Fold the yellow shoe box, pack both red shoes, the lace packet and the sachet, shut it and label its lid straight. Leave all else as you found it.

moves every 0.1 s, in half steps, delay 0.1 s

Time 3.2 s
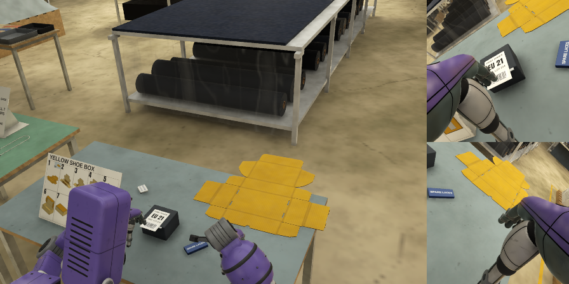C531 R497732465500600500530500595096t515488623i521606624m504606625r487607622e528737405 L411753518500600500470500405096t515512623i521394624m504394625r487393622e344750494

hold
R500496500 L500496500
R500486500e500486497 L500484500e500486497
R499472499e500472494 L500470500e501474496
R500458497e498460496 L500458497e503464494
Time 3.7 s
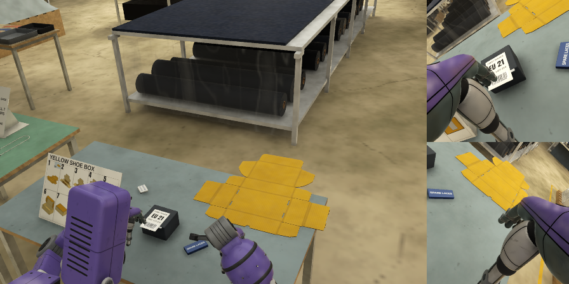C531 R497730465500600500530500595096t515488623i521606624m504606625r487607622e528736405 L411751518500600500470500405096t515512623i521394624m504394625r487393622e344749494

R500450497e497456503 L500452497e507460495
R500450500e496456504 L500450500e505458494
R499452501501500499500e496456502 L500452503e504458493
R500454500e497456497 L500454500501500499500e503458494
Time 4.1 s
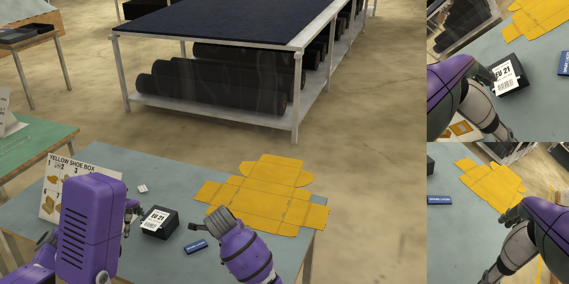C531 R497720464500600500530500595096t515488623i521606624m504606625r487607622e528727405 L411741517500600500470500405096t515512623i521394624m504394625r487393622e345741493

R500456500e497458497 L500456500e503460494
R500458500e497460497 L500458500e503460494
R500458500e497458497 L500458500e503458494
R500458500e497460497 L500458500e504460496
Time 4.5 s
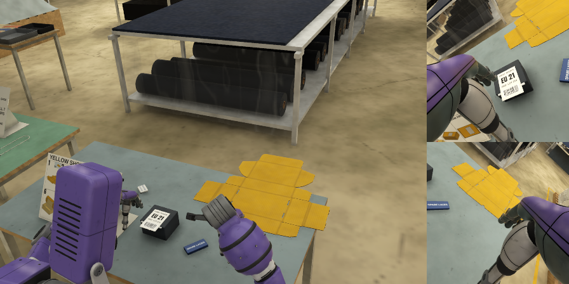C531 R497711464501600501530499595096t515488623i521606624m504606625r487607622e527718405 L412731518501600501470501405096t515512623i521394624m504394625r487393622e346732492

R500458500e497460500 L500458500e504462496
R500460500e496462499 L500460500e504462496
R500458500e497460497 L500460500e504462496
R500462500e497464497 L500462500e503464494
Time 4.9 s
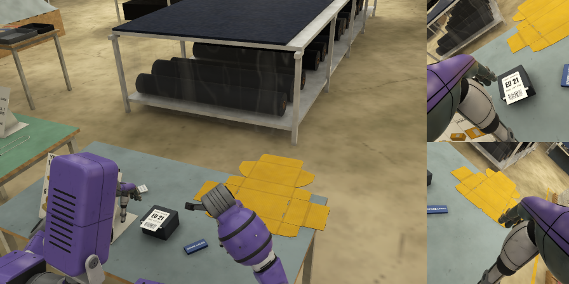C531 R497702464501600500530499595096t515488623i521606624m504606625r487607622e526709405 L412723518501600501470501405096t515512623i521394624m504394625r487393622e346724491

R501462501e497464497 L500462500e504464493
R500464503e497462495 L500464500e502464491
R499472501499500501500e498464487 L500474500499500501500e499470489
R500486500 Le500482492
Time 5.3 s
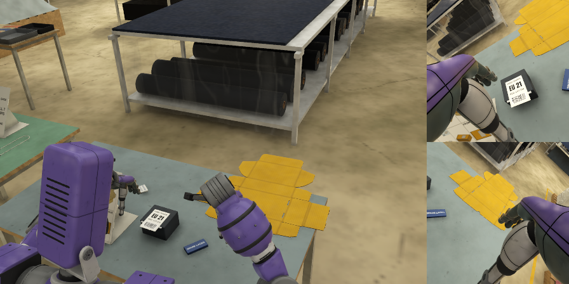C531 R497694465500600500530499595096t515488623i521606624m504606625r487607622e526701405 L412715518501600501470501405096t515512623i521394624m504394625r487393622e347717489

R501498501
hold
hold
hold
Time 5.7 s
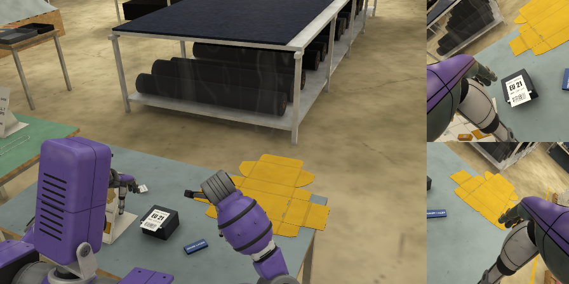C531 R497694465500600500530500595096t515488623i521606624m504606625r487607622e526699403 L411715518500600500470500405096t515512623i521394624m504394625r487393622e347715488

L500498500
B500499499
B500496496
B499492491
B499487486
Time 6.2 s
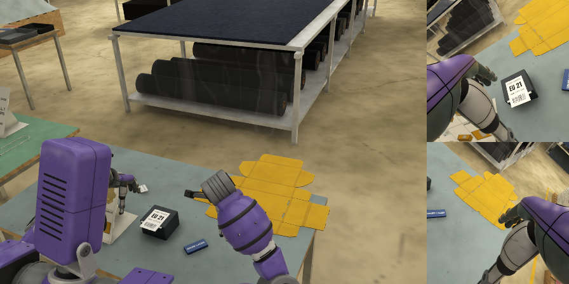C531 R498694464500600500531500595096t515488623i521606624m504606625r487607622e526699402 L412714518500600500469500405096t515512623i521394624m504394625r487393622e348714488

B499482482
B499478478
B498474474
B497471470
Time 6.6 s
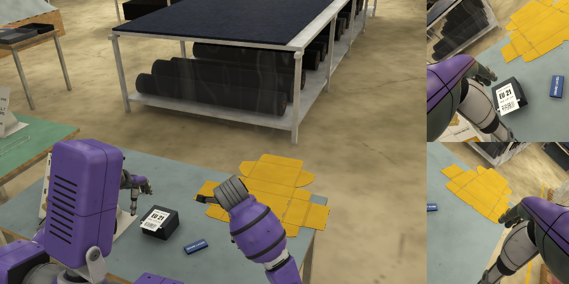C531 R508694457500600500535500594096t515488623i521606624m504606625r487607622e533699394 L425714514500600500465500406096t515512623i521394624m504394625r487393622e359714488

B497468467
B497466465
B497464462
B496462461
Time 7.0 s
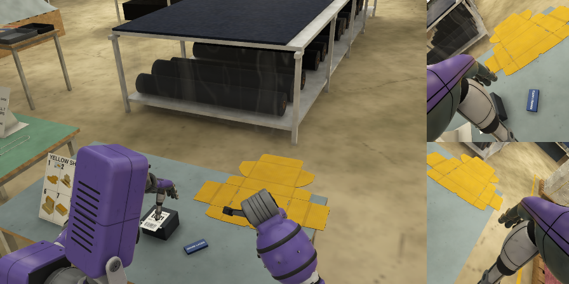C531 R526694441500600500544500590096t515488623i521606624m504606625r487607622e546699376 L449714506500600500456500410096t515512623i521394624m504394625r487393622e381714486

B496461459
B496461459
L500500500 B496461459
B497461460
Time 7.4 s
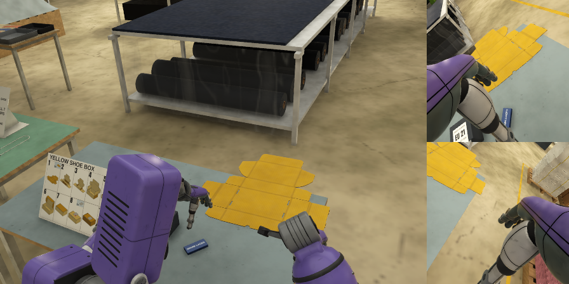C531 R547694419500600500554500584096t515488623i521606624m504606625r487607622e558699352 L478714492500600500446500416096t515512623i521394624m504394625r487393622e408714481

B497462462
B497464463
B497467465
B497470468
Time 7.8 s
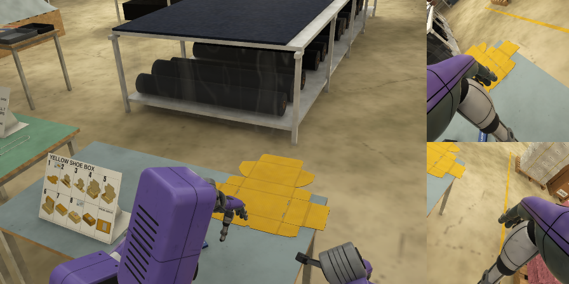C531 R565694395500600500563500577096t515488623i521606624m504606625r487607622e569699327 L505715476500600500437500423096t515512623i521394624m504394625r487393622e434714472

B497472471
B498475475
B499480479
B499483483
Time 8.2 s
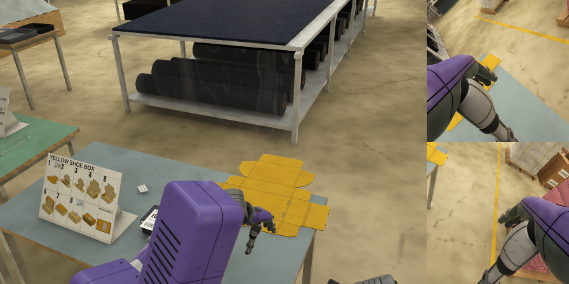C531 R576694376500600500570500572096t515488623i521606624m504606625r487607622e574699308 L523714462500600500430500428096t515512623i521394624m504394625r487393622e452714464

B499488487
B499492492
hold
B503497499
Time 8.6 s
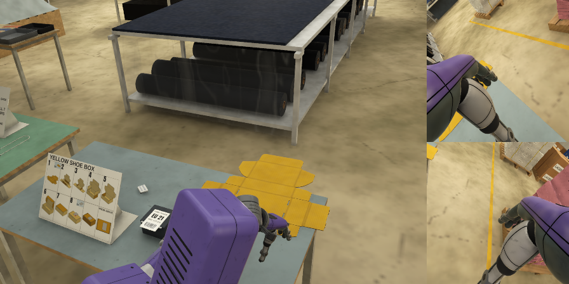C531 R581694367500600500572500569096t515488623i521606624m504606625r487607622e576699299 L531714455500600500427500431096t515512623i521394624m504394625r487393622e460714460

B509494498
B516489497
B523483496
B529478496
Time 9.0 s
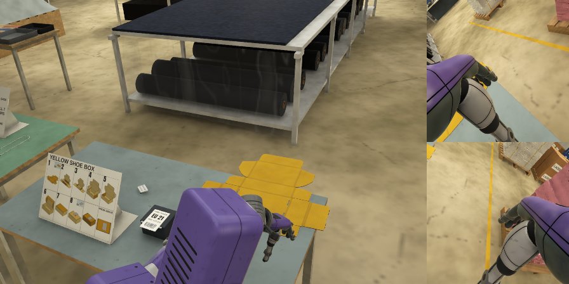C531 R584693367500600500573500568096t515488623i521606624m504606625r487607622e580699299 L535714455500600500427500432096t515512623i521394624m504394625r487393622e465714461

R503502500 B534475495
B539471494
B543468493
B547465492
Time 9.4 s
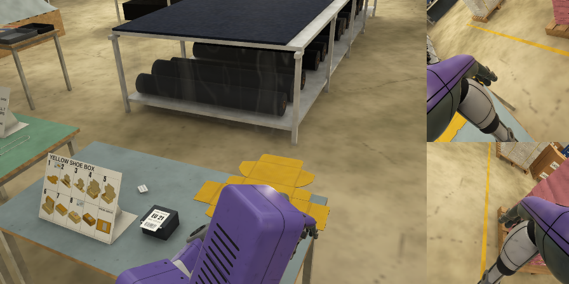C531 R602694367500600500574500567096t515488623i521606624m504606625r487607622e596699299 L554714456500600500426500433096t515512623i521394624m504394625r487393622e483714462

B550463491
B552461491
B553461492
B553461492
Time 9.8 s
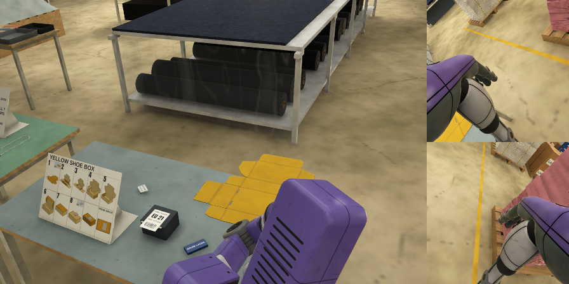C531 R628694367500600500575500566096t515488623i521606624m504606625r487607622e620699299 L583714456500600500424500434096t515512623i521394624m504394625r487393622e512714465

B553461491
B550463491
B549463492
B546465493
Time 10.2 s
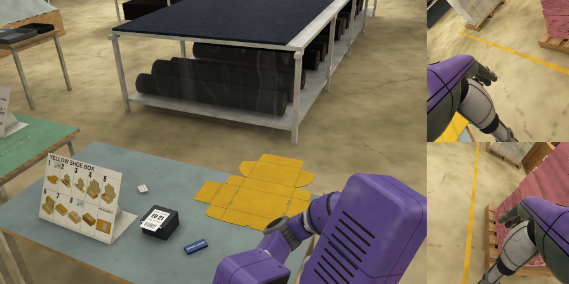C531 R655694366500600500577500564096t515488623i521606624m504606625r487607622e646699298 L612715456500600500423500436096t515512623i521394624m504394625r487393622e542714466

B542469493
B537473494
B533477495
B527481496
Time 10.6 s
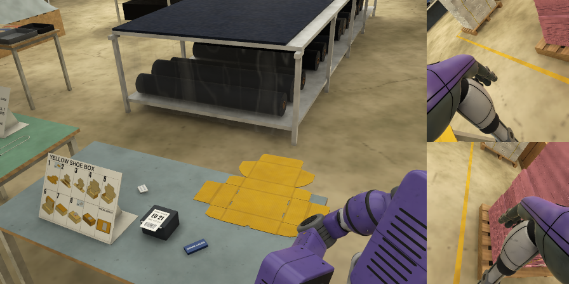C531 R678694364500600500578500562096t515488623i521606624m504606625r487607622e667699297 L637715456500600500422500438096t515512623i521394624m504394625r487393622e566714467

B520485496
B513490497
B507495499
B503498501
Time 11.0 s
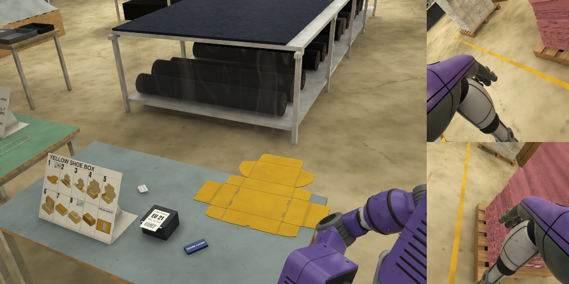C531 R690694363500600500579500561096t515488623i521606624m504606625r487607622e678699296 L649715455500600500421500439096t515512623i521394624m504394625r487393622e579714467

B505499502
B509499504
B515499507
B520499510
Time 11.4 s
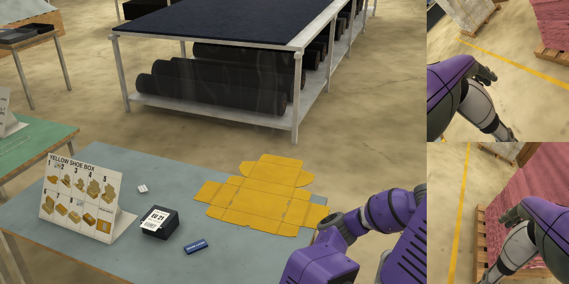C531 R691693364500600500579500562096t515488623i521606624m504606625r487607622e680699298 L650714456500600500421500438096t515512623i521394624m504394625r487393622e580714468

B524499512
B529498514
B533497516
B537497518
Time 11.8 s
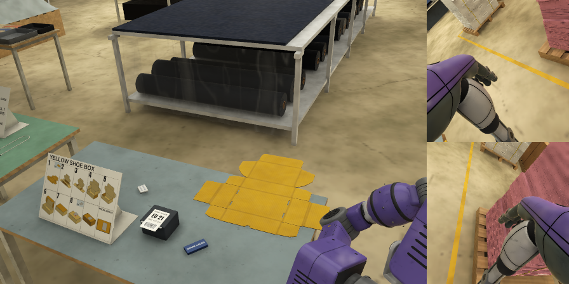C531 R698693374500600500577500564096t515488623i521606624m504606625r487607622e690699307 L654714465500600500423500436096t515512623i521394624m504394625r487393622e584714475

B542498520
B546498522
B549497523
B554497526
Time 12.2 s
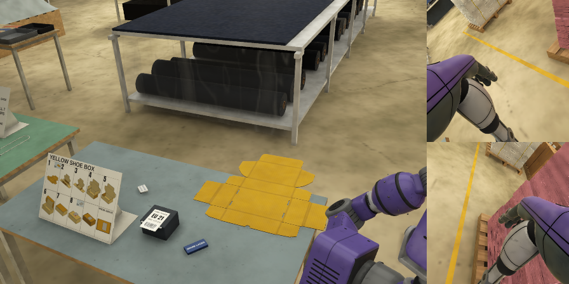C531 R711694392500600500573500569096t515488623i521606624m504606625r487607622e706699324 L662714480500600500427500432096t515512623i521394624m504394625r487393622e591714485

B556497528
B559497529
B562497530
B566497532
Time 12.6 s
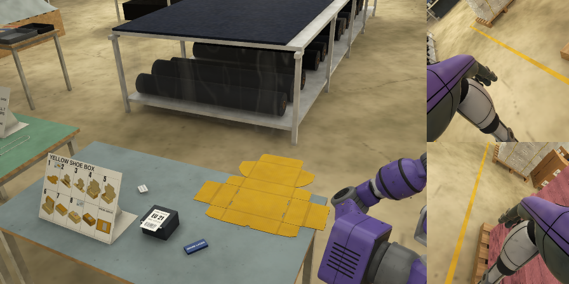C531 R726694417500600500567500574096t515488623i521606624m504606625r487607622e727699349 L671714501500600500433500426096t515512623i521394624m504394625r487393622e599714501

B568497533
B571496534
B574496536
B575497537
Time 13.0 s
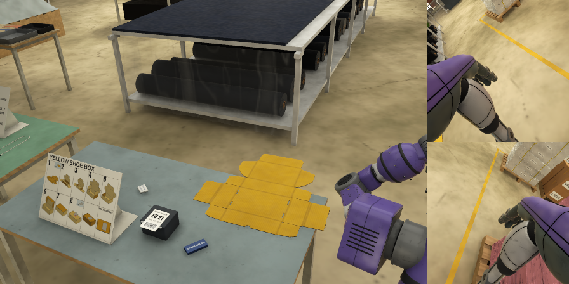C531 R742694448500600500560500580096t515488623i521606624m504606625r487607622e749699381 L679714527500600500440500420096t515512623i521394624m504394625r487393622e608714520

B576497537
B577497537
B577497537
B579497539
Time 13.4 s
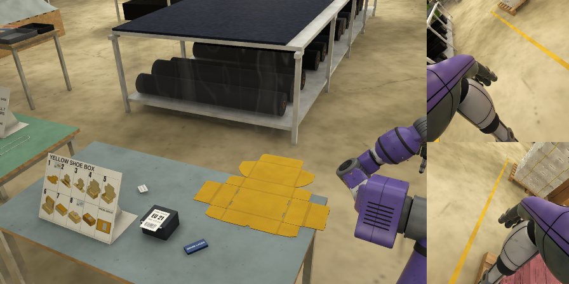C531 R756694486500600500551500586096t515488623i521606624m504606625r487607622e770699420 L685715557500600500449500414096t515512623i521394624m504394625r487393622e615714543

B578496538
B579496538
B579497538
B577497538
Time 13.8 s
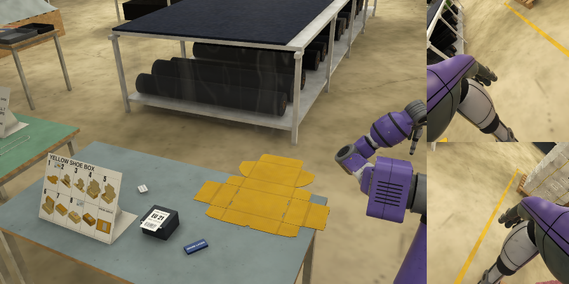C531 R767694527500600500541500591096t515488623i521606624m504606625r487607622e788699462 L688714589500600500459500409096t515512623i521394624m504394625r487393622e620714567

B576497537
B574496536
B573496535
B571497535
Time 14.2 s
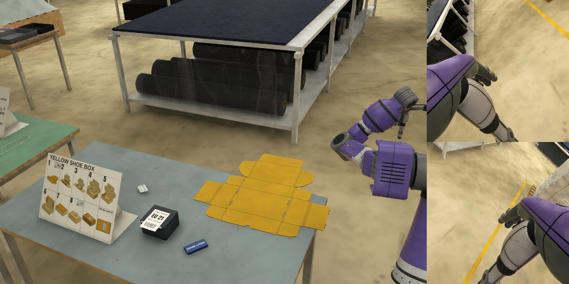C531 R772694567500600500531500595096t515488623i521606624m504606625r487607622e800699505 L687714621500600500469500405096t515512623i521394624m504394625r487393622e622714591

B572497535
B568497533
B565497532
L500498497 B562497531
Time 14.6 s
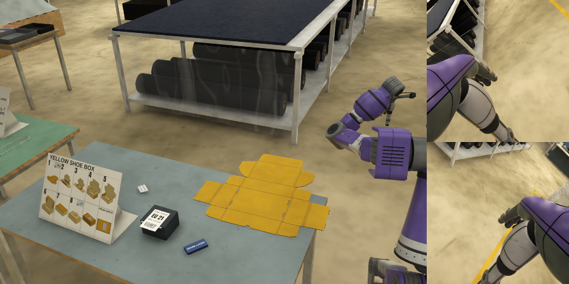C531 R773694604500600500521500598096t515488623i521606624m504606625r487607622e808699545 L683715649500600500479500402096t515512623i521394624m504394625r487393622e622714613

B560497529
B556497527
B553497525
B550497524
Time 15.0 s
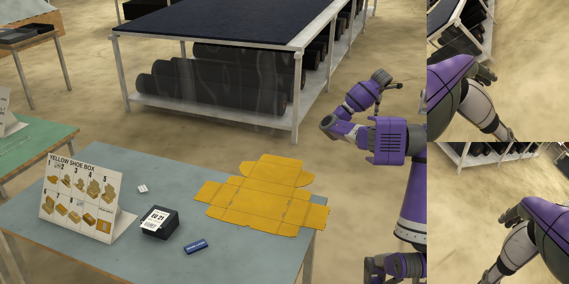C531 R772694636500600500513500599096t515488623i521606624m504606625r487607622e811699580 L678715673500600500487500401096t515512623i521394624m504394625r487393622e619714632

B545497522
B541498520
B535498518
B532498516
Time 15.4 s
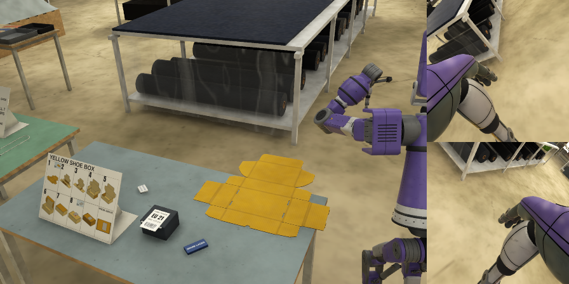C531 R768694660500600500506500600096t515488623i521606624m504606625r487607622e811699607 L673715691500600500494500400096t515512623i521394624m504394625r487393622e617714646

B528498514
B524498511
B518499508
B513499506
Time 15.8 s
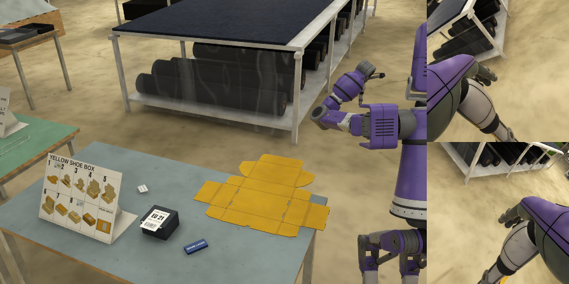C531 R765694675500600500502500600096t515488623i521606624m504606625r487607622e810699624 L668715702500600500498500400096t515512623i521394624m504394625r487393622e615714655

B508499504
hold
hold
hold
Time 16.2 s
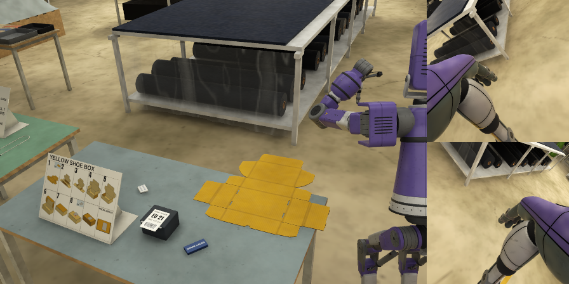C531 R764694680500600500501500600096t515488623i521606624m504606625r487607622e810699629 L667714705500600500499500400096t515512623i521394624m504394625r487393622e614714658

hold
hold
hold
B501500501
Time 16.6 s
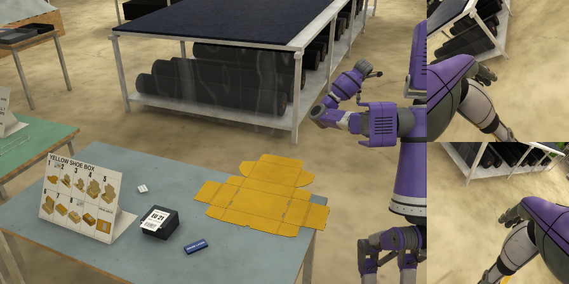C531 R764694679500600500501500600096t515488623i521606624m504606625r487607622e810699629 L667714705500600500499500400096t515512623i521394624m504394625r487393622e614714658

B503499505
B508498512
B513497520
B519496527
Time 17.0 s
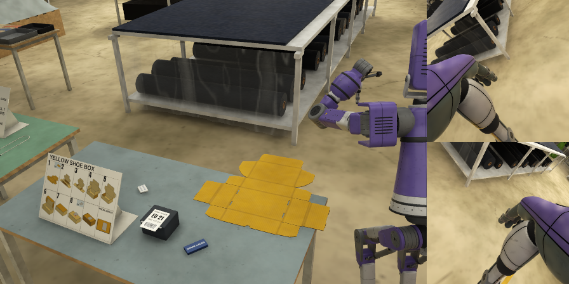C531 R763693681500600500500500600096t515488623i521606624m504606625r487607622e809699632 L666714705500600500500500400096t515512623i521394624m504394625r487393622e613714658

B523496534
B527495540
B531494546
B536493552
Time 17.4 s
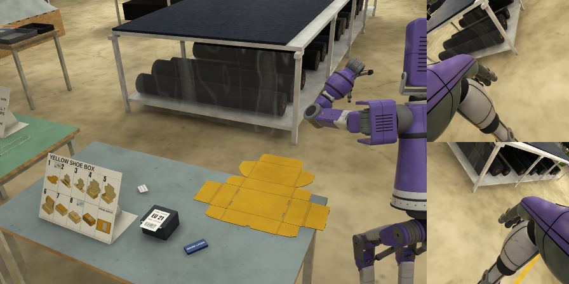C531 R754694697500600500490500600096t515488623i521606624m504606625r487607622e805699651 L655714712500600500510500400096t515512623i521394624m504394625r487393622e607714659

B540493559
B543493564
B546493568
B548492571
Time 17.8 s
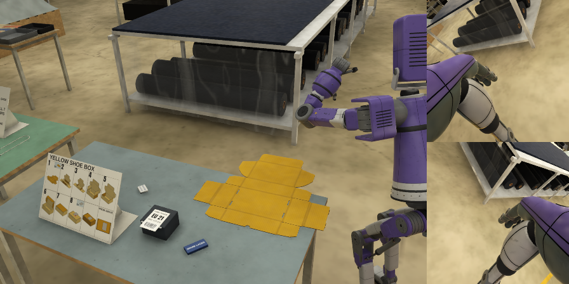C531 R736694721500600500474500596096t515488623i521606624m504606625r487607622e793699685 L635714719500600500526500403096t515512623i521394624m504394625r487393622e596714659

B551492576
B554491579
B557491583
B558491585
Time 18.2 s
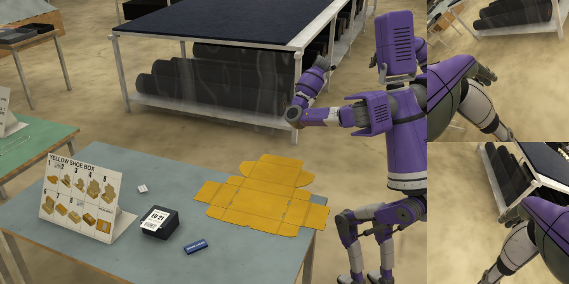C531 R705694748500600500454500589096t515488623i521606624m504606625r487607622e769699725 L608714724500600500546500411096t515512623i521394624m504394625r487393622e583714657

B559492587
B560492589
B560491589
B559491587
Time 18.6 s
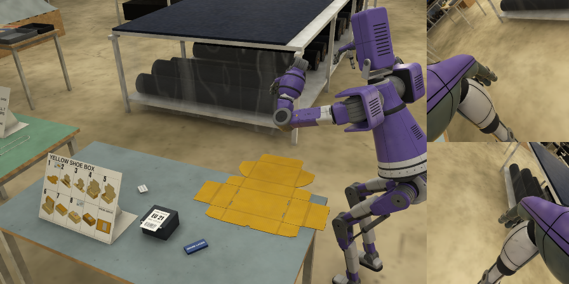C531 R664694770500600500433500574096t515488623i521606624m504606625r487607622e731699763 L575714722500600500567500426096t515512623i521394624m504394625r487393622e568714651

B559491587
B558491585
B558491585
B557492583
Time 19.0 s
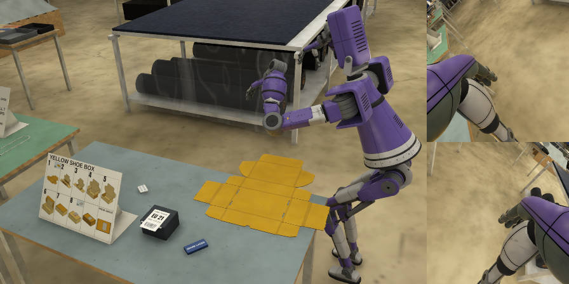C531 R618694780500600500417500555096t515488623i521606624m504606625r487607622e685699791 L544714713500600500583500445096t515512623i521394624m504394625r487393622e555714642

B554492580
B551492576
B549492573
B545492566
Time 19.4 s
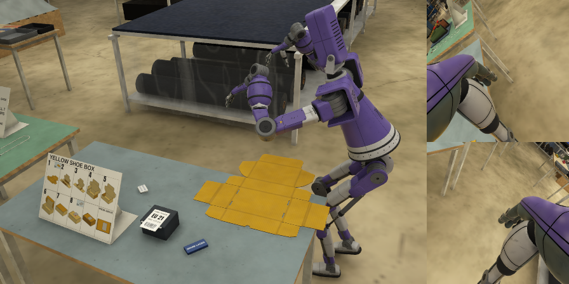C531 R574694780500600500406500534096t515488623i521606624m504606625r487607622e637699806 L518714696500600500594500466096t515512623i521394624m504394625r487393622e545714630

B542493561
B538493557
B534494552
B530494545
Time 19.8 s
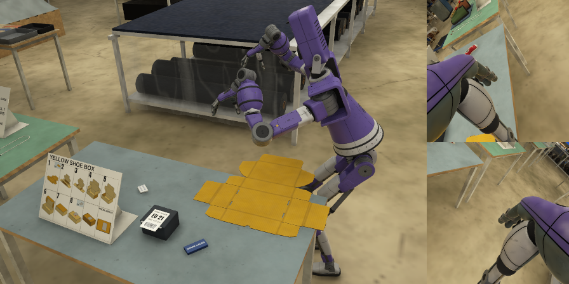C531 R541694772500600500401500516096t515488623i521606624m504606625r487607622e598699809 L501714680500600500599500484096t515512623i521394624m504394625r487393622e540714620

B526495538
B521496531
B517497526
B513497519
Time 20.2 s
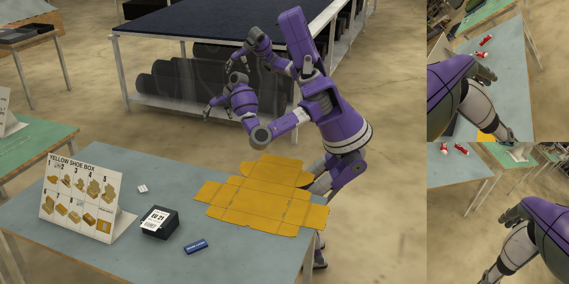C531 R521694764500600500400500505096t515488623i521606624m504606625r487607622e573699808 L492715668500600500600500495096t515512623i521394624m504394625r487393622e537714613

B508498511
B503499505
B501499506
B502498512
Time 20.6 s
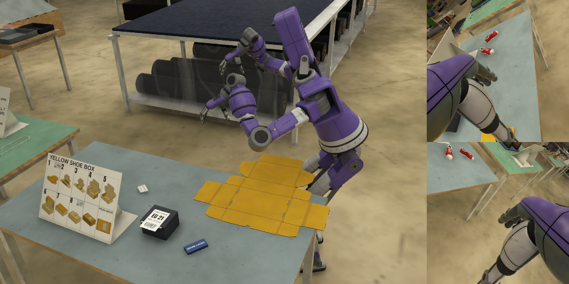C531 R514694761500600500400500501096t515488623i521606624m504606625r487607622e565699807 L489715664500600500600500499096t515512623i521394624m504394625r487393622e536714611

B504496522
B506495531
B508493540
B509492548
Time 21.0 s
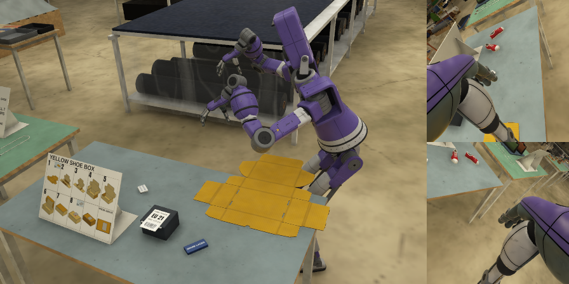C531 R509694756500600500400500495096t515488623i521606624m504606625r487607622e557699805 L489714658500600500600500505096t515512623i521394624m504394625r487393622e540714607

B511491555
B512490562
B513489569
B514488573
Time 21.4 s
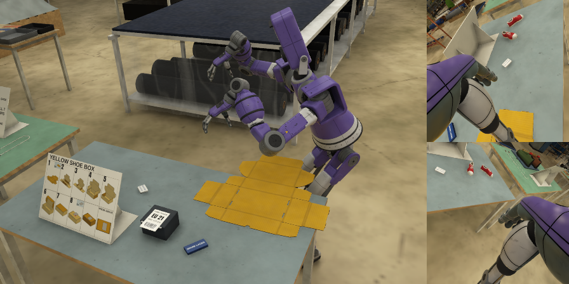C531 R496694742500600500402500480096t515488623i521606624m504606625r487607622e536699797 L492714641500600500598500520096t515512623i521394624m504394625r487393622e549714599

B515488577
B515487580
B516487584
B517486586
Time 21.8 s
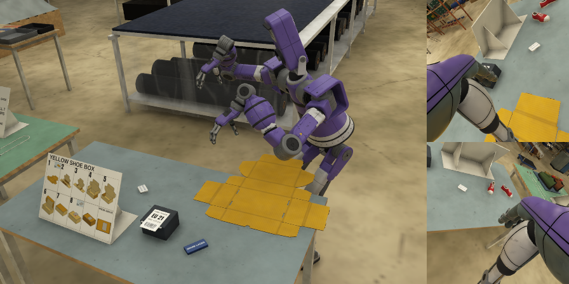C531 R482694718500600500409500459096t515488623i521606624m504606625r487607622e509699780 L500714619500600500591500541096t515512623i521394624m504394625r487393622e565714591

B517486587
B516487585
B516487584
B516487582
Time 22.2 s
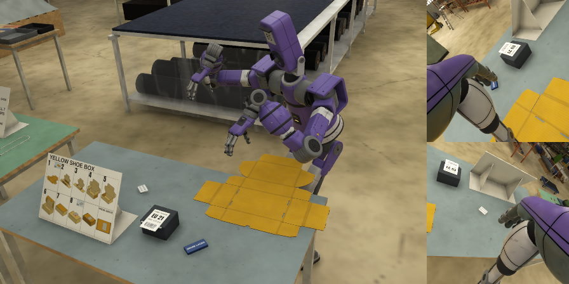C531 R472694688500600500422500438096t515488623i521606624m504606625r487607622e483699755 L514714597500600500578500562096t515512623i521394624m504394625r487393622e585714585

B515487578
B514488575
B513489570
B513490565
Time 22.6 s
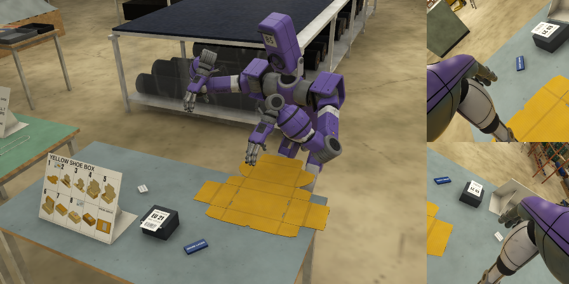C531 R471694659500600500438500421096t515488623i521606624m504606625r487607622e466699727 L532714579500600500562500579096t515512623i521394624m504394625r487393622e603714585

B511491558
B510491552
B508492544
B506494535
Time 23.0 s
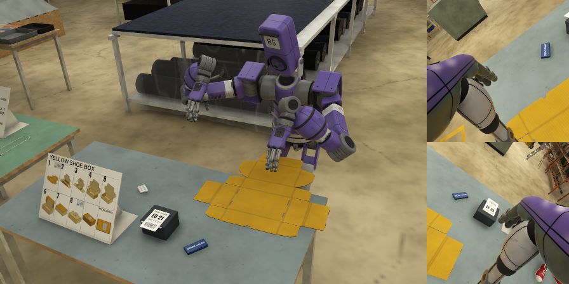C531 R474694637500600500453500412096t515488623i521606624m504606625r487607622e457699703 L548714569500600500547500588096t515512623i521394624m504394625r487393622e617714587

B505496527
B503497518
B502499509
hold
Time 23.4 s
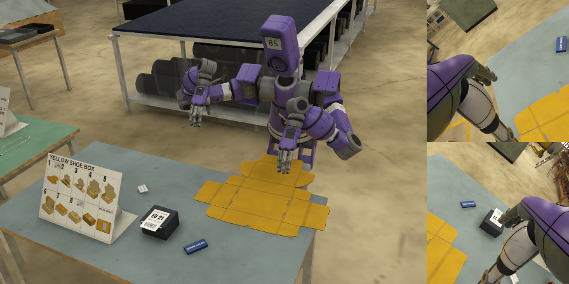C531 R477694627500600500460500408096t515488623i521606624m504606625r487607622e454699691 L556714566500600500540500592096t515512623i521394624m504394625r487393622e624714589

hold
hold
hold
R507542498508478500500e497510527 L491522495501498499500e508496500
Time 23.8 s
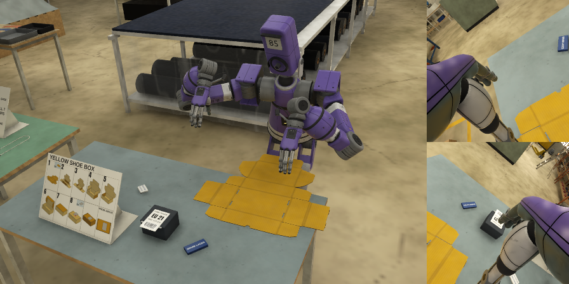C531 R477694627500600500461500408096t515488623i521606624m504606625r487607622e454699691 L557714565500600500539500592096t515512623i521394624m504394625r487393622e624714589

R515586495517454499500 L482546490504494498500e517492499
R518608498520442499500 L477558487506492500500e518488498
R520610502515440498500 L475558486506492500500e513488498
R525610509512442495500 L477558487504494498500e500502500
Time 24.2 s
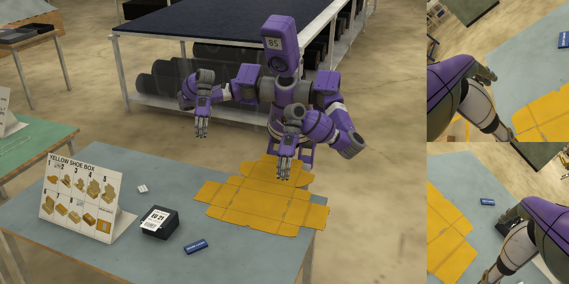C531 R479708626499600510486509401096t515488623i521606624m504606625r487607622e454703697 L554722564501600502536498593096t515512623i521394624m504394625r487393622e627713589

R529610515509442492500 L478556488503494500500e492516503
R534614522508442491500 L478560488506494500500
R537608528505444488500 L477556487504494498500
R542606534501446484500 L477558487504492498500
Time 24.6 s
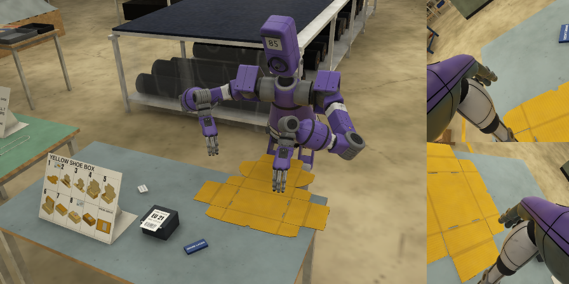C531 R485731629498599517528517405096t515488623i521606624m504606625r487607622e456710707 L549734561502600506532494595096t515512623i521394624m504394625r487393622e625715589

R545604540496448483500 L478558486503492500500
R549600547493452483500 L478558486503492500500
R553596552491456484500 L478558488504494498500
R555588555488460481500 L478554488504494498500
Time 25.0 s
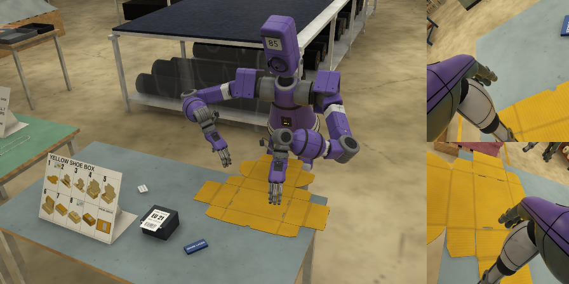C531 R495753638502599515563510423096t515488623i521606624m504606625r487607622e458711718 L544746559502600509527491596096t515512623i521394624m504394625r487393622e621720591

R559586560485464481500 L477558487504494498500
R560580565483468483500 L477558487503492500500
R565576571482472484500 L477556487504492501500
R567570576481476485500 L479556487504492498500
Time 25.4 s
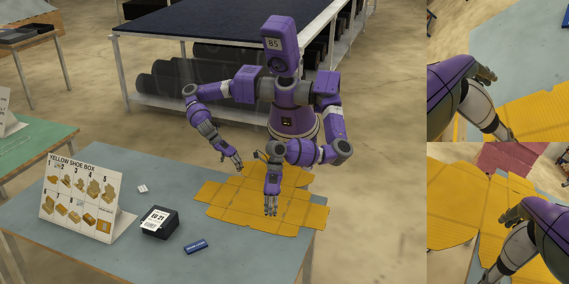C531 R507771650512599507581494441096t515488623i521606624m504606625r487607622e459708726 L540758556503599513522487597096t515512623i521394624m504394625r487393622e615724593

R568564580478478488500 L477558487504494498500
R567556584478482491500 L477558487503494500500
R561548584481486494500 L481554488503494500500
R537528555487492496500 L488534492
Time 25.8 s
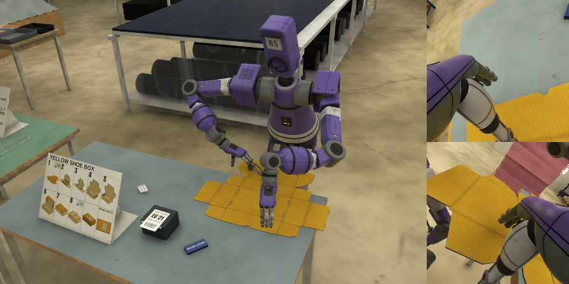C531 R522784666521598495588479457096t515488623i521606624m504606625r487607622e460703730 L535770553503599516517483597096t515512623i521394624m504394625r487393622e609727595

R514510520 L494512497500498500500
hold
hold
hold
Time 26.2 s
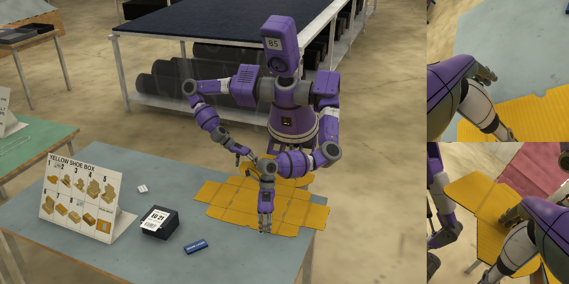C531 R527788672522597490589476461096t515488623i521606624m504606625r487607622e460701731 L533774553503598517515482597096t515512623i521394624m504394625r487393622e606728596

Lt517491502i501493497m500497500
Lt548461497i502480490m500484497r499492498
Lt560431479i504471482m500471491r498479491
Lt539411459i505469476m500462481r496474486
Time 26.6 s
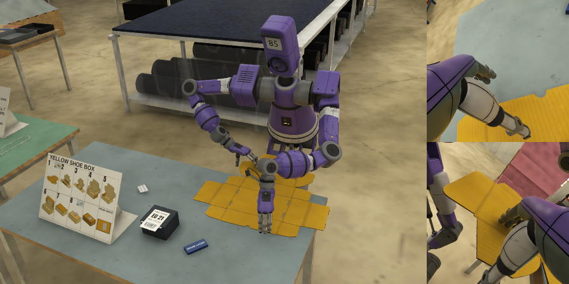C531 R527788672522597490589476461096t515488623i521606624m504606625r487607622e460702731 L533774553503598517515483597094t547493624i522383619m504384624r487389621e606729596

Lt500419455m500470481r496473481
Lt482448469m500484488
Lt481475484i501496495r499494495
Lt490492496i500506504m501503502r500501501
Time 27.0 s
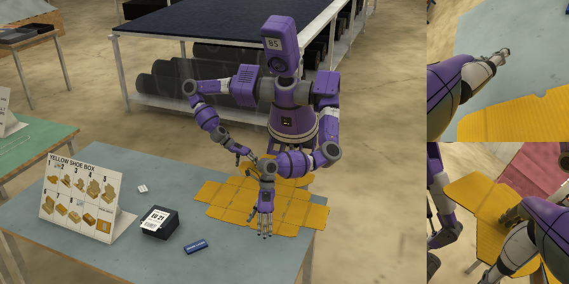C531 R527788672522597490589476461096t515488623i521606624m504606625r487607622e460702731 L533774553503598517515483597032t565402577i526361602m504349605r483359601e606729596

Lt498500500i498527512m501521512r501512509
Lt503504504i497548507m501546514r502533513
Lt502504504i497550496m500553503r503551506
Lt505505502m500543494r503548496
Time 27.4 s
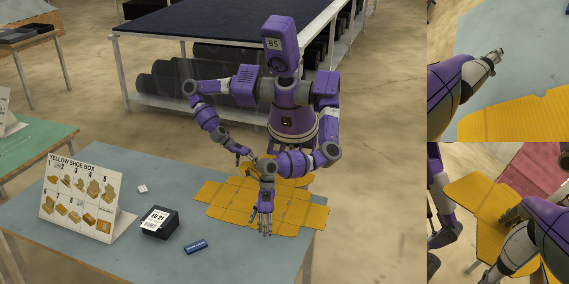C531 R527788672522597490589476461096t515488623i521606624m504606625r487607622e460702731 L533774553503598517515483597000t561400577i524399614m505382619r484382614e606729596

Lt504503501m500523492r502528492
Lt503503501i500503498
Lr500504497
Lt500501501r500502498
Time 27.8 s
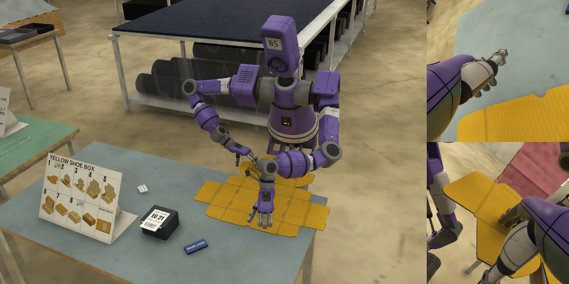C531 R527788672522597490589476461096t515488623i521606624m504606625r487607622e460702731 L533774553503598517515483597000t564404579i523419605m505415611r487420607e606729596

Rt500497499i500504498m500502499
Rt499489495i500513494m500508496r500505498
Rt498482490i500520488m500517490r500512493
Rt502480486i500521485m500518487r500520486
Rt500486488i500514488m500512490r500515489
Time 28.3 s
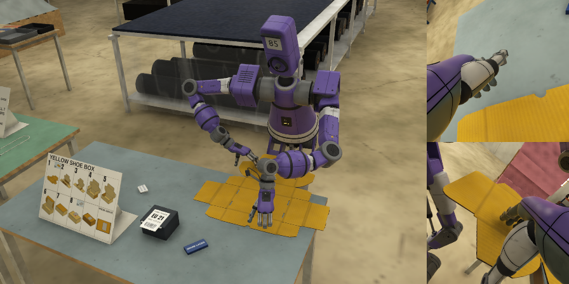C531 R527788672522597490589476461096t514478619i521616620m504614621r487611619e460702731 L533774553503598517515483597000t565405580i523419605m505416611r487422606e606729596

Rt502492492m500509491
Rt498497496i500503495m500506495r500507494
Rt499499498i500501498m500504497
R500502500t500500499 L500502500
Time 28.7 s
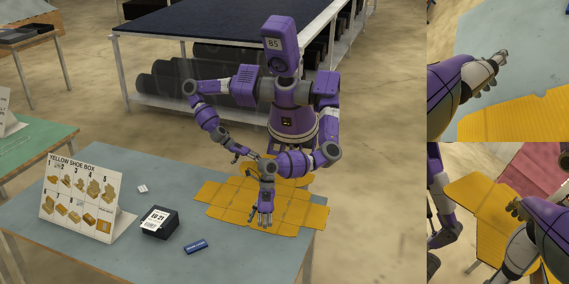C531 R527788672522597490589476461096t515464607i521629608m504629609r487627608e460702731 L533774553503598517515483597000t565405580i523419605m505416611r487422606e606729596

R500518500r500501499e507522507 L501514501
R500534500t501500500 L502530504
R500542500 L502538504
R500542500 L502538504
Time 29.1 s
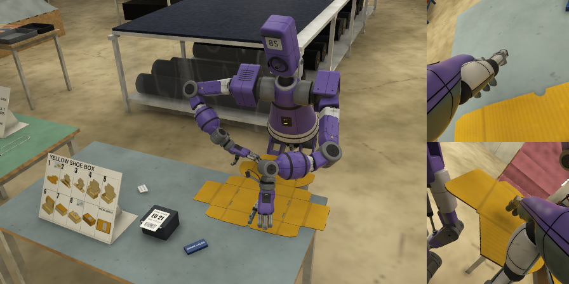C531 R527791672522597490589475461096t515464606i521629607m504630608r487631604e461706733 L534777553503598517515483597000t565405580i523419605m505416611r487422606e607730597

R500542500 L502536504
R500540500 L502536507
R500526500 L508522518
L516510533
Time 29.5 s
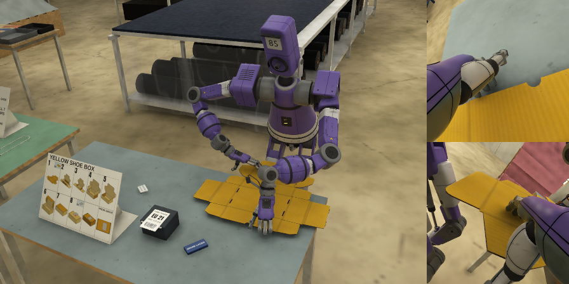C531 R527800672523597490589475461096t515464606i521629607m504631608r487631604e466716736 L534785554503598517515482597000t565405580i523419605m505416611r487422605e607733599

L519502541
L518504540m500502500
Rm500499501 L511502526m500503500
hold
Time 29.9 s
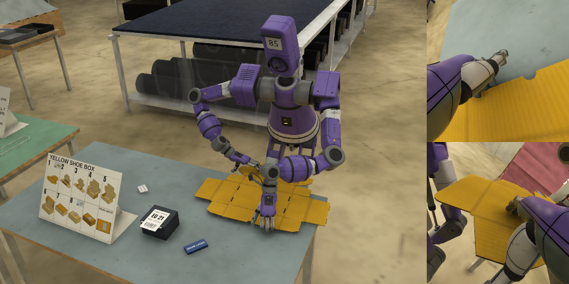C531 R527801672523597490589475461096t515464606i521629607m504631608r488632604e466717736 L537786561503599517515483597000t565405580i523419605m505414611r487422605e612737600

Rr499499501 Lm500504500
hold
L499500499m500504500
R497502500501496501500r499498501 L498498482500496500500
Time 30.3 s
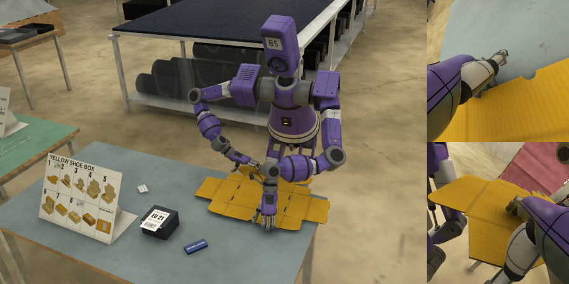C531 R527801672523597490589475461096t515464606i521629607m505631608r488631604e466717736 L538786562503598517515483597000t565405580i523419605m505415611r487422605e613737600

R494506497501492501500 L497496468500492500500
R494510497m499499501 L498496472
R497514497 Lm500499500
R500514500m500500499 Lm500498500
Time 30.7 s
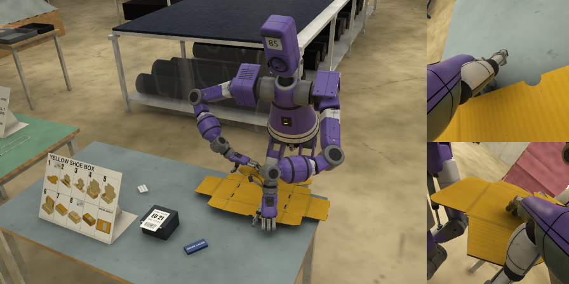C531 R526802672523597491590476465096t515464606i521629607m504630609r487631604e467718736 L537786558502598517512482598000t565405580i523419605m505418611r487422605e611736600

R500514500m500500499r500501500
R499508499
hold
hold
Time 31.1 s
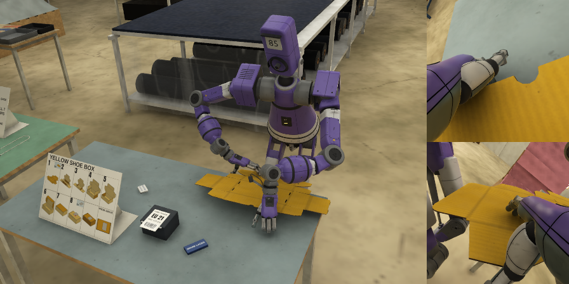C531 R526804672523597491590476464096t515464606i521629607m504630608r487632604e468721736 L537786558502598517512483598000t565405580i523419605m505416611r487422605e611736600

hold
R500494500r500499501 L503500505
R501486501 L505502512e510498498
R501482501r500499500 L507502517
R500482503 L507500517
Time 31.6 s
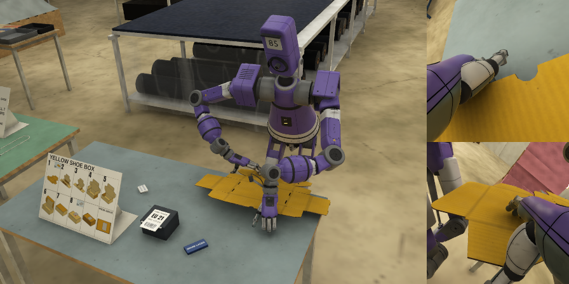C531 R526803672523597491590476464096t515464606i521629607m504630608r488631605e467720736 L538786559502598517512483598000t565405580i523419605m505416611r487422605e612736600

R500486503r499499500 L509502526
R500490500 L512502532
R500492500 L513502536
R500494500 L515502535
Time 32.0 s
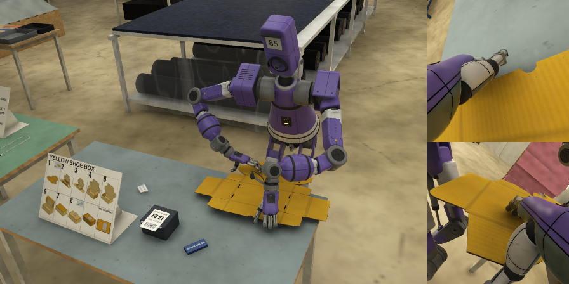C531 R526800672522597491590476464096t515464606i521629607m504630608r488631604e466716735 L540786564502599517512483598000t565405580i523419605m505416611r487422605e615737601

R500496500 L508500524
hold
Rr500501500
hold
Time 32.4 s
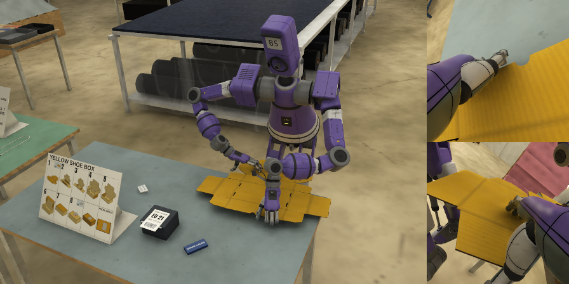C531 R526799672522597491590476464096t515464606i521629607m504630608r487630604e465715735 L542786569502599517512483598000t565405580i523419605m505416611r487422605e618739602

R500498500
R496484499500498500500
R493466493500496503500
R489450482502498507500
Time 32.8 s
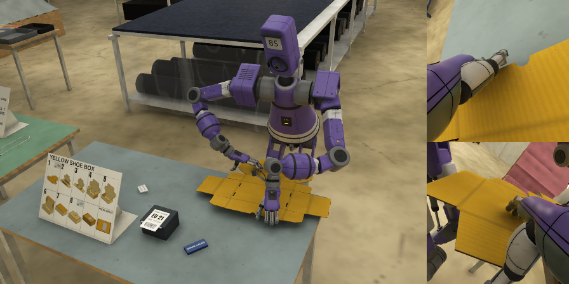C531 R526798672522597491590476465096t515464606i521629607m504630608r487631604e465714735 L542786569502598517512483598000t565405580i523419605m505416611r487422605e618739602

R488440468503498508500
R490436448506498511500
R490438430506500514500
R494456414505500515500
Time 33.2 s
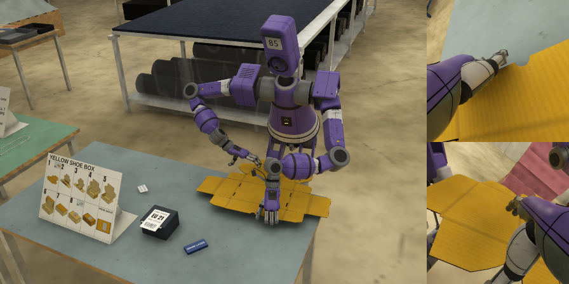C531 R523786666517598494592482466096t515464606i521629607m504630608r487631604e461709731 L542786569502598517512483598000t565405580i523419605m505416611r487422605e618739602

R494470401505500515500
R496480397505502515500
R497480395507502517500
R497480398507500517500
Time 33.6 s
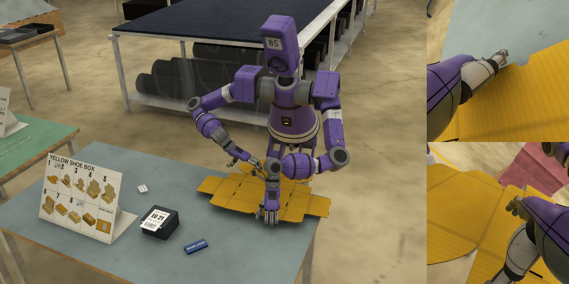C531 R521779647506600498594494465096t515464606i521629607m504630608r487631604e465728720 L542786569502598517512483598000t565405580i523419605m505416611r487422605e618739602

R497488401505500515500
R497522425502500513500
R499556453502500507500
R500562479 L500500500
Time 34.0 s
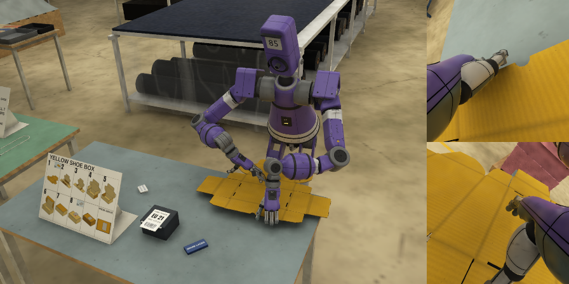C531 R521778628495600502594505465096t515464606i521629607m504630608r487631604e471740698 L542786569502598517512483598000t565405580i523419605m505416611r487422605e618739602

R500548494499500501500
R499538501
R499536501 L502498504
R500530503m499499503 L507486519500504500500
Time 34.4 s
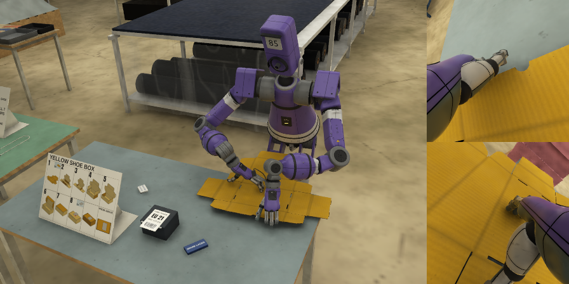C531 R520788625495600502594505465096t515464606i521630607m505632605r487631604e473743697 L542786569502598517512482598000t565405580i523419605m505416611r487421606e618739602

Rm499498505 L510472533499512501500r500502500
L514460539493522502500r500504500
Rm498494507 L516458536485528502500r500506499
Rm498493507r500499500 L519460539480528504500e549490496
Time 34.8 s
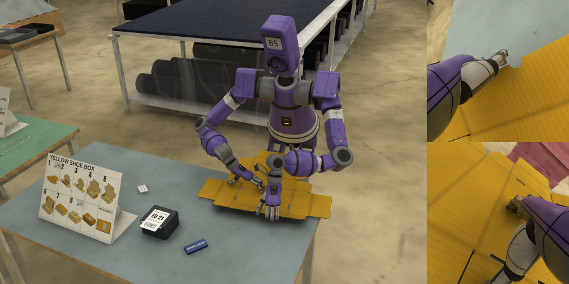C531 R521789624498600499594501466096t515464606i522631606m505635604r487631604e474744699 L544782574503599516519484597000t565405580i523419605m505416611r486417607e622739602

Ri499498502m498492508 L521466546479522505500i500502499r501507498e550494501
Rm497491508 L524474554478512507500e542502508
Rm497490508 L525482562481506507500r501506498
Ri498498501m497489508 L524494567488502505500i500502499
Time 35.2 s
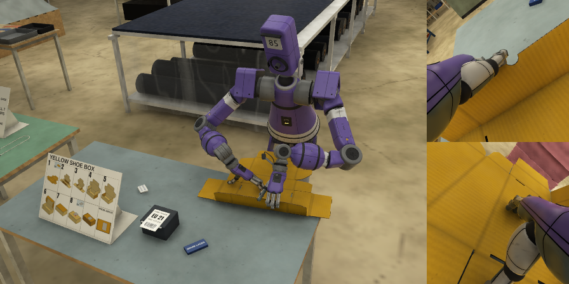C531 R521789624499600499594501466096t515464606i522630607m505635605r487630604e474744699 L548775582500600501534499594000t565405580i523419605m505416611r487421607e632738602

Rm497488508 L523506564
L523522561r500504498
Rm497487508 L518528549
Ri499498501m497486509 L505508510i500499501
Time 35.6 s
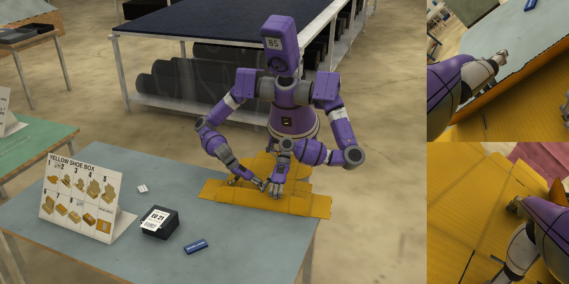C531 R521789624499600499594501466096t515464606i521630607m505634606r487630604e474744699 L553776594497600495536506593000t565405580i523420604m505416611r487422606e637742606

Rm497485509 L488484465501498499500e486484482
Rm497485509 L477478436503498497500e479474473
Ri499499501m497484509 L472488427505498497500e477476474
L472504427514498496500r499500501
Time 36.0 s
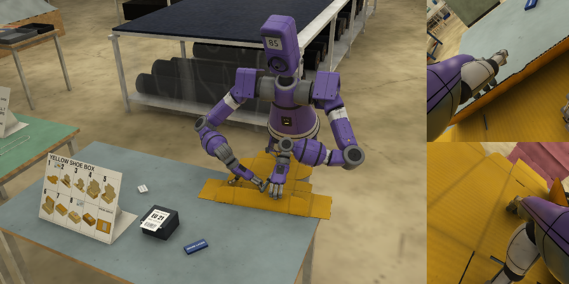C531 R521789624499600499594501466096t515464606i521629607m504633607r487630604e474744699 L551774591499600495535505594000t565405580i523420605m505416611r487425604e635740604

Ri500500501m497483509 L473516431521498495500r499499501
L483514456515498495500r500498501
Rm497482509 Lr500497501
Rm497482510 L498500496
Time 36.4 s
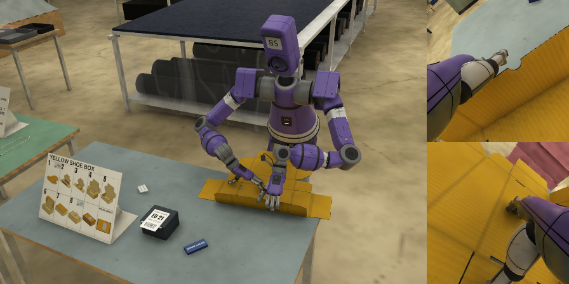C531 R521789624499600499594501466096t515464606i521629608m504633607r487630604e474744699 L547776578503600507534493594000t565405580i523420605m505416611r486424605e629737601

Rm497481510
hold
R493516502i500500499 L500500494499500501500
R498498493508498512500m497480509 L501494466493500502500
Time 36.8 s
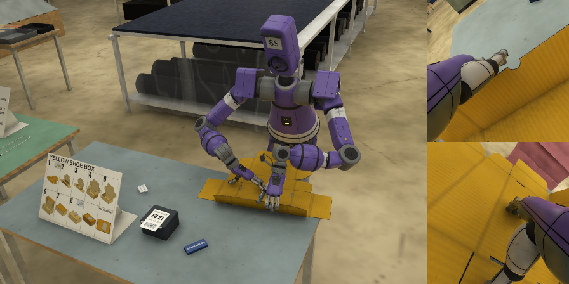C531 R522789624499600499594501466096t515464606i520629608m504633607r487630604e474744699 L546776578503600507533493594000t565405580i523420605m505416611r486422606e629737601

R502480477508496512500i501501499m497480509 L505482435488500505500
R511482440506496511500 L513464431486508506500
R520490405m499492503 L525448442486520506500e547462483
R521500390m499501500 L532442456488526505500e556456486
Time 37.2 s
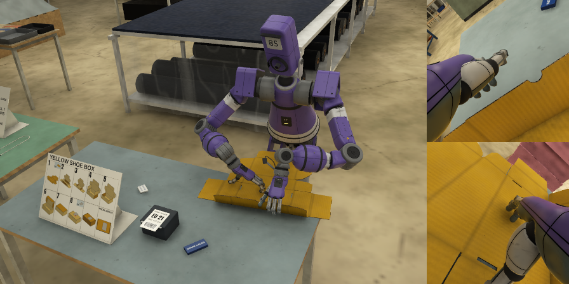C531 R522786619496600501595505469096t515464606i521630607m502615615r487630604e475744690 L548772567500600499536501593000t565405580i523420605m505416611r486422606e632734599

R509504390m500506499 L532444459490526505500
R495504415m500508498 L519462466493522505500
R486504444m500509497 L508484473496518504500
R481502464m500508497 L500496476497516503500
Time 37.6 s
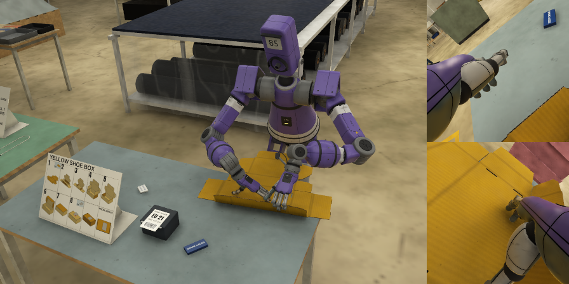C531 R525786597494600503595506469096t515464606i521630607m503619614r487630604e484744670 L553761559496600492551509585000t565405580i523420605m505416611r486422606e642726597

R481500464m500507496 L499496477499514501500
R482500463m501506496 L500496476499514501500
R484500464 L502496477497514503500
R482500466r500501500 L502498477497514503500
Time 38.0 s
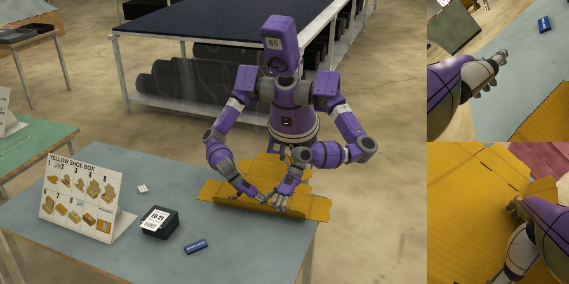C531 R521786590494600503595507469096t515464606i521630607m503628610r488630604e486742664 L553761554494599492560511579000t565405580i523420605m505416611r486422606e644724597

R481500464 L502498477499514501500
R482500463 L500496476499514501500
R483498471499502501500r499500500 L500496476497514503500
R488480516499510501500 L499498486
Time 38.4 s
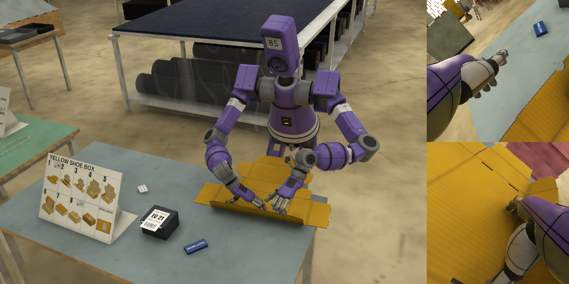C531 R517786582494600503595507469096t515464606i521630607m503630608r488632604e488739658 L553760549491599491568512572000t565405580i523420605m505416611r486422606e645723596

R491464567500516500500
R489464600500514500500
R482476604
R479486607
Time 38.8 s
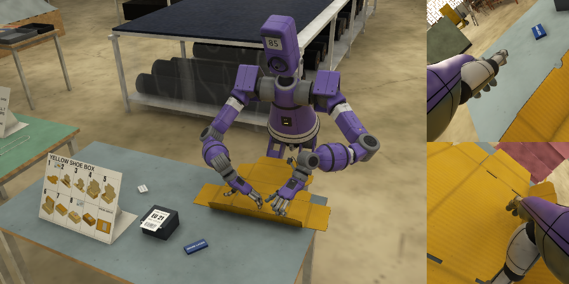C531 R515781592493600502592507461096t515464606i521630607m503630608r487631604e481741668 L553759547490599490571514569000t565405580i523420605m505416611r486422606e645722596

R476490608501500499500
R472494606501500496500 L500500500
R468498605500500494500
R463504604500500494500
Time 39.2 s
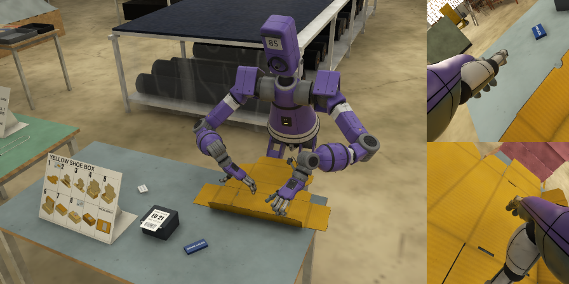C531 R510778614494600502592506460096t515464606i521630607m503630608r487631604e472740690 L553759547490599491570514570000t565405580i523420605m505416611r486422606e645722596

R460508601498500493500
R460510601500500492500e469430609
R459510603500500492500
R459510603497500492500
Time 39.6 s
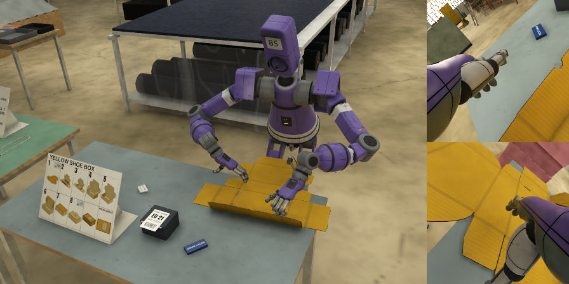C531 R502779636499600500592501460096t515464606i521630607m503630608r487631604e465730714 L553759547490599491570514570000t565405580i523420605m505416611r486422606e645722596

R459510603497498492500e468350568
R464508597498498490500
R465508590e475320480 Le499500499
R474506560500500497500e490388478
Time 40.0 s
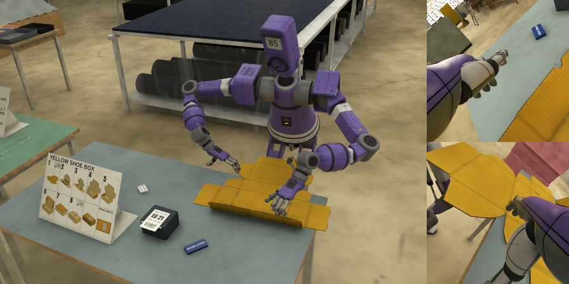C531 R494781657505600497592494461096t515464606i521630607m503630608r487631604e458699727 L553759547490599490571514570000t565405580i523420605m505416611r486422606e645722596

R482500527e500456494
R498502509501500499500e500494500
hold
hold
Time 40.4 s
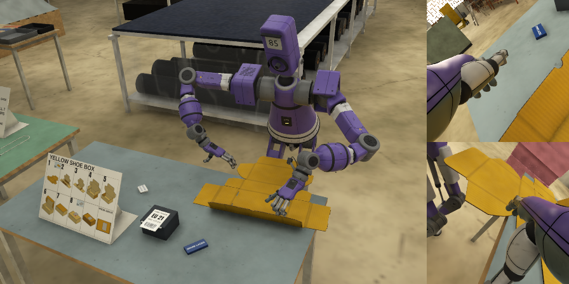C531 R491782664506600497592493460096t515464606i521630607m503630608r487631604e457684724 L553759547490599490570514570000t565405580i523420605m505416611r486422606e645722596

hold
Lt507506503i500496502m500499500
Lt518535518i500482507m500489502r500494503
Lt509571533i499464506m500474502r500479506
Lt476599533i498459500m499468500r501467506
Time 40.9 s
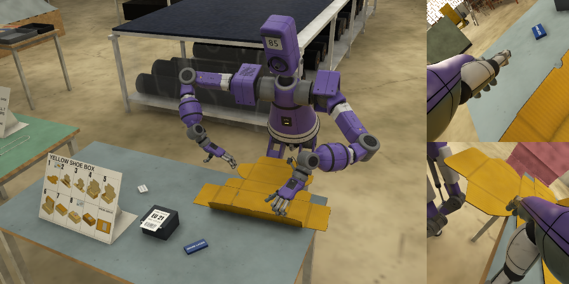C531 R491782664506600497592493460096t515464606i521630607m503630608r487631604e457685724 L553759547490599490570514570000t572413584i523414608m505413612r486421606e645722596

Lt438599513i498472496m499470496r501458497
Li499487496m499481495r501469493
Lt465534488i500494497m500486495r501482493
Lt491512491m500493498r500492496
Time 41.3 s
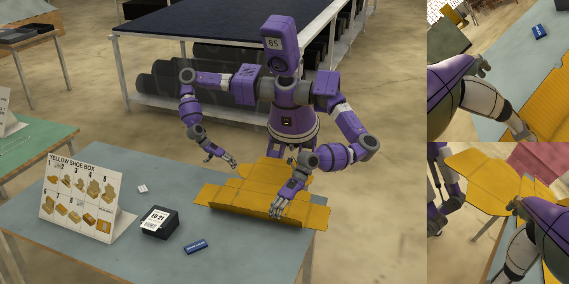C531 R491782664506600497592493460096t515464606i521630607m503630608r487631604e457685724 L553759547490599490571514570096t529524616i521374609m504377610r487377608e645722596

Lt495505495
Lt497502497m500499500
Lt496498500i500501501m500501501r500502501
R499510507499500499500 L503498511497510503500t498492506i500507506m500507506r500507506
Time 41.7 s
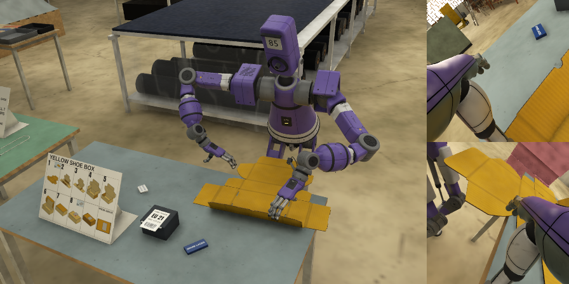C531 R491782664506600497592493460096t515464606i521630607m503630608r487631604e457685724 L553759547490599490570514570096t517536607i521370607m504370608r487369605e645722596

R498522520497500495500 L510496525496524510500t499488509i500512510m500512510r500512510
R499530528497500492500 L516496536495530514500t500489508i500512509m500512509r500512509
R497534530495498490500 L515494540494534516500t500492506i500512509m500512509r500513509
R499534528497498492500 L514496542494534516500t500495503i500512508m500512508r500513508
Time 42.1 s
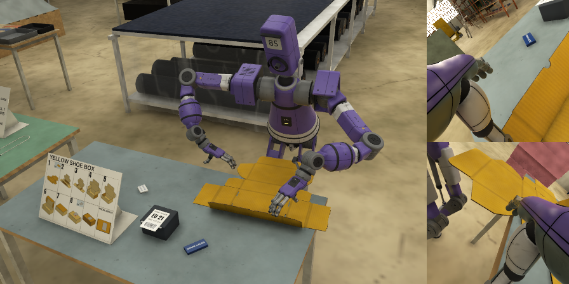C531 R491785668510599496591489461096t515464606i521630607m503630608r487631604e457686725 L554759551483598490578520559096t515526615i521380615m504380617r487380613e651722599

R499534528497498492500 L515494537494532516500t500497502i500511507m500512506r500511506
R499534531497500492500 L515496537494532516500t500497501i500514505m500513503r500512503
R499534531497500492500 L515496537494534516500t500495503i500514503m500513501r500512501
R499534528497500492500 L515496537494534516500t500492504i500512501m500511500r500512500
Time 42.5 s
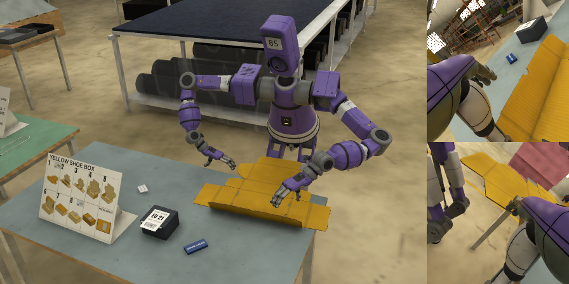C531 R491792674516598493591482462096t515464606i521630607m503630608r487631604e458691727 L557757560470595490587532538096t515520619i521395624m504395625r487394621e661720603

R499536526497498492500 L513494536494534516500t500491504i500507499m500513500r500513500
R499538516 L512496535495532514500t500488503i500508499m500512500r500513500
R502542507500498497500 L508502534497534516500t500489502i500511500m500512500r500513500e511512515
R504542498 L497516527497532519500t500491501i500512500m500512500r500513500
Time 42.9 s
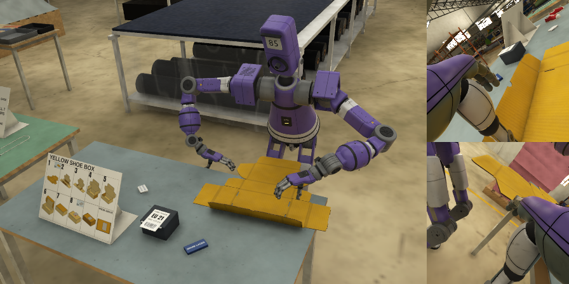C531 R491800679522597491590476463096t515464606i521630607m503630608r487631604e459698729 L559756567458591494589543515085t515510623i521408625m504411625r487411621e666719607

R505542494 L483532519500530521500t500489500i500512500m500512500r500512500
R514534491500498500500 L474544514504530522500t500487500i500512500m500512500r500512500
R526526486 L471548512506530524500t500488500i500512500m500512500r500512500
R534514482 L471548512503530524500t500487500i500512500m500512500r500512500
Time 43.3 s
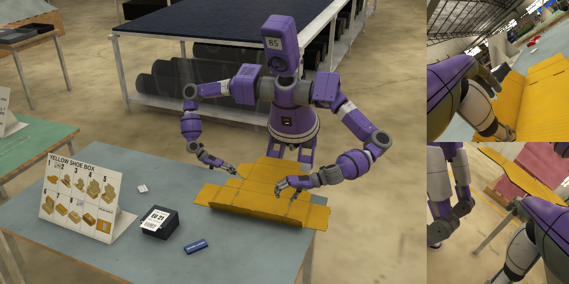C531 R492808678523597491590475464096t515464606i521630607m503630608r487631604e461709730 L556762572445583505583555496057t515496624i521424625m504425625r487426621e662728609

R539508484 L471550512503530524500t500488500i500513500m500512500r500512500
R539506484 L469552510504528522500t500488500i500511500m500505500r500505500
R540504485 L469556510503526521500t500488500i500506500m500505500r500504500
R540504485 L472554510502520515500t500488500i500503500m500503500
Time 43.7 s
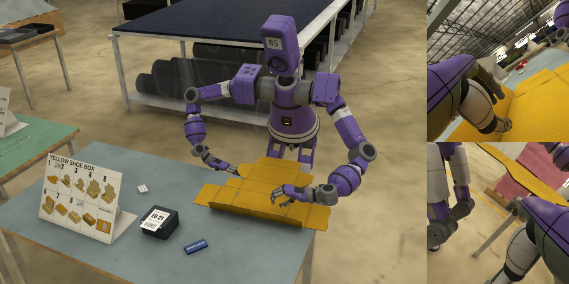C531 R500811674523597491590476465096t515464606i521630607m503630608r487631604e462713730 L550772575434572521570569481028t515481624i521439626m504439625r487440622e647741610

R542504483 L482554508500510508500t500488500e447516496
R542504483 L486554506t500498499i500502499
R539504484 L490552505t501491497i500507497m500504498
R528504487 L492538503t500499501i500500499m500501500
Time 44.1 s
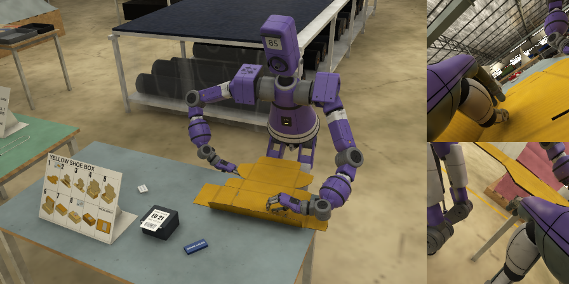C531 R509812671523597491590476464096t515464606i521630607m503630608r487631604e463717729 L545782577430566527562575476010t515467624i521442626m504442625r487441622e634745609

Lt499505503i500498501m500499500
R501500499 L497516503t498510505m500498501
Lt499508503i500503499m500501500
Lt499501500i499508497m500504498
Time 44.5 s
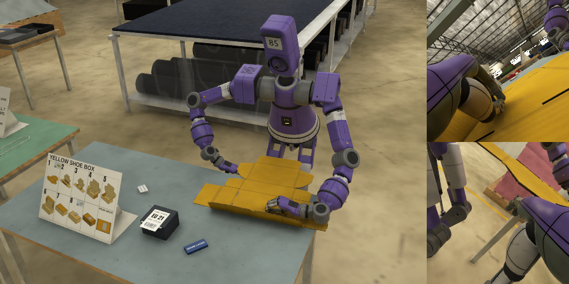C531 R512812669523597491590476464096t515464606i521630607m503630608r487631604e464720728 L545786577430566527562575476000t517453620i521441626m504442625r487441622e631746610

R504480504 Lt498513505i500501500m500499500
R513452509500502500500 Lt498517506i500499500
R518440495500506503500 Lt498520507m500497501
R518442471502508504500 Lt498522507
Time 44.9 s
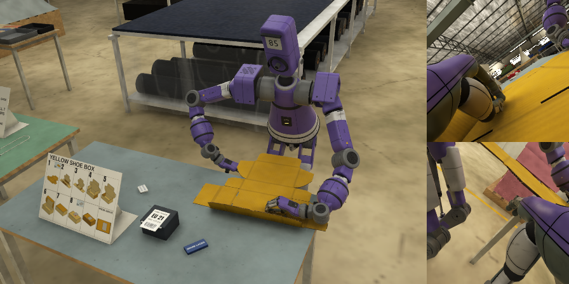C531 R513808670523597491590476464096t515464606i521630607m503630608r487631604e463715729 L544786578430566527562575476000t516452620i521441626m504442625r487441622e631746610

R509440457505508510500 Lt498524507i500501500
R499432462510508519500 Lt498526506
R491428468511510521500 L500514500500500497500t498528506
R490426469508512518500 Lt497530506
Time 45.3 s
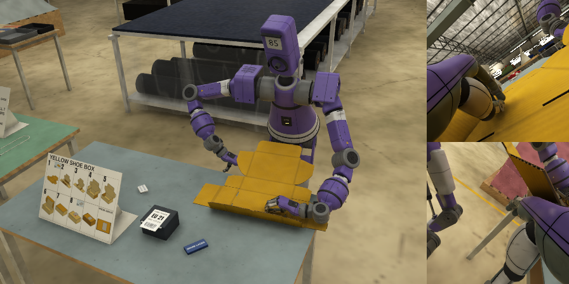C531 R515795665515599493590484458096t515464606i521630607m503630608r487631604e460707727 L544785578430566527561575476000t516454621i521441625m504442625r487441622e631746610

R490428469502510507500 Lt497531505
R491428468497510495500 Lt496533505
R488434457492510485500 L501520501t496534504
R481444443489508479500 Lt495536504
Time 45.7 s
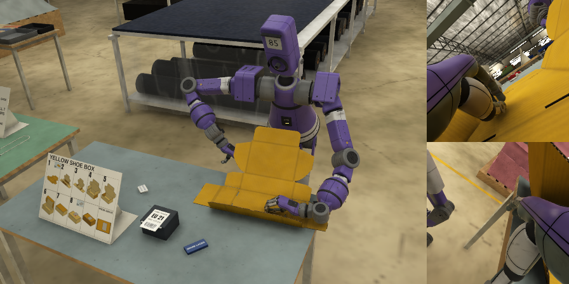C531 R513780659508600495587490451096t515464606i521630607m503630608r488631605e458697727 L544785578430566528561575475000t517456622i521442625m504442625r487441622e631746609

R473454431490504481500r500500499 Lt495537504
R472460424492502488500 Lt495538504
R470470420r499501499 Lt495538503
R468480415e501568460 Lt494539503
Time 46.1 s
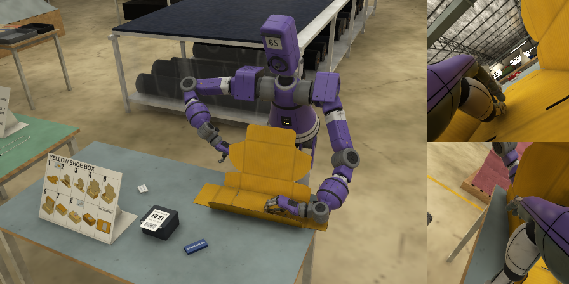C531 R509770646520597488583477449096t515464606i521630607m503630608r489630605e457700725 L544784578430566528561575475001t517458623i521442625m504442625r487441622e631746609

R468492415501500499500r498502499e501570448 Lt494539503
R467502414 Lt494539503
R470516422r497502499 Lt494539503
R473524431 Lt494540503
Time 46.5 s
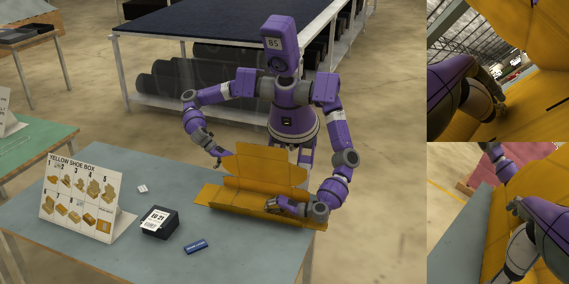C531 R502767629521597488583476450096t515464606i521630607m503630608r489630604e458715715 L544784578430566528561575475002t516459623i521442625m504442625r487441622e631746609

R477532439r496501499
R479532449
R495510490r497500500
R517474544
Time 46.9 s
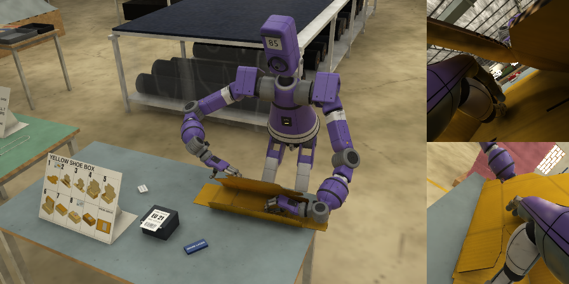C531 R497773616521597487583475450096t515464606i521630607m503630608r487632603e461724704 L544784578430566528561575475003t516459623i521442625m504442625r487441622e632746609

R533462583r499499501
R538472598r500498502
R540494600
R541512601 Lt493539502
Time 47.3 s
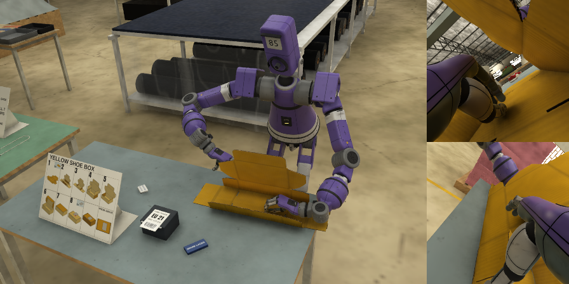C531 R503767630520597487583476450096t515464606i521630607m503630608r486632604e458714716 L544784578430566528561575475003t516460623i521442625m504442625r487441622e631746609

R524526596503500503500r501499501
R500538596506500508500r501500500
R467542585511496515500r501500500 Lt493539503
R442542574515492522500
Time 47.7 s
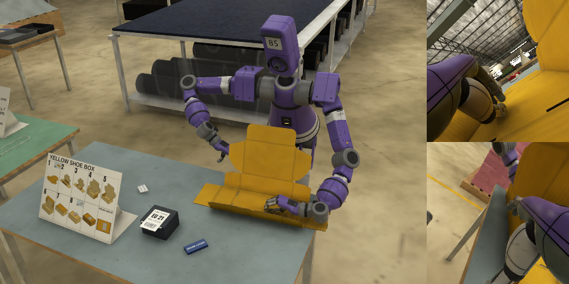C531 R507772651517598488583479449096t515464606i521630607m503630608r487630605e457693727 L544784578430566528561575475003t516460622i521442625m504442625r487441622e631746609

R446528546512492519500
R473514519
hold
R500500497
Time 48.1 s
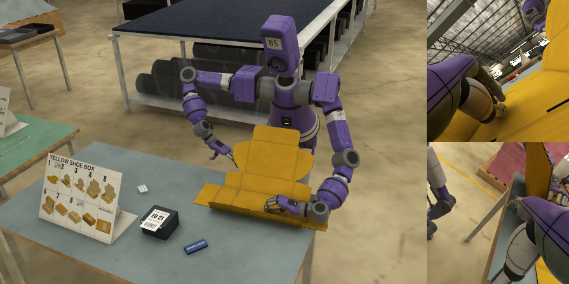C531 R498778662506600496587492452096t515464606i521630607m503630608r487631605e458685727 L544784578430566528561575475003t516460623i521442625m504442625r487441622e632746609

hold
R488512484501496501500
R470528468503490503500r501501499
R458540457503486505500
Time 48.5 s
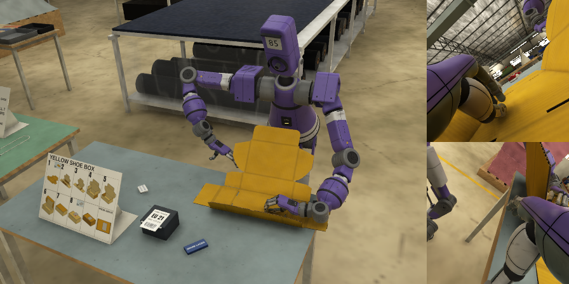C531 R497778662506600496588493453096t515464606i521630607m503630608r487630605e458686727 L544784578430566528561575475003t516460623i521442625m504442625r487441622e632746609

R455540454503486505500
R456520447500490497500e503576479
R457492440495496485500
R467472425493500483500r499499500
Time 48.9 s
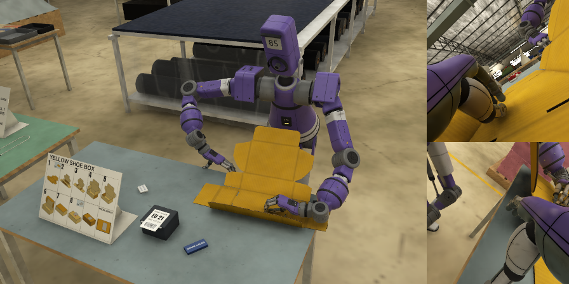C531 R488785653505600498592494461096t515464606i521630607m503630608r489631604e458705724 L544784578430566528561575475003t516460623i521442625m504442625r487441622e632746609

R487468419495500490500r498499500
R511470416499500499500r498500500
R532478419r498501500
R554488430
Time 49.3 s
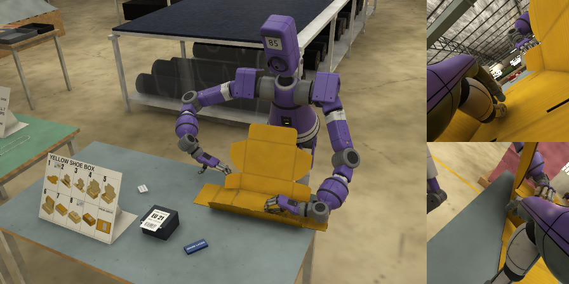C531 R485779637513599494591486462096t515464606i521630607m503630608r488630605e459716716 L544784578430566528561575475003t516460623i521442625m504442625r487441622e632746609

R569496444
R579508466
R584520487r501500500
R564522501i500502499
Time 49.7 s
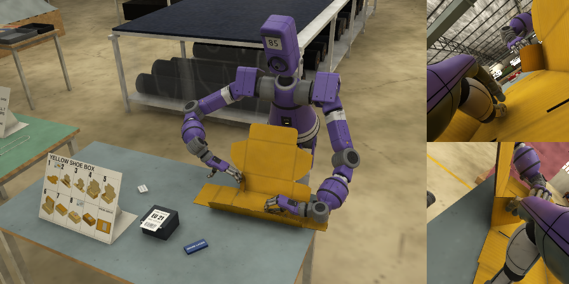C531 R498778626513599495591486462096t515464606i521628608m504630608r487631605e461725706 L544784578430566528561575475003t516460623i521442625m504442625r487441622e632746609

R528512501
R481496497
R440482495
R418482505
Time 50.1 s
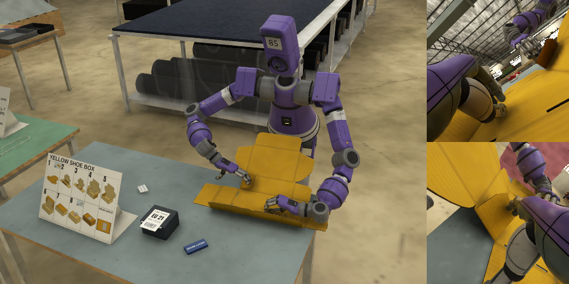C531 R505780626513599495591486462096t515464606i521630607m504630608r488631605e462727706 L544784578430566528561575475003t516460623i521442625m504442625r487441622e631746609

R416490522e486464525
R413498535
R410500535
R408502525
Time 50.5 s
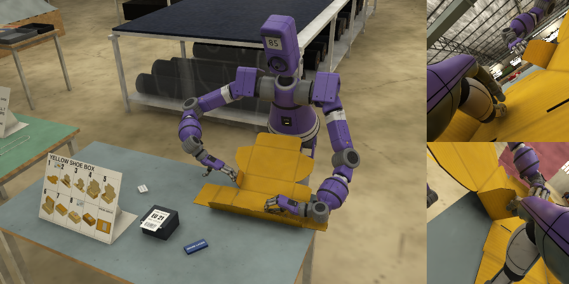C531 R488777630513599494591486462096t515464606i521630607m504630608r488631605e459720710 L544784578430566528561575475003t516460623i521442625m504442625r487441622e631746609

R411506506501502501500
R425512470503506505500
R445518432505508507500
R457522410505508507500
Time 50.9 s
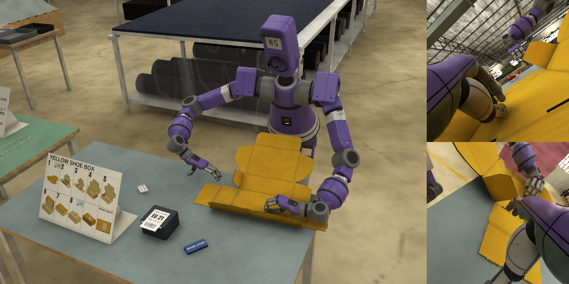C531 R470778632512599494591487460096t515464606i521630607m504630608r488631605e459720709 L544784578430566528561575475003t516460623i521442625m504442625r487441622e631746609

R461522403506508508500
R462522404505510510500e518512396
R461522403505510510500
R465520401502510510500 Lt492539502
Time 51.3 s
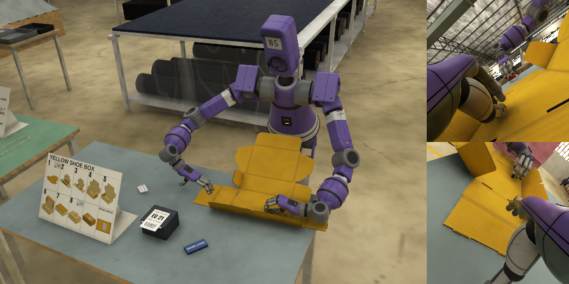C531 R461782614508600497589492454096t515464606i521630607m504630608r488631605e463726689 L544784578430566528561575475003t516460623i521442625m504442625r487441622e632746609

R476520401503508508500
R512514414503506508500
R556508435
R562500488496502499500
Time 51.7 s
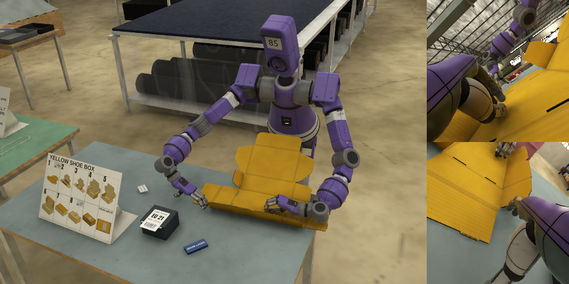C531 R457786596504600499586496449096t515464606i521630607m504630608r488631605e470724665 L544784578430566528561575476002t516459623i521442625m504442625r487441622e632746609

R555492544491498486500i502506496m502502499
R558488568491496486500i504512492e465522614
R570486563494498489500i504514491 Lt494536502
R584482538i503510493
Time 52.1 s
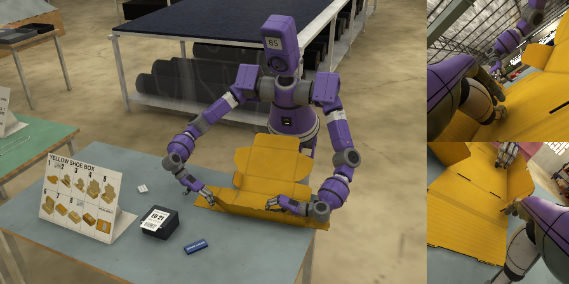C531 R468784601509599494585489449096t515464606i520625610m504630608r488631605e466729680 L545784577430566527561575475005t515462623i521442625m504442625r487441622e632746609

R591482509i502506496
R589488478i501503498 Lt495536503
R582496453i499499501 Lt495535503
R565504443i498495503
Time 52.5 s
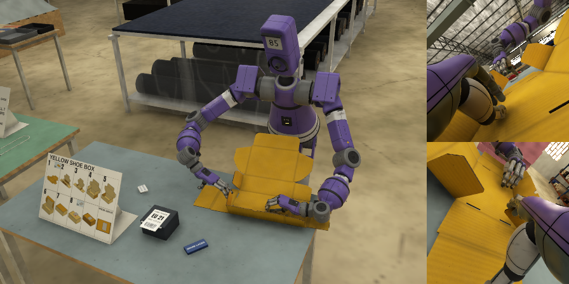C531 R486780605511599493585487449096t515464606i523635603m504630608r488631605e465730690 L545784577430566527561575475005t515462623i521442625m504442625r487441622e632746609

R540510447i498495503
R502506486i499497502r500502499
R467494537e479484538
R437494562r499502499e471476560 Lt495536502
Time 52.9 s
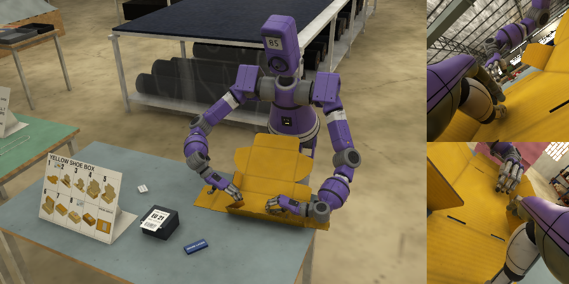C531 R495781596512599493585486449096t515464606i521630606m504631608r488630605e469733682 L545784577430566527561575475005t515461623i521442625m504442625r487441622e632746609

R419504551e478480545 Lt495537502
R436510529r500500499
R471508509r500499500
hold
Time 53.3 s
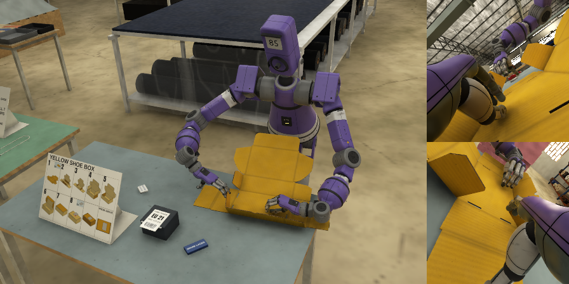C531 R481781607512599493585486449096t515464606i521630606m504631608r487632604e464729691 L545784577430566527561575475005t515462623i521442625m504442625r487441622e632746609

Lt495536503
R499502499500500500500
hold
R496502499 L497516503t496542501i500494500m500495500r500495500
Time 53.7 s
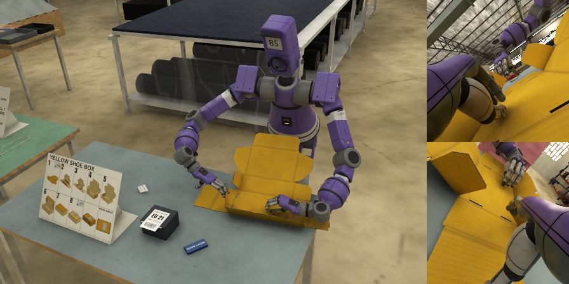C531 R481781608512599493585486449096t515464606i521630606m504631608r487631604e464729691 L545784577430566527561575475005t515462623i521442625m504442625r487441622e632746609

R487502499 L503476500500496497500t496548499i500489500m500489500r500490500
R480502504 L509438492500490494500t497548498i500487500m500488500r500488500e555482498
R479500505 L513428485502482489500t499538497r500491500e568470496
R482500508 L505438486503476484500t502516497e561468495
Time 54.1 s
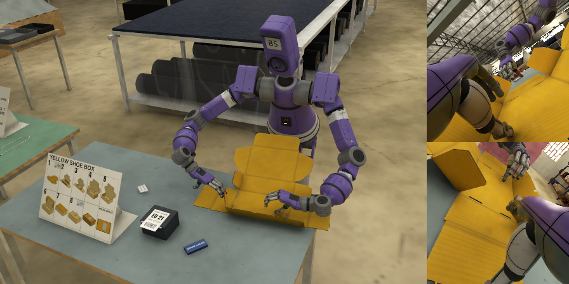C531 R478781608512599493585486449096t515464606i521630606m504631608r487631604e464729692 L546775576431568524565573478056t512502624i521431625m504431625r487431622e638744609

R479500508 L496454486503472479500t503480501
R479502508 L494468486502470477500t503472502
R478500507 L494478486503470476500t501473501
R479500505 L495482485504472477500
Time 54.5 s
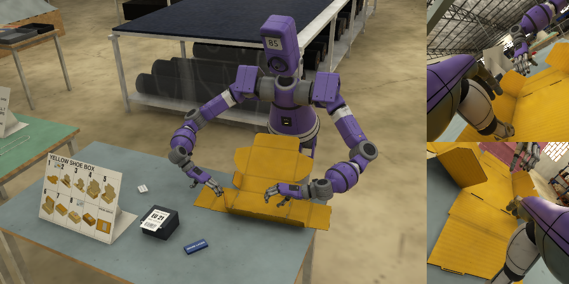C531 R474781610512599493585486449096t515464606i521630606m504631608r487631604e463728692 L545767573439578513578562494044t515488625i521428625m504429625r487428622e649737608

R478500507 L493480483503470476500
R479502508 L494480486503470476500
R479502508 L494478486503470476500
R481502507 L494480486506472476500
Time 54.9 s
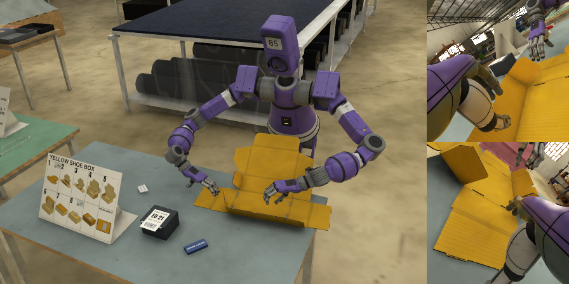C531 R469781611512599493585486449096t515464606i521630606m504631608r487631604e463727692 L544763569452588503587547513035t515479625i521428625m504429625r487428622e654726602

R481500507 L491480486506472476500
R479500505 L491480484504470474500
R478500507 L491480484503470476500
R479500505501498501500 L492480482503468476500
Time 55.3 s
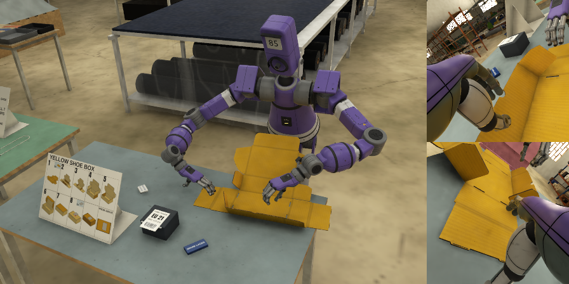C531 R465781612512599493585486449096t515464606i521630606m504631608r487631604e463727692 L543760566469595498590530532035t515478625i521428625m504429625r487428622e652715596

R479500505 L492482482503468476500
R479500505 L490482481503470476500
R479500505501500501500 L489486482507470477500
R479500505502500504500 L488490481512472478500
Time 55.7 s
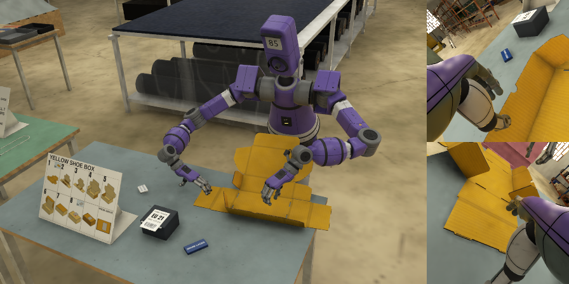C531 R460781614511599493585487450096t515464606i521630606m504631608r487631604e462726691 L542756562486599495584514552035t515478625i521428625m504429625r487428622e644714593

R480500504 L485500481519474482500e447482482
R479498505 L483506480523474486500
R480500504501498501500 L483510480525474490500
R478500504503498503500 L482512481526474489500
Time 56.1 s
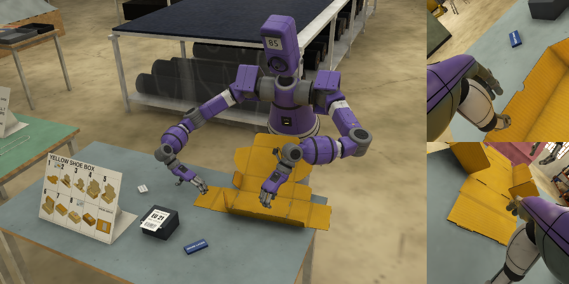C531 R456780615510599494586489450096t515464606i521630606m504631608r487631604e462725690 L540756558498600508573496568035t515478625i521428625m504429625r487428622e633710589

R478500504 L480514480526474489500
R479498505500500503500 L482512478525474490500
R480500504502500504500 L483512480525474490500
R480498504 L486518485524476492500
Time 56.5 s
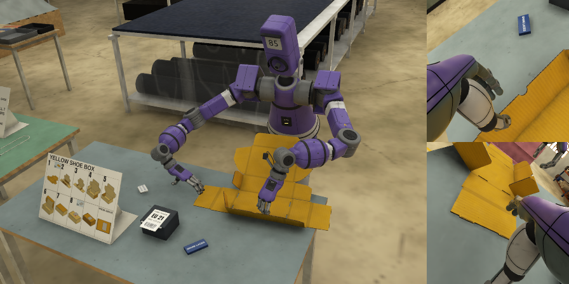C531 R451780616508600495586491450096t515464606i521630606m504631608r487631604e462724688 L536758555502596527558477578035t515478625i521428625m504429625r487428622e622710588

R480500504501498501500 L493536499518482492500
R479500505501498501500 L501554514510490495500
R479498505 L507562525504496498500
R479498505502500504500 L510562528
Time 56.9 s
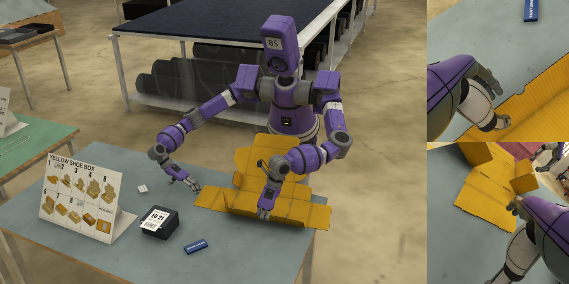C531 R447780617507600496587492451096t515464606i521630606m504631608r487631604e462723686 L535767556503592538548465581035t515478625i521428625m504429625r487428622e614712588

R479500505 L512564529e520528507
R482500502 L509554526
R489498501501500501500 L507534517
hold
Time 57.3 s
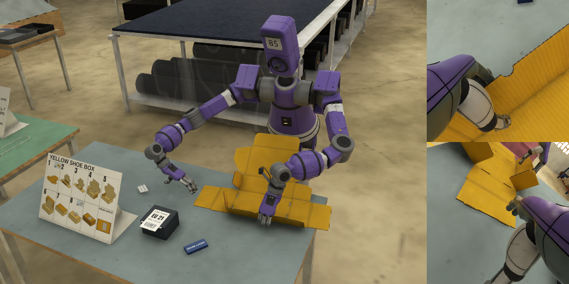C531 R443780618505600497587494451096t515464606i521630606m504631608r487631604e462722684 L537778562503592539547465581035t515478625i521428625m504429625r487428622e618718590

R500500500 L500500500
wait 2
Li500501500r500501500
Lt500496500i500504500m500504500r500505500
hold
Lt500495500i500505500m500504500r500505500
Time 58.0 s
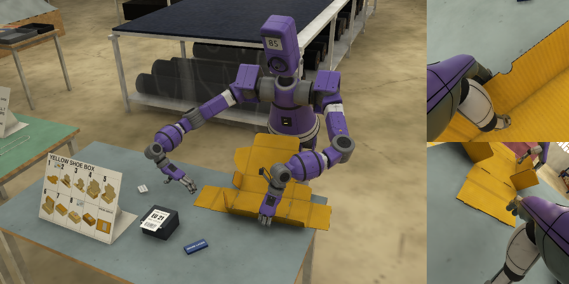C531 R443780618505600498587495451096t515464606i521630606m504631608r487631604e462722683 L537779562503592539548465581033t515478625i521429625m504429625r487429622e618719590

Lt499495500i500505500m500504500r500505500
Lt499495500m500504500r500505500
Lt500495500i500505500m500504500r500505500
Lt500495500i500505500m500504500r500505500
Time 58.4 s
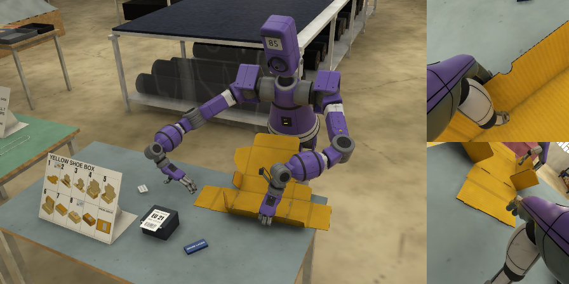C531 R443780618505600498587495451096t515464606i521630606m504631608r487631604e462722683 L537779562503592539548465581021t515472625i521436625m504435625r487436622e618719590

Lt500495500i500505500m500504500r500505500
Lt500495500i500505500m500504500r500505500
Lt500495500i500505500m500504500r500505500
Lt500495500i500505500m500504500r500505500
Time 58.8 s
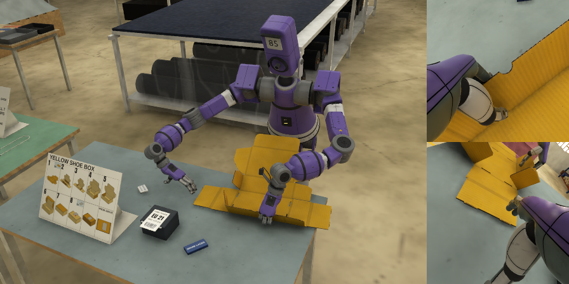C531 R443780618505600498587495451096t515464606i521630606m504631608r487631604e462722683 L537779562503592539548465581011t515466625i521441625m504440625r487442622e618719590

Lt500495500i500506500m500504500r500505500
Lt500495500i500506500m500505500r500504500
Lt500500499i500501499m500505500
Lt500500499m500505500
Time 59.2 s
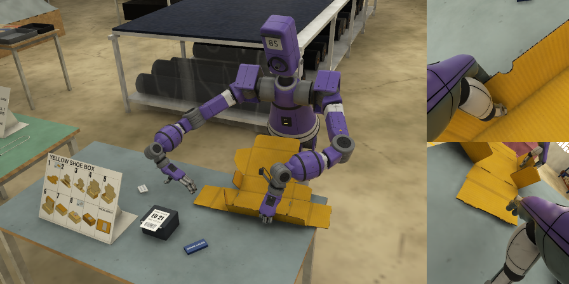C531 R443780618505600498587495451096t515464606i521630606m504631608r487631604e462722683 L537779562503592539548465581002t515462625i522445627m504445625r487448622e618719590

Lt501487496i499509497m500501499r500504500
Lt502473490i498516495m500503497
Lt504463482i498523491m501507495
L500506500503500500500t504464481i498525488m501509495r501506497
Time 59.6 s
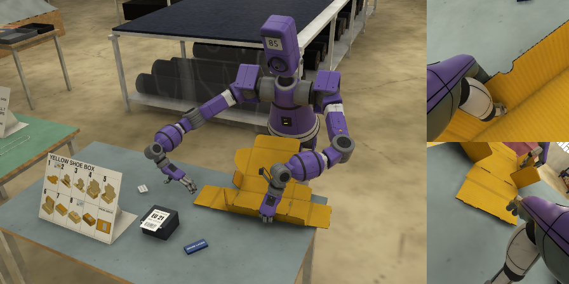C531 R443780618505600498587495451096t515464606i521630606m504631608r487631604e462722683 L537779562503592539548465581000t516460625i521446626m504448625r487451622e618719590

L503510500505500497500i499526487r502508496
R496508499 L505494507496500502500t504465481
R490520499501502501500 L506464514479500508500i498525488r502506497
R489526501 L508446521468500512500
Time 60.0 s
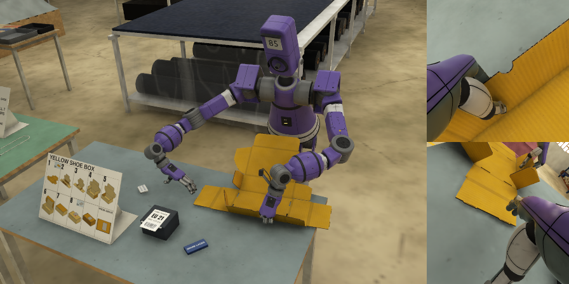C531 R442780617505600498587495451096t515464606i521630606m504631608r487631604e462722683 L537779562503592539547464580000t516459625i521447626m504448624r487452622e618719590

R489528501500502503500 L508442524467500510500
R487530499500502503500 L510444528465500512500
R487528499502504504500 L509446529465500512500e540486501
R491518498 L507462522476500508500
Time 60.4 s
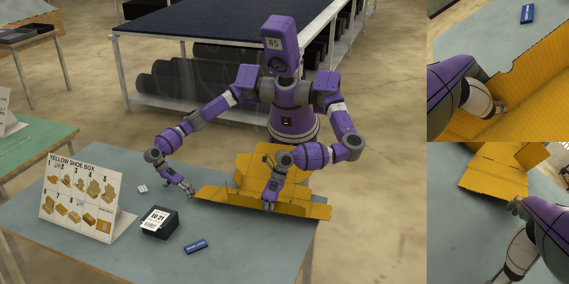C531 R440786618503600498586496450096t515464606i521630606m504631608r487631604e464723678 L539768566494599516549489586000t516459625i522447626m504449624r488452622e629717590

R494508500 L503482511
hold
L500500500500500500500
hold
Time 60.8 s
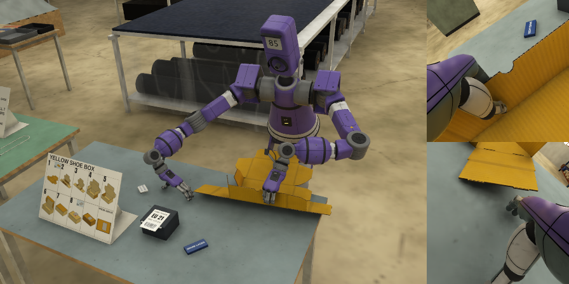C531 R439789617502600499586497448096t515464606i521630606m504631608r487631604e465723676 L540763568491599505550500587000t516459625i522447626m504449624r488452622e633715590

hold
R521502495
R543502490 Lt502464481m500507497
R553500491e491514549
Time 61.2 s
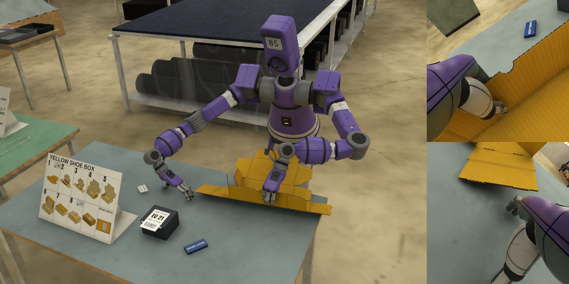C531 R440789617502600499586498448096t515464606i521630606m504631608r487631604e464723677 L540763568490599505550500587000t516459625i522447626m504449624r488452622e633715590

R552498493 L500504497501500499500
R534500498498500496500 L495524488514500494500
R517500505497498495500 L492544476528500490500
R506502508497496495500 L488554471535500488500
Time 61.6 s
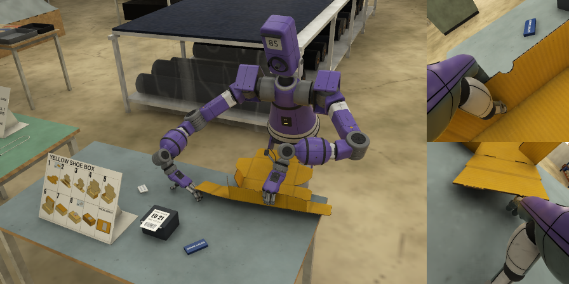C531 R450789616502600499586497448096t515464606i521630606m504630608r487631604e463726686 L540765568492599509550496587000t516459625i522447627m504449624r488452622e632716590

R505500510498496496500 L491556471535500488500
R505500510498496496500 L492556476532500488500
R508496512497494497500 L493554481531498490500
R518470519497492495500 L495538488521498492500
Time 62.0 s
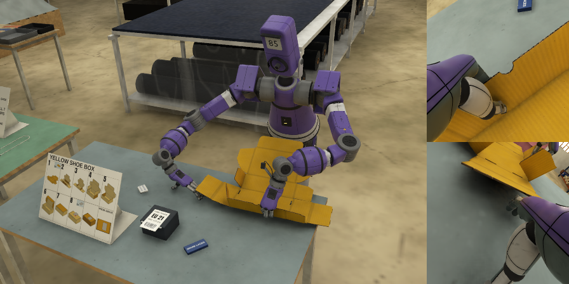C531 R451789617505600497587494451096t515464606i521630606m504630608r487631604e463726687 L538776563501594533548471582000t516459625i522447626m504448625r488451622e622718590

R528438522495488493500
R536424511497484492500
R542422495497484492500m500500499
R551432479497488492500 Li497523489m501507496r501508496
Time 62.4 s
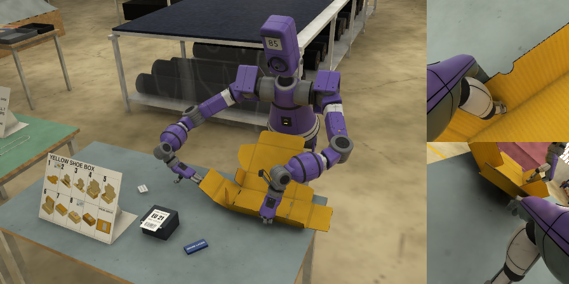C531 R456779621509599495590490458096t515464606i521630606m504630609r487631604e461724694 L537780562504591542547461579000t516459625i522447626m504448625r488450622e617719590

R561442474497492489500e497490495
R572456473497496489500m500501499
R576468472497500489500
R583480470497500489500
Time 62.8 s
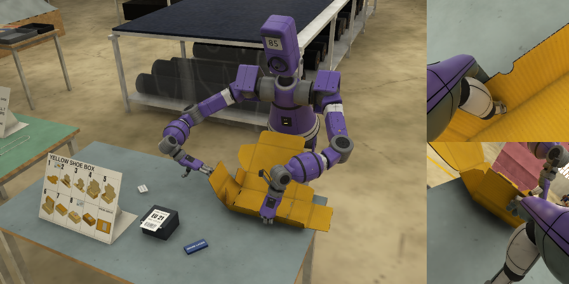C531 R469766616516599494592483464096t515464606i521630606m504629608r487631604e460722693 L538780562504591542547461580000t516459625i522447626m504448625r487451622e617719590

R586490470495500490500m500502499
R589498470
R586502470498500496500m501502500
R586512470e514518475
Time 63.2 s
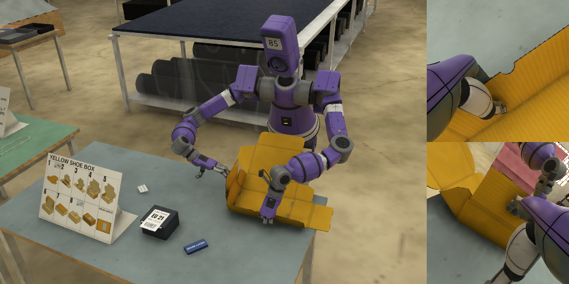C531 R487764610522597491590477464096t515464606i521630607m504630608r487631604e462726691 L538781562504591542547461580000t516459625i522447626m504448625r487451622e617719590

R572518476
R507504498 Lt502464481r502509495
R437486522
R396484536500500503500
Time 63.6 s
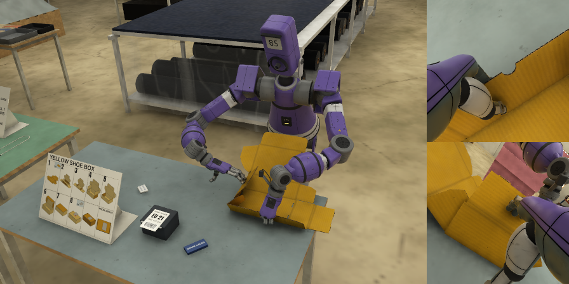C531 R499766606523597491590476465096t515464606i521630607m505630609r487631604e464728688 L538781562504591542547461580000t515459625i522447626m504448625r487451622e617719591

R389498540502500504500
R392512537503500508500m499501499
R392520537505500512500
R396518533507500517500m499499500
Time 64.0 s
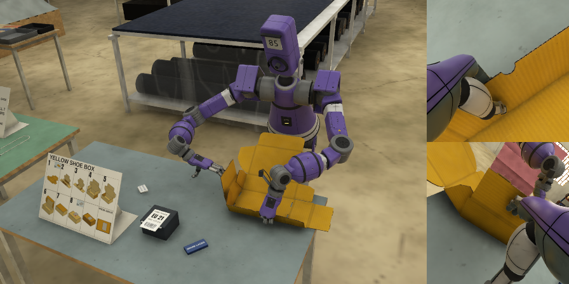C531 R477765613520598492591478464096t515464606i521630607m504631608r487631604e461724693 L537780562504591542547462580000t515459625i522447626m504448624r486451622e617719591

R397508528508504518500e490474493
R395490524508506518500e487466488
R403474521508508518500
R438476512505506512500
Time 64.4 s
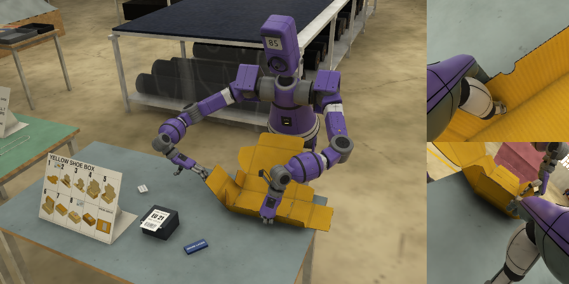C531 R455766620509600496592490462096t515464606i521630607m504631608r487631604e459719692 L537780562504591542547462580000t515459625i522447626m504448624r486451622e617719591

R478490504
hold
R499502499501500501500
Li497524488m500506497
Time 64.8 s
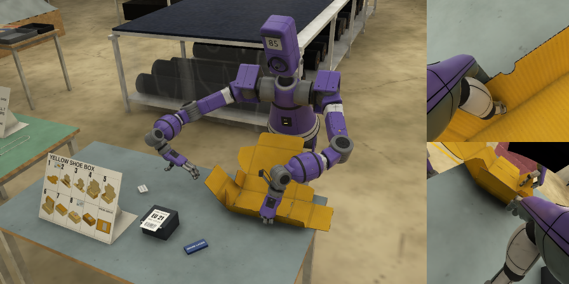C531 R446763621504600498591496459096t515464606i521630607m504630608r487631604e458716690 L538780562504591542547462580000t515459625i522447626m504448624r486451622e617719590

R501500499
R506494500500502500500t500502503i500497503m500497503r500497503 Lt501472487i498518492m500504498r502507497
R521474503500512500500t500508508i500491508m500492508r500492507 Lt500490497i500506498m501501499r501502499
R539450505500524500500t500512510i500488510m500488510r500488510 Lt500501500i501499500m501500500r500499500
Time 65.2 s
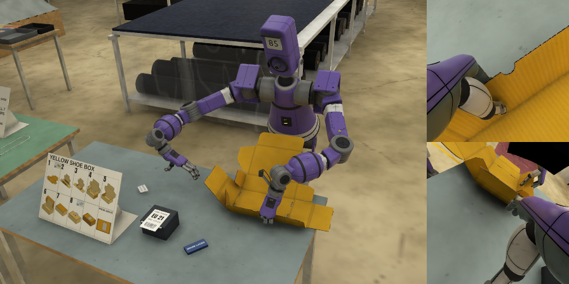C531 R447763621503600499591496459096t515464606i521630607m504630608r487630605e458716690 L538780562504591542547462580000t515460625i520447626m504448624r486451622e617719590

R551442503500530500500t500511508i500487510m500487510r500488509 Lt501501500i501499500m500499500r500499500
R553446494500530500500t500508505i500487509m500487509r500488508 L499494499t500502500i501498500m500498500r500498500
R553458480503530500500t500505503i500487508m500487508r500488507 L495462485499502501500t500502500i500498500m500497500r500498500
R549470469503530500500t500503502i500486507m500487505r500488506 L488426471496506502500t500505499i501494499m500494500r500493499e491458486
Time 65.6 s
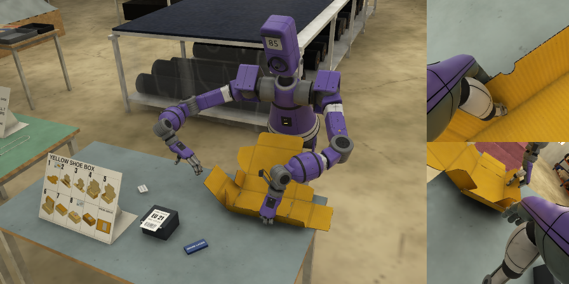C531 R456753621502600498582497442096t515476617i521615619m504616621r487616616e456712701 L537780562504591542547461580001t516462625i521445627m504447625r486449622e617719590

R547482459503530500500t500503502i500485504m500486502r500489503 L489406464495508503500t500509499i500488500m500489500r500487500e491446484
R547488451503530503500t500505502i500488501m500487500r500489501 L497406468493510502500t500513499i500485499m500486500r500483500
R546490445503530503500t500509504i500490500m500488500r500488500 L520420480488514505500t500516500i499485500m500485501r501483500
R545492446503530503500t500511504i500490499m500488500r500487500 L545438492482520508500t500517500i499485499m500484501r501483500
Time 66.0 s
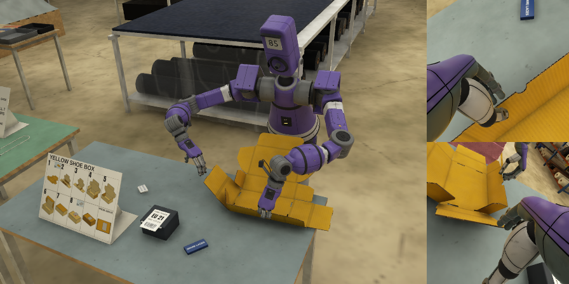C531 R466748613501600501567500426096t515481620i521597626m504599625r487602621e456712700 L536763555504592538551465579020t515470624i522434626m504436625r486437622e615710588

R545490446503530503500t500510504i500487500m500488500r500487500 L562456502478524510500t500518500i500484500m500482501r501481500
R545490446506528503500t500509502i500487500m500488500r500487500 L570468509476524508500t500518500i500483500m500481500r500482500
R545490446506530503500t500507501i500487500m500488500r500487500 L572476513478524507500t500519500i500482500m500479500r500482500
R545490446504530504500t500510500i500489500m500488500r500488500e510500447 L572478513479524508500t500517500i500483500m500480500r500483500
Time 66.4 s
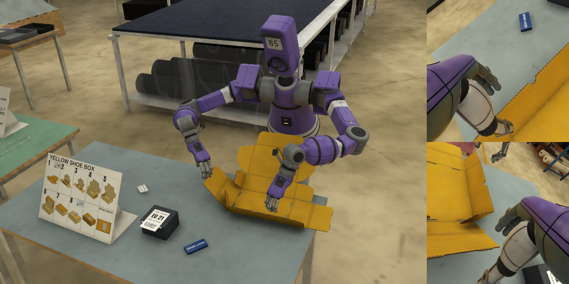C531 R475746602499600504550504414075t515493624i521583625m504584625r487585621e458714691 L547753555503597523565481574062t515491624i521414626m504415626r487415622e632707588

R545490449503530503500t500511500i500495500m500495500r500495500 L572478513481524510500t500518497i500483497m500481497r500481498
R544490448503528503500t500511500i500496500m500495500r500495500 L572478513479524508500t500517493i500483493m500484494r500483496
R544492448504528504500t500511500r500497500 L572478513479524508500t500516492i500486492m500484491r500484493
R545494446506530503500t500511500 L570482512481524510500t498518490i500482488m500482488r501486491
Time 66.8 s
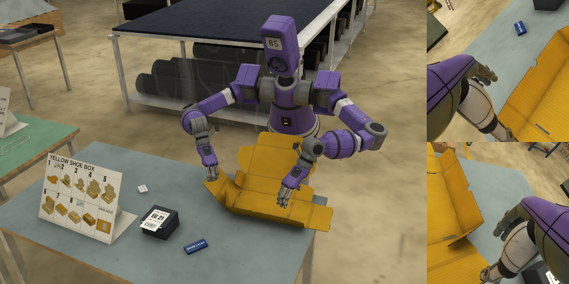C531 R484744591499600508530508405053t515506625i521573625m504574625r487575621e460715679 L562748557500600507577496563096t515514622i521393623m504391623r487392620e652706593

R552512442510530498500t500512500 L569504510488530508500t500517488i500484488m500488491r501485489e578484545
R555532439512528492500t500503500i500498500m500499500 L564530512496534504500i500487490m500489491
R556544435516528488500t501512498i500492499m500496499 L566544510500536503500t501506494r500491493
R554544436516526488500t500504500i500501500m501500500 L564546509502536504500t500502497r499495495
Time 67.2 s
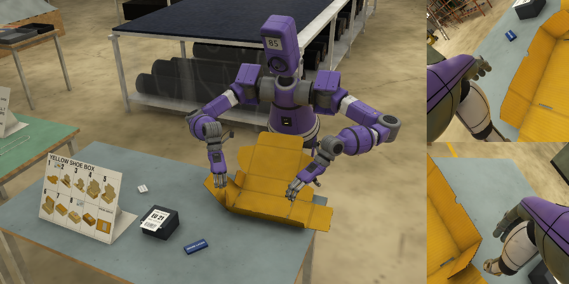C531 R495746580503599515510515402038t515518625i521571625m504571625r487572621e468716663 L576749559495600497589506545096t515534609i521373609m504374611r488374609e668703603

R557542436518526489500t500509499i500498500m500499500 L566544510502538504500
R559544437516528491500t499499501i500505501m500502501 L566544510500538503500t500501499
R558548442515528489500 L566546510500540503500
R553554453514524491500 L566546510500540503500
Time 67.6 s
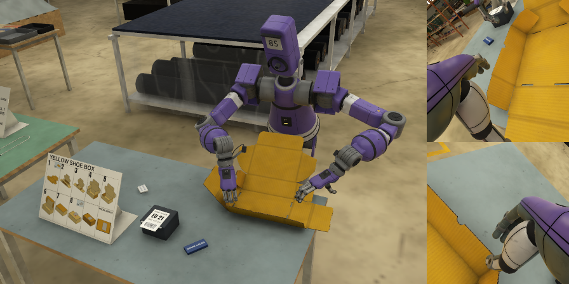C531 R507755567515595526493528404030t515525624i521569625m504570625r487572621e481718648 L589758561491600499598509520096t515536606i521371607m504370608r487370604e675704609

R537556480508516494500t500499500m500501500 L563544511499538504500
R523556507503508497500 L564544512500538503500
R514556526 L564546512500538503500
R513554530e487530526 L563544511500538503500
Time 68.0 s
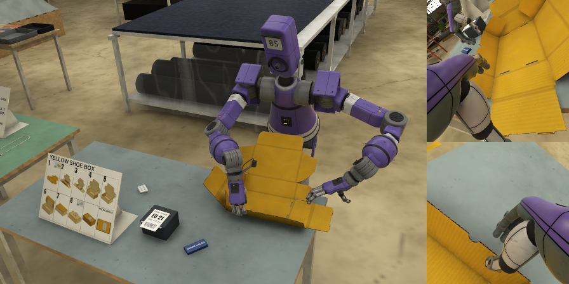C531 R516766562523592531482535408034t515522625i521572626m504571626r487572621e490721642 L603768564489599502599511493096t515536606i521370607m504370608r487369604e678706613

R513554530 L564546512500538503500
R510550528 L560542511500536503500
R507534519 L539528508499524501500
hold
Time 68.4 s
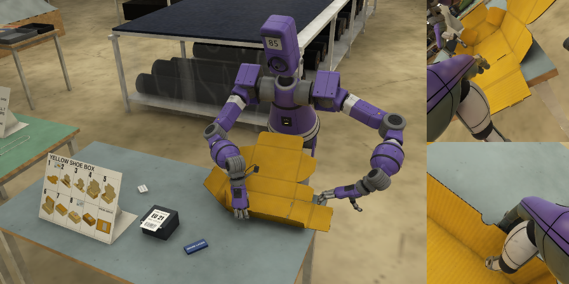C531 R518778568523592530482535408034t515522625i521572626m504572626r487572621e488728648 L616777566487599505593514467096t515536606i521370607m504370608r487369604e677709613

hold
L499500499501500499500
hold
hold
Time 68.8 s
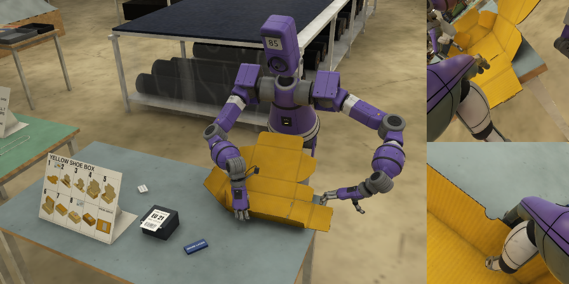C531 R519779569524592530482535408034t515522625i521572626m504572626r487572621e488729648 L618778567487599505592514463096t515536606i521370607m504370608r487369604e676710612

Rt500504500i500496500m500497500r500498500 L510508533498500496500
Rt500506500i500494500m500494500r500495500 L521518567497500492500
R501500501i500494500 L526522585495500490500
Rt500505500i500494500m500494500r500495500 L526522585495500490500
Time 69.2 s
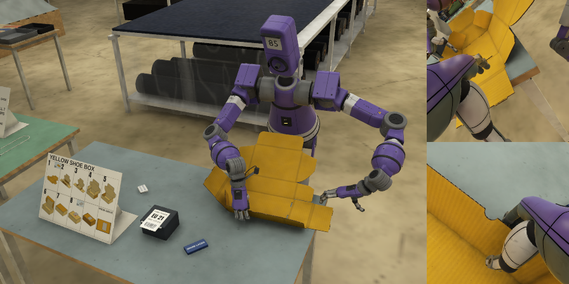C531 R519779569524592531482535408029t515525625i521569626m504569626r487570621e488729648 L620780573490599504592511463096t515536606i521370607m504370608r487369604e680707616

Rt500505500i500494500m500494500r500495500 L523522582497502489500
Ri500494500m500494500 L522522581498502490500
R497500506490502505500t500505500i500493500m500494500r500495500 L510520582497500492500
R498500511479502508500t500505500i500493500m500494500r500495500 L496518580498500493500
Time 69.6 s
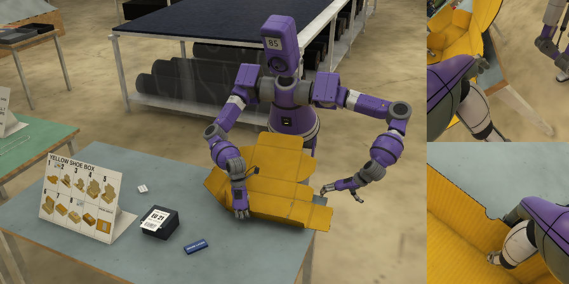C531 R519779569524592530482535408015t515531625i521561626m504561626r487564621e488729648 L625784590498600501592503462096t515536606i521370607m504370608r487369604e688699624

R501502517472500510500t500505500i500493500m500494500r500495500 L464510564498500496500
R504500514475500510500t500505499i500493499m500494499r500495500 L440504546
R505500510483500507500t500505499m500494499r500495500 L452502524
Rt500506498i500494498m500498499r500493500
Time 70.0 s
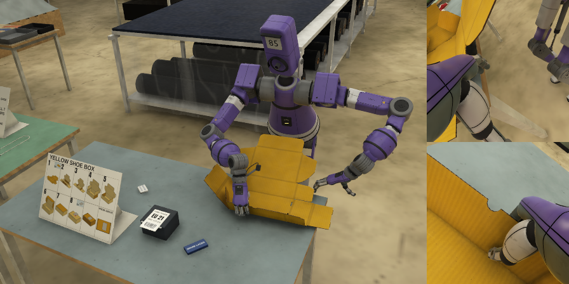C531 R519779571517597514480518404003t515536625i521554626m504554626r487558621e483733656 L619787604501600499593499462096t515536606i521370607m504370608r487370604e689697627

Rt502518493i499487495m500496498r500491500 L497500500
Rt504530485i498480490m501493495 Lr499499500
R501504501t505532483i498477489m501491495
R501510501497500500500t504531484i498476488m501491495r500497500 L497500500
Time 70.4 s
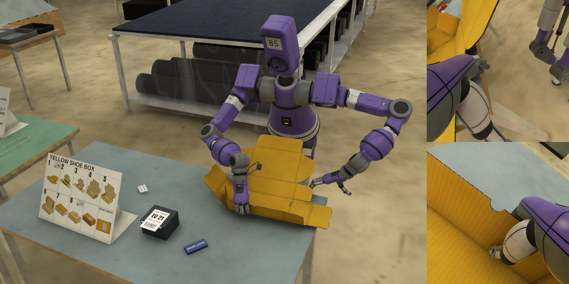C531 R519779571516598512480515403000t515540623i521553626m504551624r487550622e483733657 L617787605501600499592499462096t515536606i521370607m504370608r488370604e689698626

R501518501495500503500i497476488r501494497 L497500503r498499500
R501524501490500505500r502493497 L496500504r498499500
R500522503488500505500 L496500499501498501500
R500514503 L487490467506498511500
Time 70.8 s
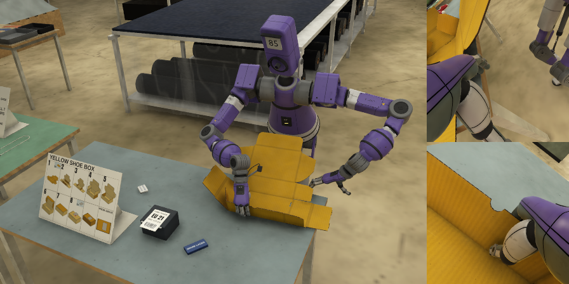C531 R519782571515599508479511403000t516540623i521553626m504551624r487548622e483735659 L616787605501600500593499462096t515536606i521370607m504370608r487369605e689698626

L476476433508500521500
R500508500500500500500 L453460423508500521500e477528469
L436456440505500512500e473528465
L417462466r500500499e467528459
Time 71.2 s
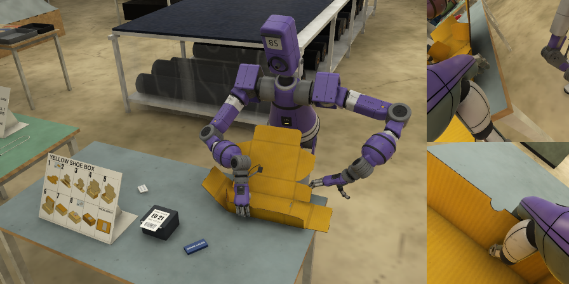C531 R519783571513599504479507402000t516540623i521553626m504550624r488547622e482736661 L611782595490599505592511463096t515536606i521370607m504370608r487369605e686703622

L409478491
L404494514
L411512530
L430526539
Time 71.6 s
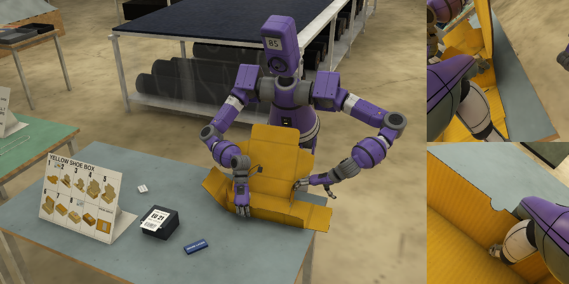C531 R519783571513599504480506402000t516540623i521552626m504551624r488548622e482737661 L593777592488599505592513463096t515536606i521371608m504370608r488369604e678709614

L458528535i499497498
Ri498479489m500492496r501492496 L503504503
L543474466i500498498
L577468453
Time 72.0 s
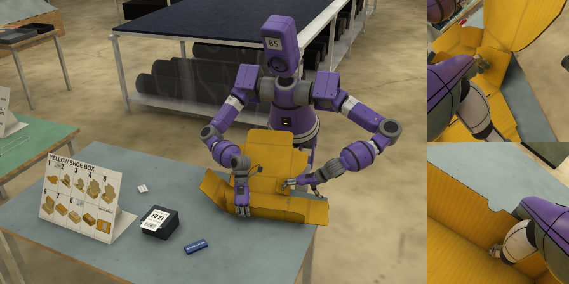C531 R519783572513599504480506402000t516540623i521552625m504551624r487549623e482736661 L584781597488599505592513463096t515536606i521370607m504370608r488369604e674714612

L590484462
L597496463i500500501
L595500459i500501501
Rr502491495 L579504447500498500500
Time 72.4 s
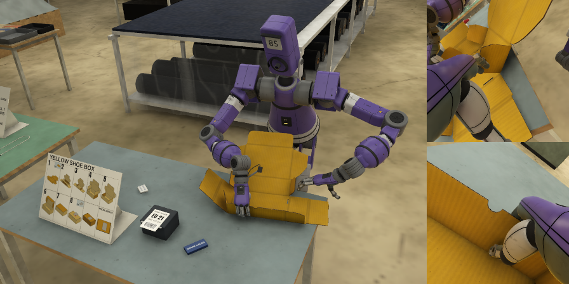C531 R519783572513599504480506402000t515540623i521551625m503551624r487549622e482736661 L601776589487599505592514463096t515536606i521369606m504370608r488369604e681706617

L557508433500496497500e492500491
L516514416498494496500e468522466
L482518406498492493500e448538451
L465522404498492493500e435544444
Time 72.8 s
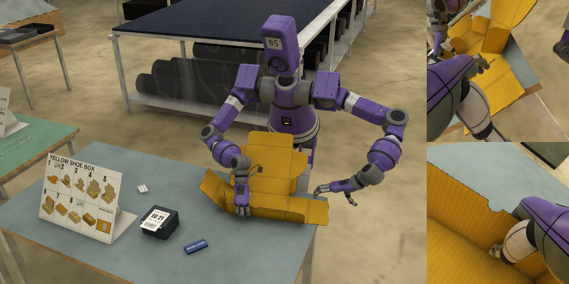C531 R519783572513599504480506402000t515539623i521551625m503551624r486549622e482736661 L613778575488599504593513465096t515536606i521371607m504370608r488369604e680706616

L460520400498490493500e426538442
L460522400498490493500e416534441
L458520400497492492500e406528443
L455520403495492493500e396522445
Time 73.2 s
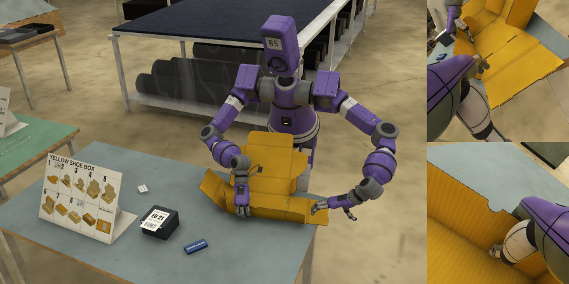C531 R519783572513599504480506402000t515539623i521551625m503551624r486549622e482736661 L606782555492600504595509471096t515536606i521371607m504370608r488369604e665715604

Rm502493496r503490495 L447520415495492493500e391514451
L428514460e422508470
L418506505e468506490
L462494546499498501500e542500516
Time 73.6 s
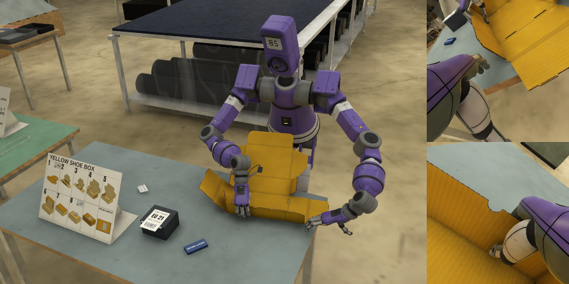C531 R519783571513599504480506402000t515539623i521551625m505551624r485549622e482736661 L595786540495600502597505475096t515536606i521371607m504370608r487369604e645718594

L511486572500498506500
L525478586
Rr504489494 L502478593
L468482587
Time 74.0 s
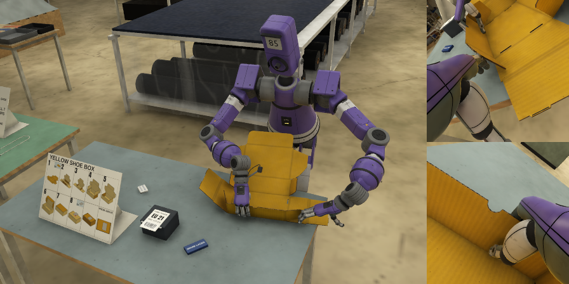C531 R519783572513599504480506402000t515539623i521551625m505551624r485549622e482736661 L593783552494600501597507477096t515536606i520371607m504370608r487369604e658717600

L443488575i501499500
L419492554i502499500e484500488
L411494530
Rr505488493 L418498505i500501500
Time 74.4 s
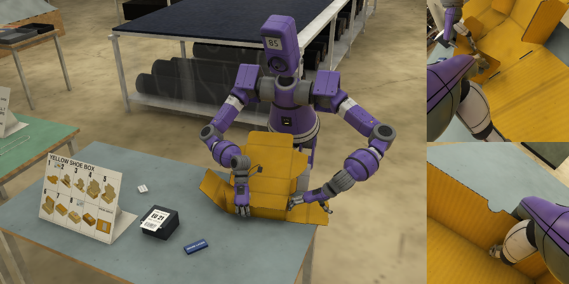C531 R519783572513599504480506402000t515539623i521551625m505551624r485548622e482736661 L582780568493600501597507477096t515536606i521370607m504370608r487369604e663716603

L443502492i499500500r500498499
L505500494r499498499
L563498505r499498499
L593502492
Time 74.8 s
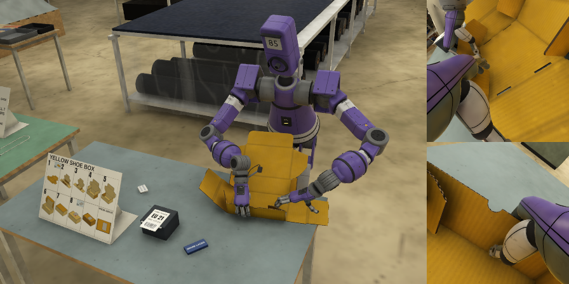C531 R519783571514599504480506402000t515539624i521551625m505551624r485548622e482736661 L572780568493600502597507476096t515536606i521370607m504370608r488369604e657717599

Rm499494497r506487493 L592504469
L594506458
L597504458r500501500e526482513
L601500459
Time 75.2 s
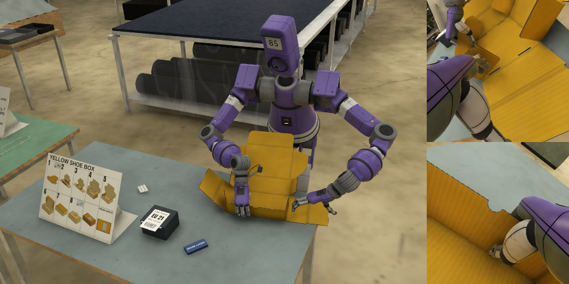C531 R519783572514599504480506402000t515539624i521551625m504551624r485548622e482736661 L591780564493600502597507476096t515536606i521370607m504370608r487368604e666715605

Rt503531484r506486492 L598498459
L597500461500498497500
L597502461500496497500
L590516468500494494500
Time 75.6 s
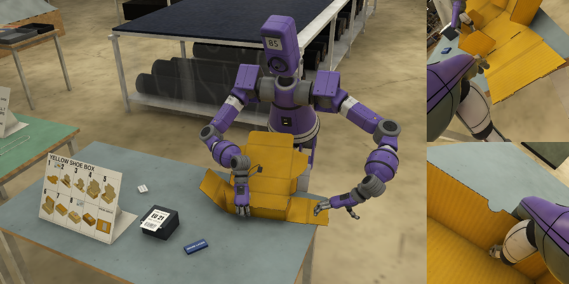C531 R519783572514599504480506402000t515539624i521551625m503550624r486548622e482736661 L612780555493600501597507477096t515536606i521370607m504370608r487369604e670712607

Rm501495498r503487492 L582536474
L559564488500498494500
Rr502489493 L538582499e478528494
Rr499493495 L516560503
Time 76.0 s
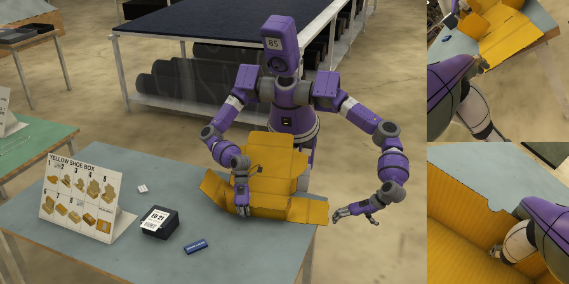C531 R519783572513599504480506402000t516539623i521551625m504551624r491549622e482736661 L629787550495600501598505479096t515537606i521370607m504370608r487369604e669715607

L504526501
Rm501494497r500491494
R500506500
L500502503
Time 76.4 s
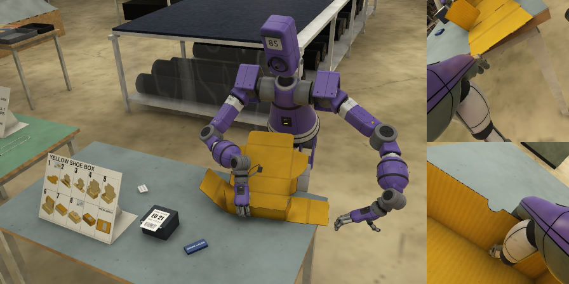C531 R519783572514599504480507402000t515539623i521551625m504551625r489549621e482737661 L631795551496600501598504479096t515536606i521370607m504370608r487369604e667718607

L497508521500494500500
Rt504531485r502489494 L494514543500488500500
L493516553500486503500
L489512552500486503500
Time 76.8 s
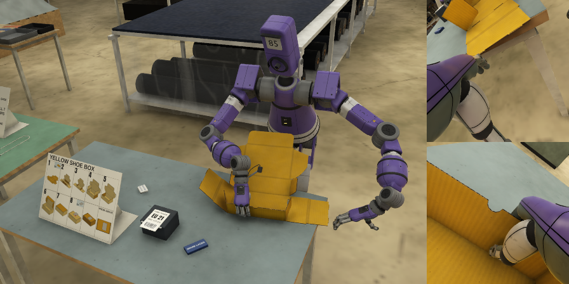C531 R519783572514599504480507402000t515539623i521551625m505551625r487549621e482737661 L630797555497600501599503483096t515536606i521370607m504370608r487369604e671716610

Rr504487493 L476504545500490503500
L465490536
Rr503489493 L467472524500500503500
Ri498480490r497495496 L471456514502502504500
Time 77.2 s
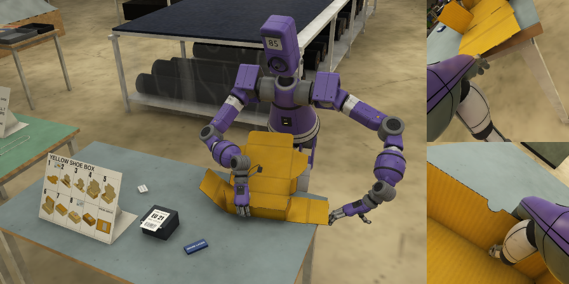C531 R519783572513599504480507402000t516539624i521551625m505551624r492549621e482736661 L626797565495600500599505491096t515536606i521370607m504372609r487369604e678713616

L476440508500504506500
Rr499493495 L477436511500508506500m501498499
Rr501491495 L478432515502512504500
L477432517503514505500
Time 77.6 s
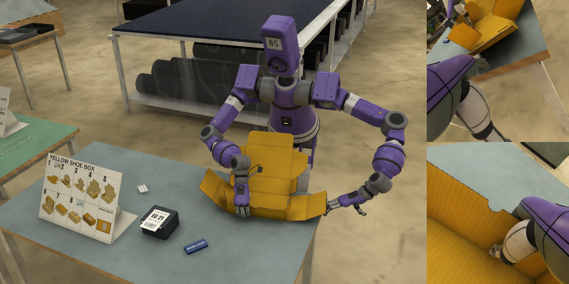C531 R519783572514599504480507402000t515539623i520551625m505551625r487550620e482736661 L621786568491600501599509488096t515536606i521370607m503370609r487369604e681708618

L469434510502514507500
L459440507502512507500
L451448507502508507500
L447456511503506508500e492494488
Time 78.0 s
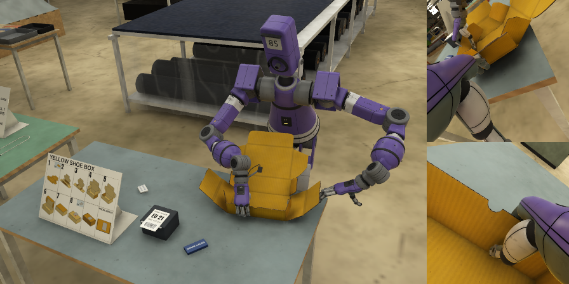C531 R519783572514599504480507402000t515539623i520551625m505551625r487550620e482737661 L614773570488599502597513480096t515536606i521370607m504370608r487369604e682705618

L464474508m500499499
hold
hold
hold
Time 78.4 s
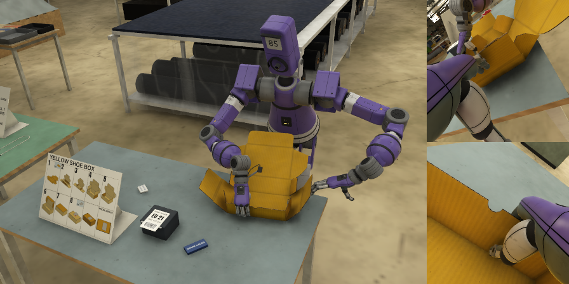C531 R519783572514599504480507402000t515539623i520551625m505551625r487550620e482737661 L607767572484599504596516477096t515536606i521370607m504370608r487369604e681704616

L499500499
R500506500499502501500m500493496 L496498499500500503500t500497502i500504503m500502502r500502503
R500506503492502503500 L478492504502502510500t500492507i500510508m500508507r500508508
R500506506482500505500 L457484510504502520500t500488509i500513510m500512509r500511510
R500504508478500507500e489512533 L444480514506502524500t500490508i500512509m500512509r500513510
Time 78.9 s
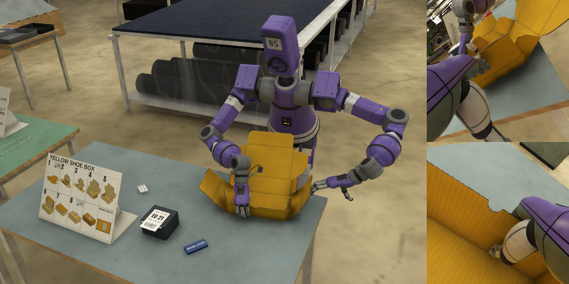C531 R519783572513599501479504402000t515539623i520551625m504551624r487550620e482737662 L605766572481598505595519477096t515534608i521374610m504373611r487372607e681704616

R499504510476500508500 L444480514506502524500t500492505i500512508m500511508r500513509
R500506508475500507500 L443480513506504524500t500495503i500512507m500510507r500513508
R500506508475502507500 L443482513507504522500t500496502i500512506m500511505r500513505
R500504508476502508500 L443484513505502521500t500496502i500512504m500511503r500514502
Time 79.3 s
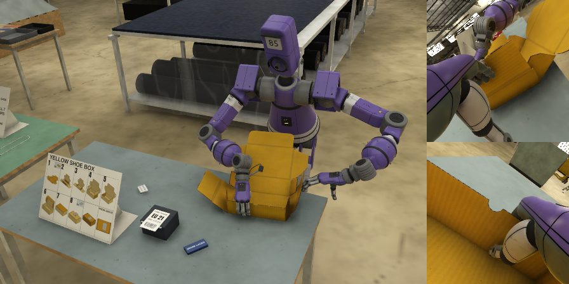C531 R519783573508598485481487403000t515539623i520551625m504551624r487549620e480740669 L593761575465593509590536476096t515522617i521389621m504388622r487388619e679708614

R500504508478500507500 L444484514504500520500t500495503i500510502m500510501r500512501
R500504506486500504500 L446480516t500492505i500509501m500511501r500512500
L450476514502500504500t500493504i500510500m500512500r500512500
R500504500499502501500 L448482513t500490504i500505500m500510500r500505500
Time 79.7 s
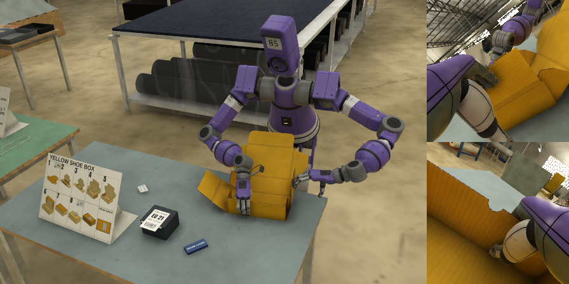C531 R519783574505596471481472406000t515539623i520552625m504551624r487549620e480743674 L581758578454588512585548477096t515516621i521403625m504403625r488404622e675712612

L447494514500500497500t500488502i500504500m500505500r500505500
L446508516t500489501i501504500m500502500r500502500e475508480
L447518514t500489500
L454530513498500496500t500490500
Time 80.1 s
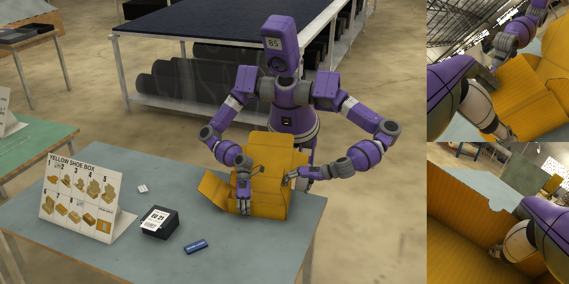C531 R519783574504596471481472406000t515539623i520552625m504551624r487549620e480744675 L570756581455588513585547477075t515503625i521412625m504412625r488412622e671714608

L461540511t500493501i500504500m500503500
L472548507500500500500t500483500i500510500m500506499
L486550504500500503500t501480499i499512499m500507499
L496536502t501486499i500508500m500505500
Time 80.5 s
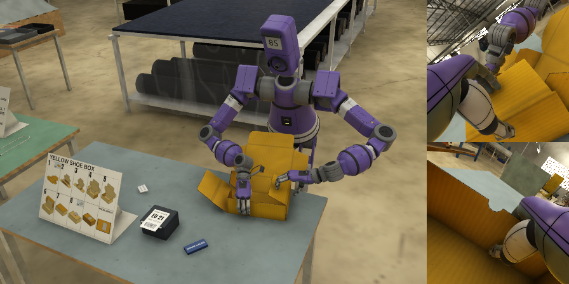C531 R519783574504596471481472406000t515539623i520552625m504551624r487549620e480744675 L562763584456589512586546477061t515492625i521417625m504414625r488412621e665718606

Lt500510499i500493500m500495501
L500508500t499515500i500491500m500494501
Lt499516499i500490500m499493501
Lt500505500i500497500m499495501
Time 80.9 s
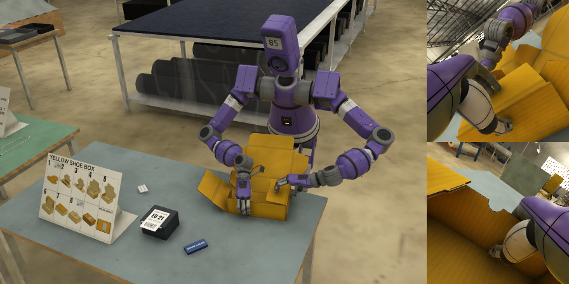C531 R519783574504595471481472406000t515539623i520552625m504551624r487549620e480744675 L561767584455588512585547477059t515489624i521415625m504415625r488412621e664721606

R500500500500500500500 Li500501500
Lt500497500
Lt500498500i500502500
Lm500501501
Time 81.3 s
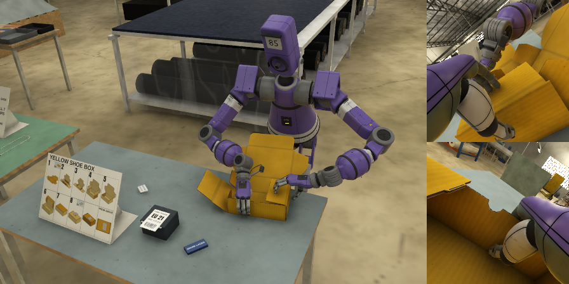C531 R519783574504596471482472406000t515539623i520552625m504551624r487549620e480743675 L561767584455588512585547477068t515494624i521412625m504410625r488412621e664721606

Rt503526488i499482491r502493496
R499502499t501511496i500492497m500497498r501497499 Lm500502500
R499506499t500499500i500501500m500501500r500501500
Rt500499500 Lm501502500
Rt500499500i499502500m500502500r499502500 Lm501503500
R500504500500502500500t500499500i499502500m500502500r500502500
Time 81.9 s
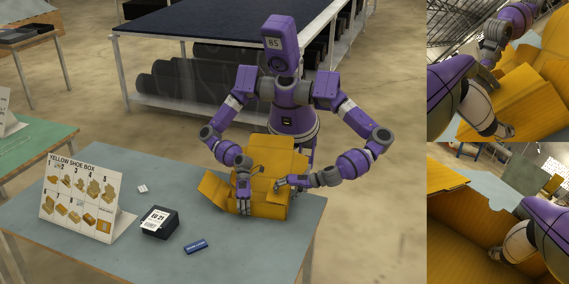C531 R519783574504596471481472406001t515537624i521553626m504552625r487551620e480744675 L561767584455588512585547477066t515493624i521413625m504411625r488412621e664721606

Rt500496500i500505500m500505500r500505500 Lm501504500
Rt500489500i500513500m500512501r500512500
Rt500485500i501516500m500513500r500516501 Lm500505500
Rt500486501i501514500m500514501r501512501
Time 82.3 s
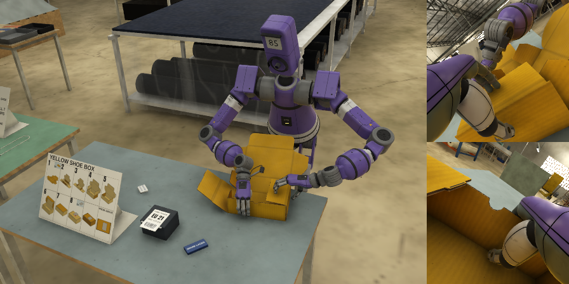C531 R519784574504596471481472406014t516532624i520562626m504560625r487559620e481744675 L561767584454588512585547477066t515493624i521413625m504411625r488412621e664721606

Rt499487501m500510501r501511501 Lm500505500
Rt499489501 Lm500505500
Rt499489501m500503500 Lm501506500
Rt499490501
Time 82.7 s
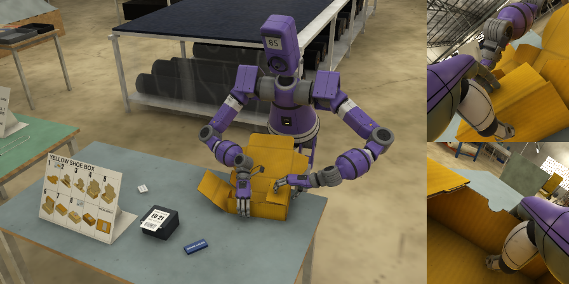C531 R519783573504595470481472406034t516523624i521572626m504572626r488572622e481744675 L561767584454588512585547477066t515493624i521413625m504411625r488412621e664721606

Rt499490501
Lm500506500
R499502501t499490500
R497468500510496498500 Lm500507500
R494424497522490496500
R493388493531486495500t500502501
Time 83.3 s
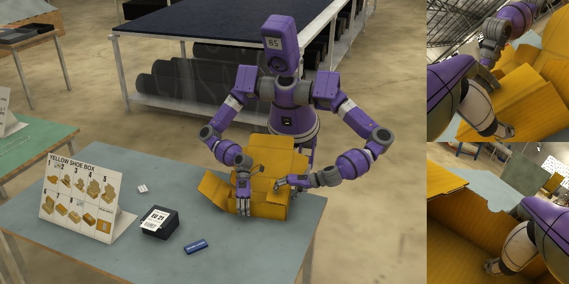C531 R519781574505596473481474405043t515515624i521572626m504573625r488573622e480742674 L561767584454588512585547477066t515493624i521413625m504412625r488412621e664721606

R493382496532484497500t500507501
R486402506525478499500t500508500e471426463
R476432518516470501500
R466464526506464505500 Lm500507499
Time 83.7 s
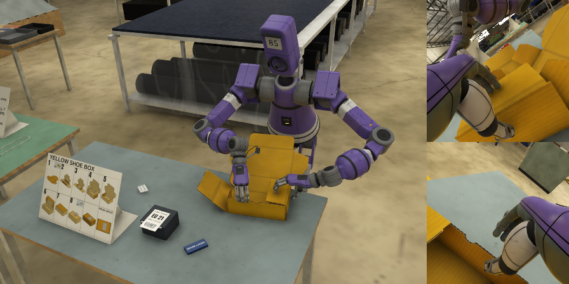C531 R517759574509599493492494400039t515518625i521572626m504573625r488573622e474728664 L561767584454588512585547477065t515493624i521413625m504413626r488412621e664721606

R462478530500460506500t500501500
R462484530497462506500
R463486529496462504500
R463486529497462506500
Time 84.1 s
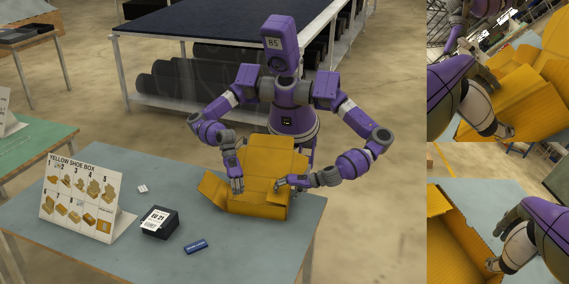C531 R510754580506600497519496402037t515521624i521572626m504573625r488573622e467721670 L561767584454588512585547476065t515493624i521413625m504414625r488412621e664721606

R462488530497462506500
R469492534492464509500
R477500538485468511500
R485508543477474514500 Lm500505500
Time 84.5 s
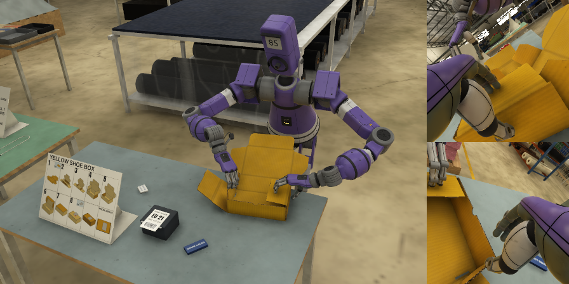C531 R502751587502600494545494411037t515521624i521572626m504573625r488573622e462717678 L561767584454588512585547476065t515493624i521413625m504414625r488412621e664721606

R490512544471480514500
R494516546471482514500
R496518547471482514500
R496518547468482515500
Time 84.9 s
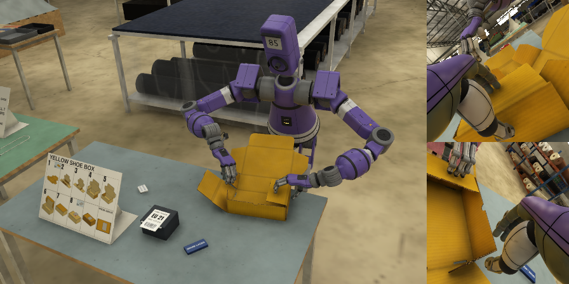C531 R500753595494597475560483422037t515521624i521572626m504573625r488573622e458717693 L561767584454588512585547476065t515493624i521413625m504414625r488412621e664721606

R494516546468482515500
R494516546470482513500
R494518546471482514500 Lm501505500
R495518544470482516500
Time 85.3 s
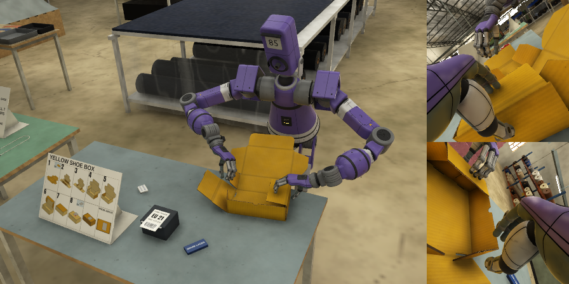C531 R498756604489587453571474435037t515521624i521572626m504573625r488573622e457712709 L561767584454588512585547476065t515493624i521413625m504414625r488412621e664721606

R495520544470482516500
R498524547472484513500
R507532549475484510500
R519538544483490507500
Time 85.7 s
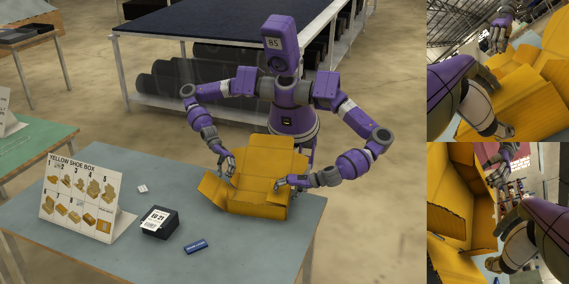C531 R497759613488574434582470451037t515521624i521572626m504573625r488573622e457704720 L561767584454588512585547477065t515493624i521413625m504413625r488412621e664721606

R528542538e505508512
R535548536499500501500e505518510
R535550536 Lm500504499
R526538528
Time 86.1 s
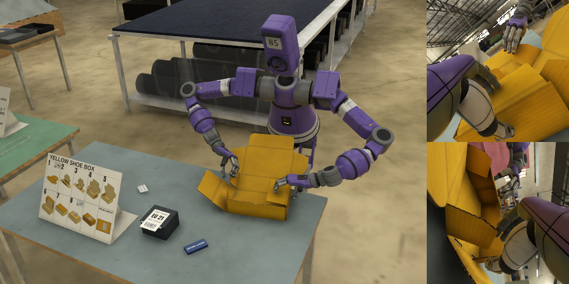C531 R502767621488568428585469457037t515521624i521572626m504573625r488573622e458705723 L561767584454588512585547477065t515493624i521413625m504413625r488412621e664721606

hold
R503502503
Lm500504500
hold
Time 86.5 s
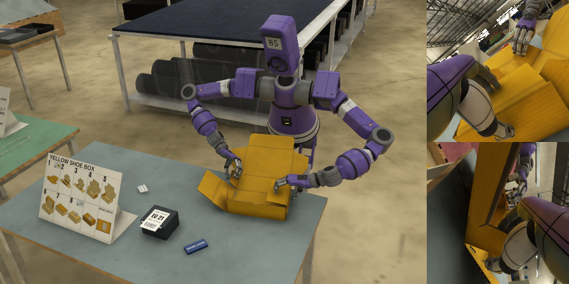C531 R506772625488568428585469457037t515521624i521572626m504573625r488573622e458707724 L561767584454588512585547477065t515493624i521413625m504413625r488412621e664721606

hold
hold
Re506510508 Lm500504501
Re509516514
R500502500e509518514
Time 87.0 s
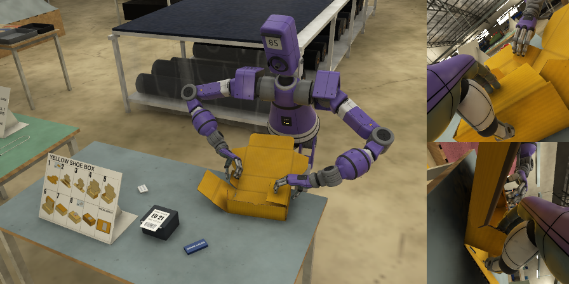C531 R506772625488568428585469457037t515521624i521572626m504573625r488573622e459707724 L561767584454588512585547476065t515493624i521413625m504413625r488412621e664721606

Re509518514
Re512520516
Re514522518
Re515524519
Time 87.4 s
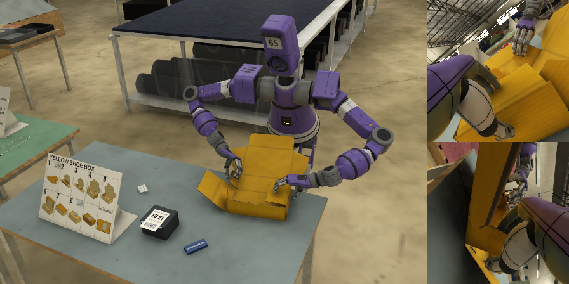C531 R506772625488568428585469457037t515521624i521572626m504573625r488573622e461711727 L561767584455588512585547476065t515493624i521413625m504413626r488412621e664721606

Re515524519 Lm500504499
Re517524517
hold
hold
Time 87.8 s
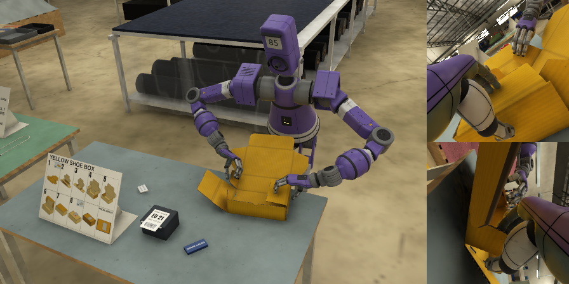C531 R506772625488568428585469457037t515521624i521572626m504573625r488573622e464716731 L561767584455588512585547476065t515493624i521413625m504413625r488412621e664721606

hold
hold
Rt500504500i500496500m500496500r500497500 L500494497
Rt500505500i500494500m500495500r500495500 L498488496
Rt500505500i500494500m500495500r500495500e504508504 L497482495500502500500
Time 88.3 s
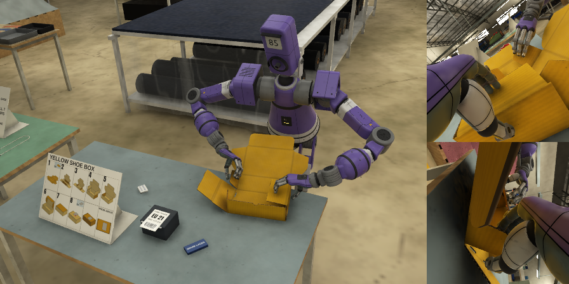C531 R506772625488568428585469457033t515523624i521571626m504571625r488571622e464716732 L561766584455588512585547477064t515493624i521413625m504415625r488412621e664721606

Rt500505500i500494500m500495500r500495500e507512507 L495482493m500501500
Rt500504500i500494500m500495500r500495500e509512508 L494482495500504500500m500499501
R501500499503498500500t500505500i500494500m500495500r500495500 L493484496
R502500491514494499500t500504500i500494500m500495500r500495500e510524495 L496490499m500498501
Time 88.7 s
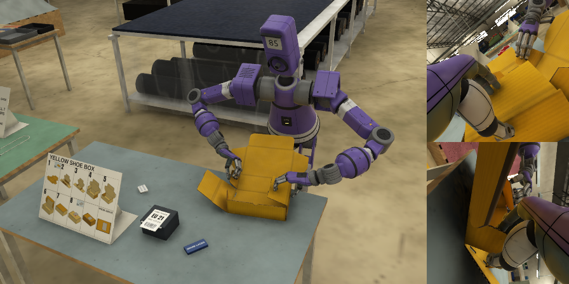C531 R506772625488568428585469457021t515528625i521563626m504565626r488565622e465718733 L560763583455588513584547475063t515493624i521413625m504417625r488412621e663720605

R502500483525492499500t500504500i500494500m500495500r500495500e509538481 Lm500498500
R499498477533492500500t500505500i500494500m500495500r500495500 Lm500497500
R500498476534490501500t500505500i500493500m500494500r500495500
R502498477534488501500t500505500i500493500m500494500r500495500 Lm500497500
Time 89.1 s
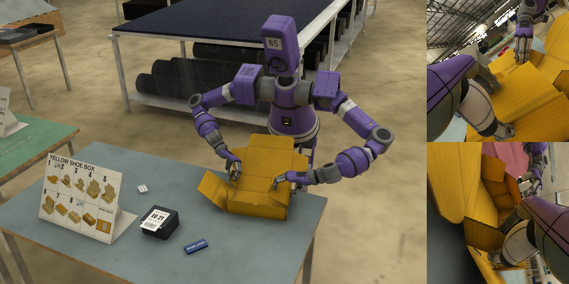C531 R506773622492580441587477457009t515534625i521556626m504559626r488559622e467724729 L560762583455588513585547475064t515493624i521413625m504414625r488412621e663720604

R502500477534488498500t500505500m500494500r500495500
R500502476532488497500t500505500m500494500r500495500
R500502476532486497500t501513495i499491496m500497498r500492500
R500504476534486495500t503526488i498485493m500495496
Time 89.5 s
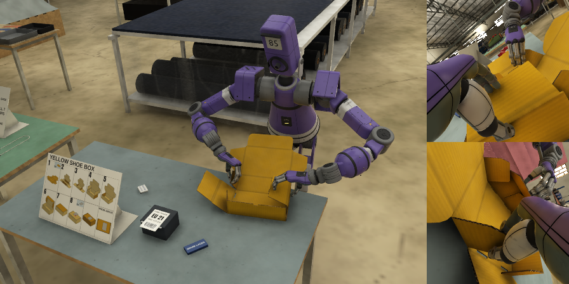C531 R507773618498592461591486461000t515536625i521551626m504552626r488553622e466731716 L560762583455588513585547475065t515493624i521413625m504412625r488412621e663719604

R500506476532486494500t505536480i498480490m500493494r501493497
R500508476532486494500i498482491m500494497r501494497
R497512476534488492500t505537481i497480490m501493497r501494497
R497514476533490490500t505535482r501495498 L499502499m501500501
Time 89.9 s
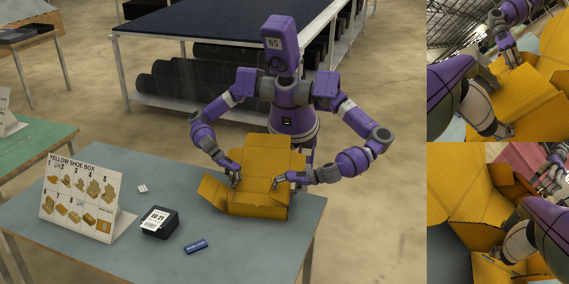C531 R507774614504599483594490468000t515538624i521550625m503551624r487549622e467735700 L560762583455588513585547475066t515493624i521413625m504412625r488412621e663719604

R497518476532490491500i498478489r501494497 Lm501501501
R497522479535494491500
R496524480535498491500
R496526483533500490500 Lm500501500
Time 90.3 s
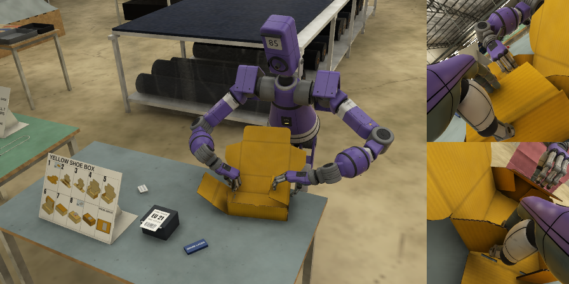C531 R506775610512599508595491471000t515539624i521550626m505551624r487549622e470736684 L560762583455588513584547475065t515493624i521413625m505412626r488412621e663720604

R496528486532500491500 L500502500
R498522493521500495500r502493496 L500512500m499501499
L500522500
R500512503 L500528500m499502499
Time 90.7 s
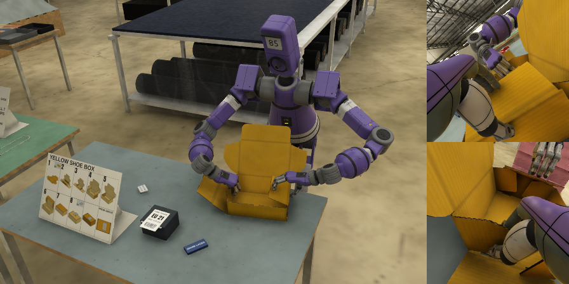C531 R506778608517595526595491469000t515539624i521550626m505551624r487550622e474736672 L559763583455588513584547474066t515493624i521413625m504411625r488412621e663720605

L500528500m500504500
L503524500m500507500
Lm500509500
Rm500494497r502492496 Li500503500m500509500
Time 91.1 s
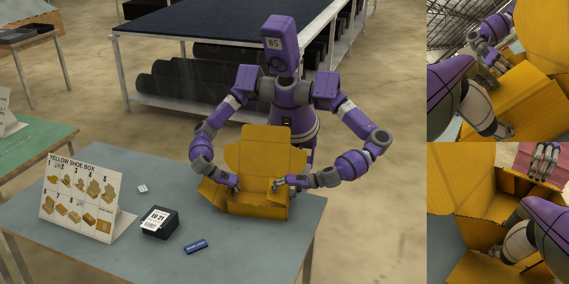C531 R506778608517595526595491469000t515538624i521550626m505551624r487550622e475736672 L559766583454588513584548475068t515493624i521411625m504409625r488412621e662722605

L500506500i500503500m500509501
hold
R500500500500500500500
Li500499500m500508500
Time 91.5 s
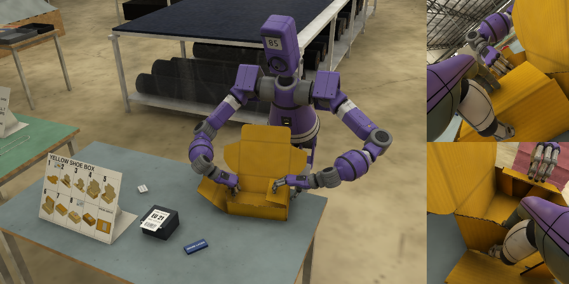C531 R506778608517595526595491469000t515539624i521550626m505551624r487550622e475736672 L559767583454588513584548474065t515493624i521414625m504412625r488412621e662722605

Li500499500
hold
Lm500508500
R500502500t502524490i498485493m500496498r501494497
R500506500t500506499i500496499m500499500r500499499 L504506501500498497500
R500508503499502501500t500499500i499501500m500501500r500501500 L506504503500494497500
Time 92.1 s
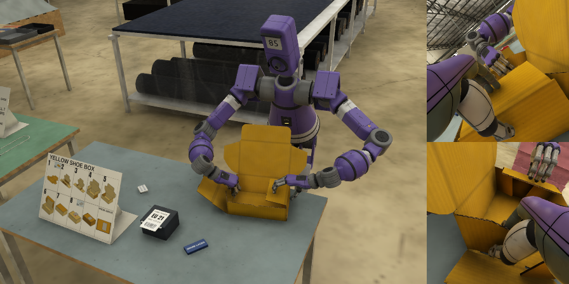C531 R506778608517595526595491469000t515538624i522550626m504551624r487550622e475736672 L559766583454588513584548474065t515493624i521413625m504412625r488412621e662722605

Rt499499499m500502500r500503500 L509504502501494496500
R502504504496500502500t499499499i499503501m500503500r500503500 L509502502500494497500m500508499
R503494505486498504500t500499499i500505501m500503500r500503500
R505484510475496507500t500495500i500512500m500507501r500508500 L503504503501498499500
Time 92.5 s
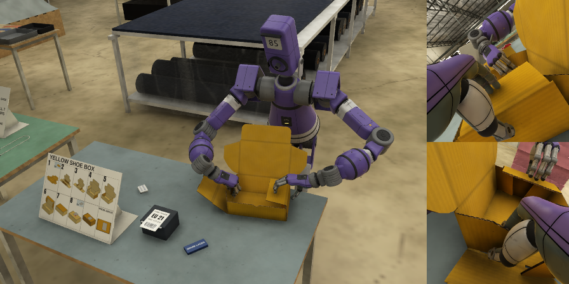C531 R506779608517595525595492469002t515534624i521550626m504553624r487552622e474736673 L560766583454588512585547477065t515493624i521413625m504414626r488412621e664721606

R505476512469496507500t500488500i500516499m500512500r500516500 Lm500506499
R506478514469496507500t500487500i500516499m500514500r501513500
R505478512469496507500t500492500r501509500 Lm501505500
R506480511472496507500t500499500r501505500 Lm501504500
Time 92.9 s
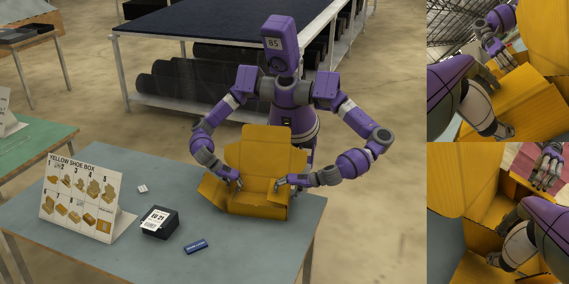C531 R507775610511599506596491473024t515525624i521565625m504564625r487565622e471736682 L561766583454588512585548479064t515493624i521413625m503415625r488412621e664721607

R503488505i500501500m500502501
Lm501503500
hold
R500500500500500500500 Lm501503500
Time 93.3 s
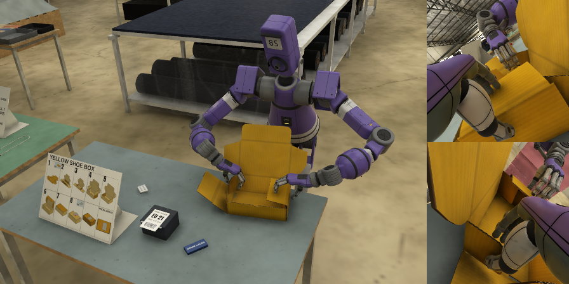C531 R507772611507600494597491476031t515524624i521570626m504569625r488570622e469736687 L561766583454588512585548479064t515493624i521413625m504415625r488412621e664721607

Lm501503500
Lm501502500
Rt500503501i500495500m500495500r500495500
Rt500505501i500494500m500494500r500494500 Lm501502501
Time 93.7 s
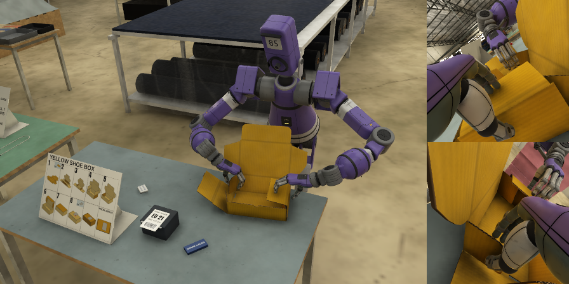C531 R507772611507600494597491476031t515524624i521570626m504569626r488570622e469736687 L561766583454588511585548479064t515493624i521413625m504415625r488412621e664721607

Rt500505500i500494500m500494500r500494500 Lm501502501
Rt500507500i500494500m500494500r500494500 Lm501501501
Rt500506500i500494500m500494500r500494500
Rt500505500i500494500m500494500r500494500
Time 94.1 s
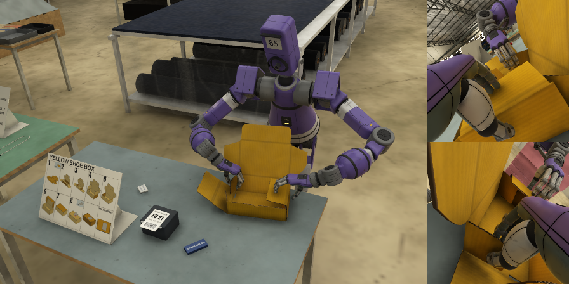C531 R507772611507600494597491476017t515530625i521562626m504562626r488562622e469736687 L561766583454588511585548479065t515493624i521413625m504414626r488412621e664721607

Rt500506499i500493499m500494499r500494499
Rt500507499i500494499m500494499r500494499 Lm500501500
Ri500494500m500494500r500494500
Rt500505500i500496500
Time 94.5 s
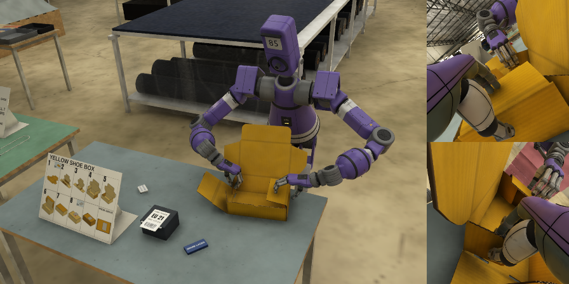C531 R507772611507600494597491476003t515536624i521554625m504554625r488555621e469736687 L561766583454588511585548479065t515493624i521413625m504414626r488412621e664721607

Rt500502500i500499500m499500500r500495500
Rt501516494i499493496m500497497
Rt503529486i498486492m500494495
Rt505535481i498482491m501491495r501494497
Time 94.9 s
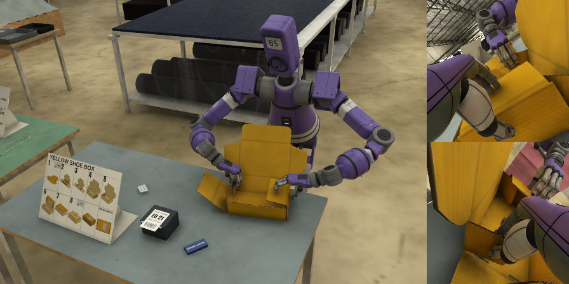C531 R507772611507600494597491476000t515538624i521552625m504552625r488551622e469736687 L561766583454588512585548479065t515493624i521413625m504413625r488412621e664721607

Rt505533482r501493497 Lm500501500
R501500499i500482491
Rt504532483i498481491m500491496
hold
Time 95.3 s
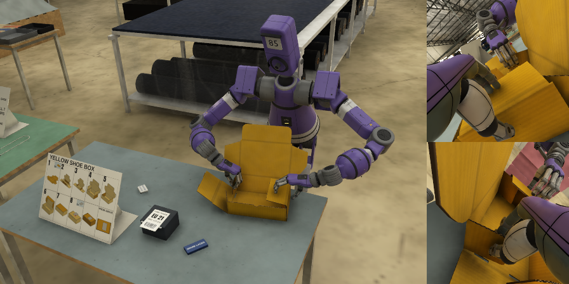C531 R507772611507600494597491476000t516540624i522552625m505552624r487551622e469736687 L561766583454588512585547479065t515493624i521413625m504413625r488412621e664721607

R500504497504502498500
R497516489514504496500
R495528482525504493500
R495530482531500493500
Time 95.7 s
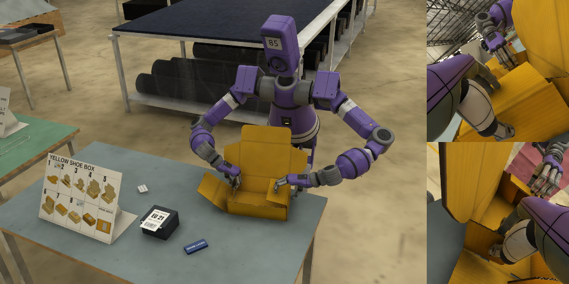C531 R507773609509600499596491474000t516540624i522551625m503551624r487551622e470736685 L561766583454588511585547479065t515493624i521413625m504413625r488412621e664721607

R498528485532498494500
R496528486532498494500
R498526487529498494500r501493496 Lm500499501
R498520496517500496500
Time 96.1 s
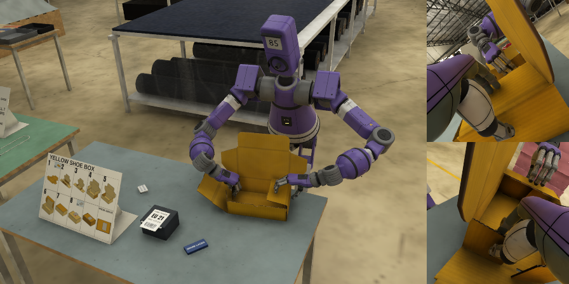C531 R506777606515596522596491473000t516540624i522551625m503551625r487550622e474736673 L561766583454588512585548479064t515493624i521413625m504415625r488412621e665721607

hold
Rt503533482r501495498
L499504499
L496506499500502494500m500498501
L490514499495504482500
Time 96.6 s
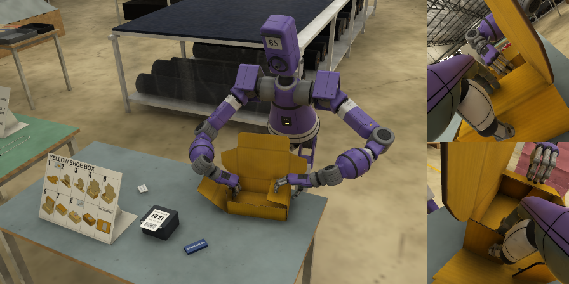C531 R506777606516595526596491473000t516540624i522551625m503551624r487550622e476735669 L561766583454588511585548479064t515493624i521413625m504414625r488412621e664721607

L486522501493506469500
L487528502492504464500
L492530503491502459500
L499532501490502457500m500499502
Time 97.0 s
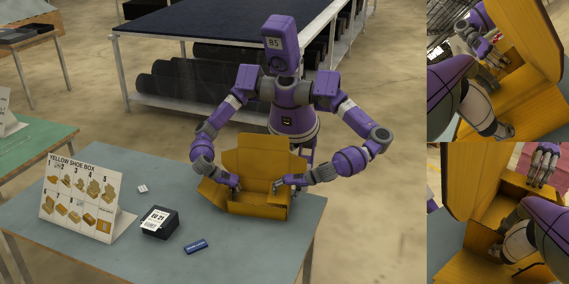C531 R506777606516595526596491473000t516540624i522551625m503551624r487550622e476735669 L560768583468594508591533474065t515493624i521413625m504413624r488412621e661718602

L501534501491502459500
L501536501494500471500e475486480
Lm499499504
hold
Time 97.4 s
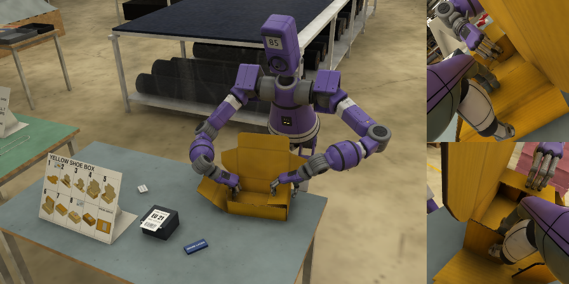C531 R506777606516595525596491473000t516540624i522551625m503551624r487550622e476735669 L560767583485599502595515473065t515493624i521412625m505413623r488412621e657713598

Li500501501
L506540500501500490500i500501501m499498505
L506536503506500503500i500501501
L506530503511500515500
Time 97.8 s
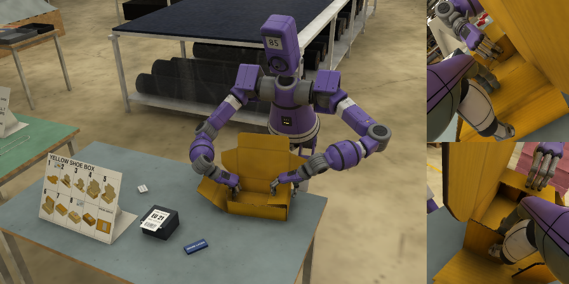C531 R506777606516595525596491473000t516540624i522551625m503551624r487550622e476735669 L560767583484599502595516473065t515493624i521413625m504414624r488412621e657713598

L506524505511500521500
L504516504510500525500m499497504
L510506501510500528500m500500502
L513498498509500526500
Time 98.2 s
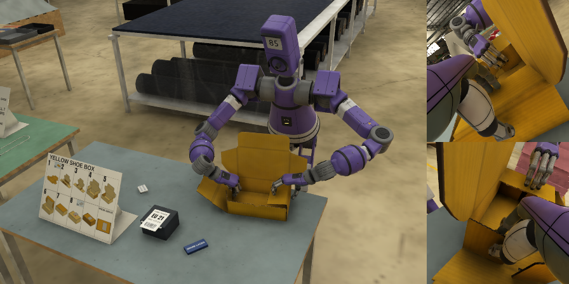C531 R506777606516595526596491473000t516540624i522551625m503551624r487550622e476735669 L560768584466594509590535475067t515493624i521414626m503410628r488412621e662718603

L508498497505498515500m501501500
L501500496
L498500496500500500500m501501499
Lm500502498
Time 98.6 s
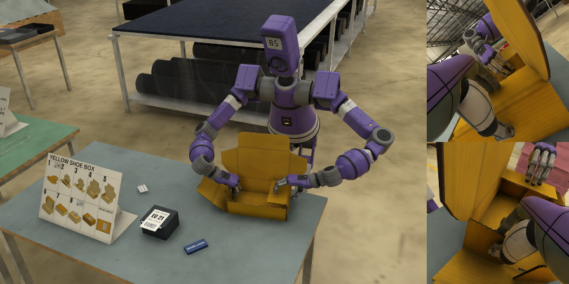C531 R506777606516595526596491473000t516540624i522551625m503551624r487550622e476735669 L561768584455588512585547477066t515493624i521414626m504410629r488412621e664721606

hold
Lm500504497
hold
L500504497
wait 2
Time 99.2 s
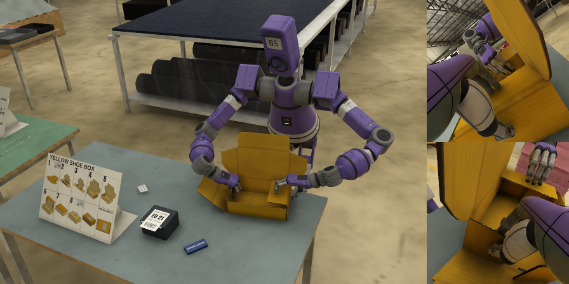C531 R506777606516595526596491473000t516540624i522551625m503551624r487550622e476735669 L561768584455588512585547477064t515493624i521414626m504414625r488412621e664722606

R499502499500500500500 Li500500499
hold
hold
R500504500 Lm500500501
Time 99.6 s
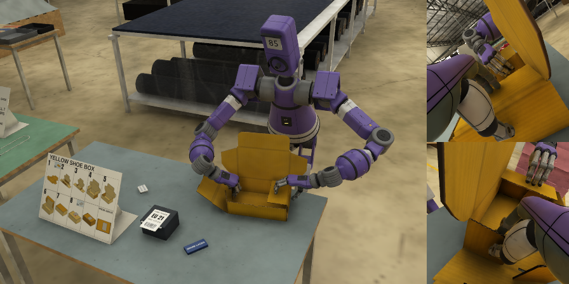C531 R506777606516595526596491474000t516540624i522552625m503551625r487550622e476735669 L561768584455588512585547477064t515493624i521414625m504414625r488412621e664722606

hold
R500500500500500500500
Lm500499500
hold
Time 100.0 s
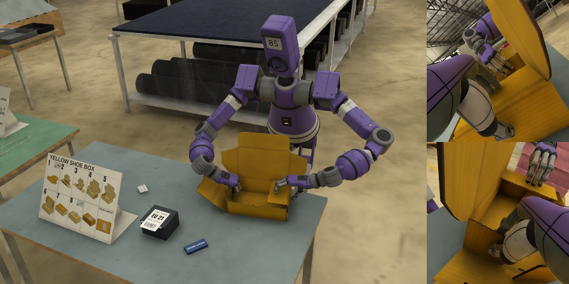C531 R506776606517595526596490474000t516540624i522552625m503551625r487550622e476735669 L561768584455588512585547477065t515493624i521414625m504414625r488412621e664722606

hold
R500512500t503529486i498483492 L500504500
R500520503501502501500t501514495i499492497m501497498r501498499 L499506499
Rt500499500i501500500m500501500r500501500 L500508497500502500500
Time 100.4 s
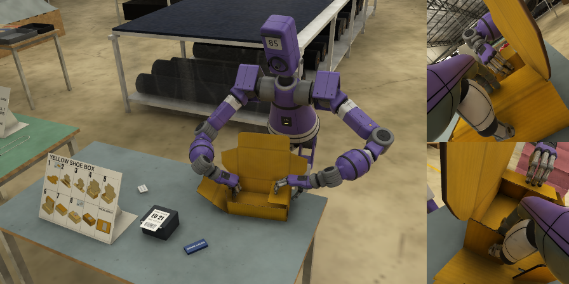C531 R506777606517595525596490474000t516540624i520552625m503551625r487550622e476735669 L561768584455588512585547477065t515493624i521414625m504413625r488412621e664722606

R499516501501500501500t500499500i501501500 L498508496
R491504492492492503500t500498500i501502500m500502500r500502500
R482482481479486503500t500498500i500502500m500502500r500502500 Lm500502500
R476470476473482503500t500497500i500503500m500504500r500504500
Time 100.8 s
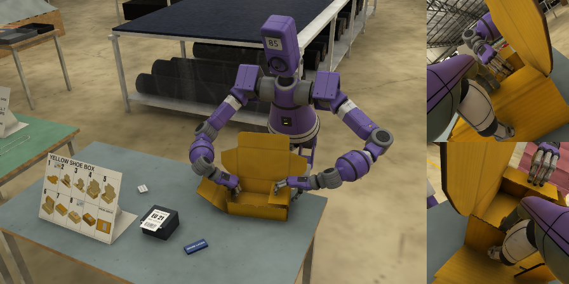C531 R505777605514597522597491477002t517537624i522554625m503553625r487552622e476735669 L561769583454588512585547476066t515493624i521413625m504412625r488412621e663722606

R476472473476480503500t499491500i500510500m500511501r500510500 Li500500501
R478480467482482502500t499486500i500515500m500513500r500514500
R485490463486486501500t499483500i500518500m501514500r501517500
R491500459493488499500t499485500i499516500m501515500r500518500
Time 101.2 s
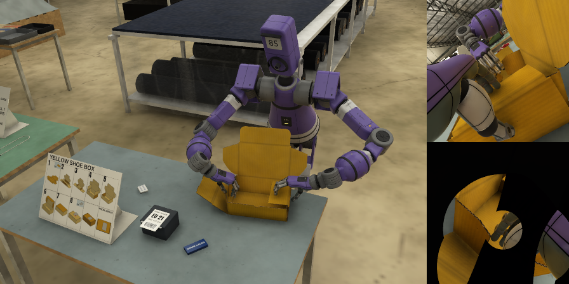C531 R500773598511599508599490491024t516527624i522566625m503565625r487564622e475732665 L561769583454588512585547476065t515493624i521413626m504413625r488412621e663722606

R494504462497492500500m500512500 Lm501502501
R497504476t500496500
R498502493i500501500m500503500
Li500500499m500502500
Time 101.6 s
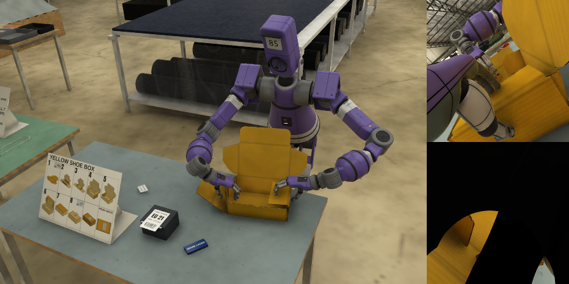C531 R499773592511599507599489496048t515515624i521579625m504578625r487579622e479729657 L561769583454588512585547476065t515493624i521413626m504413626r488412621e663722606

R500500500500498500500
hold
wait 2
Rt500503500i500497500m500498500r500497500
Rt500505500i500495500m500495500r500494500 Lm500501499
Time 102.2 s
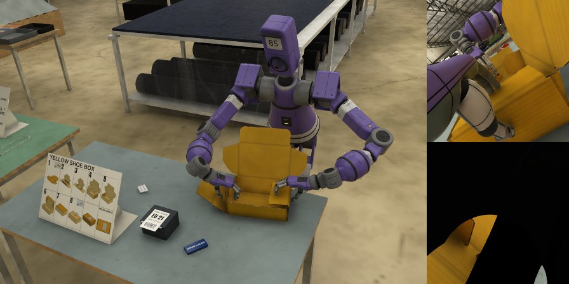C531 R499773592511599507599489497048t515515624i521579625m504578625r487579622e479729657 L561769583454588512585547476065t515493624i521413625m504414626r488412621e663722606

Rt500505500i500495500 L500502500
Rt500504500i500495500m500496500r500494500
Rt500504500i500495500m500496500r500494500 L500502500
Ri500495500m500496500r500494500
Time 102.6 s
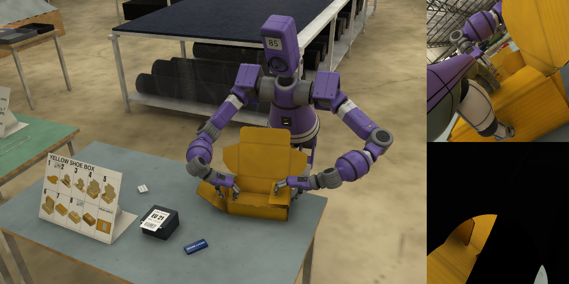C531 R499773592511599507599489497037t515520624i521572625m504573625r487572622e479729657 L561769583455588512585547476065t515493624i521413625m504413625r488412621e663722606

Rt500503500i500495500m500496500r500494500
Rt500503500i500495500m500496500r500494500
Rt500504500i500495500m500496500r500494500 Lm499501501
Rt500504500i500494500m500496500r500494500
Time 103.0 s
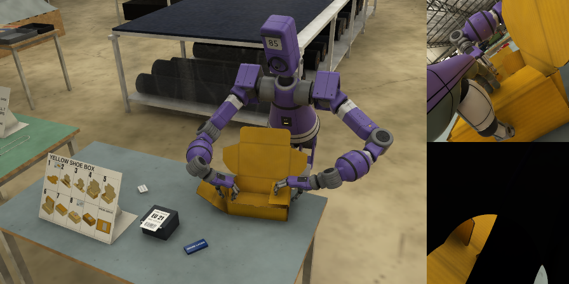C531 R499773592511599507599489497028t515524624i521566626m504568625r487564622e479729657 L561769583455588512585547476065t515493624i521413625m504413625r488412621e663722606

Rt500504500i500494500m500496500r500494500
Rt500504500i500494500m500496500r500494500
Rt500504500i500494500m500496500r500494499 Lm500501500
Rt500504500i500494500m500496500r500494499
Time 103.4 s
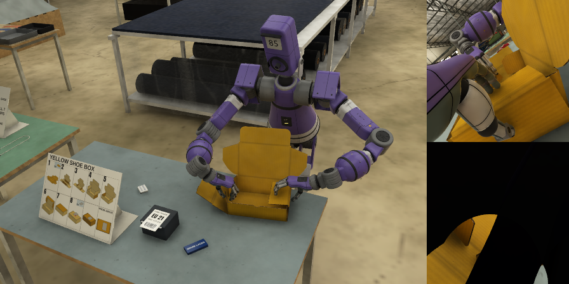C531 R499773592511599507599489497018t515528624i521559626m504563625r487557622e479729657 L561769583454588512585547476065t515493624i521413625m504413626r488412621e663722606

Rt499505500i500494500m500496500r500495500
Rt499505500i500494499m500496500
Rt500505500m500495500
Rt500505500i500497500m500495500
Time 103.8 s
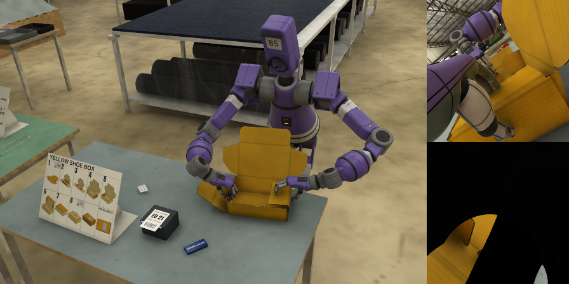C531 R499773592511599507599489497007t515533624i521552625m504558625r487551622e479729657 L561769583455588512585547476065t515493624i521413625m504413625r488412621e663722606

Rt500501500m500495500
Rm500495500
R499502499t500507498i499495498m500499499r501498499
Rt502521493i499488495m500497498r501496498
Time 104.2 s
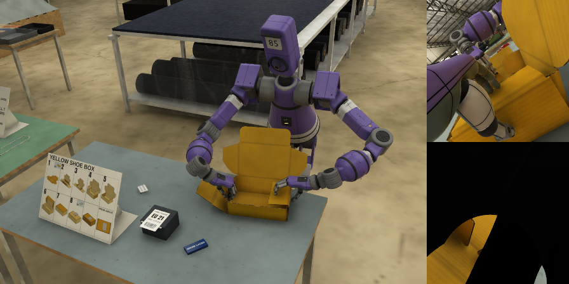C531 R499773592511599507599489497002t515535625i521551626m504552625r487552622e479729657 L561769583455588512585547476065t515493624i521413625m504413625r488412621e663722606

R501502499499504501500t504533485i498482491m500494496r501494498 Lm501501500
R508510500495516503500t505535482i498479489m501493496r501494497 L497500500
R514518502492528503500t504535482i497478489m501492496 L496500499501498499500
R517524508492536503500r501493497 L494500500
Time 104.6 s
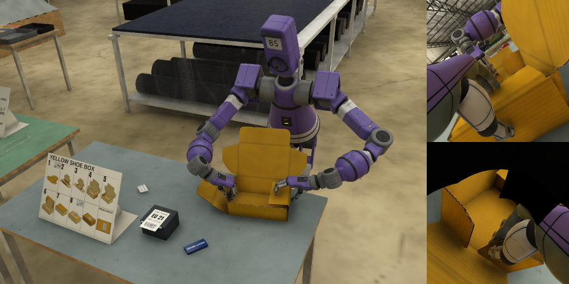C531 R500774592510599503599490490000t515539624i521550625m504551624r487551622e479730659 L561769583455588512585547476065t515493624i521413625m504413625r488412621e663722606

R519522509490536502500t504533483r501494497 L496500499500498500500
R512516505493522502500i498477488 L496500499
hold
Lm499500500
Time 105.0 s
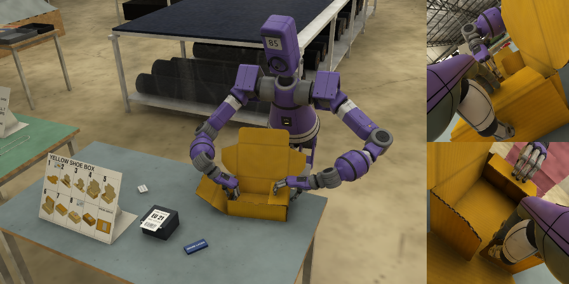C531 R503777592508600496596491473000t515538624i521550626m505551623r487550621e476736670 L560769583454588512585547477065t515493624i521413625m505414625r488412621e663723606

R497504500501502499500
hold
R500500500500500500500
hold
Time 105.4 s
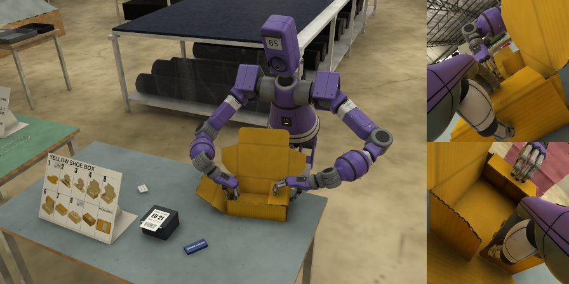C531 R503777592508600496596491472000t515538624i521550625m505551623r487550621e476736670 L560769583454588512585547477065t515493624i521413625m504413625r488412621e663723606

hold
hold
R500500500500500500500i498477488m500494497r501496498
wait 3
Rt504532484i498478489
R500504500t501516494i499489496m500497499r500498499
R499506501503502500500t500499500i500501500m500501500r500501500
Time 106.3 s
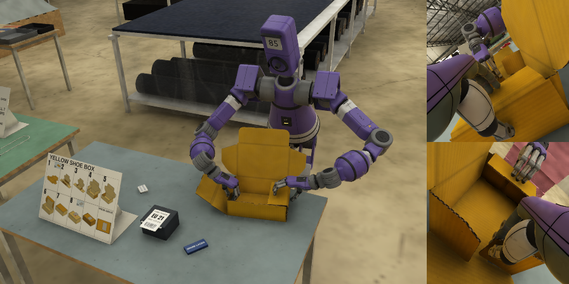C531 R503776592508600495596491473000t515538624i521550626m505551623r487550621e476736670 L560769583454588512585547477065t515493624i521413625m504413625r488412621e663723606

R497508500
R497506500t500499500i500502500m500502500r500502500
Rt500499499i500506501m500503500r500502500
Rt500499499i500506501m500504500r500504500
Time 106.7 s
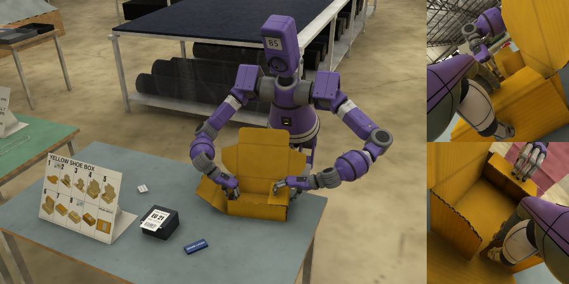C531 R503777593508600496596491472001t515535625i521550625m505552624r487552621e476736670 L560769583454588512585547477065t515493624i521413625m504413625r488412621e663723606

Rt500493500i500513499m500510501r500508500
Rt500486500i500517498m500514501r500514500
Rt500483500i500521499m500518501r500517500
Rt500485500i500520500m500516501r500519500 Lm501501499
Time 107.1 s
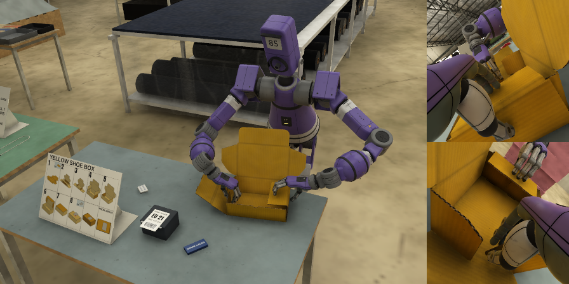C531 R503777593508600496596491472017t515528624i521559625m504562624r487560621e476736670 L560769583454588512585547477065t515493624i521413625m504413625r488412621e663723606

Rm500511501r500512500
Rr500507500
Rt500499500 Lm500501500
Rt500501500
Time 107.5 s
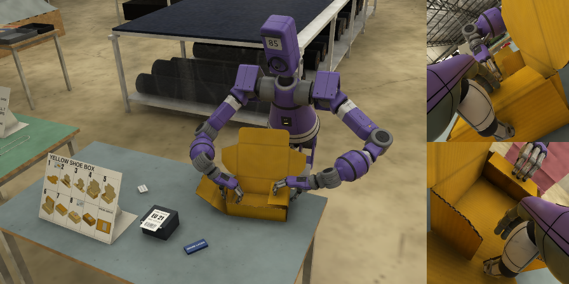C531 R503777593508600496596491472049t515514624i521578625m504577625r487578621e476736670 L560769583454588512585547477065t515493624i521413625m505413624r488412621e663723606

Rm500501500r500501500 Lm500501501
hold
R494490513507508498500
R482476535514520496500 Lm499501500
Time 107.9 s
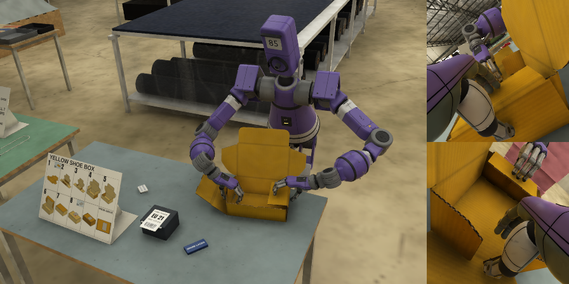C531 R503777593508600497595491471049t515515624i521579625m504579626r487579621e476736670 L560769583454588512585547477065t515493624i521413625m504413625r488412621e663723606

R483478549514524496500
R497492551510518498500 Lm499501500
R510502546506514500500
R512506543501512501500
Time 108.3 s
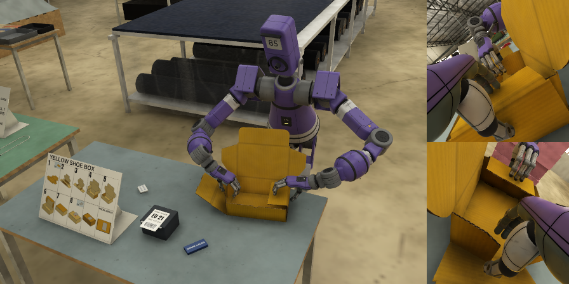C531 R501774603510599504590493457049t515515624i521579625m504579626r487579621e472736679 L560769583454588512585547477065t515493624i521413625m504414625r488412621e663723606

R509506532500510500500
R504504517
hold
Lm501500500
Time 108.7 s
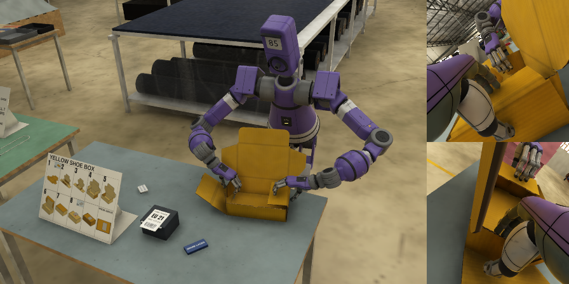C531 R503775608510599503587493452049t515515624i521579625m504579626r487579621e470737687 L560769583454588512585547477065t515493624i521413625m504413625r488412621e663723606

Rt500501500m500499500
Rt500505500i500495500m500495500r500495500
hold
Rt500505500m500495500
Rt500504500i500495500m500495500r500495500
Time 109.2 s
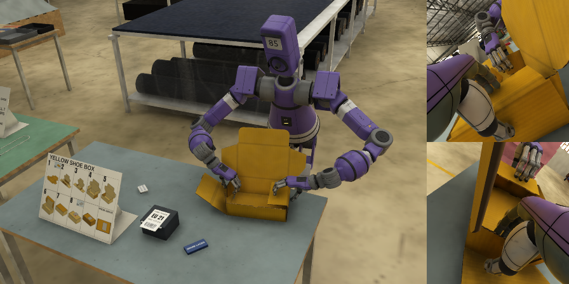C531 R503775608510599504588493452041t515519624i521575625m504574626r487575621e470737687 L560769583454588512585547477065t515493624i521413625m504413625r488412621e663723606

Rt500504500i500495500m500495500r500495500
Rt500504500m500495500
Rt500504500i500495500m500495500r500496500
Rt500504500i500495500m500495500r500496500
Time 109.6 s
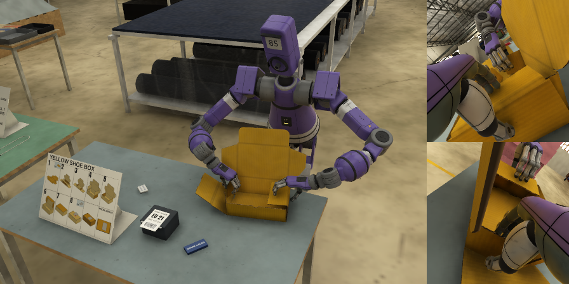C531 R503775608510599504588493452031t515523624i521570625m504569626r487570621e470737687 L560769583454588512585547477065t515493624i521413625m504413625r488412621e663723606

Rt500504500m500495500r500496500
Rt500504500i500495500m500494500r500496500
Rt500504500i500495500m500494500r500496500 Lm499501500
Rt500504500i500495500m500494500r500496500
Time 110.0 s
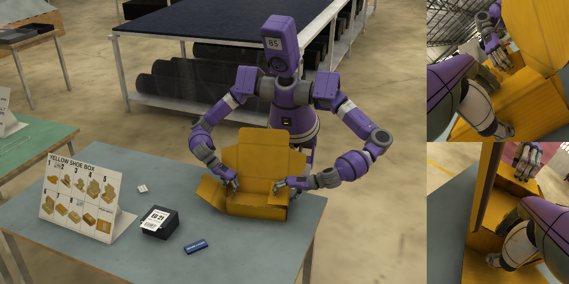C531 R503775608510599504588493452020t515528624i521564625m504562626r487565621e470737687 L560769583454588512585547477065t515493624i521413625m504413625r488412621e663723606

Rt500505500i500495500m500494500r500496500
Rt500505500i500495500m499494500r500496500
Rt500505500i500495500m499494500r500496500 Lm500501501
Rt500505500i500495500m500495500r500495500
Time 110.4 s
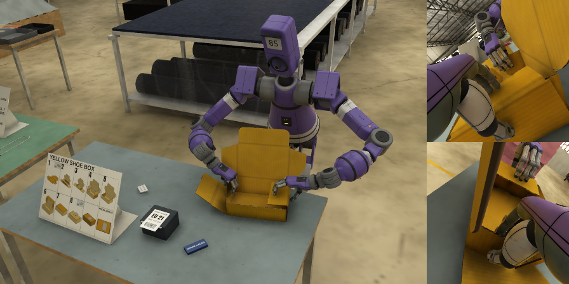C531 R503775608510599504588493452008t515533624i521558625m504555626r487560621e470737687 L560769583454588512585547477065t515493624i521413625m504413625r488412621e663723606

Rt500505500i500495500r500495500
Rt500505500i500495500r500495500
Rt501508497i500496498m500496498r500492500
R499502499t502521491i499490494m500492495r500492500
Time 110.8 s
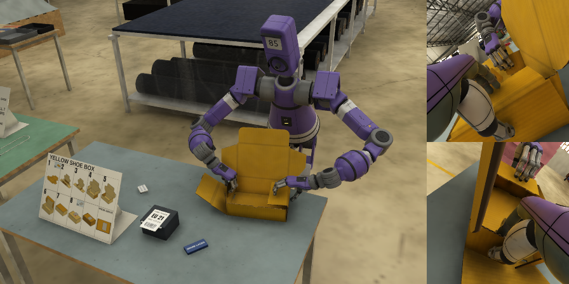C531 R503775608510599504588493452001t515537625i521552626m504552626r487554621e470737687 L560769583454588512585547477065t515493624i521413625m504413626r488412621e663723606

Rt504532483i499483490m501488493 Lm501500499
Rt504533482i499483491r501494497
R503504497504494498500m501488494r502494497
R507510493512486495500r502494497
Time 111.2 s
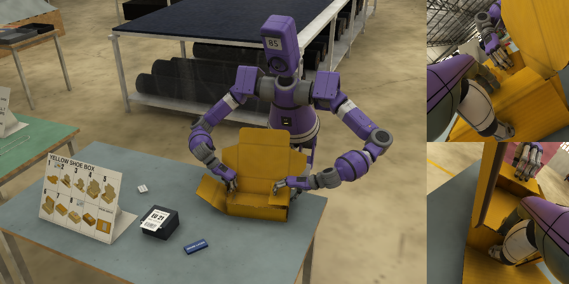C531 R503775608510599504588493453000t516539623i521551624m506550625r487549622e470737687 L560769583454588512585547477065t515493624i521413625m504413625r488412621e663723606

R509514487518480492500r501495498
R511516485521476492500r501496498
R509516487521476492500
R509516487519476490500 Lm499500500
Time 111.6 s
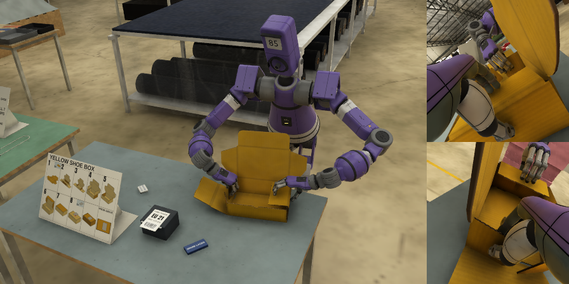C531 R504777606514598517594493465000t517539623i521551624m507550625r488548621e473737677 L560769583455588512585547477065t515493624i521413625m505413625r488412621e663723606

R508516491514482494500 L497502500498498493500
L494504500495498482500
R503510500503498500500 L491506498494498473500
L491508498494496471500
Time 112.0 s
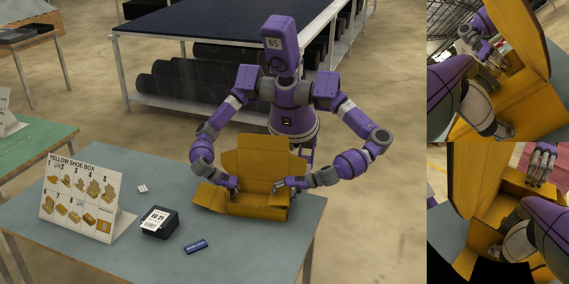C531 R505778604515595526596492474000t517539623i521551624m507549625r488548621e477735667 L560769583462592510589539477065t515493624i521413625m504413625r488412621e662721605

L493508499493498472500
L496508499493498472500m500501501
L499508499495500479500
Lm500502501
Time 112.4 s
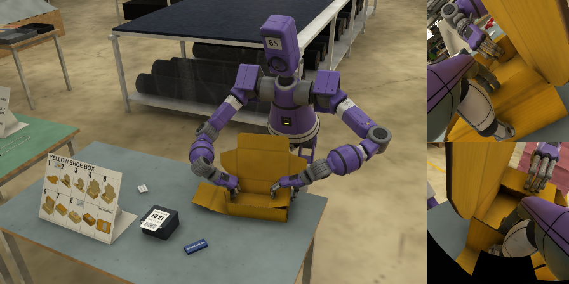C531 R505778604515595526596492475000t517539623i521551624m507549625r488547621e477735667 L559771583480598505595520477066t515493624i521413625m504412625r488412621e658716600

hold
L501504499500500497500
hold
hold
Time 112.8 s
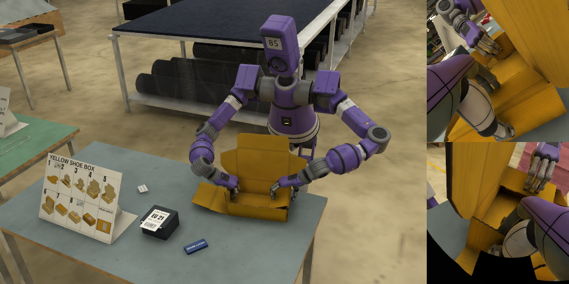C531 R505778604515595526596492475000t517539623i521551624m507549625r488548621e477735667 L559771583483598504596518477066t515493624i521413625m504412625r488412621e657715599

R504508501 Lm500503500
R506504500500496500500t501532484i498484493
R508498500501488499500
R514498499501476499500
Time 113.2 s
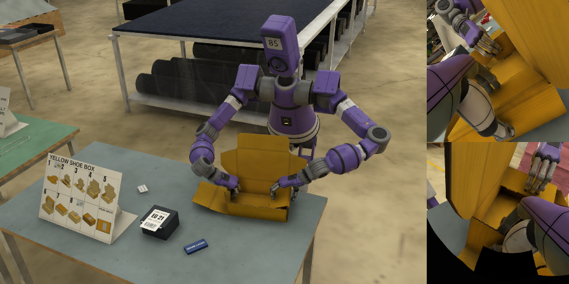C531 R505777604515595526597492477000t517539623i523551624m507549625r488548621e477735666 L559771583483598504596517477065t515493624i521413625m504413625r488412621e657715599

R518500498500468500500
R515506498500472500500
R508512500500484500500
R503510500t501533483i495486492m498489493
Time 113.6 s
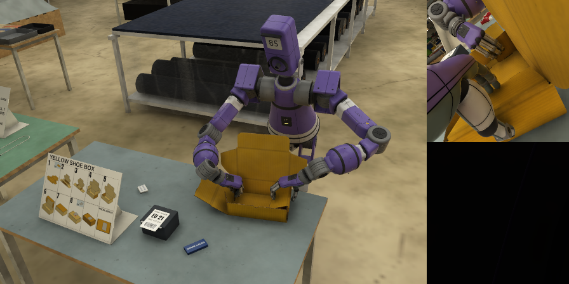C531 R508778604510595529599491495000t517538624i524551625m507549625r488548621e481734660 L559771583483598504596517477065t515493624i521413625m504413625r488412621e657715599

hold
R500508503501500501500
hold
Ri492487493m497489493r501496498 L501504499501500499500
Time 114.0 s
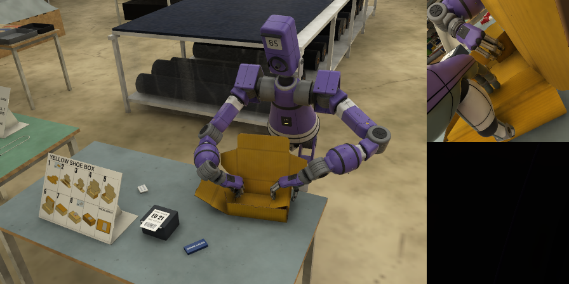C531 R509778604509595529600491497000t519538624i528550624m508549625r488547621e481734659 L559771583483598504596517477065t515493624i521413625m504413625r488412621e657715599

L497510492498504487500
R497508503 L492518485494508476500
Rt501533483i494485493m500490495 L486524482494506476500
L486530485496502480500m499503500e459496480
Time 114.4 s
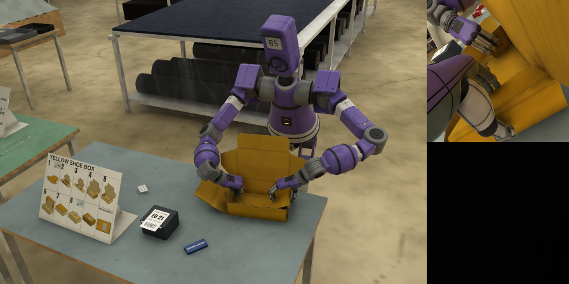C531 R508778604509595529600492497000t518538624i525551624m504549624r488547621e481734659 L558773581493600502596508473065t515493624i521413625m505413625r488412621e653715597

L491538489496500486500
Ri496484492m498489493 L494540495i500501501
L501534499m499504501
L499514499i500502501m500501501
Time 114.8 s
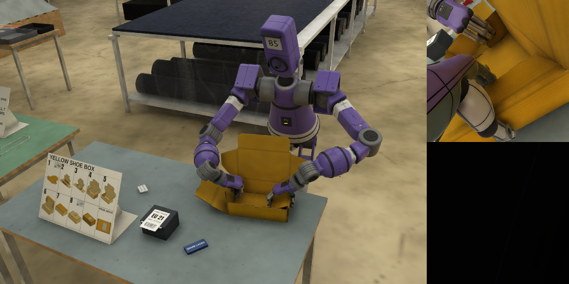C531 R508778604509595529600491497000t518539623i524551625m504549625r489547621e481734659 L557779579500600500596500473067t515496624i521411625m504415625r488411621e647715594

Rm503493496 Lt500496500m500498500
Li500504500r500502500
L500504500t500497501i499500500m501504500r500501500
Ri494483491m500491495 L503504500t500498501i500499500
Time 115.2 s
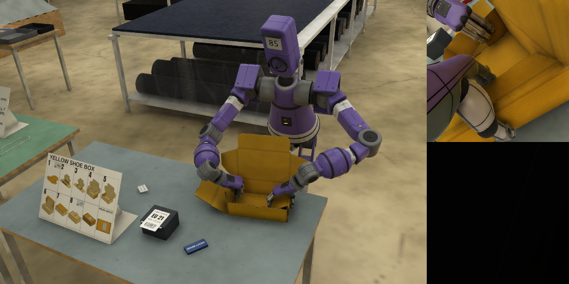C531 R509778604509595529600491497000t518539623i525551625m505549624r489547621e481734659 L557780579500600500596500473067t515495624i521412625m503414625r488412621e647716594

L504504498
L504504498t500499500m500505500
L505504497m500506500r500501500
L508504497t500499500m500501499
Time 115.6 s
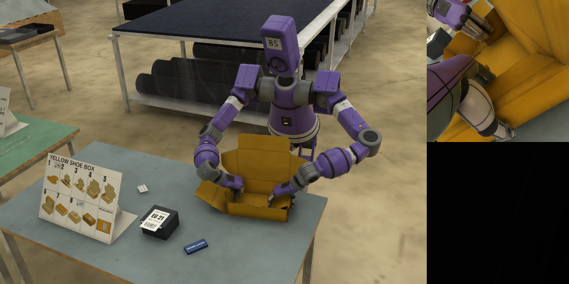C531 R508778604509595529600491497000t518539623i523551625m502549624r489547621e481734659 L557780579500600500596500473065t515495624i521409625m504420626r488411621e647716594

L508504497t500485500i499509501m500503499r500502500
L508502497t501470497i499517500m500507498r500504500
Rt499532484i497482491r500497498 L508502497t502462493i499523499m500511498r500507500
L508500497t502467493i500522498m500511497r500508500
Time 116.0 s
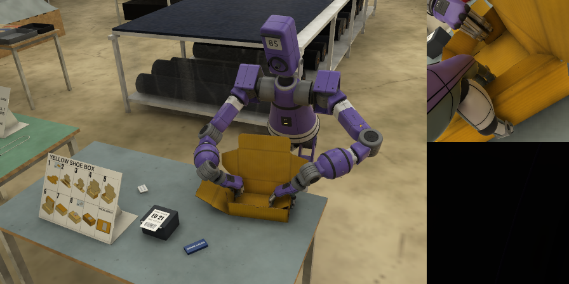C531 R508778604509595529600491497000t518539623i523552625m502548624r489546620e481734659 L559780579501600500596499473056t515488625i521412626m504422625r487412621e648716594

L507498495t503465491i500524497m500514497r500508500
L504498496r501508499
L505496497i499520498
L505496497m500510498r500507499
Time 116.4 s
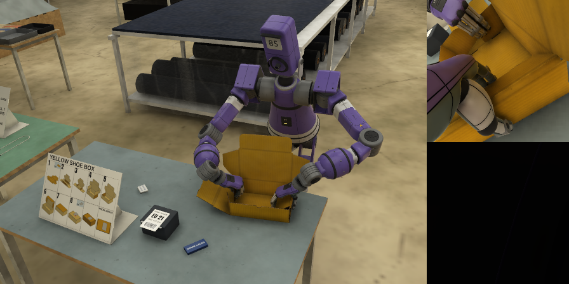C531 R508778604509595529600491497000t517540623i519553625m502549624r488545620e481734659 L560781578503600499596497473050t515486624i521418625m504425624r488415622e648716595

L507498495
Rt499530484i500479490m503490495 L507498495
L510498495
L510498495t502467492r501508499
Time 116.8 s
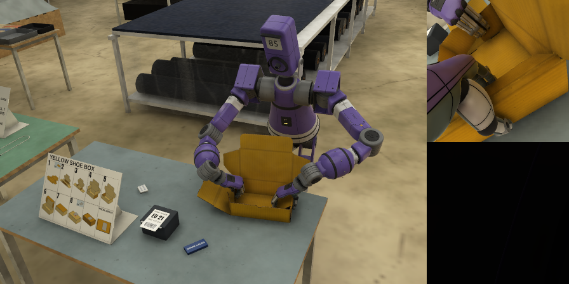C531 R509778604509595529600491497000t517541623i520554625m502549625r488546620e482734659 L561781578504600499596496472049t515485624i521417625m504425625r487415622e649715595

L510498495
hold
hold
Rt498529485i499477489m503489494
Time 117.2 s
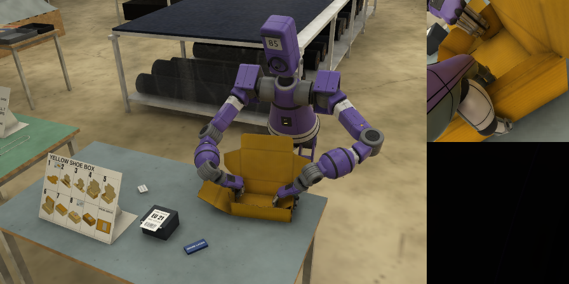C531 R509778603510595529600491497000t517541623i520554625m502549625r488546620e482734659 L562781578504600499596496472049t516485624i521417625m504425625r488415621e649715595

hold
hold
Rm498490494r500499500 L501498496
L497498497
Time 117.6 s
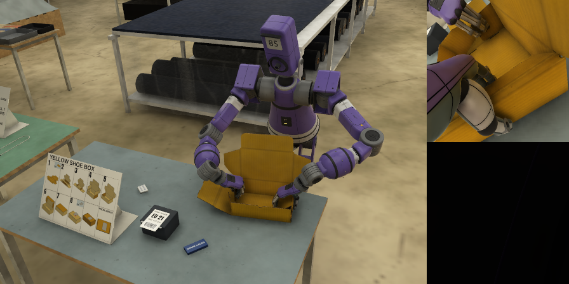C531 R509778603510595529600491497000t517541623i521554625m507550625r488545619e482734659 L562781578504600499596496472049t516485624i521417625m504425625r488415621e649715595

L493498499
Rt497529484i499477488m503489493r501498499 L490496502
hold
hold
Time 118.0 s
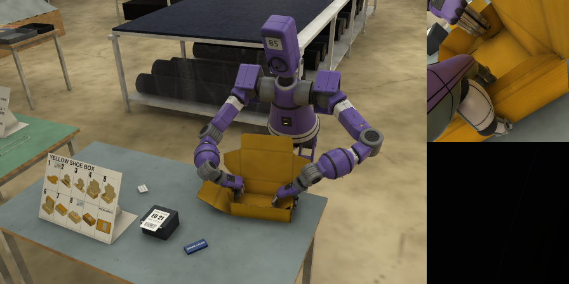C531 R509778604509595529600491497000t517540623i520554625m504549624r488545620e481734659 L561781578504600499596496472049t515486624i521418625m504426625r488416621e648715595

Ri499478489m499491495r499500500 L497498500
hold
Lt500490499i500495500m500492500r500492500
Rm502490494r501499500 Lt500499500i499495501m500487502r500486500
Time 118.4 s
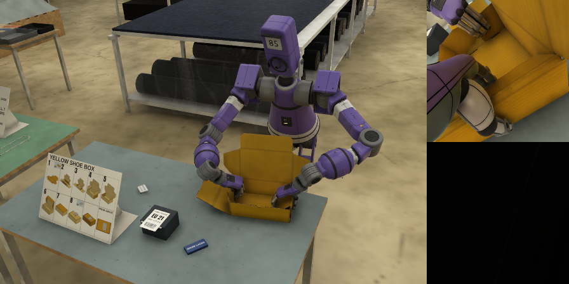C531 R509778604509595529600491497000t517540623i520553625m502549624r488545620e481734659 L561781578503600500596497472049t515486624i521418625m504426625r488416621e648716595

Lt500499500i500485499m500485502r500485499
Lt500499500i501485498m501485501r499485498
Li502485497m500484500r499485496
Li503485496m500484499r499485496
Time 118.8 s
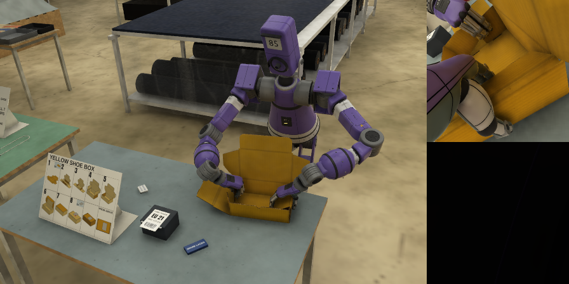C531 R509778604509595529600491497000t516540623i520553625m502549624r488546620e481734659 L560780578501600500596499473069t514488624i521400624m504408627r487397620e649716595

Li503485495m500484498r499488496
Li502486494m500484497r499492498
Li500486493m500484496r500494498
Li499486492m500485495r500495499
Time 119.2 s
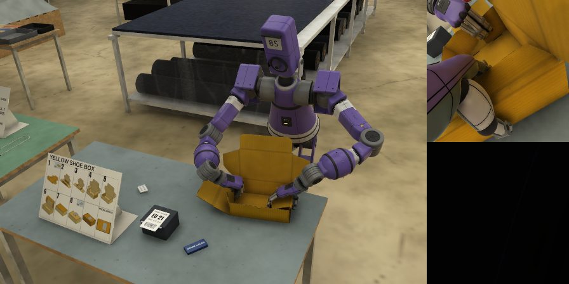C531 R509778604509595529600491497000t516540623i520553625m502549624r489546620e481734659 L561781578500600500596500473089t514488624i524381617m504387624r486383616e649716595

Rt496530485m503489494r500499500 Li499493496m500488496r500495499
Li499499499m500491497r500496499
Li500503502r500496499
Rt496530484m501490495r500499499 Li499506504
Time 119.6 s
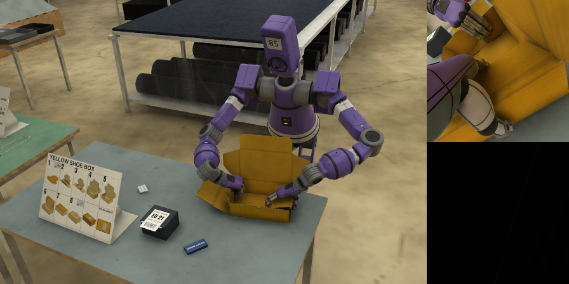C531 R509778604509595529600491497000t516540623i520553625m504549625r488546621e481734659 L561781578500600500596500473096t514488624i523373612m504372620r486377615e649716595

Li499506504
L499500501i499506504
hold
L499500501i501500500
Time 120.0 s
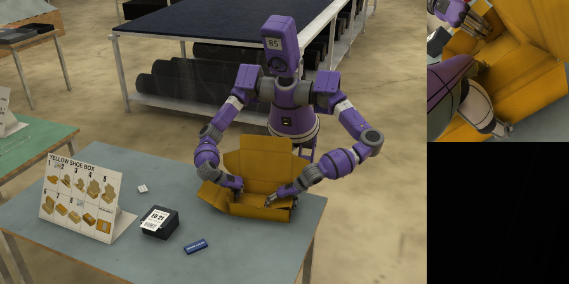C531 R509778604509595529600491497000t516540623i520553625m505549625r488546620e481734659 L561781578500600500596500473096t514488624i522378616m504371619r486374614e649716595

Li502496498
Li502493496
Li502492494
L497500500
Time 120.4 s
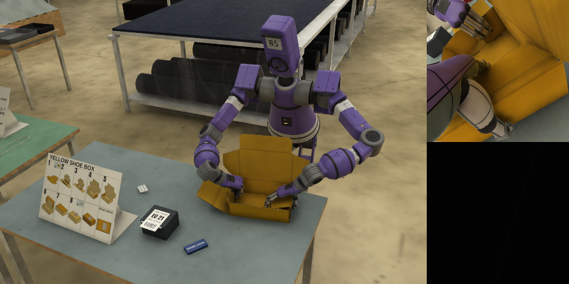C531 R509778604509595529600491497000t516540623i520553625m505549625r488546620e481734659 L561781578500600500596500473096t514488624i524373613m504371619r486374614e650716595

L500496500502502507500
L503492500505502518500
L507490498509500526500
L507488495509500529500i498500500
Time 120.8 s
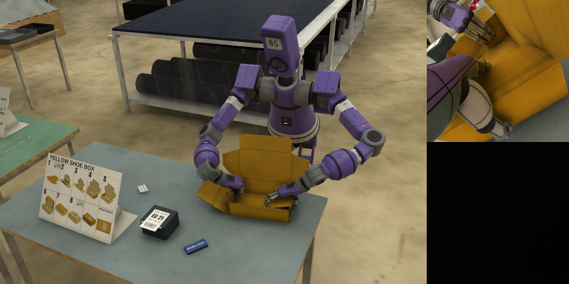C531 R509778604509595529600491497000t516540623i520553625m505549625r488546620e481734659 L561779578492600503596509472096t514488624i524372612m504371619r486374614e651717596

L507486495509500529500i496498498
L508488497509500529500i497499499
Ri499478488m500490494r499500500 L508488497509500529500i500501500
R500500500500500500500 L497502500498500493500
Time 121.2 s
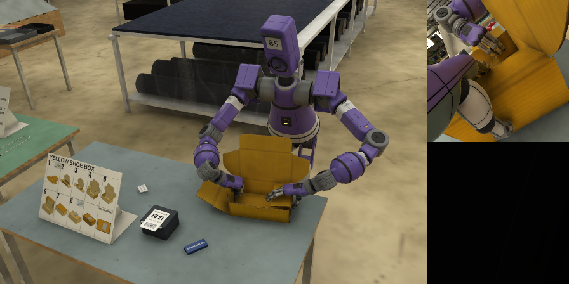C531 R509778604509595529600491497000t516540623i520553625m505549625r488546620e481734659 L562777578471595509591531473096t515487624i521373613m504371619r486374614e657721601

hold
Rr501499500 Li502494496
Li502494496
Li503494496
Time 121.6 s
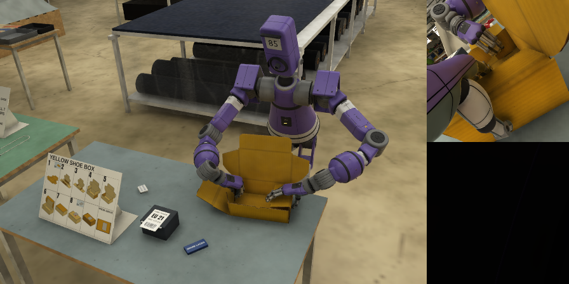C531 R509778604509595529600491497000t516540623i520553625m505549625r488546621e481734659 L561777578476597507593525473096t515487624i523374613m504371619r486374614e656720600

Li500499499
Li499503502
L503498500502500510500
L507494498505500521500i498499499
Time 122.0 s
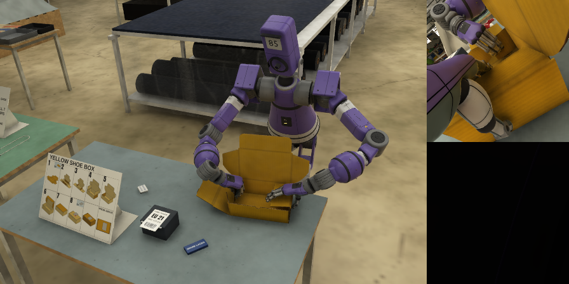C531 R509778604509595529600491497000t516540623i520553625m505549625r488546621e481734659 L561777578476597507593525473096t515487624i523374613m504371619r486374614e656720600

L510494495509500526500i499494496
L508492497507500525500i499494496
L504496498504498517500i500497498
Li501503502
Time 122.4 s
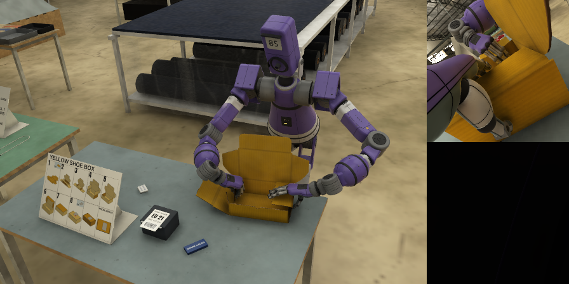C531 R509778604509595529600491497000t516540623i520553625m505549625r488546621e481734659 L562775577459591512587542475096t515487624i522370611m504371619r486374614e659724604

hold
Li501503502
Lt500509500i498518510m500525506r501520508
Li498524512m500531506r501526508
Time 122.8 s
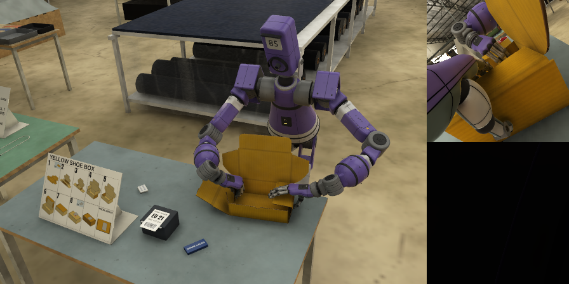C531 R509778604509595529600491497000t516540623i520553625m505549625r488546621e481734659 L562775577458590511587544475096t515488624i523374613m504371619r486374614e659725605

Li498520509m500530504r501515505
Lt500504500i499505502m500514501
Rt495529485i499478489m500491495r500497499 Lt500512498i499506502m500498500r501499500
Lt500495502i500511504m500499501r501500500
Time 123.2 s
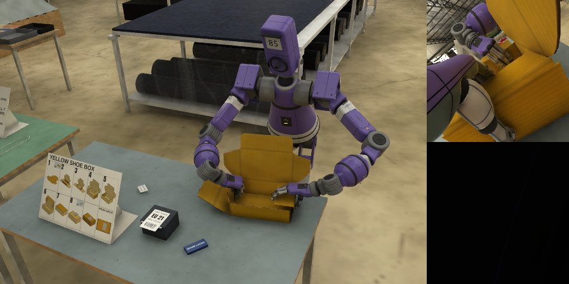C531 R509778604510595529600491497000t516540623i520553625m505549625r488545621e481734659 L562775578458590512586544475088t515498624i521390622m504400625r487391620e659725605

Lt501481501i499522506m500507501r501504501
Lt501473501i499524506m500511501r500506502
Lt501477500i499525506m500511501
L505504497500500500500t502468501i499531504m500516499r500508502
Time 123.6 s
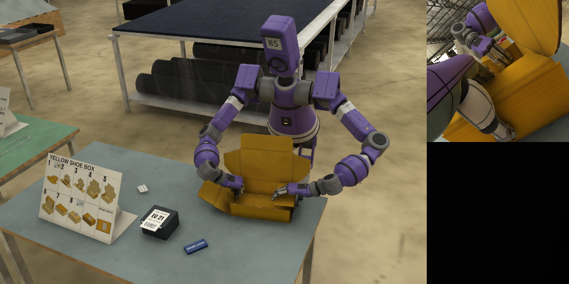C531 R509778604510595529600491497000t516540623i521554625m504549625r488544621e481734659 L561775578458590512587543475084t515496625i521394624m504402626r488393621e659725605

Li499530503r500506502
Lt501467500r500505501
Lt501465499i499524502m500511499
Lm500510499r500502500
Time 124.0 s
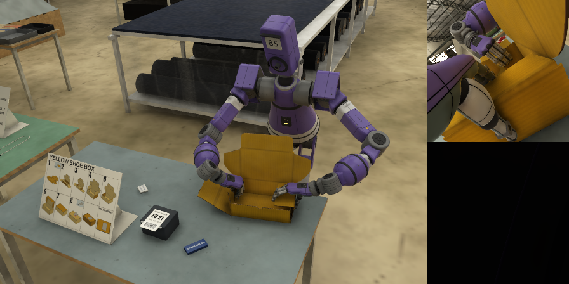C531 R509777604510595529600491497000t516540623i521554625m504549625r488544621e481734659 L561774578460591511587542475081t515498626i521399625m504405626r488397622e659724604

hold
Lt500471499i500522502m500509499
Rt494529485r501497498 L503508497t500480501i500517503m500507500
L499508499t499486501i500514503m500506500r500502500
Lt499490501i500512503m500504500r500501500
Lt498492501i500510502
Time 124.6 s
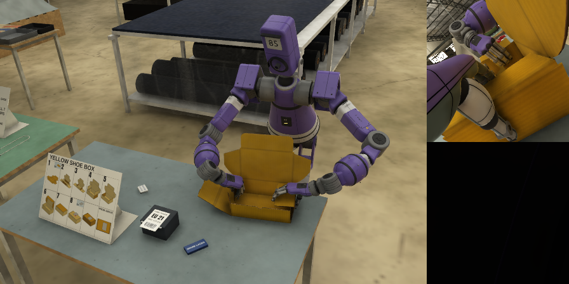C531 R509777604510595529600491497000t516540623i521554625m504549625r488544620e481734659 L561774578460591511587541475082t516498626i522398624m504405626r488396622e659724604

Lt498494501m500503500
Lt498495501i499509502
Li499508502m500502500
Lt500499500i500497499m500495500r500496499
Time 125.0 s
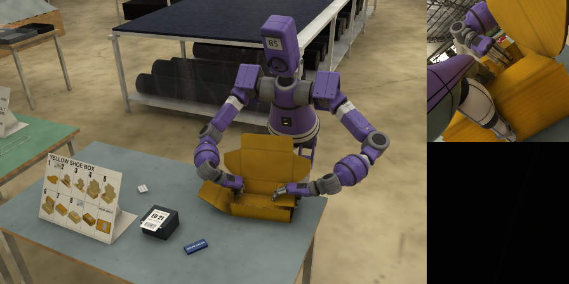C531 R509777604510595529600491497000t516540623i521554625m504549625r488544620e481734659 L561774578459590512587543475084t515501626i522399625m504405626r488396622e659725604

Li501496499r499496499
Li503496499r498496499
Li503496498m500495499r499496499
L500502500i503496498r499496499
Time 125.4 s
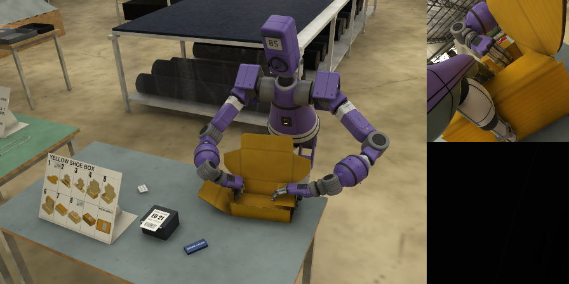C531 R509777604509595529600491497000t516540623i521554625m504549625r488544620e481734659 L561775577458590512587544475089t515501626i523393623m504401626r487393621e659725605

Li501496498m500495499r500496498
Li500496498m500495499r500496498
Li498496498m500495499r500496498
Lt500500501i498496498m500495499r500496498
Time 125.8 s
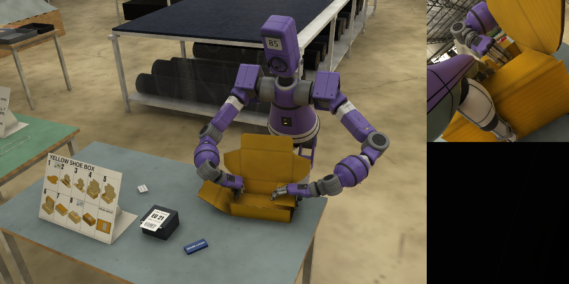C531 R509777604509595529600491497000t516540623i521553625m504549625r488544620e481734659 L561775577458590512587544475094t515501626i525387620m504395625r486388619e659725605

Li499496498m500495499r500496498
Li500496498m500495499r500496498
Li501496498m500495499r500496499
Li502496498m500495499
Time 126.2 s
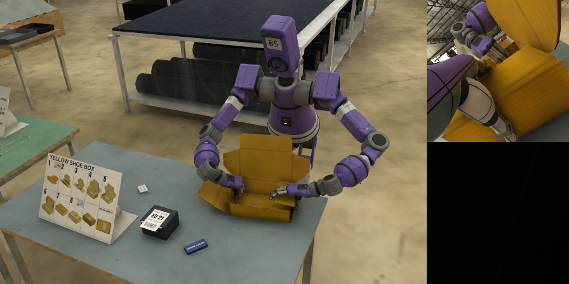C531 R509778604509595529600491497000t516540623i521553625m504549625r488544620e481734659 L561775577458590512586544475096t515502626i523382618m504389623r486383616e659725605

Li501496498m500496499r500498499
Lt500502500i500496498m500496499r500497499
Lt500501499i500497498
Lt500495501m500497500
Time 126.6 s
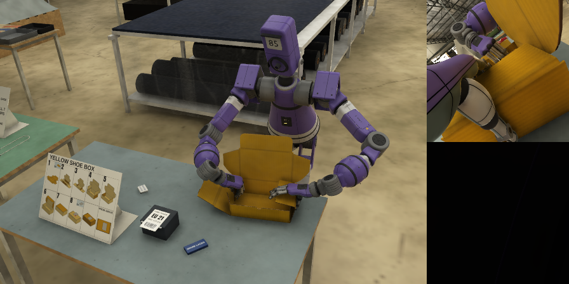C531 R509778604509595529600491497000t516540623i521553625m504549625r488544620e481734659 L561775577458590512586544475096t515501626i525377615m504384622r486379615e659725605

Rt493529485r501496498 Li500498499r500498499
Li500499500m500498500
Lm500498499r500498499
Li500498499m500498499
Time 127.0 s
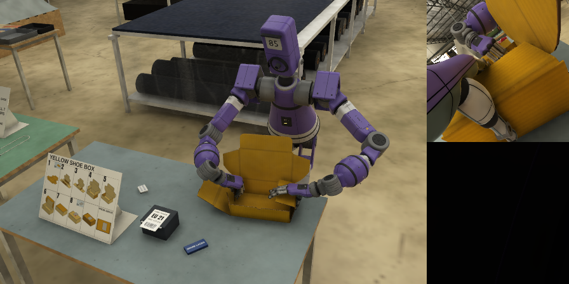C531 R509778604509595529600491497000t515539624i521553625m504549625r488544620e481734659 L561775577458590512586544475096t515499626i525373613m504380622r486376614e659725605

hold
Li500498499r500499500
hold
Li500498499
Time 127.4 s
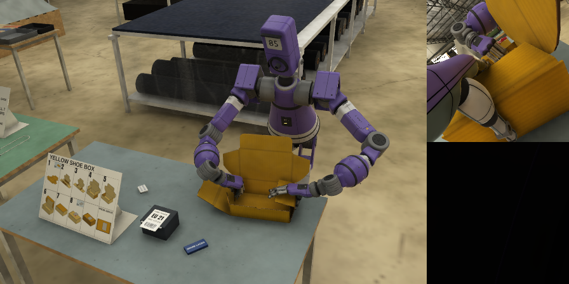C531 R509778604509595529600491497000t515539624i521553625m504549625r488544620e481734659 L561775577458590512586544475096t515498626i525371611m504379621r486375614e659725605

hold
hold
Li500498499
hold
Rm501492496r501495497
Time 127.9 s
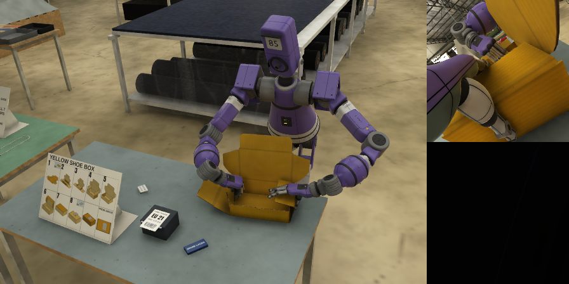C531 R509778604509595529600491497000t515539624i521553625m504549625r488544620e481734659 L561775577458590512586544475096t515498626i525370610m504379621r486374614e659725605

hold
hold
hold
L504500498m500497500
L510500498
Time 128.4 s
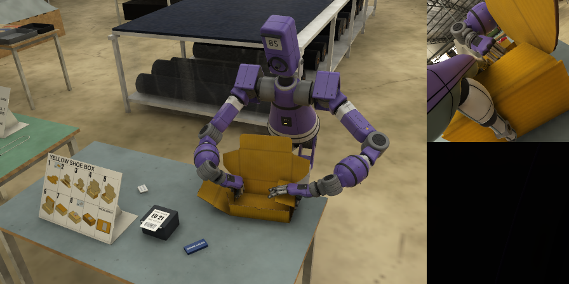C531 R509778604509595529600491497000t515539624i521553625m504549625r487544620e481734659 L561775577458590512586544475096t515498626i525368609m504379621r486374614e659725605

hold
Lm500497499r499499499
Lm500497499
Lm500497499r499500499
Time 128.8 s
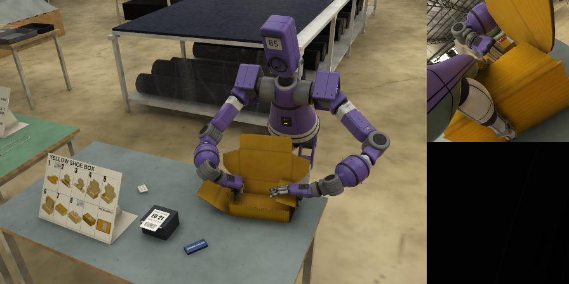C531 R509778604509595529600491497000t515539624i521553625m504549625r487544620e481734659 L563775577458590512586544475096t515497627i525368609m504374621r485373613e660725605

Lt501499500m500497500
Rr502494497 Lt500504498r500501501
Lt500503498
Lt499504499r501500501
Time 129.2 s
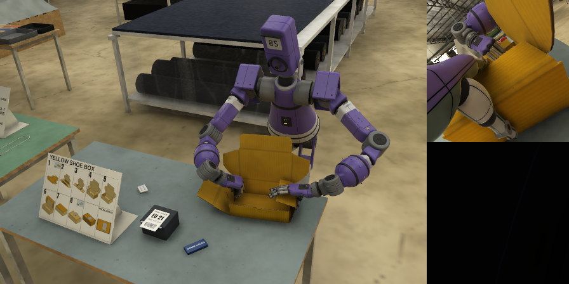C531 R509778604509595529600491497000t515539624i521553625m504549625r487544620e481734659 L563775577458590512586544475096t516498626i525368609m504371620r485373613e660725605

Lt500502500
Lt500501500r501501501
Lr501502501
Lr501503501
Lr501502500
Lr500501500
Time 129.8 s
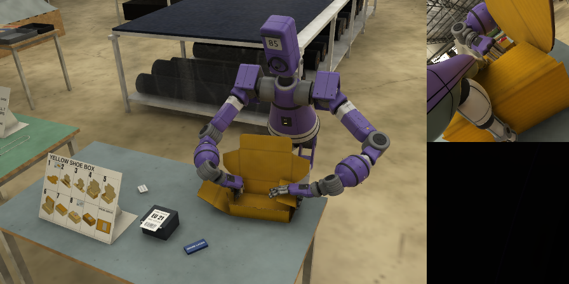C531 R509778604509595529600491497000t515539624i521553625m504549625r487544620e481734659 L562775577458590512586544475096t515500625i525368609m504371620r486375614e660725605

Lr499499499
Lr498498499
Rm501493496r502494496 Lr499499500
Lt502501500r500499500
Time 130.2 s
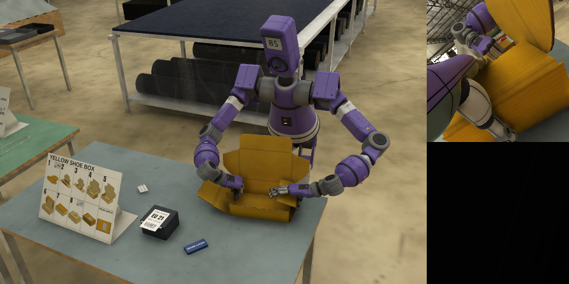C531 R509778604509595529600491497000t515539624i521553625m504549625r487544620e481734659 L563775577458590512586544475096t515500625i525368609m504371620r485374613e660725605

L500498500501500501500
L499486501504500514500t503502500
L500474503507498525500t503502499
L502470504509498532500
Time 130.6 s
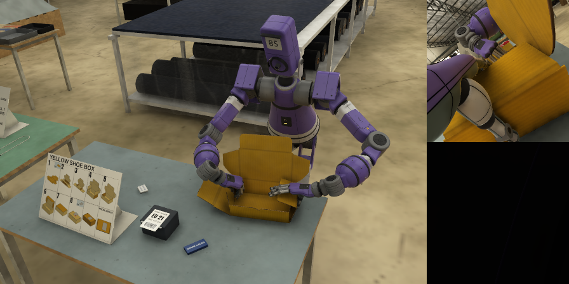C531 R509778604509595529600491497000t515539624i521553625m506549625r487543620e481734659 L562773577452587513584549476096t518502625i525368609m504371620r485373613e660726606

L503470503509498535500t502501499
L503474500509498535500
Rr503493495 L507478498510500533500
L510482498510500533500e487544526
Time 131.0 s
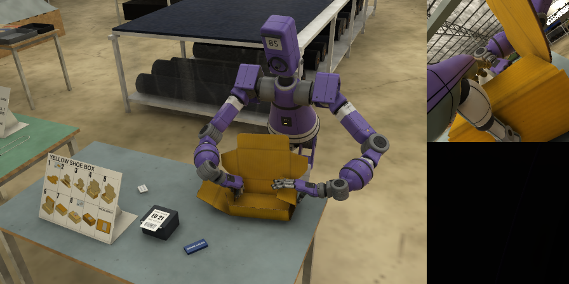C531 R509778604509595529600491497000t515539624i521552625m506549625r487544620e481734659 L563766578433572518570569481096t519506623i525368609m504371620r485373613e662731610

L507484498509500532500e483548528
Ri498481490m499494497r500496497 L506490500505500521500e485532519
Rr499497497 Le493512507
hold
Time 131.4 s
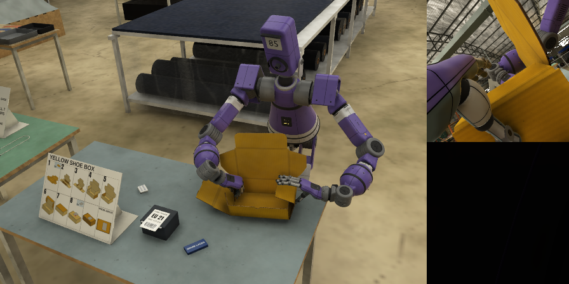C531 R508778604509595529600491497000t515538624i522552625m505549625r489545620e481734659 L564763577421558521556582485096t520507623i525368609m504371620r485373613e659739615

Ri497481490m500493496r501495497
L497500500501500501500
Lt498511497i496522513m500524505r502518508
Lt496519492i496527516m500531505r502523509
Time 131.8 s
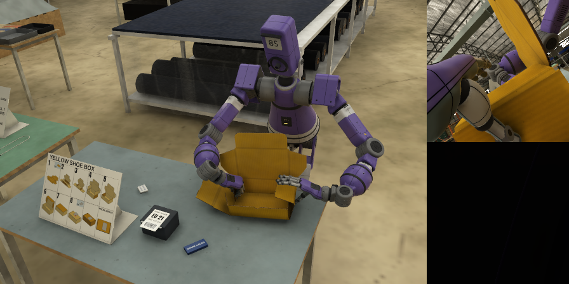C531 R509778604509595529600491497000t515539624i522552625m504549625r489546620e481734659 L564763577421557521556582485096t519507623i525368609m504371621r485374613e659739615

Rt495530484r500496497 Lt496518492i497527514m500530503r502524507
Li499518506r501515502
L500502500i500512502m500510500r500510500
Li500510500m500512500r500511500
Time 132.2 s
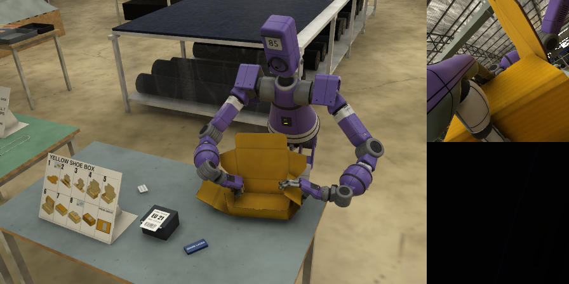C531 R509778604509595529600491497000t515539624i522552625m504549625r488546619e481734659 L564763578421557521555582485096t515525615i521400626m504405625r487401621e659739615

Li500511499m500512500r500512500e497506503
Lt500495502i500501500m500499500r500505500
Lt500481508i500505502m500499500r500503500e496510507
L501504499499500499500t501468510i500512502m500503499r500500501
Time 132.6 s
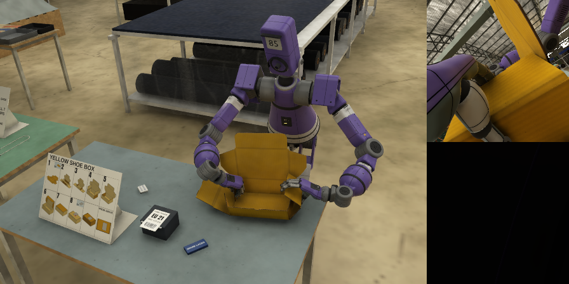C531 R509778604509595529600491497000t515539624i522552625m504549625r488546619e481734659 L564763578421557521556582485096t515526614i521407625m504413625r487410621e658740616

L501508499500500497500t501468509i499520501m500508499r500506500e495510506
L504510498498500496500i499522500r501508500e495510506
L500510500t502474504i499518499m500505500r501509500e493510507
L496510502500500500500r500509500e493508505
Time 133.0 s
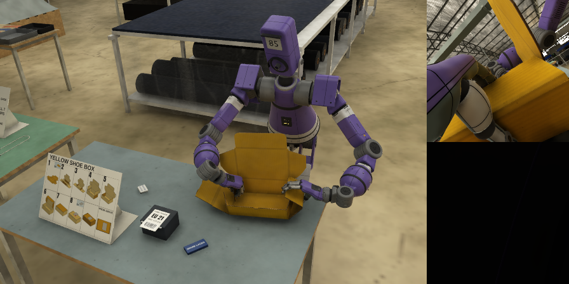C531 R508778604509595529600491497000t515539624i522552625m504549625r488546619e481734659 L565765577423560520558580484078t515510623i521414626m504419624r488413622e658742617

L496510502501500499500r500509499
L497512503r500508499
L496510502501498499500r500505500
L492506503498498490500i500514499r500502500
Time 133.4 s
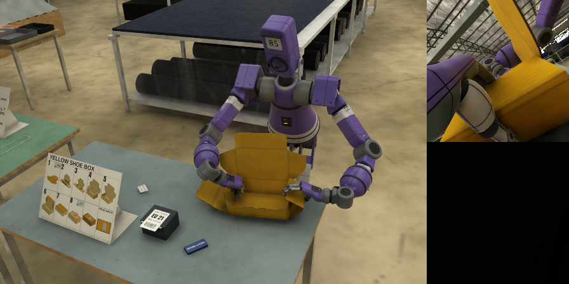C531 R509778604509595529600491497000t515539624i522551625m504549625r488546619e481734659 L566768577425562521560578483073t516506623i520416626m504422624r487416621e657742617

L488502505493498481500t499482501
L486500504493498475500r500504500
L486500504493498472500t498479502i500525496m500508499r500509500
L489500503493500472500t498467503i500530495m500516498
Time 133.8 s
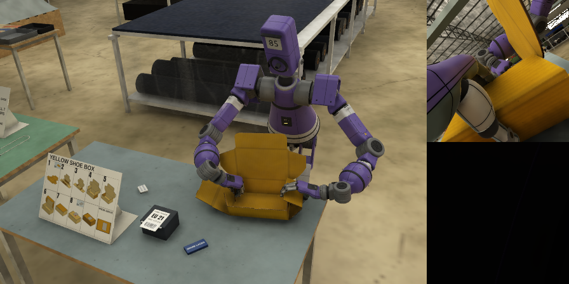C531 R509778604509595529600491497000t514539624i522551625m504549625r488546619e481734659 L564768577435574518571568481071t517505624i521415626m504422624r487415622e659739615

Rt497530485m501492496 L490500502491500474500t498466502r501510499
L493502499491500474500t498467502i499525496m500510498r501510499
L493502499493498472500i499524497
L492504500491500471500
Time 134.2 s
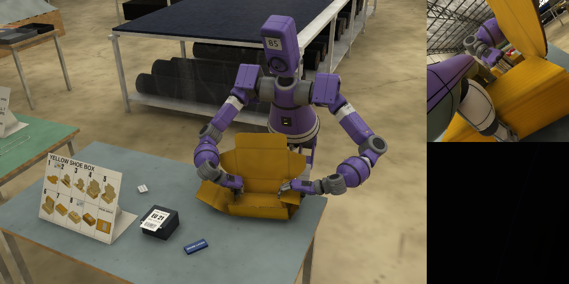C531 R509778604509595529600491497000t515539624i522552625m503549625r488546619e481734659 L562769578450586514583552478065t516502625i521419625m504426625r487417622e660734611

L494504500490500472500e496470475
L499504499493500481500
hold
hold
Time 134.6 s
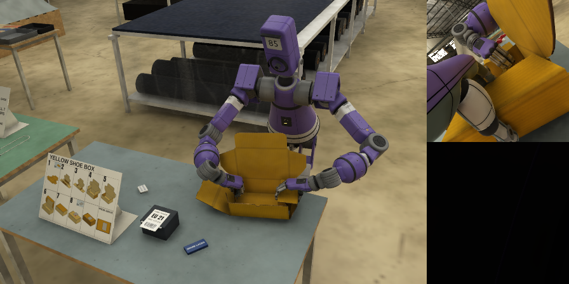C531 R509778604509595529600491497000t515539624i522552625m503549625r488546619e481734659 L561770578462592510589539476065t517501625i521417625m504426625r487415622e659729607

R500504500 L505512497
L508518497t497469501i499526496m501510498r502511499
L508522497
R497506500 L508522497
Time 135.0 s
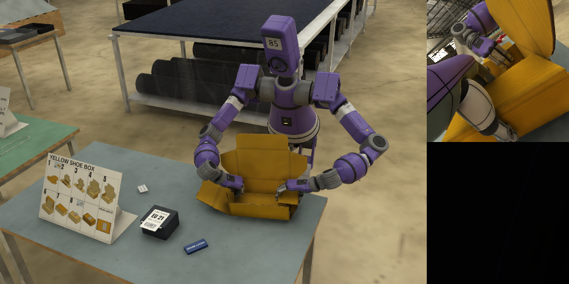C531 R509778604509595529600491497000t515539624i522552625m503549625r488545619e481734659 L562771578462592510589540476065t517501625i521417625m504425625r487415622e659729607

Ri498479489r501497499 L510520495
R499506501 L510520495r501510499
L507516495
hold
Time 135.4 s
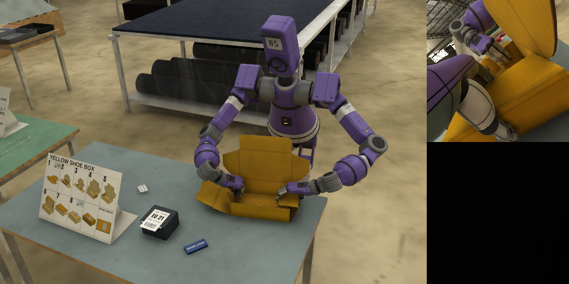C531 R509778604510595529600491497000t515539623i520553625m503549625r489545619e482734659 L562774578461592510588540476064t517500625i521416625m504425625r487414622e659731608

hold
L500500500500500500500
hold
Lt497469500i500528496m500511498r502510499
hold
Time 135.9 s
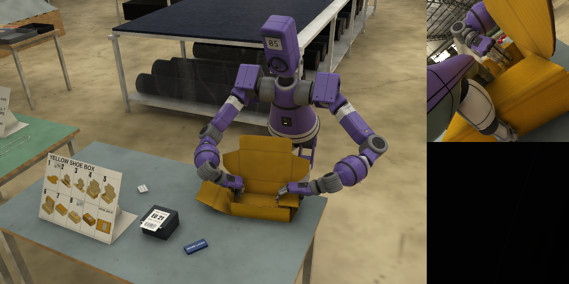C531 R509778604509595529600491497000t515539623i520552625m503549625r489545619e482734659 L562774578459591511588542476065t516500625i521416625m504425625r487415622e659731609

Lt497472501i500523498m500509499r502509499
Lt499488502i499512500m500504500r500504500
R497506500 Lt500501500i499500500m500501500r499500500
Rt498529485m502491495r500498499 Lt500501500i499500500m500500499r500499500
L499502499t500501500i500501500m500500499r500499500
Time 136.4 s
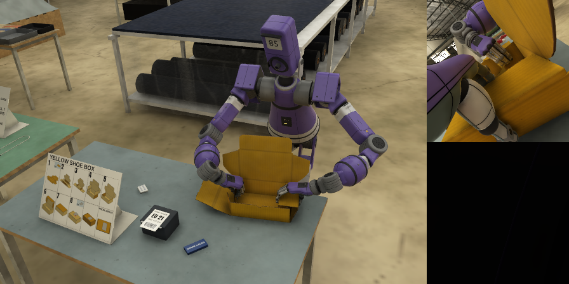C531 R509778604509595529600491497000t515539623i520553625m503549625r489545619e482734659 L562774578460591511588541476069t516502625i521414625m504423626r487413622e659731609

Lt500500501i500501500m500499499r500498500
Rm499492496 Lt500500501i500499500m500498500r500497500
Lt500506499i500488501m500485500r501488499
Lt499511494i500485500m500477500r501482499
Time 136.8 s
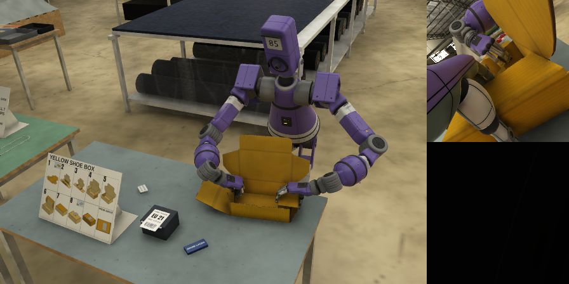C531 R509778603509595529600491497000t515539623i520552625m507549625r489545619e482734659 L562774578461591510588541476080t516510624i521410624m504419625r486410622e659731608

Lt499515492i500487499m500471499r502484498
Lt499514491i500491497m500483499r500491499
Lt500507495m500495500r500499500
Lt500487504i500503501m500508500r500507501
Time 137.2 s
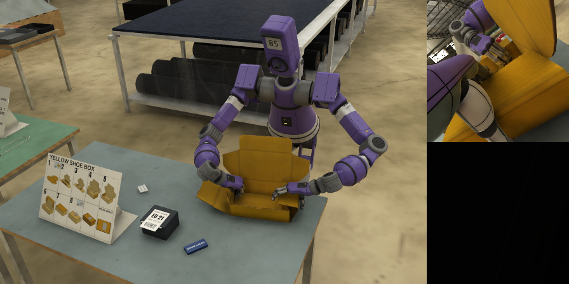C531 R509778604509595529600491497000t515539623i520553625m506549625r489545619e482734659 L562774578461592510588540476096t515524617i521392623m504391625r488392621e659731608

L500502500500500497500t500484507i500504501r500509501
L497504500500498494500t500485507m500506500
L496502502500498494500t500495502i500504501
L493502505i500504501
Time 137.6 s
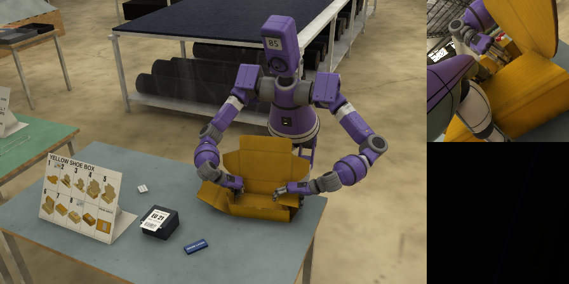C531 R509778604509595529600491497000t515539623i520553625m506549625r489545619e482734659 L562774578462592510589539476096t514513621i521395624m504398625r488399622e659731608

Rt498529486m499491495 L492500506t502500500i500502500
L489498506t502498501i500501500
L495496503500498508500i499501500
L504492501505498521500
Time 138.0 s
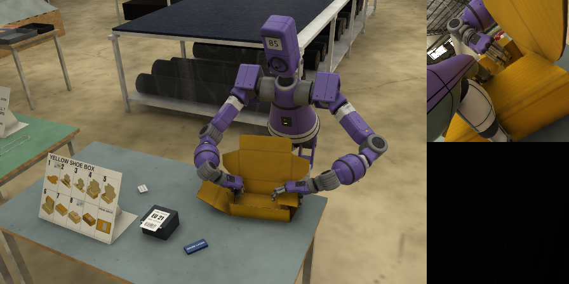C531 R509778604509595529600491497000t515539623i520552625m505549625r489546619e482734659 L561774579464593510590538477096t515512621i521398625m504399625r488400622e658730608

L513488498509500529500t501495502i500502501m500503501r500502500
L512488495509500532500m500503500
L512488495507500531500t500498501i501500500m500502500
L512488495507500531500t499500500r500502500
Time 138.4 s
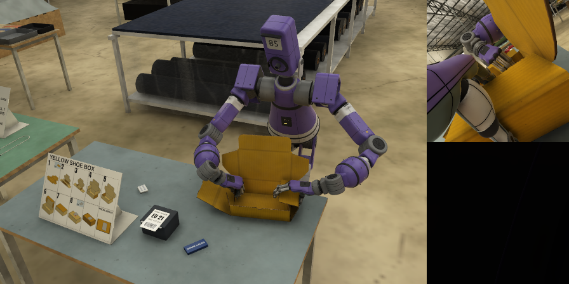C531 R509778604509595529600491497000t515539624i520552625m504549625r489546619e482734659 L562771579447584514581554479095t516510623i521399626m504401626r488401622e660735612

L514488496509500532500t499498501i500502500m500506500r500503500
L515490495509498532500t499496502i500505500r500508500e495524520
Rt499530485 L515490495508498534500m500504500
L512490495507500531500r499500500
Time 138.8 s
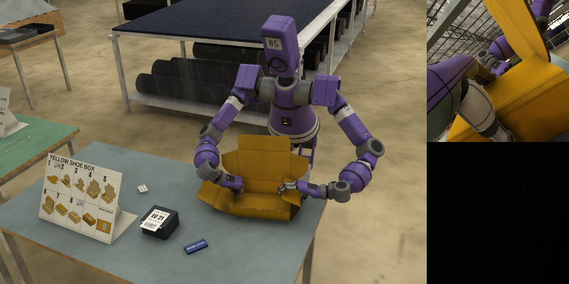C531 R509778604509595529600491497000t515539624i520552625m504549625r489546619e481734659 L564768578430569518567572483093t515512623i521402626m504406626r488405622e660740617

L505494497507500522500t500494502i500500499r499500500e478528515
L496498499i500499500
L489502503r501500500
L486502504
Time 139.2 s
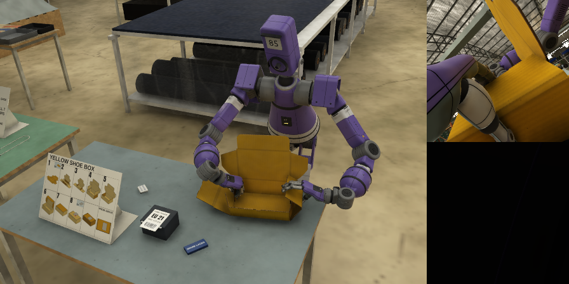C531 R508778604509595529600491497000t515539624i520552625m504549625r489546619e482734659 L566766578420556520555583486095t515515622i521403625m504407625r487403621e657745620

L486502504t501492503
L486502504r500501500
L489502503t501491503
hold
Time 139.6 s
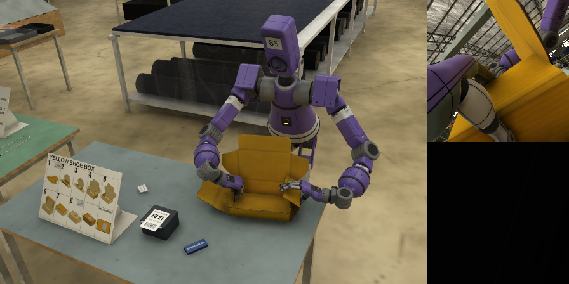C531 R509778604509595529600491497000t515539624i520552625m504549625r489546619e482734659 L564766578420557520555582486096t515518621i521401625m504407625r488402621e656745620

hold
L500500500500500500500
hold
hold
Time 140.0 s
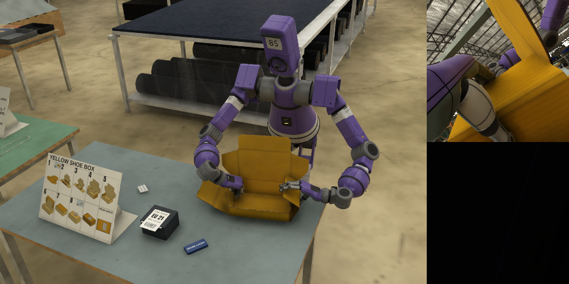C531 R508778604509595529600491497000t515539624i520552625m504549625r489546619e482734659 L564766578420557519556582486096t515517621i521401625m504407625r488402621e656745620

hold
hold
L500500500500500500500
hold
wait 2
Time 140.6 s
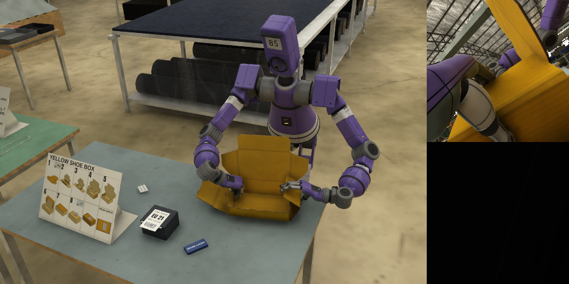C531 R508778604509595529600491497000t515539624i520552625m504549625r489546619e482734659 L565766578420557519556582486096t515516622i521401625m504407625r488402621e656745620

R501504501497500500500 Lt500493503
R502502504493500502500 L494500500t500497501i500501500r500501500
R502502504490500502500 L489498503t500501500i500499500r500499500
R502500504490500502500 L482496508502500504500t500501499m500499500
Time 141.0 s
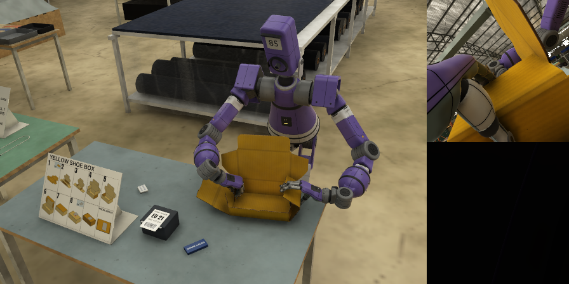C531 R509778604508596526600492497000t515539624i520552625m504549625r489546620e481734660 L564766578420557519556582486096t514517621i521402625m504407625r488402621e656745620

R502500504492500500500 L484494509t500501499i500497500m500498500r500498500
R500498503492500500500t500530485i499481490m501490494 L488496508t501500500i500497500m500497500r500497500
R502498504492500500500 L490494505t501500499i500496499m500495500r500496500
R503498503492500503500 L490496505t501506496i500490495m500485498r500486496
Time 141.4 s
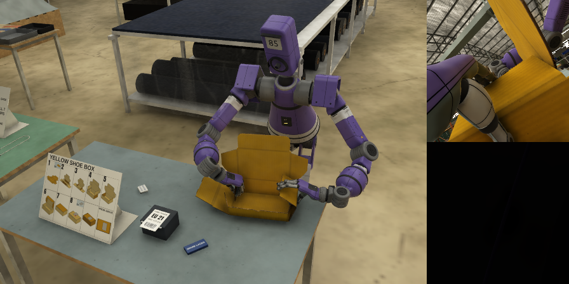C531 R509778605507598521600493498000t515539624i521551624m507549625r488547620e479735663 L561765579420556520554583486096t514522619i521397625m504405626r488399621e655746620

R501498501i498483491m497489493 L489496503500498500500t503510492i500484491m500483495r500483493
R500500500497500500500 L489500503t502515487i500480488m500477489r500482490
L490502502t498514487m500485491r500490494
L492502503t499510489i500492494m500489493r500493495
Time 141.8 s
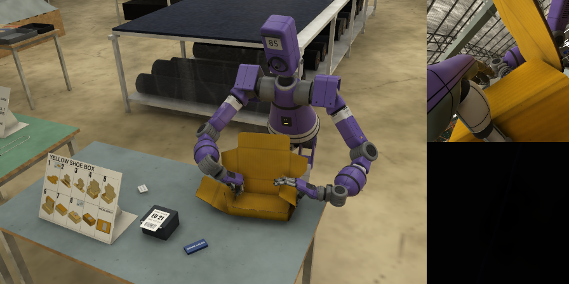C531 R509777605506598518600494498000t515538624i520551624m508549625r488547620e478735665 L559765580419556519555583487096t516535608i521381616m504383618r488380613e655746621

R501500499 L492502500t498506493
Rt501531485m497488493 L492502500t500505494
L494500500t500504494
Lt500504495
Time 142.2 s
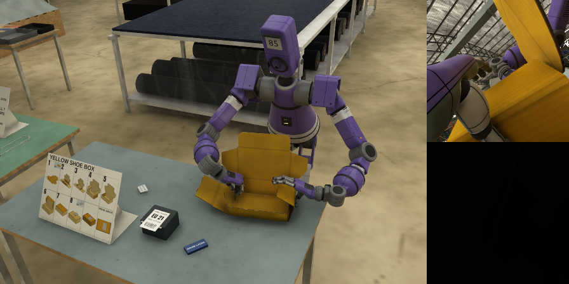C531 R509777605506598518600494498000t515539624i520551624m506549625r488547620e478735665 L558765580420556519555583487096t515537605i521376613m504376614r487376610e654747620

Ri500482491m499489494r501495497 Lt501504496
hold
Lt502502499i500505503m500503502r500503502
Ri499483491m498488492r500496498 L500502500t501500501i500510507m500509506r500508506
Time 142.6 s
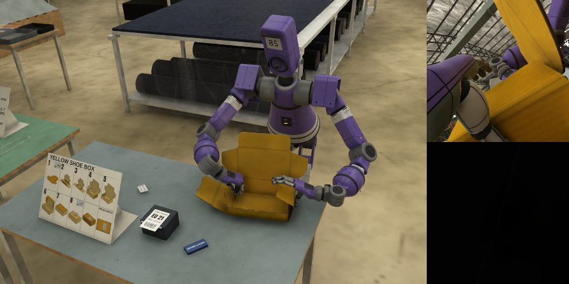C531 R509777605506598518600494498000t515538624i520551624m508549625r489547620e478735665 L557765580419556519555583487096t514537605i521376613m504376614r487375610e654747620

L503502500t501499501i500513509m500512508r500512508
L507504498t500499501i500512508m500512508r500512508
Ri498484492m501492495r501495497 L511508497i500513507m500511507r500512506
Rm501493496 L514510496500502500500i500515504m500512504r500511504
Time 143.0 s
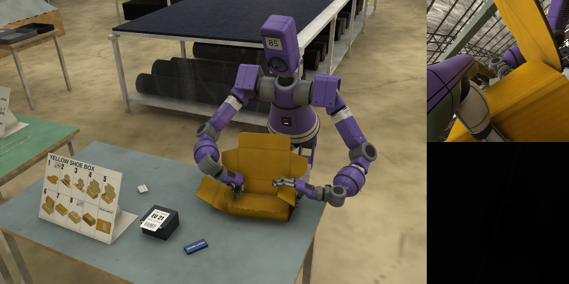C531 R509777605506598518600494498000t515538624i522551624m503549624r488547620e478735665 L558765580419556519555583487096t515537605i521390622m504389623r488388619e654747621

L517510496i500513503m500512502r500511502
L515508495i500509500m500512500r500510501
L517510493i500510500m500512500r500512500
Rm502494497 L515510495i500498500m500512500r500512500
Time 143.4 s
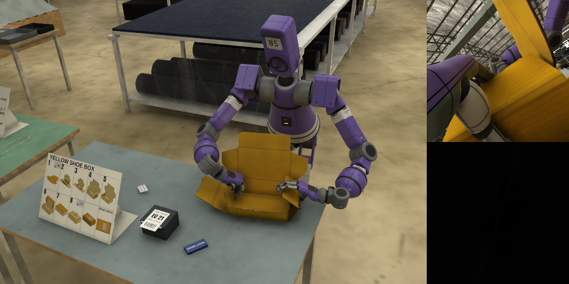C531 R509777605506598518600494498000t515538624i520551624m502549625r488547620e478735665 L562767579420556520554583486096t515537606i521405625m504403625r488402622e655747621

L517510496t500499501i500499500m500499500r500507500
L510508498t500490508i500506501m500499500
Ri499483491m502492496 Lt500491507r500502500
Li500508501m500502500
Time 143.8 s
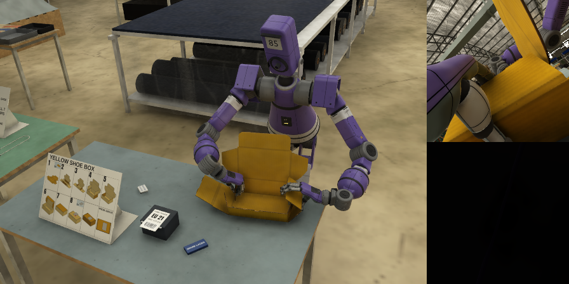C531 R509777605506598518600494498000t515539624i520551624m503549625r488547620e478735665 L564769579420556520554583486096t514533609i521407626m504407625r488410622e655747621

Lr500504500
Lt502496502i499507500
Li499508501m500501500
Lt502495503i499508500
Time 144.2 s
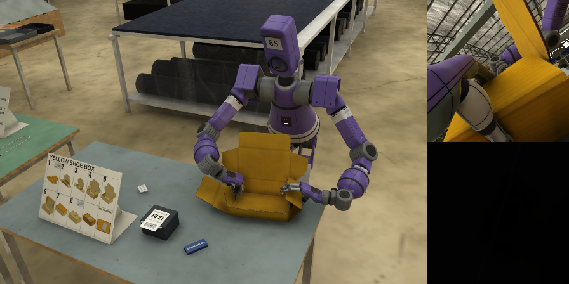C531 R509777605506598517600494498000t515539624i521551624m504549625r488547620e478735665 L564769579420556520555583486096t514532610i521409626m504409625r488411621e655747621

hold
Lt498497502i500505500r500502500
Lt501500500i500499500r500501500
Lt501500500i500498500m500499500r500499500
Li500498500m500498500r500498500
Ri499484492m501491495 Li500498501m500496500r500497500
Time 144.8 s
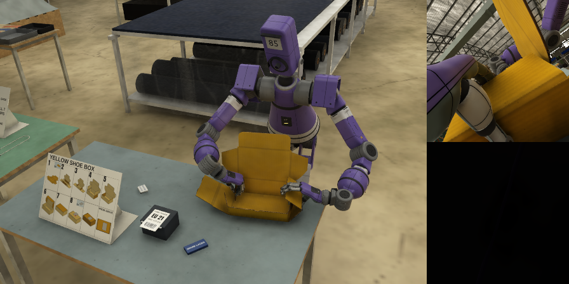C531 R509777605506598517600494498000t515539624i521551624m504549625r488547620e478735665 L564769579420556520555583486096t515533609i521407625m504409625r488410621e655747621

Li500498501m500496500r500497500
Lt499500500i500489499m500488500r500488500
Ri500483492m499490494 Lt499502498i500476490m500481495r500478496
Lt499503497i499467481m500473489r500475492
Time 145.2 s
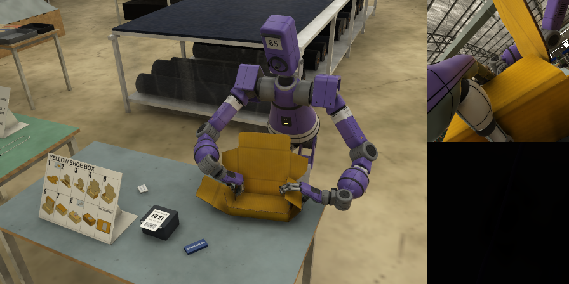C531 R509777605506598517600494498000t515539624i519551624m506549625r488547620e478735665 L564769579420556520555583486096t514533609i522398625m504400626r488401622e655747621

Lt498504497i499477484m500477487r500479489
Rt502531484m503494497 Lt501502498i500487488m500486490r500483487
Li500497495m500490492r500489491
Lm500494495r500492494
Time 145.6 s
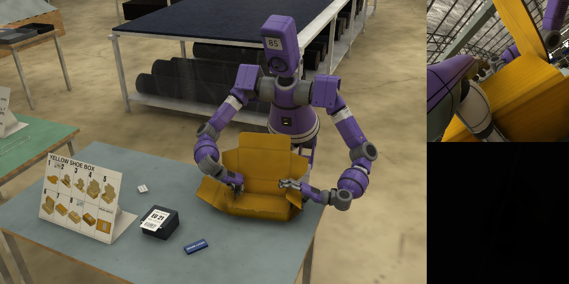C531 R509777605506598518600494498000t515539624i520551625m503549625r488547620e478735665 L564769579420556520554583486096t514537606i521370608m504375612r488375609e655747621

Rm501491495 Lr500496497
hold
hold
Rm500490494
hold
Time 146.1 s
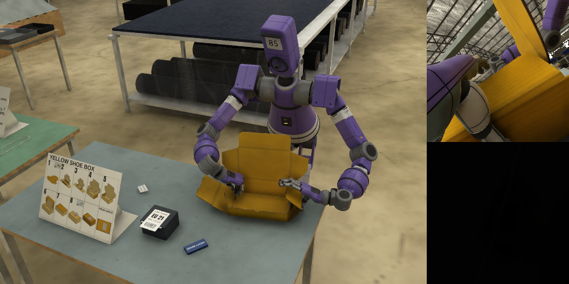C531 R509777605506598517600494498000t515539624i520552625m505550625r488547620e478735665 L564769579420556520554583486096t515536606i521370607m504370608r487369604e655747621

L508492497
Rm498488493 L528474493500502497500e525478493
L542460489e537472495
L549454487498500496500e533478502
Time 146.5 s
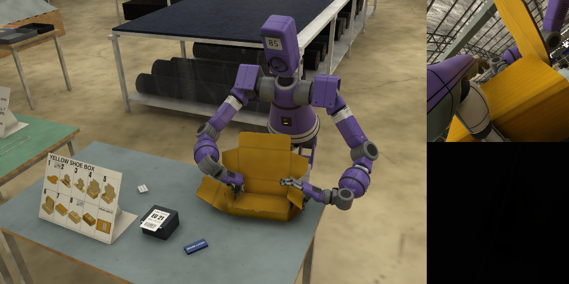C531 R509777605507598517600494498000t515539624i520551625m507549625r488547620e478735665 L567767578420557520555582486096t515536606i521370607m504370608r487369604e657745621

L552460487498500493500
L556472486498500490500
L559484485498500487500
L563492484496500486500
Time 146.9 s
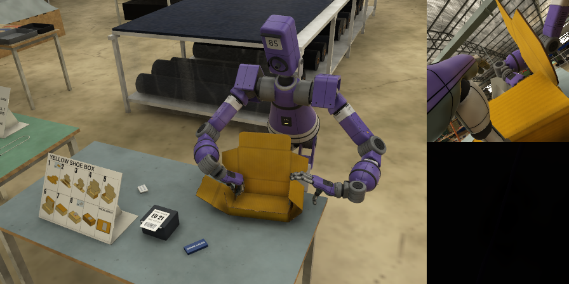C531 R509777605507598517600494498000t515539624i520551625m507549625r488547620e478735665 L578759576423561519559579485096t515536606i521370607m504370608r487369604e664740621

L552496487497500489500
L526500491
hold
hold
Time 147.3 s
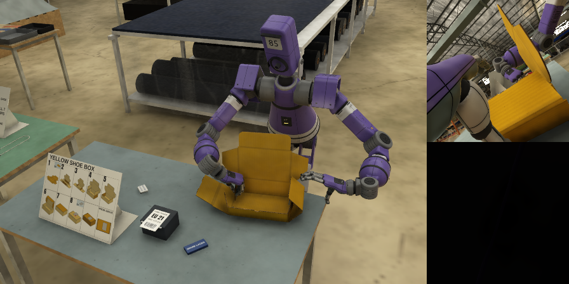C531 R509777605506598517600494498000t515539624i520551625m507549625r488547620e478735665 L588758573428567518565574484096t515536606i521370607m504370608r487369604e669735621

L500500500
L500502500t500495505i500505504m500505504r500505505
L496508502501500501500t500489509i500511509m500511509r500511509
L492512500502500504500t500489510i500511510m500512510r500512510
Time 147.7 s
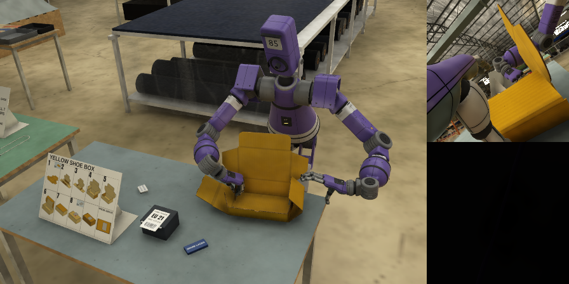C531 R509777605506598517600494498000t515539624i520551625m507549625r488547620e478735665 L588758573428567518565575484096t515534608i521373609m504372610r488371607e669735621

L492514500500500506500t500491507i500511509m500512509r500513509
L492514500500500506500t500494504i500512508m500512508r500512508
L492514500502502504500t500495502i500515508m500513507r500513507
L492514500503502505500t500496502i500514506m500513504r500512504
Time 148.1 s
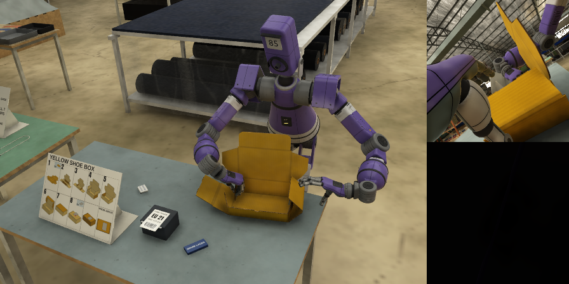C531 R509777605506598517600494498000t515539624i520551625m507549625r488547620e478735665 L586761573425564519562577484096t515523617i521387621m504387622r488387618e667738621

L492514500503500505500t500495503i500514504m500512502r500512502
L492514503500500506500t500494504i500510501m500511500r500511501
L493514502500500506500t500492504i500510500m500513500r500513500
L492514500502500504500t500490504i500510500m500512500r500512500
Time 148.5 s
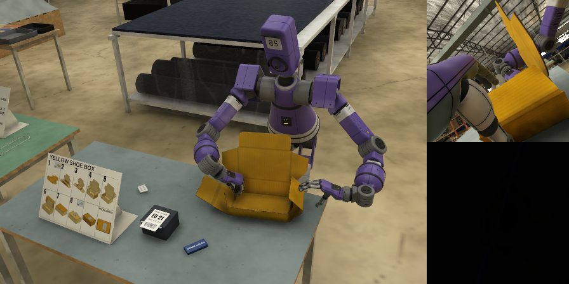C531 R509777605506598517600494498000t515539624i520551625m507549625r488547620e478735665 L584764574423561520559580485096t515517621i521404626m504403625r488402622e664740621

L492514500502500504500t500487503i500512500m500513501r500512500
L492514500500500506500t500489501i500510500m500505500r500505500
L492514500500500506500t500490500i500504500m500505500r500505500
L485510502502500504500t500490500i500503500m500503500r500504500
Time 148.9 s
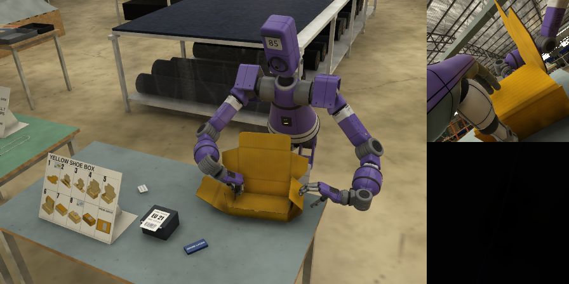C531 R509777605506598517600494498000t515539624i520551625m507549625r488547620e478735665 L582767574421557520555582486071t515502625i521417625m504415625r488415622e661743622

L472506507t500488500e490504496
Rt503531484i499484492r501494497 L465500509500500497500t500497500m500501500
L465494509497500492500t501487500i500508499m500505499
Ri499485493 L465492509496500486500t500498500i501500500m500501500
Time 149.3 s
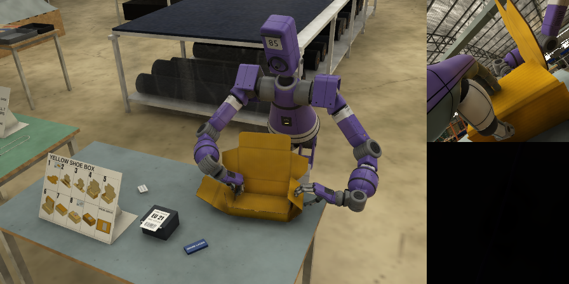C531 R509777605507598517600494498000t516538624i523551625m507549625r488546619e478735665 L576767575421557521555582486059t515493625i520419626m504418625r488418622e659744621

Rt501532484i496490495 L469490507496500483500t500496500
L475492507495500479500
Ri497487494 L478494507495500479500m500499500
Ri498485493 L479496505495500479500
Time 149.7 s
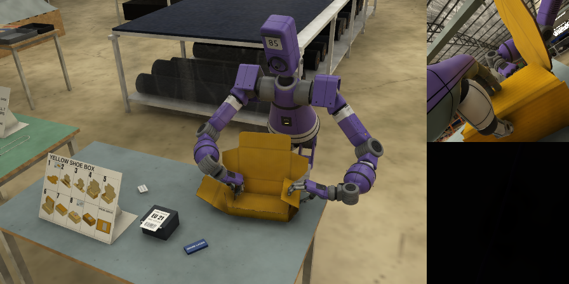C531 R509777605506598517600494498000t517539624i521552625m507549625r488545619e478735665 L571766577429568519566573483054t515489625i521419626m504419625r488418622e660742620

Ri499484492 L479496505495500479500t500499500
Ri501482491 L481496507493500478500
L482498508495500479500t500498500
Ri499485493 L484500509495500479500
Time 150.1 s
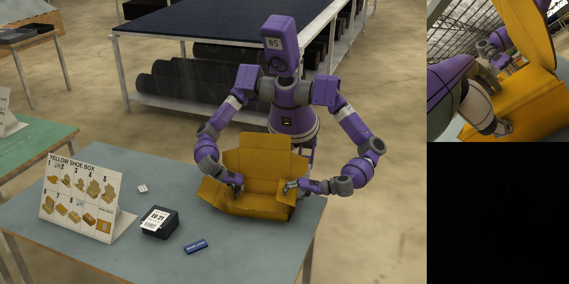C531 R509777605506598517600494498000t517538624i520551624m506549625r488545619e478735665 L567766578441579515577561480055t515489625i521419626m504419625r488418622e661738617

L484502512495500479500
Rt500532484i498487494 L487502515493500478500t501499499e506476481
Ri494493497 L487504515493500478500t501500500m500502500e503476481
L489504512495500482500t500501500e501482484
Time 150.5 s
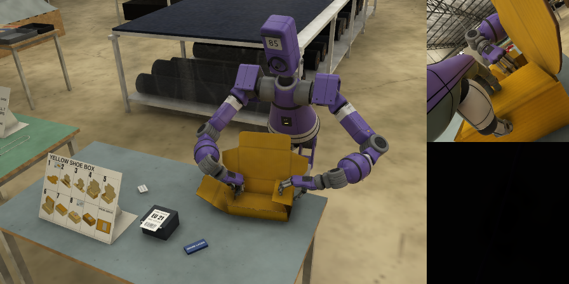C531 R509777605506598517600494498000t519538624i524551625m506548624r488545619e478735665 L564766580454588512585548478054t515487624i521419626m504416625r488418622e662734613

Ri497487494 L493504507498500490500m500503500
Rt497531484i498483492r501496498
Lm500503500
hold
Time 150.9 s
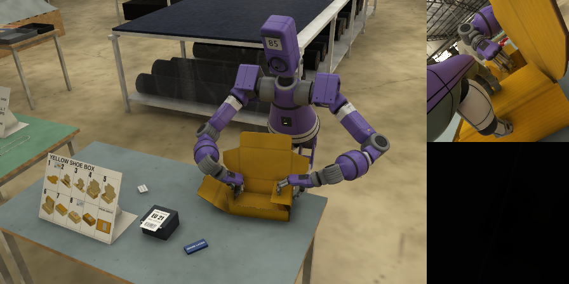C531 R509777605506598518600494498000t519539624i520552625m506548624r489544619e478736665 L563766581459591510588542477055t515488624i521419626m504418625r488418622e662731611

Rt498518492i501490495m499493496r500498499
Rt500502500i501499500m500499500r499500500
Rt500499500i501501500m500501500r500501500 Lm501503501
Rt500499500i500502500m500502500r500502500
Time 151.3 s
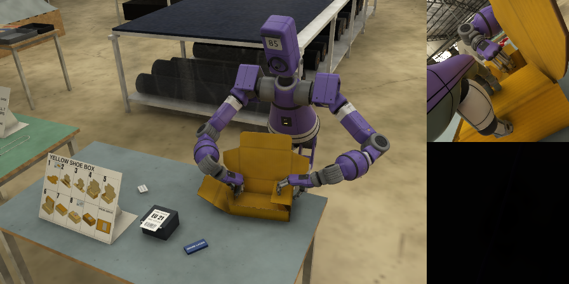C531 R509777605506598517600494498000t519537624i520552625m506548625r488544619e478736665 L563766581459591510588542477055t515488624i521419626m504418625r488418622e662731611

R500502500t499499499i500503500m501503500r500503500
Rt499498499i500503500m501503500r500504500
Rt498492499i500510500m500509500r500511501
Rt497487500i500514500m500512500r500515502 Lm501504499
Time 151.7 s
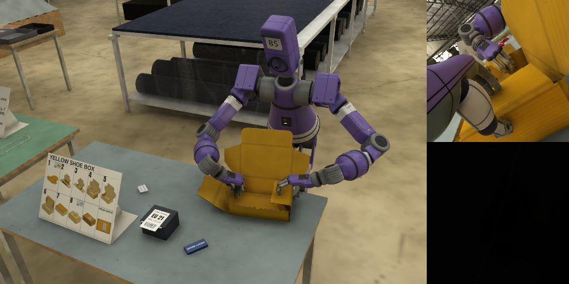C531 R509777605506598517600494498003t519535624i520555625m507552625r488547619e478736665 L563766581459591510588542477055t515488624i521419626m504418626r488418622e662731611

Rt497483501i500517501m499520501r500519502
Rt498484501i500517501m499518501r500520502
Rt499490500m498512500
Rt499496500m498508500r499512501
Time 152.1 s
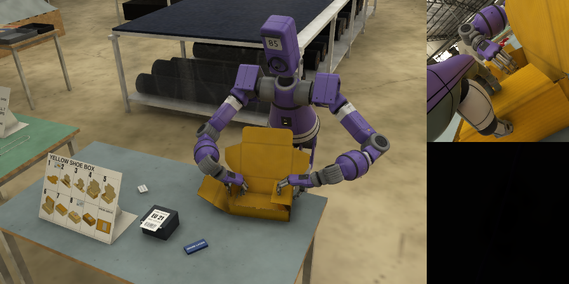C531 R509777605506598517600494498042t516517624i520575626m506573626r488570621e478736665 L563766581459591510588542477055t515488624i521419626m504418625r488418622e662731611

Ri501502500 Lm500504500
hold
hold
Lm500504499
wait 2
R489488488499502499500
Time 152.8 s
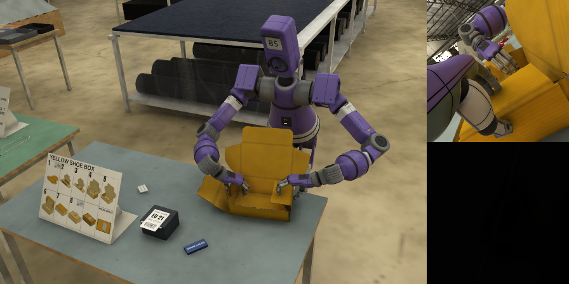C531 R509777605506598517600494498048t515515624i521578626m504578625r487579622e478736665 L563766581459591510588542477054t515488624i521419626m504419625r488418622e662731611

R465466464493504493500
R453456445490502491500
R458468441491498492500
R473486446494494497500 Lm500503500
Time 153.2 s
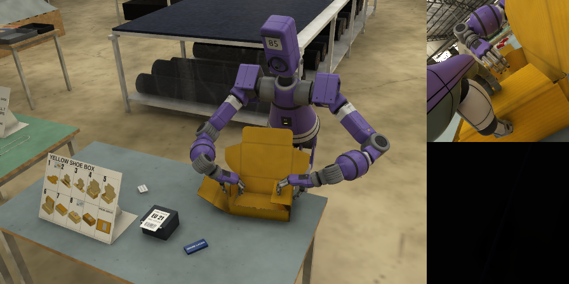C531 R503772598511599513599490497048t515515624i521578626m504578625r487579622e478732661 L563766581459591510588542477054t515488624i521419626m504419625r488418622e662731611

R483500453497492500500 Lt501499500
R492506464500492500500
hold
R500502494499498501500 Lt500499500
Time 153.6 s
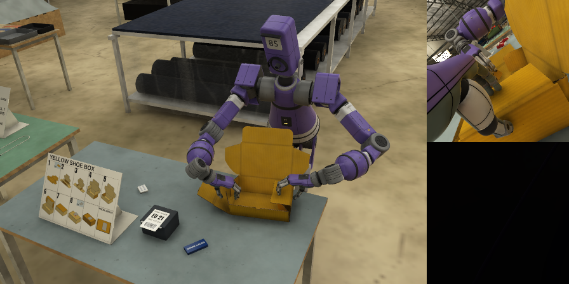C531 R499771589513599512599487502048t515515624i521578626m504578625r487579622e484725649 L563766581459591510588542477054t515488624i521419626m504419625r488418622e662731611

hold
hold
Rt500506500i500494500m500495500r500495500 Lm500504501
hold
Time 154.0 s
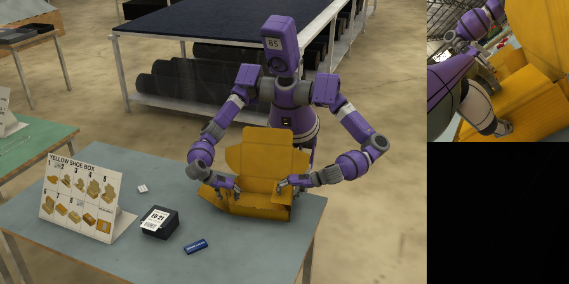C531 R499771588512599511599488503048t515515624i521578626m504578625r487579622e484724648 L563766581459591510588542477054t515488624i521419626m504419625r488418622e662731611

Rt500506500i500494500m500495500r500495500
Rt500504500i500494500m500495500r500494500
Rt500504500i500494500m500495500r500494500
Ri500493500m500495500r500494500 Lm500503499
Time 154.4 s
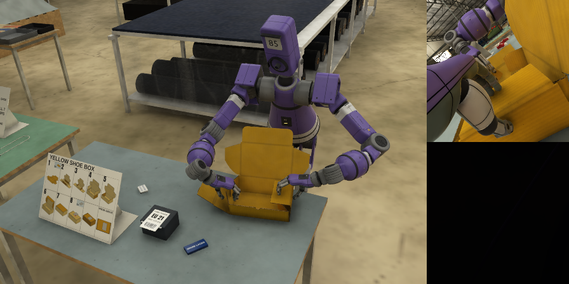C531 R499771588512599511599488503034t515522624i521570626m504572625r487572622e484724648 L563766581459591510588542477054t515488624i521419626m504419626r488418622e662731611

Rt500504500i500493500m500495500r500494500
Rt500504500i500493500m500495500r500494500
Rt500504500i500493500m500495500r500494500
Rt500504500i500493500m500495500r500494500
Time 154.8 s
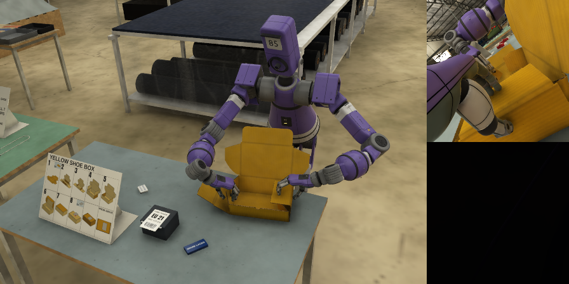C531 R499771588512599511599488503022t515526624i521562626m504565625r487564622e484724648 L563766581459591510588542477054t515488624i521419626m504419625r488418622e662731611

Rt500505500i500493500m500495500r500494500
Rt500505500i500493500m500495500r500494500
Rt500505500i500494499m500495500r500494500
Rt499505500m500495500r500494500
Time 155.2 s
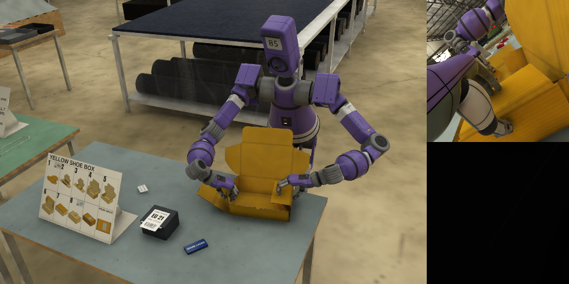C531 R499771588512599511599488503010t516532624i521554626m504559626r487557622e484724648 L563766581459591510588542477054t515488624i521419626m504419625r488418622e662731611

Rt499505500m500494500r500495499
Rt500505500m500494500
Rt500505498i499498499m500499499r500497500
Rt502518493i499490496m500497497r501497499
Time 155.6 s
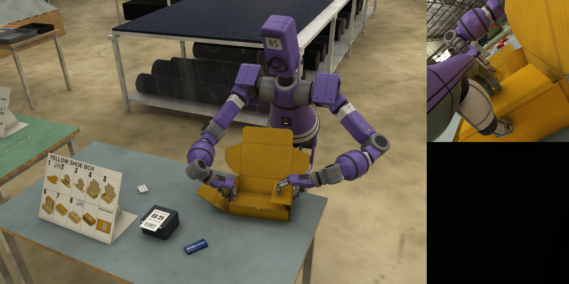C531 R499771588512599511599488503001t515536625i521551625m504552626r487552622e484724648 L563766581459591510588542477054t515488624i521419626m504419625r488418622e662731611

Rt503529486i498483492m500494495r501495498
Rt504533483i498480490m500492496r502493497
Rr501493497
Rt504532484i498479490
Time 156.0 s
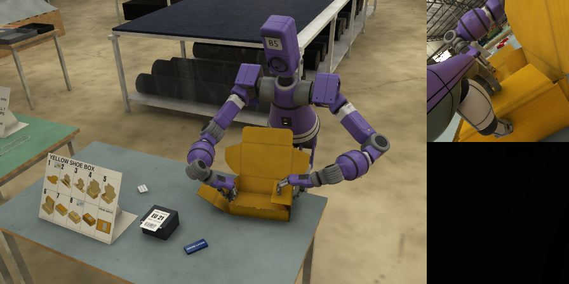C531 R499771588512599511599488503000t515539623i521550625m504552624r488551622e484724648 L563766581459591510588542477054t515488624i521419626m504419625r488418622e662731611

Ri498479489
Rm501493496
R501504501499508501500
R510512507496520504500
R516518512495532506500
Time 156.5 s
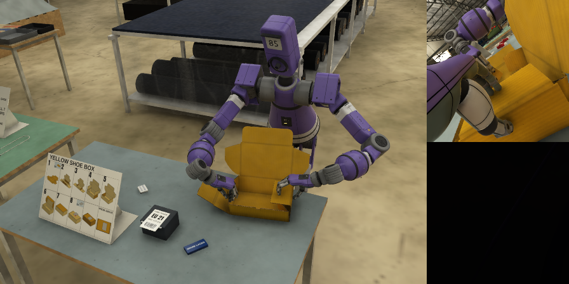C531 R500771588512599510599488500000t515538624i521550625m504551624r487551622e484725649 L563766581459591510588542477054t515488624i521419626m504419625r488418622e662731611

R519522515493536505500
R519526515492536503500 Lm501502500
R518530516488534505500 Lm501501500
R514528515489526503500e482528562
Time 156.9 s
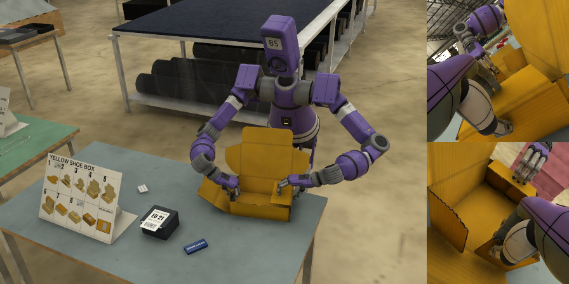C531 R504774591509600501597492477000t515539624i521550625m504551623r487551622e479734662 L563766581459591510588542477053t515488624i521419626m504420625r488418622e662731611

R508516509494514500500
R502510504 Lm500500499
Rm500494498r502493497 Lm500499500
Lm499499500
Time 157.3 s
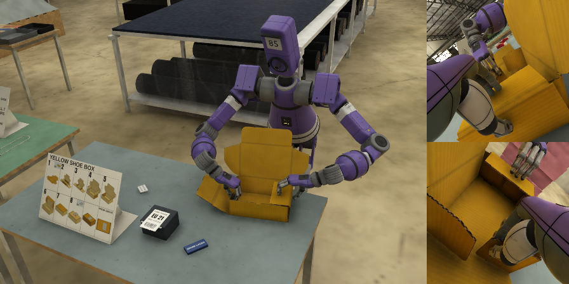C531 R505776592508600496595491469000t515539623i521550625m504551623r487551622e476737670 L563767581459591510588542477053t515487624i521419626m505420625r488418622e662732611

R499508501504500498500
R498504496511500497500 L497500497500502494500m499499500
R500500494514500496500 L497504497497502489500
R498500496511500497500 L493508499496502483500
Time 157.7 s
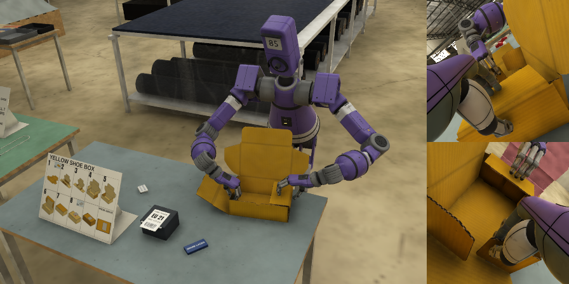C531 R505775591509600500595491469000t515539623i521550625m504551624r488551622e477736669 L563767581462592510589540476053t515487624i521419626m504419625r488418622e662731611

L493512502496502480500
L490514502495500479500
L492516503493500478500m500500501
L492518503493500478500
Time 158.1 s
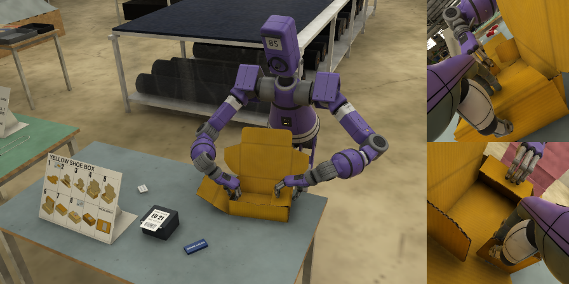C531 R505775591510599502595491469000t515539623i521550625m504551624r488550622e477735666 L562769581474596507593527475054t515487624i521419626m504419625r488418622e659730607

L493522502495500479500m501500501
L493528502496500478500i499500500
L496530502496500480500
L501528501498500485500
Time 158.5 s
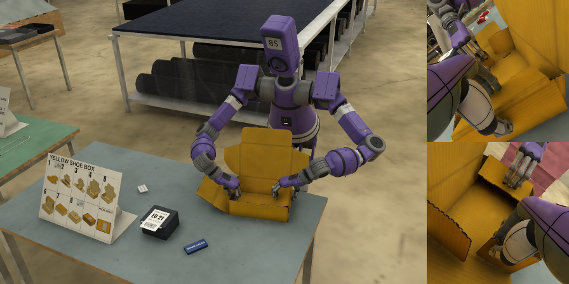C531 R505775591510599502595491469000t515539623i521550625m504551624r488551622e477735666 L560771582487599503596514474055t515487624i521418625m504416624r488418622e655729604

Lm500503502
L506526500m500500502r500501500
Lt500495500i500503500m500501502r500504500
R499502499500500500500 Lt500492499i500505500m500502501
Rt504531485i498478489
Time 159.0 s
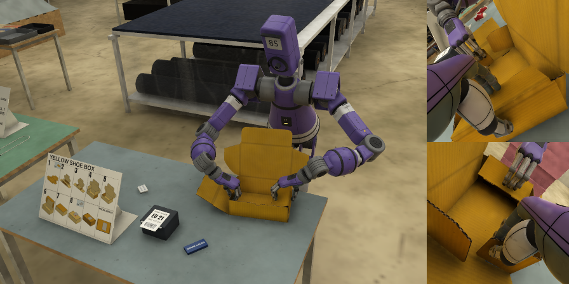C531 R505775591510599502595491469000t515539623i521550625m504551624r488551622e477735666 L560771582488599502596512474056t515487624i521417625m504416624r488419622e654728603

Lr500501500
hold
R500502497500500500500
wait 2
R499502499
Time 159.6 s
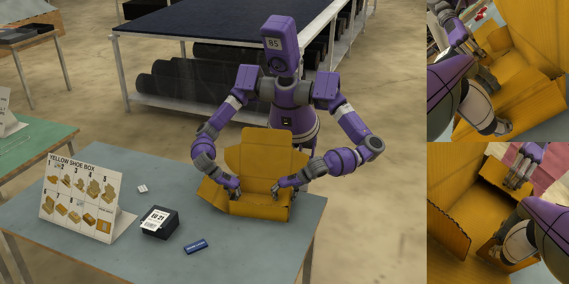C531 R505775591509600501595491470000t515539624i521550625m504551624r488550622e477735666 L560771582488599502596512474054t515486624i521417625m504416624r488421622e654729603

Rt503524490i498483492m501496498r500495497 L506524500
R500504500503502500500t501508497i499494497m500498499r500498499 L506518500501500496500t500495500i500504500m500502501
R500506500504502498500t500499500i500501500m500501500r500501500 L506512500503502500500
Rt500499500i500502500 L506504500503502503500t500496500r500501500
R497502506503504500500t500499500i500502500m500502500r500502500 L504498498503500503500t500497500i500503500m500502501
R489492533508514500500t500499500i500502500m500503500r500503500 L503498500501500501500
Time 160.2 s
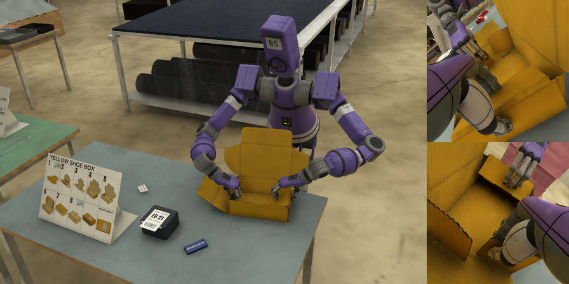C531 R505775591510599503595491469001t515536624i521552626m504552624r488552622e477736666 L561771581486599503595515473054t515486624i521417625m504416624r488421622e655729604

R482484562513522498500t500495500i500507500m500507500r500507500 Lm500501500
R490490566510520498500t500489500i500515501m500512501r500513499 Li500502500
R504504552506514500500t501482499i500516500m500516501r501518498 Lt501498500i500501500
R515514540503508500500t500482500i500519500m500518501r500518499
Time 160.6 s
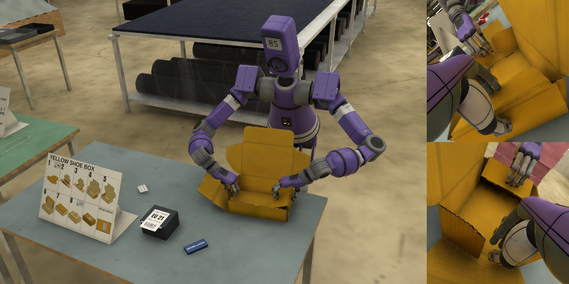C531 R503773601511599507590493457013t515531624i521559626m504559624r488559622e472736677 L561770581485599504595516473054t514486624i521418625m504416625r488421622e655729604

R516514536500506500500t500488500i500514499m500514500r500512500 Lt501499500
R508508524500504500500t500496501r500507501
Li500501500
R500502500i500501500 Lt501498500
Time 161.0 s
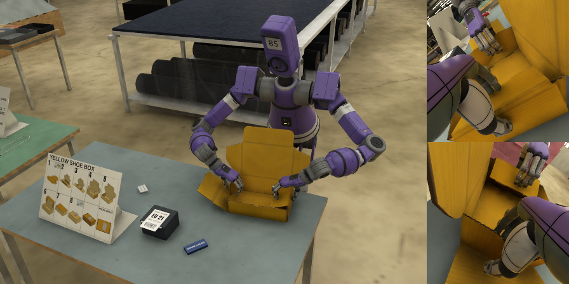C531 R506775608511599507588494453048t515514624i521578625m504577625r488578621e471738685 L561770581485599504595516473055t515486624i521418625m504416625r488421622e655729604

Lt501497500
hold
hold
R505500510500506500500t500506499i500495500m500496500r500495500
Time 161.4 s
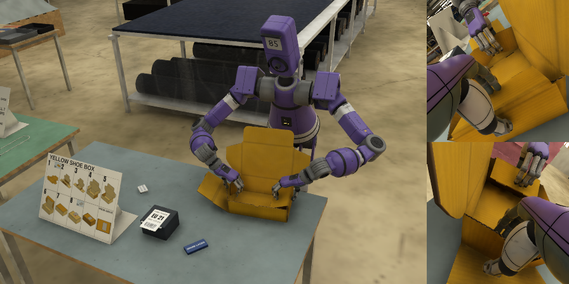C531 R506776608511599508588494453049t515515625i521579625m504578625r488579622e471738685 L561770581485599504595516473054t515486624i521418625m504415625r488421622e655729604

R510500519499512501500 Lt501498500
R509500516i500495500m500496500r500495500
Rt500503500i500496500m500496500r500494500
Rt500503500i500496500m500496500r500494500
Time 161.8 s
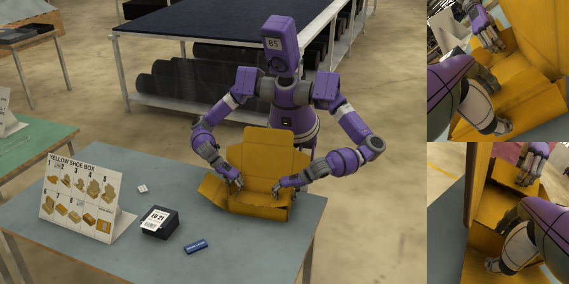C531 R507776611511599507585494448039t515520624i521574625m504574625r488574622e470738690 L561770581485599504595516473054t515486625i521418625m504415625r488421622e655729604

R499502499501498499500i500496500m500496500r500494500
R504504496503488497500t500503500i500496500m500496500r500494500
R508506491505478494500t500503500i500496500m500496500r500494500
R511506488507472493500t500503500i500496500m500496500r500494500
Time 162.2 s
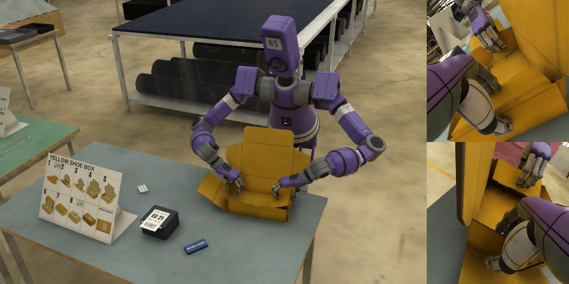C531 R508776611512599508588494453031t515523624i521569625m504569625r488566622e471738688 L561770581485599504595516473054t515486625i521418625m504416625r488421622e655729604

R511508488509470492500t500503500i500496500m500496500r500494500
R508510488512474492500t500503500i500496500m500496500r500494500
R505510488515482492500t500504500i500496500m500496500r500494500
R501506493510490495500i500496500m500496500r500494500
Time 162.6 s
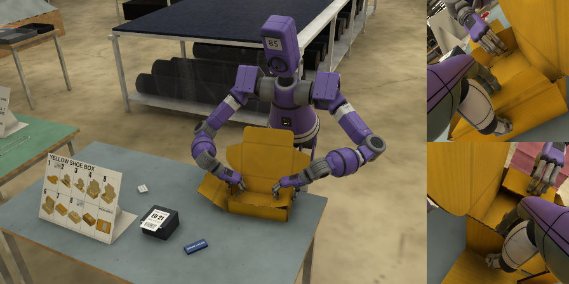C531 R509778609515597518595491470023t515526624i521564625m504564625r488559622e474739677 L561770581485599504595516473054t515486625i521418625m504416625r488421622e655729604

Rt499504500i500496500m500496500r500494499
R500500500t499504500i500495500m500496500r500495499
Rt500504500i500495500m500496500
Rt500505500i500495500m500496500
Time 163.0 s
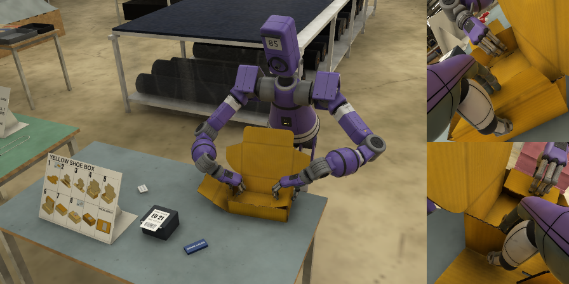C531 R510778608516596522596490472013t515531624i521559625m504559625r488552621e476738673 L561770581485599504595516473054t515486625i521418625m504416625r488421622e655729604

Rt500505500i500495500m500496500
Rt500505500i500495500m500496500
Rt500505500i500495500m500495500
Rt500505500m500495500
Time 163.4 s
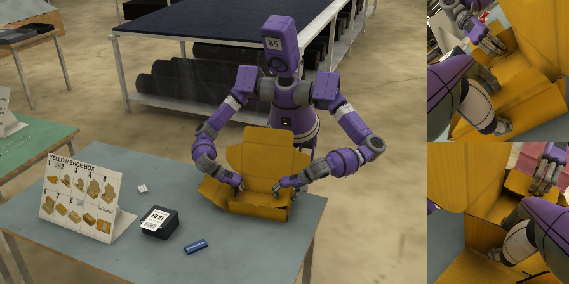C531 R510778608516596522596490472003t515536624i521553626m504554625r488551621e476738673 L561770581485599504595516473054t515486625i521418625m504416625r488421622e655729604

Rt501508497i499495498m500499499r500497500
Rt503521491i499488494m501497497
R499502499503500500500t504533483i498481490m501493495
R498504496507500498500t505533483i498480490r501495498
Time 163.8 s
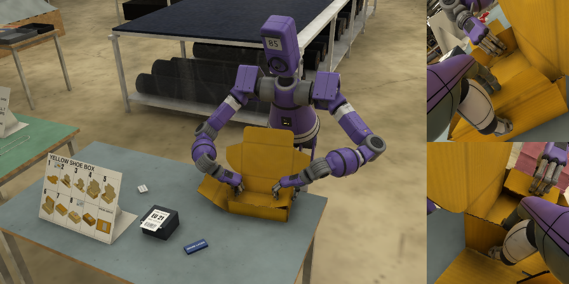C531 R510778608516596522596490472000t515538624i521551625m504552624r488551622e476738674 L561770581485599504595516473054t515486625i521418625m504416625r488421622e655729604

R500506494511500497500m500492496r501494497
R498510493512500495500t504532483
R498510493514500496500
R500510494514500496500i498480490m501493497
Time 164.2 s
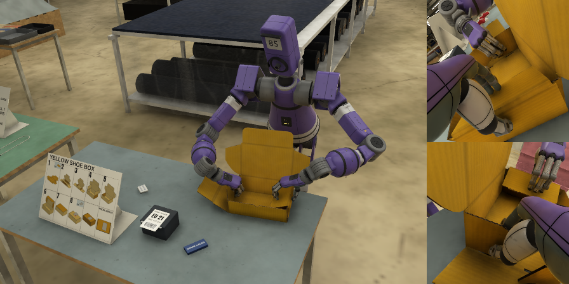C531 R509780607519594529595490471000t515539623i521551625m504551624r488550622e477738670 L561770581485599504595516473054t515486625i521418625m504416625r488421622e655729604

R501508496511500497500
R500506497
hold
hold
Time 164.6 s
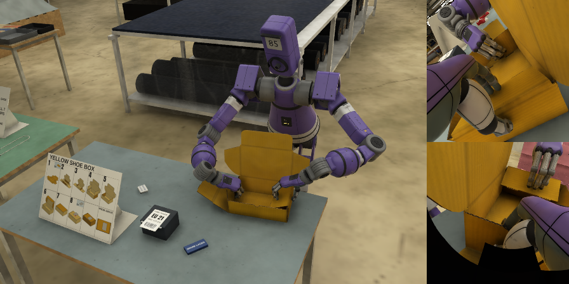C531 R509780607520591535595490471000t515539623i521551625m505551624r488550622e479737666 L561770581485599504595516473054t515486625i521418625m504416625r488421622e655729604

hold
L500504500500502497500
L499508501498504496500
Rr501493497 L499510501498506496500
L499512501498506496500
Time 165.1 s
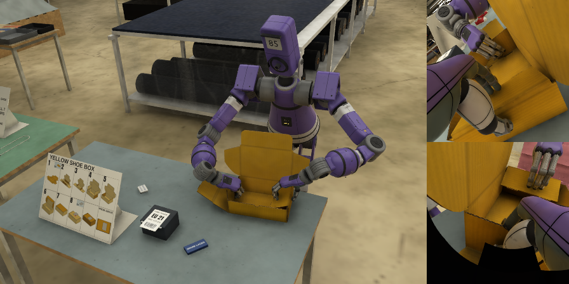C531 R509780607520591535595490471000t515539623i521551625m505551624r488550622e479737666 L561771581486599504595514472054t515486625i521418625m504416625r488421622e655729604

L499514501500504494500t500499500
L500514500500502494500
L500514500498500493500
L501516501498500493500
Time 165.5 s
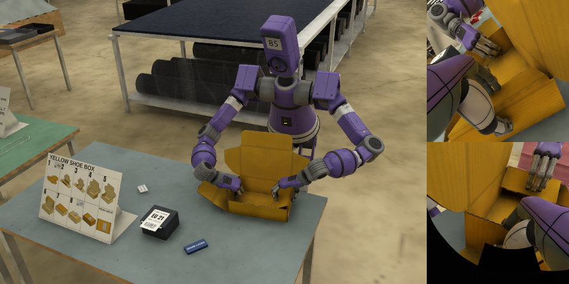C531 R509780607520591535595490471000t515539623i521551625m505551624r487550622e479737666 L561772582489599504594512469054t516486625i521418625m504416625r488421622e653729603

Rt504532484r502492496 L501516501
R500500500 L500500500500500500500
hold
L501502499t500497499
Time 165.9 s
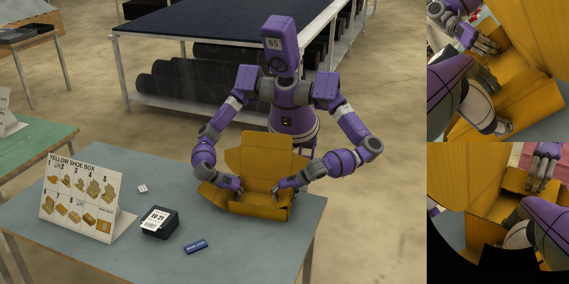C531 R509780607520591535595490471000t515539624i521551625m505551624r488550622e479737666 L561772582490599503594511469055t515487625i521418625m504416625r488421622e653729603

hold
hold
hold
Lt500497500
L500500497501500499500
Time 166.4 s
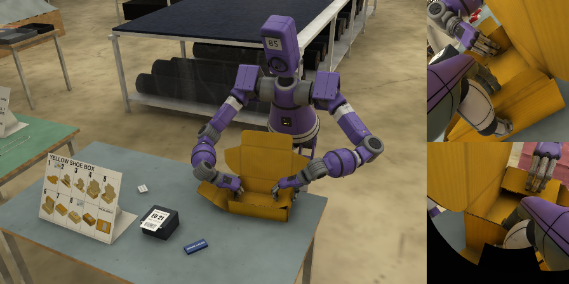C531 R509780607520591535595490471000t515539624i521551625m505551624r488549622e479737666 L561772582490599503594511469055t515486624i521418625m504416625r488421622e653729603

L497500495
L494500492
L494500492501502501500
L494500492
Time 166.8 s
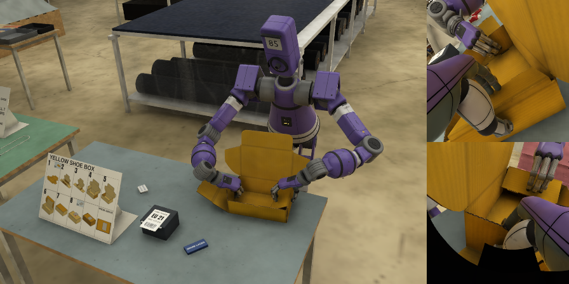C531 R509780607520591535595490471000t515539624i521551625m505551624r488549621e479737666 L560772581490599504594511469055t515487624i521418625m504416625r488421622e652729603

L492498491
hold
Rt503532484m499495497 L497500497
L499504499t500495500
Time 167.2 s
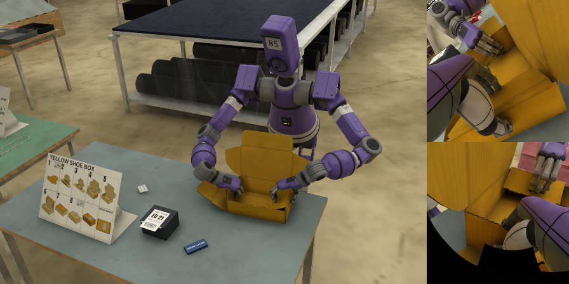C531 R509780607520591535595490471000t516539624i521551625m505551624r489549621e479737666 L559772579489599504594511468055t515487624i521418625m504416625r488421622e650729602

L499506499498500496500
L500510500498500493500
L499512501t500497500
Rm501496498 L499514501498498496500
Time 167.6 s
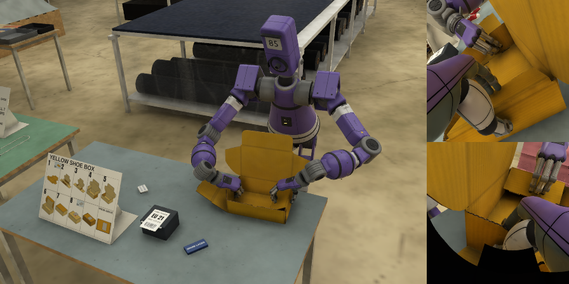C531 R509780607520591535595490471000t515539624i520551625m503551624r489549621e479737666 L559773579492600503594509468054t515486624i521418625m504416625r488421622e649729602

L499516501500500494500
hold
L500510500500500497500
Lt501496500
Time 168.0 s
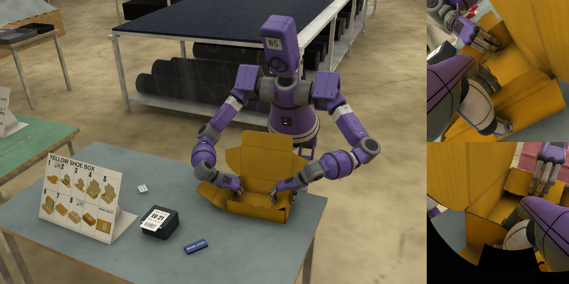C531 R509780607520591535595490471000t515539624i520551625m504551624r489549621e479737666 L559774579493600503594507468055t515487624i521418625m504416625r488420622e649729601

Lt501495500
Lt501493499i500502500m500501500
L503510500t501492499
L503512500m500502500
L504514498501502496500i500503500
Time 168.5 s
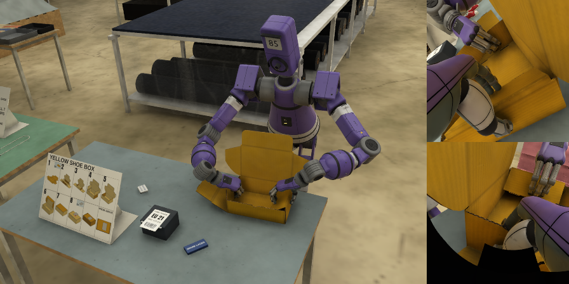C531 R509780607520591535595490471000t515539624i520551625m504551624r489549621e479737666 L559774579493600502594507468054t515486624i521418625m504416625r488420622e649729601

L507516498501504496500
L507520498501504496500t500494500r500502500
L510524498501504496500
L511524497500504494500
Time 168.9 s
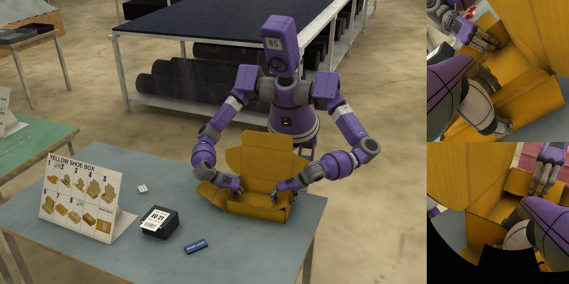C531 R509780607520592535595490471000t515539624i520551625m504551624r489549621e479737666 L559774579493600502594507466053t516485624i521418625m504416624r488420621e648730601

L513526498
L511526499501502493500
Rt502531484r501493495 Li500505500r500501500
hold
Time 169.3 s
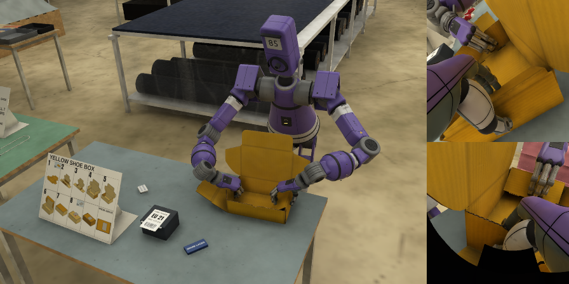C531 R509780607520592535595490471000t515539624i520551625m504551624r489549621e479737666 L560775579493600502593508464052t516483624i521417625m504415624r488420621e648730601

Lr500501500
Rr500494496
L507524501
L504524501
L503522503
L500522503
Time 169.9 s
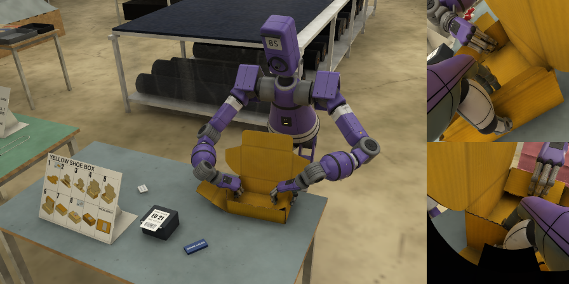C531 R509780607520591535595490471000t515539623i520551625m504551624r487549620e479737666 L559775579493600502593508464052t516483624i521417625m504415624r488419621e648730601

L499520504
L499520504
hold
L500518503
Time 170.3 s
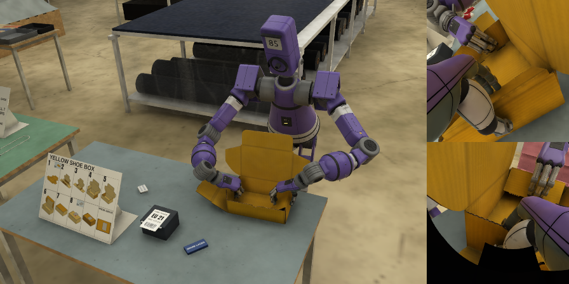C531 R509780607520591535595490471000t515539623i520551625m504551624r487549620e479737666 L559775579494600503593507464054t515486624i521418625m504416624r488420621e647730601

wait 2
Rt501526488i499482491m500497499r501495497
Rt500512496i500492497m500499500r501498499
R500504497t500499500i500501500m500501500r500501500
Rt500499500r500501500
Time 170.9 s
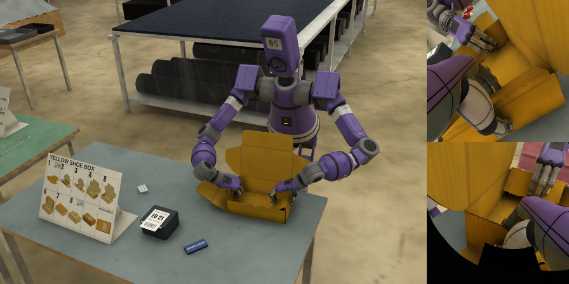C531 R509780607520591535595490471000t515539624i521551625m504551624r487549620e479737666 L559775579494600503593506464054t515487624i521418625m504416624r488420621e647730601

Rt500499500i499502500m500502500r500502500
Rt500498500i500502500m500502500r500502500
Rt500496500i500505500m500505500r500505500
Rt500489500i500512500m500511501r500508500
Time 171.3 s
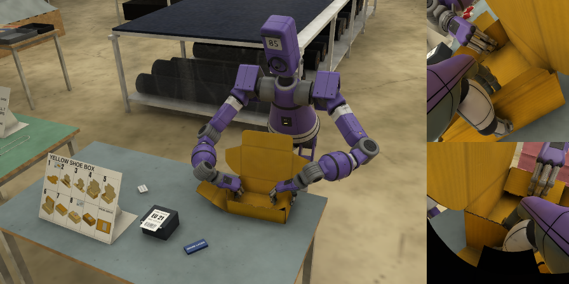C531 R509781607520591535595490471002t515536624i520554626m504553624r487551620e479737666 L559775579494600503593506464054t515487624i521419625m504416624r488420621e647730601

Rt500486500i500516500m500516501r500513501
Rt500483500i500519500m500517501r500517501
Rt500482500i501518500m500518500r500519501
Rt500482500i501518500m500519500r500521501
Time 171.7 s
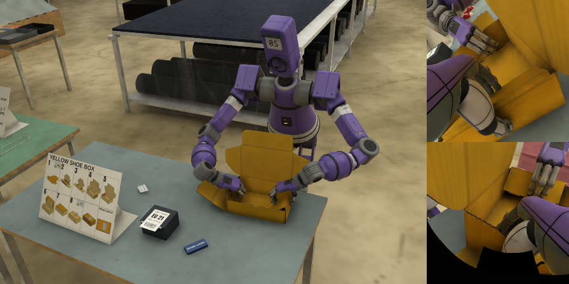C531 R509781607520592535595490471032t515523624i520570626m504569625r487565621e479737666 L559775579494600503593506464054t515487624i521418625m504416624r488420621e647730601

Rt500480500i500518500m500519500r500523500
Rt500475499i500518500m500519500r500520500
Rt500473496i500515500m500519500r500518499
Rt500473491i500517496m500519498r500519497
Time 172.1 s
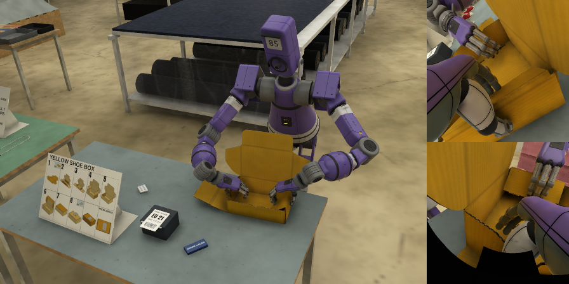C531 R509780607520592535595490471078t515500625i521593626m504592625r487592622e479737666 L559775579494600503593506464054t515487624i521418625m504416624r488420621e647730601

Rt500477488i500517493m500518495r500517496
Rt502480485i500517490m500516492r500516493
Rt499488489i500518487m500518488r501514491
Rt498496494i500513490r500515489
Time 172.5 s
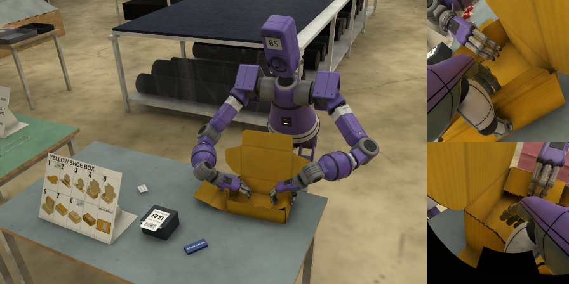C531 R509780607520592535595490471096t516469613i521614620m504615621r487613618e479737666 L559775579494600503593506464054t515487624i521419625m504416624r488420621e647730601

Rt498500499m500508493
hold
Rt500501501
hold
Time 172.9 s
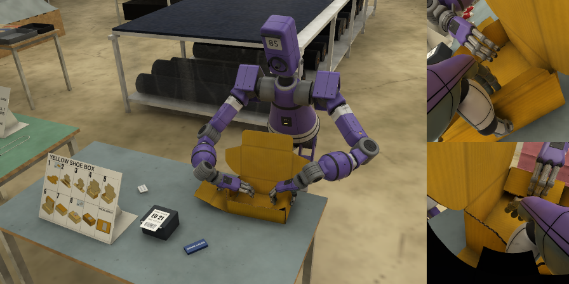C531 R509780607520592535595490471096t515464607i521627610m504627611r487628607e479737666 L559775579494600503593506464054t515487624i521419625m504416624r488420621e647730601

R499498499
R488466495
R477426490
R471418485504512496500t500501501
R469438483512526489500
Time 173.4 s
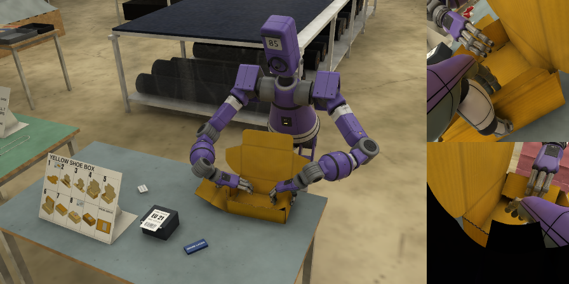C531 R507773606520592535595490471096t515465608i521627610m504628611r487628607e478735665 L559775579494600503593506464054t515487624i521419625m504416624r488420621e647730601

R471462485516536485500
R471474485516540485500
R474480487515542486500
R474482487516542485500
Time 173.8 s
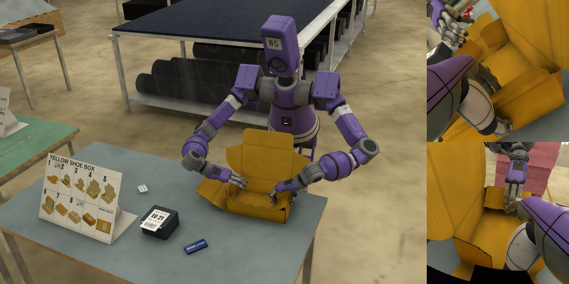C531 R502763603536586536585486449096t515466608i521627610m504628611r487628607e475732666 L559775579494600503593506464054t515487624i521419625m504416624r488420621e647730601

R474482487516542485500 Lt501492500i500503501m500501501
R472482486518542486500
R474482487516542485500
R475482489516542485500
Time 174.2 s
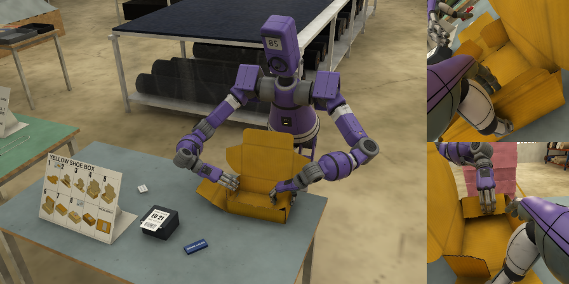C531 R497758600555577532564486425096t515466608i521627610m504628611r487628607e473733671 L559775579494600503593506464055t516487625i521418625m504416625r488420621e647730601

R482488490516542485500e485504538
R491496489515540486500
R502508491515540486500
R511516491516542485500
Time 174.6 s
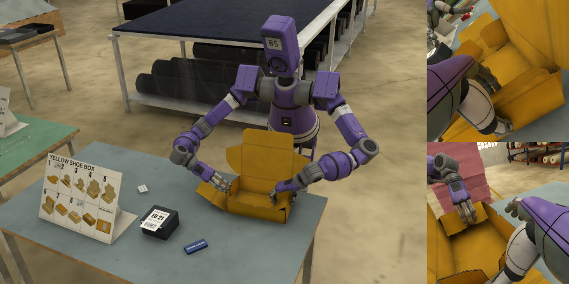C531 R494755598571567522538490408096t515466608i521627610m504628611r487628607e470734678 L559775579494600503593506464055t516487625i521418626m504416625r488420621e647730601

R514520494516542485500
R517522493516542485500
R517522493516540485500
R518522495516540485500
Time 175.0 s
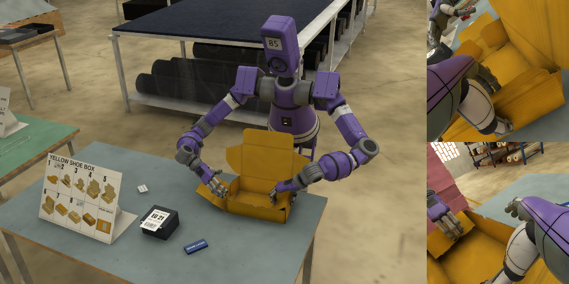C531 R497758596581558506507499400096t515466609i521627610m504628611r487628607e470738689 L559775579494600503593506464055t516487625i521418626m504416625r488420621e647730601

R518524495516540488500
R521526495516540488500
R527534494512528489500
R531538495505514494500
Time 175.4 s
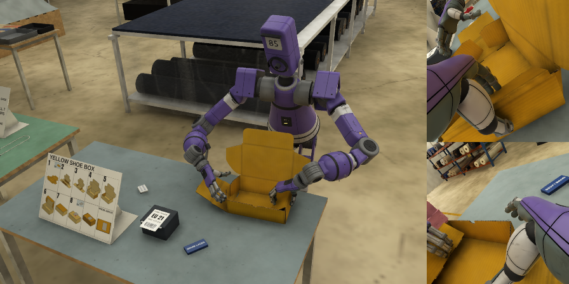C531 R501763594586550488479512403096t515466609i521627610m504628611r487628607e471741698 L559775579494600503593506464055t516487625i521418626m504416625r488420621e647730601

R524530494
hold
hold
hold
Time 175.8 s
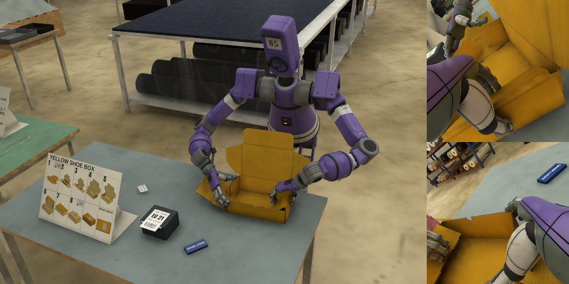C531 R506768593586548484474515405096t515466609i521627609m504628611r487628607e473743699 L559775579494600503593506464055t516487625i521418626m504416625r488420621e647730601

hold
hold
R499502499
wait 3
R500502500
R501506499497500500500
R501510499496500502500
R503512497495502503500
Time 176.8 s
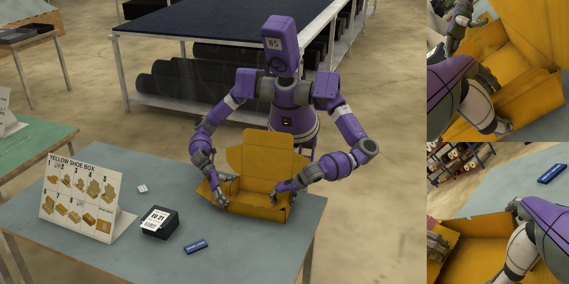C531 R506769593586548483474513404096t515466609i521627609m504628611r487628607e474744699 L559775579494600503593506464055t516487625i521418626m504416625r488420621e647730601

R501510496495502503500i499499500
R503510497496500502500
R501510499496500502500t500501500
hold
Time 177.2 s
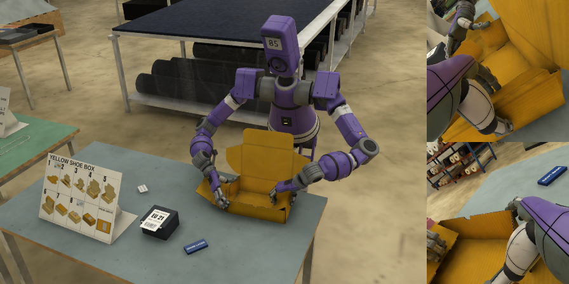C531 R506771592585549481473509404096t517465608i521627609m504628611r487628607e475745699 L559775579494600503593506464055t516487625i521418626m504416625r488420621e647730601

R500500500501500499500t497501501 L499500499500500500500
Ri500499501
Rt497500500
Rt500500499
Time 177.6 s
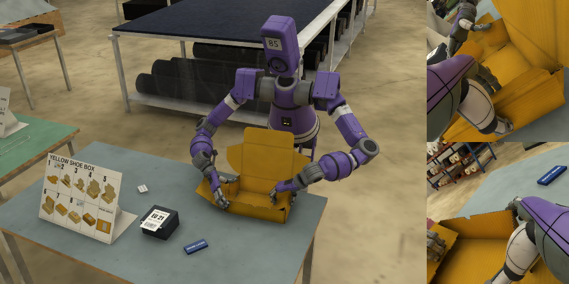C531 R506771592585549481473510404096t515466609i521627609m504628611r487628607e475745700 L558775579494600503593507464054t516486625i521418626m504416625r488420621e647730601

hold
Rt501500500
R500502500t500502503i500501500m500497503r500497503
R499504501499498501500t500508507m500491507r500491507
R497506503497498503500t500509508i501500500m500494505r500495504
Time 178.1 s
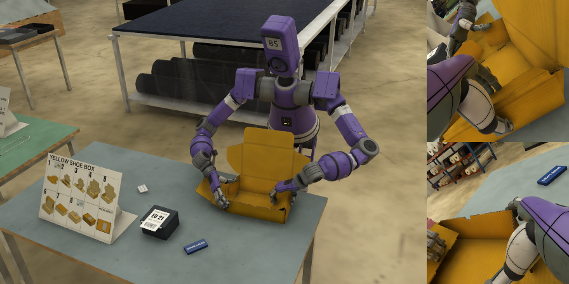C531 R506771592585549481473510404096t515468610i521628609m504626612r487627608e475745700 L558775579494600503593507464054t516486625i521418626m504416625r488420621e647730601

Rt500504503i500496502m500501498
R500502503499502501500t500499498
Rt500500499i499494504m500501499r500498502
R500498503500504500500t500501500
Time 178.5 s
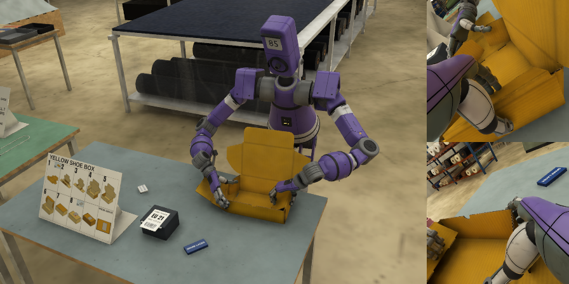C531 R506771593584550480473508404096t515472614i521626609m504625612r487622611e475745700 L558775579494600503593507464054t516486625i521418626m504416625r488420621e647730601

R499498501500504500500 L500504500
R500500503i500497502
R500500503500502500500i500497502m500499500r500499500
R499500499500500500500t500501500r500499501 L500500500500500500500
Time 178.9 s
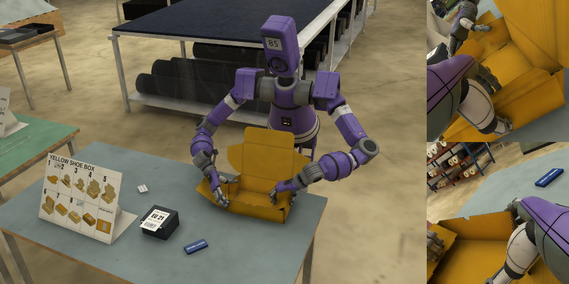C531 R505771593584550478470508405096t515474615i521624612m504623614r487620614e475745701 L558775579494600503593507464054t515486625i521418626m504416625r488420621e647730601

R500500497t500501501i500496503m500498501r500498501
Rt500502501m500498502r500498502
Rt500502501i500497502m500498502r500498501 Lt501492499i499506499m500503499r500501500
Ri500497502m500498501r500498501
Rt500502501i500496502m500498501 Lt501490498i499507499m500504499
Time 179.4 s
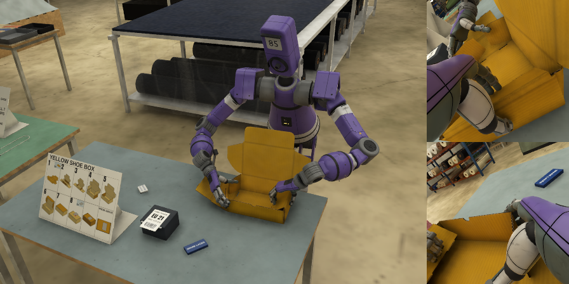C531 R505771593584550478470507405096t515476616i521621614m504621616r487618615e475745701 L558775579494600503593507464053t515486625i521418626m504417625r488420621e647730601

Rt500503501i500496502r500499501 Lt502488498i500507499r500501500
Rt500504502i500496502m500498501r500499501 Lt502486498
Rt500505502i500496502m500498501r500499501 Lt502485498i500508499m500504499r500502500
Rt500505503i500496503m500497502r500498501
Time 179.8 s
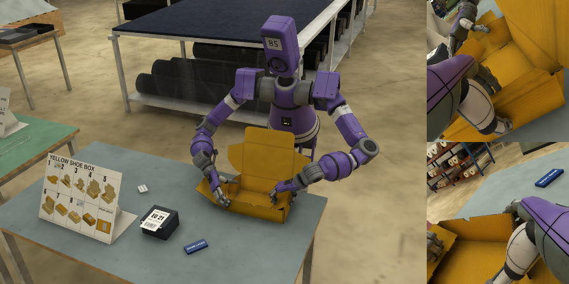C531 R505771593584550478471507405096t515480617i521618615m504619617r488616616e475745701 L558775579494600503593507464050t516484624i521420625m504418625r488421621e647730601

Rt500506503i500495503 Lt501484497i499509499m500505499
Rt500506502i500495503m500497501r500498501 Lt501483497i499510499m500505500r500502500
Rt500507502i500494503m500497502r500498501 Lt501482497m500506500
Rt500507502i500494503m500496502r500498501 Lt502481497i500511499r500503500
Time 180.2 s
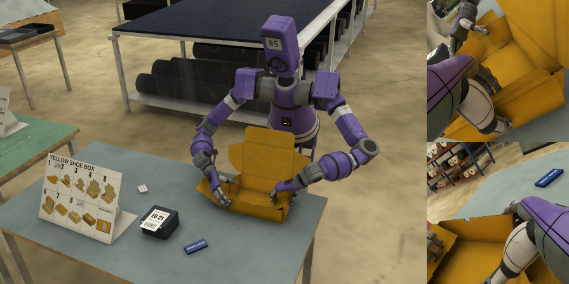C531 R505771593584550478471507405096t515486621i521615618m504616618r488614617e475745701 L558775579493600503593507463048t516483624i521421625m504419624r488422621e647730601

Rt500489496i500503499m500502500r500504498 Lt502479496i500511499m500507499
Lt503478495i500512498m500508498r500503500
R497490500499496501500t500494499i500505498m500499502r500496503 Lt503477495
R484458497496490504500t500507504m500491506r500487505 Lt503476494i499513498r500504499
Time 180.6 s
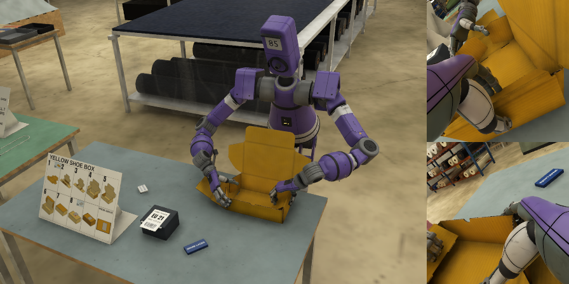C531 R505771593584550478471508405096t515482619i521615618m504615619r488616616e475745701 L558775579493600503593507463046t515482624i521423625m504420625r488423622e647730601

R477440493491482510500m500489506 Lt502475494
R481452497485472516500t500509504m500488504r500488502 Lt502474494i499513498m500508499
R490474502483464519500t500508502m500488501r500489501 Lt502473493i500514498
R495482503480460520500t500509501m500488500r500499500
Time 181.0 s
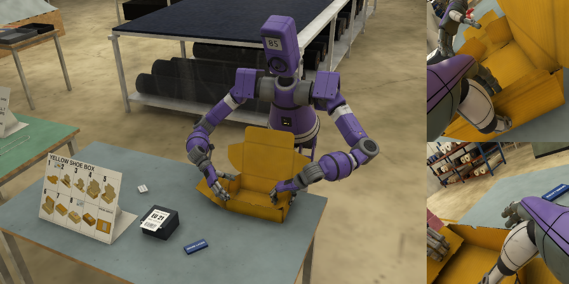C531 R502762593582555485483500402096t515488623i521617617m504605625r487604621e472742698 L558775579493600503593507463044t516481624i521423625m504421624r488424621e647730601

R495482503480460520500m500489500 Lt503471492i500515497m500509498
R495482503481460521500t500502500m500488500r500505500
R495482503481460521500t500502500m500488500 Lt503469491i499516497r500504500
R495482503481462521500t500508500m500488500
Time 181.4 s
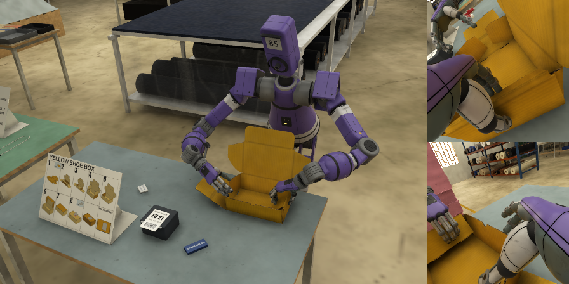C531 R501759594576565500512485402092t515497624i521617617m504590625r487602621e472740690 L558775579493600503593507463043t516481624i521424625m504421625r488424621e647730601

R496482504481462521500t500512500m500495500 Lt503467490i499517497m500510498
R497484506481462521500t500512500m500496500
R497488503481460521500t500511500 Lt503469490r500505499
R497494500481462521500t500504500i500495502m500496499r500499500 Lt503470491i500516497m500509498
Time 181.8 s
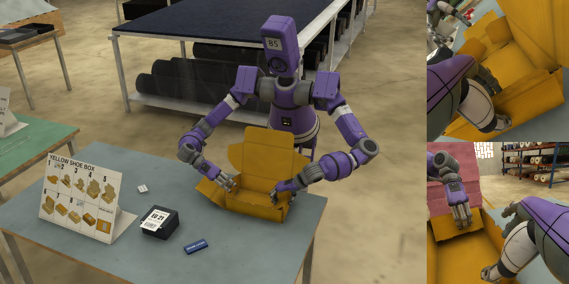C531 R499756595564577509541476412076t515507624i521617617m504580625r488603622e471737682 L558775579493600503593508463042t516480624i521424625m504421624r488424622e647730601

R499500501483462522500t500499500i500498501m500499500 Lt503472492
R500502503483460522500t500502500i500494504r500494500 Lt502473492i500515497m500508498
R501504501481460521500t500503500i500491506r500489500 Li499514497r500504500
R501506501481462521500i500489506r500488500 Lt502474493
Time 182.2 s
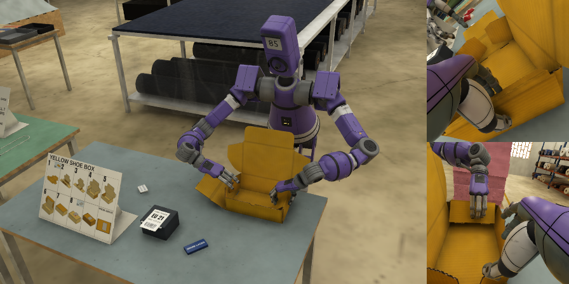C531 R498755596547587514568474431070t515511624i521614619m504578625r488601622e472733674 L558775579493600503593508463042t516480624i521424625m504421624r487424621e647730601

R500504503481462521500i500487504r500488500
R501504501481462521500i500488502r500488500 Lt502475493m500507499
R501506501481462521500i500490501r500490500
R500506503481460521500i500489500r500495500
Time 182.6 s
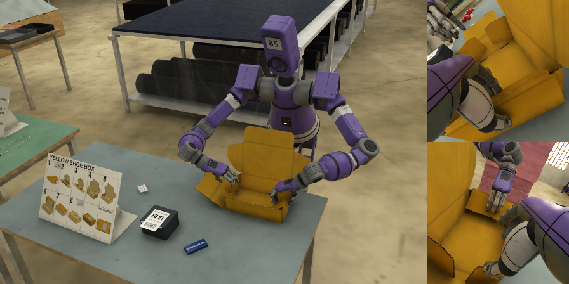C531 R498757596530595512587478456059t515515624i521599625m504578625r488585622e473731668 L558775579493600503593508463042t516480624i521424625m504422624r487424622e647730601

R500510503483462519500i500489500r500497500
R502524504485468516500i500489500r500499500 Li500512498
R503536505489478512500i500494500
R502548507493488507500t501514498i500495500m500496499
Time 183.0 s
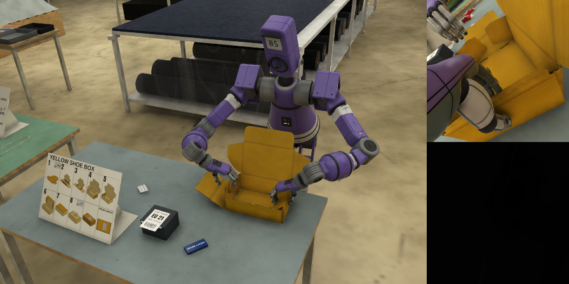C531 R498760597514599506598487483052t515515624i521586626m504578625r488579622e473729665 L558775579493600503593508463042t516480624i521424625m504422624r487424622e647730601

R502552507t500499500i500499500m500501500
R502558507t500498500i500496500m500501500e502516513 Lt502476494
R503548505
R502526504
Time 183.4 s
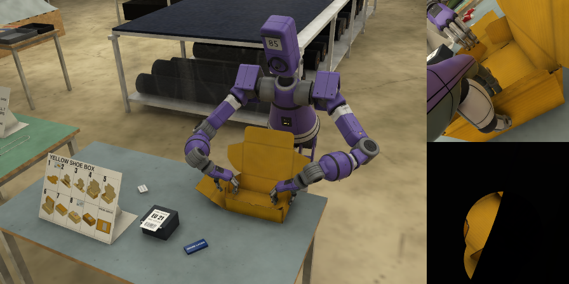C531 R498770598511599504599490489047t515518624i521581626m504578625r488579622e474732667 L558775579493600503593508463042t516480624i521424625m504422624r487424622e647730601

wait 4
Lt501475493i500513498r501505499
hold
hold
Rt500504500i500495500m500496500r500495500 Lt501474493m499507499
Rt500505500m500495500
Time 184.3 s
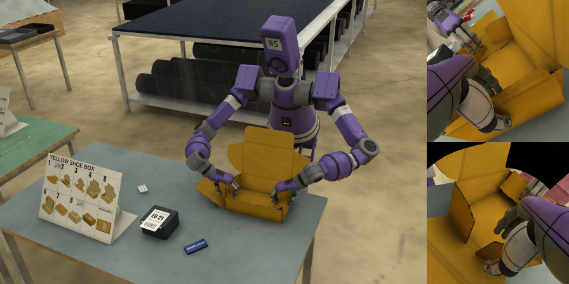C531 R498774599511599504599490489048t515515624i521579626m504578625r488579622e475733668 L558775579493600503593508463042t516480624i521424625m505422624r488425622e647730601

Ri500494500m500495500r500495500
Rt500504500i500494500m500495500r500495500
Rt500503500i500494500m500495500r500495500
Rt500503500i500494500m500495500r500495500
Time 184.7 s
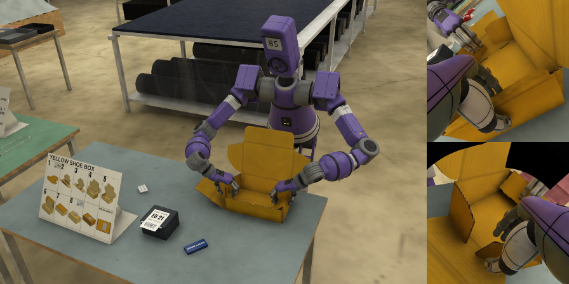C531 R498774599511599504599490489037t515520624i521572626m504573625r488573622e475733668 L558775579493600503593508463042t516480624i521424625m504422624r488425622e647730601

Rt500503500i500494500m500495500r500495500
Rt500504500i500494500m500495500r500495500
Ri500494500m500495500r500495500
Rt500504500i500494500m500495500r500495500
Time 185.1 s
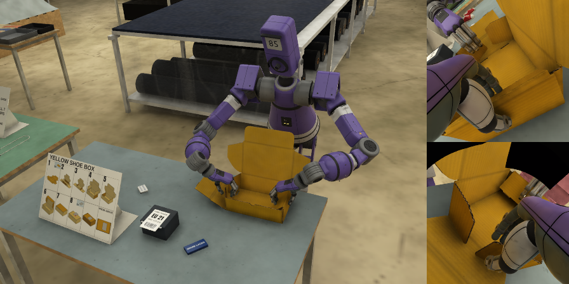C531 R498774599511599504599490489027t515524624i521565626m504566625r488567622e475733668 L558775579493600503593508463042t516480624i521424625m504422624r488425622e647730601

Rt500504500i500494500m500495500r500495500
Rt500504500i500494500m500495500r500495500
Rt499504500i500493499m500495500r500495500
Rt499504500i500493499m500495500r500495500
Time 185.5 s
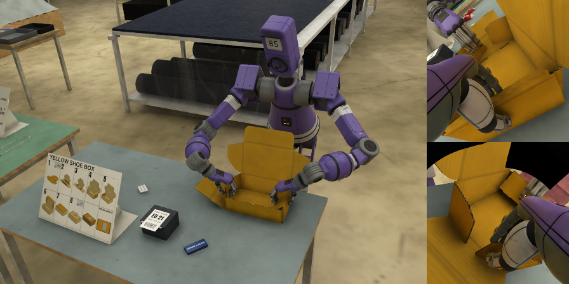C531 R498774599511599504599490489016t516528624i521557626m504560625r488561622e475733668 L558775579493600503593508463042t516480624i521424625m504422624r488425622e647730601

Rt500505500m500495500r500495500
Rt500505500i500497500m500495500r500494500
Rt500505500m500495500r500495500
Rt500505500m500496500
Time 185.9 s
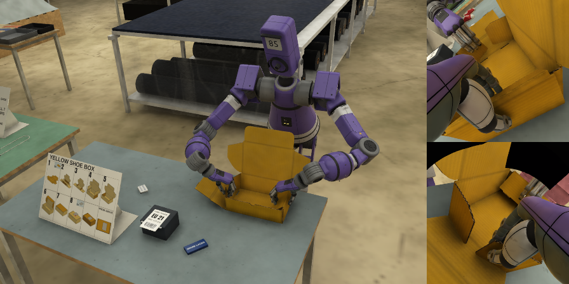C531 R498774599511599504599490489004t515533624i521551625m504554625r488555622e475733668 L558775579493600503593508463042t516480624i521424625m504422624r488425622e647730601

Rt500504499i500498499m500499499r500496500
Rt502517494i499490496m501496498r500495500
Rt504529486i498483492m501493495r501493498
Rt505534483i498480490m501491495r501493496
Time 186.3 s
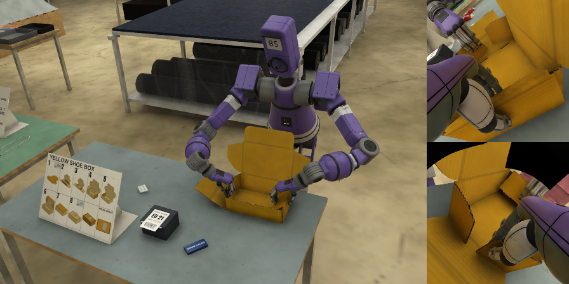C531 R498774599511599504599490489000t515537624i521550625m504551625r487551623e475733668 L558775579493600503593508463042t516480624i521424625m504422624r488425622e647730601

Rt504532483r501492496
Rt504533483i497479489m500491495
R500500500500504500500r502493497
R506502500499516501500r502492496 Lt502475493r500504499
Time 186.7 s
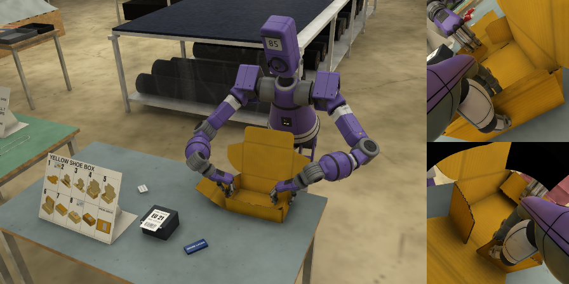C531 R499774599511599504599489489000t515538624i521550625m504550624r486550622e475733668 L558775579493600503593508463042t515480624i521424625m504422625r488425622e647730601

R510504501499526501500
R513506501499528501500
R511510499499528501500
R511510499499530501500
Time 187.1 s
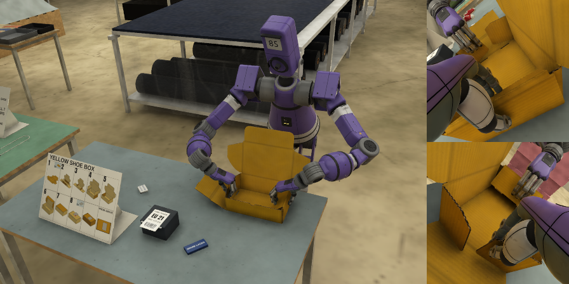C531 R501774598510599501596490473000t515538624i522549625m503550624r486550622e474735672 L558775579493600503593508463042t515480624i521424625m504422625r488425621e647730601

R511514502499528501500
R510518504497524503500
R507520507497518503500m502492496r503490495
hold
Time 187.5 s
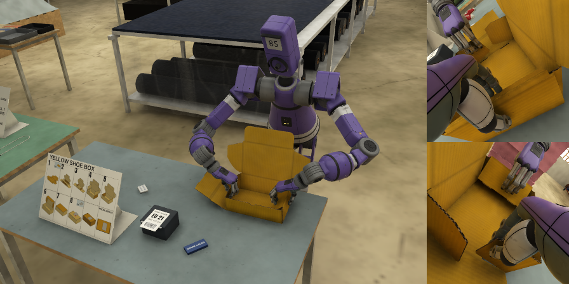C531 R503774597509600496590491457000t514538624i522549625m503550624r486551623e473738678 L558775579493600503593508463042t515480624i521424625m504422625r488425621e647730601

hold
Ri497480490m500490495r502492496 Lt502477494
hold
Lt501486497i499508499m500504499r500502500
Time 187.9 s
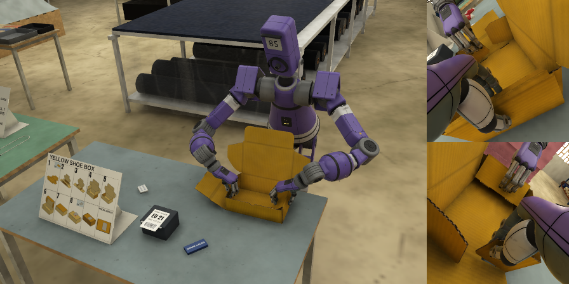C531 R503774597508600495589491455000t514538624i521549625m504551625r487551623e473738680 L558775579493600503593508463042t515480624i521424625m504422625r488425621e647730601

Lt500498500i500501500m500501500r500501500
Lt500501500i500499500m500499500r500499500
L500500500
hold
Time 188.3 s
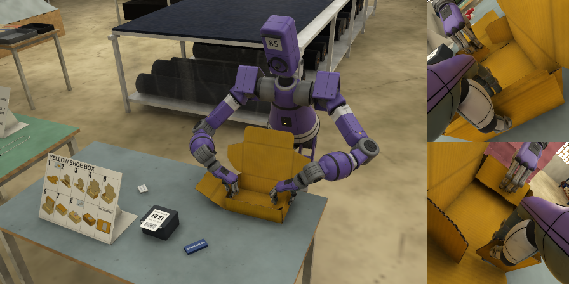C531 R503774598508600496589491455000t514538623i521549625m503551625r487552623e473738680 L558775579493600503593507464045t515482625i521422625m504421625r488424621e647730601

R499510501
Rr501494497 L500500497i500501500m500503501
Lt500496500i500502500m500500501
Lt500492499i500504500m500501500
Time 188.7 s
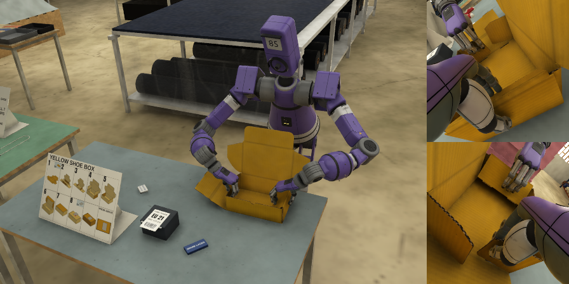C531 R504775599508600496589491455000t515538624i521549625m503550625r487551622e473739680 L558774579494600503593507464045t515481624i521422625m504421625r488423621e647730601

hold
Li500505499m500503499
Lr500501500
Lt501492498i500506499m500504499
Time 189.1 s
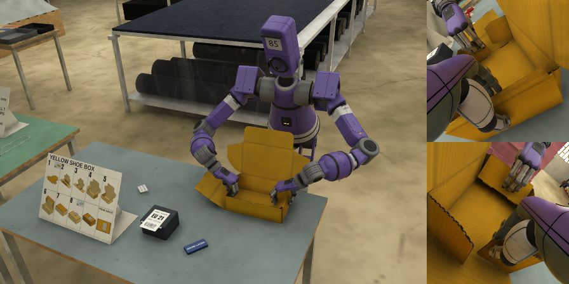C531 R504775598508600496589491455000t515538624i521550625m503550625r487551622e473739680 L559774579494600503593507464042t515479624i521423625m504421625r488423621e647730601

L499502501t501491499i500506500
L500504500t501490498i500506500r500501500
L500506500t501489498i500507499m500504500
Rt504533483r501495498 L500508500t501487498i500508499r500502500
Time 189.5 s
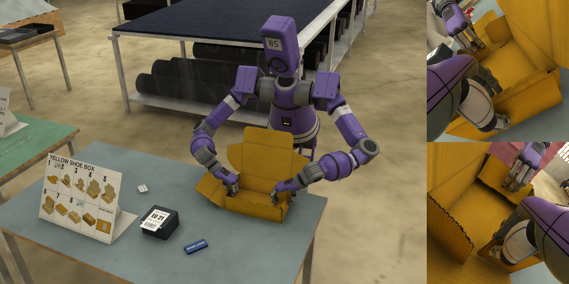C531 R504775598508600496589491455000t515538624i521550625m503550625r487551622e473739680 L559775579494600503593507464039t515477624i521424625m504422625r488424621e647730601

L500510500t501487498i500509499m500504500
L501512499t501485497i500509499m500505500r500502500
L501514499t501484496i499510498r500502500
L501516499
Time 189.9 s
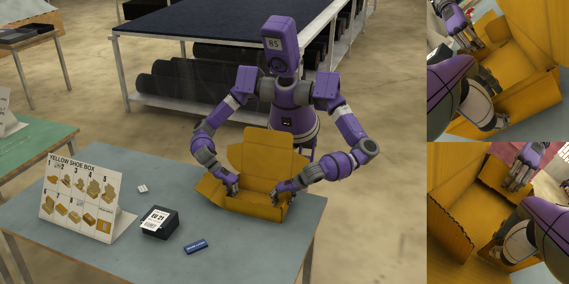C531 R504775599508600496589491455000t514538624i521550625m503550625r487551622e473739680 L559775579493600502593507464037t515476624i521425625m504423625r488425622e647730601

R499506499 L503518500t501483496i499511498m500506499r500503500
L504520498t502482496i500512498
L505522497t502481495r500503499
L505524497
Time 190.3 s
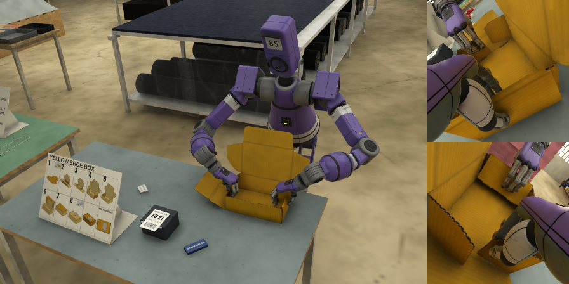C531 R504775599508600496589491455000t514538624i521550625m503550625r487551622e473739680 L559775579493600502593508463035t515475624i521426625m504424625r488426622e647730601

L508526497t502479494i499513498r500504499
L508526497t502478493i499514497r500503500
hold
Ri498479489m502489494r501496498 Lt502477493i500516497m501508499
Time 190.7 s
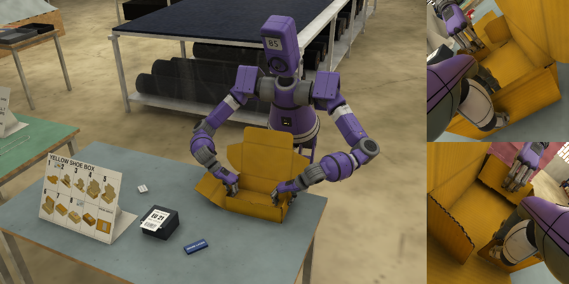C531 R504775599508600496589491455000t514538624i521550625m503550625r487551622e473739680 L559776578492600502593509463034t515473623i521425625m504423625r488425622e648731602

hold
Lt502476492i500517496m500509498r500504499
R500502497500500500500 Lt502475491i499518496m500509498
Lt502474491r500505499
Lt503473490i499519496m500510498
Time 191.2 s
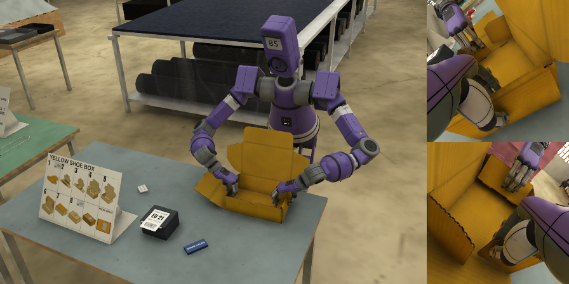C531 R504775599508600496589491455000t514538624i520550625m502550624r487551622e473739680 L559776578491600502593509463034t515473623i521425625m504423625r488425621e648731602

Lt503472490
R500502497500500500500t504533483m503489493r501497499 Lt503471489i499520495
hold
Lt503469488i499521495m501511498
Rt503533483m499491495
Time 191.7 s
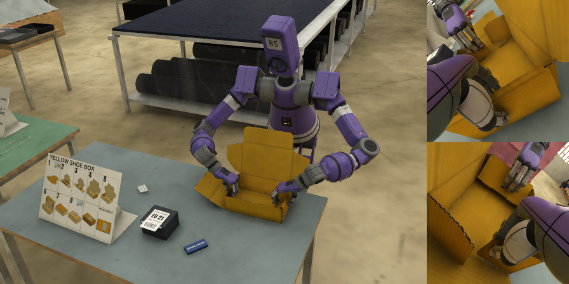C531 R504775598508600495589491455000t514538624i520550625m506550624r487551622e473739680 L559776578492600502593509463034t515472623i521425625m504423625r488425621e648731602

Rt502526488i499482491m498493496r500498499
R499504499t501511496i500493497m500497499r500499500
R497506500503502500500t500499500i500501500m502500500r500501500
R496508499t500499500i500501500m502501500r500501500
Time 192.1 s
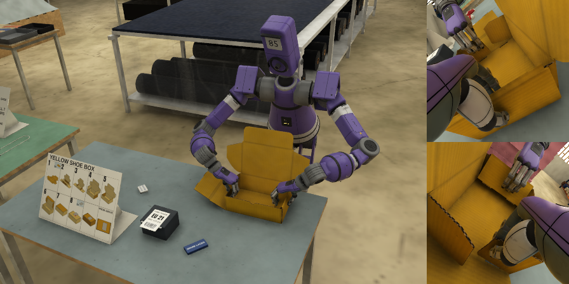C531 R504775598508600495589491455000t514538624i520550625m504551624r487551622e473739680 L559776578492600502593509463033t515472623i521425625m504423625r488425621e648731602

R499506499t500499500i500502500m501502500r500502500
Rt500499500i500502500m501502500r500502500
R500502497t500496500i500508501m501506500r500506499
Rt501489500i500514500m499512500r501510499
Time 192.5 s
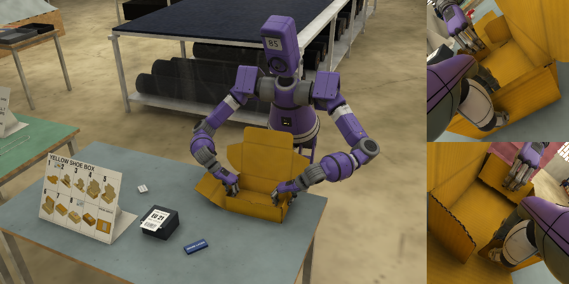C531 R504776599508600496589491455002t514535624i521552625m507553625r487554623e473739680 L559776578492600502593509463033t515472623i521425625m504423625r488425621e648731602

Rt501485500i500517500m499513500r501514499
Rt501483500i500520500m499514500r501516500
Rt500483501i500519500m498516501r500518500
Rt500482500i500518500m498517501r500520500
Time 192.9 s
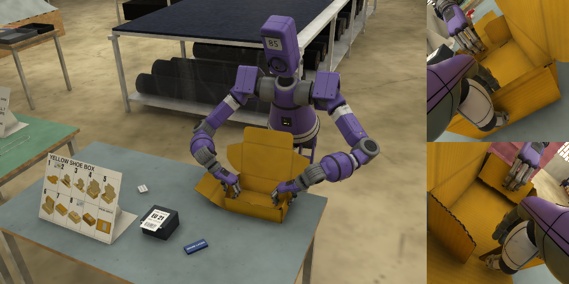C531 R504776599508600496589491454032t515521624i521570626m506567625r488568621e473739680 L559776578492600502593509463033t515472623i521425625m504423625r488425621e648731602

Rt500482500i500518500m498519501r500517501
Rt500482500i500517500m499521500r500518500
Rt501482498i500517499m500522499r500516500
Rt501483495i500517496m500521497r500521497
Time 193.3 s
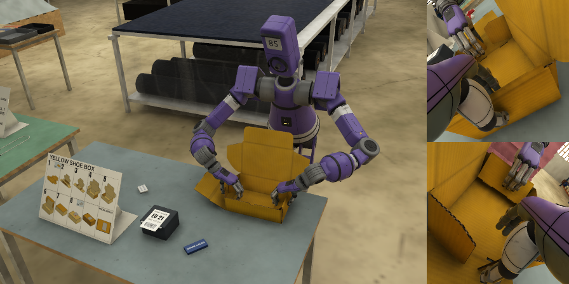C531 R504776599508600496589491454078t515499625i521593626m504590626r488590622e473739680 L559776578492600502593509463033t515472623i521425625m504423625r488425621e648731602

Rt500483493i500517493m500519494r500520494
Rt500482490i500515491m500514493r500518491
Rt499482487i500520487m500517489r500515490
Rt498487490i500517486m500515488r500515489
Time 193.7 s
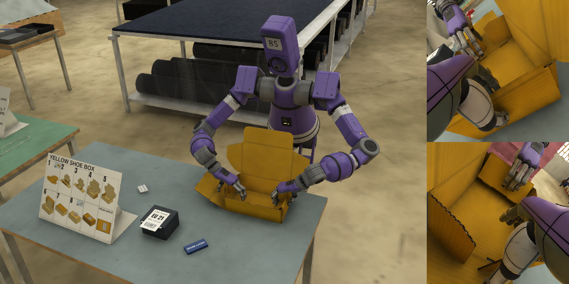C531 R504776599508600496589491454096t515477618i521613621m504614621r487615617e473739680 L559776578492600502593509463033t515472623i521425625m504423625r488425621e648731602

Rt500493493m500511491r500511491
Rt501497496m500506494r500507494
Rm500503498
hold
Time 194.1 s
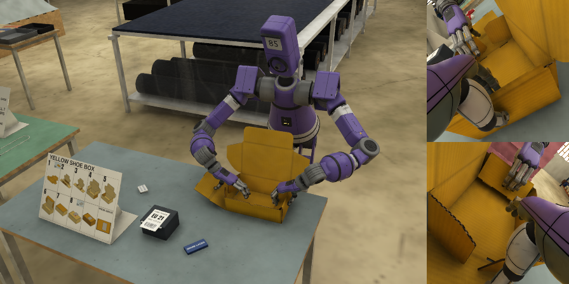C531 R504776599508600496589491454096t515465607i521629608m504629609r487630605e473739680 L559776578492600502593509463033t515472623i521425625m504423625r488425621e648731602

hold
hold
R499496499
R490460502501502499500
R480422504503504497500
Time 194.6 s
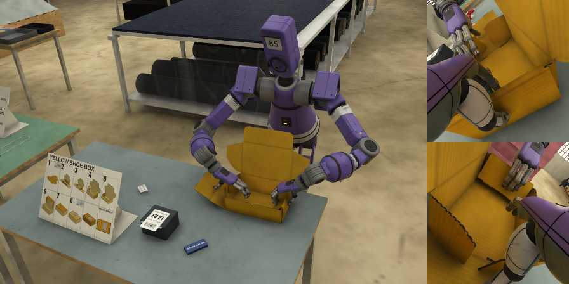C531 R503775599508600496589491454096t516464606i521630607m504631608r487631605e473739680 L559776578492600502593509463033t515472623i521425625m504423625r488425621e648731602

R478424504508514488500
R479456503513526479500
R480478498516534474500
R481486497515536471500
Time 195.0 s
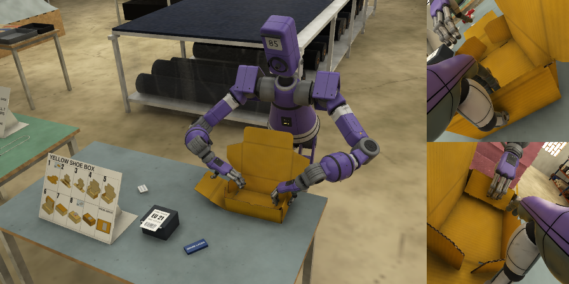C531 R499762600518598501581486442096t516464606i521630607m504631608r487631604e469735681 L559776578492600502593509463033t515472623i521425625m504423625r488425621e648731602

R483486498515536471500
R482488500516536474500
R482488500516536474500
R482488500517536472500
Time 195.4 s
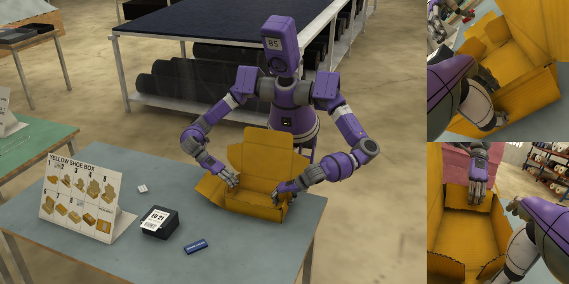C531 R496758600538592504559479422096t516464606i521630607m504631608r487631604e469735686 L559776578492600502593509463033t515472623i521425625m504423625r488425621e648731602

R484488499516536474500
R484490499516536474500
R489494498514536472500
R493500496514536472500
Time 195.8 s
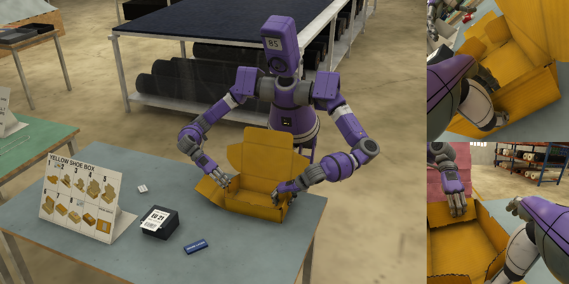C531 R494755601556583501532480407096t516464606i521630607m504631608r487631604e468736691 L559776578492600502593509463033t515472623i521425625m504423625r488425621e648731602

R503510494516536474500
R509518492516534474500
R511522491515536471500e507512531
R512522489515536471500
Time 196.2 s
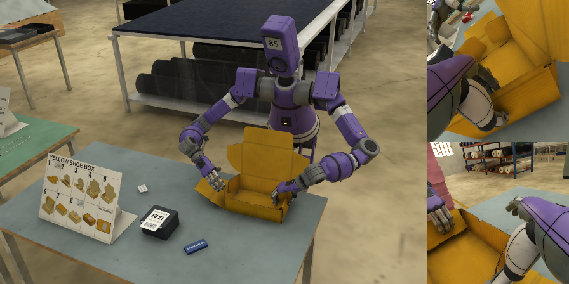C531 R495757599570571494504487401096t516464606i521630607m504631608r487631604e469739697 L559776578492600502593509463033t515472623i521425625m504423625r488425621e648731602

R512522492516536474500
R515522492516536474500
R515524492514536472500
R516528491513534474500
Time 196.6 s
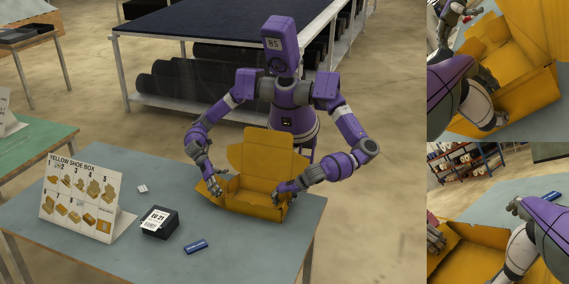C531 R498761598580557480476500403096t516464606i521630607m504631608r487631604e471741704 L559776578492600502593509463033t515472623i521425625m504423625r488425621e648731602

R524534492510522482500
R529538491505510491500
R522530493
hold
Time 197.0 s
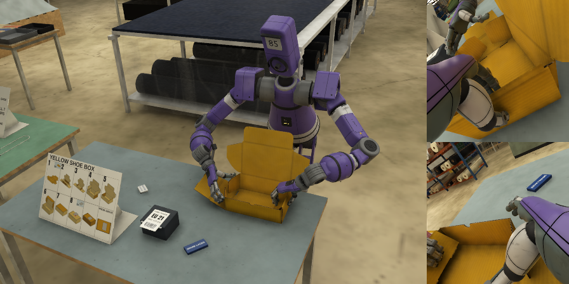C531 R503767596583549472464509407096t516464606i521630607m504631608r487631604e474744706 L559776578492600502593509463033t515472623i521425625m504423625r488425621e648731602

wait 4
R500502497
hold
hold
R498502496
hold
hold
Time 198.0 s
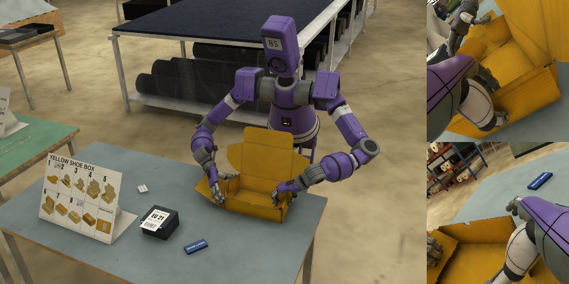C531 R504768596583549472464508407096t516464606i521630607m504631608r487631604e475745706 L559776578492600502593509463033t515472623i521425625m504423625r488425621e648731602

R501502501500498500500
R502502504500494500500
R502502507500492500500
R500502506500492500500
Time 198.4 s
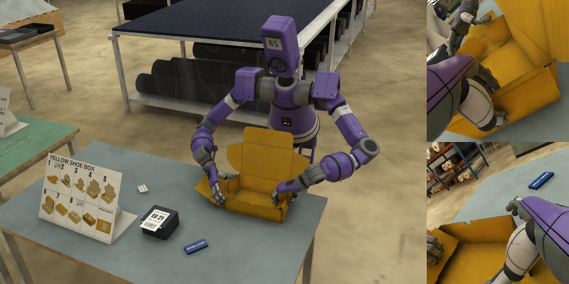C531 R504768596583549474466508406096t516464606i521630607m504631608r487631604e475745706 L559776578492600502593509463033t515472623i521425625m504423625r488425621e648731602

R502506504499494501500
R500510500496496502500
R499512499496498502500
R500510497496500502500
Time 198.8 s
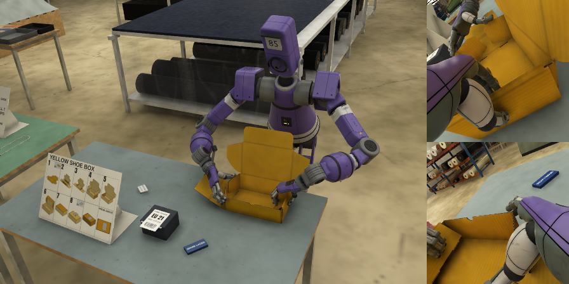C531 R504769598584550477470507405096t516464606i521630607m504631608r487631604e475746706 L559776578492600502593509463033t515472623i521425625m504423625r488425621e648731602

R501508499496500502500t498500500
R500500497500500500500 L500502497500500500500
R500500497503500500500t495501501
Rt495501501
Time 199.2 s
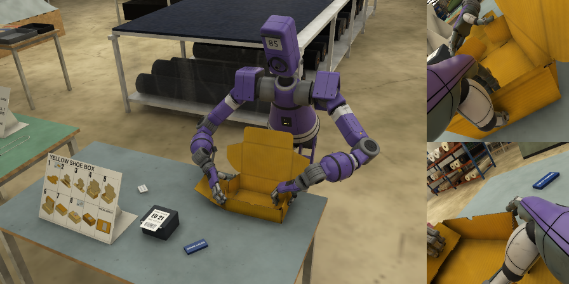C531 R504769597584549476470505405096t518463606i521630607m504631608r487631604e476746706 L559775578491600502592509463033t515472623i521425625m504423625r488425621e648731602

hold
R500502500t495501501
hold
Rt495501500 Lt503475491i500516496m500508498
Lt501490497i500506499m500503499r500501500
R500504500 L500502500t500501500i500499500m500499500r500499500
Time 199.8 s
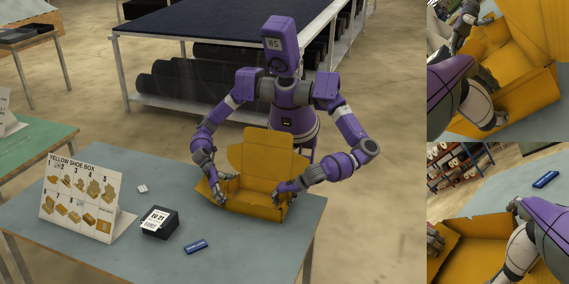C531 R504769597584550477470506405096t516464606i521630607m504631608r487631604e476746706 L559775578491600502592509463033t515472623i521426625m504424625r487426621e648731602

R500506500t495501500 Lt500501500
L501500499m500499500r500499500
R500506497 Li500501500
R501508496 Li500501500
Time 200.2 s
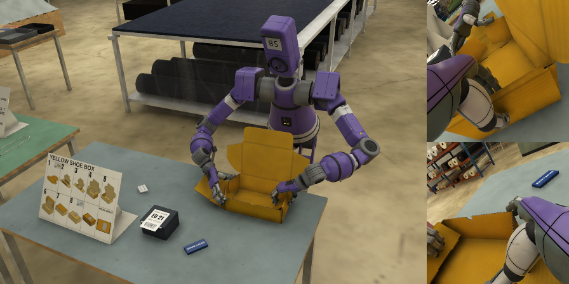C531 R504769597584550477470507405096t516463606i521630607m504631608r487631604e476746706 L559775578491600502592509463038t515475624i521423625m504422625r487424621e648731602

R501508493t494501501 Lt500502501i500501500
R502508491 Lt500498500i500503500m500501500
R502508491t493502501 Lt500495500i500504500m500502500r500501500
R503508494 Lt500495499
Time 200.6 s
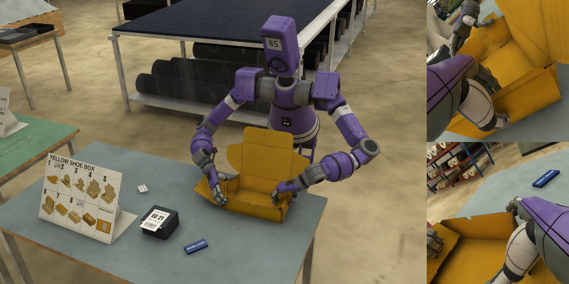C531 R504770596584550477470507405096t516463606i521630607m504631608r487631604e476746705 L559775578491600502593509463038t515475624i521423625m504422625r487424621e648731602

R503508494 Lt500495499i500504499
R502508491 L499502499t500496499m500502499
R501508493t492502502 Lt500498500i500503500m500502500
Rt497501501 Lt500499500
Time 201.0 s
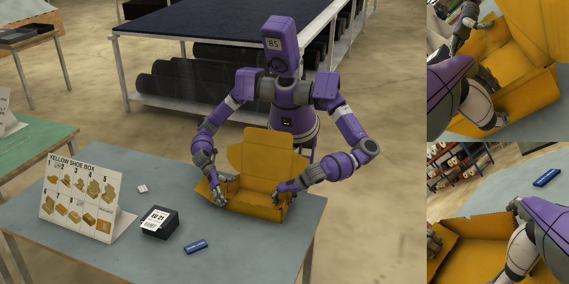C531 R505771595584550477470507405096t511465607i521630607m504631608r487631604e476747704 L559775578492600502593509463035t515474624i521424625m504423625r487424622e648731602

Rt501500500 Lt501500500i500502500m500501500
Rt502499499
Rt503499499 Lt500501500i500501500
Rt502499499 Lm499500500
R501500501t503499499
hold
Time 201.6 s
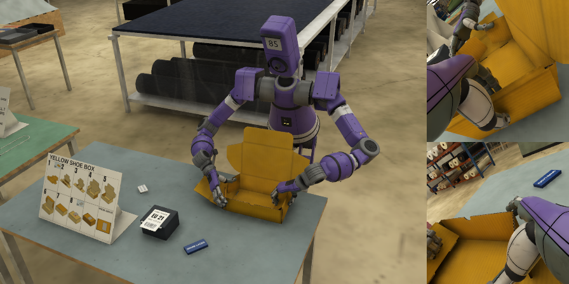C531 R505771594583550477470506405096t513465607i521630607m504631608r487631604e477747703 L559775578492600502593509463037t515476624i521424626m504423625r487424622e648731602

R501500501
Li500501500
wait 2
R501490501
R503482503
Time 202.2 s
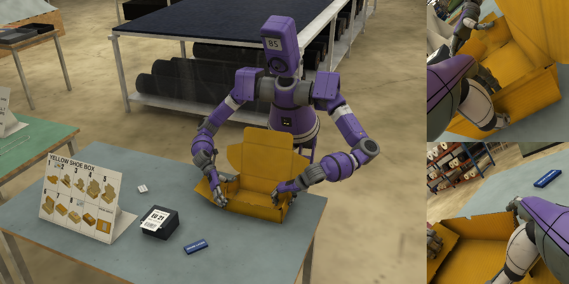C531 R505771595583550476470506405096t515464606i521630607m504631608r487631604e477747704 L559775578491600502593509463038t515476624i521424626m504423625r487424622e648731602

R500478506
R496484510
R495492512
R493498510
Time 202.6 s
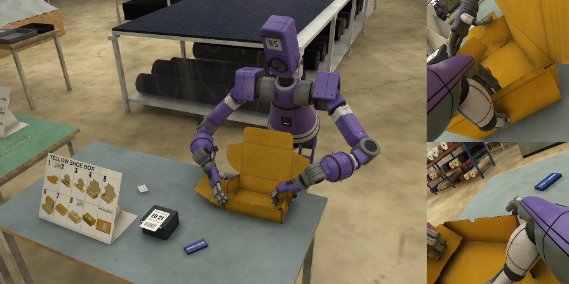C531 R505768596583550476470506405096t515464606i521630607m504631608r487631604e475746705 L559775578491600502593509463038t515476624i521424626m504423625r487424622e648731602

R493504505
R496506502
R500508500
R500506500
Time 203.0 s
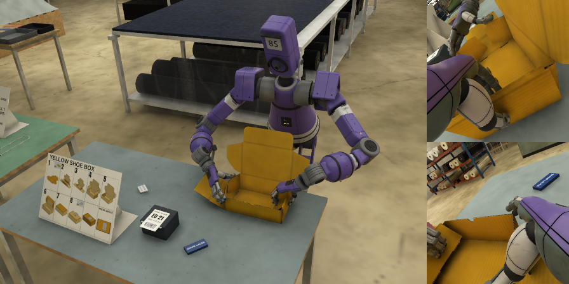C531 R504768597583550476470506405096t515464606i521630607m504631608r487631604e475745706 L559775578491600502593509463038t515476624i521424626m504423625r487424622e648731602

R499506499
R498506496
R500504494
R497504495
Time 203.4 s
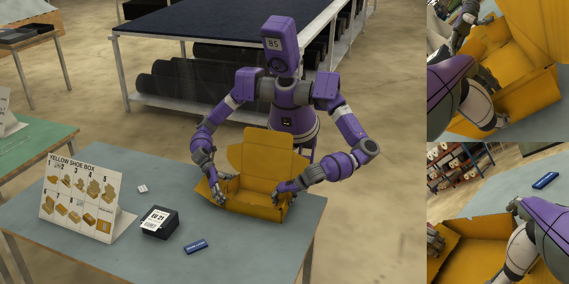C531 R504769597584550477470506405096t516463606i521630607m504631608r487631604e476746706 L559775578491600502593509463038t515476624i521424626m504423625r487424622e648731602

R497506495
R497506495t498501501
hold
Rt496501502
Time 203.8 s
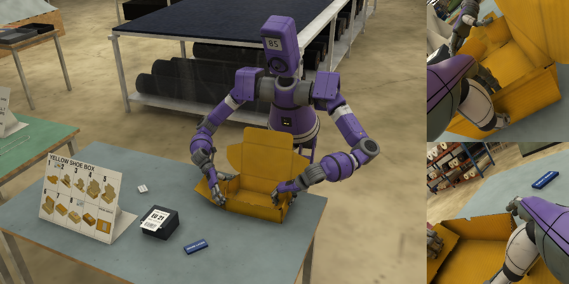C531 R503770596584550477470506405096t517463605i521630607m504631608r487631604e476746705 L559775578492600502593509463038t515476624i521424626m504423625r487424622e648731602

hold
Rt495501501
Rt496504503i500496503m500497503r500497503
R499504499t497509507i500491508m500491507r500492507
R497506497t498513510i500487510m500487510r500488510
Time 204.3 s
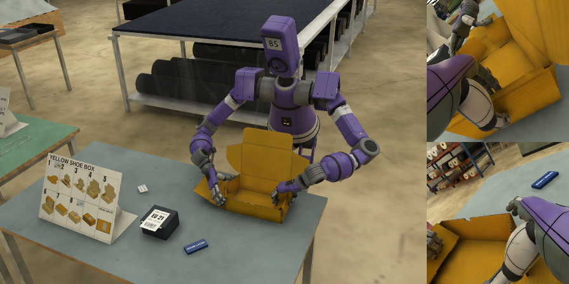C531 R503770596584550477470506405096t517463607i521629608m504630609r487630605e476746705 L559775578492600502593509463038t515476624i521424626m504423625r487424622e648731602

R496506499i500487509m500487509r500487509
R496502499t500508505i500491506m500488508r500487508
R497504497t500505503i500502499m500488508r500488507
Rt500504502i500504497m500489505r500489505
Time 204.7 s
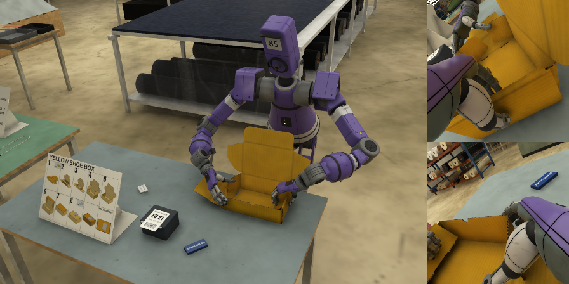C531 R502771595583550476470506405096t515476616i521616618m504615620r487616616e476747704 L559775578492600502593509463038t515476624i521424626m504423625r487424622e648731602

R499502499t500503502m500495503r500497502
Rt500505502m500499500r500497501
Rt500508504r500498501
hold
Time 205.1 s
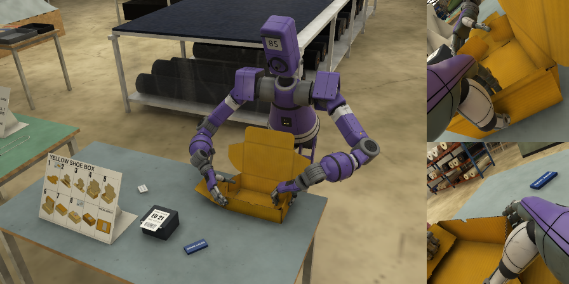C531 R502771595583550477470506405096t515482620i521620615m504607625r488607621e476747704 L559775578492600502593509463038t515476624i521424626m504423625r487424622e648731602

R500502500t500502500i500498501m500498500r500502500
Rt500501500i500497502m500497501r500502500
Rt500501501i500496503r500499500
Rt500500501i500491506m500501500r500498500
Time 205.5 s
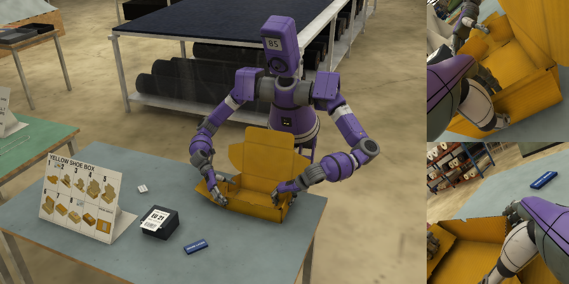C531 R502771595583550476470506405096t515487622i521618616m504607625r488607621e476747704 L559775578492600502593509463038t515476624i521424626m504423625r487424622e648731602

Rt500502501i500489507
Rt500501500i500490505m500499500
Rt500504502i500500499m500497501
Rt500504501
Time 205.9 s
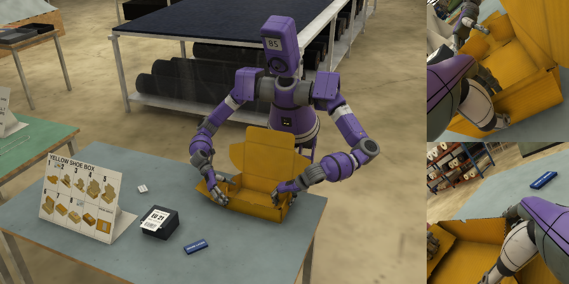C531 R502771595583550476470506405096t515489623i521609623m504607625r488605621e476747704 L559775578492600502593509463038t515477624i521424626m504423625r487424622e648731602

Rt500505502i500504498m500497501 Lt500498500
Rt500505502i500499501m500498500
R499492499t500498500i500501500m500503498r500504498
R499482499501502499500t498484493i500510493m500515491r500513493
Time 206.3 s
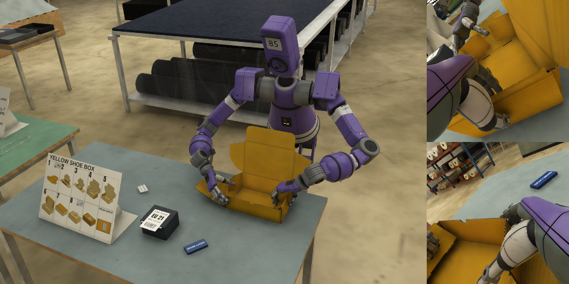C531 R502771595583550477470506405096t515494625i521611621m504603626r488605621e476747704 L559775578492600502593509463038t515477624i521424626m504423625r487424622e648731602

R497476497t501473485i500513491m500525485r500522486 Lt501499500
R496476499501502499500t503474483i500515488m500519487r500517489
R500480503503502500500t501484487i500511491m500512491
R508488509503502500500t501493493m500506495r500507494 Lt500499500
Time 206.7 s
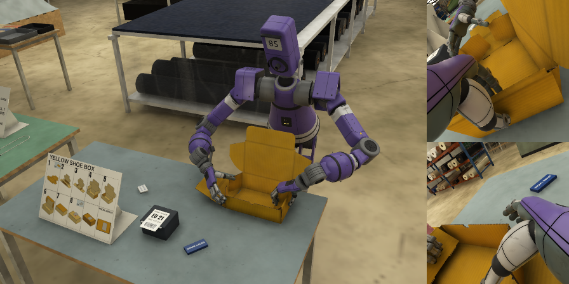C531 R501767595584549476469507405096t516470613i521623613m504625613r488624610e475745704 L559775578492600502593509463038t515477624i521424626m504423625r487424622e648731602

R514498515501502499500r500505496
R514502518501502499500
R515506519501502499500t498500499
R515506519501502499500t498500499
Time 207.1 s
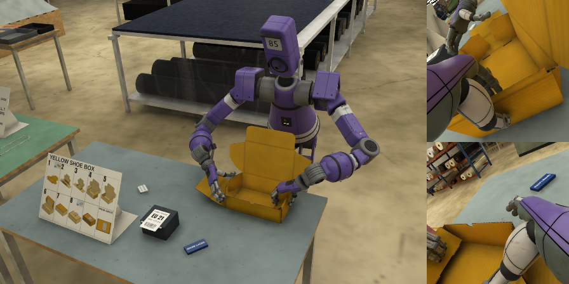C531 R503766598583549475467508406096t517463607i521629607m504630608r487631605e474744707 L559775578492600502593509463039t515477625i521424626m504423625r487424622e648731602

R511510515
R505512507
R501512501
R500510500
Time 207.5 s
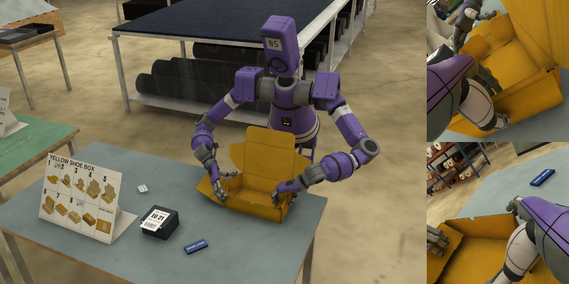C531 R506768601583549475466509406096t515463606i521629607m504630608r487631605e475744710 L559775578492600502593509463039t515477625i521424626m503423625r487424622e648731602

R500508500
R500508500
R499506499
R498504496
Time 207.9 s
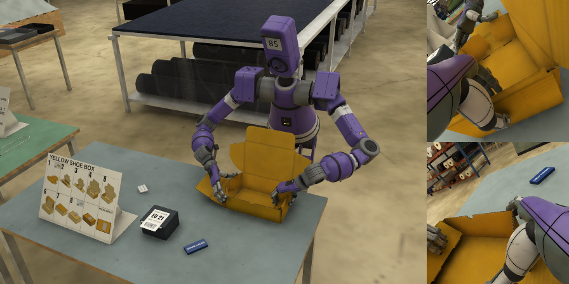C531 R506769601584549475466509406096t515463606i521629607m504630608r487631605e475745710 L559775578492600502593509463039t515477625i521424626m503423625r487424622e648731602

R497504495
R497506495
R496506496
R496506496
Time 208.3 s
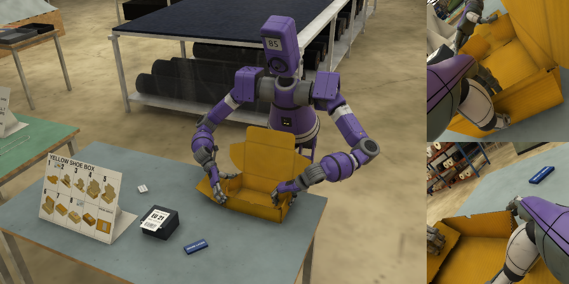C531 R505770600584549475467509406096t515463606i521629607m504630608r487631605e476746709 L559775578492600502593509463039t515477625i521424626m503423625r487424622e648731602

R496504496
R497504495
R497504497500500500500t497501501
Rt496501501
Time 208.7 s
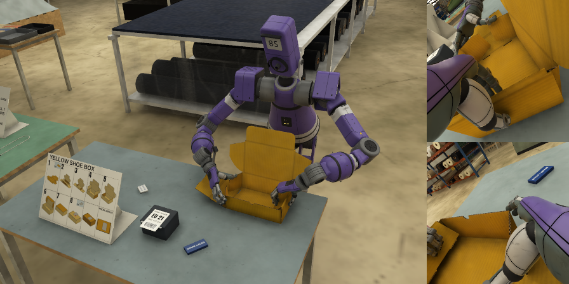C531 R505771599584549475466510406096t518463606i521629607m504630608r487631605e476746708 L559775578492600502593509463039t515477625i521424626m503423625r487424622e648731602

Rt495501501
hold
Rt494501500
Rt493501500
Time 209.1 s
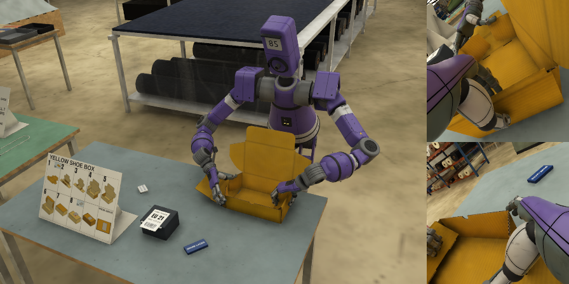C531 R504771599584549475466510406096t518463606i521629607m504630608r487631605e476746708 L559775578492600502593509463039t515477625i521424626m503423625r487424622e648731602

R499492501495502493500
R500482503492504482500t493501500
R502482504490504475500
R504488504489504474500
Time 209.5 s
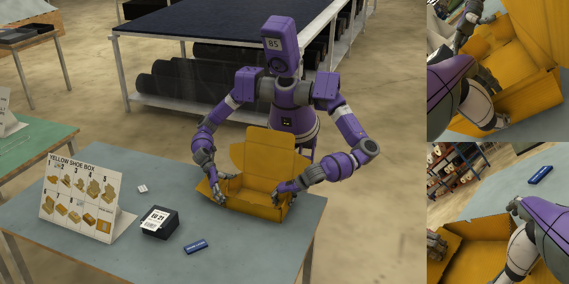C531 R504769599587541472465510407096t512465606i521629607m504630608r487631605e477747709 L559775578492600502593509463039t515477625i521424626m503423625r487424622e648731602

R507496504490506472500t503499500
R506498503490506472500t504499500
R504502501492504479500
R503508500
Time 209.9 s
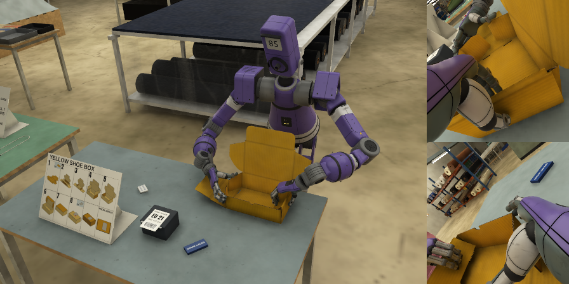C531 R506767600592522466463511408096t514464606i521629607m504630608r487631605e483752711 L559775578492600502593509463039t515477625i521424626m503423625r487424622e648731602

R501510499
R500510500
R500510500
R500508500
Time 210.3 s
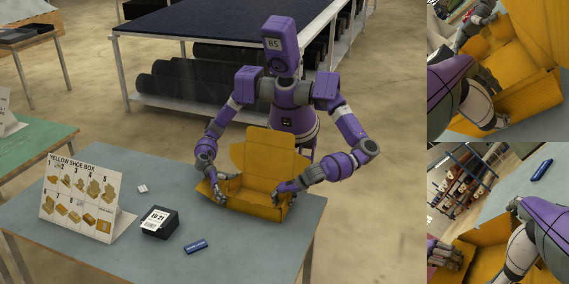C531 R506769599592520466463510407096t515464606i521629607m504630608r487631605e486754711 L559775578492600502593509463039t515477625i521424626m503423625r487424622e648731602

R499508499
R497508497
R497508497
R497506495
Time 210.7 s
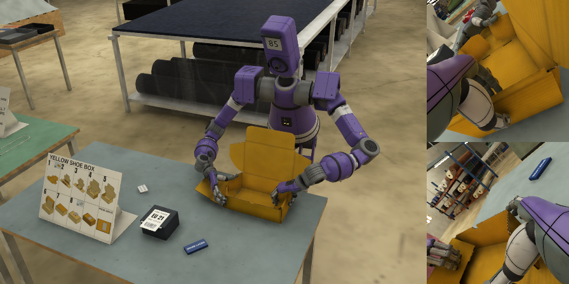C531 R506770599592520466463511408096t517464606i521629607m504630608r487631605e486755710 L559775578492600502593509463039t515477625i521424626m503423625r487424622e648731602

R497506495
R497506495t497500499
R497506495
R497504495
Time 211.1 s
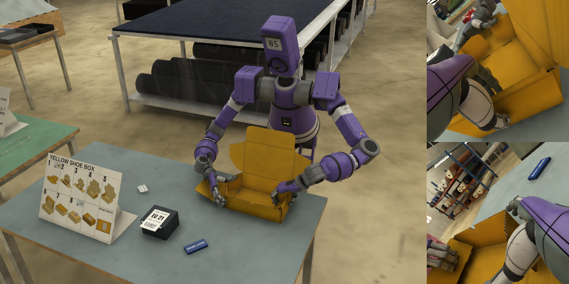C531 R505771598592520466463511408096t515464606i521629607m504630608r487631605e487755709 L559775578492600502593509463039t515477625i521424626m503423625r487424622e648731602

hold
Rt500500501
Rt501500501
hold
Rt501501501i500499501m500499501r500498501
R496474502499496504500t501506506i500494506m500493506r500493506
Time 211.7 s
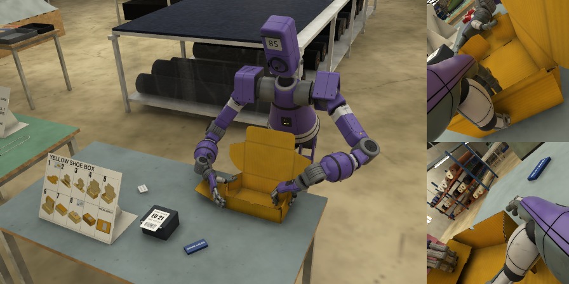C531 R505772597592520466463510407096t514464607i521629607m504630608r487631605e487755708 L559775578492600502593509463039t515477625i521424626m503423625r487424622e648731602

R492438503498492509500t500512510i500488510m500488510r500488510
R488432505494484519500t500511509i500488510m500488510r500488509
R488454508492476530500t500509506i500486509m500488509r500488509
R488470508489470536500t500506503i500486508m500488508r500488508
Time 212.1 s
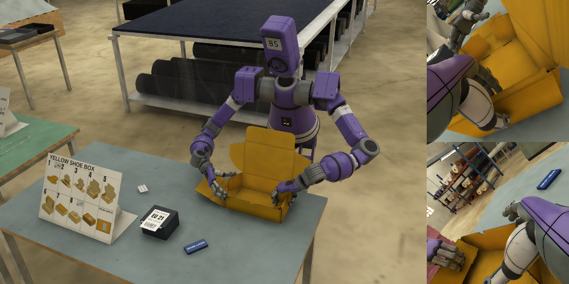C531 R503762599592528473470504405096t515475616i521618617m504619618r487619614e482751708 L559775578492600502593509463039t515477625i521424626m503423625r487424622e648731602

R488476508488468538500t500504502i500486507m500487506r500488506
R488476508488468538500t500504502i500488505m500487504r500503498
R486476509488470538500t500505503i500489502m500487501
R489478509488470538500t500508504i500491500m500488500
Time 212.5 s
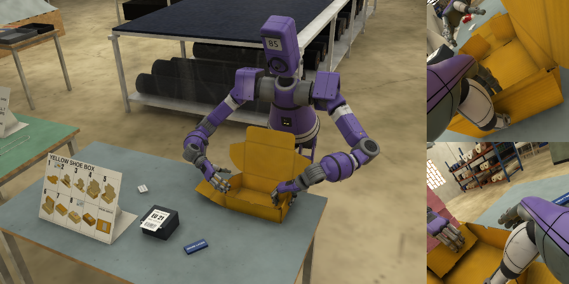C531 R500757601586551489493491401096t515481619i521602625m504603625r487611619e475745703 L559775578492600502593509463039t515477625i521424626m503423625r487424622e648731602

R493484510488470538500t500509504i500489500m500489500
R499492510488468535500t500512503i500488500m500488500
R505502510488466535500t500511502i500487500m500488500
R509510511489466533500t500508501i500489500m500488500
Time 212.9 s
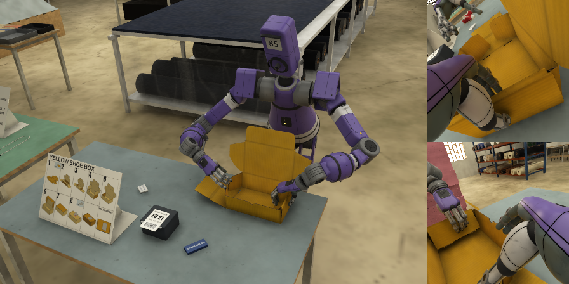C531 R499756604570571502519483403080t515492624i521587626m504588625r487617616e471740698 L559775578492600502593509463039t515477625i521424626m503423625r487424622e648731602

R512512511488468532500t500509500i500495500m500495500
R512514511486466533500t500511500i500497500m500496500
R512514511486466533500t500511500
R512514511488466535500t500511500e491484486
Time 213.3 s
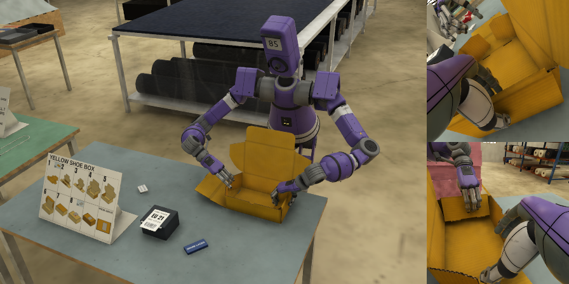C531 R500759606550586509546483413060t515505625i521579625m504580625r487617616e469738694 L559775578492600502593509463039t515477625i521424626m503423625r487424622e648731602

R511514512488466535500t500504500i500497500m500498500r500498501
R511514512486468533500t500499500i501500500m500499500
R512516513486468533500t500502500m500501500r500492504
R518536524490478529500t500503500i500501500m500501500r500488505
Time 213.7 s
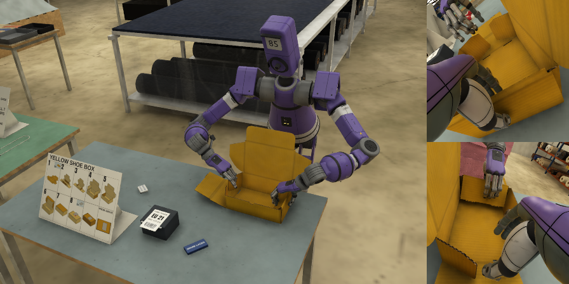C531 R502763609525596509568489428053t515510625i521578625m504578625r487615617e468736691 L559775578492600502593509463039t515477625i521424626m503423625r487424622e648731602

R523564537495496517500r500487504
R526566542498508509500t500503500r500489502
R526542537500510503500t501508499i500494499m500497499r500488500
R518518524501508501500t500498500i501500500m500499500r500491500
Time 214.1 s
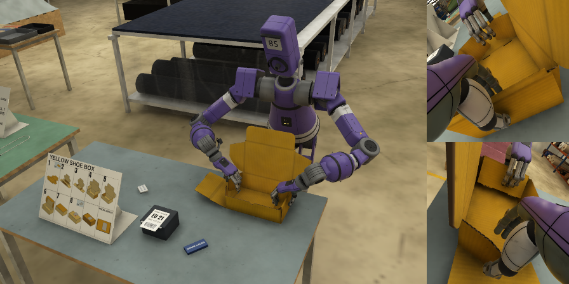C531 R506774616513599506571495430050t515514625i521578625m504579625r488600622e468737698 L559775578492600502593509463039t515477625i521424626m503423625r487424622e648731602

Rt500499500i500501500m500501500r500493500
Rt500498500m500502500r500485500
Rm500501500
Rt499500500i500499500m500499500r500498500
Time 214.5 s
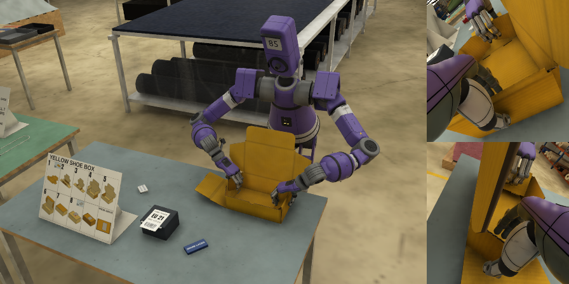C531 R507775618513599507570496428049t515515624i521578625m504579625r488586622e468738702 L559775578492600502593509463039t515477625i521424626m503423625r487424622e648731602

Rt500504500i500495500m500495500r500501500
R500502500r500497500
Rt500504500i500495500m500495500r500495500
Rt500504500i500495500m500495500r500495500
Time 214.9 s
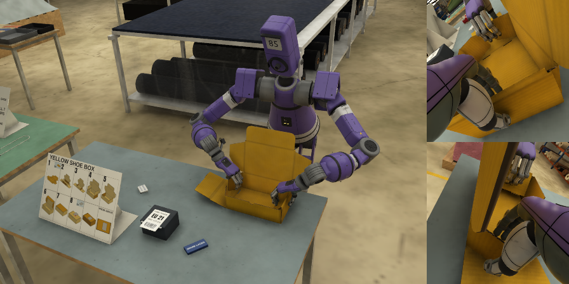C531 R507775618513599507570496428041t515518624i521574625m504575625r488582622e468738701 L559775578492600502593509463039t515477625i521424626m503423625r487424622e648731602

Rt500504500m500495500r500495500
Ri500496500m500495500r500495500
Rt500504500i500496500m500495500r500495500
Rt500504500i500496500m500495500r500495500
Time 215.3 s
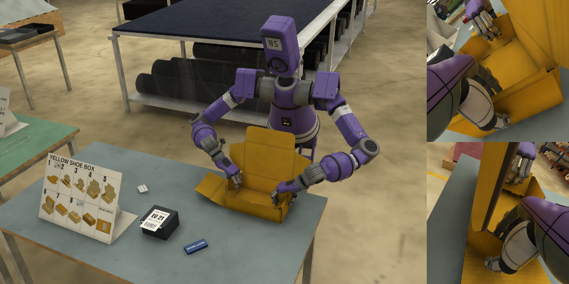C531 R507775618513599507570496428032t515522624i521569625m504569625r488576622e468738702 L559775578492600502593509463039t515477625i521424626m503423625r487424622e648731602

Rt500504500i500496500m500495500r500495500
Rt500504500i500496500m500495500r500495500
Rt500504500i500495500m500495500r500495500
Rt500504500i500495500m500495500r500495500
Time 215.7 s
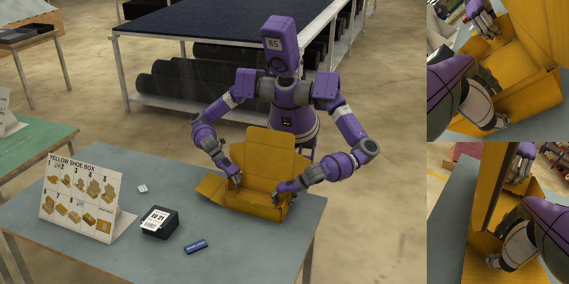C531 R507775618513599507570496428022t515526624i521564625m504563625r488570622e468738702 L559775578492600502593509463039t515477625i521424626m503423625r487424622e648731602

Rt500504500i500495500m500495500r500495500
Rt500504500i500495500m500495500r500495500
Rt499504500i500495500m500495500r500495500
Rt499505500i500495500m500495500r500495500
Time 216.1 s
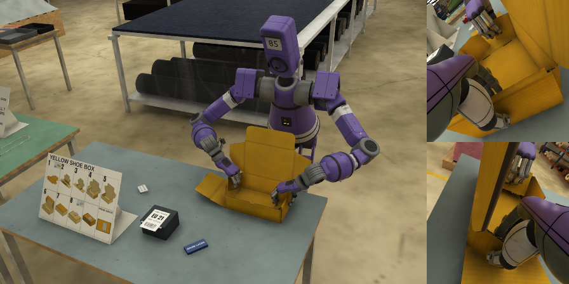C531 R507775618513599507570496428011t516531624i521558625m504556625r488564622e468738702 L559775578492600502593509463039t515477625i521424626m503423625r487424622e648731602

Rt500505500i500495500m500495500r500495500
Rt500505500i500495500r500495500
Rt500505500i500496500r500495500
Rt500503500r500494500
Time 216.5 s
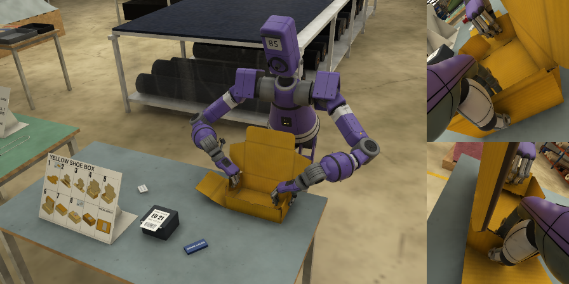C531 R507775618513599507570496428001t515536625i521553626m504551625r488558622e468738702 L559775578492600502593509463039t515477625i521424626m503423625r487424622e648731602

Rt502515494i499491496m500496498r500490500
Rt503528487i499484492m500492496
Rt505535481i498479489m501489494
Rt504533482r501494497
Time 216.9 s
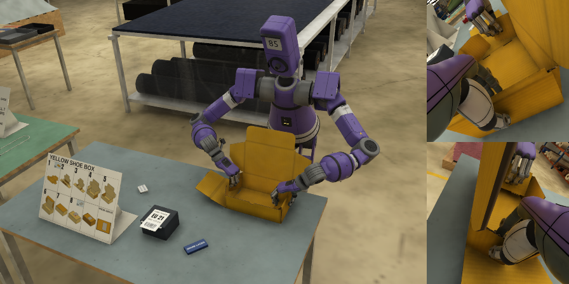C531 R507775618513599507570496428000t517538624i525551625m504550625r487549623e468738702 L559775578492600502593509463039t515477625i521424626m503423625r487424622e648731602

Rt502534482i493479489r501493497
hold
hold
hold
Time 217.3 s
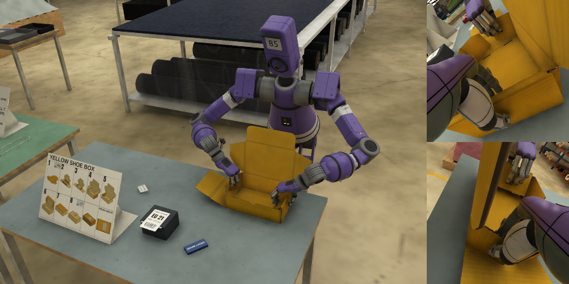C531 R507775618513599507570496429000t516539624i521551625m506550625r486548622e468738702 L559775578492600502593509463039t515477625i521424626m503423625r487424622e648731602

R501502496501494499500
R502504491504488496500
R504506487505484494500
R504506487507482493500
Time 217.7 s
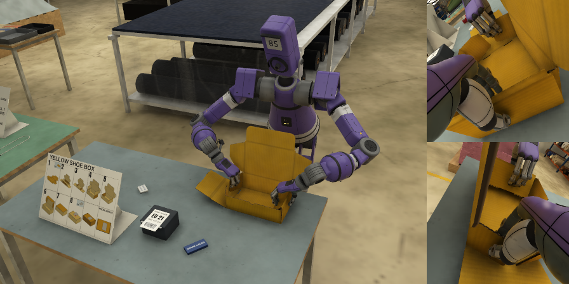C531 R508776617514599509574495433000t516539624i521551625m506550625r487547622e469738699 L559775578492600502593509463039t515478625i521424626m503423625r487424622e648731602

R505506488504480493500
R507506490504480493500
R508508491504480493500
R508508491504482493500
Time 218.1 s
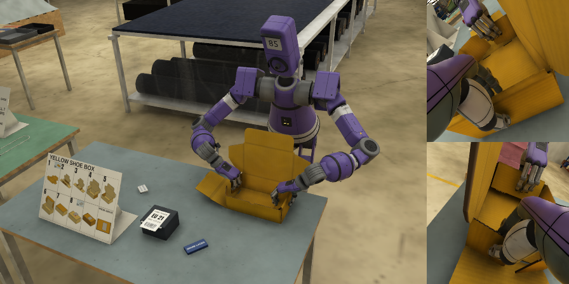C531 R509776615518597514582493444000t516539624i521551625m506550625r487547622e471739692 L559775578492600502593509463039t515478625i521424626m503423625r487424622e648731602

R508510491505484494500t502533483r502494496
R505512491508486494500
R503512494507490495500
R503510497503496497500
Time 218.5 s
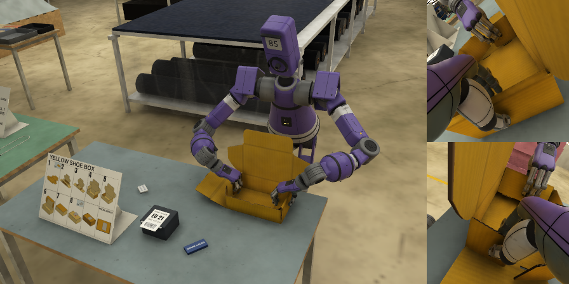C531 R510777614521596521588491454000t517539624i521551625m506549625r487547621e473740685 L559775578492600502593509463039t515478625i521424626m503423625r487424622e648731602

hold
hold
Lt499510500
Lt496523500
Rt501533482 Lt495529498
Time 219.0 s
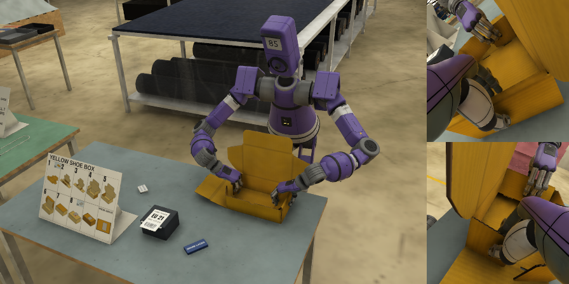C531 R510777614521595521589490455000t517539624i521551625m506549624r487547621e473740684 L559775578492600502593509463041t515479625i521424626m503423625r487424622e648731602

Lt497520498
Lt499508499
Lt500500501
Lt500498501
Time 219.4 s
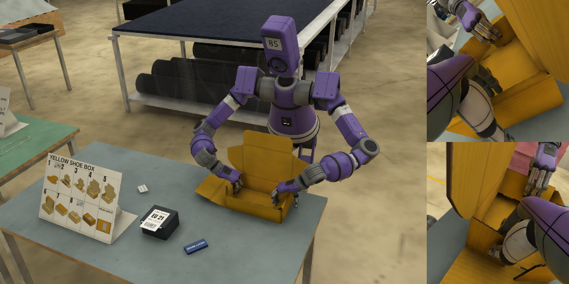C531 R510777614521595521589490455000t517539624i521551625m506549624r487547621e473740684 L559775578492600502593509463067t510506623i521424626m503423625r487424622e648731602

hold
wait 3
Rt500533483r502494497 L501502499
hold
hold
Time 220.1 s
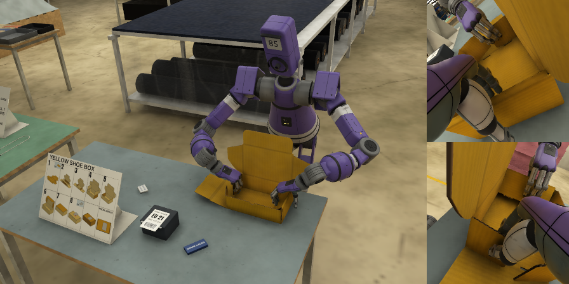C531 R510777614521595521589490455000t516539624i521551625m506549624r487547621e473740684 L559775578492600502593509463065t511504624i521424626m503423625r487424622e648731602

hold
L497500492497510495500
L491500484495522490500
L486498480494528486500
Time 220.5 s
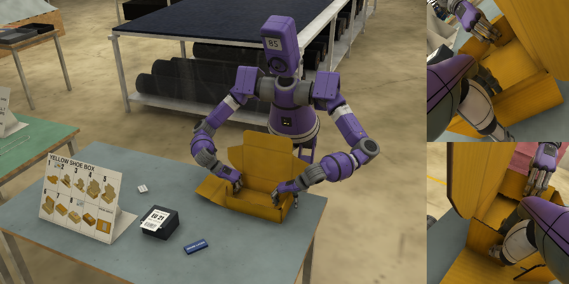C531 R510777614521595521589490455000t516539624i521551625m506549624r487547621e473740684 L559775578493600502592507461065t511504624i521424626m503423625r487424622e647730601

L486498480492528488500
L486498480491528489500
L486498482491528492500
L486498482490528493500i500501500
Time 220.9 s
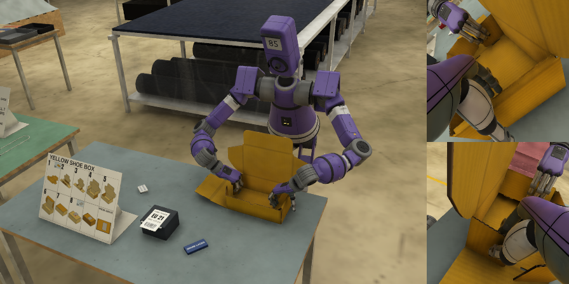C531 R510777613521595521589490455000t516539624i521551625m506549624r487547621e473740684 L557775573501600497582498443065t511504624i521423626m503423625r487425622e636728596

L486500482490528496500
L486500482490528499500
L485498484490530499500
L488498487489530498500
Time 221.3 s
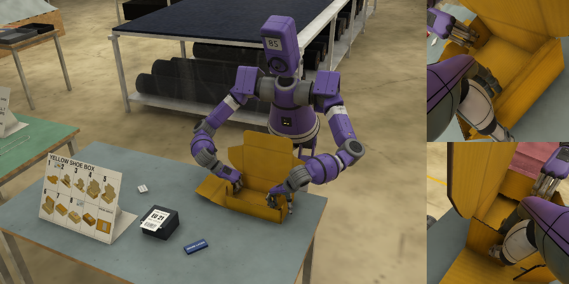C531 R510777613521595521589490455000t516539624i521551625m506549624r487547621e473740684 L554775570502599490569491428065t511504624i521423626m503423625r487425622e628726594

L488498487490528499500
Rt499533483m499490495 L488500489490528499500
L488500489490530499500
L490500491489528501500
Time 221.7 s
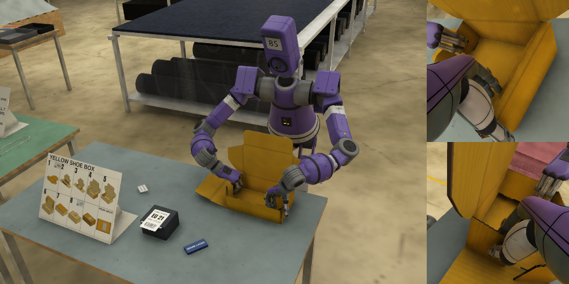C531 R510777613521595521589490454000t516539624i521551625m506549625r487547621e473740684 L551774567500598483552485416066t511504624i521423626m503423625r487425622e622724592

L490498491490528502500
L490498493492530503500t500499500
L491498495492530503500
L494498495490530502500
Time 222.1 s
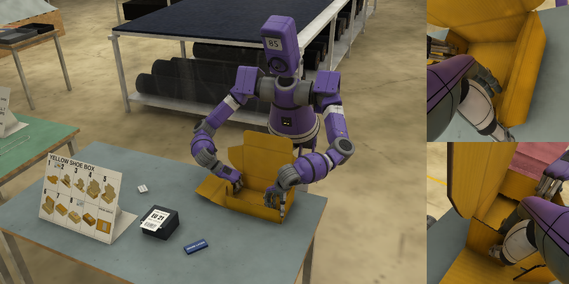C531 R510777613521595521589490454000t516539624i521551625m506549625r487547621e473740684 L549774565494597476533480408066t511504624i521423626m503423625r487425622e617722591

L491498495489528503500
L493500496490528505500
L494500497493530505500e496490496
L496500499493530505500
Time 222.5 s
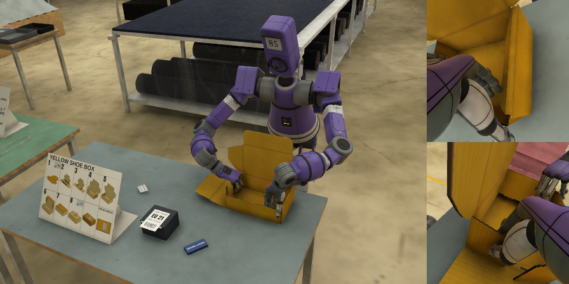C531 R510777613521595521589490454000t516539624i521551625m506549625r487547621e473740684 L547773564486595472514474405065t511503624i521423626m503423625r487425622e615721591

L496500499495526503500
L497500497496518502500
hold
hold
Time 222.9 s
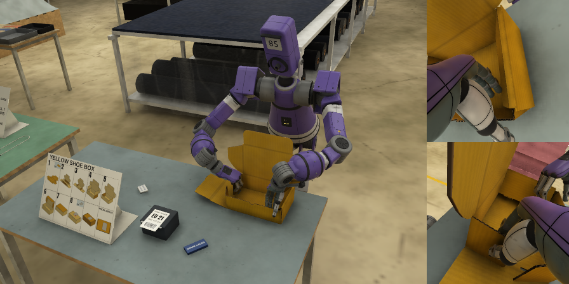C531 R510777613521595521589490454000t516539624i521551625m506549625r487547621e473740684 L546773564478593471497470405065t511503624i521423626m503423625r487425622e614719590

hold
Lt502486500
Lt504474501
Lt504468500
Lt503476499
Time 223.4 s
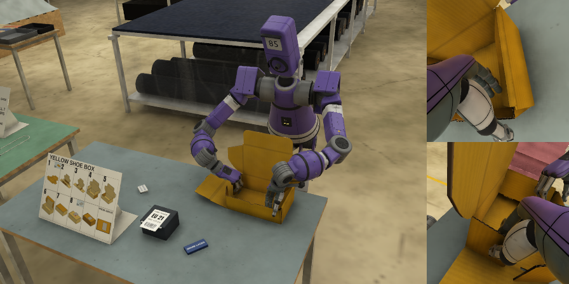C531 R510777613521595521589490454000t516539624i521551625m506549625r487547621e473740684 L546773564478593471497470405053t513491625i521423626m503423625r487425622e614719590

Rt498533483m499489494r502493496 Lt503479498
Lt504476494
Rm500491495 Lt504476493
R500508500i498479489m502498499r501494497
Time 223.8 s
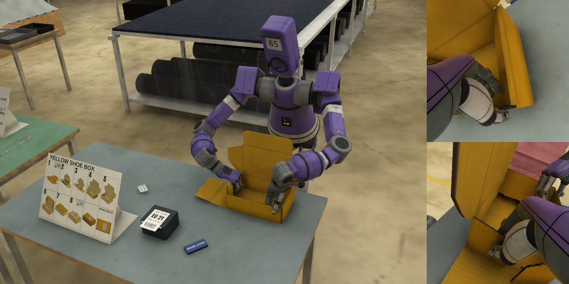C531 R510777614521595521589490455000t515538624i521551625m502549624r488547621e473741684 L546773564478593471497470405027t516465624i521424626m503423625r487425622e614719590

Rm502496498 Lt501492496
Rm500492495 Lt498505500
Ri497480490m501492496r503492496 Lt496517503
Lt495521504
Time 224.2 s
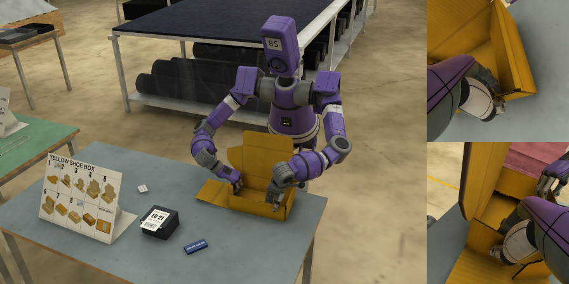C531 R510777613521595521589490455000t515539624i522551625m504550625r487547622e473741684 L546773564478593471497470405015t519454620i521424626m503423625r487424622e614719590

L500500500t494525503
Rr500495497 Lt498509502
R500510503m500491495r500496497 Lt501497501
R500514503 Lt503490500
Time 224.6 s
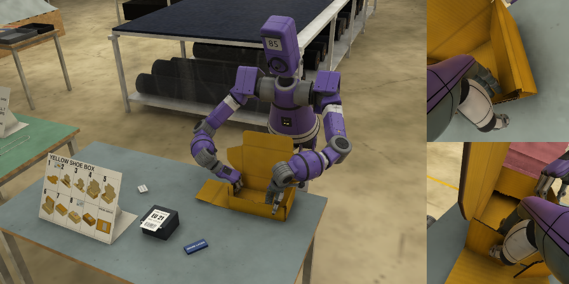C531 R510777613521595521588490454000t515539624i522551625m505550625r489548622e473740684 L546773564478593471497470405040t513478624i521425626m503423625r487425622e614719590

Rr501494497 L505502497t503492500
Rm501492496r501495497 L512504495t502495500
L514504494
L514504494
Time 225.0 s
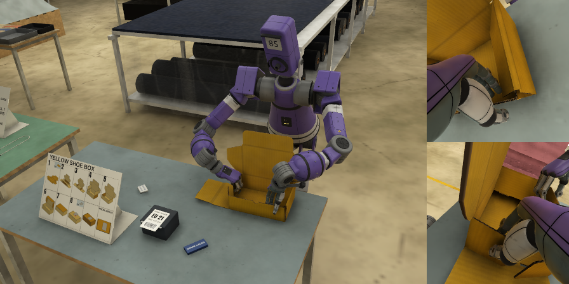C531 R510777613521595521588490454000t515539624i522551625m504550625r488548621e473741684 L547773564478593471497470405030t516469625i521424626m503423625r487425622e615720590

Rr500496498 L514504494
Rm500491495 L517504493
L517502493
L514502494
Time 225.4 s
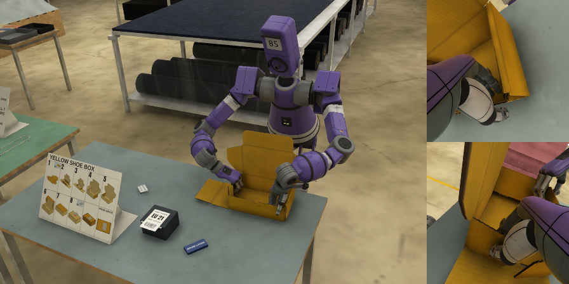C531 R510777613521595521588490454000t515539624i522551625m505550625r488549621e473741684 L550774563478593471497470405029t516467625i521424626m503423625r487425622e618720590

L508502494
L503502497
hold
hold
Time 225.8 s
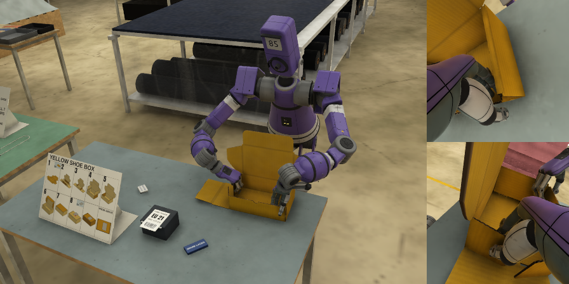C531 R510777613521595521588490454000t515539624i522551625m504550625r488549621e473741684 L552774562478593471497470405029t516467625i521423626m503423625r487425622e619720590

L504502498
L507504498
L510504498
L510502498
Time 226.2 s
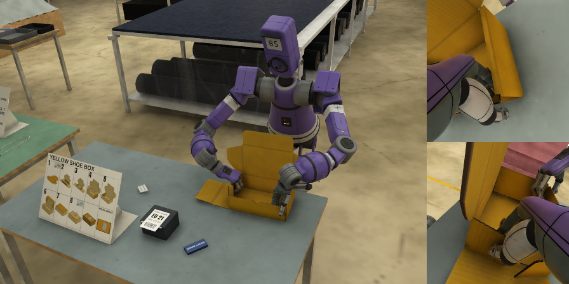C531 R510777613521595521588490454000t515539624i522551625m504550625r488549621e473741684 L553774562478593471497470405029t516467625i521423626m503423625r487425622e620720591

L510502498
L507504498
L504502498
Rt499532484i496479489r501495497
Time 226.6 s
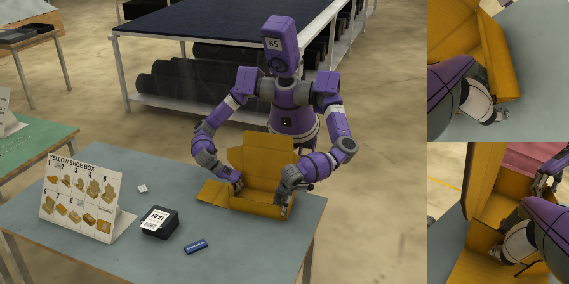C531 R510777613521595521588490454000t515539624i522551625m504550625r488549621e473741684 L554775562478593471497470405029t516467625i521423626m503423625r487425622e621720591

L501500499
hold
Lt499511499i500506499m501505500r500503500
Lt499517499i501501499m501500500r500498500
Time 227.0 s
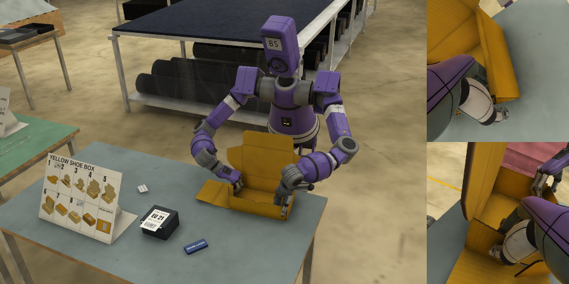C531 R510777613521595521588490454000t515539624i522551625m504550625r488549621e473741684 L555775562478593471497470405029t516467625i521423626m503423625r487425622e621720591

Rr501496498 Lr500497500
Lt500509500m500497500
hold
hold
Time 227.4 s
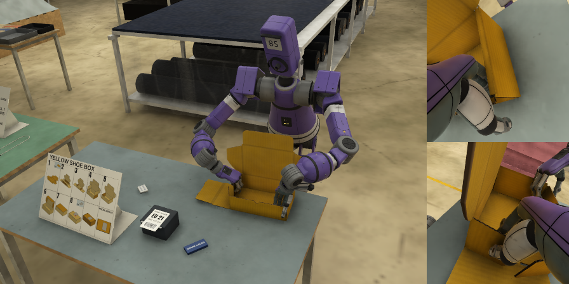C531 R510777613522595521588490454000t515539624i522551625m504550625r489549621e473741684 L555775562478593471497470405046t515484624i521423625m504423625r487422622e621720591

L500500500500498500500
L505502507504488498500
Rt500532484i497478488r500497498 L509504511505478497500i500501501
L511504512507472495500
L509504508510470495500i500499501
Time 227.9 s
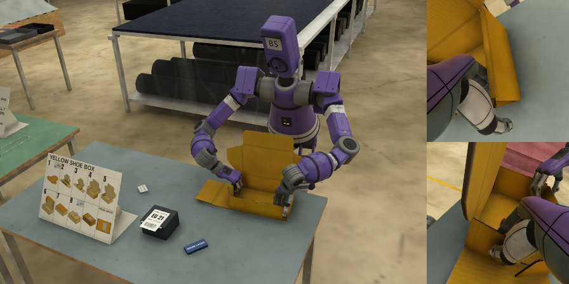C531 R510777613522595521588490454000t515539624i522551625m504550625r488549621e473741684 L556775563481594471505472404046t515484624i521424625m504423625r487422621e623721591

L506504505510470495500
L506504503510472495500i501499500
L506502503510472495500
L507502501510470495500
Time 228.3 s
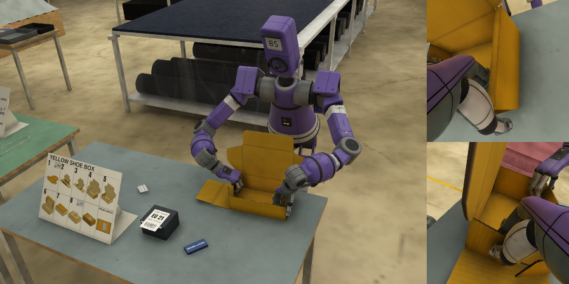C531 R510777613522595521588490454000t515539624i521551625m504550625r488549621e473741684 L558776565491596474524477406046t515484624i521423626m504423625r487422621e625723592

L507502501508470497500e514500502
L507502504510470498500
L507502504510470498500i500500499
L507502504510472498500i500501499
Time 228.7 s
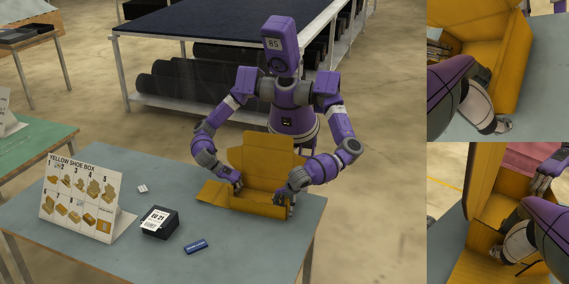C531 R510777613522595521588490454000t515539624i521551625m504550625r488549621e473740684 L559776565498598480544483412047t515484624i521422626m504423625r487422621e627723592

L506502503508472500500
L507502504509470502500
L509502508509470502500
L509502508509470502500
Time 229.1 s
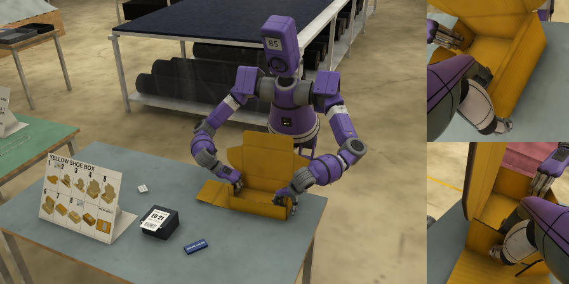C531 R510777613522595521588490454000t515539624i521551625m504550625r488549621e473741684 L561776567502599486562488422047t515484624i521422625m504423625r487422621e631725594

L507502507509472502500i500502500
Ri498477488m501490495r500498499 L507502507509472502500
L509502511510472504500
L511504515510470507500e540504515
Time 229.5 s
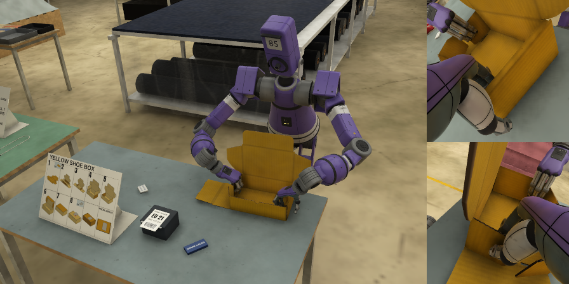C531 R510777613522595521588490454000t515539624i521551625m504550625r488549621e473741684 L563776569502600493577494437047t515484624i521422625m504423625r487422621e637727596

L511504518510472507500
L512504519509472508500
L514504526509474508500i501503501
L516504530506476508500
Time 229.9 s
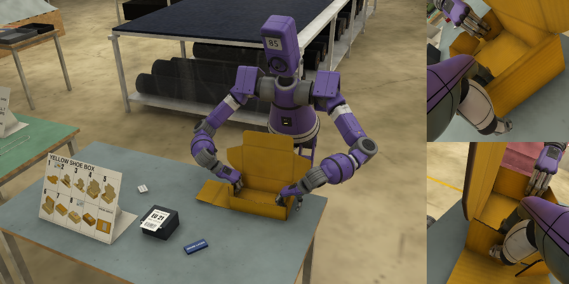C531 R510777613522595521588490454000t515539624i521551625m504550625r488550621e473740684 L565777572499600500589501454047t515484624i521422625m504423625r487422621e645728599

L511502521503486505500
hold
hold
Li499502499
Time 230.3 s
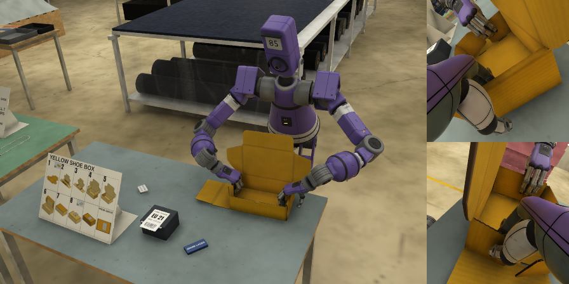C531 R510777613522595521588490454000t515539624i521551625m504550625r488550621e473740684 L567777577494600502593506464047t515484624i522423626m504422625r487422621e652729603

Lt500497500i499504499m500503500r500503500
Lt500495500i499503499m500505500r500505500
L500502500i500501500m499500500r500505500
Lt500496500m500499500r500502500
Lt500496500r500499500
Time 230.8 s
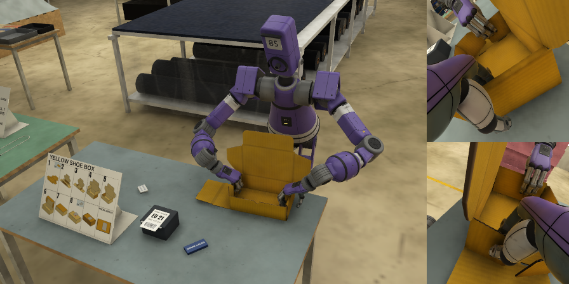C531 R510777613522595521588490454000t515539624i521551625m504550625r488550621e473740684 L567777577494600502593506464041t515480624i521424625m504424625r487425622e652729603

hold
Lt499497500
Rm501489494 Lt499497500
Lt500497500
Lt500497500
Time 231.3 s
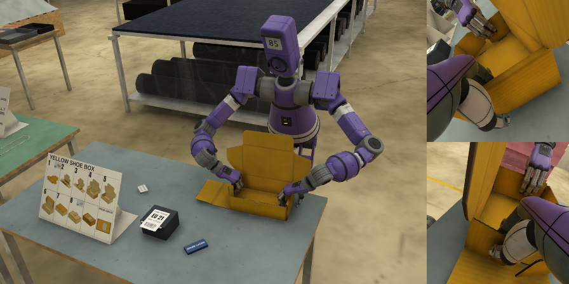C531 R510777613522595521588490454000t515539624i521551625m504550625r488550621e473740684 L567777577494600502593506464037t515475624i521423626m504423625r487424622e652729603

Lt500497500
Lt500497500
Lt500497500
Lt500497500
hold
Lt500497500
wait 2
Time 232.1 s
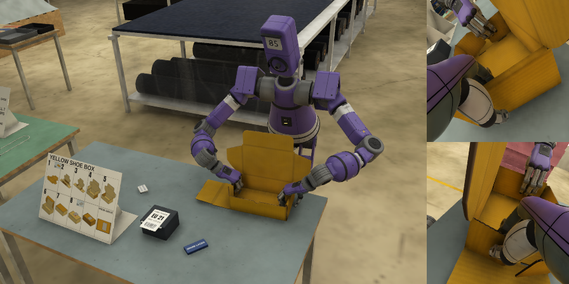C531 R510777613522595521588490454000t515539624i521551625m504550625r488550621e473740684 L567777577494600502593506464031t515469624i521423626m504423625r487424622e652729603

Rt499531484r501499500 Lt500498500
hold
Lt500498500
Lt500498500
hold
Lt499498500
Lt499498500
hold
Lt500498500
Lt500498500
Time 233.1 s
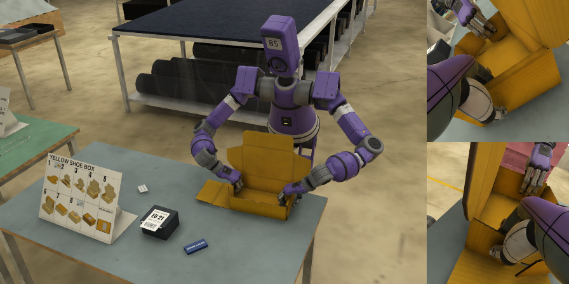C531 R510777613522595521588490454000t515539624i521551625m504550625r488550621e473740684 L567777577494600502593506464025t515463624i521423626m504423625r487424622e652729603

Lt500498500
Lt500498500
Lt500498500
Lt500498500
Lt500498500
Lt500498500
Rt500531485i497476487m501488493 Lt500497500
Lt500501500i500502500m500501500
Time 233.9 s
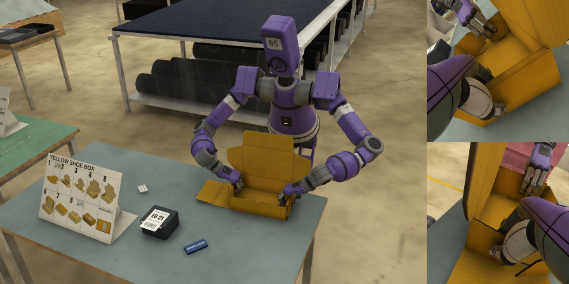C531 R510777613522595521588490454000t515539624i521551625m504550625r488550621e473740684 L567777577494600502593506464021t515459624i521423626m504423625r487424622e652729603

Lt500497498i500505499m500502499r500501500
Rm498487492 Lt501492496i500508499m500504499r500502500
Lt501489495i500509498m500504499
Lr500502500
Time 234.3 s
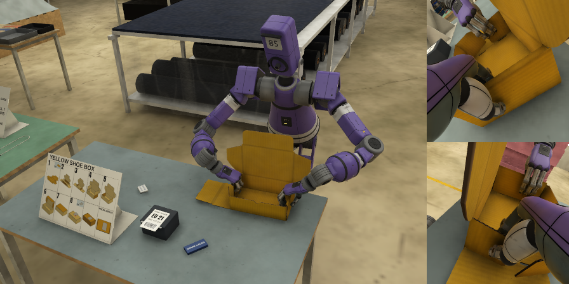C531 R510777613522595521588490454000t516539624i522550625m507550625r488550621e473740684 L567777577494600502593506464015t515456623i521426625m504425625r487425622e652729603

Lt501492497r500502500
L497500500r500502500
L496502502500498497500r500502499
L495504503498498496500r500502499
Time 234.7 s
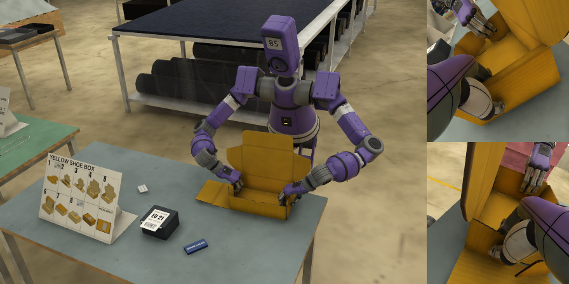C531 R510777613521595521588490454000t515538624i522550625m506550625r488550621e473740684 L567777577495600502593506464012t515454622i521429625m504427624r487427622e653729603

L492504503498500496500
L492504503r500501500
L493506505500500497500t501491497i500503500
L492508506
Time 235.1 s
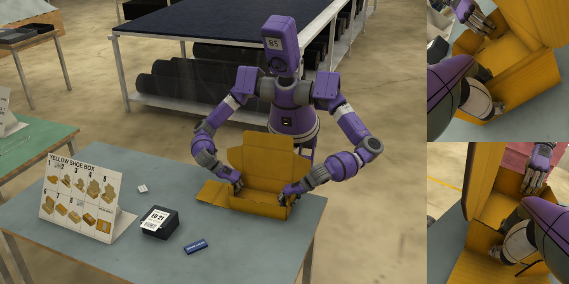C531 R510777613521595521588490454000t515538624i522550625m506550625r488550621e473740684 L567778577497600501594503465012t515456623i521430624m504427624r487428621e652729603

L492508506498500496500r500501500
Rt501532484r499500500 L492508506t502490496
L492508506t503489496i499501500
L492510506500500497500t503488496i499502500m500501500r500501500
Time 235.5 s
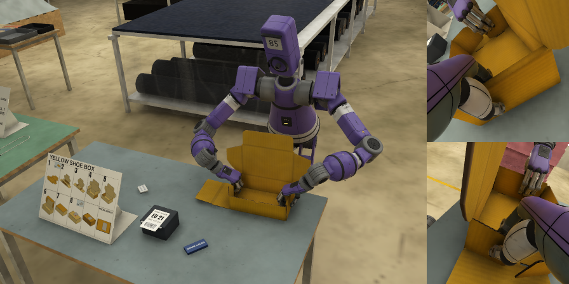C531 R510777613521595521588490454000t515538624i522550625m506550625r488550621e473740684 L566778577499600500594501466013t514457623i521431625m504427624r487429621e651729602

Rr500498500 L492510506t503489496
hold
Lm500501500
Rr501497499 Lr500501500
hold
Li500501500
hold
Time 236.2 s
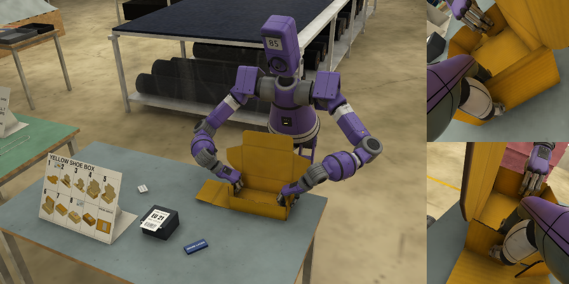C531 R510777613521595521588490454000t515538624i522550625m506550625r488549622e473740684 L566779578501600500594499466013t514458623i520431625m504428624r487430621e651729602

hold
L495506503
L497506503
L500506500
L501506501t504487495
L503504500
L503504500t503490496i500502499r500501500
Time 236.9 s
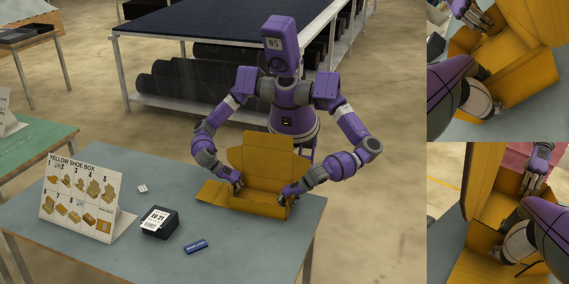C531 R510777613521595521588490454000t515538624i522550625m506550625r488549622e473740684 L567779578500600500594500466010t515455623i520430625m504428624r487430621e651729602

L503504500i500503499m500501500
L503504500t503492497r500502500
hold
hold
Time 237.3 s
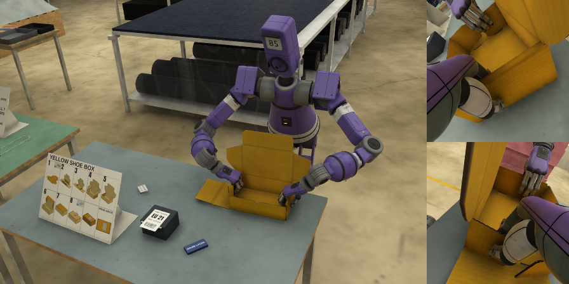C531 R510777613521595521588490454000t515538624i522550625m506550625r488549622e473740684 L567779577500600500594500465007t515452622i520431624m504429624r487430621e652729603

Lt502495498i500503500r500503499
hold
L501504501
L501508501t502494498
L501514501
L500518500i500503499
L501518499i500504499m500501500
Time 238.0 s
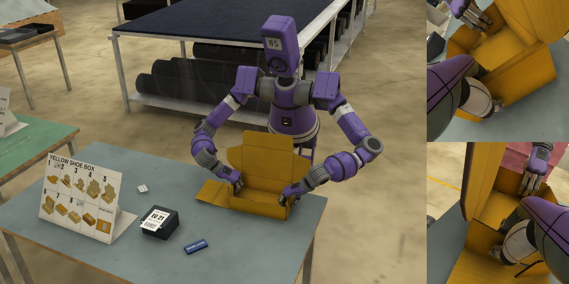C531 R510777613521595521588490454000t515538624i522550625m506550625r488549622e473740684 L568780577500600500594500465006t515452622i520431625m504429624r487431621e652729603

L501518499
L501520499
L501520499
L501518499
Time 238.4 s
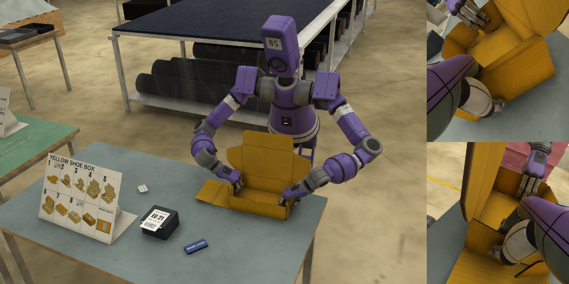C531 R510777613521595521588490454000t515538624i522550625m506550625r488549622e473740684 L568783578500600500594500465006t516452622i520431625m504430624r487431621e652730603

L501514499
Lt500495498
hold
hold
Rt502532484m500488493r500497499 L503510497500500503500
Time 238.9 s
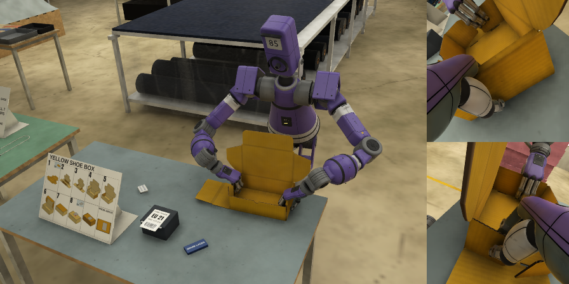C531 R510777613521595521588490454000t515538624i522550625m506550625r488549622e473740684 L568784578500600500594500465006t516452622i520431625m504430624r487431621e651731604

L503510497502500507500
Rm500489494 L504512496503500508500i501504499
Rm502492496r501496498 L504512496503500508500
L505512497505500510500
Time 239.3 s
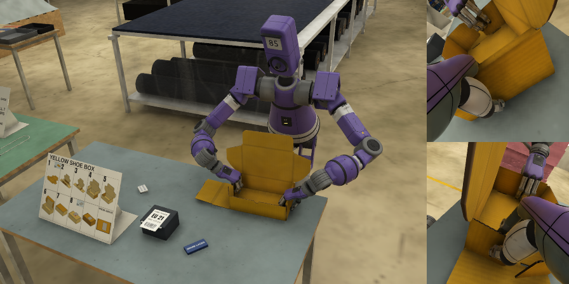C531 R510777613521595521588490454000t515538624i522550625m505550625r487549622e473740684 L568785577495600502593506465006t516452622i521432625m504430624r487431621e652732605

Rm500488493 L505512497505500510500i500503500
Rm502490494 L505512497505500510500
Rm502491495 L505512497503498508500
L505514497502498507500t500494498
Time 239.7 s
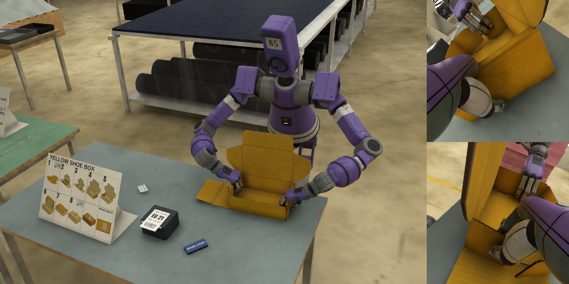C531 R510777613522595521588490454000t516538624i522550625m504550625r488549622e473740684 L567785578489599505593512465007t516453622i521432625m504430624r487431621e653733606

Rt502531485m501489494 Lt500493498
Rm502491495
hold
Lt500494498i500501500
L507514495503500505500t500498499r500501500
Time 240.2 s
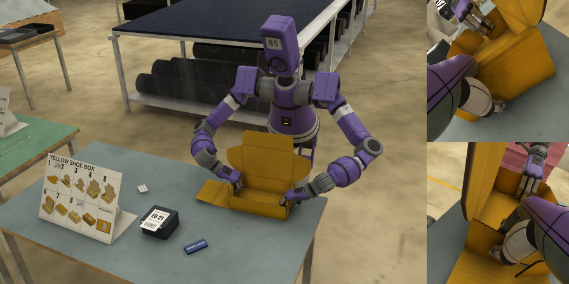C531 R510777613522595521588490454000t516538624i522550625m503550625r488549622e473740684 L567785578488599504593513465007t516453623i521433625m504430624r487431621e653733606

L505516497505500510500t500501500i500499500m500499500r500499500
L505516497505500510500t500501500i500499500m500498500r500498500
L508518497505498510500t500501500i500498500m500497500r500498500
L508518497505498510500t500501499i500498500m500497500r500498500
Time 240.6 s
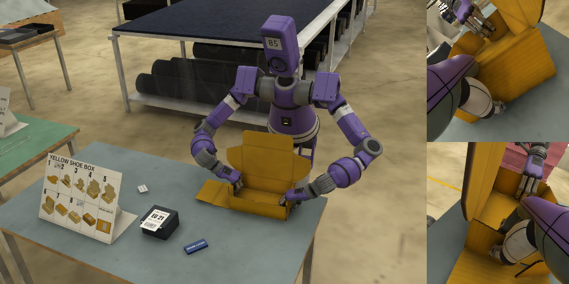C531 R510777613522595521588490454000t516538624i522550625m503550625r488549622e473740684 L567785578485599506592516465012t515456624i521430625m504429624r487429621e653734607

L508520497503500508500t500507500i500495500m500494501r500495500
L508520497503500505500t500521500i500490500m500490501r500491500
Lt500527500i499489500r501489500
L510518495t500530500i499491500m500494500r501490500
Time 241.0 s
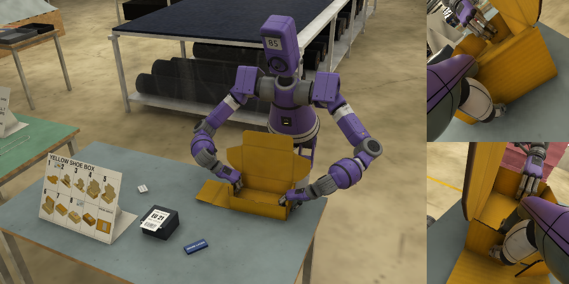C531 R510777613522595521588490454000t516538624i522550625m503550625r488549622e473740684 L566785578481598507592520465022t515460622i522423625m504422625r487423621e654734607

Lt500528501
Rt501531485m502490494 Lt499526502
Lt499524502
Lt499523503i500501500r500501500
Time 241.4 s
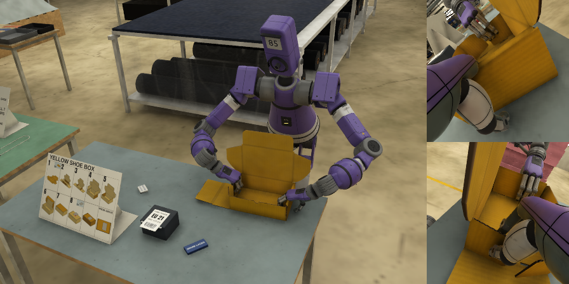C531 R510777613522595521588490454000t516538624i522550625m504550625r488549622e473740684 L566785578480598507591521466045t516475620i521414625m504416625r488413621e654734608

Rm499488493 Lt499523503i500502500r500502501
Lt498523503i500503500r500504501
Li500503500
Rm502490495 Li500503500
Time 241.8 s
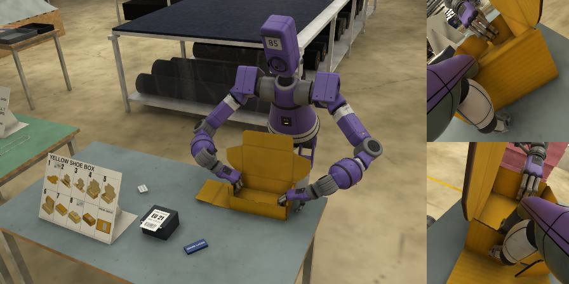C531 R510777613522595521588490454000t515538624i522550625m503549625r488549622e473740684 L566784578480598508591522466046t516476622i521416625m504415625r488415622e654734608

L510520498t498534500i500491500m500491500r499491499
L513516501500500497500t498536499i501489500r499489499
Rm498487492 L513510504498500496500t498537498i501489499
L512510505497500495500i500498500m500497500r500498500
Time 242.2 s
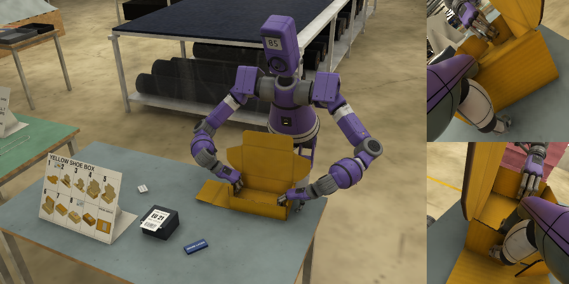C531 R510777613522595521588490454000t516538624i522550625m508550625r488549622e473740684 L567784578481598508592521466059t516483623i521409626m504409625r487409622e654734607

L512506505500500494500t500521497i500502500r500502500
Rm500489494 L509500505500500494500t501511498i500505500r500504500
L506494505498500496500t501501499i500504500
L503488505498500496500t500487503i500504500m500501500r501503500e510486495
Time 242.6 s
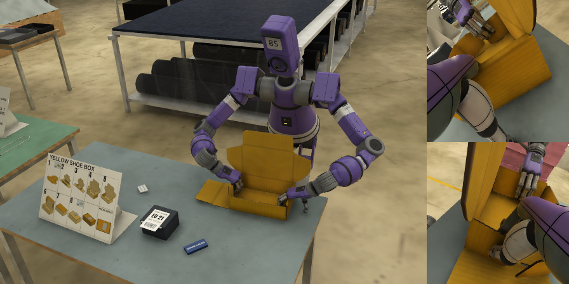C531 R510777613521595521588490454000t515538624i522550625m505549625r488549622e473740684 L569784579486599506593516466089t515511621i521407625m504406625r487407621e656733607

Rm498487492 L506488503497500495500t500483504m500502500r501503501
L510490498495500490500t500484503m500504500
L511494497495500488500t500489501i500503501m500504500
Rm500490494 L510496495496500486500t500494500m500505500r500502500
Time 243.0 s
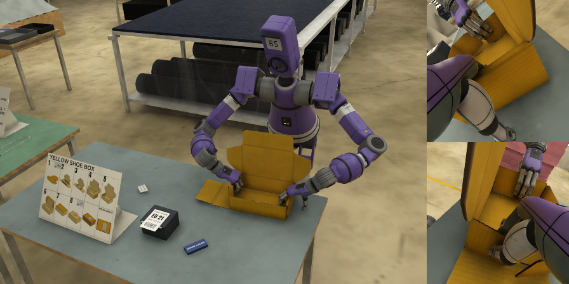C531 R510777613521595521588490454000t516538624i522550625m505549625r488549622e473741684 L570781580490599503593510466072t515496624i521410625m504408625r488410622e657730606

L510500495497500489500
Rm502491495 L507508495m500504500
L505512497m500505500
L503514497
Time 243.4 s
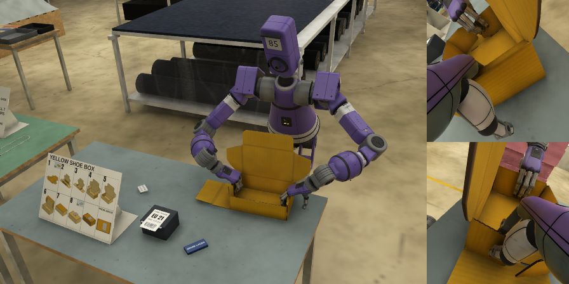C531 R510777613522595521588490454000t515538624i522550625m502549625r488549622e473741684 L572781579497600501594503465065t515490624i521410626m504410625r488410622e657729605

L505516497m500505500
L505516497i499503500m500505500
L507516495
L508516497m500506500r499501500
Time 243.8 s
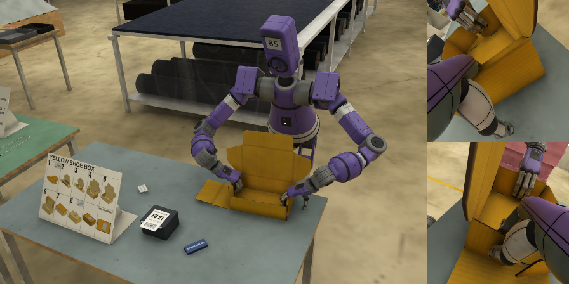C531 R510777613522595521588490454000t515538624i522550625m503549625r488549622e473741684 L572782579497600501594503465065t515490624i521410626m504411625r488410622e657729606

L510518495i500502500m500506499
L510520495
Lr500501499
L512518495
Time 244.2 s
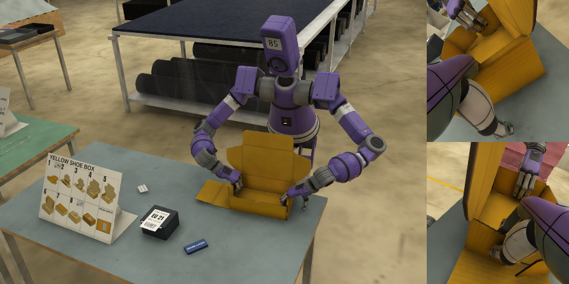C531 R510777613522595521588490454000t515538624i522550625m503549625r488549622e473741684 L571783579497600501594503465064t515490624i521411625m504412625r487411622e656730606

hold
Lr500499500
Li500501500
Ri497475486m502490494r500499499 L505508497504500498500t500496500i501500500m500501501r500501501
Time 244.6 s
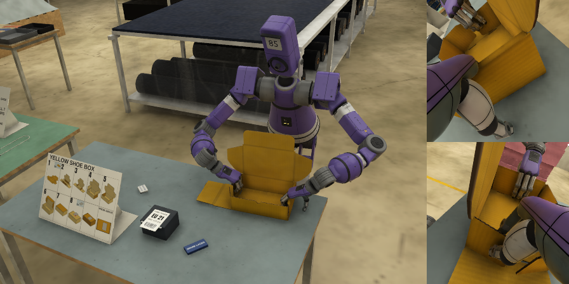C531 R510777613522595521588490454000t516538624i522551625m503549625r488548621e473741684 L572784579497600501594503465063t515490624i521411625m504413625r487411621e657730606

L504500498507500498500t500490500m500500501
L503492500511498497500t500489500r500501500
R499512501 L500484500511498497500t500490500m500501500
L497480503514498496500t500491500i499500500m500500499
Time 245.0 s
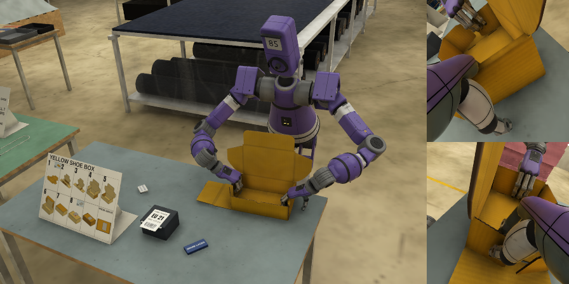C531 R510777613522595521588490454000t516538624i521551625m502549625r488548621e473741684 L572783580499600505594502465057t515482625i522411625m504411626r487411622e656730605

L493482505514498496500t500491500
L490486505517498496500t500491500
L489490506520498496500t500491500
L489492506518500495500
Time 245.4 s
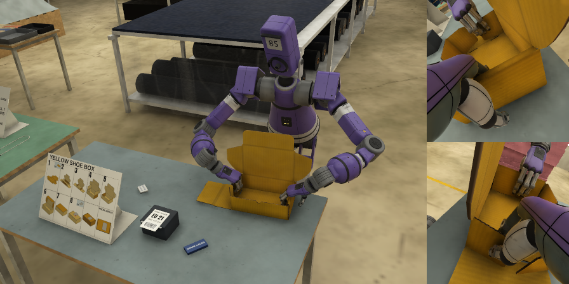C531 R510777613522595521588490454000t516538624i521551625m502549625r488548621e473741684 L571780581502599515594503467046t515472625i521411625m504410625r487411621e653729603

L489496506514500496500t500496498i500506500m500504500r501502500
L489496503513500498500t502485494i500515500m500509500r501504500
Rt500531485m503490494r500499500 L492500503510500498500t503474487i500522498m500513499r501505500
L492502503508500497500t503474487i500520498m500512499r500506500
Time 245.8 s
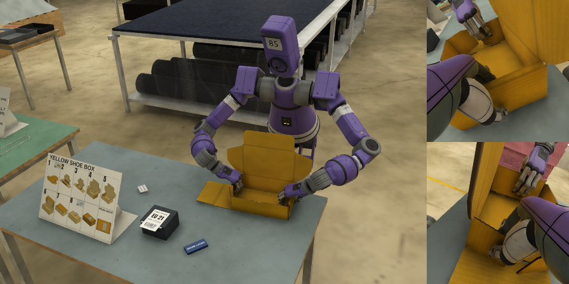C531 R510777613522595521588490454000t516538624i521551625m502549625r488548621e473741684 L569778583504597526594505468033t516463623i521416625m504414625r488413621e649730602

L490502505507500498500t503475488i500516497m500509499r500506500
L489502506504500498500i500513497m500506499r500505500
L490500505503500500500t502479490i500513497m500505499r500505500
Ri498477487r501496498 Lt502480490i500514496m500506499r500505500
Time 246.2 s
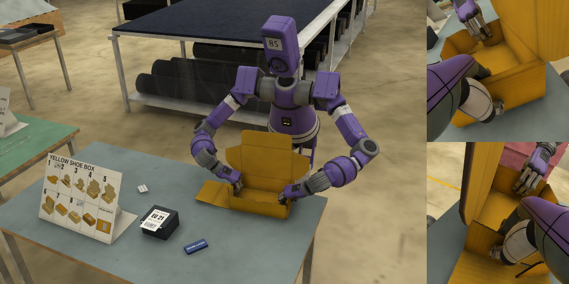C531 R510777613521595521588490454000t515538624i521549625m502549625r487550622e473740684 L569778583506595530595504468012t517453619i521427625m504425624r488420621e647730601

Lt502479490r500505500
Li500514497m500506499r500505500
Lt503479489r500505500
hold
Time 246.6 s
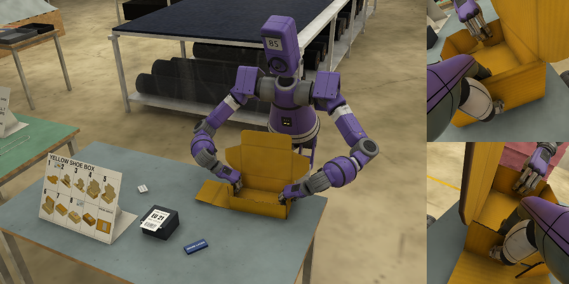C531 R510777613521595521589490454000t515538624i521549625m502549625r488549622e473740684 L569778583506595531595504468010t516453620i521429624m504427624r488425621e646730601

Lt502483492i499510498m501503499
L497500503t502487494i499507498m500502499
L500500503t501489496i500506499m500501500
L503502500t501491497i500505499m500500499
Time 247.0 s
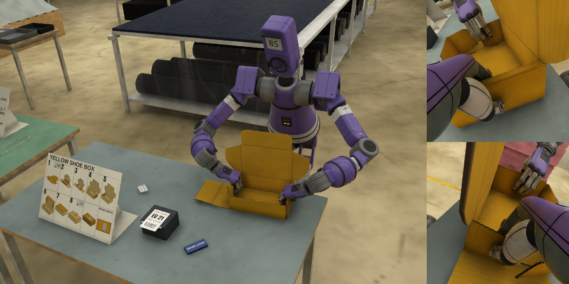C531 R510777613521595521589490454000t515538624i521549625m502549625r488549622e473740684 L569778583506595531595504468010t516453621i520429625m504427624r488427622e646730601

L504502498i500504499
Rm503488493 L507502498i500507498m500503499
L507500498t501492497
L508500497t501494498r500503499
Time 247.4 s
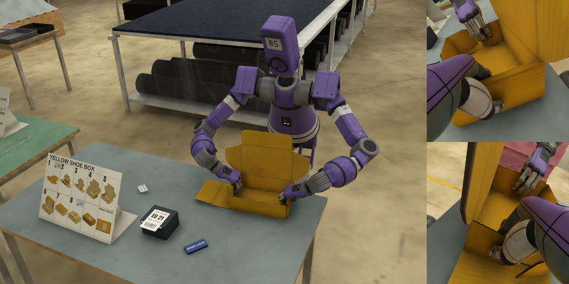C531 R510777613521595521589490454000t515538624i521549625m502549625r488549622e473740684 L569778583506595531595505468011t516452621i521427625m504425624r488425622e647730601

L507500495i500507499
Lt500497499i500507499r500503499
Lm500503500
hold
Lt500498499m500504499
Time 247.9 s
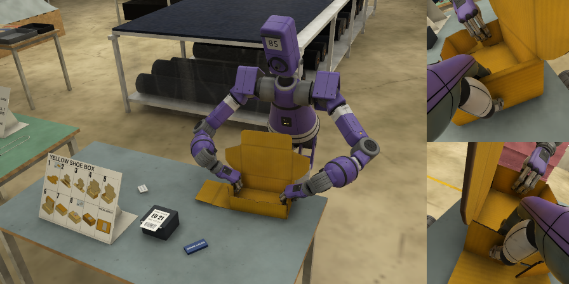C531 R510777613521595521589490454000t515538624i521549625m504549625r488550622e473740684 L570778583506595531595505468007t516450620i521428625m504427624r488427621e648730601

Lt501491496i500512497m500506498
L503500497500500503500t501486493i499515496m501507498r500504499
L503500497503500505500m501507498
L503500497502500507500t501487493r500504499
L501502499503500505500m500506498
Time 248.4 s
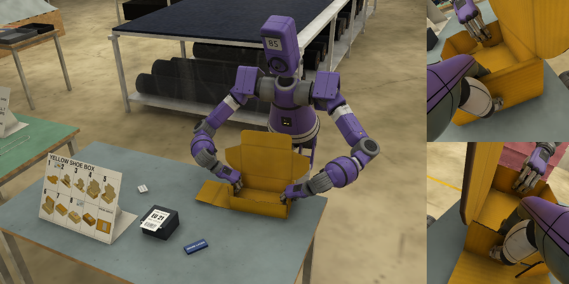C531 R510777613521595521589490455000t515538624i521549625m504549625r488550622e473740684 L570778583504595532594507468004t516448620i520429624m504429624r488428621e648730601

Li500514497
hold
hold
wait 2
L499500499498498496500t501489496i500512497
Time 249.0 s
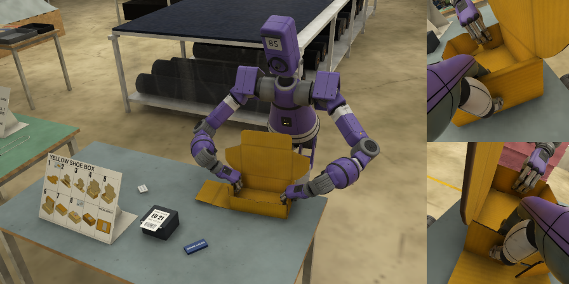C531 R510777613521595521588490454000t515538624i521549625m504549625r488550622e473740684 L570778583502594533594510468004t516448620i520430625m504429624r487429621e648731602

L499502499495498490500t500494497i500510497m500505499r500502500
L499504499494500489500t500496498i500508498m500503499
L499506499495500488500t500498499i500507499
L499506499497500489500i500506499
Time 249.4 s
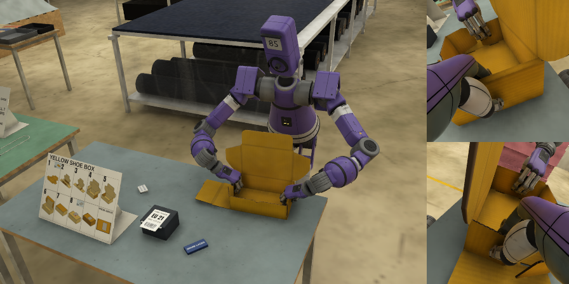C531 R510777613521595521588490454000t515538624i521549625m504549625r488550622e473740684 L570779583507595530595503468005t516450621i521430625m504429624r487429621e647730601

L499506499497500489500t500498500i500505499m500502500
L499508499497500492500i500504499r501501500
L500510500
L501512499t500496499
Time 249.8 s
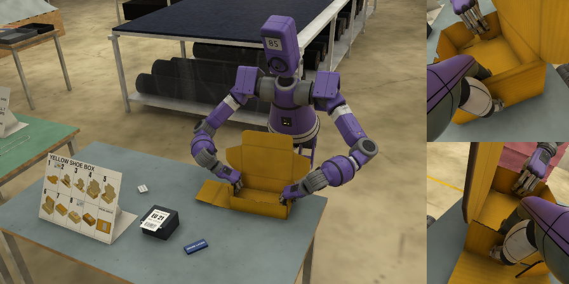C531 R510777613521595521588490454000t515538624i521549625m504549625r488550622e473740683 L570779583513595528595496468006t516451622i521431625m504430624r488429621e645729600

L501512499e501496499
L501512499
L503512500
L501512501
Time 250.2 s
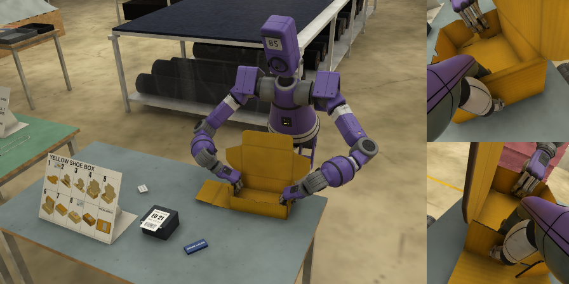C531 R510777613521595521588490454000t515538624i521549625m504549625r488550622e473740683 L570780583513595528595496468006t516451622i521431625m504430624r488429621e645729600

L501512499
L501512499
L503512500
hold
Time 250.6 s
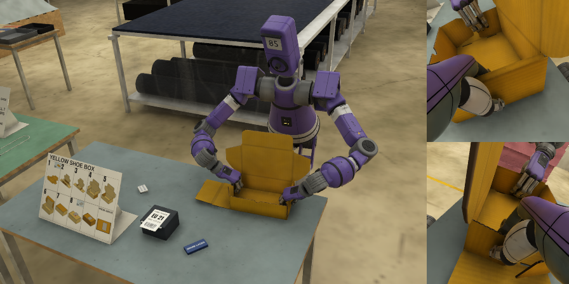C531 R510777613521595521588490454000t515538624i521549625m504549625r488550622e473740683 L570781583513595528595496468006t516451622i521431625m504430624r488429621e645729600

hold
L503512500t501496498
L503516500i499503500r499501500
L503518500
L503518500
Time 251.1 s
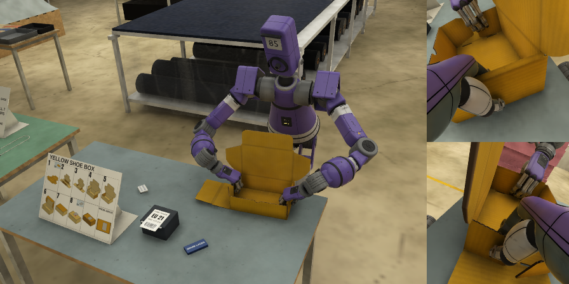C531 R510777613521595521588490454000t515538624i521549625m504549625r488550622e473740683 L570782583513595527595496468006t516452622i521431625m504430624r488429621e645730600

Ri498478488m501489494 L503520500t500495498
L504522501
Lr500501500
Rm496492496 Lt500492497i500504499
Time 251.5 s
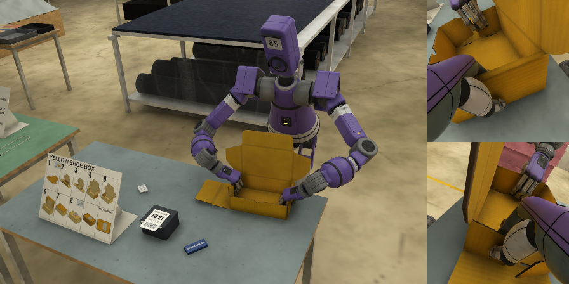C531 R510777613521596521588490454000t515538624i521549625m508549625r488550622e473740683 L569782583513596526594496467006t517452622i520432625m504430624r487430621e645730600

hold
Rm498491495 Lr500501500
Rt502532485m501488493
L504520501508498497500
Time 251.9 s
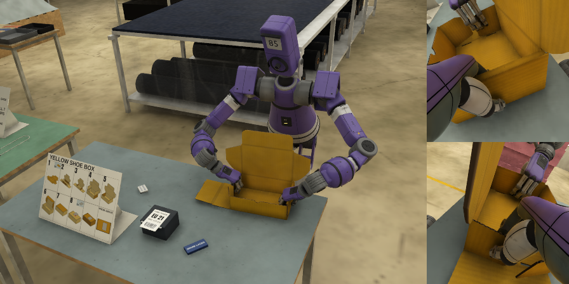C531 R510777613521595521588490454000t514538624i521550625m504550625r488550622e473740684 L569783583513596525594496467006t517452623i520432625m504431624r487430621e645730600

L506522500511498497500
Rm500489494 L506522500512496495500r500501500
L506524500512496495500
L507526498512496495500
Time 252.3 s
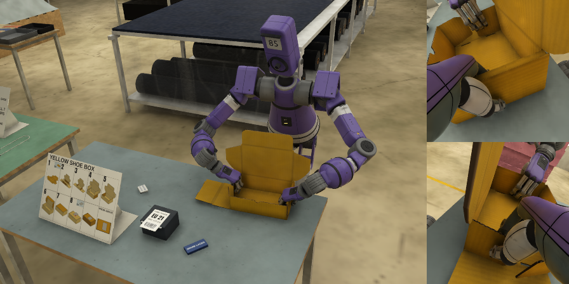C531 R510777613521596521588490454000t514538624i521550625m505550625r488550622e473740684 L569783583514595527594496466006t517453623i520432625m504431624r487431621e644730600

L507526498515496495500r500501500
hold
hold
hold
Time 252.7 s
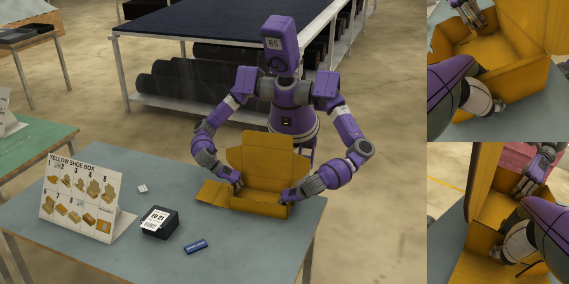C531 R510777613521596520588490454000t515538624i521550625m507550625r488550622e473740683 L569783583516594530594495466006t517454623i520433624m504431624r488432621e642730599

Lt500506501m500494502r501496500
Lr501494501
Rt503532485r501495498 Lt501507501m500494502
Lt501508501m500494501r500494501
Lt499508501m501494501
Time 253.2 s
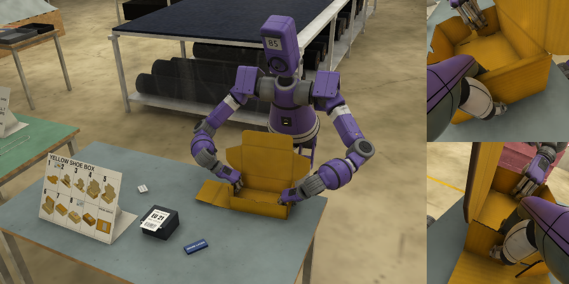C531 R510777613521596521588490454000t515538624i521550625m507550625r488550622e473740683 L569783583515594530594496466014t517459624i520434624m504426625r489431621e642730599

Lt498508501m501494501r499494501
Lt497509501m501494501r499494501
Lt497508501m500494501
Lt498508500m500494501
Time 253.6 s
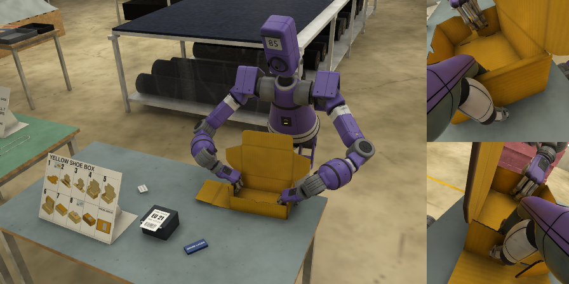C531 R510777613521596520588490454000t515538624i521550625m507550625r488550622e473740683 L569783583515594530594496466026t516469625i520434624m505422626r489429621e642730599

L510524498m499494501r499494501
hold
hold
L510522501514496494500
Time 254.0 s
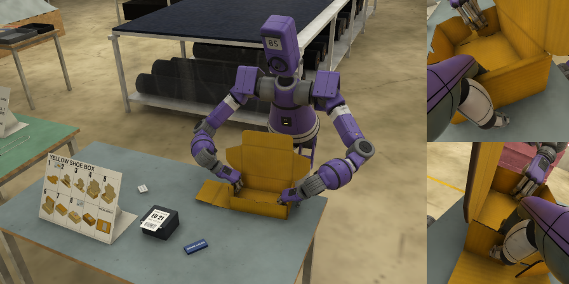C531 R510777613521596520588490454000t515538624i521550625m507550625r488550622e473740683 L569783583515594530594496466034t514476625i520434624m505420626r488427621e642730599

Rt504532484i498479488m498489493 L510522504518496492500
L512520505521496492500
L510520507522496493500
L510522507524496492500t501500500m500494500r501494501
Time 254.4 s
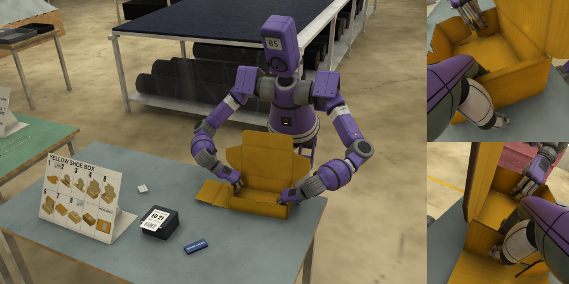C531 R510777613521596520588490454000t515538624i521550625m508550625r488550622e473740683 L569782584517593534594496466036t514476625i520434624m504416627r488425621e641730599

L512522508523496489500m500494500r502494501
Rm497488493r501494497 L512522508523496489500m500494500r501494500
L512522508525496490500m500494500r500494500
Lm500494500r499494500
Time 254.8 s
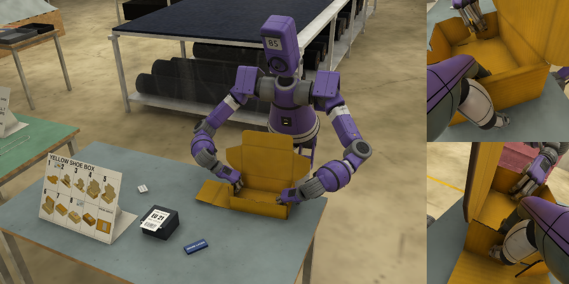C531 R510778613521596520588490454000t515538624i521550625m507550625r488550622e473740683 L569781585519589541594496466039t514476625i520435624m504410627r489418622e639730598

Lm500494500r499494500
R500502497500500500500t505532485m502489494 L500502497500500500500m500494500r499494500
Lm500494499r499494500
Lm500494499r499494500
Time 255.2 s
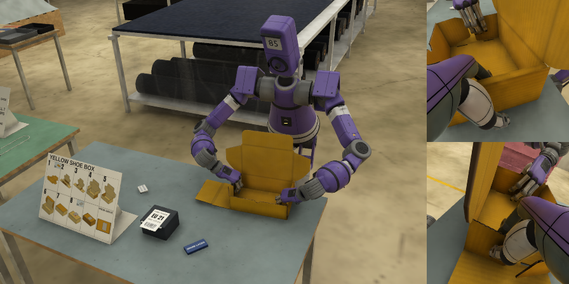C531 R510777613521595521589490455000t515538624i521550625m503550625r488549622e473741683 L569781585519589541594496465042t514476625i520435624m504403627r488411622e639730598

Lm500494499r500494499
Rt504532484m503491494r500497498 Lm500494499r500494499
Lm500494499r500494499
Lr500498500
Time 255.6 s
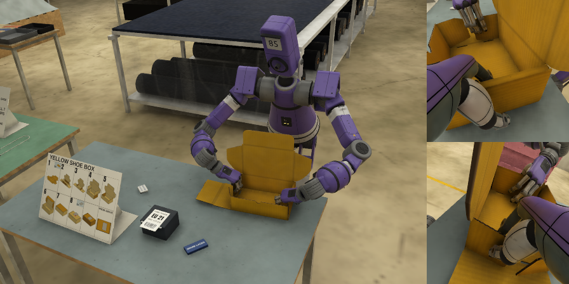C531 R510777613521596520589490455000t516538624i521550625m503549625r488548621e473740683 L569781585519588543594496466046t514476625i520434624m504396626r487403621e638731598

Lm500494499r500494499
Lm500494498r499494499
Lm500494498
Lm500494498r499494498
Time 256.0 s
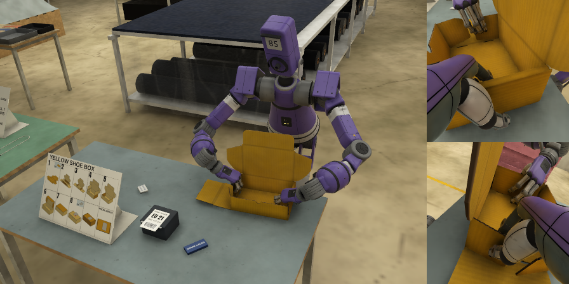C531 R510777613521596520589490455000t516538624i521550625m505549625r487548621e473740683 L569781585519588543594496466050t514476625i520434624m504389624r487396621e638731598

Lm500494498r499494498
Lm500494498r500494498
Lm500494498r500494498
Lm500494498r500494498
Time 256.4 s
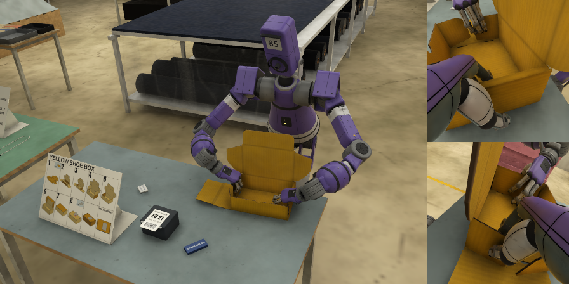C531 R510777613521596520589490455000t516538624i521550625m505549625r487548621e473740683 L569781585519588543594496466054t514476625i520434624m504381622r486389618e638731598

Lm500494497r499494498
Lm500494497r499494497
Lm500495498r499494497
Rt502532485m500489494r501497499 Lr500494497
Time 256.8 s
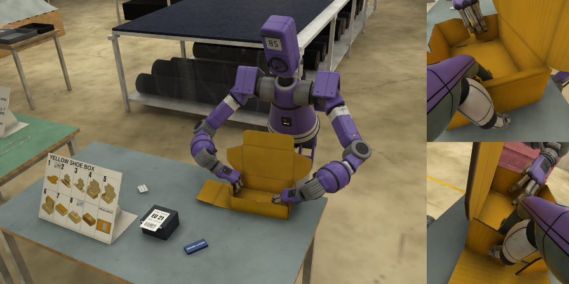C531 R510777613521596520589490455000t516538624i521550625m505549625r487548621e473740683 L569781585519588543594496466057t514476625i520434624m504374619r485382616e638731598

Lm500495498r500492496
R501506501 L500500500m500495498r500493497
R500510500t503532484m503491494 L500498500m500495498r499494497
R500512500 L503496500m500496499r499495498
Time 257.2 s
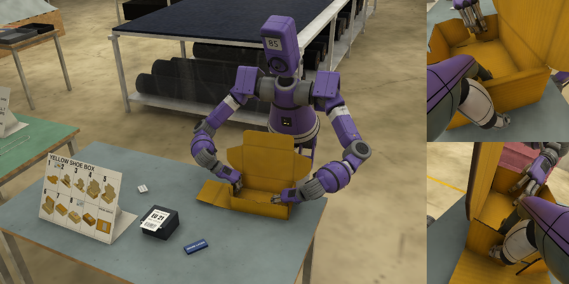C531 R510777613521596520589490455000t515538624i521550625m502549625r487548621e473740683 L569781585519588543594496466060t514476625i520434624m504368617r485373611e638731598

L505498497m500496499r499495498
Rm498489493 L507500495m500496498r500496498
L507500495
L505500497m500498499
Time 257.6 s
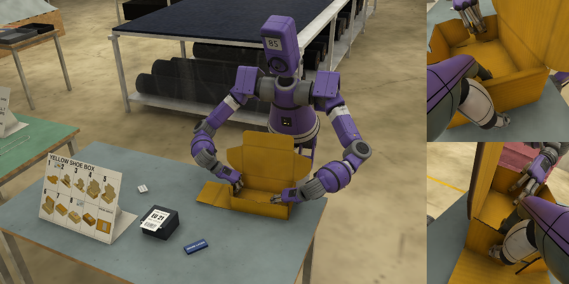C531 R510778613521596520588490455000t516538624i521550625m508549624r488548621e473741683 L569781585519588543594496466063t514476625i520433625m504362615r484366609e638730598

hold
hold
hold
L501498499500500494500t500501500
Rm497488493 L501496499498498490500
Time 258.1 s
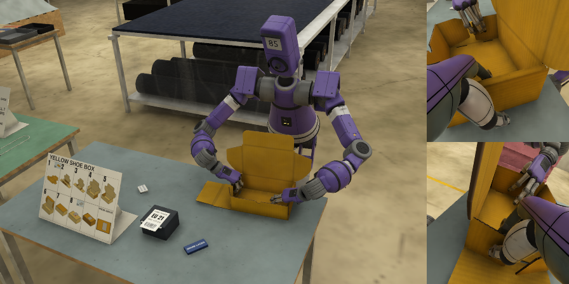C531 R510778613521596520588490455000t516538624i521550625m508549624r488548621e473741683 L570780584519588543594496466065t514476625i520433625m504360614r484366608e639730598

hold
L501498499500500497500
Rm500490494r501496498
L499500499500500500500
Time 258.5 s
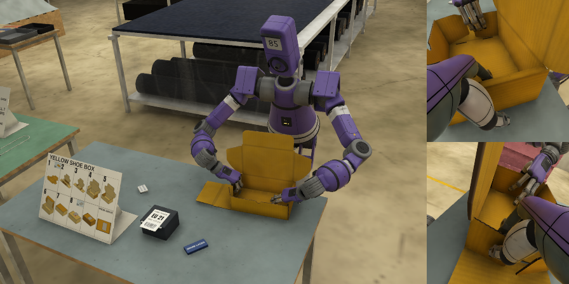C531 R510778613521596520589490455000t516538624i521550625m504549624r488548621e473741683 L570780584523588542594491466066t514477625i520433625m504360614r484366608e638729597

Rm501491495 Lt500490500i501503501
Lt500488499i501504500
Lt501487498i502506499
Rt502532484m499489494 Lt502486497i501508498
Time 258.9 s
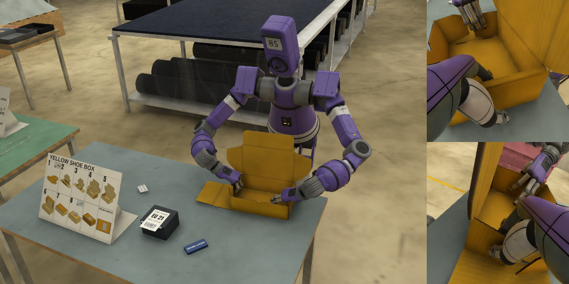C531 R510778613521596520589490455000t516538624i521550625m506549625r488548621e473741683 L570780584523588542594491466059t514470625i521433626m504360614r484366608e638729597

Lt502487497
Lt502490498
Rm501491495 Lt501494499
Lt503491498
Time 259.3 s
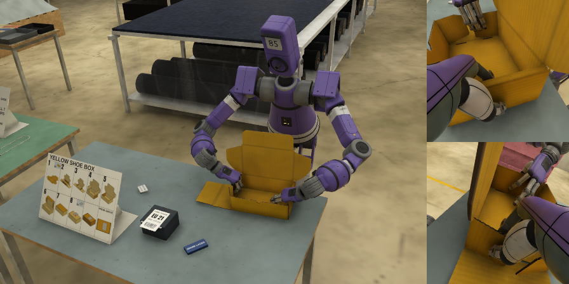C531 R510778613521596520589490455000t516538624i521550625m504549625r488548621e473741683 L570780584523588542594491466044t516457623i523436625m504360614r484366608e638729597

Lt504488496
Rm499489493 Lt505487495
Lt504490496
Lt504492497
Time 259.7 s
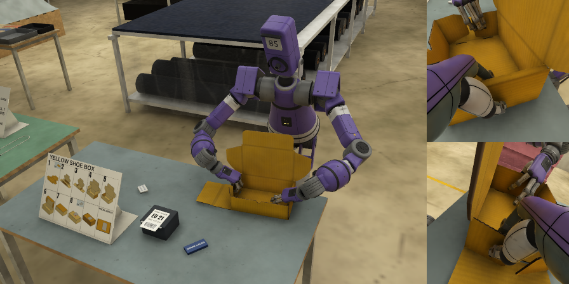C531 R510778613521596520589490455000t516538624i521550625m506549625r488548621e473741683 L570780584523588542594491466042t518455623i523435625m504360614r484366608e638729597

Rm503494497
hold
L500504500
Ri498478489m501491495 L500508500
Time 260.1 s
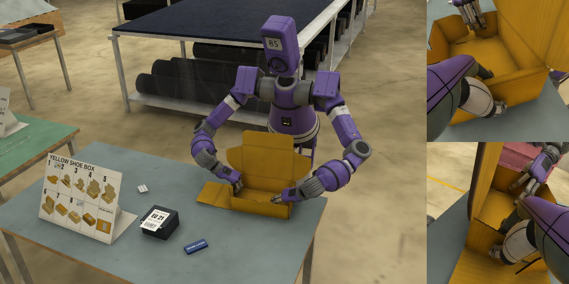C531 R510778613521596520589490455000t516538624i521550625m504549625r488548621e473741683 L570780584523588542594491466043t518456623i523435625m504360614r484366608e638729597

L500510500
L499512501
Rm500490494 L500514503
L501518501
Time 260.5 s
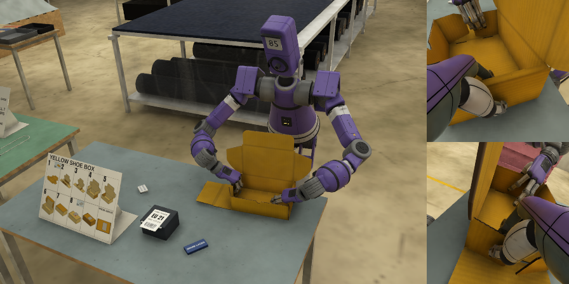C531 R510778613521596520589490455000t516538624i521550625m505549625r488548621e473740683 L570781584523588542594492466043t519456623i523436625m504360614r484366608e638730598

L501520501
L501522501
L503526503
L503528503
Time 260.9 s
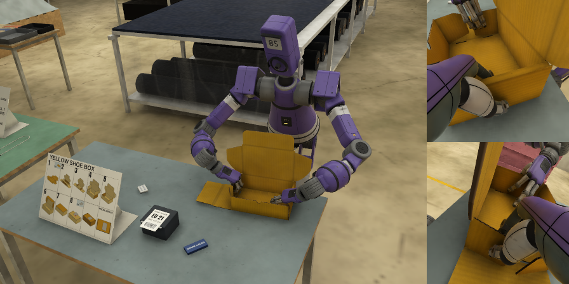C531 R510778613521596520588490455000t516538624i521550625m506549625r488548621e473740683 L570781584522589540594492466043t521457624i523436625m504360614r484366608e638730598

hold
Lt496499499
Lt494500499
Lt493501499
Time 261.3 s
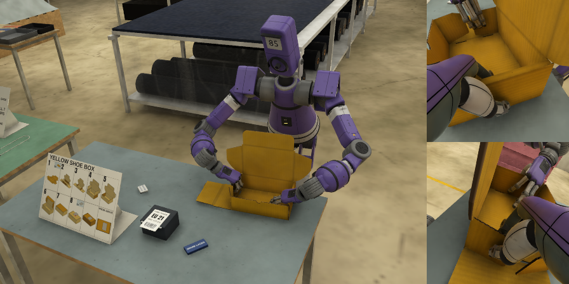C531 R510778613521596520588490455000t516538624i521550625m506549625r488548621e473741683 L570782584522590539593492465044t522458624i523438625m504360614r484366608e638730598

L509522502t494498498
L510524501t497493498i500503499
L511526502510498498500t499488496i500504499
L511528502
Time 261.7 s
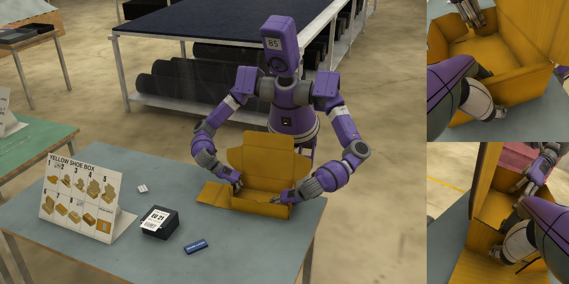C531 R510777613522596520588490455000t516538624i521550625m506549625r488548621e473741683 L569783584522590538593492465046t516461623i523439624m504360614r484366608e638730598

L511530502511496499500
L511532502
L511534502513496498500
hold
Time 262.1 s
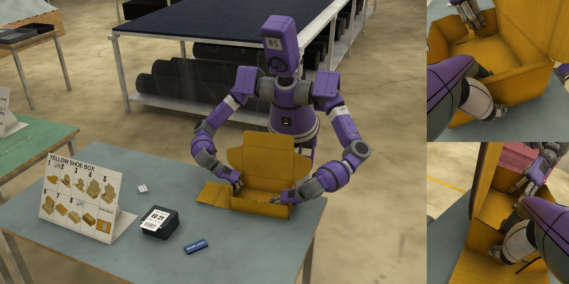C531 R510777613521596520588490455000t516538624i521550625m506549625r488548621e473741683 L569783584520590538593494465045t516460624i523440624m504360614r484366608e638731598

L513534504
hold
hold
R500502497500500500500
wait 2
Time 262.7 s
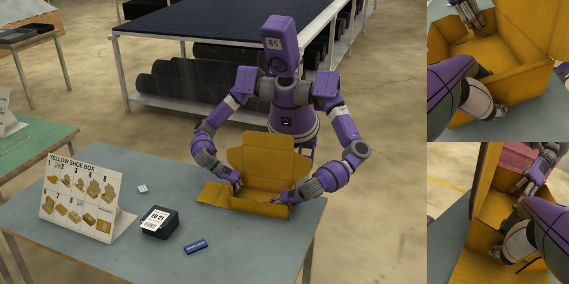C531 R510777613521596520589490455000t516538624i521550625m506549625r488548621e473741683 L569783584520591537593494464045t517460624i523440624m504360614r484366608e638731598

hold
R500502497
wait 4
R500506497t500517494i499488495m499494497r500498499
R501512501t500499500i500499500m500499500r500499500
R501512501503500500500i500501500m500501500r500501500
R501512501t500499500i500502500m501502500r500502500
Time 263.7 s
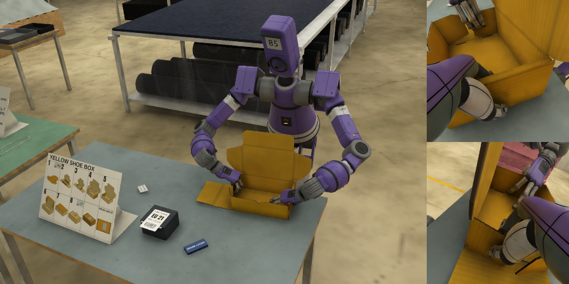C531 R510777613522596519588489455000t516537624i521551626m505550625r487548622e474741683 L569783584520591537593494464045t517460624i523440624m504360614r484366608e638731598

Rt500499499i500504500m501503499r500503500
Rt500498500i500502500m501503500r500504500
Rt500492500i500511499m500511500r500511500
Rt500487500i500514499m499514500r500514500 Lr499501500
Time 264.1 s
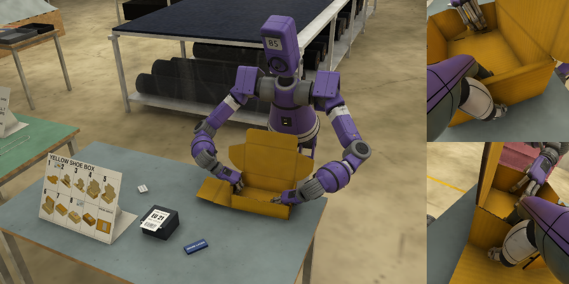C531 R510779613522595521589490455003t516535624i521555626m507553624r487551622e474741683 L569783584520591538593494465045t516460624i523440624m504360614r485365608e638731598

Rt499484500i500516499m498518500r500518500 Lr498500500
Rt499481500i500518500m498518500r500517500 Lr497500500
Rt499479500i500516501m499517501r500520500 Lr497501501
Rt500481499r500513500
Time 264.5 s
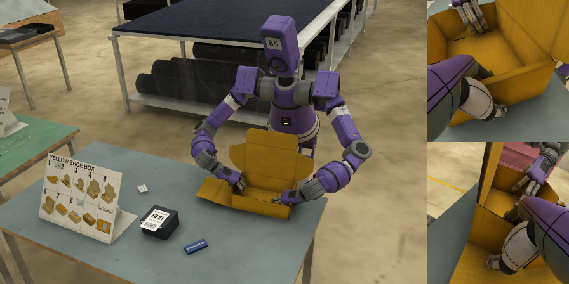C531 R510779613522595521588490455037t515520624i521572625m505572625r487570622e474741683 L569783584519591538594495465045t516460624i523440624m504360614r484365607e638731599

Rt500485499m499506500r500508500
hold
hold
Rt499500500r500501500
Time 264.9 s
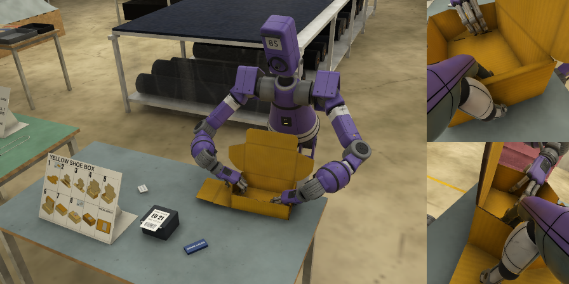C531 R510779613522595521588490455067t515501623i521583626m504583625r487583622e474741683 L569783584519591538593495465045t516460624i523440624m504360614r483366608e638731598

R497498497495498503500t500502500
R496492496485494508500t500504500
R491488495478492510500t500505500
R491486495477492511500t500506501
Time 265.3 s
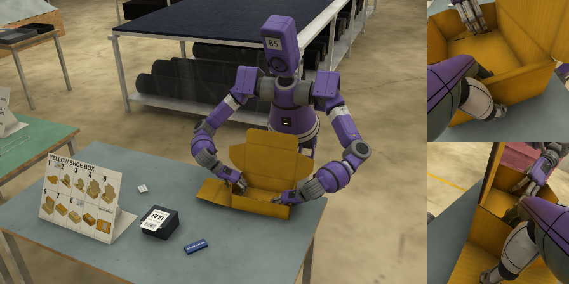C531 R510778613519597517590490457066t515502623i521583626m504583625r487584622e473741684 L569783584519591538593495465045t516460624i523440624m504360614r483365607e638731599

R490486493477490511500t500506501
R490488491477488511500
R486490480483486507500t500503500
R482494466492482503500 Lr501501501
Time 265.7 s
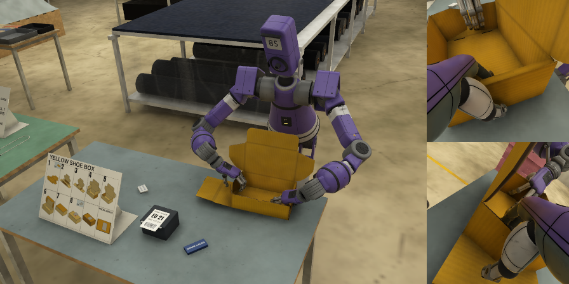C531 R507775612510599500593491465059t515509624i521583626m504583625r487584622e471739688 L569783584519591538594495465045t516460624i523440624m504360614r483365607e638731599

R483496456497478500500 Lr502502501
R487496451503476500500 Lr503503502
R492496452504476498500
R495496455507476498500 Lr501504503
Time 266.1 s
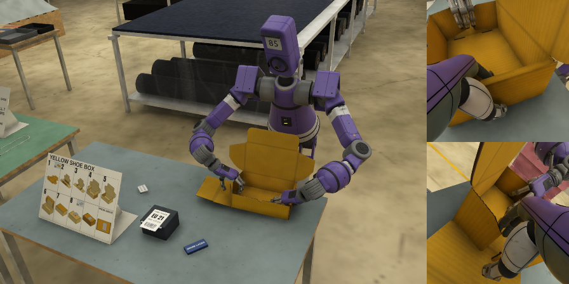C531 R504773604509600498597490480058t515510624i521583626m504583625r487584622e473738677 L569784584519591538594495465045t516460624i523440624m504360614r485366607e638731599

R497496465506480500500 Lr498504503
hold
R500500494500498500500
hold
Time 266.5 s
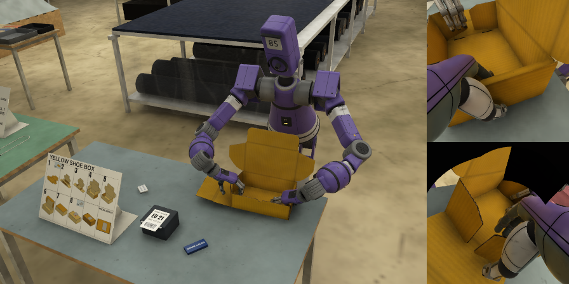C531 R503772597510599503599490493058t515510624i521583626m504583625r487584622e477734666 L569784584519591538594495465045t516460624i523440624m504360614r486366608e639731599

hold
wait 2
R500504494
hold
hold
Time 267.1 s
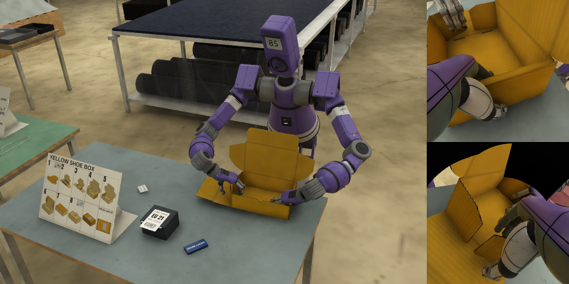C531 R503773597510599502599490492058t515510624i521583626m504583625r487584622e477734666 L569783584519591538594495465045t516460624i523440624m504360614r485367608e638731599

hold
R500494497t500495500i500506499m500506500r500506500 L509522505503496497500t500495498i500502499r499500500
R500486497t500489500i500512499m500511500r500511500 L510514507494496500500t501500500i500501500r501500500
R500480497t500484500i500516499m500516500r500516500 L509504508490498502500t500501500i500499500m500499499r500499499
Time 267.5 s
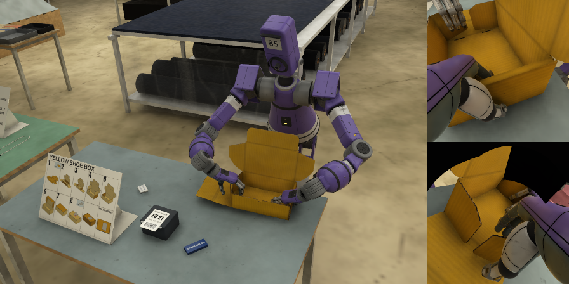C531 R503772597510599503599490492063t515508624i521586625m504586625r487587622e477734666 L569784584518592535594495466045t516460623i523439624m504360614r486366608e639731599

R500478500t500482499i500514500m500518500r500516500 L506496508488498505500t500502500i500498500m500498498r500498498
R500480500t500482496i500517496m500518497r500515497 L503488505483498507500t499502500i500498500m500497497r500497497
R499476501t500484493i500517492m500517494r500514495 L503484503483498507500t499503500i500497500m500499498r500498498
R496446502t501484491i500519489m500518490r500514492 L501488501489500503500t499517501i499484501m500508502r501500498
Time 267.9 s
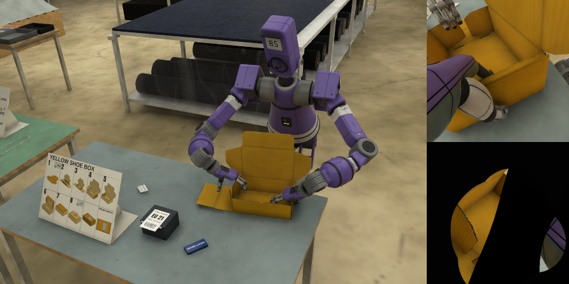C531 R503767597510599503599490492096t515486622i521606623m504608624r487607620e476733665 L570782584514596525594494467050t516463624i523437624m504358612r486364606e646731601

R488418505501502501500t499483489i500515490m500514490r500520487 L500490500496500502500t499529501i499477501m500508501r501501497
R459432519500508503500t500485489i500515489m500514490 L500466497498498509500t499533501i498474501m500504497r501502498
R425468535500514506500m500509492 L498438496495498517500t500529499i499480500m500501493r501503499
R405492546500518506500t500495495r500505496 L497420495493498520500t500518499i499486500m500500495
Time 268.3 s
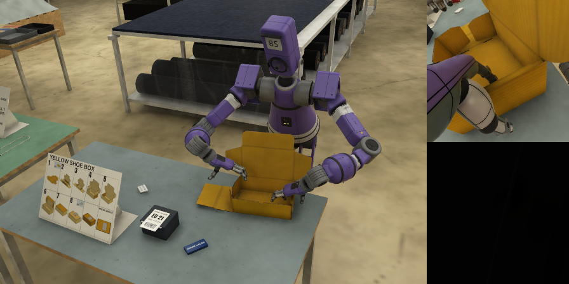C531 R497754599509600502599492488096t515466610i521626610m504626612r487627608e473728666 L570777584509597520595498468089t515492625i522411626m504366611r487366603e649729601

R402498547499518507500 L497420495493496520500m500503498r500502501
R399502547500520508500e464478562 L497418492494496522500m500505502r500501501
R401502545500520508500 L498426493494498522500m500506503e526476501
R401500545499518507500 L498452496m500505504r500501500
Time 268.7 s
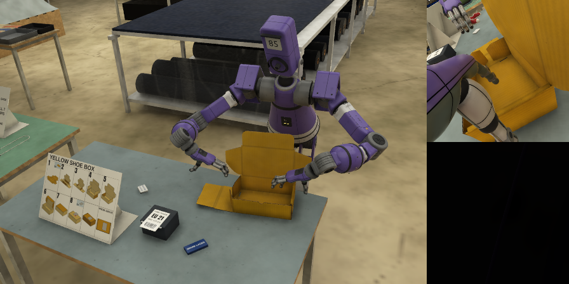C531 R477754609504600501597497475096t515464607i521630607m504630608r487630605e465725678 L569760582494599515595510470096t515506624i521401626m504369609r487368604e656725602

R403502545499518507500 L494482500499500507500m500505504
R414506539500514506500 L463494515501506511500m500505504
R427510534500508503500 L432492528501514517500m500505504r500501501
R431512532501506501500 L416488537500518521500m500504504r500503503
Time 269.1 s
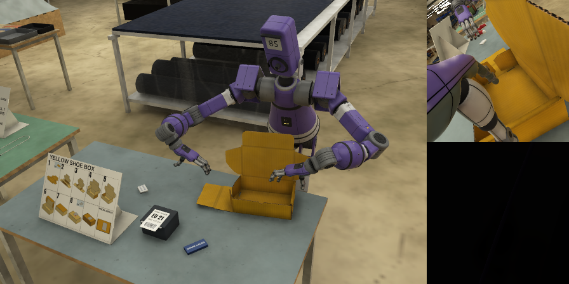C531 R458754618500600500593500464096t515464607i521630607m504630608r487631605e460721688 L564755584486598514593518467096t515506624i521401626m504376614r487369604e656723602

R431514532500506500500 L412488539498518523500m500504503r500504504
R436520529500506500500 L411494536498514517500m500505503r500504504
R443530527501506501500 L410502535498510511500m500505503r500504504
R460550518 L407508532500506506500m500505503r500505504e428514487
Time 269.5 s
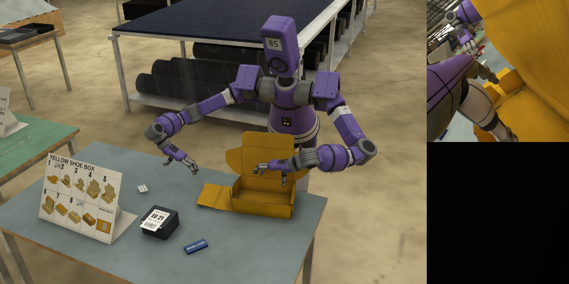C531 R444758624501600500592499460096t515464607i521630607m504630608r487631605e459719690 L545753592475595516585530457096t515505624i521401626m504381618r487373608e644730599

R479566508502502504500 L408512531m500504503r500505504
R495574503 L407512532m500504503r500505503
R499576501502500504500 L407512532m500505503r500504503
R500576500502500504500 L407512532m500505503r500504503
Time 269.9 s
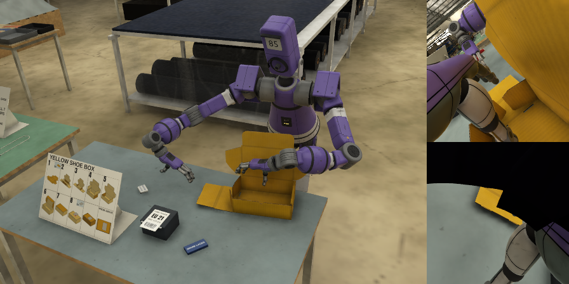C531 R440771626499600501591502459096t515464607i521630607m504630608r487631605e460721689 L526755598474595517584531455096t515505624i521401626m504386621r487379613e628732597

R500572500 L414514528m500505503r500504503
R501546499 L443508519m500504503r500505503
R500518500 Lm500505502r500505503
Lm500505501r500505503
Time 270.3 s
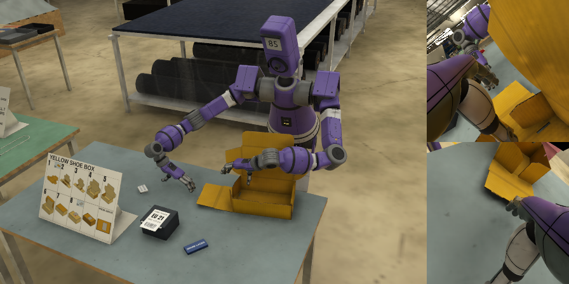C531 R439783626497600502591503459096t515464607i521630607m504630608r487631605e463726687 L511757603474595516584531455094t515505624i521401626m504392625r487385617e613734598

Lm500505500r500505503
Lm500504500r500505503
L500502500m500504500r500504502
R500498500 Lm500503500r500504502
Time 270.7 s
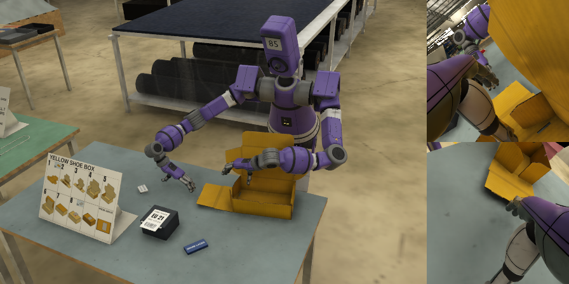C531 R440783626497600502591503459096t515464607i521630607m504630608r487631605e463726687 L511757603473595516584531455091t515505624i521401626m504398626r488391620e613734598

R500498503 Lr500504501
Lr500505501
Lr500505500
Lr500505500
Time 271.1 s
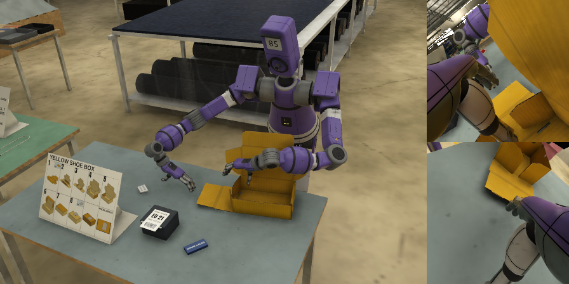C531 R440783626497600502591503459096t515464607i521630607m504630608r487631605e463726687 L511757603473595516584531455090t515505624i521401626m504400625r488397622e613734598

hold
R501502496 L500514497500492500500
R502504489500498500500 L500540492500480500500
R503508484500496500500 L500560492500478500500
R503508481500496500500 L500564494500486500500
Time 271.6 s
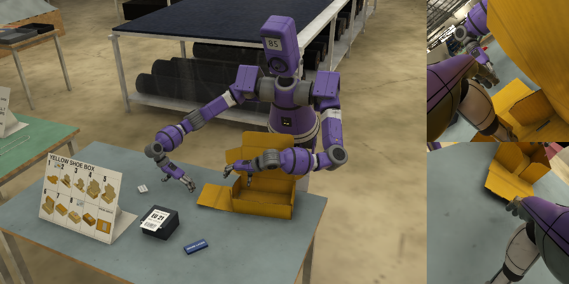C531 R440783626497600502591503459096t515464607i521630607m504630608r487631605e463726686 L511761602473595515586531461090t515506624i521401626m504400625r488400622e615736599

R502508483500496500500 L500560500e506518514
R502510483501496501500 L499560501
R502508483500496503500 L501554501
R503508481499496501500 L501540501
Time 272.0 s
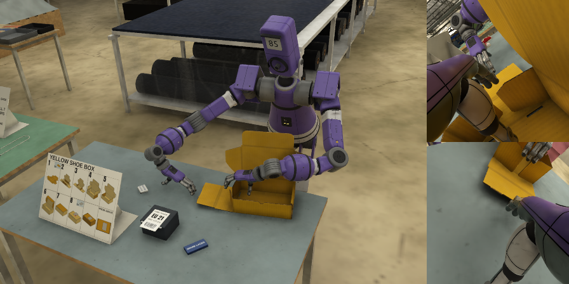C531 R440785622497600502592503462096t515464607i521630607m504630608r487631605e464726680 L511773602472595513589531466090t515506624i521401626m504400625r488400622e616740602

R502508483500496500500 L500526500
R505510483500496500500 L500520500
R502508486 L500514500
R501504493500498500500 L500506500
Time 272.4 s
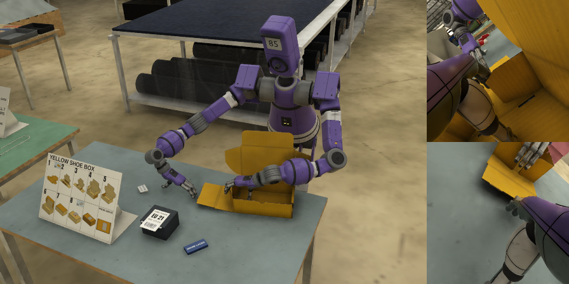C531 R441787618497600502594504465096t515464607i521630607m504630608r487631605e466725675 L511780602472595513589531466090t515506624i521401626m504400625r488400622e616743605

R499500499
hold
hold
Li500505501m500515500r500512501
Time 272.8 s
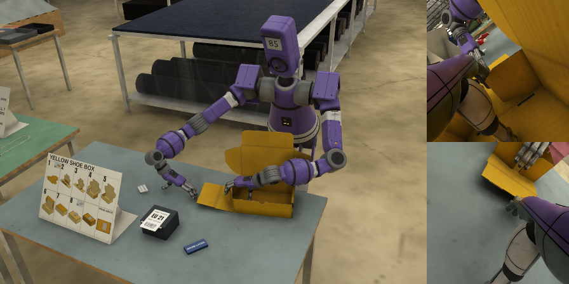C531 R441787617497600502594504466096t515464607i521630607m504630608r487631605e466724673 L511780602472595513589531466090t515506624i521401626m504400625r488400622e616743605

Li500516502m499514500r499515501
Li503516502m498508503r496514502
Li505516501m498507503r497511501
Li504516499m499507502r498510501
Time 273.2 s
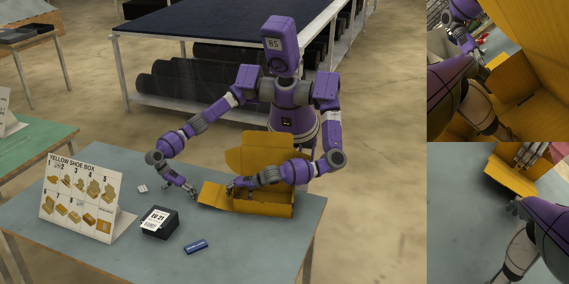C531 R441787617497600502594504466096t515464607i521630607m504630608r487631605e466724673 L511780602472595513589531466077t515506624i523416628m503412627r485415623e616743605

Li502515499m500510501r500511500
Li499511499m501511500r501510500
Li497506500m501510500r502510500
Li495506500m501511499r502510500
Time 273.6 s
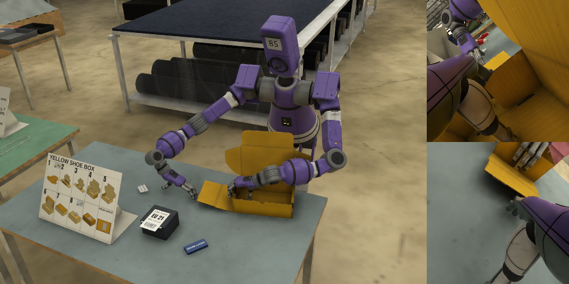C531 R441787617497600502594504466096t515464607i521630607m504630608r487631605e466724673 L511781602472595513589531466062t515506624i525432627m503424629r485427624e616743605

Li495506500m500511499r501510499
Li498507499m500511498r501511498
Li500509499m500511498r501511498
Li501508498m501509497
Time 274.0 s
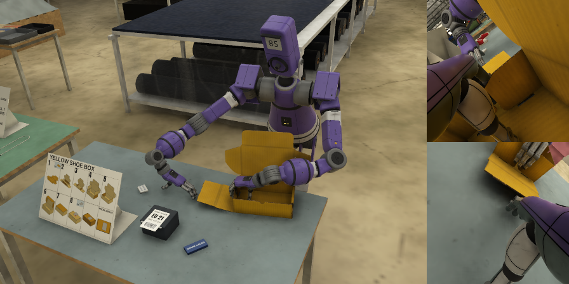C531 R441787617497600502594504466096t515464607i521630607m504630608r487631605e466724673 L511781602472595513589531466052t515506624i521439627m503438627r487439623e616743605

Li500507498m501506498r501504499
Li500504499
Li500501500
Lm500501500
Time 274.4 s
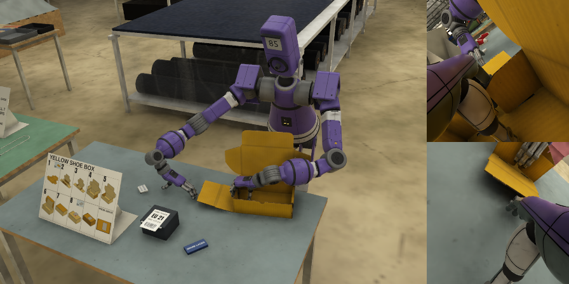C531 R441787617497600502594504466096t515464607i521630607m504630608r487631605e466724673 L511781602472595513589531466045t515506624i521446625m504445625r488445622e616743605

R509502490500504497500
R525506469497510492500
R542508459495510490500
R552502472497506492500
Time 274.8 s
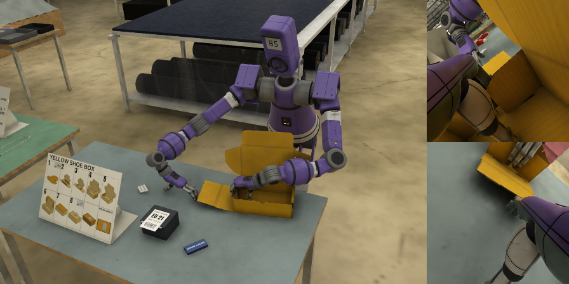C531 R445788613500600500592500461096t515464607i521630607m504630608r487631605e467725672 L511781602472595513589531466045t515506624i521446625m504445625r488445621e616743605

R552490496497500492500e495522541
R539476522495492490500e486512552
R526462528494486489500
R522448512497484489500
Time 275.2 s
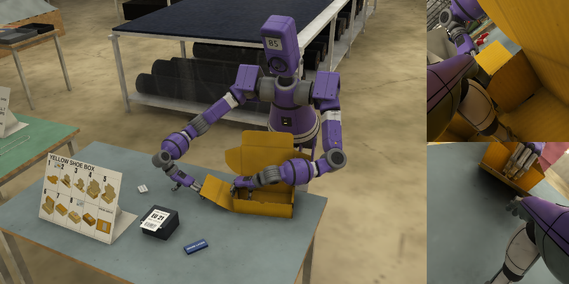C531 R454785614506600498593494464096t515464607i521630607m504630608r487631605e467729678 L511781602472595513589531466045t515506624i521446625m504445625r488445621e616743605

R526438491498486490500
R534436482498488493500
R542444483498490493500
R550452483500492492500
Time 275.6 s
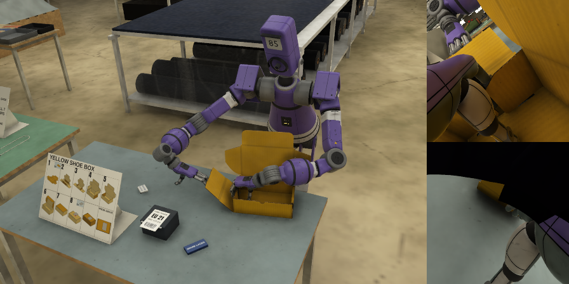C531 R460773612512599497595488473096t515464607i521630607m504630608r487631605e466727680 L511781602472595513589531466045t515506624i521446625m504445625r488445621e616743605

R546464487500496492500
R525482493m501501500
hold
hold
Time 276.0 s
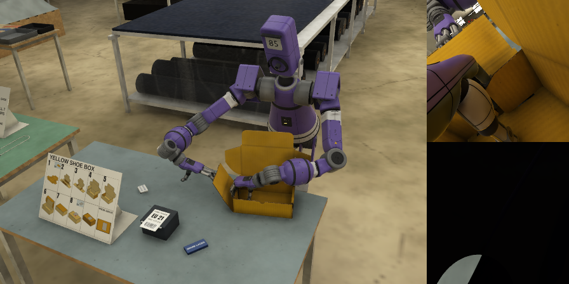C531 R468767610516599496596484475096t515464607i521630607m504630608r487631605e466728680 L511781602472595513589531466045t515506624i521446625m504445625r488445621e616743605

hold
L500458497t500495500i500479500m500479500r500479500
L502414491t500489500
L513394479496506499500t500488500
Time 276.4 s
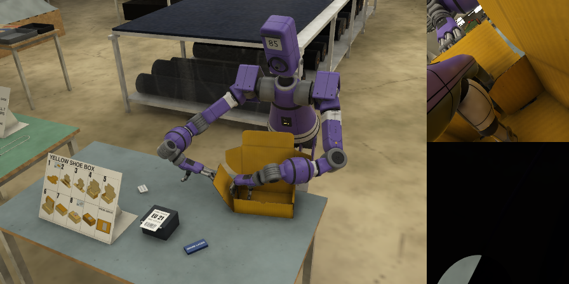C531 R468767610516599496595483475096t515464607i521630607m504630608r487631605e466728679 L511775601472595513589531466052t515503624i521437626m504436626r488436622e616742604

R501500501 L531410469493514493500t500489500
L550428453490524491500t500488500
Rm499500500 L563446444488530487500t500493500i500501500m500501500
L565460443485534487500t500487499i500507499m500504499
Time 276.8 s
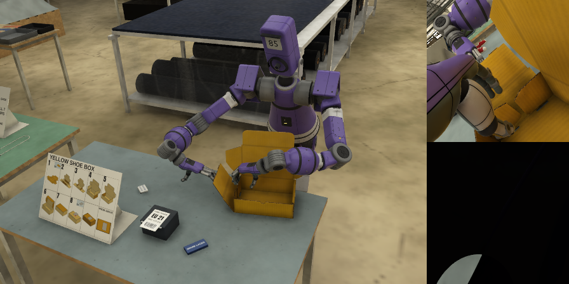C531 R468767610516599496595483475096t515464607i521630607m504630608r487631605e466728680 L519758594478597510585524454048t515488625i521425625m504425625r488424621e617732597

L559470449485534487500t499495500i500499500m499500500
L547482459487534491500t500493500i500502500m500501500
L534496471486536495500t500501500i500496500m500498500
L526504477486536498500t500501500i500498500m500499500e488476489
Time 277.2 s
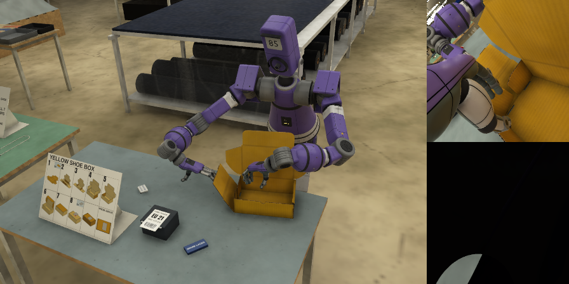C531 R468767610516599496595483475096t515464607i521630607m503630608r487631605e466728680 L531752584486599503573512432039t515480624i521427625m504426625r488424621e618723592

L523506480486536498500
L526508480486536498500
Rm501500500 L524506482486536498500
L524506479486536498500
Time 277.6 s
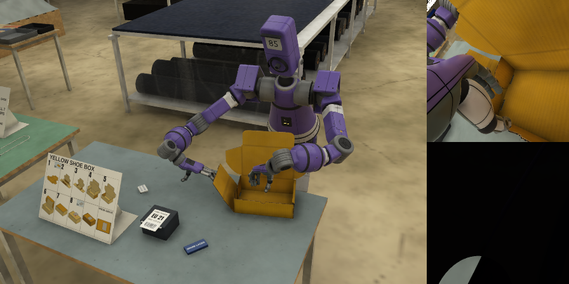C531 R468767610516599496595483475096t515464607i521630607m503630609r487631605e466728680 L536754579487599497553504415041t515482624i521425625m504425625r488424621e616719590

L524506479486536498500
Rm500500499 L526506480487534496500
L524506482486534498500
L524506482484536497500
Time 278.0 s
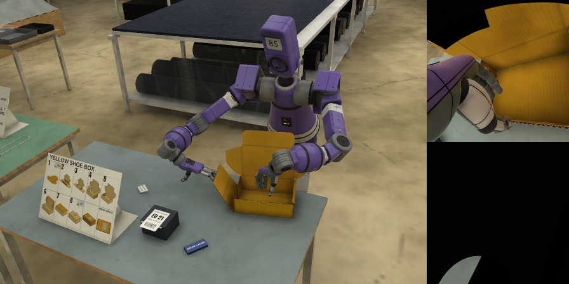C531 R468767610516599496595483475096t515464607i521630607m504630608r487631605e466728680 L541755575487599490529494405041t515482624i521425625m504425625r488424621e614716590

Rm500501500 L526508480484536497500
L524506479486536498500
L526506480486536498500
L526510480486536498500
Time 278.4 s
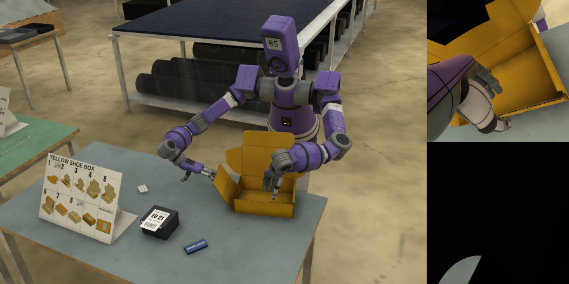C531 R468767610516599496595483475096t515464607i521630607m504630608r487631605e466728680 L546756570484597483504484401041t515482624i521425625m504425625r488424621e613714589

L524518482486534498500
L518534492491522498500
L510548501496510499500e509512502
L503554505
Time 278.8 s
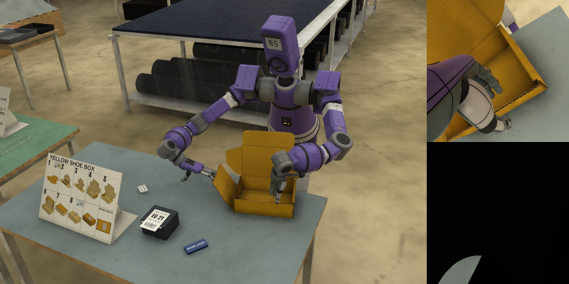C531 R468767610516599496595483475096t515464607i521630607m504630608r487631605e466728680 L550761568482596479484476404041t515482624i521425625m504425625r488424621e614714589

L502556507
L502556507
L502552507
L502532504
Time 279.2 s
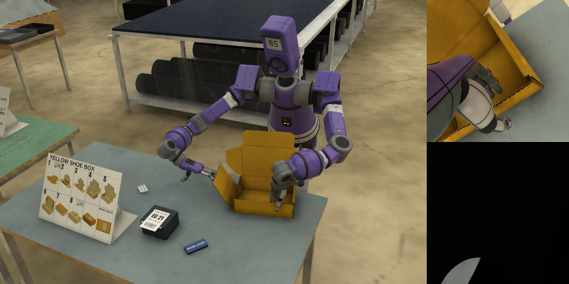C531 R468767610516599496595483475096t515464607i521630607m504630608r487631605e466728680 L551773569482596479483476404041t515482624i521425625m504425625r488424621e615718590

L500512503
hold
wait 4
L500498500
hold
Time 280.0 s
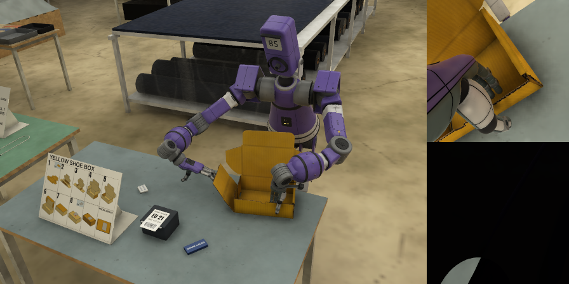C531 R468767610516599496595483475096t515464607i521630607m504630608r487631605e466728680 L551776569482596479484476404041t515482624i521425625m504425625r488424621e615720591

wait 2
L500500497t500495500i500504500m500504500r500505500
L498500496
L498500496t500495500i500504500m500504500r500505500
Lt500496500i500504500m500504500r500505500
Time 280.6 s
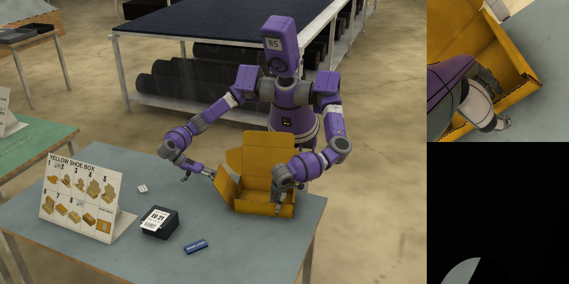C531 R468767610516599496595483475096t515464607i521630607m504630608r487631605e466728680 L551776569482596479484476404035t515478624i521428625m504428625r488428621e615720591

Lt500496500i500504500m500504500r500505500
Lt500496500i500504500m500504500r500505500
Lt500496500i500504500m500504500r500505500
Lt500496500i500504500m500504500r500505500
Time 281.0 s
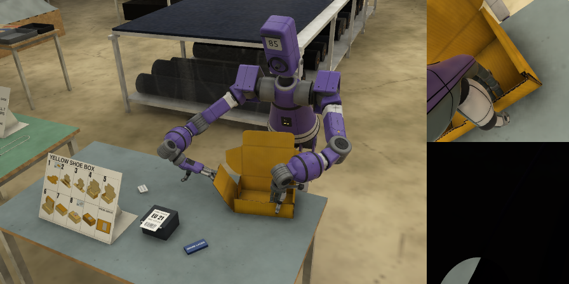C531 R468767610516599496595483475096t515464607i521630607m504630608r487631605e466728680 L551776569482596479484476404026t515474624i521432625m504433625r488434621e614720591

L500504500t500496500i500504500m500504500r500505500
L500506500t500496500i500504500m500504500r500505500
L500506503497502500500t500496500i500504500m500504500r500505500
L500502506493502502500t500496500i500505500m500504500r500505500
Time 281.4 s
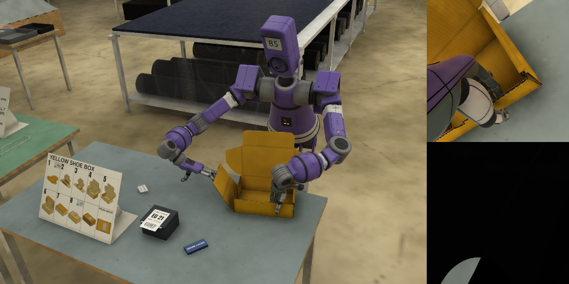C531 R468767610516599496595483475096t515464607i521630607m504630608r487631605e466728680 L551776569482596479484476404017t515469624i521437625m504437625r488440622e614720591

L502502507489500503500t500496500i500505500m500505500r500505500
L503502505487498502500t499496500i500505500m500505500r500505500
L502502507487500502500i500505500m500505500r500505500
L502502507487500502500t500501500i500505500m500505500
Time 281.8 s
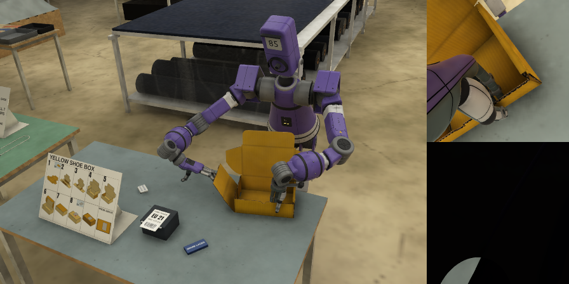C531 R468767610516599496595483475096t515464607i521630607m504630608r487631605e466728680 L551777570480594472484469406007t515465625i521443625m504443625r488446622e618721591

Lt501493498i500503499m500501499r500501499
L501500501496500502500t502478492i499509496m501504498r500503499
L500500500t504465484i498515492m501506496r500504498
Lt504467483i498519490m501509495r501505498
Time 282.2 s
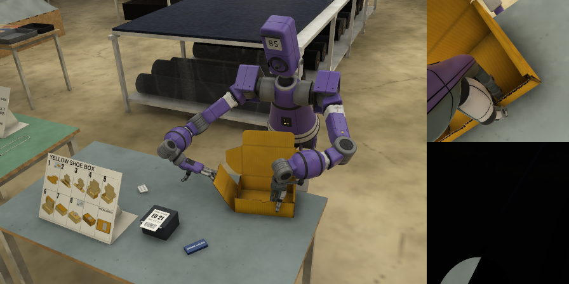C531 R468767610516599496595483475096t515464607i521630607m504630608r487631605e466728680 L551777570479592467484464408002t516462624i521445625m504445625r487447622e620722591

Lt504470485m500510495r501507497
hold
hold
Lt503470484i496517492
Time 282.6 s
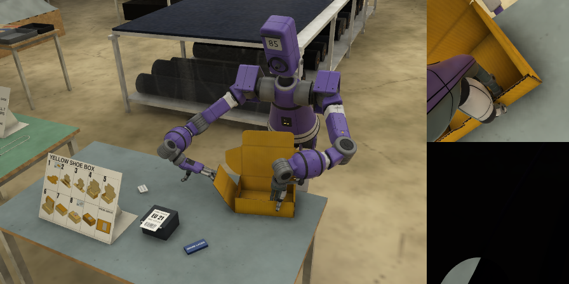C531 R468767610516599496595483475096t515464607i521630607m504630608r487631605e466728680 L551777571479592467484464408000t516460623i523447624m504446624r487448621e620722591

Rt500501501i500498502m500499501r500498501
R514494494497498495500t500506506i500492506m500493506r500493506
R535486485496496486500t500512509i500487510m500488510r500488510
R549482482495496479500t500512509i500487510m500488510r500488509 L500504497
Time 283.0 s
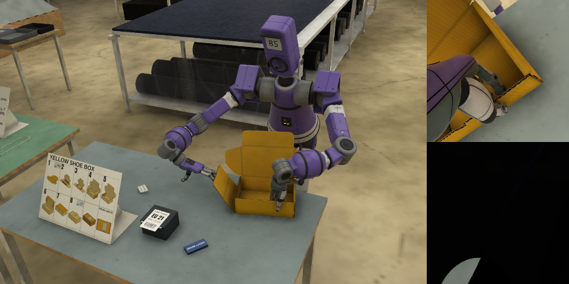C531 R469766610518598496595482476096t515465608i521627609m504629610r487628606e466728679 L551776571479592468484464408000t518461623i528448624m503447624r487449621e620722591

R551482482494496476500t500510506i500488508m500488508r500488509 Lt501468484i492517492m501507497
R551482482494494476500i500487507m500487507r500488508 L500504500
R550480480496494478500t500504502i500487507m500487506r500488506 L499504501
R550482483497496479500t500503502i500490505m500489504r500486503
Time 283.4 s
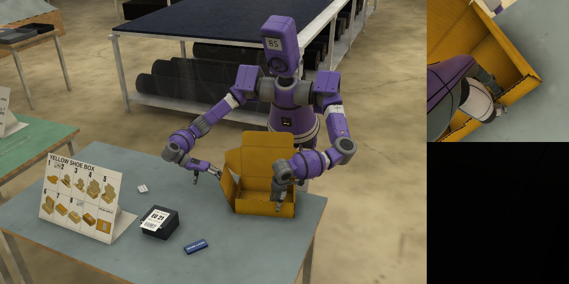C531 R480762606533594493592466480096t515478617i521611621m504612622r487613618e469731676 L551777570479592468484464408000t517460623i521447625m504447624r487449621e620722591

R552486487496500480500t500505503i500490502m500490501r500487501
R553484489496500483500t500508504i500491501m500488500r500488500e509516505
R552480490498500490500t500509504i500489500m500489500r500488500
R552480490498500496500t500511504i500490500m500495500r500495500 Lt502469484i500517491r502506497
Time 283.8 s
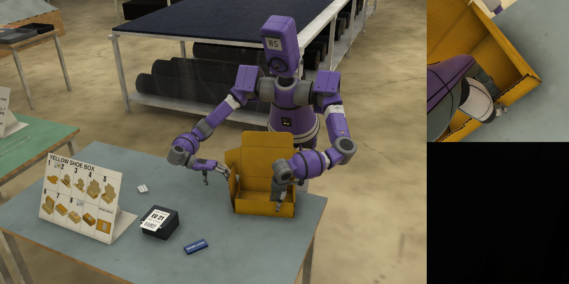C531 R491759603545589491587454482096t515484621i521597626m504596625r487597622e472735675 L551777570479592468483464408000t516460623i520447624m504447624r487449621e620722591

R553484489t500510502i500496500m500495500r500495500
R555494487500500500500t500509501i500496500r500497500
R556506488500500503500t500510500 Lt501469484m501507496r501505498
R553520489502500504500t500509500i500501500
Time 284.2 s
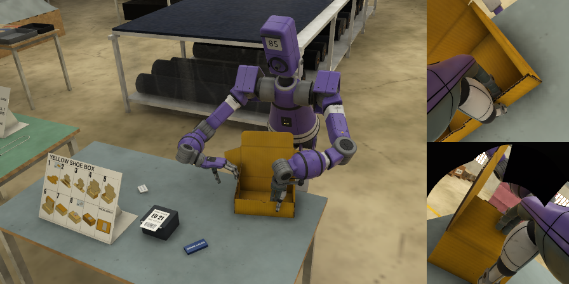C531 R502755601547588491586452483076t515496625i521588626m504588625r487589622e474737675 L551777570479592468483464408000t516461623i521447624m504447624r488449621e620722591

R548532492t500510501i500495500m500496500
R539542492500500503500t501521500i499489499m500493499
R534550492499500504500t501526498i499485499m500491499
R521546495501500511500t500495499i500505500m500503500 L500504500
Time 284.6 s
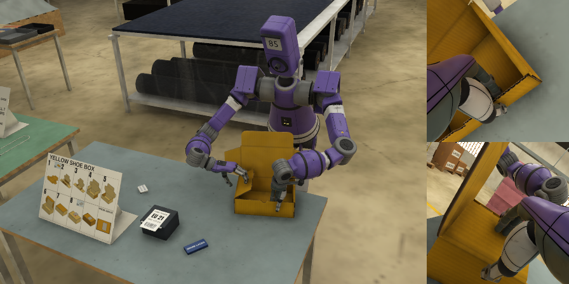C531 R512761599545589492587454482058t515510625i521582626m504584625r487588622e477741674 L551777570479592468484464408000t516460623i521447624m504447624r488449621e620722591

R513540498504500520500t499488499i500511500
R513532498506500527500t500486500i501514500
R504522498506500532500t500494499i500509499
R497516500506500535500t500499500i500501500
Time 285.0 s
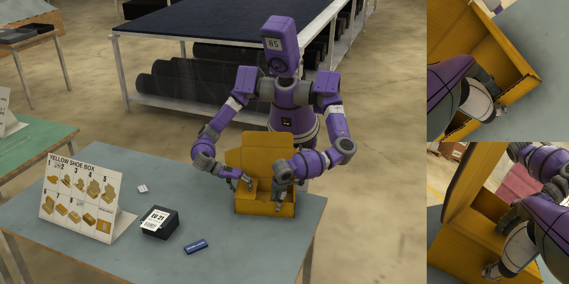C531 R515769598533594494592466482065t515507624i521587625m504587625r487588622e479742674 L551777570479592468484464408000t516461623i521447624m504447624r488449621e620722591

R494516500506500535500i500497500
R494512500504500525500t500502500
R494506500503500511500t500501500
R497502500
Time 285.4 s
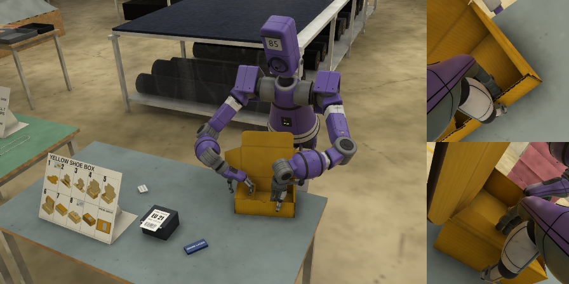C531 R514772598512599497597488481067t515506624i521588625m504588625r487588622e477740672 L551777570479592468484464408000t516460623i521447624m504447624r488449621e620722591

Rm499498500
Rm499497500
R494508500500500506500i500498500 Lt500470484i498517492r500505497
R487518502503500511500m500497500
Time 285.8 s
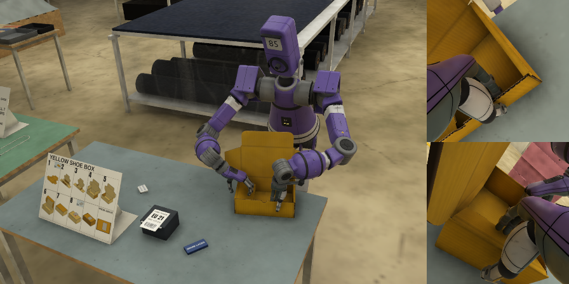C531 R513773599510599498598489481067t515507624i521588625m504589625r487588622e477740672 L551777570479592468484464408000t516461623i521447624m504447624r488449621e620722591

R480522504504500514500m500496500
R478520504503500511500
R483514504
R492508500500500503500i500498500
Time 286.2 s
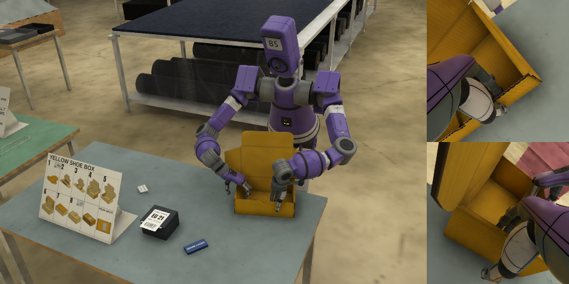C531 R509776599503600500598498481066t515507624i521587625m504587625r487588622e477739672 L551777570479592468484464408000t516461623i523447624m504447624r488449620e620722591

Rm500497500
hold
Ri500498501
R493500502
R483502504
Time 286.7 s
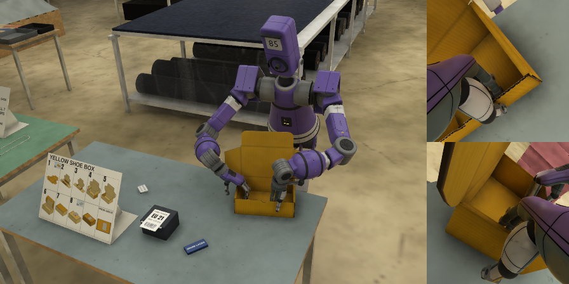C531 R509777599502600500598498481065t515507624i521587625m504587625r487588622e477739672 L551777570479592468484464408000t516461623i523447624m504447624r488449620e620722591

R478502504500502497500m501497500
R476502506
R482500502
hold
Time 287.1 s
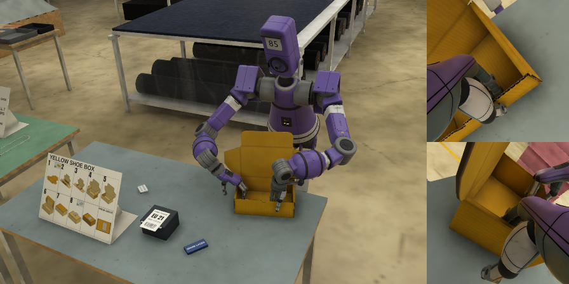C531 R506777600503600500598497480066t515507624i521588626m504588626r487588622e476739673 L551777571479592468484464408000t516460623i523447624m504447624r488450620e620722591

Ri500496500
R496500502i500496499
Rt500502500i500500499m500497499
R496502502t500505500i500502500m500499500r501500500
R497504500t500505500i500502500m500499500r501500500
R500506500t500505500m500499500r500499500
R500506500t500504500m500499500r500499500
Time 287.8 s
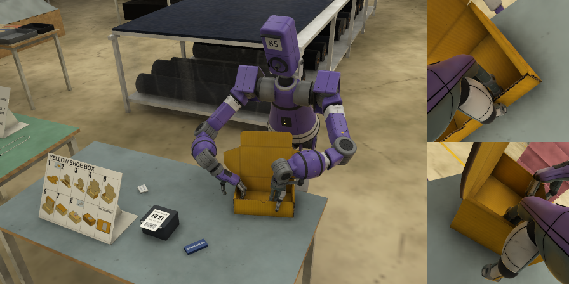C531 R505777600503600500598497480065t515510624i521591625m504590626r488590621e475738674 L550777571479592468484464408000t516460623i523447624m504447624r488450620e620722591

R500506500t500504500m500499500
Rt500504500m500499500
Rm500499500r500499500
Rt500503500m500499500 Lt499470485i497518491
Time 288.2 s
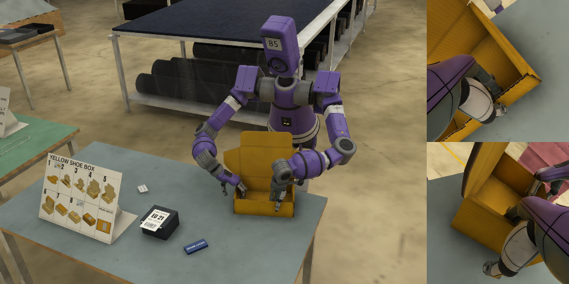C531 R505778600503600500598497480061t515515624i521591625m504591625r488590621e476739674 L550777571479592468484464408000t516460623i523447624m504447624r488450620e620722591

Rm500499500
Rt500502500m500499500
Rt500502500m500499500
Rm500499500
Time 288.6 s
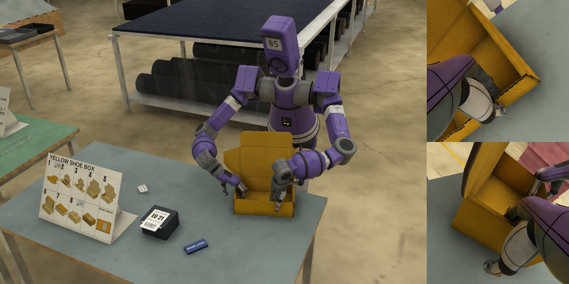C531 R505778600503600500598497480058t515518624i521591625m504591625r488590621e476739674 L551777571479592468484464408000t514460623i519447624m504447624r488450620e620722591

Rt500502500m500499500
Rm500499500
Rt499502500m500499500
hold
Rt500502500i500495501m500498500
Rt501514497i500488501m500494500r500497500
Rt503527492i499481499m500490499r500495500
Rt503531489i499478498m500489499r500494500
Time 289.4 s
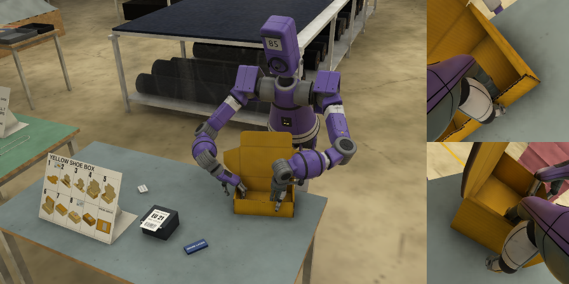C531 R505778600503600500598497480046t516527623i521587626m504589625r488589621e476739674 L551777571479592468484464408000t514460623i519447624m504447624r488450620e620722591

Rt502520492r500494500
Rt501514494i500478496m500488498r500494500 Lt503471485
Rt501510496i500478496m500488498r500495500
R496500502t504522489i500478496
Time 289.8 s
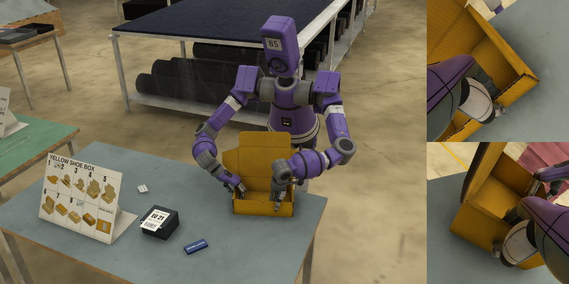C531 R505778600504600500598496480019t517547617i520580625m504581625r488582621e476739673 L550777571479592468484464408000t513460623i519447624m504447624r488450620e620722591

Rt505524485
Rt505526481
Rt505526478r500497500
Rt505525479
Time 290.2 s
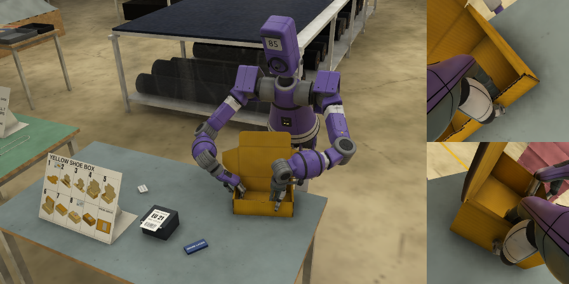C531 R505778600504600500598496480014t518551616i520579625m504580625r488581621e476739673 L550777571479592468484464408000t514460623i519447624m504447624r488450620e620722591

Rt505524481i500479496
hold
hold
hold
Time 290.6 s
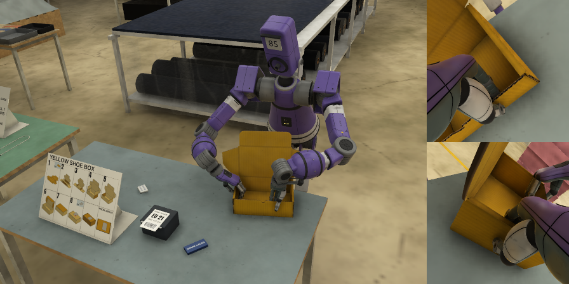C531 R505778600504600499598496480012t518552616i520578625m504580624r488581622e476739674 L551777571479592468484464408000t514460623i519447624m504447624r488450620e620722591

hold
hold
L500500500500500500500t504470485r501504499
hold
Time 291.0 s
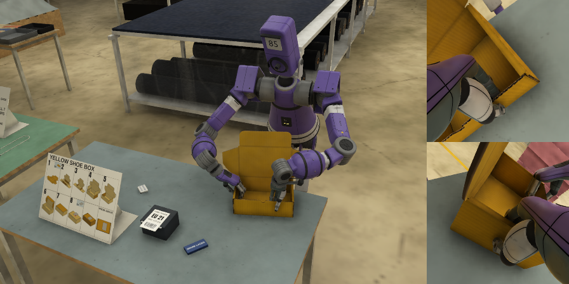C531 R505778600504600500598496480012t518552616i520578625m504579624r488580622e476739674 L551777571479592468483464408000t514460623i519447624m504447624r488450620e620722591

hold
hold
Lt503474488i501516492m500506497
Lt501489496i501507497m500503499r500502499
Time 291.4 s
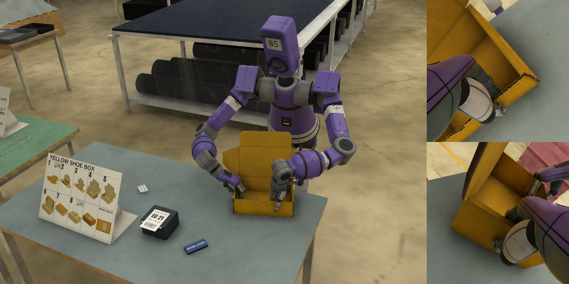C531 R505778600504600500598496480011t518552615i520578625m504579624r488580622e476739674 L551777571479592468483465408000t514460623i519447624m504447624r488450621e620722591

Lt500501500i500499500m500499500r500499500
hold
Lt500501500i499498500m500498500r500498500
Lt500501500i499498500m500497500r500497500
Lt500504500i499495500m500495500r500495500
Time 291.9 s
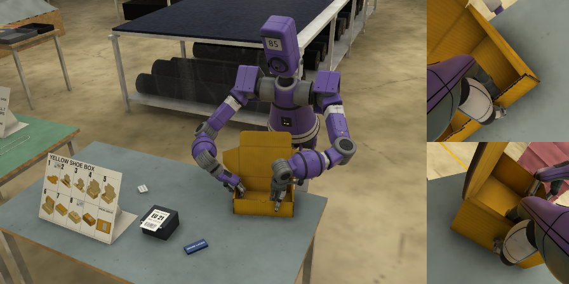C531 R505778600504600500598496480011t518552615i520577625m504579624r488580622e476739674 L551777571479592468483464408002t514463623i519445624m504446624r488449621e620722591

Lt500511500i501487500m500489501r500489500
Lt501516501i502484501m500485501r500484501
Lm500487501
Lm500492501r500489501
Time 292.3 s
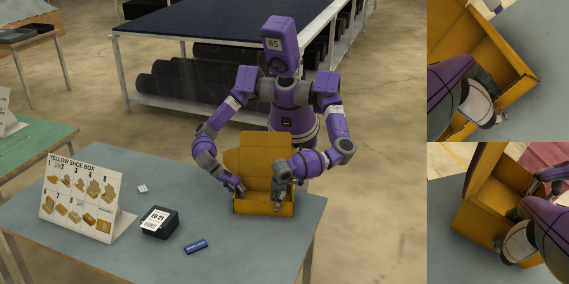C531 R505778600504600500598496480011t518552615i520577625m504578624r488580622e476739674 L551777571479592468484464408023t514472624i519434625m504435625r488438621e620722591

Li501498500r500494500
Li501499500r500496500
Lm500499500
hold
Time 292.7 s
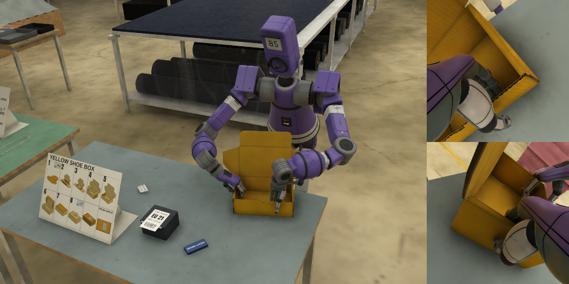C531 R505778600504600500598496480010t518552615i520577625m504578624r488579622e476739674 L551777571479592468484464408037t515480624i521427625m504427626r488427622e620722591

L501502499
L503504497
L501502499499498499500
L501498499
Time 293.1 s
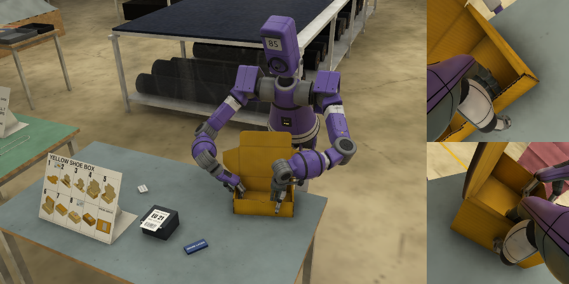C531 R505778600504600500598496480010t518552615i520577625m504578624r488579622e476739674 L551777571479592468484464408038t515480624i521427625m504427625r488427622e620722591

L500462497
L498420496
L501404496501494501500
L507420501507484501500
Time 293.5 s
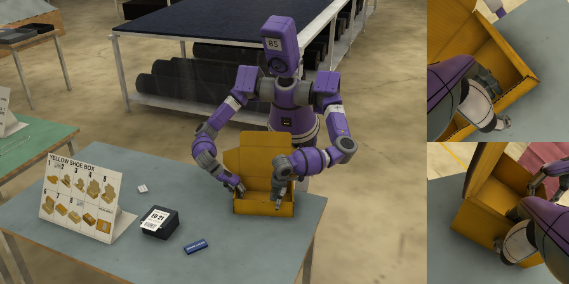C531 R505778600504600500598496480010t518552615i520576625m504578624r488579622e476739674 L551769570479592467484463408038t515480624i521427625m504427625r488427622e620719590

L513448504511472499500
L513476506514466499500
L516494506514464499500
L517496508514464499500
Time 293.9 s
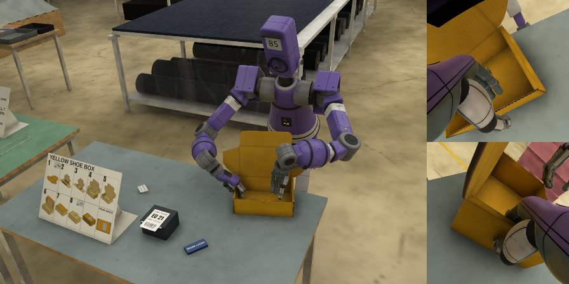C531 R505778600504600500598496480009t519553615i520576625m504578624r488579622e476739674 L553758571485594470500469405038t515480624i521427625m504427625r488427622e622715589

L516494509514464499500
L516494509514464499500e530498503
L516496509514464499500e531500504
L519496506514464499500
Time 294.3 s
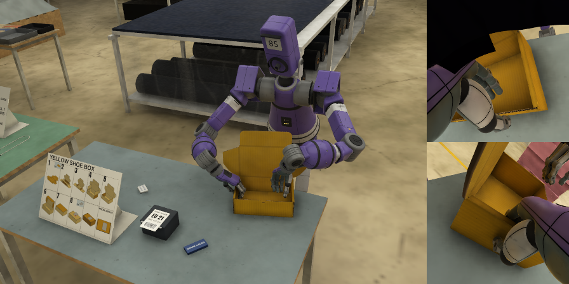C531 R505778600504600500598496480009t519553615i520576625m504577624r488579622e476739674 L557757573492597476525479406038t515480624i521427625m504427625r488427622e628716590

L517494508514464502500
L516494506513464501500
L517494508514464499500
L517494508514464499500
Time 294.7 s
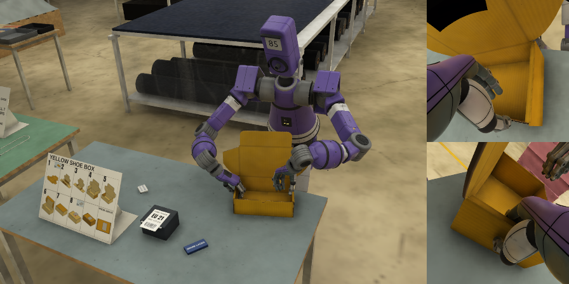C531 R505778600504600500598496480009t519553615i520576625m504577624r488579622e476739674 L561755575497599484549488414038t515480624i521427625m504427625r488427622e634718591

L517498508513464501500
L515502511511462502500
L514506515510462504500
L514512518509462505500
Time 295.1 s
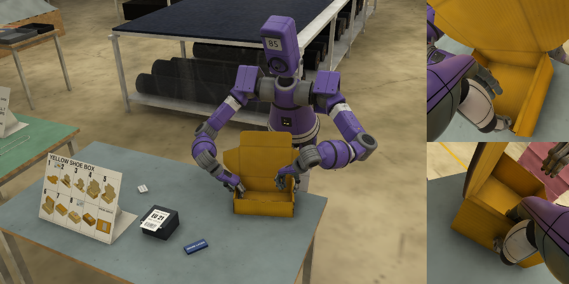C531 R505778600504600500598496480008t519553615i520576625m504577624r488579622e476739674 L564755577500600493570495429038t515480624i521427625m504427625r488427622e642719593

L512514519507462507500
L512514519507464507500
L512514519507464507500
L514514520507462507500
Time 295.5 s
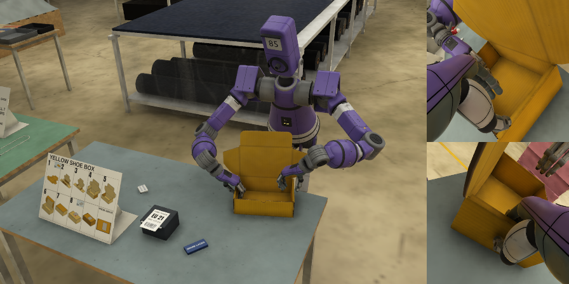C531 R505778600504600500598496480007t519554614i520575625m504577624r488579622e476739674 L566757581497600499587502451038t515480624i521427625m504427625r488427622e652722598

L512514519506462505500e551492527
L512514519506464505500e545494527
L508510515504476504500e531496520
L502504507503490503500
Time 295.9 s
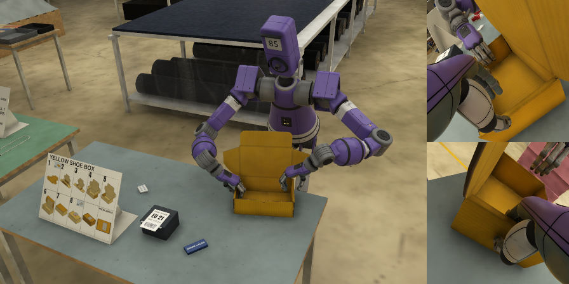C531 R505778600504600500598496480007t519554614i520575625m504577624r488579622e476739674 L569760585493600502597507476038t515480624i521427625m504427625r488427622e662721604

L500500500
hold
hold
hold
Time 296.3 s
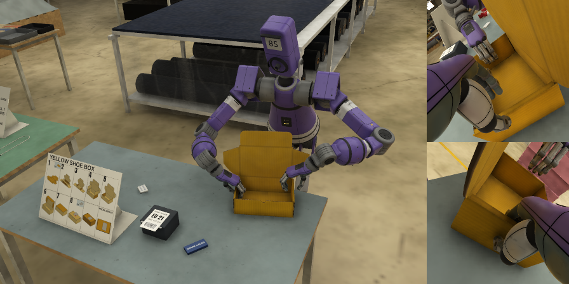C531 R505778600504600500598496480007t519554614i520575625m504576624r488579622e476739674 L569761586492600503598509481038t515480624i521427625m504427625r488427622e664721605

hold
L506526500500496497500
L511550499500492494500
L510558501498492496500
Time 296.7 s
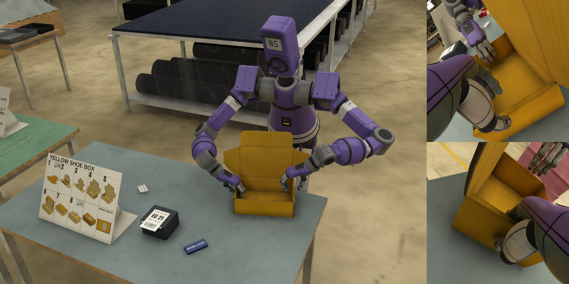C531 R505778600504600500598496480005t519555614i520574625m504576624r488578622e476739674 L570763586492600503598508482038t515480624i521427625m504427625r488427622e664721606

L504552501
L501548501499500499500
L499546501
L500530500
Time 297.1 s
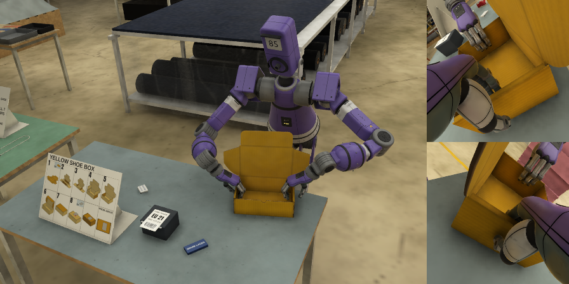C531 R505778600504600500598496480005t519555614i520574625m504576624r488578622e476739674 L571774586495600502599506485038t515480624i521427625m504427625r488427622e664725608

hold
hold
hold
L500500500t500497500i500502500m500503500r500503500
Lt500494500i500504500m500505500r500505500
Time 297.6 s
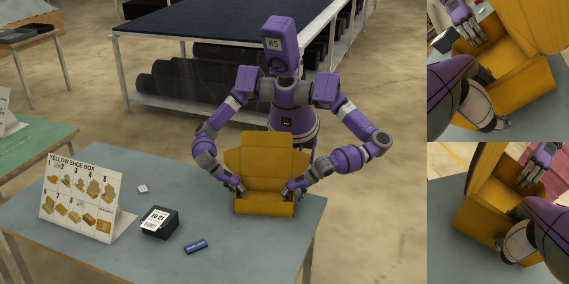C531 R505778600504600500598496480005t519555614i520574625m504576624r488578622e476739674 L571777586495600502599505485038t515480624i521427625m504427625r488427622e664726609

Li500504500m500505500r500505500
R500502500 Lt500495500i500504500m500505500r500505500
Lt500496500i500504500m500505500r500505500
Lt500496500i500504500m500505500r500505500
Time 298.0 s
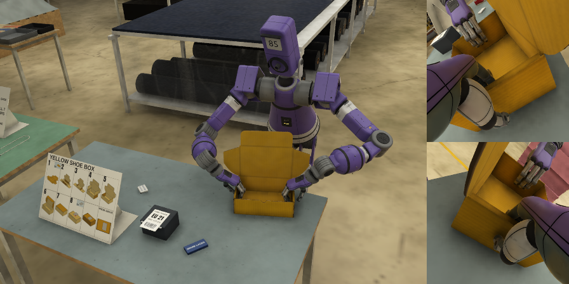C531 R505778600504600500598496480005t519555614i520574625m504576624r488578622e476739674 L571778586495600502599505485026t515474624i521432625m504433626r488433622e664726609

Lt500496500i500504500m500506500r500505500
Lt500496500i500505500m500506500r500505500
Lt500496500i500505500m500506500r500505500
Lt500496500i500505500m500501500r500505500
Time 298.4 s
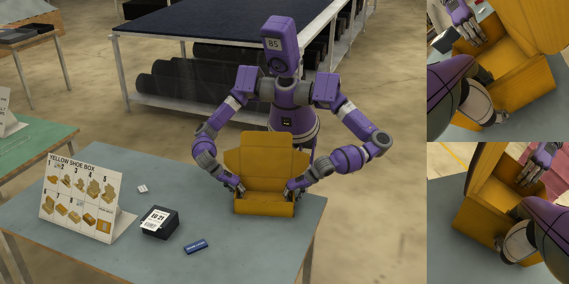C531 R505778600504600500598496480003t519557613i520574625m504575624r488578622e476739674 L571778586495600502599505485016t515469624i521437625m504439626r488439622e664726609

Lt500495500i500505500r500505500
Lt500495500i500505500m500499499r500501500
Lt500495500i500505500r500500499
Lt500499499i500501499m500501499r500502499
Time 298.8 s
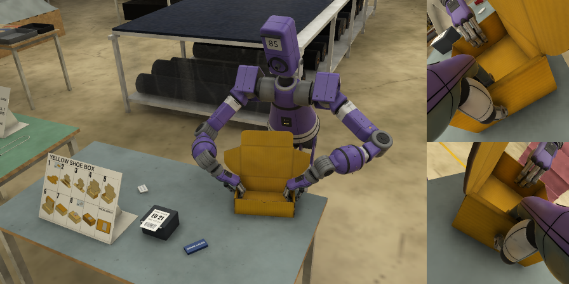C531 R505778600504600500598496480004t519557612i520575625m504576624r488578622e476739674 L571777586495600502599505485009t515464625i521442626m504440625r488441622e664726609

Lt501486495i499508497m500505499r500503499
Lt503474488i499515493m500509497r500504498
Lt504466483i499521491m500510496r501506498
Li499520491
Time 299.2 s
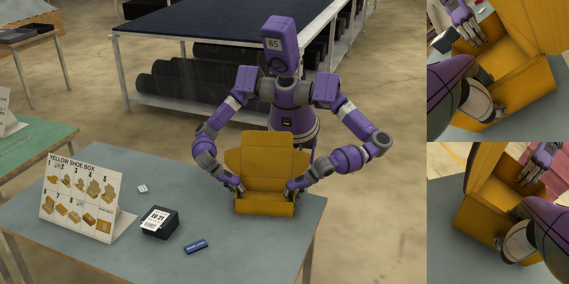C531 R505778600504600500598496480004t519557612i520575625m504576624r488578622e476739674 L571778586495600502599505485004t515462624i521443625m504442625r487442621e664726609

R500498500 Li500520491m501510496
Li503520491
R500500500
Lm500509495
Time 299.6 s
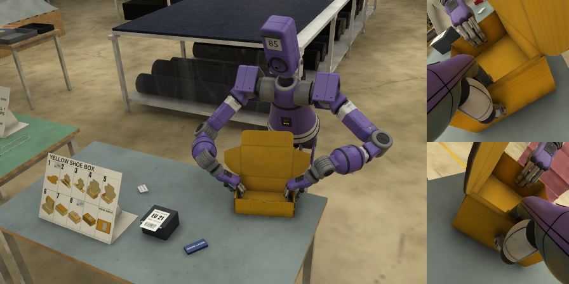C531 R505778600504600500598496480004t519557612i520575625m504576624r488578622e476739674 L571778586495600502599505484003t515462624i521443625m504443625r488442622e664726609

R499500501 L497498497501500499500
R495496503500508500500 L489496482501508499500
R490494505500518500500 L480494466500516500500
R486496506500522503500 L474494458500520500500
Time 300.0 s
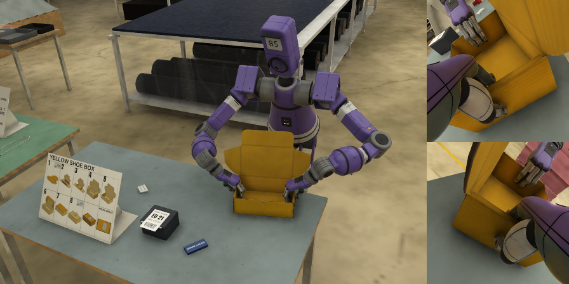C531 R504778601504600499597496477003t519557612i520575625m504576624r488578622e475739674 L570777584495600503598505481003t516462624i523444625m504443624r488443622e662727608

R488498505500522503500 L472496459500522500500
R489500506500522500500 L471498458500522500500
R492502506500522500500 L471500458500520500500
R492504506501522501500 L471504458500520500500
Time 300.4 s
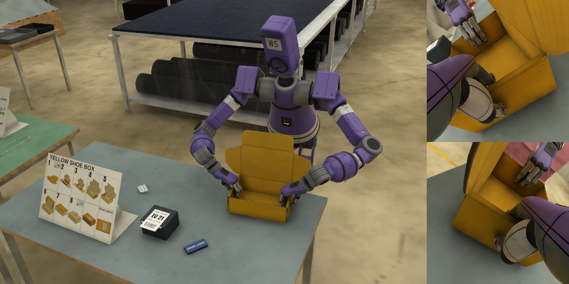C531 R502777602504600499592496462003t519557612i520575625m504576624r488578622e473739680 L564777575496600503594505465003t516462624i523444625m504443624r488443622e651729602

R493506505501520501500 L472506462500520500500
R495506503500514503500 L482504476
hold
L500500500497500500500
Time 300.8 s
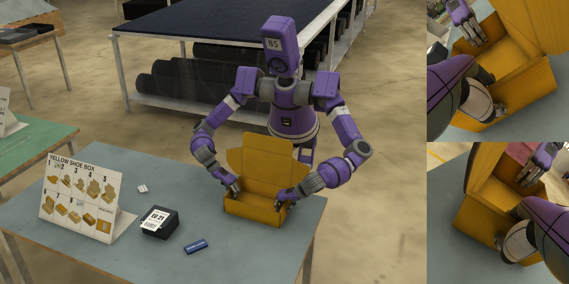C531 R501778603503600498587496451003t519557612i520575625m504576624r488578622e473740684 L559778569496600504589506455003t516462624i523444625m504443624r488443622e639729597

R500500500500500500500
hold
hold
Rt500503500i501500500m500501501r500497500 L500502500t503474489i497515494m501507497r500504499
Rt496480511i501497500m500500501r500493500 Lt501491497i499505498m500502499r500501500
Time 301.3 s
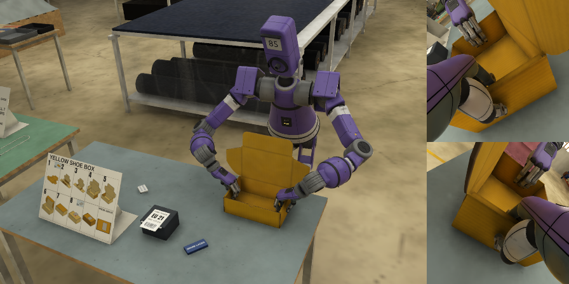C531 R501778603504600498587496451003t519557612i520575625m504576624r488578622e473740685 L559778569496600503589505455003t516462624i523444625m504443624r488443622e639729597

Rt497484510i500494500m500498501r500496500 Lt500501500i500499500m500499500r500499500
Rt498490506i500493499r500499500 Lt500501500i501499500r500499500
Rt498481504i500492500m500491500r500493500 Lt500502500i501499500m500499500r500498499
Ri500492500r500491500 Lt500502500i501499500m500498500r500498499
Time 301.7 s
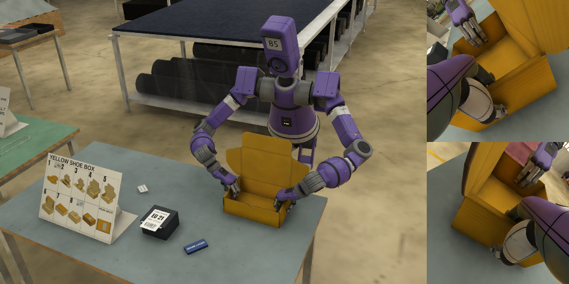C531 R501778602503600498587496451018t516542622i521574625m504576625r488576622e473740684 L559778569496600503589505455007t516463624i523441626m504441625r488441622e639729597

Ri500491500m500492500r500491499 Lt500507500i500495500m500495500r500495499
R497500500m500494499r500493499 Lt500509500i499491499m500490499r500494499
Ri500494499m500495499r500494499 Lt499508500i498492498m500490499r500492500
Rr500496499 Li497494498m501492499r500494500
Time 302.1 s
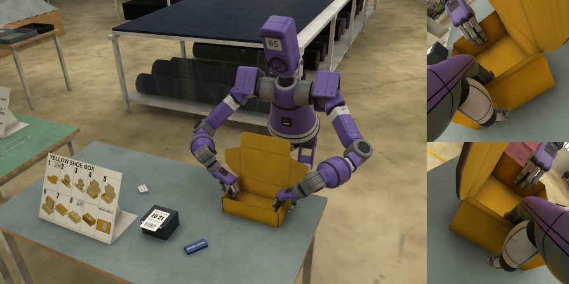C531 R501778602503600498587496451026t514527624i521567626m504568626r487568622e473740684 L559778569496600503589505455019t516469624i523435626m504435625r488435621e639729597

Li497497499m500499500r500496500
Ri500499499m500501500 Li498499500m500504501r500499500
Ri500500499m500502500r500500499 L500500500501500501500i499501501
R501498496i500501500r500501500 L503498500i500502501r500503500
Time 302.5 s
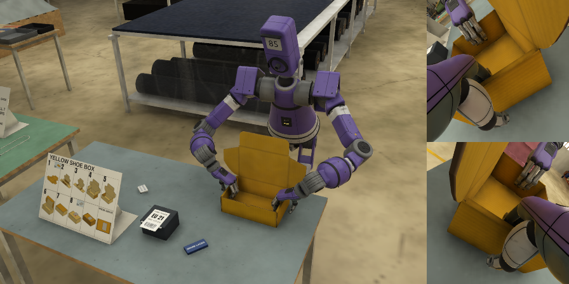C531 R501778602503600498587496451024t514526624i521564625m504566625r487565621e473740684 L559778569496600503589505455030t515474624i520428624m504429625r488428622e639729597

R501496490500498497500 L504498498501500501500i501503501m500504500r500503500
R502494489498496496500i500501500r500501500 L505496497i501503500r500503500
R502494489497496497500i500501500 L504496498501500501500m500503499
R502494489497496497500i500502500r501500500 L504496498500500503500m501503499
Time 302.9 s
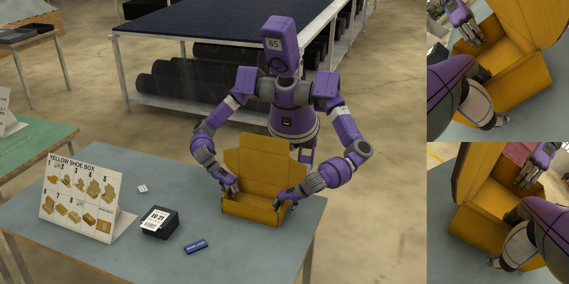C531 R501778601505600498588495452026t514526624i521566625m504567625r487567621e473740683 L560777568495600504589506455028t515474624i521431625m504432626r488431622e639729598

R502496489498496496500 L506498500500498503500i500501500
R502496489498496496500r500500501 L506498500
R501496490 L504498498501500501500
R494498497499498499500r499501500 L508498497503500503500
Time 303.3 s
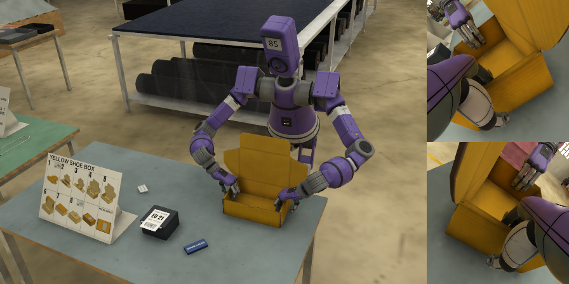C531 R501777599507600497589492455027t514526624i521568625m504568625r488568621e474740680 L561777568493600504589508456026t515474624i521432625m505434625r488432622e641729598

R488500505 L514500494m499500500
R484502509500500497500 L518502492501500501500
R482502508500500497500 L518502492500500503500
Ri500497500r501496499 L515502492
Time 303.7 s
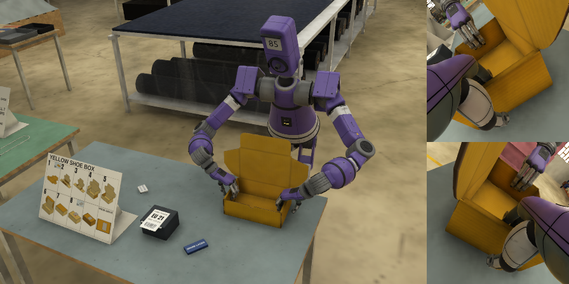C531 R500776599509600496589490456030t514526624i521570626m503571626r487572622e474740680 L562776568491599506589510456029t515474624i521429626m504430626r488430622e642729598

R488502505i499494499m501494499r501494499 Li500506499m500506498r500504499
Ri499492499m501492499r501492498 Li500508499m500508497r500506499
Ri499491499m501491498r501491498 Li500510499m501509497r500507499
R490504505i500490499m501489498r501489498 L510504495i500511498m501510497r500508498
R490510505500502500500i500489498m500489497r501489497 L510510495i500512498m501511497r501508498e504494498
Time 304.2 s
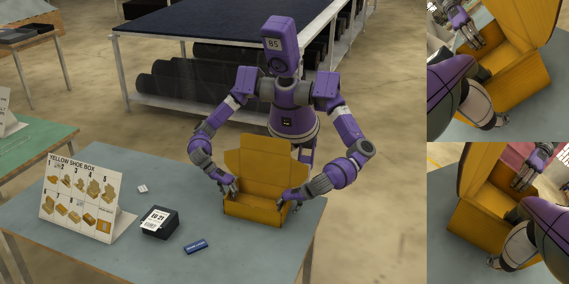C531 R499776599510599495589489457032t514526624i521573626m504573627r487574623e473740681 L563776567490599506589512455032t515474624i521427626m504427626r487428623e642729599

R490518505i500489498m500488497r501488497 L510518495500498500500i500512497m500512496r501509498
R488524505i499489497m500488496r500488497 L511524494i500512497
R486528506501502501500i499489497r500488497 L514528494501498499500i500512497m500511496r500508498
R486530506m500488496 L514530494i500512498m500511497r500508498
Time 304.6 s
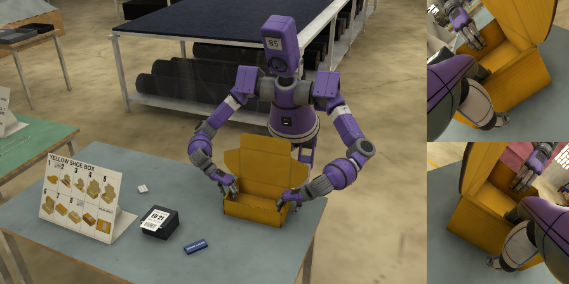C531 R500778599512599494589487457029t514526624i521570626m504570626r487571622e474740681 L562778568488599507589514456029t515474624i521430626m504430625r487430622e642729599

R485532505i500489498r501488497 L514532494i499513497
R483532507i500489498 L514532494m501511497r501508498
R483532507503504503500r501488497 L515530492i499513497m501511497
R486530506501504496500m501489496 L514528494503498503500m501511497
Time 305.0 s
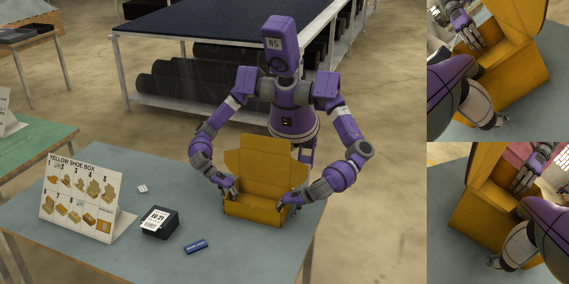C531 R500781598513599493589486457028t514526624i521568626m504569625r487569621e475742681 L562782568487599507588515455028t515474624i521431625m504432625r487432621e641731599

R488524505498504490500 L512524495506498508500
R489522503495502488500i500490497m501489497 L511524494508498512500i500512497
R489524503494502486500m501491498 L511526494509498514500m500508498
R489524503495502485500i500493498r501492498 L510526495509498514500i499509498r500503500
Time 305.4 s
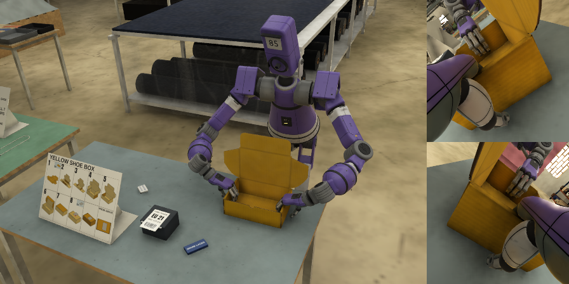C531 R501783598520597489588477458023t514526624i521564624m504564624r487565621e477743682 L561783568479597511587523456023t515474624i521436624m504437624r488436620e641733601

R489526503495502485500i500495499m500495499r501494499 L512528495508498515500i499507499m500504499r500501500
R488524505497502489500i500497500m500497499r501496499 L512528495506500511500i499505500m500501500r500498501
R486524506i500498500m499500500r500499500 Li500504500m500498501r500495501
Rm499502500r500501500 Li500504500m500497501r500495501
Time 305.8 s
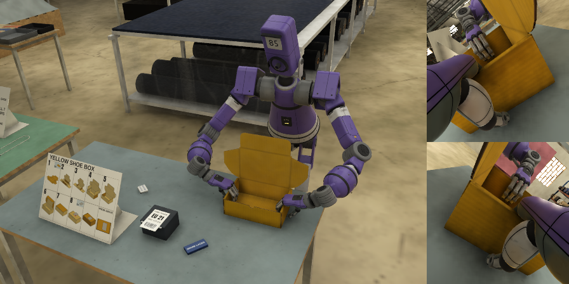C531 R503783597528595485585469458021t514526624i521564624m505560623r488561620e478745682 L560783569472595515585531458021t515474624i521436625m504440623r488437621e640735602

Ri499498500m499503501r500502501 Lm500495501r500496501
Ri499498500m500504501r500502501 Li500504499m500495501
R486522506501500496500m500504501r500502501 Lm500495501
Ri500497500m500504501r500502500 Li500504499
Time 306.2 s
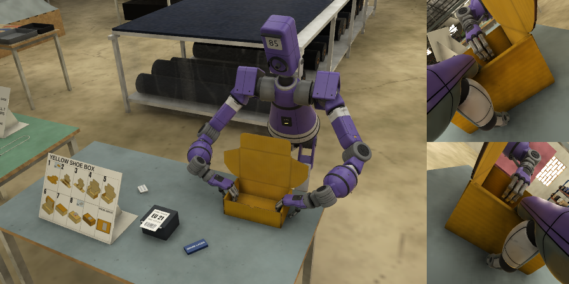C531 R502783597527595485585469458024t514526624i521567625m504564624r488565621e478745683 L560783569472595514585531458024t515474624i521434625m504434625r488432622e640735602

Rr500502500
R488520505501500499500 L514522494501500501500
R492508503505500507500r499501500 L510510495498500493500i500505500
R497494500509500516500 L504496498493500483500
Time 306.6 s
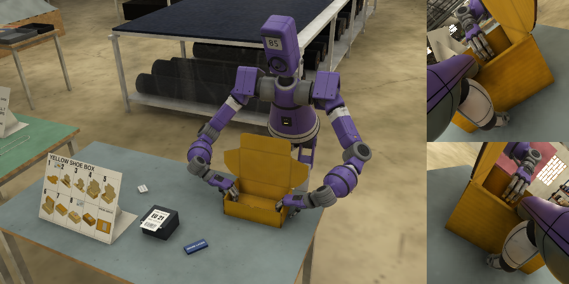C531 R502783598526596487586471458027t514526624i521568625m504567625r488567621e478745682 L560783569474595514586530458026t515474624i521433625m504432625r488432622e640735602

R504482496511500521500 L496482502490500478500i500504500
R509472492511500521500r500501500 L490474505489502479500i500502500
R508478497508500512500i500501500 L492478503494502489500i500499500
Ri500503500 Li500496500
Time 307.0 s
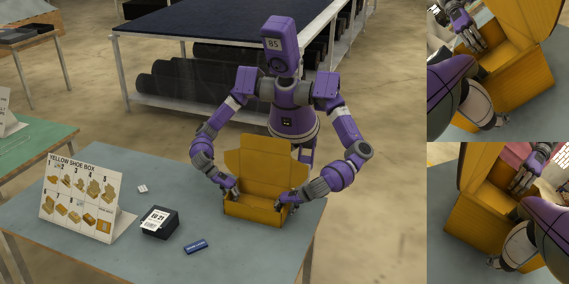C531 R502779597511599494589488456025t514526624i521564625m504567625r487568621e476742680 L560780569489599507589513456024t515474624i521437625m504432625r488432622e641731599

R500500500500500500500 L499500501500500500500i500496500
Ri500502500 Li500497500
Li500498500
hold
hold
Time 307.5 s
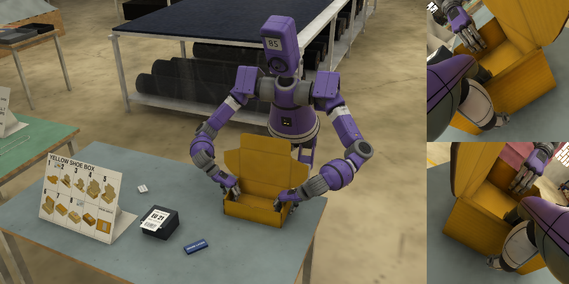C531 R503779597511599495589488456026t514526624i521567625m504567625r487568621e475741679 L559779569489599506589512456026t515474624i521432625m504432625r488432622e640731599

R501502501
L501502501
hold
L500502500
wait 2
R501448499t501495500i500505500m500505500r500504500 L500448500t500505500i500495500m500495500r500495500e509474487
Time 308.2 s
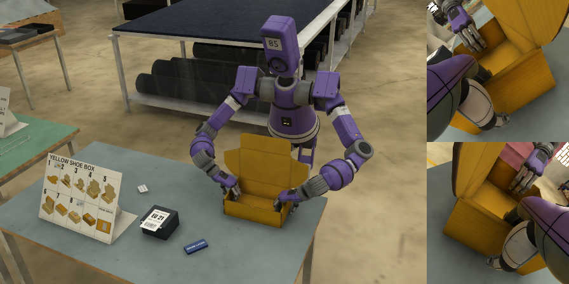C531 R503779597511599495589488456026t514526624i521567625m504567625r487568621e475741680 L560779569489599507589513456027t515474624i521432625m504432625r488432622e640731599

R500396500500502500500 L501394499500498500500
R492366503496508499500r500504500 L511364494500490503500i500496500
R482376511494516495500 L522374493502482507500m500499500
R470378516490528491500 L538378488501468514500
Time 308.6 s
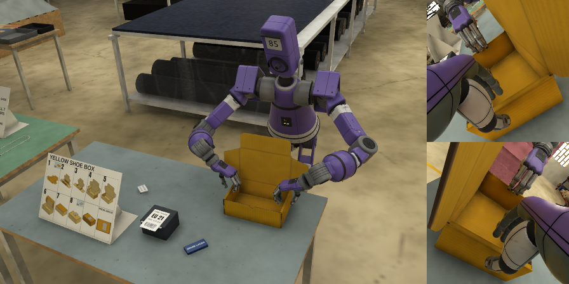C531 R502762597511599494588488454035t515521624i521572625m504572625r487572621e472736679 L560762568488599506590513459036t515478624i521428625m504428625r488427622e644724596

R460382521487538488500e462464552 L550380486500456518500e589456523
R455386524485542487500 L557386487498452520500e594452533
R450382525484546485500 L560382484500448521500e592448542
R452386524484546485500 L557388484500450521500
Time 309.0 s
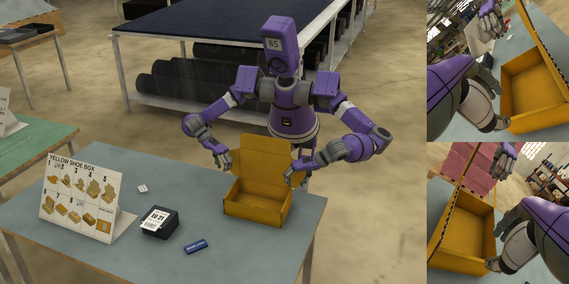C531 R495736601514597481573477435036t515521624i521572625m504572625r487573621e464729688 L569736565476597500596524485036t515479624i521427625m504428625r488427622e661715601

R453386522482544487500 L557388484500450521500
R452386524482544487500 L557386484500448521500
R453386525484544488500 L557386484500450521500
R452382524482546487500 L557382484500448521500
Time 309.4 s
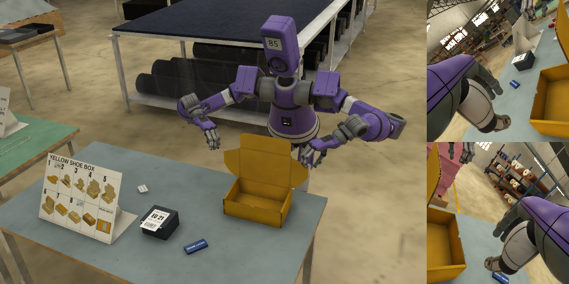C531 R485712605515592464546462420036t515521624i521572625m504572625r487573621e459721699 L581712562464593488590538520036t515479624i521427625m504428625r488427622e676704610

R457390521485544487500 L553392486498452520500
R472428513490528491500 L534430492499470513500
R490476505 L513476498
L500500497500498500500
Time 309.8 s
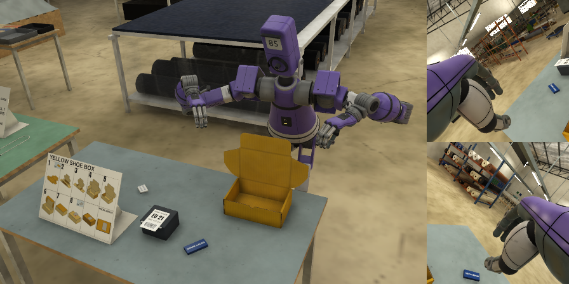C531 R476691609510587452518450415036t515521624i521572625m504572625r487573621e456712704 L591691559458587475574549546036t515479624i521427625m504428625r488427622e684694619

R499502499 L500502497
R500500500
hold
hold
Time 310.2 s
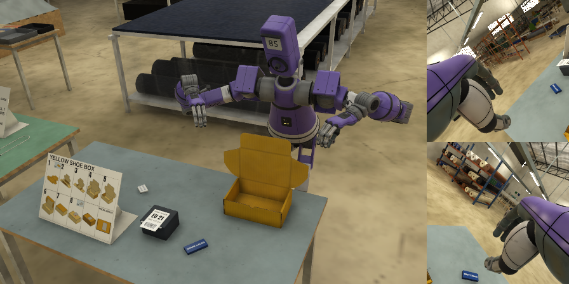C531 R476691609510587451518450415036t515521624i521572625m504572625r487573621e456713705 L591691559458587475574549546036t515479624i521427625m504428625r488427622e684694619

B500499499
B499497498
B497493496
B496488493
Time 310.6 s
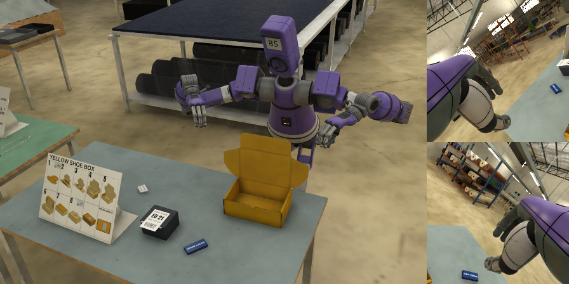C531 R476691609510587451518450415036t515521624i521572625m504572625r487573621e456713705 L590691559458587475574549546036t515479624i521427625m504428625r488427622e684694619

B494484490
B493480487
B492477485
B490474483
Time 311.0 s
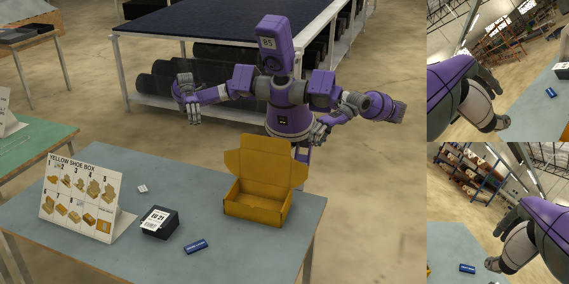C531 R469691616509587451516450415036t515521624i521572625m504572625r487573621e452713713 L582691563457587476575549544036t515479624i521427625m504428625r488427622e677694621

B489472482
B488469480
B488466478
B487464477
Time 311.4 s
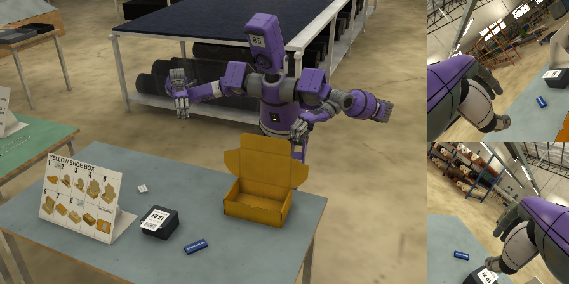C531 R456691631506587451511450414036t515521624i521572625m504572625r487573621e443713729 L566691572456587478577549540036t515479624i521427625m504428625r488427622e664694625

B486462476
B485461475
B485461475
B485460475
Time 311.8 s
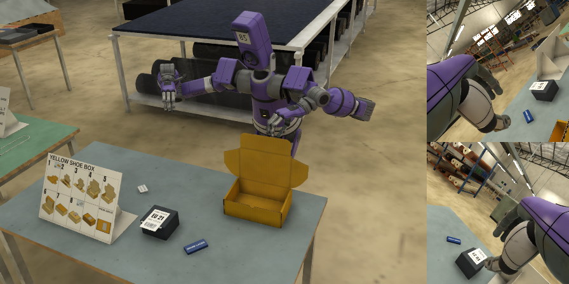C531 R439691652503587450505450413036t515521624i521572625m504572625r487573621e434713750 L545691585455587481580549535036t515479624i521427625m504428625r488427622e647694631

B485460475
B485461475
B486462475
B487463476
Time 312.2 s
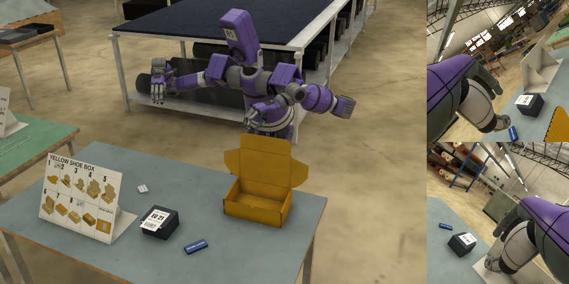C531 R423691675499587450499450413036t515521624i521572625m504572625r487573621e426713773 L524691601453587485582549529036t515479624i521427625m504428625r488427622e629694639

B487465477
B488467479
B488469480
B489471482
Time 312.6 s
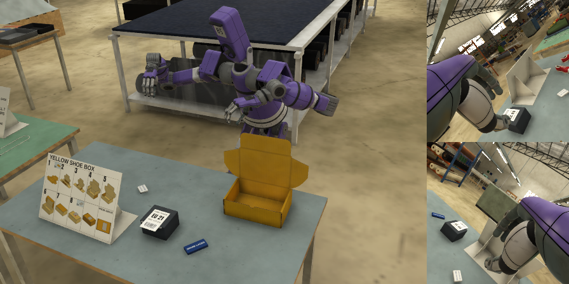C531 R411691697496587450493450414036t515521624i521572625m504572625r487573621e419713794 L506691616453587488584549523036t515479624i521427625m504428625r488427622e613694647

B491475484
B492478486
B493481488
B495485491
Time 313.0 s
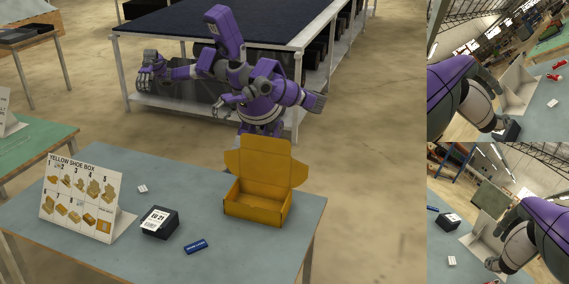C531 R402691713494587450489450414036t515521624i521572625m504572625r487573621e416713810 L494691628452587490585549519036t515479624i521427625m504428625r488427622e602694653

B497490493
B498494496
hold
B502497499
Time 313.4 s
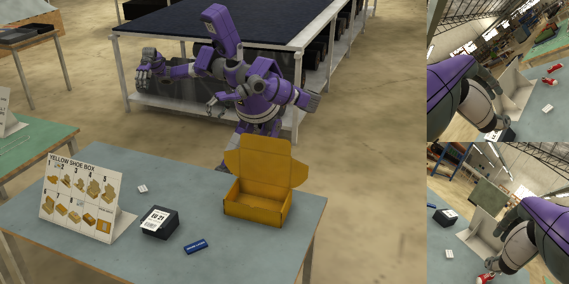C531 R399691721493587451487450414036t515521624i521572625m504572625r487573621e415713817 L489691633452587491585549517036t515479624i521427625m504428625r488427622e598694656

B506494498
B511489497
B515485496
B520481495
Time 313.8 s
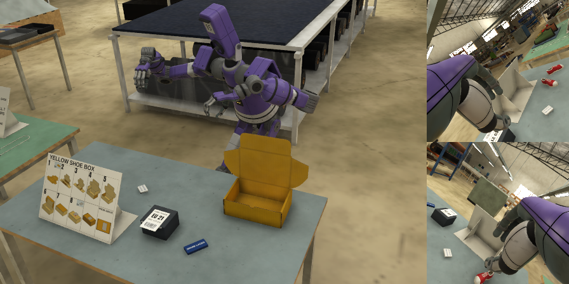C531 R396690721492587451486450414036t515521624i521572625m504572625r487573621e412713818 L485691633451587491585549517036t515479624i521427625m504428625r488427622e594694656

B524477493
B528473492
B531470492
B534467491
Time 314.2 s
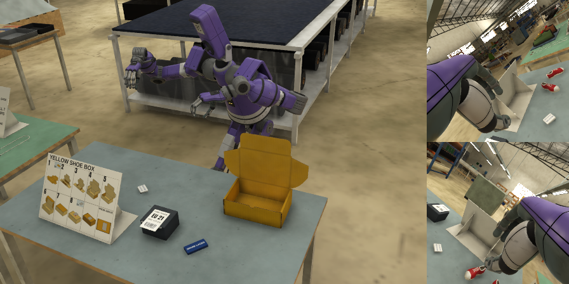C531 R382691723491587451485450415036t515521624i521572625m504572625r487573621e400713820 L470691633451587492586549515036t515479624i521427625m504428625r488427622e579694654

B537464490
B538462489
L497500500 B540461490
B541460489
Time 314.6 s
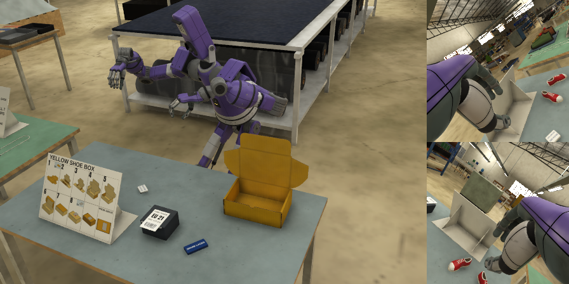C531 R360691727490587451482450415036t515521624i521572625m504572625r487573621e380713823 L445691635451587494586549513036t515479624i521427625m504428625r488427622e555694653

B541460489
B541460489
B541461489
B540462489
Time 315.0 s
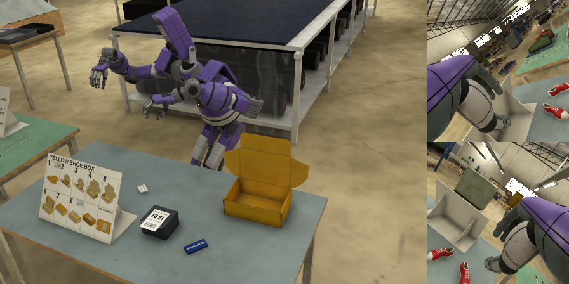C531 R335691732488587452480450416036t515521624i521572625m504572625r487573621e358713827 L417691637451587495587549510036t515479624i521427625m504428625r488427622e527694651

B538463490
B535466491
B532469491
B531470491
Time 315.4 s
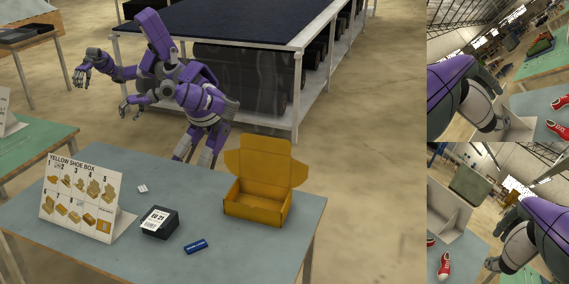C531 R311691737487587452477450416036t515521624i521572625m504572625r487573621e338713831 L390691640451587497587549507036t515479624i521427625m504428625r488427622e501694651

B527474493
B523477494
B519482495
B515486496
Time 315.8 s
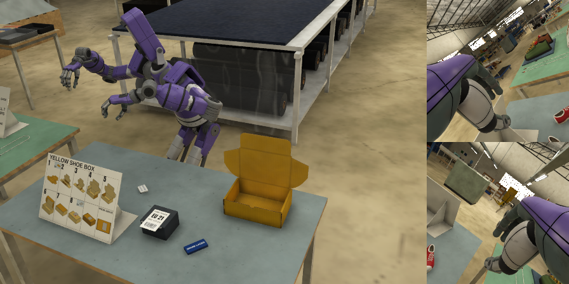C531 R294691741486587452475450417036t515521624i521572625m504572625r487573621e323713835 L371691642451587498587549506036t515479624i521427625m504428625r488427622e483694651

B510491497
B505495499
hold
hold
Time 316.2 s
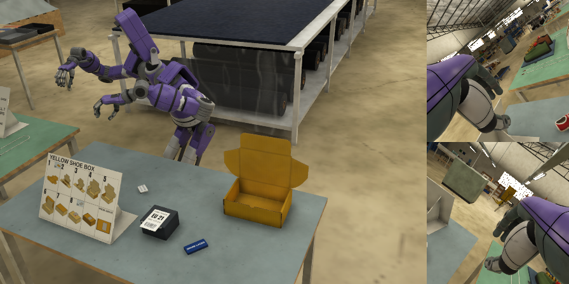C531 R288691743486587452475450417036t515521624i521572625m504572625r487573621e317713836 L364691643451587498587549505036t515479624i521427625m504428625r488427622e475694651

hold
hold
hold
hold
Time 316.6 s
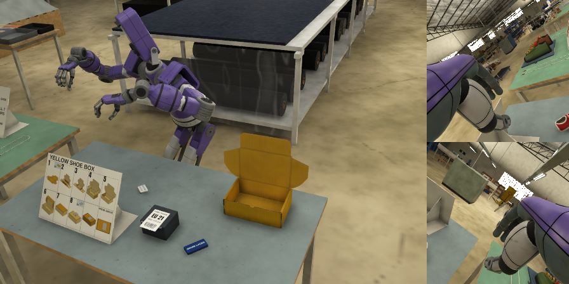C531 R288691743486587452475450417036t515521624i521572625m504572625r487573621e317713836 L365691643451587498587549505036t515479624i521427625m504428625r488427622e476694651

hold
R509534465505516494500t500498500i500503500m500503500r500502500 L479544497495520490500t500503500i500497500m500497500r500497500
R519568431511530488500t500492500i500508500m500508500r500508500 L457588494491538484500t500509500i500492500m500491500r500491500
R522586410513536485500t500488500i500512500m500512500r500512500 L444614490489548479500t500512500i500489500m500488500r500489500
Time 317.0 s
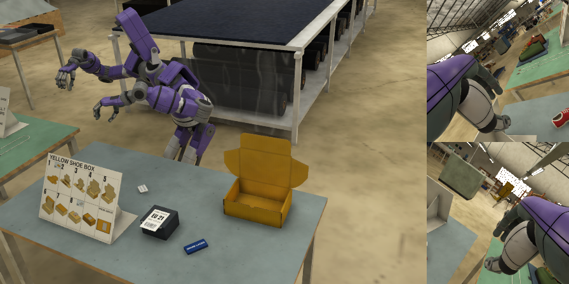C531 R290695739485588456468453418038t515520624i521573625m504573625r487574621e317713835 L362697643455589500589545496039t515480624i521426625m504426625r488426622e473696650

R520584411512538487500 L446612492487548478500m500491500
R523582414512540487500r500505500 L447612496487548478500
R523582414512540487500t500498500 L447608496487548478500
R525582412512538487500 L446610495487548478500
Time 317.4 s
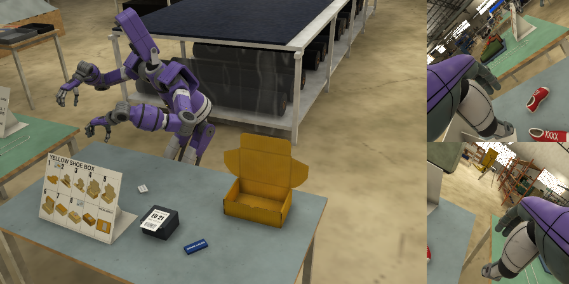C531 R294713721484594468442465427060t515509624i521584625m504584625r487585621e312719819 L352721642470595506587530462059t515491624i521416625m504416625r488416622e454708646

R523582414512538487500 L446608495487546478500e391520505
R523584414512538487500 L447610496487546478500
R522582415512538487500 L449606494486546480500
R521580417512536487500 L450606496486546480500
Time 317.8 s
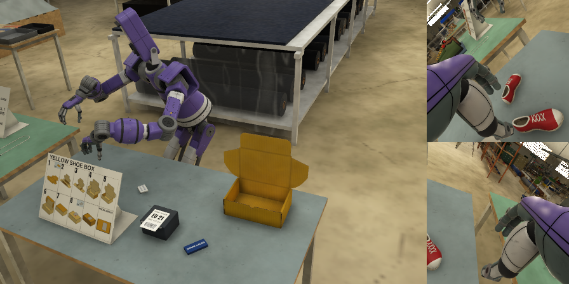C531 R299730704487597481421478443060t515509624i521584625m504584625r487585621e312727794 L341744641488599506572513432060t515491624i521416625m504416625r488416622e431714647

R518576422512534489500 L453598496488542481500
R521578422512534489500 L466568499491528486500
R521580420512536487500 L484528499494512495500
R522582415512536487500
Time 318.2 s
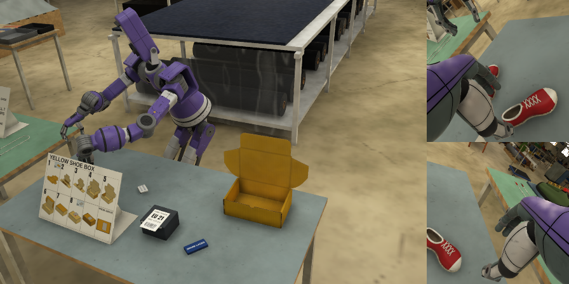C531 R303746688493599492407490463060t515509624i521584625m504584625r487585621e319731772 L333761641500600501553501415060t515491624i521416625m504416625r488416622e406713654

R521584414512538487500
R514560440508526491500 L501500499
hold
R500506497
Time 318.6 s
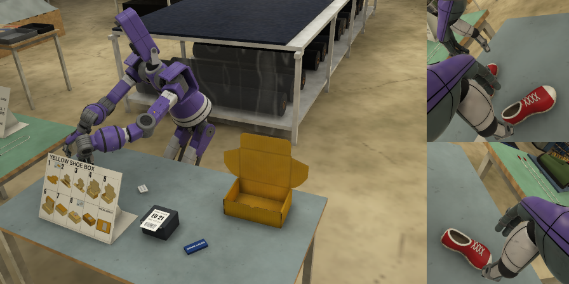C531 R307761673500600501401500484060t515509624i521584625m504584625r487585621e331730752 L334761640500600500553500415060t515491624i521416625m504416625r488416622e406713655

hold
R500502500t500499500i500501500m500501500r500501500
R492522479t500494500i500507500m500507500r500507500 L507524517500498500500t500506500i500494500m500494500r500494500
R482552451500498500500t500491500i500509500m500509500r500509500e512476468 L517554544500496500500t500509500i500491500m500491500r500490500
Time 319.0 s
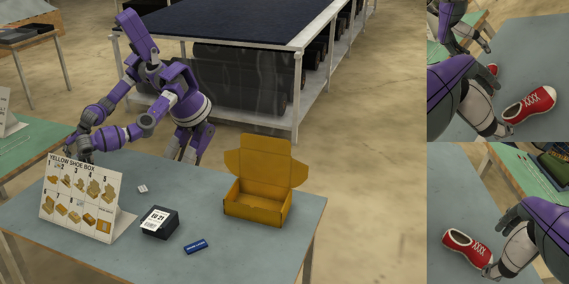C531 R306761673500600500401500484061t515508624i521585625m504585625r487585621e332731751 L334761640500600500553500415060t515491624i521416625m504416625r488416622e406713655

R480568450500496500500t500493500e508470467 L519572544501496499500
R487570470e503478481 L513572528
R494570489e501490493 L503568508
R497570497e503498497 L500568503i500499500
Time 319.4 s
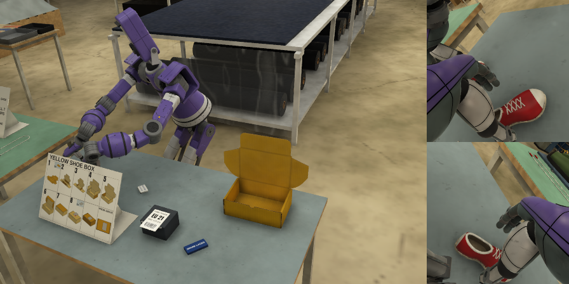C531 R303775665500600501402500483077t515501625i521593625m504593625r487594621e334726745 L337775648500600500555500417077t515499624i521407625m504407625r488406622e413722655

R497550500e501500499 L500550500
R500522500 L500522500
hold
hold
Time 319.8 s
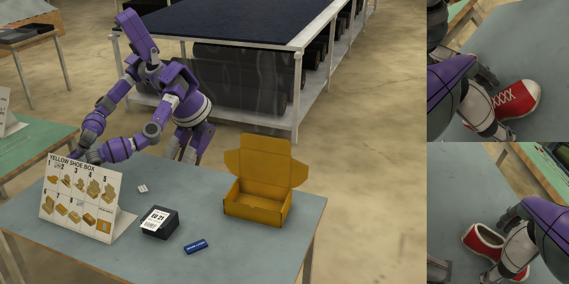C531 R303783665500600500402500483078t515501625i521593625m504593625r487594621e334726745 L336783648500600500555500416078t515500624i521407625m504407625r488406622e411725657

hold
hold
hold
L501498499
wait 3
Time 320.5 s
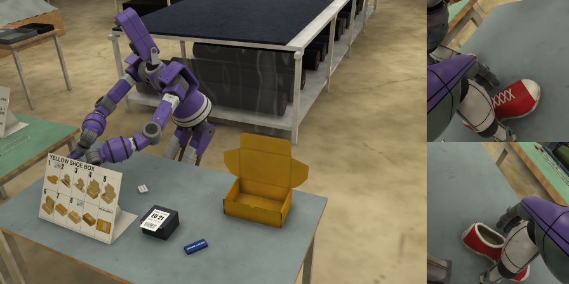C531 R303783665500600500402500483078t515501625i521593625m504593625r487594621e334726745 L337783648500600500555500416078t515500624i521407625m504407625r488406622e411725657

Rt500503500i500495500m500496500r500496500 Lt500495500i500504500m500504500r500503500
Rt500509500i500489500m500490500r500490500 Lt500489500i500510500m500510500r500509500
Rt500512500i500487500m500488500r500488500 Lt500487500i500512500m500512500r500511500
Rt500511500i500487500m500488500r500488500e494494500 Lt500487500i500512500m500512500r500511500
Rt500510500i500488500m500488500r500488500 L500502500t500488500i500512500m500512500r500512500
Rt500510500i500488500m500488500r500488500 Lt500490500i500512500m500512500r500512500
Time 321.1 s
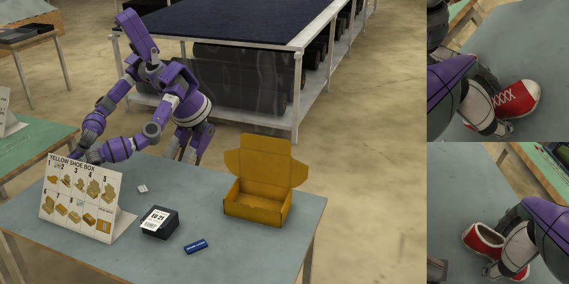C531 R303783665500600500402500483054t515511625i521580625m504581625r487582621e334725745 L337783648500600500555500416054t515487624i521419625m504419625r488417622e411726657

Rt500509500i500488500m500488500r500488500 Lt500491500i500512500m500512500r500512500
Rt500510500i500489500m500488500r500491500 Lt500503500i500512500m500512500r500513500
Rt500510500i500496500m500493500r500503500 Lt501498499i500502499m500500499r500506500
Rt500498500i500495500m501500500 L500500500t502483496i499508497m500500498
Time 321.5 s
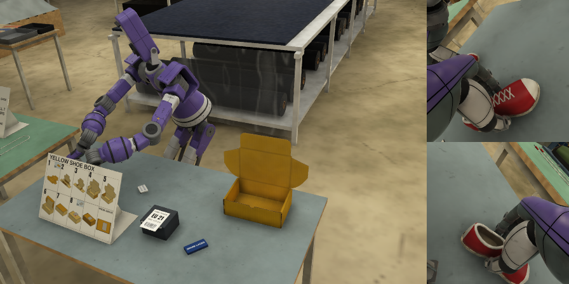C531 R303783665500600500402500483030t515521625i521566625m504567625r487569622e334725745 L337783648500600500555500416033t515480625i521431626m504433625r488432622e411726657

Rt500510497i500495498m500497498r501498499 Lt504466490i499512495m500502497
R500502500t502524493i500487496m500492497r501496499 Lt503465488i499517494m500506497r500502499
Rt503537486i499482493m500489496 Lt503467488i500522493m500509498r500508497
Rt503537486i499481493m501489496r500496499 Lt502469489i500524493
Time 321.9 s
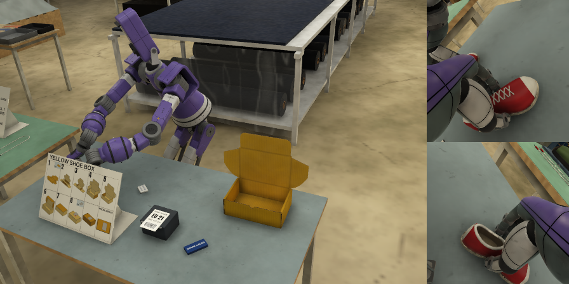C531 R303783665500600500402500483027t515522624i521563625m504566625r488569621e334725745 L337783648500600500555500416029t516475623i520429625m504433624r488432622e411726657

Ri499480492m501488495 Lt502469489i500525493
Rm501487495 Lt501467488i499524493r501506498
Rr500496499e497492500
hold
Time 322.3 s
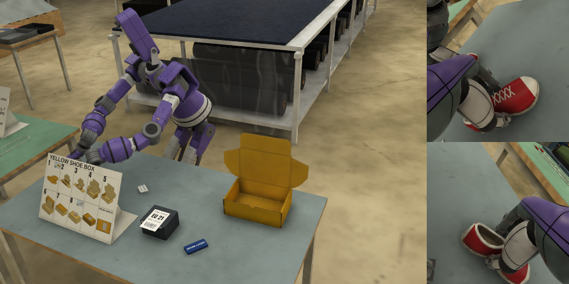C531 R303783665500600500402500483026t516524624i521563625m504566625r488569621e334725745 L337783648500600500555500416028t516476624i521430626m504435624r487435621e411726657

hold
hold
R500486500 L500486500
R500446500e479474505 L500444500
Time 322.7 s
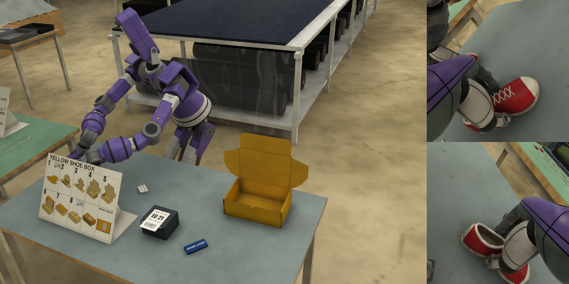C531 R303783665500600500402500483026t516524624i521563625m505566625r488569621e333724745 L337783648500600500555500417028t516476624i520431626m504435624r488435621e411725657

R499406501e466458508 L500400500499498501500
R497388506499498501500e462454512 L503380500500496503500e524456470
R498390514499494501500 L508386500503492503500e530460473
R493394534496486504500 L520390496506482508500e549468472
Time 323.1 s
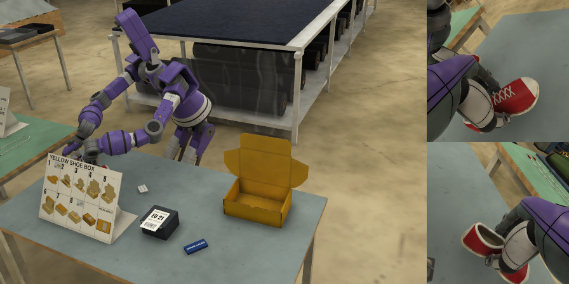C531 R303768666500600500402499482026t516524624i521563625m505566625r488569621e328718746 L337766648499600500556500417028t516476624i520431626m504435624r488435621e415720653

R490408556493478507500 L528402496508474512500t500467487r500505499
R487418574491472510500 L534410495508468515500
R485426583489468512500 L537418495509466516500
R484428587489466512500 L538422494509466516500
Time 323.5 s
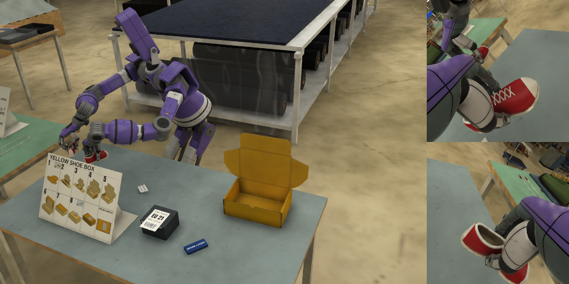C531 R301748676494600494405493469026t516524624i521563625m505566625r488569621e316713761 L341745647491600503569508428028t515476624i520431626m504435624r488434622e428715648

R484428587489466512500e454476620 L536422492509466516500
R484426587491466513500 L537422495509466516500
R484426587491466513500 L537422495509466516500
R485428586489466512500 L535422497509466516500e572468500
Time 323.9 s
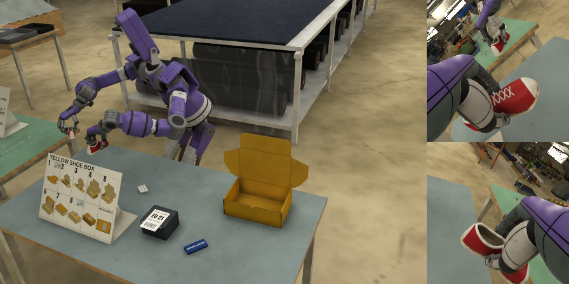C531 R297733693487598484417481448026t516524624i521563625m505566625r488569621e306709785 L349728646478597505583522448028t515476624i520431626m504435624r487434622e444712646

R482428589489464512500 L535420494509466516500
R482428589489466512500 L537422495509466516500
R482430586489466512500 L537424495508466518500
R482426586489466512500 L537422495508464518500
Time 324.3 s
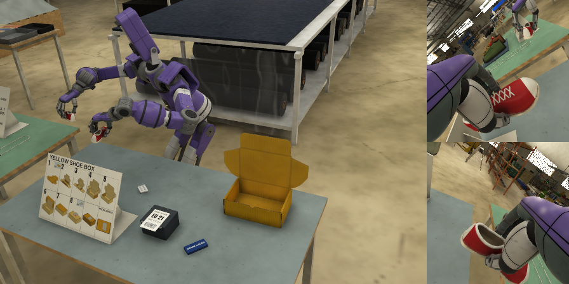C531 R294718710484595473434469432026t516524624i521563625m505566625r488569621e305703811 L355712645465594504590534471028t515476624i520431626m504435624r488434622e459705646

R484428587489466512500 L535422497509466516500t500467488m501508496
R482428589489466512500 L535422497509466516500
R481428587489466512500 L531432498508470515500
R479426586488466511500 L518460498505482510500
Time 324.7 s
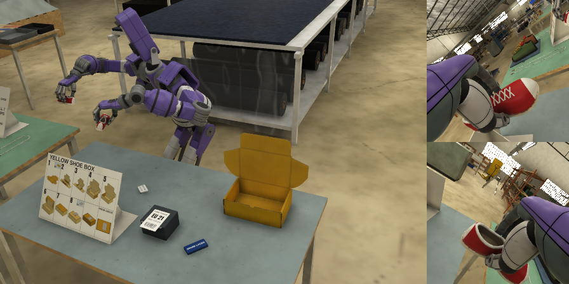C531 R291703728483591462455459421026t516524624i521563625m505566625r488569621e314696836 L362696644454589500589546497028t514476624i520431626m504435624r488434622e472697649

R482434578488468511500
R488460546 L499500499
R495486514497494503500
hold
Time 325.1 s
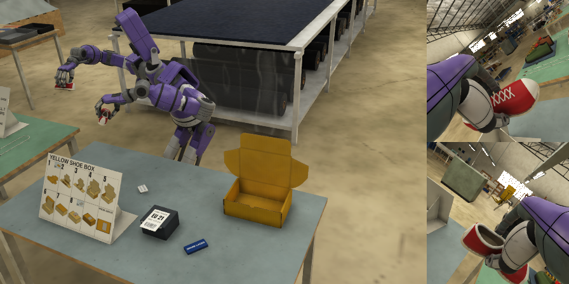C531 R288691742485587453474450417025t516524624i521563625m505566625r488569621e323690849 L365690643450587498586550505028t514477624i520431626m504435624r488434622e476694651

hold
R499500501 B499501501
B494504506
B485508514
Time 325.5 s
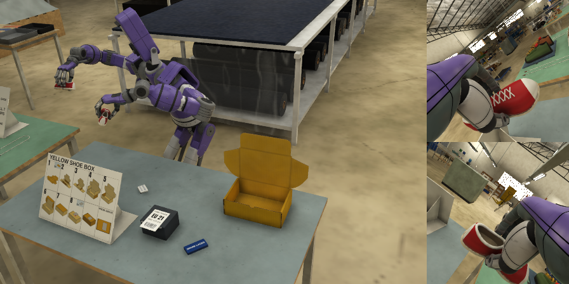C531 R288691742485587452475450417025t516524624i521563625m505566625r488569621e323690849 L365691643450587498586550505028t514477624i520431626m504435624r487434622e476694651

L506498500 B474513523
Lt502466488i500522493m500508497 B465518531
B457523538
B449526545
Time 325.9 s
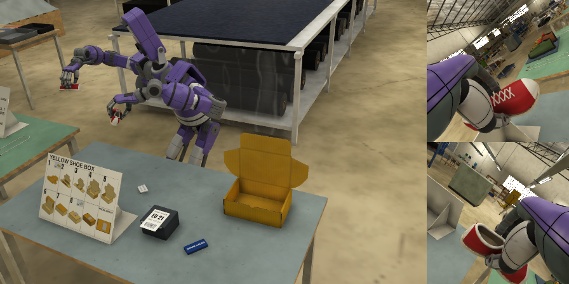C531 R299691736488587452480450416025t516524624i521563625m505566625r488569621e329690845 L382691642450587495586550510028t514477624i520431626m504435624r488434622e493694656

Rt501535486r501495499 B445528550
B440530554
B439531555
B438531556
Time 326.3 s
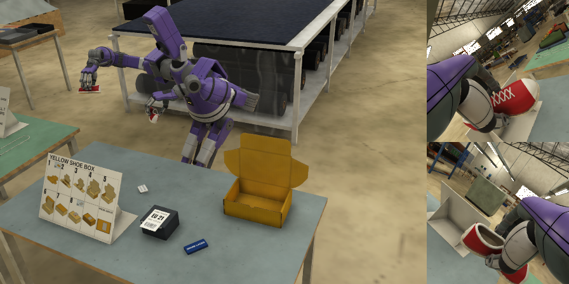C531 R331691724495587451492450414025t516524624i521563625m505566625r488568621e344690836 L426691642452587488584550522028t514477624i521431626m504435624r488434622e533694672

B438531556
B440529553
B446527549
B453524543
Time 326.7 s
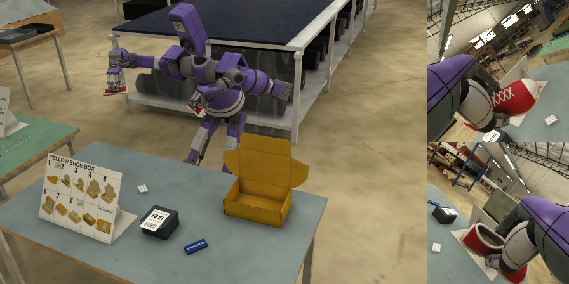C531 R368691716503587450506450413025t516524624i521563625m505566625r488568621e363690829 L475691651454587480579550535028t514477624i521431626m504435624r488434622e576694698

B459521538
B468517529
B477513521
Lt503466488 B486508512
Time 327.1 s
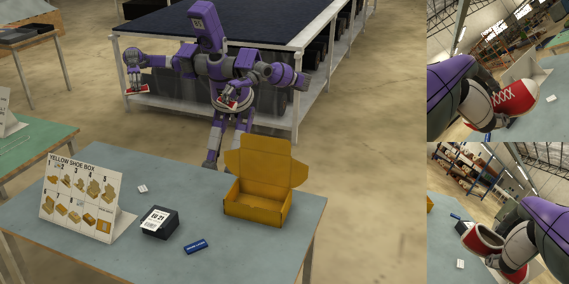C531 R394690714508587451516450415025t516524624i521563625m505566625r488568621e376690826 L507690662456586475575550544028t514477624i521431626m504435624r488434622e602694719

R496502496 B496503505
B503503502
B508506503
B511511506
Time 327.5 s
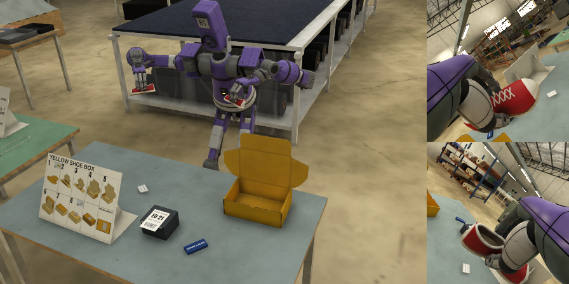C531 R398691714510587451517450415025t516524624i521563625m505566625r488568621e379690824 L513690664457587474574550545028t514477624i521431626m504436624r488434622e607694723

B515515509
B519519511
B523523513
B527527515
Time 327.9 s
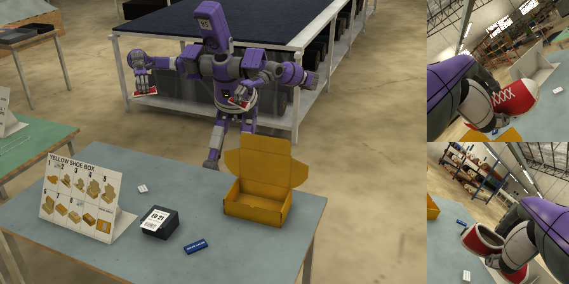C531 R403691704511587451519450416025t516524624i521563625m505566625r488568621e381690814 L519690656458587473573550547028t514477624i521431626m504436624r488434622e612694718

B530530517
B532531519
B535534520
B536536521
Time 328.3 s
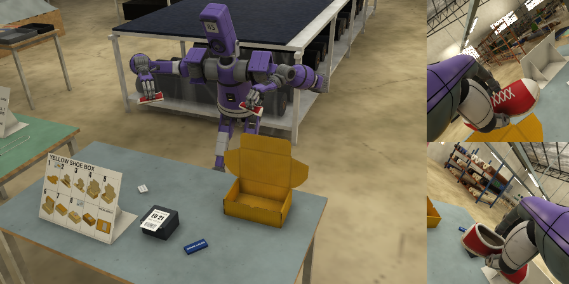C531 R415691683513587452523450417025t516524624i521563625m505566625r488568621e387690792 L533690641459587471570550550028t514477624i521431626m504436624r488434622e622694707

B538538522
B539540523
Lt504466488 B541541523
B542542524
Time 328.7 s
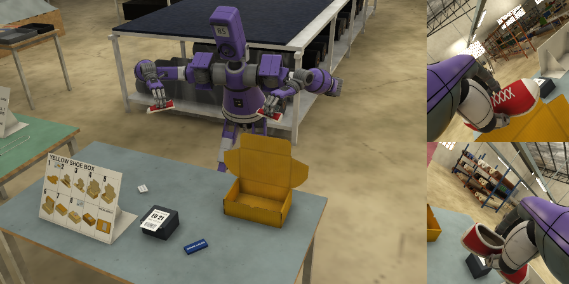C531 R431691657516587453529450418025t516524624i521563625m505566625r488568621e396690764 L551691622461587469567550555028t514477624i521431626m504436624r488434622e636694694

B542541524
B541540523
B540540523
B539539522
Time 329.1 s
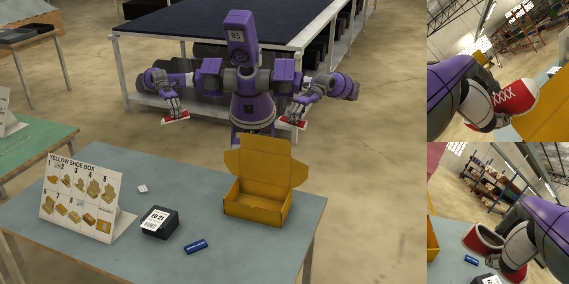C531 R450691629519587454534450420025t516524624i521563625m505566625r488568621e408690734 L573691603463587466563550559028t515477624i521431626m504436624r488435622e653694681

B538538522
B536535520
B533533519
B531530517
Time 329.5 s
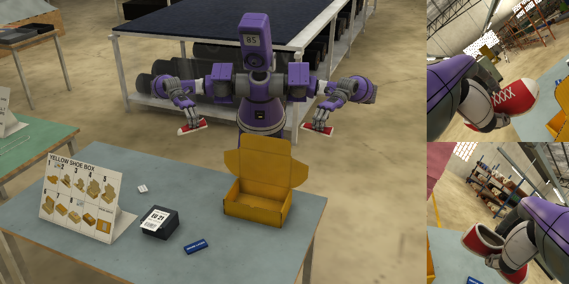C531 R470691605522587456539450423025t516524624i521563625m505566625r488568621e421690707 L594691587466587464559550563028t515477624i521431626m504436624r488435622e669694669

B527526516
B524523514
B521520512
B517516509
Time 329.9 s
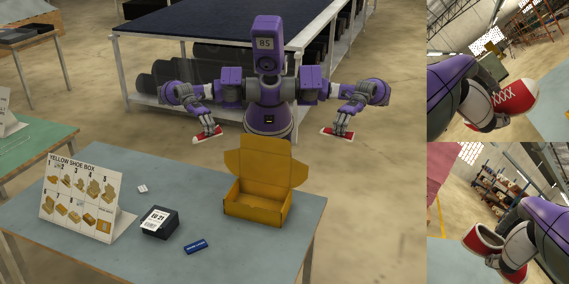C531 R485691588524587457543450425025t516524624i521563625m505566625r488568621e432690687 L610691576467587462556550566028t515477624i521431626m504436624r488435622e681694662

B513513507
B509509505
B505505503
hold
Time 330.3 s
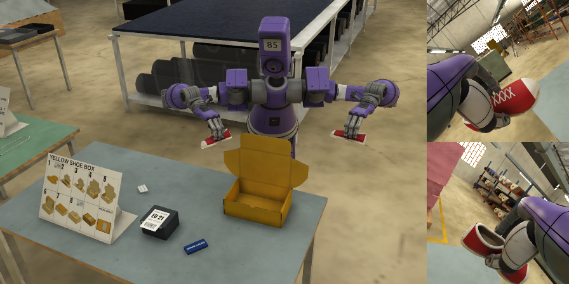C531 R493691580525587457545450425025t516524624i521563625m505566625r488568621e437690678 L618691571468587461555550567028t515477624i521431626m504436624r488435622e687694658

hold
hold
hold
hold
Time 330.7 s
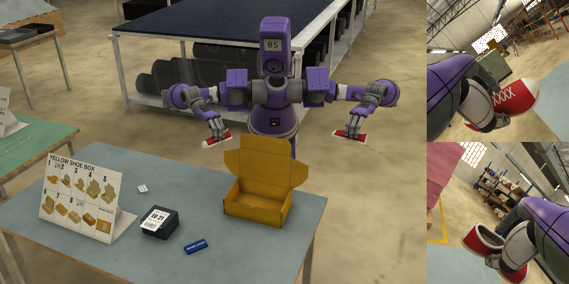C531 R493691580525587457545450426025t516524624i521563625m505566625r488568621e438690678 L618690571468587461555550567028t515477624i521431626m504436624r488435622e687694658

hold
hold
R500502500 L500502500
R500512500e500514497 L500512500e498516496
R500528500e501534493 L500528500e497538492
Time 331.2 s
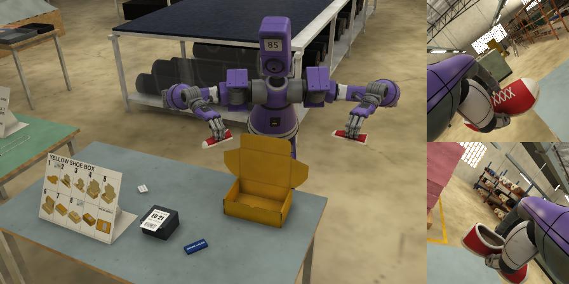C531 R493691580525587457545450426025t516524624i521563625m505566625r488568621e438690678 L618691570468587461555550567028t515477624i521431626m504436624r488435622e687694658

R500542500503500500500e500552492 L499544499503500500500e497556489
R501552499t502534487m499488495r500495498e500554494 L499552499e498558493
R501558499e499552501 L500556500e500554500
R500550500e499546504 L501550501e502548504
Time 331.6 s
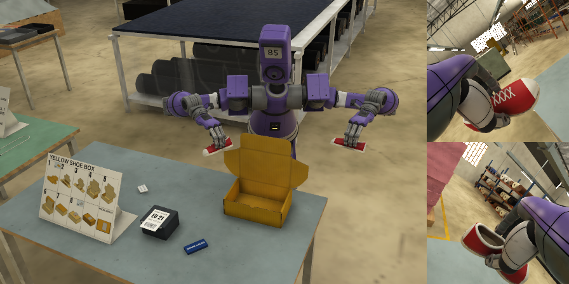C531 R493701579525587458545451425025t516524624i521563625m504566625r488568621e438699677 L618701570468587462555549568028t515477624i521431626m504436624r488435622e687704657

R499540501e499540501 L501542501e501542501
R499538501e499540501 L500540500e501544499
R500540500e499542501 L500538500e500548497
R500538500e499540501 L500538500e500546497
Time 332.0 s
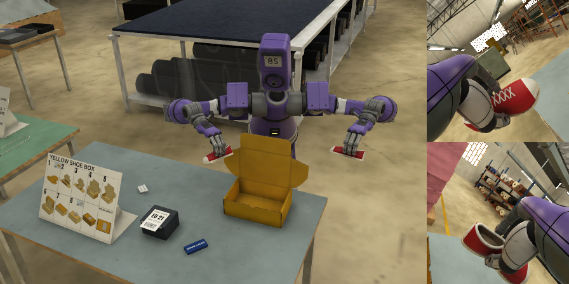C531 R493710579525587458545451425025t516524624i521563625m503565625r488567620e437708677 L618710570468587462555549568028t515477624i521431626m504436624r488435622e687713657

R500532500497500500500e499534501 L500532500e500542497
R500522503e500542494 L500522503499500499500e497546489
R500510503e500534492 Le497536489
Lt502466488i500522492r500504499
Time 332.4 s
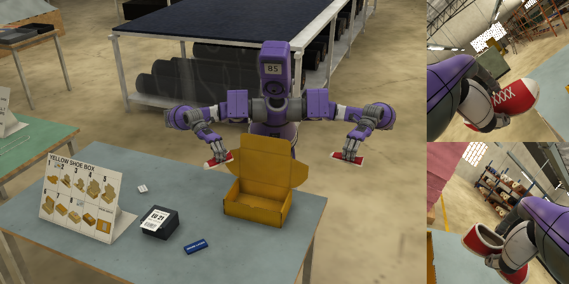C531 R493716580525587457545450426025t516524624i521563625m503565625r488567620e437716677 L618716571469587461555550567028t515477624i521431626m504436624r488435622e687723656

Rt500535487i499479492m501488496r501497499
L500500500
hold
R493506505503496503500 L496502496500504500500
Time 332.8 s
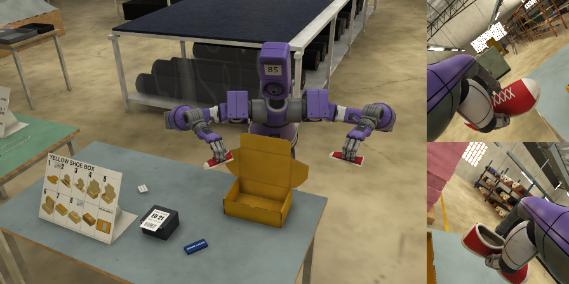C531 R493716580525587457545450426025t515524624i520563625m503566625r489568620e437718676 L618716571469587461555550567028t514477624i522432625m504436624r488434622e686724655

R476524518510486509500t501533488i500480492 L478510486503516497500
R459542531518476513500 L460518475504530493500
R451550534521472516500 L449520470504536490500
R451550537521470516500 L447520472502536489500
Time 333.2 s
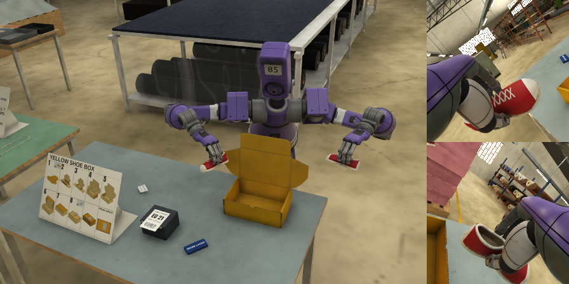C531 R488722584523592467556460428026t515524624i521563625m503565626r489568620e437713681 L613718567466588468565547560028t514477624i522432625m504436624r488434622e683729646

R458550538519470517500i499481493r500497500 L450520472502536489500
R476552532519470517500 L452520473504534490500
R514560523517468517500e501588445 L450520472504536490500
R553564513515470516500e509598427 L449520470504536490500
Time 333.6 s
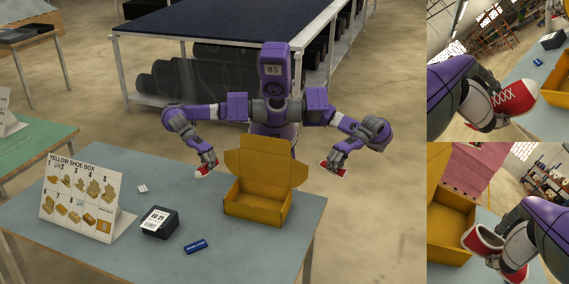C531 R481733592518597485575477438026t515524624i521563625m503566626r489568621e437712681 L603722562467592478582540542028t514477624i522432625m504436624r488434622e672734629

R584558505511472518500t501532489m501488495r500496499 L450520472504534490500t504465487
R601554501508474515500 L450520472504534490500
R606552498506474514500 L450518472504534490500
R606554498508474512500 L449518473502534489500
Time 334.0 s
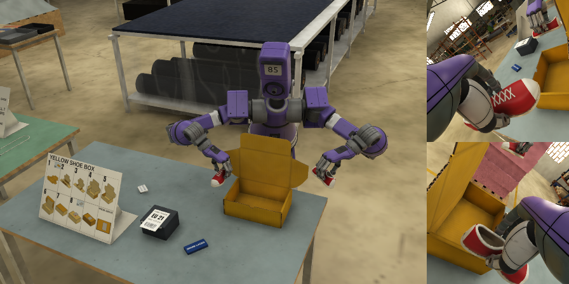C531 R498745593508599495588490453026t515524624i522563625m504565626r489568621e440730665 L592727556469595490593532520028t514477624i522432625m504436624r487434622e659734616

R605552497508474512500t502532489i499482493 L450520472502534489500
R593548498506478511500 L449522476504536490500
R557528500502486507500 L444524482502536489500
L440528495501532487500
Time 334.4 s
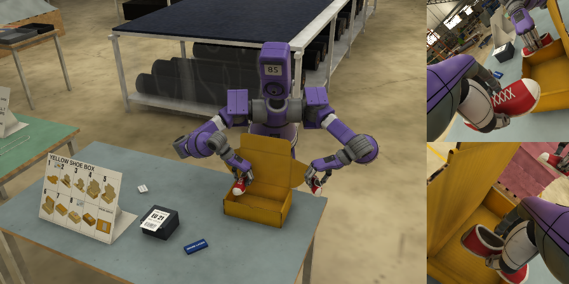C531 R518756593500600501595500468026t515523624i522563625m504565625r489568621e450741647 L582731551475597500597525496028t514477624i522432625m504436624r487434622e644729605

L432536519499532486500
L429546541496528486500
L425552557496528486500
L427552561495524488500e474526499
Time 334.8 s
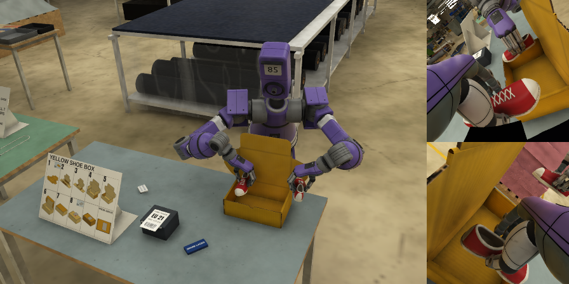C531 R518756593500600500595500469026t515523624i522563625m504565625r489568621e451741646 L568740556485599503595515474028t514477624i522432625m504436624r487434622e631728601

L426550565495524488500
L429552565495524488500
L427552564495524488500
L435546557497522489500
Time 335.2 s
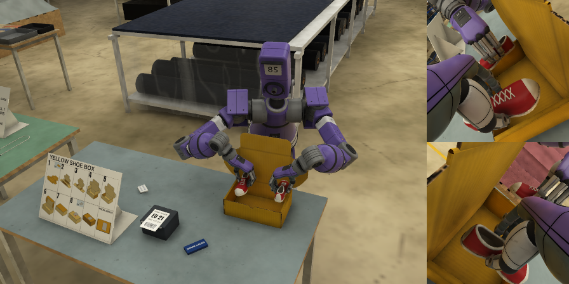C531 R518756593500600500595500469026t515523624i522563625m504565625r489568621e451741646 L553751570495600501590505457028t514477624i522432625m504436624r487434622e625734600

L462524533498512493500
hold
Lt505465487m500508496
L501500499
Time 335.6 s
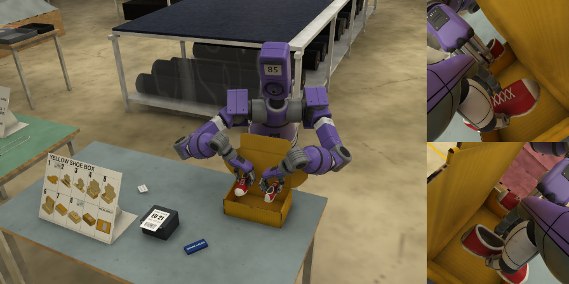C531 R518756593500600500595500469026t515523624i522563625m504565625r489568621e451741646 L546755576500600500587500450028t514477624i522432625m504436624r487434622e619737600

R500512500 L500512500
R499548499t503532489 L497548500500502500500
R499584499 L499584499
R499600501 L499600499
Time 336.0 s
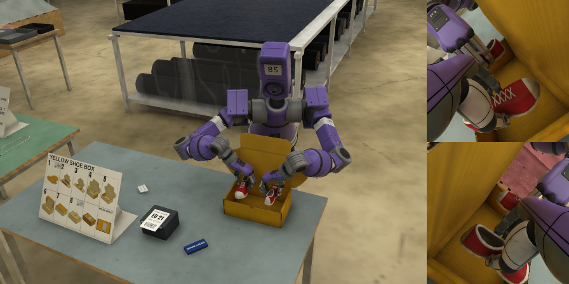C531 R518762593500600500595500469026t516523624i522563625m504565625r489568621e451743647 L546762576500600500586500450028t515477624i522432625m504436623r487435622e619739601

R499596501 L500598500
R500576500 L499576501
R500552500 L500550500e506518508
R501526501 L500526500
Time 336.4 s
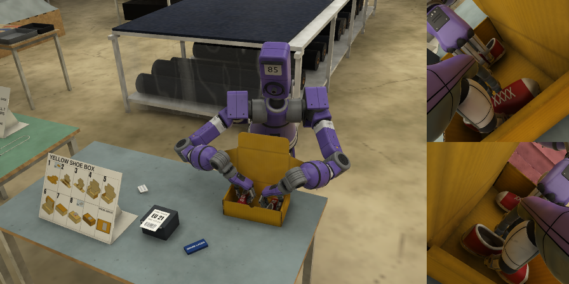C531 R518780593500600500595500469025t516523624i522563625m504565625r489567621e451749654 L546780576500600500586500449028t515477624i522432625m504436623r487435622e620748605

R501508501 L500508500
R500500500500502500500
hold
hold
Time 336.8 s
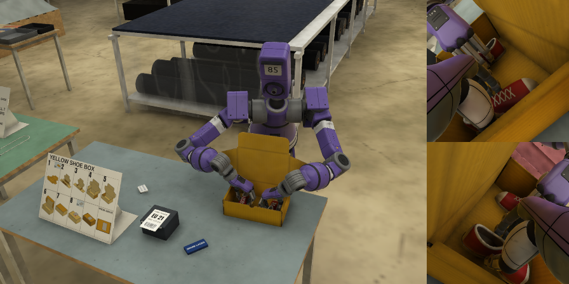C531 R518782593500600500595500468025t516523624i522563625m504565625r489567621e451750655 L546782576500600500586500449028t515477624i522432625m504436623r487435622e620749605

R500502500t501522494i499488496m500493497r500498500 Lt502476493i499515495m501505498r500503500
Rt500505499i500497499m500498499r500499500 Lt500494499i500504499m500501499r500501500
Rt500499500i500501500m500501500r500501500 Lt500501500i500499500m500499500r500499500
Rt500499500i500502500m500502500r500502500 Lt500501500i500499500m499499500r500498500
Rt500499500i500502500m500502500r500503500 Lt500501500i500498500m500498500r500497500
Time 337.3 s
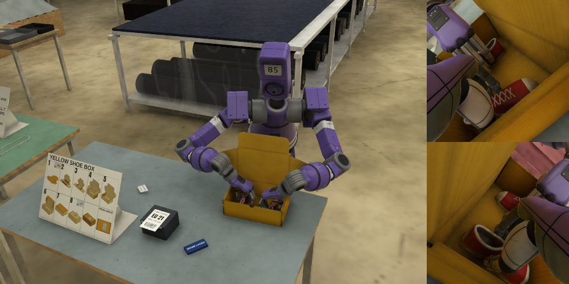C531 R518782593500600500595500468028t516521625i522563625m504565625r489567621e451750655 L546782576500600500586500450031t515479624i522431625m504436623r487434622e620749605

Rt500499500i500502500m500503500r500503500 Lt500502500i500498500m500497500r500497500
Rt500495499i500508500m500506500r500507500 Lt500506500i500493500m500492501r500491500
Rt499491499i500513500m500511500r500512501 Lt500508499i499492500m500489501r500489499
Rt499494500i499512500r499510501 Lt500508500i499494500
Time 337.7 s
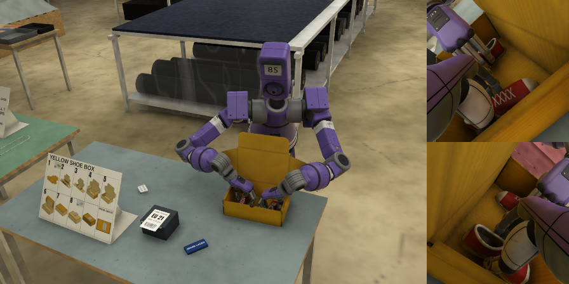C531 R518782593500600500595500468034t516519625i522567625m504569625r489571621e451750655 L546782576500600500586500450037t515481624i522427625m504432624r487430622e620749605

Rt499498500r499505500 Lm500494501
Rr499499500
Rm500501500
Rr500499500 Lt501500500
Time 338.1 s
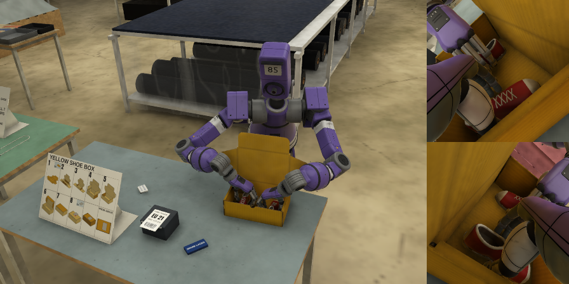C531 R518782593500600500595500468049t515514624i521579625m504578625r487579622e451750655 L546782576500600500586500450052t515489624i521421625m504422625r487421621e620749605

Lt501499500
Lt501498500
hold
R500484500 L501486499t500498500
R496438502e492472485 L504444498t500498500
R489396498e490456475 L510404495
R475382486500506500500 L519386490501498501500
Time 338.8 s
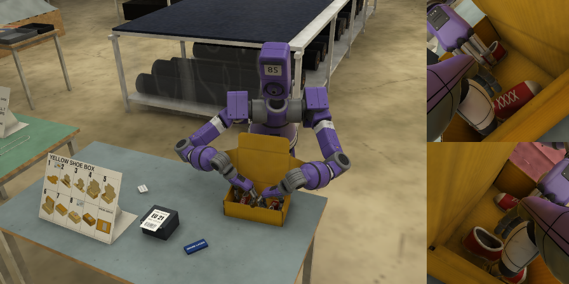C531 R518777593500600500595500468050t515514624i521579625m504579625r488579621e450748654 L546777575500600500586500450049t516486624i521421625m504422625r487421621e620747604

R460404464501514499500 L536400478503494503500
R437444436501524499500 L563432460502488504500
R420482415500530500500 L586464446502484504500
R413502406500534500500 L598482438503482505500
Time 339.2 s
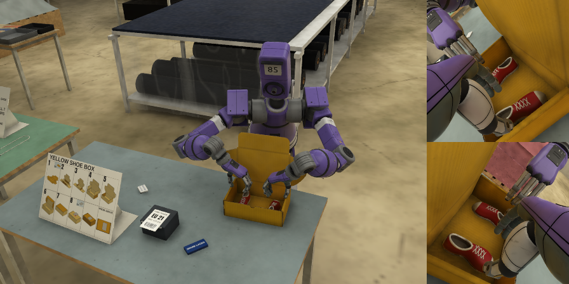C531 R510758586501600500592499460050t515514624i521579625m504579625r488579621e449741648 L553757571498600500588502453049t516485624i521421625m504422625r487421621e624738601

R411506404500534500500 L601488435503482505500
R411508407500534503500 L601492435503482505500
R411508407500534503500 L600492436503482505500
R411508404499536501500 L600492436502482507500e528470501
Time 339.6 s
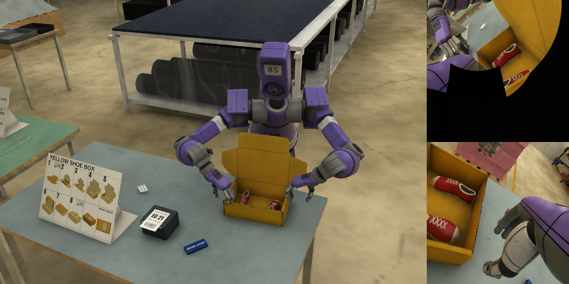C531 R492758567501600501579500439050t515514624i521579625m504579625r488579621e452739643 L574754558493600502594507465049t516485624i521421625m504422625r487421621e633735603

R413508406499536501500 L588494444502484504500e520468499
R411508404497536503500 L552496466500490503500e510478498
R414508410497532503500
R425506422497528503500
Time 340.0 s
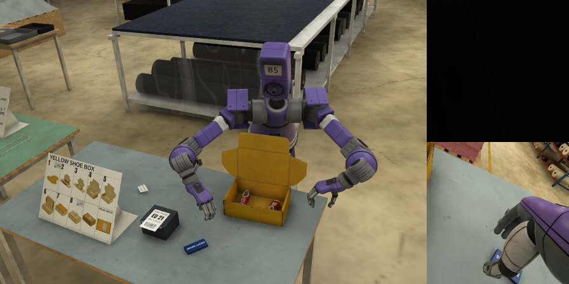C531 R473760547502600501562500421050t515514624i521579625m504579625r488579621e458735633 L591753547489599503596511476049t516485624i521421625m504422625r487421621e638729603

R437506433499526504500 L499502501
R447506442499522504500
R468504464
hold
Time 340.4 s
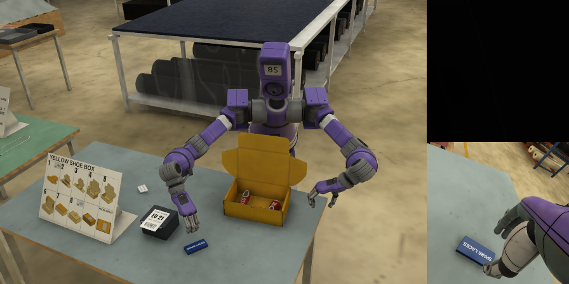C531 R460760533501600501547500412050t515514624i521579625m504579625r488579621e467726621 L591753547489599502596511476049t516485624i521421625m504422625r487421621e638729603

R497502497
R497502500499502501500
hold
hold
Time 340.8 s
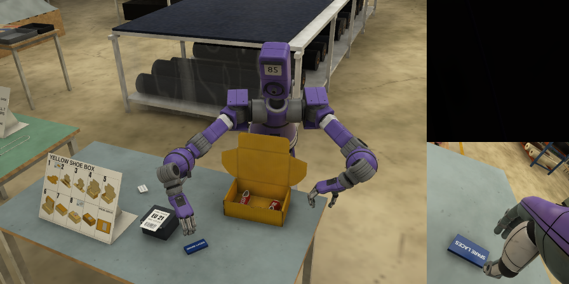C531 R458761532500600500545500411050t515514624i521579625m504579625r488579621e469724620 L591753547489599502596511476049t516485624i521421625m504422625r487421621e638729603

R525536496t500497500i500504500m500504500r500504500
R546570493t500495500i500506500m500506500r500506500
R541584493i500505500m500505500r500505500
R520574496500502500500
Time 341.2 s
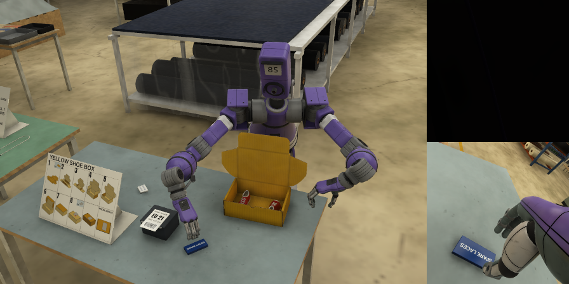C531 R463768531500600500545500411055t515512624i521582625m504582625r488582622e469730621 L591753547489599502596511476049t516485624i521421625m504422625r487421621e638729603

R507574498
R501566499
R500542500
R500514500
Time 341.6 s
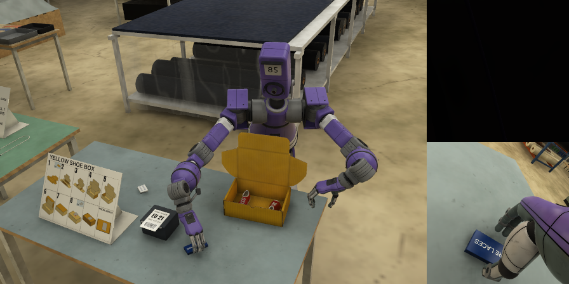C531 R465783530500600500544500410060t515510624i521584625m504584625r488585621e471737621 L591753547489599502596511476049t516485624i521421625m504422625r487421621e638729603

hold
R500500500
Rt500505500i500497500m500497500r500497500
Rt500510500i500491500m500492500r500492500
Rt500513500i500488500m500488500r500488500
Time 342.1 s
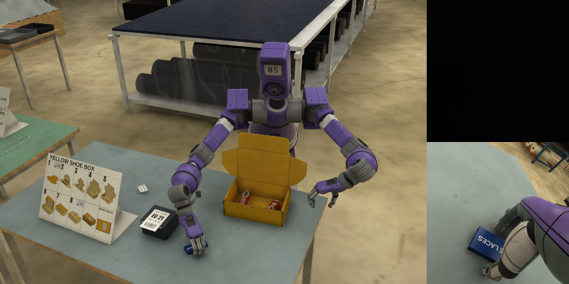C531 R465785530500600500544500410056t515512624i521583625m504583625r488583621e471738621 L591753547489599502596511476049t516485624i521421625m504422625r487421621e638729603

Rt500512500i500488500m500488500r500488500
Rt500510500i500488500m500488500r500488500
Rt500498500i500497500m500497500r500494500
Rt501513497i500495498m500499498r500498500
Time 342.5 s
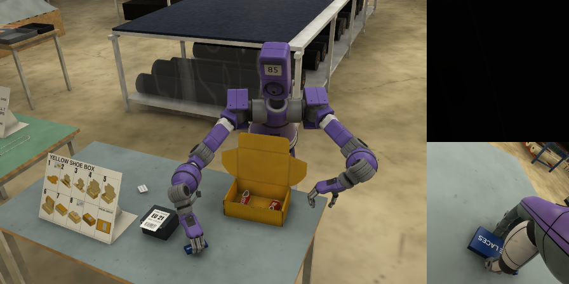C531 R465785530500600500544500410036t515520625i521571626m504571626r487570622e471738621 L591753547489599502596511476049t516485624i521421625m504422625r487421621e638729603

Rt502528491i499489496m501497497r500497499
Rt503538487i499483495m501493497r500496499
Rt502534488
Rt502534488i500479494m500489497r501494498
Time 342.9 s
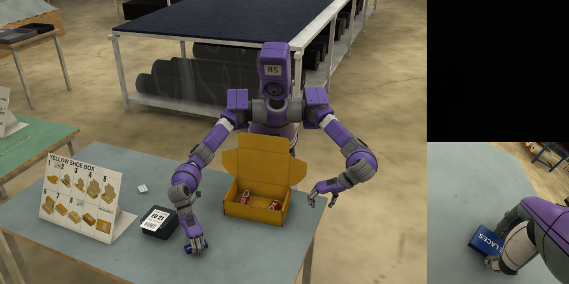C531 R465785530500600500544500410034t516523624i520572625m504572625r487571622e471738621 L591753547489599502596511476049t516485624i521421625m504422625r487421621e638729603

Rt501533488i500478494
hold
Rt501534487r500495499
R500492500
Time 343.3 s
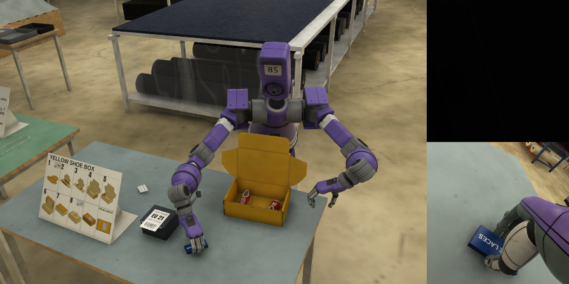C531 R465785530500600500544500410033t517523624i521571625m504571625r488570621e471738621 L591753547489599502596511476049t516485624i521421625m504422625r487421621e638729603

R500448500
R501400501500498500500e480458501
R509374508500494500500
R522386520500490500500
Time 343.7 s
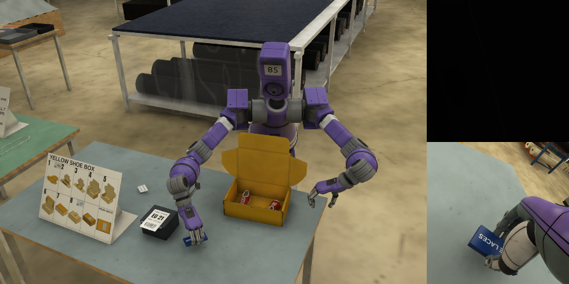C531 R466771531500600500545500411033t517523624i521571625m504571625r487570622e469734622 L591753547489599502596511476049t516485624i521421625m504422625r487421621e638729603

R553422542500478500500t500534488r501495499
R580460563501464499500
R596488578501456499500
R602498581501454499500
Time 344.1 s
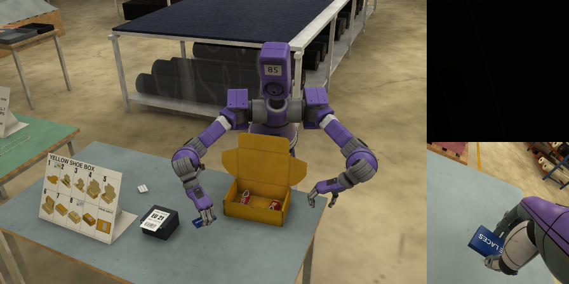C531 R478757540500600500560500420033t516523624i521571625m504571625r487570622e463732626 L591753547489599502596511476049t516485624i521421625m504422625r487421621e638729603

R604504582501454499500e483528528
R601504579501456499500e490522520
R602504581501454499500e495520514
R604502582503454497500
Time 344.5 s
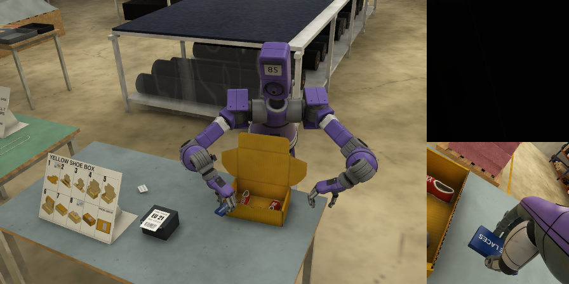C531 R499757557499600499582500443033t516523624i521571625m504571625r487570622e459738632 L591753547489599502596511476049t516485624i521421625m504422625r487421621e638729603

R601502579503454497500
R605504580501454499500t500534487
R604502579501454499500
R595502574501458499500
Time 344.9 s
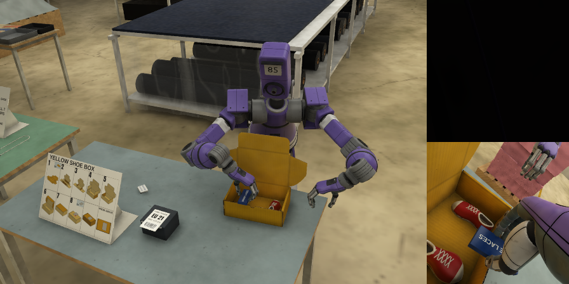C531 R520757574499600499596500473033t515523624i521571625m504571625r487570622e461742633 L591753547489599502596511476049t516485624i521421625m504422625r487421621e638729603

R562502550501472499500
hold
hold
R501500499
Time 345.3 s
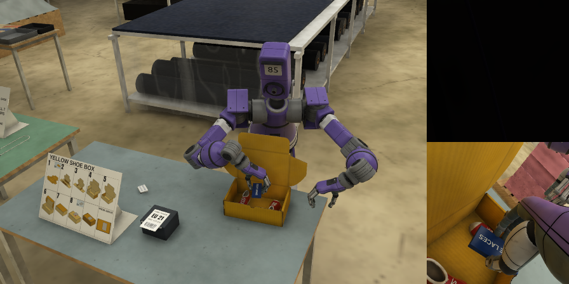C531 R530758582500600500599500489033t515523624i521571625m504571625r487570622e464745630 L591753547489599502596511476049t516485624i521421625m504422625r487421621e638729603

R501506499
R500540500
R499578499
R500598500
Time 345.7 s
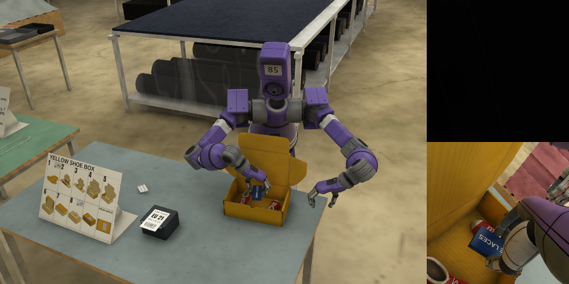C531 R531763582500600500599500488033t515523624i521571625m504571625r487570622e464746631 L591753547489599502596511476049t516485624i521421625m504422625r487421621e638729603

R500600500
R500580500500500500500
R500558500m501491498r501494498
R501532501
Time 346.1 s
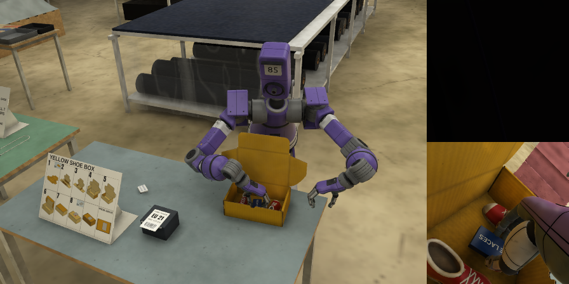C531 R530781582500600500599500488033t515523624i521571625m504571625r487570622e464754637 L591753547489599502596511476049t516485624i521421625m504422625r487421621e638729603

hold
hold
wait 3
R499498499
hold
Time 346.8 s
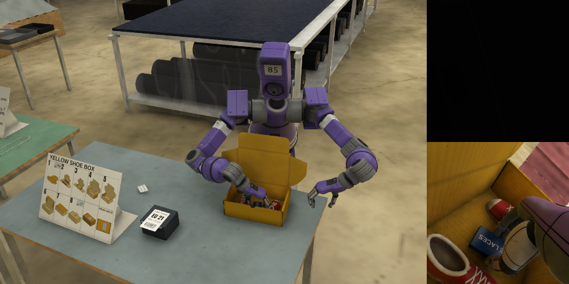C531 R531784582500600500599500488033t515523624i521571625m504571625r488571622e465756638 L591753547489599502596511476049t516485624i521421625m504422625r487421621e638729603

hold
hold
Rt500518496i500490498m500495499r500497499
Rt500499500i500499500m500499500r500499500
Ri500501500m500501500r500501500
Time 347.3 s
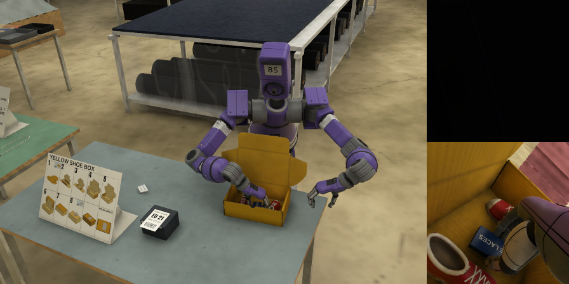C531 R530784582500600500599500488034t515522624i521571625m504572625r488571622e464756638 L591753547489599502596511476049t516485624i521421625m504422625r487421621e638729603

Rt500499500i500502500m500502500r500502500
Rt500500499i500503500m500503500r500503500
Rt500499500i500503500m500503500r500503500
Rt500493500i500507500m500507500r500507500
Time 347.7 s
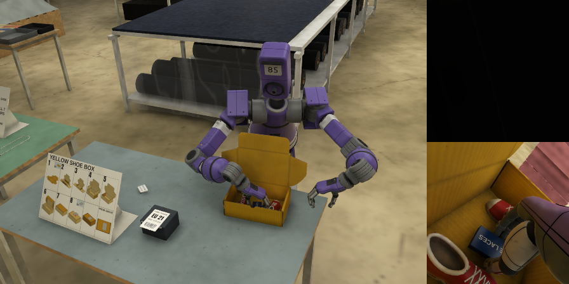C531 R530784582500600500599500488039t515520624i521574625m504574626r488573622e464756638 L591753547489599502596511476049t516485624i521421625m504422625r487421621e638729603

Rt500494501i500505500m500505500
Rt500496500i500502500m500503500r500504500
hold
hold
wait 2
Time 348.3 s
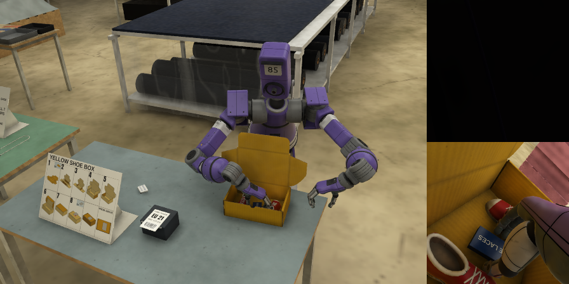C531 R530784582500600500599500488049t515515624i521578625m504579626r488579622e464756638 L591753547489599502596511476049t516485624i521421625m504422625r487421621e638729603

hold
R499472501
R496426502
R490390502500502500500
R482382505500506500500e486444477
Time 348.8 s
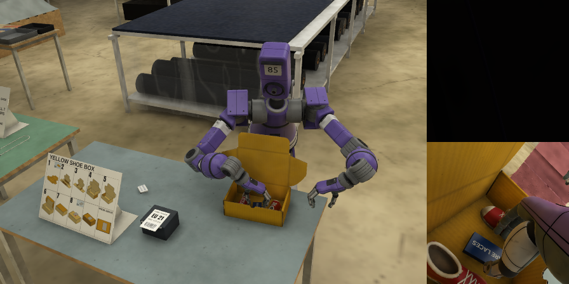C531 R530774582500600500599500488049t515514624i521578625m504579626r488579622e464753637 L591753547489599502596511476049t516485624i521421625m504422625r487421621e638729603

R461400511500520500500
R429438517501542501500
R406472524503556500500
R397488526501562499500
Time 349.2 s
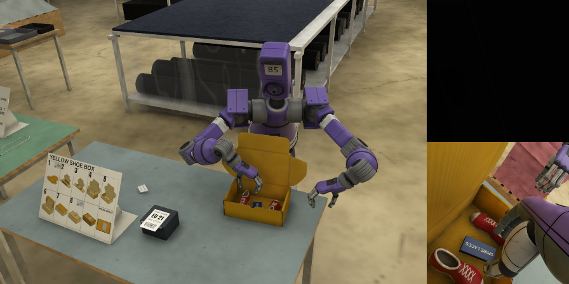C531 R519757585500600500595500468050t515514624i521578625m504579626r488579622e457744638 L591753547489599502596511476049t516485624i521421625m504422625r487421621e638729603

R397496526500562500500
R398498524500562500500
R398498524500562500500
R395496524500562500500
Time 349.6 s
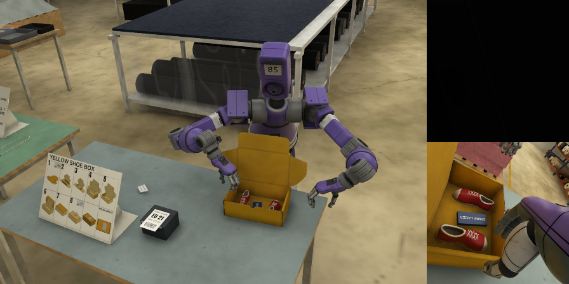C531 R498755590500600500572500430050t515514624i521578625m504579626r488579622e443736660 L591753547489599502596511476049t516485624i521421625m504422625r487421621e638729603

R398496524500562500500
R401496524501560501500e493336601
R398496527501560501500e515338588
R394498534500560500500e530372578
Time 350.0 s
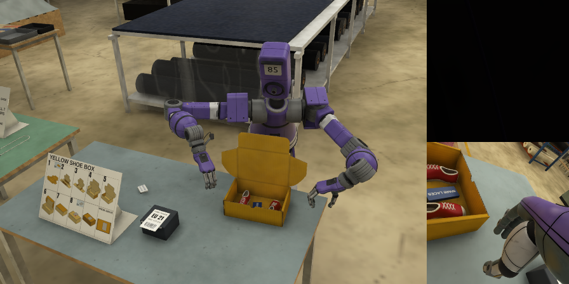C531 R477755595500600501535500406050t515514624i521578625m504579626r488579622e437709683 L591753547489599502596511476049t516485624i521421625m504422625r487421621e638729603

R389502543500560500500
R392506551500556500500
R390508557499552501500
R392508561500550503500
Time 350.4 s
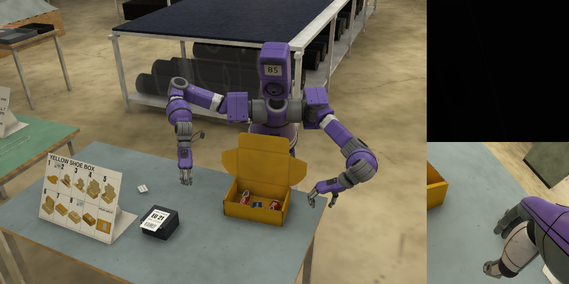C531 R455755604501600500493500400050t515514624i521578625m504579626r488579622e444687698 L591753547489599502596511476049t516485624i521421625m504422625r487421621e638729603

R393508560501550501500
R392510561501552501500
R393510560501552501500
R394510558501550501500
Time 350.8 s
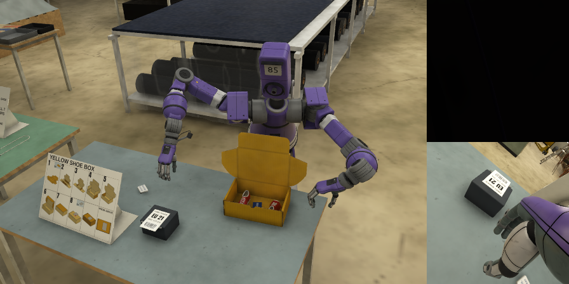C531 R432757617501600500458500409050t515514624i521578625m504579626r488579622e451679706 L591753547489599502596511476049t516485624i521421625m504422625r487421621e638729603

R393510560501550501500
R394510558500550500500
R396508560501550501500
R393510560501550501500e491510498
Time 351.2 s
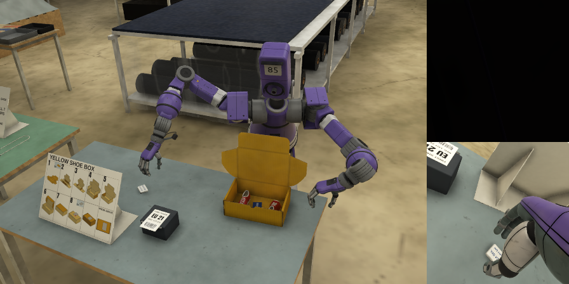C531 R410759629501600500428500430050t515514624i521578625m504579626r488579622e453677708 L591753547489599502596511476049t516485624i521421625m504422625r487421621e638729603

R418508547501540501500
R459504522 L500500500
R490502505501506501500
R501500499
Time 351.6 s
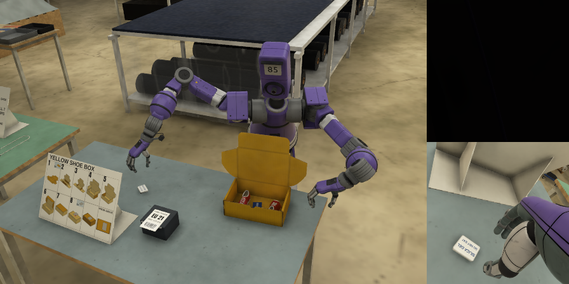C531 R396760637501600500415501448050t515514624i521578625m504579626r488579622e451678708 L591753547489599502596511476049t516485624i521421625m504422625r487421621e638729603

R501500499
R499518483500502500500t500495501i500506500m500505500r500505500
R496550453500510500500r500506500
R495574442500512500500t500496500
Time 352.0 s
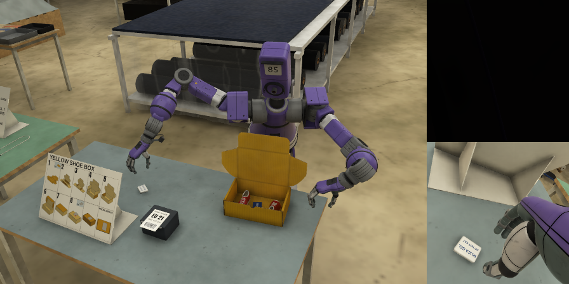C531 R396763635501600500414501450054t515512625i521581626m504581626r488581622e450679707 L591753547489599502596511476049t516485624i521421625m504422625r487421621e638729603

R496580459500508500500
R499574483499504501500
R501574496
R500558497
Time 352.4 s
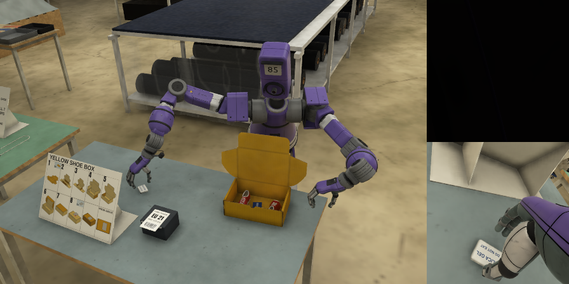C531 R395779628501600500411501455060t515510624i521584625m504584626r488585622e443689698 L591753547489599502596511476049t516485624i521421625m504422625r487421621e638729603

R499532499
hold
hold
hold
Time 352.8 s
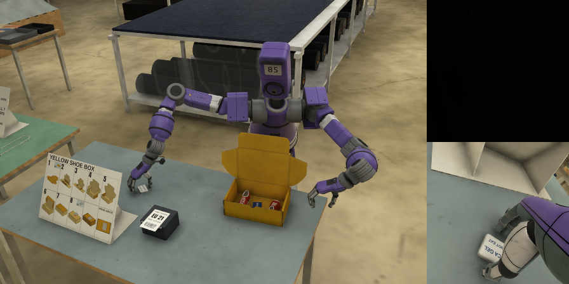C531 R395785628500600500411500455060t515509624i521584625m504584626r488585622e441694696 L591753547489599502596511476049t516485624i521421625m504422625r487421621e638729603

Rt500507500i500495500m500494500r500495500
Rt500512500i500489500m500488500r500489500
Rt500513500i500488500m500488500r500488500
Rt500511500i500488500m500487500r500488500
Rt500510500i500487500m500487500r500488500
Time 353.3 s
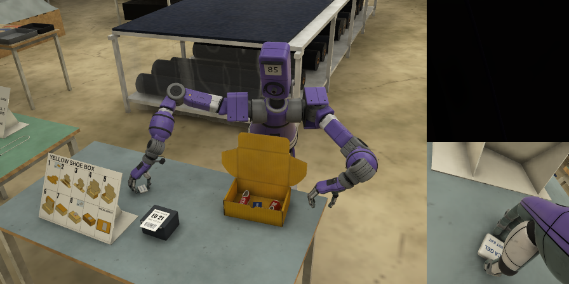C531 R395785628500600500411500455040t515519624i521575626m504574626r488576622e441694696 L591753547489599502596511476049t516485624i521421625m504422625r487421621e638729603

Rt500504499i500497499m500498499r500494500
Rt502520495i499492497m500497497r500497499
Rt503534488i499486495m500495496
Rt503536487i499482495m500492497r500496499
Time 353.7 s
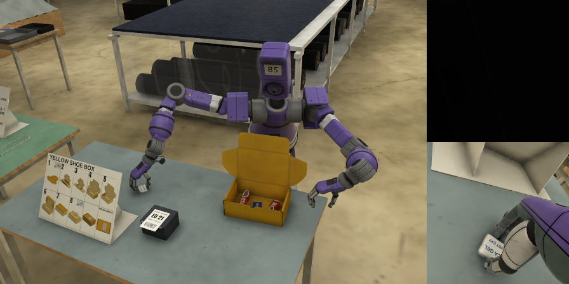C531 R395784628500600500411500455034t515521625i521570625m504570626r488568622e441694696 L591753547489599502596511476049t516485624i521421625m504422625r487421621e638729603

Rt502535487i500478494m501488497r500495499
Rt502532488i500477493m501487496
Rr501494498
hold
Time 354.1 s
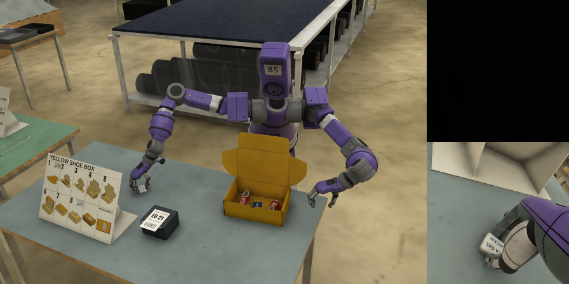C531 R395785628500600500411500455028t516526624i522569625m504569625r487567622e441694696 L591753547489599502596511476049t516485624i521421625m504422625r487421621e638729603

hold
R500474500
R500426500t501533487r500497499
R503388500500498500500
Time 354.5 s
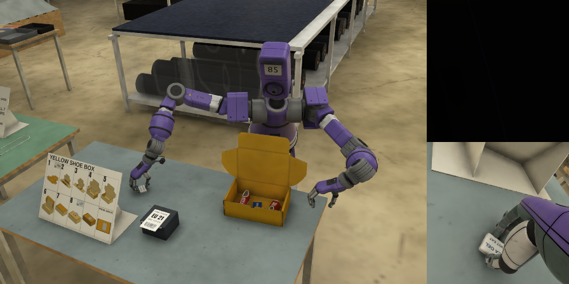C531 R395783627500600500411500454028t516525624i522569625m504568625r488565620e442693696 L591753547489599502596511476049t516485624i521421625m504422625r487421621e638729603

R510376498500496500500e530444529
R536398487500484500500
R571434469501466499500
R598466456501452499500
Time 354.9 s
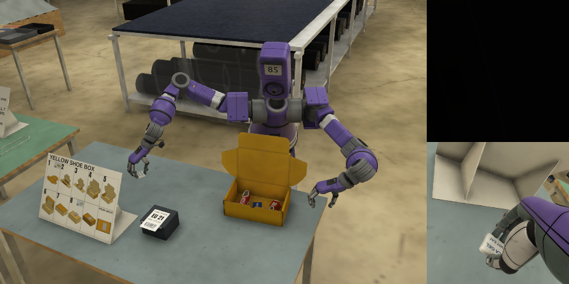C531 R398760626500600500413500450028t515526624i522569625m504569625r488565620e447682702 L591753547489599502596511476049t516485624i521421625m504422625r487421621e638729603

R608486454500448500500
R612496453499446499500
R612498453499444499500
R615498450500444497500
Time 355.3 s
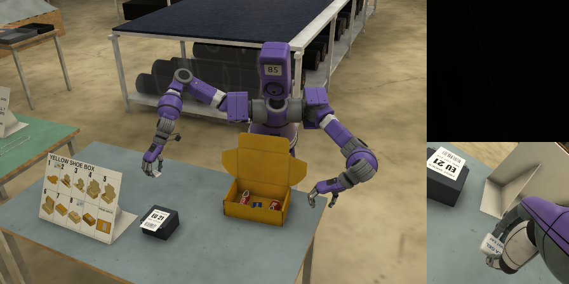C531 R420756617499600500436500423028t515526624i522569625m504569625r488565620e450679705 L591753547489599502596511476049t516485624i521421625m504422625r487421621e638729603

R616496451501444499500
R613498451500444500500t503533487r500499501
R616498451499444499500
R612498453500446497500e471548461
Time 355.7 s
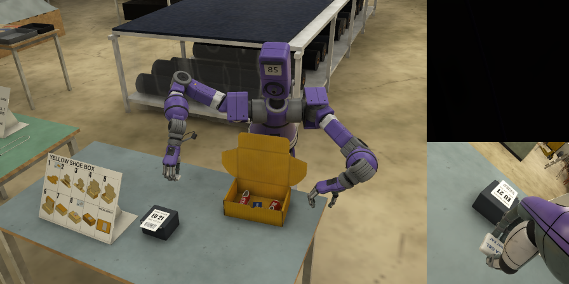C531 R443755607499600501472500404028t515526624i522569625m504569625r488565621e447682701 L591753547489599502596511476049t516485624i521421625m504422625r487421621e638729603

R614498454500444497500i498479493r500498500e466562454
R614498457499442499500
R607498464500440500500
R606500469500438500500
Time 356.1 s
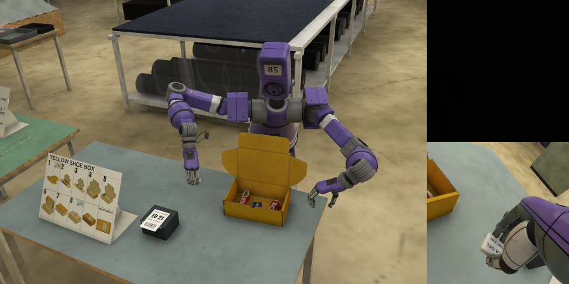C531 R467754598500600500511500401028t515526624i521569625m504569626r488564621e441693692 L591753547489599502596511475049t516485624i521421625m504422625r487421621e638729603

R598500475500440497500r500497499e487664413
R598502475500440497500e508670398
R602500473499438499500e532636381
R603500474500438500500
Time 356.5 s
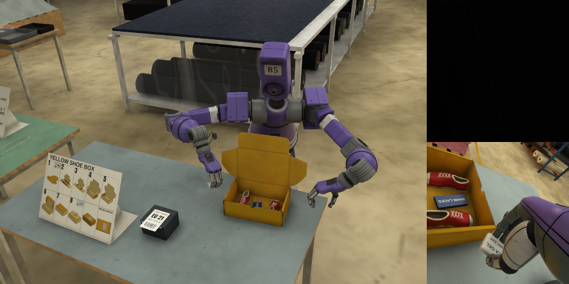C531 R488754592500600500554500416028t515526624i520569625m504569625r488564621e438724674 L591753547489599502596511476049t516485624i521421625m504422625r487421621e638729603

R602500476500438500500
R602500476500438500500
R602500476500438500500
R602500476500438500500
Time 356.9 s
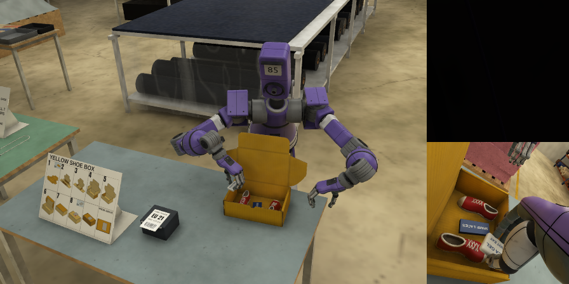C531 R509754587500600500585500447028t515526624i520569625m504569625r488564621e449741650 L591753547489599502596511476049t516485624i521421625m504422625r487421621e638729603

R602500476500438500500
R581500481500452500500
R541500491499476499500
R510500498
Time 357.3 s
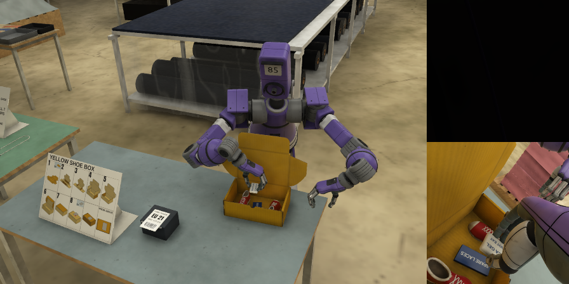C531 R529754582500600500599500486028t515526624i520569625m504568625r488564621e464744630 L591753547489599502596511476049t516485624i521421625m504422625r487421621e638729603

hold
hold
hold
hold
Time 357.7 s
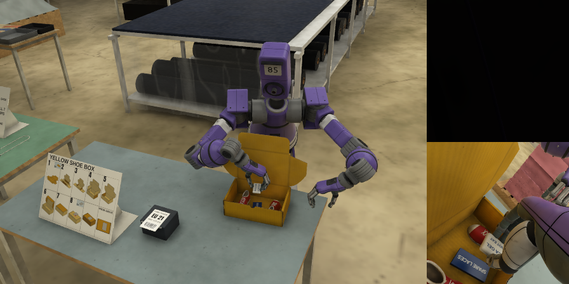C531 R531754582501600500599499489028t515526624i520569625m504568625r488564621e465744629 L591753547489599502596511476049t516485624i521421625m504422625r487421621e638729603

R497502500
hold
hold
hold
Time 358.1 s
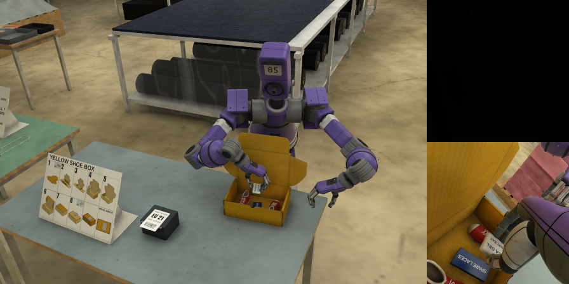C531 R530755582501600500599499489028t515526624i520569625m504568625r488564621e465744629 L591753547489599502596511476049t516485624i521421625m504422625r487421621e638729603

R501540499
R501580499
R500602500
R499598501
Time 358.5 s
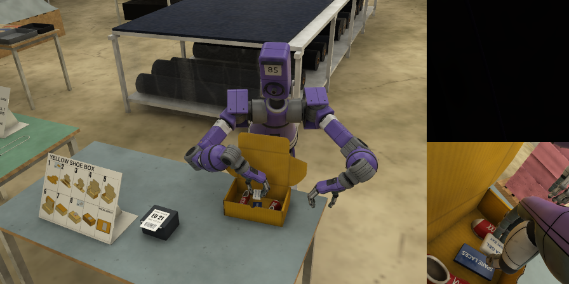C531 R530765582501600500599499489028t515526624i520569625m504568625r488564621e465748632 L591753547489599502596511476049t516485624i521421625m504422625r487421621e638729603

R500578500t502532487m500488495r500498500
R500558500
R500532500
R500510500
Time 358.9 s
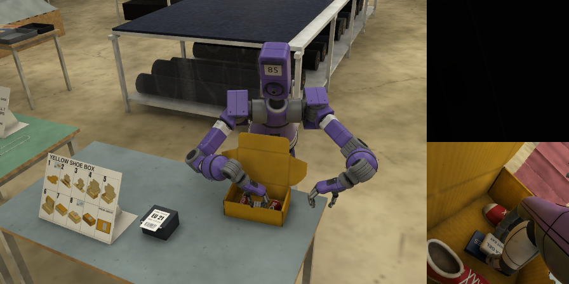C531 R530780582501600500599499489028t515526624i520569625m504568625r487564621e465755637 L591753547489599502596511476049t516485624i521421625m504422625r487421621e638729603

R500506500501500501500
hold
R500500500500500500500
hold
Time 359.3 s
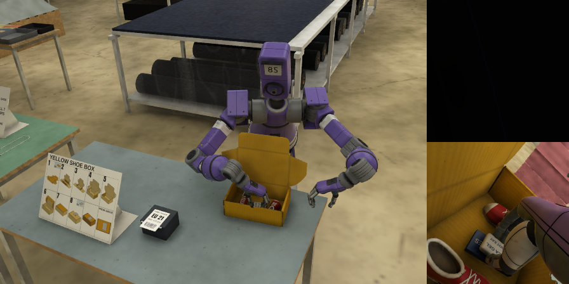C531 R531780582501600499599499489028t515526624i520569625m504568625r487564621e465755637 L591753547489599502596511476049t516485624i521421625m504422625r487421621e638729603

hold
hold
R500500500500500500500
Rt501532488
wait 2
Rt500531489i500480494m501489496r501497500 L508500500
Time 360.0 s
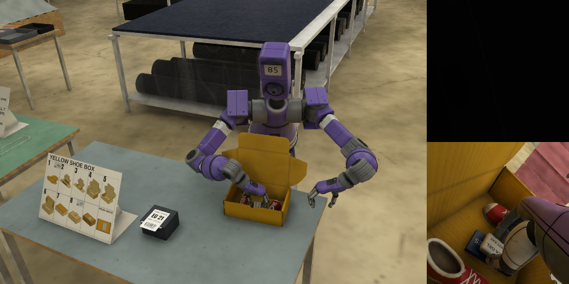C531 R531780582501600499599499489028t515526624i520569625m504568625r487564621e465755638 L591753547489599502596511476049t516485624i521421625m504422625r487421621e638729603

Rt500515496i500490498m500495498r500499500 L548500492500496500500
Rt501500500i500501500m499500500r500500499 L593500486500492500500
R500504500501500501500t501499500m500501500r500501500 L617500484500492500500
R500506500503500503500t500499500i500502500m500502500r500502500 L614500484500492500500
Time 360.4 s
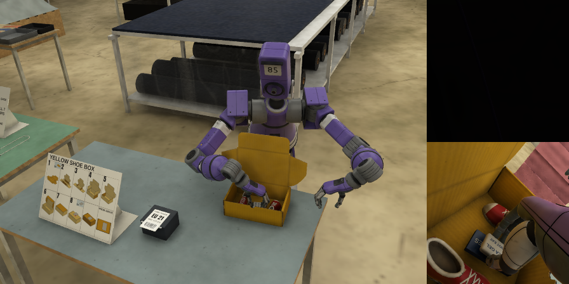C531 R530780582501600499599499489030t515524624i521569625m503569625r487564621e464755638 L600753546489599502597511478049t516485624i521421625m504422625r487421621e641728604

Ri500501500m500502500r500504501 L572500489
R497496500t500499500i500503500m500503500r500505500
R494454500t500492500i500509500m500509500r500515500 L501500499500500497500
R490408502t500490499i500511499m501509499r500515500
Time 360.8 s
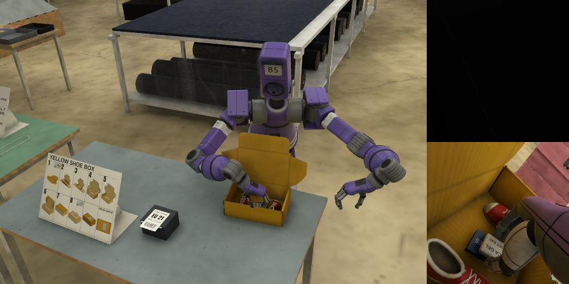C531 R530780582500600500599500489036t515521624i520573626m503572626r488566621e465755637 L616753543488599502598512482049t516485624i521421625m504422625r487421621e644725604

R478390507501504499500t500493500i500506500m500505500r500510500
R457398512500508497500t500499500i500499500
R425432521500514497500m500499500
R397464528498518496500
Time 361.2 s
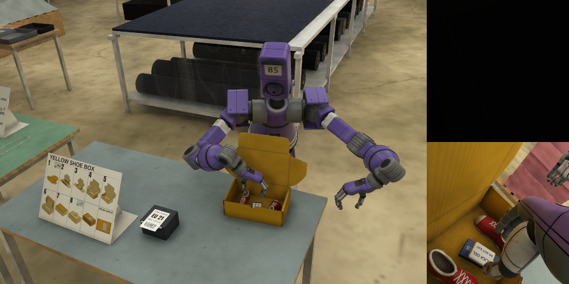C531 R526761583501600500599499486052t515513624i521581625m504580625r488580621e462747635 L616753543489599502598511482049t516485624i521421625m504422625r487421621e644724604

R383486532500520494500
R380492532500522494500
R381494531500522494500
R386496532498520496500
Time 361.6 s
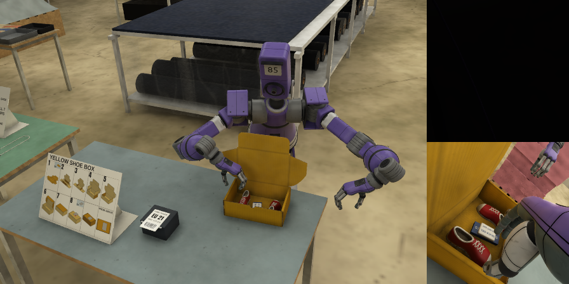C531 R503755590504600498596495472049t515515624i520579625m504579625r488580621e448742652 L615753543489599502598511482049t516485624i521421625m504422625r487421621e644724604

R384496531498520496500e456434603
R387496530501520496500e463410601
R402494528501518496500e474370586
R425496521500514497500e491344564
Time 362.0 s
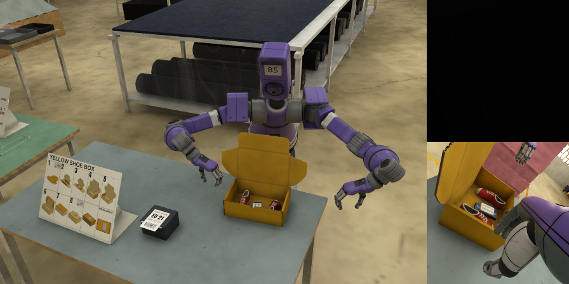C531 R479754596508600496590491458049t515515624i520579625m504579625r488580621e439728674 L615753543489599502598511482049t516485624i521421625m504422625r487421621e644724604

R434496516499512499500e504370544
R448496513499510499500e507430528
R472496507
hold
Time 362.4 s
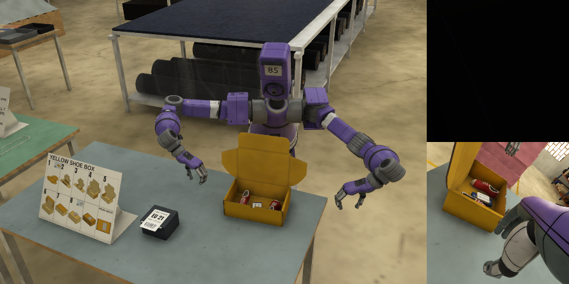C531 R465753600509599494586489450049t515515624i520579625m504579625r488580621e438704684 L616753543489599502598511482049t516485624i521421625m504422625r487421621e644724604

R500500500501500501500
hold
hold
B498501495
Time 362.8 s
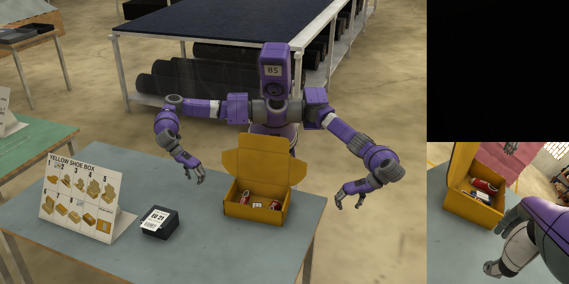C531 R464753600509599495586489450049t515515624i520579625m504579625r488580621e438704684 L616753543489599502598511482049t516485624i521421625m504422625r487421621e644725604

B491505482
B481512465
B471518448
B467521438
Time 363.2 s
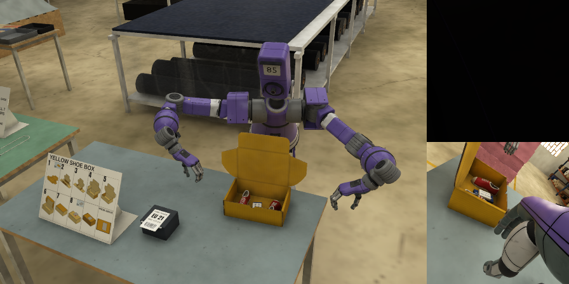C531 R461754608509599495583490446049t515515624i520579625m504579625r488580621e440704694 L610754544490599503597511477049t516485624i521421625m504422625r487421621e642725604

B465522434
B468520439
B474516452
B483511468
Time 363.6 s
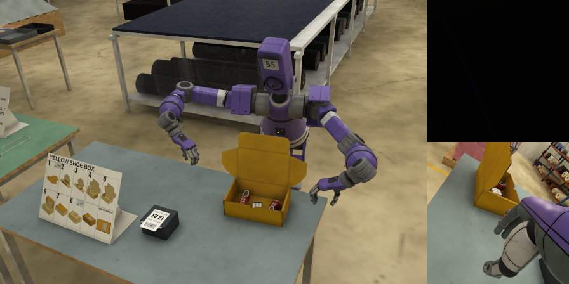C531 R457753641508599493572489432049t515515624i520579625m504579625r488580621e451704729 L592753552490599504591511460049t516485624i521421625m504422625r487421621e633725605

hold
hold
hold
hold
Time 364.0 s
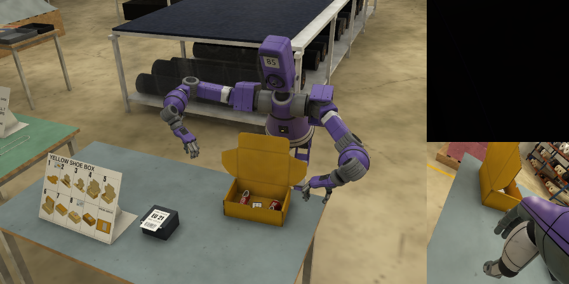C531 R457753651507599492568489428049t515515624i520579625m504579625r488580621e456703740 L587753555490599505589511455049t516485624i521421625m504422625r487421621e631725605

hold
R501500501
hold
hold
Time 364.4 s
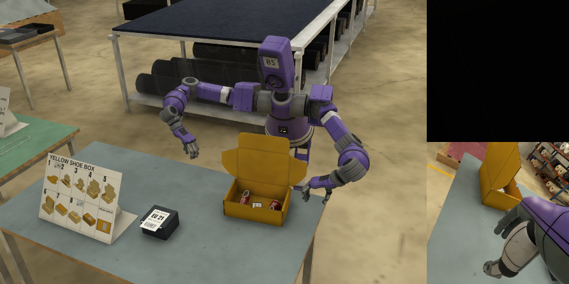C531 R457753651507599493568490428049t515515624i520579625m504579625r488580621e456703739 L587753554490599505589511455049t516485624i521421625m504422625r487421621e631725605

hold
R500498500 L500498500
R500490500e499502501 L500488500e493496502
R500474500e497498503 L500472500e485484502
R500458500e497490503 L500458500e482470502
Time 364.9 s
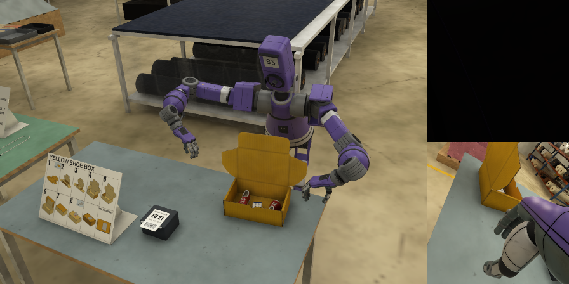C531 R457752651507599493568490428049t515515624i520579625m504579625r488580621e456704740 L587751554490599505589511455049t516485624i521421625m504422625r487421621e630724605

R500452500e499486501 L500452500e482462502
R500460500e499486501 L500460500e486464504
R500470500500500500500e499484501 L500466500497500500500e489468503
R500462500e499478501 L500460500e488458505
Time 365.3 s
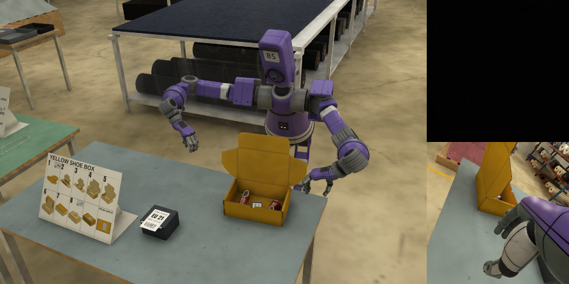C531 R457743651507599492568489428049t515515624i520579625m504579625r488580621e455701740 L587742555490599504589511455049t516485624i521421625m504422625r487421621e627717605

R500454500e500474500 L500454500e486448504
R500450500e499472499 L500452500e485442505
R500454500e499472499 L500456500e485442505
R500458500e499472499 L499458499e483438507
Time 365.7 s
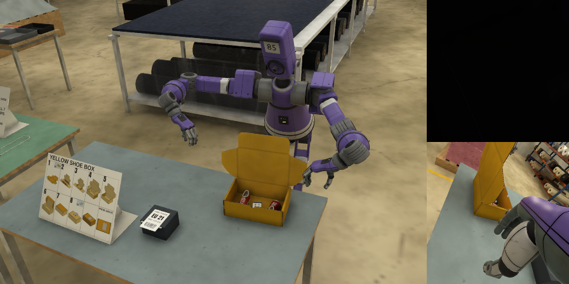C531 R457733651507599492568489428049t515515624i520579625m504579625r488580621e455696740 L587733554490599503589510455049t516485624i521421625m504422625r487421621e624708606

R500468500e500474500 L499468501501500499500e483442507
R499484499e500484497 L500484500e485460502
Re500496497 L500500500
hold
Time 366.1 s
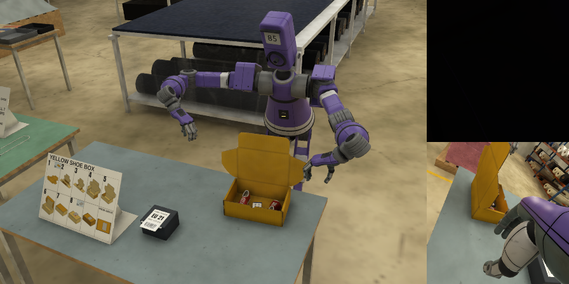C531 R457728651507599492568489428049t515515624i520579625m504579625r488580621e455691740 L586728554490599504589511455049t516485624i521421625m504422625r487421621e621696608

L500498500500500500500
hold
hold
R505500488504512490500t500497500i501504500m500503500r500503500 L524492482500476500500t499503500i500496500m500496500r500496500
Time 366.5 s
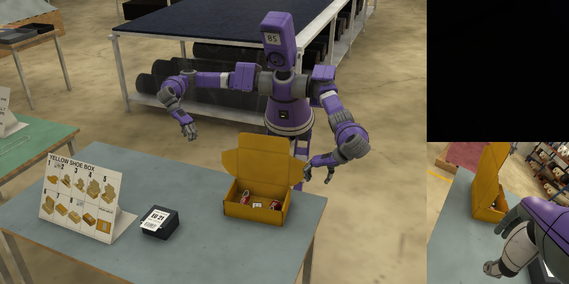C531 R457728651507599492568489428049t515515624i520579625m504579625r488580621e455691739 L587728555491599504589510455049t516485624i521421625m504422625r487421621e621697608

R511500475510524480500 L548486465500452500500
R518498468513528474500t500497500 L560482460501438501500i500497500
R521498465511528472500i500501500e497548468 L556480467504438504500
R523498462510528474500 L544478483507440507500t500501500
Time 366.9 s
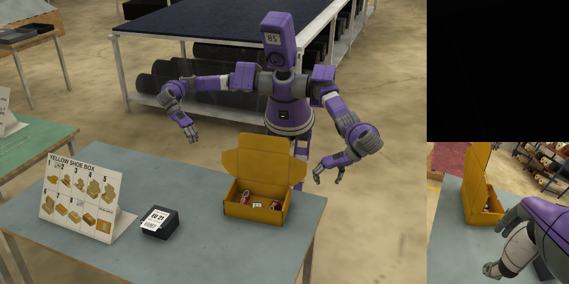C531 R460728646521598497555486417055t515512624i521582625m504582625r488583621e454697736 L596725548489599502598511487055t515488624i521418625m504418625r487417621e629701608

R532498459511528472500 L534478498512440511500
R541494454513526474500 L520484520518444516500
R547494451513526474500 L505488539524450518500
R552494447511524472500 L487496563534454519500e535578539
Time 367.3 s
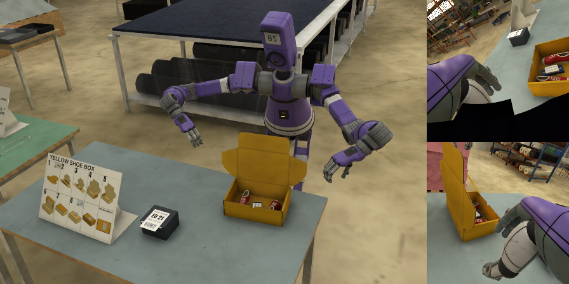C531 R468727638539592500535485407055t515512624i521582625m504582625r488583621e454705729 L601721550479598506594518529056t515489625i521418625m504418625r487417621e639713613

R557494449511522472500 L471502581539460522500e535576545
R558494453511520475500 L460510593545468522500e532572548
R561494453513518477500 L455514602549472520500e534564552
R560494454512516478500 L454516606551476518500
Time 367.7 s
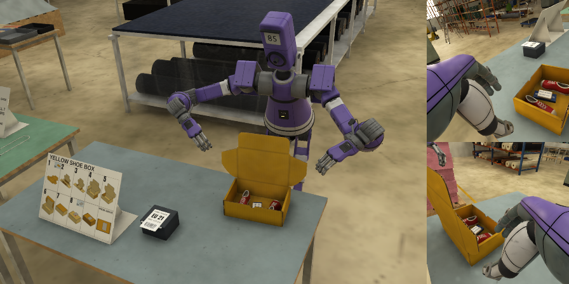C531 R480726627555583500517489402056t515512624i521582625m504582625r488583621e455711721 L594722567462589524579518559056t515489625i521418625m504418625r487417621e646729622

R558492456510514480500 L456518603550480516500
R538496472505510486500 L471512565533488511500
R514498491 L488504522
L497500503504502501500
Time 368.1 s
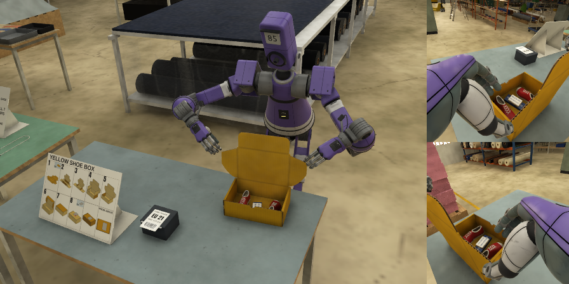C531 R490724620565576500508494401056t515512624i521582625m504582625r488583621e456715714 L587724584450577541569507572056t515489625i521418625m504418625r487417621e649740631

hold
hold
R516516501 L489518509500498500500
R528534501500502500500 L477534520
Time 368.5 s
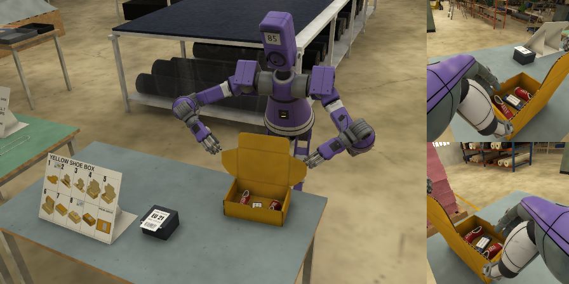C531 R490724620565576500508493401056t515512624i521582625m504582625r488583621e456715714 L587724585450576542570506571056t515489625i521418625m504418625r487417621e649740631

R537544501 L472544523
R535542499500504500500 L472542523500498500500
R535542499 L473542521
R534540501 L474540520501498501500
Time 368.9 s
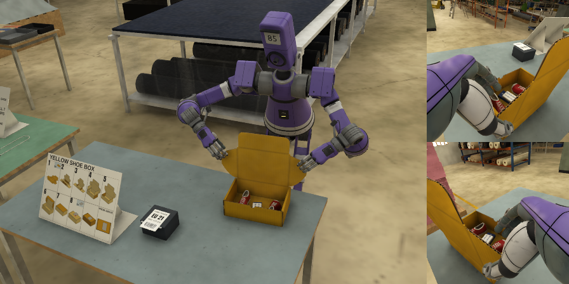C531 R498733620565576499506493400056t515512624i521582625m504582625r488583621e457717716 L581733589450576541569506572056t515489625i521418625m504418625r487417621e648745636

R523526502 L482526514
R508510500500502500500
hold
R500500500
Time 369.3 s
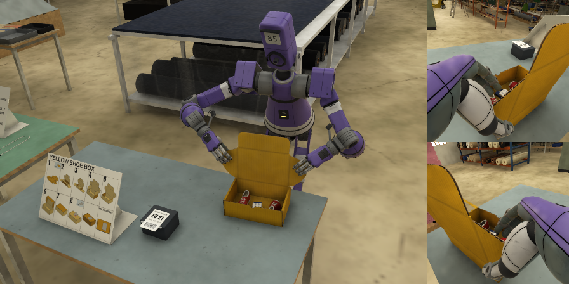C531 R501737620565576498505493400056t515512624i521582625m504582625r488583621e458720717 L578737592449575541568506573056t515489625i521418625m504418625r487417621e647749640

Rt500503500i500497500m500498500r500497500 L500500500t500497500i500503500m500503500r500503500
Rt500506500i500495500m500495500r500495500 Lt500495500i500505500m500505500r500505500
Ri500495500 Li500505500
Rt500504500i500495500m500495500r500495500 Lt500496500i500505500m500505500r500505500
Rt500504500i500495500m500495500r500495500 Lt500496500i500505500m500505500r500505500
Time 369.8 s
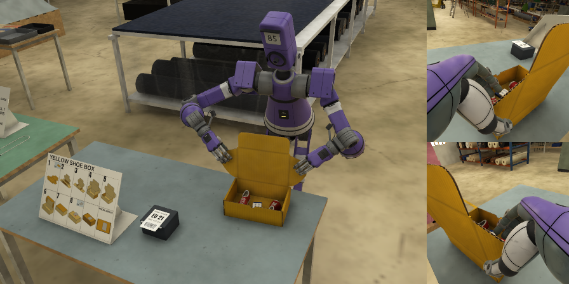C531 R502737620565576498505493400046t515517624i521578626m504577625r488578621e458720717 L578737592449575542569506573047t515484625i521423626m504422625r487421621e647749640

Ri500495500 Lt500496500i500505500m500505500
Rt500504500i500495500m500496500r500496500 Lt500496500i500505500m500505500r500504500
Rt500504500i500495500m500496500r500496500 Lt500496500i500505500m500505500r500504500
Rt500504500i500495500m500496500r500496500 Lt500496500i500506500m500505500r500504500
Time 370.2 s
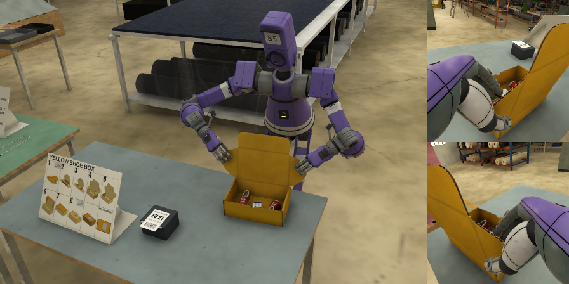C531 R501737620565576498505493400037t515520624i521572626m504572625r488573621e458720717 L578737592449575542569506573036t515480625i521429626m504429625r487427621e647749640

Rt500504500i500494500m500496500r500496500 Lt500495500i500506500m500505500r500504500
Rt500504500i500494500m500496500r500496500 Lt500495500i500506500m500505500r500504500
Rt500504500i500494500m500496500r500496500 Lt500495500i500506500m500505500r500504500
Rt500504500i500494500m500496500r500496500 Lt500495500i500506500m500505500r500504500
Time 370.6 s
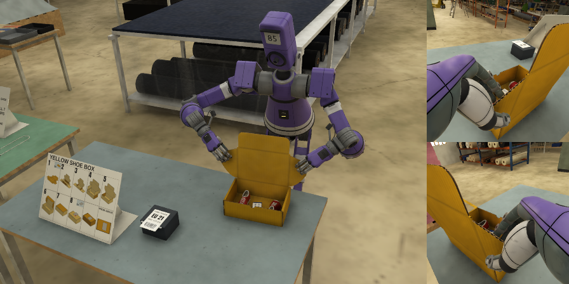C531 R501737620565576498505493400026t515525624i521565626m504567625r488568621e458720717 L578737592449575542569506573024t515475625i521436626m504435625r487432621e647749640

Rt500504500i500494500m500496500r500496500 Lt500495500i500506500m500505500r500504500
Rt500504500i500494500m500496500r500496500 Lt500495500i500506500m500505500r500504500
Rt500504500i500494500m500495500r500496500 L500502500t500495500i500506500m500505500r500504500
Rt500504500i500500499m500495500r500496500 Lt500495500i500506500m500505500r500504500
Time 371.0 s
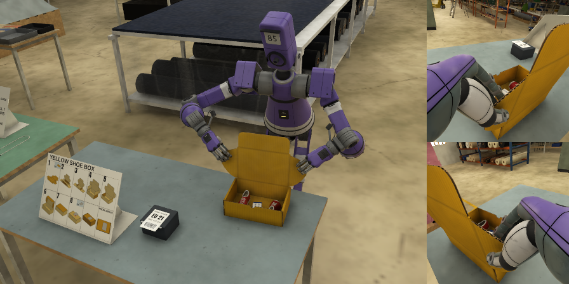C531 R501737620565576498505493400016t515530624i521558626m504562625r488563621e458720717 L578737592449575542569506573012t515469625i521443626m504441625r487437621e647749640

Rt500504500m500495500r500496500 Lt500495500i500506500m500505500r500504500
Rt500505500m500495500r500496500 Lt500494500m500505500r500504500
Rt500505500i500501500m500495500r500496500 Lt500498499m500501500r500505500
Rt500505500i500501500m500495500r500496500 Lt501485495i499510496m501503498r500510500
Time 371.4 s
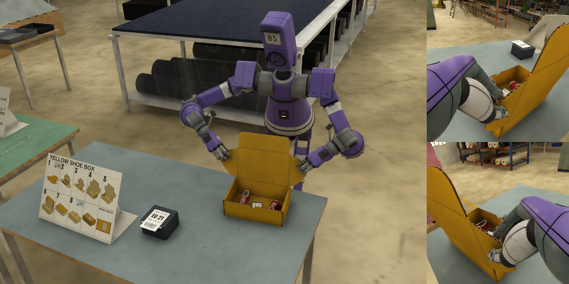C531 R502737620565576498505493400008t515535624i521559625m504556625r488558621e458720717 L578737592449575541568506573003t515465625i521447626m504447625r487441621e647749640

Rt500505500m500495500r500496500 Lt503473488i498518492m501505496r500510500
Rt500505500r500496500 Lt504465482i498523488m501508495
Rt500501499m500500499r500496500
Rt501514495i499493498m500497498 Li496525487m500506497r500502500
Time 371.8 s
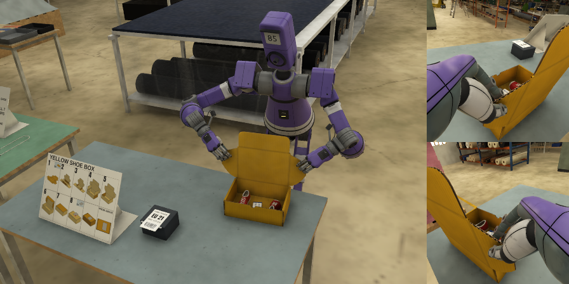C531 R501737620565576498505493400003t515538625i521559625m504552626r488553621e458720717 L578738592449575541568506573000t516461623i521447626m505450623r487452621e647749640

Rt503526488i499486495m501493496 Lt504469484m500507497
Rt504533482i499482492m501489494
R500500500t504531483m501488494
Ri499484493m501487493r500499500
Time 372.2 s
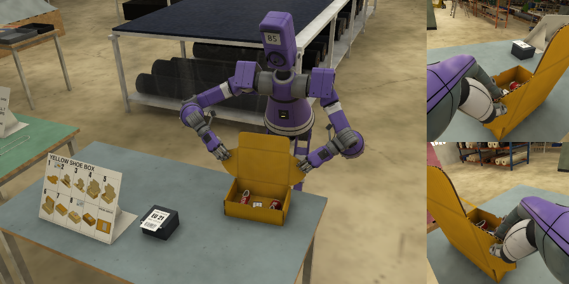C531 R501738620565576498505493400000t516542623i521556624m504553625r488551621e458720717 L578738592449575541568506573000t516461623i522447626m504450623r487453622e647749640

hold
Rt503530484
Rm497486493
R500498497503496500500 L499498499499502499500
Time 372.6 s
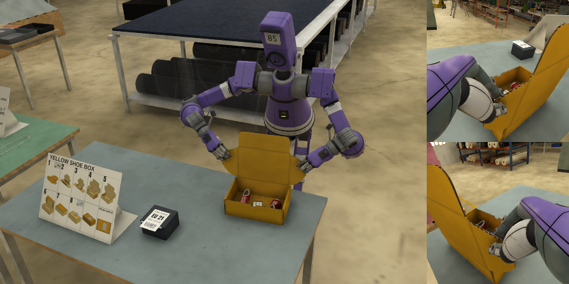C531 R501738620565576498505493400000t518542623i521555624m509553625r488551621e458720717 L578737592449575541568506573000t516461623i522447626m504450623r487453622e647749640

R498498490501484501500 L494498492499516499500
R498498482501472501500 L488498481499532499500
R499500475501464501500 L484498475500540497500
R500498473501462501500 L483498477500540497500
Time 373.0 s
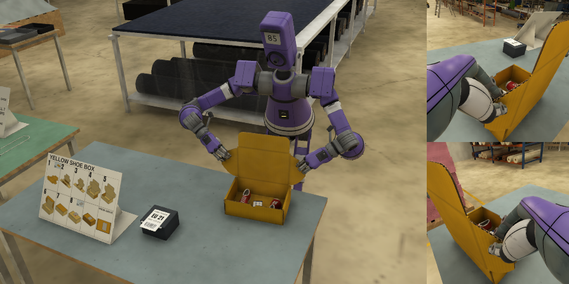C531 R501737618564576507518494402000t518542624i521555624m508553625r488550621e459721711 L577737589456576548578506562000t516461624i522447626m504451623r487453622e645746636

R504498477502460504500 L481498483499540499500
R506498478502460504500i499486494m497486492 L479498487499540499500e472454453
R509498478500462503500 L481498488497538497500e476450455
R510498477500462503500 L478498488497538497500e476442455
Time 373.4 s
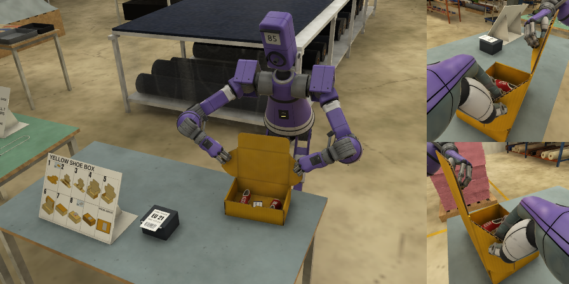C531 R501737614558577525545495411000t517542624i521555624m504551625r488550621e463723695 L573737586473577558593505537000t516461624i522448626m504451623r487453622e638738625

R514500475502462504500t502531483i499485493m503491495 L471498490499538499500t502469484r501505497e469440456
R521498470502462504500 L466498493500540497500e458436457
R532500467502462504500 L454498497500538497500e443442465
R541498467500464503500m501489494 L448498502497536497500i497521489r502507497e433444470
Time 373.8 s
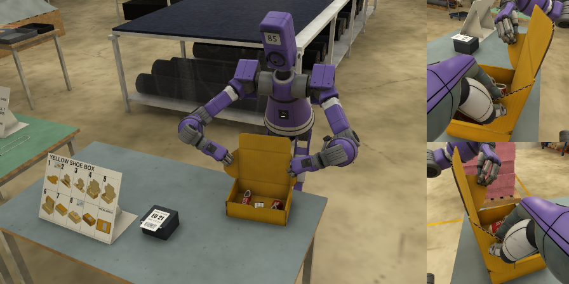C531 R504737609548578540567497426000t517541624i519554624m504552625r488550621e470719679 L569737584492578562600503509000t515463624i522451625m504450623r486451622e632725616

R530498478501478501500i501487494r501494497 L462498504499522499500t505466483i497518490r503509496e455466484
R516500491i501489495 Lt507465483i498515492r503512494
R507500498
Ri498492496 Li498513493r503514493
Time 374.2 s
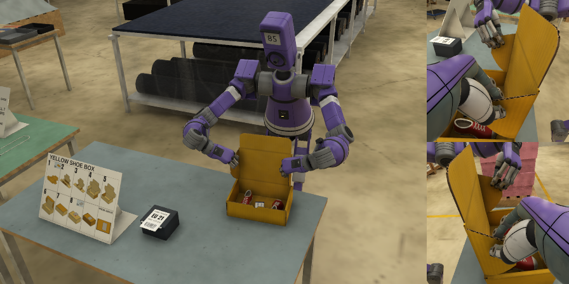C531 R508737606541578547577498436000t515540624i522551623m502552625r487553622e477715668 L564736584501578563600502495000t512465624i521454624m504450624r485447624e623717612

hold
R501500499t503526488i499494497m502491495r501493497 Lt506472489i499510495m501505497r503509496
R495500503500510500500t501509497i501498499m501497498r501498499 L504502498500490500500t502490497i499503498m500502499r501504499
R486502506500518500500t500499500i501500500m500501500r500501500 L514502496500482500500t500501500i500499500m500499500r500499500
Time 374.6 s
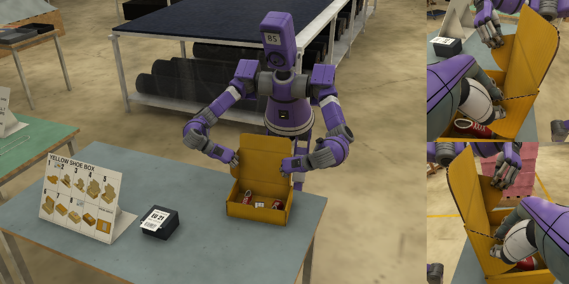C531 R508737606541578547577497436000t514539624i520552623m502552625r487553622e477715668 L564736584501578563600503495000t512465624i521454624m504450623r485448624e623717612

R480502514499528499500t500499500i501501500m500501500r500502500 L524502497499472501500t500501500i500499500m500498500r500498500
R477500520499532499500t500498500i501502500m500502500r500503500 L530502500500466503500t500501500i500499500m500498500r500497500
R477502523499536499500t500499500i501502500m500503500r500503500e457518575 L531502501501462501500t500501500i500498500m500497500r500497500
R482500524500538497500t501496500i501507501m500507500r500507500 L529502504501462501500t501504499i500490501m499493500r500494499
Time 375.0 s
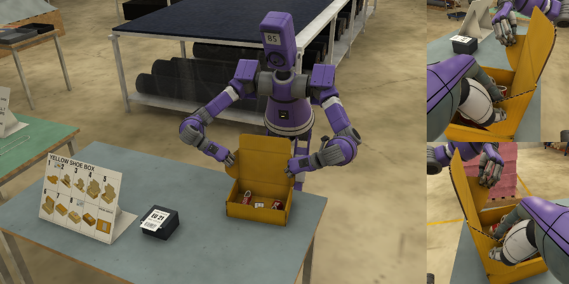C531 R504737609550578537563496423003t514536624i522554623m502554625r487555622e471719677 L568737584488578561599504515003t512468625i521452624m504448624r485446624e632722615

R484498521500536497500t501489500i500514502m500513500r500511499 L524498506501466501500t502509499i500484500m500487501r501486498
R483492517500530497500t501485500i499519502m501513500r501514499 L526490501502470504500t503514499i500479501m500483501r502484499
R471472506500522497500t500482500i499521501m502514500r501516500 L533462478500476503500t502515500i500480501m500482501r502486499
R457450497500516497500m502514500 L544438459496484502500i500484501m500484501r502487499
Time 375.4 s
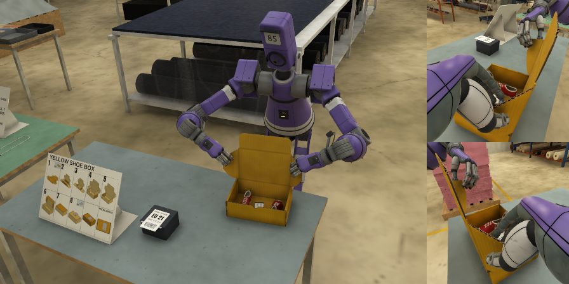C531 R500735612558578524543495410029t515524625i522570625m502567625r487568621e464721691 L573735584472577557592505538030t514479624i521434625m504433624r486431622e645728621

R457436491503516497500i499507500r500509500 L559448470480492501500t501505501r501490499
R469434496505522497500i499500500 L575480494462498504500i500495500
R496442504508528494500 L582512519451502504500r500498500
R520452510509534492500i500499500 L581528532446504503500
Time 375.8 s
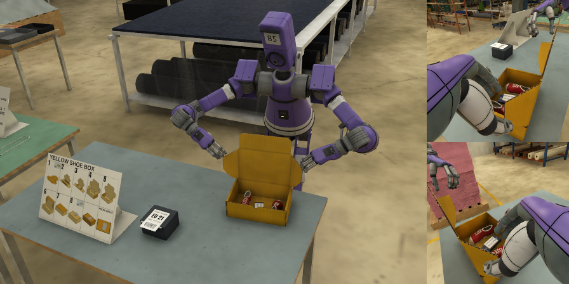C531 R493723611563576517529497404050t515515624i521580625m504579625r488579622e461716693 L586727579468586540590514541050t515486625i521421625m504421625r487420621e654724623

R532462512512538489500 L579538538444506503500
R535464512512538489500 L574540540444508503500
R536464514512538489500 L558548552452510506500e559542609
R536466514512536489500 L542558567462510509500e529568615
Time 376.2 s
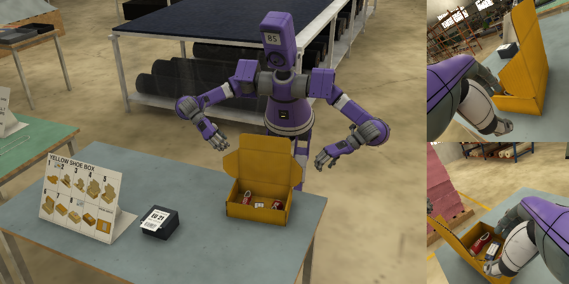C531 R500714613571570505504504400050t515514624i521579625m504579625r488580622e458714700 L602735585467594504591531528050t515486625i521421625m504421625r487420621e674728641

R536466514514536491500e487474526 L517568580477510514500
R536466514514538491500 L495570587488512516500
R536462514512538489500 L480568589497514519500
R535466512512536489500 L477566586501514517500
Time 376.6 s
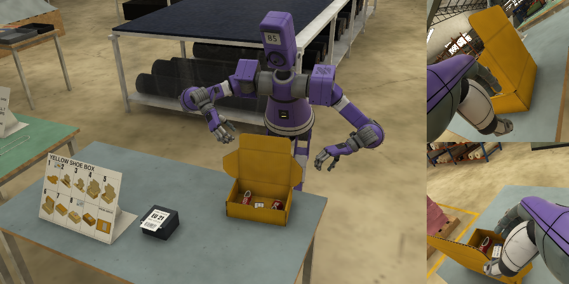C531 R508707615575566492477514404050t515514624i521579625m504579625r488580622e456709706 L604748602456590492588544515050t515486625i521421625m504421625r487420621e677741664

R522476509508524494500 L485542556501510511500
L494518524
R501500499501502499500
hold
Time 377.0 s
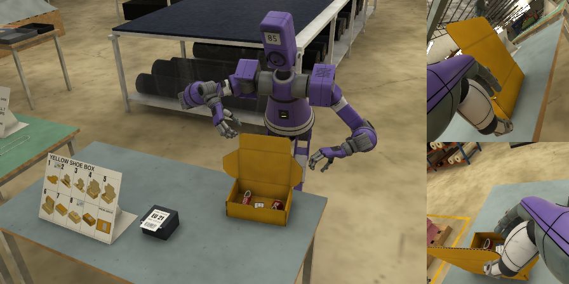C531 R512703617576564484465519408050t515514624i521579625m504579625r488580622e455706706 L601755611450586494586551510050t515486625i521421625m504421625r487420621e674749677

R500500500
hold
hold
R518514495500498500500 L465520512500500503500t500494500i500505500m500505500r500505500
R535526491501496499500 L429540525500502506500t500489500i500511500m500511500r500511500
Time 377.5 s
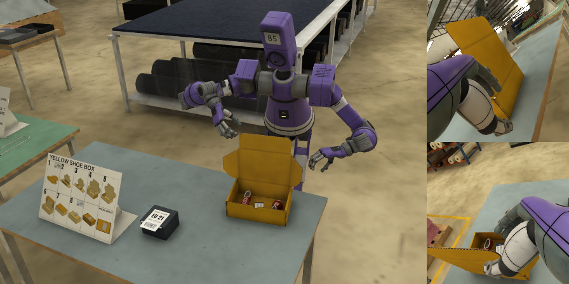C531 R512703616576563484465519408050t515514624i521579625m504579625r488580622e455706706 L601755612450586494586550510050t515486625i521421625m504421625r487420621e674748677

R543534488 L413546532499502507500t500488500i500512500m500512500r500512500
R543534488503496500500 L411546530499502507500t500488500i500512500m500512500r500512500
R545532489503496500500 L411544530499502507500t500489500i500512500m500512500r500512500
R542530489 L411542530499502507500t500497499i500502500m500501500r500506500
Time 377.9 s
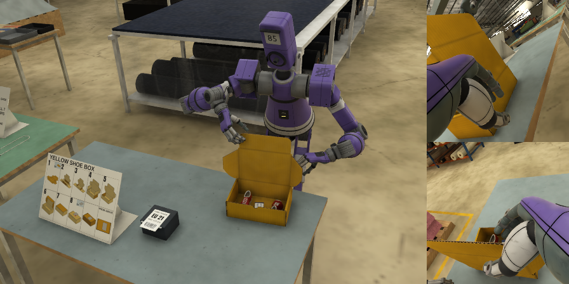C531 R521710614577563487468521408050t515514624i521579625m504579625r488580622e457709701 L582765618446584495583554509023t515473625i521435626m504435625r487434622e666755680

R525520493501498499500 L407534526t501486495i500508497m501504498r500505500e441536509
L401526521499500504500t500496500i500503500m500503500
L399512514t500492498i500506499m500504499
R500498500 L397506510t501484494i499510497m500506498
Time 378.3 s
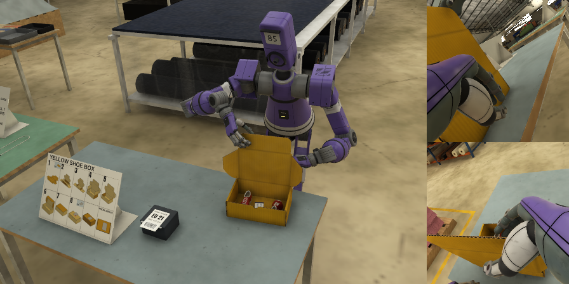C531 R525713613577563489469522408050t515514624i521579625m504579625r488580622e458712698 L563772623443582495582557508007t516463623i521442625m504440625r487441622e654762681

L396500506t499502501i500500501m500501500e420526479
L400498501t500497499i500502499m500502500e418522481
L423498493t500508504i501496502m500498502e434514478
L452500484t500505502m500499501
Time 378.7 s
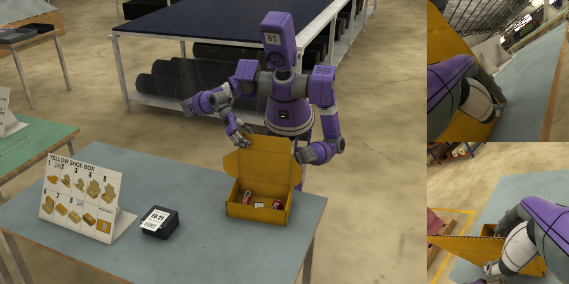C531 R525713613577563489469522408050t515514624i521579625m504579625r488580622e458712698 L541772624443582495582557508000t515459622i521445624m504443624r487441622e639767677

L477500487i500497501
hold
hold
hold
Rt500505500i500495500m500495500r500495500 L501502496
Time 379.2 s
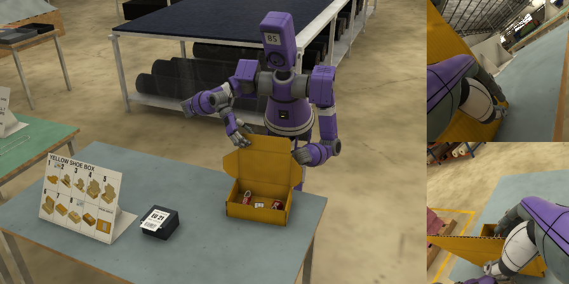C531 R525713613577563489469522408050t515514624i521579625m504579625r488580622e458712698 L537772622443582495582557508007t515464624i521442625m504442625r487441622e633768674

L501504490499502501500
Rt500505500i500495500m500495500r500495500
Rt500504500i500495500m500495500r500495500 L501502496500500500500
Rt500504500i500495500m500495500r500495500
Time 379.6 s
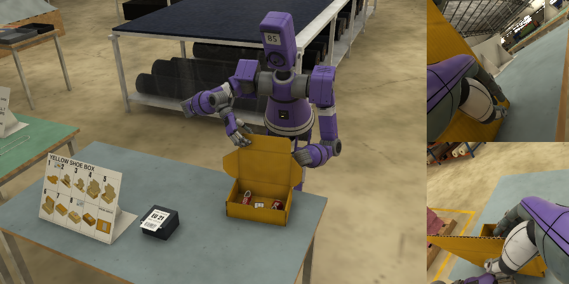C531 R525713613577563489469522408040t515519624i521574625m504574625r488574622e458712698 L537772621442582495581558507007t515464624i521442625m504442625r487441622e633768673

R498500496503500500500t500504500i500495500m500495500r500495500
R493502481515500495500t500504500i500495500m500495500r500495500
R488502465528500490500t500505500i500495500m500495500r500495500
R486504458535500488500t500505500i500495500m500495500r500495500
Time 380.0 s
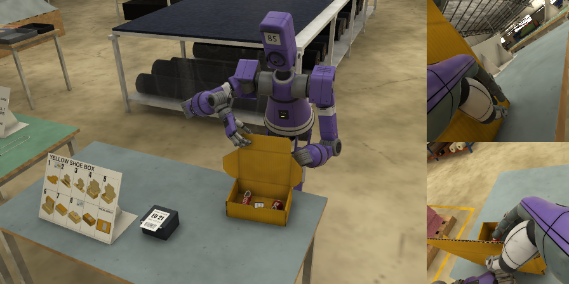C531 R524713611579561493469529409029t515524625i521568625m504568625r488568622e459712695 L537772621443582495581558507007t515464624i521442625m504442625r487441622e633768673

R488506462538500488500t500505500i500495500m500495500r500495500
R490506467538500488500t500499500i500495500m500495500r500495500
R490508472538500488500t500499500i500495500m500495500r500495500
R491508474538500488500i500495500m500495500r500495500
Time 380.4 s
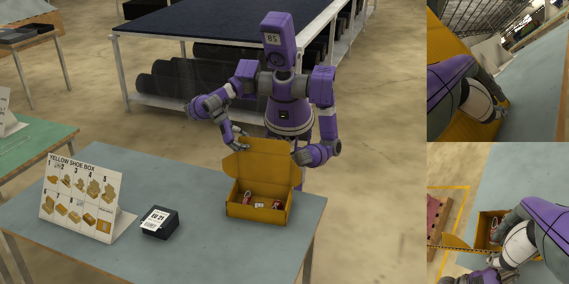C531 R522714604584554509474554420021t515526625i521562625m504562625r488562622e464710683 L537772621443582495581558507007t515464624i521442625m504442625r487441622e633768673

R492510476538500488500i500495500m500495500r500495500
R495510482538500488500i500494500m500495500r500495500
R496512486538502488500i500494500m500495500r500500499
R497514489538502488500i500494500m500495500r500500499
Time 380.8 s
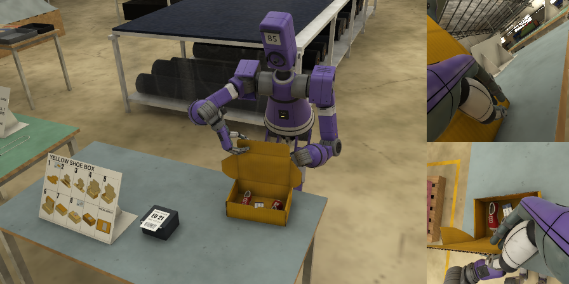C531 R521715600588541522480576439017t514523625i521556626m504556625r488558622e469707674 L537772621443582495581558507007t515464624i521442625m504442625r487441622e633768673

R497516492538500488500t501511498i500496498m500499499r500498499
R498518493538500488500t503526493i499490495m500496497r500498499
R500520497539500486500t504538486i499485491m500493495r500496498
R500522500540500488500t504537485i499486492m501490494r500494498
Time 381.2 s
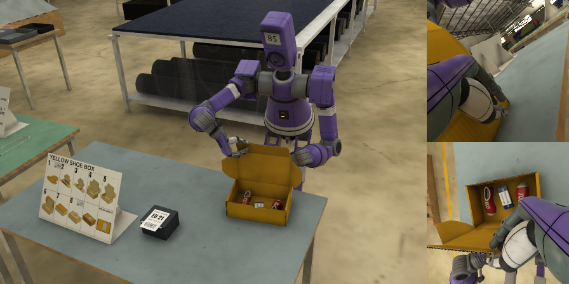C531 R520717598592526530487591461005t515530624i520546623m504554625r488560622e475705666 L537772621443582495581558507007t515464624i521442625m504442625r487441622e633768673

R500522503538500488500t503530487i500489494m501487493r501493497
R500514503524500492500r501494498
Rr501494498
Ri500488494
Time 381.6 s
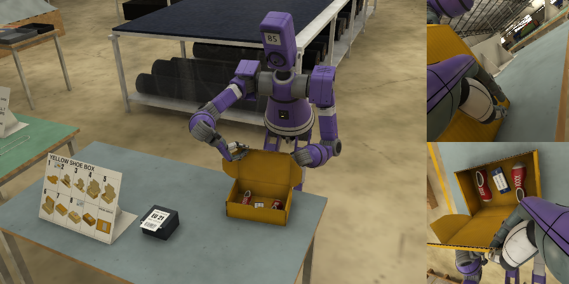C531 R521720599593513535494598481001t515534623i520545622m505553624r488558621e481705661 L537773621443582495581558507007t515464624i521442625m504442625r487441622e633768673

hold
R500502500t502522492i500491495m500491495r500496499
R497516497t501508498i500497499m500497499r500499500
R497530495t500499500i500501500m500501500r500501500e504502496
R498540493501500501500i500502500m500503501r500503500
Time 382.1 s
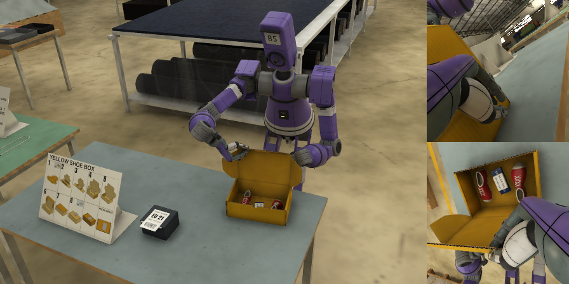C531 R520721598593513535494598480001t515533623i520545622m504552624r488556621e481705660 L537772621443582495581558507007t515464624i521442625m504442625r487441622e633768673

R498540493499500501500t500500499i500503500m500505501r500504500
R500540494496500502500t500500499i500504500m500504500r500504500
R500542497t500498499i500509501m500508500r500506500
R501542501496500502500t500495500i500519503m500514501r500511501
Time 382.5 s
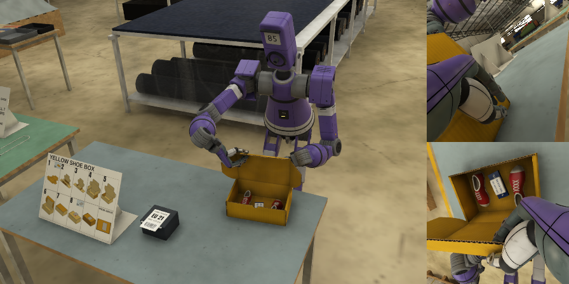C531 R520728597593514535493598479011t515525624i520547622m504555624r488560621e482707660 L537772621443582495581558507007t515464624i521442625m504442625r487441622e633768673

R503544505t500495500i501521503m500515501r500511501
R505544510497500503500i501518503m500512501r500510501
R506542511t500507500i501510501m500507500
R506530508499500501500t499514499r500503500
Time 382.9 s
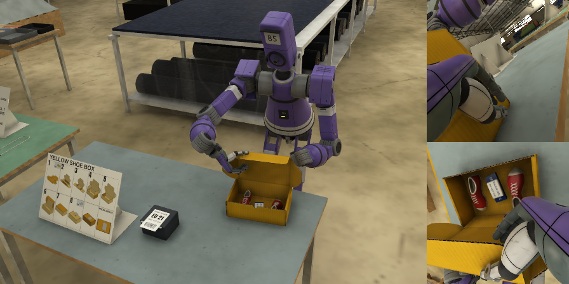C531 R520735598593515534493597477051t516504624i520569625m504571625r488572622e481711662 L537772621443582495581558507007t515464624i521442625m504442625r487441622e633768673

Rt499518499
Rt499520499i500501500
Rt499522499
Rt499523499
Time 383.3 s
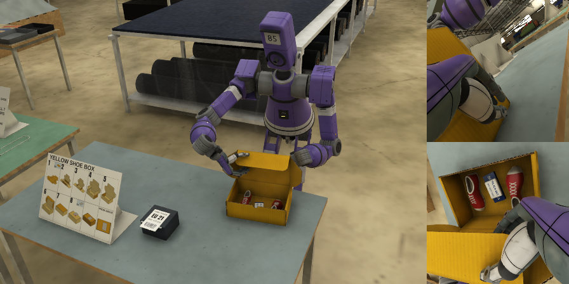C531 R520738599593515535493597476055t516504624i521573625m504574625r488575622e480713663 L537772621443582495581558507007t515464624i521442625m504442625r487441622e633768673

Rt499525498
Rt499525498
Rt499523497
Rt499517497
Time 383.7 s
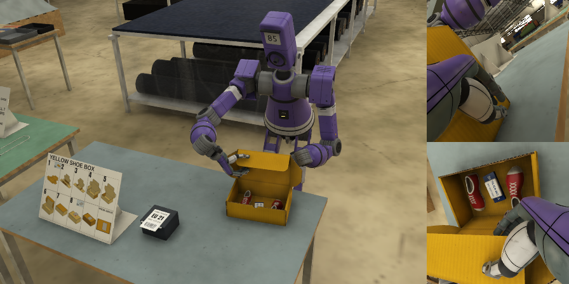C531 R521738599593515535493597477042t516517624i521574625m504574625r488575622e480713663 L537772621443582495581558507007t515464624i521442625m504442625r487441622e633768673

Rt498512498
Rt498507499
Rt497504499
Rt497502500
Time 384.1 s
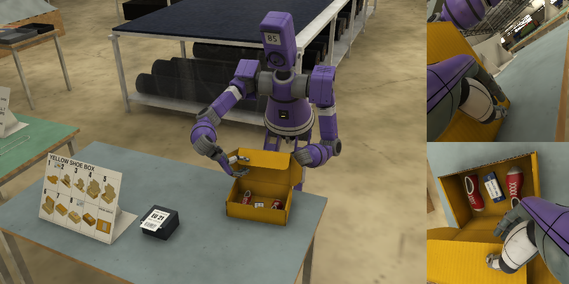C531 R521738599593516534492597477033t516527623i521574625m504574625r488575622e480713664 L537772621443582495581558507007t515464624i521442625m504442625r487441622e633768673

R499494499499500501500t497500500 L506500503
R495452493489500503500t498498500 L543500512
R487406488476500508500t498498500 L586500518
R470388492461500514500t499496500 L611502511e588480536
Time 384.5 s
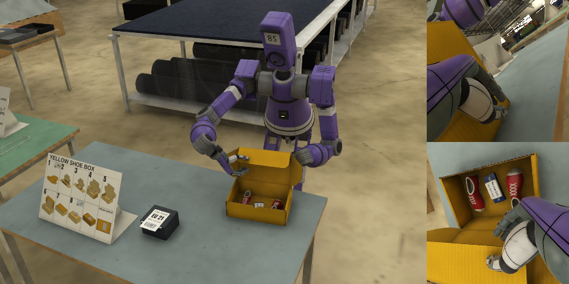C531 R520735598592517534491596474035t515524624i521574625m504574625r488575622e480712664 L540772621443582495581558507007t515464624i521442625m504442625r487441622e636767674

R449398500450500517500t499495500 L616502496e582474528
R422420500450498517500t501495501 L610502485e575472518
R406438497454492518500t502498501 L608500478e569470513
R421466507456482522500 L609496471501500499500e560468505
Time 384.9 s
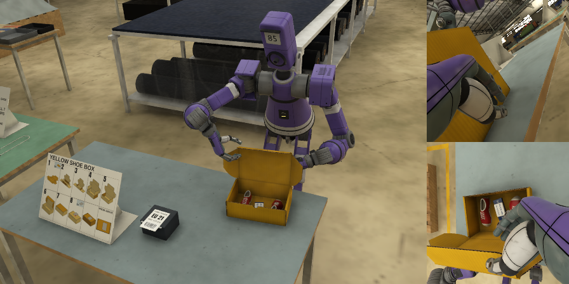C531 R510715597589538526481581445040t513520624i521574625m504574625r488575622e472703669 L564772622442582494581558507007t515464624i521442625m504442625r487441622e653762681

R443490522456472528500t501501500 L607490464503498494500e555466495
R457508534455468532500 L596476452502496489500
R460512536455468532500 L583464440502494483500
R460514536457466534500e465508563 L575452431503492479500
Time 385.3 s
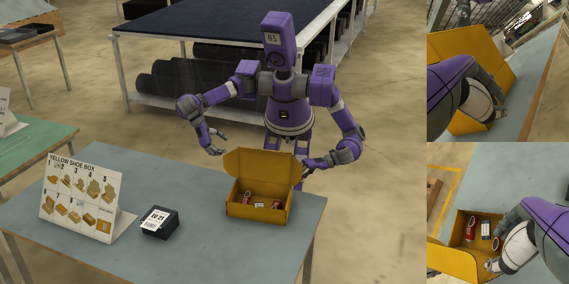C531 R496712601575562524480556419040t515519625i521574625m504574625r488575622e465701677 L585770615446584495583555509007t515464624i521442625m504442625r487441622e665755680

R461512538458466532500 L570448428504490477500
R463512539458466532500 L567448428504490477500
R460512539455466532500 L565448430502490477500
R463514539456466531500 L540468458502494486500
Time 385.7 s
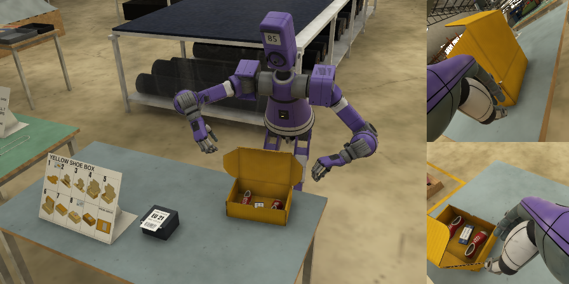C531 R486716608552584516493523403040t515520624i521574625m504574625r488575622e458703691 L601760600460591494590541515007t515464624i521442625m504442625r487441622e674746666

R461516540458466532500
R460516542457466534500
R464514537461470529500 L499502501499500499500
R477510523476480518500
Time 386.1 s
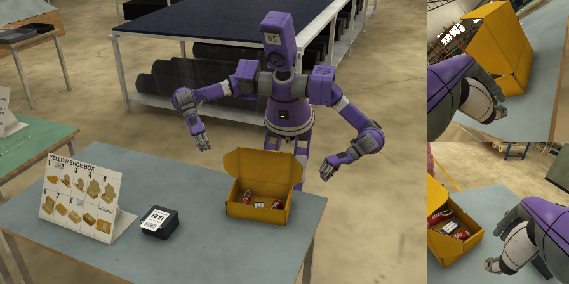C531 R477719616528596497515492401040t515520624i521574625m504574625r488575622e454705708 L607756594466594494592535518007t515464624i521442625m504442625r487441622e676741661

R492504509
L501500499
hold
R500500500500500500500 B499500500
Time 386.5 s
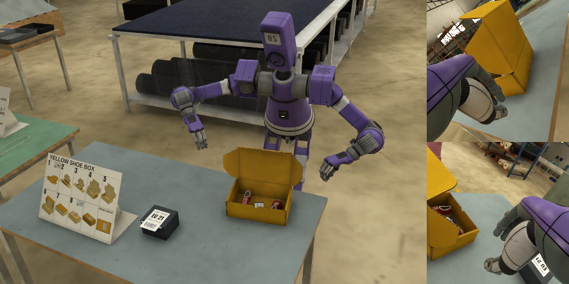C531 R474720619521597488525483405040t515519624i521574625m504574625r488575622e454705715 L607756594466594493592534518007t515464624i521442625m504442625r487441622e676741661

B491498503
B476496507
B461493511
B453492513
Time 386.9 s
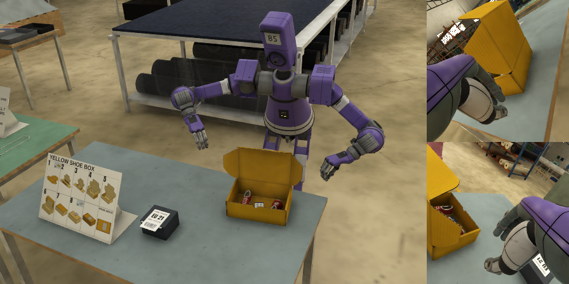C531 R476721620521597489526483405040t515519624i521574625m504574625r488575622e454705718 L608756597466594493592534519007t515464624i521442625m504442625r487441622e677741666

B458493511
B471495508
hold
hold
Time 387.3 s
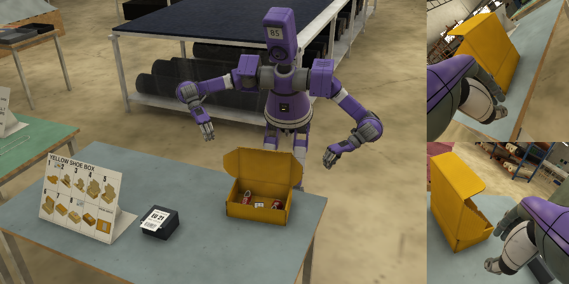C531 R482720636521597489529483406040t515519624i521574625m504574625r488575622e458705731 L616755617466594491591535522007t515464624i521442625m504442625r487441622e682741686

hold
hold
hold
hold
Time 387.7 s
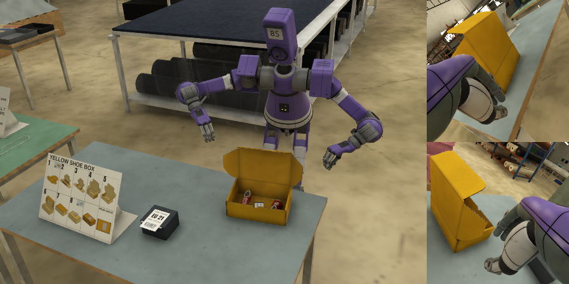C531 R482720635521597489529483406040t515519624i521574625m504574625r488575622e457705730 L615756616466594492591534522007t515464624i521442625m504442625r487441622e682741686

hold
hold
Lt507498500i501492502m500498501
Lt531485495i502467502m500484505r499491502
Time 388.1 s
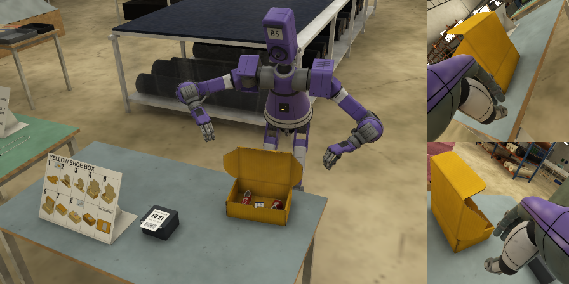C531 R482720635521597489529483406040t515519624i521574625m504574625r488575622e458705731 L615756616466594492591534522007t515464624i521442625m504442625r487441622e682741686

Lt546468481i504439490m499453505r497465503
Lt542453466i505429474m500424488r496434492
Lt517448457i503450475m501429478r496428476
Lt494459466i502475483m501455477r498450474
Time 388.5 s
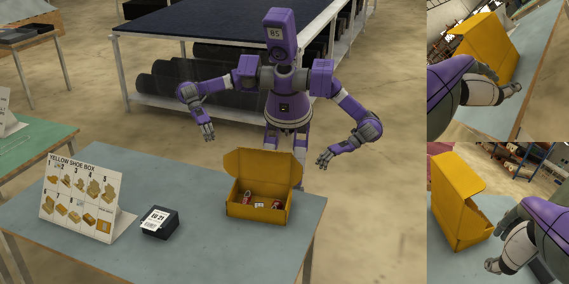C531 R482720635521597489529483406040t515519624i521574625m504574625r488575622e458705731 L615756616467594492591534522031t561437609i525385619m503397631r484407625e682741686

Lt489478481i500491492r500478483
Lt491492494i500495494m500491491r500492492
Lt496498499i500495494m500494493
Rt508503500i501507500m500502501 Li501497496
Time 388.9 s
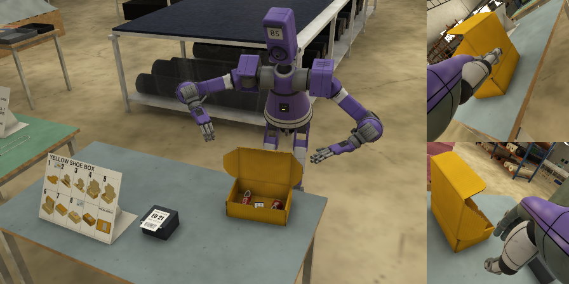C531 R482720635521597489529483406040t515519624i521574625m504574625r488575622e458705731 L615756616466594492591534522027t558397575i526359600m504351607r483357600e682741686

Rt533519496i502524499m500515503r499507501 Lr500499499
Rt550540483i504551487m500538501r498524501 Li500498498
Rt545558466i505557475m500567484r496554489 Li500498497
Rt515565455i504541477m500557480r496557479
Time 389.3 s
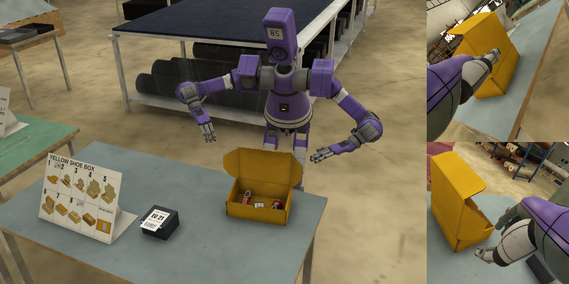C531 R482720635521597489529483406044t546535622i523599624m504590628r487583623e458705731 L615756616466594492591534522029t555396575i527358599m504347602r482355598e682741686

Rt491550463i502518486m500534482r497542477
Rt485528480i501509491m500511491
Rm500508491r499508492
Rt495503499 Li500498497
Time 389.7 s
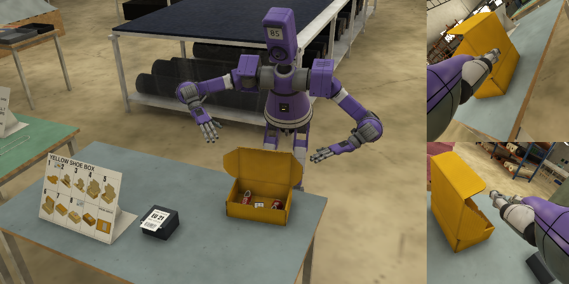C531 R482720635521597489529483406027t560601575i526640601m504647609r483641601e458705731 L615756616466594492591534522029t555396575i526359600m504347602r482355597e682741686

R512510495504508487500m500505495 L501498496513488504500
R531524490508518470500 L501498490530472508500
R542532486510526458500 L501496487542460513500
R542530489510528456500 L498494485545456516500
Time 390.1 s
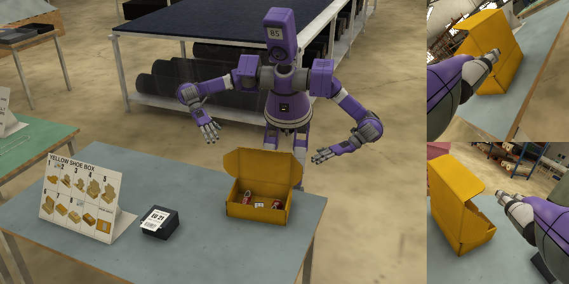C531 R485722634530595490522483404030t555604574i527643597m504654602r482645598e458707731 L615756615464593498588534533028t555396575i526359600m504347602r482355597e682741686

R538522491509528457500 L495490485543458517500
R535518494507528456500 L489488485542458519500
R534514495507528456500 L484486485542458522500
R532512497509530457500 L478484486542458522500
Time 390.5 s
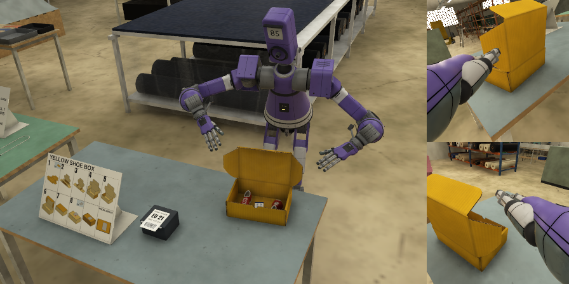C531 R494727632556582488497487401029t555604574i527643597m504654602r482645598e458710733 L614753613451586514568528568028t555396575i526359600m504347602r482355597e682741686

R531510495509530457500 L471480485542460525500
R528508496509530457500 L465476485541460526500
R525508496508530458500 L461474487540462528500
R522508496508532458500 L456474490538462529500
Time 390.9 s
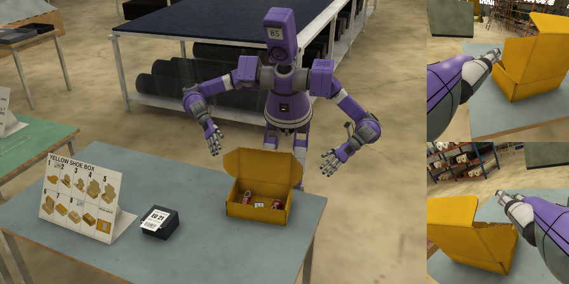C531 R501728631575562478473498404029t555604574i527643597m504654602r482645598e459711738 L607749610432571521541512590028t555396575i526359600m504347602r482355597e680743685

R521508497508532458500 L450470490539462532500
R518510498509532457500 L446468489540462533500e467530495
R515512498510532458500 L443466489540462533500e458534492
R513512501509532460500 L440466492539464535500
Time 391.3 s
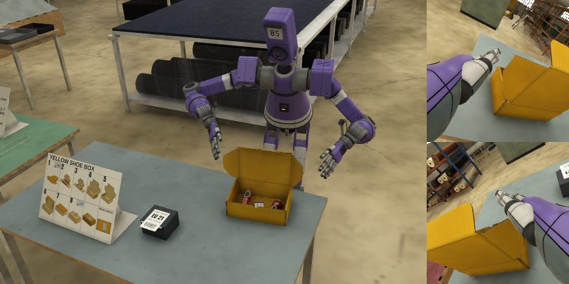C531 R506729629584540462454515413029t555604574i527643597m504654602r482645598e459712742 L597742608414548517515491598028t555396575i526359600m504347602r482355598e675747684

R510512504509532460500 L440464495537466536500
R507514504509532460500 L440464495536468538500
R503510503505524470500e511530512 L456472495526476528500
R500506500502512486500e506514505 L479488497514488515500
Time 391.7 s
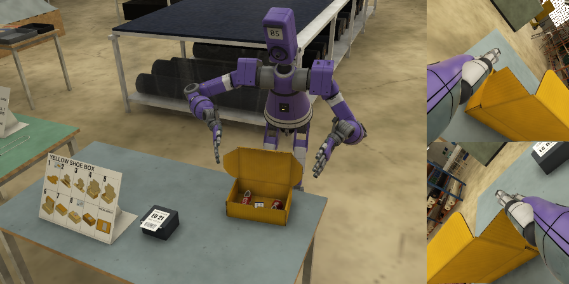C531 R508731629582519445442535426029t555604574i527643597m504654602r482645598e460716745 L584733606402521504496466594028t555396575i526359600m504347602r482355598e664754682

hold
hold
hold
hold
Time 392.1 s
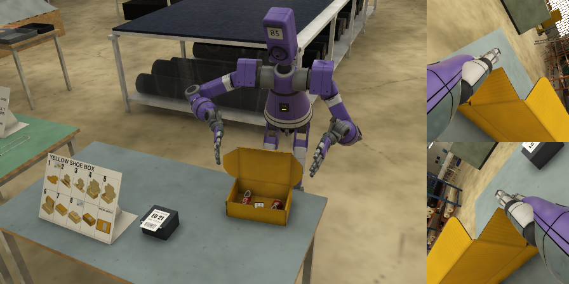C531 R509732629580515441441540430029t555604574i527643597m504654602r482645598e461718745 L581732605401514500494460591028t555396575i526359600m504347602r482355598e661756682

R529500488 L471500512
R557500478 L442500520
R556498470 L436500512
R542496465m500499500 L446498497
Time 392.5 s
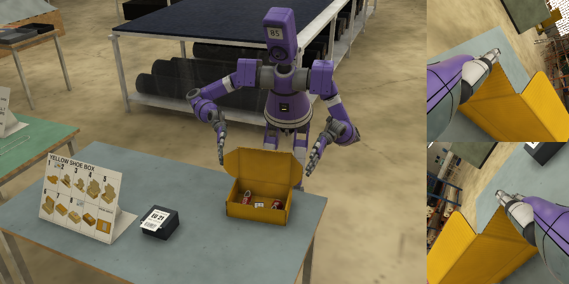C531 R514732627580515441441540430030t555604574i527643597m504654601r482645598e463724742 L575732607401515500494460591028t555396575i526359600m504347602r482355598e657758681

R532498464m500499500 L454498488i501498497
R533498466m500499501 L453498490i501498497
R535498470 L453500496i501498496
R540500474i500499501e522524458 L453500501
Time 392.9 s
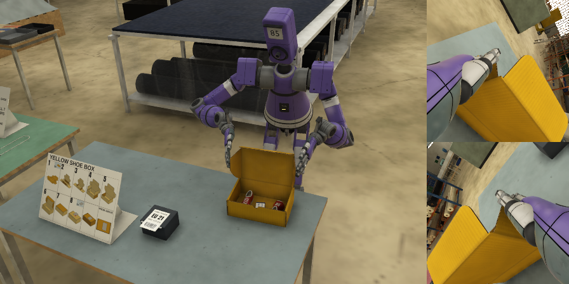C531 R522731620580515441441540430030t555604574i527644596m504655600r482645598e468733732 L565731606401515499494460591029t555396575i526358600m504347602r482355598e649759677

R541500475i500499502m501498503 L453498504i501498496
R537500474m501497504 L455498500500500500500i501498496
R518502462504498498500 L462502479503500500500i501498495
R497504452505498497500m500499501 L472506459506502500500t499499499
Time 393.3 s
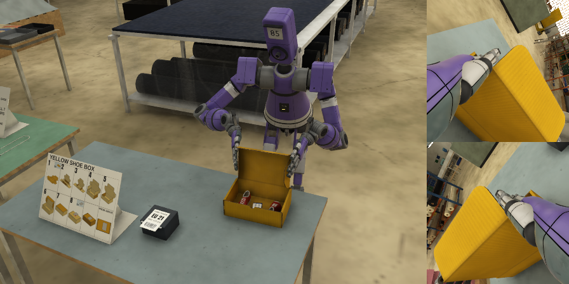C531 R529731614579515441441540430029t555604574i527644597m504654602r482646596e473738723 L556731606401515499493460591029t555397575i526357598m504347602r482353595e641760675

R491506444508498497500i500501499 L475510450510504498500i501497494r500503504
R491508441508498497500m500500499 L473510446510502498500t498500502i500499500r500504504
R491508441510498498500t501498502i500501498r501498502 L476512446510502498500t498500502i500500502r500504504
R491510441510496498500t500498503m500501499 L476514446510502498500t496500503i499503504
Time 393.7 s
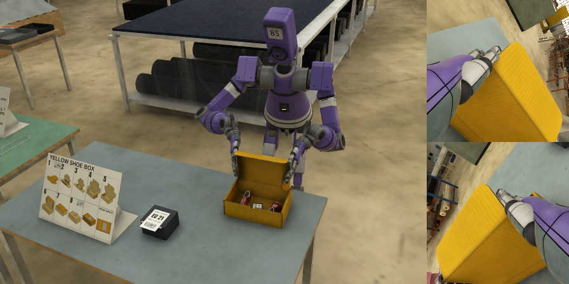C531 R526732604579516441441544432028t555605573i527644596m505653603r482646596e475737715 L551732596401517499492456589031t559396572i527354592m504347602r482354596e635757667

R491514441511496497500r501498503e510480450 L476518446514502496500r501503504
R491518444514498496500t499499503i501500500r501498502e511480451 L476522449517502496500t493499504r501503504
R491524449517498502500t499499503i500501498e514480451 L478528453515502492500
R493530454519498509500i500503497r500499500e518480449 L481534459512502484500t494500504r501502502
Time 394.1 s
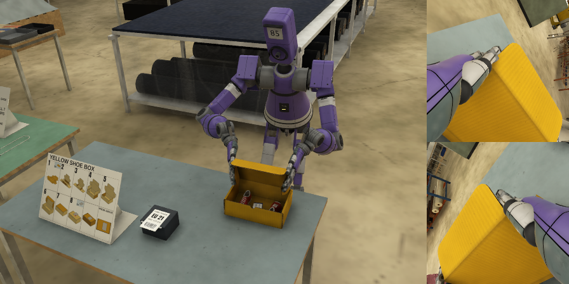C531 R523735593580518443443551436029t555604574i526642599m505654602r482645598e477734705 L548734584402519500490449586029t558396573i527357597m504347602r482356598e630752659

R496536459521500519500t500498503i500502497r500499500e518478449 L482540466509502475500t496501504
R499538465521500527500r500499501 L486542471505502467500t496501504
R501538472522500533500t502498502r500500501 L487544478501500463500t495501504r501500500
R503536479520498534500t503498502r500501500 L488542484496500462500
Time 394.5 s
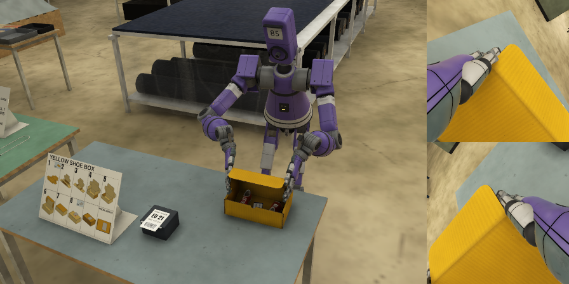C531 R519742585577535446436553444029t553605575i527644597m504654601r483643598e480729696 L546742576407535501481447583029t556396574i527357596m504347602r482357599e626745651

R503536481518498534500r500501499 L488540487496502462500r500499499
R503536481518498537500t505497502 L489542488495502461500t497501504r500498498
R503540479516500539500t505497502 L488546487495500461500t497501504
R503542479518500537500t505497502 L488552487496500462500t499502504
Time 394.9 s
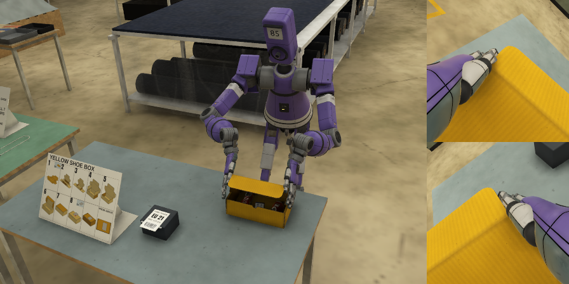C531 R516751581565558451424544452028t551606575i527644596m504654602r483644598e484725688 L546750571419559497466458584028t552394574i527357596m504347602r483356599e622740647

R502548477516500530500 L488556484500500467500t501503504
R499546477514500523500 L491554484500500476500
R478534491t503499499 L513536482499498486500t504502502
R462512506t502500498e485492508 L535516485t502501501
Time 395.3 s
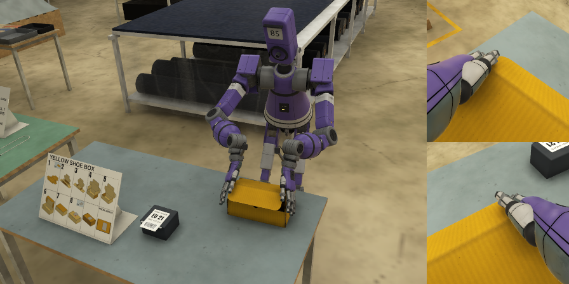C531 R516760577551575458416533457031t555603576i527644596m504654602r483644598e491723681 L545760567434575495457468584030t553397577i527357596m504347602r483355597e616736645

R439496523493498496500t500501498e453498538 L563496484499502507500
R428486530487494491500 L577486483498506517500t499500500
R447490523491496492500 L555488487t501500499
L521494495497502506500t500498497
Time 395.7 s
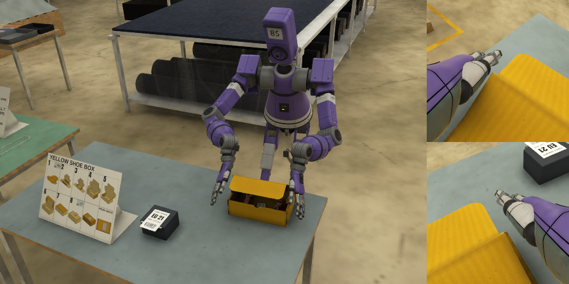C531 R505761580553573457417532454030t556604574i527644596m504654602r483644598e484723687 L556761564432573496459467585031t555398578i526357596m504347602r483355597e624738645

Lt500498497
hold
hold
Lt501500499
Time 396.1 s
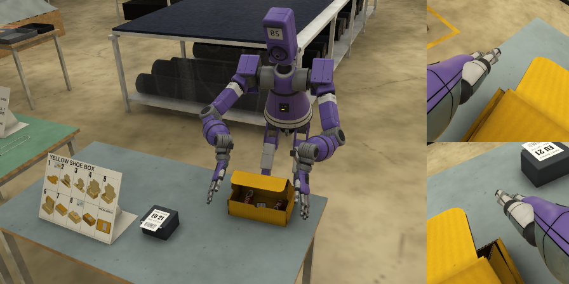C531 R502760581554572456418533453030t556604574i527644596m504654602r483645598e482723689 L558760563430572495461467586029t556396575i526357596m504347602r483355597e626738646

R499470501499490510500 L512490519505502510500e526508507
R497420506502474528500 L534474555510504528500t500500499e564530528
R500384508501464544500 L553460582514506542500t499500500e588544549
R509380508501460549500 L556454593515508546500
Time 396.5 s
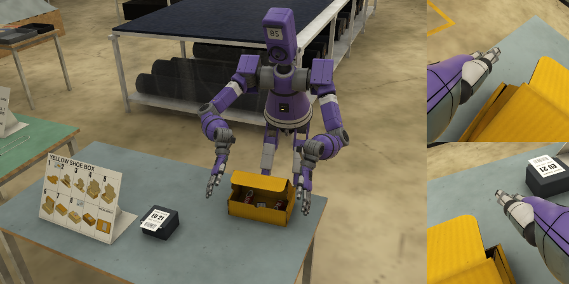C531 R502750582549578462420523444030t556604574i527644596m504654602r483645598e481719688 L562756570422563499467459585029t556396574i526357596m504347602r483355597e632741648

R521398503503460551500 L555454595514510547500
R539420495503460551500 L553458593514510547500
R564452488502462552500 L549472595515512543500
R590478481502464555500e544466454 L543494602516514539500
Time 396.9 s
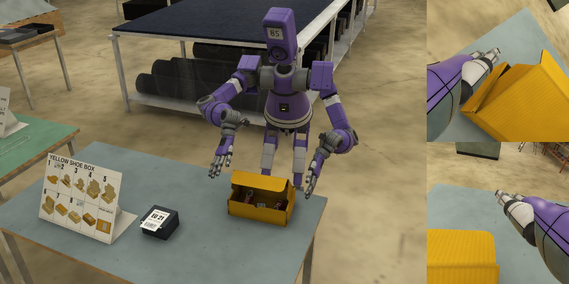C531 R507731583526593474436496423030t556604574i527644596m504654602r483645598e480707683 L573746590406534509487444582029t555396574i527357596m504347602r483355597e649750662

R609506477503466554500e562476446 L529522606515516532500
R622524472503470551500e579486442 L516548603514518523500
R601528477502478540500 L490554598512520516500
R549516487498490520500 L461544591509518514500
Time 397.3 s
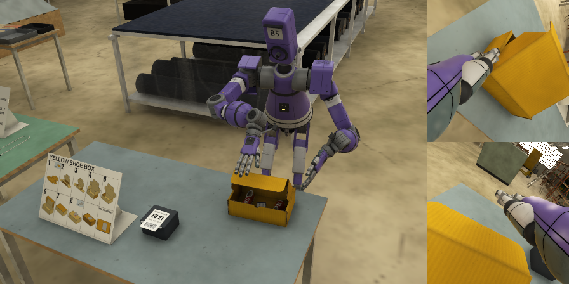C531 R528733578495598478461478411030t556604574i527644596m505654602r483645598e493701672 L578751612403513522508435576029t555396574i526357596m504347602r483355597e658757681

L431526586506516511500
L409510575505512510500
R499500501501500499500 L398502548503508505500
L389504522502506504500
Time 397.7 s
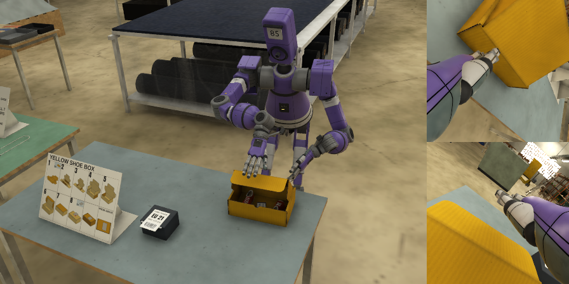C531 R531734577491597477464476410030t556604574i527644596m505654602r483645598e497702670 L563755629405505531520433572029t555396574i526357596m504347602r483355597e654762691

L412506502
L453504498
hold
hold
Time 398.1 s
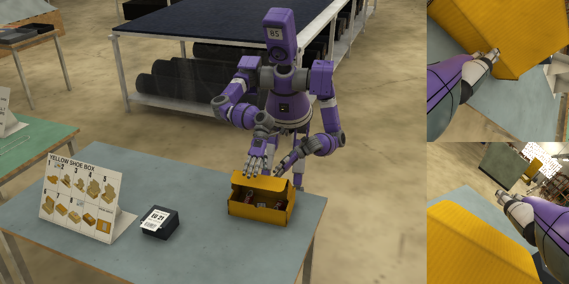C531 R531734577491597478464476410030t556604574i527644596m505654602r483645598e498702670 L548756630406504534523433571029t555396574i526357596m504347602r483355597e643765688

hold
L500500500
Ri500499501
Rt510492504i499495506m500497502
Rt523467520i497486514m500489510r501495506
Rt514437538i495471523m499475518r502484514
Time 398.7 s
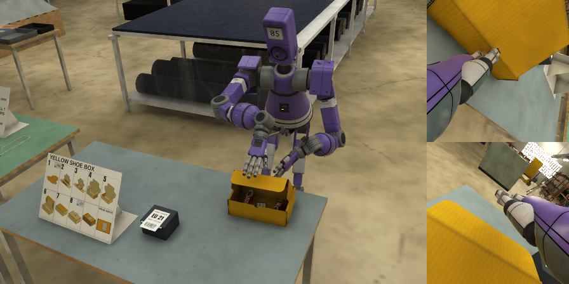C531 R531734577491597478464476410030t557603575i527643598m505653602r483645598e497702670 L548756630406504533522433571029t555396574i526357596m504347602r483355597e643765688

Rt481414545i496470521m499466519r504476518
Rt442413531i497480512m500470513r504471517
Rt449442514i499487506m500480507r503483509
Rt466470500m500487502r501486506
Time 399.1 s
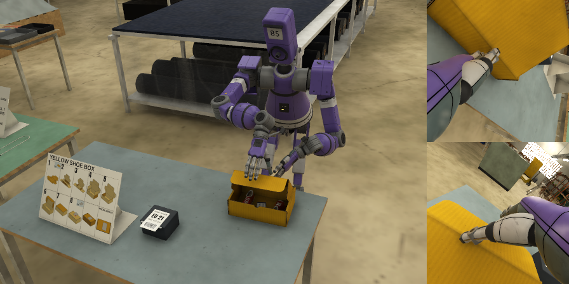C531 R531734577491597478464476410081t552519624i522612622m504619623r486621616e497702670 L548756630406504533522433571029t555396574i526357596m504347602r483355597e643765688

Rt490488497
Rt493495499m500496500
Rt495498499
hold
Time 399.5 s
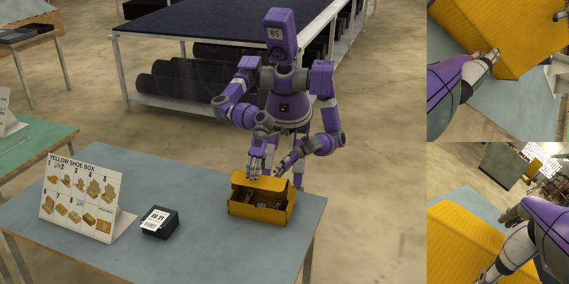C531 R531734577491597478464476410096t519488623i521606624m504606625r487608622e497702670 L548756630406504533522433571029t555396574i526357596m504347602r483355597e643765688

hold
R503518503497500500500t500507502i500491501m500495500r500495500 L498500493
R503536505t500508502 L495500488
R500546500507500498500t500508501
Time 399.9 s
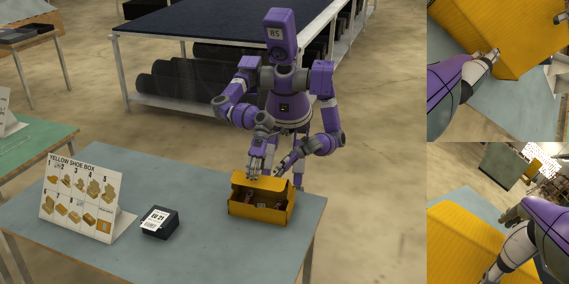C531 R531735577491597477464476410096t515489623i521604625m504605625r487606622e497702670 L548756630406504533522433571029t555396574i526357596m504347602r483355597e642765687

R497544489518500495500t500504500m500495500r500496500
R498542487525500490500r500496500
R498544493526500489500m500496500r500496500 L501500499
R500544500522500490500t500499500
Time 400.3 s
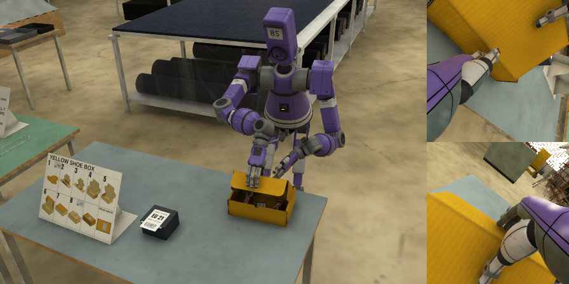C531 R531744577495599488463487408087t515496625i521597625m504599625r487600622e501705669 L548755628406504533522433571029t555396574i526357596m504347602r483355597e642765686

R502546507519498493500t500502501i500494501r500493500
R505544512515498495500r500494500e510508498
R506540514514500494500t500506501i500493501m500497500r500494500
R500540503521502492500t500506501r500499500
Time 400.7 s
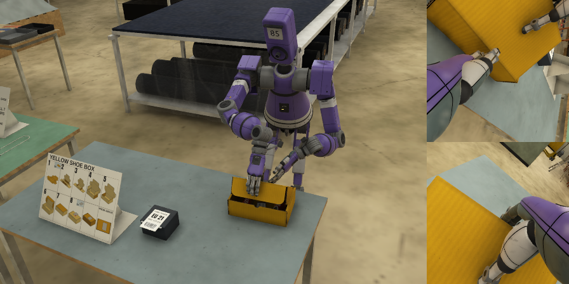C531 R532753578500600502464502407086t515495625i521596625m504597625r487594622e505707667 L548755628406504533522433571029t555396574i526357596m504347602r483355597e642765686

R495540490528500490500
R497528489519500493500r500499500
R500514497
Rt501504501
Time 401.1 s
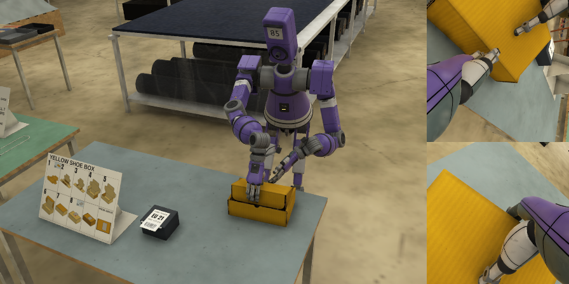C531 R532759578507598518464519409083t514497625i521594626m504596625r487594622e514706664 L548756628406504533522433571029t555396574i526357596m504347602r483355597e642765686

Rt502504501
hold
Rt501503500i500497500
R500506503492500503500t500501500i500499500r500499500
R502508507483502507500t500499500i500501500m500501500r500501500
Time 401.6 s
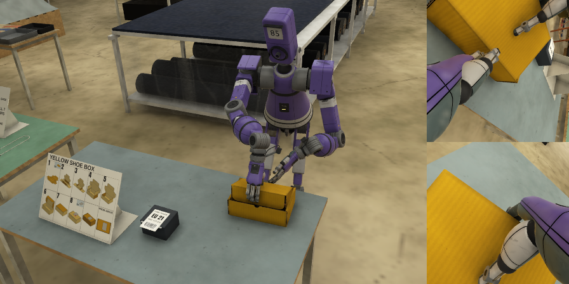C531 R532759578507598518464519409083t515497625i521594625m504596625r487594622e514706664 L548755628406504533522433571029t555396574i526357596m504347602r483355597e642765686

R500508506475502510500t500499500i500501500m500502500r500502500
R500506503470500513500t501500500i500502500m500502500r500502500
R500506503465500515500t501502501i500502501m500502500r500502500
R502510507465500515500t501501500i500506500m500507500r500506500e457520524
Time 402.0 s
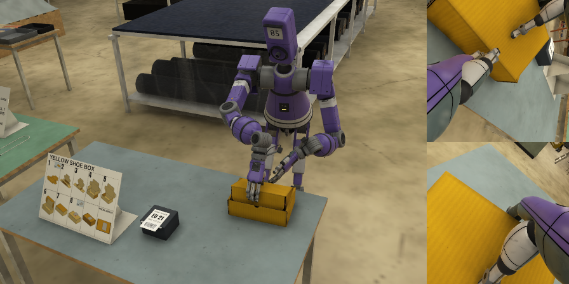C531 R532759578501600504463504407092t514491624i521597625m504598625r487597621e506709667 L548755628406504533522433571029t555396574i526357596m504347602r483355597e642765686

R503518508471500512500t501500500i500507499m500509500r500511500
R503520508476500508500t501499500i500504499m500509500r500510500
R503514505483500507500t501496499m500503500
Rt502495499i500501500m500499500r500499500
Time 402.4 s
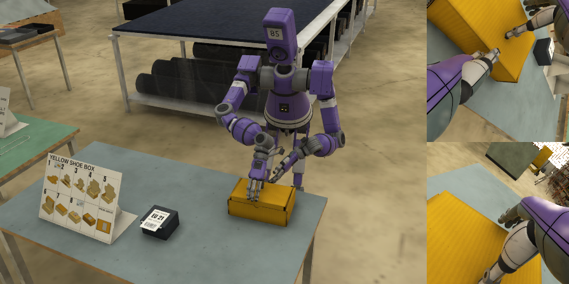C531 R532761579494599485463483409096t514492624i521606624m504607625r487608621e500713671 L548755628406504533522433571029t555396574i526357596m504347602r483355597e642765686

Rt502494498i500499500
Rt502494498
Rt502494498
Rt502494498
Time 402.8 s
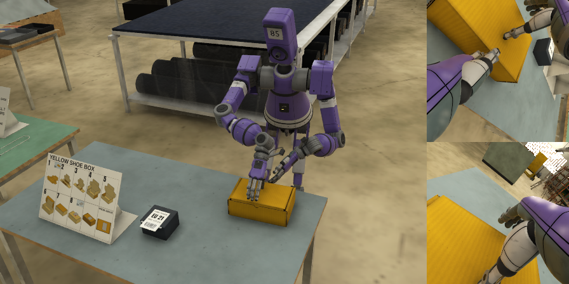C531 R532761579492598482463480409096t515490623i521605624m504607625r487607621e500714671 L548755628406504533522433571029t555396574i526357596m504347602r483355597e642765686

hold
hold
hold
R501510501t501498499
R500514500
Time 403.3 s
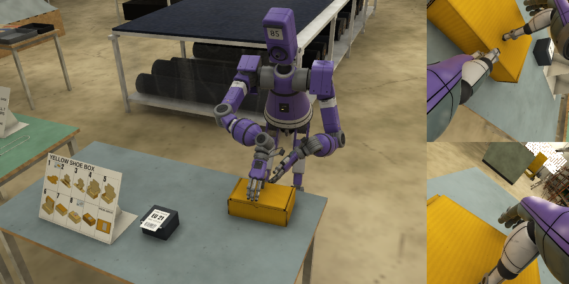C531 R532761579492598482464480409096t515486622i521605624m504606625r487607621e500714671 L548755628406504533522433571029t555396574i526357596m504347602r483355597e642765686

R500516500
Rt501499500
Rt502501500
Rt502502500
Rt503503501
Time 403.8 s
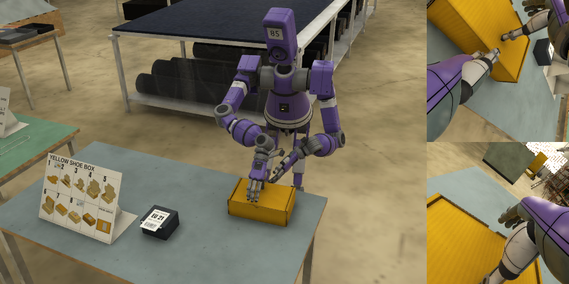C531 R532762579493598482464481409096t515486622i521605624m504606625r487607621e500714671 L548755628406504533522433571029t555396574i526357596m504347602r483355597e642765686

Rt502504501
Rt501505501
Rt502506501
Rt503506501
Rt504506502
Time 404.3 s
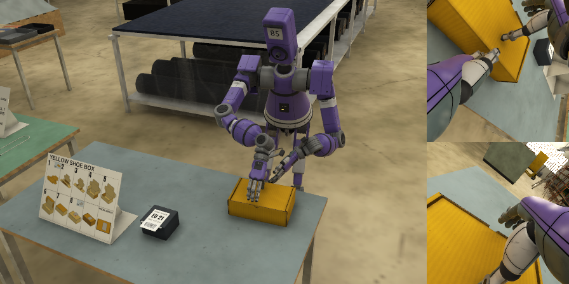C531 R532762579493598482464481409096t515488622i521605624m504606625r487607621e500714671 L548755628406504533522433571029t555396574i526357596m504347602r483355597e642765686

Rt504505501
Rt503504501
hold
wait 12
R482470505499496499500t500514503i500490501m500495500r500495500 L541484505494498497500
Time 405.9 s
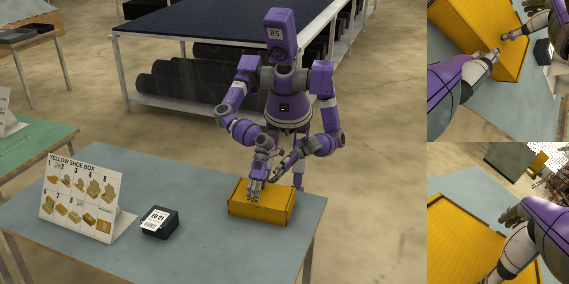C531 R532762579493598483464481409096t516488622i521605624m504606625r487607621e500714671 L548755628406504533522433571029t555396574i526357596m504347602r483355597e642765686

R460434515501492496500t499513503 L580466504486496495500
R434416529504486493500t498510501m500495500r500495500 L578458473470490489500
R419428543507480490500i500494500m500495500r500495500e411460555 L556460437457486483500
R414434549505476488500i500493501m500495500r500495500e410462567 L543460415448484477500
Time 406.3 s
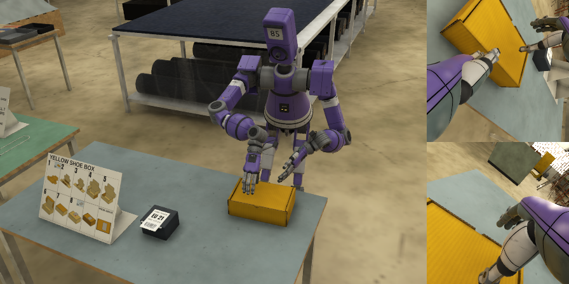C531 R525752582497599484469484406083t516501625i521596625m504602625r487602622e491710675 L560750627405511529517441579029t555396574i526357596m504347602r483355597e651763688

R415428553501476490500t499503500i500493500m500495500r500495500e415464574 L546458410445482475500
R425426559498476490500t500504500i500494500m500495500r500495500e424468579 L552456412448482475500
R431422562494476492500t500505500i500496500m500495500r500495500 L556456413450482472500
R437418564488476492500t500504500i500494500m500495500r500495500 L556456416450484469500
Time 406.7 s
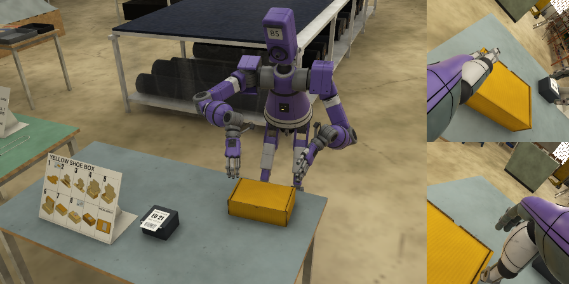C531 R508738593506599486484487402072t515504624i521588625m504596625r487596621e473703690 L570743608407535509499473596029t555396574i526357596m504347602r483355597e655758679

R443418567487476494500t500504500m500495500r500495500 L558458417451484467500
R452418572486478495500t500504500i500495500m500495500r500495500 L559460419451482467500
R455416578483478498500t500504500i500495500m500495500r500495500 L563458417453482466500
R461418580480478501500t500504500i500495500m500495500r500495500 L566460420455482463500
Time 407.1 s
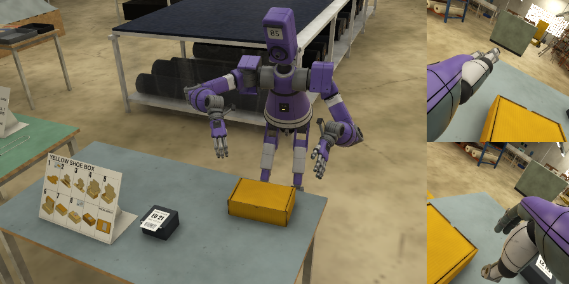C531 R497721607513597478499478402061t515509624i521582625m504589625r487590621e462698708 L582734590418554482485510598029t555396574i526357596m504347602r483355597e659752672

R466420583479480503500t500504500i500495500m500495500r500495500 L568462424457482461500
R474422586478480504500t500504500i500495500m500495500r500495500 L568466427458480460500
R478422590476482506500t500504500i500495500m500495500r500495500 L570466428459480458500
R484424596475482507500t500504500i500495500m500495500r500495500 L570464431461480457500
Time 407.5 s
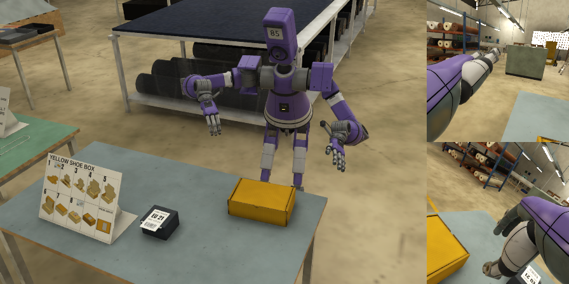C531 R490704623515593466514464408051t515514624i521576625m504583625r487583621e457694729 L597727572438564454481544588029t555396574i526357596m504347602r483355597e662747667

R491432591475484510500t500504500i500495500m500495500r500495500 L570466434462480455500
R496458558483490507500t500504500i500495500m500495500r500495500 L572468438464478457500
R498484523t500504500i500495500m500495500r500495500 L572470441465476455500
Rt500504500i500495500m500495500r500495500 L572470444468476452500
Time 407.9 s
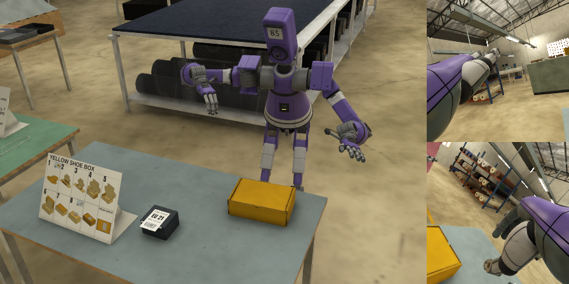C531 R488691640514587452525450417040t515518624i521569625m504577625r487577621e457690748 L613719558467563430488571569029t555396574i526357596m504347602r483355597e664742663

Rt500504500i500495500m500495500r500495500 L565472448471478455500
Rt500504500i500495500m500495500r500495500 L544482469483484471500
Rt500504500i500495500m500495500r500495500
Rt500504500i500495500m500495500r500495500 L500498500499498499500
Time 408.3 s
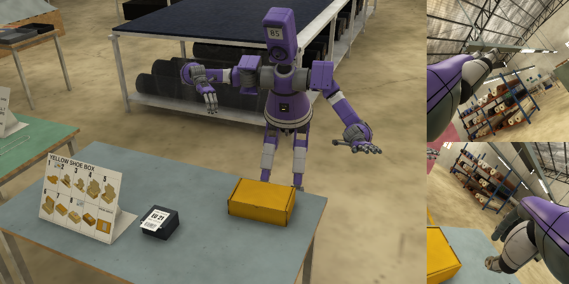C531 R488691640514587452525450417029t515523624i521563625m504571625r487571621e457690749 L627714547496554416502584554029t555396574i526357596m504347602r483355597e663741660

Rt500505500i500495500m500495500r500495500 L499500501
Rt500505500i500495500m500495500r500495500
Rt500505500i500494500m500495500r500495500
Rt500505500i500494500m500495500r500495500
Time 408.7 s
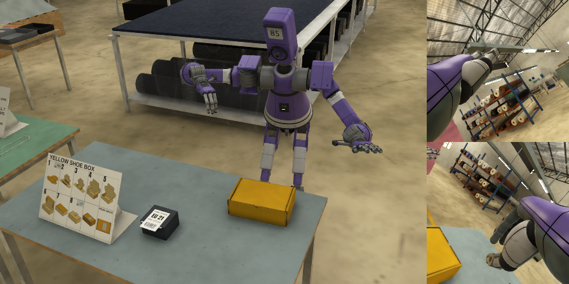C531 R488691640514587452525450417018t515528624i521557626m504565625r487565622e457690749 L627714547497553415503585553029t555396574i526357596m504347602r483355597e663741660

Rt500505500i500494500m500495500r500495500 Lt511508505i498504506m500507508r500502502
Rt500505500m500495500r500495500 Lt523533520i494515515m499546524r501525518
Rt500505500m500495500r500495500 Lt515563539i491524521m500592509r503570520
Rt500505500m500494500r500495500 Lt481586545i491532521m502598470r506597486
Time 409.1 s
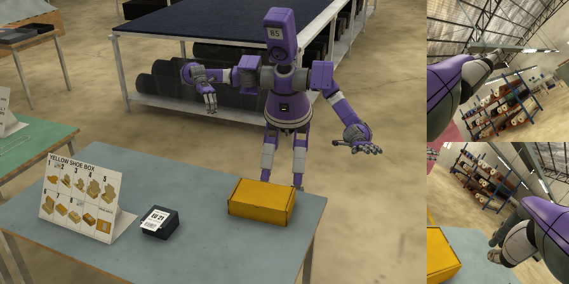C531 R488691640514587452525450417006t515534625i521551626m504559626r487559622e457690749 L627714547497553415502585553030t566405580i524361602m504359613r483360603e663741660

Rt499505500m500494500r500495500 Lt442587531i494525514m503563450r506578453
Rt499505500m500495500r500495500 Lt448558514m502521461r504537450
Rt500504500m500499500 Lt464531499
Rt501506498i499497499m500498499 Lt486511497r500500492
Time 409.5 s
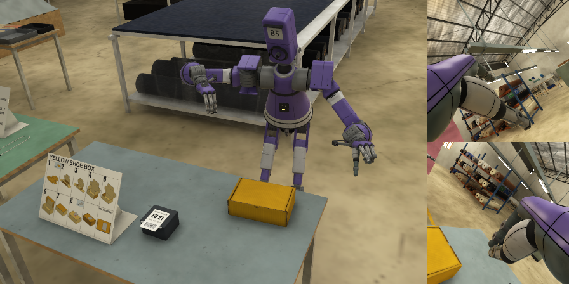C531 R488691640514587452525450417000t515539625i521550626m504552626r487553622e457690749 L627714547497553415502585553061t529501626i515393623m506456578r490460574e663741660

Rt501504498i499497499 Lm500500499
Rt501512495i499493497m500496498
Rt503525489i499485493m501493497
Rt505534481i498479489m501490495
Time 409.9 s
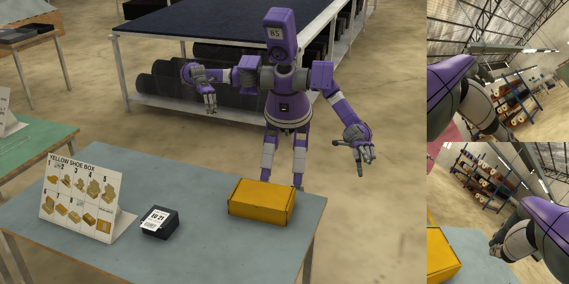C531 R488691640514587452525450417000t515541624i521550626m504550625r487551622e457690749 L627714547497553415502585553071t516512623i515394624m506456575r490460567e663741660

B501503498
B503507494
Rt505529484 B506512490
B508517486
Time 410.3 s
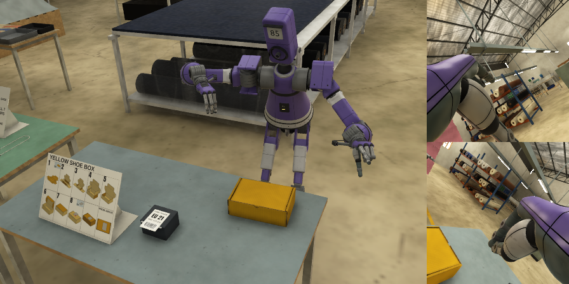C531 R488691640514587452525450417000t514546622i522550625m505549625r487551622e458690749 L626713546496553415503585553071t515512623i515395624m506456575r490460567e663741659

B509522482
B511527478
Rt505526486i497482491m500492495 B513530476
Rt505525486 B514533473
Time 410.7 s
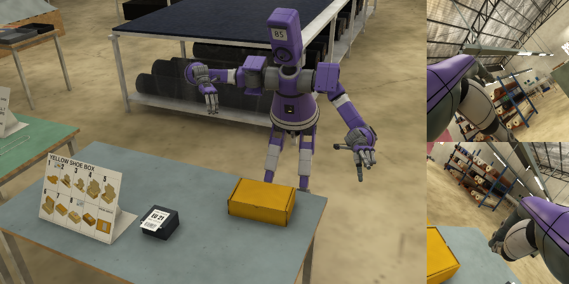C531 R490691639512587451521450416000t514546622i522550625m505549625r487551622e465690749 L624713538492553416505585553071t515512623i515395624m506456575r490460567e666741649

Ri497482491 B515535471
Rt505529484i496480490m500491495 B516536470
B517538469
B517539468
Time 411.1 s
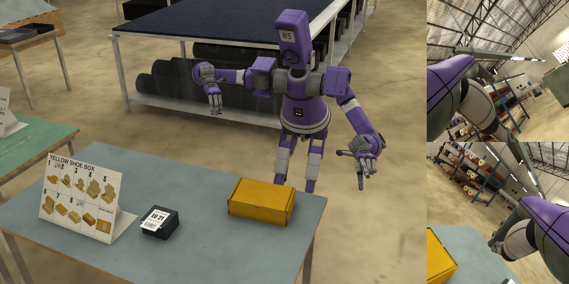C531 R494691636508587451514450414000t514547622i522550625m505549624r487551622e478690748 L619713525485553417510585552071t515512623i515395624m506456575r490460567e670741632

Rt505526485i497480490m500492495 B516537469
Rt505525486i497481490 B516537469
B515534471
Rt506527484i497479489m500491495 B514532473
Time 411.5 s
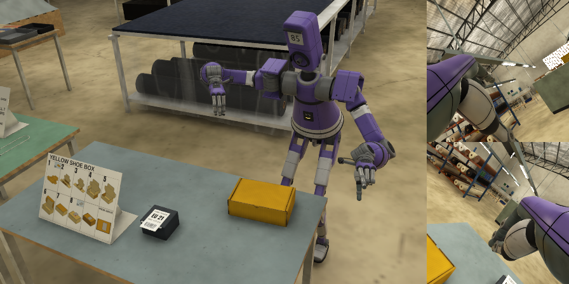C531 R497691633503587450506450414000t514547622i521551626m505550625r487551622e492690746 L612714511477553418514585551071t515512623i515395624m506456575r490460567e672741613

R500500500t506528483 B513530476
Rt506528484 B511526479
Rt506527484 B510522482
B507517486
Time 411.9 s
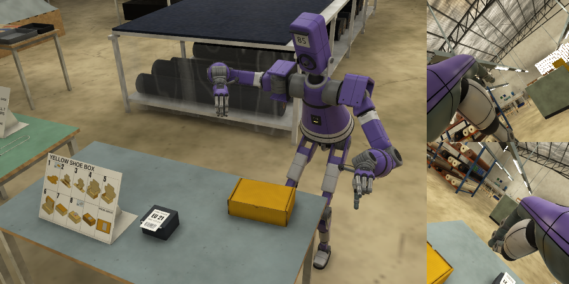C531 R500691630500587450500450413000t514548622i522550625m504550624r487551622e503690744 L606714501472553420518585550071t515512623i515395624m506456575r490460567e673741598

B505513490
B503507494
hold
B500503496
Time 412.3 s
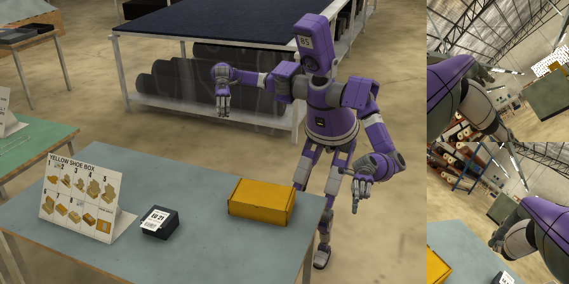C531 R501691629498587450497450413000t514548622i522550625m504550624r487551622e507690742 L603714496469553421520585550071t515512623i515395624m506456575r490460567e673741591

B499506492
B499511487
B499515483
B500519478
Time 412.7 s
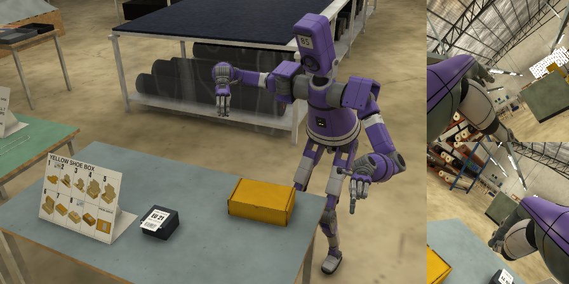C531 R502691631497587450495450414000t514548622i522550625m504550624r487551622e511690744 L600713496467553422521585549071t515512623i515395624m506456575r490460567e673741589

B500523473
B499525470
B499529466
B499531462
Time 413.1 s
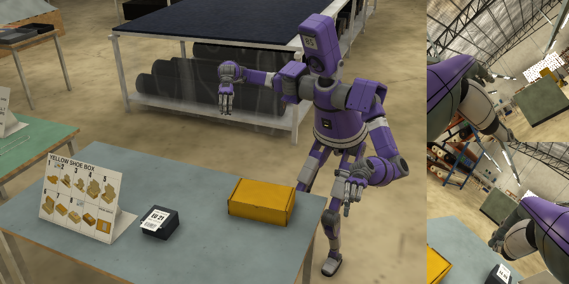C531 R505691635493587451489450414000t514548622i522550625m504550624r487551622e522690747 L593714493462553424524585547071t515512623i515395624m506456575r490460567e673741581

B499534459
B499536457
B499538455
B499538454
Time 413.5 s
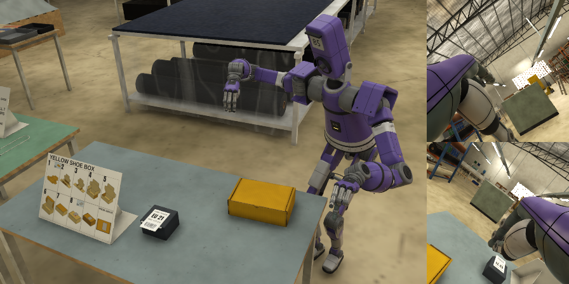C531 R510691641488587452479450416000t514548622i522550625m504550624r487551622e540690750 L581713490453553429530585544071t515512623i515395624m506456575r490460567e670741568

B499539452
B499539452
B499540452
B499540453
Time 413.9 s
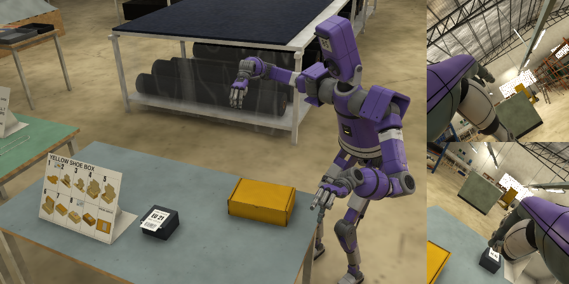C531 R517691648481587454467450420000t514548622i522550625m504550624r487551622e562690752 L567714488444553437535585540071t515512623i515395624m506456575r490460567e666741553

B499540452
B499538454
B500537455
B500535457
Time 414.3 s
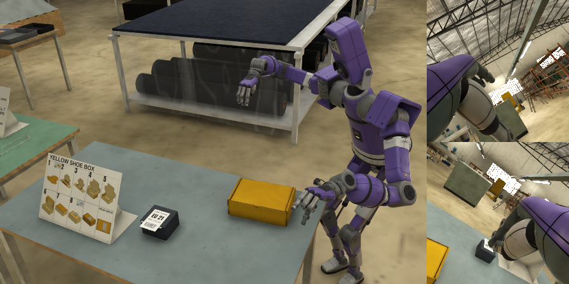C531 R526691653475587457457450425000t514548622i522550625m504550624r487551622e584690750 L553714488436553445540585535071t515512623i515395624m506456575r490460567e660741539

B499532461
B499530464
B499526469
B499524471
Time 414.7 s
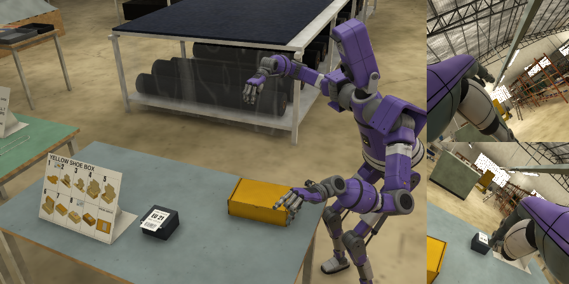C531 R533691656470587460448450430000t514548622i522550625m504550624r487551622e602690746 L541714489430553453544585530071t515512623i515395624m506456575r490460567e653741528

B499520476
B499517480
B499513485
B499508489
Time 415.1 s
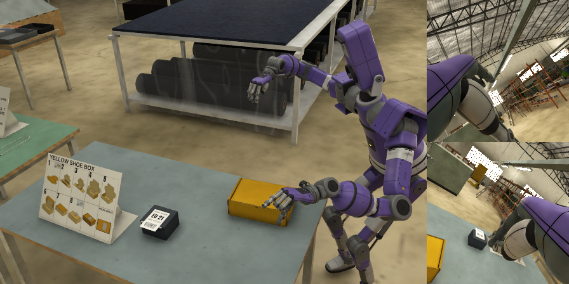C531 R537691658467587462443450434000t514548622i522550625m504550624r487551622e613690743 L533714491427553458546585526071t515512623i515395624m506456575r490460567e648741521

L499500501 B500504494
B500502497
B500504495
B499509488
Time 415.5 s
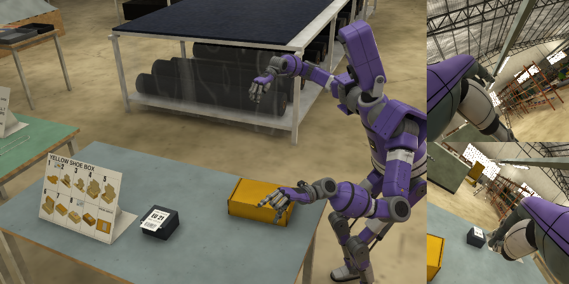C531 R539691659466587463442450436000t514548622i522550625m504550624r487551622e616690742 L531714492426553459547585525071t515512623i515395624m506456575r490460567e646741519

B498515480
B498520473
B498524467
B498528462
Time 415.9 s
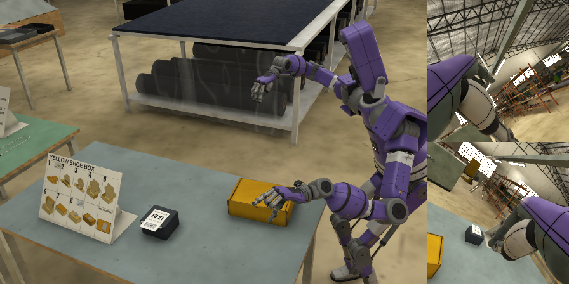C531 R542691661465587465439450439000t514548622i522550625m504550624r487551622e624690739 L526714494424553463548585523071t515512623i515395624m506456575r490460567e642741516

B498531457
B498534453
B498536449
B497537447
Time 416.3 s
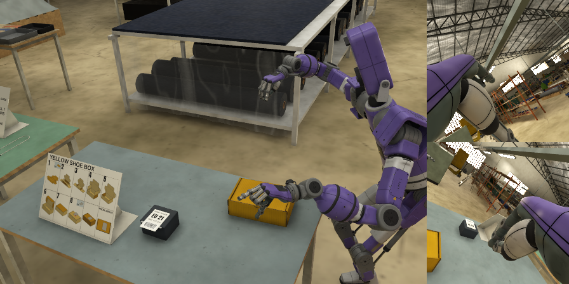C531 R551691665461587469432450447000t514548622i522550625m504550624r487551622e641690733 L514714501420553473551585517071t515512623i515395624m506456575r490460567e633741509

B497539445
B498540445
B498539446
B498538448
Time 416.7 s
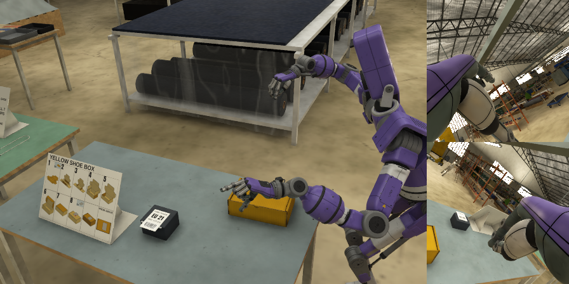C531 R563691668456587476424450458000t514548622i522550625m504550624r487551622e662690721 L501713512417553485552585509071t515512623i515395624m506456575r490460567e619741501

B498536450
B498534452
B497531456
B497528460
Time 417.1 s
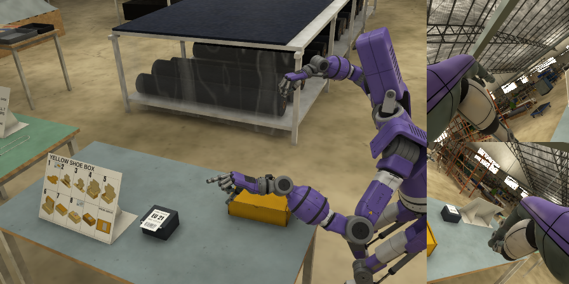C531 R574691669453587483419450469000t514548622i522550625m504550624r487551622e680690707 L490714524415553498553585501071t515512623i515395624m506456575r490460567e605741496

B498524466
B499520472
B499516478
B499511485
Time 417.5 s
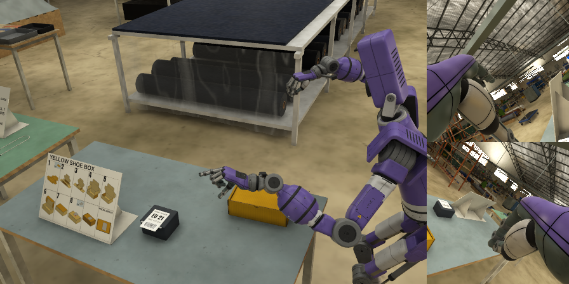C531 R582691669452587488416450478000t514548622i522550625m504550624r487551622e692690696 L483714534416553507553585496071t515512623i515395624m506456575r490460567e595741494

B499506492
hold
hold
hold
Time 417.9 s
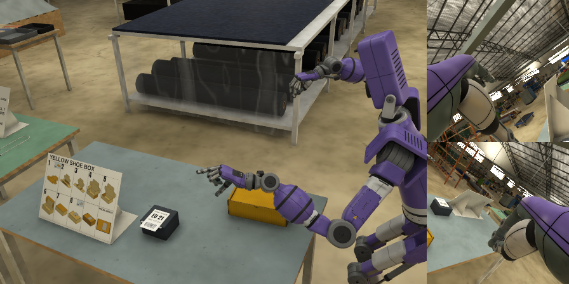C531 R584691669451587489416450480000t514548622i522550625m504550624r487551622e695690692 L482714536416553509553585494071t515512623i515395624m506456575r490460567e592741493

hold
hold
hold
B500503498
B500508496
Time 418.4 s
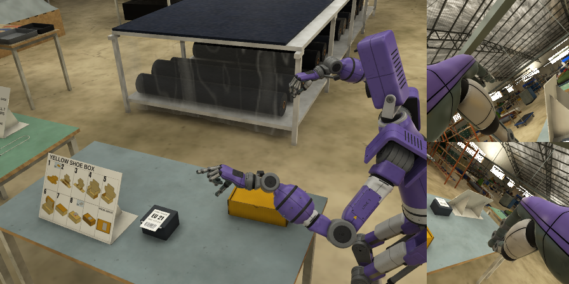C531 R584691669451587489416450480000t514548622i522550625m504550624r487551622e695690692 L482714536416553509553585494071t515512623i515395624m506456575r490460567e592741493

B500512493
B501516491
B501520489
B501523487
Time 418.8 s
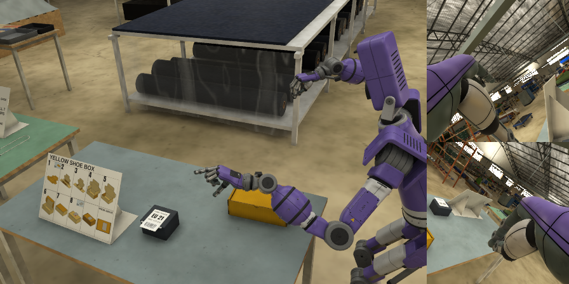C531 R584691666451587490415450482000t514548622i522550625m504550624r487551622e695690688 L479713536416553511553585493071t515512623i515395624m506456575r490460567e589741491

B501526485
B501529483
B501532482
B501533481
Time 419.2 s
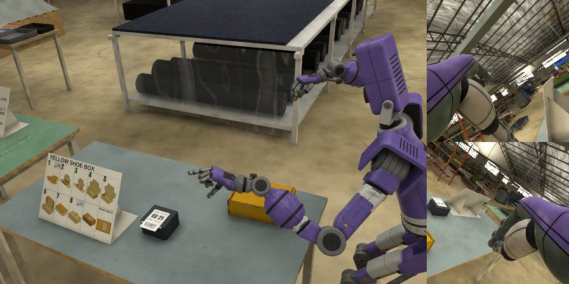C531 R584691660451587492414450486000t514548622i522550625m504550624r487551622e696690678 L473714535417553515552585490071t515512623i515395624m506456575r490460567e581741485

B502536479
B502538478
B502539477
B502540477
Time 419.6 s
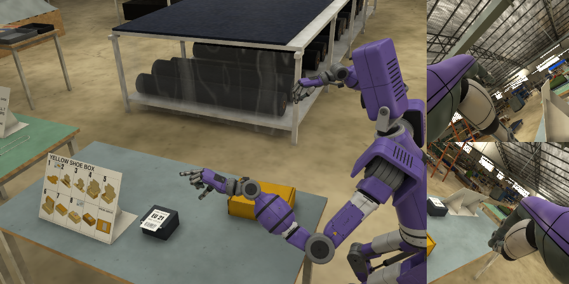C531 R583691652450587495414450491000t514548622i522550625m504550624r487551622e696690663 L465714533418553520552585487071t515512623i515395624m506456575r490460567e571741477

B502540477
B502540477
B502540477
B501539477
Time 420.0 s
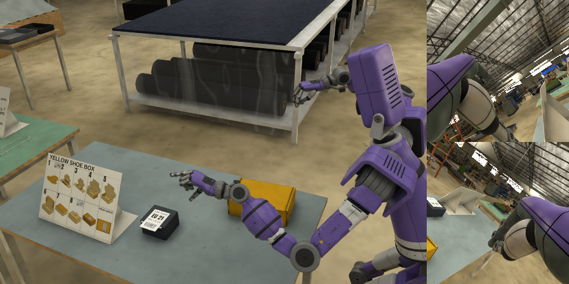C531 R582691643450587498413450497000t514548622i522550625m504550624r487551622e696690646 L456714533419553525551585484071t515512623i515395624m506456575r490460567e558741469

B501537479
B501536479
B502535480
B502531482
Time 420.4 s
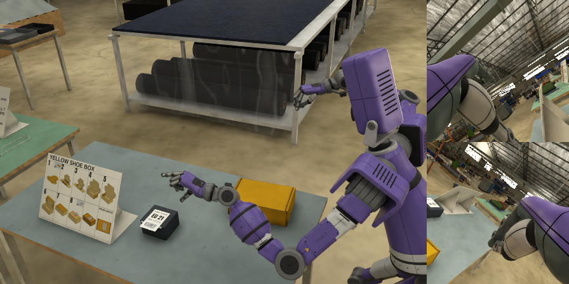C531 R581691634450587502413450503000t514548622i522550625m504550624r487551622e694690630 L448714532421553530550585481071t515512623i515395624m506456575r490460567e545741463

B501529483
B501526485
B501522487
B501519489
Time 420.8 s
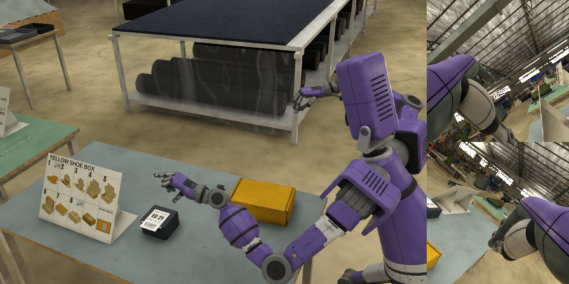C531 R579691628450587504414450507000t514548622i522550625m504550624r487551622e692690618 L442714532422553534549585478071t515512623i515395624m506456575r490460567e535741458

B500516491
B500512493
B500508496
hold
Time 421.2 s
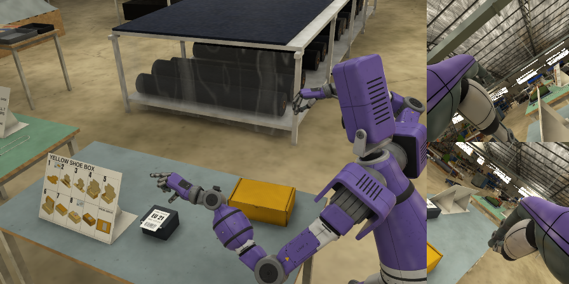C531 R578691625450587505414450509000t514548622i522550625m504550624r487551622e691690612 L439714532423553536548585477071t515512623i515395624m506456575r490460567e530741456

hold
hold
hold
hold
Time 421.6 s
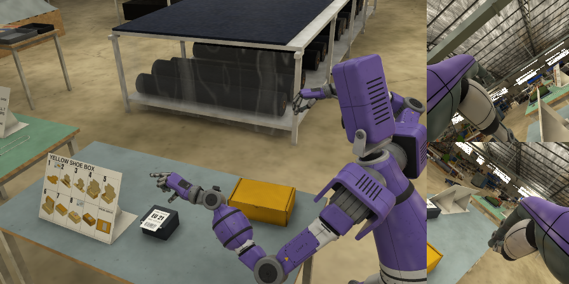C531 R578691625450587505414450509000t514548622i522550625m504550624r487551622e690690611 L439714532423553536548585477071t515512623i515395624m506456575r490460567e529741455

L499538501t499494501i500501500
L500576503t500488502i500506502
L500598506t500484501i500512502
L499594504t500487500i500516501
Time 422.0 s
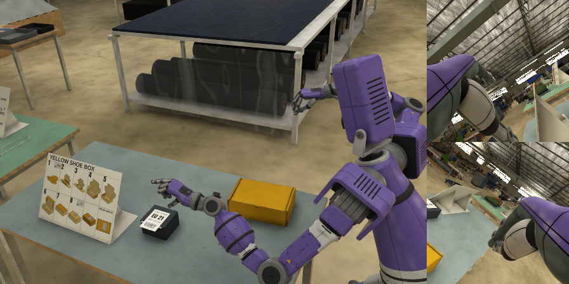C531 R578691625450587505414450509000t514548622i522550625m504550624r487551622e691690611 L439723533423553536548585477062t515504625i515398625m506456575r490460567e532745456

L499594504t500490500
L502590504500502500500t500490499i500509499
L501556501t500487500i500510500
L500522500t500486500i500513500
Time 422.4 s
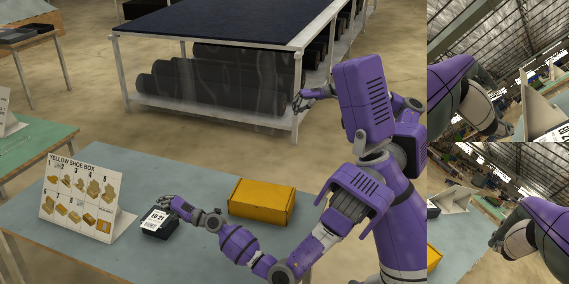C531 R578691625450587505414450509000t514548622i522550625m504550624r487551622e691690611 L439742534424553537548585477039t515489624i515414625m506456575r490460567e541754462

Li500512500
Lt500498500i500504500m500500499r500500499
Lt501487497i502515497m500500497r500500497
Lt500499500i500503500m501500500r501500500
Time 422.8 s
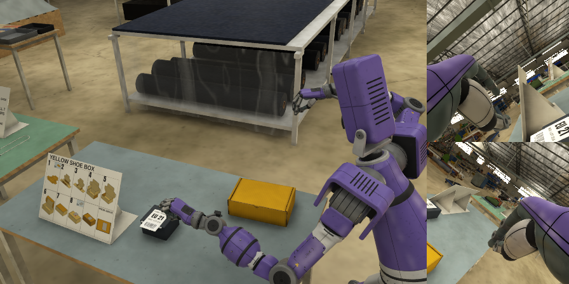C531 R578691625450587505414450509000t514548622i522550625m504550624r487551622e690690611 L439743533424553537548585477023t515479624i515426625m506456574r490460566e542755463

L501498501t500492498i500510498m500500499r500500499
Lt499505501i498495501m500500502r500500501
Li499497501r500500501
hold
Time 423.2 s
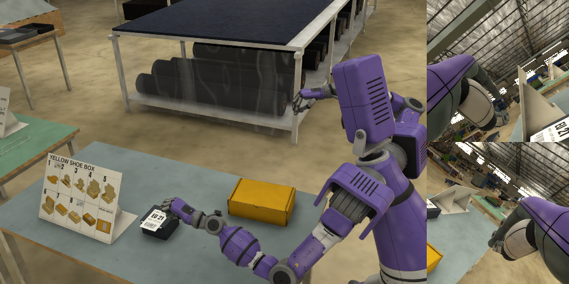C531 R578691625450587505414450509000t514548622i522550625m504550624r487551622e690690611 L439743534424553537548585477014t515474623i515432624m506457574r490460565e542755463

hold
L487536502
L475574504501500501500
L466594508
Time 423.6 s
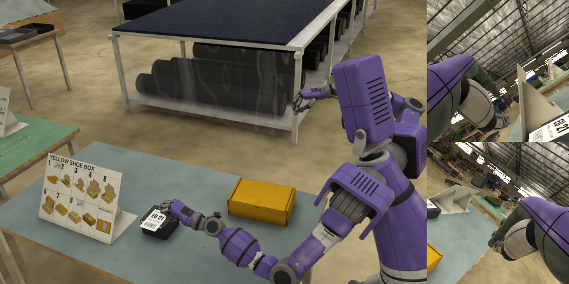C531 R578691624450587505414450509000t514548622i522550625m504550624r487551622e690690611 L437747534424553537548585477019t515477624i515429626m506456575r490460566e543755464

L465588509500502500500
L468564512
L472544513
L474528511
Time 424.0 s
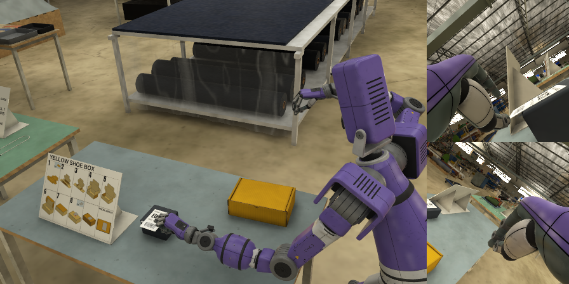C531 R578691625450587505414450509000t514548622i522550625m504550624r487551622e690690611 L430763536424553538547585477019t515477624i515429626m506456575r490460566e544756478

L472524513
L471522514
L473522516
L484514509
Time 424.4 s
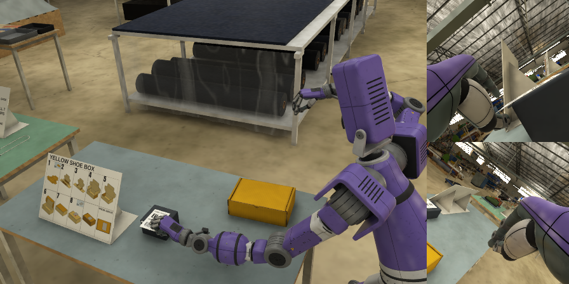C531 R578691625450587505414450509000t514548622i522550625m504550624r487551622e691690611 L425768539424553538547585476019t515477624i515429626m506456575r490460566e540751487

hold
hold
hold
Lt500495500i500506500
hold
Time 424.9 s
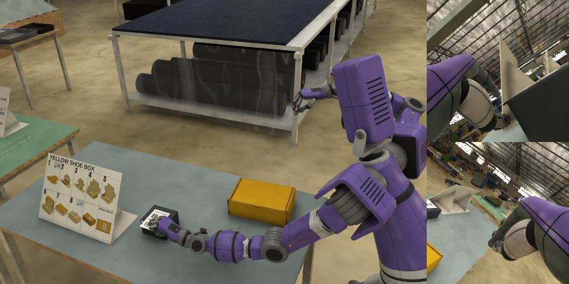C531 R578691624450587505414450509000t514548622i522550625m504550624r487551622e691690611 L423769540424553538547585476019t515477624i515429626m506456575r490460566e538749490

Lt500495500i500506500
Lt500496500i500506500
Lt500496500i500506500
Li501506500
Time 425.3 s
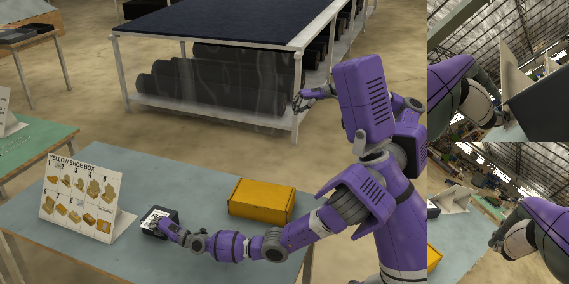C531 R578691625450587505414450509000t514548622i522550625m504550624r487551622e691690611 L423769540424553538547585476011t515472624i515436626m506456575r490460566e538749490

Lt500496500i501507500
Lt500496500i501506500
Lt500496500i501507500
Lt500496500i501506499
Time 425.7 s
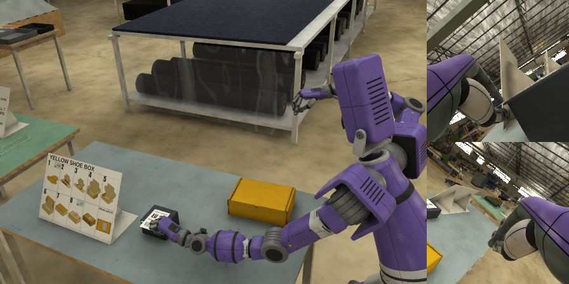C531 R578691625450587505414450509000t514548622i522550625m504550624r487551622e691690611 L423769540424553538547585476002t515467624i516443626m506456575r490460566e538749490

Lt500496500i500502499
Lt500496500
Lt500496500
Lt500496500
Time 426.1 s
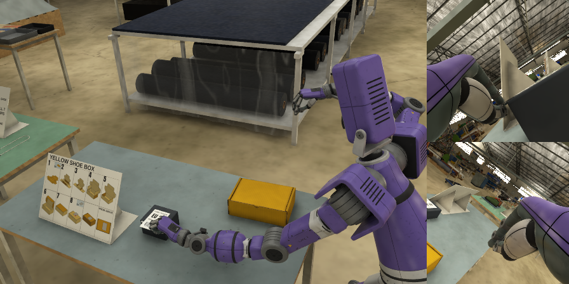C531 R578691625450587505414450509000t514548622i522550625m504550624r487551622e691690611 L423769540424553538547585476000t515463624i516445626m506456575r490460566e538749490

Lt500495500
Lt500498499i501504499
Lt500495498i501508497m500500497r500500498
Li501509497r500500497
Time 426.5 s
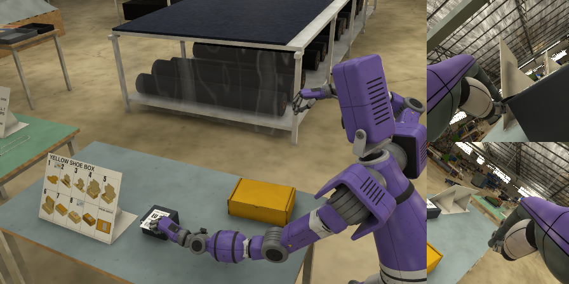C531 R578691625450587505414450509000t514548622i522550625m504550624r487551622e691690611 L423769540424553538547585477000t515459624i516444626m506456575r490460566e538749490

Lt500495498i501509497m500500497
L500502500m500500497r500500497
L500496500m500500497r500500497
L500482500m500500497
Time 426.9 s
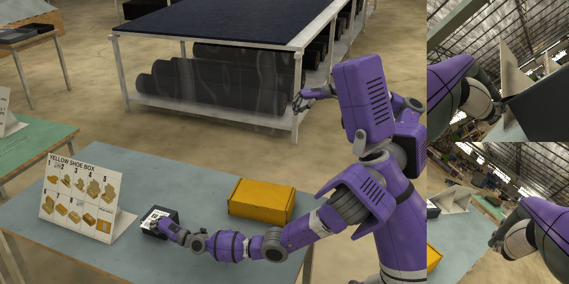C531 R578691625450587505414450509000t514548622i522550625m504550624r487551622e691690611 L423769540424553538547585477000t515458623i516445626m506456571r490460563e538748490

L500464500m500500497r500500497
L500446497t501495499m500500497
L500430497
L500414500m500500497r500499498
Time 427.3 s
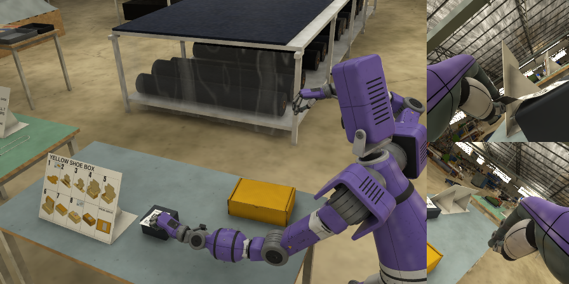C531 R578691625450587505414450509000t514548622i522550625m504550624r487551622e691690611 L423763540424553537548585476000t515458624i516447625m506456567r490460560e538750487

L500404500
L501402501
L501426501m500499500r500498499
L501462501
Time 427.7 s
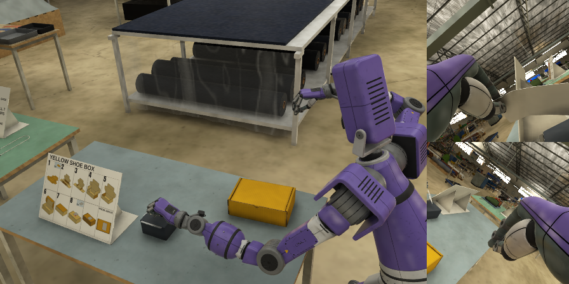C531 R578691625450587505414450509000t514548622i522550625m504550624r487551622e690690611 L423744540424553537548585477000t515458624i516447625m506456564r490459558e533747475

hold
L500500500
hold
hold
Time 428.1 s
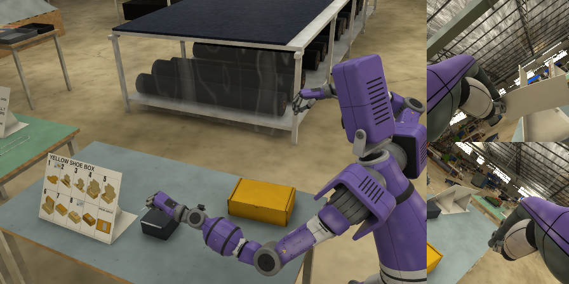C531 R578691625450587505414450509000t514548622i522550625m504550624r487551622e691690611 L423739540424553538547585477000t515458624i516447625m506455565r490457557e531745472

hold
L499502499
hold
hold
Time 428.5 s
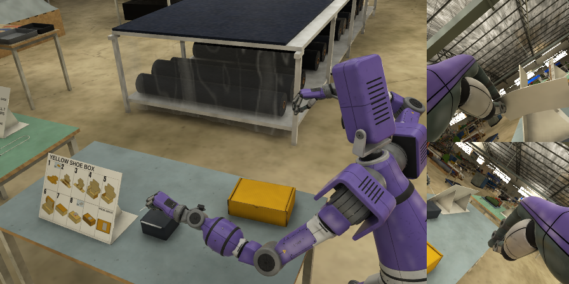C531 R578691625450587505414450509000t514548622i522550625m504550624r487551622e691690611 L423739540424553538547585476000t515458624i516447625m506455565r490457557e531745472

hold
B500499501
B499496503
B499493507
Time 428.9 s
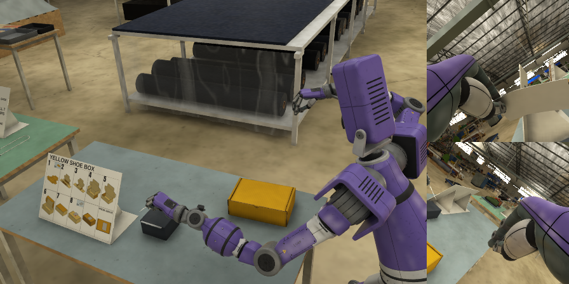C531 R578691625450587505414450509000t514548622i522550625m504550624r487551622e690690611 L423740539424553538547585477000t515458624i516447625m506455565r490457557e531745472

B498489511
B497485515
L501500501 B497481518
B496477521
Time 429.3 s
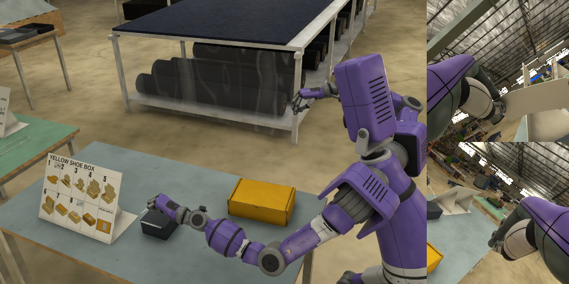C531 R577691626450587504413450506000t514548622i522550625m504550624r487551622e690690615 L425740536423553535548585478000t515458624i516447625m506455565r490457557e535745472

B496474525
B495472528
B495469530
B495467532
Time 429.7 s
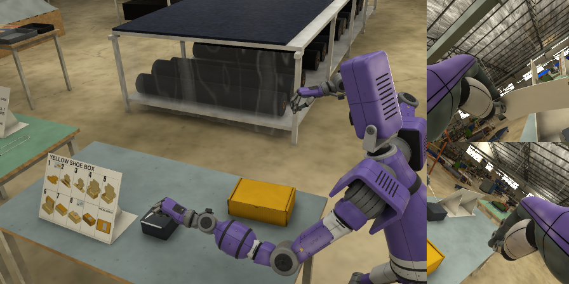C531 R577691628450587500413450500000t514548622i522550625m504550624r487551622e690690626 L431740528421553530549585481000t515458624i516447625m506455565r490457557e545745472

B495465534
B494463536
L500500500 B494461538
B494460538
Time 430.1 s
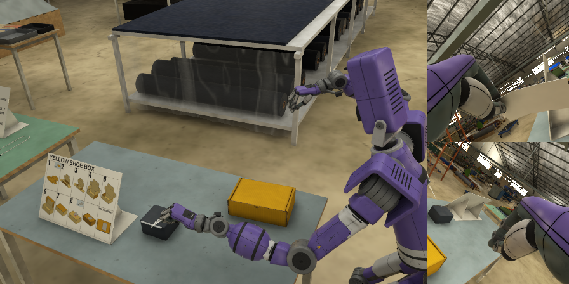C531 R575691632450587495414450492000t514548622i522550625m504550624r487551622e688690641 L440740518418553522551585486000t515458624i516447625m506455565r490457557e559745474

B494459540
B494460539
Lt502494498i501506498 B494459540
B494460538
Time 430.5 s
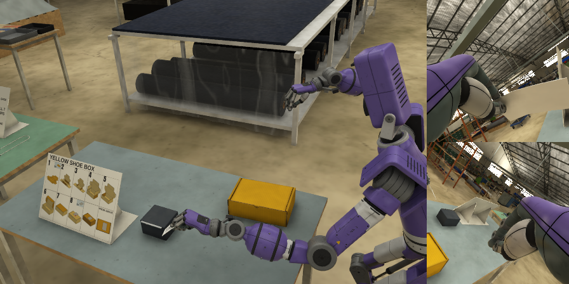C531 R573691636451587490415450482000t514548622i522550625m504550624r487551622e684690658 L451740507416553513552585492000t515458624i516447625m506455565r490457557e574745477

B494461538
B494463536
B495465534
B495466533
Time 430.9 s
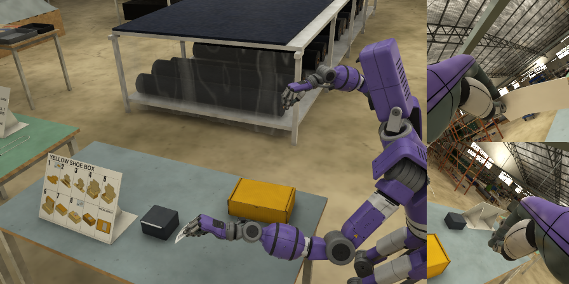C531 R570691640453587485418450473000t514548622i522550625m504550624r487551622e678690673 L463739499415553503553585498000t515458624i516447625m506455565r490457557e589745481

B495468531
B495470528
B496474524
B496478522
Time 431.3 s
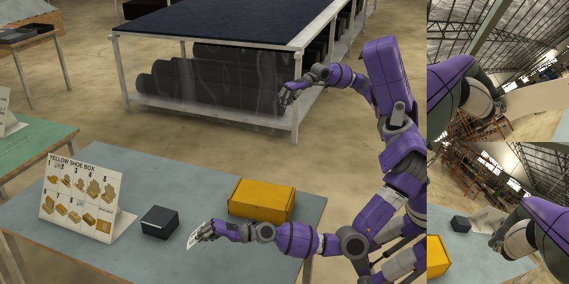C531 R568691643454587480420450465000t514548622i522550625m504550624r487551622e672690685 L474739493415553496553585503000t516458624i516447625m506455565r490457557e601745486

B497482519
B497485515
B498488511
B498492508
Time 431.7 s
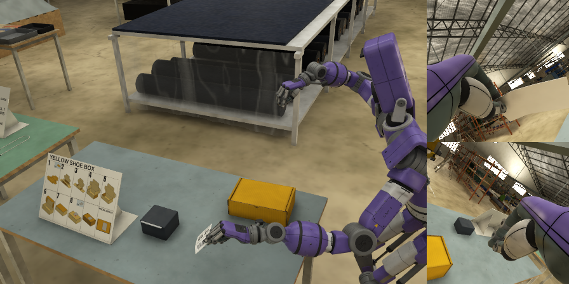C531 R566691644455587478423450461000t514548622i522550625m504550624r487551622e668690693 L481740489416553491553585506000t516458624i516447625m506455565r490457557e608745490

hold
hold
hold
hold
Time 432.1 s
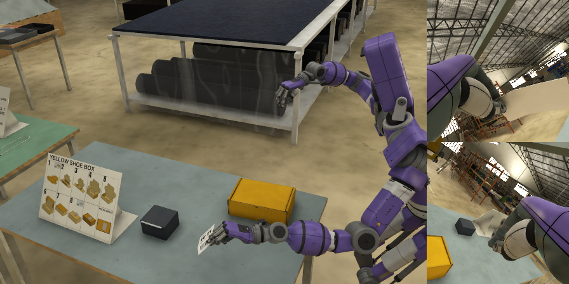C531 R565691644456587477423450460000t514548622i522550625m504550624r487551622e667690694 L483740488416553490552585506000t516458624i516447625m506455565r490457557e609745491

hold
R481524483507488495500 L526500537501506501500
R463550464512474492500 L551500569504510501500
R452564455515468489500 L563502589504512501500
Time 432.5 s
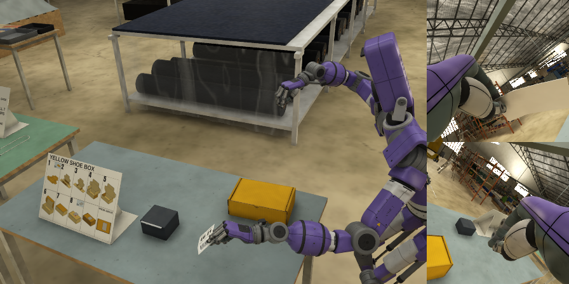C531 R564692643457587477424452457000t514548622i522550625m504550624r487551622e665690694 L484739490415553491552585506000t516458624i516447625m506455565r490457557e611746491

R452564455515468489500 L565500590504514501500
R452562455515470489500 L565500590506514503500
R455562454515470489500 L563500589506514503500
R454560456515470489500 L562500587503514503500
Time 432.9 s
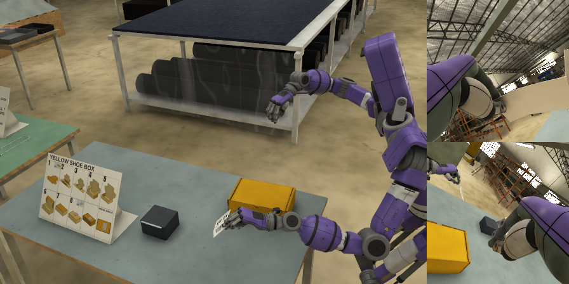C531 R555706633470593478433463436000t514548622i522550625m504550624r487551622e646696691 L498739509415552501552585504000t516458624i516447625m506455565r490457557e621754492

R454562456516470488500 L563500589503514503500e540526515
R455560454515470489500 L563502586506512503500e539524519
R453562453515470489500 L563500589506514503500e540524525
R452562455516470491500 L563500589504514501500e537524530
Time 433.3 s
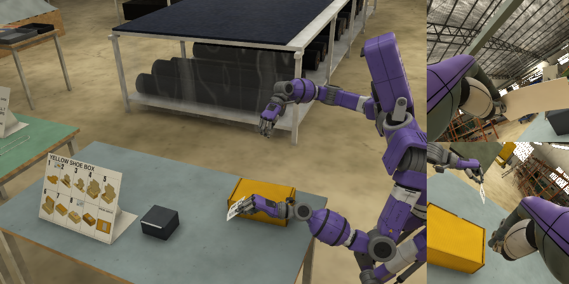C531 R546719624482597483447476419000t514548622i522550625m504550624r487551622e629701682 L511739527414550510551586502000t516458624i516447625m506455565r490457557e630760495

R454562456516470491500 L563500589504514501500e537522533
R453562453515470489500 L563500589506514503500e537520536
R455560454515470489500 L561500584506512503500e537518536
R453562453516470491500 L563502586504512501500e538518539
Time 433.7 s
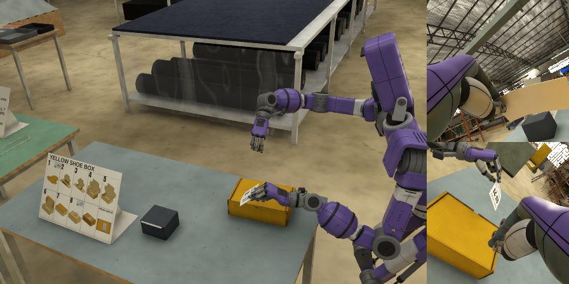C531 R536732615493599491465489407000t514548622i522550625m504550624r487551622e612703668 L524739546415549520550587500000t516458624i516447625m506455565r490457557e638765502

R456558456515472492500 L563502589503514503500
R473538470511482494500 L562500590504514504500
L552506586506514503500
R499500504501500501500 L514528571504510504500
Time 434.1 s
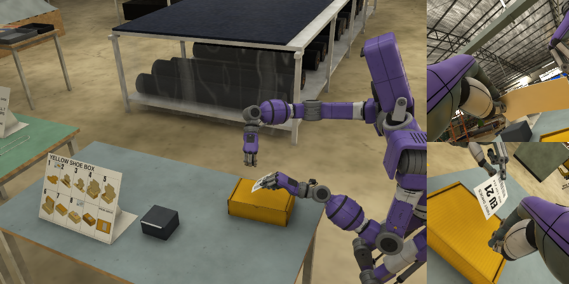C531 R529743607501600499483500401000t514548622i522550625m504550624r487551622e600702648 L537739565416546529548588499000t516458624i516447625m506455565r490457557e646768512

R500500503 L478552555505506507500
L472544531
L488518511
hold
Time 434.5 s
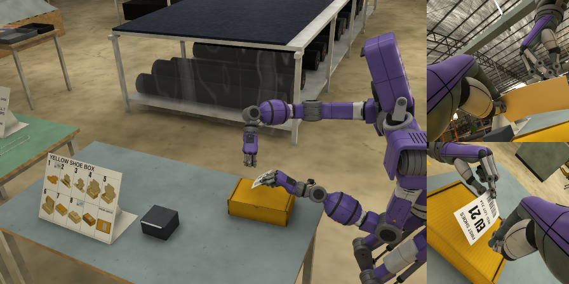C531 R528743607500600500483500401000t514548622i522550625m504550624r487551622e600702648 L536747577416543534545589499000t516458624i516447625m506455565r490457557e651769526

hold
R503510494 L497526500e512500513
R505520488 L496552502500498500500e523498537
R506526484500498500500 L499558501e528496547
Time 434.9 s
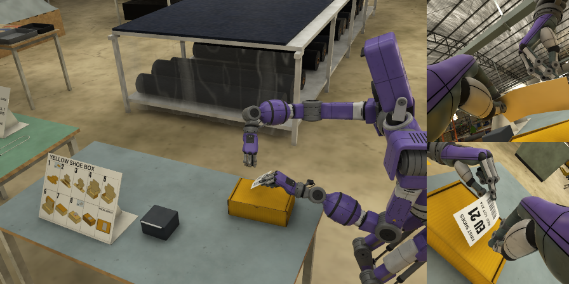C531 R529744607500600500483500401000t514548622i522550625m504550624r487551622e600702648 L536748577416542534545589499000t516458624i516447625m506455565r490457557e651769527

R505522483 L501540501
R506520484 L501526499497500495500
R505518488 L505520497494500486500
R504516490 L510516495493500481500
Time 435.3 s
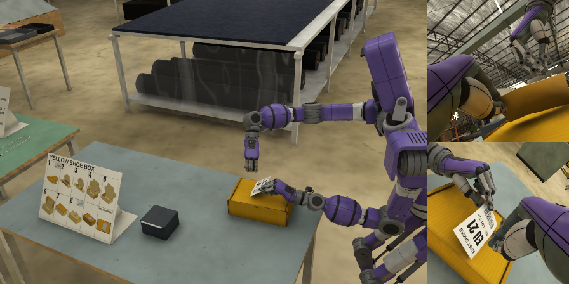C531 R530749603500600500484500401000t514548622i522550625m504550624r487551622e600705648 L536758577417544534546589499000t516458624i516447625m506455565r490457557e655768533

R505516488 L510516495492500479500
R505516488 L508516497492500479500e462496426
R504516493 L508516497493500481500
R503510494 L507512498495500488500
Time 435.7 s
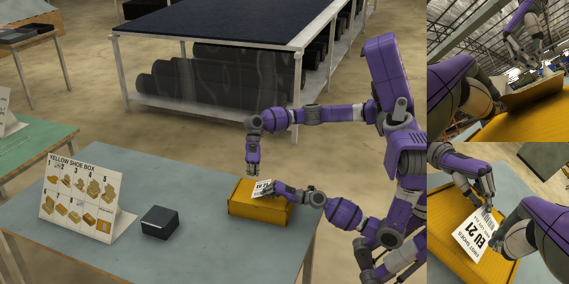C531 R531752601500600500484500401000t514548622i522550625m504550624r487551622e601707648 L538762576423557531558581494000t516458624i516447625m506455565r490457557e649769517

L503504500
hold
hold
L496496496501506501500
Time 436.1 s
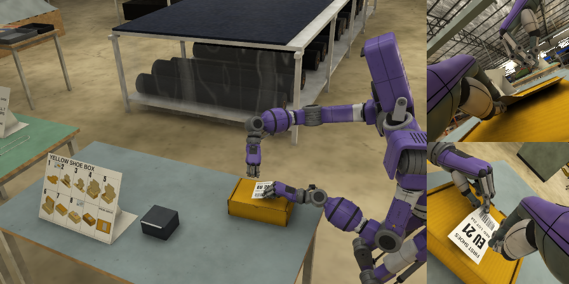C531 R531753600500600500484500401000t514548622i522550625m504550624r487551622e601708648 L539763576427561529562578493000t516458624i516447625m506455565r490457557e647768513

L492492491502510504500
L489492488502512504500
L491496489501512501500
L494502489499510499500
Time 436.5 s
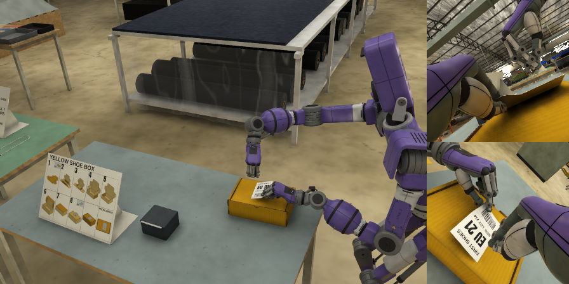C531 R531753600500600500484500401000t514548622i522550625m504550624r487551622e601708648 L538762574427560534560579490000t516458624i516447625m506455565r490457557e644767509

L498510490498508496500
L500508494498506496500
hold
hold
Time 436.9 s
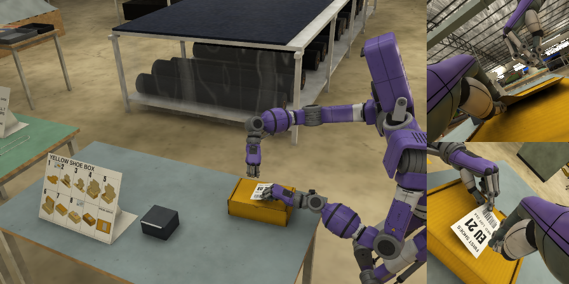C531 R531753600500600500484500401000t514548622i522550625m504550624r487551622e601708648 L537763573431561538561578485000t516458624i516447625m506455565r490457557e640765502

L500500500
R503502497
R513516485
R527530473e512514516
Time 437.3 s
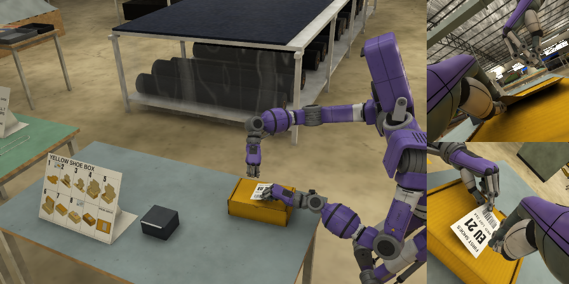C531 R531753600500600500484500401000t514548622i522550625m504550624r487551622e601708648 L537763573431562538561578485000t516458624i516447625m506455565r490457557e640765501

R534536468
R530532476
R520530483
R508526494
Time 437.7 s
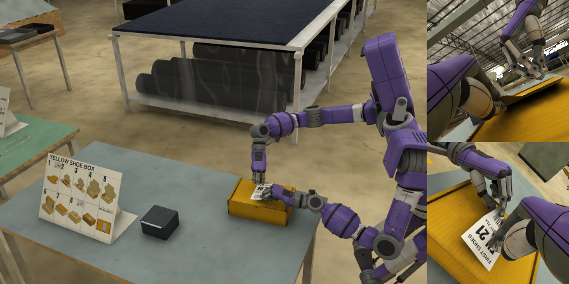C531 R537760595500600500484500401000t514548622i522550625m504550624r487551622e603712651 L537763573431562538561578485000t516458624i516447625m506455565r490457557e640765501

R504526498
R504524498
R503514500
Ri497481490
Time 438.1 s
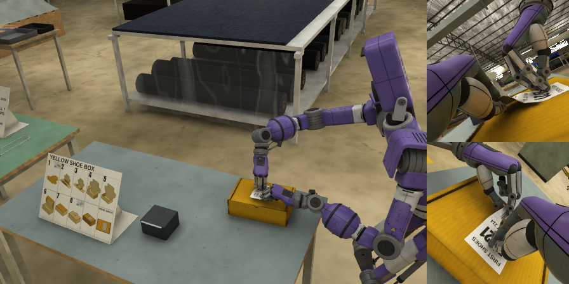C531 R538764593500600500484500401000t513548622i522549625m503550624r487551622e604714651 L537763573431562538561578485000t516458624i516447625m506455565r490457557e640765501

hold
hold
L496498502t501496499i501505499
L494494500t500499500i500502500
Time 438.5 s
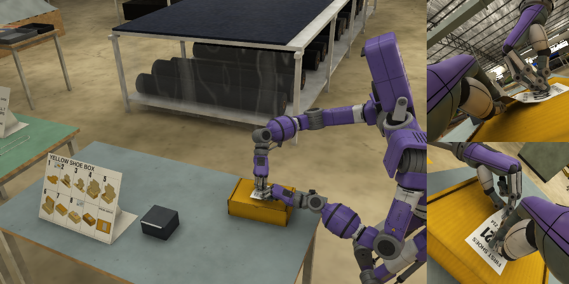C531 R539764593500600499484499401000t513548622i521549625m503550624r487551622e604714651 L537763573431561538561578485000t516458624i516447625m506455565r490457557e640765501

Lt500501500i500499500
L496498499500498500500t500501500
L495500493500494500500t500501499i500497499
L498502485500490500500t500502500i500497500
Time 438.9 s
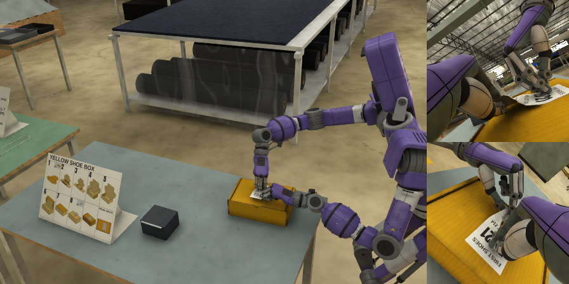C531 R539764593500600499484499401000t513548622i521549625m503550624r487551622e604714651 L537762573431561538561578485000t516460624i516446626m506455565r490457557e639765501

L499502480500488500500t498502499i499497500
L499500477500488500500
L500498473500486500500t494500499
L506498473500484500500t493499499i500499500
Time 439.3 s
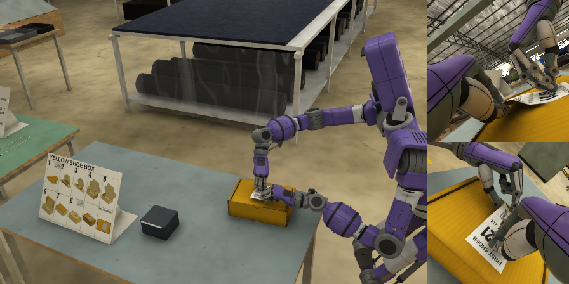C531 R539764593500600499484499401000t513549621i521550625m503550624r487551622e604714651 L536762570428561533562578490000t520464624i516444625m506455565r490457557e643766504

L516496474499484501500t492498499
L528494477497486500500t492498499
L542494486500490500500t497499500m500500502r500501502
L545496497499496499500t502501500i500499500r500501505e542504498
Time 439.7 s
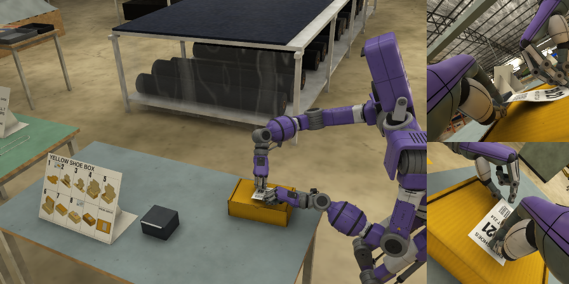C531 R539764593500600499484499401000t513549621i521549625m503550624r487551622e604714651 L540762564425561525563578496000t513463624i516443625m506455565r490457557e650768507

L540500509493498493500t503501501m500502505r500502506e519500490
R500514503 L534502517485498487500m500502505r500501505
L528504525479496481500m500500503r500501504
L521506527478496480500m500500502r500501503
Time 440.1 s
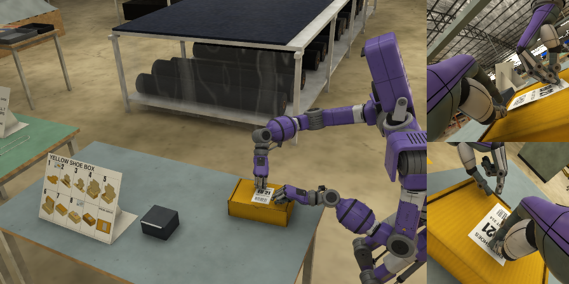C531 R539764593500600499484499401000t513549621i521549625m503550624r487551622e604715651 L549761565427566520566575494000t515464624i516442625m506457570r490459563e655768507

L512514519485498487500m500500502
L506520508t500501500m500500502
L500516500499500499500t500501500m500500502
Lm500500502
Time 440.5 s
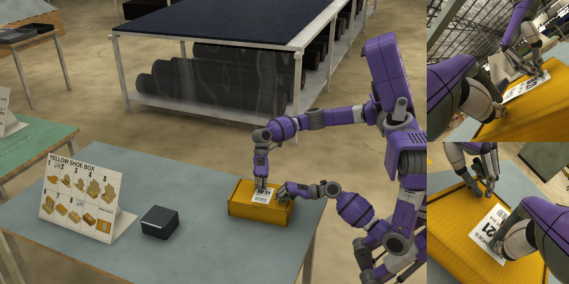C531 R539764593500600499484499401000t513549621i521549625m503550624r487551622e604715651 L552764569433574511573568488000t515461623i516442625m507457572r490460566e653769509

Lt500507502
Lt500508502
R499514501 Lt500509502
R492512485 Lt500510502
R485510465 Lt500511503
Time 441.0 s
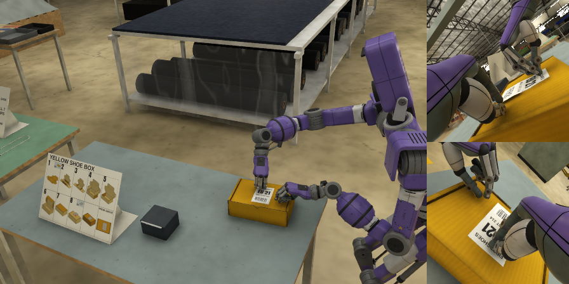C531 R539764593500600499484499401000t513549621i521548624m503550624r487551622e604715651 L552764569433574511573567488000t515460623i516442625m507457574r490460566e653769509

R480508453 L497508500t500512503
R480508450 Lt501512503
R479506452 Lt501513503
R480508450 Lt501514504
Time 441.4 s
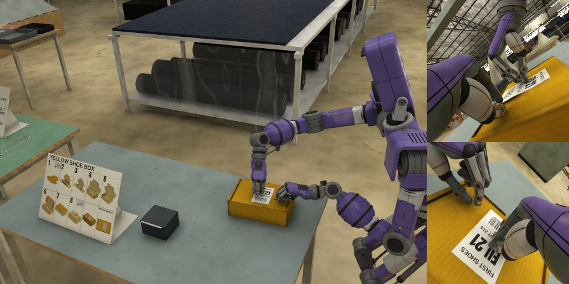C531 R535764584500600500484500401000t513549621i521547624m503550624r487551622e601714644 L552764569433574511573568488000t515460623i516442625m507457574r490460566e653769509

R483506450 Lt501515504
R492504452 Lt501516504
R513506461
R534506477 Lt500517503
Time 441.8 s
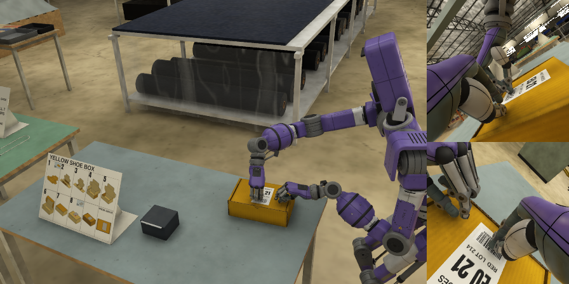C531 R533765574500600500484500401000t513549621i521548624m503550624r487551622e597714634 L552764569433574511573568488000t515461624i516442625m507457574r490460566e653769509

R540506501 Lt500517503
R535506521 Lt500518503
R526506537 L499512501500500497500t500519503
R522508547
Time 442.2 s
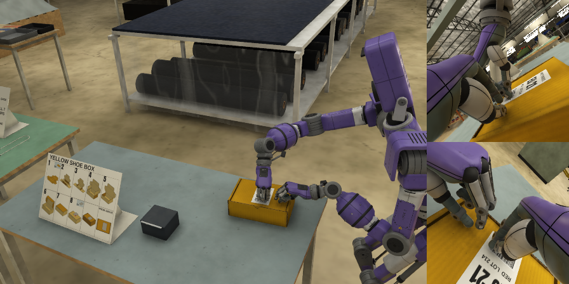C531 R540765575499600500484500401000t513549621i521548625m503550624r487551622e600716640 L552763569433574511573568488000t515462624i516442625m507457574r490460566e653769509

R520508553t507526485 Lt500520503
R520508553
R519508554 Lt500521504
R517508553
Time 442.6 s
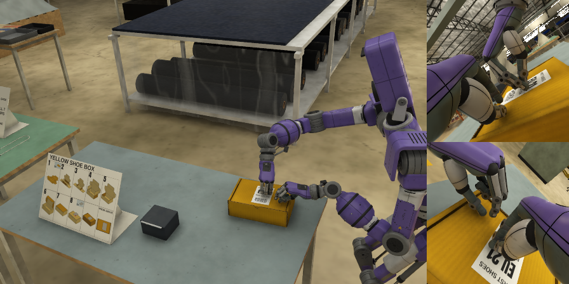C531 R544764584499600499484499401000t513549621i521549625m503550624r487551622e604717650 L552763569433574511573568488000t515462623i516442625m507457574r490460566e653769510

R506508548 Lt500521504
R490510544 Lt500522503
R470510537 L499514499
R461510529 Lt500523503
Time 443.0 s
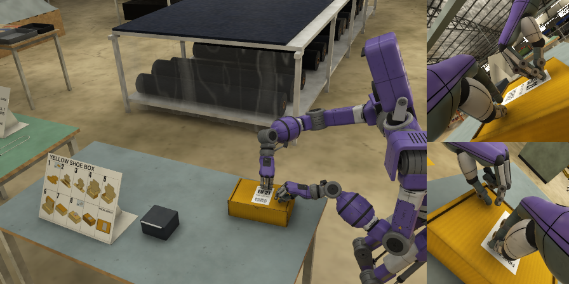C531 R544764593500600499484499401000t513549621i521549625m503550624r487551622e608717655 L552763569433574511573568488000t515462624i516442625m507457574r490460566e653769510

R470510516
R485510508 Lt500524503
Lt499524503
hold
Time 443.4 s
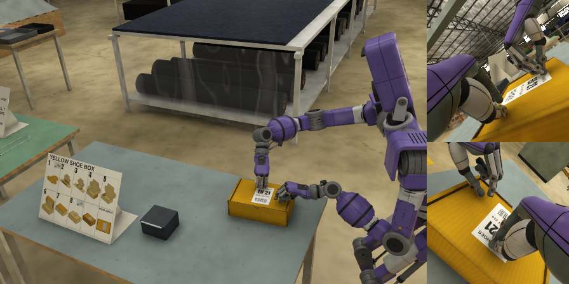C531 R540764595500600499484499401000t513549621i521549625m503550624r487551622e606716652 L552763569433574511573568488000t516463624i516442625m507457574r490460566e653769510

R497506506t507525486i498482491 L500510500t499528502i499496500
R497486506t504509496i499497498m501503500r499511502 L500490500t499535501i499491500
R499460507t502475505i502525503m499526503r499528503 L498466496t499543499i499486500
R509436516t501452504i501538502m500543502r499538501 L493450481t500543496i499483500e468494485
R522428533i500539500m499535501r501529499 L488440462t501536494i500482500e460490470
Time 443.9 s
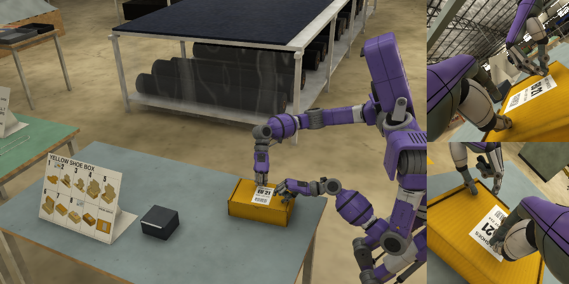C531 R540759596500600500484500401006t514541623i522560627m503563627r486569625e605715653 L552758568434574511573567488031t515490626i515432625m507457574r490460566e651769510

R531430549t501467499i499527498m501519499r502515498 L484432446i500483500e458484457
R534432558m501509498r501510498 L482432436t500492501e456480450
R537434560 L479436433t499481504e457476446
R539434559 L478436432t499481503e457472446
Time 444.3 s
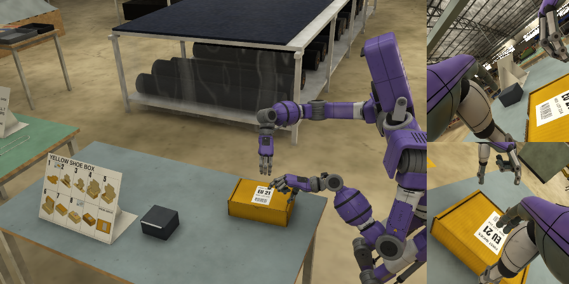C531 R546744606499600500484500401080t515499625i521595626m504593626r488593622e610709663 L548745556434574511573567488060t516510622i515413625m507457574r490460566e642766501

R537432560 L479434430e457468446
R536438556 L482440436t500496500e463468448
R523460537 L488460460
R509484514 L495484485
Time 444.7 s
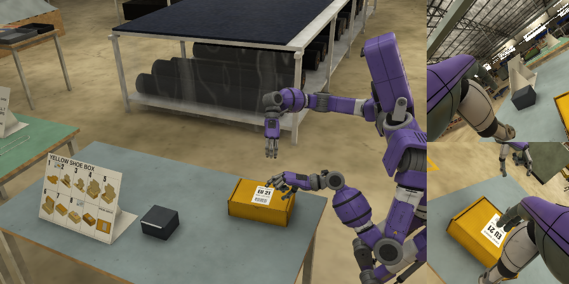C531 R554731618499600500484500401083t515498625i521596626m504596625r487596622e617703672 L544732543434574511573567488046t515495624i515412625m507457574r490460566e634759490

L499500499
hold
R500502500
hold
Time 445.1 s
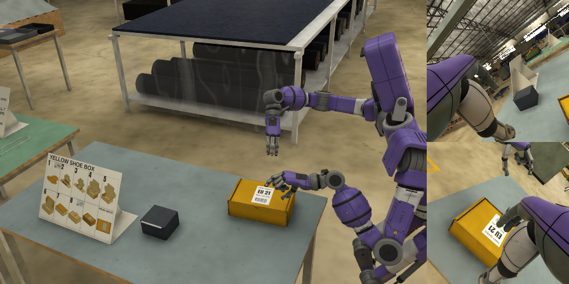C531 R554730619500600500484500401083t515498625i521596626m504596625r487596622e618702673 L544731542434574511573567488046t515495624i515412625m507457574r490460566e632758489

hold
hold
hold
hold
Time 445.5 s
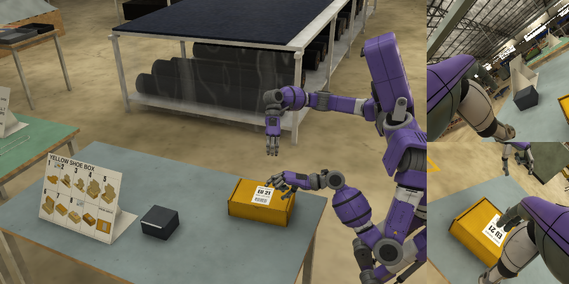C531 R554730619500600500484500401083t515498625i521596626m504596625r487596622e618703673 L544731542434574511573567488046t515495624i515412625m507457574r490460566e633758489

hold
hold
hold
hold
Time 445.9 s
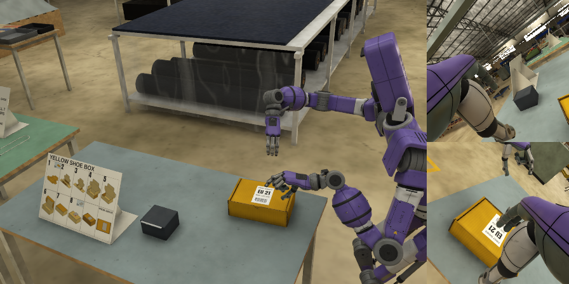C531 R554730619500600500484500401083t515498625i521596626m504596625r487596622e618703673 L544731542434574511573567488046t515495624i515412625m507457574r490460566e633758489

done
